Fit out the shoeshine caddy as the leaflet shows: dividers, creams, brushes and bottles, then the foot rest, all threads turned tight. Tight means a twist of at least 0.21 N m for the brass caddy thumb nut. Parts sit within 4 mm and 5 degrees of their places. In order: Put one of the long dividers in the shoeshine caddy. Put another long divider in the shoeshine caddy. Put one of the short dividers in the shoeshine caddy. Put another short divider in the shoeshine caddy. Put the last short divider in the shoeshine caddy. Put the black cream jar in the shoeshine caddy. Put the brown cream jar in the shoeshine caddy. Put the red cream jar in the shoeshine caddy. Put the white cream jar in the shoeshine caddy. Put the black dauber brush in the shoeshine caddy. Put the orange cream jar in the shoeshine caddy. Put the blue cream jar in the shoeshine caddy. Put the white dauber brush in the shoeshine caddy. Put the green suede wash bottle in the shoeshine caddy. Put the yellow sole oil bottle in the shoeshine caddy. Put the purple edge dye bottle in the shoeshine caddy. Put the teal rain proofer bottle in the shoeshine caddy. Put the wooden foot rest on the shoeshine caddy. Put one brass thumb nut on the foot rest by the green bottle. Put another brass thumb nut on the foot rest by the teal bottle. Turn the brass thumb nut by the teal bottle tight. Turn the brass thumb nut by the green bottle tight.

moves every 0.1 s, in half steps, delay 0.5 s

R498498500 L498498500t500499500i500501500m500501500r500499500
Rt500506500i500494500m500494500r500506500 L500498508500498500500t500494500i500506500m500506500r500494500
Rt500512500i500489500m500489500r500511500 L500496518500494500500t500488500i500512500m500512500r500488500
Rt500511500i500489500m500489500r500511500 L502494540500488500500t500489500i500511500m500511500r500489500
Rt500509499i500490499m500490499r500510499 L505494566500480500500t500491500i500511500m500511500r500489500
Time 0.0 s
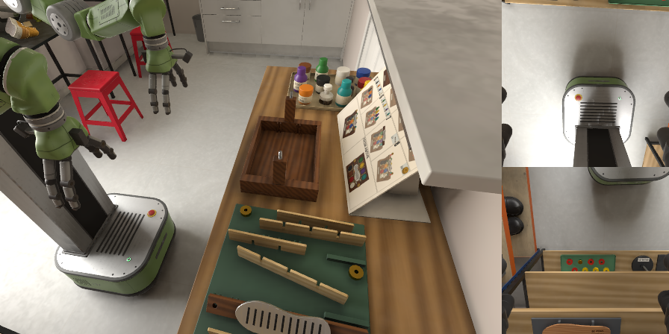C546 R407610356500600500516500599126t518426647i518574647m482574647r482426647e339574379 L437610437500600500484500401126t518574647i518426647m482426647r482574647e369564469

Rt500506500i500489500m500489500r500511500 L507498586500474500500t500494500i500511500m500511500r500489500
Rt500505500i500489500m500489500r500511500 L510502600500472502500t500495500i500511500m500511500r500489500
Rt500505500i500488500m500488500r500512500 L509502606500470502500t500495500i500511500m500511500r500489500e498510521
Rt500507500i500489500m500489500r500511500e502500500 L507504607502468502500t500493500i500511500m500511500r500489500e500514520
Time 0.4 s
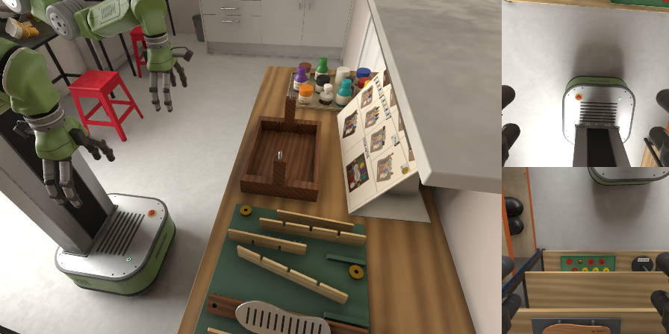C546 R407609355500600500516500599114t518435647i518565647m482565647r482435647e339573379 L437609440500600500487500401113t518565647i518435647m482435647r482565647e368564470

Rt500508500i500489500m500489500r500511500 L502506606502468502500t500492500i500511500m500511500r500489500
Rt500508500i500488500m500488500r500512500 L500504606502468502500t500492500i500511500m500511500r500489500
Rt500509500i500488500m500488500r500512500 L495504607502468500500t500491500i500505500m500505500r500495500
Rt500509500i500488500m500488500r500512500 L491504608502468500500t500491500i500505500m500505500r500495500
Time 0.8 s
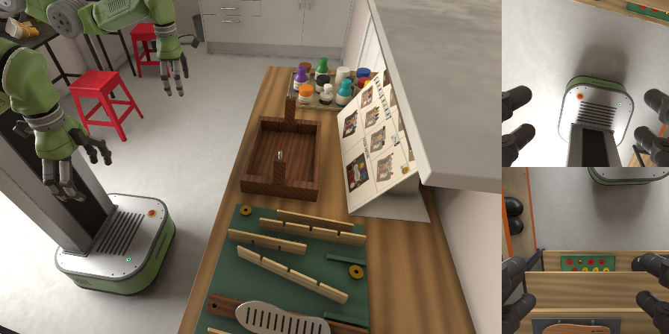C546 R407609355500600500516500599095t518443647i518553647m482553647r482447647e339573379 L439609455499600499503499400093t518557647i518447647m482447647r482553647e366564474

Rt500509500i500488500m500488500r500512500 L486504607502468500500t500492500i500504500m500504500r500496500
Rt500511500i500487500m500487500r500513500 L484502605502470500500t500500499
Rt500512500i500487500m500487500r500513500 L482500605502470498500t500491499i500516497m500516497r500484497
Rt500512500i500493500m500493500r500507500 L480502604504468497500t500497500i500501500m500501500r500499500
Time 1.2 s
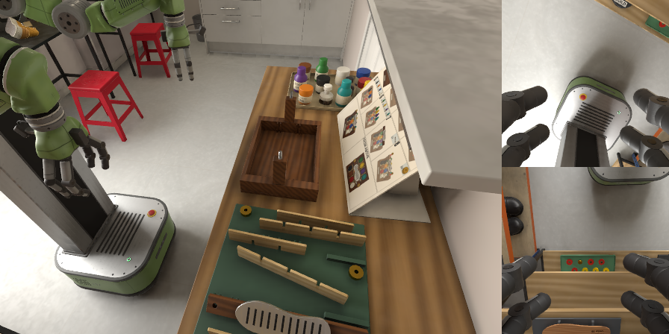C546 R407609356500600500516500599068t518454647i518538647m482538647r482462647e339574379 L440610481498600499528500404069t518546647i518462647m482462647r482538647e366566478

Rt500512500i500494500m500494500r500506500 L479504598504470499500t500496500
Rt500513500i500496500m500496500r500504500 L479506588502472500500
Rt500504498i500491497m500491497r500509497 L483508569502478500500t500499500
Rt500512495i500479491m500479491r500521491 L489506547502486500500
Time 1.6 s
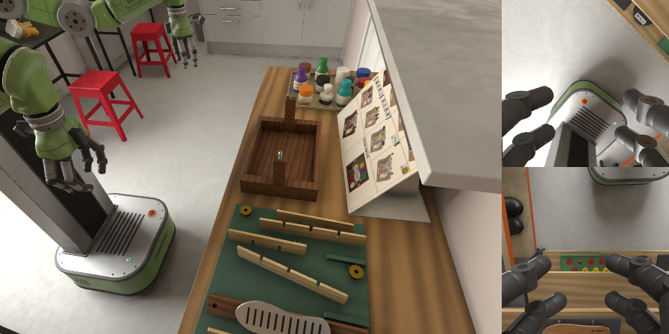C546 R407609356500600500516500599041t518466647i518523647m482523647r482477647e339574379 L437611503499600499549499413057t518539646i518466647m482466647r482534647e366566482

Rt500502499i500498499m500498499r500502499 L494504524502494500500
Rt500508498i500493497m500493497r500507497
Rt500496503i500511505m500508503r500492503
Rt500498501i500504502m500502501r500498501
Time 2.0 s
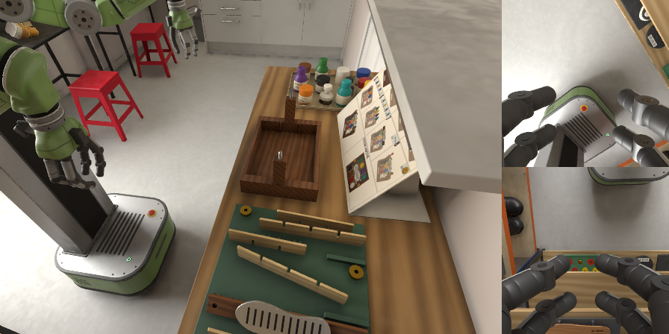C546 R407609356500600500516500599017t518482647i518515647m482515647r482485647e339574379 L433612523500600499567499426051t518534646i518467647m482467647r482533647e367567487

Rt500497502i500509503m500507503r500493503
hold
L498498500
R496498501 L496498499
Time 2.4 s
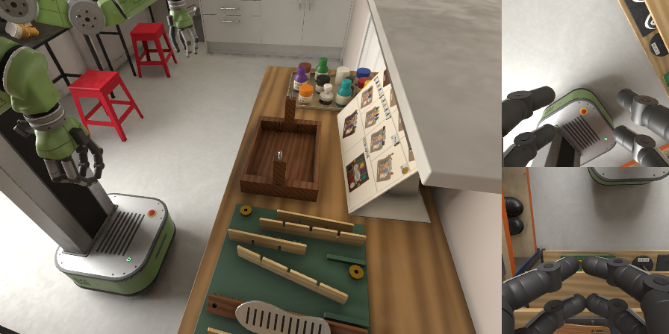C546 R407609356500600500516500599000t518489644i518505643m482507644r482493644e339574379 L432613528500600500570500429051t518533646i518467647m482467647r482533647e368568489

hold
L498498498
hold
hold
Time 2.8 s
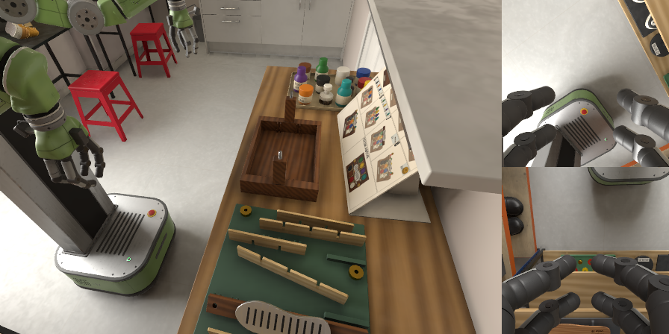C546 R407609356500600500516500599012t518485646i518513646m482513647r482487647e339574379 L432613527500600500570500429051t518533646i518467647m482467647r482533647e368568489

hold
B505498500
B512496500
B521493499
B529490499
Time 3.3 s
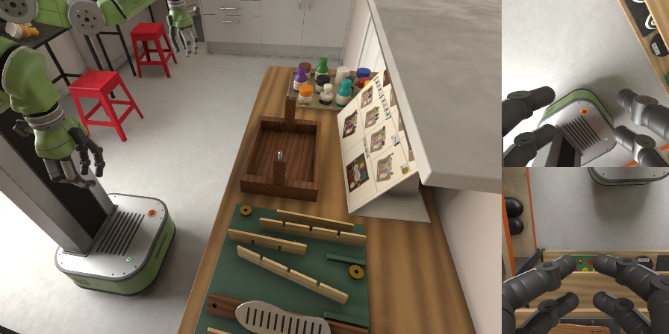C546 R407609356500600500516500599013t518486646i518514646m482514647r482486647e338573379 L432613527500600500570500429051t518533646i518467647m482467647r482533647e367568489

B537487499
B544485499
B549483499
B553481499
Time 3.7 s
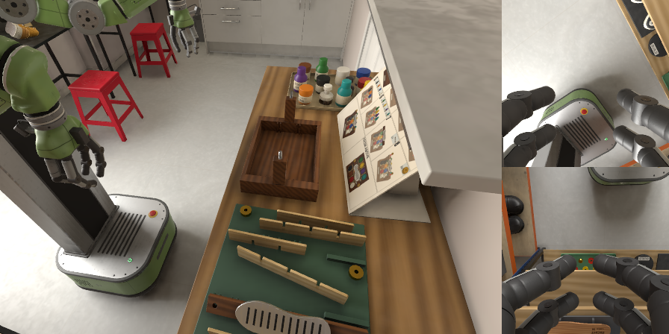C546 R409609355500600500516500599013t518486646i518514646m482514647r482486647e340573378 L434613526500600500570499429051t518533646i518467647m482467647r482533647e369568488

B557480498
B559479498
B560479498
B560479499
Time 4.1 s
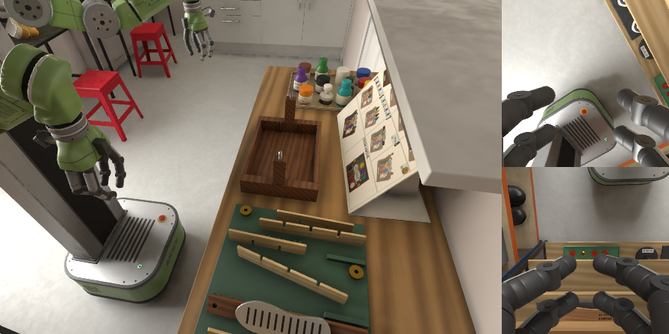C546 R422609347500600500516500599013t518486646i518514646m482514647r482486647e354573371 L447613519500600500570500428051t518533646i518467647m482467647r482533647e383568480

B559480498
B556481499
B553482499
B548484499
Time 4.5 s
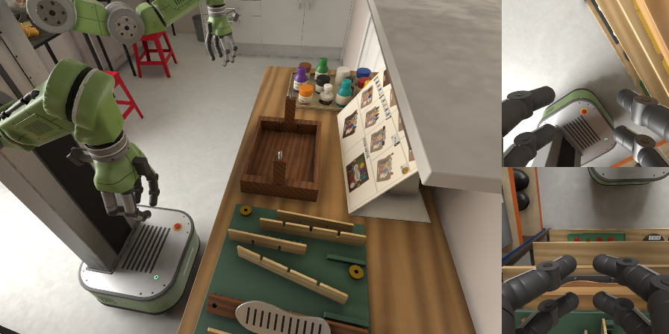C546 R446609333500600500517500599013t518486646i518514646m482514647r482486647e375573359 L473613504500600500569500428051t518533646i518467647m482467647r482533647e405568468

B542485498
B535488499
B528490499
B520493499
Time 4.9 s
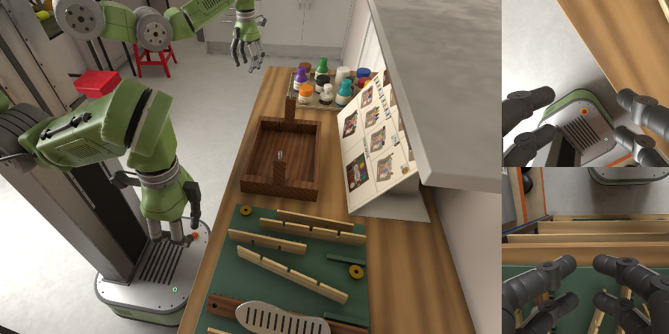C546 R469609320500600500517500599013t518486646i518514646m482514647r482486647e398573346 L496613491500600500569500428051t518533646i518467647m482467647r482533647e428568455

L494498503 B512496500
hold
hold
hold
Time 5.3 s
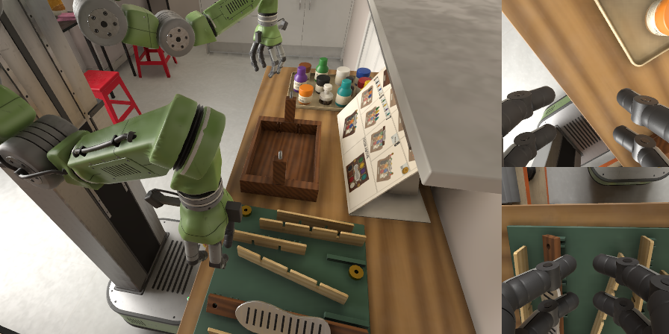C546 R484610311500600500518500598013t518486646i518514646m482514647r482486647e414573337 L512613482500600500569500427051t518533646i518467647m482467647r482533647e445568446

hold
hold
hold
hold
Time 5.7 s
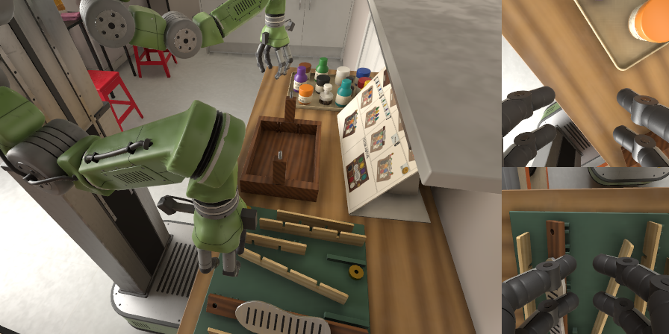C546 R488609309500600500518500598013t518486646i518514646m482514647r482486647e420573334 L516613480500600500569500427051t518533646i518467647m482467647r482533647e450568442

hold
hold
R507498503500502500500
R523502504500506500500
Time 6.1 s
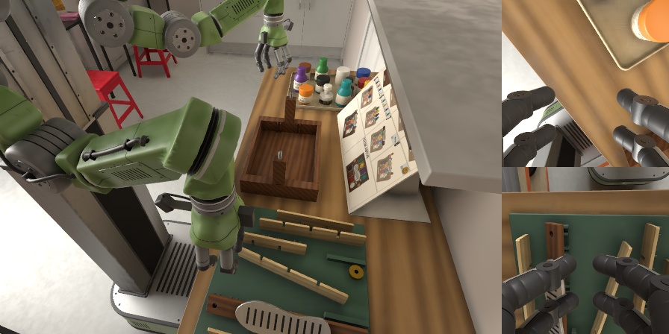C546 R488609309500600500518500598013t518486646i518514646m482514647r482486647e420573334 L516613480500600500569500427051t518533646i518467647m482467647r482533647e451568443

R544510506500512500500e538502488
R565518508500518500500e549500488
R579530509500522498500e558500486
R586536512500524498500
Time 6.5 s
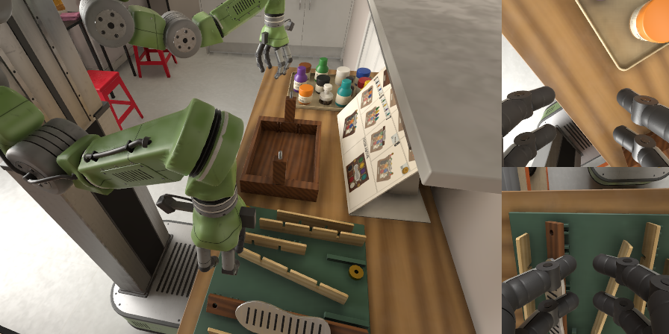C546 R488609309500600500518500598013t518486646i518514646m482514647r482486647e420573334 L516613480500600500569500427051t518533646i518467647m482467647r482533647e451568443

R578540511500524498500
R565536510499520496500
R544528508499514496500
R525518503
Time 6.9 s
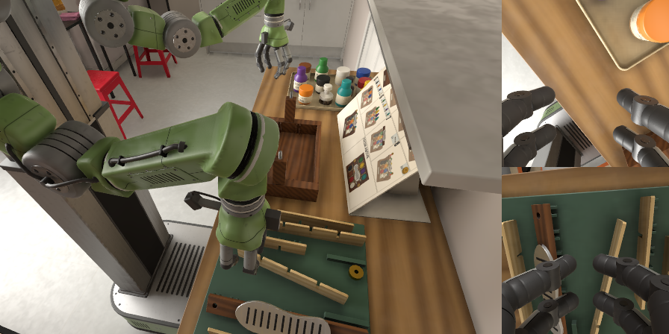C546 R499612311499600500527500596013t518486646i518514646m482514647r482486647e427573332 L516613480500600500569500427051t518533646i518467647m482467647r482533647e451568443

R510508500502502498500
R502502500
hold
hold
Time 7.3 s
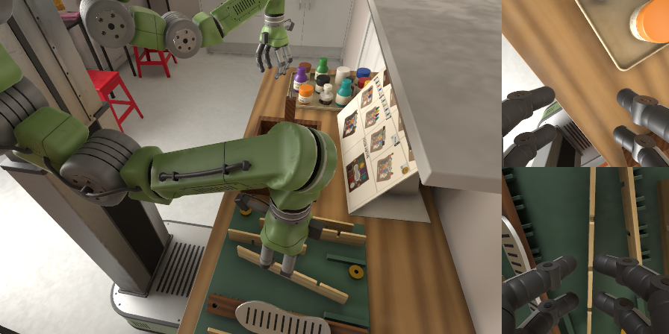C546 R515620313499600500542501591013t518486646i518514646m482514647r482486647e441576329 L516613480500600500569500427051t518533646i518467647m482467647r482533647e451568443

R496512499
R495526497
R495540497500502500500
R495548497
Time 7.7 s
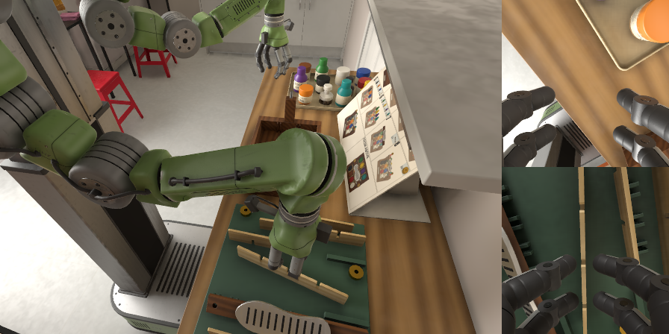C546 R517622313500600500544500590013t518486646i518514646m482514647r482486647e444577329 L516613480500600500569500427051t518533646i518467647m482467647r482533647e451568443

R496544499
R498530498
R498514500
hold
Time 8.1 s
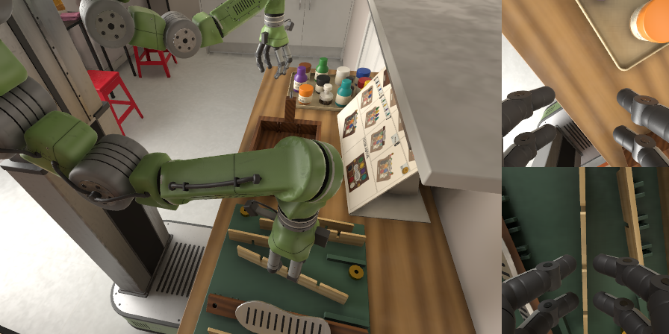C546 R517626313500600500544500590013t518486646i518514646m482514647r482486647e443579329 L516613480500600500569500427051t518533646i518467647m482467647r482533647e451568443

hold
hold
Rt500504500i500496500m500495500r500505500
hold
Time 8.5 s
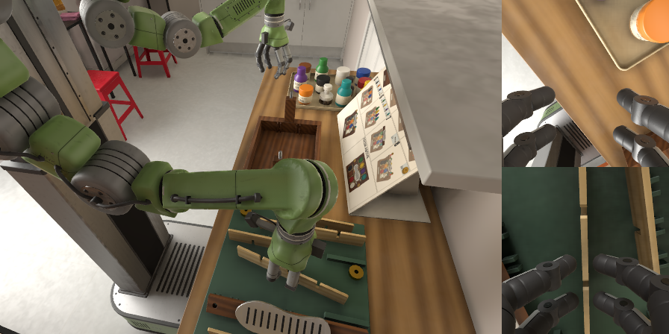C546 R517634313500600500544500590013t518486646i518514646m482514647r482486647e442582329 L516613480500600500569500427051t518533646i518467647m482467647r482533647e451568443

Rt500504500i500496500m500494500r500506500
Rt500504500i500496500m500494499r500506499
Rt500504500i500496500m500499499r500503499
Rt500500501i500495500m500499499r500501499
Rt500503498i500495497m500492497r500507497
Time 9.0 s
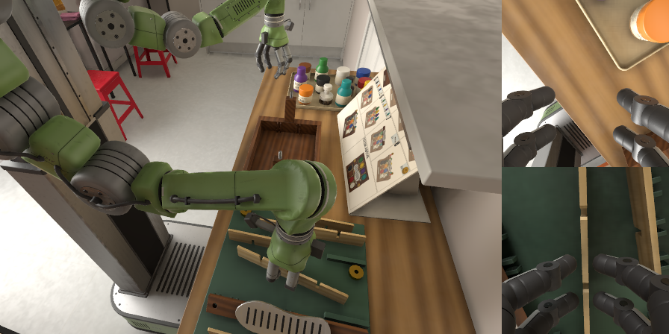C546 R516634313500600500544500590011t518486646i518514646m482513647r482487647e442582329 L516613480500600500569500427051t518533646i518467647m482467647r482533647e451568443

Rt500508496i500489494m500485494r500514494
Rt500512494i500485492m500482492r500519491
hold
R498492498
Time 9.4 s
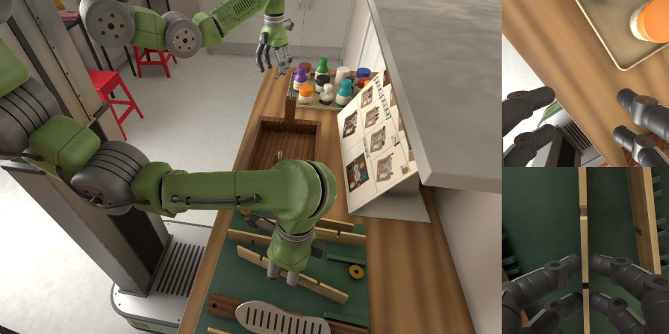C546 R516634313500600500544500590003t518491647i518510647m482509647r482491647e442582329 L516613480500600500569500427051t518533646i518467647m482467647r482533647e451568443

R498480498t500510495
R501466504500496500500
R503452514500490500500
R509448533500478500500
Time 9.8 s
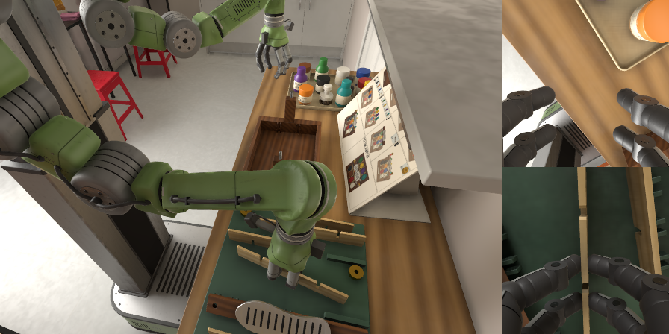C546 R516634313500600500544500590001t518492646i518508646m482508646r482492647e442582329 L516613480500600500569500427051t518533646i518467647m482467647r482533647e451568443

R517454556500462500500
R525464577500448500500
R530474592500440500500
R532480602500436500500
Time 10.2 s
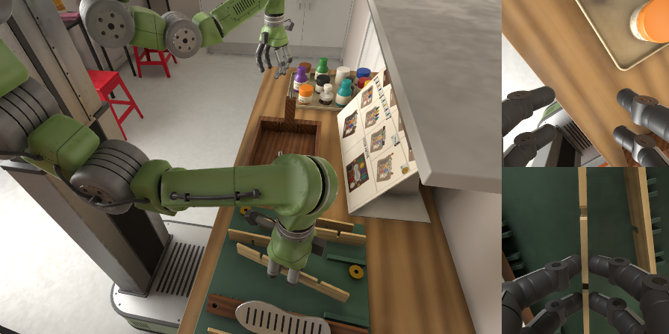C546 R517630313500600500543500590000t518492646i518508646m482508646r482492647e442581329 L516613480500600500569500427051t518533646i518467647m482467647r482533647e451568443

R533484604500436500500
R533486604500436500500
R532488602502438500500
R531488604502438500500
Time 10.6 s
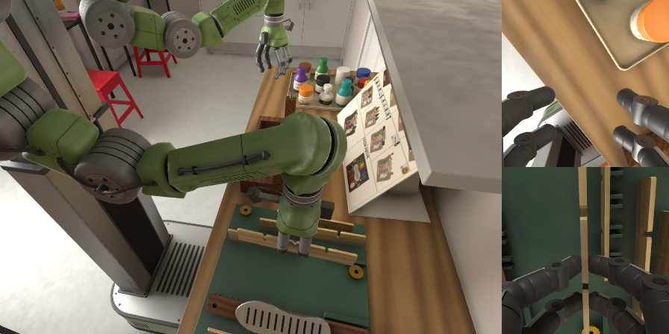C546 R520621324501600500520500598000t518492646i518508646m482508646r482492647e445577332 L516613480500600500569500427051t518533646i518467647m482467647r482533647e451568443

R527490605502436500500
R519496606502436500500
R511502606502436500500
R499508606502436498500
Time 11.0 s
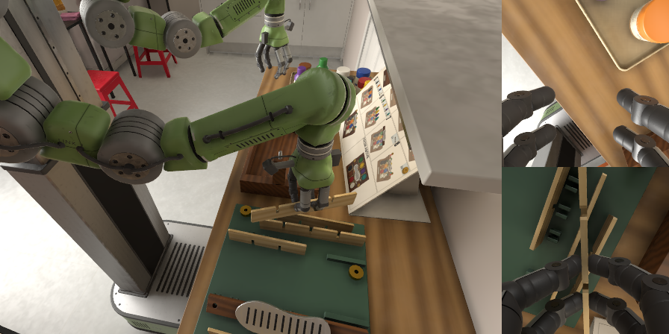C546 R528618345500600499473501596000t518492646i518508646m482508646r482492647e452572339 L516613480500600500569500427051t518533646i518467647m482467647r482533647e451568443

R489512608502436498500e507486547
R481514600502442498500e503488544
R476516586502452500500e497492537
R474518564502464500500
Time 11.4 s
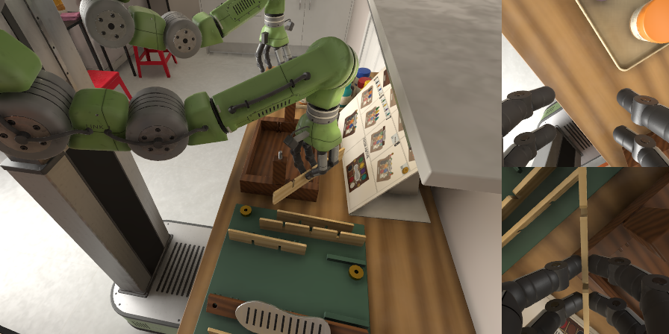C546 R534616368499600499433500574000t518492646i518508646m482508646r482492647e460568348 L516613480500600500569500427051t518533646i518467647m482467647r482533647e451568443

R480512543502478500500
R486508521502490500500
R493502507502496500500
hold
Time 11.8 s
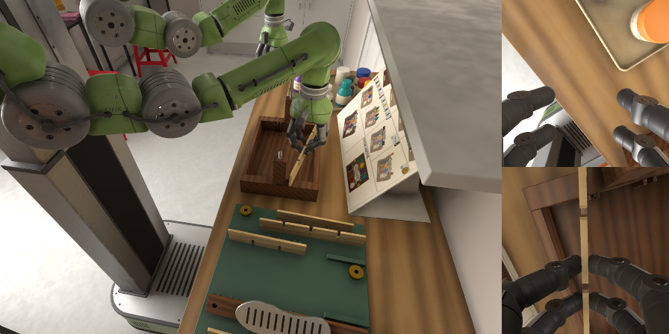C546 R533618388500600499409500541000t518492646i518508646m482508646r482492647e463564358 L516613480500600500569500427051t518533646i518467647m482467647r482533647e450567443

hold
hold
hold
R497496496
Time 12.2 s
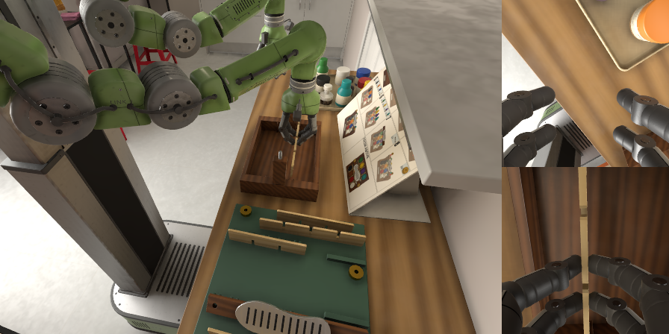C546 R529622401500600499402500519000t518492646i518508646m482508646r482492647e462564362 L516613481500600500569500427051t518533646i518467647m482467647r482533647e450568443

hold
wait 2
R497502496500500498500
R497506496501500496500
R497512496
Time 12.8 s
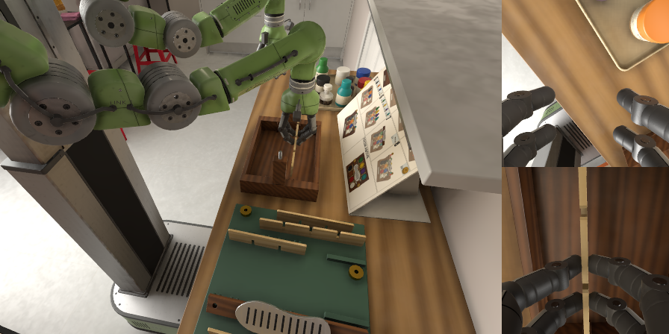C546 R528622401500600500402500518000t518492646i518508646m482508646r482492647e461565362 L516613480500600500569500427051t518533646i518467647m482467647r482533647e450568443

R497514496
R498516498
R498520498
R498532498
R498540498
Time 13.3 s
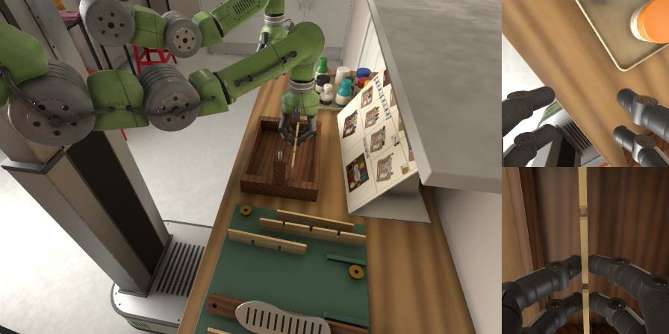C546 R528622401501600500402501518000t518492646i518508646m482508646r482492647e461565362 L516613480500600500569500427051t518533646i518467647m482467647r482533647e450568443

R498534498
R498520498
hold
hold
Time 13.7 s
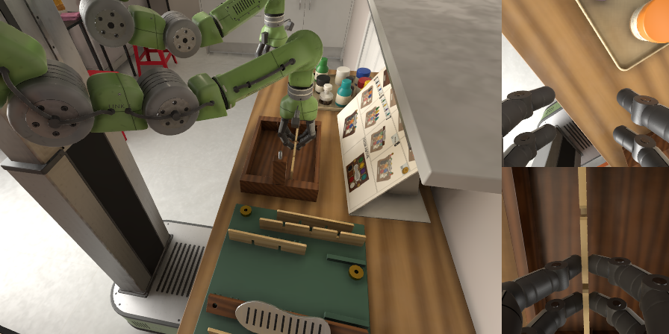C546 R528626401502600500402502518000t518492646i518508646m482508646r482492647e460567361 L516613480500600500569500427051t518533646i518467647m482467647r482533647e450568443

R498500498
hold
Rt500508496i500489495m500487494r500513494
Rt500503499i500496499m500496499r500505499
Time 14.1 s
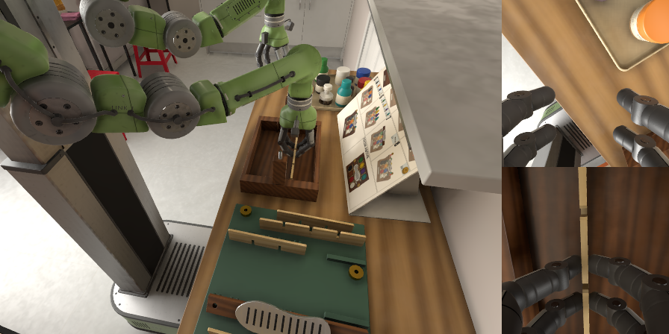C546 R528633401502600500402501518000t518492646i518508646m482508646r482492646e460569361 L516613480500600500569500427051t518533646i518467647m482467647r482533647e450568443

Rt500499500i500501500m500501500r500499500
Rt500499500i500501500m500501500r500499500
Rt500498500i500502500m500502500r500498500
R498500498t500498500i500502500m500502500r500498500
Rt500496500i500503500m500503500r500497500
Rt500498500m500504500r500496500
Rt500498500i500502500
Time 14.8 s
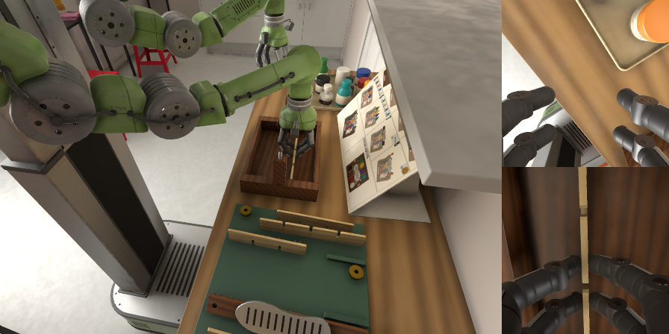C546 R528633401502600501402502518003t518491646i518509646m482509647r482491647e460569361 L516613480500600500569500427051t518533646i518467647m482467647r482533647e450568443

Ri500502500
R498496498t500499500
R498486498
R498474498
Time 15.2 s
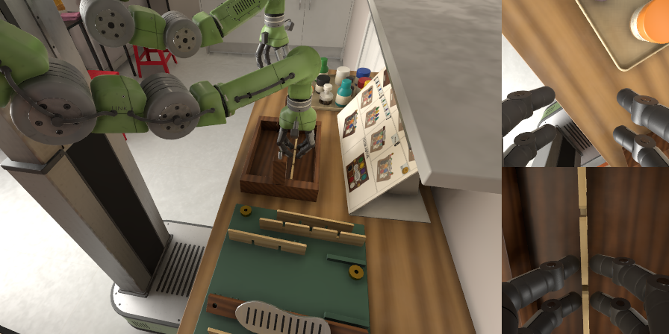C546 R528634401502600500402502518009t518487646i518512646m482512647r482488647e460569361 L516613480500600500569500427051t518533646i518467647m482467647r482533647e450568443

R501464494500496498500
R503460485499490496500
R510462467497480494500
R519466449496468493500
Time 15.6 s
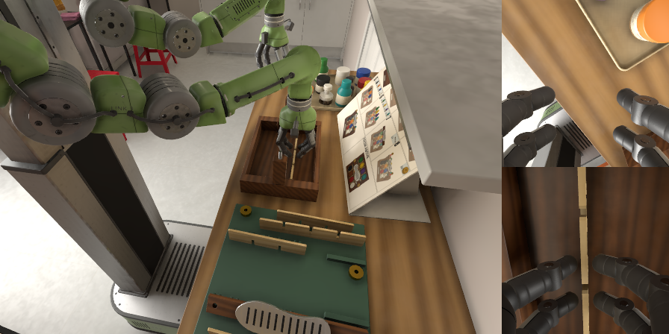C546 R528634401502600500402502518012t518486646i518514646m482514647r482486647e460569361 L516613480500600500569500427051t518533646i518467647m482467647r482533647e450568443

R526478428494454491500
R535486409491442487500
R540494400489438486500
R541496398487436486500
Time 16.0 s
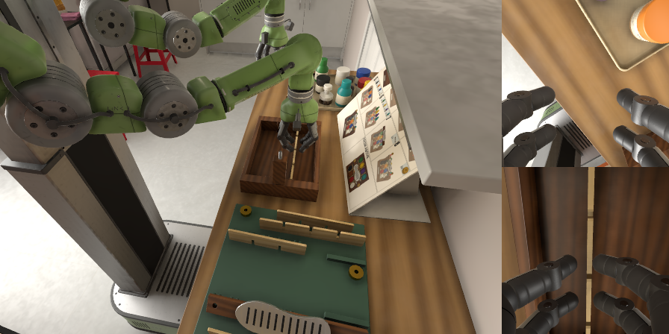C546 R529626399504600500401504513012t518486646i518514646m482514647r482486647e460568361 L516613480500600500569500427051t518533646i518467647m482467647r482533647e450568443

R541498398486438489500
R541496398486438489500
R541498396483440487500
R541498396483440487500
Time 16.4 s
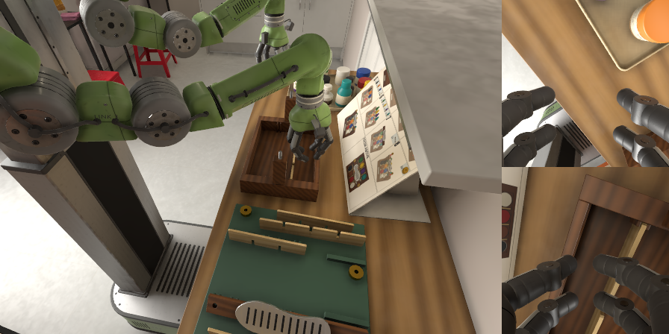C546 R536622383512599498403511478012t518486646i518514646m482514647r482486647e458568355 L516613480500600500569500427051t518533646i518467647m482467647r482533647e450568443

R541502398481440487500
R544502402479442488500
R543506410478448490500
R539508421480454492500
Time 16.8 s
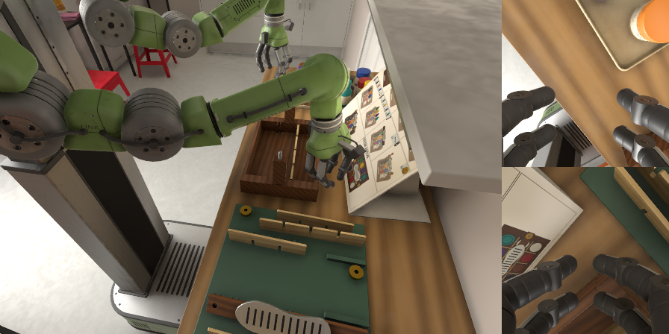C546 R546622362521598497424514437012t518486646i518514646m482514647r482486647e458568347 L516613480500600500569500427051t518533646i518467647m482467647r482533647e450568443

R530510443486466493500
R518506466491478494500
R505504485495490497500
hold
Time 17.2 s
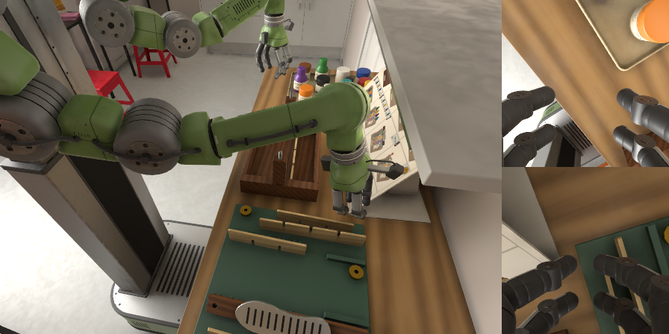C546 R554622343530595495453510412012t518486646i518514646m482514647r482486647e458569339 L516613480500600500569500427051t518533646i518467647m482467647r482533647e450568443

hold
hold
hold
hold
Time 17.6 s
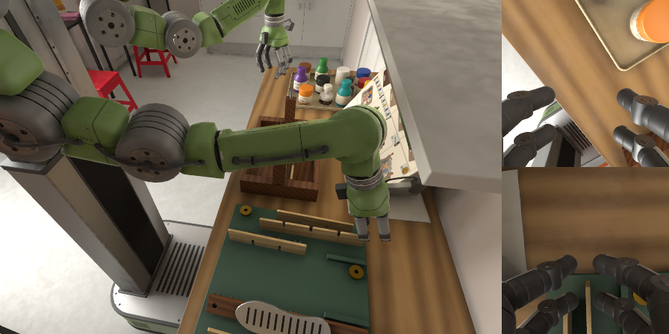C546 R562624330536593493479501402012t518486646i518514646m482514647r482486647e461569335 L516613480500600500569500427051t518533646i518467647m482467647r482533647e450568443

R498502498501500504500
R498504498502500508500
R500506498503500514500
R500510500504500520500
R502512500504500522500
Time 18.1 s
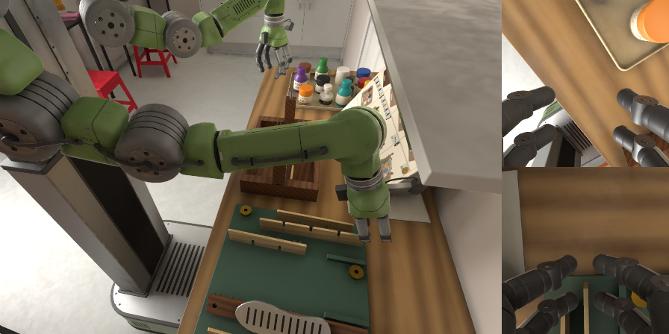C546 R562624330537593493479501402012t518486646i518514646m482514647r482486647e461569335 L516613480500600500569500427051t518533646i518467647m482467647r482533647e450568443

R500512500504500522500
R500512500504500520500
R500510498503500518500
R498512498503500518500
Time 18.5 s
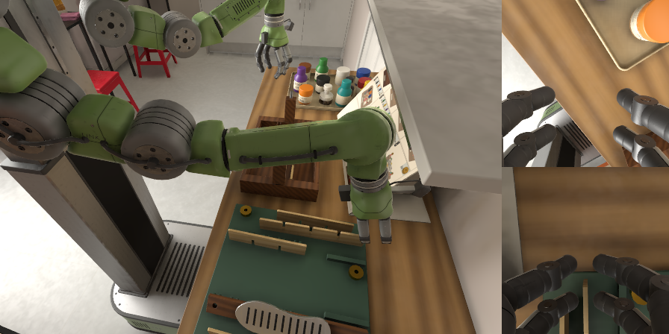C546 R562626330530595494479501402012t518486646i518514646m482514647r482486647e464567335 L516613480500600500569500427051t518533646i518467647m482467647r482533647e450568443

R498510498503500518500
R500510500503500516500
R500508500503500514500
R498512498
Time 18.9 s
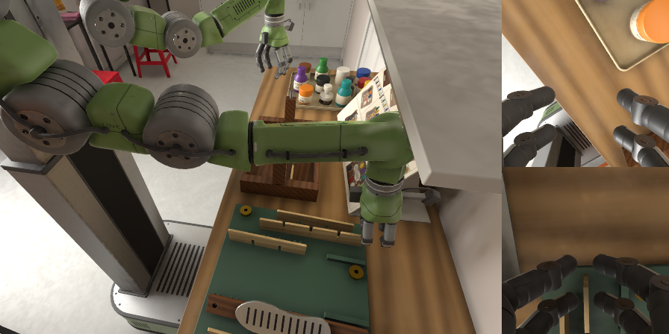C546 R562628330516599497479500402012t518486646i518514646m482514647r482486647e474560334 L516613480500600500569500427051t518533646i518467647m482467647r482533647e450568443

R496512499e510502498
R494508499e502508500
Re502504500
R498498498
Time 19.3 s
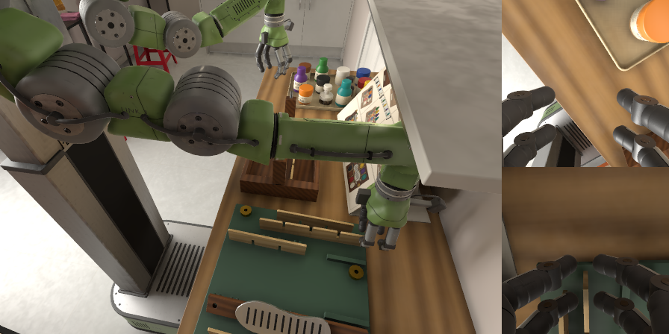C546 R562631330502600499479500402012t518486646i518514646m482514647r482486647e484553333 L516613480500600500569500427051t518533646i518467647m482467647r482533647e450568443

hold
hold
Rt500502500i500498500m500496499r500504499
Rt500504500i500496500m500494499r500506499
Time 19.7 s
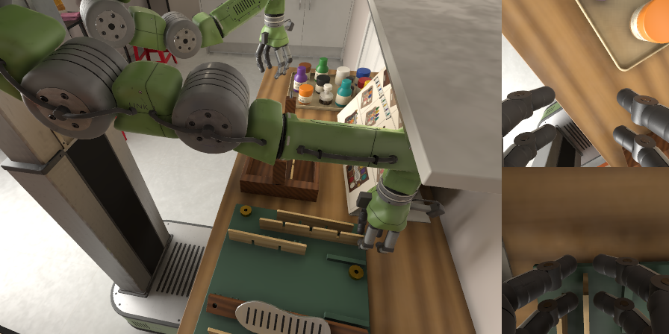C546 R562634330500600500479500402012t518486646i518514646m482514647r482486647e486552333 L516613480500600500569500427051t518533646i518467647m482467647r482533647e450568443

Rm500495500 L498498498
Rt500504500i500496500m500496500r500505500
Rt500504500i500496500m500496500r500504500
Rt500504500i500496500m500500499r500499500
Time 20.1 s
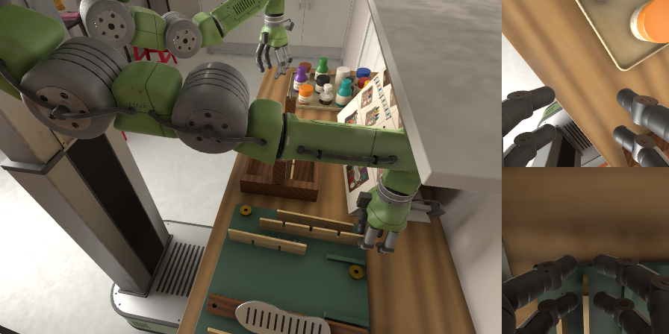C546 R562634330500600500479500402012t518486646i518514646m482514647r482486647e487552333 L516613480500600500569500427051t518533646i518467647m482467647r482533647e450568443

R495498497t500504500i500496500m500500499
R494498489t500500499i500499500m500497499r500503499
R492496481t500503498i500494497m500492497r500509497
R491496475t500507496i500489494m500486495r500515494
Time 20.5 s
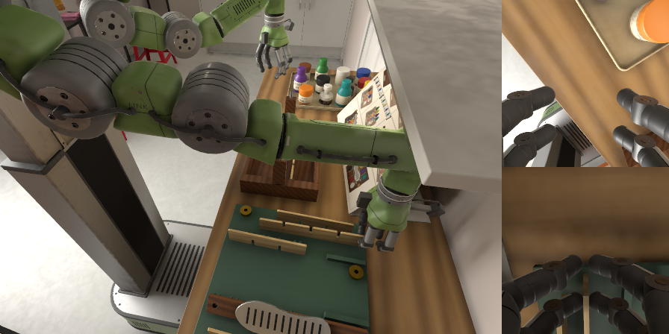C546 R562634330500600500479500402003t518491646i518510646m482510647r482491647e487552333 L516613480500600500569500427051t518533646i518467647m482467647r482533647e450568443

R491500475t500510495i500485492m500483492r500518491
R493500483t500503499i500495498m500492497r500508497
Rt500501500i500498499m500495498r500506498
R498498498t500501500i500499499
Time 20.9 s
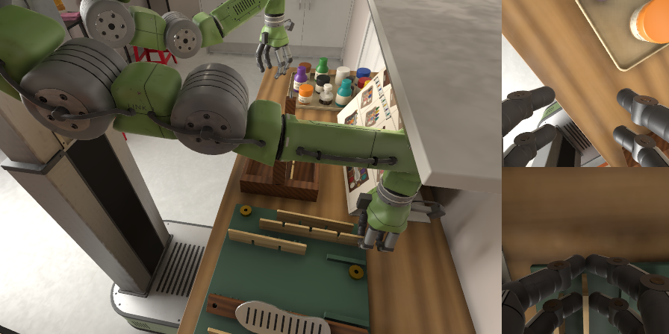C546 R562634329500600500479500402000t518494646i518508647m482510646r482490647e486552332 L516613480500600500569500427051t518533646i518467647m482467647r482533647e450568443

Rt500501499i500498499
hold
hold
hold
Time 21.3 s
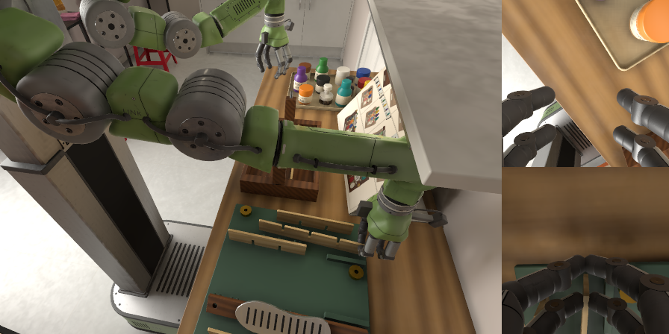C546 R561634325501600500479500402000t518494646i518506646m482508646r482492647e485553330 L516613480500600500569500427051t518533646i518467647m482467647r482533647e450568443

Rm500495498r500505498
Rt500498500i500502500m500500499r500501499
Rt500494501i500506501m500504500r500496500
Rt500493501i500507501m500505500r500494500
Rm500505500r500494500
Rm500503500r500497500
hold
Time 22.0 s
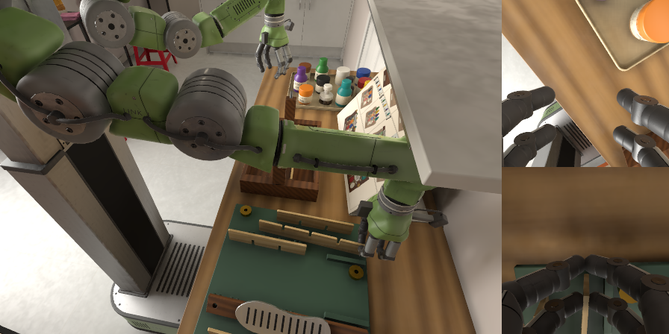C546 R561634325500600500479500402000t518493646i518507646m482509646r482491647e485552330 L516613480500600500569500427051t518533646i518467647m482467647r482533647e450568443

hold
R496492499
R496478499
R492472502
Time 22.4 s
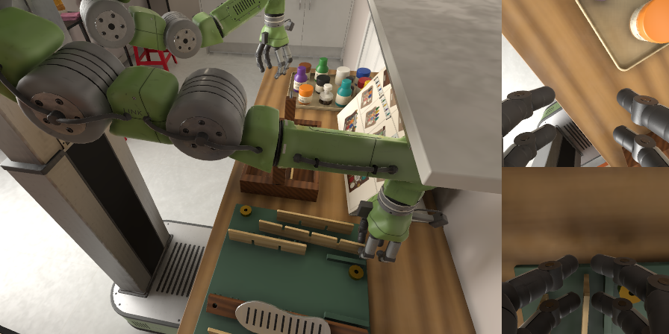C546 R561634325500600500479500402011t518486647i518513646m482513646r482486647e485552330 L516613480500600500569500427051t518533646i518467647m482467647r482533647e450568443

R480472504500500498500
R461480508499504496500
R436488515499506494500
R418492520498506492500e405558513
R413486523498506492500e405554513
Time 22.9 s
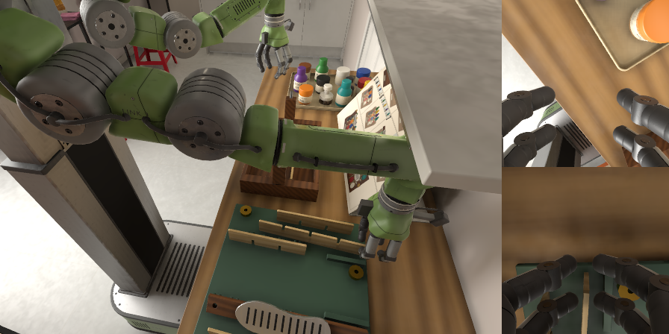C546 R561632325501600500479500402012t518486647i518514647m482515646r482485647e485552330 L516613480500600500569500427051t518533646i518467647m482467647r482533647e450568443

R427482521501506496500e423534511
R446486515502506498500
R471492508
R488498502
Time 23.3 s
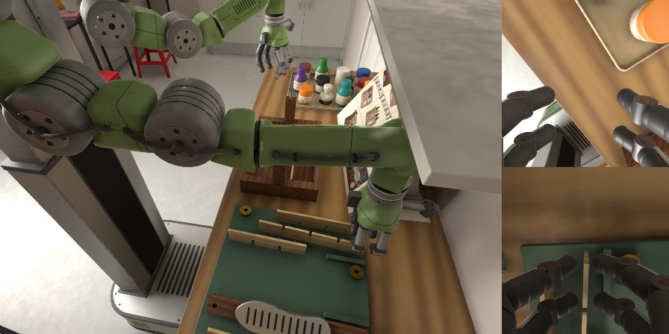C546 R556628326503600499477500403012t518486647i518514647m482515646r482485647e474558332 L516613480500600500569500427051t518533646i518467647m482467647r482533647e450568443

R498498500
hold
hold
hold
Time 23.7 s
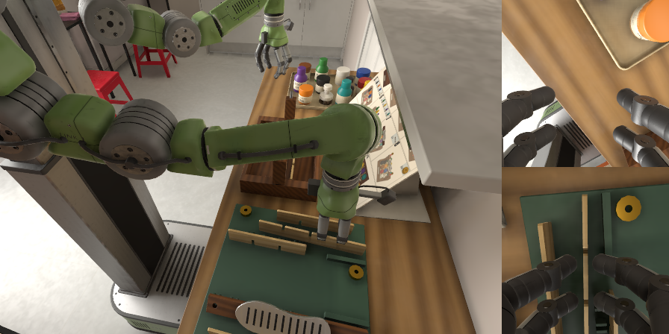C546 R539624331509600499473501404012t518486647i518514647m482515646r482485647e456566334 L515613480500600500569500427051t518533646i518467647m482467647r482533647e450567443

hold
R496500499
hold
hold
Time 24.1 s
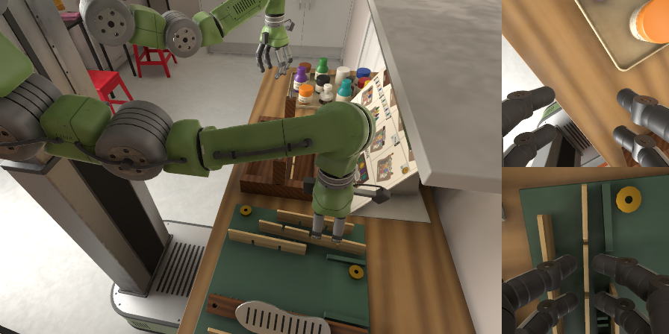C546 R538624331508600499472501404012t518486647i518514647m482515646r482485647e455567334 L516613480500600500569500427051t518533646i518467647m482467647r482533647e451567443

R498498500
hold
R498500500
R498506498501500504500
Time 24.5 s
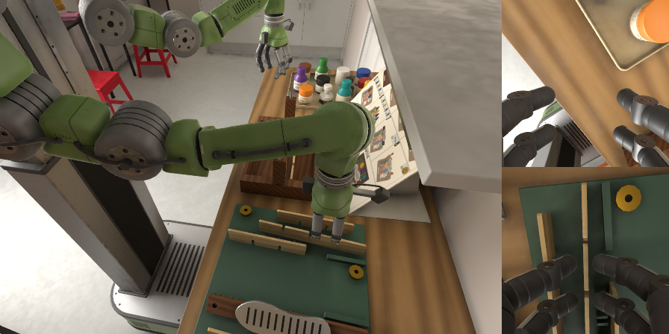C546 R537624331508600499472501404012t518486647i518514647m482515646r482485647e455567334 L516613480500600500569500427051t518533646i518467647m482467647r482533647e450567443

R500514498502500510500
R500526498502500512500
R500538498502500510500
R500538498
R498530500
R496516501500500500500
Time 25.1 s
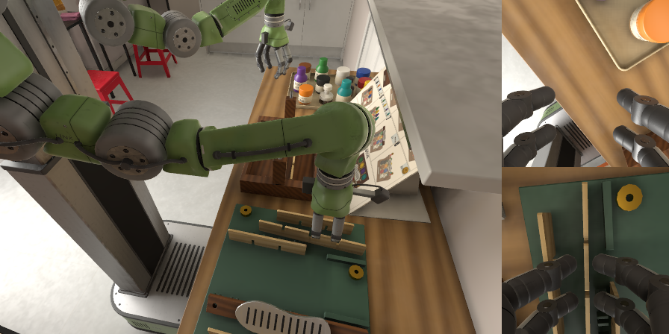C546 R537625332507600499472501404012t518486647i518514647m482515646r482485647e456567334 L516613480500600500569500427051t518533646i518467647m482467647r482533647e450567443

hold
hold
R498500498
hold
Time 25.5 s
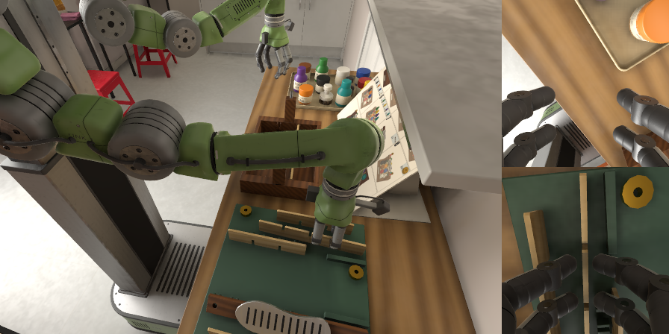C546 R538632331500600500472500404012t518486647i518514647m482515646r482485647e460566334 L516613480500600500569500427051t518533646i518467647m482467647r482533647e450567443

hold
hold
R500498498
hold
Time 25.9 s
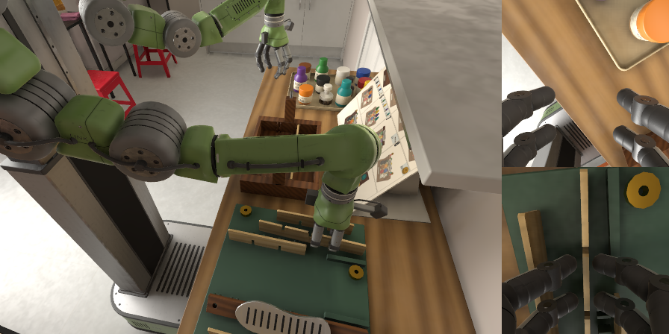C546 R537634332500600500472500404012t518486647i518514647m482515646r482485647e460567334 L516613480500600500569500427051t518533646i518467647m482467647r482533647e450567443

hold
hold
Rt500505500i500495500m500495500r500505500
hold
Rt500505500i500495500r500505500
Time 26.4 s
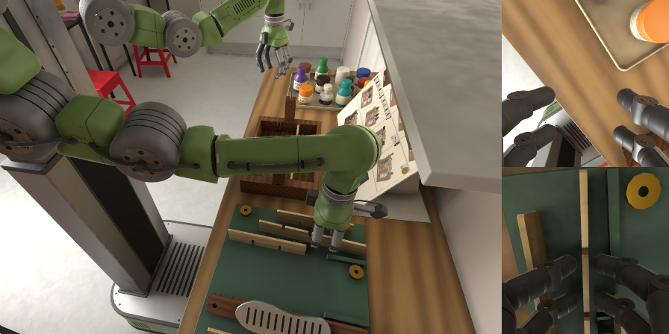C546 R538634332500600500472500404012t518486647i518514647m482515646r482485647e460567334 L516613480500600500569500427051t518533646i518467647m482467647r482533647e450567443

Rt500505500i500495500m500495500r500506500
Rt500501500i500499500m500495500r500506500
Rt500501499i500498499m500499499r500502499
Rt500505497i500491496m500493496r500507496
Rt500510496i500485493m500487494r500513493
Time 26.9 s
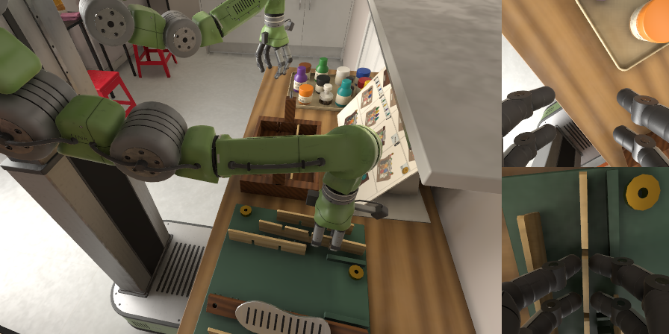C546 R538634331500600500472500404004t518490647i518510647m482511646r482489647e461567334 L516613480500600500569500427051t518533646i518467647m482467647r482533647e450567443

Rt500512494i500482491m500483492r500517491
Ri500483492r500516492
R498492500t500511495m500485493
R498480500
R493464504500504500500
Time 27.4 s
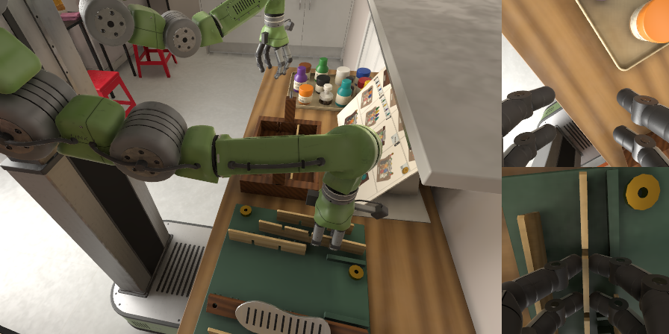C546 R538634331500600500472500404003t518491647i518510647m482510647r482491647e461567334 L516613480500600500569500427051t518533646i518467647m482467647r482533647e450567443

R485448509500508500500
R470438524500518500500
R455434539500532500500
R439436555500542500500
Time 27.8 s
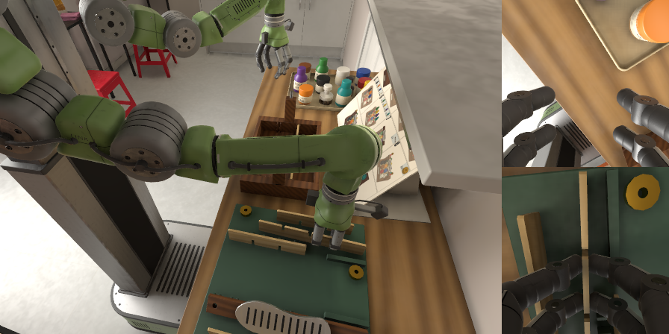C546 R538634331500600500472500404000t518493646i518508646m482508646r482493646e461567334 L516613480500600500569500427051t518533646i518467647m482467647r482533647e450567443

R433440562500546500500
R432446566500550502500
R432448568500552502500
R433454572500552502500
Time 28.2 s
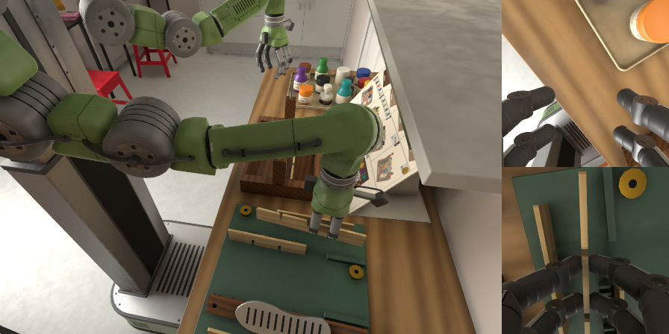C546 R535624334500600500466500406000t518493646i518508646m482508646r482493646e457565335 L516613480500600500569500427051t518533646i518467647m482467647r482533647e450567443

R433460576502552502500
R439472581502552502500
R448486588500552502500
R462504589500552502500e498508523
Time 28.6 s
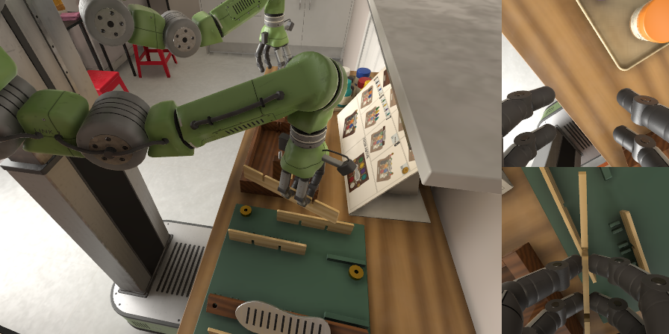C546 R522612346501600500438501422000t518493646i518508646m482508646r482493646e446565338 L516613480500600500569500427051t518533646i518467647m482467647r482533647e450567443

R479522588500550502500e505508526
R496540582502550502500e518510529
R512554581502550502500
R525560575502548500500
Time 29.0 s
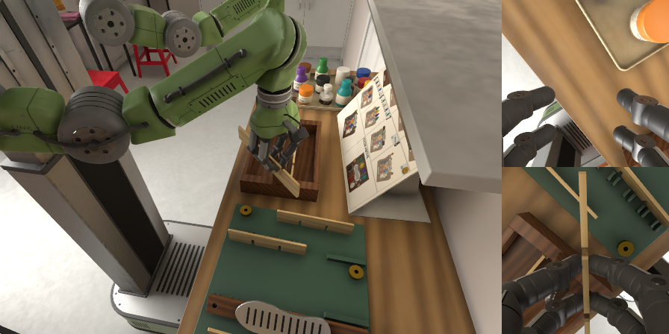C546 R509603362502600500413501450000t518493646i518508646m482508646r482493646e437564342 L516613480500600500569500427051t518533646i518467647m482467647r482533647e451567443

R535558564502540500500
R532550547502530500500
R522534528502518498500
R513518514504510497500
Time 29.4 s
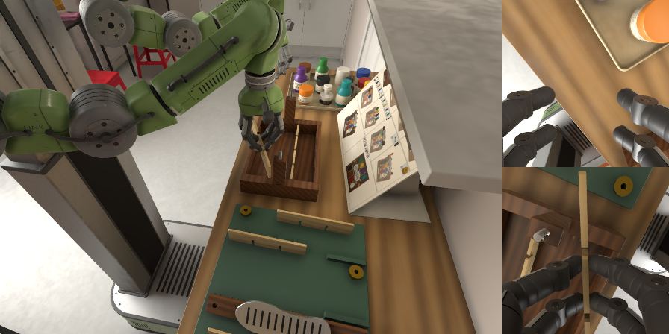C546 R504607381501600499401500485000t518493646i518508646m482508646r482493646e438566347 L516613480500600500569500427051t518533646i518467647m482467647r482533647e451568443

hold
hold
hold
hold
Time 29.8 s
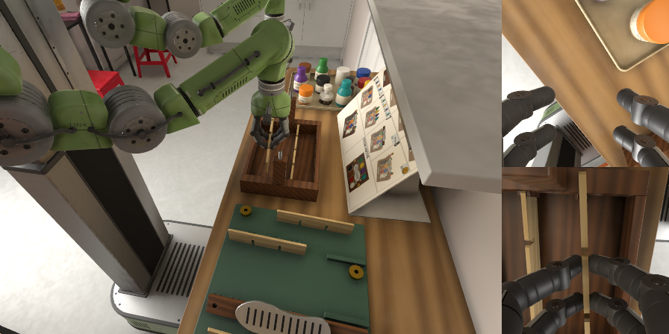C546 R510620395499600499401499514000t518493646i518508646m482508646r482493646e447571355 L516613481500600500569500427051t518533646i518467647m482467647r482533647e451568443

R497504496
R497510494500500498500
R495512495
R495512497
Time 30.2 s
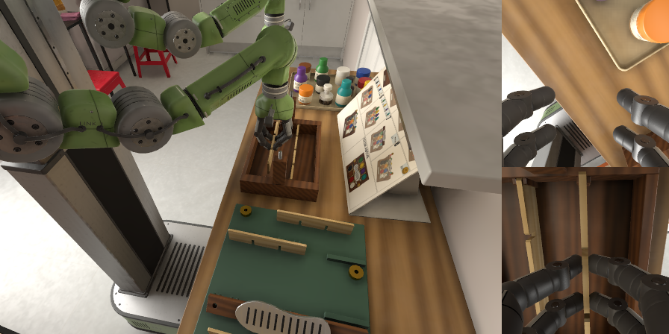C546 R512622397500600500402500518000t518493646i518508646m482508646r482493646e448573356 L516613480500600500569500427051t518533646i518467647m482467647r482533647e451568443

R498518498
R498524498
R498532498e500500500
R498538498500500500500e500504500 Le500494500
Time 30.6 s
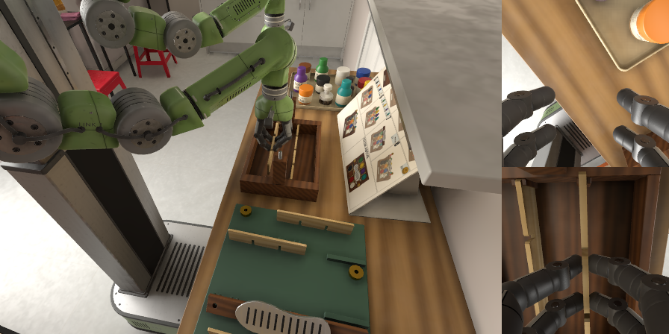C546 R512623396500600500402500518000t518493646i518508646m482508646r482493646e447573356 L516613480500600500569500427051t518533646i518467647m482467647r482533647e451568443

R498530498
R498518498
hold
R498502498
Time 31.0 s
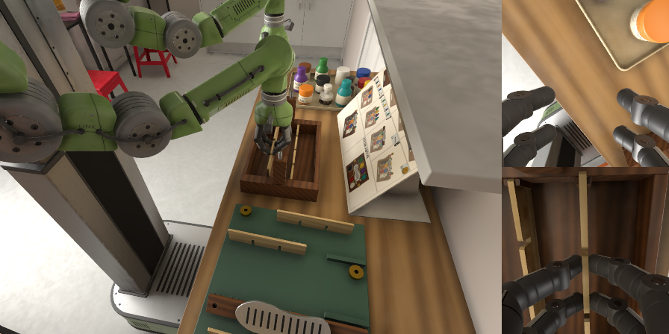C546 R512627396500600500402501518000t518493646i518508646m482508646r482493646e447575355 L516613480500600500569500427051t518533646i518467647m482467647r482533647e451568443

hold
hold
Rt500506498i500491497m500492497r500508497
Rt500501500i500499500m500499500r500501500
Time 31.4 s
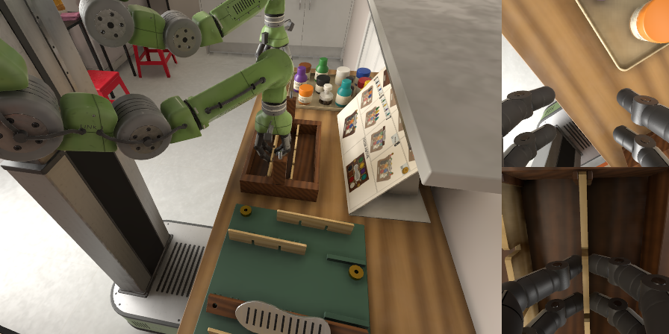C546 R512633396500600500402500518000t518493646i518508646m482508646r482493646e447576355 L516613480500600500569500427051t518533646i518467647m482467647r482533647e450567443

Rt500499500i500501500m500501500r500499500
Rt500498500i500501500m500501500r500499500
Rt500498499i500502499m500502499r500498499
Rt500497499i500503499m500503499r500497499
Rt500497500i500504500m500504500r500496500
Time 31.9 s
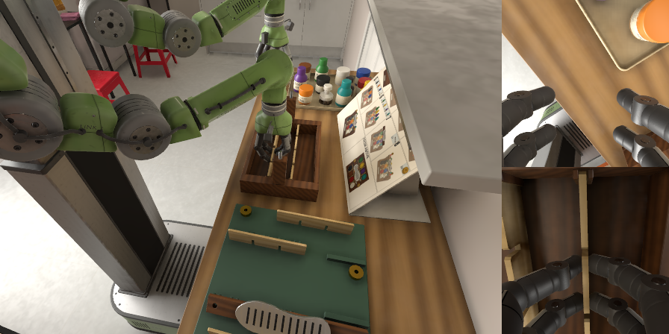C546 R512633396501600500402501518000t518492646i518508647m482508646r482492646e447576355 L516613480500600500569500427051t518533646i518467647m482467647r482533647e451567443

Rt500497500m500502500
R498492498
R498480498t500499500m500501500
R499470496500502500500m500501501r500499500
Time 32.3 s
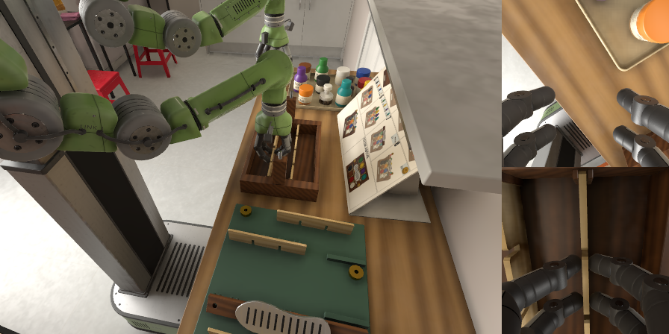C546 R512634396500600500402500518005t518490646i518510647m482510646r482490647e447576355 L516613480500600500569500427051t518533646i518467647m482467647r482533647e451567443

R501462494500506500500
R507460486500514500500
R516462478500524500500
R528470464500538500500
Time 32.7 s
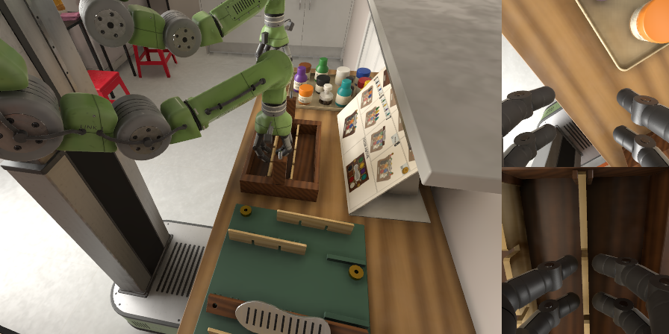C546 R512633396500600500402500518011t518487646i518514647m482513646r482487646e447576355 L516613480500600500569500427051t518533646i518467647m482467647r482533647e450567443

R539478451500552500500
R548484442500562500500
R549490439500566500500
R549494437500566500500
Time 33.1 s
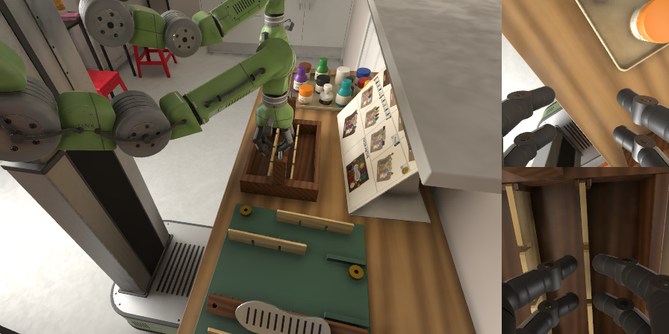C546 R513626395501600500403501523012t518486646i518514647m482514647r482486646e447574355 L516613480500600500569500427051t518533646i518467647m482467647r482533647e450567443

R546496436500566500500
R539498429500566498500
R528498423500566498500
R516500415500566498500
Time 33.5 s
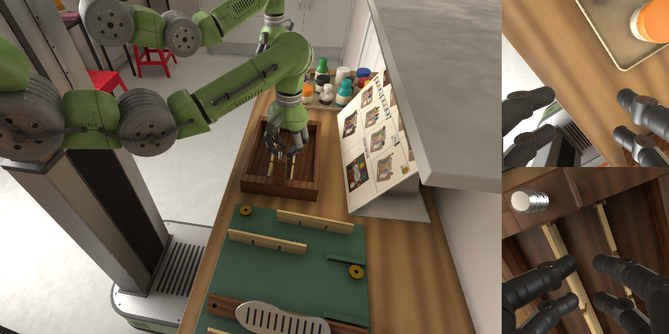C546 R521622386500600500417500555012t518486646i518514647m482514647r482486646e452572353 L516613480500600500569500427051t518533646i518467647m482467647r482533647e450567443

R508504407500566500500
R502508408500564500500
R500508416500558500500
R497512433498546500500
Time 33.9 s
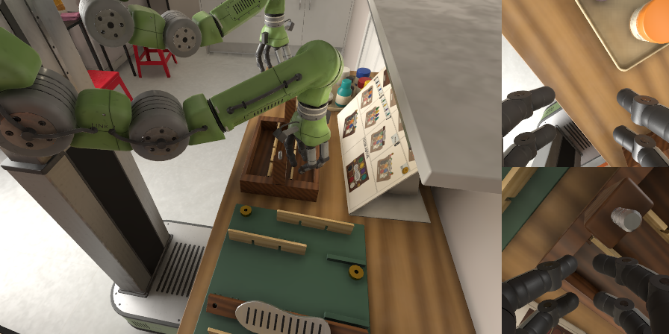C546 R530621374500600500447500585012t518486646i518514647m482514647r482486646e458572349 L516613480500600500569500427051t518533646i518467647m482467647r482533647e450567443

R497512456498530500500
R499508476500516500500
hold
R497498496500502498500
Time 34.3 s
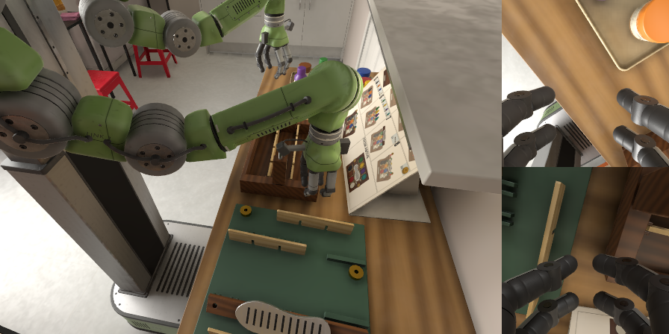C546 R534622354500600501498499600012t518486646i518514647m482514647r482486646e459574342 L516613480500600500569500427051t518533646i518467647m482467647r482533647e450567443

hold
hold
R498508500
R498520498
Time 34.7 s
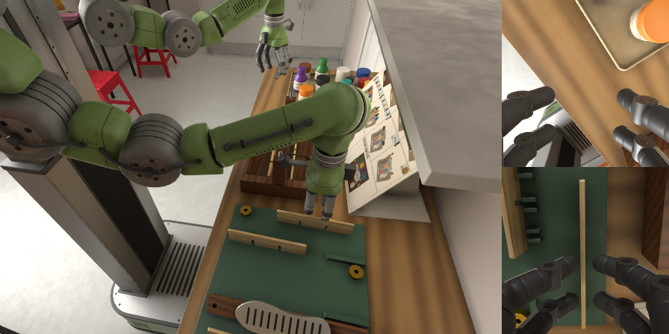C546 R534624344500600500523500597012t518486646i518514647m482514647r482486646e458576338 L516613480500600500569500427051t518533646i518467647m482467647r482533647e450567443

R498534498
R498542498
R498536498
R498524498
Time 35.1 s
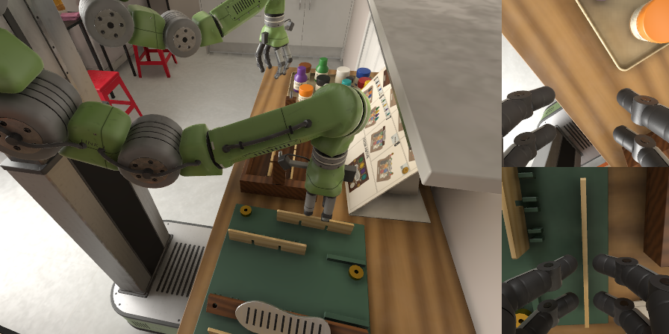C546 R534624343501600500524500597012t518486646i518514647m482514647r482486646e458576338 L516613480500600500569500427051t518533646i518467647m482467647r482533647e450567443

R498512498
hold
hold
hold
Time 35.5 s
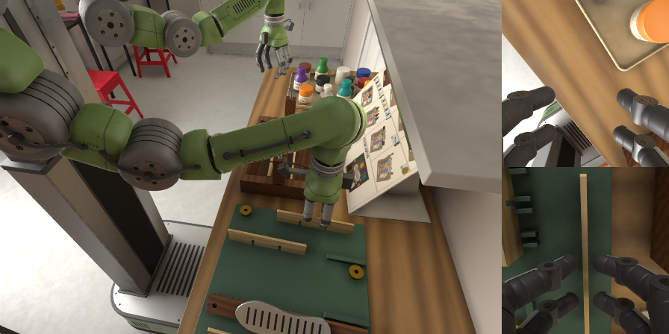C546 R534631343500600500524500597012t518486646i518514647m482514647r482486646e457578338 L516613480500600500569500427051t518533646i518467647m482467647r482533647e450567443

Rt500504500i500495500m500495500r500505500
hold
Rt500504500i500495500m500494500r500505500
Rt500504501i500495500m500494500r500505500
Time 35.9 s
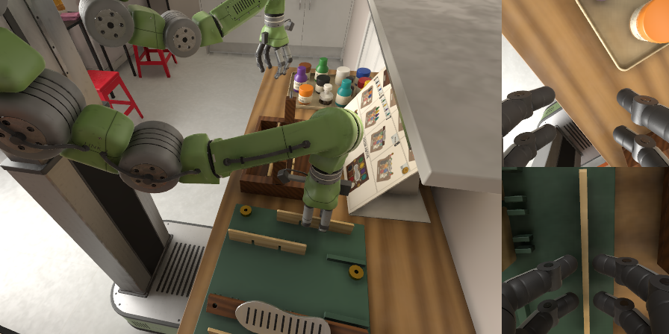C546 R534634343500600500524500597012t518486646i518514647m482514647r482486646e457579338 L516613480500600500569500427051t518533646i518467647m482467647r482533647e450567443

Ri500494500m500494500r500505500
Rt500502499i500495498m500495498r500504498
Rt500506496i500489494m500489494r500510494
Rt500510494i500484491m500484491r500516491
R498490498r500517492
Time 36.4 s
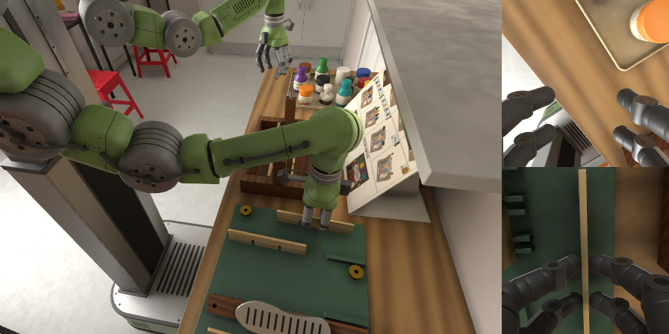C546 R534634343501600500524500597005t518490646i518510647m482511647r482490647e457579338 L516613480500600500569500427051t518533646i518467647m482467647r482533647e450567443

R498478498t500510495
R497456505
R493430516498498502500
R489408529
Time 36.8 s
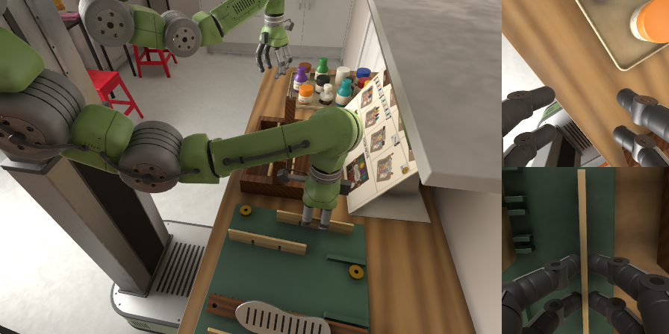C546 R534634343500600500524500597001t518491647i518508647m482508647r482491647e457579338 L516613480500600500569500427051t518533646i518467647m482467647r482533647e450567443

R485398540500498502500
R485396550500496502500
R487396560501496504500
R488410565501496506500
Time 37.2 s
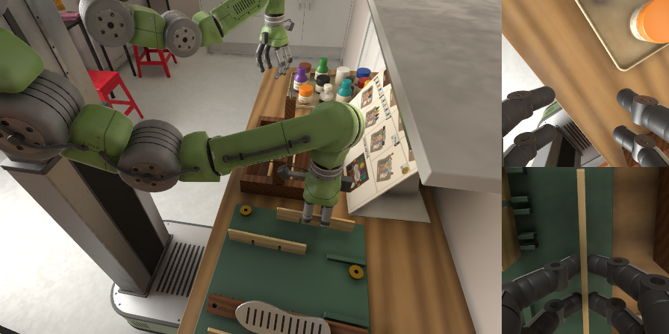C546 R534632343501600500524500597000t518491646i518507646m482507646r482492646e457578338 L516613480500600500569500427051t518533646i518467647m482467647r482533647e450567443

R489428567501496504500
R488456572
R487482580500498502500
R487508588500498500500
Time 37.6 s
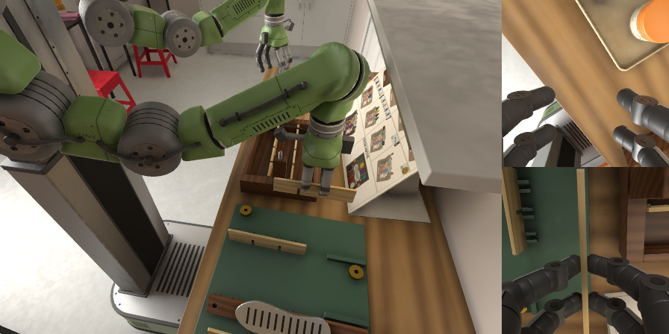C546 R532610351500600500522500598000t518491646i518507646m482507646r482492646e458570341 L516613480500600500569500427051t518533646i518467647m482467647r482533647e450567443

R487528598
R488544602502500498500
R487554600
R486560596501500496500
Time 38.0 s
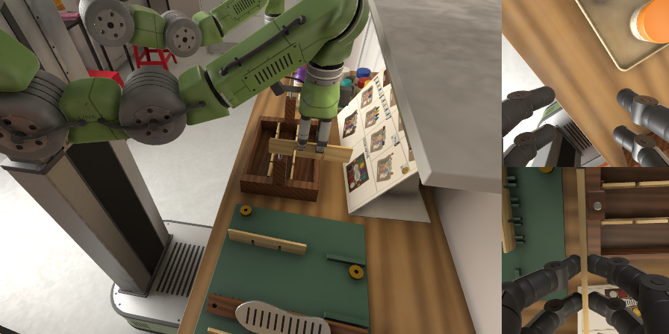C546 R530595366498600500519501598000t518491646i518507646m482507646r482492646e461559347 L516613480500600500569500427051t518533646i518467647m482467647r482533647e450567443

R486562594
R488562592
R488560586
R491552567504500497500
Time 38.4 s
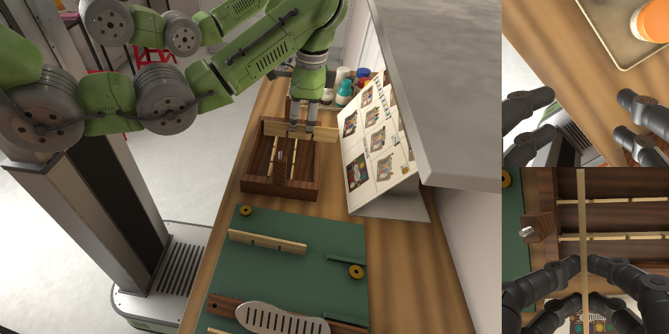C546 R527600386498600499518501598000t518491646i518507646m482507646r482492646e462563357 L516613480500600500569500427051t518533646i518467647m482467647r482533647e450567443

R492536542
R496520521
R497508507
hold
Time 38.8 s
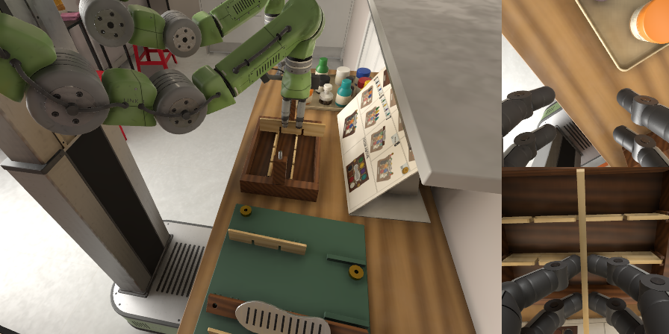C546 R525613407499600498518502598000t518491646i518507646m482507646r482492646e463570366 L516613480500600500569500427051t518533646i518467647m482467647r482533647e450567443

hold
hold
R498504498
R497510496502500498500
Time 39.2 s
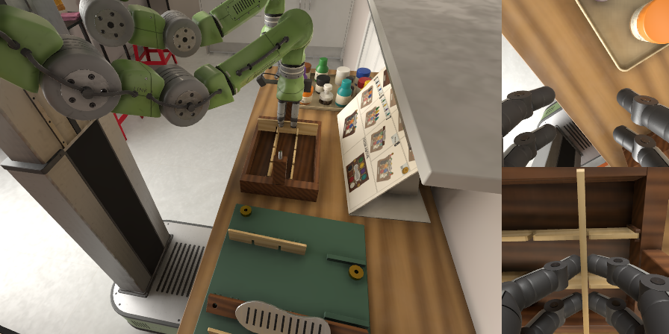C546 R524622418499600499518501598000t518491646i518507646m482507646r482492646e463570371 L516613481500600500569500427051t518533646i518467647m482467647r482533647e450567443

R495518497
R497524496
R498526498
R498524498
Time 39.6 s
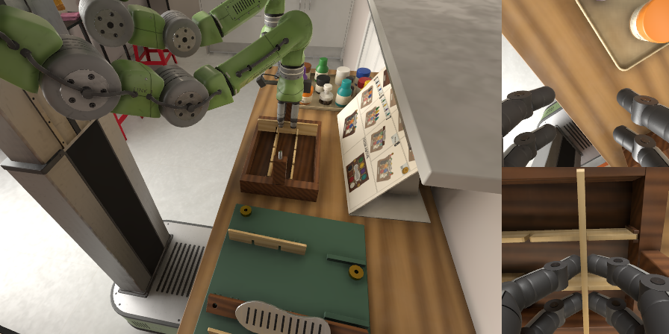C546 R524622418500600500518500598000t518491646i518507646m482507646r482492646e463570371 L516613480500600500569500427051t518533646i518467647m482467647r482533647e450567443

R498526498
R498526498
R498522498
R498516498
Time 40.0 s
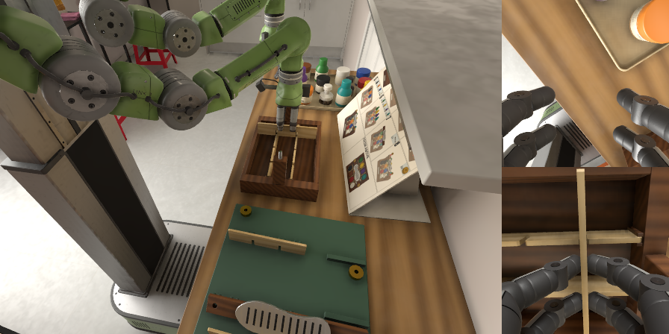C546 R524626418501600500518500598000t518491646i518507646m482507646r482492646e462572371 L516613480500600500569500427051t518533646i518467647m482467647r482533647e450567443

hold
hold
R497500496
hold
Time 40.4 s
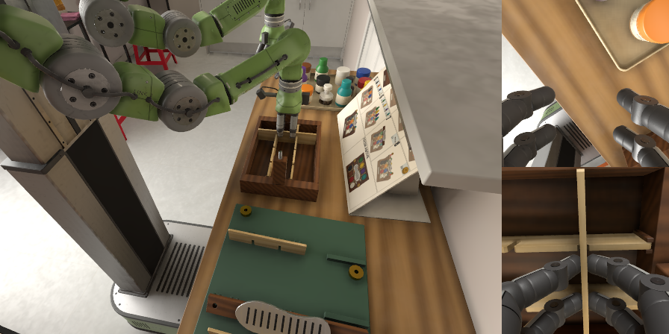C546 R524631418501600500518500598000t518491646i518507646m482507646r482492646e462573371 L516613480500600500569500427051t518533646i518467647m482467647r482533647e450567443

Rt500508496i500489495m500488495r500512495
Rt500503499i500496499m500496499r500504499
Rt500499500i500501500m500501500r500499500
Rt500499500i500501500m500501500r500499500
Rt500498500i500501500m500501500r500498500
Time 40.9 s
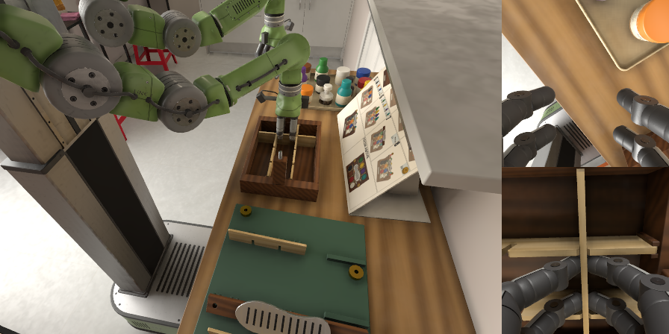C546 R524634418501600501518499598000t518491646i518507646m482507646r482492646e462573370 L516613480500600500569500427051t518533646i518467647m482467647r482533647e450567443

Rt500498500i500502500m500502500r500498500
Rt500497500i500503500m500503500r500497500
Rt500498500
Ri500503500m500503500r500498500
Rt500499500
R498496498i500502500r500499500
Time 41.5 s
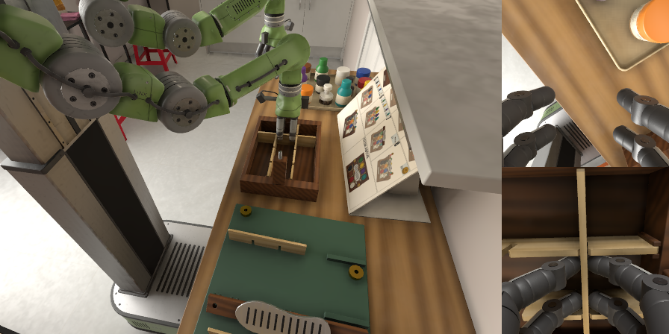C546 R524634417501600500518499598004t518489646i518509647m482510647r482490647e462573370 L516613480500600500569500427051t518533646i518467647m482467647r482533647e450567443

R498486498m500501500
R495474497r500499500
R492464491
R486460482500502500500
R472460463
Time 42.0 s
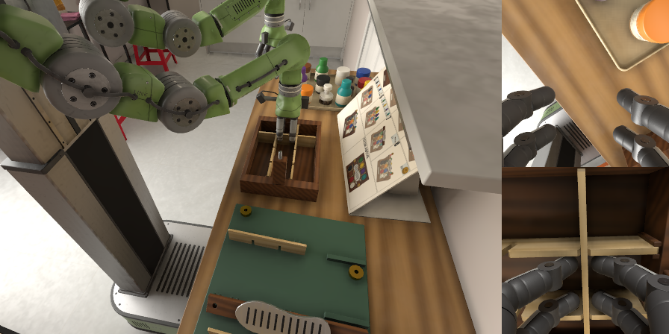C546 R524634417501600500518499598010t518487646i518513647m482513647r482487647e462573370 L516613480500600500569500427051t518533646i518467647m482467647r482533647e450567443

R458466441
R444474423
R437480410498502500500
R436486405
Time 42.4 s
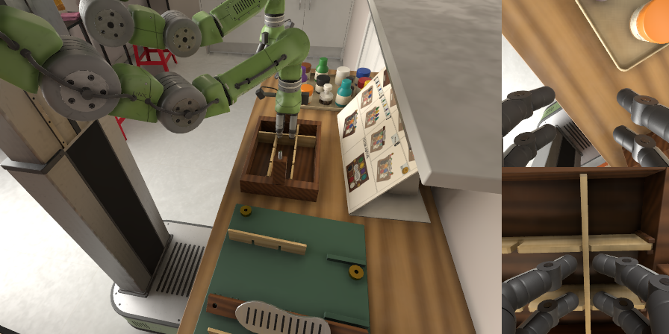C546 R523629417501600501518499598012t518486646i518514647m482514647r482486647e461573370 L516613480500600500569500427051t518533646i518467647m482467647r482533647e450567443

R440490402498502502500
R449494398
R456496392
R464498391
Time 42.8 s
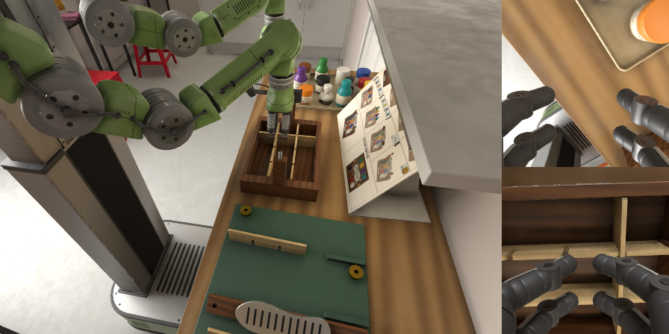C546 R517623408501600501519499598012t518486646i518514647m482514647r482486647e453579362 L516613480500600500569500427051t518533646i518467647m482467647r482533647e450567443

R474500387
R488504386498502500500
R498506384
R512508386
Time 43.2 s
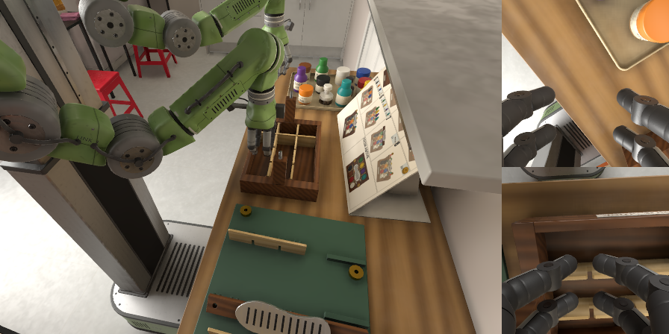C546 R504620386502600501521499598012t518486646i518514647m482514647r482485647e440584349 L516613480500600500569500427051t518533646i518467647m482467647r482533647e451567443

R521512390496502501500
R527516397
R525516409498502500500
R519512433498502500500
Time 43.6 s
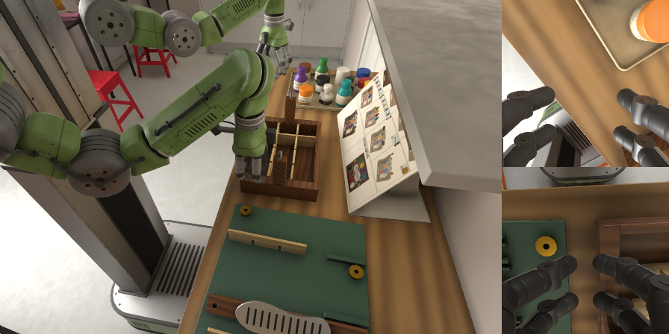C546 R499619366501600501521498598012t518486646i518514647m482514647r482485647e430585340 L516613480500600500569500427051t518533646i518467647m482467647r482533647e451567443

R512510457
R506504480
R501502494
hold
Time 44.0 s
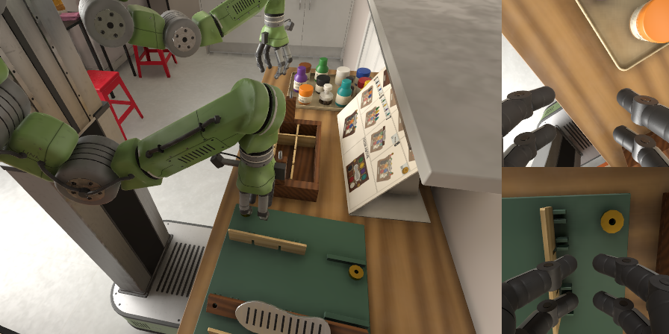C546 R503622340501600501522499597012t518486646i518514647m482514647r482485647e430585336 L516613480500600500569500427051t518533646i518467647m482467647r482533647e451567443

hold
R496508501
R496520501
R498534500
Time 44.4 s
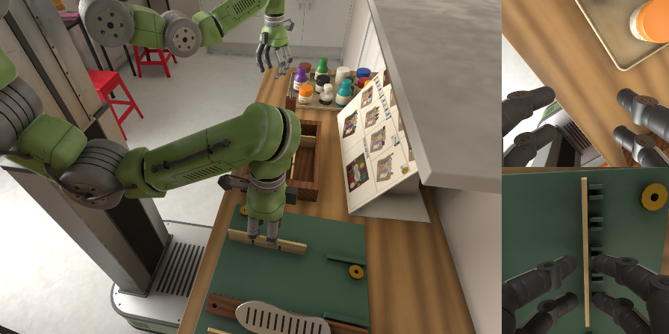C546 R506624331500600500523500597012t518486646i518514647m482514647r482485647e433585334 L516613480500600500569500427051t518533646i518467647m482467647r482533647e450567443

R498542498
R498536498
R496524501
R498512500
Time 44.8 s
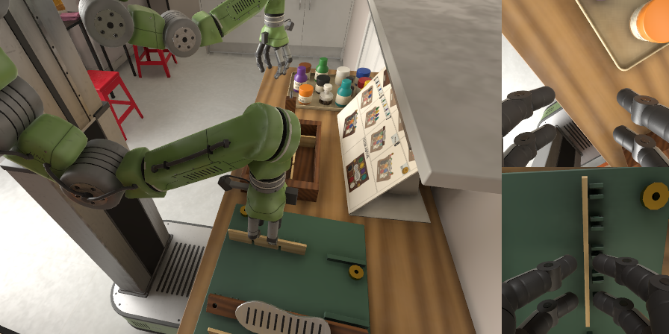C546 R506625331500600500523500597012t518486646i518514647m482514647r482485647e432586334 L516613480500600500569500427051t518533646i518467647m482467647r482533647e451567443

hold
hold
hold
Rt500504501i500495500m500494500r500505500
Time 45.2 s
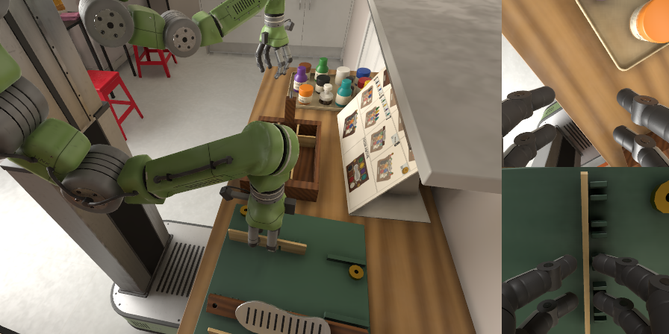C546 R506633331500600500523500597012t518486646i518514647m482514647r482485647e431589334 L516613480500600500569500427051t518533646i518467647m482467647r482533647e451567443

hold
Rt500505500i500495500m500494500r500505500
Rt500506500i500494500m500494500r500505500
R498492498t500506500i500494500m500498500r500503500
R498480498t500503498i500495497m500494497r500505497
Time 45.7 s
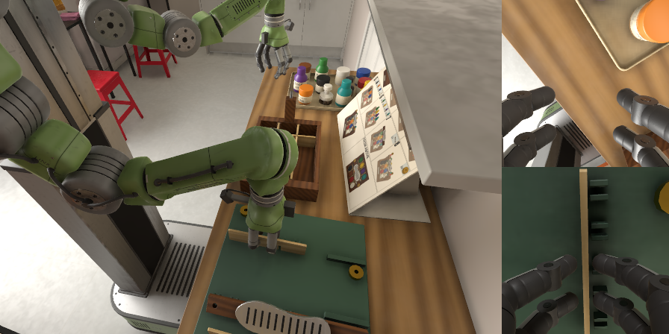C546 R506634331500600500523500597012t518486646i518514647m482514647r482486647e431590334 L516613480500600500569500427051t518533646i518467647m482467647r482533647e451567443

R493468505t500507495i500488493m500487493r500512494
R487458519t500511493i500482490m500482490r500517491
R474458542i500484492
R460464567500502502500m500484492
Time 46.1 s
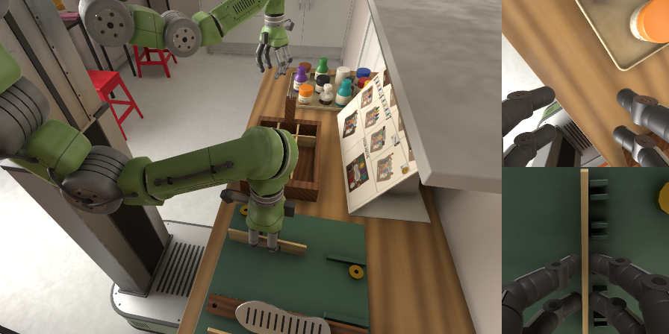C546 R506634331501600500523500597002t518491648i518509648m482509648r482490647e431590334 L516613480500600500569500427051t518533646i518467647m482467647r482533647e451567443

R450472585500504502500
R447478594
R446484598
R449488602500502502500
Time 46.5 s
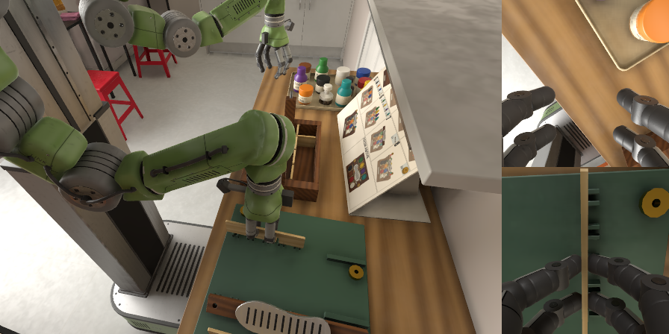C546 R505628332501600500523500597000t518492646i518508646m482507647r482491646e430588335 L516613480500600500569500427051t518533646i518467647m482467647r482533647e451567443

R455490603
R465492603
R486494596502498500500
R511494588
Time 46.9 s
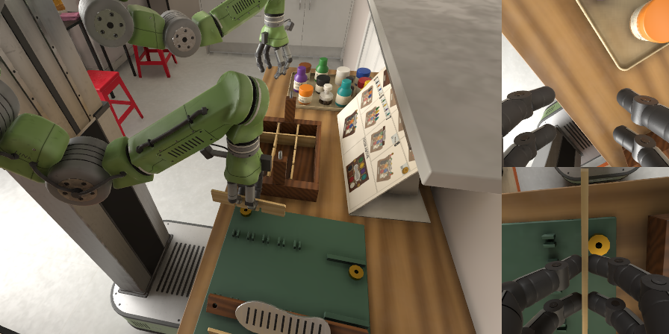C546 R496622349500600499525501597000t518492646i518508646m482507646r482491646e424586337 L516613480500600500569500427051t518533646i518467647m482467647r482533647e451567443

R538494578502496500500
R565496573502496502500
R585498567502494500500
R597500560502494500500
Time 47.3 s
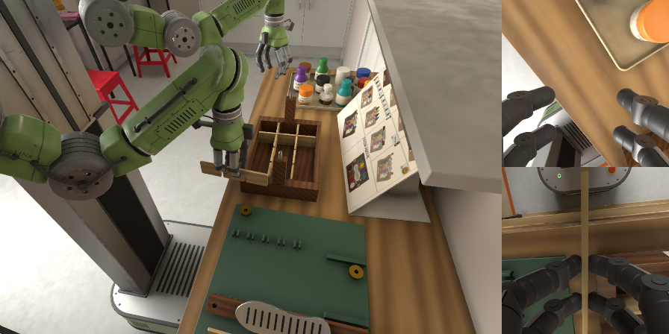C546 R486620373500600499526501597000t518492646i518508646m482507646r482491646e422585339 L516613480500600500569500427051t518533646i518467647m482467647r482533647e451567443

R596504552502494498500
R592506545504496497500
R574508532504496497500
R551508521
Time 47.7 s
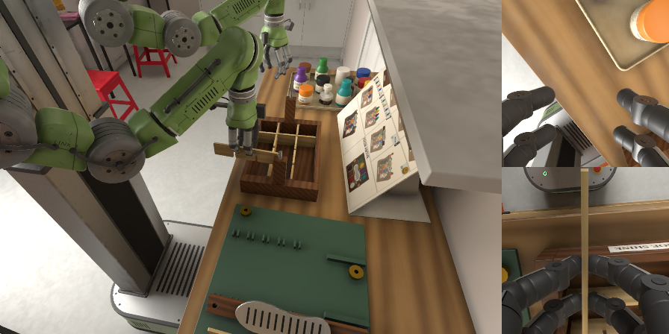C546 R496619389499600499523501597000t518492646i518508646m482507646r482491646e434584348 L516613480500600500569500427051t518533646i518467647m482467647r482533647e451567443

R528506509502498498500
hold
hold
R498498498
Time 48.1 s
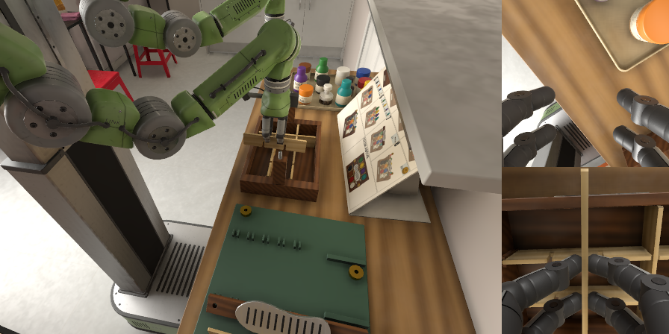C546 R515621400499600499519501598000t518492646i518508646m482507646r482491646e452580359 L516613480500600500569500427051t518533646i518467647m482467647r482533647e450567443

hold
R498500500500498498500
R498502500500496498500
R498508500498496500500
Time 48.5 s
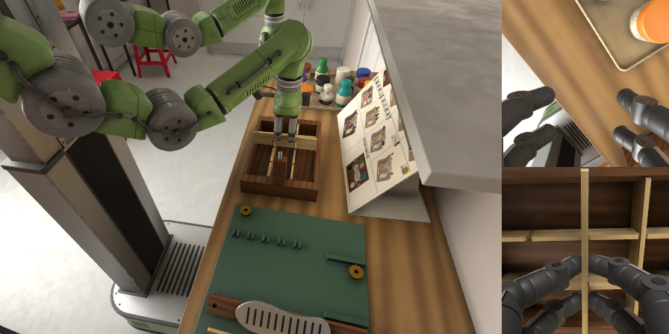C546 R521622402500600499518501598000t518492646i518508646m482507646r482491646e458577362 L516613480500600500569500427051t518533646i518467647m482467647r482533647e450567443

R498518498
R498526498
R498530498
R498528498
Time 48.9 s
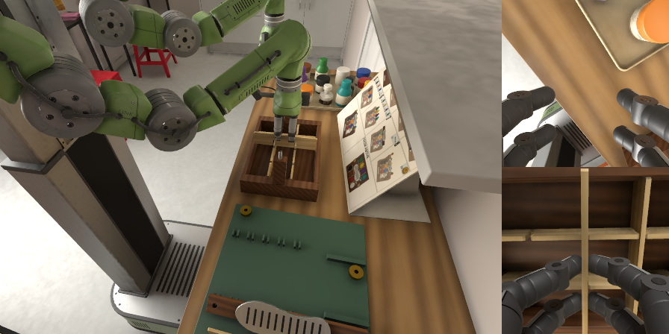C546 R521622403501600499517500598000t518492646i518508646m482507646r482491646e457578362 L516613480500600500569500427051t518533646i518467647m482467647r482533647e450567443

R497528496
R498524498
R498520498
R498512498
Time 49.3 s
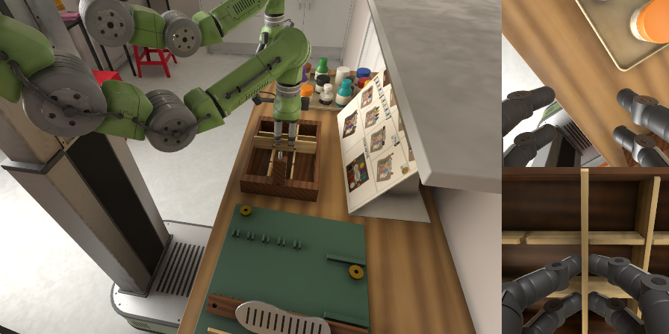C546 R521626403500600498516501599000t518492646i518508646m482507646r482491646e457578362 L516613480500600500569500427051t518533646i518467647m482467647r482533647e450567443

hold
R498500498
hold
hold
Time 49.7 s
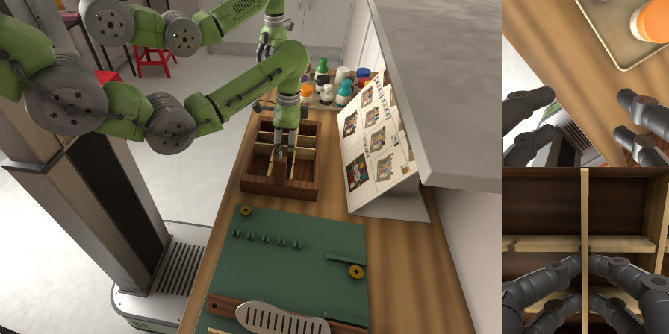C546 R521632403500600499516501599000t518492646i518508646m482507646r482491646e457580362 L516613480500600500569500427051t518533646i518467647m482467647r482533647e450567443

Rt500505498i500492497m500492497r500508497
Rt500500501i500499500m500499500r500501500
Rt500499500i500501500m500501500r500499500
Rt500499500i500502500m500501500r500499500
Rt500498499i500502499m500502499r500498499
Rt500497499i500503499m500503499r500498499
Rt500497500i500503500m500504500r500497500
Rm500505500
Rt500498500i500502500
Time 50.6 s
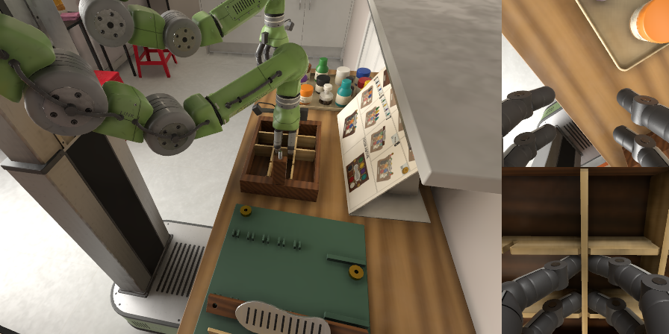C546 R521633403500600499516501599002t518491647i518509647m482508647r482490647e456580362 L516613480500600500569500427051t518533646i518467647m482467647r482533647e450567443

Ri500502500m500502500
R498490498t500499500
R498478498
R496460493
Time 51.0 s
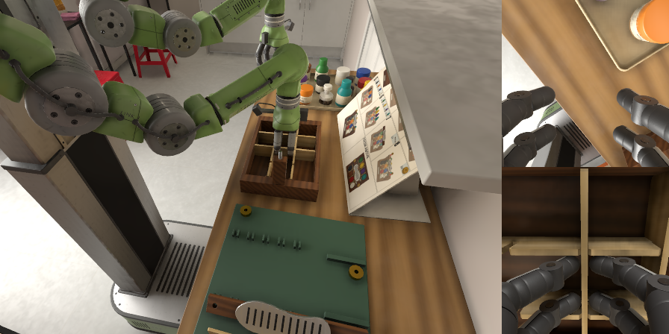C546 R521634403500600499516501599008t518488646i518512646m482511646r482488646e456580362 L516613480500600500569500427051t518533646i518467647m482467647r482533647e450567443

R494442481
R491426463
R487418443
R483416426500502500500
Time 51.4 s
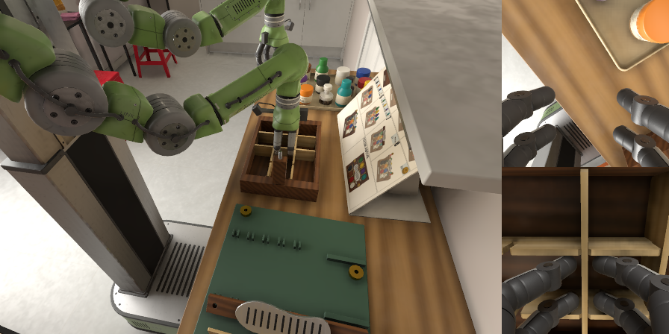C546 R521633403500600499516501599012t518486646i518514646m482514646r482486646e456580362 L516613480500600500569500427051t518533646i518467647m482467647r482533647e450567443

R483420416
R483432412498502502500
R480448410498502502500
R479464406
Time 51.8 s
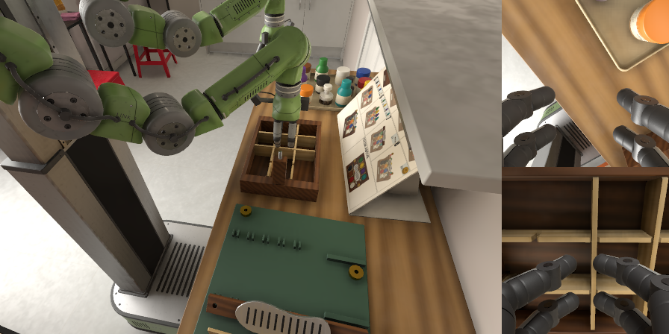C546 R520624400501600499516501599013t518486646i518515646m482514646r482486646e456579360 L516613480500600500569500427051t518533646i518467647m482467647r482533647e450567443

R480480398498502500500
R480494388
R479506384498502502500
R477514384500502502500
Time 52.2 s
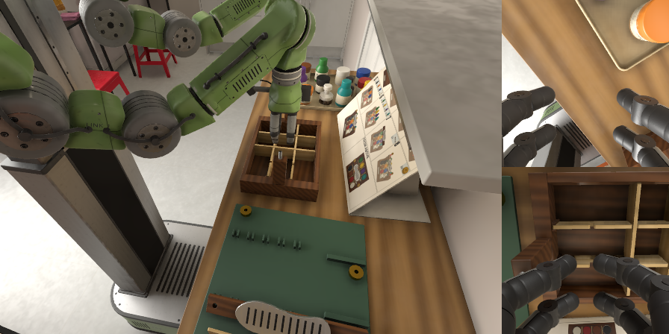C546 R517606383501600500517500599013t518486646i518515646m482514646r482486646e452572352 L516613480500600500569500427051t518533646i518467647m482467647r482533647e450567443

R477518384
R480522386498502500500
R480526386
R478530386498502500500
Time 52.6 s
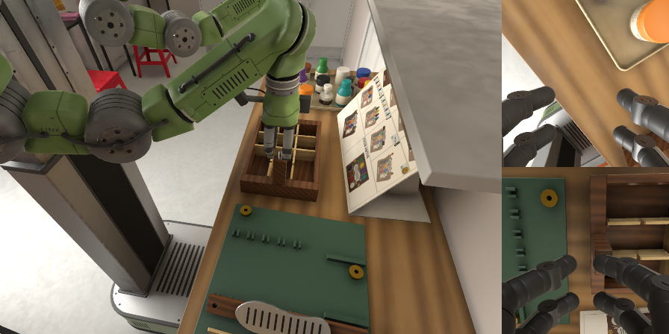C546 R514601362501600500518500598013t518486646i518515646m482514646r482486646e444567343 L516613480500600500569500427051t518533646i518467647m482467647r482533647e451567443

R480528388498502500500
R480532388498502500500
R480534390500502500500
R481536392500502500500
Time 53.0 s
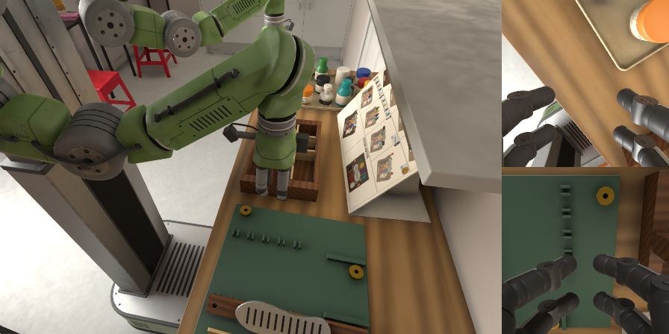C546 R510604339501600500519500598013t518486646i518515646m482514646r482486646e437569336 L516613480500600500569500427051t518533646i518467647m482467647r482533647e451567443

R481536392498502500500
R482538398
R483540405498502498500
R485534425
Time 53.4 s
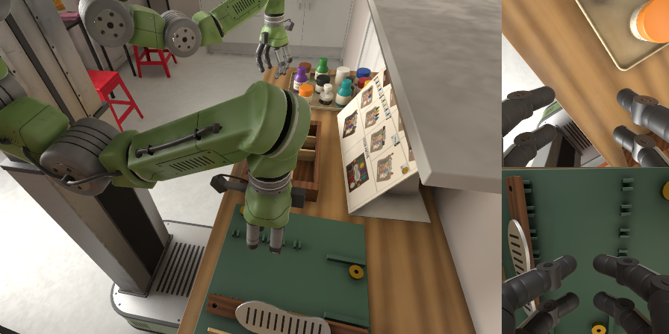C546 R506611315500600500521500598013t518486646i518515646m482514646r482486646e434573331 L516613480500600500569500427051t518533646i518467647m482467647r482533647e451567443

R490524449
R495514473
hold
R498500498
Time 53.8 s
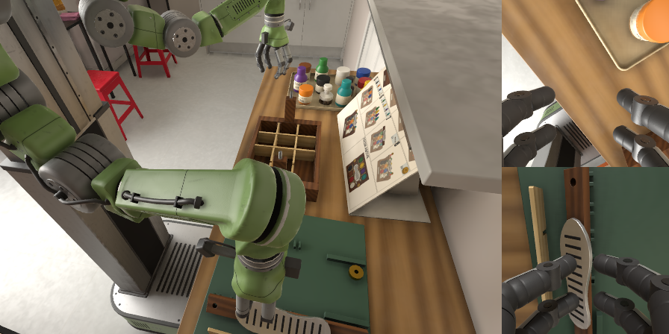C546 R502618293500600501522499598013t518486646i518515646m482514646r482486646e435576325 L516613480500600500569500427051t518533646i518467647m482467647r482533647e451567443

hold
hold
hold
R498508500
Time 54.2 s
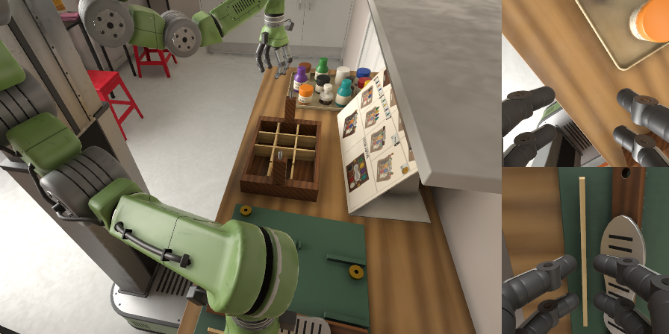C546 R500624281501600500523499597013t518486646i518515646m482514646r482486646e437578321 L516613480500600500569500427051t518533646i518467647m482467647r482533647e450567443

R498520502
R498534502
R498540500500502500500
R496536501
R496526501500500500500
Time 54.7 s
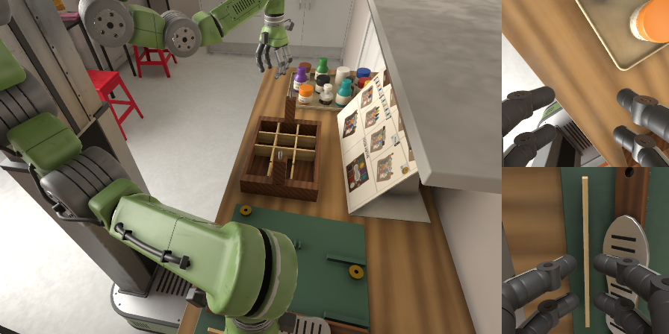C546 R500624281501600500523500597013t518486646i518515646m482514646r482486646e436578321 L516613480500600500569500427051t518533646i518467647m482467647r482533647e451567443

R498512500
hold
hold
hold
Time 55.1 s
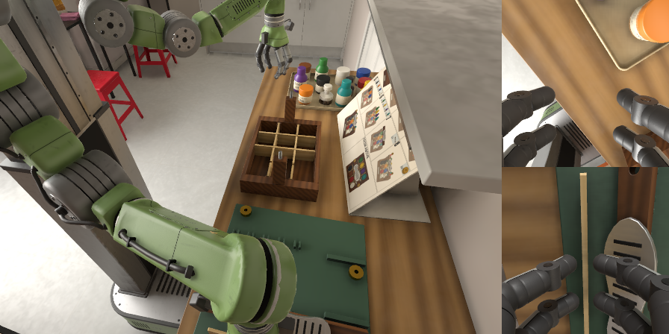C546 R500631281500600500523500597013t518486646i518515646m482514646r482486646e436581322 L516613480500600500569500427051t518533646i518467647m482467647r482533647e451567443

hold
Rt500502500i500498500m500498500r500502500
Rt500504500i500496500m500496500r500504500
Rt500504500m500496500r500504500
Rt500504500i500496500m500495500r500504500
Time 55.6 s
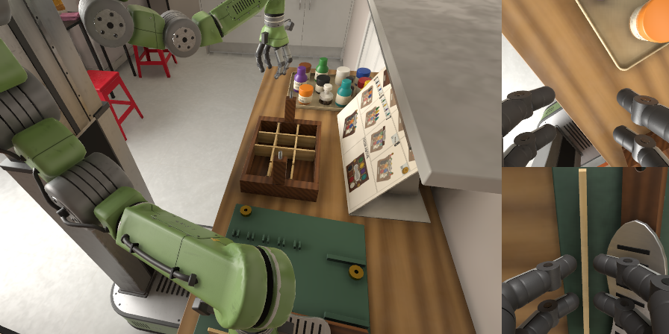C546 R500634281500600500523500597013t518486646i518515646m482514646r482486646e436582322 L516613480500600500569500427051t518533646i518467647m482467647r482533647e450567443

Rt500504500i500496500m500495500r500504500
Rt500504500i500496500m500495500r500504500
Rt500501499i500498499m500497499r500503499
Rt500505497i500492496m500491496r500509496
Rt500509495i500486493m500485492r500515492
Rt500511495i500485493m500484492r500516492
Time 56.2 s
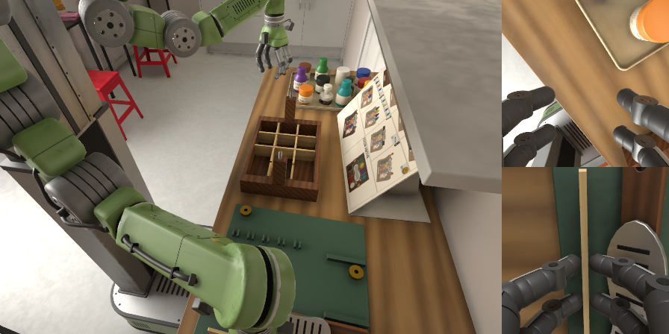C546 R500634281500600500523500597005t518490646i518511646m482510646r482490646e436582322 L516613480500600500569500427051t518533646i518467647m482467647r482533647e451567443

R498496498
R498486500
R498472502
R501454514
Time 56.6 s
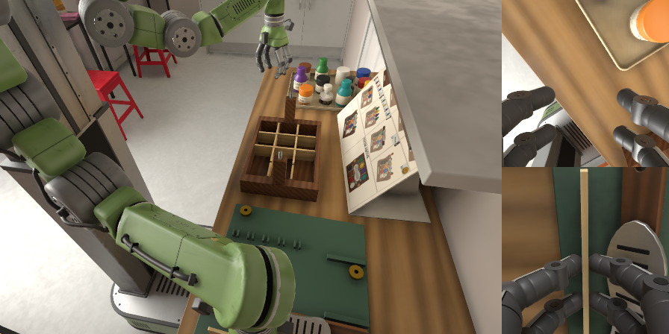C546 R500634281500600500523500597002t518491646i518509646m482509647r482491647e436582322 L516613480500600500569500427051t518533646i518467647m482467647r482533647e451567443

R504442532
R510436559
R514434581500498500500
R517440595
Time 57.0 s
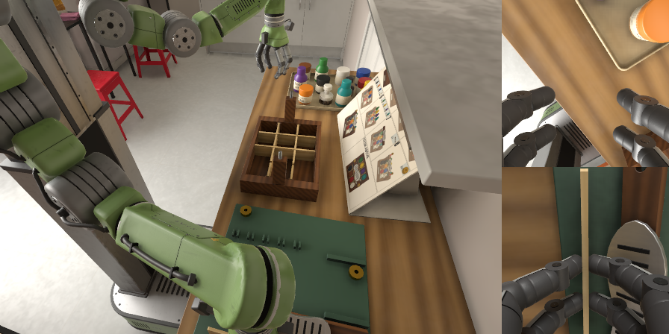C546 R500634281500600500523500597000t518493646i518508646m482508646r482492646e436582322 L516613480500600500569500427051t518533646i518467647m482467647r482533647e451567443

R518446600
R518452602
R518454602502498500500
R517458605
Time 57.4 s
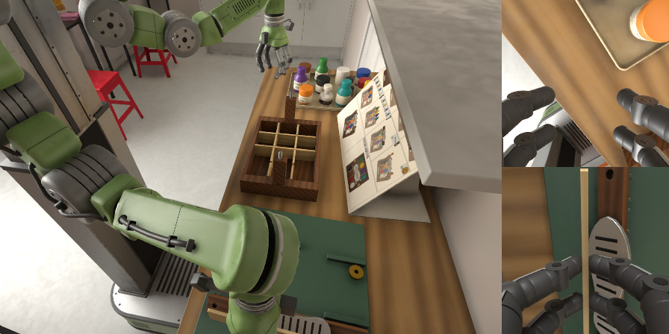C546 R501622287501600500523500597000t518493646i518508646m482508646r482492646e435578324 L516613480500600500569500427051t518533646i518467647m482467647r482533647e451567443

R517458605502498500500
R517460605502498500500
R519462604
R519464606
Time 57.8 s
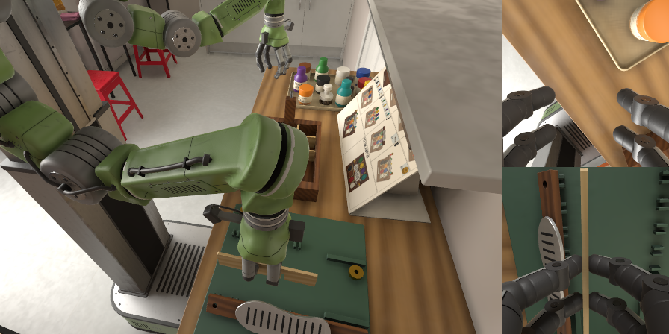C546 R505611308501600499522501597000t518493646i518508646m482508646r482492646e435574329 L516613480500600500569500427051t518533646i518467647m482467647r482533647e451567443

R519464606502498498500
R517468609e526466529 Le500502500
R517474607502498500500
R516484603
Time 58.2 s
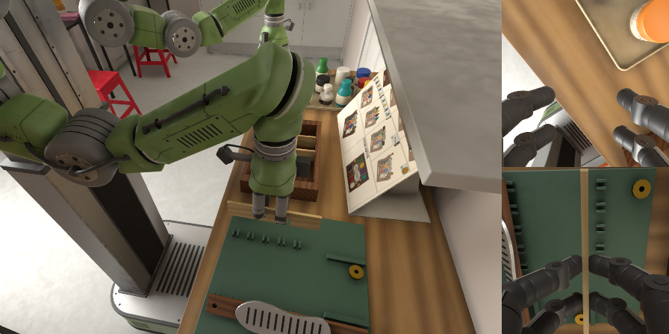C546 R509602330501600499521500598000t518493646i518508646m482508646r482492646e437568334 L516613480500600500569500427051t518533646i518467647m482467647r482533647e451567443

R515500597
R513522585502498500500
R509544576
R505570564
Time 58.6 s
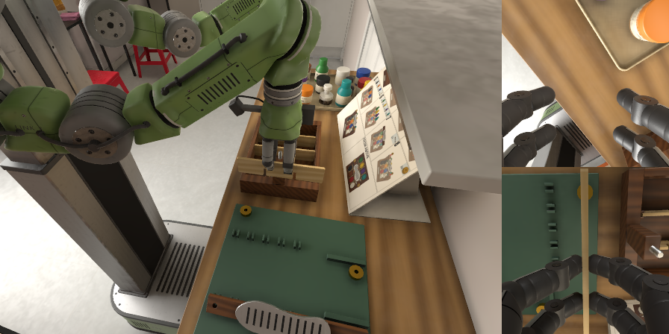C546 R513596350502600499520501598000t518493646i518508646m482508646r482492646e442561340 L516613480500600500569500427051t518533646i518467647m482467647r482533647e451567443

R503588556502500500500
R501592538
R501582524502500500500
R500562510
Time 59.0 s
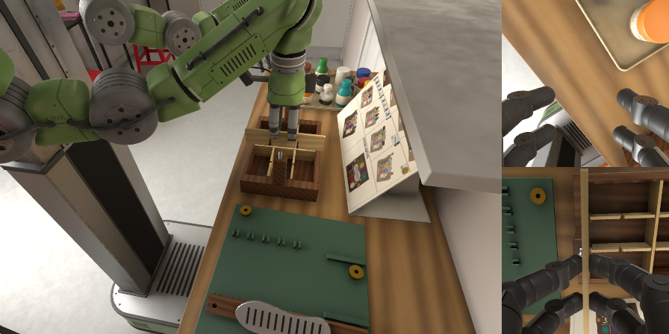C546 R517595374501600499519501598000t518493646i518508646m482508646r482492646e449560348 L516613480500600500569500427051t518533646i518467647m482467647r482533647e451567443

R500542502
R499522496
R497506496
hold
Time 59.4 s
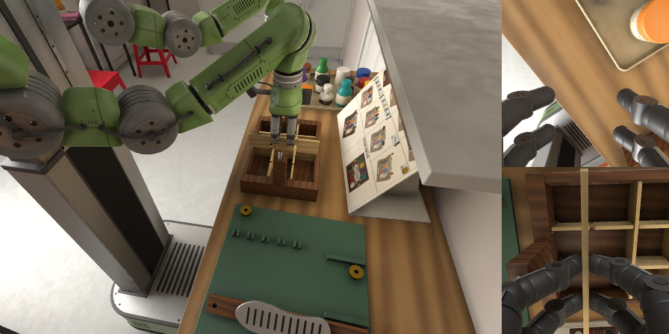C546 R518612386500600499519501598000t518493646i518508646m482508646r482492646e452572353 L516613480500600500569500427051t518533646i518467647m482467647r482533647e450567443

hold
R497502496500498500500
R497508496498496500500
R497518496
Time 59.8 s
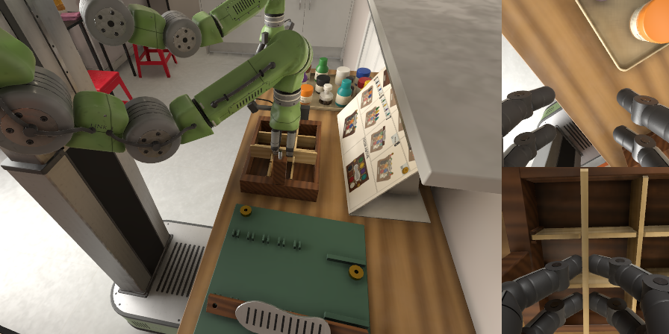C546 R518622388500600500519500598000t518493646i518508646m482508646r482492646e451577354 L516613480500600500569500427051t518533646i518467647m482467647r482533647e450567443

R498524498
R498528498
R498526498
R496528499
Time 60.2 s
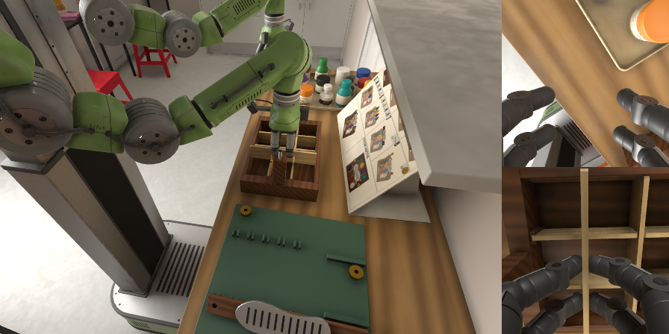C546 R518622388500600500518500598000t518493646i518508646m482508646r482492646e451577353 L516613480500600500569500427051t518533646i518467647m482467647r482533647e450567443

R498526498
R498522498
R498516498
hold
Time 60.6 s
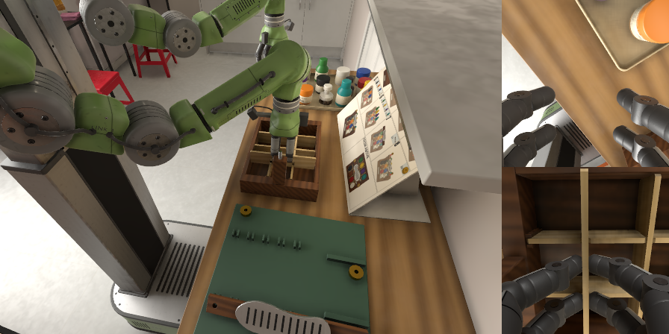C546 R518627387500600499517501599000t518493646i518508646m482508646r482492646e451579353 L516613480500600500569500427051t518533646i518467647m482467647r482533647e450567443

hold
hold
Rt500507497i500489495m500488494r500512494 L511494502
Rt500502499i500496498m500496498r500504498 L526492507500498498500
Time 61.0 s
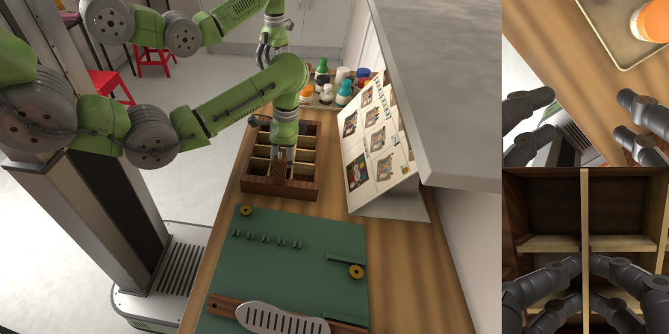C546 R518632387500600499517501599000t518493646i518508646m482508646r482492646e450581353 L516613480500600500569500427051t518533646i518467647m482467647r482533647e450567443

Rt500499500i500501500m500501500r500499500 L553492518500496498500
R500496498t500499500i500501500m500501500r500499500 L576494526500494498500
R500486498t500498500i500502500m500502500r500498500 L596494532499494496500
R498474500t500498500i500502500m500502500r500498500 L604500532499494494500
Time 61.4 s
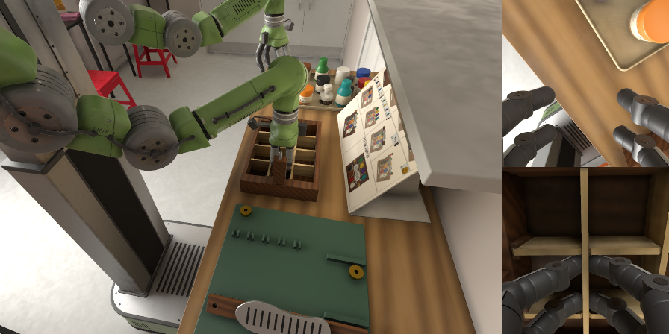C546 R518633387500600499517501599000t518493646i518508646m482508646r482492646e450581353 L516613480500600500569500427051t518533646i518467647m482467647r482533647e450567443

R495464505t500495500i500505500m500506500r500494500 L607504536501494494500
R492460512t500489500i500511500m500511500r500489500 L603508535501492494500
R488462523t500484500i500516500m500516500r500485500 L596512534500492492500
R485466538t500482500i500519500m500518500r500482500 L585518530500494492500
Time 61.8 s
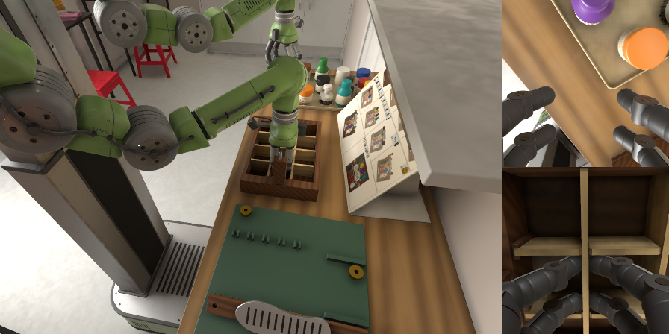C546 R518633387500600499517501599003t518491646i518510646m482510647r482490646e450581353 L526612484500600500571499429051t518533646i518467647m482467647r482533647e460566448

R481470557t500482500i500519500m500519500r500481500 L562518523501496494500
R477478570502500502500t500486500i500514500m500515500r500485500 L535512513
R481488559 L513506506
R485496538502500500500
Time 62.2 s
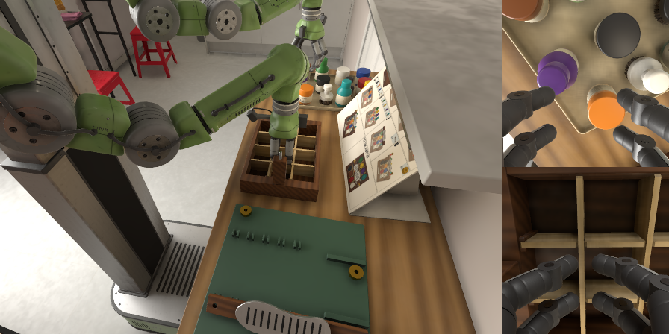C546 R518627389500600499517501599015t518485646i518515646m482515647r482485646e450579354 L549614492502600499574497433051t518533646i518467647m482467647r482533647e479561457

R491500516r500498500
hold
L498498498
hold
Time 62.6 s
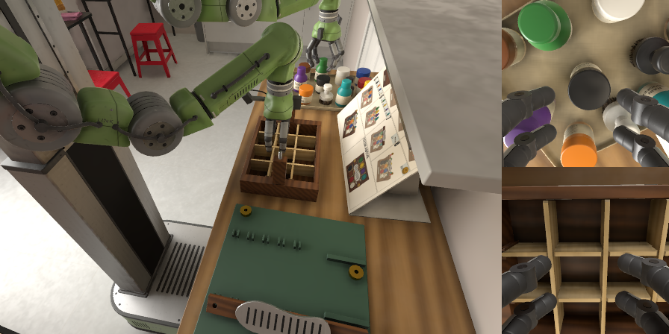C546 R515621400500600499517501599059t518462646i518537646m482537647r482464647e451576359 L563617497505600499576495435051t518533646i518467647m482467647r482533647e490555462

L498500500
L500512498501500504500
L501526496502500508500
L503540493502500508500
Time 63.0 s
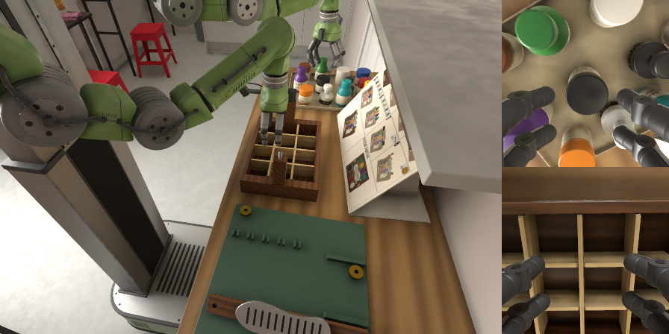C546 R513621405500600500517500599065t518459646i518540646m482541647r482460647e451576361 L563618497506600499576495435051t518533646i518467647m482467647r482533647e491555462

L501550494501500506500
L499544494
L497530496
L498514498
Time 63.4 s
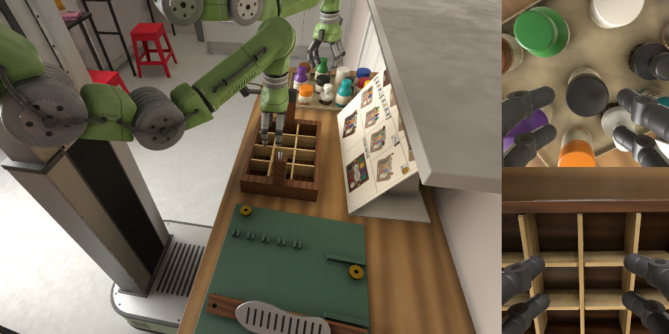C546 R513621405500600500517500599065t518459646i518540646m482541647r482459647e452576361 L564619497505600499576496435051t518533646i518467647m482467647r482533647e491555462

L496502499
hold
L495498497
Lt500497500i500503500m500503500r500497500
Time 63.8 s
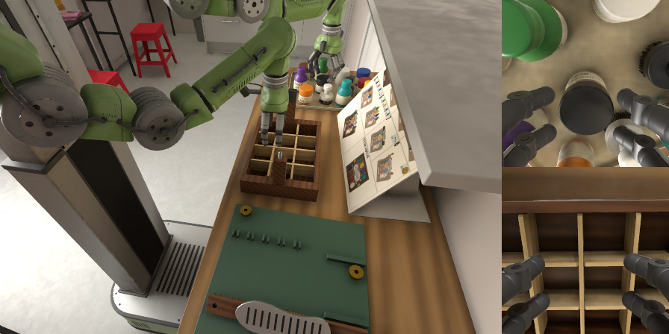C546 R513621405500600500517500599065t518459646i518540646m482541647r482459647e451576361 L564629497500600500576500435051t518533646i518467647m482467647r482533647e495554463

Lt500495500i500505500m500505500r500495500
Lt500495500i500505500m500505500r500495500
Lt500495500i500506500m500506500r500494500
Lt500495500i500506500m500506500r500494500
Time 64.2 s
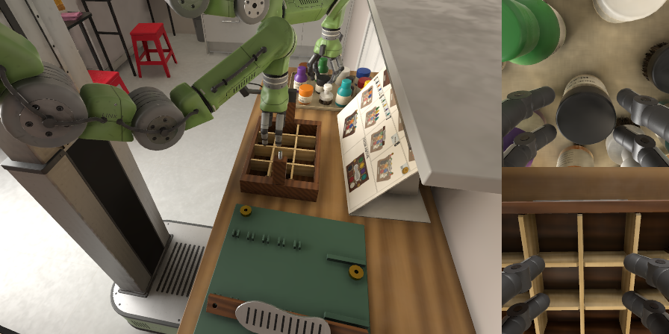C546 R513621405500600500517500599065t518459646i518540646m482541647r482459647e451576361 L564631497500600500576500435051t518533646i518467647m482467647r482533647e495555463

Lt500495500i500506500m500506500r500494500
Lt500500501i500506500m500502500r500498500
Lt500496499i500507498m500507498r500493498
Lt500490497i500515495m500516495r500484495
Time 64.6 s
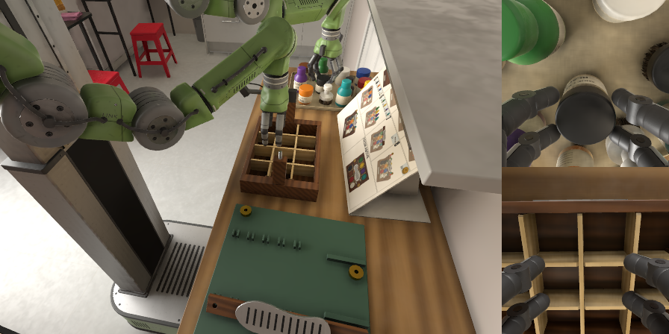C546 R513621405500600500517500599065t518459646i518540646m482541647r482459647e452576361 L564631496500600500576500435041t518529646i518471647m482471647r482529647e495555463

Lt500483494i500522491m500523491r500476491
R495498497 L498494498t500483494i500523491m500523491r500475491
R489494488 L498484498
R482490473 L495470497500498500500m500522492
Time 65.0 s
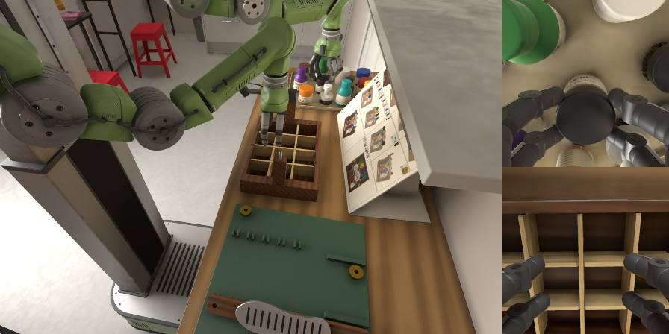C546 R513621405500600500517500599065t518459646i518540646m482541647r482459647e451576361 L564631496500600500576500435035t518526647i518475647m482474647r482526647e495555463

R467488447 L488448490500494498500
R454486423 L482430481501492496500
R451488406 L473420467501488494500
R453490395 L470418453500484492500
R462494389 L473430434498480490500
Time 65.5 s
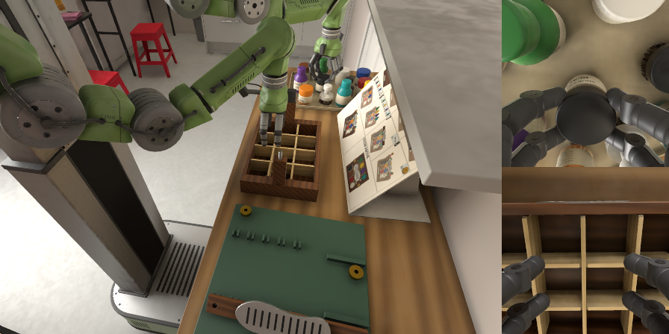C546 R512620404500600500517500599065t518459646i518540646m482541647r482459647e451576361 L564629497500600500576500435031t519524646i518477646m482477646r482524647e495555463

R471498385 L478442419496478491500
R481500383 L481458406496478491500
R489500382498498500500 L484466399496478491500
R497500382 L485472395494478491500
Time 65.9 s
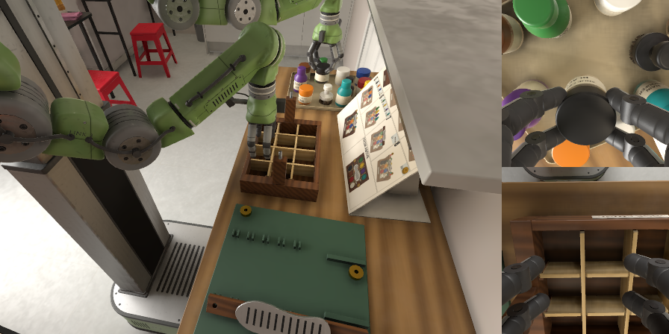C546 R504618388501600501517499599065t518459646i518540646m482541647r482459647e441579351 L561616492504600500580497441031t519524646i518477646m482477646r482524647e490557459

R505502383 L487472391494478489500
R514504383 L489474390494478489500
R520504382 L489476390492478489500
R524506383 L487478392492478491500
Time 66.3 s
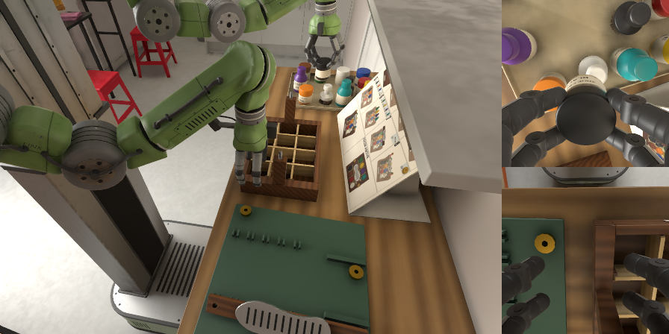C546 R499617364501600501517499599065t518459646i518540646m482541647r482459647e430580341 L557605475512599500588489454031t519524646i518477646m482477646r482524647e480561451

R527506387498502500500 L487482392492478491500
R526508393 L489484400492480491500
R521510402 L489488412494482491500
R514510428 L492492436495486493500
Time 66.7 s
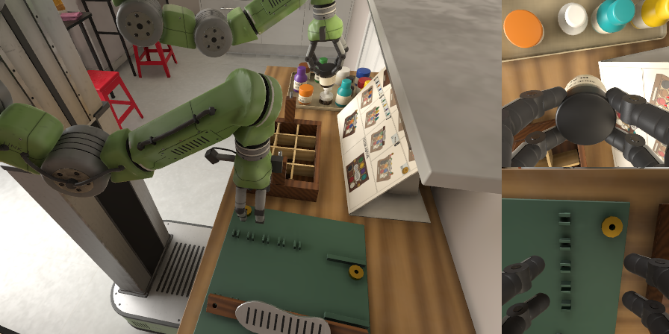C546 R501618340501600501516499599065t518459646i518540646m482541647r482459647e427579336 L555599453520598499593480469031t519524646i518477646m482477646r482524647e473566441

R508508456 L492498461495492497500
R504504481 L495498483
R501500496 L497498496
hold
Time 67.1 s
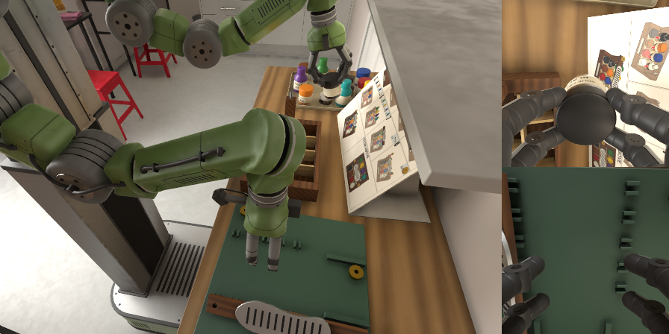C546 R506619317500600501517499599065t518459646i518540646m482541647r482459647e433578332 L553596431527596498595473485031t519524646i518477646m482477646r482524647e468570433

hold
hold
hold
B499502498
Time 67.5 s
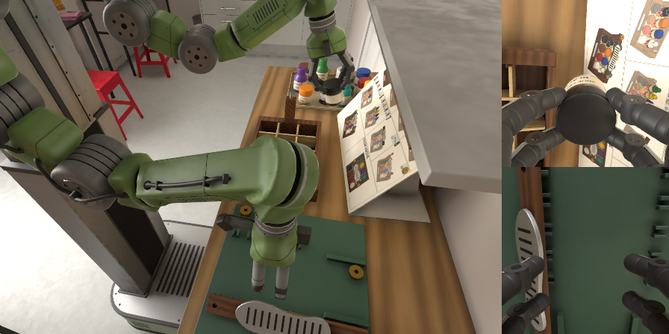C546 R508621309500600501517499599065t518459646i518540646m482541647r482459647e436578329 L552595423530596498595470490031t519524646i518477646m482477646r482524647e466572430

B496508492
B492517484
B488527475
B485537466
B482545459
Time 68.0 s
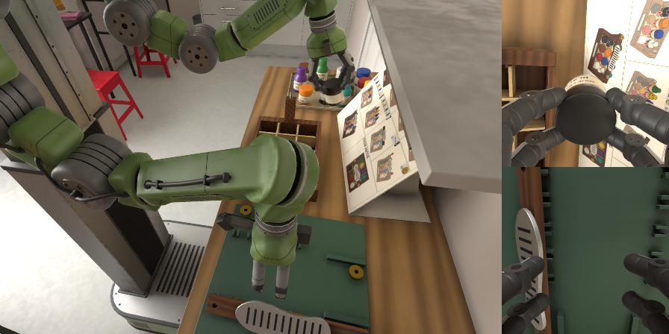C546 R508621309500600500517500599065t518459646i518540646m482541647r482459647e436578329 L553595424529596497595470490031t519524646i518477646m482477646r482524647e466572430

B479551453
B476556447
B475560443
B475563440
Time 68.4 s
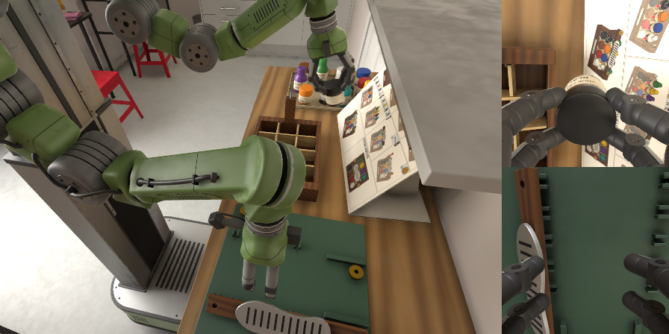C546 R503621310500600501521499598065t518459646i518540646m482541647r482459647e432578335 L552595423529596497595471486031t519524646i518477646m482477646r482524647e466572434

B474566439
B474566439
B474564440
B475562442
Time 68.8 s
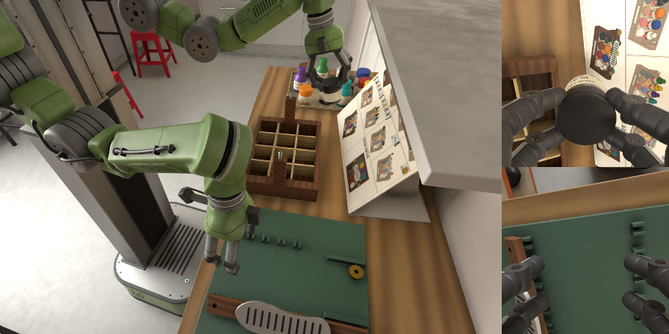C546 R488621321500600500534500594065t518459646i518540646m482541647r482459647e421578354 L552595426529596492592470474031t519524646i518477646m482477646r482524647e468572448

B477557446
Li501522492m501521493r501476491 B479551452
B481545458
B484537465
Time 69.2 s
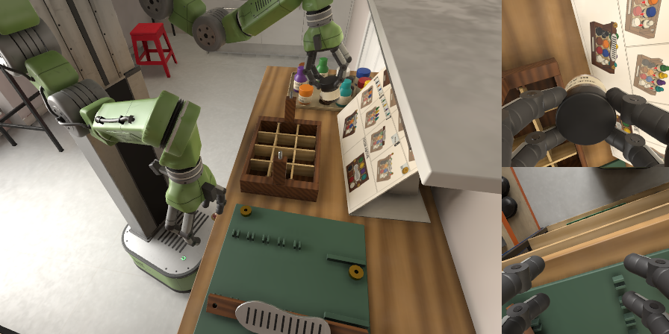C546 R470621336501600500550500587065t518459646i518540646m482541647r482459647e410578380 L551595428527596488586470458031t519524646i518477646m482477646r482524647e472572464

B488528473
B492519481
B495510490
hold
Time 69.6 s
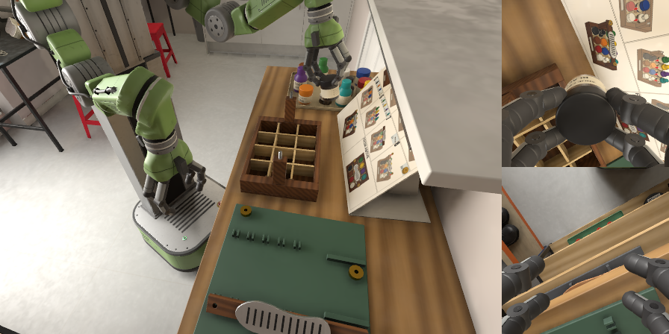C546 R456621353500600500563500577065t518459646i518540646m482541647r482459647e404578405 L551595431524596483578470445031t519524646i518477646m482477646r482524646e479572478

hold
hold
Li501522491m501522492r501476491
Li501522491m501522492r501476491
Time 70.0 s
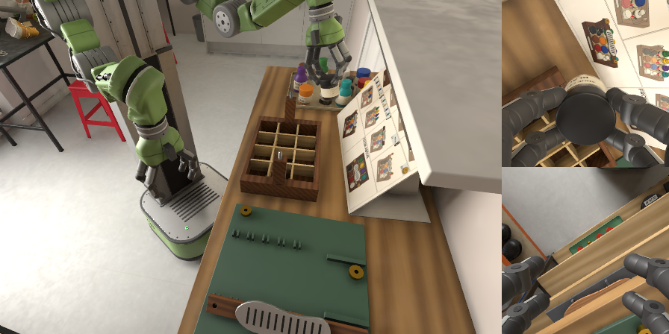C546 R451621361500600500569500572065t518459646i518540646m482541647r482459647e402578418 L552595432523596481573470439031t519524646i518477646m482477646r482524646e484572485

Li501522492m501521493r501476491
Li501522492m501521493r501476491
Li501522492m501521493r501476491
Li501522492m501521493r501476491
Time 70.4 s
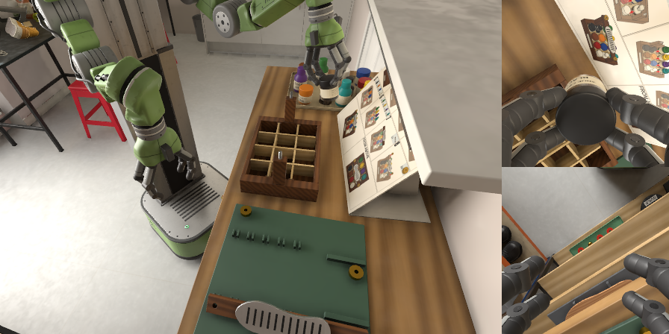C546 R449621361500600500570500571065t518459646i518540646m482541647r482459647e402578419 L551595431523596481573471438031t519524646i518477646m482477646r482524646e484572485

Li501522492m501521493r501476491
R498500500 Li501522492m501521493r501476491
R498510502e502512498 L498510502i501522492m501521493r501476491e502512500
R498526502e502528498 L498526502i501522492m501521493r501476491e502528500
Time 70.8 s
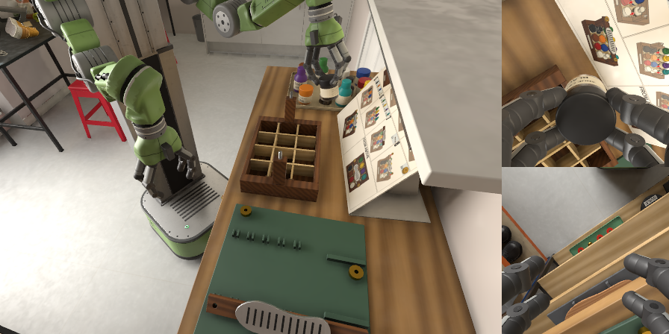C546 R450621362500600500570500571065t518459646i518540646m482541647r482459647e402578419 L551595431523596481573470438031t519524646i518477646m482477646r482524646e484572486

R498542502e502542500 L498542502i501522492m501521493r501476491e502542500
R498544500e502546500 L498544500i501522492m501521493r501476491e502544500
R498540500e502542498 L498540500i501522492m501521493r501476491e502542498
R498526500e502530498 L498524502i501522492m501521493r501476491e502530498
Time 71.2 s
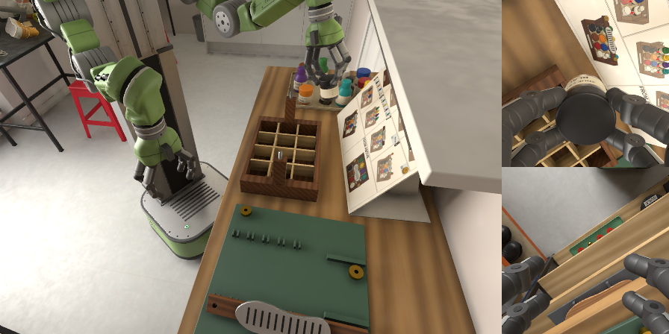C546 R450621362500600500570500571065t518459646i518540646m482541647r482459647e402578419 L551595431523596481573471438031t519524646i518477646m482477646r482524646e484572486

R498510502 Li501522492m501521493r501476491
Li502522492m502521493r501476491
Li502522492m502521493r502476491
Li502522492m502521493r502476491
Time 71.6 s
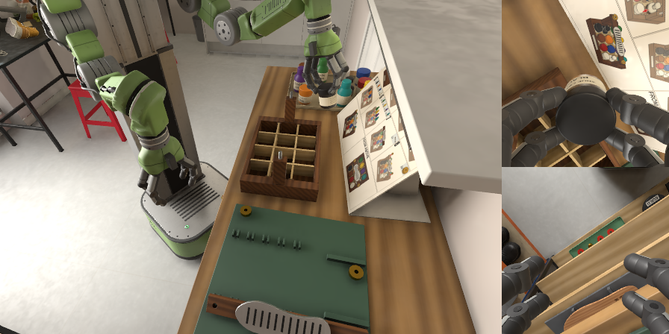C546 R450629362500600500570500571065t518459646i518540646m482541647r482459647e402586420 L551603431523596481573471438031t519524646i518477646m482477646r482524646e484580486

Li502522492m502521493r502476491
L493496497i502522492m502521493r502476491
L484490491502500502500i502522492m502521493r502476491
L468484480505500505500i502522492m502521493r502476491
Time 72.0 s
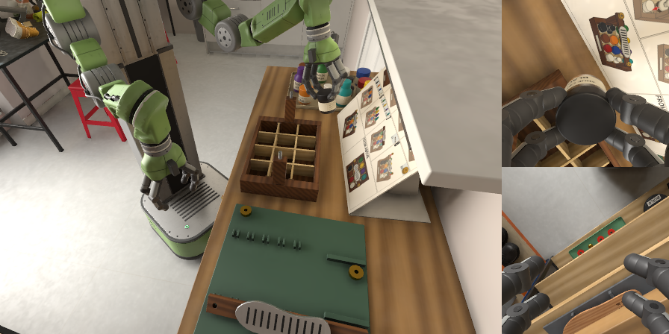C546 R450632362500600500570500571065t518459646i518540646m482541647r482459647e402590419 L551607431523596481573470438031t519524646i518477646m482477646r482524646e484583486

L442476466508500509500i502522492m502521493r502476491
L420478459511500512500i502522492m502521493r502476491
L410486459511500514500i502522492m502521493r502476491
L407502471513500516500t499484494i502522492m502521493r502476491
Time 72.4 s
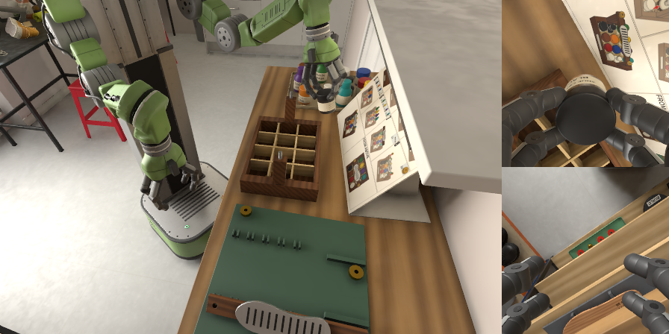C546 R450632362500600500570500571065t518459646i518540646m482541647r482459647e402590419 L550606431523596481573471438031t519524646i518477646m482477646r482524646e484583486

L407522494513500516500i502522492m502521493r502476491
L411538515511500516500i502522492m502521493r502476491
L420550530509500515500i502522492m502522492r502476491
L433550534509500513500i502522492m502522492r502476491
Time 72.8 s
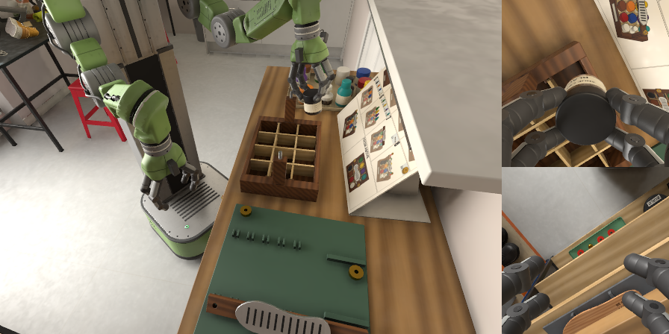C546 R450632362500600500570500571065t518459646i518540646m482541647r482459647e402590419 L540603425517598486574478437031t519524646i518477646m482477646r482524646e482579482

L454542525506500509500i502522492m502522492r502476491
L474526515503500506500i502522492m502522493r502476491
Li502522492m502522493r502476491
Li502522492m502522492r502476491
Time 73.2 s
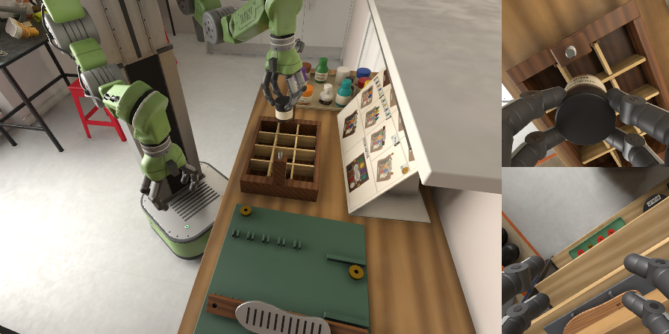C546 R449632362500600500570500571065t518459646i518540646m482541647r482459647e402590419 L519608423506600496576493435031t518523646i518477646m482477646r482524646e475576482

Li502522492m502522492r502477491
L498498502i502522492m502522492r502477491
Li502522492m502522492r502477491
Li502522492m502522492r502477491
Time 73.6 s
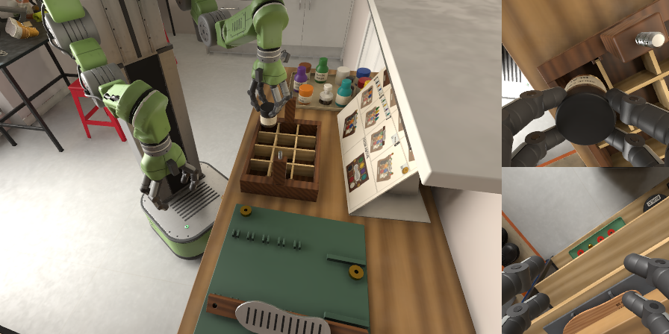C546 R449632362500600500570500571065t518459646i518540646m482541647r482459647e402590419 L510616428500600500576500435031t518523646i518477646m482477646r482524646e470580488

L499498504i502522492m502522492r502477491
Li502522491m502522492r502477491
Li502522491m502522492r502477491
Li502522491m502522492r502477491
Li502522492m502522492r502477491
Li502522492m502522492r502477491
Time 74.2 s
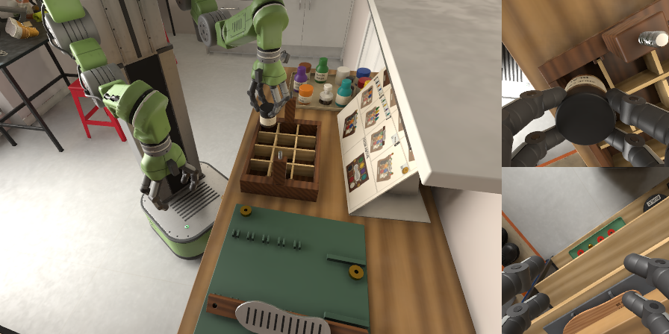C546 R449632362500600500570500571065t518459646i518540646m482541647r482459647e402590419 L510616428500600500576500435031t518523646i518477646m482476647r482524646e470580488

L498506502i502522492m502522492r502477491
L501514504498500498500i502523492m502522492r502477491
L501524504i502523492m502522492r502477491e496516509
L499530504498500498500i502523492m502522492r502477491e494512509
L498540502i502523491m502522492r502477491e494512509
L498544502i502523491m502522492r502477491
L498538502i502523491m502522492r502477491
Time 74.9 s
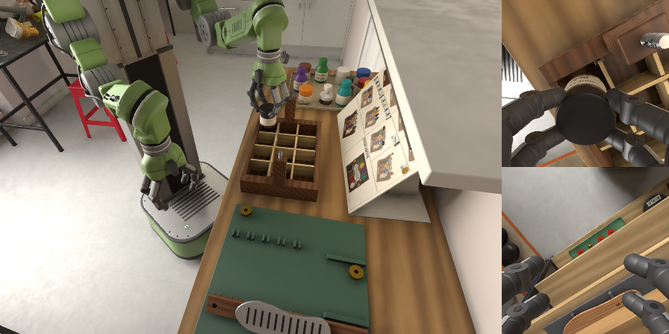C546 R449632362500600500570500571065t518459646i518540646m482541647r482459647e402590419 L510617428500600500576500435031t518523646i518477646m482476647r482524646e470581488

L500524500i502523491m502522492r502477491
L500510500i502523491m502522492r502477491
Li502523491m502522492r502477491
Li502522492m502522492r502477491
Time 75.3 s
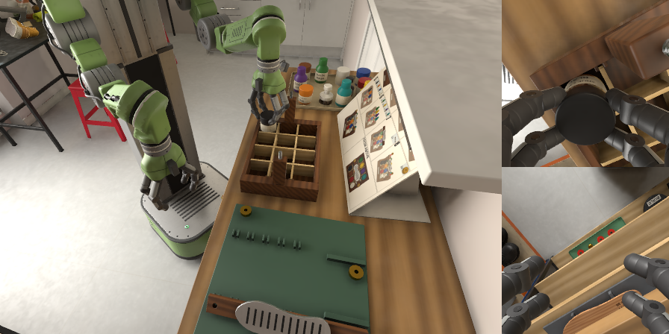C546 R449632362500600500570500571065t518459646i518540646m482541647r482459647e402590419 L510625428501600499576499435031t518523646i518477646m482476647r482524646e468584490

Li502522492m502522492r502477491
L498502502t499487496i502519494m502519494r502480493
Lt500494499i501508498m501508498r501491498
Lt500501500i500499500m500499500r500501500
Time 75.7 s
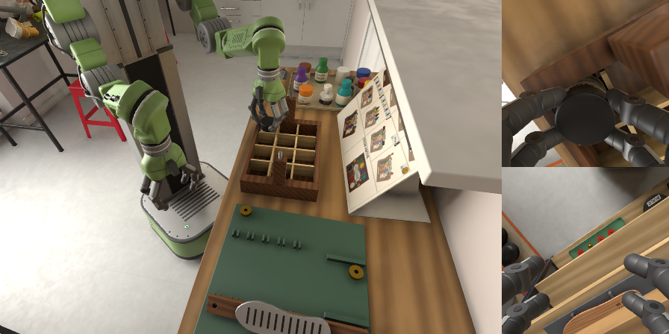C546 R449632362500600500570500571065t518459646i518540646m482541647r482459647e402590419 L510629428501600499576498435031t518523646i518477646m482476646r482524646e468587491

hold
Lt500501500i500499500m500498500r500501500
Lt500502500i500498500m500498500r500501500
Lt500503500i500497500m500497500r500503500
Li500497500
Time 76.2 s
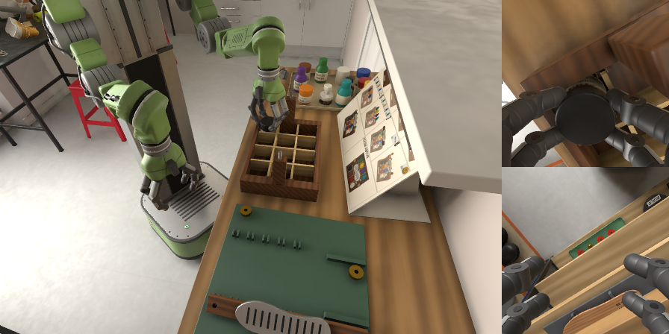C546 R449632362500600500570500571065t518459646i518540646m482541647r482459647e402590419 L510629428501600498576498435031t518524646i518476646m482476647r482524647e468587491

hold
Lm500499500
L498496502m500499500
L498488502
L500476502
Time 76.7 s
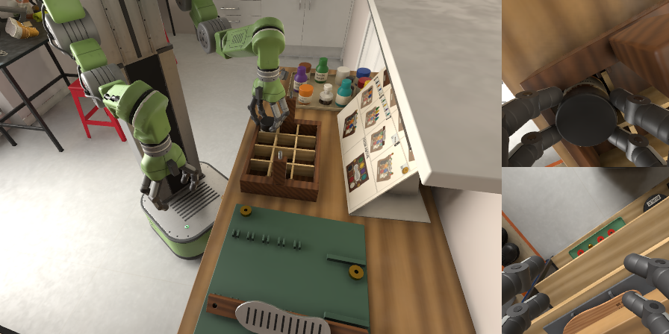C546 R450632362500600500570500571065t518459646i518540646m482541647r482459647e402590419 L510629428501600499576498435039t519528646i518473647m482473647r482528647e468587491

L506456499500498500500t500501500
L512436498500496500500
L527424495500490498500
L546422495500484498500
L552436504500482500500
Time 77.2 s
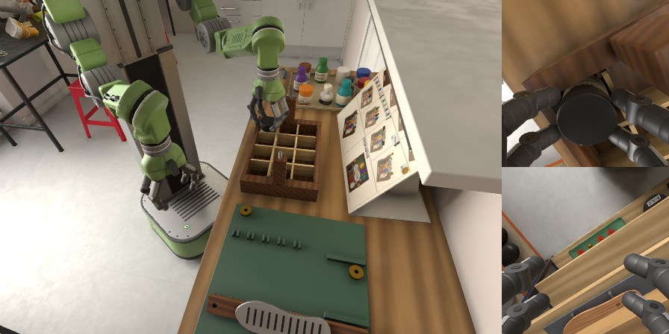C546 R449632362500600500570500571065t518459646i518540646m482541647r482459647e402590419 L510629428501600499576498435041t519529646i518471647m482471647r482529647e468586491

L553454518500480500500
L549472539498476500500
L547484562498474500500
L545498583500470500500
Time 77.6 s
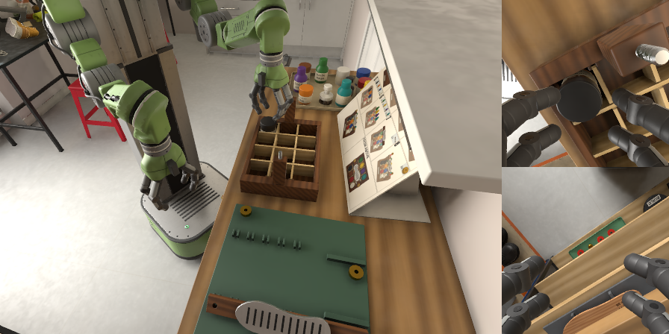C546 R449632362500600500570500571065t518459646i518540646m482541647r482459647e402590419 L513617428502600498579498438042t519529646i518471647m482471647r482529647e470580488

L545506595500468500500
L546512599500466502500
L546514599502466502500
L542516600502466502500
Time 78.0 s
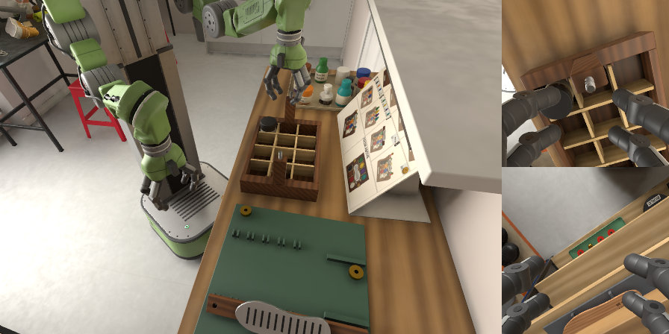C546 R450632362500600500570500571065t518459646i518540646m482541647r482459647e402590419 L524606431502600498587498451042t519529646i518471647m482471647r482529647e476572486

L540516602502466502500
L537514603503466504500
L533512604503466504500
L527510607502466502500
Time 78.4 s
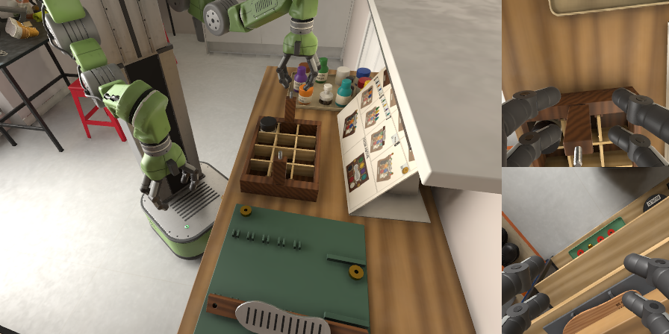C546 R449632362500600500570500571065t518459646i518540646m482541647r482459647e402590419 L533607447501600497595498469042t519529646i518471647m482471647r482529647e476573493

L521508608504466501500e502498522
L515508609504466501500e500498522
L511508610502464500500e500502522
L505514609502464498500e498508523
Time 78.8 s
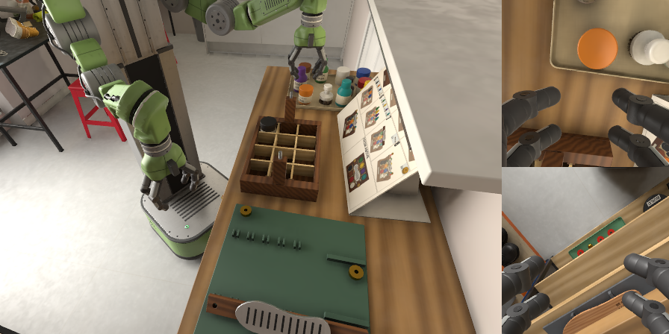C546 R450632362500600500570500571065t518459646i518540646m482541647r482459647e402590419 L543610470499600498600501496042t519529646i518471647m482471647r482529647e476575499

L502516606502464498500e496512521
Re502500498 L502526593502466498500e500518518
L503534579504470497500
L505532554504478499500
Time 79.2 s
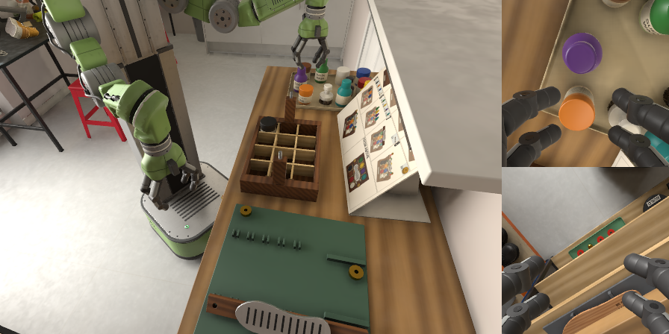C546 R450632362500600500570500571065t518459646i518540646m482541647r482459647e402590419 L548613493498600499598502521042t519529646i518471647m482471647r482529647e477574504

L506524531502486500500
L505514515
L501506504502498498500
L498498500
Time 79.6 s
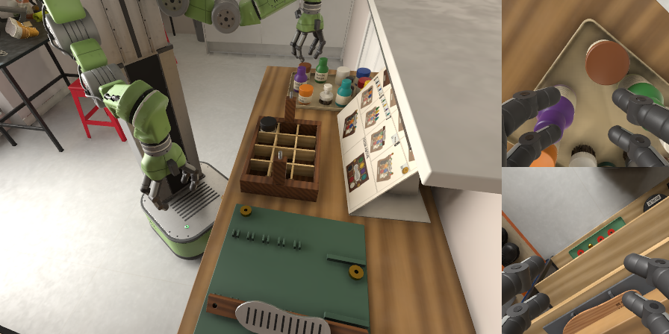C546 R450632362500600500570500571065t518459646i518540646m482541647r482459647e402590419 L549617515499600498589502546042t519529646i518471647m482471647r482529647e476577508

hold
hold
hold
hold
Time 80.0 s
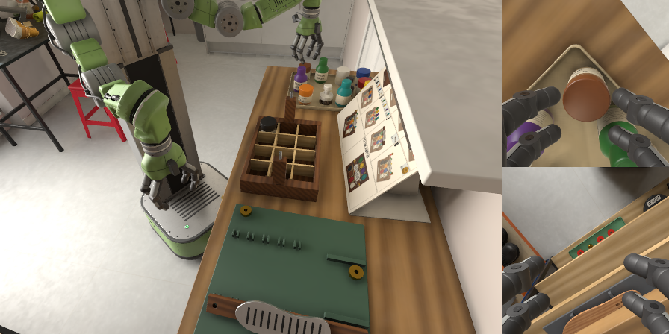C546 R450632362500600500570500571065t518459646i518540646m482541647r482459647e402590419 L550622523499600499583501556042t519529646i518471647m482471647r482529647e478581510

L498500498
hold
hold
hold
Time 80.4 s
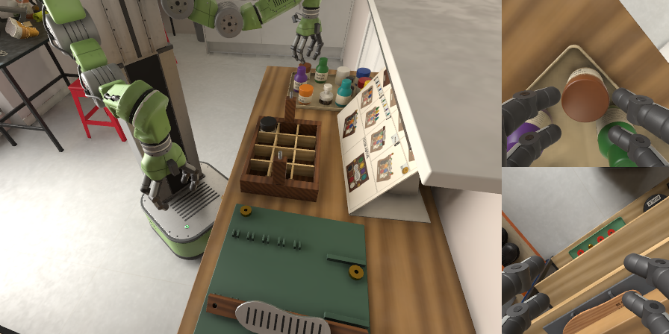C546 R450632362500600500570500571065t518459646i518540646m482541647r482459647e402590419 L551622523500600500583500556042t519529646i518471647m482471647r482529647e477581510

L498506500t500504500i500495500m500496500r500505500
L500516502
L500526502
L498534500m500498500
L498530500
L498520500
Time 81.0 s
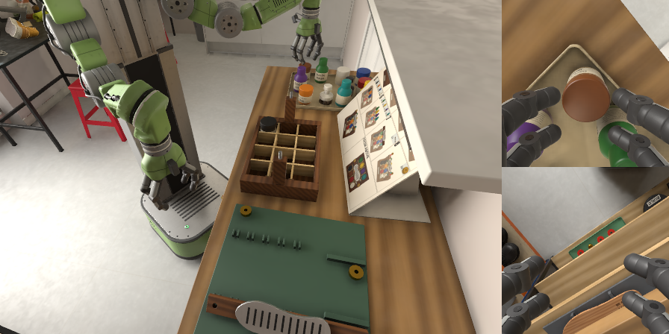C546 R450632362500600500570500571065t518459646i518540646m482541647r482459647e402590419 L550622523500600500583500556042t519529646i518471647m482471647r482529647e477581510

L498508500
hold
L498498500
hold
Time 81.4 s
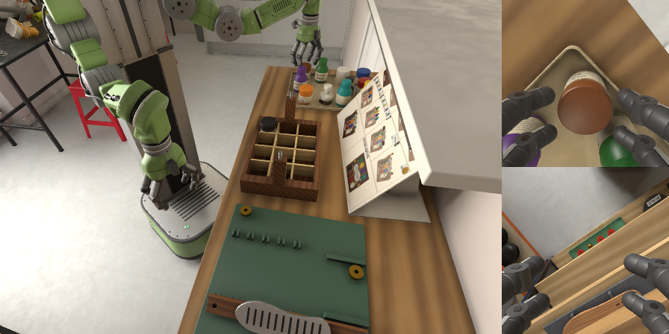C546 R450632362500600500570500571065t518459646i518540646m482541647r482459647e402590419 L551629523500600500583500556050t519533646i518467646m482467647r482534647e477584510

Lt500498500i500503500m500503500r500497500
Lt500495500i500505500m500505500r500495500
Lm500505500r500495500
Lt500495500i500505500m500505500r500495500
Lt500495500i500505500m500505500r500495500
Lt500495500i500505500m500505500r500495500
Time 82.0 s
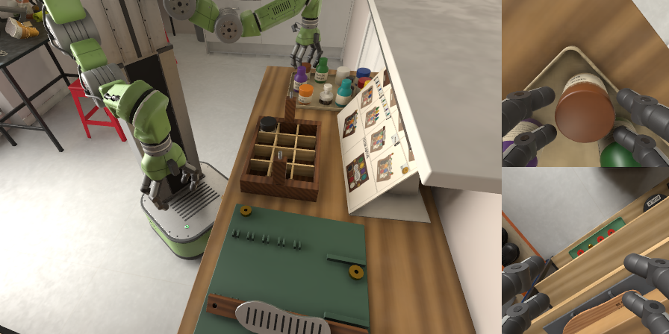C546 R450632362500600500570500571065t518459646i518540646m482541647r482459647e402590419 L551631523500600500583500556050t519533646i518467646m482467647r482534647e477586510

Lt499500500i500501500m500505500r500495500
Lt500501500m500501500r500495500
Lt500496499i500505499m500505499r500495499
Lt500489497i500514496m500513496r500488496
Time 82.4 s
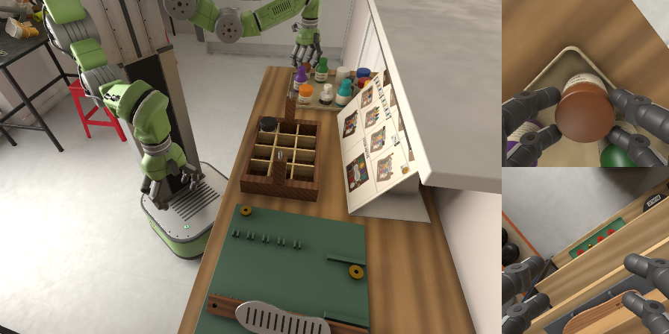C546 R450632362500600500570500571065t518459646i518540646m482541647r482459647e402590419 L551631523500600500583500556039t519527646i518472647m482473647r482528647e477586510

L498498500t500486496i500518494m500518494r500484494
L498486500
L496470499t500489497i500517495
L493456493
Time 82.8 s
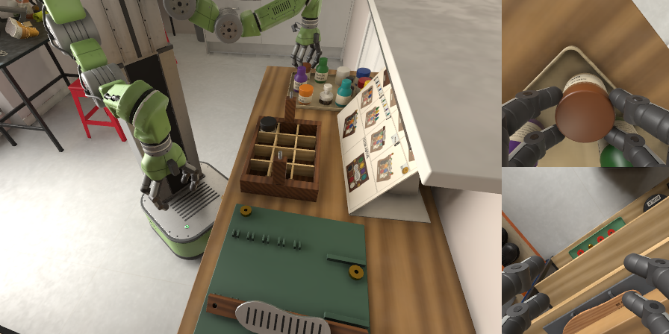C546 R450632362500600500570500571065t518459646i518540646m482541647r482459647e402590419 L551631523500600500583500556038t518527647i518473647m482475647r482525647e477586510

L491446485500502500500
L498438470500506500500t500487496i500519494m500518494r500483494
L509436453500508500500t500485495i500521493m500520493r500480493
L524444434500510502500t500484495i500523492m500523492r500478492
L537456417500512502500
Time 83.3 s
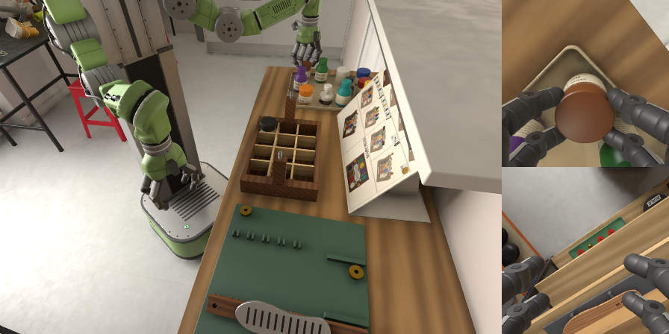C546 R450632362500600500570500571065t518459646i518540646m482541647r482459647e402590419 L551628523500600500583500556033t519524646i518475646m482477646r482523646e477584510

L532468404500514500500
L518478395500512500500i500523492m500522492
L500482388498512500500
L488486386498512498500
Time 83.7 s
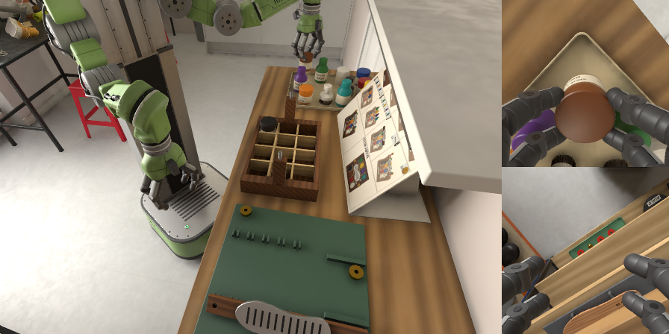C546 R450632362500600500570500571065t518459646i518540646m482541647r482459647e402590419 L550618518501600500584499554033t519524646i518475646m482477646r482523646e478578509

L480488386498512498500
L475488385498512498500
L474488387498512500500e503488463
L474490389498512500500e505484462
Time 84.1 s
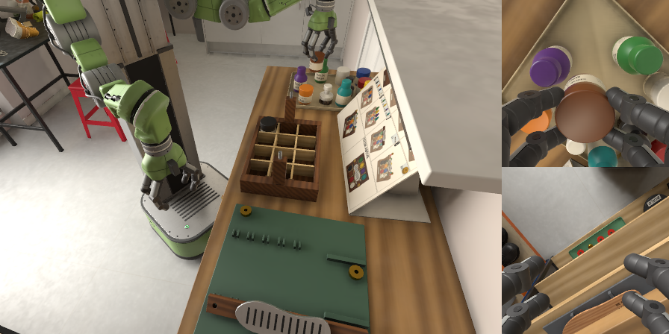C546 R450632362500600500570500571065t518459646i518540646m482541647r482459647e402590419 L557609497500600501589500545032t519524646i518475646m482478646r482523646e485572504

L472490387498512498500e506486460
L468492388498512498500e508490456
L464492389496510501500e507488454
L460492392498510500500e505486454
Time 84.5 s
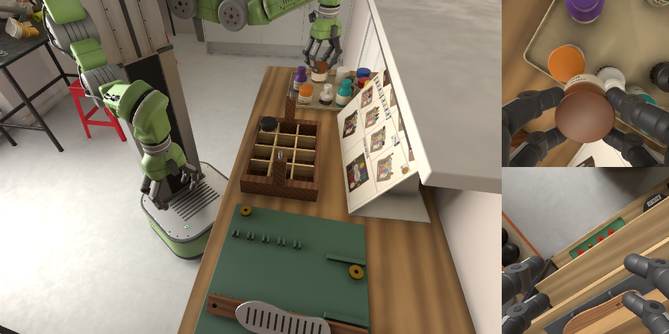C546 R450632362500600500570500571065t518459646i518540646m482541647r482459647e402590419 L554607473500600501593500537032t519524646i518475646m482478646r482523646e486571496

Re502500498 L449496396498512498500e493484456
L438502404498514498500e484494462
L425510417498512500500e476508470
L411516432498512500500e469516480
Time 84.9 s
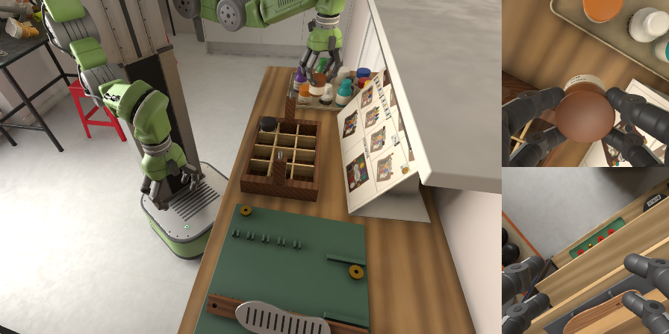C546 R450632362500600500570500571065t518459646i518540646m482541647r482459647e402589420 L549605449500600501596499529032t519524646i518475646m482478646r482523646e487568488

L404524446498512500500e462520491
L402528458498512500500e461524498
L414530478498510502500
L429530492498508502500
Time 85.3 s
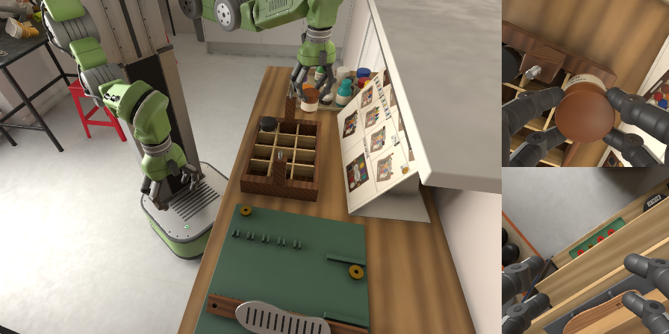C546 R450632362500600500570500571065t518459646i518540646m482541647r482459647e402589420 L539605426501600500598499520032t519524646i518475646m482478646r482523646e486565478

L449526502500506502500
L466520505
L482508503500502500500
hold
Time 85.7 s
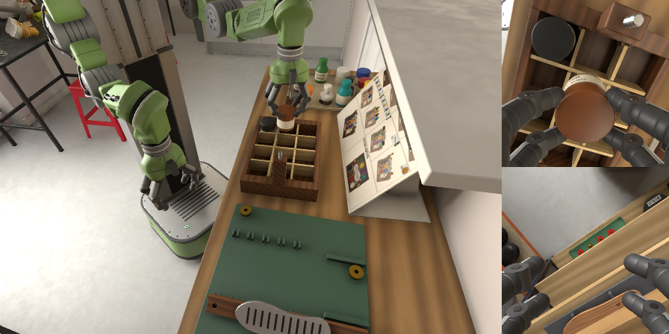C546 R449632362500600500570500571065t518459646i518540646m482541647r482459647e402590419 L520610414501600500599499512032t519524646i518475646m482478646r482523646e478569476

L498498502
hold
hold
hold
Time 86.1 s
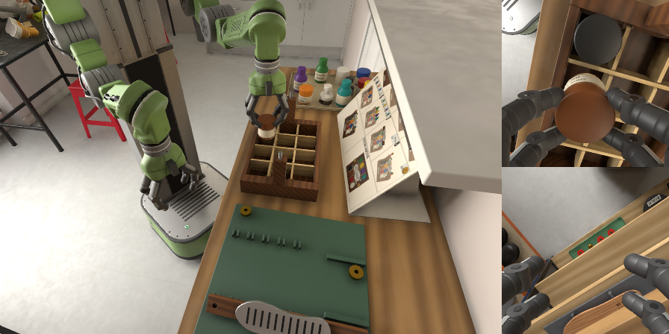C546 R449632362500600500570500571065t518459646i518540646m482541647r482459647e402590419 L508616413500600500600500508032t519524646i518475646m482478646r482523646e473574478

L501498504
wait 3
L498506502
L498514500500500498500
L498524500
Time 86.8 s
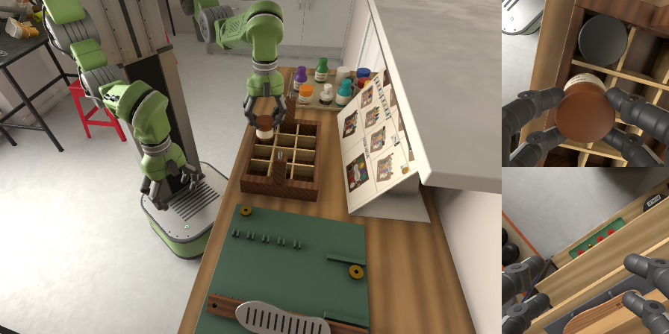C546 R449632362500600500570500571065t518459646i518540646m482541647r482459647e402590419 L507616413500600500600500507032t519524646i518475646m482478646r482523646e472574479

L498532502t499484494i501523492m501522492r501478492
L500540502i501523492m501522492r501478492
L498542502i501523492m501522492r501478492
L498532502i501523492m501522492r501478492
L498518502i501523492m501522492r501478492
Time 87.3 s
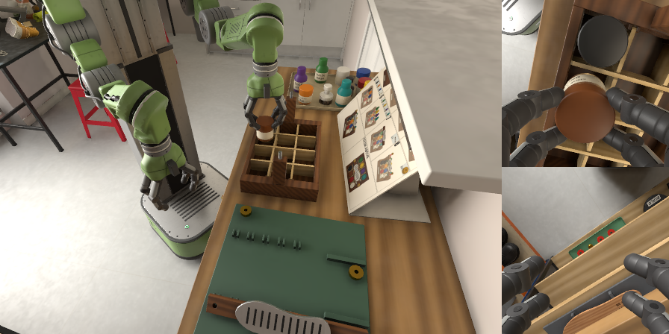C546 R449632362500600500570500571065t518459646i518540646m482541647r482459647e402590419 L507618413501600500600499507032t519524646i518475646m482478646r482523646e472575479

L500506502i501523492m501522492r501478492
Li501523492m501522492r501478492
Li501523492m501522492r501478492
L498498502i501523492m501522492r501478492
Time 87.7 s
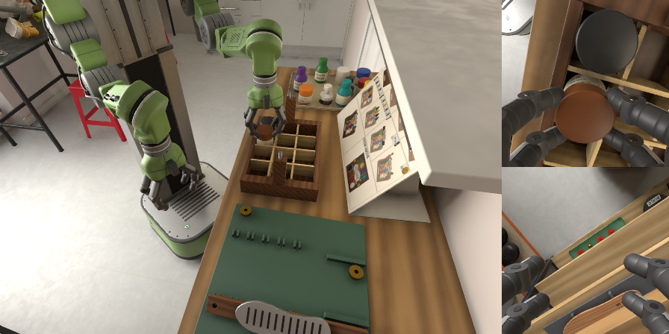C546 R449632362500600500570500571065t518459646i518540646m482541647r482459647e402590419 L507626413501600500600499507032t519524646i518475646m482477646r482522646e472580480

Lt499488496i501518494m501517494r501483494
Lt500496499i500506499m500506499r500494499
Lt500501500i500499500m500499500r500501500
Lt500501500i500499500m500499500r500501500
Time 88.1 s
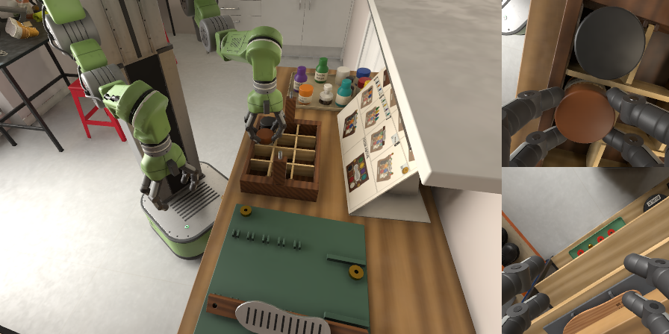C546 R449632362500600500570500571065t518459646i518540646m482541647r482459647e402590419 L507629413501600500600499507032t519524646i518475646m482477646r482522646e472581480

L498500502t500501500i500498500m500499500r500501500
Lt500502500i500498500m500498500r500502500
Lt500503500i500497500m500497500r500503500
hold
Lt500501500i500499500m500497500r500503500
hold
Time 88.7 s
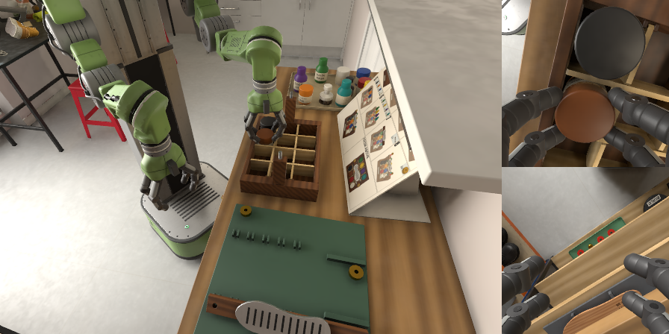C546 R449632362500600500570500571065t518459646i518540646m482541647r482459647e402590419 L507629413501600500600499507036t519526646i518474647m482476647r482524647e471581480

L500496502
L500486502t499500500
L502472502
L510452508500496498500
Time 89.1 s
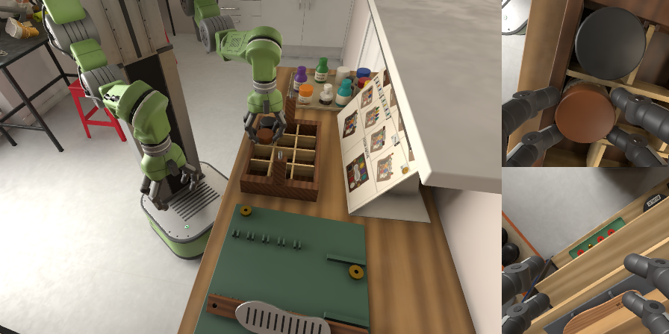C546 R449632362500600500570500571065t518459646i518540646m482541647r482459647e402590419 L507629413501600500600499507042t519529647i518470647m482473647r482527647e471581480

L523436516499490496500
L544426526499484494500
L562422535499478494500
L570426545498474492500
L574434553498472490500
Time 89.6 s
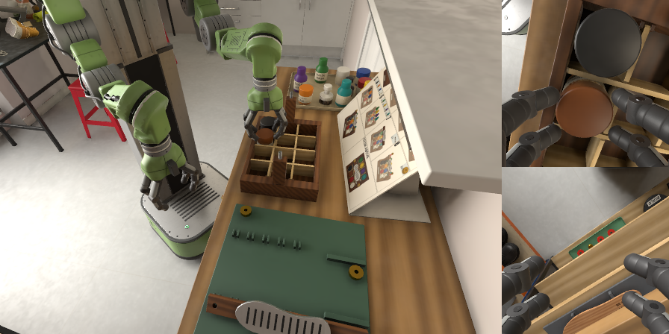C546 R449632362500600500570500571065t518459646i518540646m482541647r482459647e402590419 L508626413501600500600499507042t518529647i518470647m482471647r482529647e472580480

L574448563496470491500
L574458573494466491500
L571476580494464489500
L572494584494464489500
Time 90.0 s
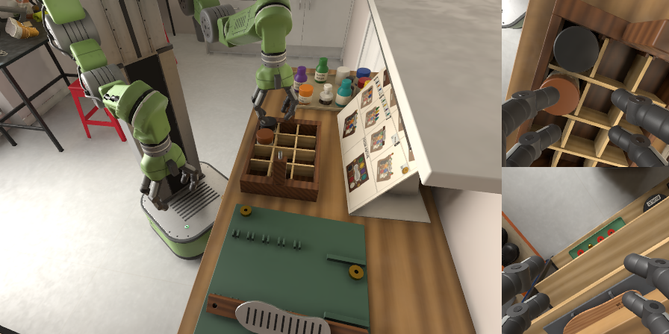C546 R449632362500600500570500571065t518459646i518540646m482541647r482459647e402590419 L516612417505600499598496518042t518529647i518470647m482471647r482529647e474573480

L574510583494464489500
L575520579491464487500
Re502498498 L575524579491464487500e511534524
L575524579489466488500
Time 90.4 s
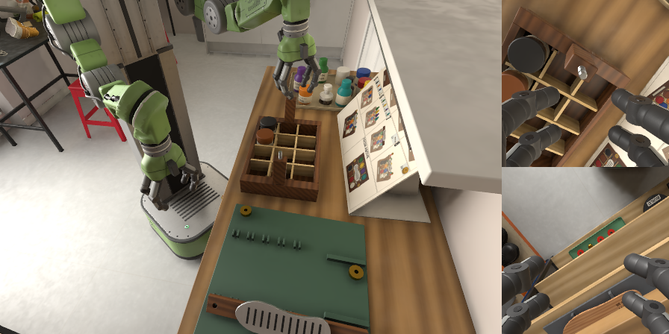C546 R450632362500600500570500571065t518459646i518540646m482541647r482459647e402590419 L530601428510599498593491536042t518529647i518470647m482471647r482529647e478568484

L575522579489466488500
L575520579487468486500
L575520581487468486500
L573520581487470488500
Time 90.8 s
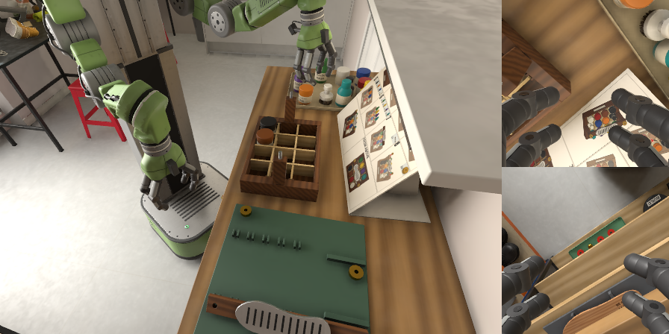C546 R449632362500600500570500571065t518459646i518540646m482541647r482459647e402590419 L548601447520598495577487562042t518529647i518470647m482471647r482529647e480574490

L573520579486470489500
L574522577486472489500
L577530568486472491500
L578536556488474492500e534500516
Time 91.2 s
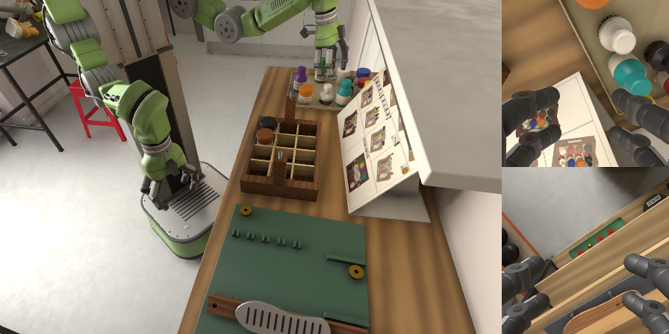C546 R450632362500600500570500571065t518459646i518540646m482541647r482459647e402590419 L564606463529595493558488580042t518529647i518470647m482471647r482529647e483581495

L577542538491478496500e540494508
L572542523493480497500
L555532510496486499500
L535518503498492500500
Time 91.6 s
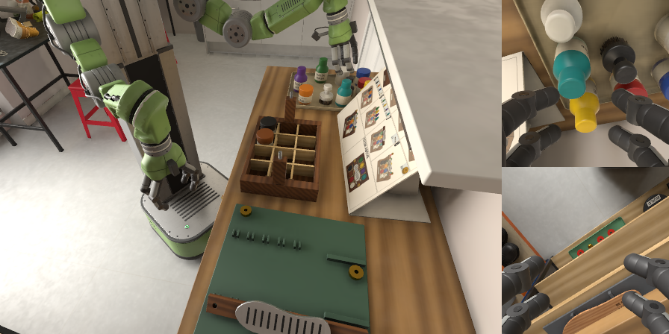C546 R450632362500600500570500571065t518459646i518540646m482541647r482459647e402590419 L578610478537593491541492591042t518529647i518470647m482471647r482529647e488586500

L515508501500496500500
hold
hold
hold
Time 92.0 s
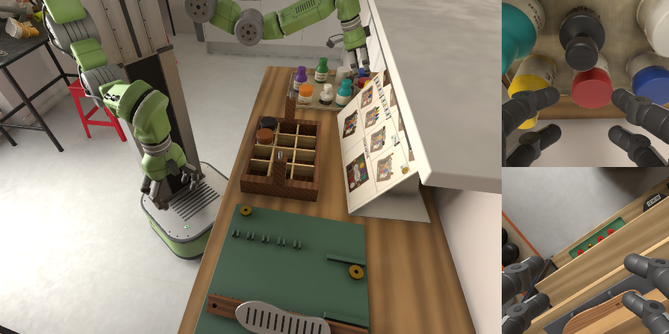C546 R450632362500600500570500571065t518459646i518540646m482541647r482459647e402590419 L595618489541591491524499597042t518529647i518470647m482471647r482529647e497585502

hold
L497498496
L495498497
hold
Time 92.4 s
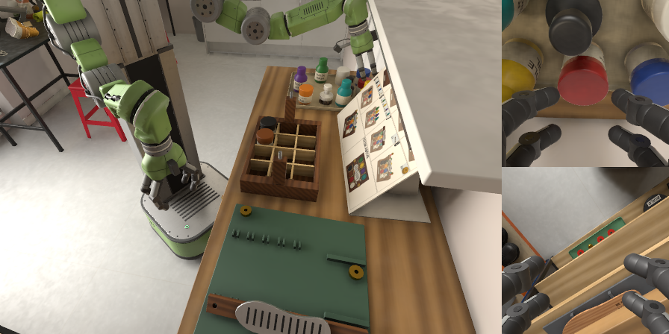C546 R450632362500600500570500571065t518459646i518540646m482541647r482459647e402590419 L602622490541591492518500598042t518529647i518470647m482471647r482529647e501584502

hold
hold
L500500500501500504500t500505500i500496500m500496500r500504500
L500504500502500510500
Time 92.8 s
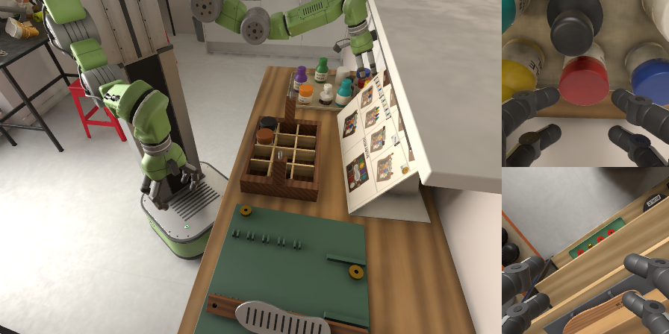C546 R450632362500600500570500571065t518459646i518540646m482541647r482459647e402590419 L602622490542591492518500598042t518529647i518470647m482471647r482529647e501584502

L502508500503500518500
L502510500505500524500t500501500m500498500r500502500
L502508498505500524500
L500508500504500522500
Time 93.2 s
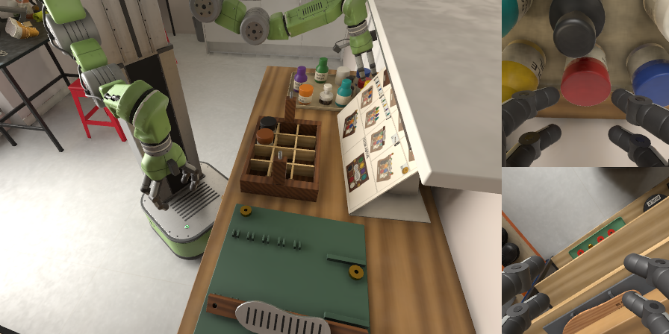C546 R450632362500600500570500571065t518459646i518540646m482541647r482459647e402590419 L601622489542591492518500598043t518529647i518470647m482471647r482529647e501584502

L500508500504500520500
L498506500504500520500
L500506500504500520500
L500506498504500520500
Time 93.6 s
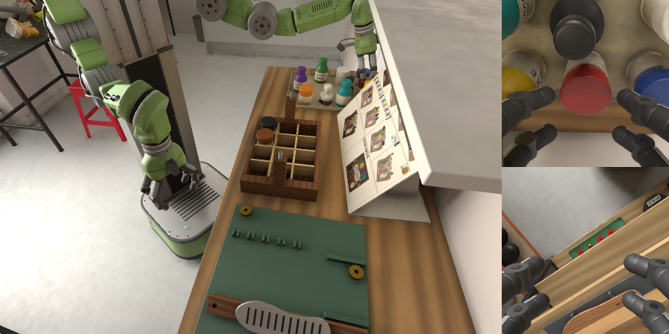C546 R450632362500600500570500571065t518459646i518540646m482541647r482459647e402590419 L602624489529596495518500598050t518533647i518467647m482467647r482533647e507580501

L500508500503500518500
L498508500503500516500
L498510500502500512500
L498512498
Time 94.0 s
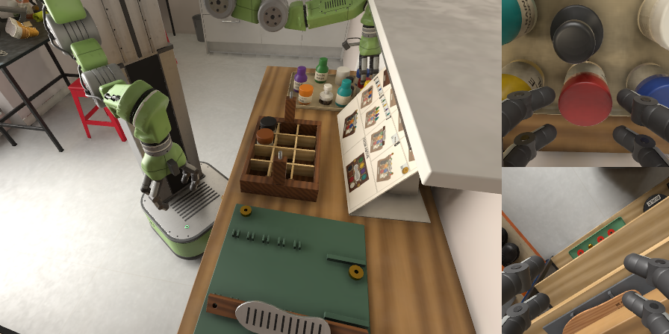C546 R450632362500600500570500571065t518459646i518540646m482541647r482459647e402590419 L602627489514599497518500598051t518533647i518467647m482467647r482533647e516573500

L496508499
hold
hold
hold
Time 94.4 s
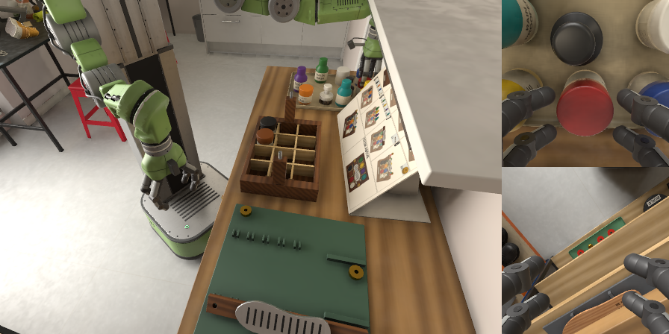C546 R450632362500600500570500571065t518459646i518540646m482541647r482459647e402590419 L602629489502600500518500598051t518533647i518467647m482467647r482533647e524566499

hold
hold
Lt500495500i500505500m500505500r500495500
hold
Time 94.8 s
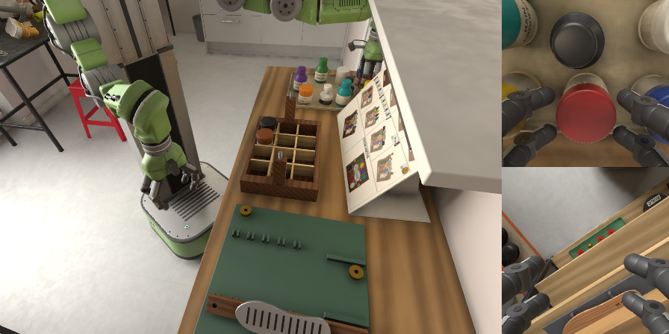C546 R450632362500600500570500571065t518459646i518540646m482541647r482459647e402590420 L602631489500600500518500598051t518533647i518467647m482467647r482533647e525565498

Lt500495500i500505500m500505500r500495500
Lt500495500i500505500m500505500r500495500
Lt500495500i500505500m500505500r500495500
Lt501500500i500505500m500505500r500495500
Lt500501500i500500499m500505500r500495500
Lt500496499i500504499m500504499r500496499
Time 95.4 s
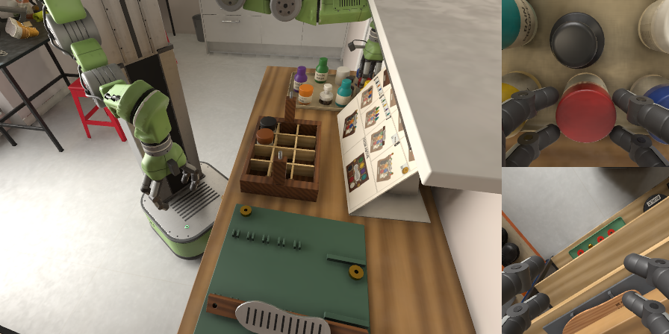C546 R450632362500600500570500571065t518459646i518540646m482541647r482459647e402590419 L602631489500600500518500598042t518529647i518471647m482471647r482529647e525565498

Lt500489497i500513496m500512496r500487496
Lt500486496i500518495m500517494r500482494
L498492500
L496482501499502496500t500489497i500518495r500485495
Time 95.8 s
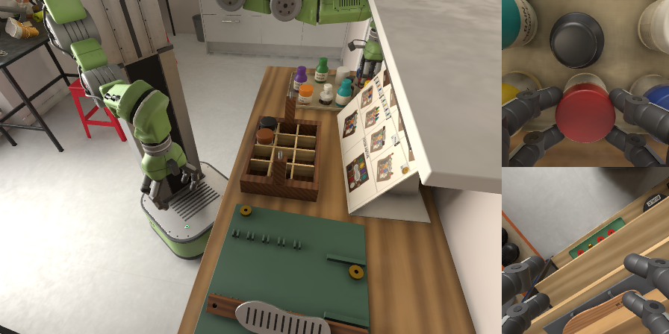C546 R450632362500600500570500571065t518459646i518540646m482541647r482459647e402590419 L602631489500600500518500598038t519527647i518474647m482475647r482525647e525565498

L496478501498502492500
L494482503496502491500
L496486503496504489500t499488496i500519494m500517494r500484494
L494490503495504487500t499486495i500521493m500519493r500481493
L494494503497504486500t500484495i500523492m500521492r500479492
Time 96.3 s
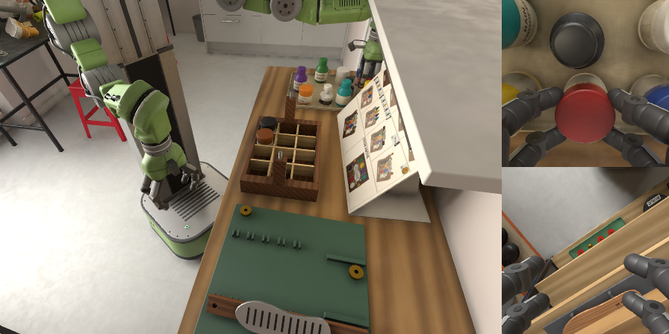C546 R450632362500600500570500571065t518459646i518540646m482541647r482459647e402590419 L602631489500600500518500598034t519525646i518474646m482477646r482522646e525565498

L494494503497504486500i500524491m500522492r500479492
L494494501497504486500
L492492502497504484500
L490488500497506482500
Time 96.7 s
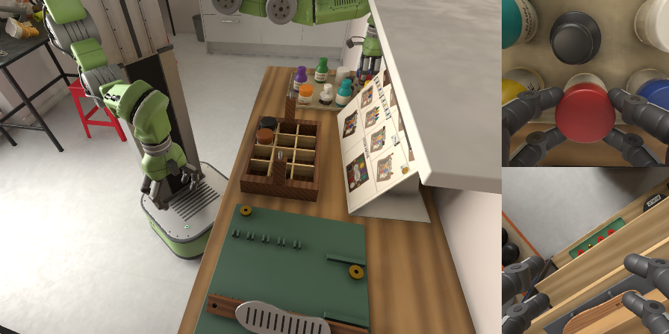C546 R450632362500600500570500571065t518459646i518540646m482541647r482459647e402590420 L602627489507600498521501598034t519525646i518475646m482477646r482522646e521568499

L485484499496508478500
L479476496497510474500
L468464494497512472500
L457448488499512474500
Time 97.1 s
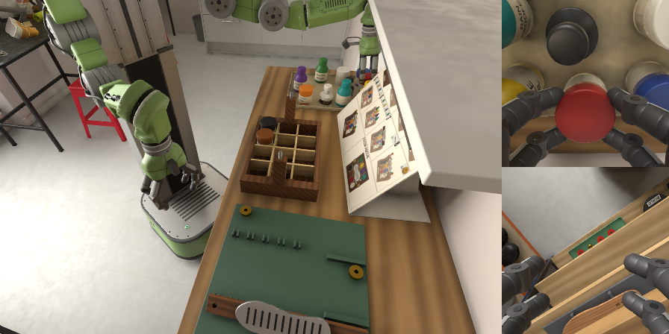C546 R450632362500600500570500571065t518459646i518540646m482541647r482459647e402590419 L602627490516599495524501597034t519525646i518475646m482478646r482522646e515574501

L447436482502514479500
L442430473506514487500
L438430463507516496500
L439442451509516506500
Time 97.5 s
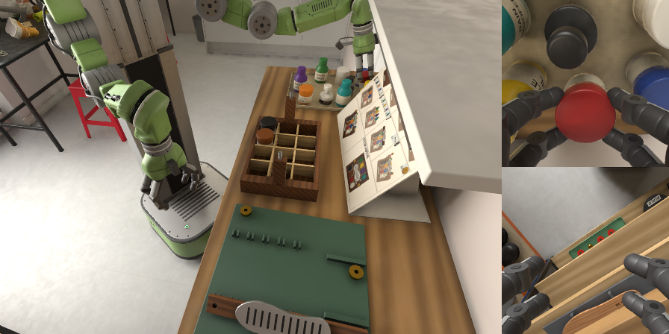C546 R450632362500600500570500571065t518459646i518540646m482541647r482459647e402590419 L600624489531595492529499596034t519525646i518475646m482478646r482522646e505581502

L441456440513518514500
L441476430514520520500
L435492419515522524500
L432508412513524526500
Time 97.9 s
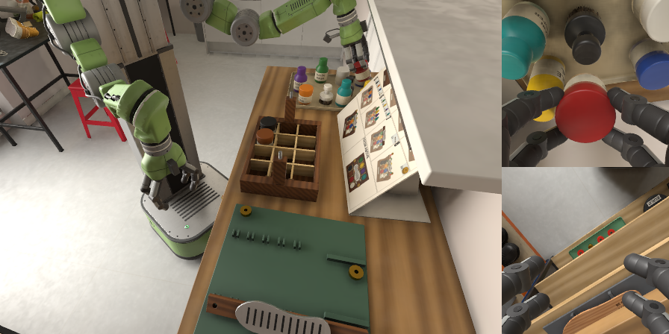C546 R450632362500600500570500571065t518459646i518540646m482541647r482459647e402590419 L590611486545589489537493592034t519525646i518475646m482478646r482522646e492585502

L429516410513524526500
L429518410511524524500
L430516412509526523500
L430512412508526521500
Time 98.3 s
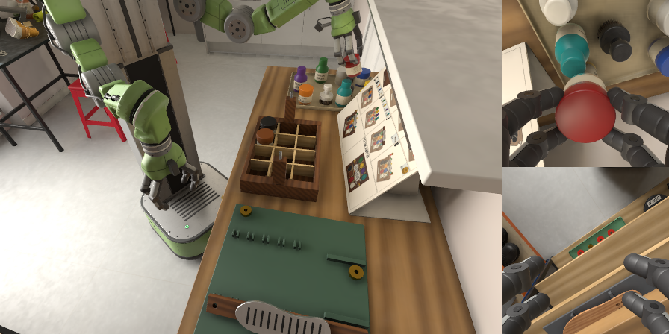C546 R450632362500600500570500571065t518459646i518540646m482541647r482459647e402590419 L579602476539592491548488587034t519525646i518475646m482478646r482522646e489581498

L429508410506526519500
L429504410503526516500
L430502412502526512500
L425500417502528508500e485484464
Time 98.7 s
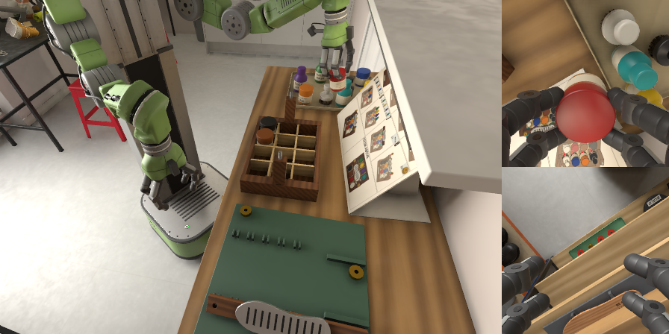C546 R450632362500600500570500571065t518459646i518540646m482541647r482459647e402590419 L565605458521598496563490577034t519525646i518475646m482478646r482522646e489575490

L417502422501528506500e478490470
L414502425499528504500e474496472
L410504428498528502500
L412500428498530500500
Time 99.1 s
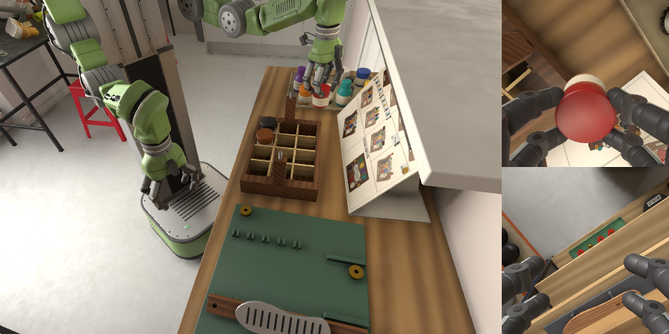C546 R450632362500600500570500571065t518459646i518540646m482541647r482459647e402590419 L550608439506600499578496563034t519525646i518475646m482478646r482522646e488571482

L414498427500530500500t499484494i501525491m501521492r501479492
L424500433500528500500
L438506445498524500500
L451514461498520502500
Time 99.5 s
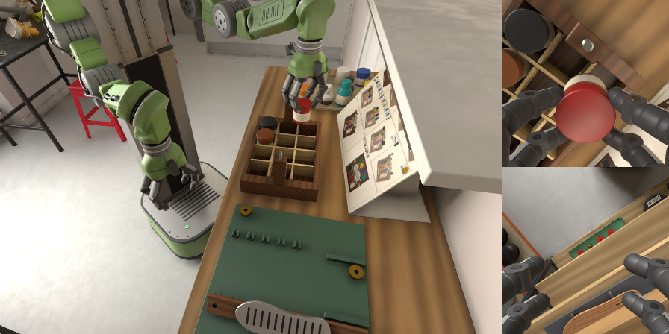C546 R450632362500600500570500571065t518459646i518540646m482541647r482459647e402590420 L532609419501600500590500544034t519525646i518475646m482478646r482522646e484569476

L463522477498518502500
L471528489500516500500i501525491m501521493r501479493
L479526498500512500500i501525491m501521493r501479493
L486518501i501525491m501521493r501479493
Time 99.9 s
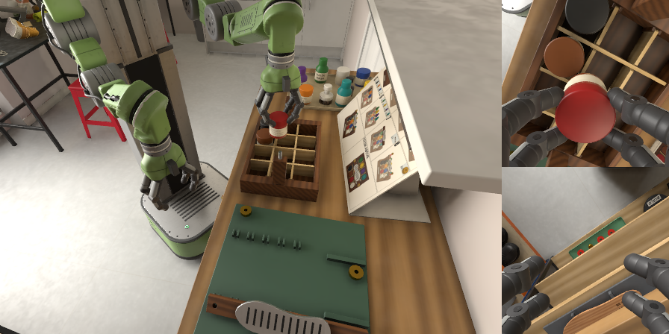C546 R449632362500600500570500571065t518459646i518540646m482541647r482459647e402590420 L514609404501600500597499524034t519525646i518475646m482478646r482522646e478569469

L494508503498502500500i501525490m501521492r501479492
Li501525491m501521492r501479492
Li501525491m501521492r501479492
Li501524491m501521492r501479492
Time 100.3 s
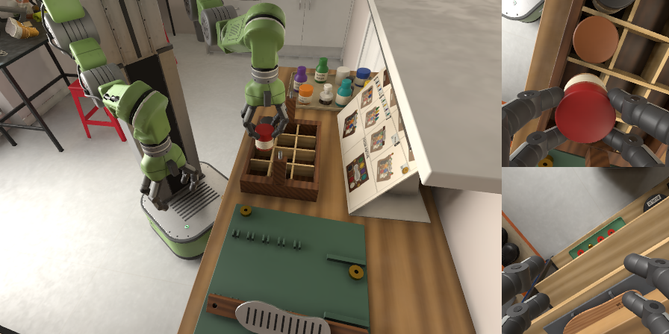C546 R449632362500600500570500571065t518459646i518540646m482541647r482459647e402590420 L506614397500600500599500511034t519525646i518475646m482478646r482522646e476571466

Li501524491m501521492r501479492
Li501524491m501521492r501479492
L501498506i501525490m501521492r501479492
Li501525490m501521492r501479492
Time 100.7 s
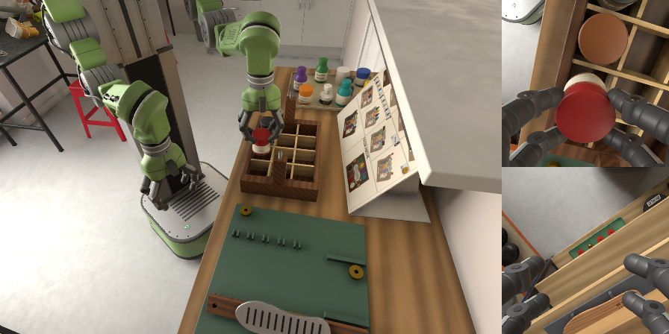C546 R449632362500600500570500571065t518459646i518540646m482541647r482459647e402590420 L504616397500600500600500508033t519525646i518475646m482478646r482522646e475573466

Li501524491m501521492r501479492
Li501524491m501521492r501479492
Li501524491m501521492r501479492
Li501524491m501521492r501479492
L498506502502500500500i501524491m501521492r501479492
L496514501i501524491m501521492r501479492
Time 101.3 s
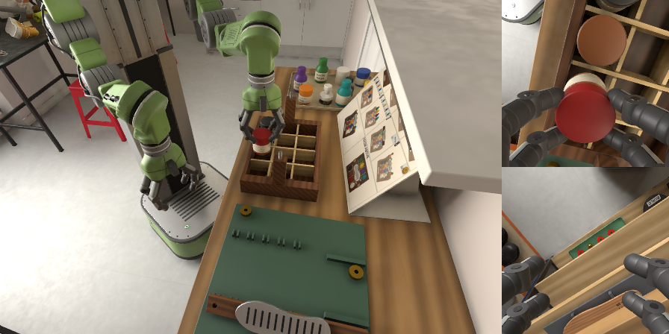C546 R449632362500600500570500571065t518459646i518540646m482541647r482459647e402590420 L505616398500600500600500508033t519525646i518475646m482478646r482522646e475573467

L498524500502500498500i501524491m501521492r501479492
L498532502i501524491m501521492r501479492
L498538502i501524491m502521492r502479492
L498542502i501524491m502521492r502479492
L500532502i502524491m502521492r502479492
L501520504i502524491m502521492r502479492
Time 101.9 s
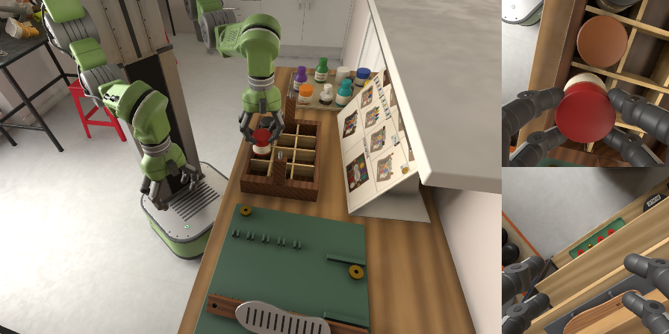C546 R449632362500600500570500571065t518459646i518540646m482541647r482459647e402590420 L504618398500600501600500508033t519525646i518475646m482478646r482522646e475573466

L500506502i502524491m502521492r502479492
Li502524491m502521492r502479492
L498500502i502524491m502520492r502479492
Li502524491m502520492r502479492
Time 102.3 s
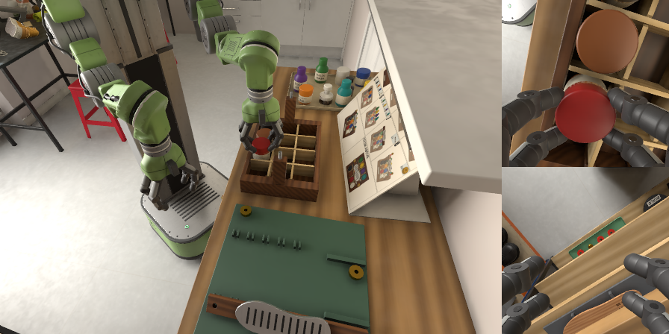C546 R449632362500600500570500571065t518459646i518540646m482541647r482459647e402590420 L504626397501600501600499508033t519525646i518475646m482478646r482522646e474578467

Lt499487495i501520493m501517494r501483494
Lt500495498i501508498m501506498r501493498
Lt500501500i500499500m500499500r500501500
Lm500499500
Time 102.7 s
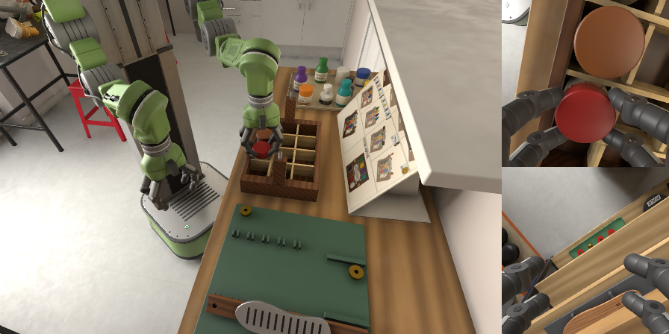C546 R449632362500600500570500571065t518459646i518540646m482541647r482459647e402590420 L504629398501600501600499508033t519525646i518475646m482478646r482522646e474579467

Lt500501500i500498500m500498500r500501500
Lt500502500i500498500m500498500r500502500
Lt500502500i500498500m500497500r500502500
Lt500502500i500498500m500498500r500502500
Lt500501500i500499500m500497500r500503500
L498486502t500499500m500497500r500503500
L501472504t500499500
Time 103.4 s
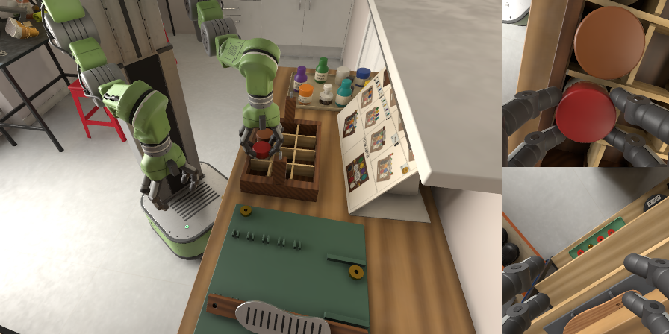C546 R449632362500600500570500571065t518459646i518540646m482541647r482459647e402590420 L504629398501600501600499508040t519528646i518472646m482475646r482525647e474579467

L506460511
L517452523500502500500t499500500
L533446542500504500500
L548444560500506500500
L559448574500508500500
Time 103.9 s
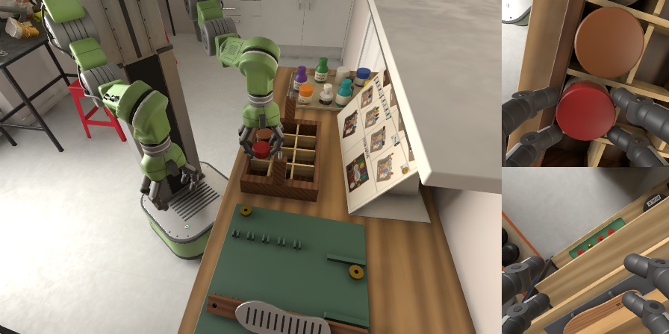C546 R449632362500600500570500571065t518459646i518540646m482541647r482459647e402590420 L504628398501600501600499508042t519529646i518471646m482472646r482528647e474579467

L564452585500508500500
Re502502498 L563458592500508500500e509464547
L558462597502508500500
L543470604502510500500e496490552
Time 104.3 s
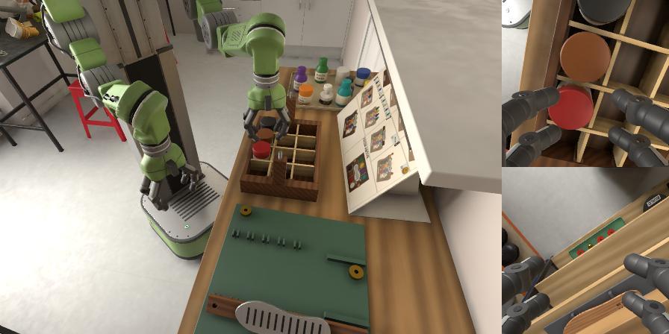C546 R449632362500600500570500571065t518459646i518540646m482541647r482459647e402590420 L509617404501600500600499506042t518529646i518471646m482471646r482529647e475575470

L530482610502508500500e490510553
L528494602500506500500e490512545
L537504593500504502500e498510533
L553518585502504502500e512514522
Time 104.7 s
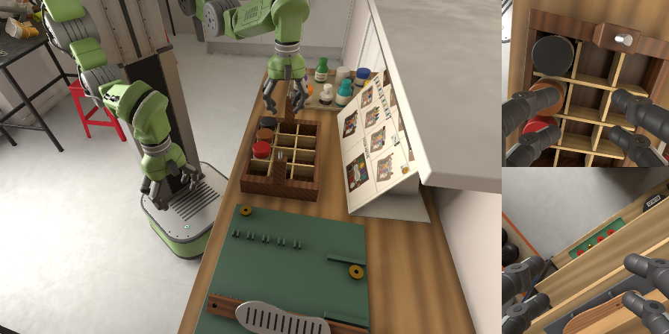C546 R449632362500600500570500571065t518459646i518540646m482541647r482459647e402590419 L521609418501600499600499501042t518529646i518471646m482471646r482529647e477569479

Re500492500 L569528582
L575532581502504502500
L575534583502504500500
L570536588502504498500
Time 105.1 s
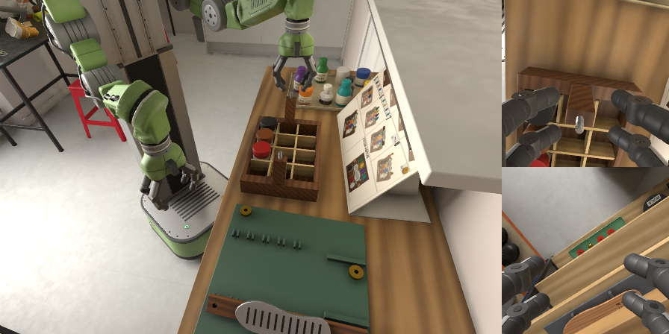C546 R449632362500600500570500571065t518459646i518540646m482541647r482459647e402590419 L530604442501600498600499495042t518529646i518471646m482471646r482529647e475569490

L565536591
L559536594501504496500
L556536597501506494500
L556532599499506494500
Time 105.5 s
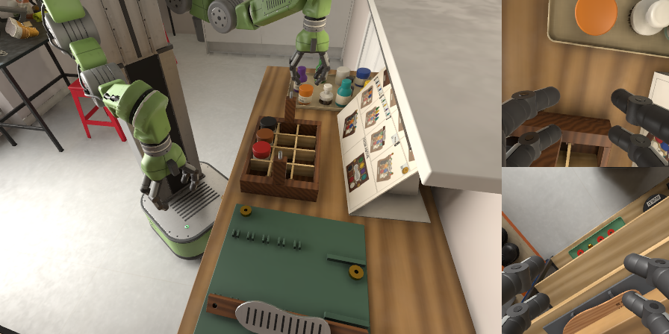C546 R450632362500600500570500571065t518459646i518540646m482541647r482459647e402589419 L542609457499600499600501492042t518529646i518471646m482471646r482529647e479571494

L558526597496504493500
L562518586495502493500
L563510569493502495500
L565502550
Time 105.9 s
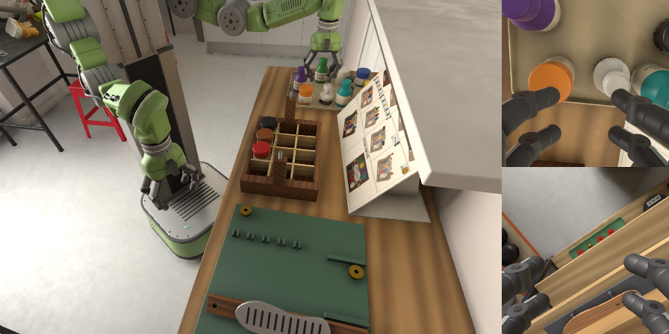C546 R450632362500600500570500571065t518459646i518540646m482541647r482459647e402590420 L558618478500600499599500489042t518529646i518471646m482471646r482529647e485575498

L564498536498502500500
L558494535504504501500
L547490542509506502500
L530488541509506502500
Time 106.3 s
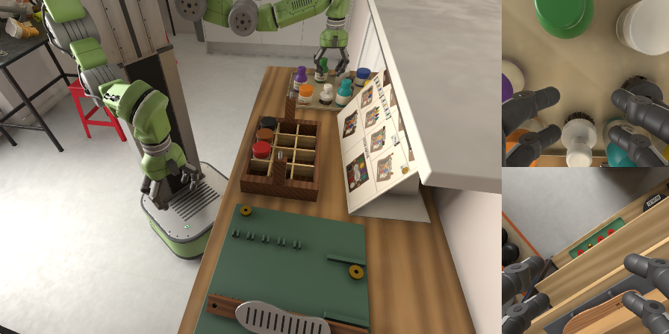C546 R450632362500600500570500571065t518459646i518540646m482541647r482459647e402590419 L568623495503600497599496487042t518529646i518471646m482471646r482529647e492578504

L517490533506504501500
L506494519
L499496506
L498496500502500500500
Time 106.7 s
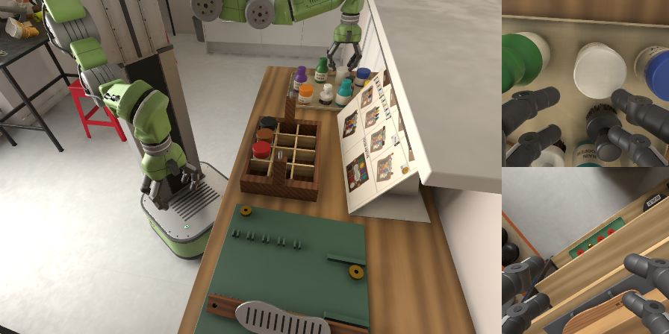C546 R450632362500600500570500571065t518459646i518540646m482541647r482459647e402590419 L583623506502600496599498484042t518529646i518471646m482471646r482529647e504573507

hold
hold
hold
hold
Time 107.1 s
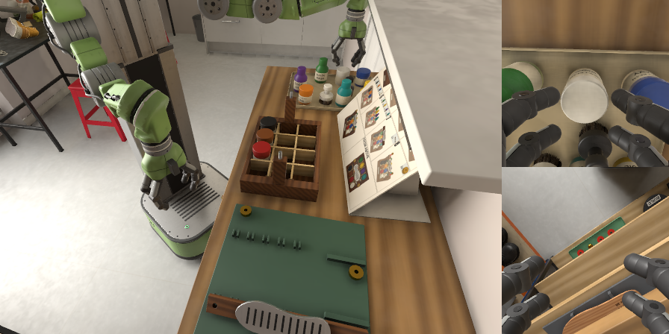C546 R450632362500600500570500571065t518459646i518540646m482541647r482459647e402590420 L587622512500600499598500482042t518529646i518471646m482471646r482529647e510570509

L496498499
L493498497
hold
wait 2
L498506498t500505500i500496500m500496500r500504500
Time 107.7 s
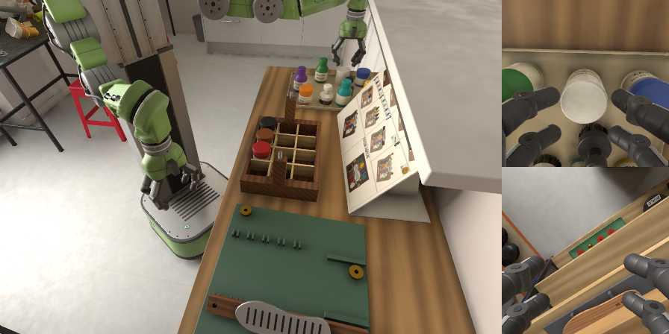C546 R450632362500600500570500571065t518459646i518540646m482541647r482459647e402590420 L587622512500600500598500482042t518529646i518471646m482471646r482529647e510569509

L498516498
L498526498r500504500
L498532500
L498530500
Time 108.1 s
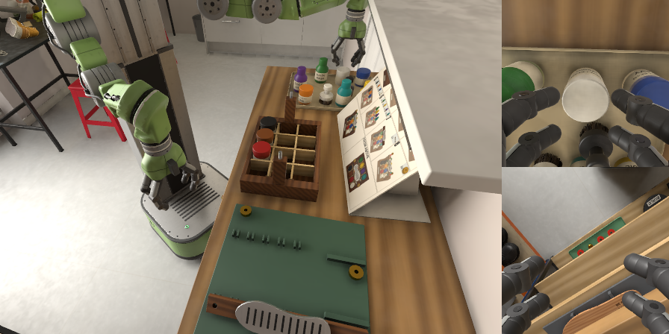C546 R450632362500600500570500571065t518459646i518540646m482541647r482459647e402590420 L586622512500600500598500482042t518529646i518471646m482471646r482529647e510570509

L498520500
L498508500
hold
L496498499
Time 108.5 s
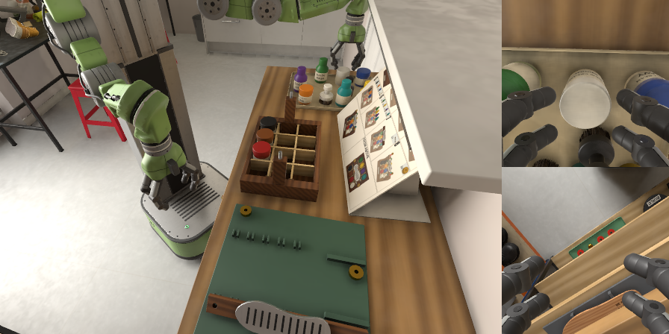C546 R450632362500600500570500571065t518459646i518540646m482541647r482459647e402590420 L587625511500600500598500482049t518533646i518468646m482468646r482532647e510571508

hold
Lt500498500i500502500m500502500r500497500
Lt500496500i500504500m500505500r500495500
L498498500t500496500i500504500r500495500
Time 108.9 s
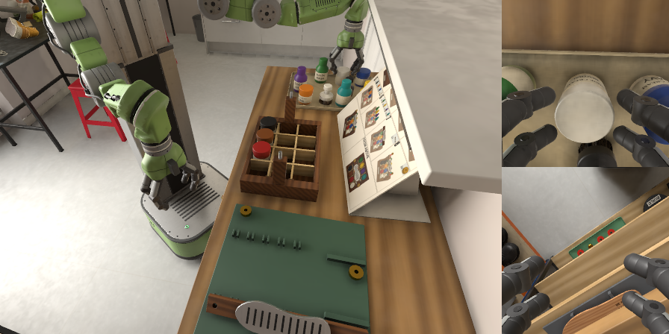C546 R450632362500600500570500571065t518459646i518540646m482541647r482459647e402590420 L587630511500600500598500482050t518533646i518467646m482467646r482533647e510573508

Lt500496500i500504500m500505500r500495500
Lt500496500i500504500m500504500r500495500
Lt500496500i500504500m500504500r500495500
Lt500496500i500504500m500504500r500495500
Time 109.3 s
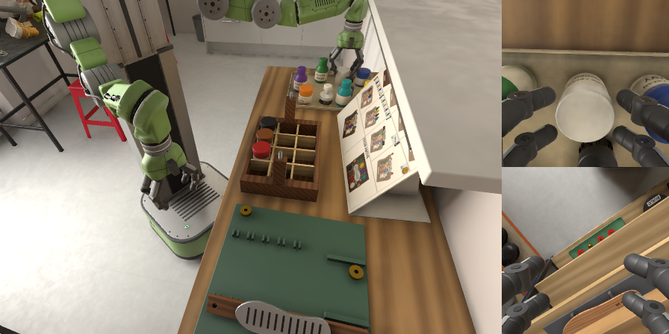C546 R450632362500600500570500571065t518459646i518540646m482541647r482459647e402590420 L587630511500600500598500482048t518532646i518468646m482468646r482532647e509574508

Lt500501500i500499500m500501500r500498500
Lt500495499i500508498m500508498r500491498
Lt500488497i500517495m500517495r500483494
L498496500
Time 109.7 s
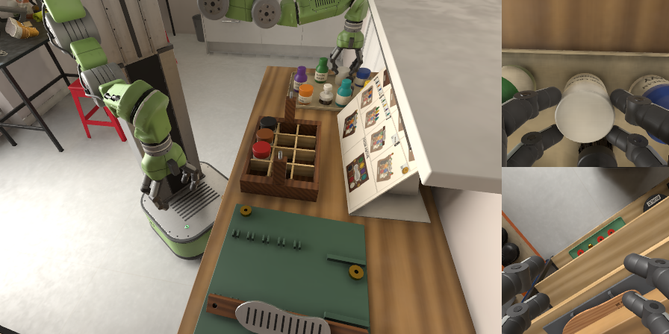C546 R450632362500600500570500571065t518459646i518540646m482541647r482459647e402590420 L587631511500600500598500482040t518528646i518472646m482473646r482527647e509573508

L496484501
L494472499498500498500
L489460498495500497500
Re502502498 L480450494493500493500e478488502
L465444487490498490500t500488496i500518494m500517494r500483494
L447446478487498488500t500487495i500521493m500519493r500481493
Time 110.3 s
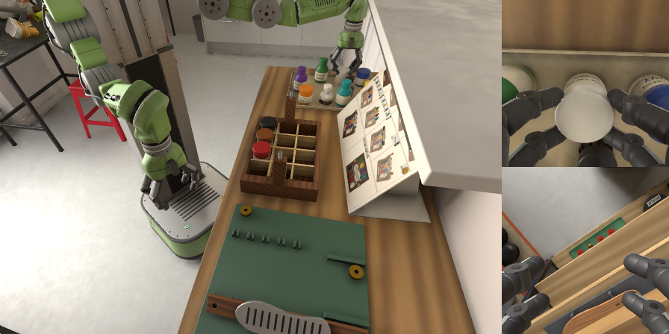C546 R450632362500600500570500571065t518459646i518540646m482541647r482459647e402590420 L587630511500600500598500482034t518525646i518475646m482477646r482523646e509573508

L428452463490498490500t500485494i500523492m500521492r500479492
L418460447495496493500t500485495
L423468428502494500500
L434472413505494507500
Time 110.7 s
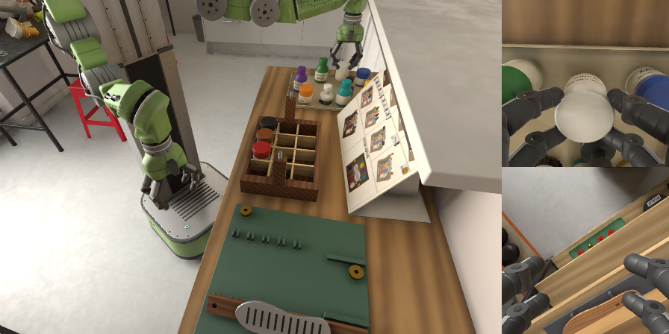C546 R450632362500600500570500571065t518459646i518540646m482541647r482459647e402590419 L585623511503600497598497482034t518525646i518475646m482477646r482523646e507572509

L446478403506494511500
L455486397506494511500
L457492394506494509500
L457492394504496507500
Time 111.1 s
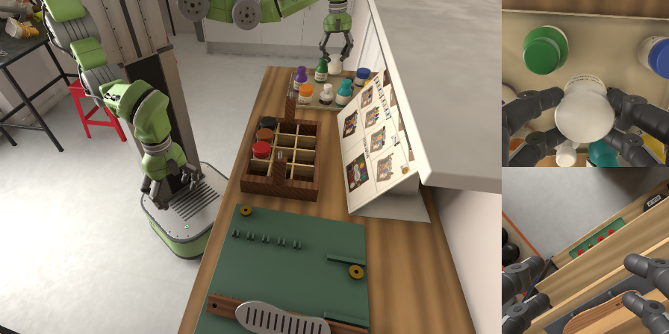C546 R450632362500600500570500571065t518459646i518540646m482541647r482459647e402590419 L572613503511599491598488484033t519524646i518475646m482477646r482522646e491574507

L457492394504496507500
L457492394501496506500
L457492396501496504500
L458488398500496502500
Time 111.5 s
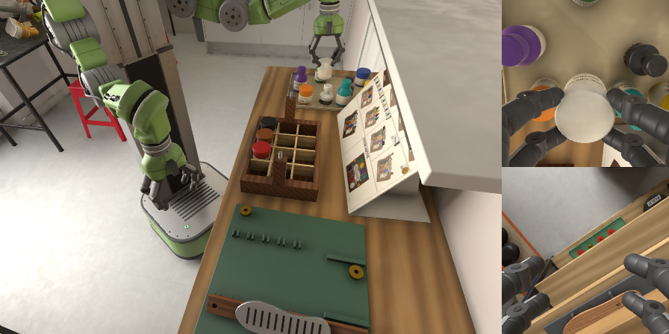C546 R450632362500600500570500571065t518459646i518540646m482541647r482459647e402590419 L560609484507600496599493488033t519524646i518475646m482477646r482522646e485573501

L459484396500496500500e506486456
Re502500500 L461482396498494500500e505478454
L459482396498494500500
L458484398498494500500
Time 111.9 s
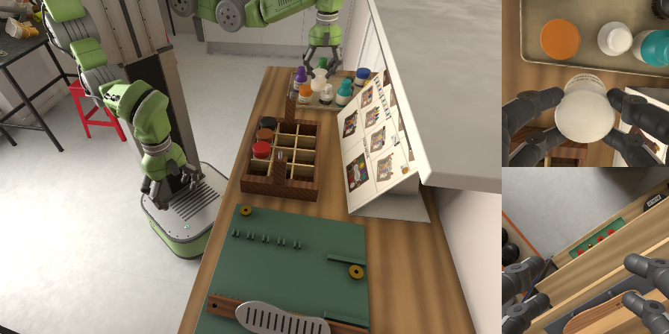C546 R450632362500600500570500571065t518459646i518540646m482541647r482459647e402590419 L552608461502600499600498491033t519524646i518475646m482477646r482522646e485571493

L448486404500494500500
L437490410500494500500
L428496412498494500500
L426500417
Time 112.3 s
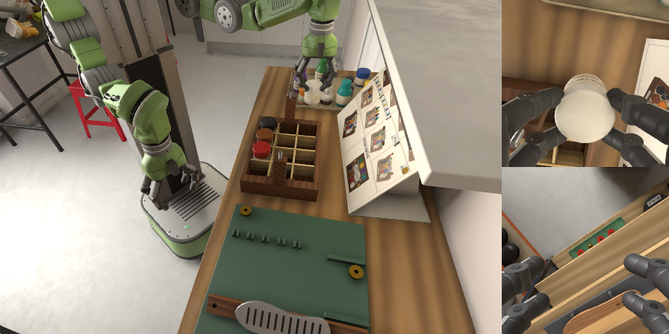C546 R450632362500600500570500571065t518459646i518540646m482541647r482459647e402590420 L544605439501600501600499495033t519524646i518475646m482477646r482522646e485568484

L426506417498496500500
L428510416498494500500
L430516416496494503500
L435518419496496501500
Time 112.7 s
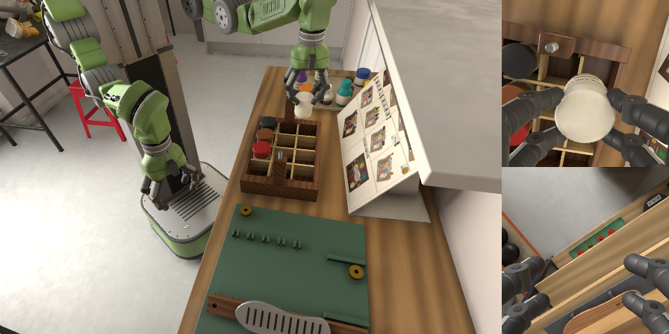C546 R450632362500600500570500571065t518459646i518540646m482541647r482459647e402590420 L533603418501600501600499500033t519524646i518475646m482477646r482522646e485565473

L444522434498496500500
L456526452
L468528472498498500500
L475530487
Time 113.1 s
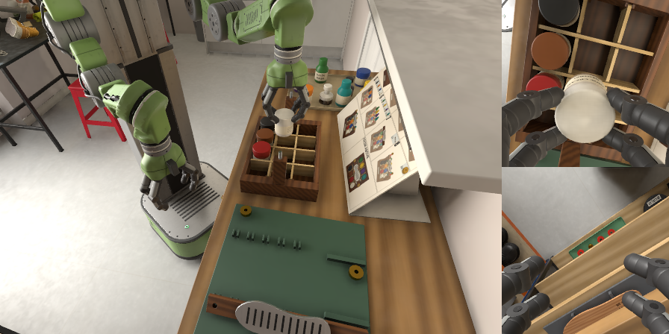C546 R449632362500600500570500571065t518459646i518540646m482541647r482459647e402590420 L518605400501600501600499503033t519524646i518475646m482477646r482522646e482567463

L483528495498498500500i501523492m501520493r501480493
L488524500
L494512501
hold
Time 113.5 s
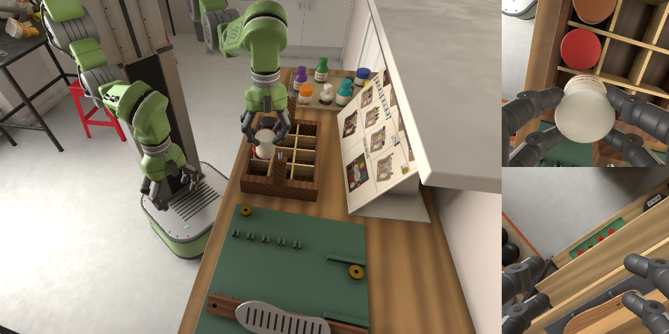C546 R449632362500600500570500571065t518459646i518540646m482541647r482459647e402590420 L506610385501600501600499506033t519524646i518475646m482477646r482522646e478569453

Li501523492m501520493r501480493
Li501523492m501520493r501480493
Li501523492m501520493r501480493
Li501523492m501520493r501480493
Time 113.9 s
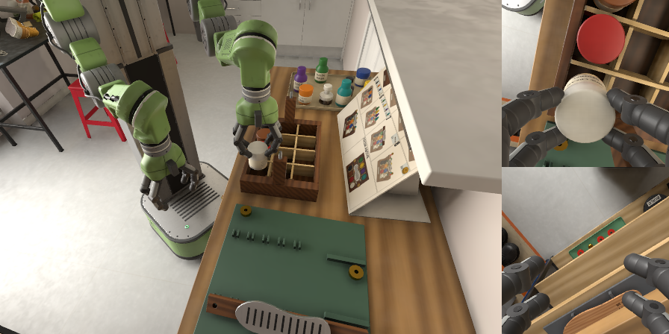C546 R449632362500600500570500571065t518459646i518540646m482541647r482459647e402590420 L502616382500600501600500507033t519524646i518475646m482477646r482522646e476573453

L501498504i501523492m501520493r501480493
L501500506t499485495i501523492m501520493r501480493
Li501523492m502520493r502480493
L501498504i502523492m502520493r502480493
Li502523492m502520493r502480493
Li502523492m502520493r502480493
L498500502i502523492m502520493r502480493
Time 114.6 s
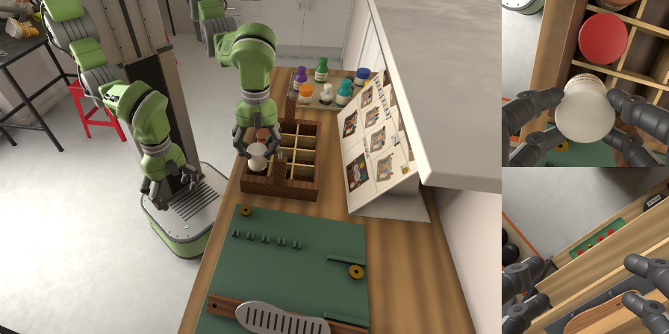C546 R449632362500600500570500571065t518459646i518540646m482541647r482459647e402590420 L501616382500600500600500507033t519524646i518475646m482477646r482522646e476574453

L498506500502500500500i502523492m502520493r502480493
L500516500i502523492m502520493r502480493
L500526500i502523492m502520493r502480493
L500534502i502523492m502520493r502480493
L498540502i502523492m502520493r502480493
L499540504i502523492m502520493r502480493
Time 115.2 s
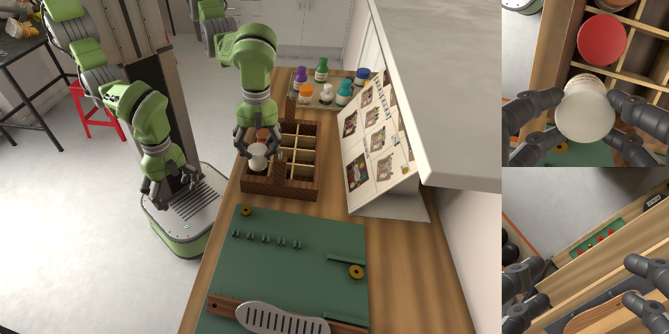C546 R449632362500600500570500571065t518459646i518540646m482541647r482459647e402590420 L502617383500600500600500507033t518524646i518475646m482477646r482522646e476574453

L499528504i502523492m502520493r502480493
L500514502i502523492m502520493r502480493
Li502523492m502520493r502480493
Li502523492m502520493r502480493
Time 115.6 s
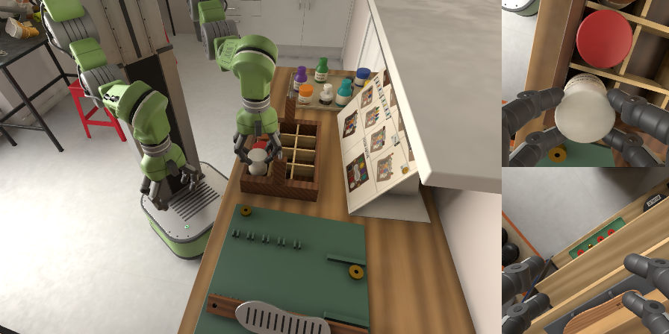C546 R449632362500600500570500571065t518459646i518540646m482541647r482459647e402590420 L502622382500600501600499507033t518524646i518475646m482477646r482522646e476576453

Li502523492m502520493r502480493
Li502523492m502520493r502480493
L499502504t500492498i501513497m501511497r501489497
Lt500499500i500501500m500501500r500499500
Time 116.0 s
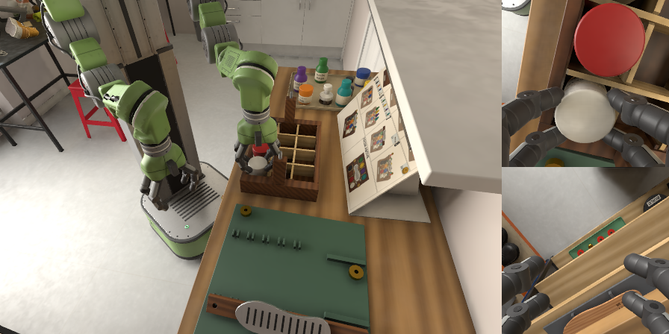C546 R449632362500600500570500571065t518459646i518540646m482541647r482459647e402590420 L502629382501600501600499507033t518524646i518475646m482477646r482522646e476579454

Lt500501500i500499500m500499500r500501500
Lt500501500i500499500m500499500r500501500
Lt500502500i500498500m500498500r500501500
Li500498500m500498500r500502500
Lt500502500m500498500
hold
L500492502t500499500i500501500
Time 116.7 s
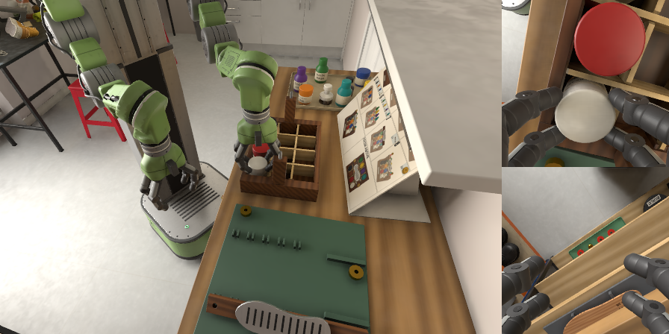C546 R449632362500600500570500571065t518459646i518540646m482541647r482459647e402590420 L502629382501600501600499507037t519526646i518473646m482476646r482524646e476579454

L500480502i500501500
L503468506500498498500t500499500
L507462513t500501500i500499500m500499500r500502500
L517460523500494498500i500499500m500498500
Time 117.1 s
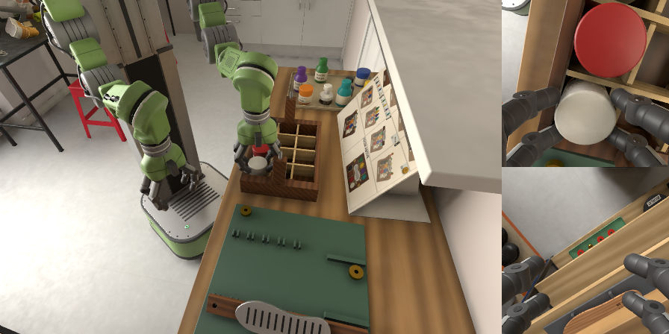C546 R449632362500600500570500571065t518459646i518540646m482541647r482459647e402590420 L502629382500600501600499507041t519528646i518471646m482473646r482526646e476579454

L532460539499488496500r500502500
L549464553499484494500t500501500r500502500
L565468569498478492500
L573474579498476492500
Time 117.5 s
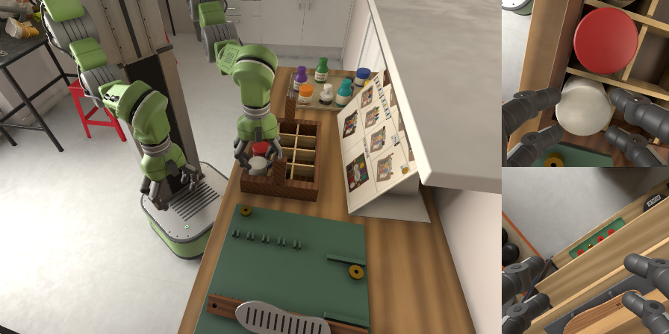C546 R449632362500600500570500571065t518459646i518540646m482541647r482459647e402590420 L502625383501600501600499508039t519527646i518472646m482473646r482526646e476578454

L575478583496474493500
Re502502498 L575482583496476493500e514500548
L575484583496476493500e513498546
Re502502498 L576486585496476491500e513502544
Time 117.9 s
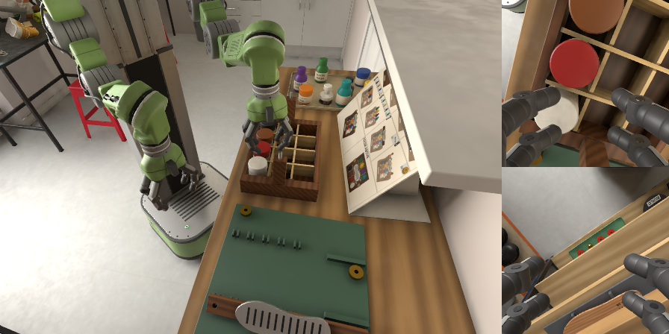C546 R449632362500600500570500571065t518459646i518540646m482541647r482459647e402590420 L510617391504600500598496517042t519529646i518471646m482471646r482529646e478577458

L574488585496474491500
L572490586496474493500
L570492588496476493500
L567496591496478493500
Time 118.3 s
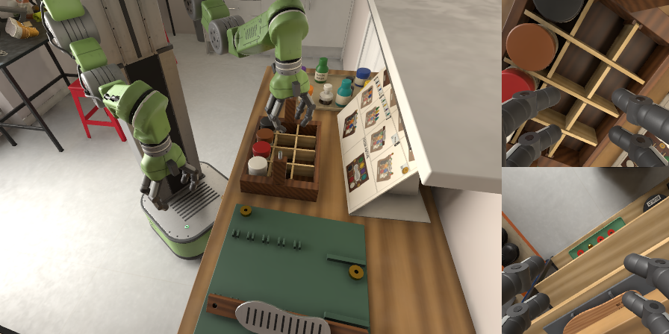C546 R449632362500600500570500571065t518459646i518540646m482541647r482459647e402590419 L526613408510599498593491535042t519529646i518471646m482471646r482529646e481578469

L563498594496478493500
L559502594495478493500
L558504597495476493500
L556504597494476491500
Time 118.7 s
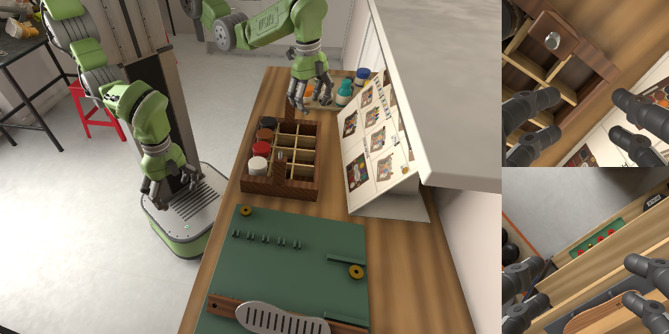C546 R449632362500600500570500571065t518459646i518540646m482541647r482459647e402590419 L542610426516599497585488552042t519529646i518471646m482471646r482529646e483580478

L555504595494478491500
L555506595493478493500
L555508595493476493500
L555510595492476491500
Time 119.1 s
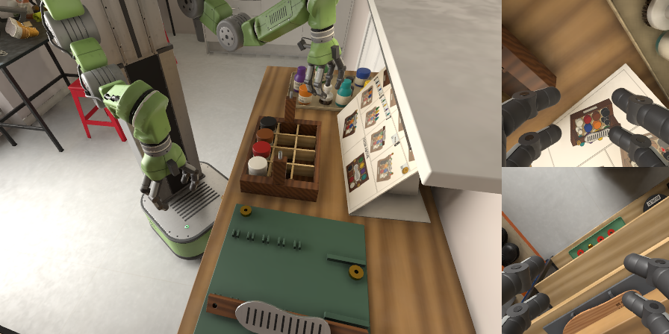C546 R450632362500600500570500571065t518459646i518540646m482541647r482459647e402590419 L556611445521598496575487565042t519529646i518471646m482471646r482529646e485583486

L557514593492478491500
L557518584493478493500
L552526569493480493500
L545526550495484495500
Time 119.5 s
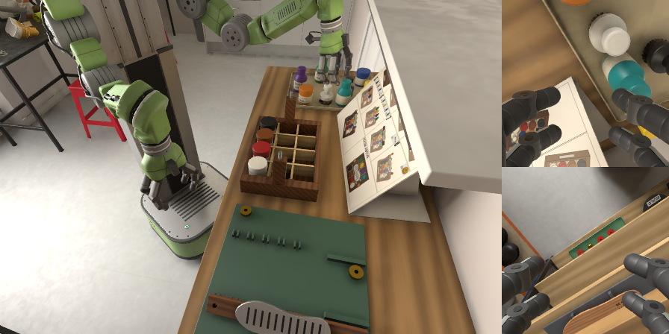C546 R450632362500600500570500571065t518459646i518540646m482541647r482459647e402590419 L568612465526596494562487577042t519529646i518471646m482471646r482529646e487586494

L531522533497488494500
L518512517497494496500
hold
L498498500
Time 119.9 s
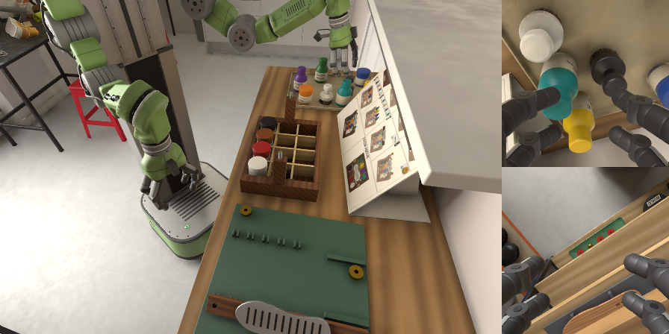C546 R450632362500600500570500571065t518459646i518540646m482541647r482459647e402590419 L580616484532595493548490587042t519529646i518471646m482471646r482529646e491589500

hold
hold
hold
hold
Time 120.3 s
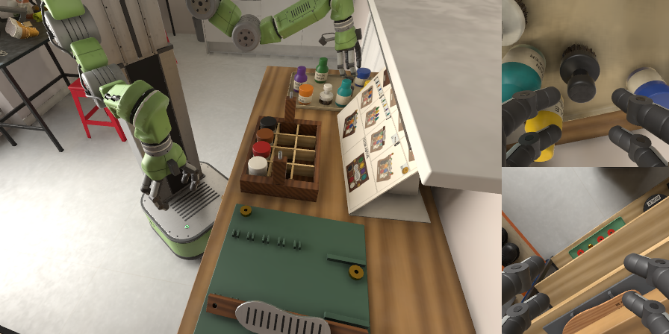C546 R450632362500600500570500571065t518459646i518540646m482541647r482459647e402590419 L587620490535594493542491590042t519529646i518471646m482471646r482529646e494590502

L496498499
hold
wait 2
L500502500501498504500t500495500i500504500m500504500r500495500
L500506500502498508500
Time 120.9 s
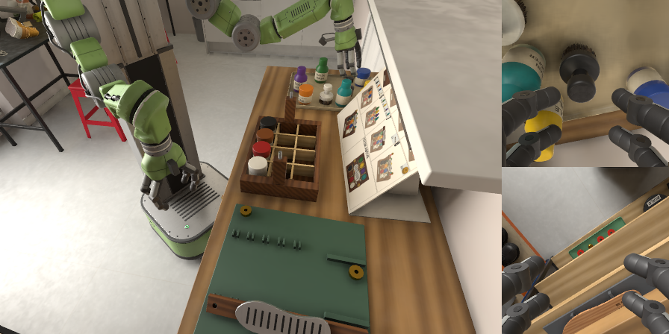C546 R450632362500600500570500571065t518459646i518540646m482541647r482459647e402590419 L587620490535593493542491590042t519529646i518471646m482471646r482529646e494590502

L500512500503500514500t500495500i500504500m500504500r500495500
L500514498503500518500t500496500i500504500m500504500r500495500
L502512500503500518500t500499500i500501500m500501500r500499500
L502508500503500518500t500495498i500507498m500507498r500493498
L500508500503500518500t500499500i500501500m500501500r500499500
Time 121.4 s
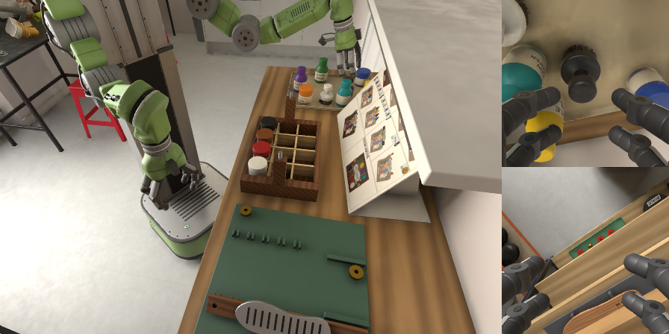C546 R450632362500600500570500571065t518459646i518540646m482541647r482459647e402590419 L587620490534594493542491591040t519528646i518472646m482472646r482528646e494590502

L498508500503500518500t500497499i500504499m500503499r500496499
L498508500503500518500t500493498i500510497m500510497r500489497
L500506500503500518500t500500501i500501500m500500501r500499500
L500506500503500516500t500504502i500496502m500497502r500505502
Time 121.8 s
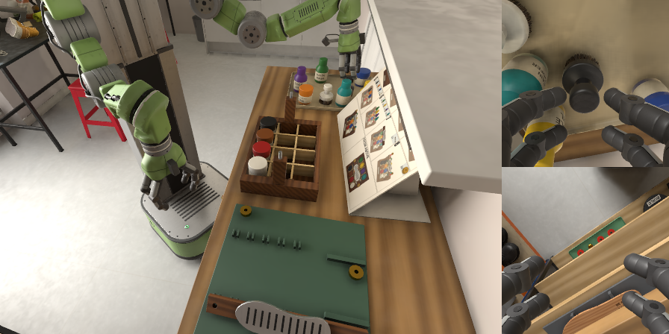C546 R450632362500600500570500571065t518459646i518540646m482541647r482459647e402590419 L587623490523597496542494590030t519522646i518476646m482477646r482523646e499586501

L498506500503500514500t500505502
L498510500502500508500r500504501
L498512500
L496510501
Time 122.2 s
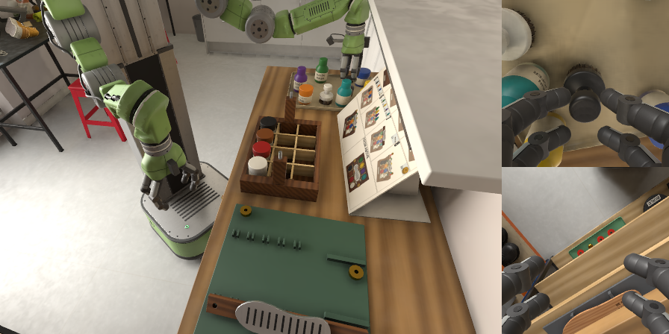C546 R450632362500600500570500571065t518459646i518540646m482541647r482459647e402590419 L587625490510599498543497590020t519518645i518482645m482482644r482517645e506582500

hold
hold
hold
Lt500495500i500505500m500505500r500495500
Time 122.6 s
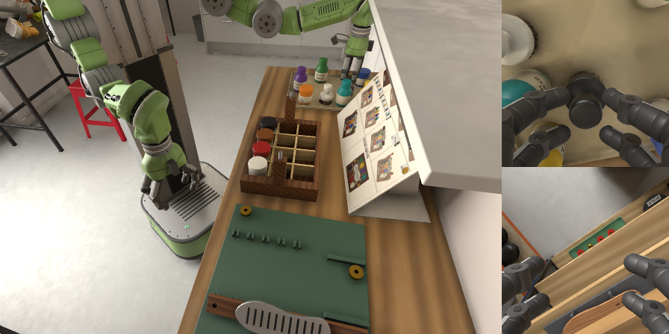C546 R450632362500600500570500571065t518459646i518540646m482541647r482459647e402590419 L587627490500600500543500590026t519521647i518479646m482479646r482521647e511578500

hold
Lt500495500i500505500r500495500
Lt500495500i500505500m500505500r500495500
Lt500495500i500505500m500505500r500495500
Lt500495500i500505500m500505500r500495500
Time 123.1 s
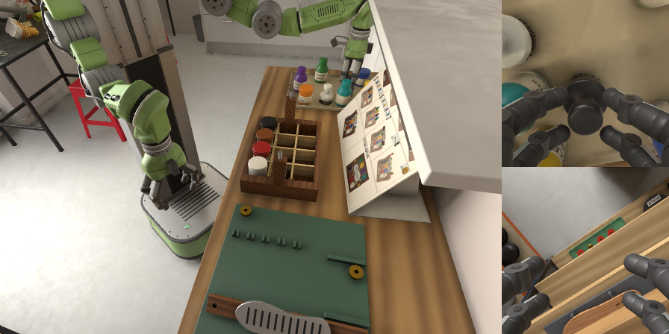C546 R450632362500600500570500571065t518459646i518540646m482541647r482459647e402590419 L587629490500600500543500590027t519521647i518478647m482479646r482521647e511579500

Lt500495500i500505500m500505500r500495500
Lt500499500i500505500m500505500r500495500
Lt500498499i500503499m500503499r500497499
Lt500495497i500507496m500507496r500493496
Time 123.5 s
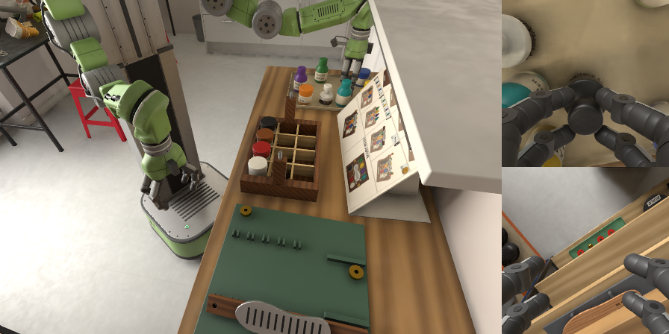C546 R450632362500600500570500571065t518459646i518540646m482541647r482459647e402590419 L587629490500600500543500590015t519515647i518484647m482484646r482516647e511579500

L498498500t500491496i500512494m500511494r500488494
Lt500491496i500513494m500512494r500488494
L496492501r500489495
L494484503
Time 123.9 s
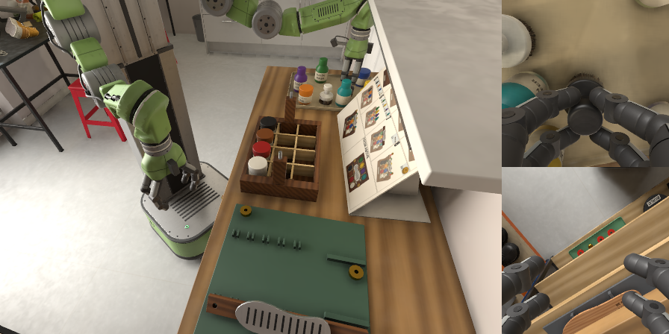C546 R450632362500600500570500571065t518459646i518540646m482541647r482459647e402590419 L587629490500600500543500590006t519511647i518488647m482489647r482511647e511579500

L485480509500504498500m500510496
L469486516497508496500t499493497
L451488520497510494500
L436484519496512493500
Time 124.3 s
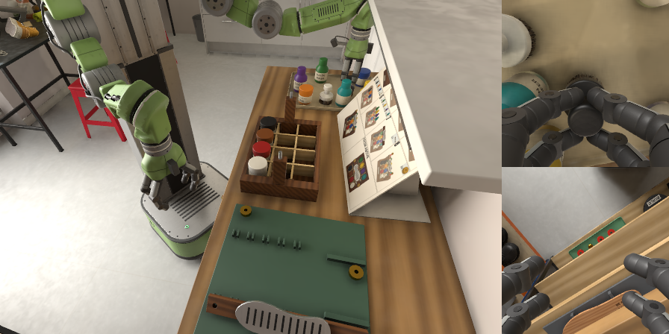C546 R450632362500600500570500571065t518459646i518540646m482541647r482459647e402590419 L587629490500600500543500590001t519508646i518491645m482492645r482509645e511579500

L429476514499516494500
L430472506500516498500
L432464495502518502500
L427452484503522504500
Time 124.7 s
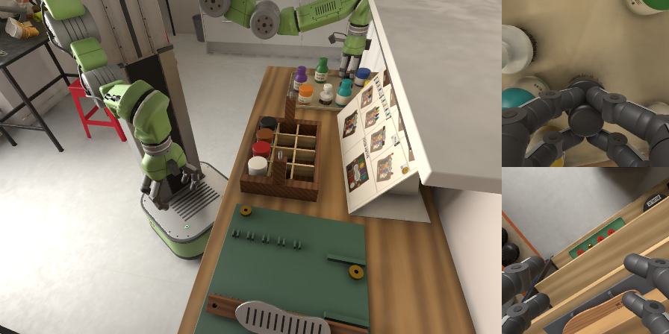C546 R450632362500600500570500571065t518459646i518540646m482541647r482459647e402590419 L584626491502600499545500589000t519508646i518492645m482492645r482509645e508580501

L431442469503526506500
L442444454504528507500
L459454435502530510500
L473464414502534510500
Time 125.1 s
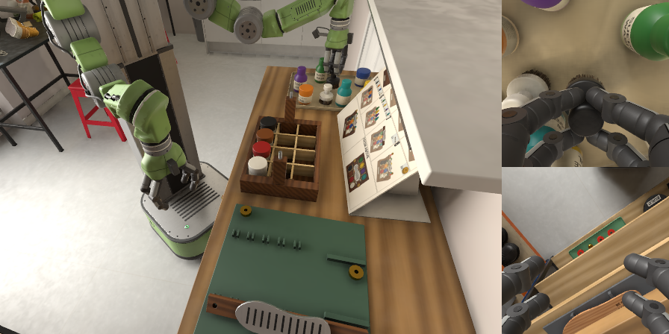C546 R450632362500600500570500571065t518459646i518540646m482541647r482459647e402590419 L571622494506600497554499584000t519508646i518492645m482492645r482508645e494584503

L478474398502536508500
L478484390501538504500
L476492387500540502500
L472494387498540500500
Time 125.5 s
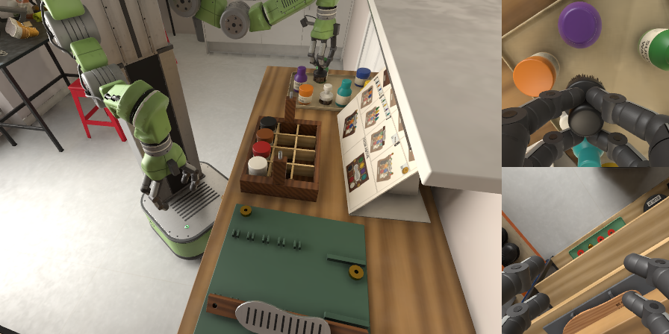C546 R450632362500600500570500571065t518459646i518540646m482541647r482459647e402590419 L559613490504600498566499575000t519508646i518492645m482492645r482508645e485578502

L468496388498540498500
L466498390498540498500
L464502391498540498500
L463502393495540497500
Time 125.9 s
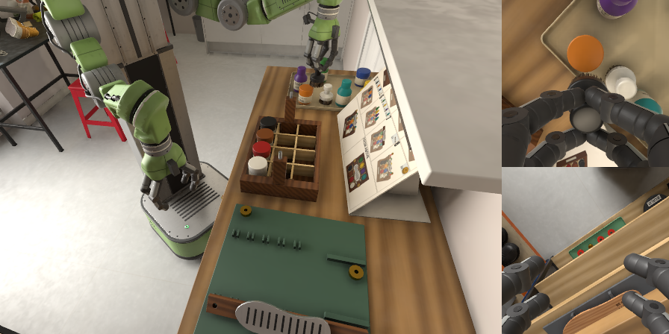C546 R450632362500600500570500571065t518459646i518540646m482541647r482459647e402590419 L552606468498600500584502553000t520506645i518493645m482495644r482508645e486570495

L457506407495536497500
L453510428498532498500
L444516456498530498500
L435524478498528498500
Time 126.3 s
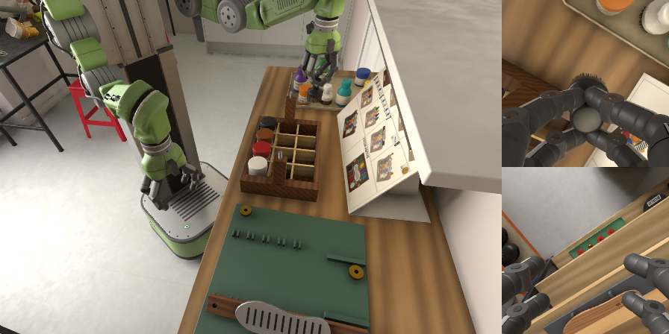C546 R450632362500600500570500571065t518459646i518540646m482541647r482459647e402590419 L546606444498600501596501527000t520506645i518493645m482495644r482508645e488569485

L438526496500524500500
L454522505500516500500
L475514507500508500500
hold
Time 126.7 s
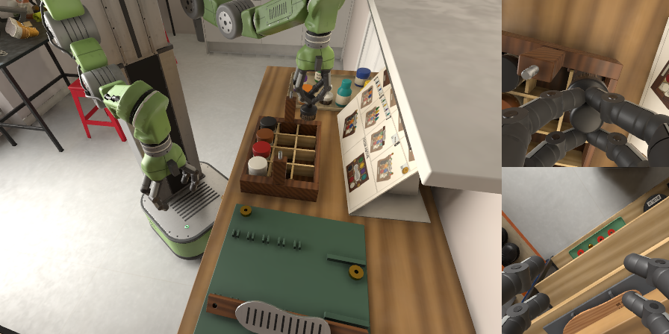C546 R450632362500600500570500571065t518459646i518540646m482541647r482459647e402590419 L538607424500600500600500500000t520506645i518493645m482495644r482508645e487570477

hold
hold
hold
hold
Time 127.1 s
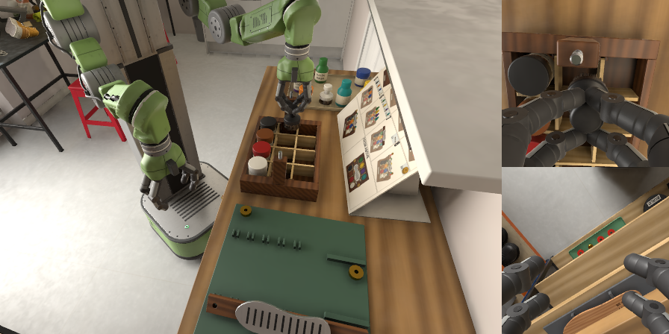C546 R449632362500600500570500571065t518459646i518540646m482541647r482459647e402590419 L527612421501600500599500484000t520506645i518493645m482495644r482508645e480574479

hold
L499498504
hold
hold
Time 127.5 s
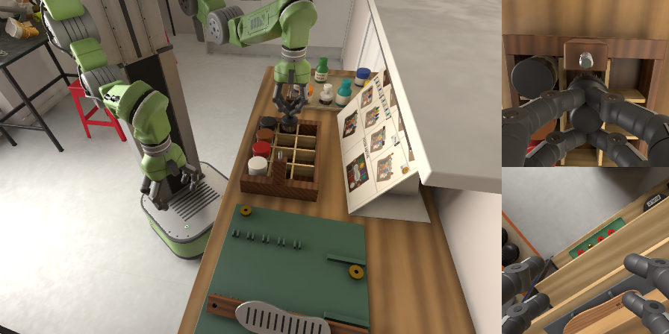C546 R450632362500600500570500571065t518459646i518540646m482541647r482459647e402590419 L525613422500600500598500482000t520506645i518493645m482495644r482508645e479575479

hold
L500504508i500508497m500506498r500491497
L500508512t499496498i500507497m500505498r500492497
L501514514t499497499i500506498m500504499r500493498
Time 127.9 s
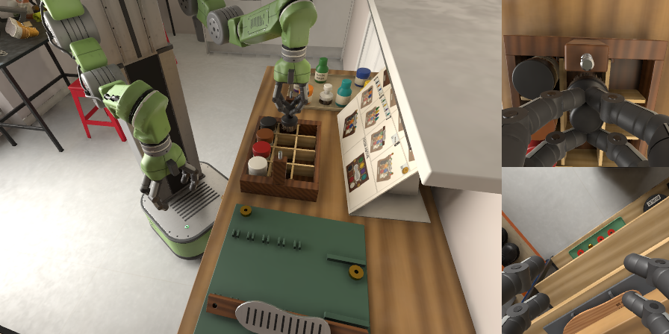C546 R449632362500600500570500571065t518459646i518540646m482541647r482459647e402590419 L525613422500600500598500482000t520506645i518493645m482495644r482508645e479575479

L500518512r500494498
L500528508i500505498m500503499
L501534504
L500540500
L498540500t498498499i500505498
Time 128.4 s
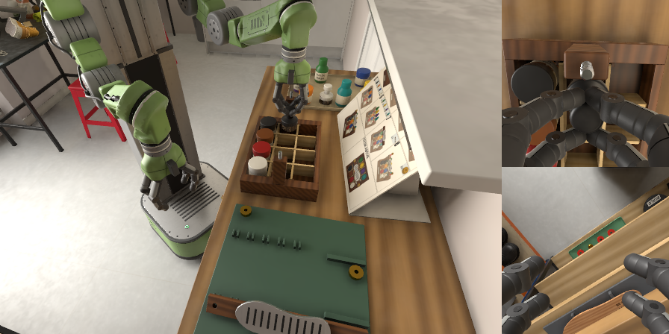C546 R449632362500600500570500571065t518459646i518540646m482541647r482459647e402590419 L525614423501600500598499482000t520506645i518493645m482494645r482508645e479576480

L498530502500500500500
L498518502
L498506502r500495498
L496504503
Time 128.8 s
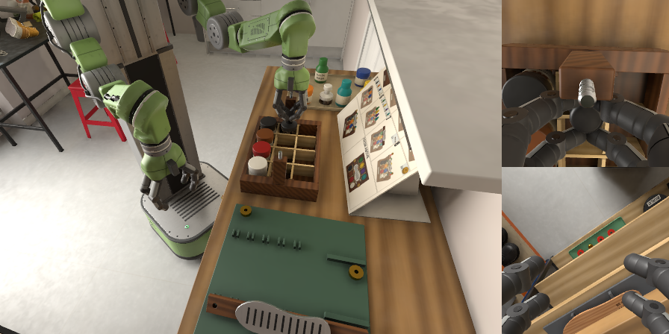C546 R449632362500600500570500571065t518459646i518540646m482541647r482459647e402590419 L526621425500600500598500482000t520506645i518492645m482494645r482508646e478580482

hold
hold
Lt499500500i500502500m500499500r500497499
Lt499511501i500491501m500489501r500508500
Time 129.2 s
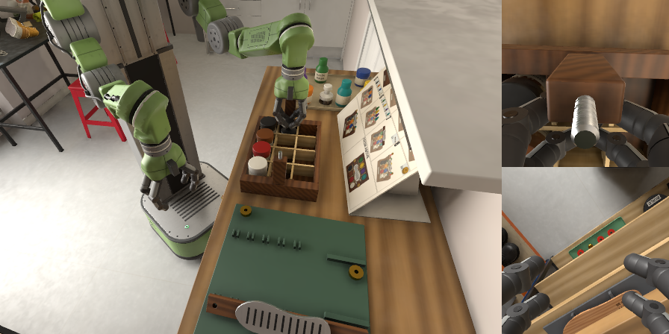C546 R449632362500600500570500571065t518459646i518540646m482541647r482459647e402590419 L526626425500600500598500482000t520506645i518492645m482494645r482508646e478583482

Lt499523502i500479502m500477502r500521501
Lt499523501i500475501m500474502r500524501
Lt499517500i500481500r500519501
Li500491500m500491500r500509500
Lt500503500
Li500499500
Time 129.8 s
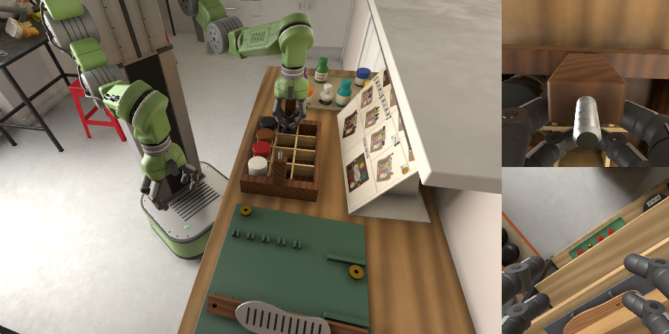C546 R449632362500600500570500571065t518459646i518540646m482541647r482459647e402590419 L526626425500600500598500482001t520508645i518492645m482492645r482509645e478583482

hold
hold
L500490500
L500478500
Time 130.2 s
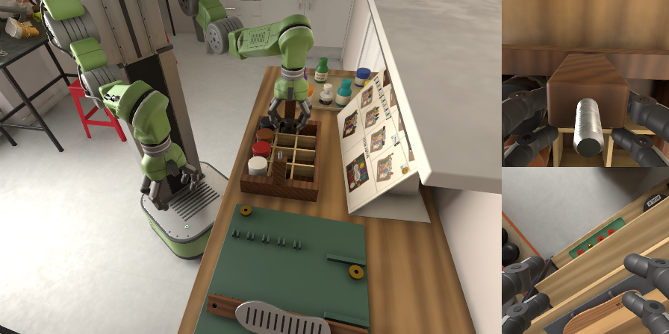C546 R450632362500600500570500571065t518459646i518540646m482541647r482459647e402590419 L525627425500600500598500482050t518533647i518467647m482467647r482533647e478584482

L500458498500498500500
L498436492500496500500
L500424490500492500500
L503424493500486500500
L504432511500482500500
L508438531498480498500
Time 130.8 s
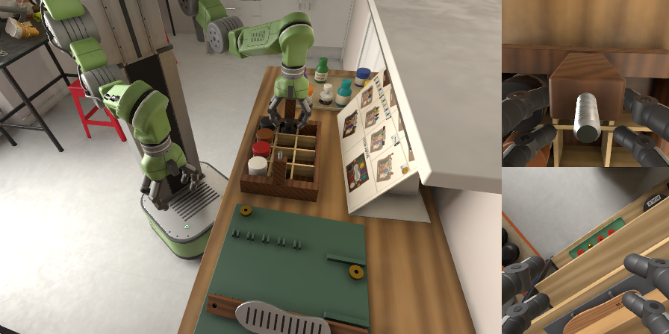C546 R450632362500600500570500571065t518459646i518540646m482541647r482459647e402590419 L526625424500600500598500482051t519534647i518467647m482467647r482534647e478583482

L513452557498476500500
Re502502498 L522468579498472500500e487462545
L529488596500470500500e487484549
L535508603500468500500
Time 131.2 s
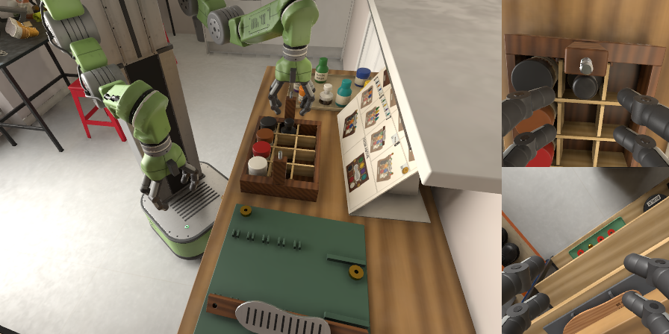C546 R449632362500600500570500571065t518459646i518540646m482541647r482459647e402590419 L526613423500600500599500487051t519534647i518467647m482467647r482534647e480574479

L539528602500468502500
L540540598502468502500
L537552597502468502500
L535556595502468500500
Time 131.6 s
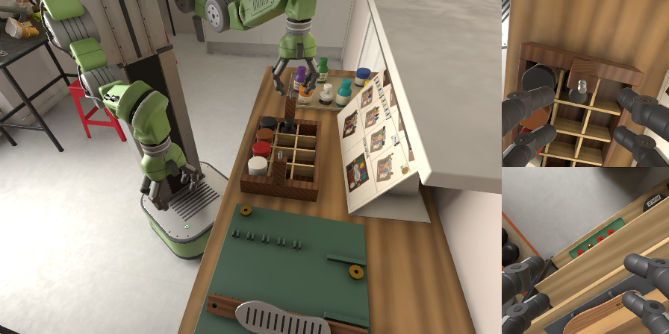C546 R449632362500600500570500571065t518459646i518540646m482541647r482459647e402591419 L529601433501600499600499506051t519534647i518467647m482467647r482534647e478566485

L532558591502468500500e493532526
L528556582502472500500e494524522
L521548565502478500500
L513534544502484500500
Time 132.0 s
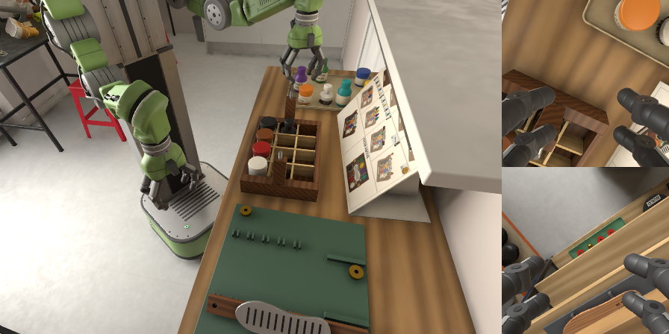C546 R450632362500600500570500571065t518459646i518540646m482541647r482459647e402591419 L537605454500600498596500529051t519534647i518467647m482467647r482534647e476570494

L507516523
L502506510502496498500
hold
hold
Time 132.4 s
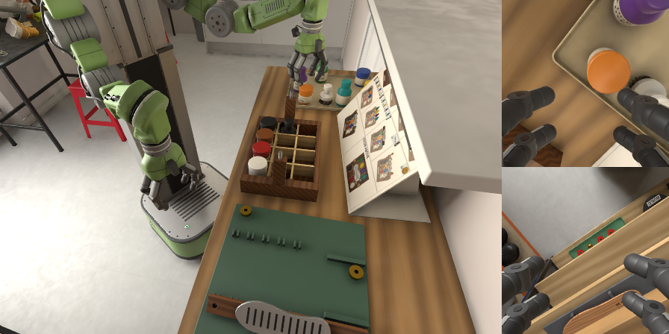C546 R450632362500600500570500571065t518459646i518540646m482541647r482459647e402591419 L544617473500600499587501549051t519534647i518467647m482466647r482534647e475577500

hold
hold
hold
L498500498
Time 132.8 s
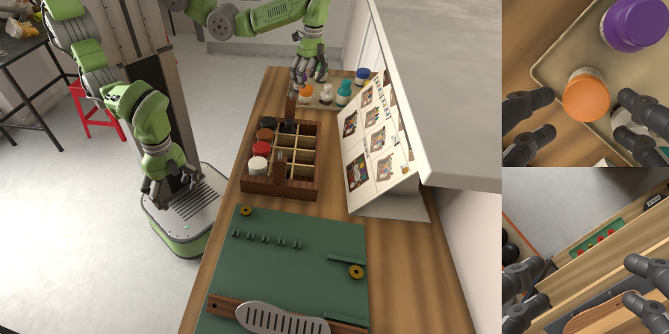C546 R450632362500600500570500571065t518459646i518540646m482541647r482459647e402591419 L546622479500600500583500556051t519534647i518467647m482466647r482534647e475580501

hold
L498498500
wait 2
L498506502
L500516502
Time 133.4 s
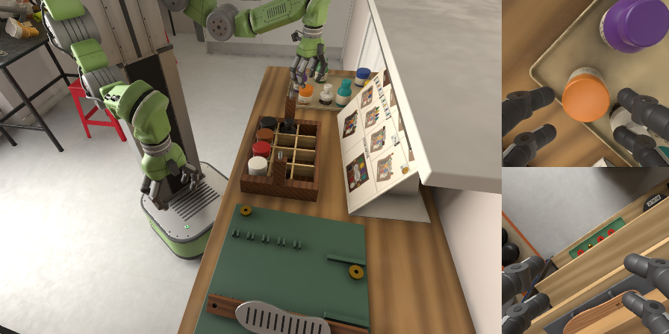C546 R450632362500600500570500571065t518459646i518540646m482541647r482459647e402591419 L546622479500600500583500556051t519534647i518467647m482466647r482534647e475580501

L500528502
L500534502
L500530500
L498520500500500500500
L498510500
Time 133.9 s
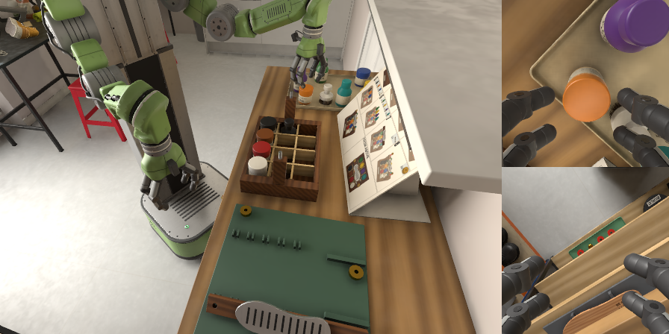C546 R450632362500600500570500571065t518459646i518540646m482541647r482459647e402591419 L546623479500600500583500556051t519534647i518467647m482466647r482534647e475580501

hold
hold
hold
Lt500495500i500505500m500505500r500495500
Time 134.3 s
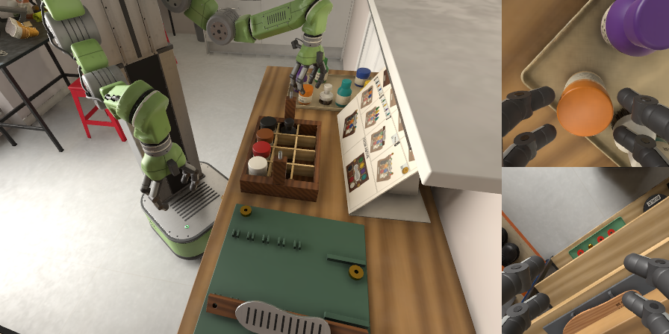C546 R450632362500600500570500571065t518459646i518540646m482541647r482459647e402591419 L547629479500600500583500556051t519534647i518467647m482466647r482534647e474584501

hold
Lt500495500i500505500m500505500r500495500
Lt500495500i500505500m500506500r500495500
Lt500495500i500505500m500506500r500495500
Lt500495500i500505500m500506500r500495500
Lt499500500i500500499m500506500r500495500
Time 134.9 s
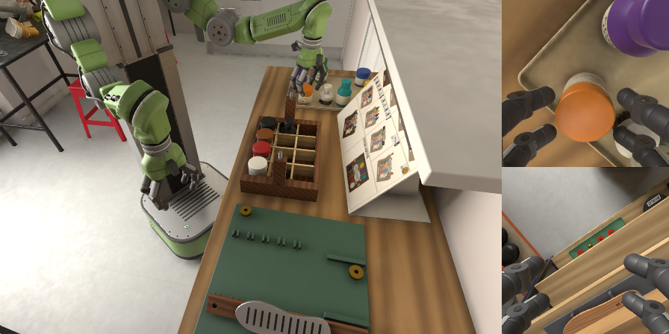C546 R450632362500600500570500571065t518459646i518540646m482541647r482459647e402591419 L546630479500600500583500556049t519533647i518467647m482467647r482533647e474584501

Li500499500m500501500r500495500
Lt500494498i500507498m500507498r500494498
Lt500487497i500516496m500515495r500487496
Lt500486496i500519494m500519493r500484494
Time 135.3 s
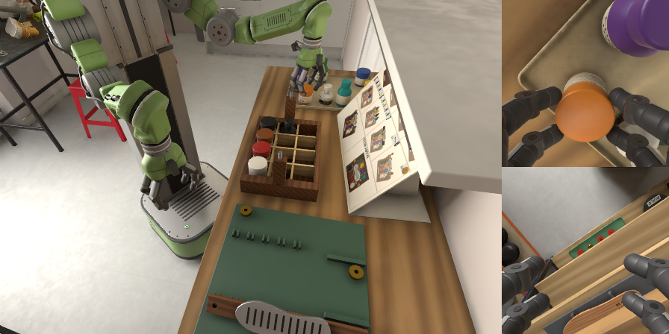C546 R450632362500600500570500571065t518459646i518540646m482541647r482459647e402591419 L546630479500600500583500556038t519526647i518473647m482474647r482526647e474584501

Li500518495
L498492500
L498480498
L496468493500498500500
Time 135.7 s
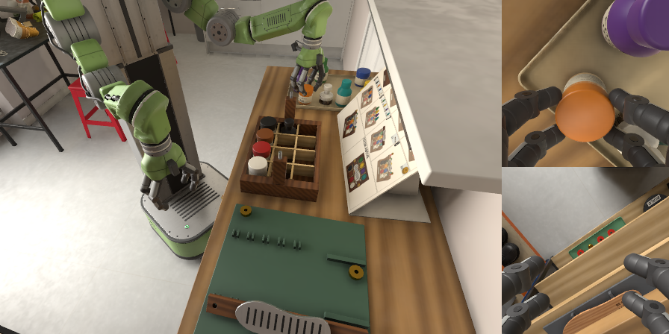C546 R450632362500600500570500571065t518459646i518540646m482541647r482459647e402591419 L546630479500600500583500556037t518526647i518473647m482476647r482524647e474584501

L497462482500494500500
L499456462500488500500t500487496i500518495m500518494r500484495
L497448435500482500500t500485495i500520493m500521492r500482493
Re502502500 L495448413500476500500t500484494i500523492m500523491r500479492e526464468
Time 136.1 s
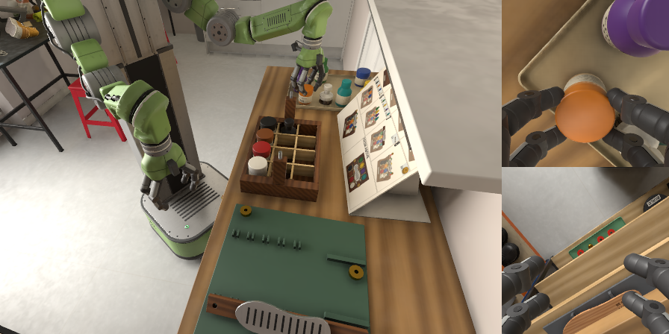C546 R450632362500600500570500571065t518459646i518540646m482541647r482459647e402591419 L546630479500600500583500556033t519524647i518475646m482477646r482523646e474584501

Re502504498 L494452399498472500500t500483494i500524492m500524491r500478492e527456462
L492458396498470500500
L489462392498470500500
L485468393498470500500
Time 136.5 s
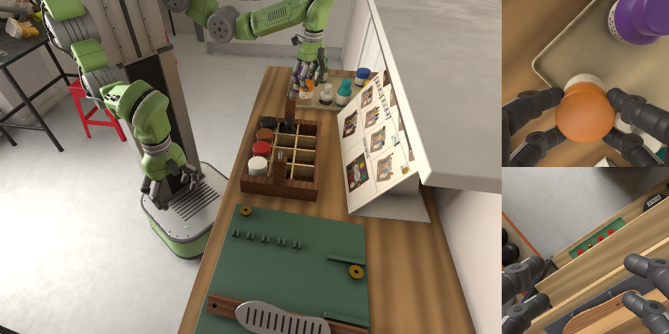C546 R450632362500600500570500571065t518459646i518540646m482541647r482459647e402591419 L546623475500600500580500560033t519524647i518475646m482477646r482522646e476581500

L479472392498470500500
L471482394498468498500
L461490396498470498500
L452498403498470498500
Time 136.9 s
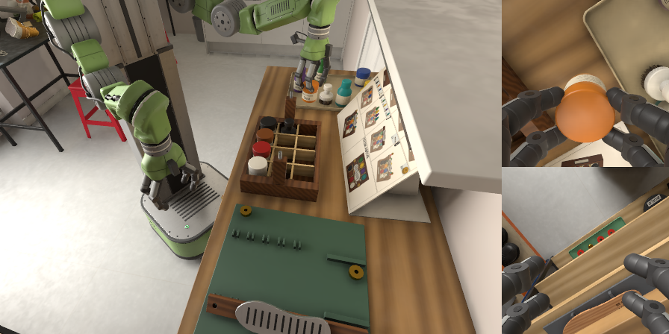C546 R450632362500600500570500571065t518459646i518540646m482541647r482459647e402592419 L546614458500600500569500572032t519524646i518475646m482478646r482522646e482573492

L447508417498472500500
L443520436498474500500
L439530457498476500500
L444534476498480500500
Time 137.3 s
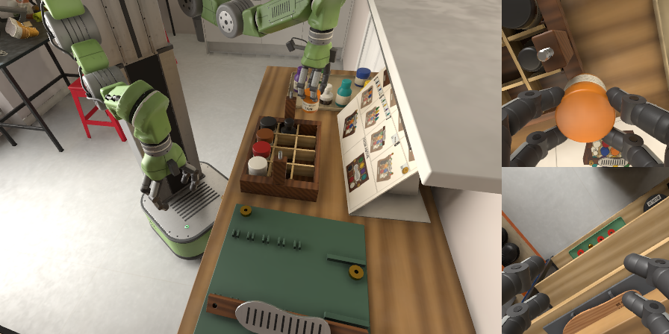C546 R450632362500600500570500571065t518459646i518540646m482541647r482459647e402592419 L542608432500600500549500587032t519524646i518475646m482478646r482522646e487571480

L460528492500486500500
L477516498
L490506502498498502500
hold
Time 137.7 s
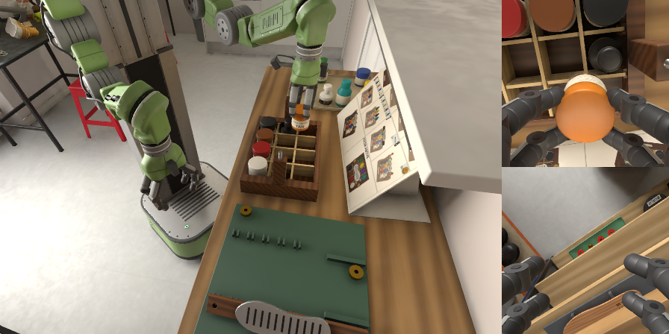C546 R450632362500600500570500571065t518459646i518540646m482541647r482459647e402592419 L531610413500600500530500595032t519524646i518475646m482478646r482522646e486573471

L500498502
L500498502500500500500
Re503510495 L500502502
L500510500
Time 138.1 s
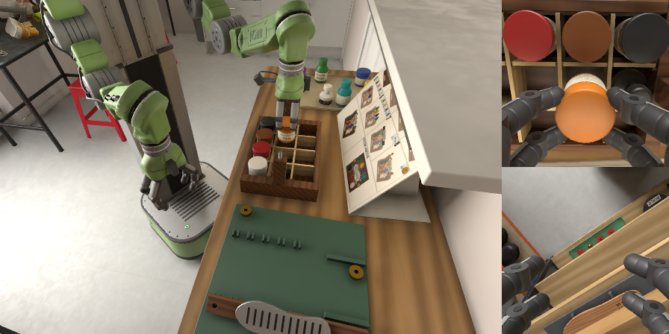C546 R449632362500600500570500571065t518459646i518540646m482541647r482459647e402592419 L522616410501600500520499598032t519524646i518475646m482478646r482522646e482579470

L500520500
L500526500
L498536502
L498540502500500500500
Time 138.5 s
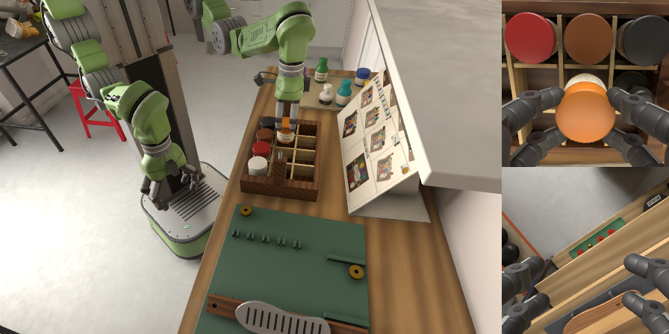C546 R450632362500600500570500571065t518459646i518540646m482541647r482459647e402592419 L522616410500600500519500598032t519524646i518475646m482478646r482522646e482579470

L498536502
L498524502
L500512502
hold
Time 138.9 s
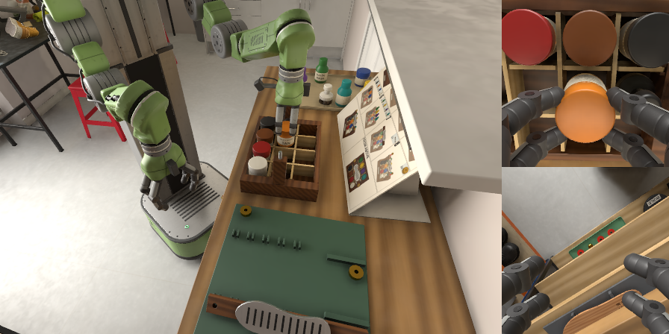C546 R449632362500600500570500571065t518459646i518540646m482541647r482459647e402593419 L523621409500600500519500598032t519524646i518475646m482478646r482522646e482582470

hold
L498500502t499487496i500518494m500518494r500483494
Lt500496499i500506499m500506499r500494499
Lt500501500i500499500m500499500r500501500
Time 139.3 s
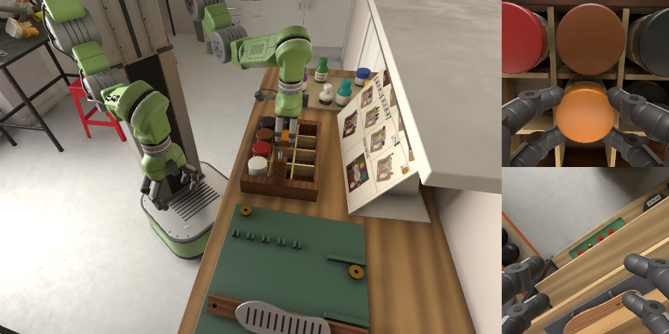C546 R450632362500600500570500571065t518459646i518540646m482541647r482459647e402593419 L522628410499600500519500598032t519524646i518475646m482478646r482522646e481586471

Lt500501500i500499500m500499500r500501500
Lt500502500i500499500m500499500r500501500
Lt500502500i500498500m500498500r500502500
Lt500503500i500497500m500497500r500503500
Li500497500r500503500
Lt500501500i500499500
Lm500498500r500502500
L500496502
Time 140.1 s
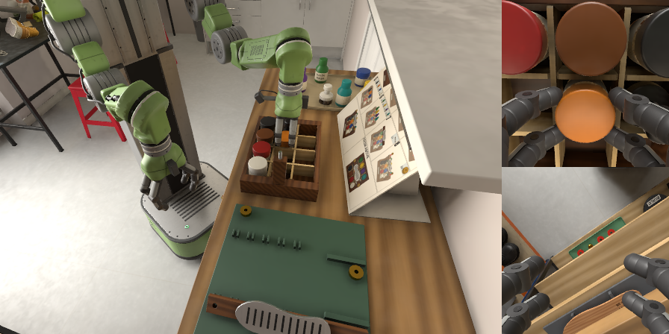C546 R449632362500600500570500571065t518459646i518540646m482541647r482459647e402593419 L523629409500600500519500598038t519527647i518473647m482475647r482525647e481587471

L500486502t499500500
L500474502
L507464505
L518458507
L540458515500502498500
L560460525501502496500
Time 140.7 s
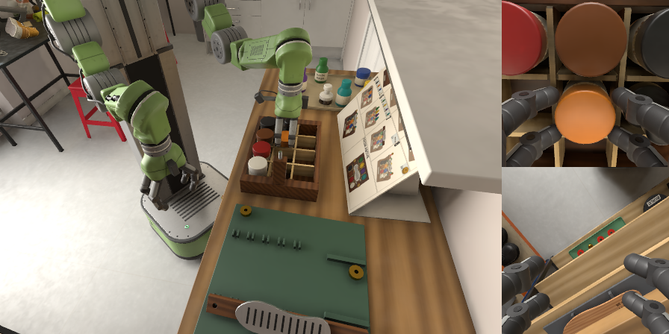C546 R449632362500600500570500571065t518459646i518540646m482541647r482459647e402593419 L522629409500600500519500598042t519529647i518470647m482472647r482528647e481587471

L571466541501502496500
L570476557499502496500
L562486577499500496500
L555492593499500494500
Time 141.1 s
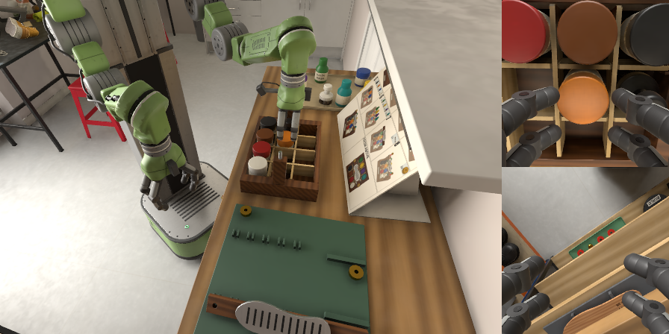C546 R449632362500600500570500571065t518459646i518540646m482541647r482459647e402593419 L524622410500600500519500598042t518529647i518470647m482471647r482529647e483583470

L548496601499500494500
L545498603499498494500
L541500604501498494500
L539502602501500494500
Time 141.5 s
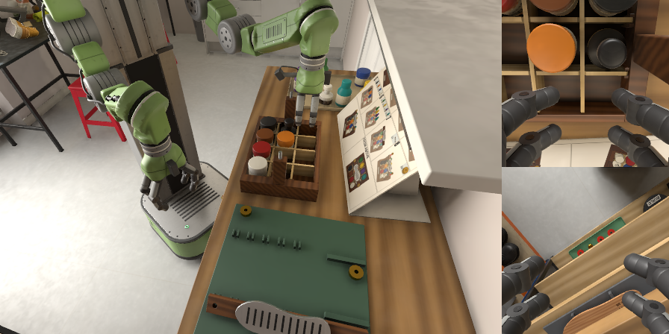C546 R449632362500600500570500571065t518459646i518540646m482541647r482459647e402593419 L536616416502600500521499598042t518529647i518470647m482471647r482529647e488579472

L537504605499500496500
L535504605499498496500
L535504605501498494500
L535506605501500494500
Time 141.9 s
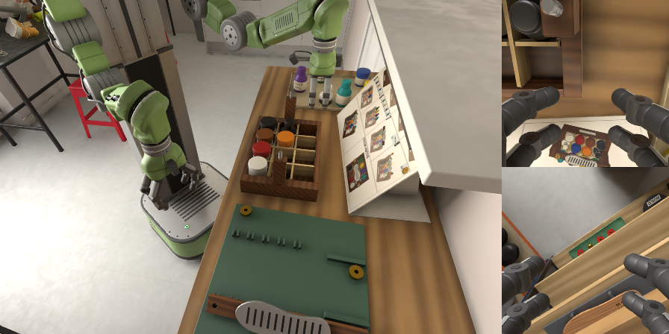C546 R449632362500600500570500571065t518459646i518540646m482541647r482459647e402593419 L549614438506600498520500598042t518529647i518470647m482471647r482529647e489581482

L537510605499500494500
L540512602499500494500
L549516594499500494500
L560522586501498494500
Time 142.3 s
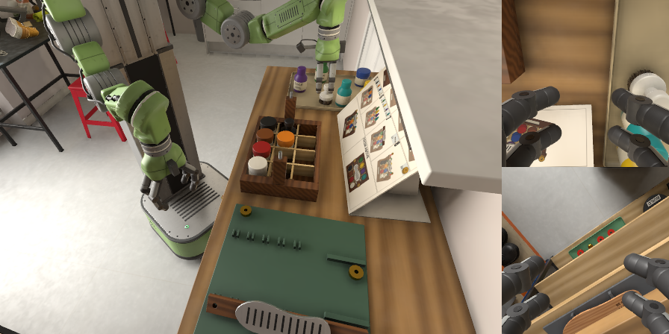C546 R450632362500600500570500571065t518459646i518540646m482541647r482459647e402593419 L558615460509600497520501598042t518529647i518470647m482471647r482529647e488583492

L572526576501498494500
L580526566499498494500
L590514556499500494500
L595502547501500496500
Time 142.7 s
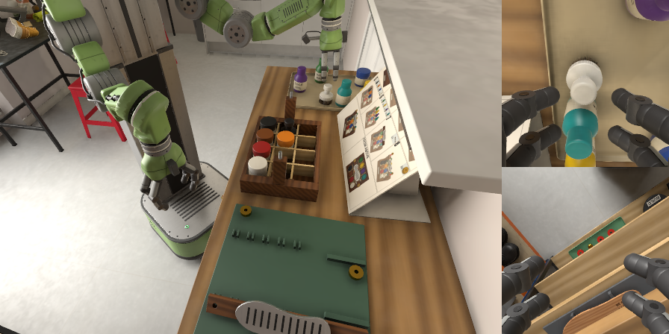C546 R450632362500600500570500571065t518459646i518540646m482541647r482459647e402593419 L566617482513599496520501598042t518529647i518470647m482471647r482529647e489585500

L593490537
L583486528504498497500
L561488519
L536492509
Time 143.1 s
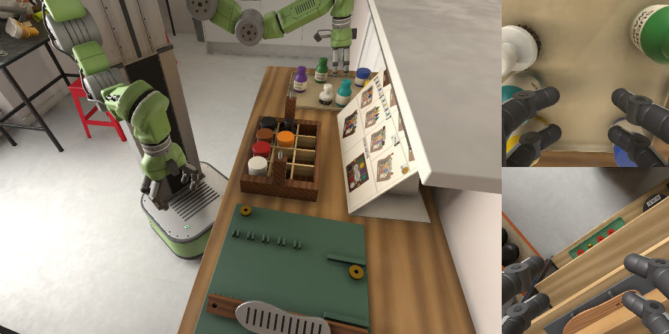C546 R450632362500600500570500571065t518459646i518540646m482541647r482459647e402593419 L581623498516599495519502598042t518529647i518470647m482471647r482529647e498586504

L515494503
hold
hold
hold
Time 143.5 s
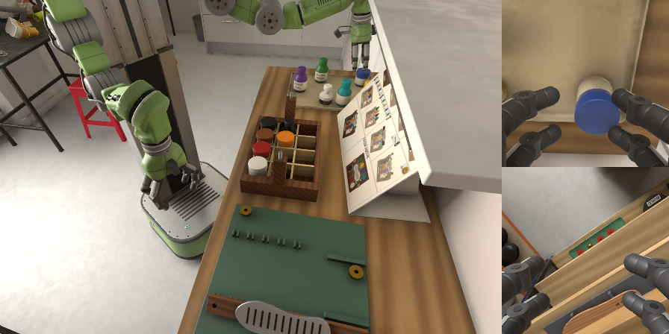C546 R450632362500600500570500571065t518459646i518540646m482541647r482459647e402593419 L600623507517598496519501598042t518529647i518470647m482471647r482529647e514577508

hold
hold
hold
hold
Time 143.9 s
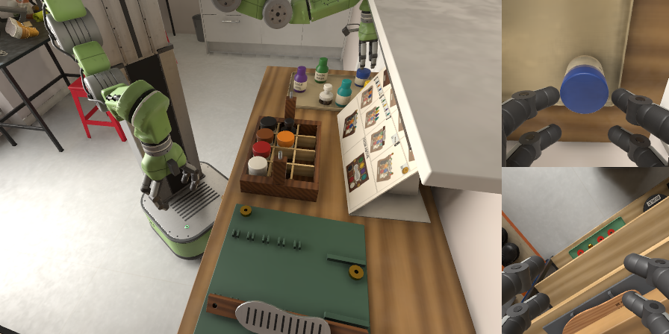C546 R450632362500600500570500571065t518459646i518540646m482541647r482459647e402593419 L606622508518598497519500598042t518529647i518470647m482471647r482529647e518574508

L496496499
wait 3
L498502500501500504500t500504500i500496500m500495500r500505500
L498506500502500508500
L500512500503500514500
L500518500504500520500
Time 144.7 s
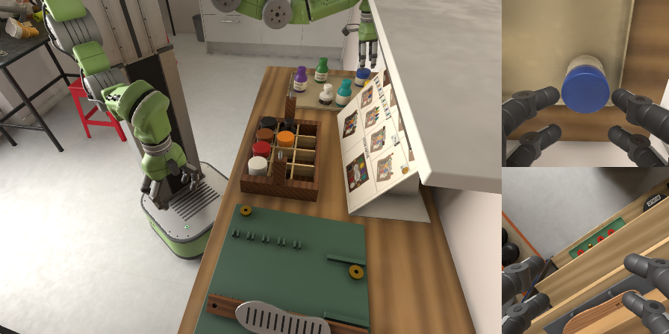C546 R450632362500600500570500571065t518459646i518540646m482541647r482459647e402593419 L605622508518598497519500598042t518529647i518470647m482471647r482529647e518574508

L500522500504500520500t500501500
L500524498503500516500
L498520498502500510500
L496516499
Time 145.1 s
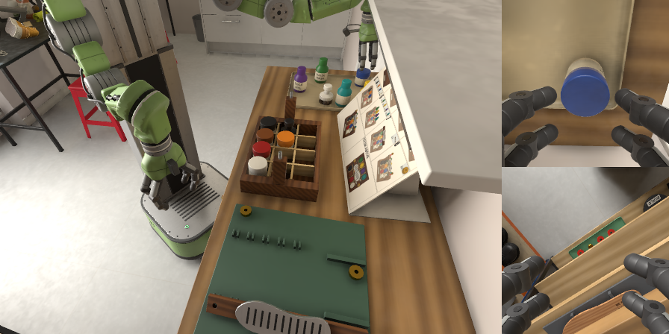C546 R450632362500600500570500571065t518459646i518540646m482541647r482459647e402593419 L605623508515599497519500598048t518532647i518468647m482468647r482532647e520573508

hold
L496500501
hold
hold
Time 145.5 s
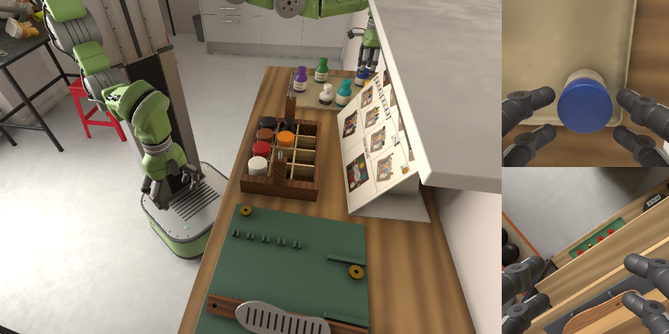C546 R450632362500600500570500571065t518459646i518540646m482541647r482459647e402593419 L606628508501600500519500598050t518533647i518467647m482466647r482533647e527566507

Lt500497500i500503500m500503500r500497500
Lt500495500i500505500m500505500r500495500
Lt500495500i500505500m500505500r500495500
Lt500495500i500505500m500506500r500495500
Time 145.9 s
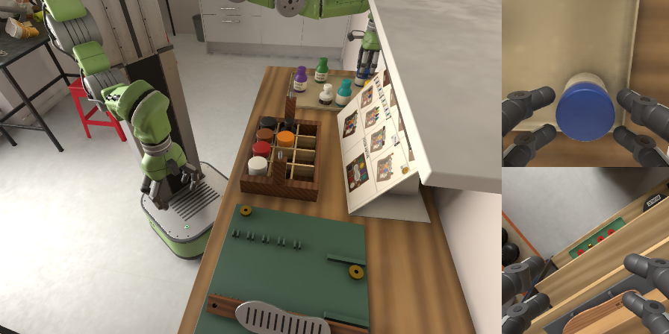C546 R450632362500600500570500571065t518459646i518540646m482541647r482459647e402593419 L606630508500600500519500598050t518533647i518467647m482466647r482533647e528565507

Lt500495500i500505500m500506500r500495500
Lt500495500i500505500m500506500r500495500
Lt500499500i500501500m500506500r500495500
Lm500501500r500495500
Lt500494498i500507498m500507498r500495498
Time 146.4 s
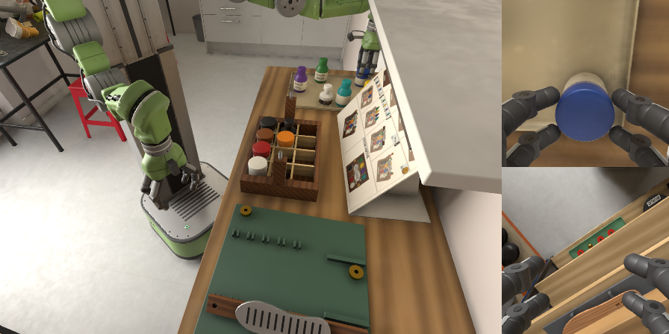C546 R450632362500600500570500571065t518459646i518540646m482541647r482459647e402593419 L606630508500600500519500598041t518528647i518471647m482471647r482529647e528565507

Lt500488497i500516496m500515495r500487496
Lt500486496i500519494m500518494r500484495
L494486499r500485495
L490476500500500498500r500485495
L477470498497500494500t500487496i500518494m500517494
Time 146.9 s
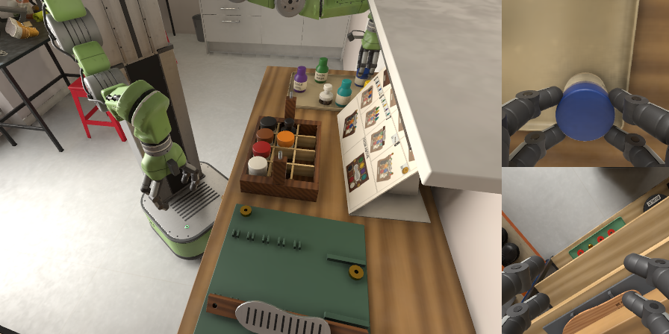C546 R450632362500600500570500571065t518459646i518540646m482541647r482459647e402593419 L606630508500600500519500598037t518526647i518473647m482475647r482524647e528565507

L457472498496500493500i500519494r500484495
L429478494496500491500t500485495i500521493m500520493r500482494
L408482488495500487500t500483494i500523492m500522492r500480493
L396484478495500487500i500524491r500479492
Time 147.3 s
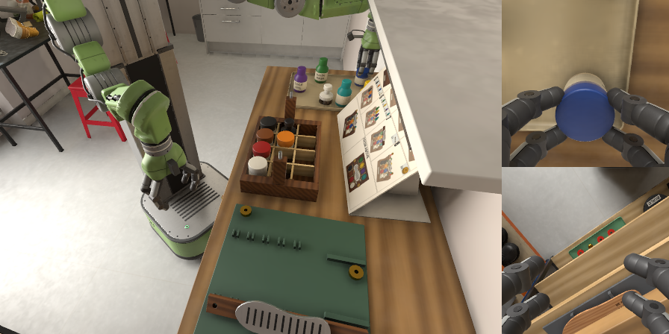C546 R450632362500600500570500571065t518459646i518540646m482541647r482459647e402593419 L605629508500600500519500598034t519525647i518475647m482477647r482523646e528565507

L398480471496500489500t499483494
L411470461498500492500
L421460448499500496500
L434446435502500500500
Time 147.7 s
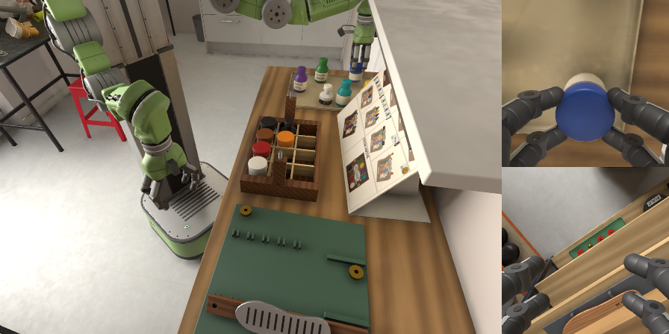C546 R450632362500600500570500571065t518459646i518540646m482541647r482459647e402593419 L595624507507600498519501598033t519524647i518475646m482478646r482522646e518574507

L445440425503500504500
L454444411502500508500
L458456400502500510500
L461472396502500510500
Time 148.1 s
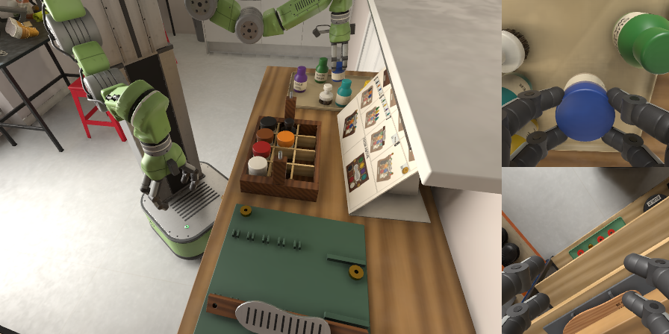C546 R450632362500600500570500571065t518459646i518540646m482541647r482459647e402593419 L576619500516599496519501598033t519524646i518475646m482478646r482522646e496585506

L460482392502500510500
L460488392502500508500
L460492392502500508500
L457496394499500506500
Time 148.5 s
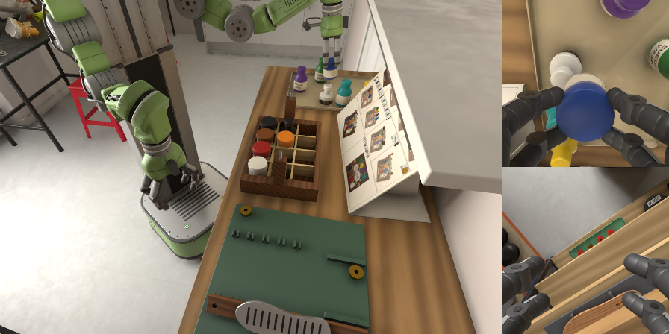C546 R450632362500600500570500571065t518459646i518540646m482541647r482459647e403593419 L566609486514599497518500598033t519524646i518475646m482478646r482522646e489581501

L455498395499500506500
L451500397499500506500
L449500398499502504500
L448500400499502504500
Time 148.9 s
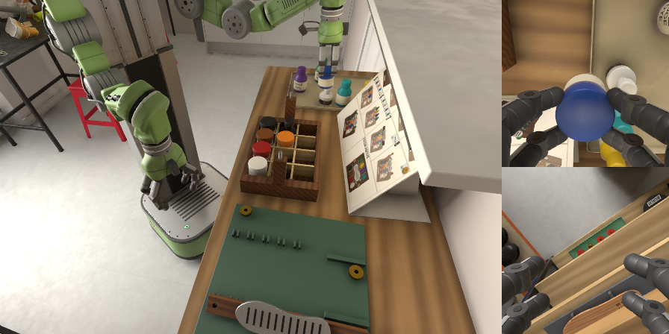C546 R450632362500600500570500571065t518459646i518540646m482541647r482459647e402593419 L557605461508600500518499598033t519524646i518475646m482478646r482522646e489576492

L446500401
L444502403498500502500
L442504403
L443506405
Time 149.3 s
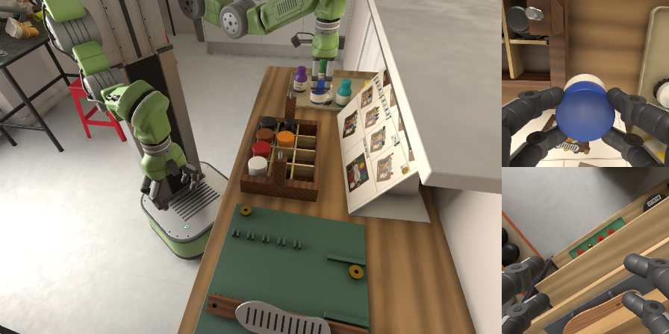C546 R450632362500600500570500571065t518459646i518540646m482541647r482459647e402593419 L547605438503600501518499598033t519524646i518475646m482478646r482522646e489572483

L443508409
L449514427
L457518445
L467524466
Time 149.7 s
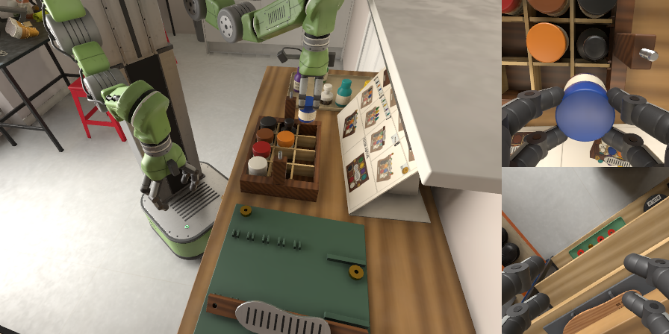C546 R450632362500600500570500571065t518459646i518540646m482541647r482459647e402593419 L536606417501600501519499598033t519524646i518475646m482478646r482522646e488571472

L474528481498500502500
L482528491
L487524496
L492514500
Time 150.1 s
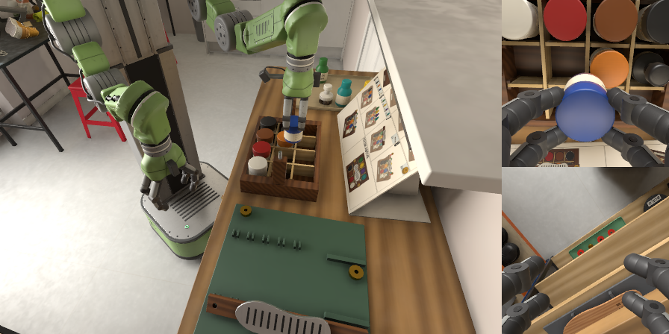C546 R449632362500600500570500571065t518459646i518540646m482541647r482459647e402593419 L525609399501600501519499598033t519524646i518475646m482478646r482522646e487573461

L496504503
hold
hold
Le494462511
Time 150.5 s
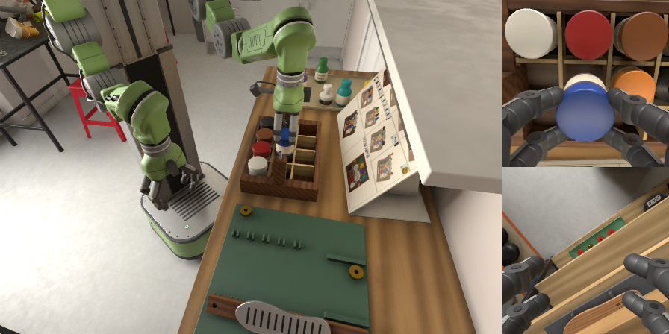C546 R449632362500600500570500571065t518459646i518540646m482541647r482459647e402593419 L520615394500600501519499598033t519524646i518475646m482478646r482522646e485577458

Le494462511
L501498506
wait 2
Le494460511
Le494460511
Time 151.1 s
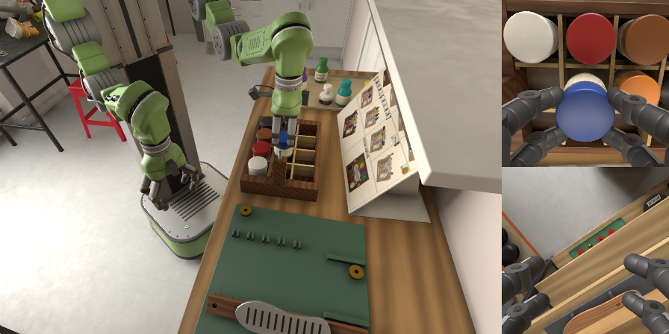C546 R449632362500600500570500571065t518459646i518540646m482541647r482459647e402593419 L520616394500600500519500598033t519524646i518475646m482478646r482522646e484578458

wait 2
L498504502
L498512502502500500500i501524491m501522492r501479492
L500524502i501524491m501522492r501479492
L500532502i501524491m501522492r501480492
L498538502i501524491m501522492r501480492
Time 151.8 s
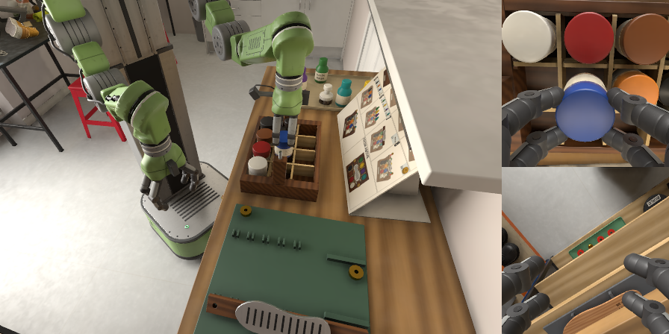C546 R449632362500600500570500571065t518459646i518540646m482541647r482459647e402593419 L520616395500600500519500598033t519524646i518475646m482478646r482522646e484578459

L498540502i501524491m501522492r501480492
L498532502i501524491m501522492r501480492
L498520502i501524491m501522492r501480492
Li501524491m501522492r501480492
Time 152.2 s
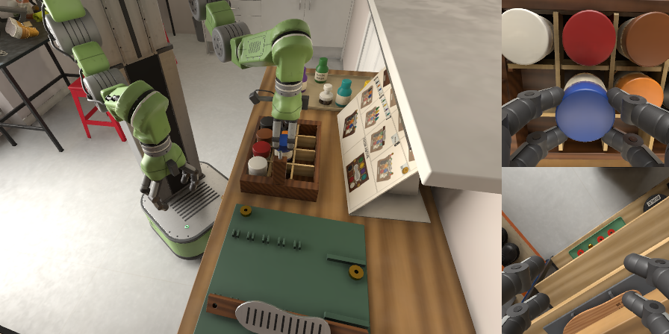C546 R449632362500600500570500571065t518459646i518540646m482541647r482459647e402593419 L520620395500600502519498598033t519524646i518475646m482478646r482522646e484580458

Li501524491m501522492r501480492
Li501524492m501522492r501480493
L500500502i502524492m502522492r502480493
Lt499487496i501518494m501517494r501484495
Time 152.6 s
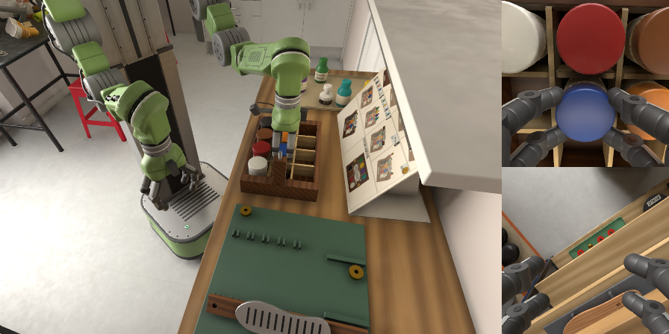C546 R449632362500600500570500571065t518459646i518540646m482541647r482459647e402593419 L520628395500600502519498598033t519524646i518475646m482478646r482522646e483583459

Lt500496499i500506499m500506499r500495499
Lt500501500i500499500m500499500r500501500
Lt500501500i500499500m500499500
Lt500501500i500498500m500498500r500501500
Lt500502500i500498500m500498500r500502500
Lt500503500i500497500m500497500r500503500
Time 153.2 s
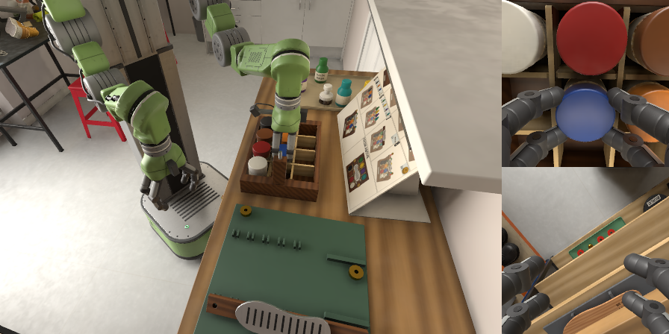C546 R449632362500600500570500571065t518459646i518540646m482541647r482459647e402593419 L520628395500600501519499598035t519525647i518475647m482477647r482523646e483584460

L498500502t500503500m500497500
Lt500501500i500499500m500498500
Lm500498500r500502500
L498496502
L498486502r500502500
L501472504
L506464509500500498500
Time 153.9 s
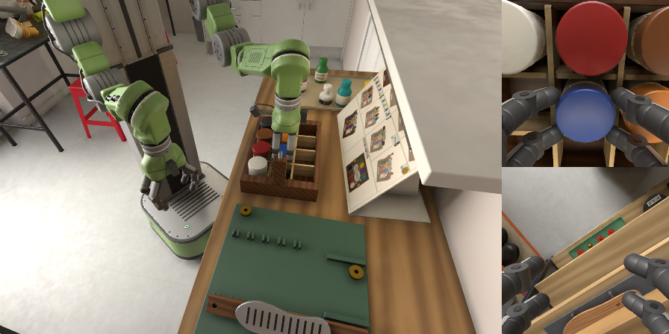C546 R449632362500600500570500571065t518459646i518540646m482541647r482459647e402593419 L520629395500600501519499598042t519529647i518471647m482474647r482526646e483584460

L514462520500502498500
L528464537500504498500
L544466557500506498500
L558474576500508498500
L564482587499510496500
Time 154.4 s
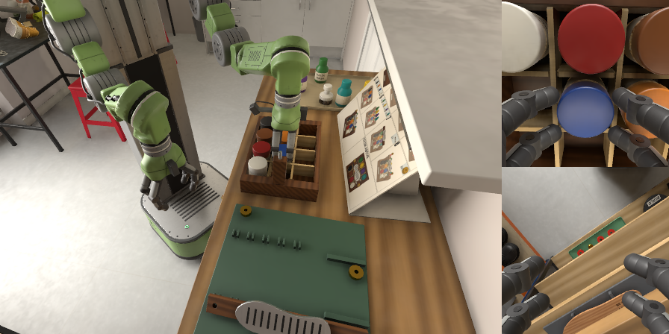C546 R449632362500600500570500571065t518459646i518540646m482541647r482459647e402593419 L520626395500600501519499598043t519529647i518470647m482471647r482529646e483583459

L563490594501510496500
L560496598501510496500
L557498601501510496500
L551500602501508496500
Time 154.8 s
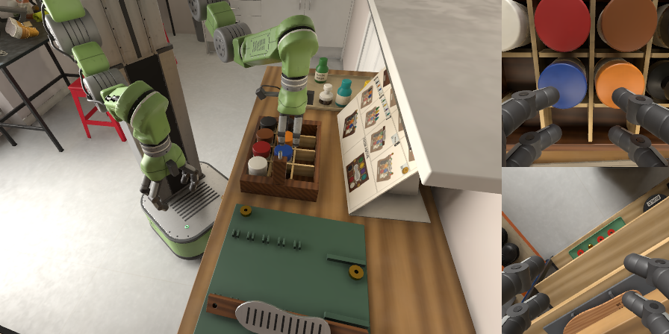C546 R449632362500600500570500571065t518459646i518540646m482541647r482459647e402593419 L524619400502600501521499598043t519529647i518470647m482471647r482529646e485581463

L547500603501508496500
L545502603501508496500
L543502606501508496500
L543504606501508496500
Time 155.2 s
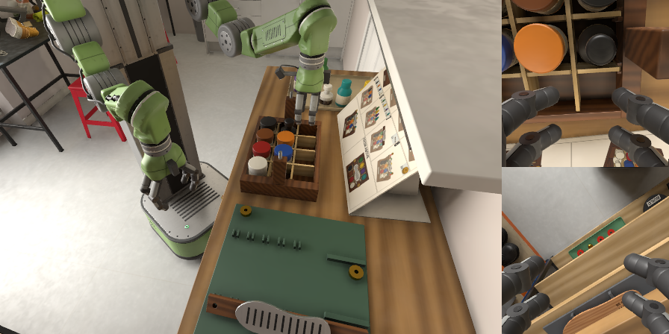C546 R450632362500600500570500571065t518459646i518540646m482541647r482459647e402593419 L539616420504600500528499596043t519529647i518470647m482471647r482529646e488582474

L543504604501508496500
L543506604501508494500
L540508598501506496500
L535510587501506496500
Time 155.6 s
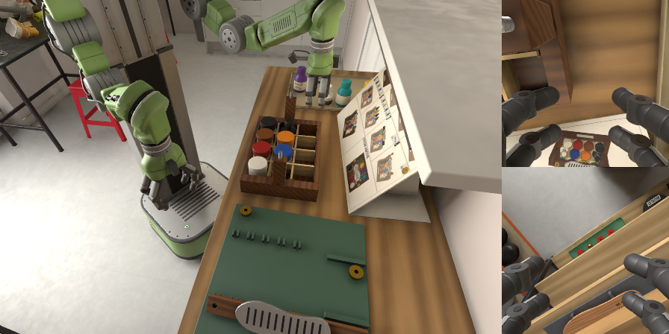C546 R450632362500600500570500571065t518459646i518540646m482541647r482459647e402593419 L549616442507600499534499594043t519529647i518470647m482471647r482529646e488584485

L525508562
L514506538500502498500
L505502517
hold
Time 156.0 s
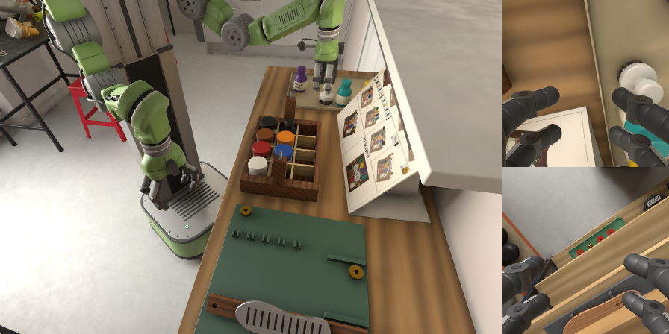C546 R450632362500600500570500571065t518459646i518540646m482541647r482459647e402593419 L559618464510599498540498592043t519529647i518470647m482471647r482529646e488586493

hold
hold
hold
hold
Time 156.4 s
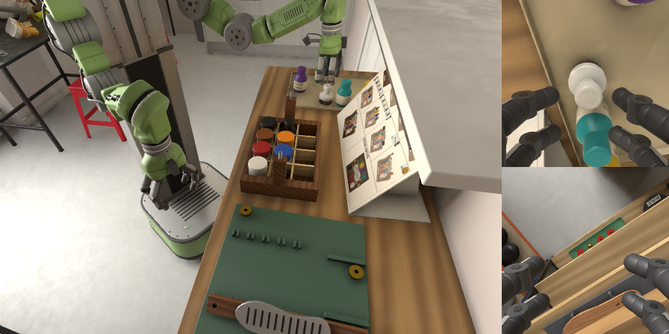C546 R450632362500600500570500571065t518459646i518540646m482541647r482459647e402593419 L565620478512599497543497590043t519529647i518470647m482471647r482529646e489587498

hold
L496498499
hold
hold
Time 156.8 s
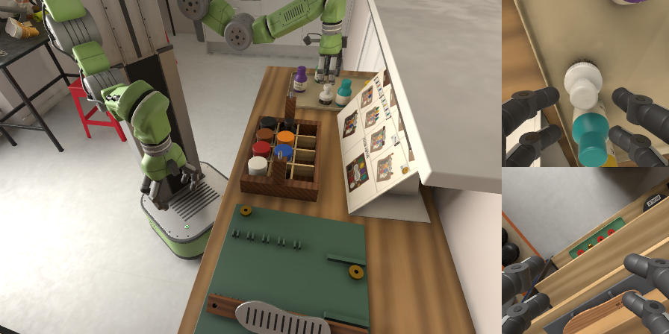C546 R450632362500600500570500571065t518459646i518540646m482541647r482459647e402593419 L565620478512599497543497590043t519529647i518470647m482471647r482529646e489587498

hold
L500508502501502504500t500495500i500505500m500505500r500495500
L502518502504502509500
L502528500505500513500t500495500i500505500m500505500
L500532500503500516500t500496500i500505500m500504500r500496500
L498532500t500495499i500506499m500507499r500494499
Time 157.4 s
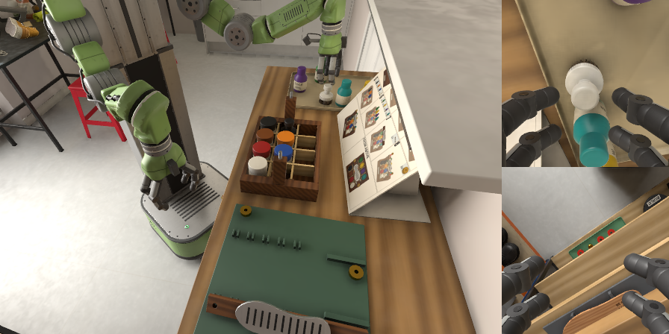C546 R450632362500600500570500571065t518459646i518540646m482541647r482459647e402593419 L565620478512599498543497590043t519529647i518470647m482471647r482529646e489587498

L498524502501500504500t500498500i500502500m500502500r500499500
Lr500499500
L498502500
Lm500499500
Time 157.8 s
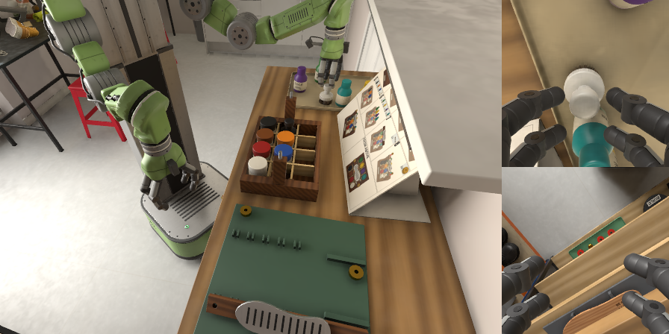C546 R450632362500600500570500571065t518459646i518540646m482541647r482459647e402593419 L565624478504600500543498590032t519524647i518475647m482476647r482525646e491586497

L498498500
Lt500497500i500503500m500503500r500498500
Lt500495500i500505500m500505500r500496500
Lt500495500m500505500
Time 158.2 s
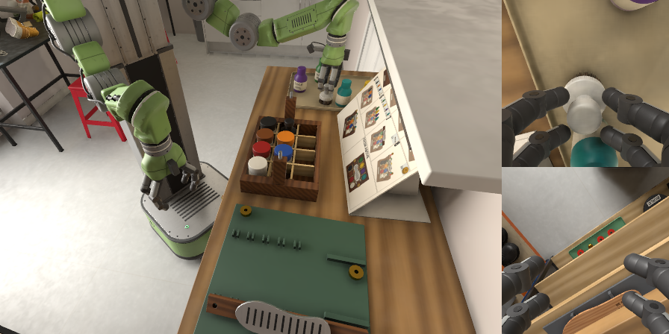C546 R450632362500600500570500571065t518459646i518540646m482541647r482459647e402593419 L565629478501600500544499590026t519521647i518479646m482480646r482522646e493587497

Lt500495500i500505500m500505500r500496500
Lt499495500i500505500m500505500r500496500
Lt499495500i500505500m500505500r500496500
Lt500495500i500505500m500505500r500496500
Lt500495500i500505500m500505500r500496500
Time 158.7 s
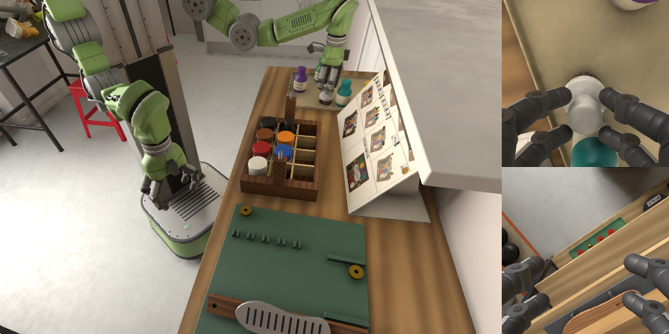C546 R450632362500600500570500571065t518459646i518540646m482541647r482459647e402593419 L565629478501600500544499590020t519518647i518482647m482482647r482519646e493587497

Lt500500499i500502500m500500499r500496501
Lt500501499i500500499m500499499r500496500
Lt500496498i500505498m500505498r500497498
Lt500491497i500510496m500511496r500493496
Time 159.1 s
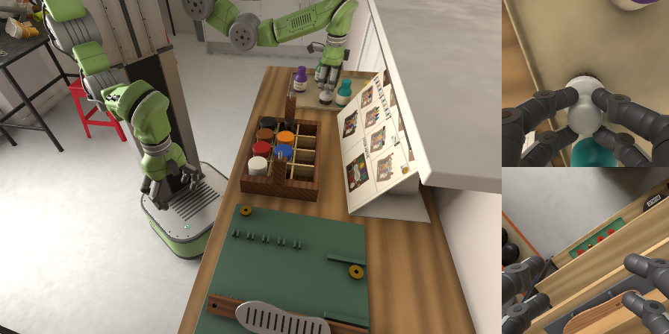C546 R450632362500600500570500571065t518459646i518540646m482541647r482459647e402593419 L565629478501600500544499590009t518512647i518487647m482487647r482515646e493587497

Lt500489496i500514494m500516494r500489495
Li500513494r500489495
L498496500i500512495
L496488499t499492497
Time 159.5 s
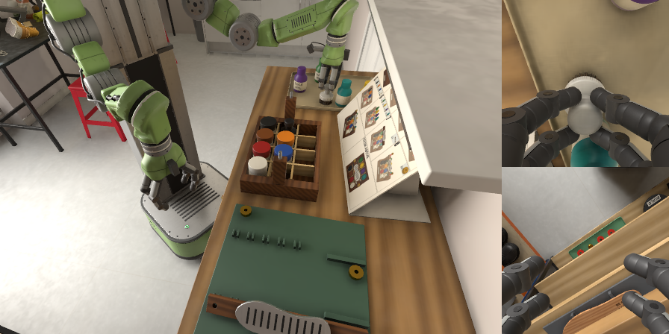C546 R450632362500600500570500571065t518459646i518540646m482541647r482459647e402593419 L565629478501600500544499590006t519511646i518489647m482488646r482511647e493587497

L491478496500502500500
L481472485500508500500
L471472469500514498500
Re502502498 L463472444500522498500e479482486
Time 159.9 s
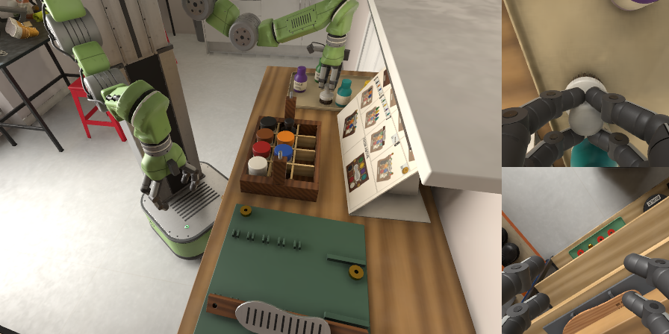C546 R450632362500600500570500571065t518459646i518540646m482541647r482459647e402593419 L565629478501600500544499590000t519507646i518492645m482492645r482510645e493587497

L457468425500528500500
L456466409500534502500
L458468400500538502500
L460468400500538502500
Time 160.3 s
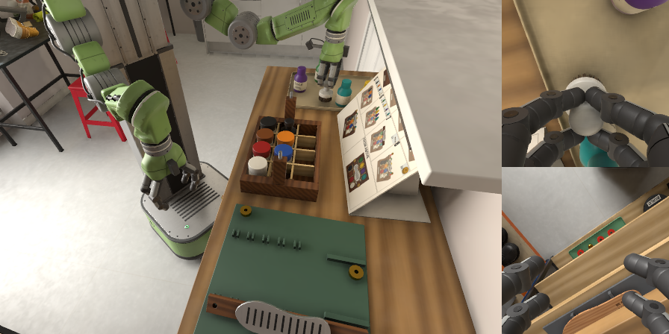C546 R450632362500600500570500571065t518459646i518540646m482541647r482459647e402593419 L563624476501600500547499588000t519507646i518492646m482493645r482510645e492585497

L460468398498538502500
L458470398498538502500
L456472399498538502500
L454476401500538500500
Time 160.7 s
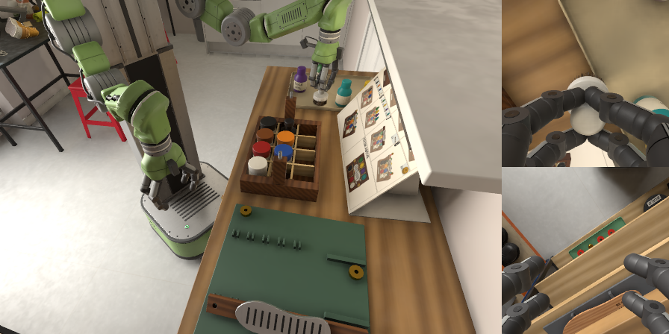C546 R449632362500600500570500571065t518459646i518540646m482541647r482459647e402593419 L555618459502600501565499576000t520505646i518493645m482495645r482509645e488581492

L450478400498538500500
L448482400498538500500
L446484401498536500500
L446488403498536500500
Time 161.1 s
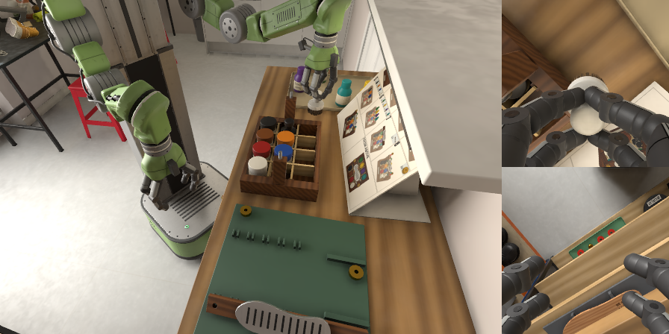C546 R450632362500600500570500571065t518459646i518540646m482541647r482459647e403593419 L547613440500600501581499558000t520505646i518493645m482495645r482509645e489576483

L444490403498536500500
L445494405498536500500
L447500408498534500500
L456506423498530498500
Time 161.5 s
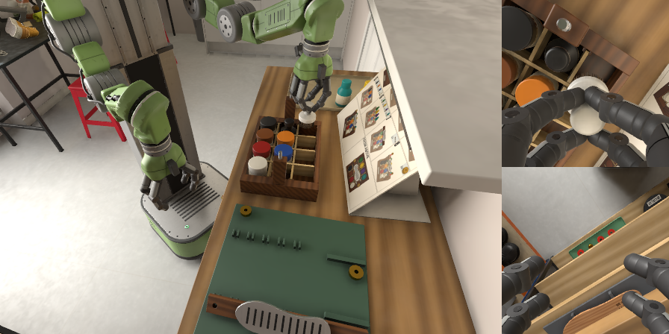C546 R450632362500600500570500571065t518459646i518540646m482541647r482459647e402593419 L536608416500600501595500531000t520505646i518493645m482495645r482509645e488571473

L466512441498524498500
L474516460498520500500
L480522473498516500500
L487524484498514500500
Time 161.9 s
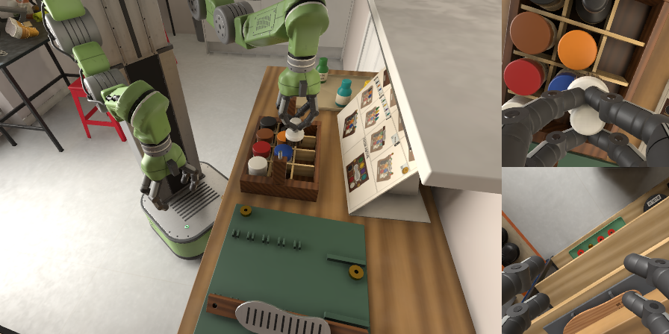C546 R449632362500600500570500571065t518459646i518540646m482541647r482459647e402593419 L525607395500600501600500505000t520505646i518493645m482495645r482509645e487567460

L490522492498510500500
L495512497
L498502500498502498500
hold
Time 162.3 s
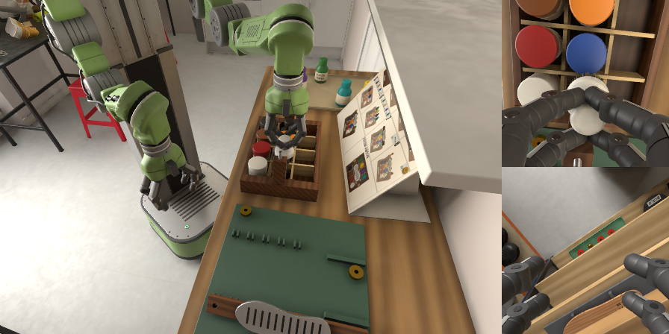C546 R449632362500600500570500571065t518459646i518540646m482541647r482459647e402593419 L518610383500600501599500487000t520505646i518493645m482495645r482509645e485565451

hold
hold
hold
L501500504
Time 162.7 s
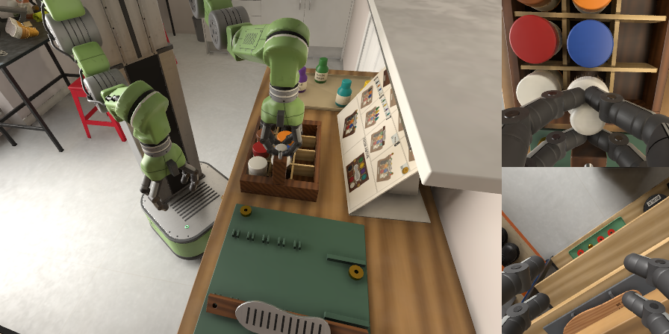C546 R449632362500600500570500571065t518459646i518540646m482541647r482459647e402593419 L516614381500600501598500482000t520505646i518493645m482495645r482509645e484567449

L503500506
hold
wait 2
L496504499i500509496m500508497r500491497
L495512495t499495498i500508497m500507498r500493498
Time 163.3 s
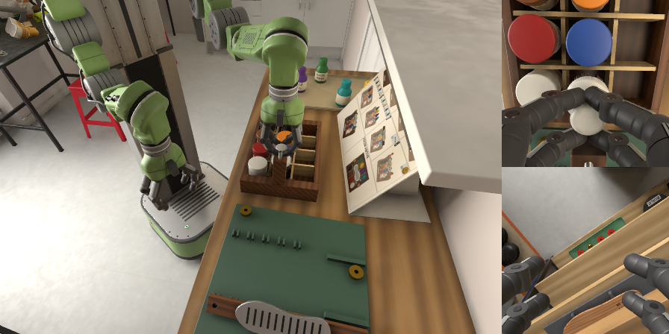C546 R449632362500600500570500571065t518459646i518540646m482541647r482459647e402593419 L516614381501600500598499481000t520505646i518493645m482495645r482509645e484567450

L495522497t499496498i500507497m500506498r500494498e501518494
L498532500e502524498
L499542504i500506498m500505498e500520502
L499544504t498496499r500494498
L499538504
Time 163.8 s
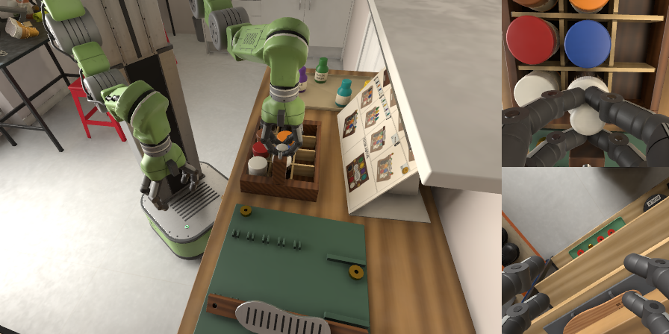C546 R449632362500600500570500571065t518459646i518540646m482541647r482459647e402593419 L516615381501600500598499481000t520505646i518493645m482495645r482510645e484567450

L500522502498500500500r500495498
L500508502r500494498
hold
hold
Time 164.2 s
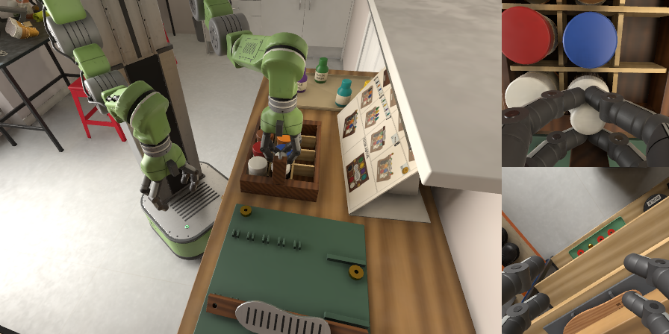C546 R449632362500600500570500571065t518459646i518540646m482541647r482459647e403594419 L516621380501600500598499481000t520506646i518493646m482495645r482510646e484571449

Lt499498498i500504498m500503498r500496498
Lt499504500i500498500m500497500r500501500
Lt499511501i500491501m500489501r500507501
L499502504t499513501i500489501m500487501r500509501
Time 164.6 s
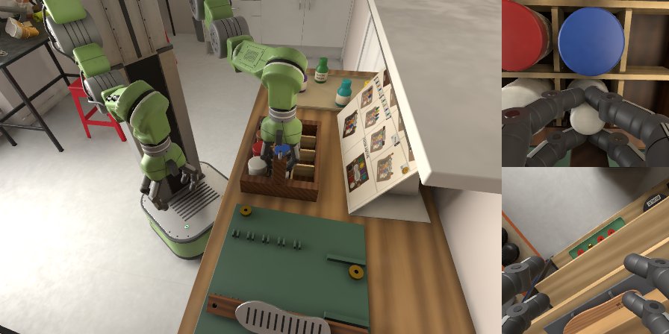C546 R449632362500600500570500571065t518459646i518540646m482541647r482459647e403594419 L516627380500600500598500481000t520506646i518493646m482494646r482510646e483573450

Lt498512501i500490501m500489501r500509501
L498500502i500495500
Lt499501500m500498500r500502500
Lt500499500r500499500
L498490502r500499500
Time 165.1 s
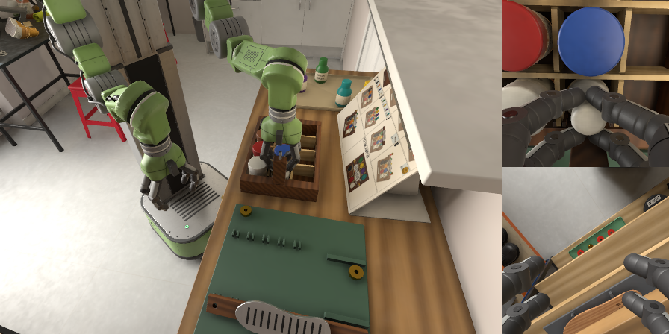C546 R449632362500600500570500571065t518459646i518540646m482541647r482459647e403594419 L516627380500600499598499481003t520509646i518490646m482491646r482512646e483573450

L499478504
L504466507
L507458513
L516456529500498500500
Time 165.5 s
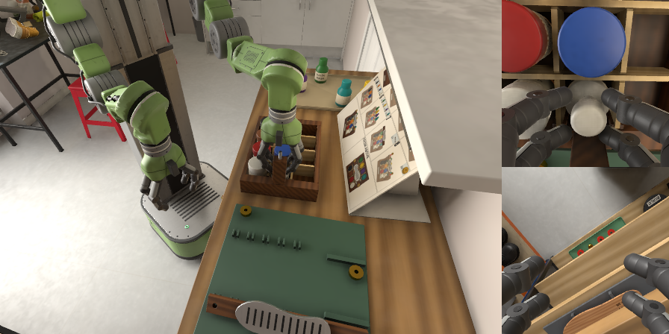C546 R449632362500600500570500571065t518459646i518540646m482541647r482459647e403594419 L516627380500600500598500481023t518520647i518481647m482481646r482520647e483573450

L526460550500496502500
L541464572500496502500
L552470588502494500500
L559476601502494500500
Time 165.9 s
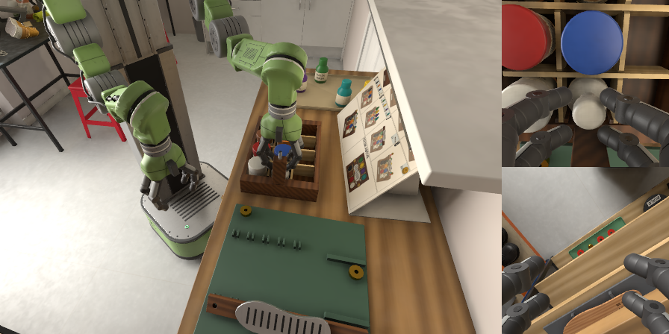C546 R449632362500600500570500571065t518459646i518540646m482541647r482459647e403594419 L516624380500600500598500481022t518519647i518481647m482481646r482519647e483572450

L559480605502494500500
L557484605502494500500
L555486605502494502500
L554490608502494502500
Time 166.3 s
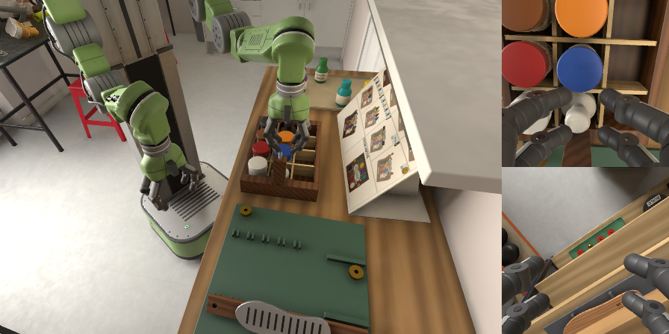C546 R449632362500600500570500571065t518459646i518540646m482541647r482459647e403594419 L521615389500600499599500483022t518519647i518481647m482481646r482519647e485572456

L548492609502494500500
L540496612502494500500
L535498615502494500500
L531500616502494500500
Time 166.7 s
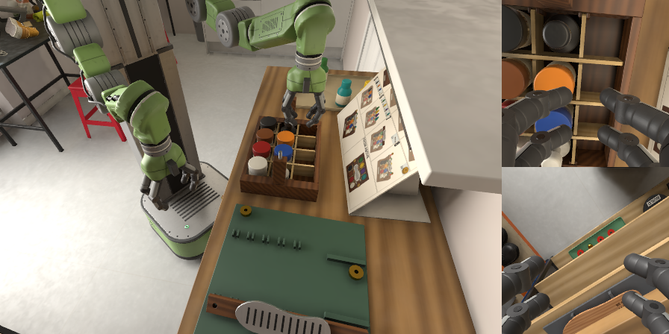C546 R450632362500600500570500571065t518459646i518540646m482541647r482459647e403594419 L533611410500600499599500488022t518519647i518481647m482481646r482519647e488572468

L529502617502494500500
Re502502498 L529504617502494500500e485484548
L527504617502494500500
L525504615502494500500
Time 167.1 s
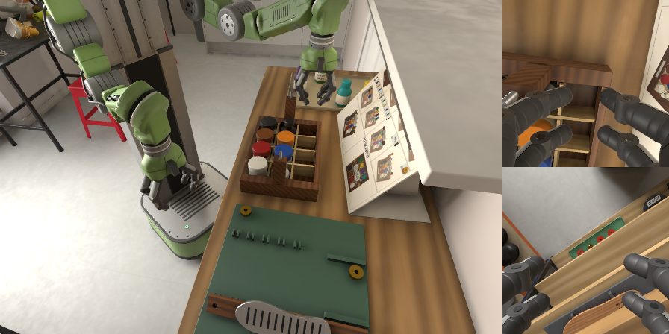C546 R450632362500600500570500571065t518459646i518540646m482541647r482459647e403594419 L543609433500600499600500492022t518519647i518481647m482481646r482519647e488572481

L525504615502494500500
L527502615502494498500
L527504617502494498500
L529504615502494498500
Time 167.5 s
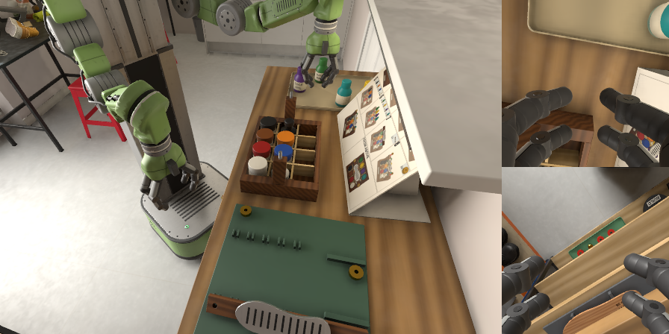C546 R450632362500600500570500571065t518459646i518540646m482541647r482459647e403594418 L550610457500600499600500496022t518519647i518481647m482481646r482519647e485571492

L529504615502494500500
L530504610502494500500
L532508602
L528508582502496500500
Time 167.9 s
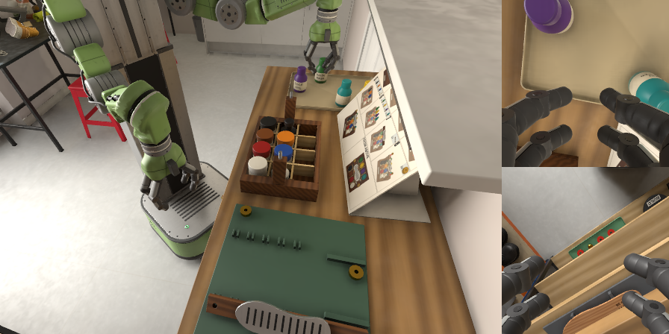C546 R450632362500600500570500571065t518459646i518540646m482541647r482459647e403594418 L556611481500600499600500501022t518519647i518481647m482481646r482519647e484570500

L519506555
L510504529502498500500
L502500510
hold
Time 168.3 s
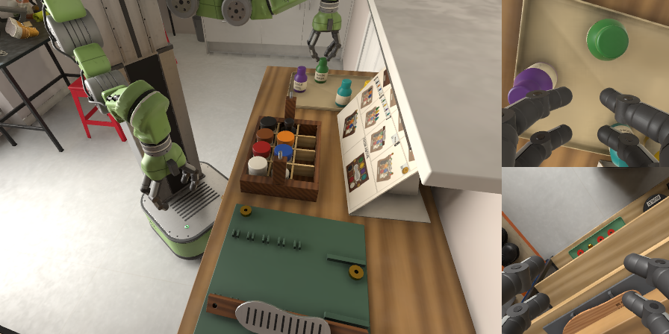C546 R450632362500600500570500571065t518459646i518540646m482541647r482459647e403594418 L562612505501600499600499505022t518519647i518481647m482481646r482519647e487570506

L496498499
hold
hold
hold
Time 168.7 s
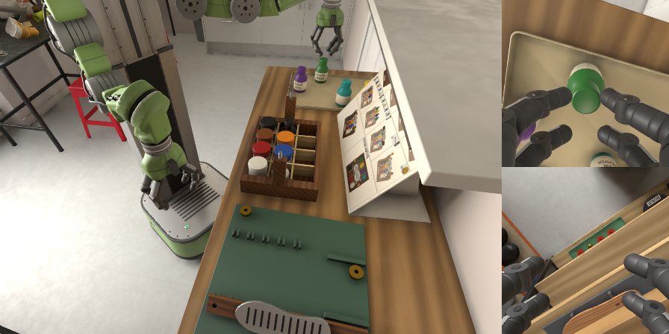C546 R450632362500600500570500571065t518459646i518540646m482541647r482459647e403594418 L567614518500600500600500507022t518519647i518481647m482481646r482519647e492569510

L496498499
L495498497
hold
hold
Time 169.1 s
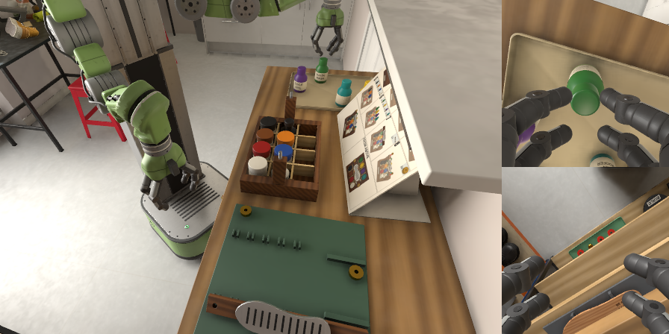C546 R450632362500600500570500571065t518459646i518540646m482541647r482459647e403594418 L567614518500600500600500507022t518519647i518481647m482481646r482519647e492569510

hold
Re502502500 L498508500t500503500i500497500m500497500r500503500e500498500
L500520500
L500534500
L500542500
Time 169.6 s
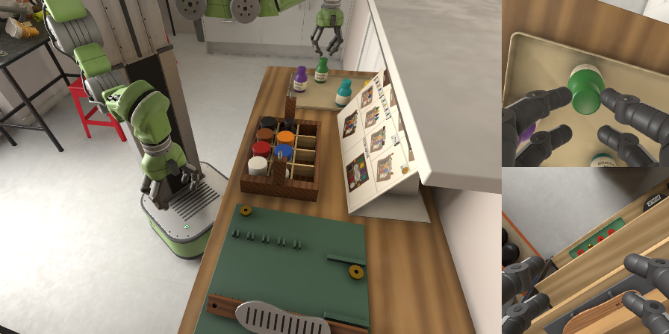C546 R450632362500600500570500571065t518459646i518540646m482541647r482459647e403594418 L567614517500600500600500507022t518519647i518481647m482481646r482519647e492570510

L498538500
L496526501
L496510501
hold
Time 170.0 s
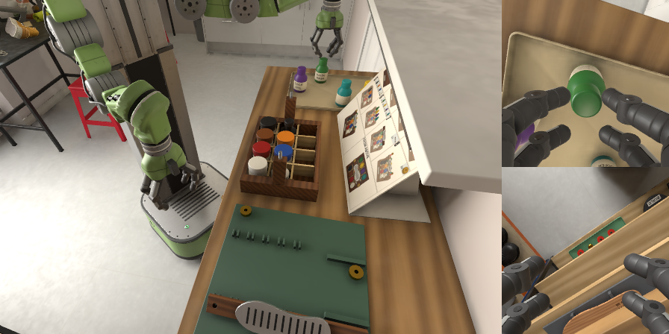C546 R450632362500600500570500571065t518459646i518540646m482541647r482459647e403594418 L567616517500600500600500507026t518521647i518479647m482479646r482521647e492570510

hold
L498498500
Lt500497500i500503500m500502500r500497500
Lt500495500i500505500m500504500r500495500
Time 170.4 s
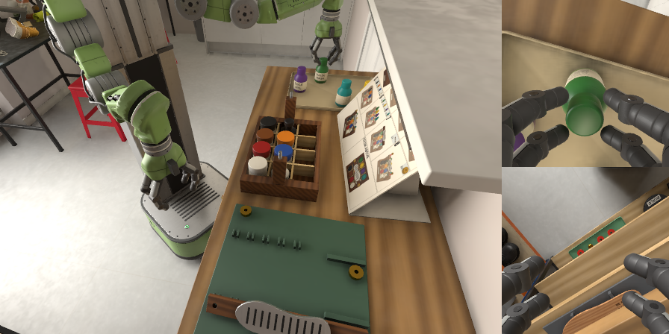C546 R450632362500600500570500571065t518459646i518540646m482541647r482459647e403594418 L567623517500600500600500507028t518522647i518478647m482478646r482522647e491574510

Lt500495500i500505500m500504500r500495500
Lt500495500i500505500m500504500r500495500
Lt500495500i500505500m500504500r500495500
Lt500495500i500505500m500504500r500495500
Lt500495500i500505500m500504500r500494500
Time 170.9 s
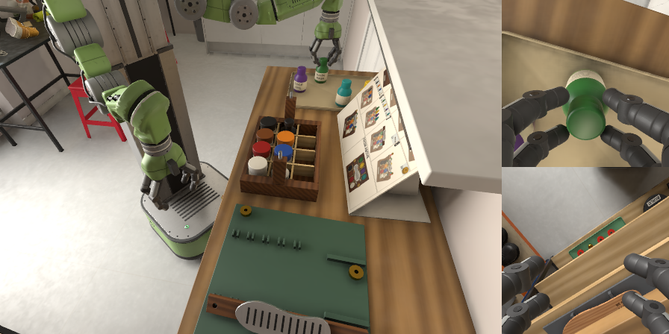C546 R450632362500600500570500571065t518459646i518540646m482541647r482459647e403594418 L567624517500600500600500507025t518520647i518479647m482479646r482521647e491574510

Lt500497500i500506500m500504500r500494500
Lt500500499i500500499m500505500r500499499
Lt500494497i500508496m500507497r500492496
Lt500489495i500515493m500513494r500485493
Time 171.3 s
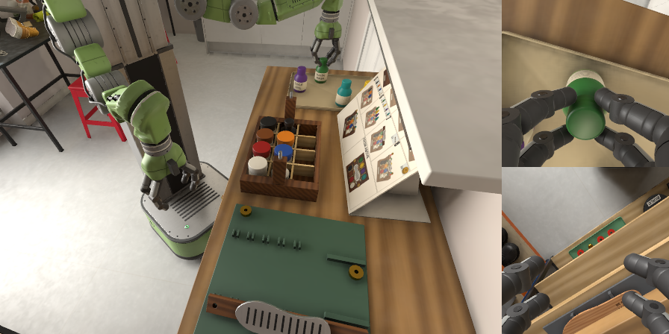C546 R450632362500600500570500571065t518459646i518540646m482541647r482459647e403594418 L567624517500600500600500507012t518514647i518485647m482484646r482515647e491574510

hold
L498496500
L498484498
L495472495
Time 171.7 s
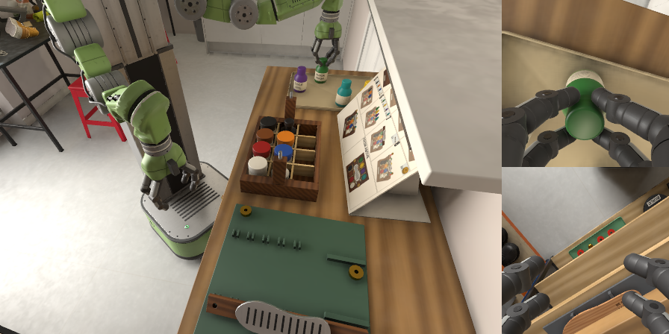C546 R450632362500600500570500571065t518459646i518540646m482541647r482459647e403594418 L567624517500600500600500507009t518512647i518487647m482487647r482512647e491574510

L491466487
L487466474
L481466453t499491496i500515493m500513494r500484493
L474468430498500500500t499490495i500517492m500515493r500483492
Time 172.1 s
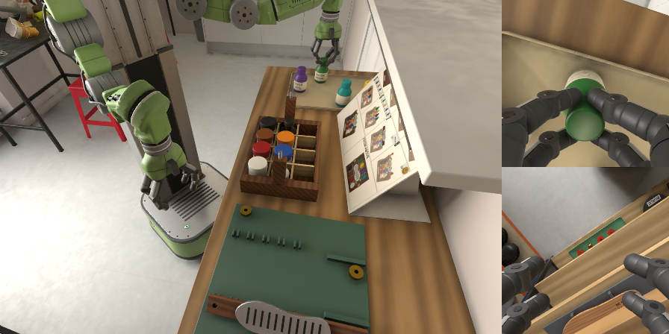C546 R450632362500600500570500571065t518459646i518540646m482541647r482459647e403594418 L567624517500600500600500507003t519509645i518490646m482488646r482510646e491574510

L468472410t499489495i500518491m500517492r500481491
L465478397
L466482390
L468484388
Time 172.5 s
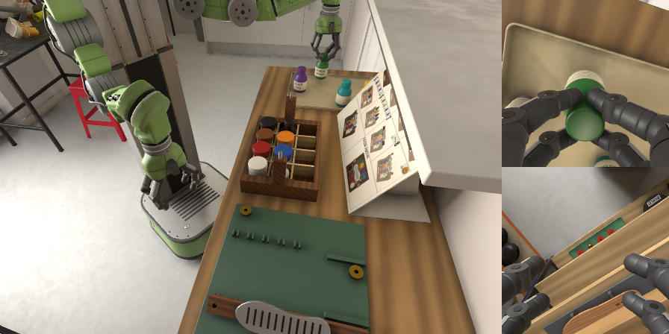C546 R450632362500600500570500571065t518459646i518540646m482541647r482459647e403594418 L565617513501600500600499507002t519508645i518490646m482488646r482510646e490572509

L470486388
L470486388
L468486390
L468488390
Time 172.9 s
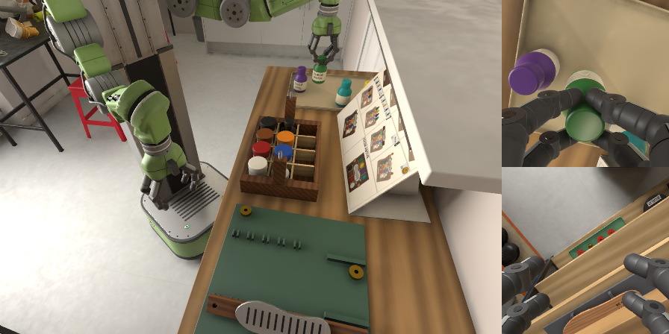C546 R450632362500600500570500571065t518459646i518540646m482541647r482459647e403594418 L559612494501600500600499507001t519507645i518490646m482489645r482510646e486571504

L468490390
L468490390
Re502502498 L468492390e511486453
L468496390e510486449
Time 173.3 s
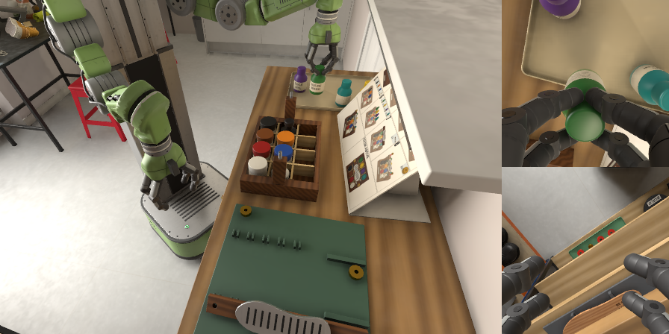C546 R450632362500600500570500571065t518459646i518540646m482541647r482459647e403594418 L553610470501600500600499507001t519507645i518490646m482489645r482510646e484570497

L469500396498500500500e512494449
Re502496500 L472506410e511502451
L479508435
L488506460
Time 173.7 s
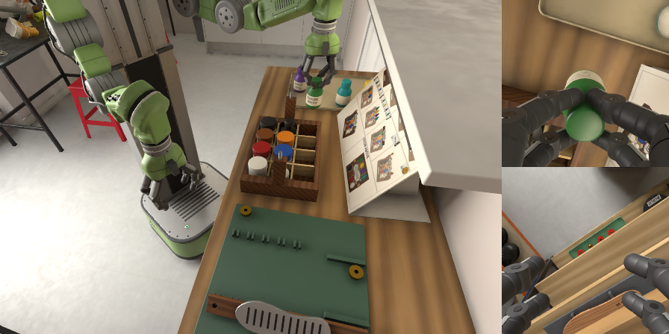C546 R450632362500600500570500571065t518459646i518540646m482541647r482459647e403594418 L547608446501600500600499507001t519507645i518490646m482489645r482510646e485570489

L495502483
hold
hold
hold
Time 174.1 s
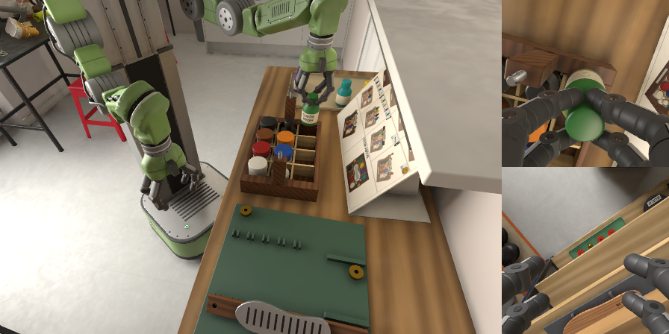C546 R450632362500600500570500571065t518459646i518540646m482541647r482459647e403595418 L541609425500600501600500507001t519507645i518490646m482489645r482510646e488568478

hold
hold
hold
L501498504
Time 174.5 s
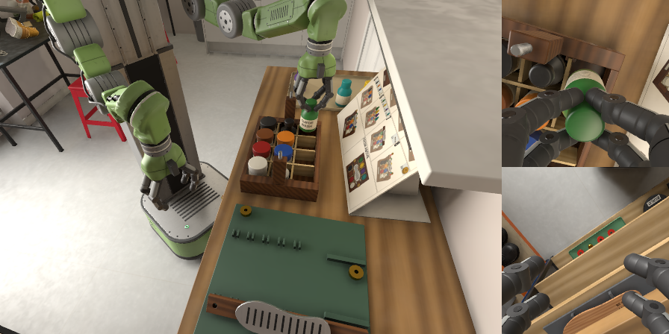C546 R449632362500600500570500571065t518459646i518540646m482541647r482459647e403594418 L540610422500600500600500507001t519507645i518490646m482489645r482510646e488568475

hold
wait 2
L496504503500500498500t499492496i500515493m500514494r500484492
L497512505t499493497i500513494m500512495r500486494
L497522505498500498500t499494497i500512495m500511495r500487494
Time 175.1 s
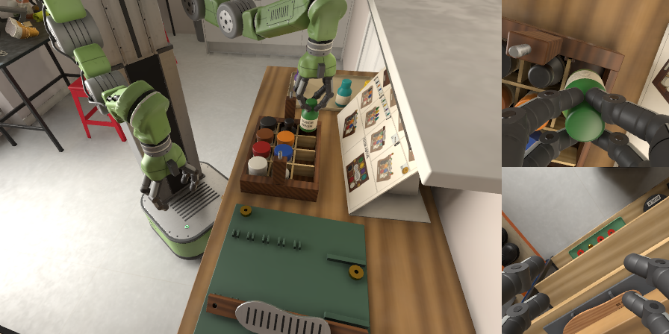C546 R450632362500600500570500571065t518459646i518540646m482541647r482459647e403594418 L540610422500600500600500507001t519507645i518490646m482489645r482510646e488569475

L498530502t499495498i500511496m500510496r500488495
L498542502i500510496m500509496r500489495
L498546502
L498536502t499495498i500510496m500508497r500489496
L498520500i500509496r500490496
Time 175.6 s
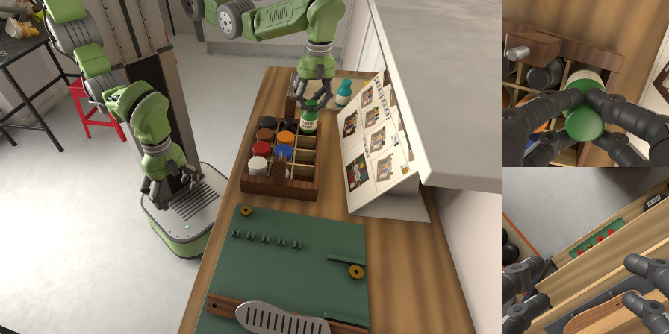C546 R450632362500600500570500571065t518459646i518540646m482541647r482459647e403594418 L540611422501600500600499507001t519507645i518490646m482489645r482510646e488570476

hold
L498500502
L498500502t499496498
hold
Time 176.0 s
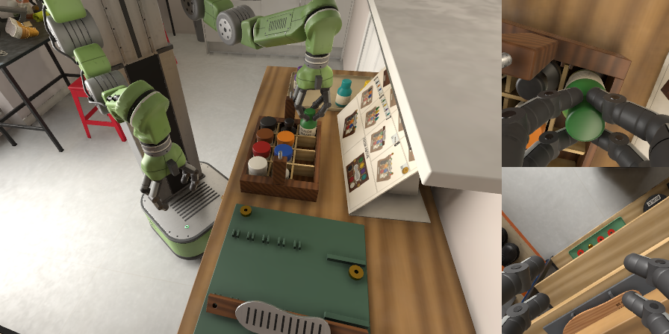C546 R450632362500600500570500571065t518459646i518540646m482541647r482459647e403594418 L540619422501600499600499507002t519508646i518490646m482488646r482510646e487575477

Lm500507497r500490496
Lt499499499i500504498m500504498r500495497
L498500502t499506500i500496500m500497500r500503499
Lt499510501i500491501m500493501r500508500
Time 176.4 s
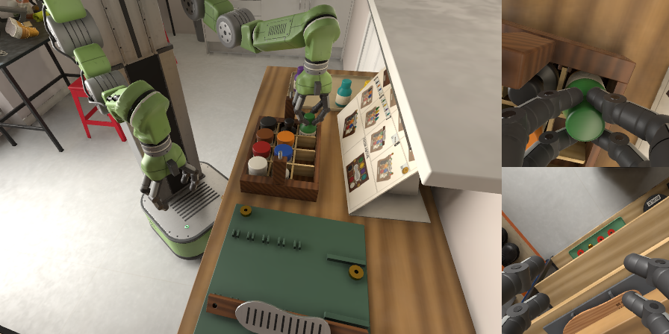C546 R449632362500600500570500571065t518459646i518540646m482541647r482459647e403594418 L540622422501600499600499507002t519508646i518490646m482488646r482511646e487577477

Lt499511501i500490501m500492501r500508501
Lt500509501r500507501
Lt500503500i500497500m500498500r500503500
Lr500501500
L498496502t500499500
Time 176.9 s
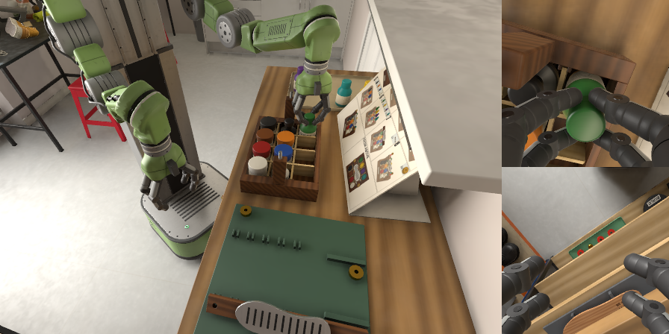C546 R450632362500600500570500571065t518459646i518540646m482541647r482459647e403594418 L540622422501600499600499507004t519510645i518489646m482488645r482512646e487577477

L498486502t500499500
L498476502
L501464504500498498500
L505456507499496496500
L515456515497494494500
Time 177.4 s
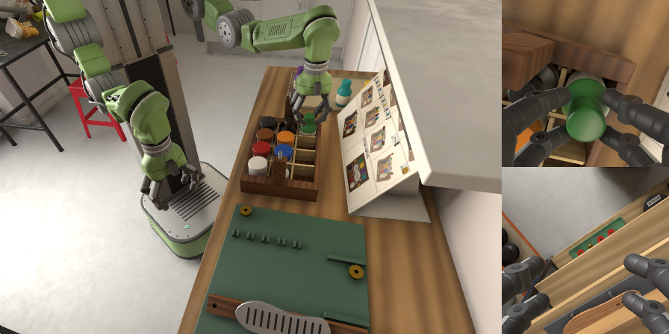C546 R450632362500600500570500571065t518459646i518540646m482541647r482459647e403594418 L540622422501600499600499507025t518521646i518480647m482481646r482520646e487577477

L526464528495490493500
L538472548491482487500
L549478564489476484500
L555482573486474482500
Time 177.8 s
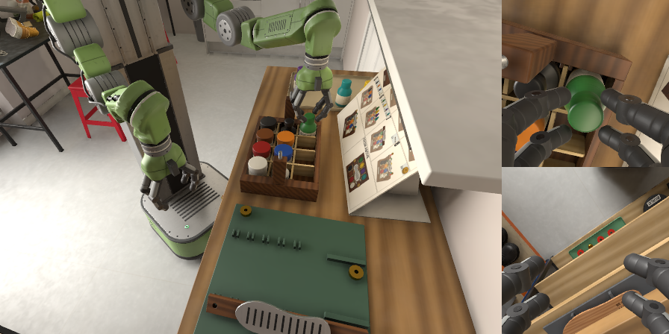C546 R450632362500600500570500571065t518459646i518540646m482541647r482459647e403594418 L540618422502600499600498508024t518520646i518480647m482481646r482520646e487575477

L558488578484472483500
L559494582482472481500
L561496582482472481500
L563498581480472483500
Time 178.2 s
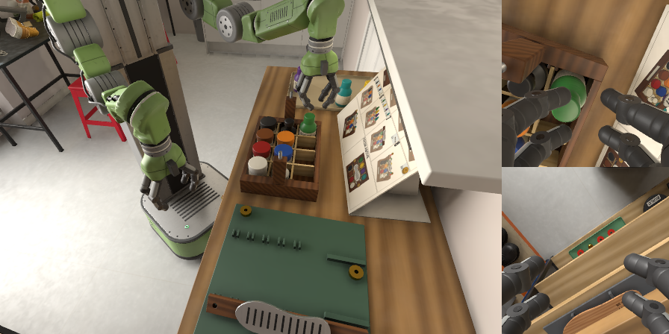C546 R449632362500600500570500571065t518459646i518540646m482541647r482459647e403594418 L546611428508600495598493516024t518520646i518480647m482481646r482520646e487574480

L564500579481472485500
L566502577479474486500
L569502572478474484500
L573504561479474486500
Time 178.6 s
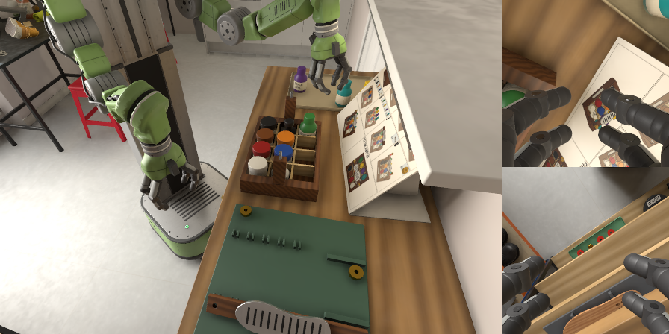C546 R450632362500600500570500571065t518459646i518540646m482541647r482459647e403594418 L558608444522597486592484536024t518520646i518480647m482481646r482520647e485580489

L574508546477476486500
L574514532477478488500
L569518521480480490500
L553514510486486493500
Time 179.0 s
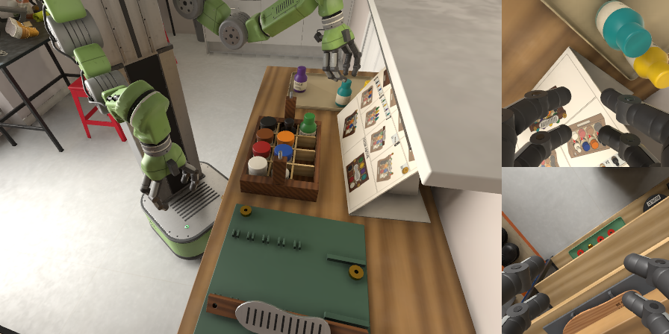C546 R450632362500600500570500571065t518459646i518540646m482541647r482459647e403594418 L571608458534592479582481554024t518520646i518480647m482481646r482520647e486586497

L533510504491492494500
L514504499
hold
hold
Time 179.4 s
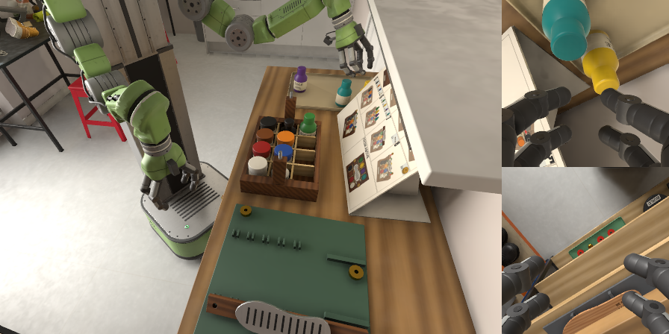C546 R450632362500600500570500571065t518459646i518540646m482541647r482459647e403594418 L589610470548583471568486572024t518520646i518480647m482481646r482520647e489589501

hold
hold
hold
hold
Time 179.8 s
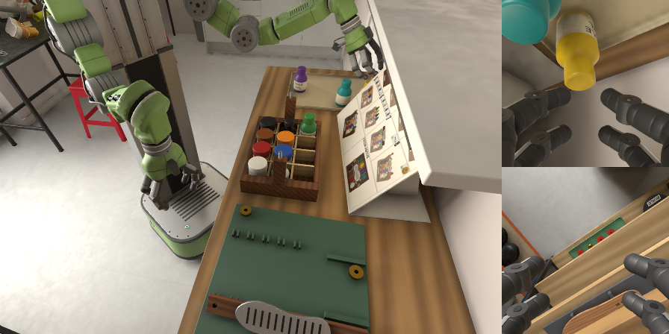C546 R450632362500600500570500571065t518459646i518540646m482541647r482459647e403594418 L598612472553579468562489578024t518520646i518480647m482481646r482520647e493590502

L498500498
hold
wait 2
L498502500501500504500t500502500i500498500m500497500r500502500
L498508500502500508500
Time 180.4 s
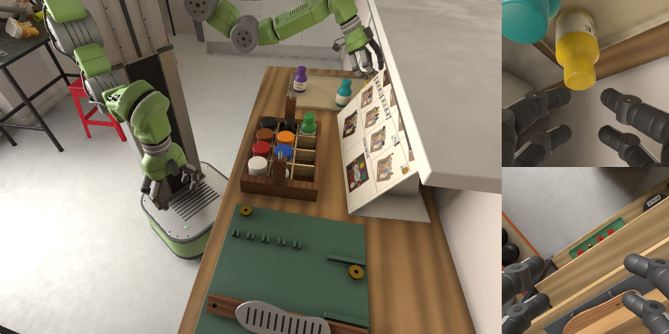C546 R450632362500600500570500571065t518459646i518540646m482541647r482459647e403594418 L598612471553578469562489578024t518520646i518480647m482481646r482520647e492590502

L500516500503500514500
L500522498503502518500
L500524500503502518500
L500524500503502518500
L500522500505502517500
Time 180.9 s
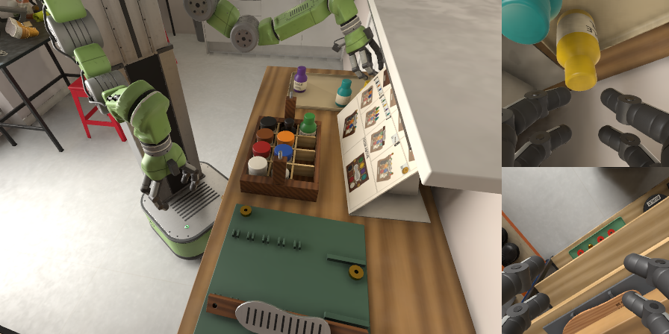C546 R450632362500600500570500571065t518459646i518540646m482541647r482459647e403594418 L598613471553579469562489578024t518520646i518480647m482480646r482520647e493590501

L498520500505502515500
L498518500502500510500
L498516500
L498508500
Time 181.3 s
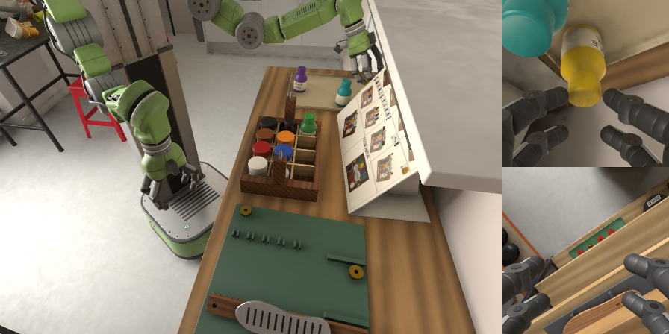C546 R450632362500600500570500571065t518459646i518540646m482541647r482459647e403594418 L598618471543585470564495577027t518522646i518478647m482478646r482522647e498587501

hold
hold
hold
hold
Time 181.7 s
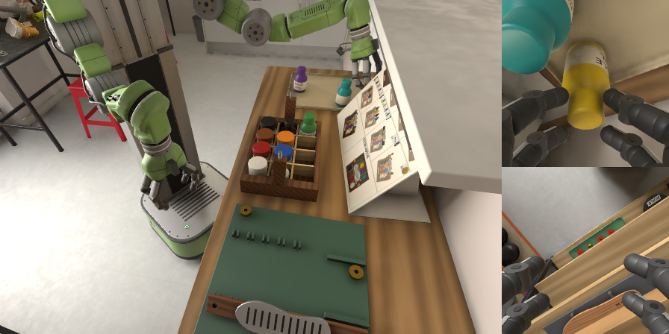C546 R450632362500600500570500571065t518459646i518540646m482541647r482459647e403594418 L598623471533590472565500576027t518522646i518478647m482478646r482522647e502584500

Lt500498500i500503500m500502500r500497500
Lt500496500i500505500m500504500r500495500
Li500505500m500504500r500495500
Lt500496500i500505500m500504500r500495500
Lt500496500i500505500m500504500r500495500
Lt500496500i500505500m500504500r500495500
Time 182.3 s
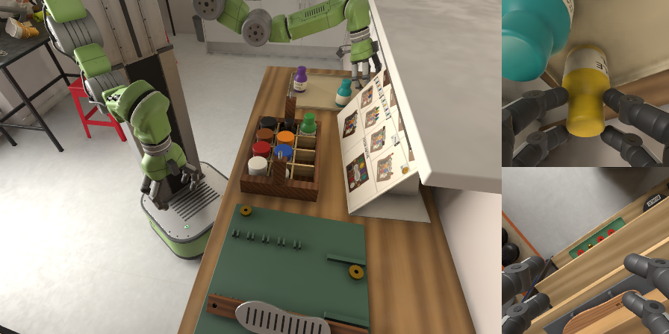C546 R450632362500600500570500571065t518459646i518540646m482541647r482459647e403594418 L598624471533590472565500576027t518522646i518478647m482478646r482522647e502585500

Lt500501500i500500499m500504500r500495500
L498500500i500500499m500505500r500500499
Lt500498500i500504499m500501500r500497499
Lt500492498i500511497m500508497r500490496
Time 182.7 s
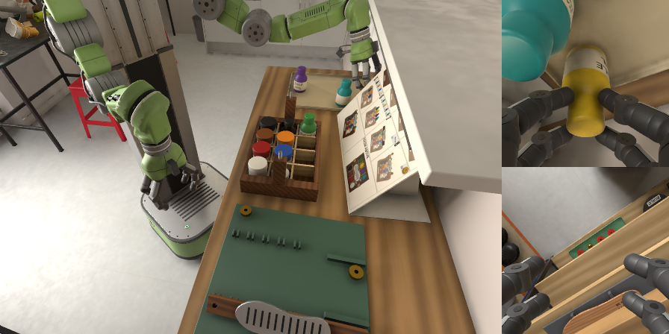C546 R450632362500600500570500571065t518459646i518540646m482541647r482459647e403594418 L598624471533590472565500576018t518517646i518483647m482482646r482516647e502585500

Lt500488496i500518494m500514494r500483494
Lt500488495i500520492m500516493r500482492
L498498500t500488495i500522491m500516493r500483492
L498488500t500488495i500524489m500517492r500481491
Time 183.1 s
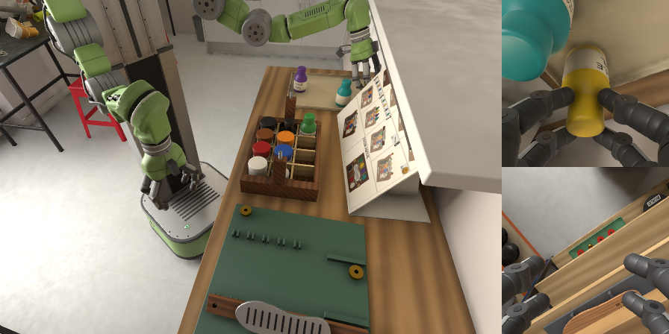C546 R450632362500600500570500571065t518459646i518540646m482541647r482459647e403594418 L598624471533590472565500576018t518517647i518483647m482486647r482514647e502585500

L494478501499500496500
L482468500494498491500t499492497i500516493m500513494r500485494
L467458496491494485500t499494497i500513494m500510495r500488495
L452440495493490485500
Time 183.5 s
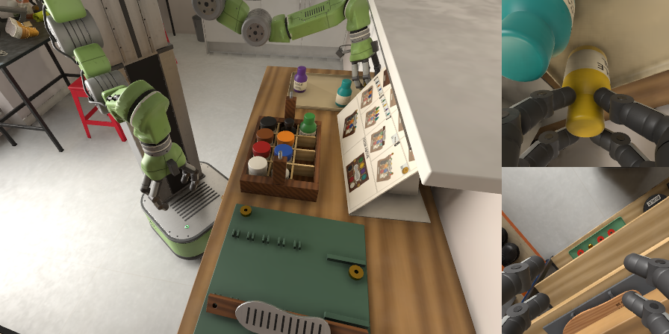C546 R449632362500600500570500571065t518459646i518540646m482541647r482459647e403594418 L598624471533590472565500576014t519514646i518484647m482488646r482512646e502585500

L448424494497490486500t499492496i500515493m500512494r500486494
L452416493501490494500t499490496i500517492m500514494r500484493
L458420492502490502500t499489496i500519491m500516493r500482492
L458434492505492505500
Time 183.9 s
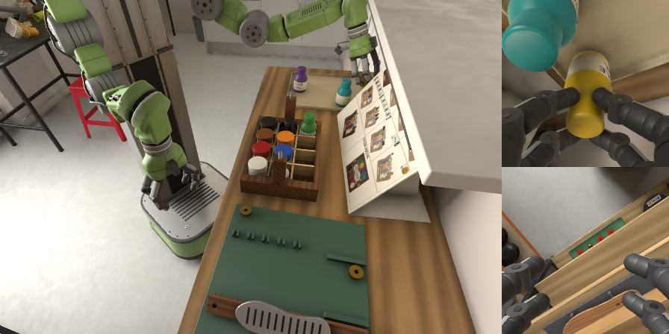C546 R450632362500600500570500571065t518459646i518540646m482541647r482459647e403594418 L597620471536589471564499577009t519512646i518488646m482489645r482511646e500585500

L452450493506492509500
L442464485507490513500
L438472474505488513500
L439480451505488515500
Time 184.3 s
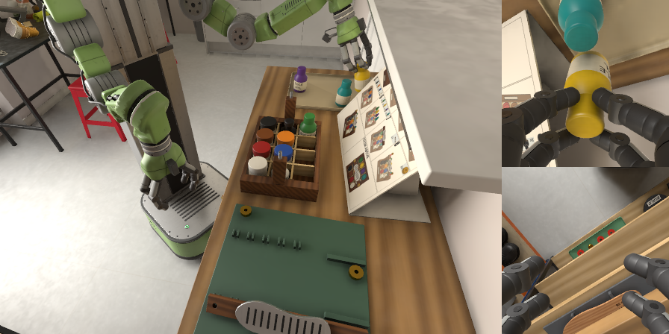C546 R449632362500600500570500571065t518459646i518540646m482541647r482459647e403594418 L586604470546584472558496582009t519512645i518488646m482489645r482511645e491588500

L445486427503488516500
L451492408503486514500
L456496401500486512500
L460498398500488510500
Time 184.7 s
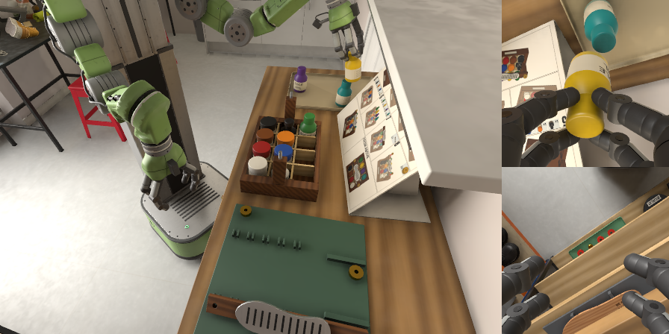C546 R450632362500600500570500571065t518459646i518540646m482541647r482459647e403594418 L575595467542588479552496585009t519512646i518487646m482489645r482510645e489584498

L461500398500488508500
L460504398499488506500
L458508398497488507500
L454512401499486506500
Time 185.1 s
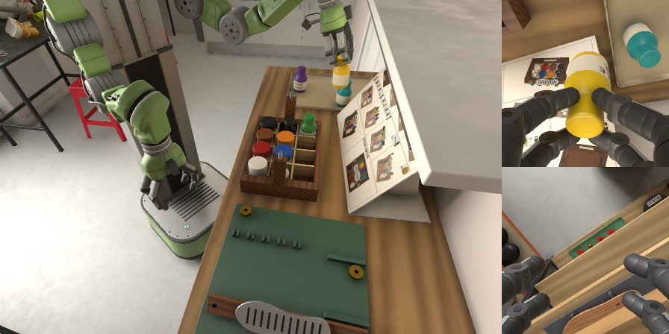C546 R450632362500600500570500571065t518459646i518540646m482541647r482459647e403594418 L564593451535592484543499590009t519512646i518487646m482489645r482510645e487580492

L451518408499486506500e496490450
L448530423501488506500e490498459
L447540439501488506500e484508471
L450546461501488504500
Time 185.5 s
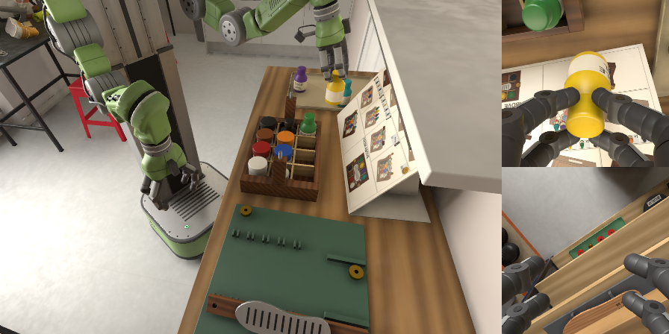C546 R450632362500600500570500571065t518459646i518540646m482541647r482459647e403594418 L556594429531594488535501594009t519512646i518487646m482489645r482510645e488577481

L453546481501490504500i501520490m501515493r501483492
L464538495503494504500
L478528500503496504500
L490514502
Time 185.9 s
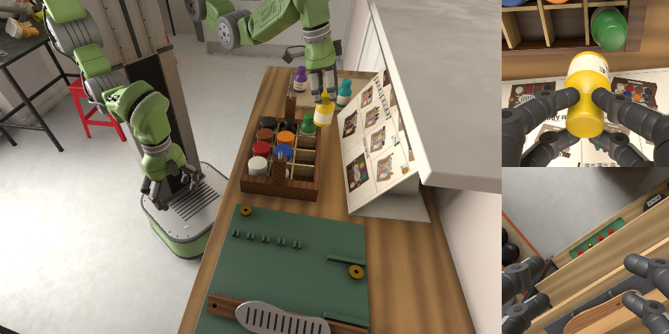C546 R450632362500600500570500571065t518459646i518540646m482541647r482459647e403594418 L546599411527596492525501597009t519512646i518487646m482489645r482510645e487575470

L496504503
hold
hold
Lt499489495i501520490m501515494r501484493
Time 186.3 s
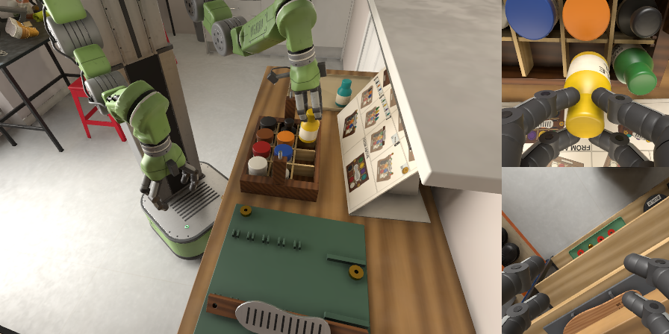C546 R449632362500600500570500571065t518459646i518540646m482541647r482459647e403595418 L538608407525597495519500598009t519512646i518487646m482489645r482510645e483579468

hold
L499496504
hold
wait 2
L500500502497500496500t499491496i501518491m501511495r501486494
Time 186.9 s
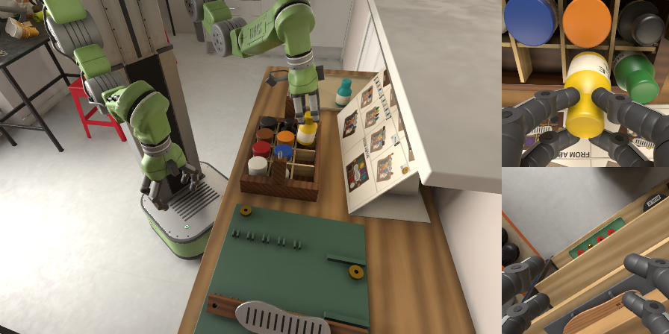C546 R449632362500600500570500571065t518459646i518540646m482541647r482459647e403595418 L537610407525597496518500598009t519512646i518487646m482489645r482510645e483580469

L500500502495500495500t499493496i501516492m501509496r501488495
L498500502495500495500t499494497i501515493m501508497r501490496
L498500500493500493500i501514494m501507498r501491497
L496504501493500495500t499495498i501513494m501506498r501491497
L498510502495500495500i501513494m501507497r501492497
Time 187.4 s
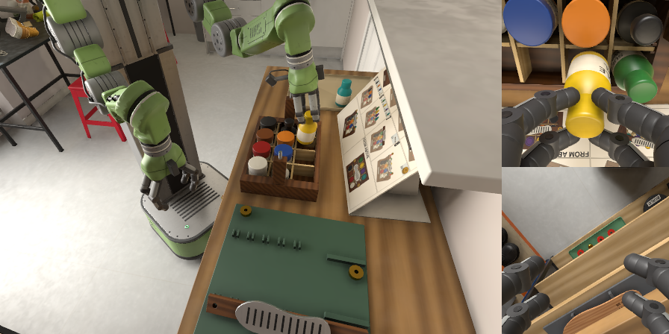C546 R449632362500600500570500571065t518459646i518540646m482541647r482459647e403595418 L537610407525597496518500598009t519512646i518487646m482489645r482510645e482580469

L498518502i501512494m501507497r501492497
L498530502i501512494m501507497r501492497
L498540502i501511495m501506498r501492497
L500544502i501511495m501506498r501492497
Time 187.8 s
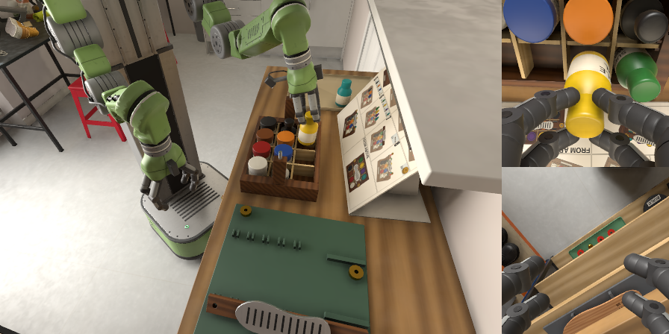C546 R449632362500600500570500571065t518459646i518540646m482541647r482459647e403595418 L537610407529596492518503598009t519513645i518487646m482488646r482511646e481583471

L500534502t499495498i501511495m501506498r501492497
L498520502i501511495m501506498r501493497
L498508502i501511495m501506498r501493497
Li501511495m501506498r501493497
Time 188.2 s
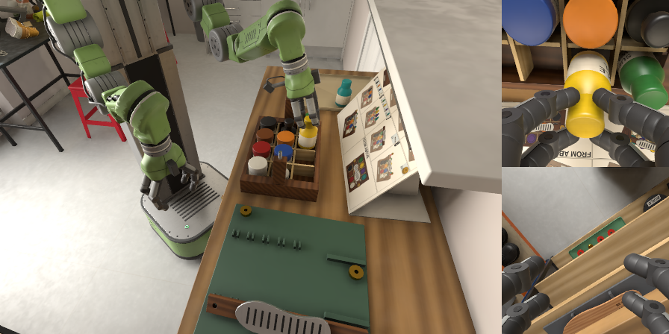C546 R449632362500600500570500571065t518459646i518540646m482541647r482459647e403595418 L537614407531595490518505598009t518513646i518487646m482488646r482511646e480586472

Li501511495m501506498r501493498
Li501511495m501506498r501493498
Lt500497499i501508497m501504499r501495499
Lt500499499i500503499m500501499r500498499
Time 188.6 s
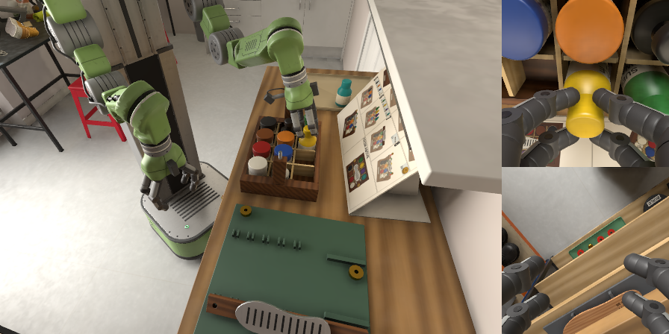C546 R450632362500600500570500571065t518459646i518540646m482541647r482459647e403595418 L537622407531595490518504598010t518513646i518487646m482488646r482511646e479589474

Lt500501500i500499500m500499500r500501500
Lt500501500i500499500m500499500
Lt500502500i500498500m500498500r500502500
Lt500503500i500497500m500497500r500502500
Lt499504500i500496500m500497500r500503500
Lm500497500r500503500
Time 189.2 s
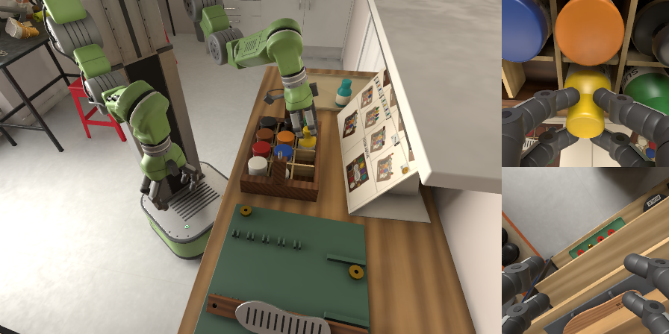C546 R449632362500600500570500571065t518459646i518540646m482541647r482459647e403595418 L537622407531595490518505598011t519514646i518487646m482487646r482512646e479589474

L498496500t499500500m500499500
R494490499 L498486500t500500501i500499500m500498500r500503500
R487482494e498482498 L498474502i500499500r500503500e503498495
R475468485 L501462506500502500500t501501500
R463458477 L506456511500504500500t500501500m500499500
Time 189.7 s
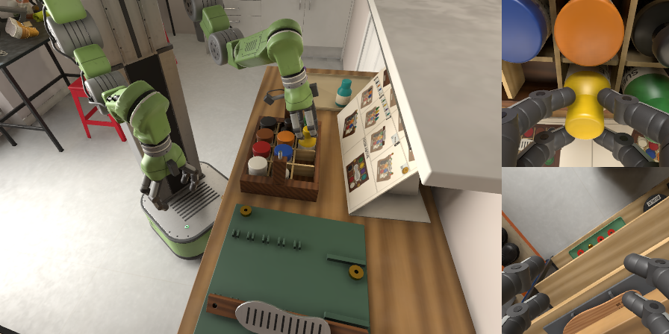C546 R449632362500600500570500571065t518459646i518540646m482541647r482459647e403595418 L537622407531595490518505598018t518518646i518483646m482484646r482515646e479589474

R456456472 L510462520502508500500t500501500
R456462472 L519470533504514499500m500499501r500501501
R465476478 L530480551506520499500
R475486487 L540488568506528499500i500499500
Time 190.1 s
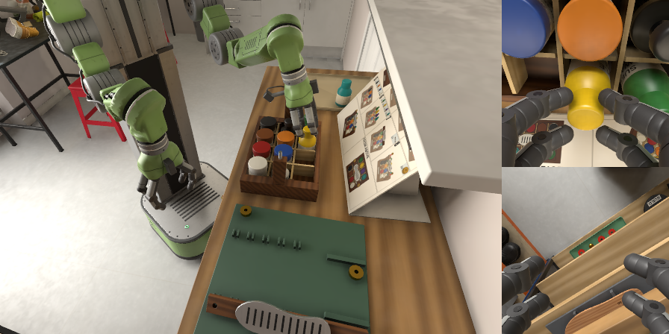C546 R448630361500600500570500571065t518459646i518540646m482541647r482459647e402593418 L537619407531595490518505598020t518518646i518482646m482482646r482518646e479589474

R487494496 L548498580508532498500
R496496501 L551508584508534498500
L552518586508536498500
L549526584508536498500
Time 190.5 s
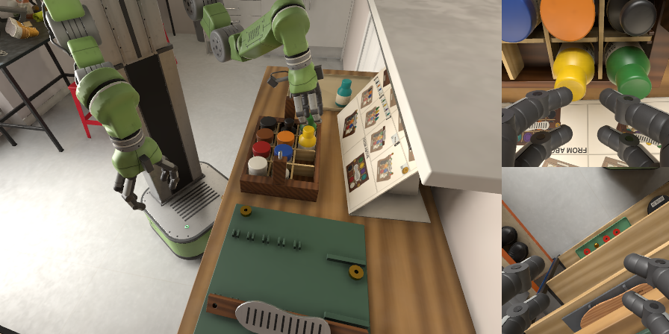C546 R439622355501600500570499571065t518459646i518540646m482541647r482459647e401587416 L540612412530595489526503596021t518519646i518481646m482481646r482519646e480587474

L544530577507534496500
L538532568507528496500
L526526550506520497500
L516518529504512499500
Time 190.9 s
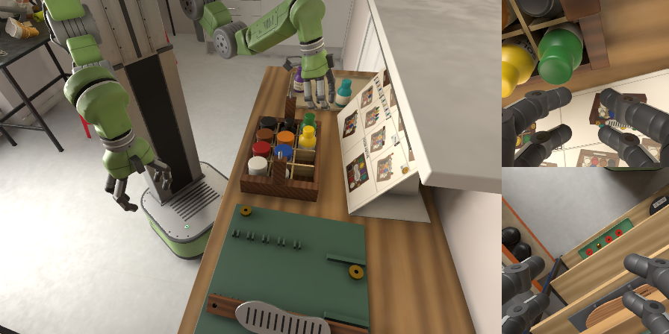C546 R437621353501600500570500571065t518459646i518540646m482541647r482459647e400585416 L549612426528595487545499589022t518519646i518481646m482481647r482520647e482587482

L507508513502506500500
hold
hold
hold
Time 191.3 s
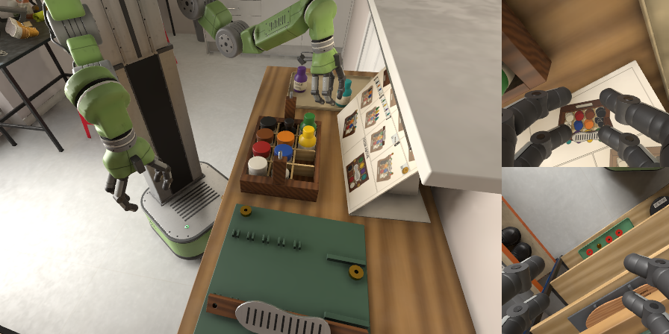C546 R437621353500600500570500571065t518459646i518540646m482541647r482459647e400585416 L559618442526595485565494575022t518519646i518480646m482481647r482520647e483590490

L498498502
hold
R500498502
hold
hold
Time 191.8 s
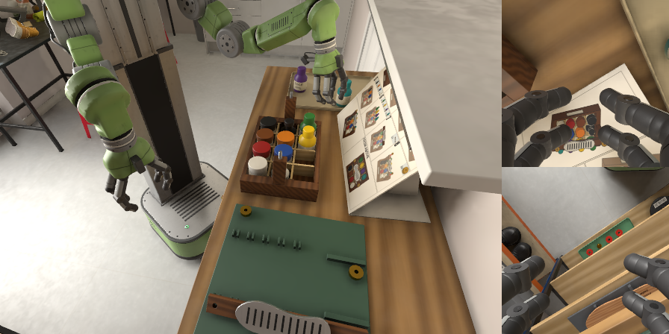C546 R437621353500600500570500571065t518459646i518540646m482541647r482459647e400586416 L561620445526596485570492571022t518519646i518480646m482481647r482520647e484590491

hold
R498494502 L498494500
R498482502e500484500 L498482500e500484500
R498466502e502466500 L498466502e500468500
R498450500e502454498 L498450502e502456500
R498446502e502450498 L498446502e502454500
R498448502e502450498 L498448500e502452500
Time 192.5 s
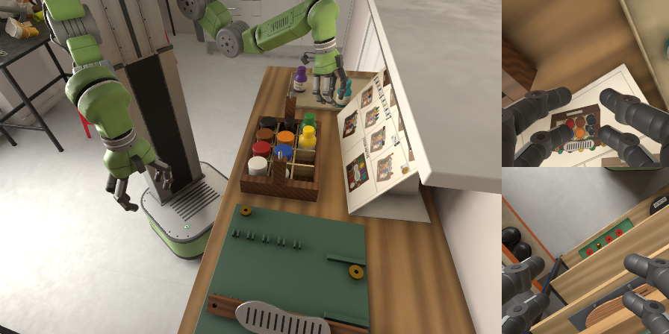C546 R437621353500600500570500571065t518459646i518540646m482541647r482459647e400585416 L561620445526596485570492571022t518519646i518480646m482481647r482520647e484590491

R498452502e502452500 L498452500e500454500
R498460500e502460500 L498460500e498456500
R498476500e500474500 L498476502e496468503
hold
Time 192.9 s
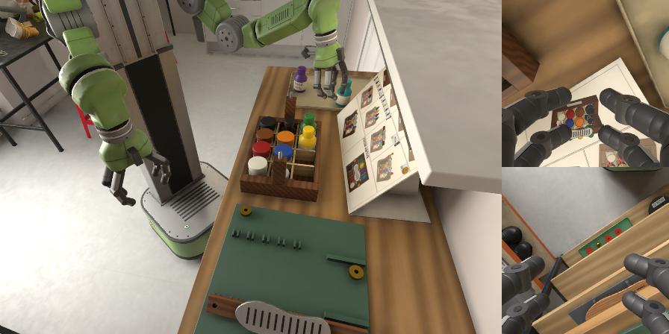C546 R437616353500600500570500571065t518459646i518540646m482541647r482459647e400579416 L561615445526596485570492571022t518519646i518480646m482481647r482520647e484585491

hold
hold
hold
hold
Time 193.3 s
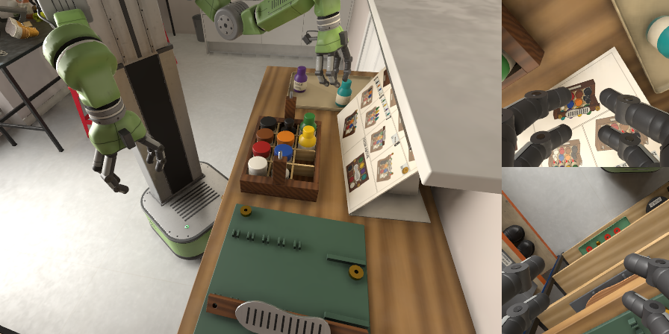C546 R437605354500600500570500571065t518459646i518540646m482541647r482459647e400569416 L561605445526595485570492571022t518519646i518480646m482481647r482520647e484575491

B501498503
B505491512
B511480525
B517469539
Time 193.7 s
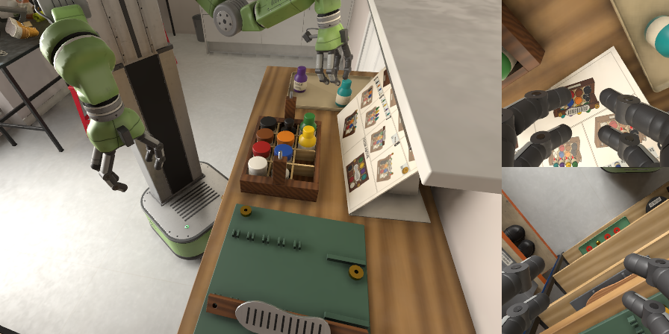C546 R437603353500600500570500571065t518459646i518540646m482541647r482459647e400568416 L561603446526596485570492571022t518519646i518480646m482481647r482520647e483573491

B523460550
B528453560
B532448567
B534444573
B535443575
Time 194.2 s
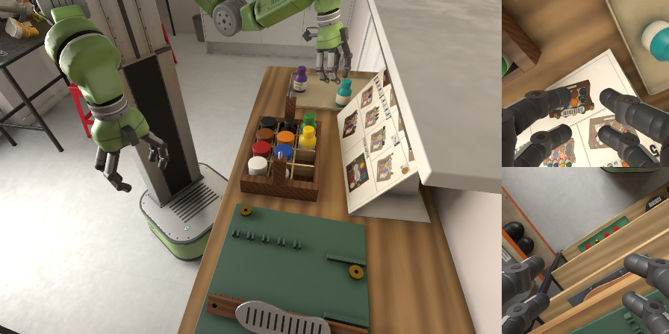C546 R440603353500600499568500573065t518459646i518540646m482541647r482459647e401568411 L561603447526595485568493573022t518519646i518480646m482481647r482520647e482573490

B535443576
B535445574
B532448568
B528453560
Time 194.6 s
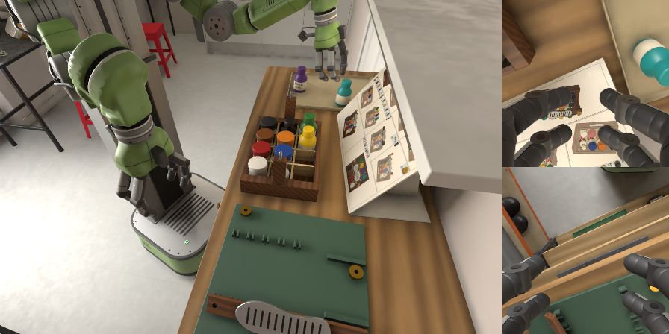C546 R457603336501600500554500584065t518459646i518540646m482541647r482459647e409568390 L560603451528595491554492584022t518519646i518480646m482481647r482520647e476573480

B523461550
B518470540
B511479527
B505489514
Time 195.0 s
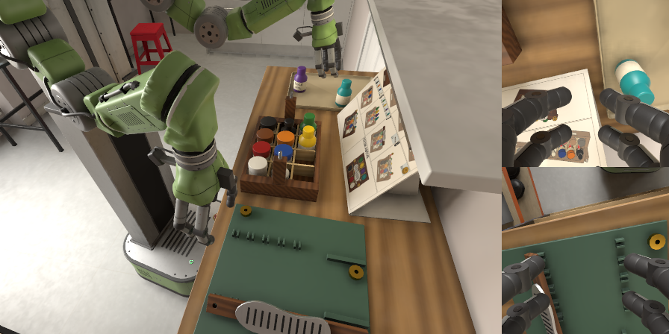C546 R484603323500600500534500594065t518459646i518540646m482541647r482459647e425568365 L559603458530595497534492594022t518519646i518480646m482481647r482520647e470573468

hold
hold
hold
hold
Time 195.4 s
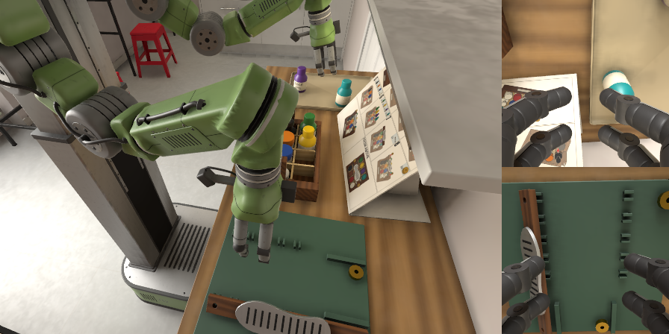C546 R504604316500600501520499598065t518459646i518540646m482541647r482459647e439568349 L557603461530596502519492598022t518519646i518480646m482481647r482520647e467573458

hold
hold
hold
hold
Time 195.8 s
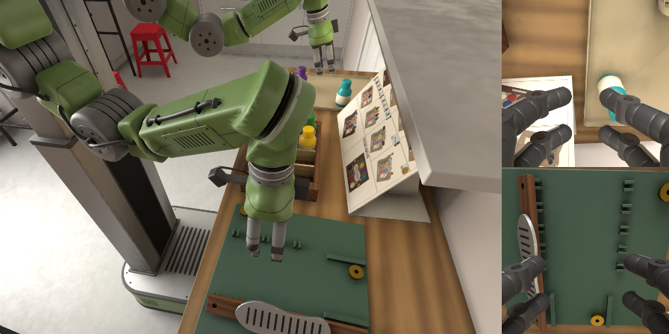C546 R507603317500600500517500598065t518459646i518540646m482541647r482459647e441568347 L556603463530595502517492598022t518519646i518480646m482481647r482520647e467573457

hold
hold
L496498511500500502500t500503501i500498501m500497500r500502500
L492498522499500504500
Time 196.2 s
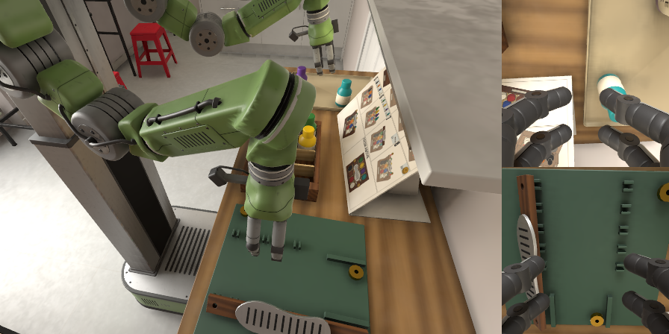C546 R507603317500600500517500598065t518459646i518540646m482541647r482459647e441568347 L557603463529596502517492598022t518519646i518480646m482481647r482520647e467573456

L484500542500500508500t500502500i500498500
L477506562499500515500
L473514579500500518500
L471518589498500521500
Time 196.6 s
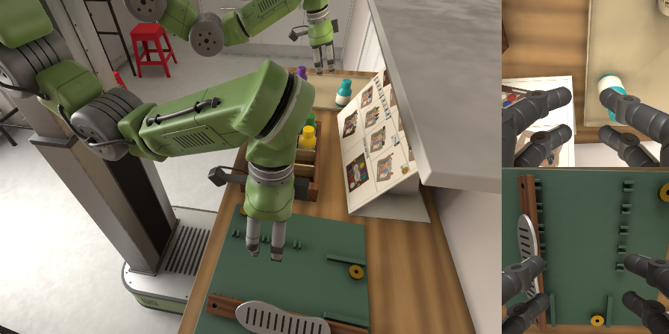C546 R507603317500600500517500598065t518459646i518540646m482541647r482459647e441568347 L557603463530595502517492598022t518519646i518480646m482481647r482520647e467573456

L467524592498500521500
L469526590500500520500
L471528579500500518500
L475526568501500514500
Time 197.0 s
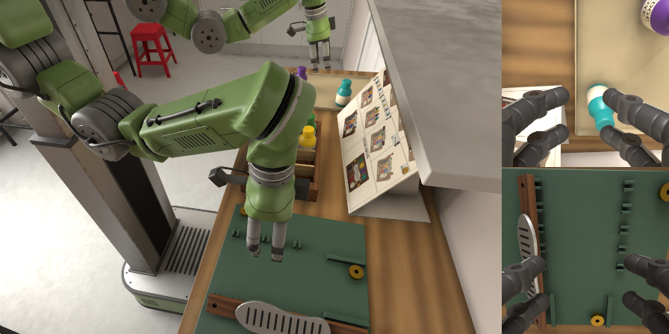C546 R507603317500600500517500598065t518459646i518540646m482541647r482459647e441568347 L554603469525597502518493598027t518522647i518479647m482478647r482521647e468571459

L483520546500500510500
L487512529501500506500
L492506512
L496502503
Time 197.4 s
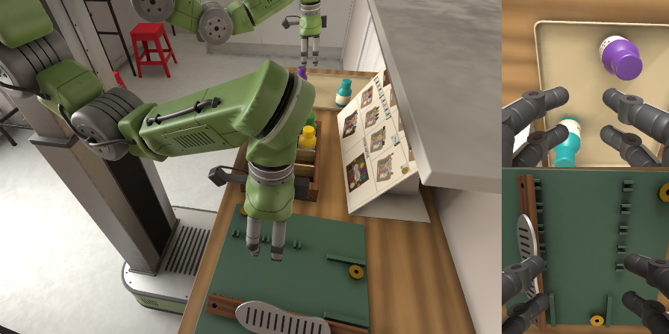C546 R507603317500600500517500598065t518459646i518540646m482541647r482459647e441568347 L547609489509600500518498598027t518522647i518478646m482478647r482522647e471568466

hold
hold
L498498498
hold
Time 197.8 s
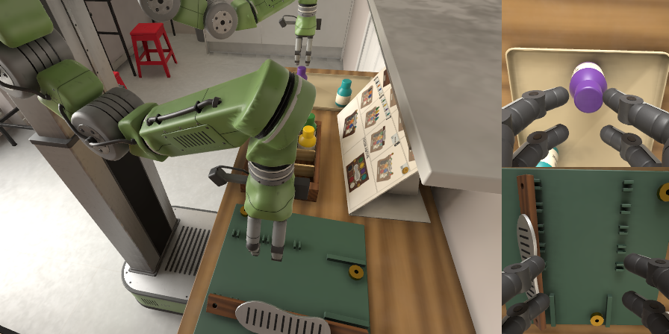C546 R507603317500600500517500598065t518459646i518540646m482541647r482459647e441568347 L543613500501600499519500598027t518522647i518478646m482478647r482522647e474567470

L498498498
L497498496
hold
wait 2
L500508500
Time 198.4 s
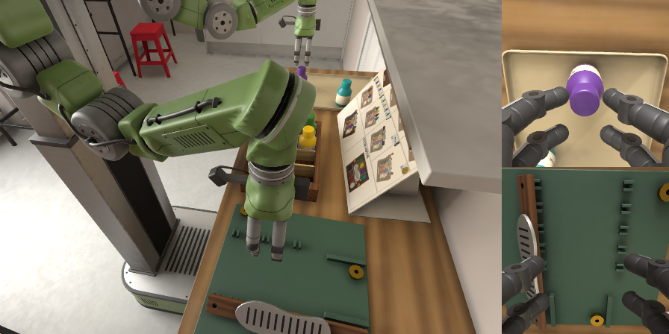C546 R507603317500600500517500598065t518459646i518540646m482541647r482459647e441568347 L543614501501600500519500598027t518522647i518478646m482478647r482522647e473567470

L502520502
L502534500500500502500
L500542500
L498536500
L496526501
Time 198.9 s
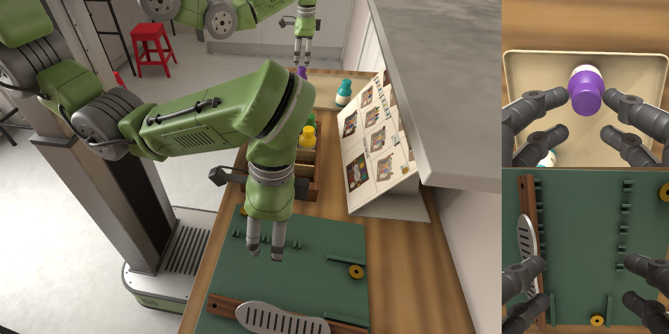C546 R507603317500600500517500598065t518459646i518540646m482541647r482459647e441568347 L543614500501600500519500598027t518522647i518478646m482478647r482522647e473567470

hold
L498502498
hold
hold
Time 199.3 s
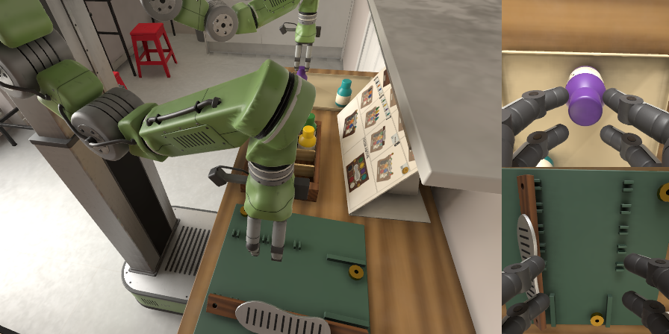C546 R507603317500600500517500598065t518459646i518540646m482541647r482459647e441568347 L544620500500600500519500598027t518522647i518478646m482478647r482522647e474569470

Lt500497500i500502500m500504500r500496500
Lt500495500i500505500m500506500r500494500
Lt500495500r500494500
Lt500495500i500505500m500506500r500494500
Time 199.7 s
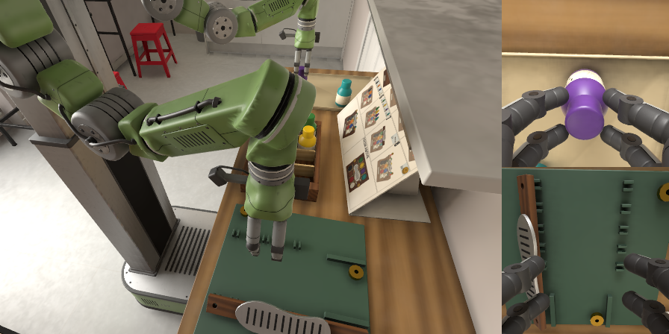C546 R507603317500600500517500598065t518459646i518540646m482541647r482459647e441568347 L544624501500600500519500598027t518522647i518478646m482478647r482522647e473570470

Lt500495500i500505500m500506500r500494500
Lt500495500i500505500m500506500r500494500
Lt500495500i500505500m500506499r500494499
Lt500499500i500501500m500503499r500497499
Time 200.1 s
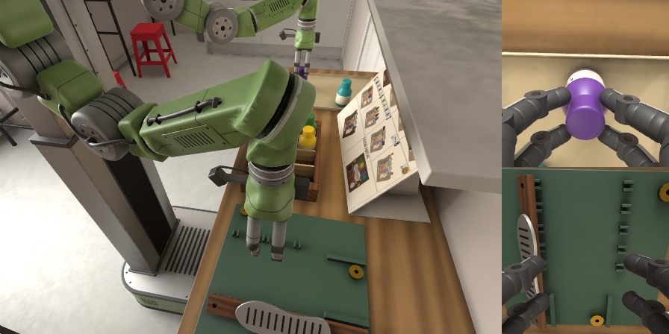C546 R507603317500600500517500598065t518459646i518540646m482541647r482459647e441568347 L544624500500600500519500598021t518518647i518481646m482482647r482518647e473570470

Lt500495498i500508497m500509496r500491496
Lt500490495i500515493m500517492r500484492
L498496500t500486493i500520490m500521490r500480490
L498486498i500518491m500518491r500482491
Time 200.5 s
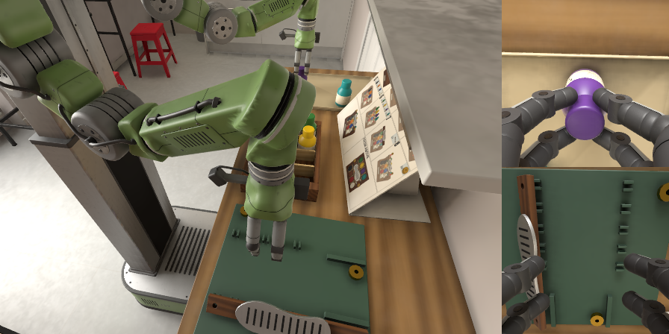C546 R507603317500600500517500598065t518459646i518540646m482541647r482459647e441568347 L544624500500600500519500598011t518513647i518486647m482487647r482512647e473570470

L497474494i500519492m500516493r500484493
L497464484t499487494i500518492m500515493
L497458472
L498452447
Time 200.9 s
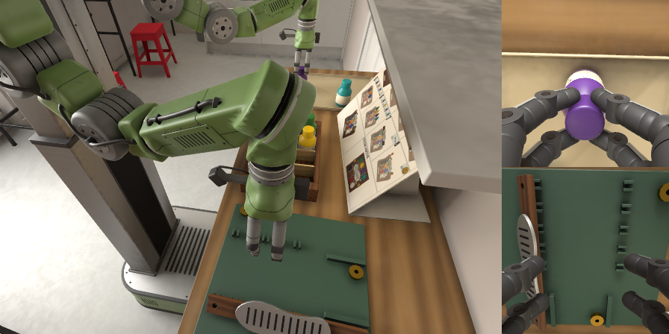C546 R507603317500600500517500598065t518459646i518540646m482541647r482459647e441568347 L544624500500600500519500598007t519511646i518488646m482491646r482509646e473570470

L497450425
L496450407
L496454397
L495460391
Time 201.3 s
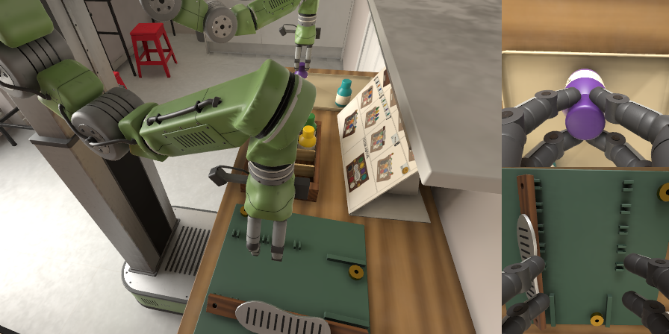C546 R507603317500600500517500598065t518459646i518540646m482541647r482459647e441568347 L544619499500600500518500598006t519510646i518488646m482493645r482507645e473569470

Re502502500 L497464391498498498500e491480465
L497466391
L495466393
L493468391
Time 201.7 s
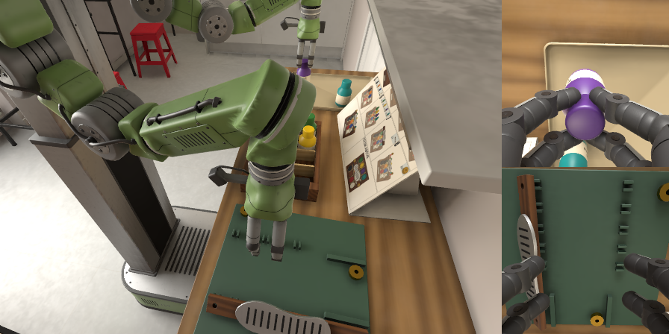C546 R507603317500600500517500598065t518459646i518540646m482541647r482459647e441568347 L544610485500600501519499598006t519510646i518488646m482493645r482507645e471567464

L493468391i501519491m501514493r501485493
L487472391498500498500
L483474391
L477478392498500500500
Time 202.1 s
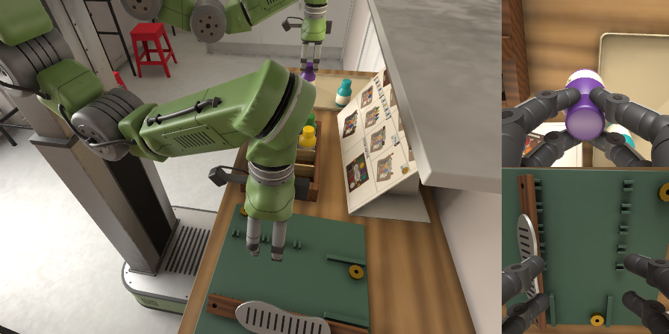C546 R507603317500600500517500598065t518459646i518540646m482541647r482459647e441568347 L543602460501600501518499598006t519510646i518488646m482493645r482507645e469564457

L475484393
L471488394496500503500
L469494394i501519491m501514494r501486493
L472502400
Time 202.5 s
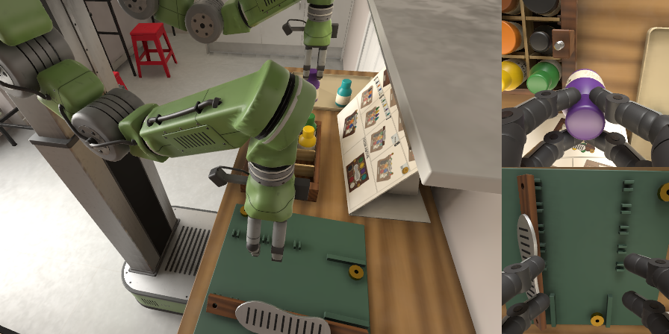C546 R507603317500600500517500598065t518459646i518540646m482541647r482459647e441568347 L541596436502600500518500598006t519510646i518488646m482493645r482507645e469561450

L478512409t498487494i501519491m501514494r501486494
L486526427i501519491m501514494r501486494
L494538448i501519491m501514493r501486493
L504552469500502500500i501519491m501514493r501486493
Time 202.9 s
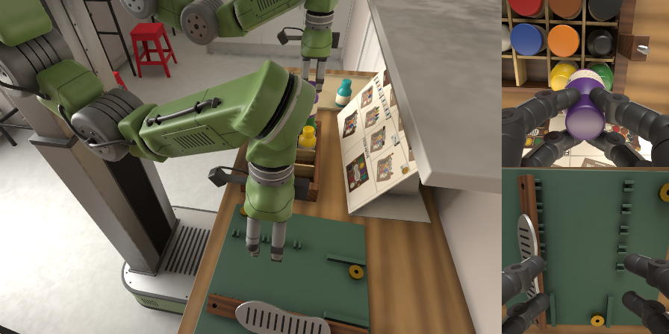C546 R507603317500600500517500598065t518459646i518540646m482541647r482459647e441568347 L536593413500600499518500598006t519510646i518488646m482493645r482507645e469559442

L509560482i501519491m501514493r501486493
L509552492i501519491m501514493r501486493
L506536499i501519490m502514493r502486493
L503516504i502519490m502514493r502486493
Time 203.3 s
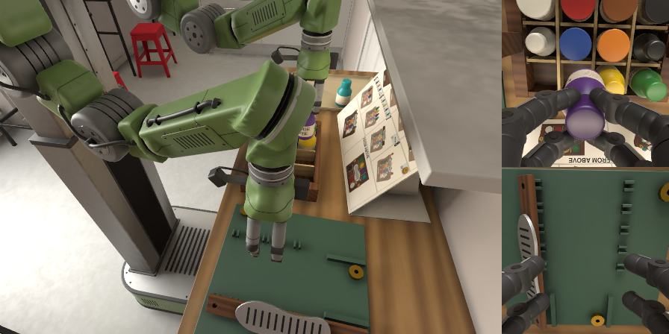C546 R507603316500600500517500598065t518459646i518540646m482541647r482459647e441568347 L533597396500600500518500598006t519510646i518488646m482492646r482507646e471561434

Li502519491m502514494r502486494
L496498503500500500500i502519491m502514494r502486494
Li502519491m502514494r502486494
Li502519491m502514493r502486493
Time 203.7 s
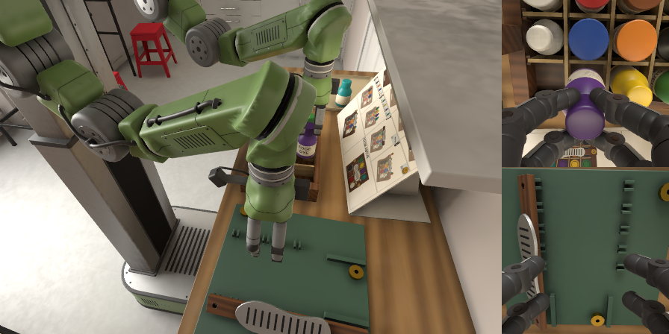C546 R507603316500600500517500598065t518459646i518540646m482541647r482459647e441568347 L534608391500600500518500598006t519510646i518488646m482492646r482507646e472569431

Li502519491m502514493r502486493
Li502519491m502514493r502486493
L499498504i502519491m502514493r502486493
Li502520491m502514493r502486493
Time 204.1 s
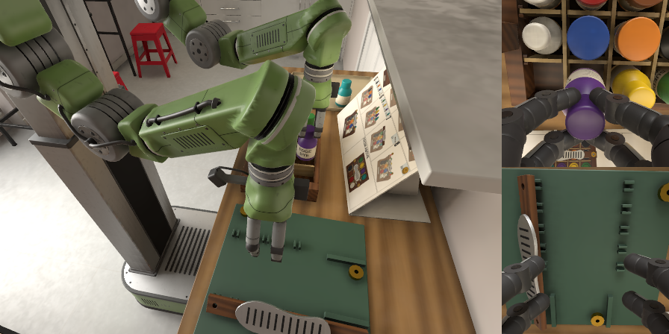C546 R507603317500600500517500598065t518459646i518540646m482541647r482459647e441568347 L535610391500600500518500598006t519510646i518488646m482492646r482507646e472570432

L499498504i502520490m502514493r502486493
Li502520490m502514493r502486493
Li502520490m502514493r502486493
Li502520490m502514493r502486493
L498502500502500498500t498489495i502517492m502511495r502489495
L498508500t498490495i502515493m502509496r502491496
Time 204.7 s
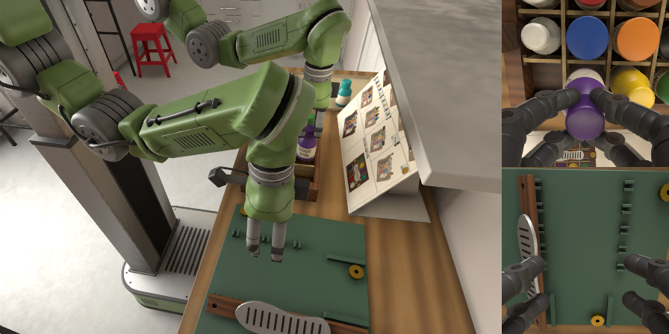C546 R507603317500600500517500598065t518459646i518540646m482541647r482459647e441568347 L535610392500600500518500598006t519510646i518488646m482493646r482507646e472570432

L496516501502500498500t498491496i502514494m502507497r502492497
L496524501i502513494m502507497r502493497
L498536502t499492496i502512494m502506497r502494497
L498544502t499492497i502512495m502506498r502494498
L498540502i502511495m502506498r502495498
L498526500t499493497i502511496m502505498r502495498
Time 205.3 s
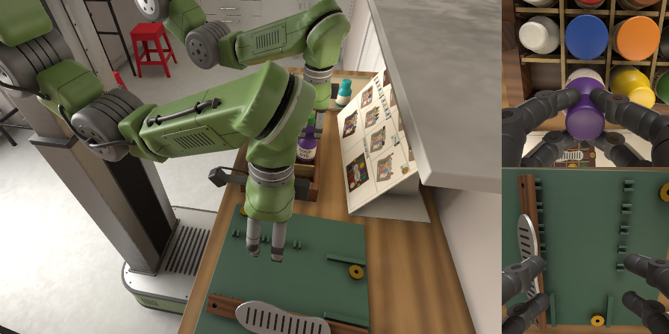C546 R507603317500600500517500598065t518459646i518540646m482541647r482459647e441568347 L535611392501600501518499598006t519511646i518488646m482492646r482507646e472570432

L498512500i502511496m502505498r502495498
L496504503i502511496m502505498r502495498
Li502511496m502505498r502495498
Li502511495m502505498r502495498
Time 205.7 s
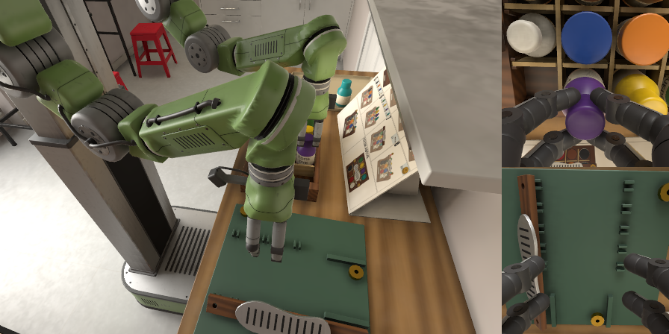C546 R507603316500600500517500598065t518459646i518540646m482541647r482459647e441568347 L535619392501600501518499598007t519511646i518488646m482492646r482507646e471573432

Li502511495m502505498r502495498
Lt499496499i501506498m501502499r501498499
Lt500499500i500500501m500501500r500499500
Lt500501500i500499500m500499500r500501500
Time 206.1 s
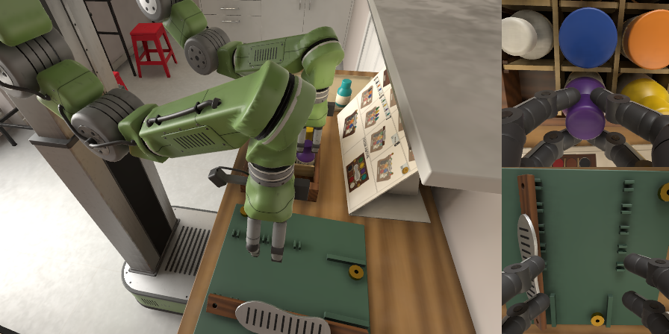C546 R507603317500600500517500598065t518459646i518540646m482541647r482459647e441568347 L535622392501600501518499598007t519511646i518488646m482492646r482508646e470575433

Lt500502500i500499500m500498500r500502500
Lt500503500i500498500m500497500r500503500
Lt499503500i500497500m500496500r500504500
Lt499507500i500492500m500489500r500512500
Lt499508500i500491500m500488500r500513500
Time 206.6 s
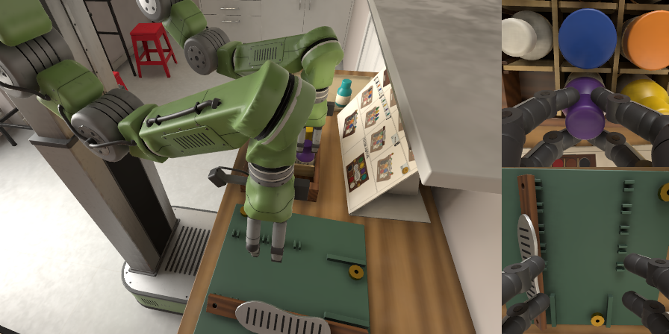C546 R507603316500600500517500598065t518459646i518540646m482541647r482459647e441568347 L535622392501600501518499598008t519511646i518487646m482491646r482508646e470575433

Li500495500m500493500
Lt500501500i500500501m500498500r500503500
L498490500t500498500i500503500r500499500
L498478500
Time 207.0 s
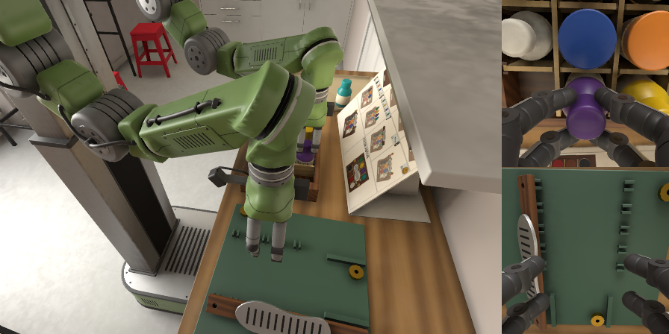C546 R507603317500600500517500598065t518459646i518540646m482541647r482459647e441568347 L535622392501600501518499598015t519515646i518484646m482488646r482511646e470575433

L501466504r500498501
L504458509500500498500
L511456524499500496500
L519462543499500494500
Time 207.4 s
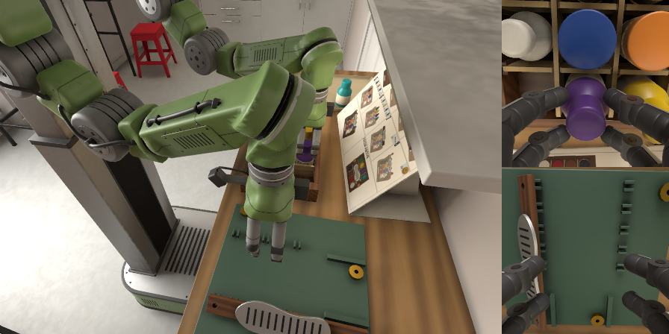C546 R507603317500600500517500598065t518459646i518540646m482541647r482459647e441568347 L534622392501600501518499598027t518521646i518479647m482480646r482522646e470575433

L531472565498500492500
L541482586498500488500
L548490599497500486500
L551494604498500488500
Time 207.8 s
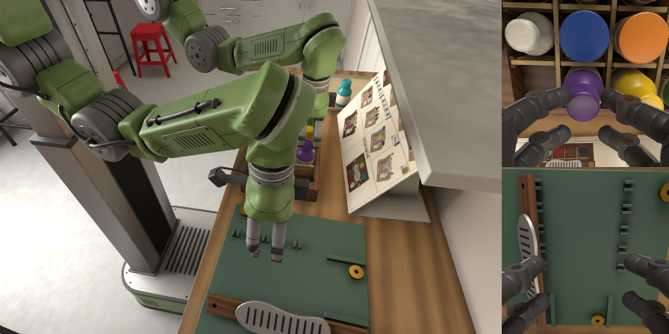C546 R507603316500600500517500598065t518459646i518540646m482541647r482459647e441568347 L535615393502600501518499598023t518520646i518481646m482480646r482520647e471573433

L551498604498500488500
L550500600497500486500
L550500600499500486500
L551500602499500486500
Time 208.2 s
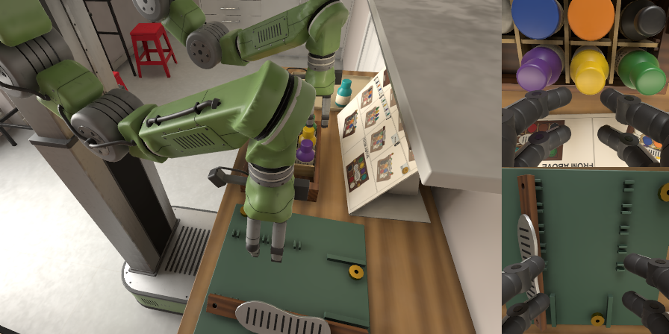C546 R507603316500600500517500598065t518459646i518540646m482541647r482459647e441568347 L543610407509600499518499598023t518520646i518481646m482480646r482519647e471573438

L551502602500500488500
L551502602498500488500
L552502600497500486500
L550504600499500486500
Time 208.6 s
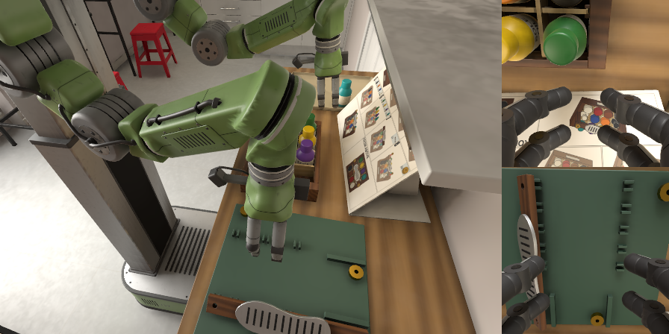C546 R507603317500600500517500598065t518459646i518540646m482541647r482459647e441568347 L554610429518598496519500598023t518520646i518481646m482480646r482519647e472575446

L550506596499500486500
L546508589498500488500
L537510572498500490500
L526510548500498492500
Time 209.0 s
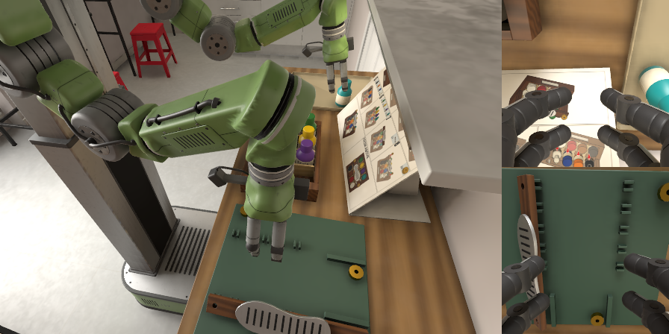C546 R507603317500600500517500598065t518459646i518540646m482541647r482459647e441568347 L566610450526596495519500598023t518520646i518481646m482480646r482519647e476575453

L513506524
hold
L498498500
hold
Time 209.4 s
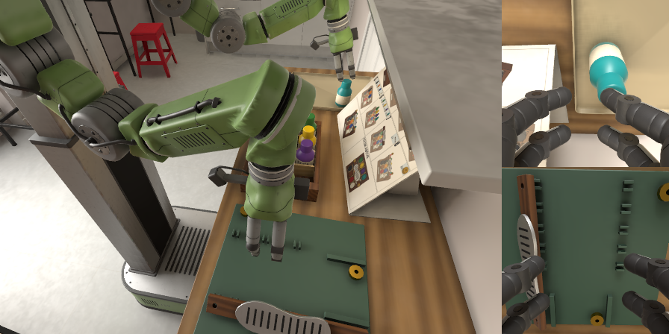C546 R507603317500600500517500598065t518459646i518540646m482541647r482459647e441568347 L576612470534594493519500598023t518520646i518481646m482480646r482519647e481573461

hold
hold
hold
L497500496
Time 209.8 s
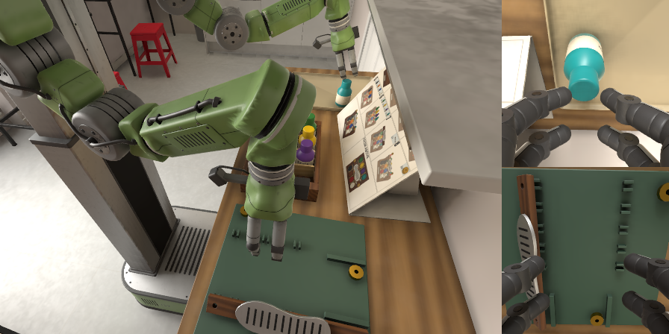C546 R507603317500600500517500598065t518459646i518540646m482541647r482459647e441568347 L579613475537593494518500598023t518520646i518481646m482480646r482519647e482572464

hold
L497498496
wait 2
L496506501501502504500t500502500i500497500m500498500r500503499
L496516501500502508500
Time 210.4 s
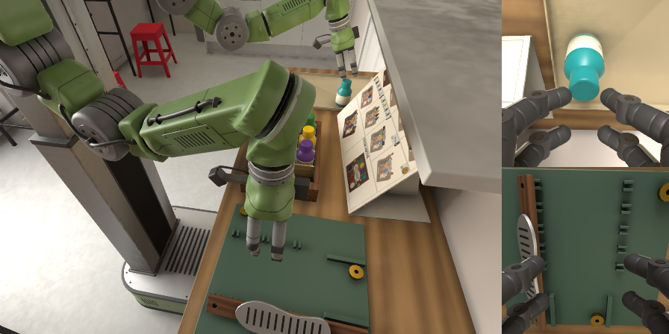C546 R507603317500600500517500598065t518459646i518540646m482541647r482459647e441568347 L580613475537593494518499598023t518520646i518481646m482480646r482519647e482572464

L498530500500500510500t500502500r500502500
L500542500502500510500
L498540500
L498528500
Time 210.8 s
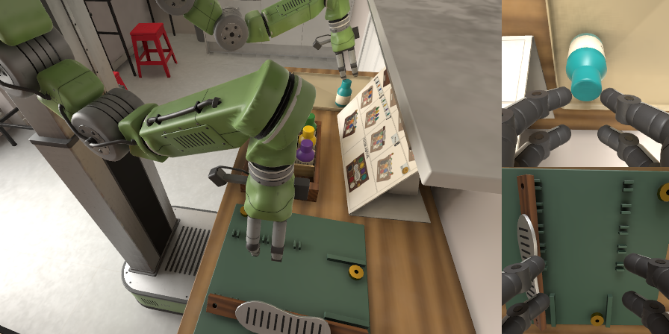C546 R507603317500600500517500598065t518459646i518540646m482541647r482459647e441568347 L579614474537593494518499598023t518520646i518481646m482480646r482519647e482572463

L498514500
hold
hold
hold
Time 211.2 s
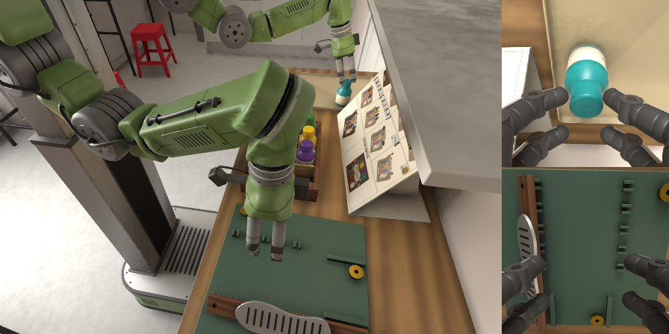C546 R507603317500600500517500598065t518459646i518540646m482541647r482459647e441568347 L579620474530595494519500598028t518522646i518478646m482478646r482522647e485571464

Lt500497500i500502500m500502500r500497500
Lt500495500i500504500m500504500r500495500
Li500504500r500495500
Lt500495500i500504500m500504500r500495500
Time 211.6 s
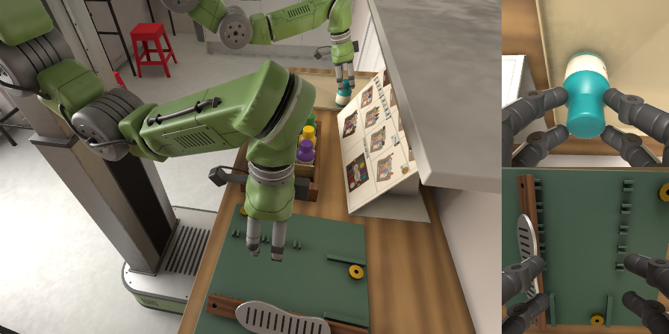C546 R507603317500600500517500598065t518459646i518540646m482541647r482459647e441568347 L579624474530595494519500598028t518522646i518478646m482478646r482522647e485571464

Lt500495500i500504500m500504500r500495500
Lt500495500i500504500m500504500r500495500
Lt500495500i500504500m500504500r500495500
Lt500501500i500499500m500504500r500495500
Lt500497499i500504499m500503499r500496498
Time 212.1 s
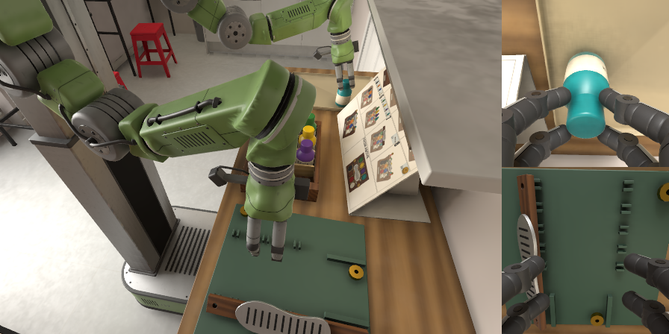C546 R507603317500600500517500598065t518459646i518540646m482541647r482459647e441568347 L579624474530595494519500598021t518518646i518481646m482481646r482518647e485571464

Lt500492497i500512496m500510496r500489495
Lt500489495i500515494m500513494r500487493
hold
L498496500t500491496i500514494r500489495
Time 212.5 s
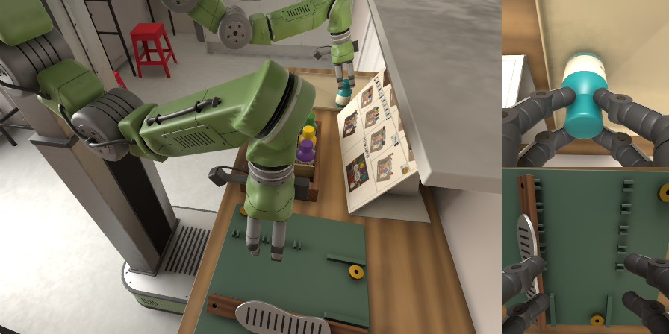C546 R507603317500600500517500598065t518459646i518540646m482541647r482459647e441568347 L579624474530595494519500598013t518513647i518484647m482485646r482513647e485571464

L496486501500498500500m500511496
L493474497
L482464491500496500500
L468456484500494502500
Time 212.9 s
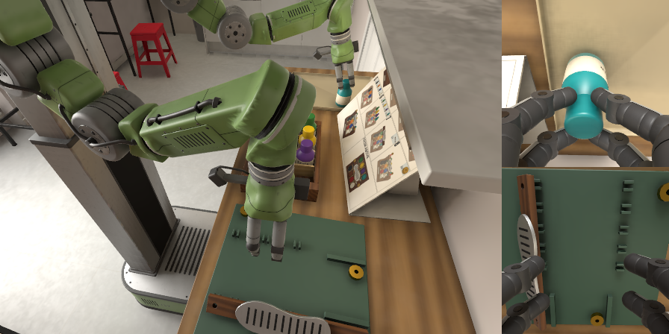C546 R507603317500600500517500598065t518459646i518540646m482541647r482459647e441568347 L579624474530595494519500598010t519511646i518485646m482487646r482510646e485571464

L451452469501490504500t499491496i500515494m500513495r500488495
L439452451501486504500t499490496i500517493m500514494r500486494
L437460429499480506500t499488495i500518492m500516493r500484493
L444466411497478507500
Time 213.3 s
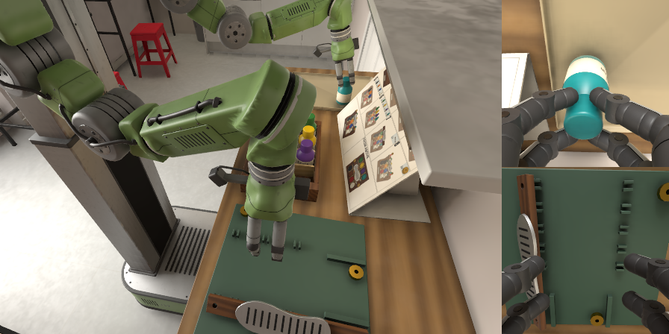C546 R507603317500600500517500598065t518459646i518540646m482541647r482459647e441568347 L578621474529595494518500598008t519511646i518486646m482488645r482509645e485571463

L455474397497478507500
L465480387497478507500
L473484383497478505500
L475486385497478505500
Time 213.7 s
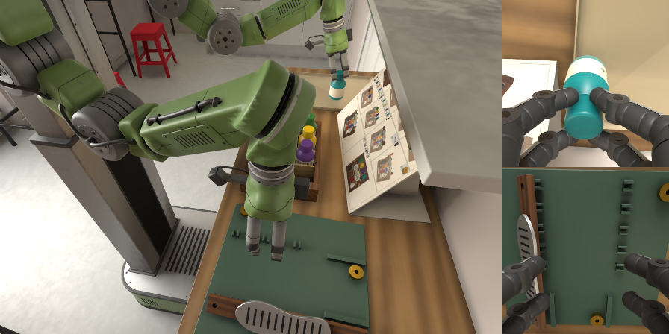C546 R507603317500600500517500598065t518459646i518540646m482541647r482459647e441568347 L568612466528596497510500600008t519510646i518487646m482488645r482509645e478574460

L475486385497478505500
L477484384497478505500
L477486384496480503500
L477486384498480502500
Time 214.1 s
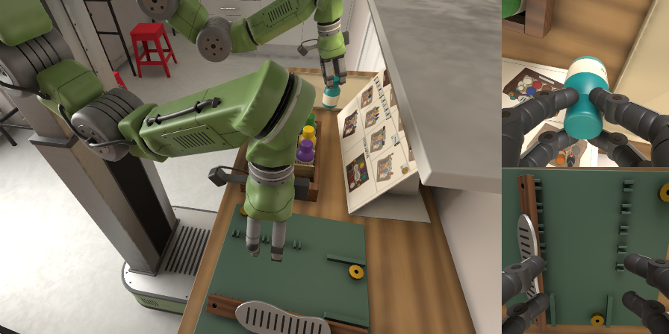C546 R507603317500600500517500598065t518459646i518540646m482541647r482459647e441568347 L560607445524597500493501600007t519510646i518487646m482488645r482509645e473575452

L475488385498480502500
L472490387496480503500r501486494
L464494391496478503500
L457496394496478503500
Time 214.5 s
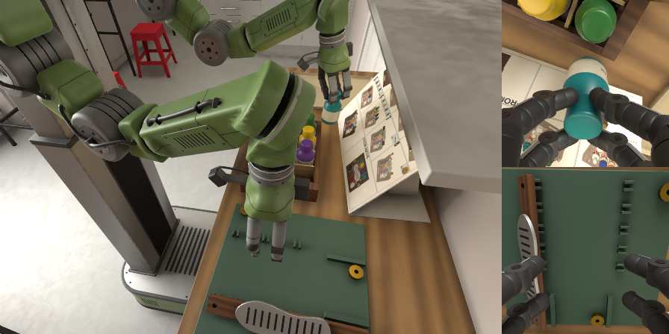C546 R507603317500600500517500598065t518459646i518540646m482541647r482459647e441568347 L555604420521598503477502597007t519510646i518487646m482488645r482509645e474574443

L449502408498480502500
L443512428498482502500
L442522456501484504500
L445526480501488504500
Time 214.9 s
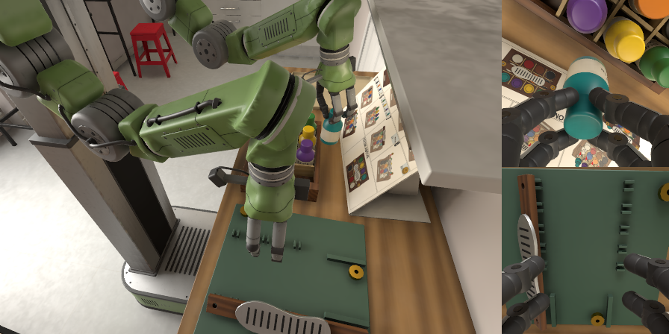C546 R507603317500600500517500598065t518459646i518540646m482541647r482459647e441568347 L550602396519598505463503593007t519510646i518487646m482488645r482509645e476570432

L456526496500492502500m501516493r501486494
L468522502500494502500m501516493r501486494
L482512503m501516493r501486494
Li501519492m501516493r501486494
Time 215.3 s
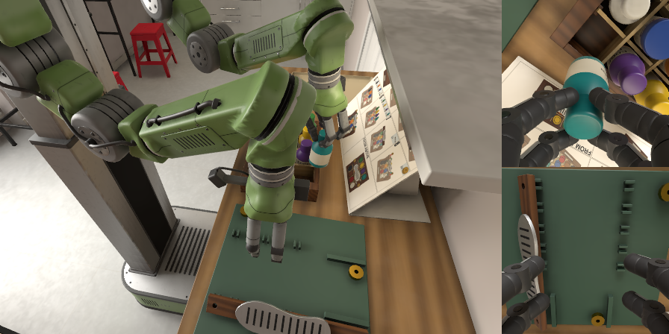C546 R507603316500600500517500598065t518459646i518540646m482541647r482459647e441568347 L539604378516598507449502586007t519510646i518487646m482488645r482509645e475568422

hold
hold
Lt499488494i501518491m501515493r501486494
hold
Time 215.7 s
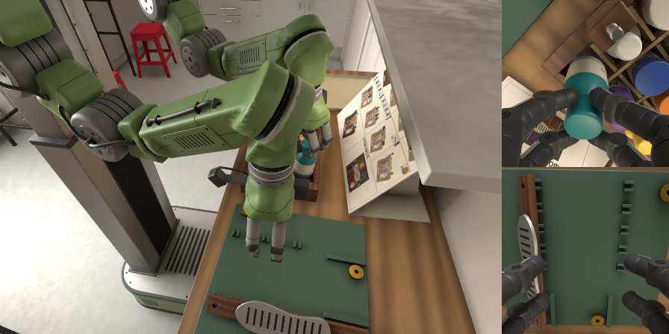C546 R507603317500600500517500598065t518459646i518540646m482541647r482459647e441568347 L531610377514599509444500583007t519510646i518487646m482489645r482509645e470571422

L499498506
hold
hold
Li501519491m501515493r501486494
L496496503i501519491m501515493r501486494
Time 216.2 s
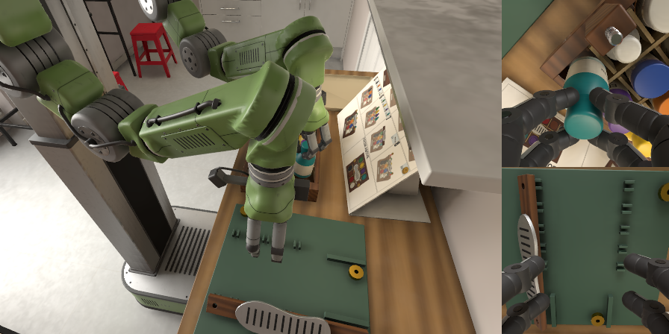C546 R507603316500600500517500598065t518459646i518540646m482541647r482459647e441568347 L531610376514599509444500583007t519510646i518487646m482489645r482509645e470571422

Lt499489495i501517492m501514494r501487495
L496500503499500496500t499491496i501515493m501512495r501490496
L498502502501500494500t499492497i501513494m501510496r501491497
L496502503500500492500t499493496i501512494m501509496r501492497
L498502502500500490500t499493497i501511495m501508497r501493498
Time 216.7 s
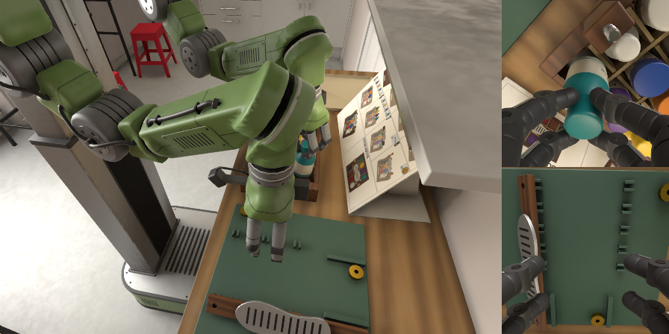C546 R507603316500600500517500598065t518459646i518540646m482541647r482459647e441568347 L531610377514599509444500583007t519510646i518487646m482489645r482509645e470572422

L498516502t499493497i501510496m501507497r501493498
L498528502i501510496m501507497r502494498
L496542503t499494497i502509496m502507497r502493497
L498548502i502509496m502507497r502494497
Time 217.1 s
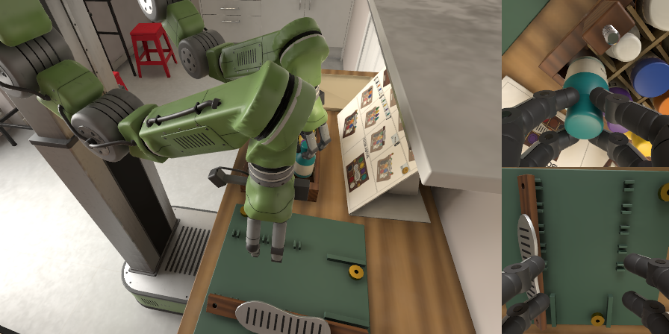C546 R507603316500600500517500598065t518459646i518540646m482541647r482459647e441568347 L531610377517598510444501583008t519511646i518487646m482488645r482510646e469572423

L498540502i502509496m502507497r502494497
L498524502i502509496m502507497r502494498
L498510502i502509496m502506497r502494498
Lt499494498i502509497m502506498r502494499
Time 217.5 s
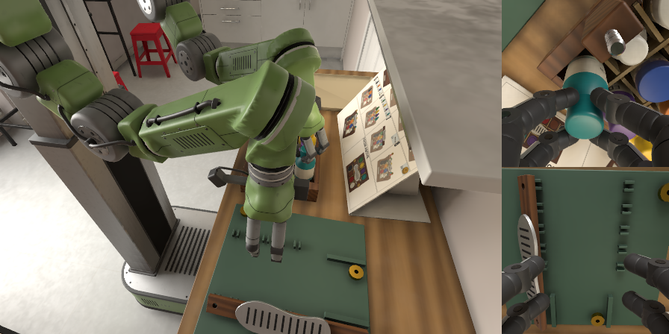C546 R507603316500600500517500598065t518459646i518540646m482541647r482459647e441568347 L531615377520597510444503583008t519511646i518487646m482488645r482510646e467574424

Li502509497m502506498r502495499
Li502509497m502506498r502495499
Lt499496498i501507497m501505498r501496498
Lt500499499i500502499m500502499r500499499
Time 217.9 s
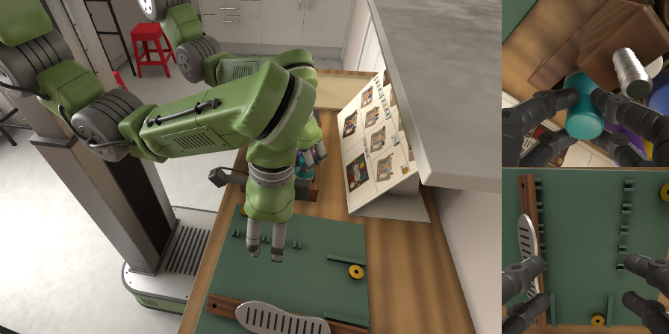C546 R507603316500600500517500598065t518459646i518540646m482541647r482459647e441568347 L531622377520597510444503583008t519511646i518487646m482488645r482510646e466577425

Lt500501500i500499500m500499500r500501500
Lt500501500i500499500r500501500
Lt500502500i500498500m500498500r500502500
Lt500503500i500498500m500497500r500503500
Lt500506500i500495500m500495500r500507500
Lt500506501i500494501m500493501r500509501
Li500494501r500506501
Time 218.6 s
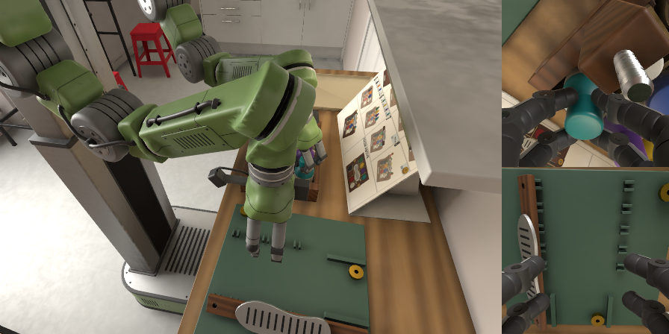C546 R507603316500600500517500598065t518459646i518540646m482541647r482459647e441568347 L531622377521597510444503583010t519512646i518486646m482487645r482510646e466577425

Li500498501m500499501
R498498500 L498496502i500501500
R500502492 L498484502
R502510477e510500490 L498472502
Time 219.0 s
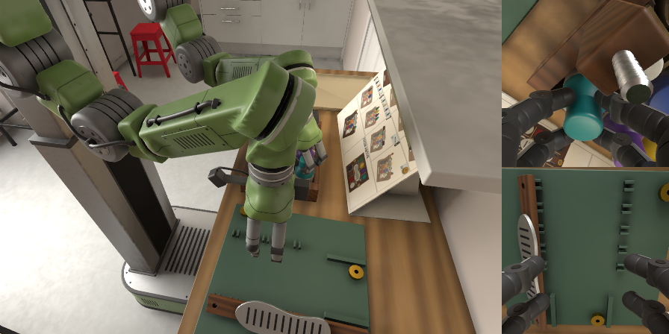C546 R507603316500600500517500598065t518459646i518540646m482541647r482459647e441568347 L531622377520597510444503583016t519516646i518483646m482484645r482514646e466577425

R504524456500502500500e513498483 L499462506e504494497
R508538435500504500500e517506474 L501456516e508494500
R509554423500504500500e524516467 L506458531500500502500e510496508
R510560418498504498500e525518462 L512462551499500504500e510494518
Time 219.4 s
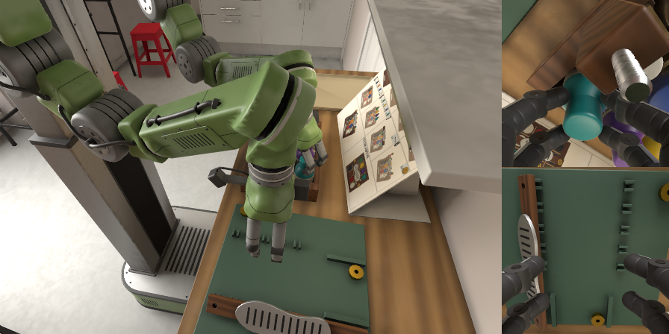C546 R507603316500600500517500598065t518459646i518540646m482541647r482459647e441568347 L531622377520597510444503583024t519520647i518479647m482480647r482520647e466577425

R510562425498504498500 L517468578499500504500e507498533
R508558437498504498500 L522472600497500505500e504500542
R504542458 L522480610497500507500e505500546
R501526475e504504491 L522484614499500506500e505496544
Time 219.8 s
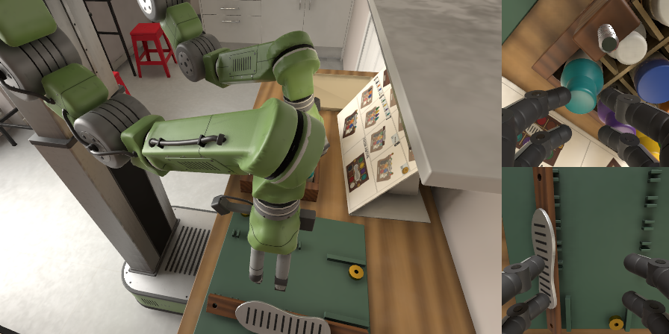C546 R508609308500600501518499598065t518459646i518540646m482541647r482459647e444568343 L531615378521597509445504583024t519520647i518480647m482481647r482520647e466576425

R500512490 L523488616499500506500
L521492616499500506500
L517496615499500506500
L511500616499500506500
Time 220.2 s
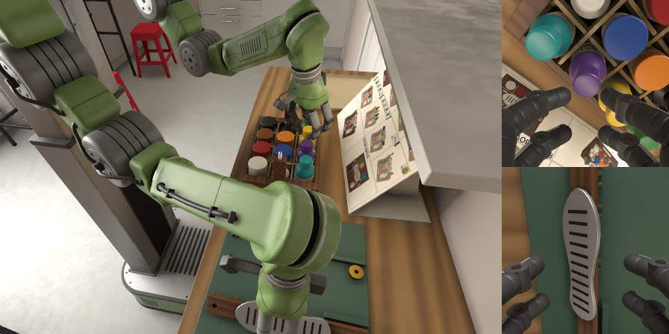C546 R511623290499600501521499598065t518459646i518540646m482541647r482459647e449571336 L536608396517598507445504583023t519520647i518480647m482481647r482520647e467576432

L498506615499500506500
L488512614499500506500
L479518612499500504500
L473520611499498504500
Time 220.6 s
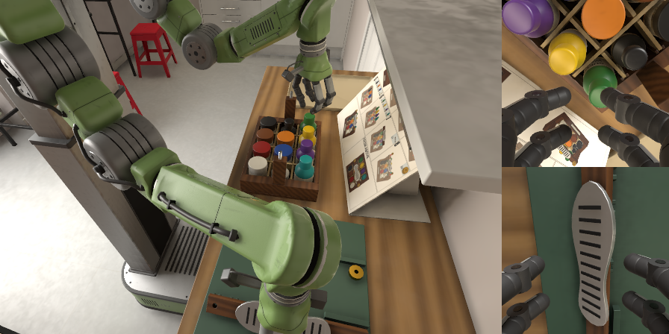C546 R511626288500600500522500598065t518459646i518540646m482541647r482459647e450572334 L540606419513599505445502583023t519520647i518480647m482481647r482520647e467575441

L469522610499498504500
L468524608499500506500
L468528606499500506500
L468530604499498506500
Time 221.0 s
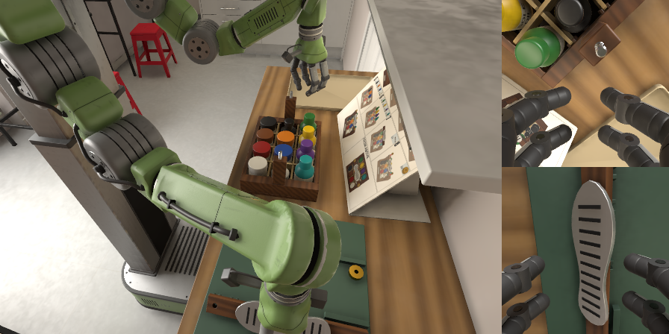C546 R511626288500600500522500598065t518459646i518540646m482541647r482459647e449572334 L540607440509600504445502584023t519520647i518480647m482481647r482520647e465575450

L468530598499498504500
L472528587499500504500
L480522563
L485514540500500502500
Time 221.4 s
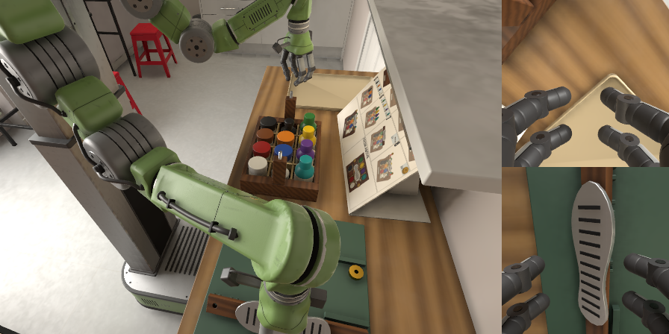C546 R511625288500600500522500598065t518459646i518540646m482541647r482459647e450572334 L533613466504600501445501583023t519520647i518480647m482481647r482520647e459577456

L493506518
hold
hold
hold
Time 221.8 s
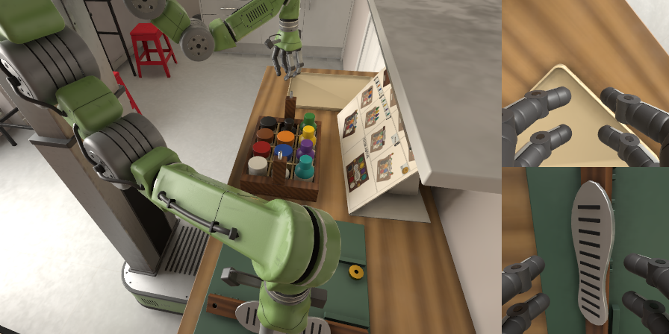C546 R511625288500600500522500598065t518459646i518540646m482541647r482459647e450572334 L527619486501600499444501583023t519520647i518480647m482481647r482520647e457578461

hold
hold
L498500500
L498500498
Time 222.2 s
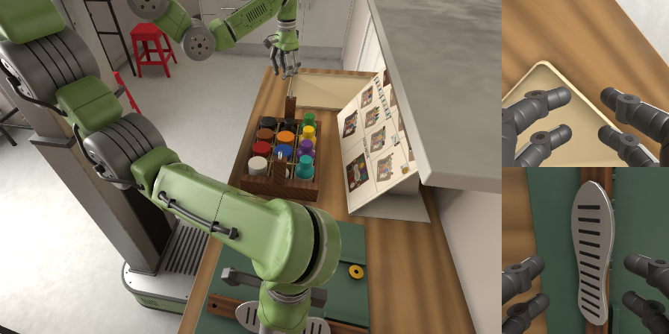C546 R511625288500600500522500598065t518459646i518540646m482541647r482459647e450572334 L526620489500600499444501583023t519520647i518480647m482481647r482520647e457579462

hold
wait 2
R498510500
R496524501
R496538501
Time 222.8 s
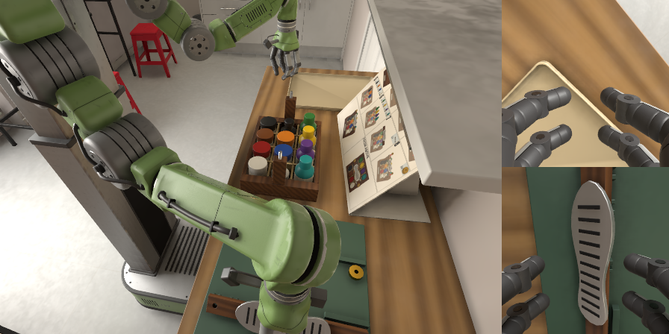C546 R511625288500600500522500598065t518459646i518540646m482541647r482459647e450572334 L526620489500600500444500583023t519520647i518480647m482481647r482520647e457579462

R498544500
R498538500
R498526500
R497512494
R496504491
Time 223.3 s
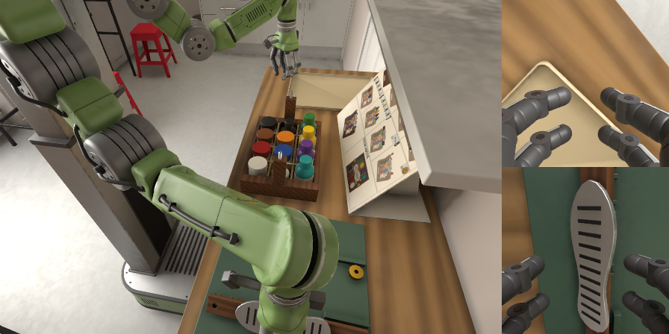C546 R511628288500600500521500598065t518459646i518540646m482541647r482459647e449572334 L526620489500600500444500583023t519520647i518480647m482481647r482520647e457579462

R497498484
R498498478
R501498473
R502500471i500499501
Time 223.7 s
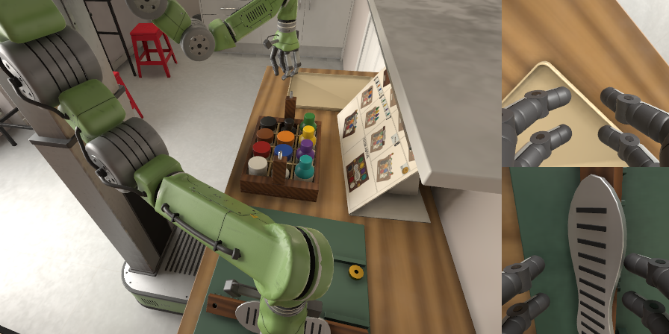C546 R511636288500600500521500598065t518459646i518540646m482541647r482459647e449574335 L526620489500600500444500583023t519520647i518480647m482481647r482520647e457579462

R502500471
R502498471
R501498473i500498500
R500498478m500498500
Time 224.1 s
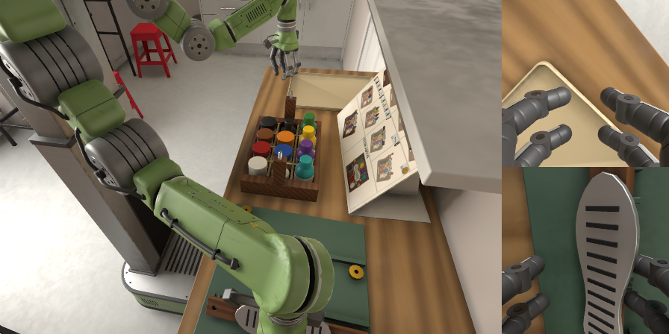C546 R511636284500600500521500598067t518459646i518542646m482542647r482459647e450573333 L526620489500600500444501583023t519520647i518480647m482481647r482520647e457579462

R500498488i500497500
hold
R501500504m500498500
R502500510i500497499m500498500
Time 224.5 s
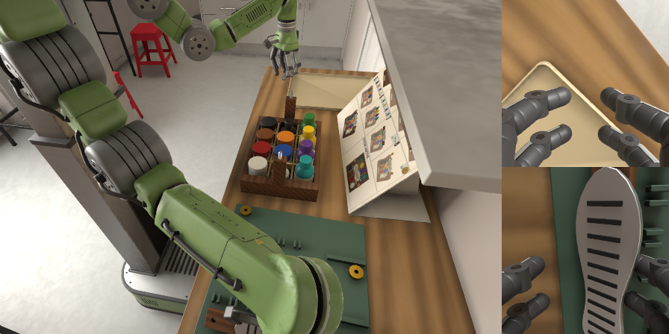C546 R512636278500600500521500598068t518459646i518543647m482542647r482459647e453571329 L526620489500600500444500583023t519520647i518480647m482481647r482520647e457579462

R501500516m500499500
R502498518
R502498518m500501500
R502496518
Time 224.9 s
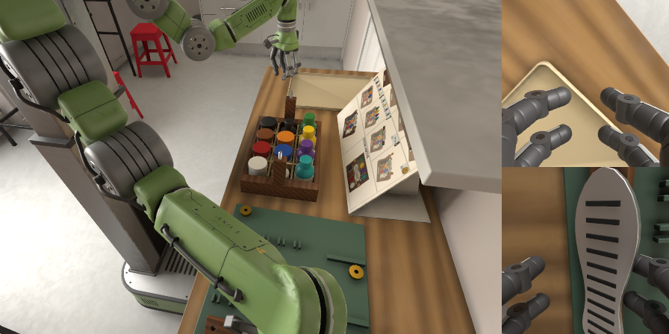C546 R512636276500600500521500598067t518459646i518542647m482542647r482459647e454570327 L526620489500600500444500583023t519520647i518480647m482481647r482520647e457579462

R501498516i500501500
R501500514
R500500508
hold
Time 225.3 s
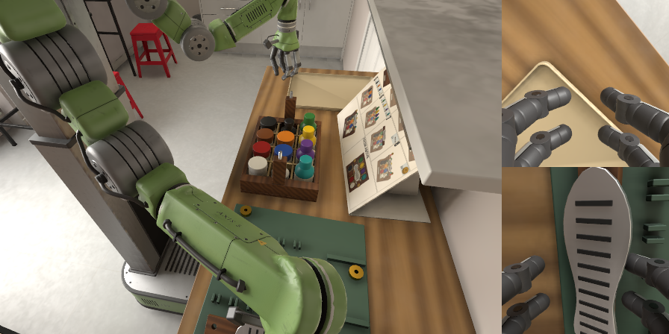C546 R513637278500600500522500598064t518459646i518539646m482540647r482459647e453571328 L526620489500600500444500583023t519520647i518480647m482481647r482520647e457579462

hold
R496502503
R493506505
R493510505
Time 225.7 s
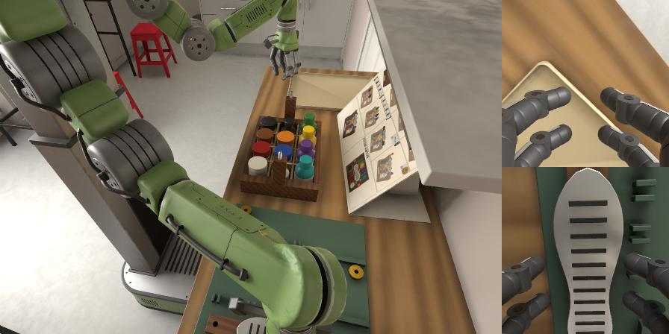C546 R513637282500600500521500598065t518459646i518540646m482541647r482459647e453572330 L526620489500600500444500583023t519520647i518480647m482481647r482520647e457579462

R496510503
R498506500
hold
hold
hold
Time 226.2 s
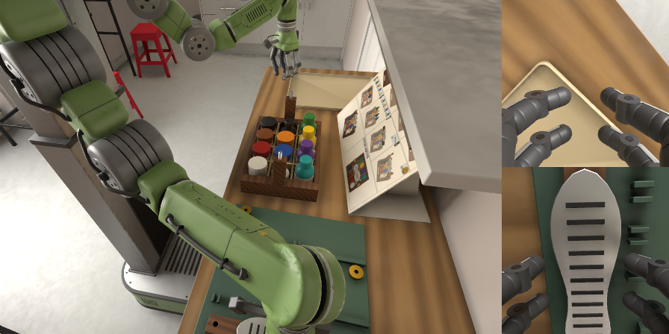C546 R513637282500600500521500598065t518459646i518540646m482541647r482459647e452572331 L526620489500600500444500583023t519520647i518480647m482481647r482520647e457579462

Rt500505500i500495500m500495500r500505500
hold
Rt500505500i500495500m500495500r500505500
Rt500505500i500495500m500495500r500505500
Rt500505500i500495500m500495500r500505500
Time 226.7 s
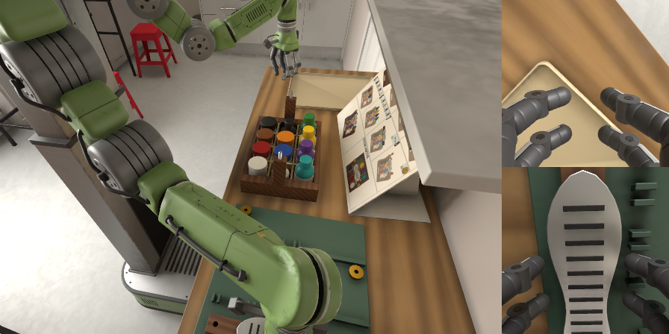C546 R513639283500600500522500598065t518459646i518540646m482541647r482459647e452572331 L526620489500600500444500583023t519520647i518480647m482481647r482520647e457579462

Rt500501500i500501500m500495500r500505500
Rt500499500i500501500m500495500r500505500
Rt500504499i500495499m500495499r500504499
Rt500511498i500485498m500486497r500513497
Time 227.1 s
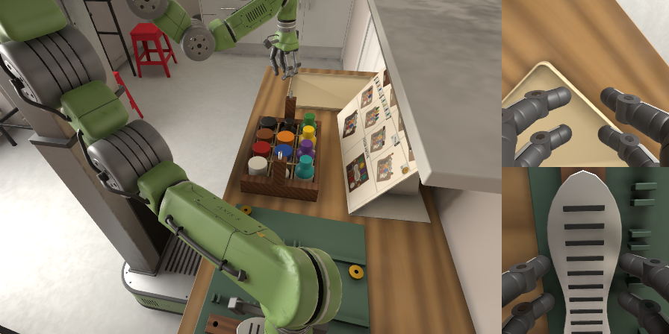C546 R513639283500600500522500598055t518464646i518536646m482536647r482464647e452572331 L526620489500600500444500583023t519520647i518480647m482481647r482520647e457579462

Rt500517497i500477495m500477494r500522494
R498492500t500517496i500475494m500475493r500524493
R498480502i500476494
R498462513500494500500
R498450529500488500500
R500440551500480500500
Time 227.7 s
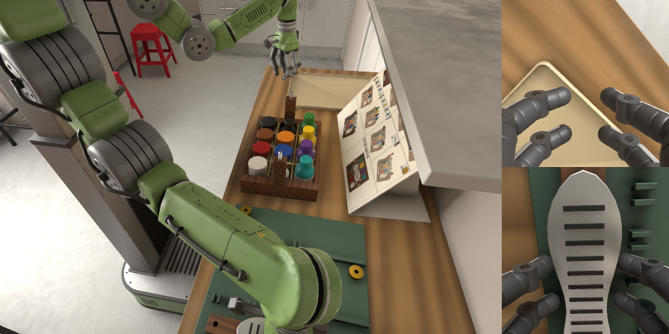C546 R513639283500600500521500598051t518467646i518534646m482532647r482469646e452573331 L526620489500600500444500583023t519520647i518480647m482481647r482520647e457579462

R501438577500468500500
R502440595500460500500
R502448604500458500500
R503452607500458500500
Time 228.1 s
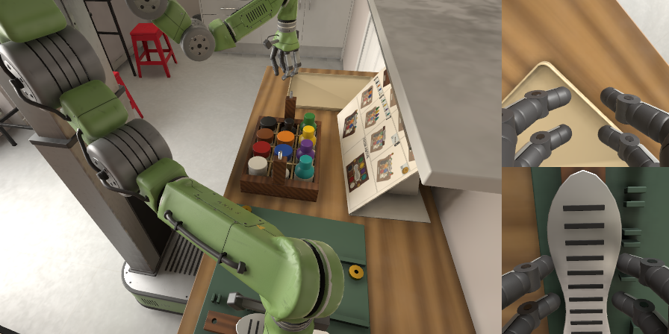C546 R513634284500600500519500598050t518467646i518533646m482531647r482469646e452572331 L527620488500600500444500583023t519520647i518480647m482481647r482520647e457579462

R503454609502456502500
R503454609502456502500
R503456607502458502500
R503456607502458500500
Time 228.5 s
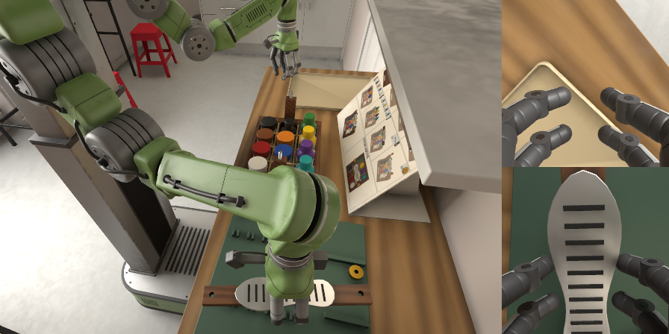C546 R513622300501600499496501600050t518467646i518533646m482531647r482469646e448572339 L526620489500600500444500583023t519520647i518480647m482481647r482520647e457579462

R501456610502458500500
R501458610500458502500e493464528 Le502502500
R501460610500460502500
R501462610502460500500
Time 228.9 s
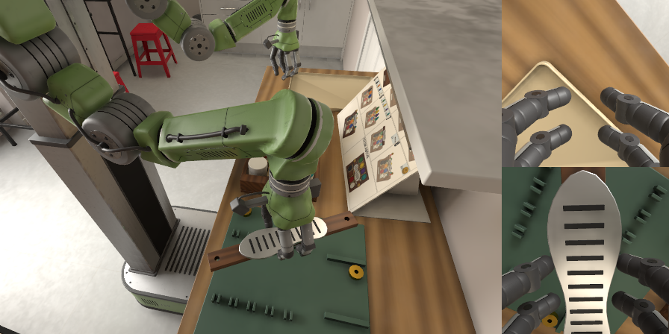C546 R514613323501600499465501594050t518467646i518533646m482531647r482469646e444571348 L526620489500600500444500583023t519520647i518480647m482481647r482520647e457579462

R500468612502460500500
R497476611502458500500
R496484613502458502500
R496490615502458500500
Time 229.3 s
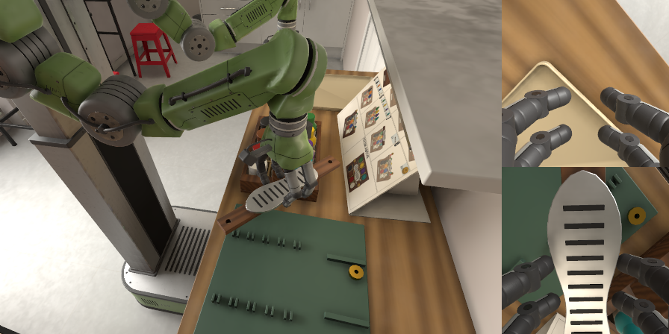C546 R515604345500600499439501579050t518467646i518533646m482531647r482469646e441566354 L527620489500600500444501583023t519520647i518480647m482481647r482520647e457579462

R496496615502458500500
R495502609502460500500
R495506601502464500500
R496508582502470500500
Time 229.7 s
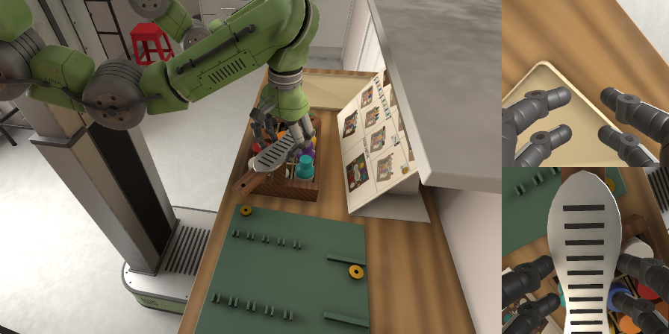C546 R515599369501600499419501558050t518467646i518533646m482531647r482469646e442561359 L527621489500600500444500583023t519520647i518480647m482481647r482520647e457579462

R497508556502478500500
R497506527502488500500
R498502509
hold
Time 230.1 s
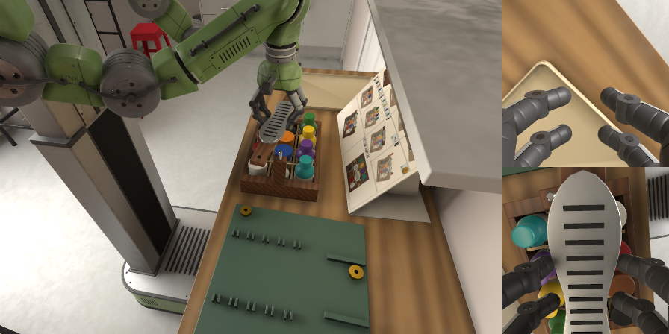C546 R514598393500600499405501532050t518467646i518533646m482531647r482469646e445560366 L527621489500600500444500583023t519520647i518480647m482481647r482520647e457579462

hold
hold
hold
R498496498
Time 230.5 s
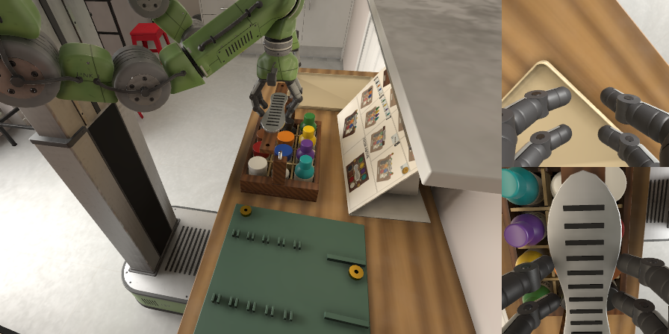C546 R514600403500600499402500519050t518467646i518533646m482531647r482469646e447560371 L527621489500600500444501583023t519520647i518480647m482481647r482520647e457579462

R497496496
hold
R497498496
Re498470498
Re498470498
hold
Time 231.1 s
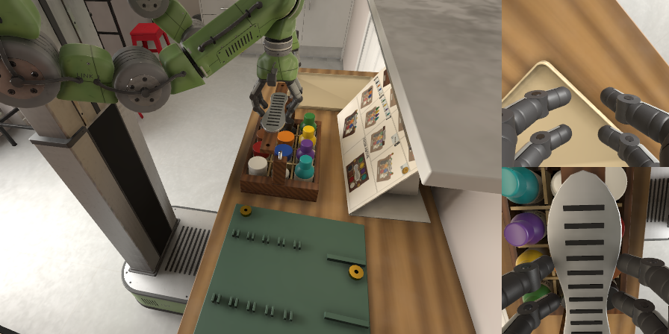C546 R514600403500600500402500519050t518467646i518533646m482531647r482469646e447561371 L527621489500600500444501583023t519520647i518480647m482481647r482520647e457579462

hold
R507496496 Le506512501
R518496497
R527496495498500500500e526486507 Le504508501
R529496494e528482507
R522500496e521492504
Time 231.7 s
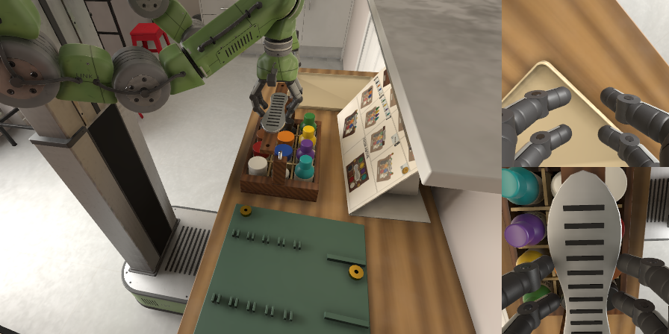C546 R514600403500600500402500519050t518467646i518533646m482531647r482469646e447561371 L526621489500600500444501583023t519520647i518480647m482481647r482520647e457579462

R512504498e511500502
R502502498
L496498499
hold
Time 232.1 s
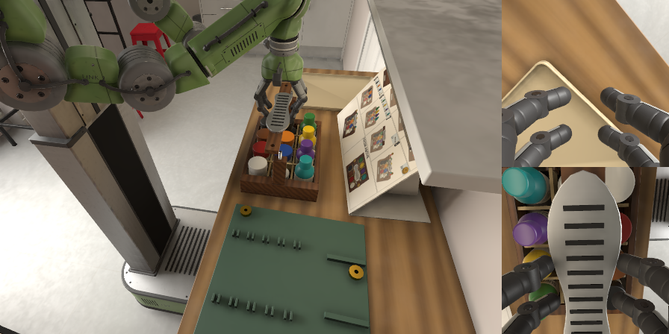C546 R518600403500600499402500519050t518467646i518533646m482531647r482469646e450560372 L526620489501600500444500583023t519520647i518480647m482481647r482520647e457581462

hold
R498500498500498500500
R498504498
R498506498
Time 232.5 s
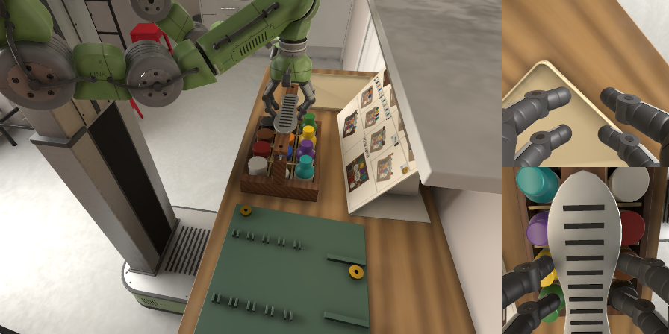C546 R521601402500600499402500519050t518467646i518533646m482531647r482469646e453559372 L527621489500600500444501583023t519520647i518480647m482481647r482520647e457581462

R496506499
R496506499
R498504498
R498500498
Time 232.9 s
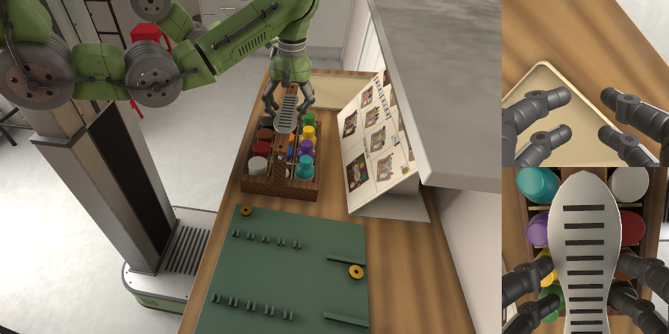C546 R521601402500600499402500518050t518467646i518533646m482531647r482469646e453559372 L526621489500600500444501583023t519520647i518480647m482481647r482520647e457581462

R498498498
hold
hold
R498508498
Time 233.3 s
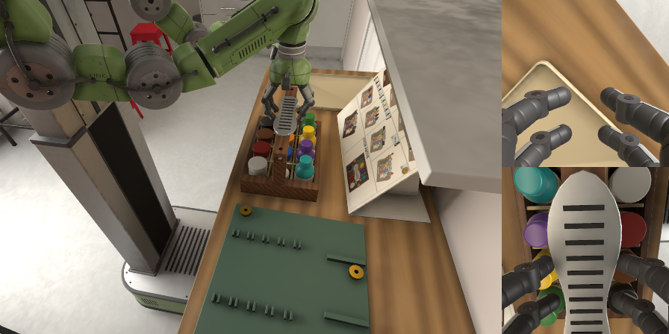C546 R521603402500600499402500518050t518467646i518533646m482531647r482469646e453560372 L526621489500600500444501583023t519520647i518480647m482481647r482520647e457581462

R498516498
R498518498
R498512498
hold
hold
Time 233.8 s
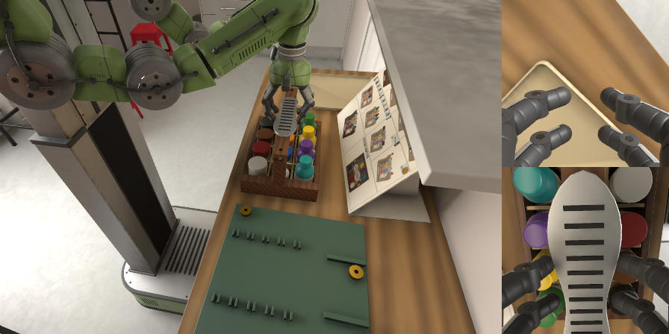C546 R521604402500600499402500518050t518467646i518533646m482531647r482469646e453560372 L526621489500600500444501583023t519520647i518480647m482481647r482520647e457581462

R498500498t500513497i500482496m500482496r500518496
Rt500504499i500494499m500494499r500506499
Rt500499500i500501500m500501500r500499500
Rt500499500i500501500m500501500r500499500
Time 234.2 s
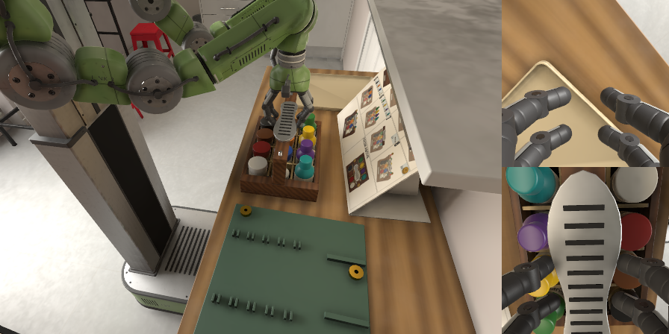C546 R521607402500600499402500518050t518467646i518533646m482531647r482469646e452562372 L526621489500600500444501583023t519520647i518480647m482481647r482520647e457581462

Rt500498500i500501500m500501500r500498500
Rt500498500i500502500m500502500r500498500
Rt500496500i500503500m500503500r500496500
Rt500498500i500503500m500503500r500497500
Ri500501500m500503500r500497500
Rr500498500
hold
R496486499
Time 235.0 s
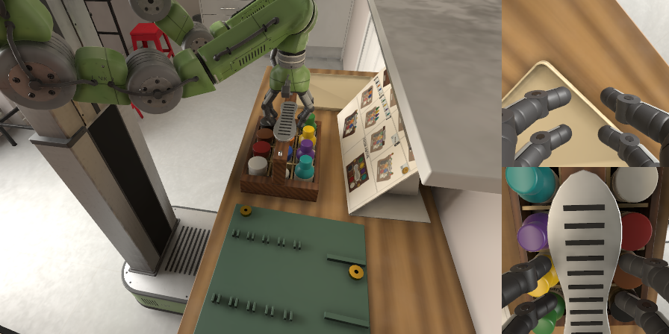C546 R521607402500600499402500518056t518464646i518536646m482534647r482466646e452562372 L526621489500600500444501583023t519520647i518480647m482481647r482520647e458581462

R495474497
R490464490
R479464478
R461470459
R443480440e440488465 Le502502500
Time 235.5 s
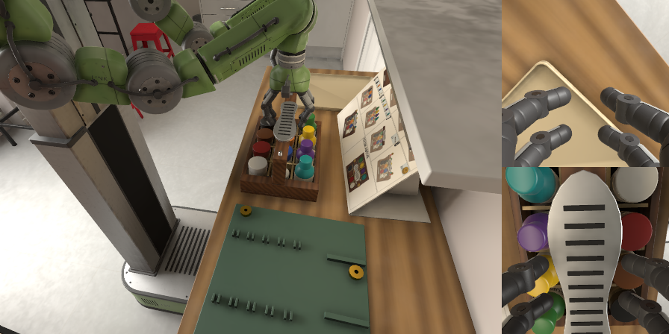C546 R521607402500600499402500518060t518462646i518538646m482537647r482463646e452562372 L526621489500600500444501583023t519520647i518480647m482481647r482520647e457581462

R430494424500500500500e424494458
R425506417e416502457 Le502500500
R426524415500500500500
R431538418
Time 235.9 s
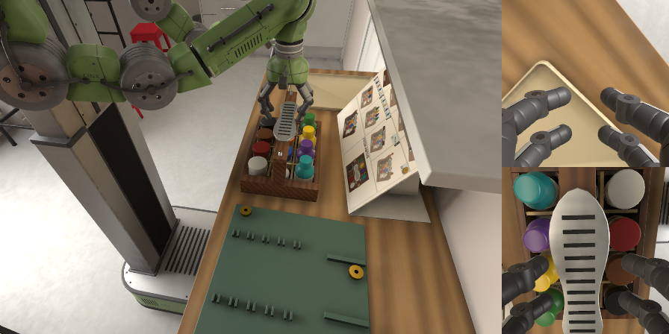C546 R519600399500600499402501518060t518462646i518538646m482537647r482463646e451560371 L527621489500600500444501583023t519520647i518480647m482481647r482520647e457581462

R440556422
R450568424
R465580427
R480584431
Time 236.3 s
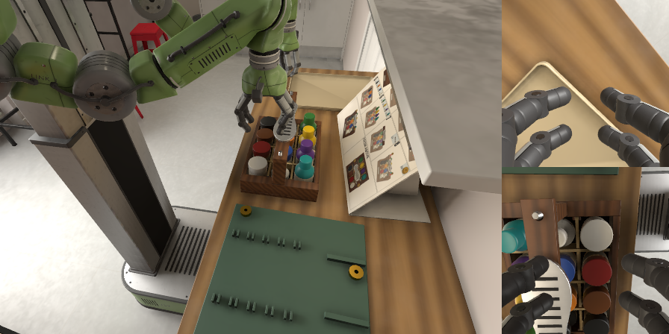C546 R505600384501600500402501518060t518462646i518538646m482537647r482463646e436559363 L526621489500600500444501583023t519520647i518480647m482481647r482520647e457581462

R496582438
R504576446
R507556462500500500500
R506534478
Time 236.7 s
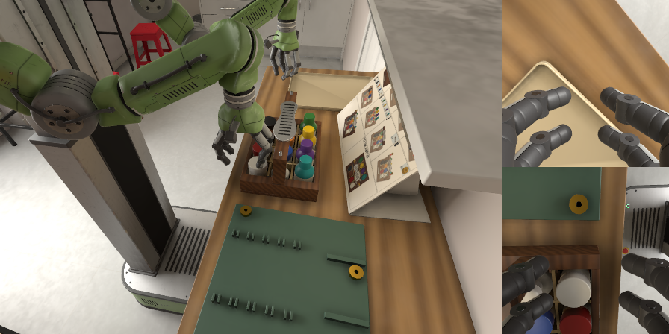C546 R494610370501600500402501518060t518462646i518538646m482537647r482463646e419565357 L526620489500600500444501583023t519520647i518480647m482481647r482520647e458581462

R502516489
hold
hold
hold
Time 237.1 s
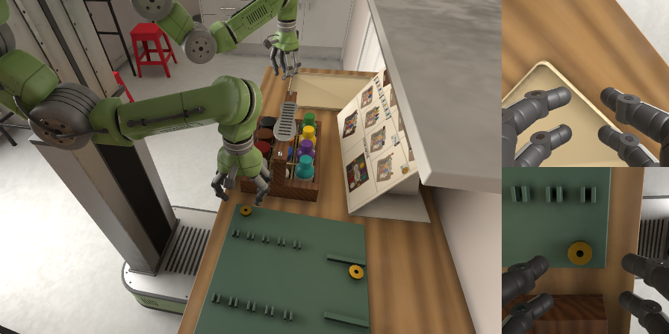C546 R493629355500600500402500518060t518462646i518538646m482537647r482463646e416571357 L526620489500600500444501583023t519520647i518480647m482481647r482520647e458581462

R498508500t500503500i500497500m500497500r500503500
R500518500t500508500i500492500m500492500r500508500
R500530500t500512500i500488500m500488500r500512500
R500536500t500512500i500488500m500488500r500512500
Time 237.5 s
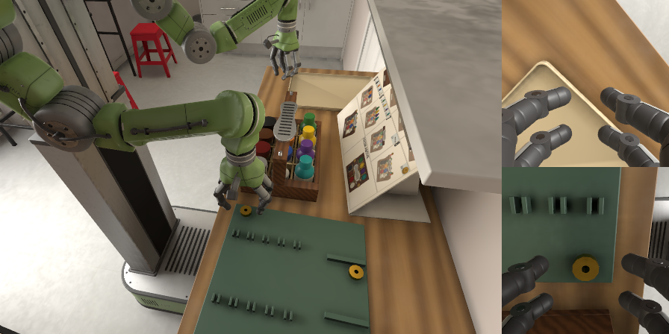C546 R494632353500600500402500518060t518462646i518538646m482537647r482463646e416572357 L526621489500600500444501583023t519520647i518480647m482481647r482520647e458581462

R496532501t500511500i500488500m500488500r500512500
R498520500t500502499i500497499m500496499r500504499
R498510500t500508498i500489497m500488497r500511497
Rt500502500i500497500m500497500r500503500
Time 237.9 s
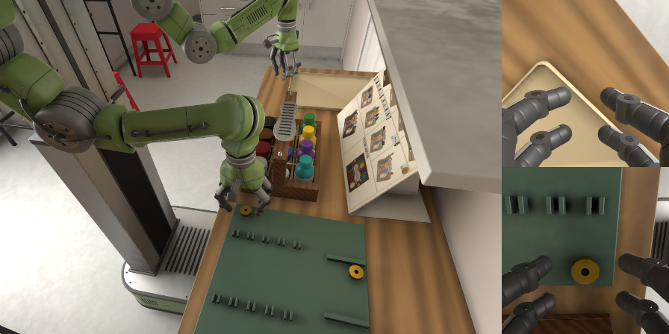C546 R494634353500600500402500518050t518468647i518533646m482533647r482467646e416573357 L526620489500600500444501583023t519520647i518480647m482481647r482520647e458581462

Rt500504499i500495499m500494498r500505499
Rt500499502i500502502m500502502r500498502
Rt500501500i500499500m500498500r500502500
Rt500500501i500501501m500501501r500499501
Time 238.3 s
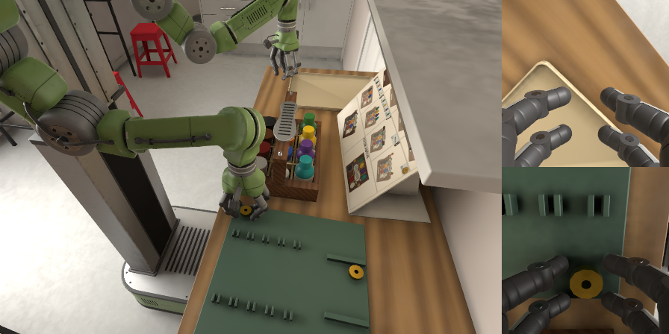C546 R494640354500600500402500518028t518478646i518522646m482521646r482479646e417575357 L526620489500600500444501583023t519520647i518480647m482481647r482520647e458581462

Rt500504500i500497500m500496500r500504500
Ri500497501
Rt500505500i500496500m500496500r500504500
Rt500504500i500496500m500496500r500504500
Rt500504500i500495500m500496500r500504500
Rt500505500m500496500r500504500
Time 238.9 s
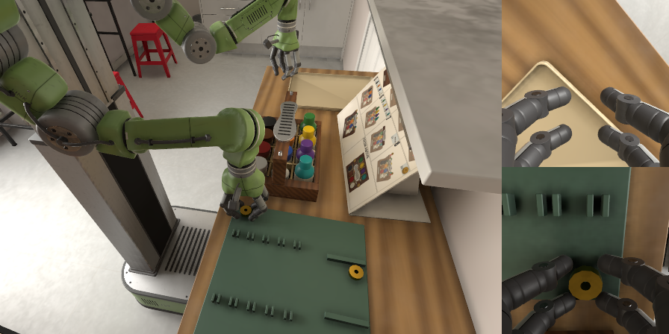C546 R494641354500600500402500518020t518482646i518518646m482516646r482483646e416575357 L526621489500600500444501583023t519520647i518480647m482481647r482520647e458581462

Rt500505500i500496500m500496500r500504500
Rt500505500i500495500m500495500r500504500
Rt500505500i500495500m500495500r500504500
Rt500502499i500498499m500497499r500501499
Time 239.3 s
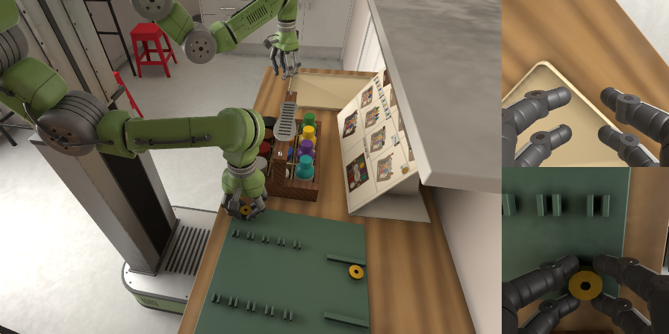C546 R494641354500600500402500518010t518488646i518514646m482512646r482488646e416575357 L526620489500600500444501583023t519520647i518480647m482481647r482520647e458581462

Rt500507496i500490495m500489494r500510495
Rt500513493i500483491m500481490r500518491
R500496498t499516491i500478488m500477487r500522488
R498486500t499514493m500479489r500521489
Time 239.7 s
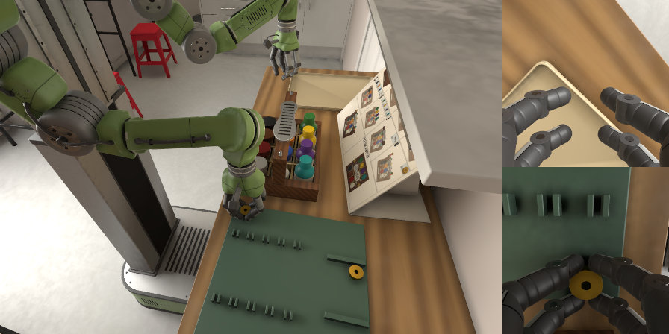C546 R494640354500600500402500518002t519492647i518510647m482509647r482491647e416575357 L526620489500600500444501583023t519520647i518480647m482481647r482520647e458581462

R497476505i500482490r500519490
R497464515t499511494
R497454525
R495444546t499511494
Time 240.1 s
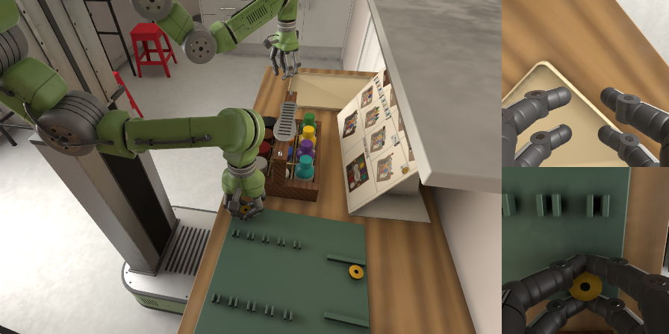C546 R494641354500600500402500518000t519497645i518505645m482504645r482495645e416575357 L526621489500600500444500583023t519520647i518480647m482481647r482520647e458581462

R495436566
R497436580500500500500
R501438587
R508442592
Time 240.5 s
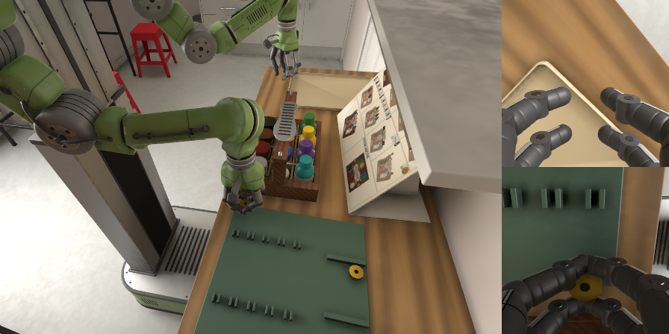C546 R494636355501600500402501518000t520499644i518504644m482503644r482496645e416574357 L526620489500600500444500583023t519520647i518480647m482481647r482520647e458581462

R514444593
R521448594
R527454595
R535458593i500482490
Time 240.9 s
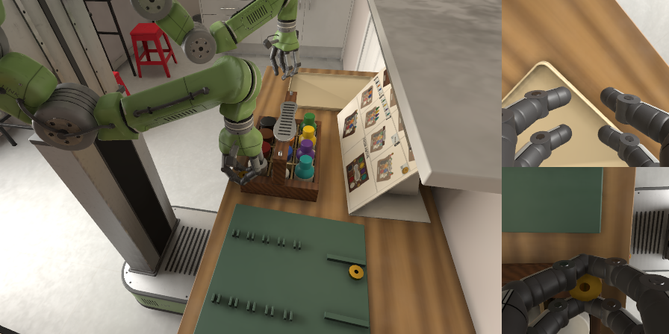C546 R493622370501600499402501518000t520499644i518504644m482502644r482496645e417571357 L526620489500600500444500583023t519520647i518480647m482481647r482520647e458581462

R542462592
R548466590
R550470590
R554474587
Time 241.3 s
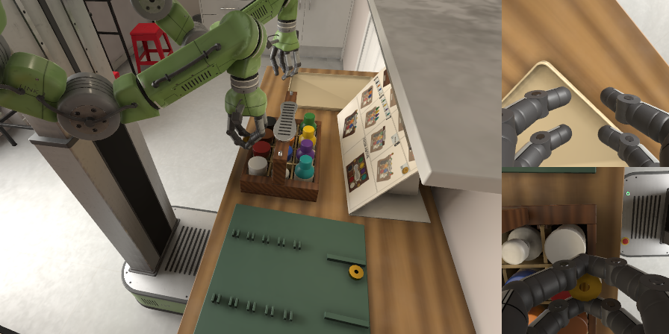C546 R497611390501600499402501518000t520499644i518505644m482502644r482496645e426567360 L527621489500600500444500583023t519520647i518480647m482481647r482520647e458581462

R556478587
R558482586
R557484584
R556490579
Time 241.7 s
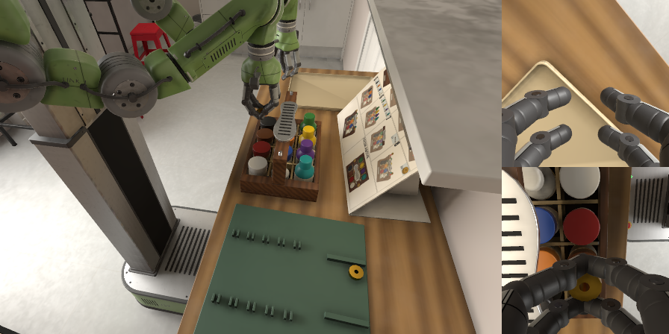C546 R505604407500600499402500518000t520499644i518505644m482502644r482496645e440563370 L526621489500600500444500583023t519520647i518480647m482481647r482520647e458581462

R550498570
R538502548
R522504528
R508504511
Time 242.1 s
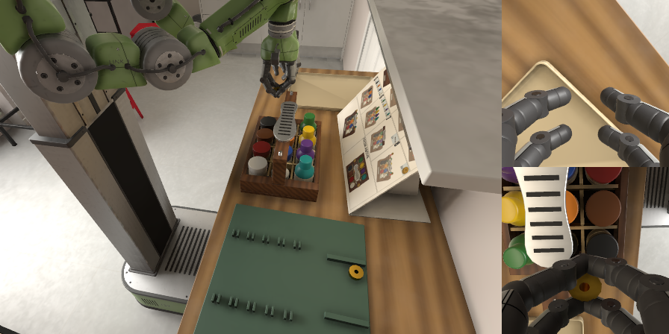C546 R516600426500600499402500518000t520499644i518505644m482502644r482496645e455557383 L526621489500600500444500583023t519520647i518480647m482481647r482520647e458581462

hold
hold
hold
R500498498
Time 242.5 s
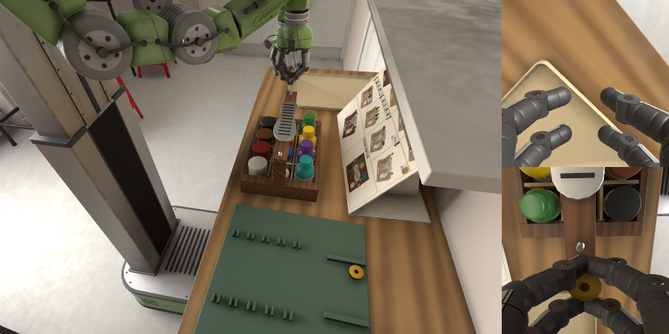C546 R527599441500600499402500518000t520499644i518504644m482502644r482496645e467550394 L527621489500600500444500583023t519520647i518480647m482481647r482520647e457581462

hold
R496500493
R495502483
R493504473498500500500
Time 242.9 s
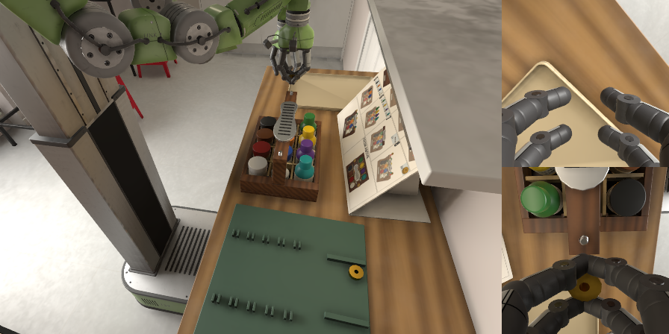C546 R528600443501600500402501518000t520499644i518505644m482502644r482496645e468549395 L526620489500600500444501583023t519520647i518480647m482481647r482520647e457581462

R491508465
R491510465
R493510475498500500500
R496508489
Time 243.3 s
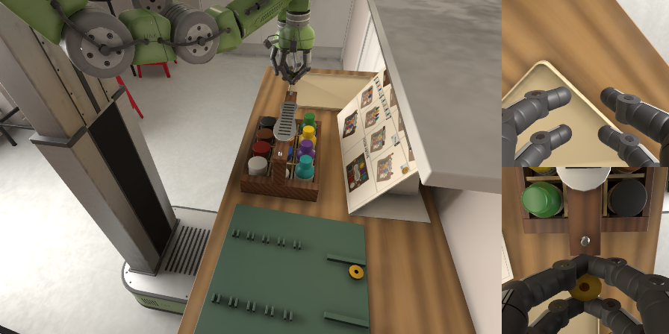C546 R528600442501600500402501518000t520499644i518505644m482502644r482496645e468550395 L527621489500600500444501583023t519520647i518480647m482481647r482520647e457581462

hold
hold
hold
hold
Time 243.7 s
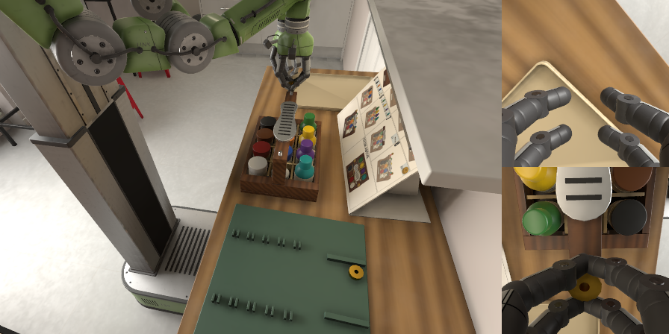C546 R527602435500600499402501518000t520499644i518505644m482502644r482496645e466553391 L526621489500600500444501583023t519520647i518480647m482481647r482520647e457581462

R495500497
R493502497
R495502497
R498504498
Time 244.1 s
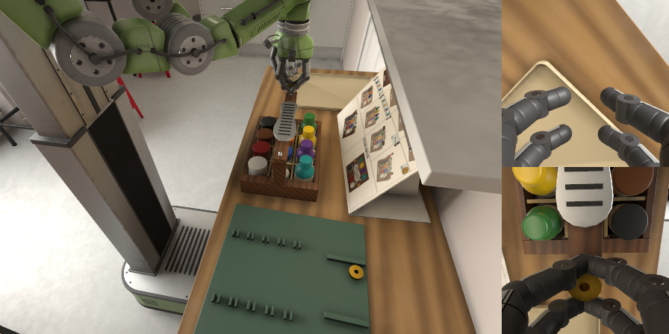C546 R527603435500600498402500518000t520499644i518505644m482502644r482496645e465553391 L527621489500600500444501583023t519520647i518480647m482481647r482520647e457581462

R498506498
R498506498
hold
hold
hold
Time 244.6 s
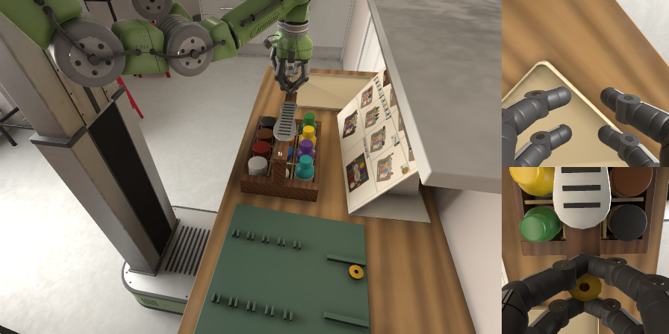C546 R527604435500600498402500518000t520499644i518505644m482502644r482496645e465554391 L526621489500600500444501583023t519520647i518480647m482481647r482520647e457581462

Ri500482491m500484491
Rt499503497i500490494m500492495r500510494
Rt499488501i500507500m500509501r500493500
Rt499478502i500519502m500521502r500481502
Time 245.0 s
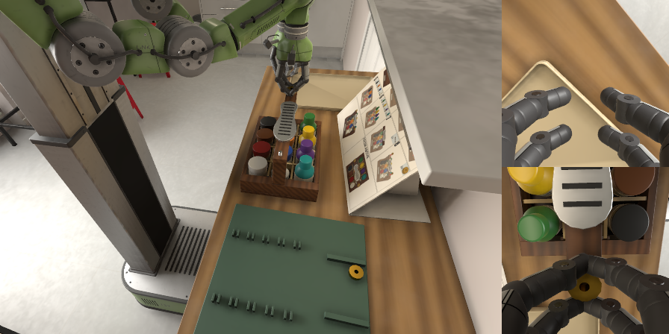C546 R527605435500600498402500518000t520499644i518505644m482502644r482496645e465554391 L527621489500600500444501583023t519520647i518480647m482481647r482520647e457581462

Rt499478503i500521503m500523503r500480503
Rt499486501i500517502m500520502r500483502
Rt499495500i500507500m500508500r500493500
Rt499500500i500501500m500501500r500499500
Rt500501500
Rr500501500
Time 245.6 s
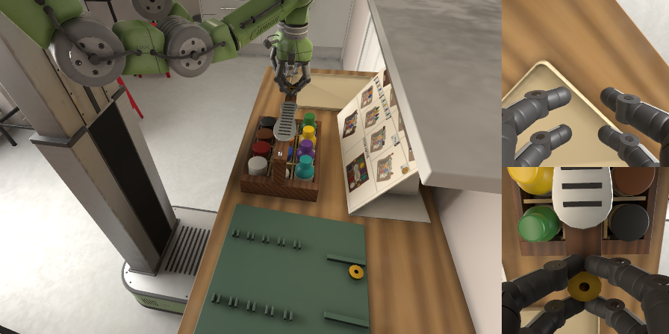C546 R527605435500600498402500518000t520493645i518507644m482505644r482493644e465554391 L526621489500600500444501583023t519520647i518480647m482481647r482520647e457581462

R496496499
R498484498
R497472496
R500466488
R503464475
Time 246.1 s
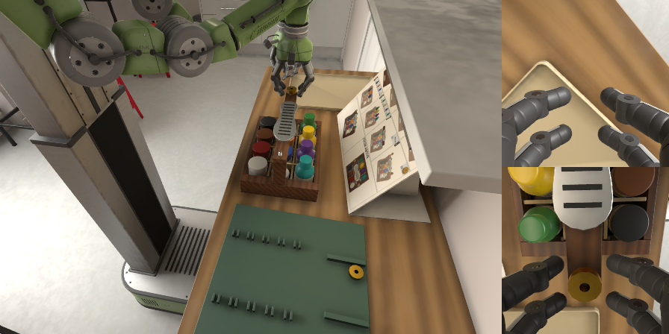C546 R527605435500600498402500518035t518475647i518526647m482526646r482475647e465554391 L526621489500600500444501583023t519520647i518480647m482481647r482520647e457581462

R509472451
R514482426500502498500
R520496406
R524506393
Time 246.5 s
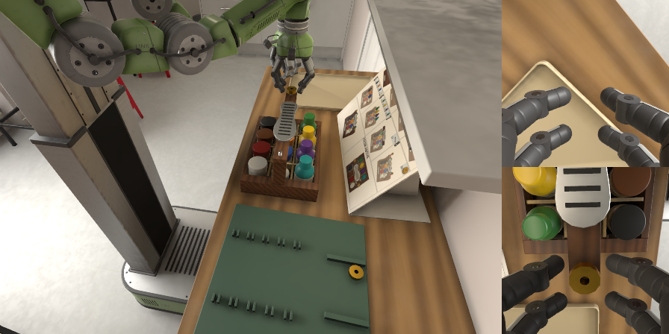C546 R527601435500600498402501518034t518475646i518525647m482525646r482475647e465553391 L526621489500600500444501583023t519520647i518480647m482481647r482520647e457581462

R523516389
R521518390
R520522392500500498500
R517526391
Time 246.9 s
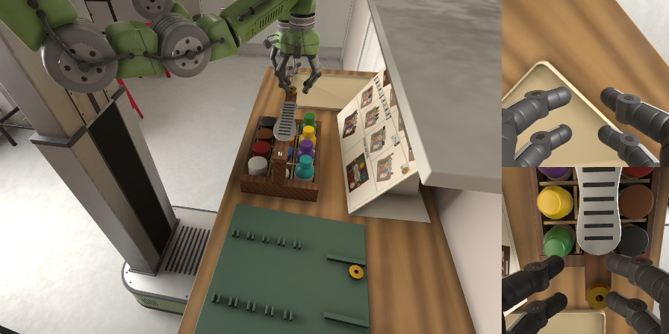C546 R530596423501600498402502519034t518475646i518525647m482525646r482475647e465552386 L526621489500600500444501583023t519520647i518480647m482481647r482520647e457581462

R511530392500500498500
R507536393500500498500
R503542393499500496500
R500546396e482518463 Le502502500
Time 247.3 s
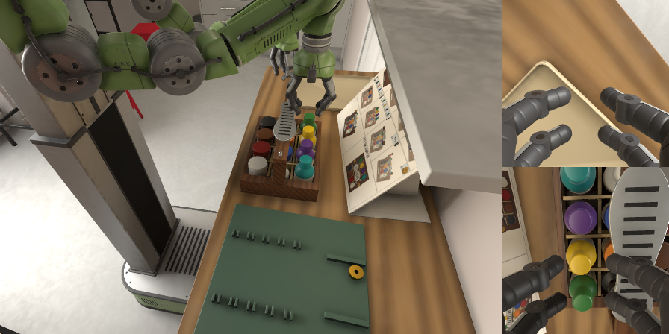C546 R535600400501600499402501519034t518475646i518525647m482525646r482475647e464555376 L526621489500600500444501583023t519520647i518480647m482481647r482520647e457581462

R496550397497500496500
R498552398
R505550399499500496500
R509548398
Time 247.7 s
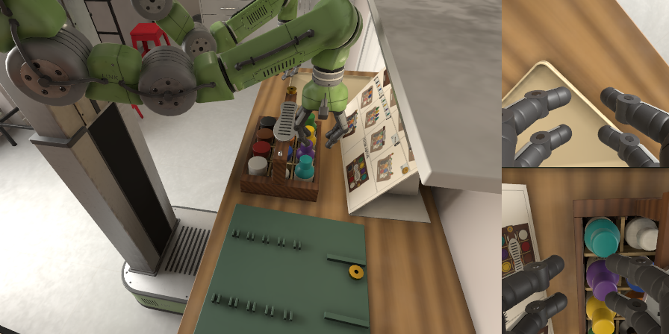C546 R538607378503600499402503519034t518475646i518525647m482525646r482475647e462559366 L526621489500600500444501583023t519520647i518480647m482481647r482520647e458581462

R516542397
R522536396
R528528395
R532522396500500500500
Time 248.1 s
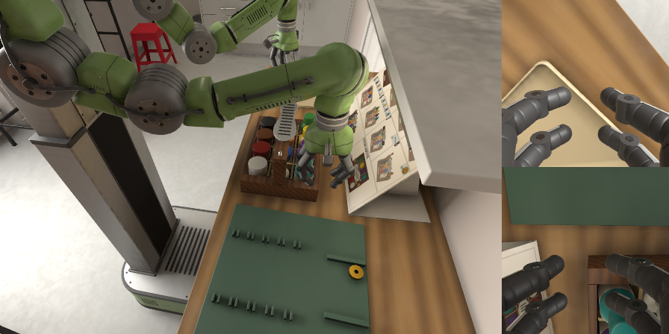C546 R539618356504600499402504519034t518475646i518525647m482525646r482475647e459563358 L526620489501600500444501583023t519520647i518480647m482481647r482520647e458581462

R534518404
R532514414e531484473 Le500490498
R522510437498500500500
R515506460
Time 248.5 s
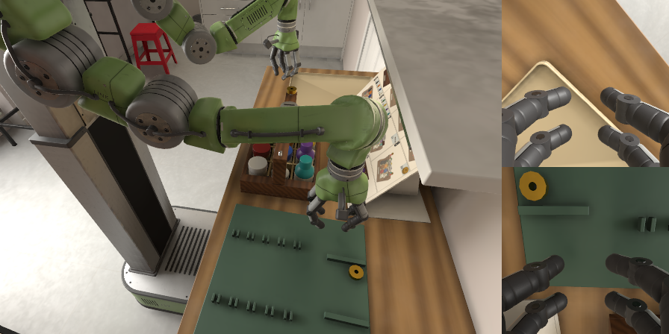C546 R542626337505600499402505519034t518475646i518525647m482525646r482475647e463565350 L526620489501600500444501583023t519520647i518480647m482481647r482520647e458581462

R507502482
hold
hold
hold
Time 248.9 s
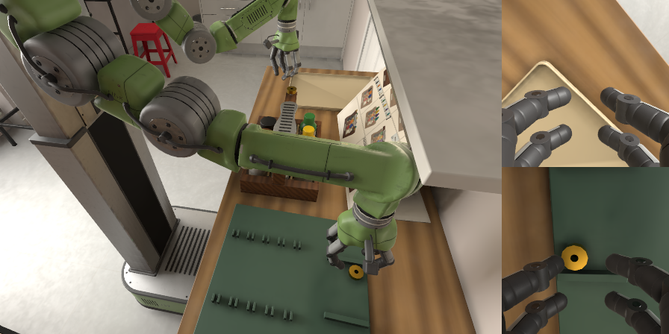C546 R550631315504600499402504519034t518475646i518525647m482525646r482475647e473560340 L527621489500600500444500583023t519520647i518480647m482481647r482520647e457581462

hold
hold
R496498503
R496498503
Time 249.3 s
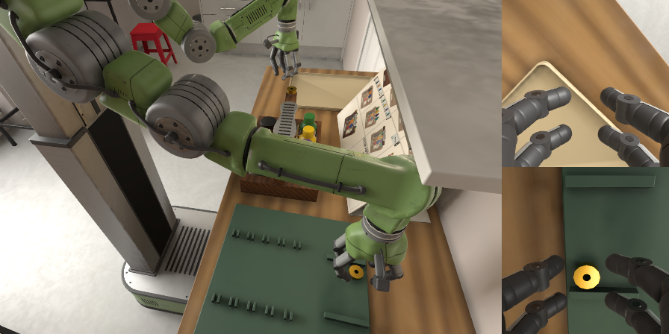C546 R551632312504600499402504519034t518475646i518525647m482525646r482475647e477558337 L526620489500600500444501583023t519520647i518480647m482481647r482520647e457580462

hold
hold
R500506500500500502500
R500516498503500506500
R500528498503500506500e527474491 Le502502502
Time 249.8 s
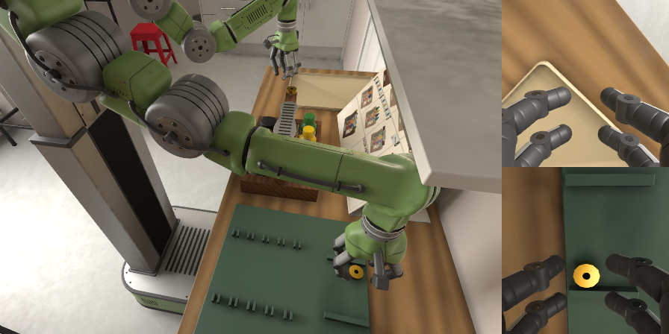C546 R551632312504600499402504518034t518475646i518525647m482525646r482475647e476558337 L526620489500600500444500583023t519520647i518480647m482481647r482520647e457580462

R500534498501500504500
R498532500
R498520500
R496508501
hold
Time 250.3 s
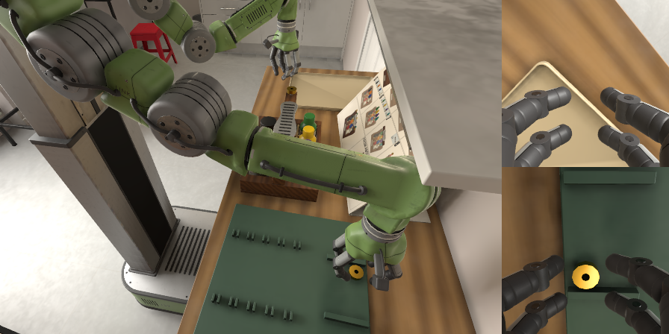C546 R551634312502600500402502518034t518475646i518525647m482525646r482475647e478557337 L526620489501600500444501583023t519520647i518480647m482481647r482520647e457580462

R496498501
hold
Rt500503500i500497500m500498500r500503500
Rt500505500i500495500m500495500r500505500
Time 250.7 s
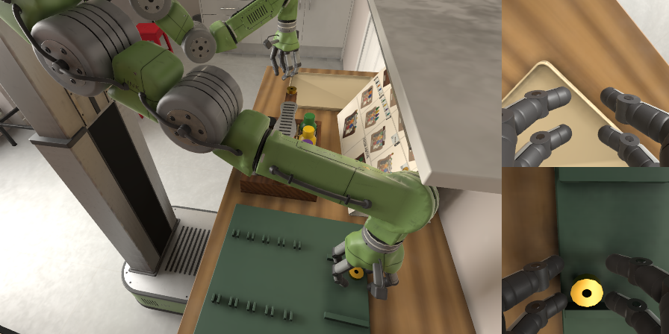C546 R552640312500600500402500518034t518475646i518525647m482525646r482475647e482554336 L527621489500600500444500583023t519520647i518480647m482481647r482520647e457580462

Ri500495500r500505500
Rt500504500i500495500m500496500r500504500
Rt500503499i500496499m500496499r500504499
Rt500506498i500491497m500491497r500509497
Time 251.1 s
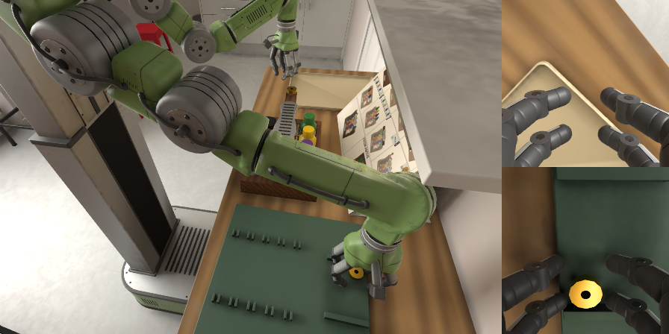C546 R552640312500600500402500518033t518475646i518525647m482525646r482476647e482554336 L526620489500600500444500583023t519520647i518480647m482481647r482520647e457580462

Rt500501500i500499500m500499500r500501500
R497498494t500502500i500496499m500496499r500505499
R496498491t500498502i500504502m500500501r500499501
R496498489t500498501i500503501
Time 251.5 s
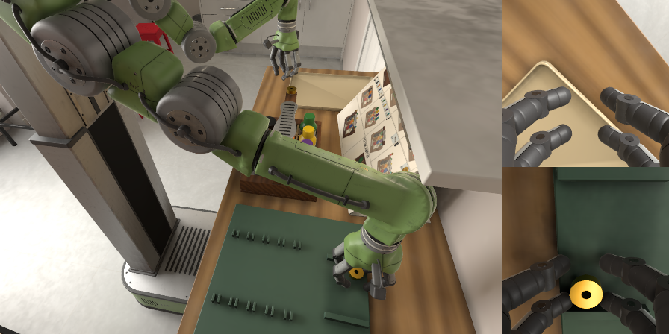C546 R552640312500600500402500518022t518481646i518519647m482520646r482481647e482554336 L526620489500600500444500583023t519520647i518480647m482481647r482520647e457580462

R494498489
R495498493
hold
hold
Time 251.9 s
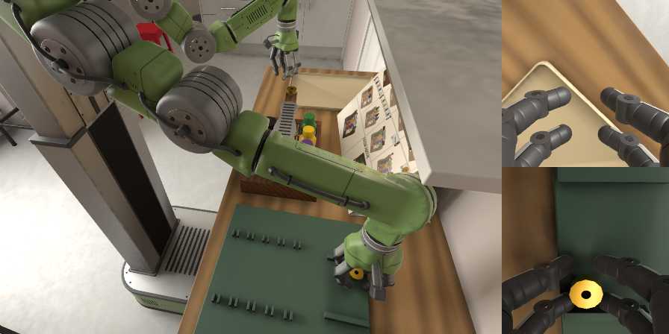C546 R552641311500600500402500518014t518484646i518514645m482518646r482483646e482554336 L526620489500600500444500583023t519520647i518480647m482481647r482520647e457580462

hold
Rt500496500i500505500m500503500r500496499
Rt500495500m500504500r500494499
Rm500504500
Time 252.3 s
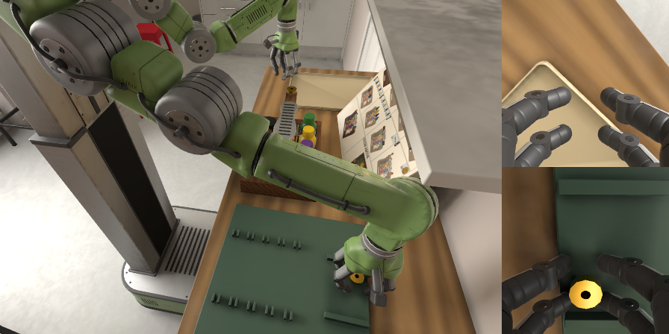C546 R551640310500600500402500518020t518482647i518518647m482519647r482482647e482553334 L526620489500600500444500583023t519520647i518480647m482481647r482520647e457580462

Rr500498500
R498498502
R500498510
R501498516
hold
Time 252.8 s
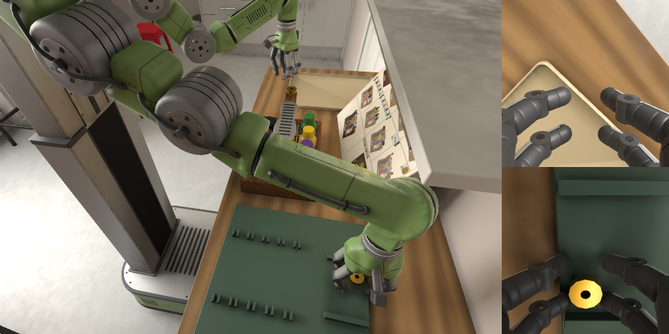C546 R551641310500600500402500518028t518478647i518522647m482521647r482478646e482553334 L526620489500600500444500583023t519520647i518480647m482481647r482520647e457580462

hold
hold
hold
hold
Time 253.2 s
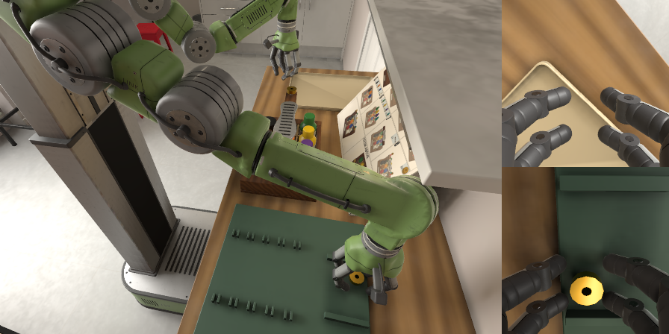C546 R552641311500600500402500518030t518477647i518523647m482523647r482477646e482553335 L526620489500600500444500583023t519520647i518480647m482481647r482520647e457580462

R496496499
hold
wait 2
Rt500505500i500496500m500495500r500504500 Lt500498499i500502499m500502499r500497499
Ri500495500 Lt500494498i500507498m500507498r500492498
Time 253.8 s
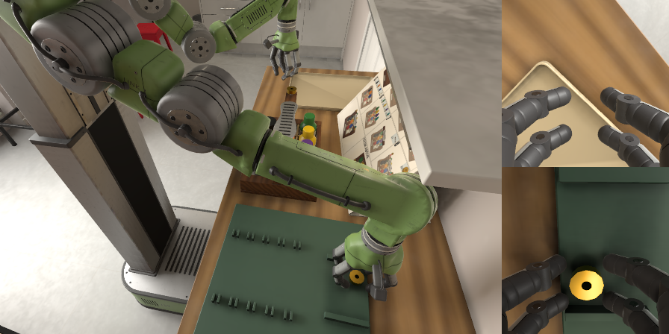C546 R552641312500600500402500518030t518477647i518523647m482523647r482477646e482553335 L526620489500600500444500583023t519520647i518480647m482481647r482520647e457580462

Rt500505500i500495500m500495500r500504500 Lt500499500i500501500m500501500r500498500
Rt500505500i500495500m500495500r500504500 Lt500497499i500505499m500505499r500495499
Rt500505500i500495500m500495500r500504500 Lt500502501i500498501m500498501r500503501
Rt500505500i500495500m500495500r500504500
Rt500505500i500495500m500495500r500504501 Lm500497501
Rt500505500i500495500m500495500r500504501
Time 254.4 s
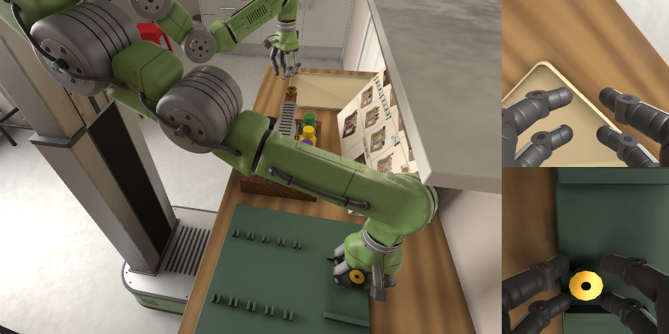C546 R552640311500600500402500518023t518481647i518520647m482519647r482479646e482554335 L526620489500600500444500583019t519517646i518482646m482483646r482517646e457580462

Rt500505500i500495500m500494500r500505500
Rt500505500i500495500m500494500r500506500
Rt500505500i500495500m500494500r500506500
Ri500495499m500495499r500506499
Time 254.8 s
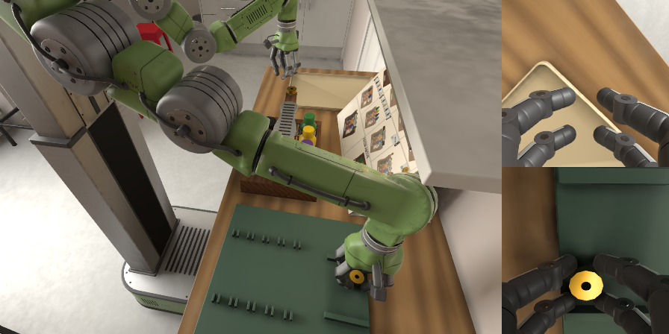C546 R552640311500600500402500518013t518486647i518515647m482515647r482483646e482554335 L526620489500600500444500583017t519517646i518484646m482484646r482515646e457580462

Rt500504498i500495498m500495497r500504498
Rt500509495i500487494m500486493r500512494
Rt500516491i500478488m500477488r500521489
Rt499518491i500475487m500475487r500524488
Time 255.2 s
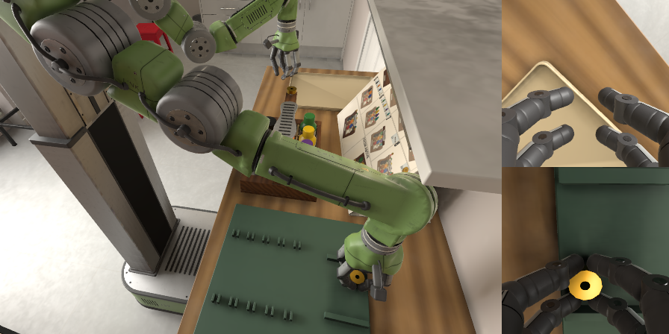C546 R552640311500600500402500518001t519492647i518509647m482509647r482489647e482554335 L526620489500600500444500583019t519518647i518482646m482482646r482518647e457580462

R496494501t499514493i500479488m500477487 L497496496500498500500
R496484501500498500500 L498488490500490500500
R493472504500494500500r500521488 L500478480500480500500
R488464511500488500500 L501466463500464500500
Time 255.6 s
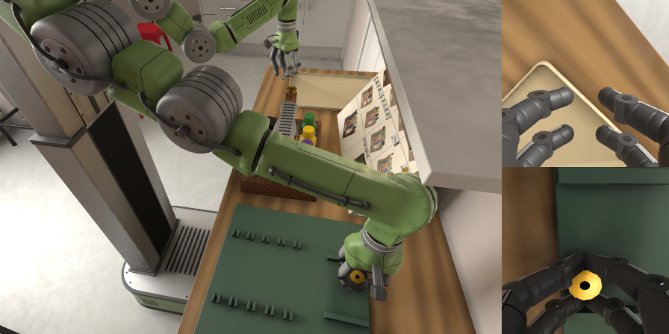C546 R552640311500600500402500518000t519494647i518507647m482506647r482492646e482554335 L526621489500600500444500583019t519518647i518482646m482482646r482518647e457580462

R481462518500480500500 L502458447500452500500
R471464528500466500500 L501456435500442500500
R459470539500450500500 L505458430500436500500
R450474548500438500500 L504460428498434500500
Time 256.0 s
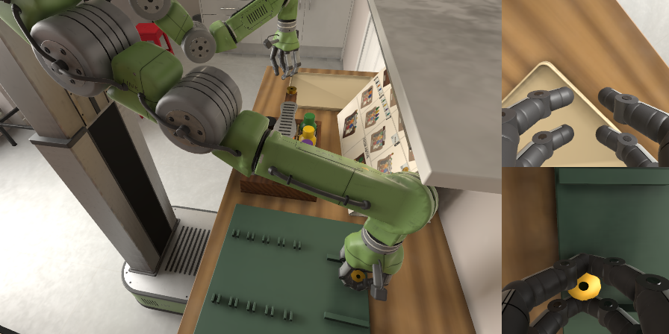C546 R552640311500600500402500518000t520499645i518504646m482500645r482495646e481554336 L526620488500600500443500582019t519518647i518482646m482482646r482518647e457580462

R448476555500434500500 L505460430498434500500
R448474557500432500500 L503462430498432500500
R450468559500430502500 L502466428498432500500
R452462558500430502500 L502468428500434500500
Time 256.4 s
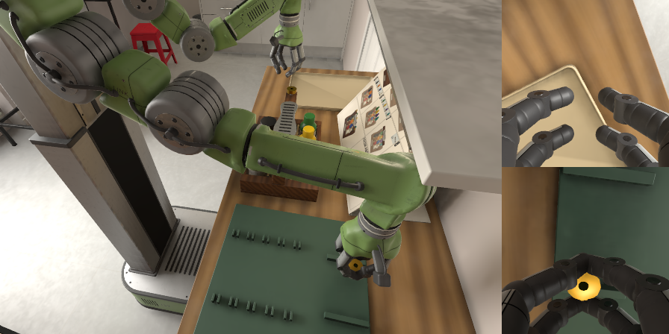C546 R548632315500600500400500503000t520499645i518504646m482500645r482494646e475558339 L527612478500600500419500558019t519518647i518482646m482482646r482518647e457577460

R454458558500430502500 L502470428500434500500
R456458558500430502500 L498472429498434500500
R457454559500430502500 L492478430498434498500
R457454559500430502500 L488486437500440498500
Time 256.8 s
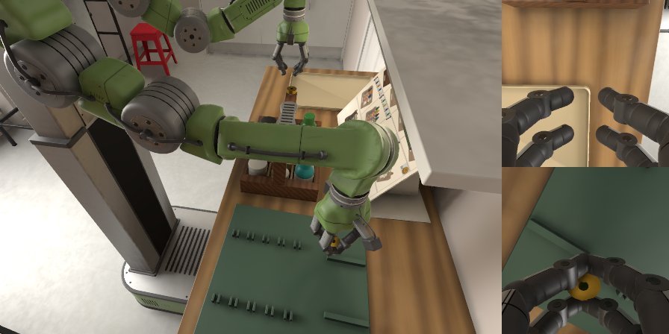C546 R538627326502600500409501458000t520499645i518504646m482500645r482494646e462563346 L529604463500600501401500514019t519518647i518482646m482482646r482518647e457569456

R457452559500430502500 L486494448500450498500
R455454560500430502500 L489498465498464498500
R457456559500430502500m500482489 L492502481498480500500
R459458559500430502500e470486512 L496502493498492500500
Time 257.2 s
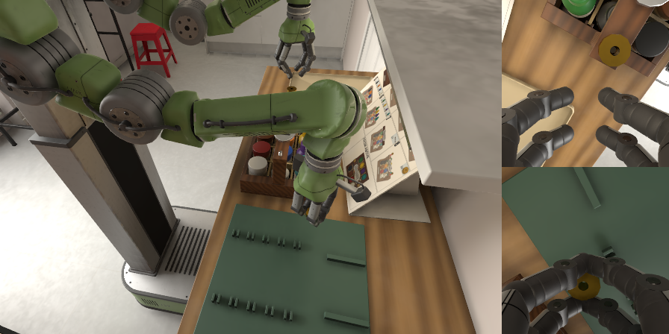C546 R530619336501600500436501423000t520499645i518504646m482500645r482494646e452562351 L529598449499600501404500472019t519518647i518482646m482482646r482518647e458562453

R460462557500434502500e474498511
R463470552500442502500e479504508
R470480543500452502500
R480492531500466502500
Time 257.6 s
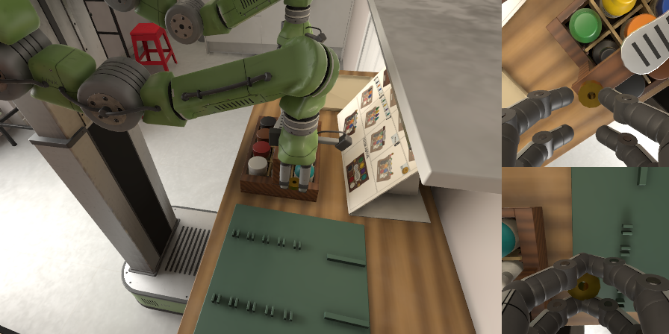C546 R520608350501600500488500401000t520499645i518504646m482500645r482494646e443558356 L527596436500600501424501435019t519518647i518482646m482482646r482518647e457562450

R487500519500480502500
R493502507
hold
R498498500502500500500
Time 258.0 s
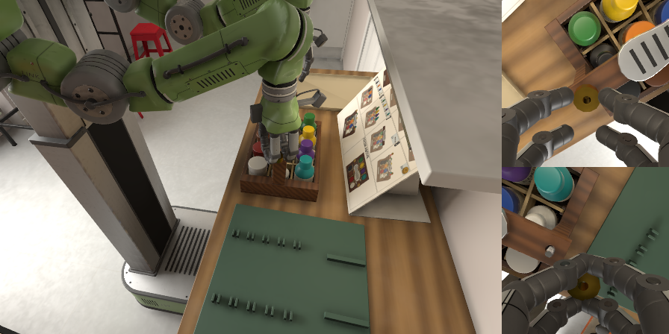C546 R512600362501600500534499406000t520499645i518504646m482500645r482494646e436557358 L527596435500600500426500432019t519518647i518482646m482482646r482518647e457562450

hold
hold
R505502503
R514504509
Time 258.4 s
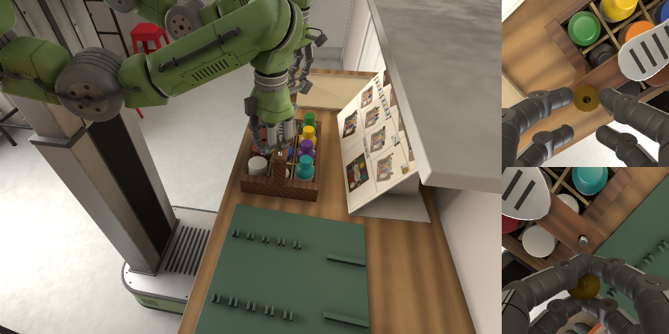C546 R509600366500600500550499413000t520499645i518504646m482500645r482494646e434556359 L527596435500600500426500432019t519518647i518482646m482482646r482518647e457562450

R523508514
R527510515
R521512512
R512510508
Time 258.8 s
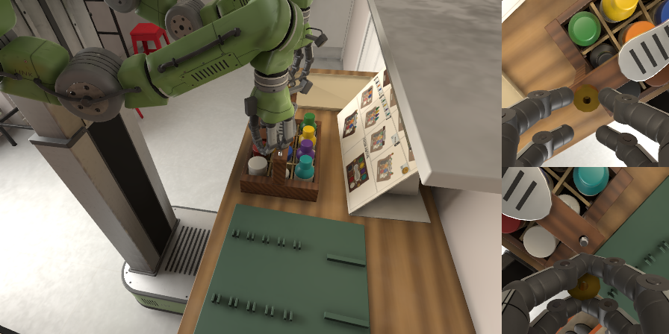C546 R509599366500600500550500414000t520499645i518504646m482500645r482494646e434556359 L527596435500600500426500432019t519518647i518482646m482482646r482518647e457562450

hold
R498500500
hold
hold
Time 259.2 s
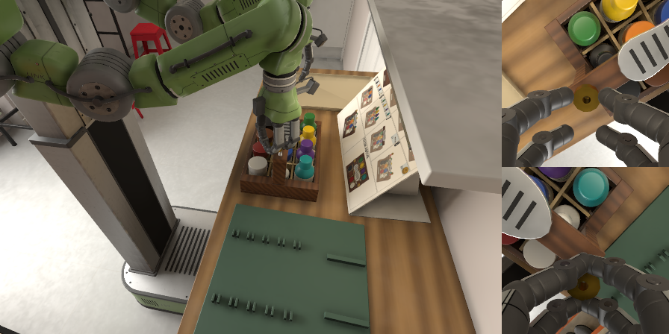C546 R513601369500600500550500413000t520499645i518504646m482500645r482494646e439557360 L527596435500600500426500432019t519518647i518482646m482482646r482518647e457562450

R498502500
R498506500
R498508500
R498508500
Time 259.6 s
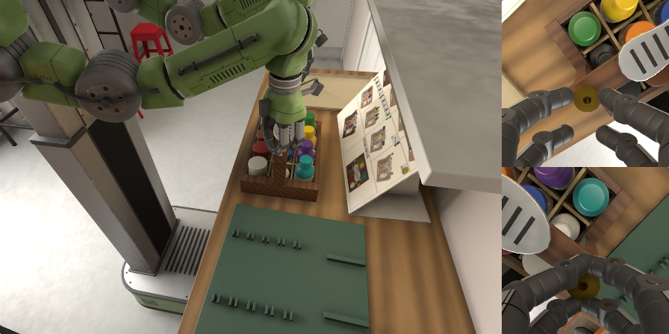C546 R515603370500600500550500413000t520499645i518504646m482500645r482494646e440557360 L527596435500600500426500432019t519518647i518482646m482482646r482518647e457562450

hold
hold
Rt498511494i500480489m500485491r500519490
Rt498508496i500483492m500488494r500516493
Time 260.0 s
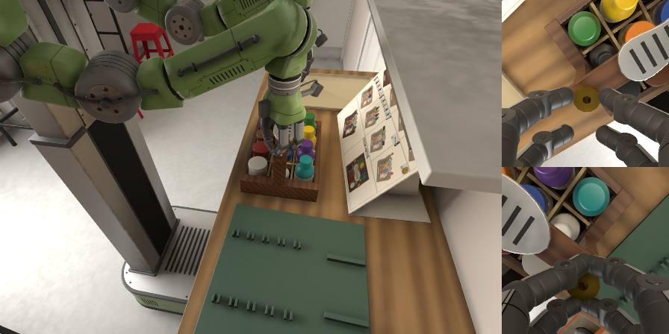C546 R515604370500600500550500413000t520499645i518504646m482500645r482494646e440558360 L527596435500600500426500432019t519518647i518482646m482482646r482518647e457562450

Rr500515493 L498500500r500499500
Rt499502498i500489494m500495496r500509495 L498506498t500496498i500505498m500505498r500494498
Rt499492500i500501498m500507500r500498498 L497516496t500499500i500501500m500501500r500499500
Rt499485502i500510500m500515502r500491500 L500526498t500497499i500504499m500504499r500496499
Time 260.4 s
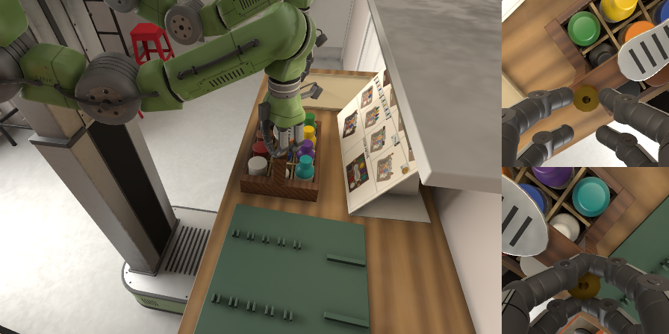C546 R515605370501600500550500414000t520499645i518506647m482500645r482494646e440559360 L527596435500600500426500432019t519518647i518482646m482482646r482518647e457562450

Rt499484502i500512501m500516502r500489501 L498532498t500495499i500507498m500508498r500493498
R496496503t498488502i500512502m500515503r500489502 L498528498t500501501i500499501m500499501r500502501
R496496503t499496501i500505501m500507501r500495501 L498520500
R496496501t499500500i500501500m500501500r500499500 L498510500
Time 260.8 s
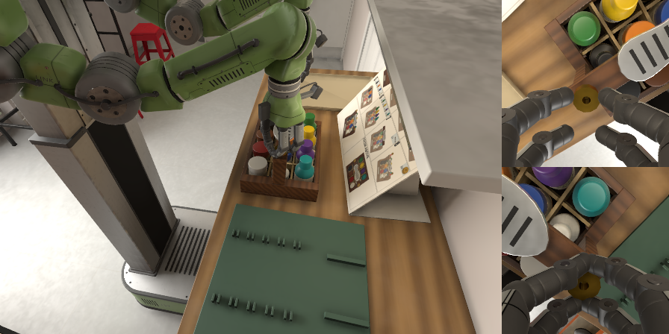C546 R515605370501600500550500413000t520499645i518506647m482501645r482494646e440559360 L527597435500600500426500432018t519517646i518483646m482483646r482516646e457562450

Rt500502500r500501500
hold
Ri500499500m500499500
Rt500503500i500497500m500497500r500503500 Lt500497500i500503500m500503500r500497500
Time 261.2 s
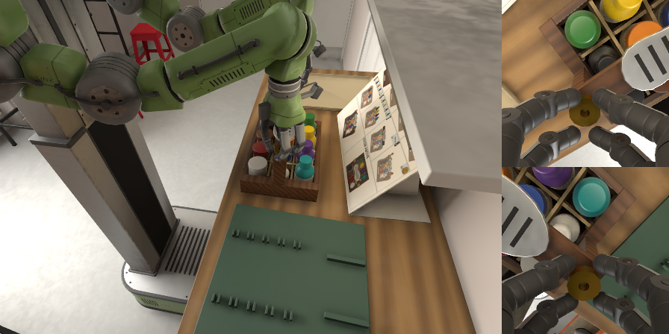C546 R515605370501600500550500413017t519483647i518516647m482516646r482484646e440558360 L527603435500600500426500432009t519513645i518488645m482489645r482511645e456567450

R498498500498500502500t500506500i500495500m500495500r500505500 Lt500494500i500505500m500505500r500495500
R498498500498502502500i500495500m500495500r500505500 L498498500502502500500i500505500m500505500r500494500
R498500500500504500500t500504500i500495500m500495500r500505500 L498498500502504500500t500498499i500503499m500503499r500497499
R498500500500506498500t500504498i500495498m500495498r500505498 L498500498500506500500t500494497i500510496m500510496r500490496
R498498498500516500500t500508497i500489496m500490496r500511496 L496500499500516500500t500493496i500511495m500511495r500489495
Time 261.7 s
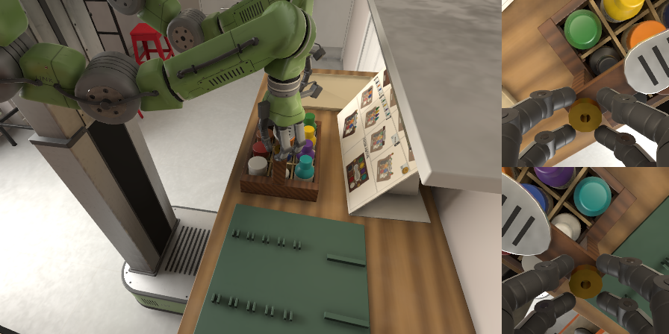C546 R515604370500600500550500413018t519483647i518517647m482517647r482483647e440558360 L527605435500600500426500432016t519516647i518484647m482484647r482516647e456569450

R498498498500532500500i500491497m500492497r500508497 L496498501500532500500t500495498i500508497m500507497r500493497
R498498498500564500500i500492497m500493498r500506498e502500500 L496498501500562500500t499495499i500508497m500507497r500493497e500498500
R496498501500592500500m500494498 L498496498500592500500t499495498i500510496m500509496r500492496
R496498501500606500500m500495498 L498498498500606500500t499494497i500512495m500511495r500489495
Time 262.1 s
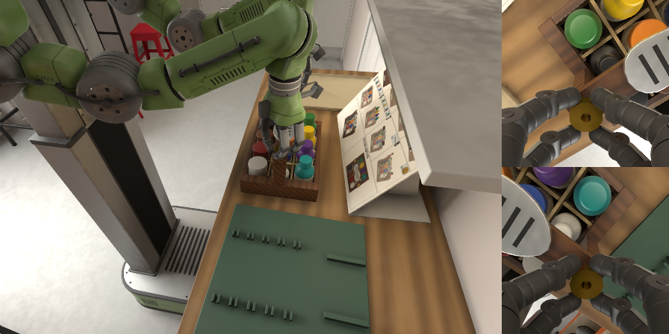C546 R515604370500600500548500413006t519489647i518511647m482511647r482489647e440558360 L527605435500600501425500434007t519511646i518488646m482489646r482511646e456568450

R496498501498610500500t500503499i500496498m500496499r500504499 L496498501500610500500t500494497
R496498501498610500500t500502499i500497499m500497499r500502499 L496496501500608500500m500509496r500490496
R496498501500610498500t500501499i500498499m500498499r500501499 L496496501500608500500t500495498i500509496r500492496
R496498501500610498500i500499500m500499500r500501500 L496496499500608500500t499496499i500508497m500507497r500493497
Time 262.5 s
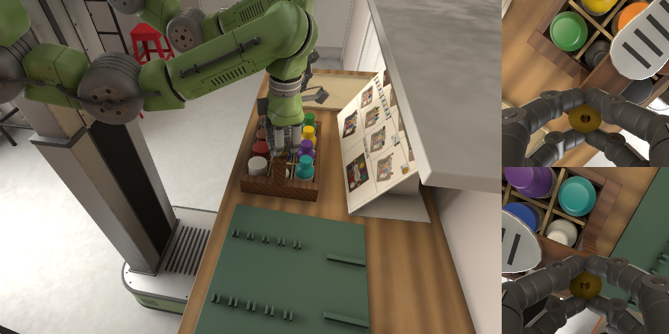C546 R515604370499600500517500401000t519493646i518507645m482507645r482494645e440559360 L527605435500600500408500462000t519506645i518492645m482494644r482507645e456568450

R496498501500610500500t499500500m500500501r500500501 L496498499500610500500t499497499i500507497m500505498r500494498
R498500500498610500500m500499500 L496498499500610500500t499498500i500506498m500504499r500496499
R498500500498610500500i500499500m500500499 L496498501500608500500t499499500i500504499m500503499r500497499
R496500501500610500500i500500499r500499500 L496498501500608500500t500500501i500502500m500501500r500498500
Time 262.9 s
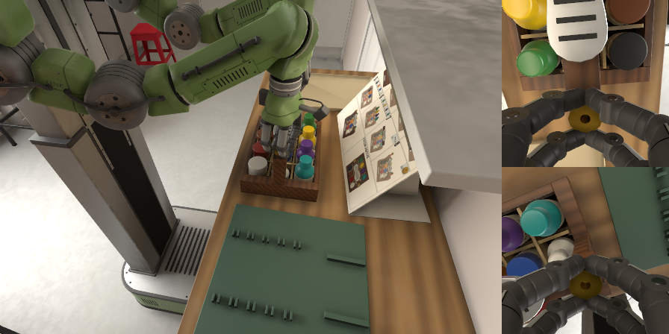C546 R515604370499600500442500419000t519493646i518507646m482507645r482494645e441562360 L527605435500600500408500538000t519505644i518494644m482495644r482505644e455565450

R496500501500610500500i500501500m500501500 L496498501500610500500t500501500i500502499m500501500r500499500
R498500500500610500500 L496500499500608500500t500501500i500501499m500499500r500500501
R498500500498610500500 L496500501502608500500t499502500i500501500m500499500e502498500
R496498499498610500500t500501500i500499500m500499500 L496500501502610500500i500500501r500501500
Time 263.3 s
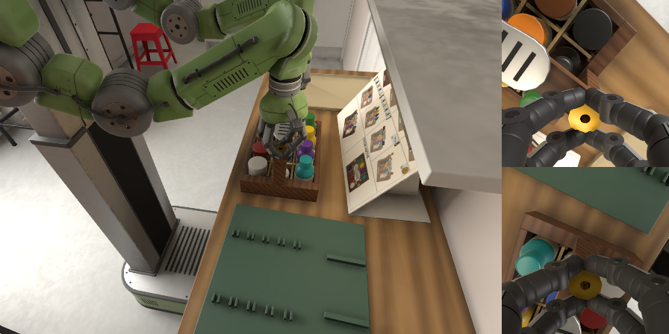C546 R515604370500600500401500485000t518492646i518507646m482508646r482493646e442566360 L527605435500600500462500593000t519505645i518494645m482495645r482506645e454561451

R496498501500608500500i500499500 L496500501500610500500m500498501e504504499
R498500500500610500500 L496500501500610502500e504504499
R498500498500610500500i500501500 L496500501500608500500
R496500499500610500500 L496500501500608500500t500501501i500499500e502500500
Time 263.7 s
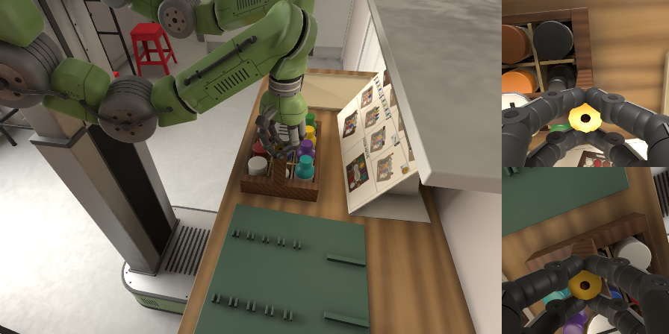C546 R515605370500600500420500561000t518492646i518508646m482509646r482493646e443570361 L527605435500600500539500592000t519507645i518493645m482494645r482507646e453558451

R496500501500610500500t500500499m500501500 L498500500500608500500r500501501e502506500
R496500501500610500500t500499500 L498500500500610500500
R496500501498612500500r500499500 L498500500500610500500
R496500501498610500500t500502500i500498500m500498500r500501500 L498500500500610500500
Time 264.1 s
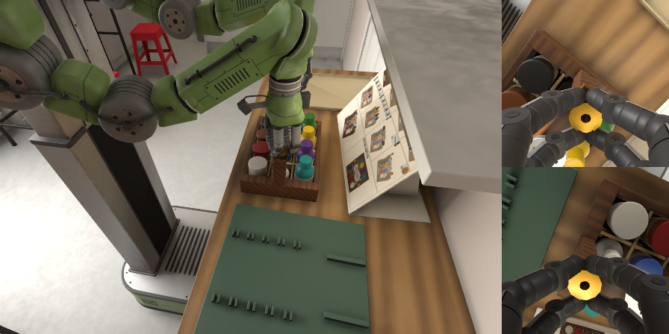C546 R515604370499600500487500599000t518492646i518507646m482508646r482493646e444570361 L527605435500600500593500537000t519508646i518492647m482493646r482508646e453558451

R496500501500610500500t500503499i500496499m500496499r500502499e492470500 L496500501500608500500e504512497
R498500500500610498500 L496500501500608500500e504522499
R498500500500612498500t500501500i500498499m500497499 L498500500500610498500t500499500i500501500r500498500
R496498501500610498500i500499499m500498499r500499500e504512501 L498500498500610500500e500500500
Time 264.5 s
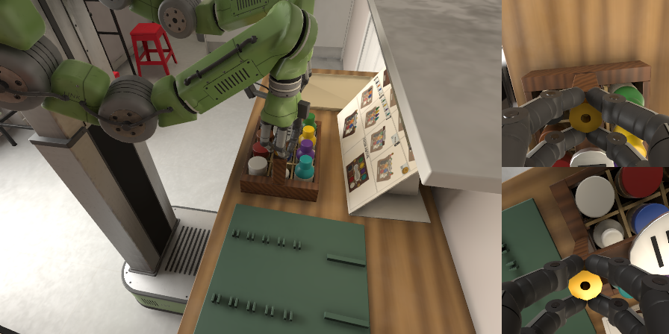C546 R515605370500600500562500579001t519491646i518508646m482509646r482493645e444570361 L527605435500600500592500460001t519508646i518491647m482493646r482509647e453558451

R496498501500606500500t499500500m500499500 L498498498500606500500r500498499
R498498500500588500500i500499500m500499500r500499501e498484498 L498498500500588500500e502504500
R498498500500564500500t500499500i500500501 L496498501500564500500
R496498501500536498500m500499500r500499501 L498498500500536500500
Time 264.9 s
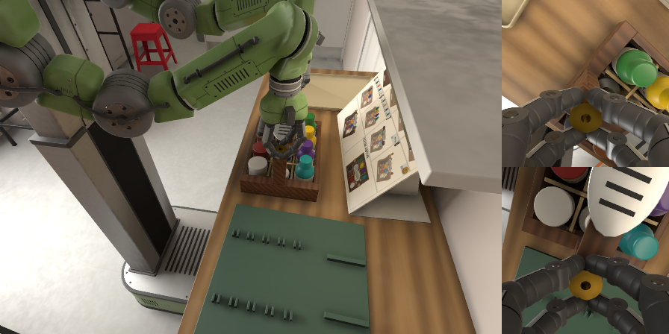C546 R515605370500600500599501511000t519492646i518507646m482508646r482494645e443566360 L527605435500600500537500407001t519508646i518491647m482493646r482509647e453558451

Ri500501500m500500499
hold
Rr500498500
Rm500499500 Lr500499500
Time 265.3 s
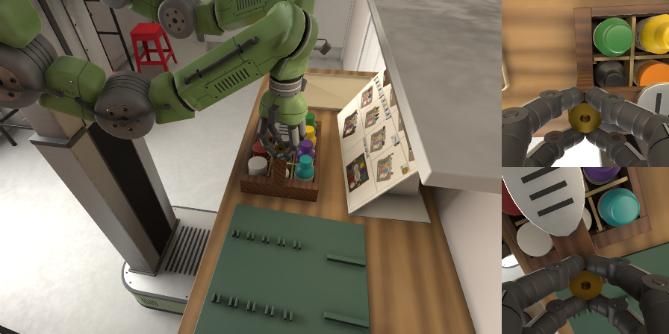C546 R515605370499600500586501450000t518492646i518508646m482509646r482493645e443567361 L527605435500600500475500403000t519507646i518491647m482492646r482508647e453558451

R498500498500496500500t500498500i500502500m500501500r500496500 L496498501500496500500t499503500i500499499m500498500r500501500
R498500498500486500500t500494500i500505500m500504500r500493501 L496498501500486500500t499506500i500496499m500494500r500505500
R498498500500452500500t500493500i500507500m500506500r500492501 L498500500500452500500t499508501i500493500m500492501r500508500
R498498500500414500500i500507501m500506501r500493501 L498500498500416500500t500508501m500493501
R498498500500394500500 L498498498500396498500t500505500
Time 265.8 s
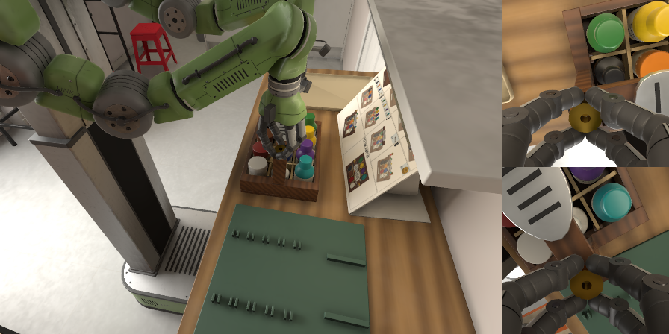C546 R515605370500600500577500437001t519492646i518509646m482510646r482493646e442567360 L527605435500600500460500409000t519507646i518491647m482492646r482508647e453558451

R498500498500392500500t500499500 L498498498500392498500t500502500m500498500
R498500498500392500500 L498500500500392500500
R498498500500390500500 L498498500500392500500t500499500
R498498500500390502500 L498498500500392500500
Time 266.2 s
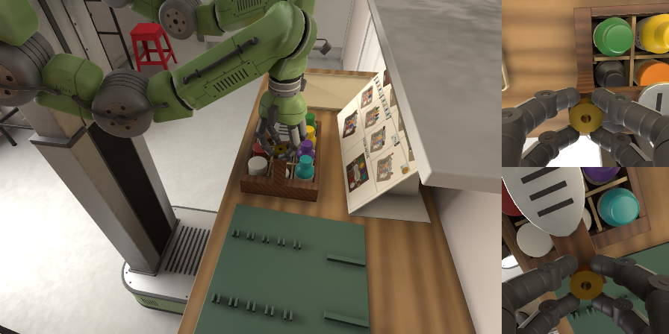C546 R515605370500600500590500457012t519485646i518514646m482514646r482486646e442566360 L527605435500600500482500402012t518514647i518486646m482486646r482514647e453558451

R498498500500390502500 L498498500500392500500
R498500498502390500500 L498500500500392500500
R498500500502392500500 L498500500500394500500
R498498500500392500500 L498498498500392500500
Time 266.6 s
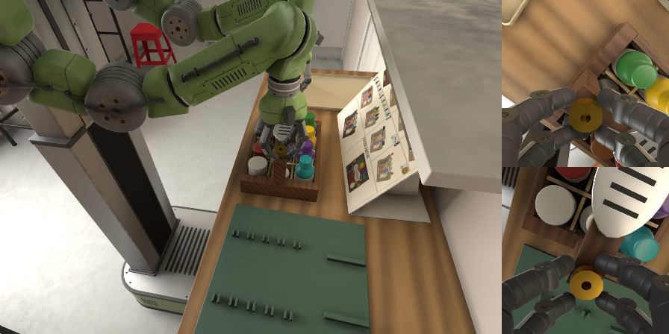C546 R515605370500600500594500534016t519484646i518516647m482516647r482483647e441563360 L527605435500600500557500418017t518517647i518484647m482484647r482517647e454563451

R498498500500390500500 L498498498500392500500
R498498500500390500500e500496500 L500498500500394500500
R498500498500390500500 L498500500500394500500
R498498500502390500500e502504500 L498500500500392500500
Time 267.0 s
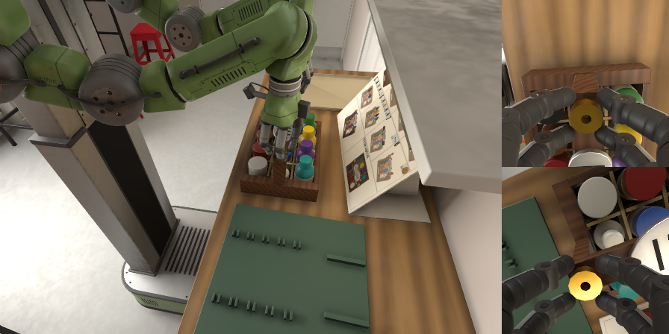C546 R515605370500600500542500591016t519484646i518516647m482516647r482483647e440559360 L527605435500600500598500482016t518516647i518484647m482484647r482517647e455567450

R496498501502390500500 L498498498500392500500
R498498500500390500500e502502500 L498498500500392500500
R498498500500390500500 L498498500500392500500
R498500500500390500500 L498500500500392500500
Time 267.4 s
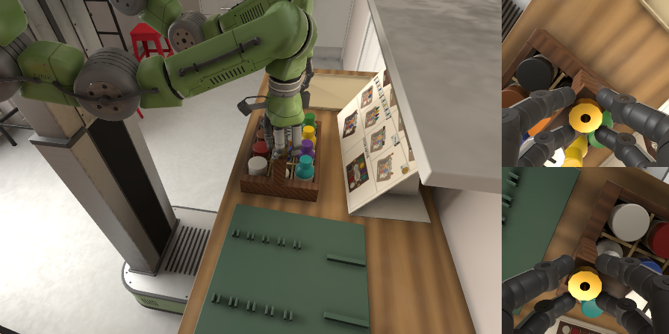C546 R515605370500600500465500593017t519484646i518516647m482516647r482483647e440557360 L527605435500600500583500556016t518516647i518484647m482484647r482517647e457570450

R498500498500390500500 L498498500500392498500
R498500498500390500500 L498498500500392498500
R498498500502390500500e504518501 L498498500500390500500e490468502
R498498500502390500500e504528501 L498500498500390500500
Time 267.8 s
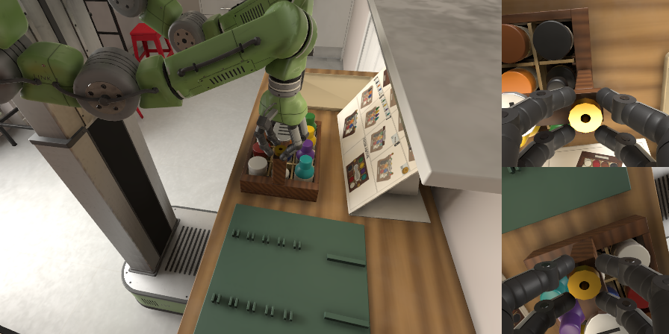C546 R515605370499600500408499540017t519484646i518516647m482516647r482483647e440557360 L527605435500600501519499598016t518516647i518484647m482484647r482517647e457570450

R498498500502392500500 L498500498500392498500
R496500499500390500500 L498500500500392498500
R498496500500390500500 L498496500500392498500
R498500500500390500500e502510502 L498498500500392500500e494480501
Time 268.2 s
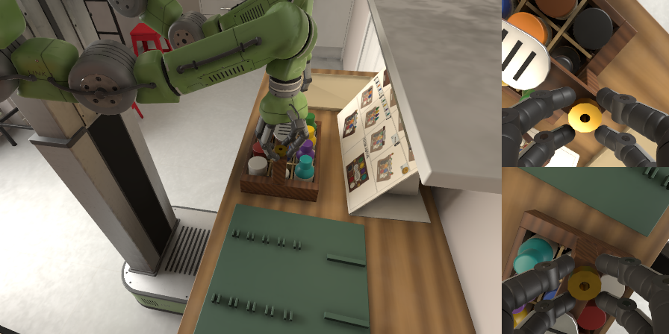C546 R515605370499600500407499462017t519484646i518516647m482516647r482483647e439553360 L527605435500600501444500583016t518516647i518484647m482484647r482517647e457570450

R498498500502394500500e504524501 L498498500498394500500e490470502
R498498498502412500500 L498500498498412498500
R498500498500436500500 L496500501500436498500
R498500500500464500500 L498498500500464500500
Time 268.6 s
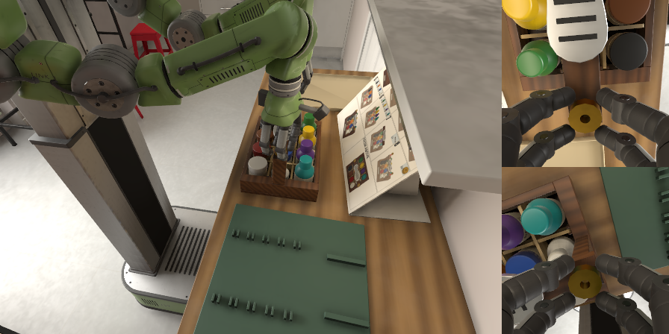C546 R515604370499600500462500408017t519484646i518516647m482516647r482483647e440555360 L527605435500600501402500519016t518516647i518484647m482484647r482517647e456569450

hold
hold
hold
Rt500504501i500495500m500495500r500505500 Lt500495500i500505500m500505500r500495500
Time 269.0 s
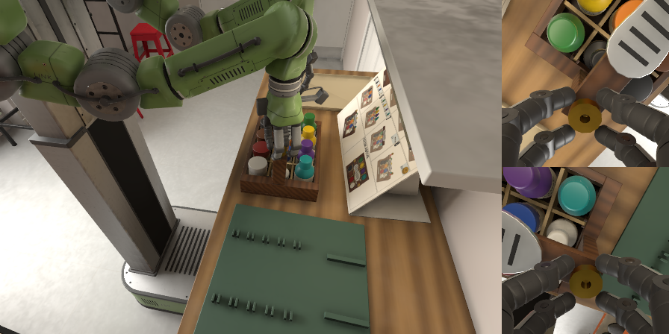C546 R515605370499600500529500404017t519484646i518516647m482516647r482483647e440557360 L527605435500600500412500453016t518516647i518484647m482484647r482517647e456567450

R498498498500502498500 L498498498502502498500
R498498498500504498500t500505500i500494500m500494500r500506500 L498498498502504498500t500495500i500506500m500505500r500495500
R498500500500508500500t500503499i500496499m500496499r500504499 L498498500500508500500t500497499i500504499m500504499r500496499
R498500500500518500500t500507497i500490496m500490496r500510496 L498498500500518500500t500493497i500511496m500511496r500489496
R498498500500532500500t500508496i500489495m500490495r500510495 L498500500500532500500t500493497
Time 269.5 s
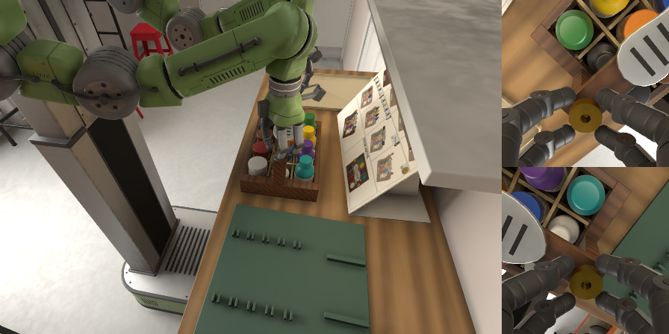C546 R515605370499600500539500408017t519484646i518516647m482516647r482483647e440556360 L527605435500600500417500444016t518516647i518484647m482484647r482517647e456568450

R498498500500564500500t500506498i500492497m500493497r500507497 L498500498500564500500t500495498i500507497m500506497r500494497
R498498500500596500500t500504499i500492497m500493498r500506498 L498498498500596500500t500497499m500504498r500495498
R498498500500610498500t500504499m500493498r500506498 L496498499500612500500i500504498
R498498500500614498500t500505498i500492496m500492497r500507497 L498498500500616500500
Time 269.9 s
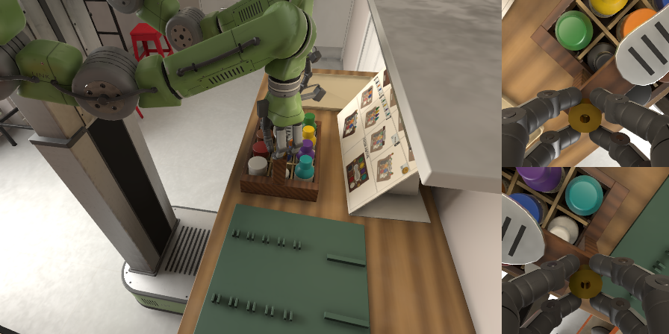C546 R515605370500600500536500407007t519488647i518511647m482511647r482489647e440556360 L527605435500600501415501447005t518510647i518489647m482489647r482511647e456568450

R498498500500616500500i500492497m500493497r500506498 L498498500500614502500i500505498
R498498500500616500500t499503499i500494498m500495498r500504499 L498498498500614500500
R498498500500616500500t499502500i500496499m500497499r500502500 L498498498500616500500
R498498500500614500500t500501500i500498499m500499500r500501500 L498498500500616500500i500504498m500503499r500496498
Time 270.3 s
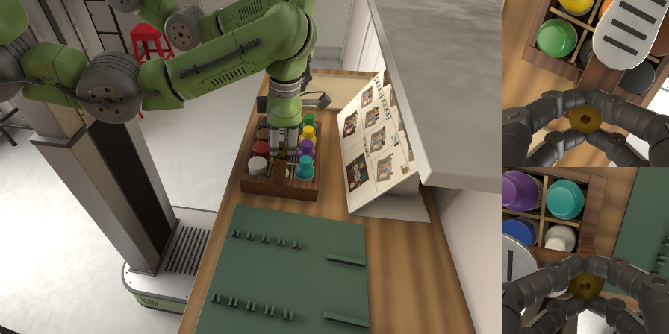C546 R515605370500600500493500400000t519493645i518507645m482506645r482494644e440559360 L527605435500600501401501488000t519507645i518493645m482493645r482508645e455566450

R498498498500614500500i500499499m500499500r500499500 L498498500502616500500i500504499r500496499
R498498498500616500500t499500500m500501500 L498500500502616500500t500498500i500503499
R498500500500616500500t499500500i500500499r500499500 L498500498500614500500r500497499e500496500
R498500500500614500500i500501500 L498498500500614500500t500499500m500502500
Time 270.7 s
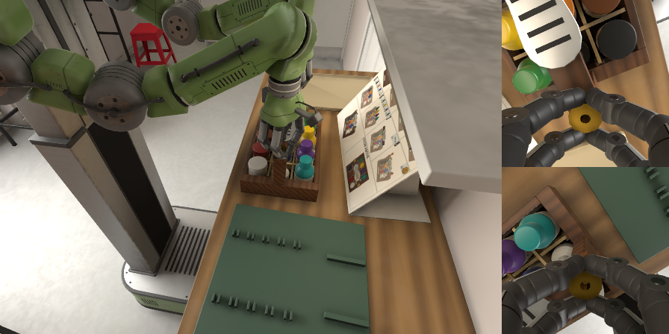C546 R515605370500600500421500438000t519493645i518506645m482505645r482495645e441563360 L527605435500600500424500565000t519507645i518493645m482493645r482508645e454562451

R498498500500614500500m500501500e506508501 L498500500500614500500t499500500i500502499m500501500r500498499e502502500
R498500498500616502500t500499500r500499501e502496500 L498500500500616500500i500501500r500498500e502504500
R498500500500614502500 L498500500500616500500t499501500m500500501r500499500
R498500500500614500500 L498500500502616500500t500501500i500501500
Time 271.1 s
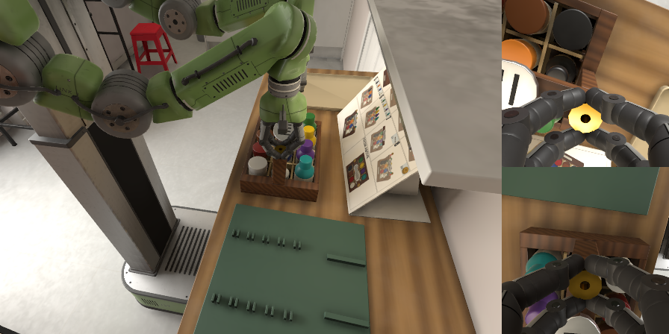C546 R515605370500600500400500505000t519493646i518507646m482506646r482494645e442567360 L527605435500600501487499599000t519507645i518493646m482493645r482508646e453558451

R498500500500616500500r500498500 L498500498502616500500
R498500498500616500500t500501500r500499500 L498500498500616500500i500501500m500499500r500499500
R498500498500614500500i500499500m500499500e492468500 L498500500500616500500i500501500r500501500e506518499
R498500500500614500500t500502500m500498500r500501500 L498500500500614500500e506530499
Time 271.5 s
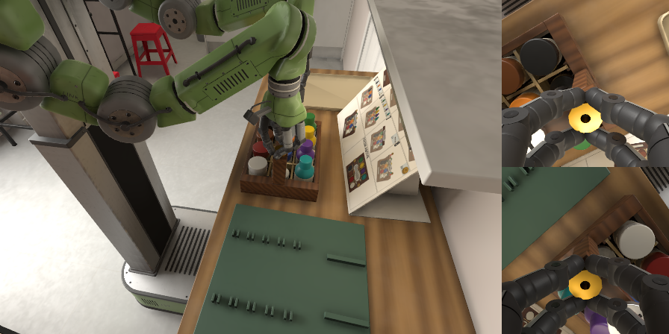C546 R515605370500600500446500584000t518492646i518508646m482508646r482493645e443570361 L527605435500600500572500569000t519507646i518492646m482493645r482508646e453558451

R498500500500616500500 L498500498500614500500
R498500500500616500500t500501500r500500501 L498500500500616500500
R498498500500616500500m500499499r500499500 L498498500500616500500r500499500
R496500501500616500500t500500499i500501500e492478500 L498500500500616500500e504512497
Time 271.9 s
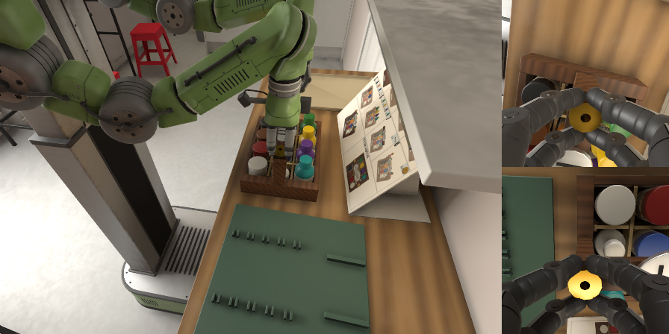C546 R515605370500600500525500597000t519491646i518508646m482508646r482493645e444570361 L527605435500600500600500493000t519508646i518492646m482493646r482508646e453555451

R498500498500616500500r500499500 L498500498500616500500i500501500e506522499
R498500500500610498500m500499500e492482500 L498498498500612500500e504514499
R498498500500592498500 L498500500500592500500
R498498500500566500500t500502499i500498499m500497499r500502499 L498500500500566500500
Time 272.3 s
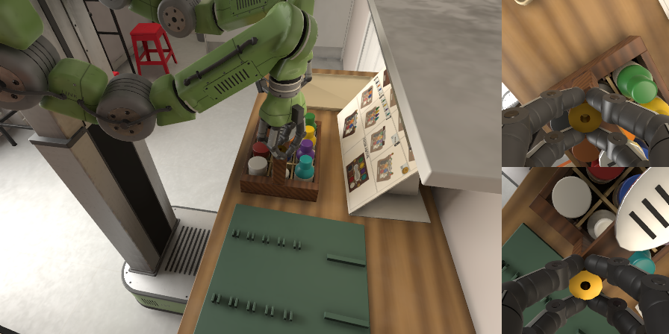C546 R515605370500600500588500547000t519492647i518507646m482508646r482493646e444569361 L527605435500600500562500421000t519508646i518492646m482492646r482509646e453557451

R498500500500536500500i500496499m500496498r500503499 L498500500500534500500i500501499
L498500500500512500500
L498498500
Rm500496499
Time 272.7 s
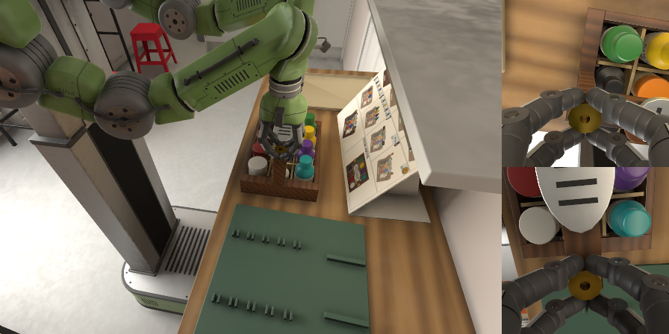C546 R515605370500600500594500467000t519492646i518508645m482508646r482493645e443567360 L527605435500600500484500401000t519508646i518491647m482492646r482509646e453559451

hold
hold
hold
Ri500498499m500497499
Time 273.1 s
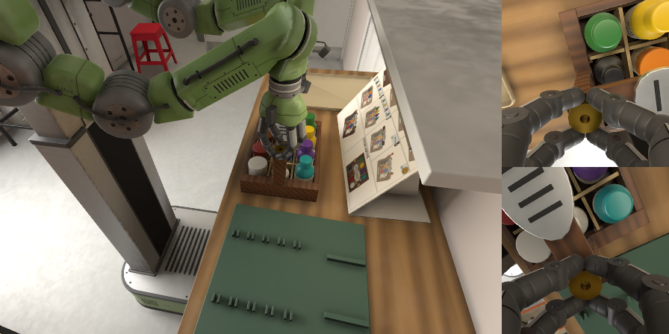C546 R515605370500600500580500439000t519492645i518507645m482508646r482493645e443567360 L527605435500600500455500411001t519508646i518491646m482492646r482509646e453558451

Rt500501500m500498499r500501500
Ri500499500
hold
Rm500499499
R498500500500498500500t499500500i500500499r500499500 L498500500500498500500i500500499m500499500r500501500
R498500500500496500500t500496500i500504500m500503500r500496500 L498500500500496500500t500504500i500497500m500496500r500503500
R498500500500472500500t500493501i500508501m500507501r500492501 L498498500500472500500t500507501i500494501m500493501r500507501
R498500500500430500500t500492501i500508501m500508501r500491501 L498498500500432500500t500508501i500493501m500492501
R498500500500402500500i500507501r500492501 L498500500500402498500m500493500r500505500
R498498500500392500500t500498500i500503500r500496500 L498500500500392498500i500497500m500497500
R498498500500392500500r500499500 L498498498500392500500
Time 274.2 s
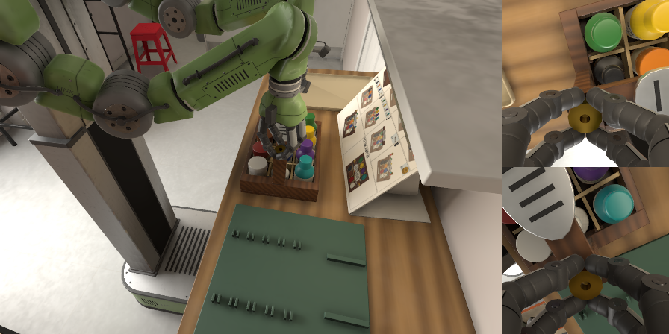C546 R515605370500600500580500441000t519492646i518508646m482509646r482493646e443567360 L527605435500600500456500410001t519508646i518491646m482492646r482509646e453558451

R498498500502390500500 L498498498500392500500
R498498500502392500500 L498498498500392500500
R498498498500392500500 L498500500500392500500
R498500498500392500500 L498500500500392500500
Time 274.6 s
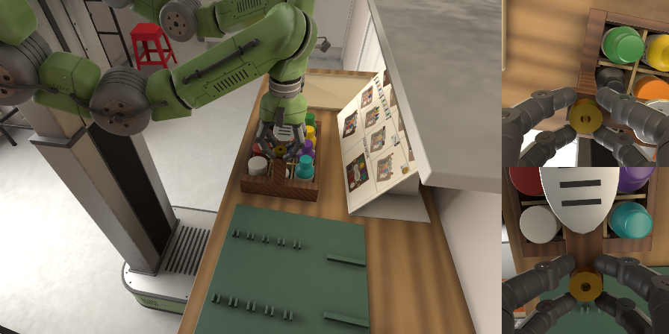C546 R515605370500600500599500488017t519484647i518516647m482516647r482484647e442565360 L527605435500600500506500400016t519516647i518484647m482484646r482516647e453560451

R498500500500390500500 L498498500500392500500
R498498500500390500500 L498498500500390500500
R498498500500390500500 L498498500500390500500
R498498500500392500500 L498500500500392500500
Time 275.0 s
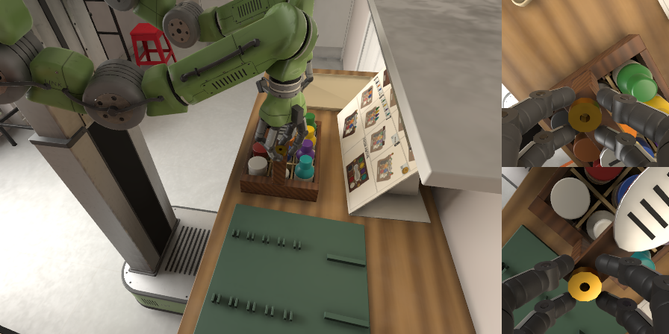C546 R515605370500600500578500562017t519484647i518516646m482517647r482483646e441562360 L527605435500600500575500434017t519517647i518483647m482483647r482516647e455564451

R498500498500392500500e500498500 L498500500500392500500
R498500500500390500500 L498498498500392500500
R498498500502390500500e502504500 L498498498500392500500
R498498500502390500500e502504500 L498498500500392500500
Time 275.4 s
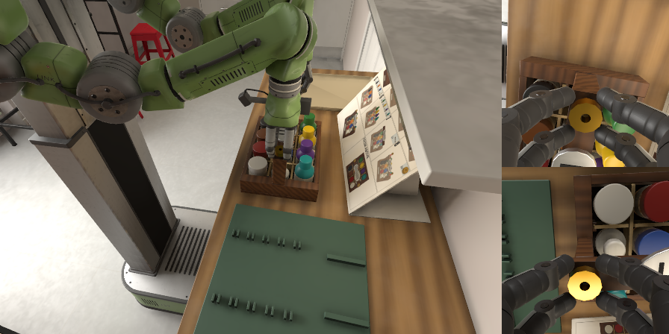C546 R515605370500600500510500599017t519484647i518516646m482517647r482483646e440558360 L527605435500600500600500507017t519517647i518483647m482483647r482516647e456568450

R498498498500392500500 L498500500500390500500
R498498500500392500500 L498500500500390500500
R498498500500390500500 L498500500500390498500
R496500501500390500500 L498500500500392498500
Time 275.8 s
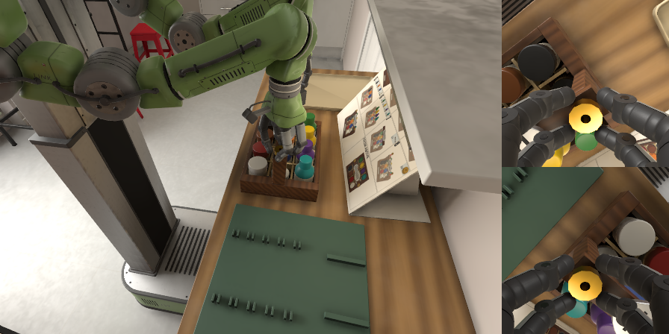C546 R515605370500600500437500577017t519484647i518516646m482517647r482483646e440557360 L527605435500600500566500575017t519517647i518483647m482483647r482517647e457571450

R496500501500390500500 L498498500500392500500
R498500498500390498500e504526501 L498498500500392500500e490466502
R498498498502392500500e506536501 L496498501500392500500
R498498500502392500500 L498498498500390498500
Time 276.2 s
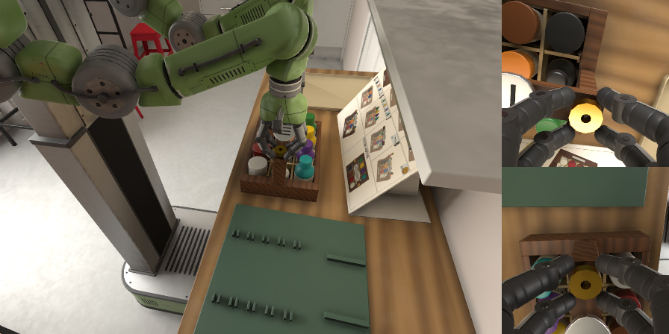C546 R515605370499600500400499510017t519484647i518516646m482517647r482483646e440555360 L527605435500600501492499600017t519517647i518483647m482483647r482517647e457570450

R498500500500392500500 L498500498500390498500
R500498500500390500500 L500498498500390498500
R498500500500390500500e502508502 L498498500500392498500e494482501
R498498500502402500500 L498498500500404498500
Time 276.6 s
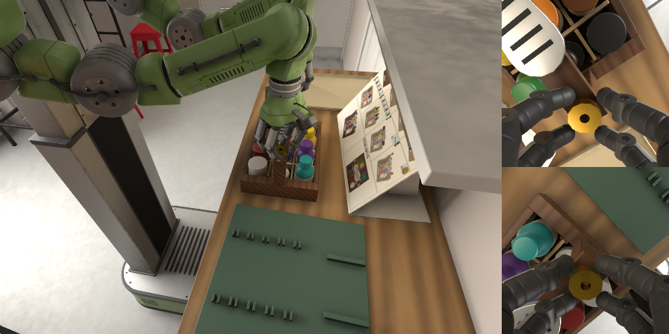C546 R515605370500600500424500435017t519484647i518516646m482517647r482483646e440555360 L527605435500600501424499565017t519517647i518483647m482483647r482517647e456568450

R496498499500424500500 L498498500498424498500
R496500499500452500500e500502500 L498500500498450500500
R498498500500478500500e502508500 L498498500500476500500e500492500
hold
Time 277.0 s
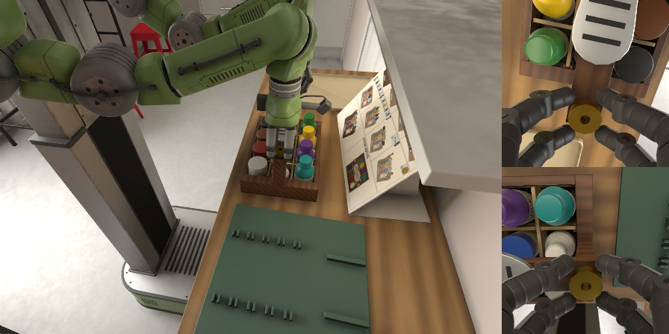C546 R515605370500600500482500402017t519484647i518516646m482517647r482483646e440555360 L527605435500600501400500501017t519517647i518483647m482483647r482517647e457570450

hold
hold
Rt500505500i500496500m500494500r500505500 L498498500500502500500t500495500i500506500m500505500r500495500
R498500500500502498500 L498498500500504500500
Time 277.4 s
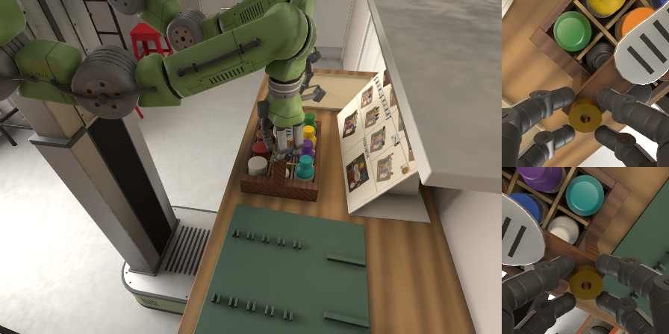C546 R515605370500600500539500408017t519484647i518516646m482517647r482483646e440556360 L527605435500600500416500446017t519517647i518483647m482483647r482517647e456569450

R498500498500504498500t500505500i500495500m500494500r500505500 L498498500500504500500t500494500i500506500m500505500r500495500
R498500498500508500500t500501500i500498500m500499499r500501500 L498500500500506500500t500498499i500503499m500503499r500497499
R498498500500518500500t500505498i500494498m500492497r500507498 L498500498500516500500t500493497i500510496m500510496r500490496
R498498500500532500500t500509496i500488495m500487494r500512495 L498498498500532500500t500489495i500517492m500516493r500483493
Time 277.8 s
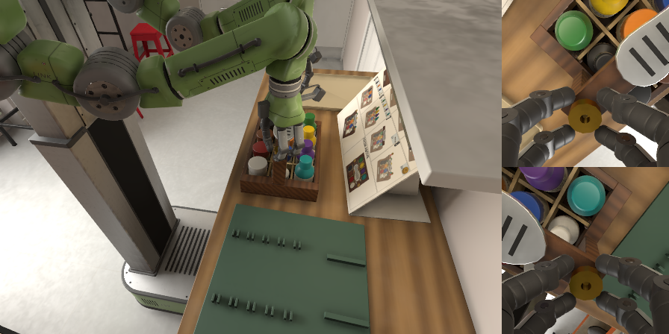C546 R515605370500600500540500408017t519484647i518516646m482517647r482484646e440556360 L527605435500600500416500446017t519516647i518484647m482484647r482516647e456568450

R498498500500560500500t500507497i500492496m500490496r500509496 L498498500500562500500r500486494
R498498498502590500500i500494497m500492497 L498498498500590500500
R498498498500604498500t500504499i500494498m500492497r500506498 L496498499500604500500t499497499i500507497m500507497r500493497
R498498500500606500500i500493497m500491496r500507497 L496498499500608500500t499498500i500506498m500505498r500494498
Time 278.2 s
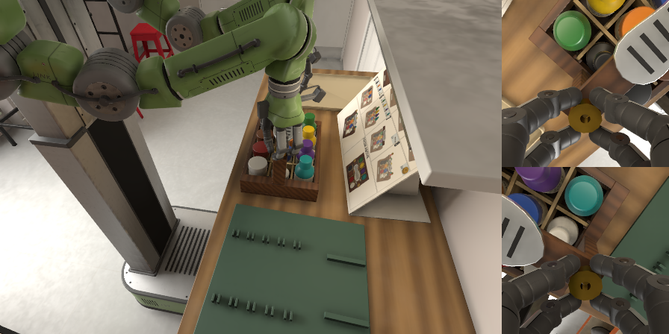C546 R515605370500600500536500407007t519489647i518512646m482511646r482488646e440557360 L527605435500600500414500449004t519510646i518490647m482489646r482511646e456567450

R498498500500606500500t500505498i500492497m500490496r500509496 L496498499500606500500t499499500i500505498m500504499r500495498
R498498500500608500500t499505498 L498498498500606500500t499500500i500503499m500503499r500497499
R498498500500606500500i500493497m500491497r500508497 L498498500500606500500t499501500i500502499m500502499r500498499
R498498500500606500500t500504499i500495498m500493498r500506498 L496498501500608500500t500502501i500501500m500501500r500499500
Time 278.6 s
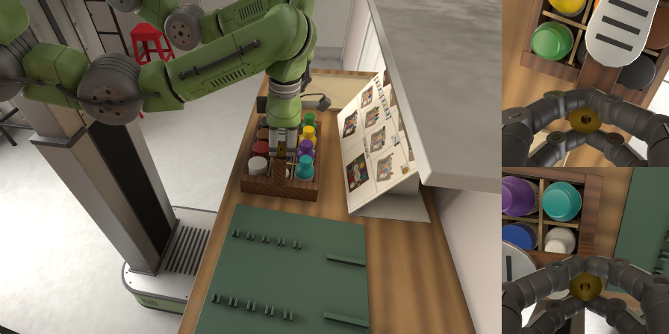C546 R515605370500600500496500400000t519493645i518507644m482507645r482493645e440559360 L527605435500600501401500487000t519504644i518495644m482495644r482506644e455566450

R498498500500606500500t500502499i500496499m500495498r500504499 L496498501500608500500i500499500m500499500r500499500
R498498500500606500500t500501500i500498500m500497499r500503499 L498500500500606500500t500502501
R498500500500606500500t499500500i500499500m500498499r500502499 L498500500500606500500m500499501r500500501
R498500500500608500500m500499500r500501500 L496500499500606500500t499502501e502500500
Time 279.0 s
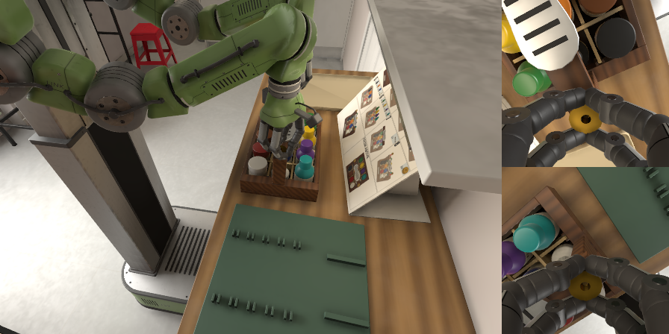C546 R515605370500600500421500439000t519494645i518507645m482506645r482493645e441563360 L527605435500600500426500568000t519505645i518494645m482494645r482507645e454562451

R498500500500606500500t499500500i500501500m500499500 L498500498500606500500i500500501m500499501
R498500500500606502500m500500499r500500501e506510501 L498500500500608500500e502504500
R498500500500606502500t500499500m500500499 L498498500502608500500r500499499
R498500500500608500500r500499500 L498500500502608500500
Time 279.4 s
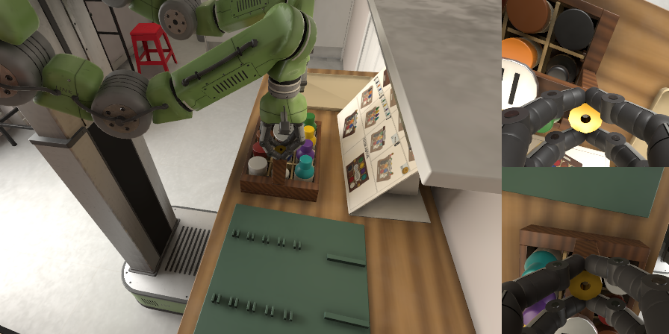C546 R515605370500600500401500511000t519493646i518507646m482507646r482493646e442567360 L527605435500600500495500600000t519506645i518493646m482494645r482508646e453559451

R498500500500608500500i500501501 L498500500500608500500m500499500r500500499
R498500500500606500500m500500501 L498500500500606500500t500501500i500500499
R498500498500606500500i500501500m500499500r500500499 L498500500500606500500
R498500498500608500500t500501500i500500499m500498500r500501500e490468500 L498498498500608500500e506522497
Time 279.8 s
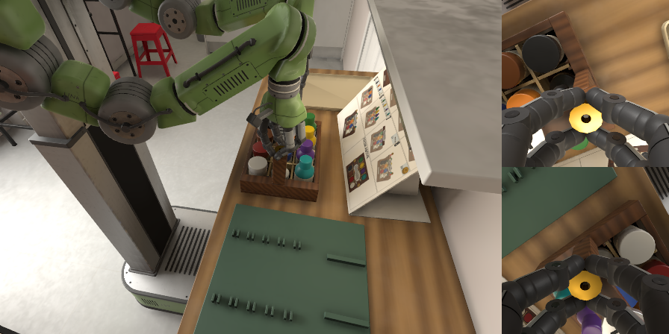C546 R515605370500600500436500577000t518492646i518508645m482508646r482493646e443570360 L527605435500600500566500575000t519508646i518492647m482493646r482509647e453558451

R498500500500608500500 L498498500500608500500e506532499
R498500500500608500500i500499500e498494500 L498500500500606498500e504520499
R496500499500606500500i500500501 L498500500500606500500t500499500i500503500r500498500
R498498498500606500500i500501501m500499500r500499500e502504500 L498498498500608500500m500501500e502500500
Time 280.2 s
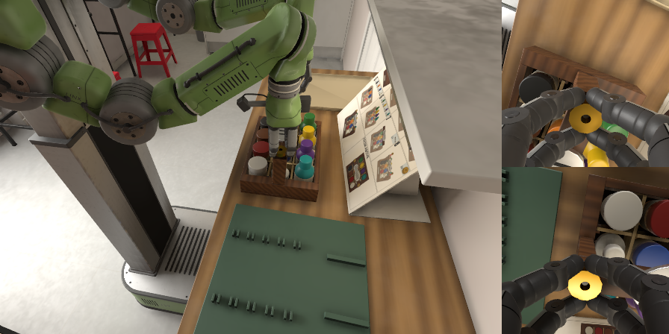C546 R515605370500600500499500600000t519492646i518507646m482508646r482493646e444571361 L527605435500600500599500517000t519508646i518492646m482493646r482509646e453555451

R498500500500606500500 L498498498500608500500t500498500r500497500
R498500500500606500500t500499500m500499499 L498500500500606500500r500498499
R498500500500608498500e496486499 L498500500500606500500t499500500m500499500e502504498
R498500500500604498500i500501500e489476498 L498500500500604500500r500499500e504514499
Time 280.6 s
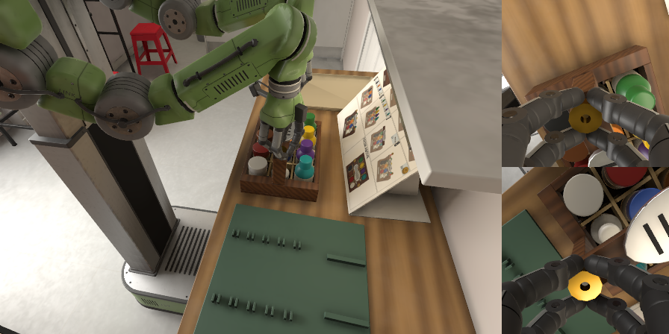C546 R515605370500600500569500572000t519492646i518507645m482508646r482493646e443568361 L527606435500600500582500443001t519508646i518491646m482493646r482509646e453559451

R498500500502586500500 L498500500500586500500i500502499
R496498501502564500500t500501500 L498500500500564500500t500501500i500500499r500500499
R498498500500536500500t500502500i500499500m500498500r500501500 L498500498500536500500r500500499
Rt500502499m500497499r500502499
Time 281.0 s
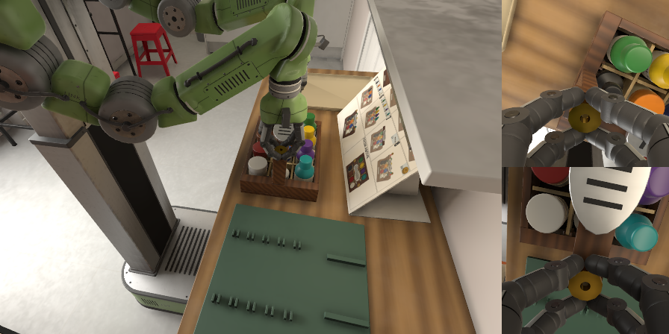C546 R515605370500600500600500493000t519491646i518508646m482508646r482493646e444570361 L527605435500600500509500400000t519507646i518491647m482493646r482508646e453557451

Rr500501500 Lt500499500i500502500
Rt500501500m500498499 L498498500
Rt499500500i500501500m500499499r500500501 Lr500500501
R498498500500496500500t500498500i500502500m500501500r500498500 L498500500500496500500t500502501i500500499m500498501r500502501
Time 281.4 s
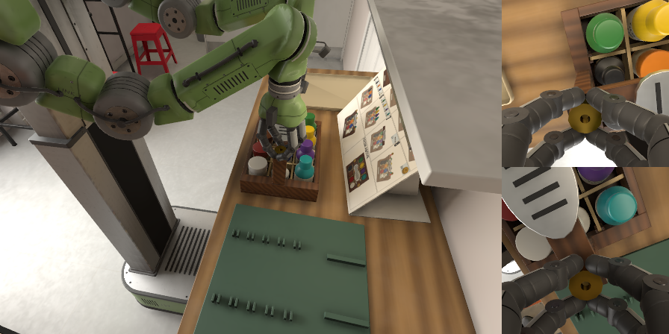C546 R515605370500600500581500441001t519492646i518508646m482509646r482493646e443568360 L527606435500600500455500411001t519508646i518491646m482492646r482508646e453558451

R498500500500486500500t500494500i500506501m500505500r500494500 L498500500500486500500t500506501i500496500m500494501r500505501
R498500500500452498500t500492500i500508501m500508500r500491500 L498498500500452500500t500508500i500493500m500492501r500507500
R498498500500414498500i500508501m500508501r500492501 L498498500500414498500t500507500i500493501m500492501r500506500
R498498500500396500500m500505501r500495501 L498500500500396498500i500495500m500495500
R498498498500392500500i500502500 L498500500500392500500i500498500m500498500
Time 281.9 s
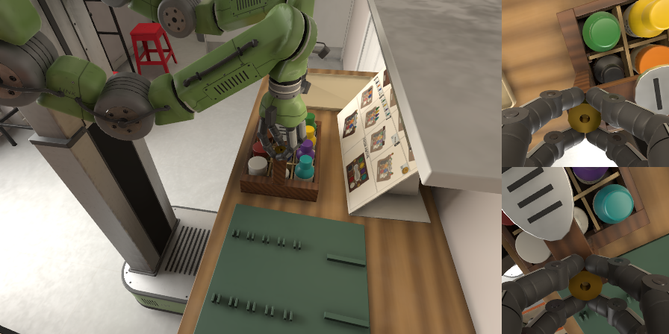C546 R515605370500600500580500440000t519492646i518508646m482508646r482493646e443568360 L527606435500600500453500412001t519508646i518491647m482492646r482509646e453557451

R498498498500392500500 L498498498500392500500
R498500500500392500500 L498498498500390500500
R498500500500392500500 L498500500500390500500
R498500500500392500500 L498498500500390500500
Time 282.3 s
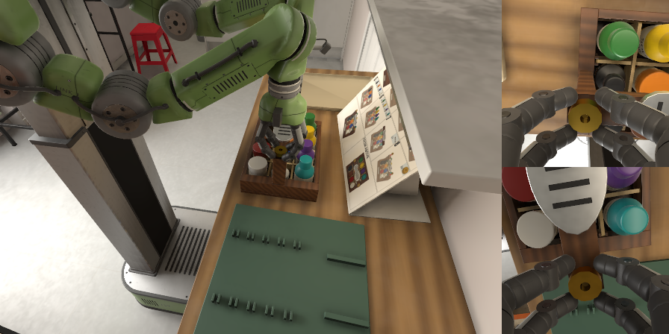C546 R515605370500600500595500469015t519484646i518515646m482515646r482485646e442567360 L527606435500600500485500401014t519515647i518485647m482485647r482514647e453559451

R498498500500392500500 L498498500500392500500
R496498501500392500500 L498498498500392500500
R498498498500392500500 L498500500500392500500
R498498498500390500500 L498500500500392500500
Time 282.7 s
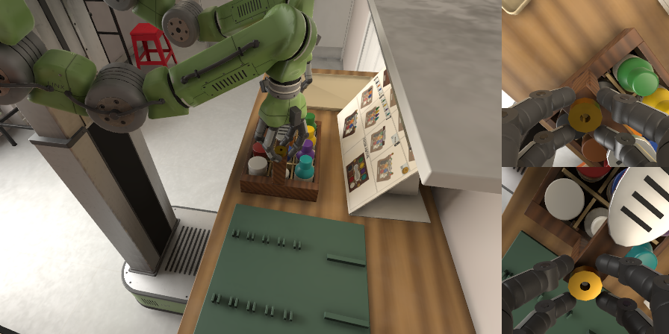C546 R515605370500600500584500554017t519484646i518517647m482517647r482483647e441563360 L527606435500600500567500426017t519517647i518484647m482483647r482516647e454563451

R498498500500392500500 L498498500500392500500
R498498500500392500500 L498498498500392500500
R498500500500392500500e500500500 L498500498500390500500
R498500500500392498500 L498500500500390500500
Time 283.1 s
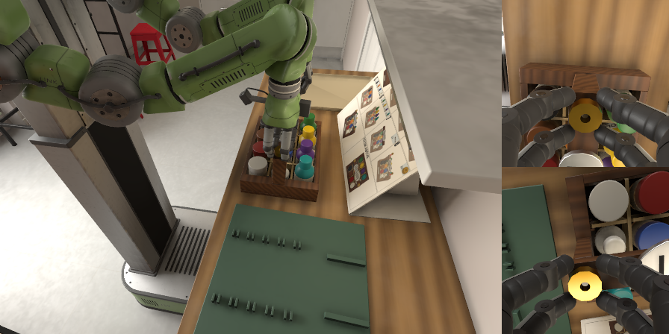C546 R515605370500600500521500598017t519484646i518517646m482517647r482483647e440560360 L527605435500600500600500496017t519517647i518484647m482483647r482516647e456567450

R498498500500392500500e500506500 L498498500500392500500
R498498500500390500500 L498498500500392500500
R498500498500390500500e502502500 L498500500500390500500
R498498498500392500500e500504500 L498498500500390498500
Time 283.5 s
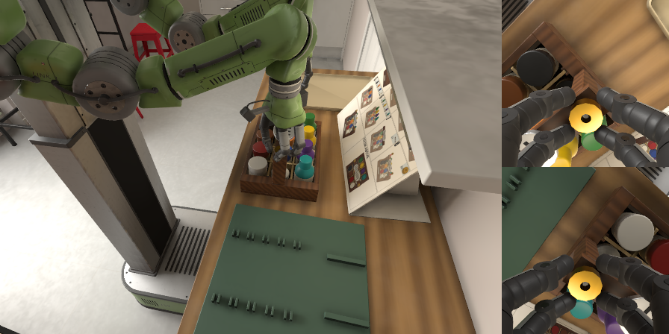C546 R515605370500600500445500584017t519484646i518517646m482517647r482483647e440556360 L527606435500600500573500568017t519517647i518484647m482483647r482516647e457571450

R498498500500392500500 L498498500500390498500
R498498500500392500500e502500500 L498498498500392500500
R498498500500390500500 L498500500500392500500
R498500500500390500500e500502500 L496500501500390500500
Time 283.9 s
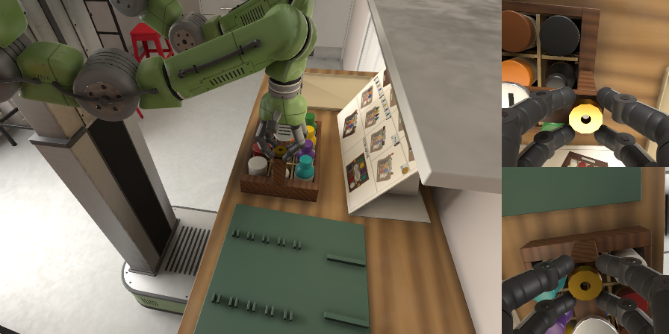C546 R515606370500600500402500520017t519484646i518517646m482517647r482483647e440557360 L527606435500600500504500600017t519517647i518484647m482483647r482516647e457571450

R498500500502392500500 L498498500500390498500
R496500501502392500500 L498500500498392498500
R496498499500390500500e502506502 L498498500498390498500e492474502
R498498500500394500500e504516501 L496498501500394500500e490470502
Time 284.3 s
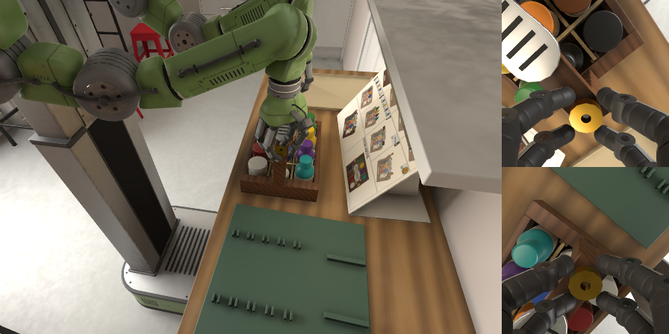C546 R515605370500600500411500454017t519484646i518517646m482517647r482483647e440557360 L527605435500600501439500579017t519517647i518484647m482483647r482516647e457571450

R500498500500412498500 L498498498500412500500
R498502498500436500500 L498500498500436500500
R498498498500466500500 L500498500500464498500
R498498500500488500500
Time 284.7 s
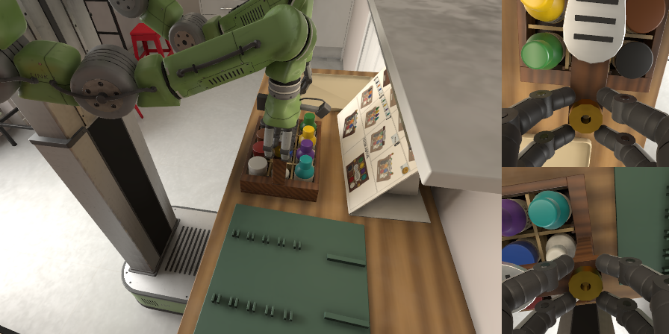C546 R515606370500600500480500402017t519484646i518517646m482517647r482483647e439555360 L527606435500600500400500502017t519517647i518484647m482483647r482516647e457571450

hold
hold
R498498498500502500500t500502501i500497500m500497500r500503500 Lt500496500i500503500m500503500r500497500
R498498498500504500500t500504501i500495500m500494500r500505500 L498498500500502500500t500494500i500505500m500505500r500495500
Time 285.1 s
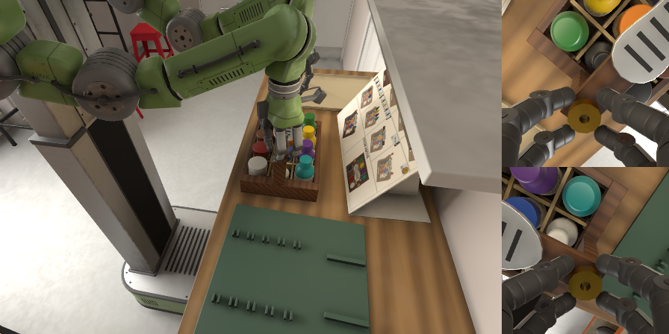C546 R515606370500600500533500406017t519484646i518517646m482517647r482483647e439557360 L527606435500600500413500451017t519517647i518484647m482483647r482516647e456568450

R498500500500504500500t500504500r500505500 L498498500500504500500t500494500i500505500m500505500r500495500
R498500500500506500500t500505500i500495500m500495500r500505500 L498498500500508500500t500498499i500502499m500502499r500498499
R498498500500516500500t500505498i500495498m500494498r500506498 L496500501500518500500t500494498i500508497m500508497r500492497
R498498500500532500500t500510496i500486494m500486494r500514494 L496500501500532500500t500490496i500514494m500514494r500486494
R498498500500566500500t500514493i500481490m500480489r500520490 L498498500500564500500t500487495i500518492m500518492r500481492
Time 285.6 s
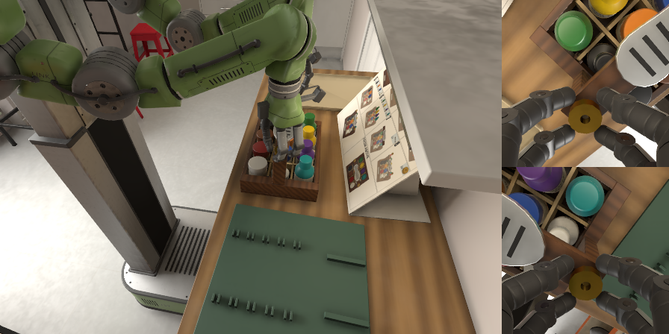C546 R515605370500600500538500408016t519484646i518516646m482516647r482484647e439556360 L527606435500600500416501446016t519516647i518484647m482484647r482516647e456569450

R498498498500596498500t500510496i500485494m500485493r500515493 L498498498500594500500t499493497i500512495m500511496r500489496
R498498500500610498500t500507497i500489495m500489495r500510495 L498498498500610500500t499496498i500509496m500507497r500492497
R498496500500614500500t499505498i500493497m500492496r500507496 L498498498500616500500t499499499i500506498m500504499r500495498
R498496500500614500500t499503499i500495498m500494498r500505498 L498498498500614500500t499500500i500504499m500503499r500497499
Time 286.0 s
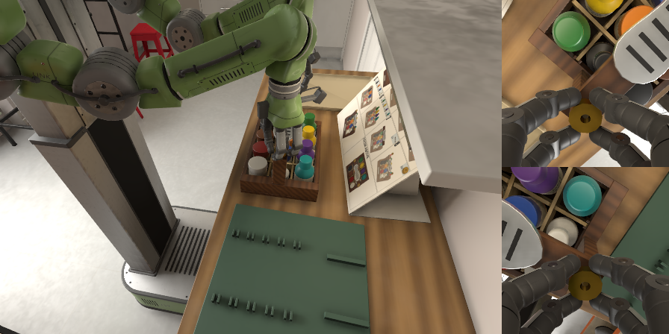C546 R515605370500600500532500405005t519490647i518510646m482510647r482490647e440556360 L527606435500600500412500452004t519509646i518489646m482489646r482510646e456569450

R498498500500614500500t499502500i500498499m500496499r500503499 L498498498500614500500t499500500i500503499m500502499r500498499
R498498500500614500500t499501500i500499500m500498500r500502500 L496498501500614500500t499501500i500502499m500501500r500499500
R498498500500614500500t499500500i500499500m500499500r500501500 L496498501500614500500t500501500i500501500m500499500r500499500
R498498498500614500500t500499500i500499500m500499500r500499500 L496498501500614500500i500501500r500500501
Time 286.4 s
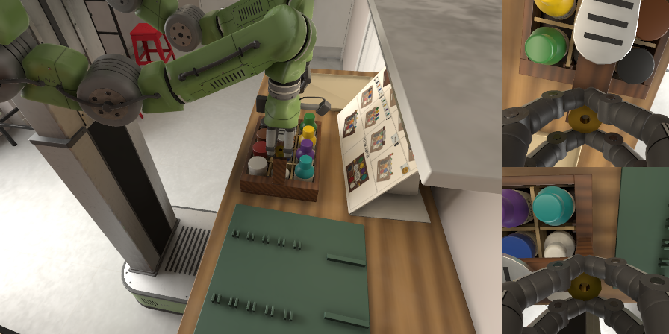C546 R515606370500600500472500404000t519495644i518504644m482505644r482496644e440560360 L527606435500600500401500510000t519504645i518494645m482495644r482505644e455566450

R498498498500614500500i500500501m500501500r500499500 L496500499500614500500t500502501i500501500m500499501r500501500
R498498498500614500500i500501500r500499500 L496500499500614500500i500501500m500498501r500501500
R500500498500614500500t499500500i500501500r500499500 L496500499500614500500i500500501e500492500
R498500498500614500500t499500500m500501500 L496500501500614500500
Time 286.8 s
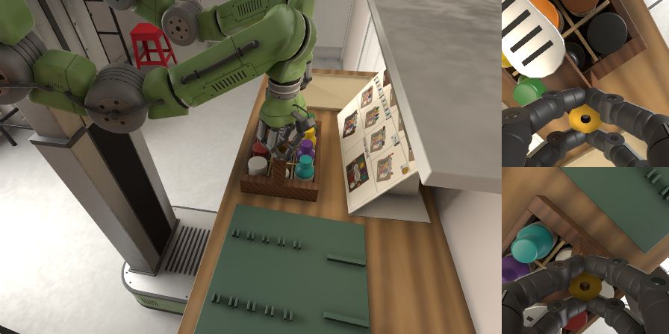C546 R515606370500600500410500456000t519494645i518506645m482506645r482495645e441564360 L527606435500600500440500580000t519506645i518493645m482495645r482506645e454562451

R498498498500614502500r500498501 L496500501502614500500m500498501r500501501e502504500
R498498500500614502500 L498500500502616500500t499501501
R498498500500614500500 L496500501500616500500i500500499
R498500500500614500500 L496500501500614500500
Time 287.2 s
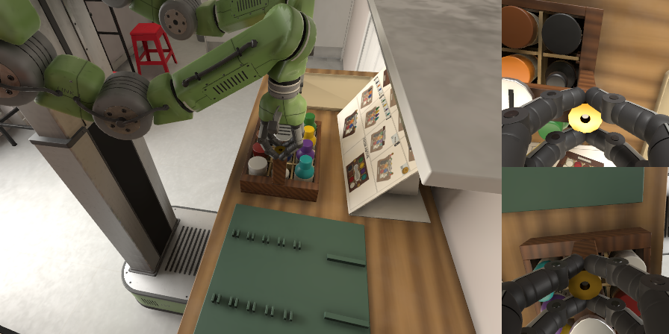C546 R515605370500600500407500536000t519492646i518507646m482507646r482494645e442568360 L527606435500600500519500598000t519507646i518492646m482494645r482507645e453558451

R498500500500614500500 L498500500500614500500
R498498500500614500500i500501500e492468500 L498500500500614500500e506518497
R498498500500614500500 L498500500500614500500e506530499
R498500500500616500500 L498500500500614500500
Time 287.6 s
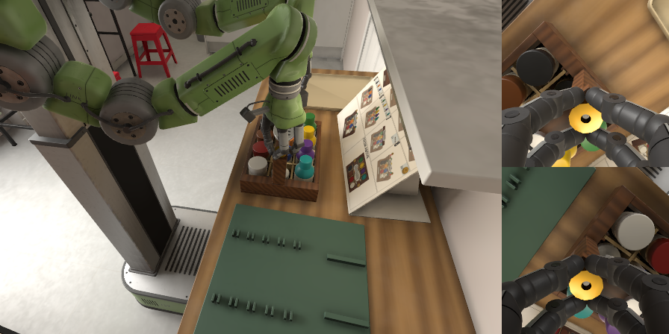C546 R515605370500600500464500593000t518492646i518507646m482509646r482493646e444571360 L527606435500600500585500552000t519507646i518491647m482493646r482509646e453558451

R498500500500616500500 L498500500500614500500m500499500
R498498500500614500500m500499500 L498498498500616500500
R498498500500614500500i500500501e494476499 L498500498500616500500e502510498
R498498498500614500500i500499500r500501500 L498500500500614500500e504520499
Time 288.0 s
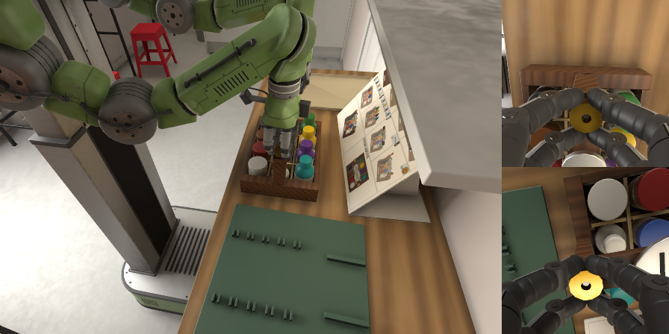C546 R515605370500600500543500590000t518492646i518508646m482509646r482493646e443569360 L527606435500600500596500473001t519508646i518491646m482493646r482509647e453557451

R498500500500612498500 L498500500500610500500
R498500498500590498500i500501500r500500499e504514501 L496500501500590500500e500500500
R498498498500566500500t500501500i500501500m500498500 L498498498500566500500
R498498498500536500500t500500501m500499500r500499500 L498498500500536500500
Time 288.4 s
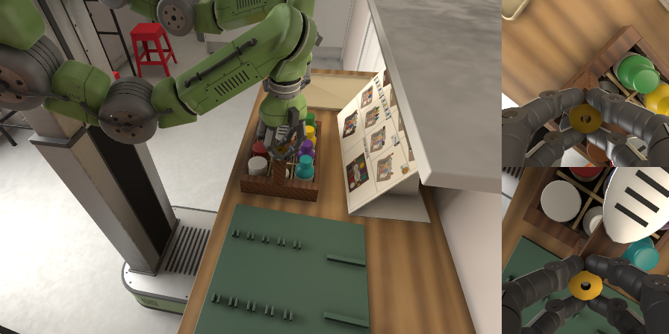C546 R515605370500600500596500528000t518492646i518508645m482508646r482492646e444571361 L527606435500600500545500410001t519508646i518491646m482492646r482509647e453556451

hold
hold
hold
R498500500500496500500t500500499i500501501m500501500 L498500498500496500500
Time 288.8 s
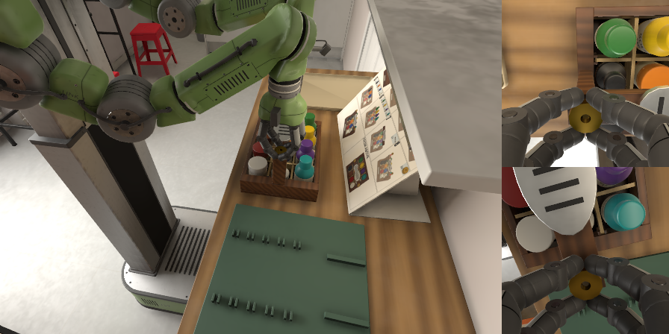C546 R515605370500600500589500455000t518491646i518507646m482508646r482493646e443569361 L527606435500600501471501404001t519508646i518491646m482492646r482509647e453558451

R498500500500488500500t500498499i500503501m500503500r500498500 L498500498500488500500t500502500i500499500m500498500r500501499
R498498498500452500500t500495500i500506501m500506500r500495501 L496498499500460500500t500506500i500495500m500494501r500505500
R498498498500416500500t500493500i500508500m500508500r500493500 L498498500500430500500t500508500i500493500m500493500r500507500
R498500498500398500500i500507500r500494500 L498498500500412500500t500507500m500494500r500506500
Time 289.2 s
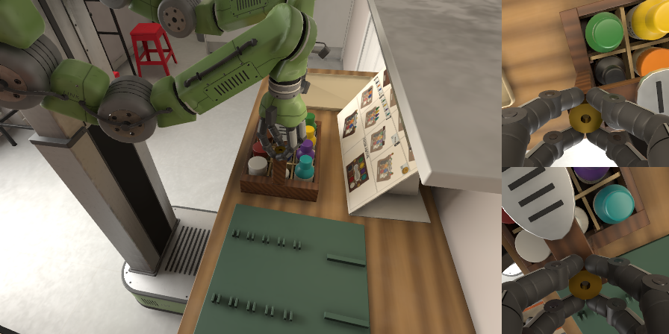C546 R515605370500600500581500441000t518491647i518508646m482508646r482492646e443570361 L527606435500600500456500410001t519508647i518491646m482492646r482509647e453557451

R498500500502396500500t500496500r500496500 L498500500500410500500i500495500r500504500
R498500500502394500500t500499500 L498498500500410500500t500501500i500498500
R498498500500394500500 L498498500500410500500
R498498500500394498500 L498500498500408500500
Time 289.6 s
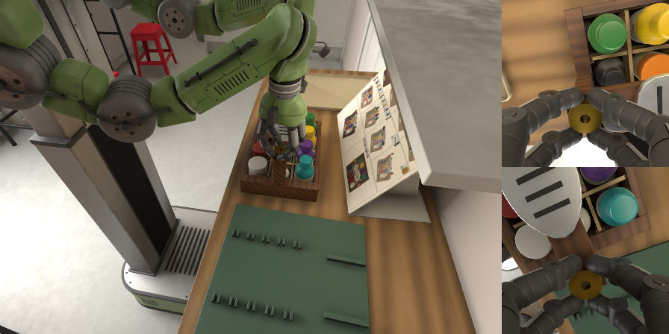C546 R515605370500600500585500447003t518490646i518509646m482509646r482491646e443569360 L527606435500600500462500407002t519509646i518490646m482490646r482509646e453558451

R498498500500394498500 L498500498500410500500
R496500501500396500500 L498498500500412500500
R498498500500396500500e500492500 L498498500502410500500e502506500
R498498498500394500500e502502500 L498500500502410500500e500498500
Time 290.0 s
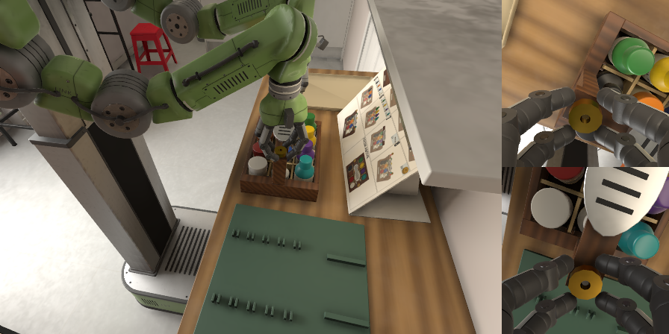C546 R515606370500600501596500527017t519483646i518517646m482516646r482484646e442566360 L527606435500600500531500405017t519517646i518483646m482484646r482516646e454561451

R498498498500394500500 L498498498500410500500
R498500500500394500500e500496500 L498498500500410500500e500500500
R498500500500394500500 L498498500500410500500
R498498500500394500500e500496500 L498500500500410500500e500500500
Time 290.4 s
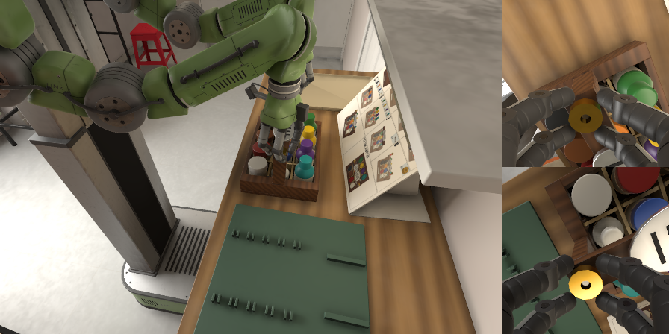C546 R515605370500600500551500586017t519484646i518517646m482516646r482484646e441563360 L527606435500600500583500444017t519517646i518483646m482484646r482517646e455565451

R498500500500394500500e502502500 L498500500500410500500e500498500
R498498500500394498500 L498500498500410500500
R498498500500394498500e496496501 L498498500500410498500e500500500
R498498500500394500500 L498498500500408500500
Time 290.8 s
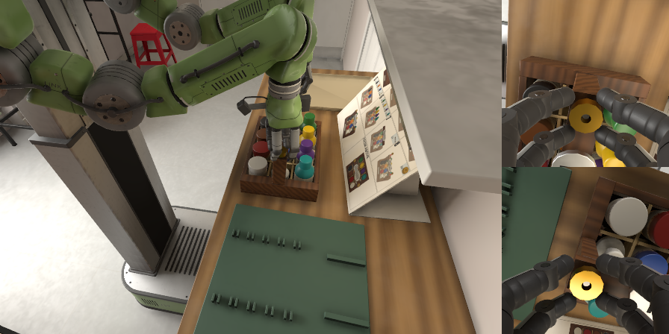C546 R515606370500600500477500597017t519484646i518517646m482516646r482484646e441562360 L527606435500600500600500506017t519517646i518483646m482484646r482517646e455565450

R498498500500398500500 L496498501500412500500
R498500498500414500500 L498498500500424500500
R498500498500436500500 L498500498500442500500
R498498500500466500500 L498500500500466500500
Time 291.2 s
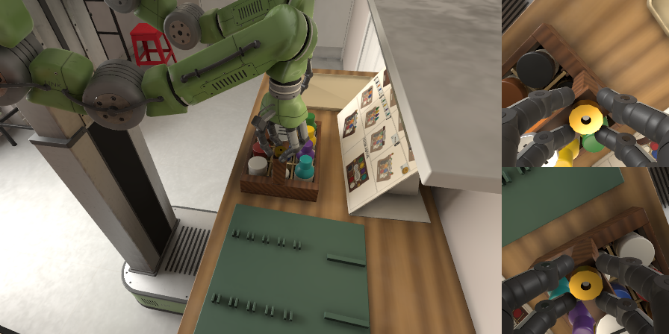C546 R515606370500600500416500554017t519484646i518517646m482516646r482484646e441561360 L527606435500600500576500565017t519517646i518483646m482484646r482517646e455566450

hold
L498498500
hold
Rt500502500i500498500m500498500r500502500 Lt500498500i500502500m500502500r500498500
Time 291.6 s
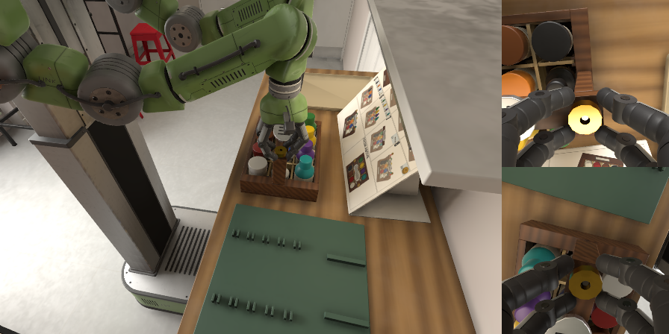C546 R515605370500600500400500492017t519484646i518517646m482516646r482484646e440559360 L527606435500600500529500596017t519517646i518483646m482484646r482517646e455567450

Rt500504500i500496500m500496500r500504500 Lt500495500i500504500m500504500r500495500
Rt500504500i500496500r500504500 L498498500500502500500
R496500499500504498500t500504500i500495500m500496500r500504500 L498498500500504500500t500495500i500504500m500504500r500495500
R496500501500508498500t500501500i500499500m500499500r500501500e496506499 L498498500500508500500i500504500m500504500e498488500
R496500501502518500500t500504499i500493498m500493498r500507498 L498498498500516500500t500499499i500501499m500502499r500498499
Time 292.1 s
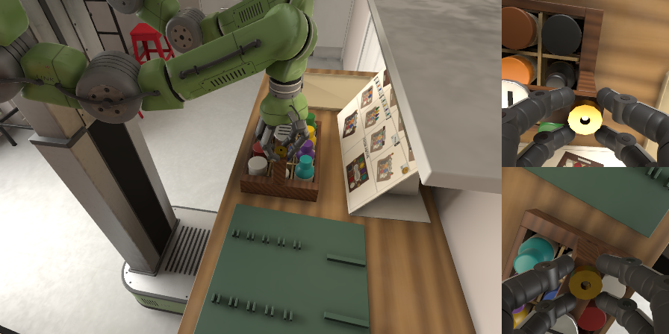C546 R515605370500600500404500470017t519484646i518517646m482516646r482484646e440558360 L527606435500600500509500600017t519517646i518483646m482484646r482517646e456568450

R498498500502532500500t500502500i500498500m500498500r500502500 L498500498500530500500t500496498i500507497m500507497r500491496
R498500498500560500500t500503499i500495499m500496499r500504499 L498500498500554500500t500493497i500511495m500511495r500487494
R498498500500586500500t500507497i500490496m500491496r500510496 L498498500500576500500t500491496i500513494m500513494r500485493
R498498500500600500500t500509496i500488494m500488494r500512494 L498498500500586498500t500492497
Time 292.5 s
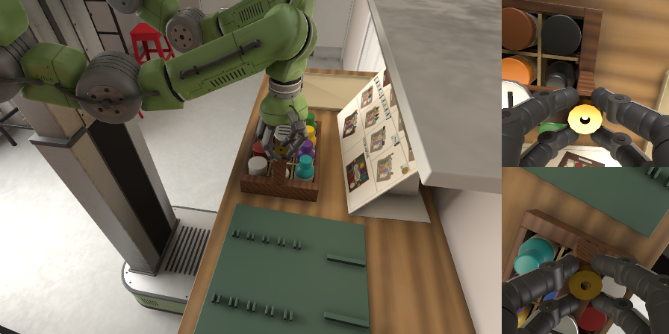C546 R515605370500600500404500472009t519488646i518513646m482513646r482488646e440558360 L527606435500600500510500599008t519511646i518487646m482487646r482512647e456568450

R498498500500602500500i500489495m500489495r500510495 L498496500500588498500i500510496m500511495r500488495
R498498498500604500500i500491496m500490496 L498496500500588500500i500510496r500488495
R498496498500604500500r500509496 L498498500500588500500r500487495
R498496498500604500500t500506498i500493497m500492497r500508497 L498498500500588498500t499496498i500508497m500509496r500490496
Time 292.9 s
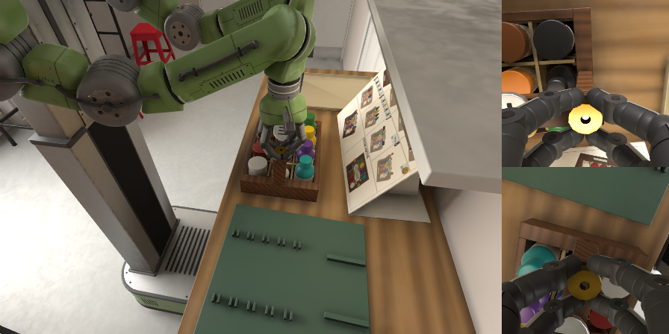C546 R515606370500600500400500497003t519490646i518509646m482509646r482491646e440560360 L527606435500600500533500595000t519507645i518492644m482493645r482507645e455565450

R498498500500602500500t500505498i500494497m500493497r500507497 L496496499500588498500t499498499i500506498m500506498r500493497
R496498501502602500500t499504499i500494498r500506498 L496496499502588500500t499500500i500503499m500504499r500496498
R496498499502604500500t499503499i500496499m500495498r500504498 L498498500502588500500t499501501i500502500m500502500r500497499
R498498498500604502500t499502499i500497499m500496499r500503499 L498498500500590500500t499501500i500500501m500501500r500498499
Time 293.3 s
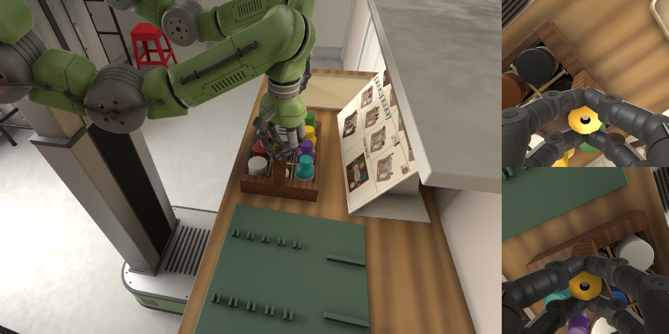C546 R515606370501600500423500564000t519493645i518506645m482507645r482494645e441564360 L527606435500600500582500557000t519504644i518494644m482494644r482506645e454562451

R498498500500602502500t500501499i500499499m500498499r500502499 L498498500500588500500t500502501i500500501m500500501r500499500e500496500
R498498500500602500500i500499500m500499500r500501500 L498498500500588500500r500500501e502506500
R496498501500604500500t500501500i500501500r500500501 L498498500500588500500t500502501i500499500m500499500
R498498500500602500500r500501500 L498500500500588500500i500499500m500499500r500500499
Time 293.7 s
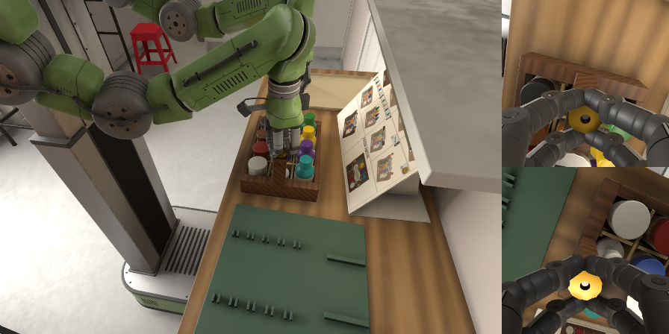C546 R515606370501600500487500599000t519493646i518506645m482507645r482494645e442568360 L527606435500600500600500497000t519505645i518494644m482494645r482506645e453559451

R498498500500602500500t499500500 L498500500500588500500r500500499
R498498500500604500500m500499499r500500499 L498500500500588500500t499502501
R498498500500600500500i500500501r500499500 L498500500500586500500
R498498500500584500500i500501501m500499500e489468498 L498500500500576500500e506524497
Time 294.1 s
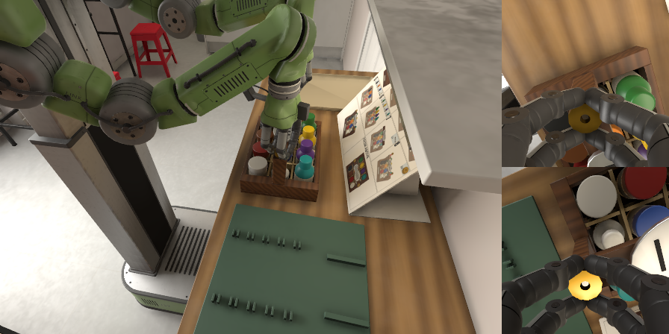C546 R515606370500600500551500586000t519492646i518507645m482508646r482493645e443571361 L527606435500600500583500444000t519506645i518493645m482493646r482507646e453558451

R498498498502564500500t500501500r500498501e485462497 L498498500500560500500t500501500e506532499
R498498500502536498500 L498498500500534500500i500499501m500498501r500500501
hold
R498498500500502500500
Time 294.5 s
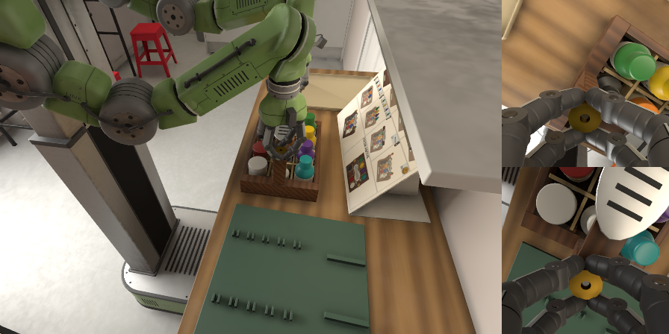C546 R515606370500600500598500520000t518492646i518508645m482509646r482493646e444571361 L527606435500600500525500403000t519507646i518491646m482493645r482508646e453555451

Ri500502500m500499499
Rt500499500 L498500500
Rt500499500i500501500m500500499
Rt500501500m500500501r500499500 Lt500505501i500496500m500495501r500504500
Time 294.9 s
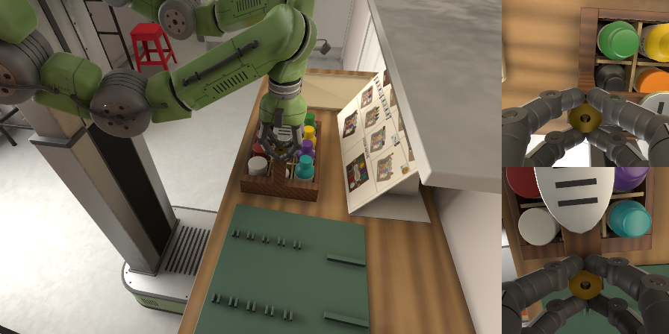C546 R515605370500600501596500474000t518491646i518507646m482509646r482493646e442566360 L527606435500600501483501402001t519508646i518491646m482493646r482509646e453559451

R498498500500496500500t500501500 L498500500500496500500t500512501i500489500m500487501r500511500
R498498500500488500500t500499500i500501500m500501500r500498500 L498500500500488500500t500516500i500485500m500483500r500516500
R498498500500474500500t500497500i500503500m500502500r500497500 L498498500500474500500i500488500r500513500
R498498500500442498500t500496500i500503500m500504500r500497500 L498498500500442498500m500492500
R498498500500410498500t500494500i500507500m500507500r500493500 L498498500500410498500
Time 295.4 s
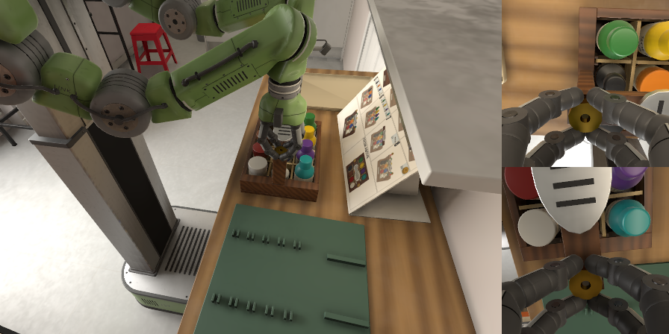C546 R515606370500600501596500473001t518491646i518508646m482509646r482493646e442566360 L527606435500600501482501402002t519508646i518490647m482493646r482509647e453559451

R496500499500392500500t500490500i500513501m500511500r500486500 L498498500500392500500
R496500501500388500500t500488500i500514501m500513500r500485501 L498498498500388500500
R498500500500388500500m500509500 L498500498500386500500
R498498500500388498500m500505500r500495500 L498500498500386500500
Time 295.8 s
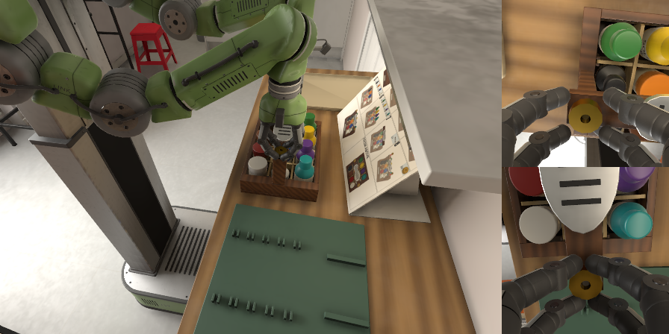C546 R515606370500600501598500479002t518491646i518508646m482509646r482492646e442566360 L527606435500600501488501401027t519522647i518479647m482480646r482520647e453559451

R498498498500386498500e496494499 L498500500500388500500e504510499
R498500498500388500500e500502500 L498498500500388500500e502502500
R498498500498394500500e504504501 L496498501500386500500e500500500
R498498500498408500500e504504501 L498498500500386500500e500500500
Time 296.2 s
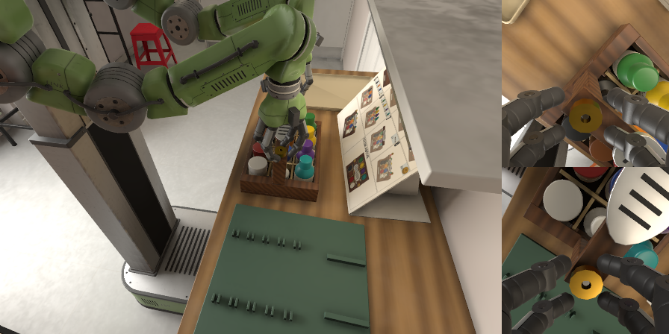C546 R515606370500600501586499551025t518479647i518520647m482520647r482479646e441563360 L527606435500600500559500419034t519525646i518475647m482475647r482525647e454563451

R502498502500444500500 L498500500500388500500e500500500
R509498502500478500500 L498500500500386500500e500500500
R513500502 L498498500500388500500
R515500503 L498498498500386500500e502502500
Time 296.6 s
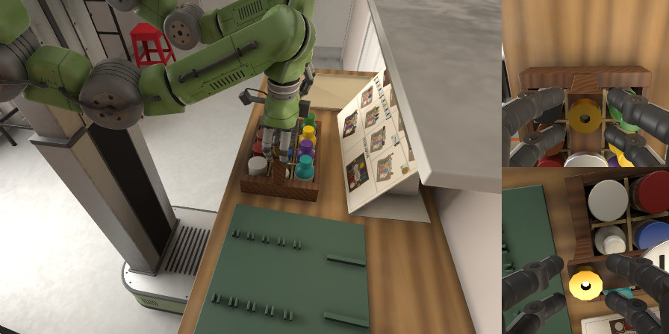C546 R515606370501600501531499595034t518475647i518525647m482525647r482474646e440561360 L527606435500600500597500478034t519525646i518475647m482475647r482525647e455565450

R513498504e511500502 L498500498500386500500e500496500
R511498504 L498500500500388500500e500496500
R504500501 L498498500500388500500e502502500
L498498500500388498500e502502500
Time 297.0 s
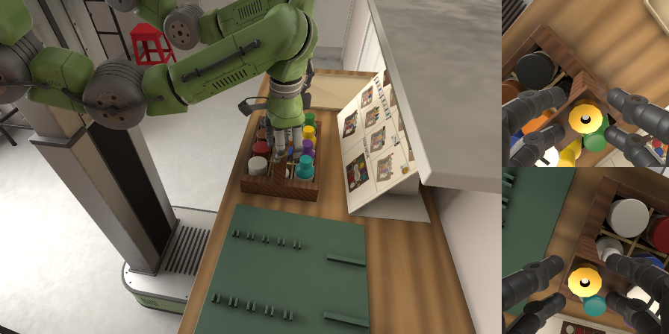C546 R516605370500600500478500598034t518475647i518525647m482525647r482474646e441561360 L527606435500600500577500564034t519525646i518475647m482475647r482525647e455565450

L498498498500386498500e500500500
L498498498500386500500e502498500
L498498500500386500500e502498500
L498500500500386500500e500500500
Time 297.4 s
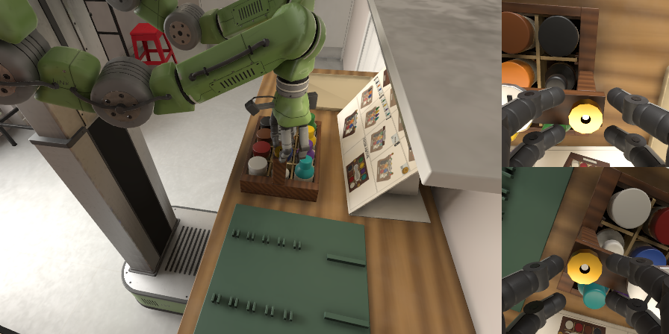C546 R519605371500600500478500598034t518475647i518525647m482525647r482474646e444561361 L527606435500600500515500599034t519525646i518475647m482475647r482525647e455565450

L498500500500386500500e500502500
L498498500500392500500
L498498500500424498500
L498498500500460498500
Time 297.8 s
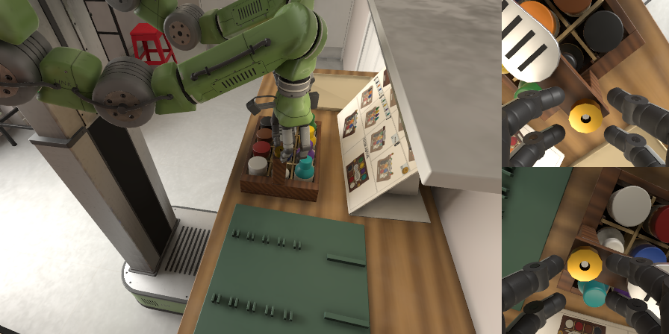C546 R519605371500600500478500598034t518475647i518525647m482525647r482474646e445561361 L527606435500600500431500572034t519525646i518475647m482475647r482525647e455566450

L497500505
L496498509500496500500
L494498513
L493498518
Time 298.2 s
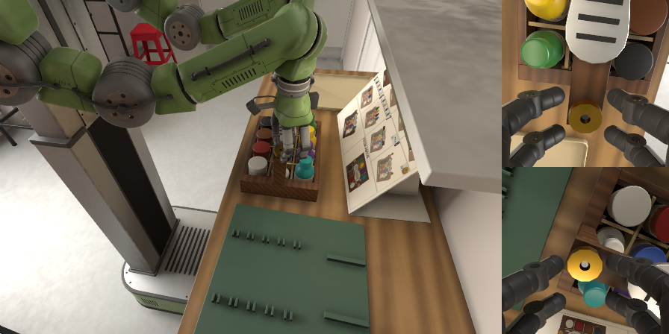C546 R519605371500600500478500598034t518475647i518525647m482525647r482474646e445561361 L527606435500600500400500499034t519525646i518475647m482475647r482525647e455566450

L495500517
L496500513
L497500507
L496498503
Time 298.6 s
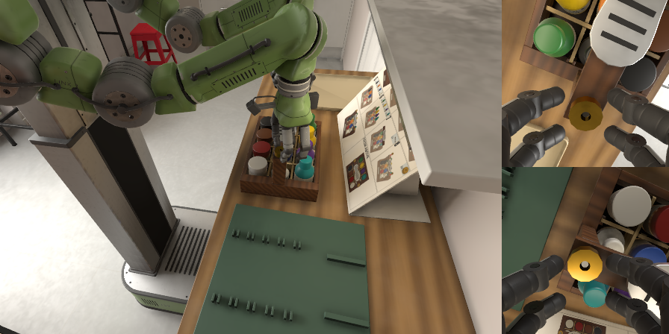C546 R519605371500600500478500598034t518475647i518525647m482525647r482474646e445561361 L527606436500600500402500481034t519525646i518475647m482475647r482525647e455567451

hold
hold
R498498500500504500500t500503500i500497500m500497500r500502500 Lt500498500i500503500m500503500r500497500
R498498498500506500500t500505500i500495500m500495500r500504500 Lt500496500i500505500m500505500r500495500
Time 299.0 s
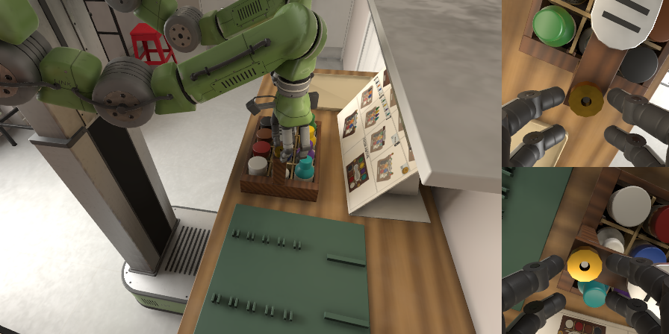C546 R519605371500600500478500598034t518475647i518525647m482525647r482474646e445561361 L526606439500600500402500481034t519525646i518475647m482475647r482525647e454567451

Rt500505500i500495500m500495500 Lt500496500m500505500r500495500
Rt500505500i500495500m500495500r500504500 Lt500496500i500505500m500505500r500495500
R498500500t500505500i500495500m500495500r500504500 Lt500496500i500505500m500505500r500495500
Rt500499500i500499500m500495500r500504501 Lt500496500i500501500m500505500r500495500
Rm500495500r500504500 Lt500501500m500505500r500495500
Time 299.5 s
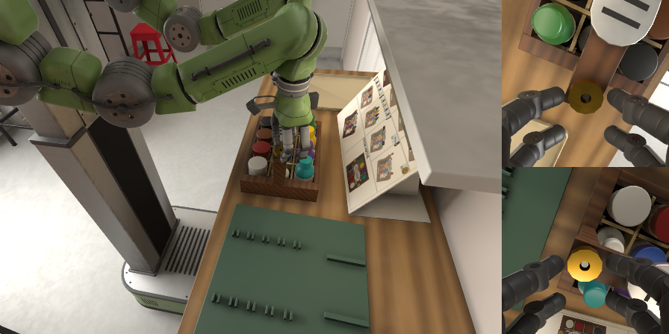C546 R519605371500600500479500598033t518476647i518525647m482525647r482475646e445561361 L526606439500600500402500481033t519525646i518475647m482475647r482525647e454567452

Ri500500499m500495500r500505500 Lm500505500r500495500
Rt500501500m500495500r500505500 Lm500505500r500495500
Rm500495500r500505500 Lm500505500r500495500
Rm500495500r500505500 Lm500505500r500495500
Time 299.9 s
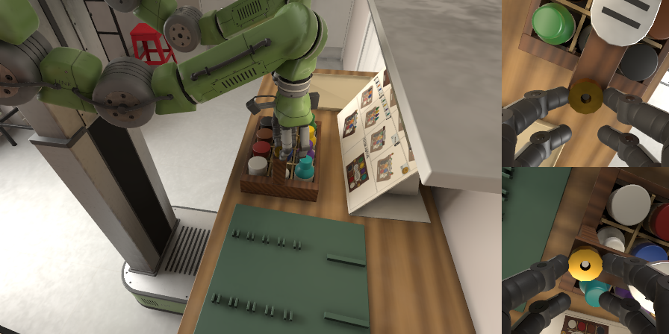C546 R519605371500600500481500598024t518480647i518521647m482519647r482479646e445561361 L526606439500600500402500481025t519520647i518480647m482481647r482519647e454567452

Rm500495500r500505500 Lm500505500r500495500
Rm500495500r500505500 Lm500505500r500494500
Rm500496500r500505500 Lt500495498i500509497m500507496r500492496
Rr500505500 Lt500483493i500526489m500522487r500478486
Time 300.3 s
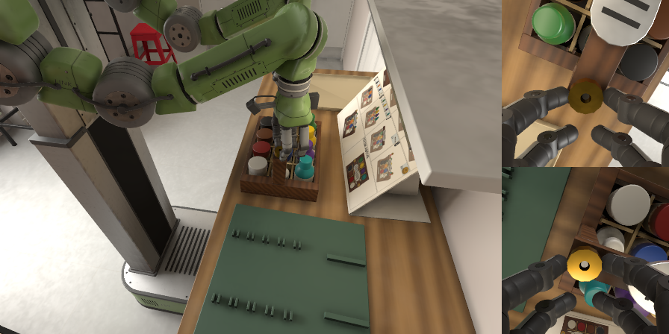C546 R519605371500600500481500598026t518479647i518521647m482513647r482485647e445561361 L526606439500600500402500481026t519521647i518479647m482487647r482513647e454567452

Rt500508497i500491497m500491495r500509496 Lt500473487i500539478m500535475r500465474
Rt500520492i500474489m500475485r500524486 Lt500471485i500542474m500538471r500463471
R498498498500504498500t500529485i500461478m500463472r500536473 L498498498500502500500m500537472r500464472
R498498498500516498500t500531483i500459475m500461469r500538470e500504500 L500498498500514500500i500541475e500488500
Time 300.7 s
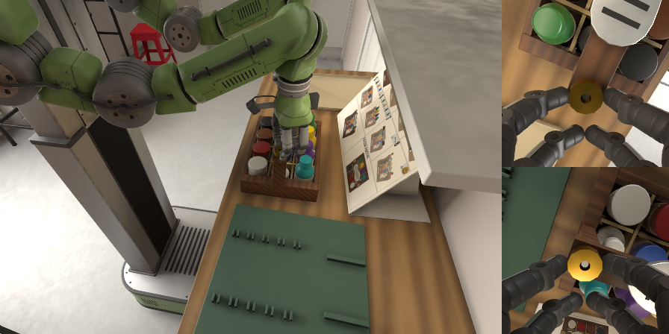C546 R519605371500600500481500598026t518479647i518521647m482507647r482490647e445561361 L526606439500600500402500481026t519521647i518479647m482492647r482507647e454567452

R497498496502530500500i500459475m500461470r500538471 L502498500500528500500
R499498494502538500500t500530484 L502498500500534500500
R497498494500540500500 L504496499500536500500
R497496494500540500500 L504498499500538500500
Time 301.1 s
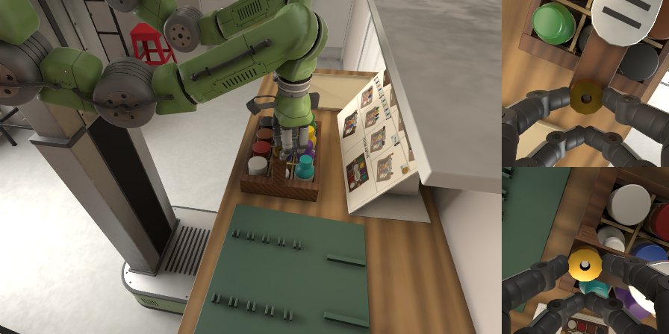C546 R519606371500600500481500598022t518481646i518519646m482505646r482494646e445561361 L526606439500600500402500481020t519518645i518482646m482495645r482504645e454567452

R497496494500540500500 L504498497500538500500
R497498494500538500500 L504496497500536500500
R497498494500538500500 L502496498498536500500
R497496494500540500500 L502498498498536498500
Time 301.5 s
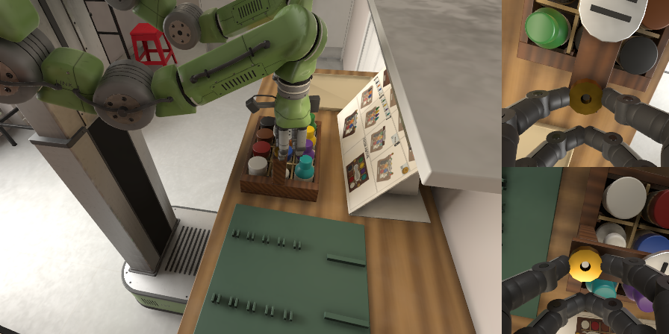C546 R519606370501600501499499600020t518482646i518519646m482504645r482495645e445563361 L527606439500600501400500497020t519518645i518482646m482495645r482504645e454565451

R495496495500538500500 L504498497500536500500
R495498497500524500500 L501496496500536500500
R498498498 L501496496500534500500
L500498498500522500500
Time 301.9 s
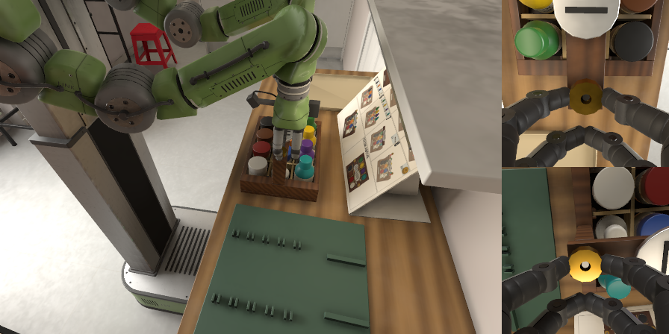C546 R519606369501600500526500596020t518482646i518519646m482504645r482495645e445564360 L528606439500600501403499523020t519518645i518482646m482495645r482504645e455564451

hold
hold
R498496498500514500500 L499496496500516500500
R497496496500526500500 L501496496500532500500
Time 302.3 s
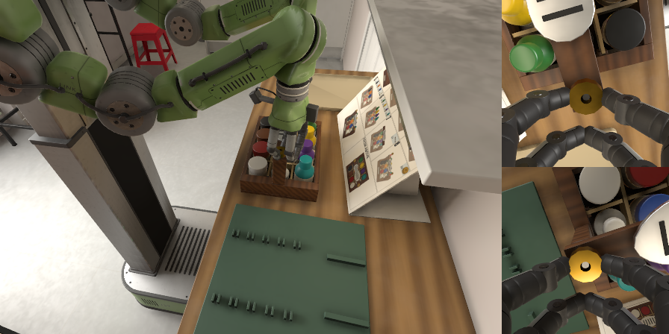C546 R519606368500600500548500588020t517482646i518519646m482504645r482495645e445565360 L529606439500600501412500548020t519518645i518482646m482495645r482504645e456563451

R495498495502532500500 L501498496500538500500
R495498495502530500500t502530484i499459475 L501498494500538500500
R497496496500520500500i499459475 L501496494500538500500
Ri498459475 L499498494498536500500
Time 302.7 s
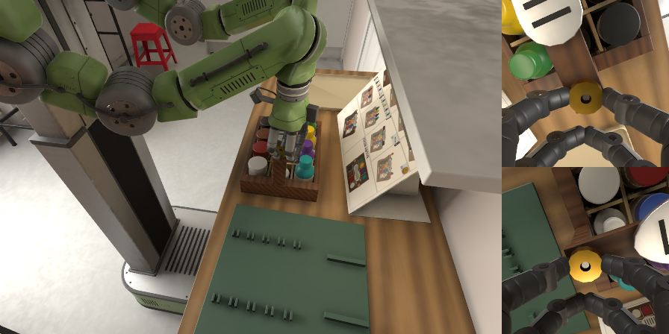C546 R519606368500600500548500588020t517482646i518519646m482504645r482495645e445565360 L530606439500600501417500556020t519518645i518482646m482495645r482504645e456562451

Ri498459475 L499498496498524500500
Ri498459475 L498496498500510500500
Ri498459475
Ri498459475
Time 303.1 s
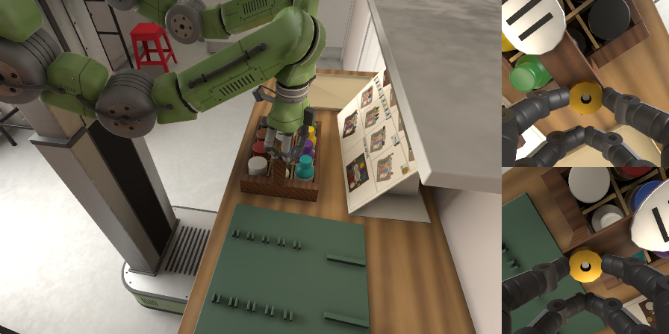C546 R518606367500600501562499579021t517482646i518519646m482504645r482495645e445566360 L530606438500600501431500572020t519518645i518482646m482495645r482504645e456561451

Ri498459475 L496498499500502500500
Ri498459475 L497498496500516500500
Ri498459475 L499496494500530500500
Ri498459475 L499496494500536500500
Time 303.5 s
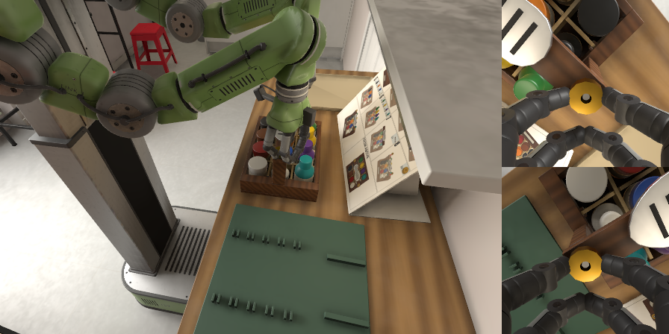C546 R518606367500600500565500576021t517482646i518519646m482504645r482495645e445566360 L531606437500600500447500585020t520518645i518482646m482495645r482504645e457561451

Ri498459475 L499498494500534500500
Ri497459475 L497498494500524500500
Ri497459475 Lt498472486i501541475
Ri497459475 Li501541475
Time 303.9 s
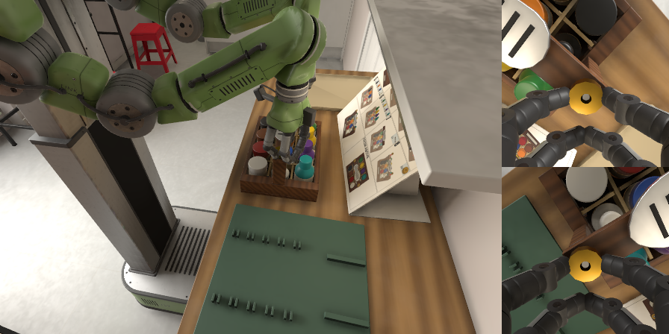C546 R518606367500600500565500576021t517482646i518519646m482504645r482495645e445566360 L531606437500600500453500588020t520518645i518482646m482495645r482504645e457561451

Ri497459475 Li501541475
Ri497459475 L496498499500504502500i502541475
Ri497459475 L497498496500512502500i502541475
Ri497459475 L497498496500520500500i502541475
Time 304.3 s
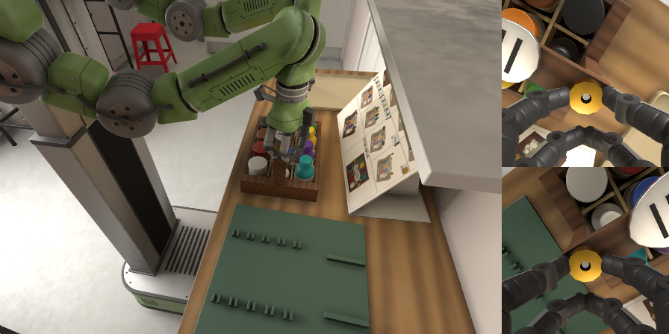C546 R518606367500600500565500576021t517482646i518519646m482504645r482495645e445566360 L532606436501600500470500595020t520518645i518482646m482495645r482504645e457560450

Ri497459475 L497496496500518500500i502541475
Ri497459475 Li502541475
Ri497459475 Li502541474
Ri497459475 Li502541474
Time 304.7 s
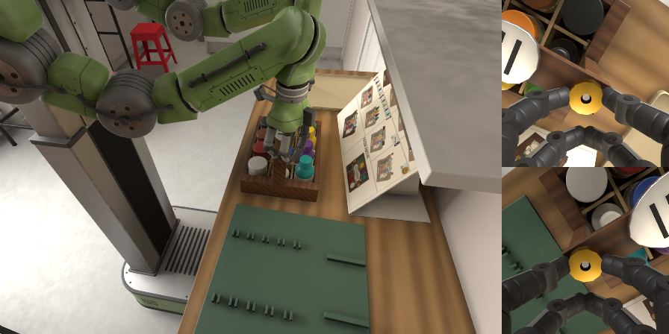C546 R518606367500600500565500576021t517482646i518519646m482504645r482495645e445566360 L532606436500600500471500596020t519518645i518482646m482495645r482504645e457560450

Rt501523489i497467483m500469479r500530480 L496498499500500500500t499478490i502533483m500529481r500471481
R500498502500490500500t500508497i499488496m500488495r500511495 L496498501500488500500t500492497i501512496m500511495r500489495
R500498502500478500500t500499500i500500501m500501500r500499500 L494498503500478500500t500501500i500499500m500499500r500501500
R500496502500482500500t500499500i500501500 L494496503500482500500t500501500i500499500
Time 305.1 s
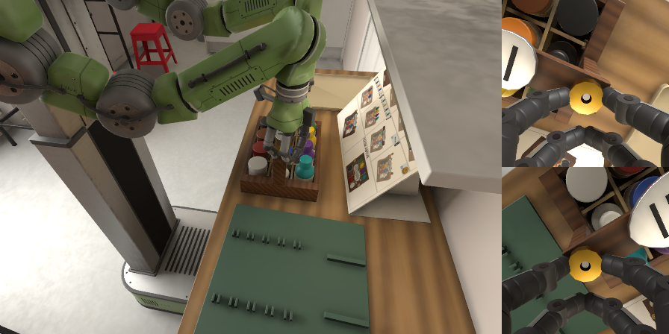C546 R518606367500600500565500576021t517482646i518519646m482504645r482495645e445566360 L532606436500600500479500598021t519519645i518482646m482495645r482504645e457559450

R498496500t500499500i500502500m500501500r500499500 L496496501t500501500i500499500m500499500r500501500
R498488498t500499499i500502499m500501499r500499499 L498488500t500502500i500499500m500499500r500501500
R496478499502500500500t500495500i500506500m500507500r500494500 L498478500t500506500i500495500m500493500r500507500
R492466502t501491500i500509500m500517500r500484500 L492462502t499509501i500492500m500484501r500516501
R482460503500500500500t501493501i500507501m500518501r500484501 L484452501t499506501i500494500m500484501r500517501
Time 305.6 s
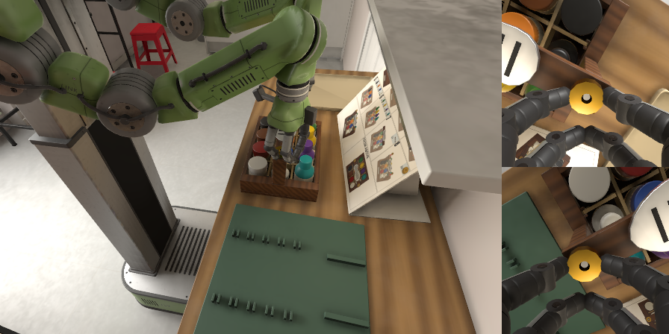C546 R519606368500600500559500581023t517480646i518519646m482505646r482493646e445566360 L532606436500600500470500596023t520520646i518481646m482494645r482506645e457560450

R465460507t501498500i500502500 L472448503t499502501i500498500m500488501r500513501
R447466510t500502500i500498500m500507500r500494500e482488500 L465452507t500498500m500494500e478482504
R435470511m500503500 L467464507t500497500
R433470511 L478476502
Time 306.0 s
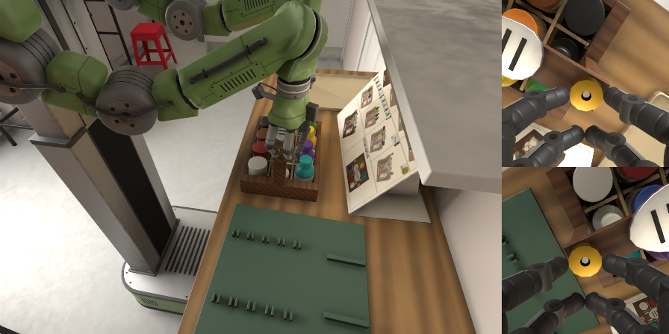C546 R519603367500600500557499582029t517478646i518523646m482508646r482490646e445564360 L531604436500600500468500595029t519523646i518478647m482491646r482508646e457559450

R449476508 L488488500
R469486506
R486494503
hold
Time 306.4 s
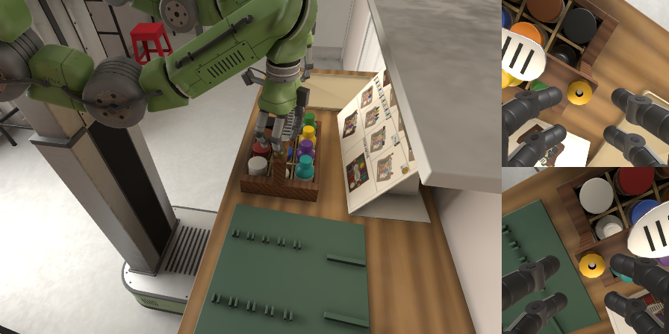C546 R512595369501600500556499583040t518472646i518528646m482525647r482475647e440560360 L527594437500600500468500595039t518528647i518473647m482475647r482525647e454554451

R498500500
hold
hold
hold
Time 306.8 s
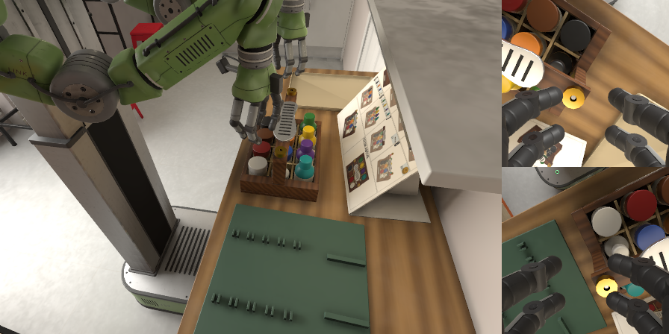C546 R502590371501600500557499583037t518473646i518527646m482526646r482474646e431557359 L524590437500600500468500595037t519526647i518473647m482474647r482526647e452552451

hold
R496500499 L496500501
hold
hold
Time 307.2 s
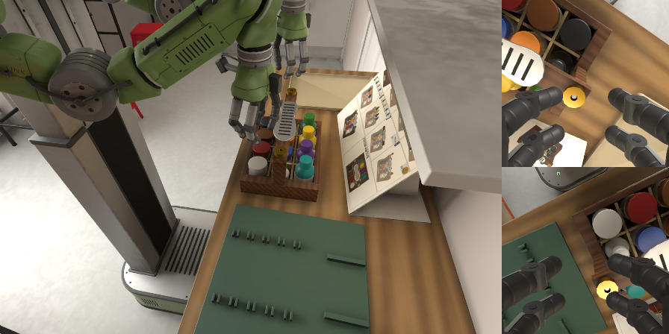C546 R502590371500600500557499583037t518473646i518527646m482526646r482474646e430556359 L524591437500600500468500595037t519526647i518473647m482474647r482526647e452552451

R498498500 L498498498
hold
hold
hold
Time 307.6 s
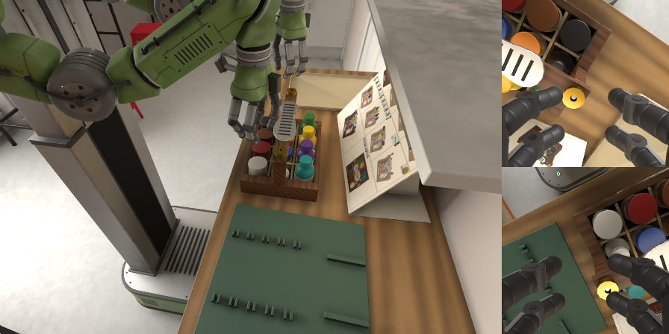C546 R501590371500600500556499583037t518473646i518527646m482526646r482474646e430556359 L524591437500600500468500595037t519526647i518473647m482474647r482526647e452552451

hold
hold
hold
hold
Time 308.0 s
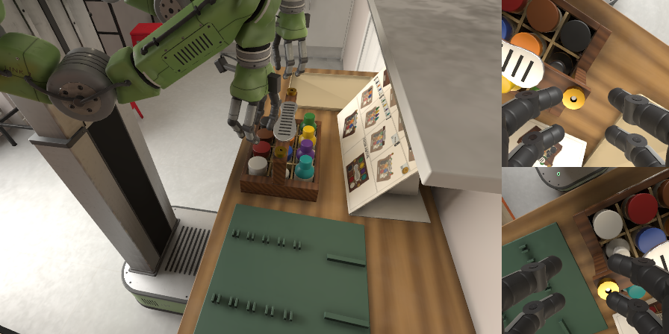C546 R501590371500600500557499583037t518473646i518527646m482526646r482474646e430556359 L524591437500600500468500595037t519526647i518473647m482474647r482526647e452552451

hold
hold
hold
hold
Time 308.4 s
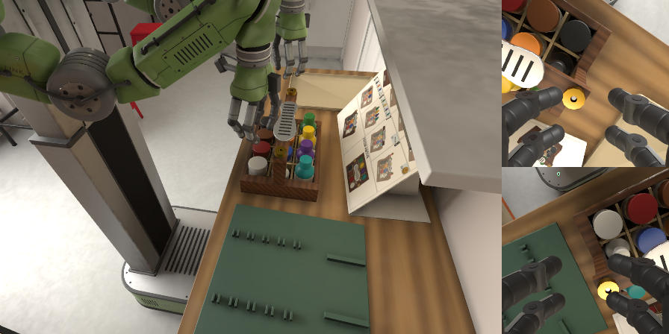C546 R501590371500600500556499583037t518473646i518527646m482526646r482474646e430556359 L524591437500600500468500595037t519526647i518473647m482474647r482526647e452552451

done
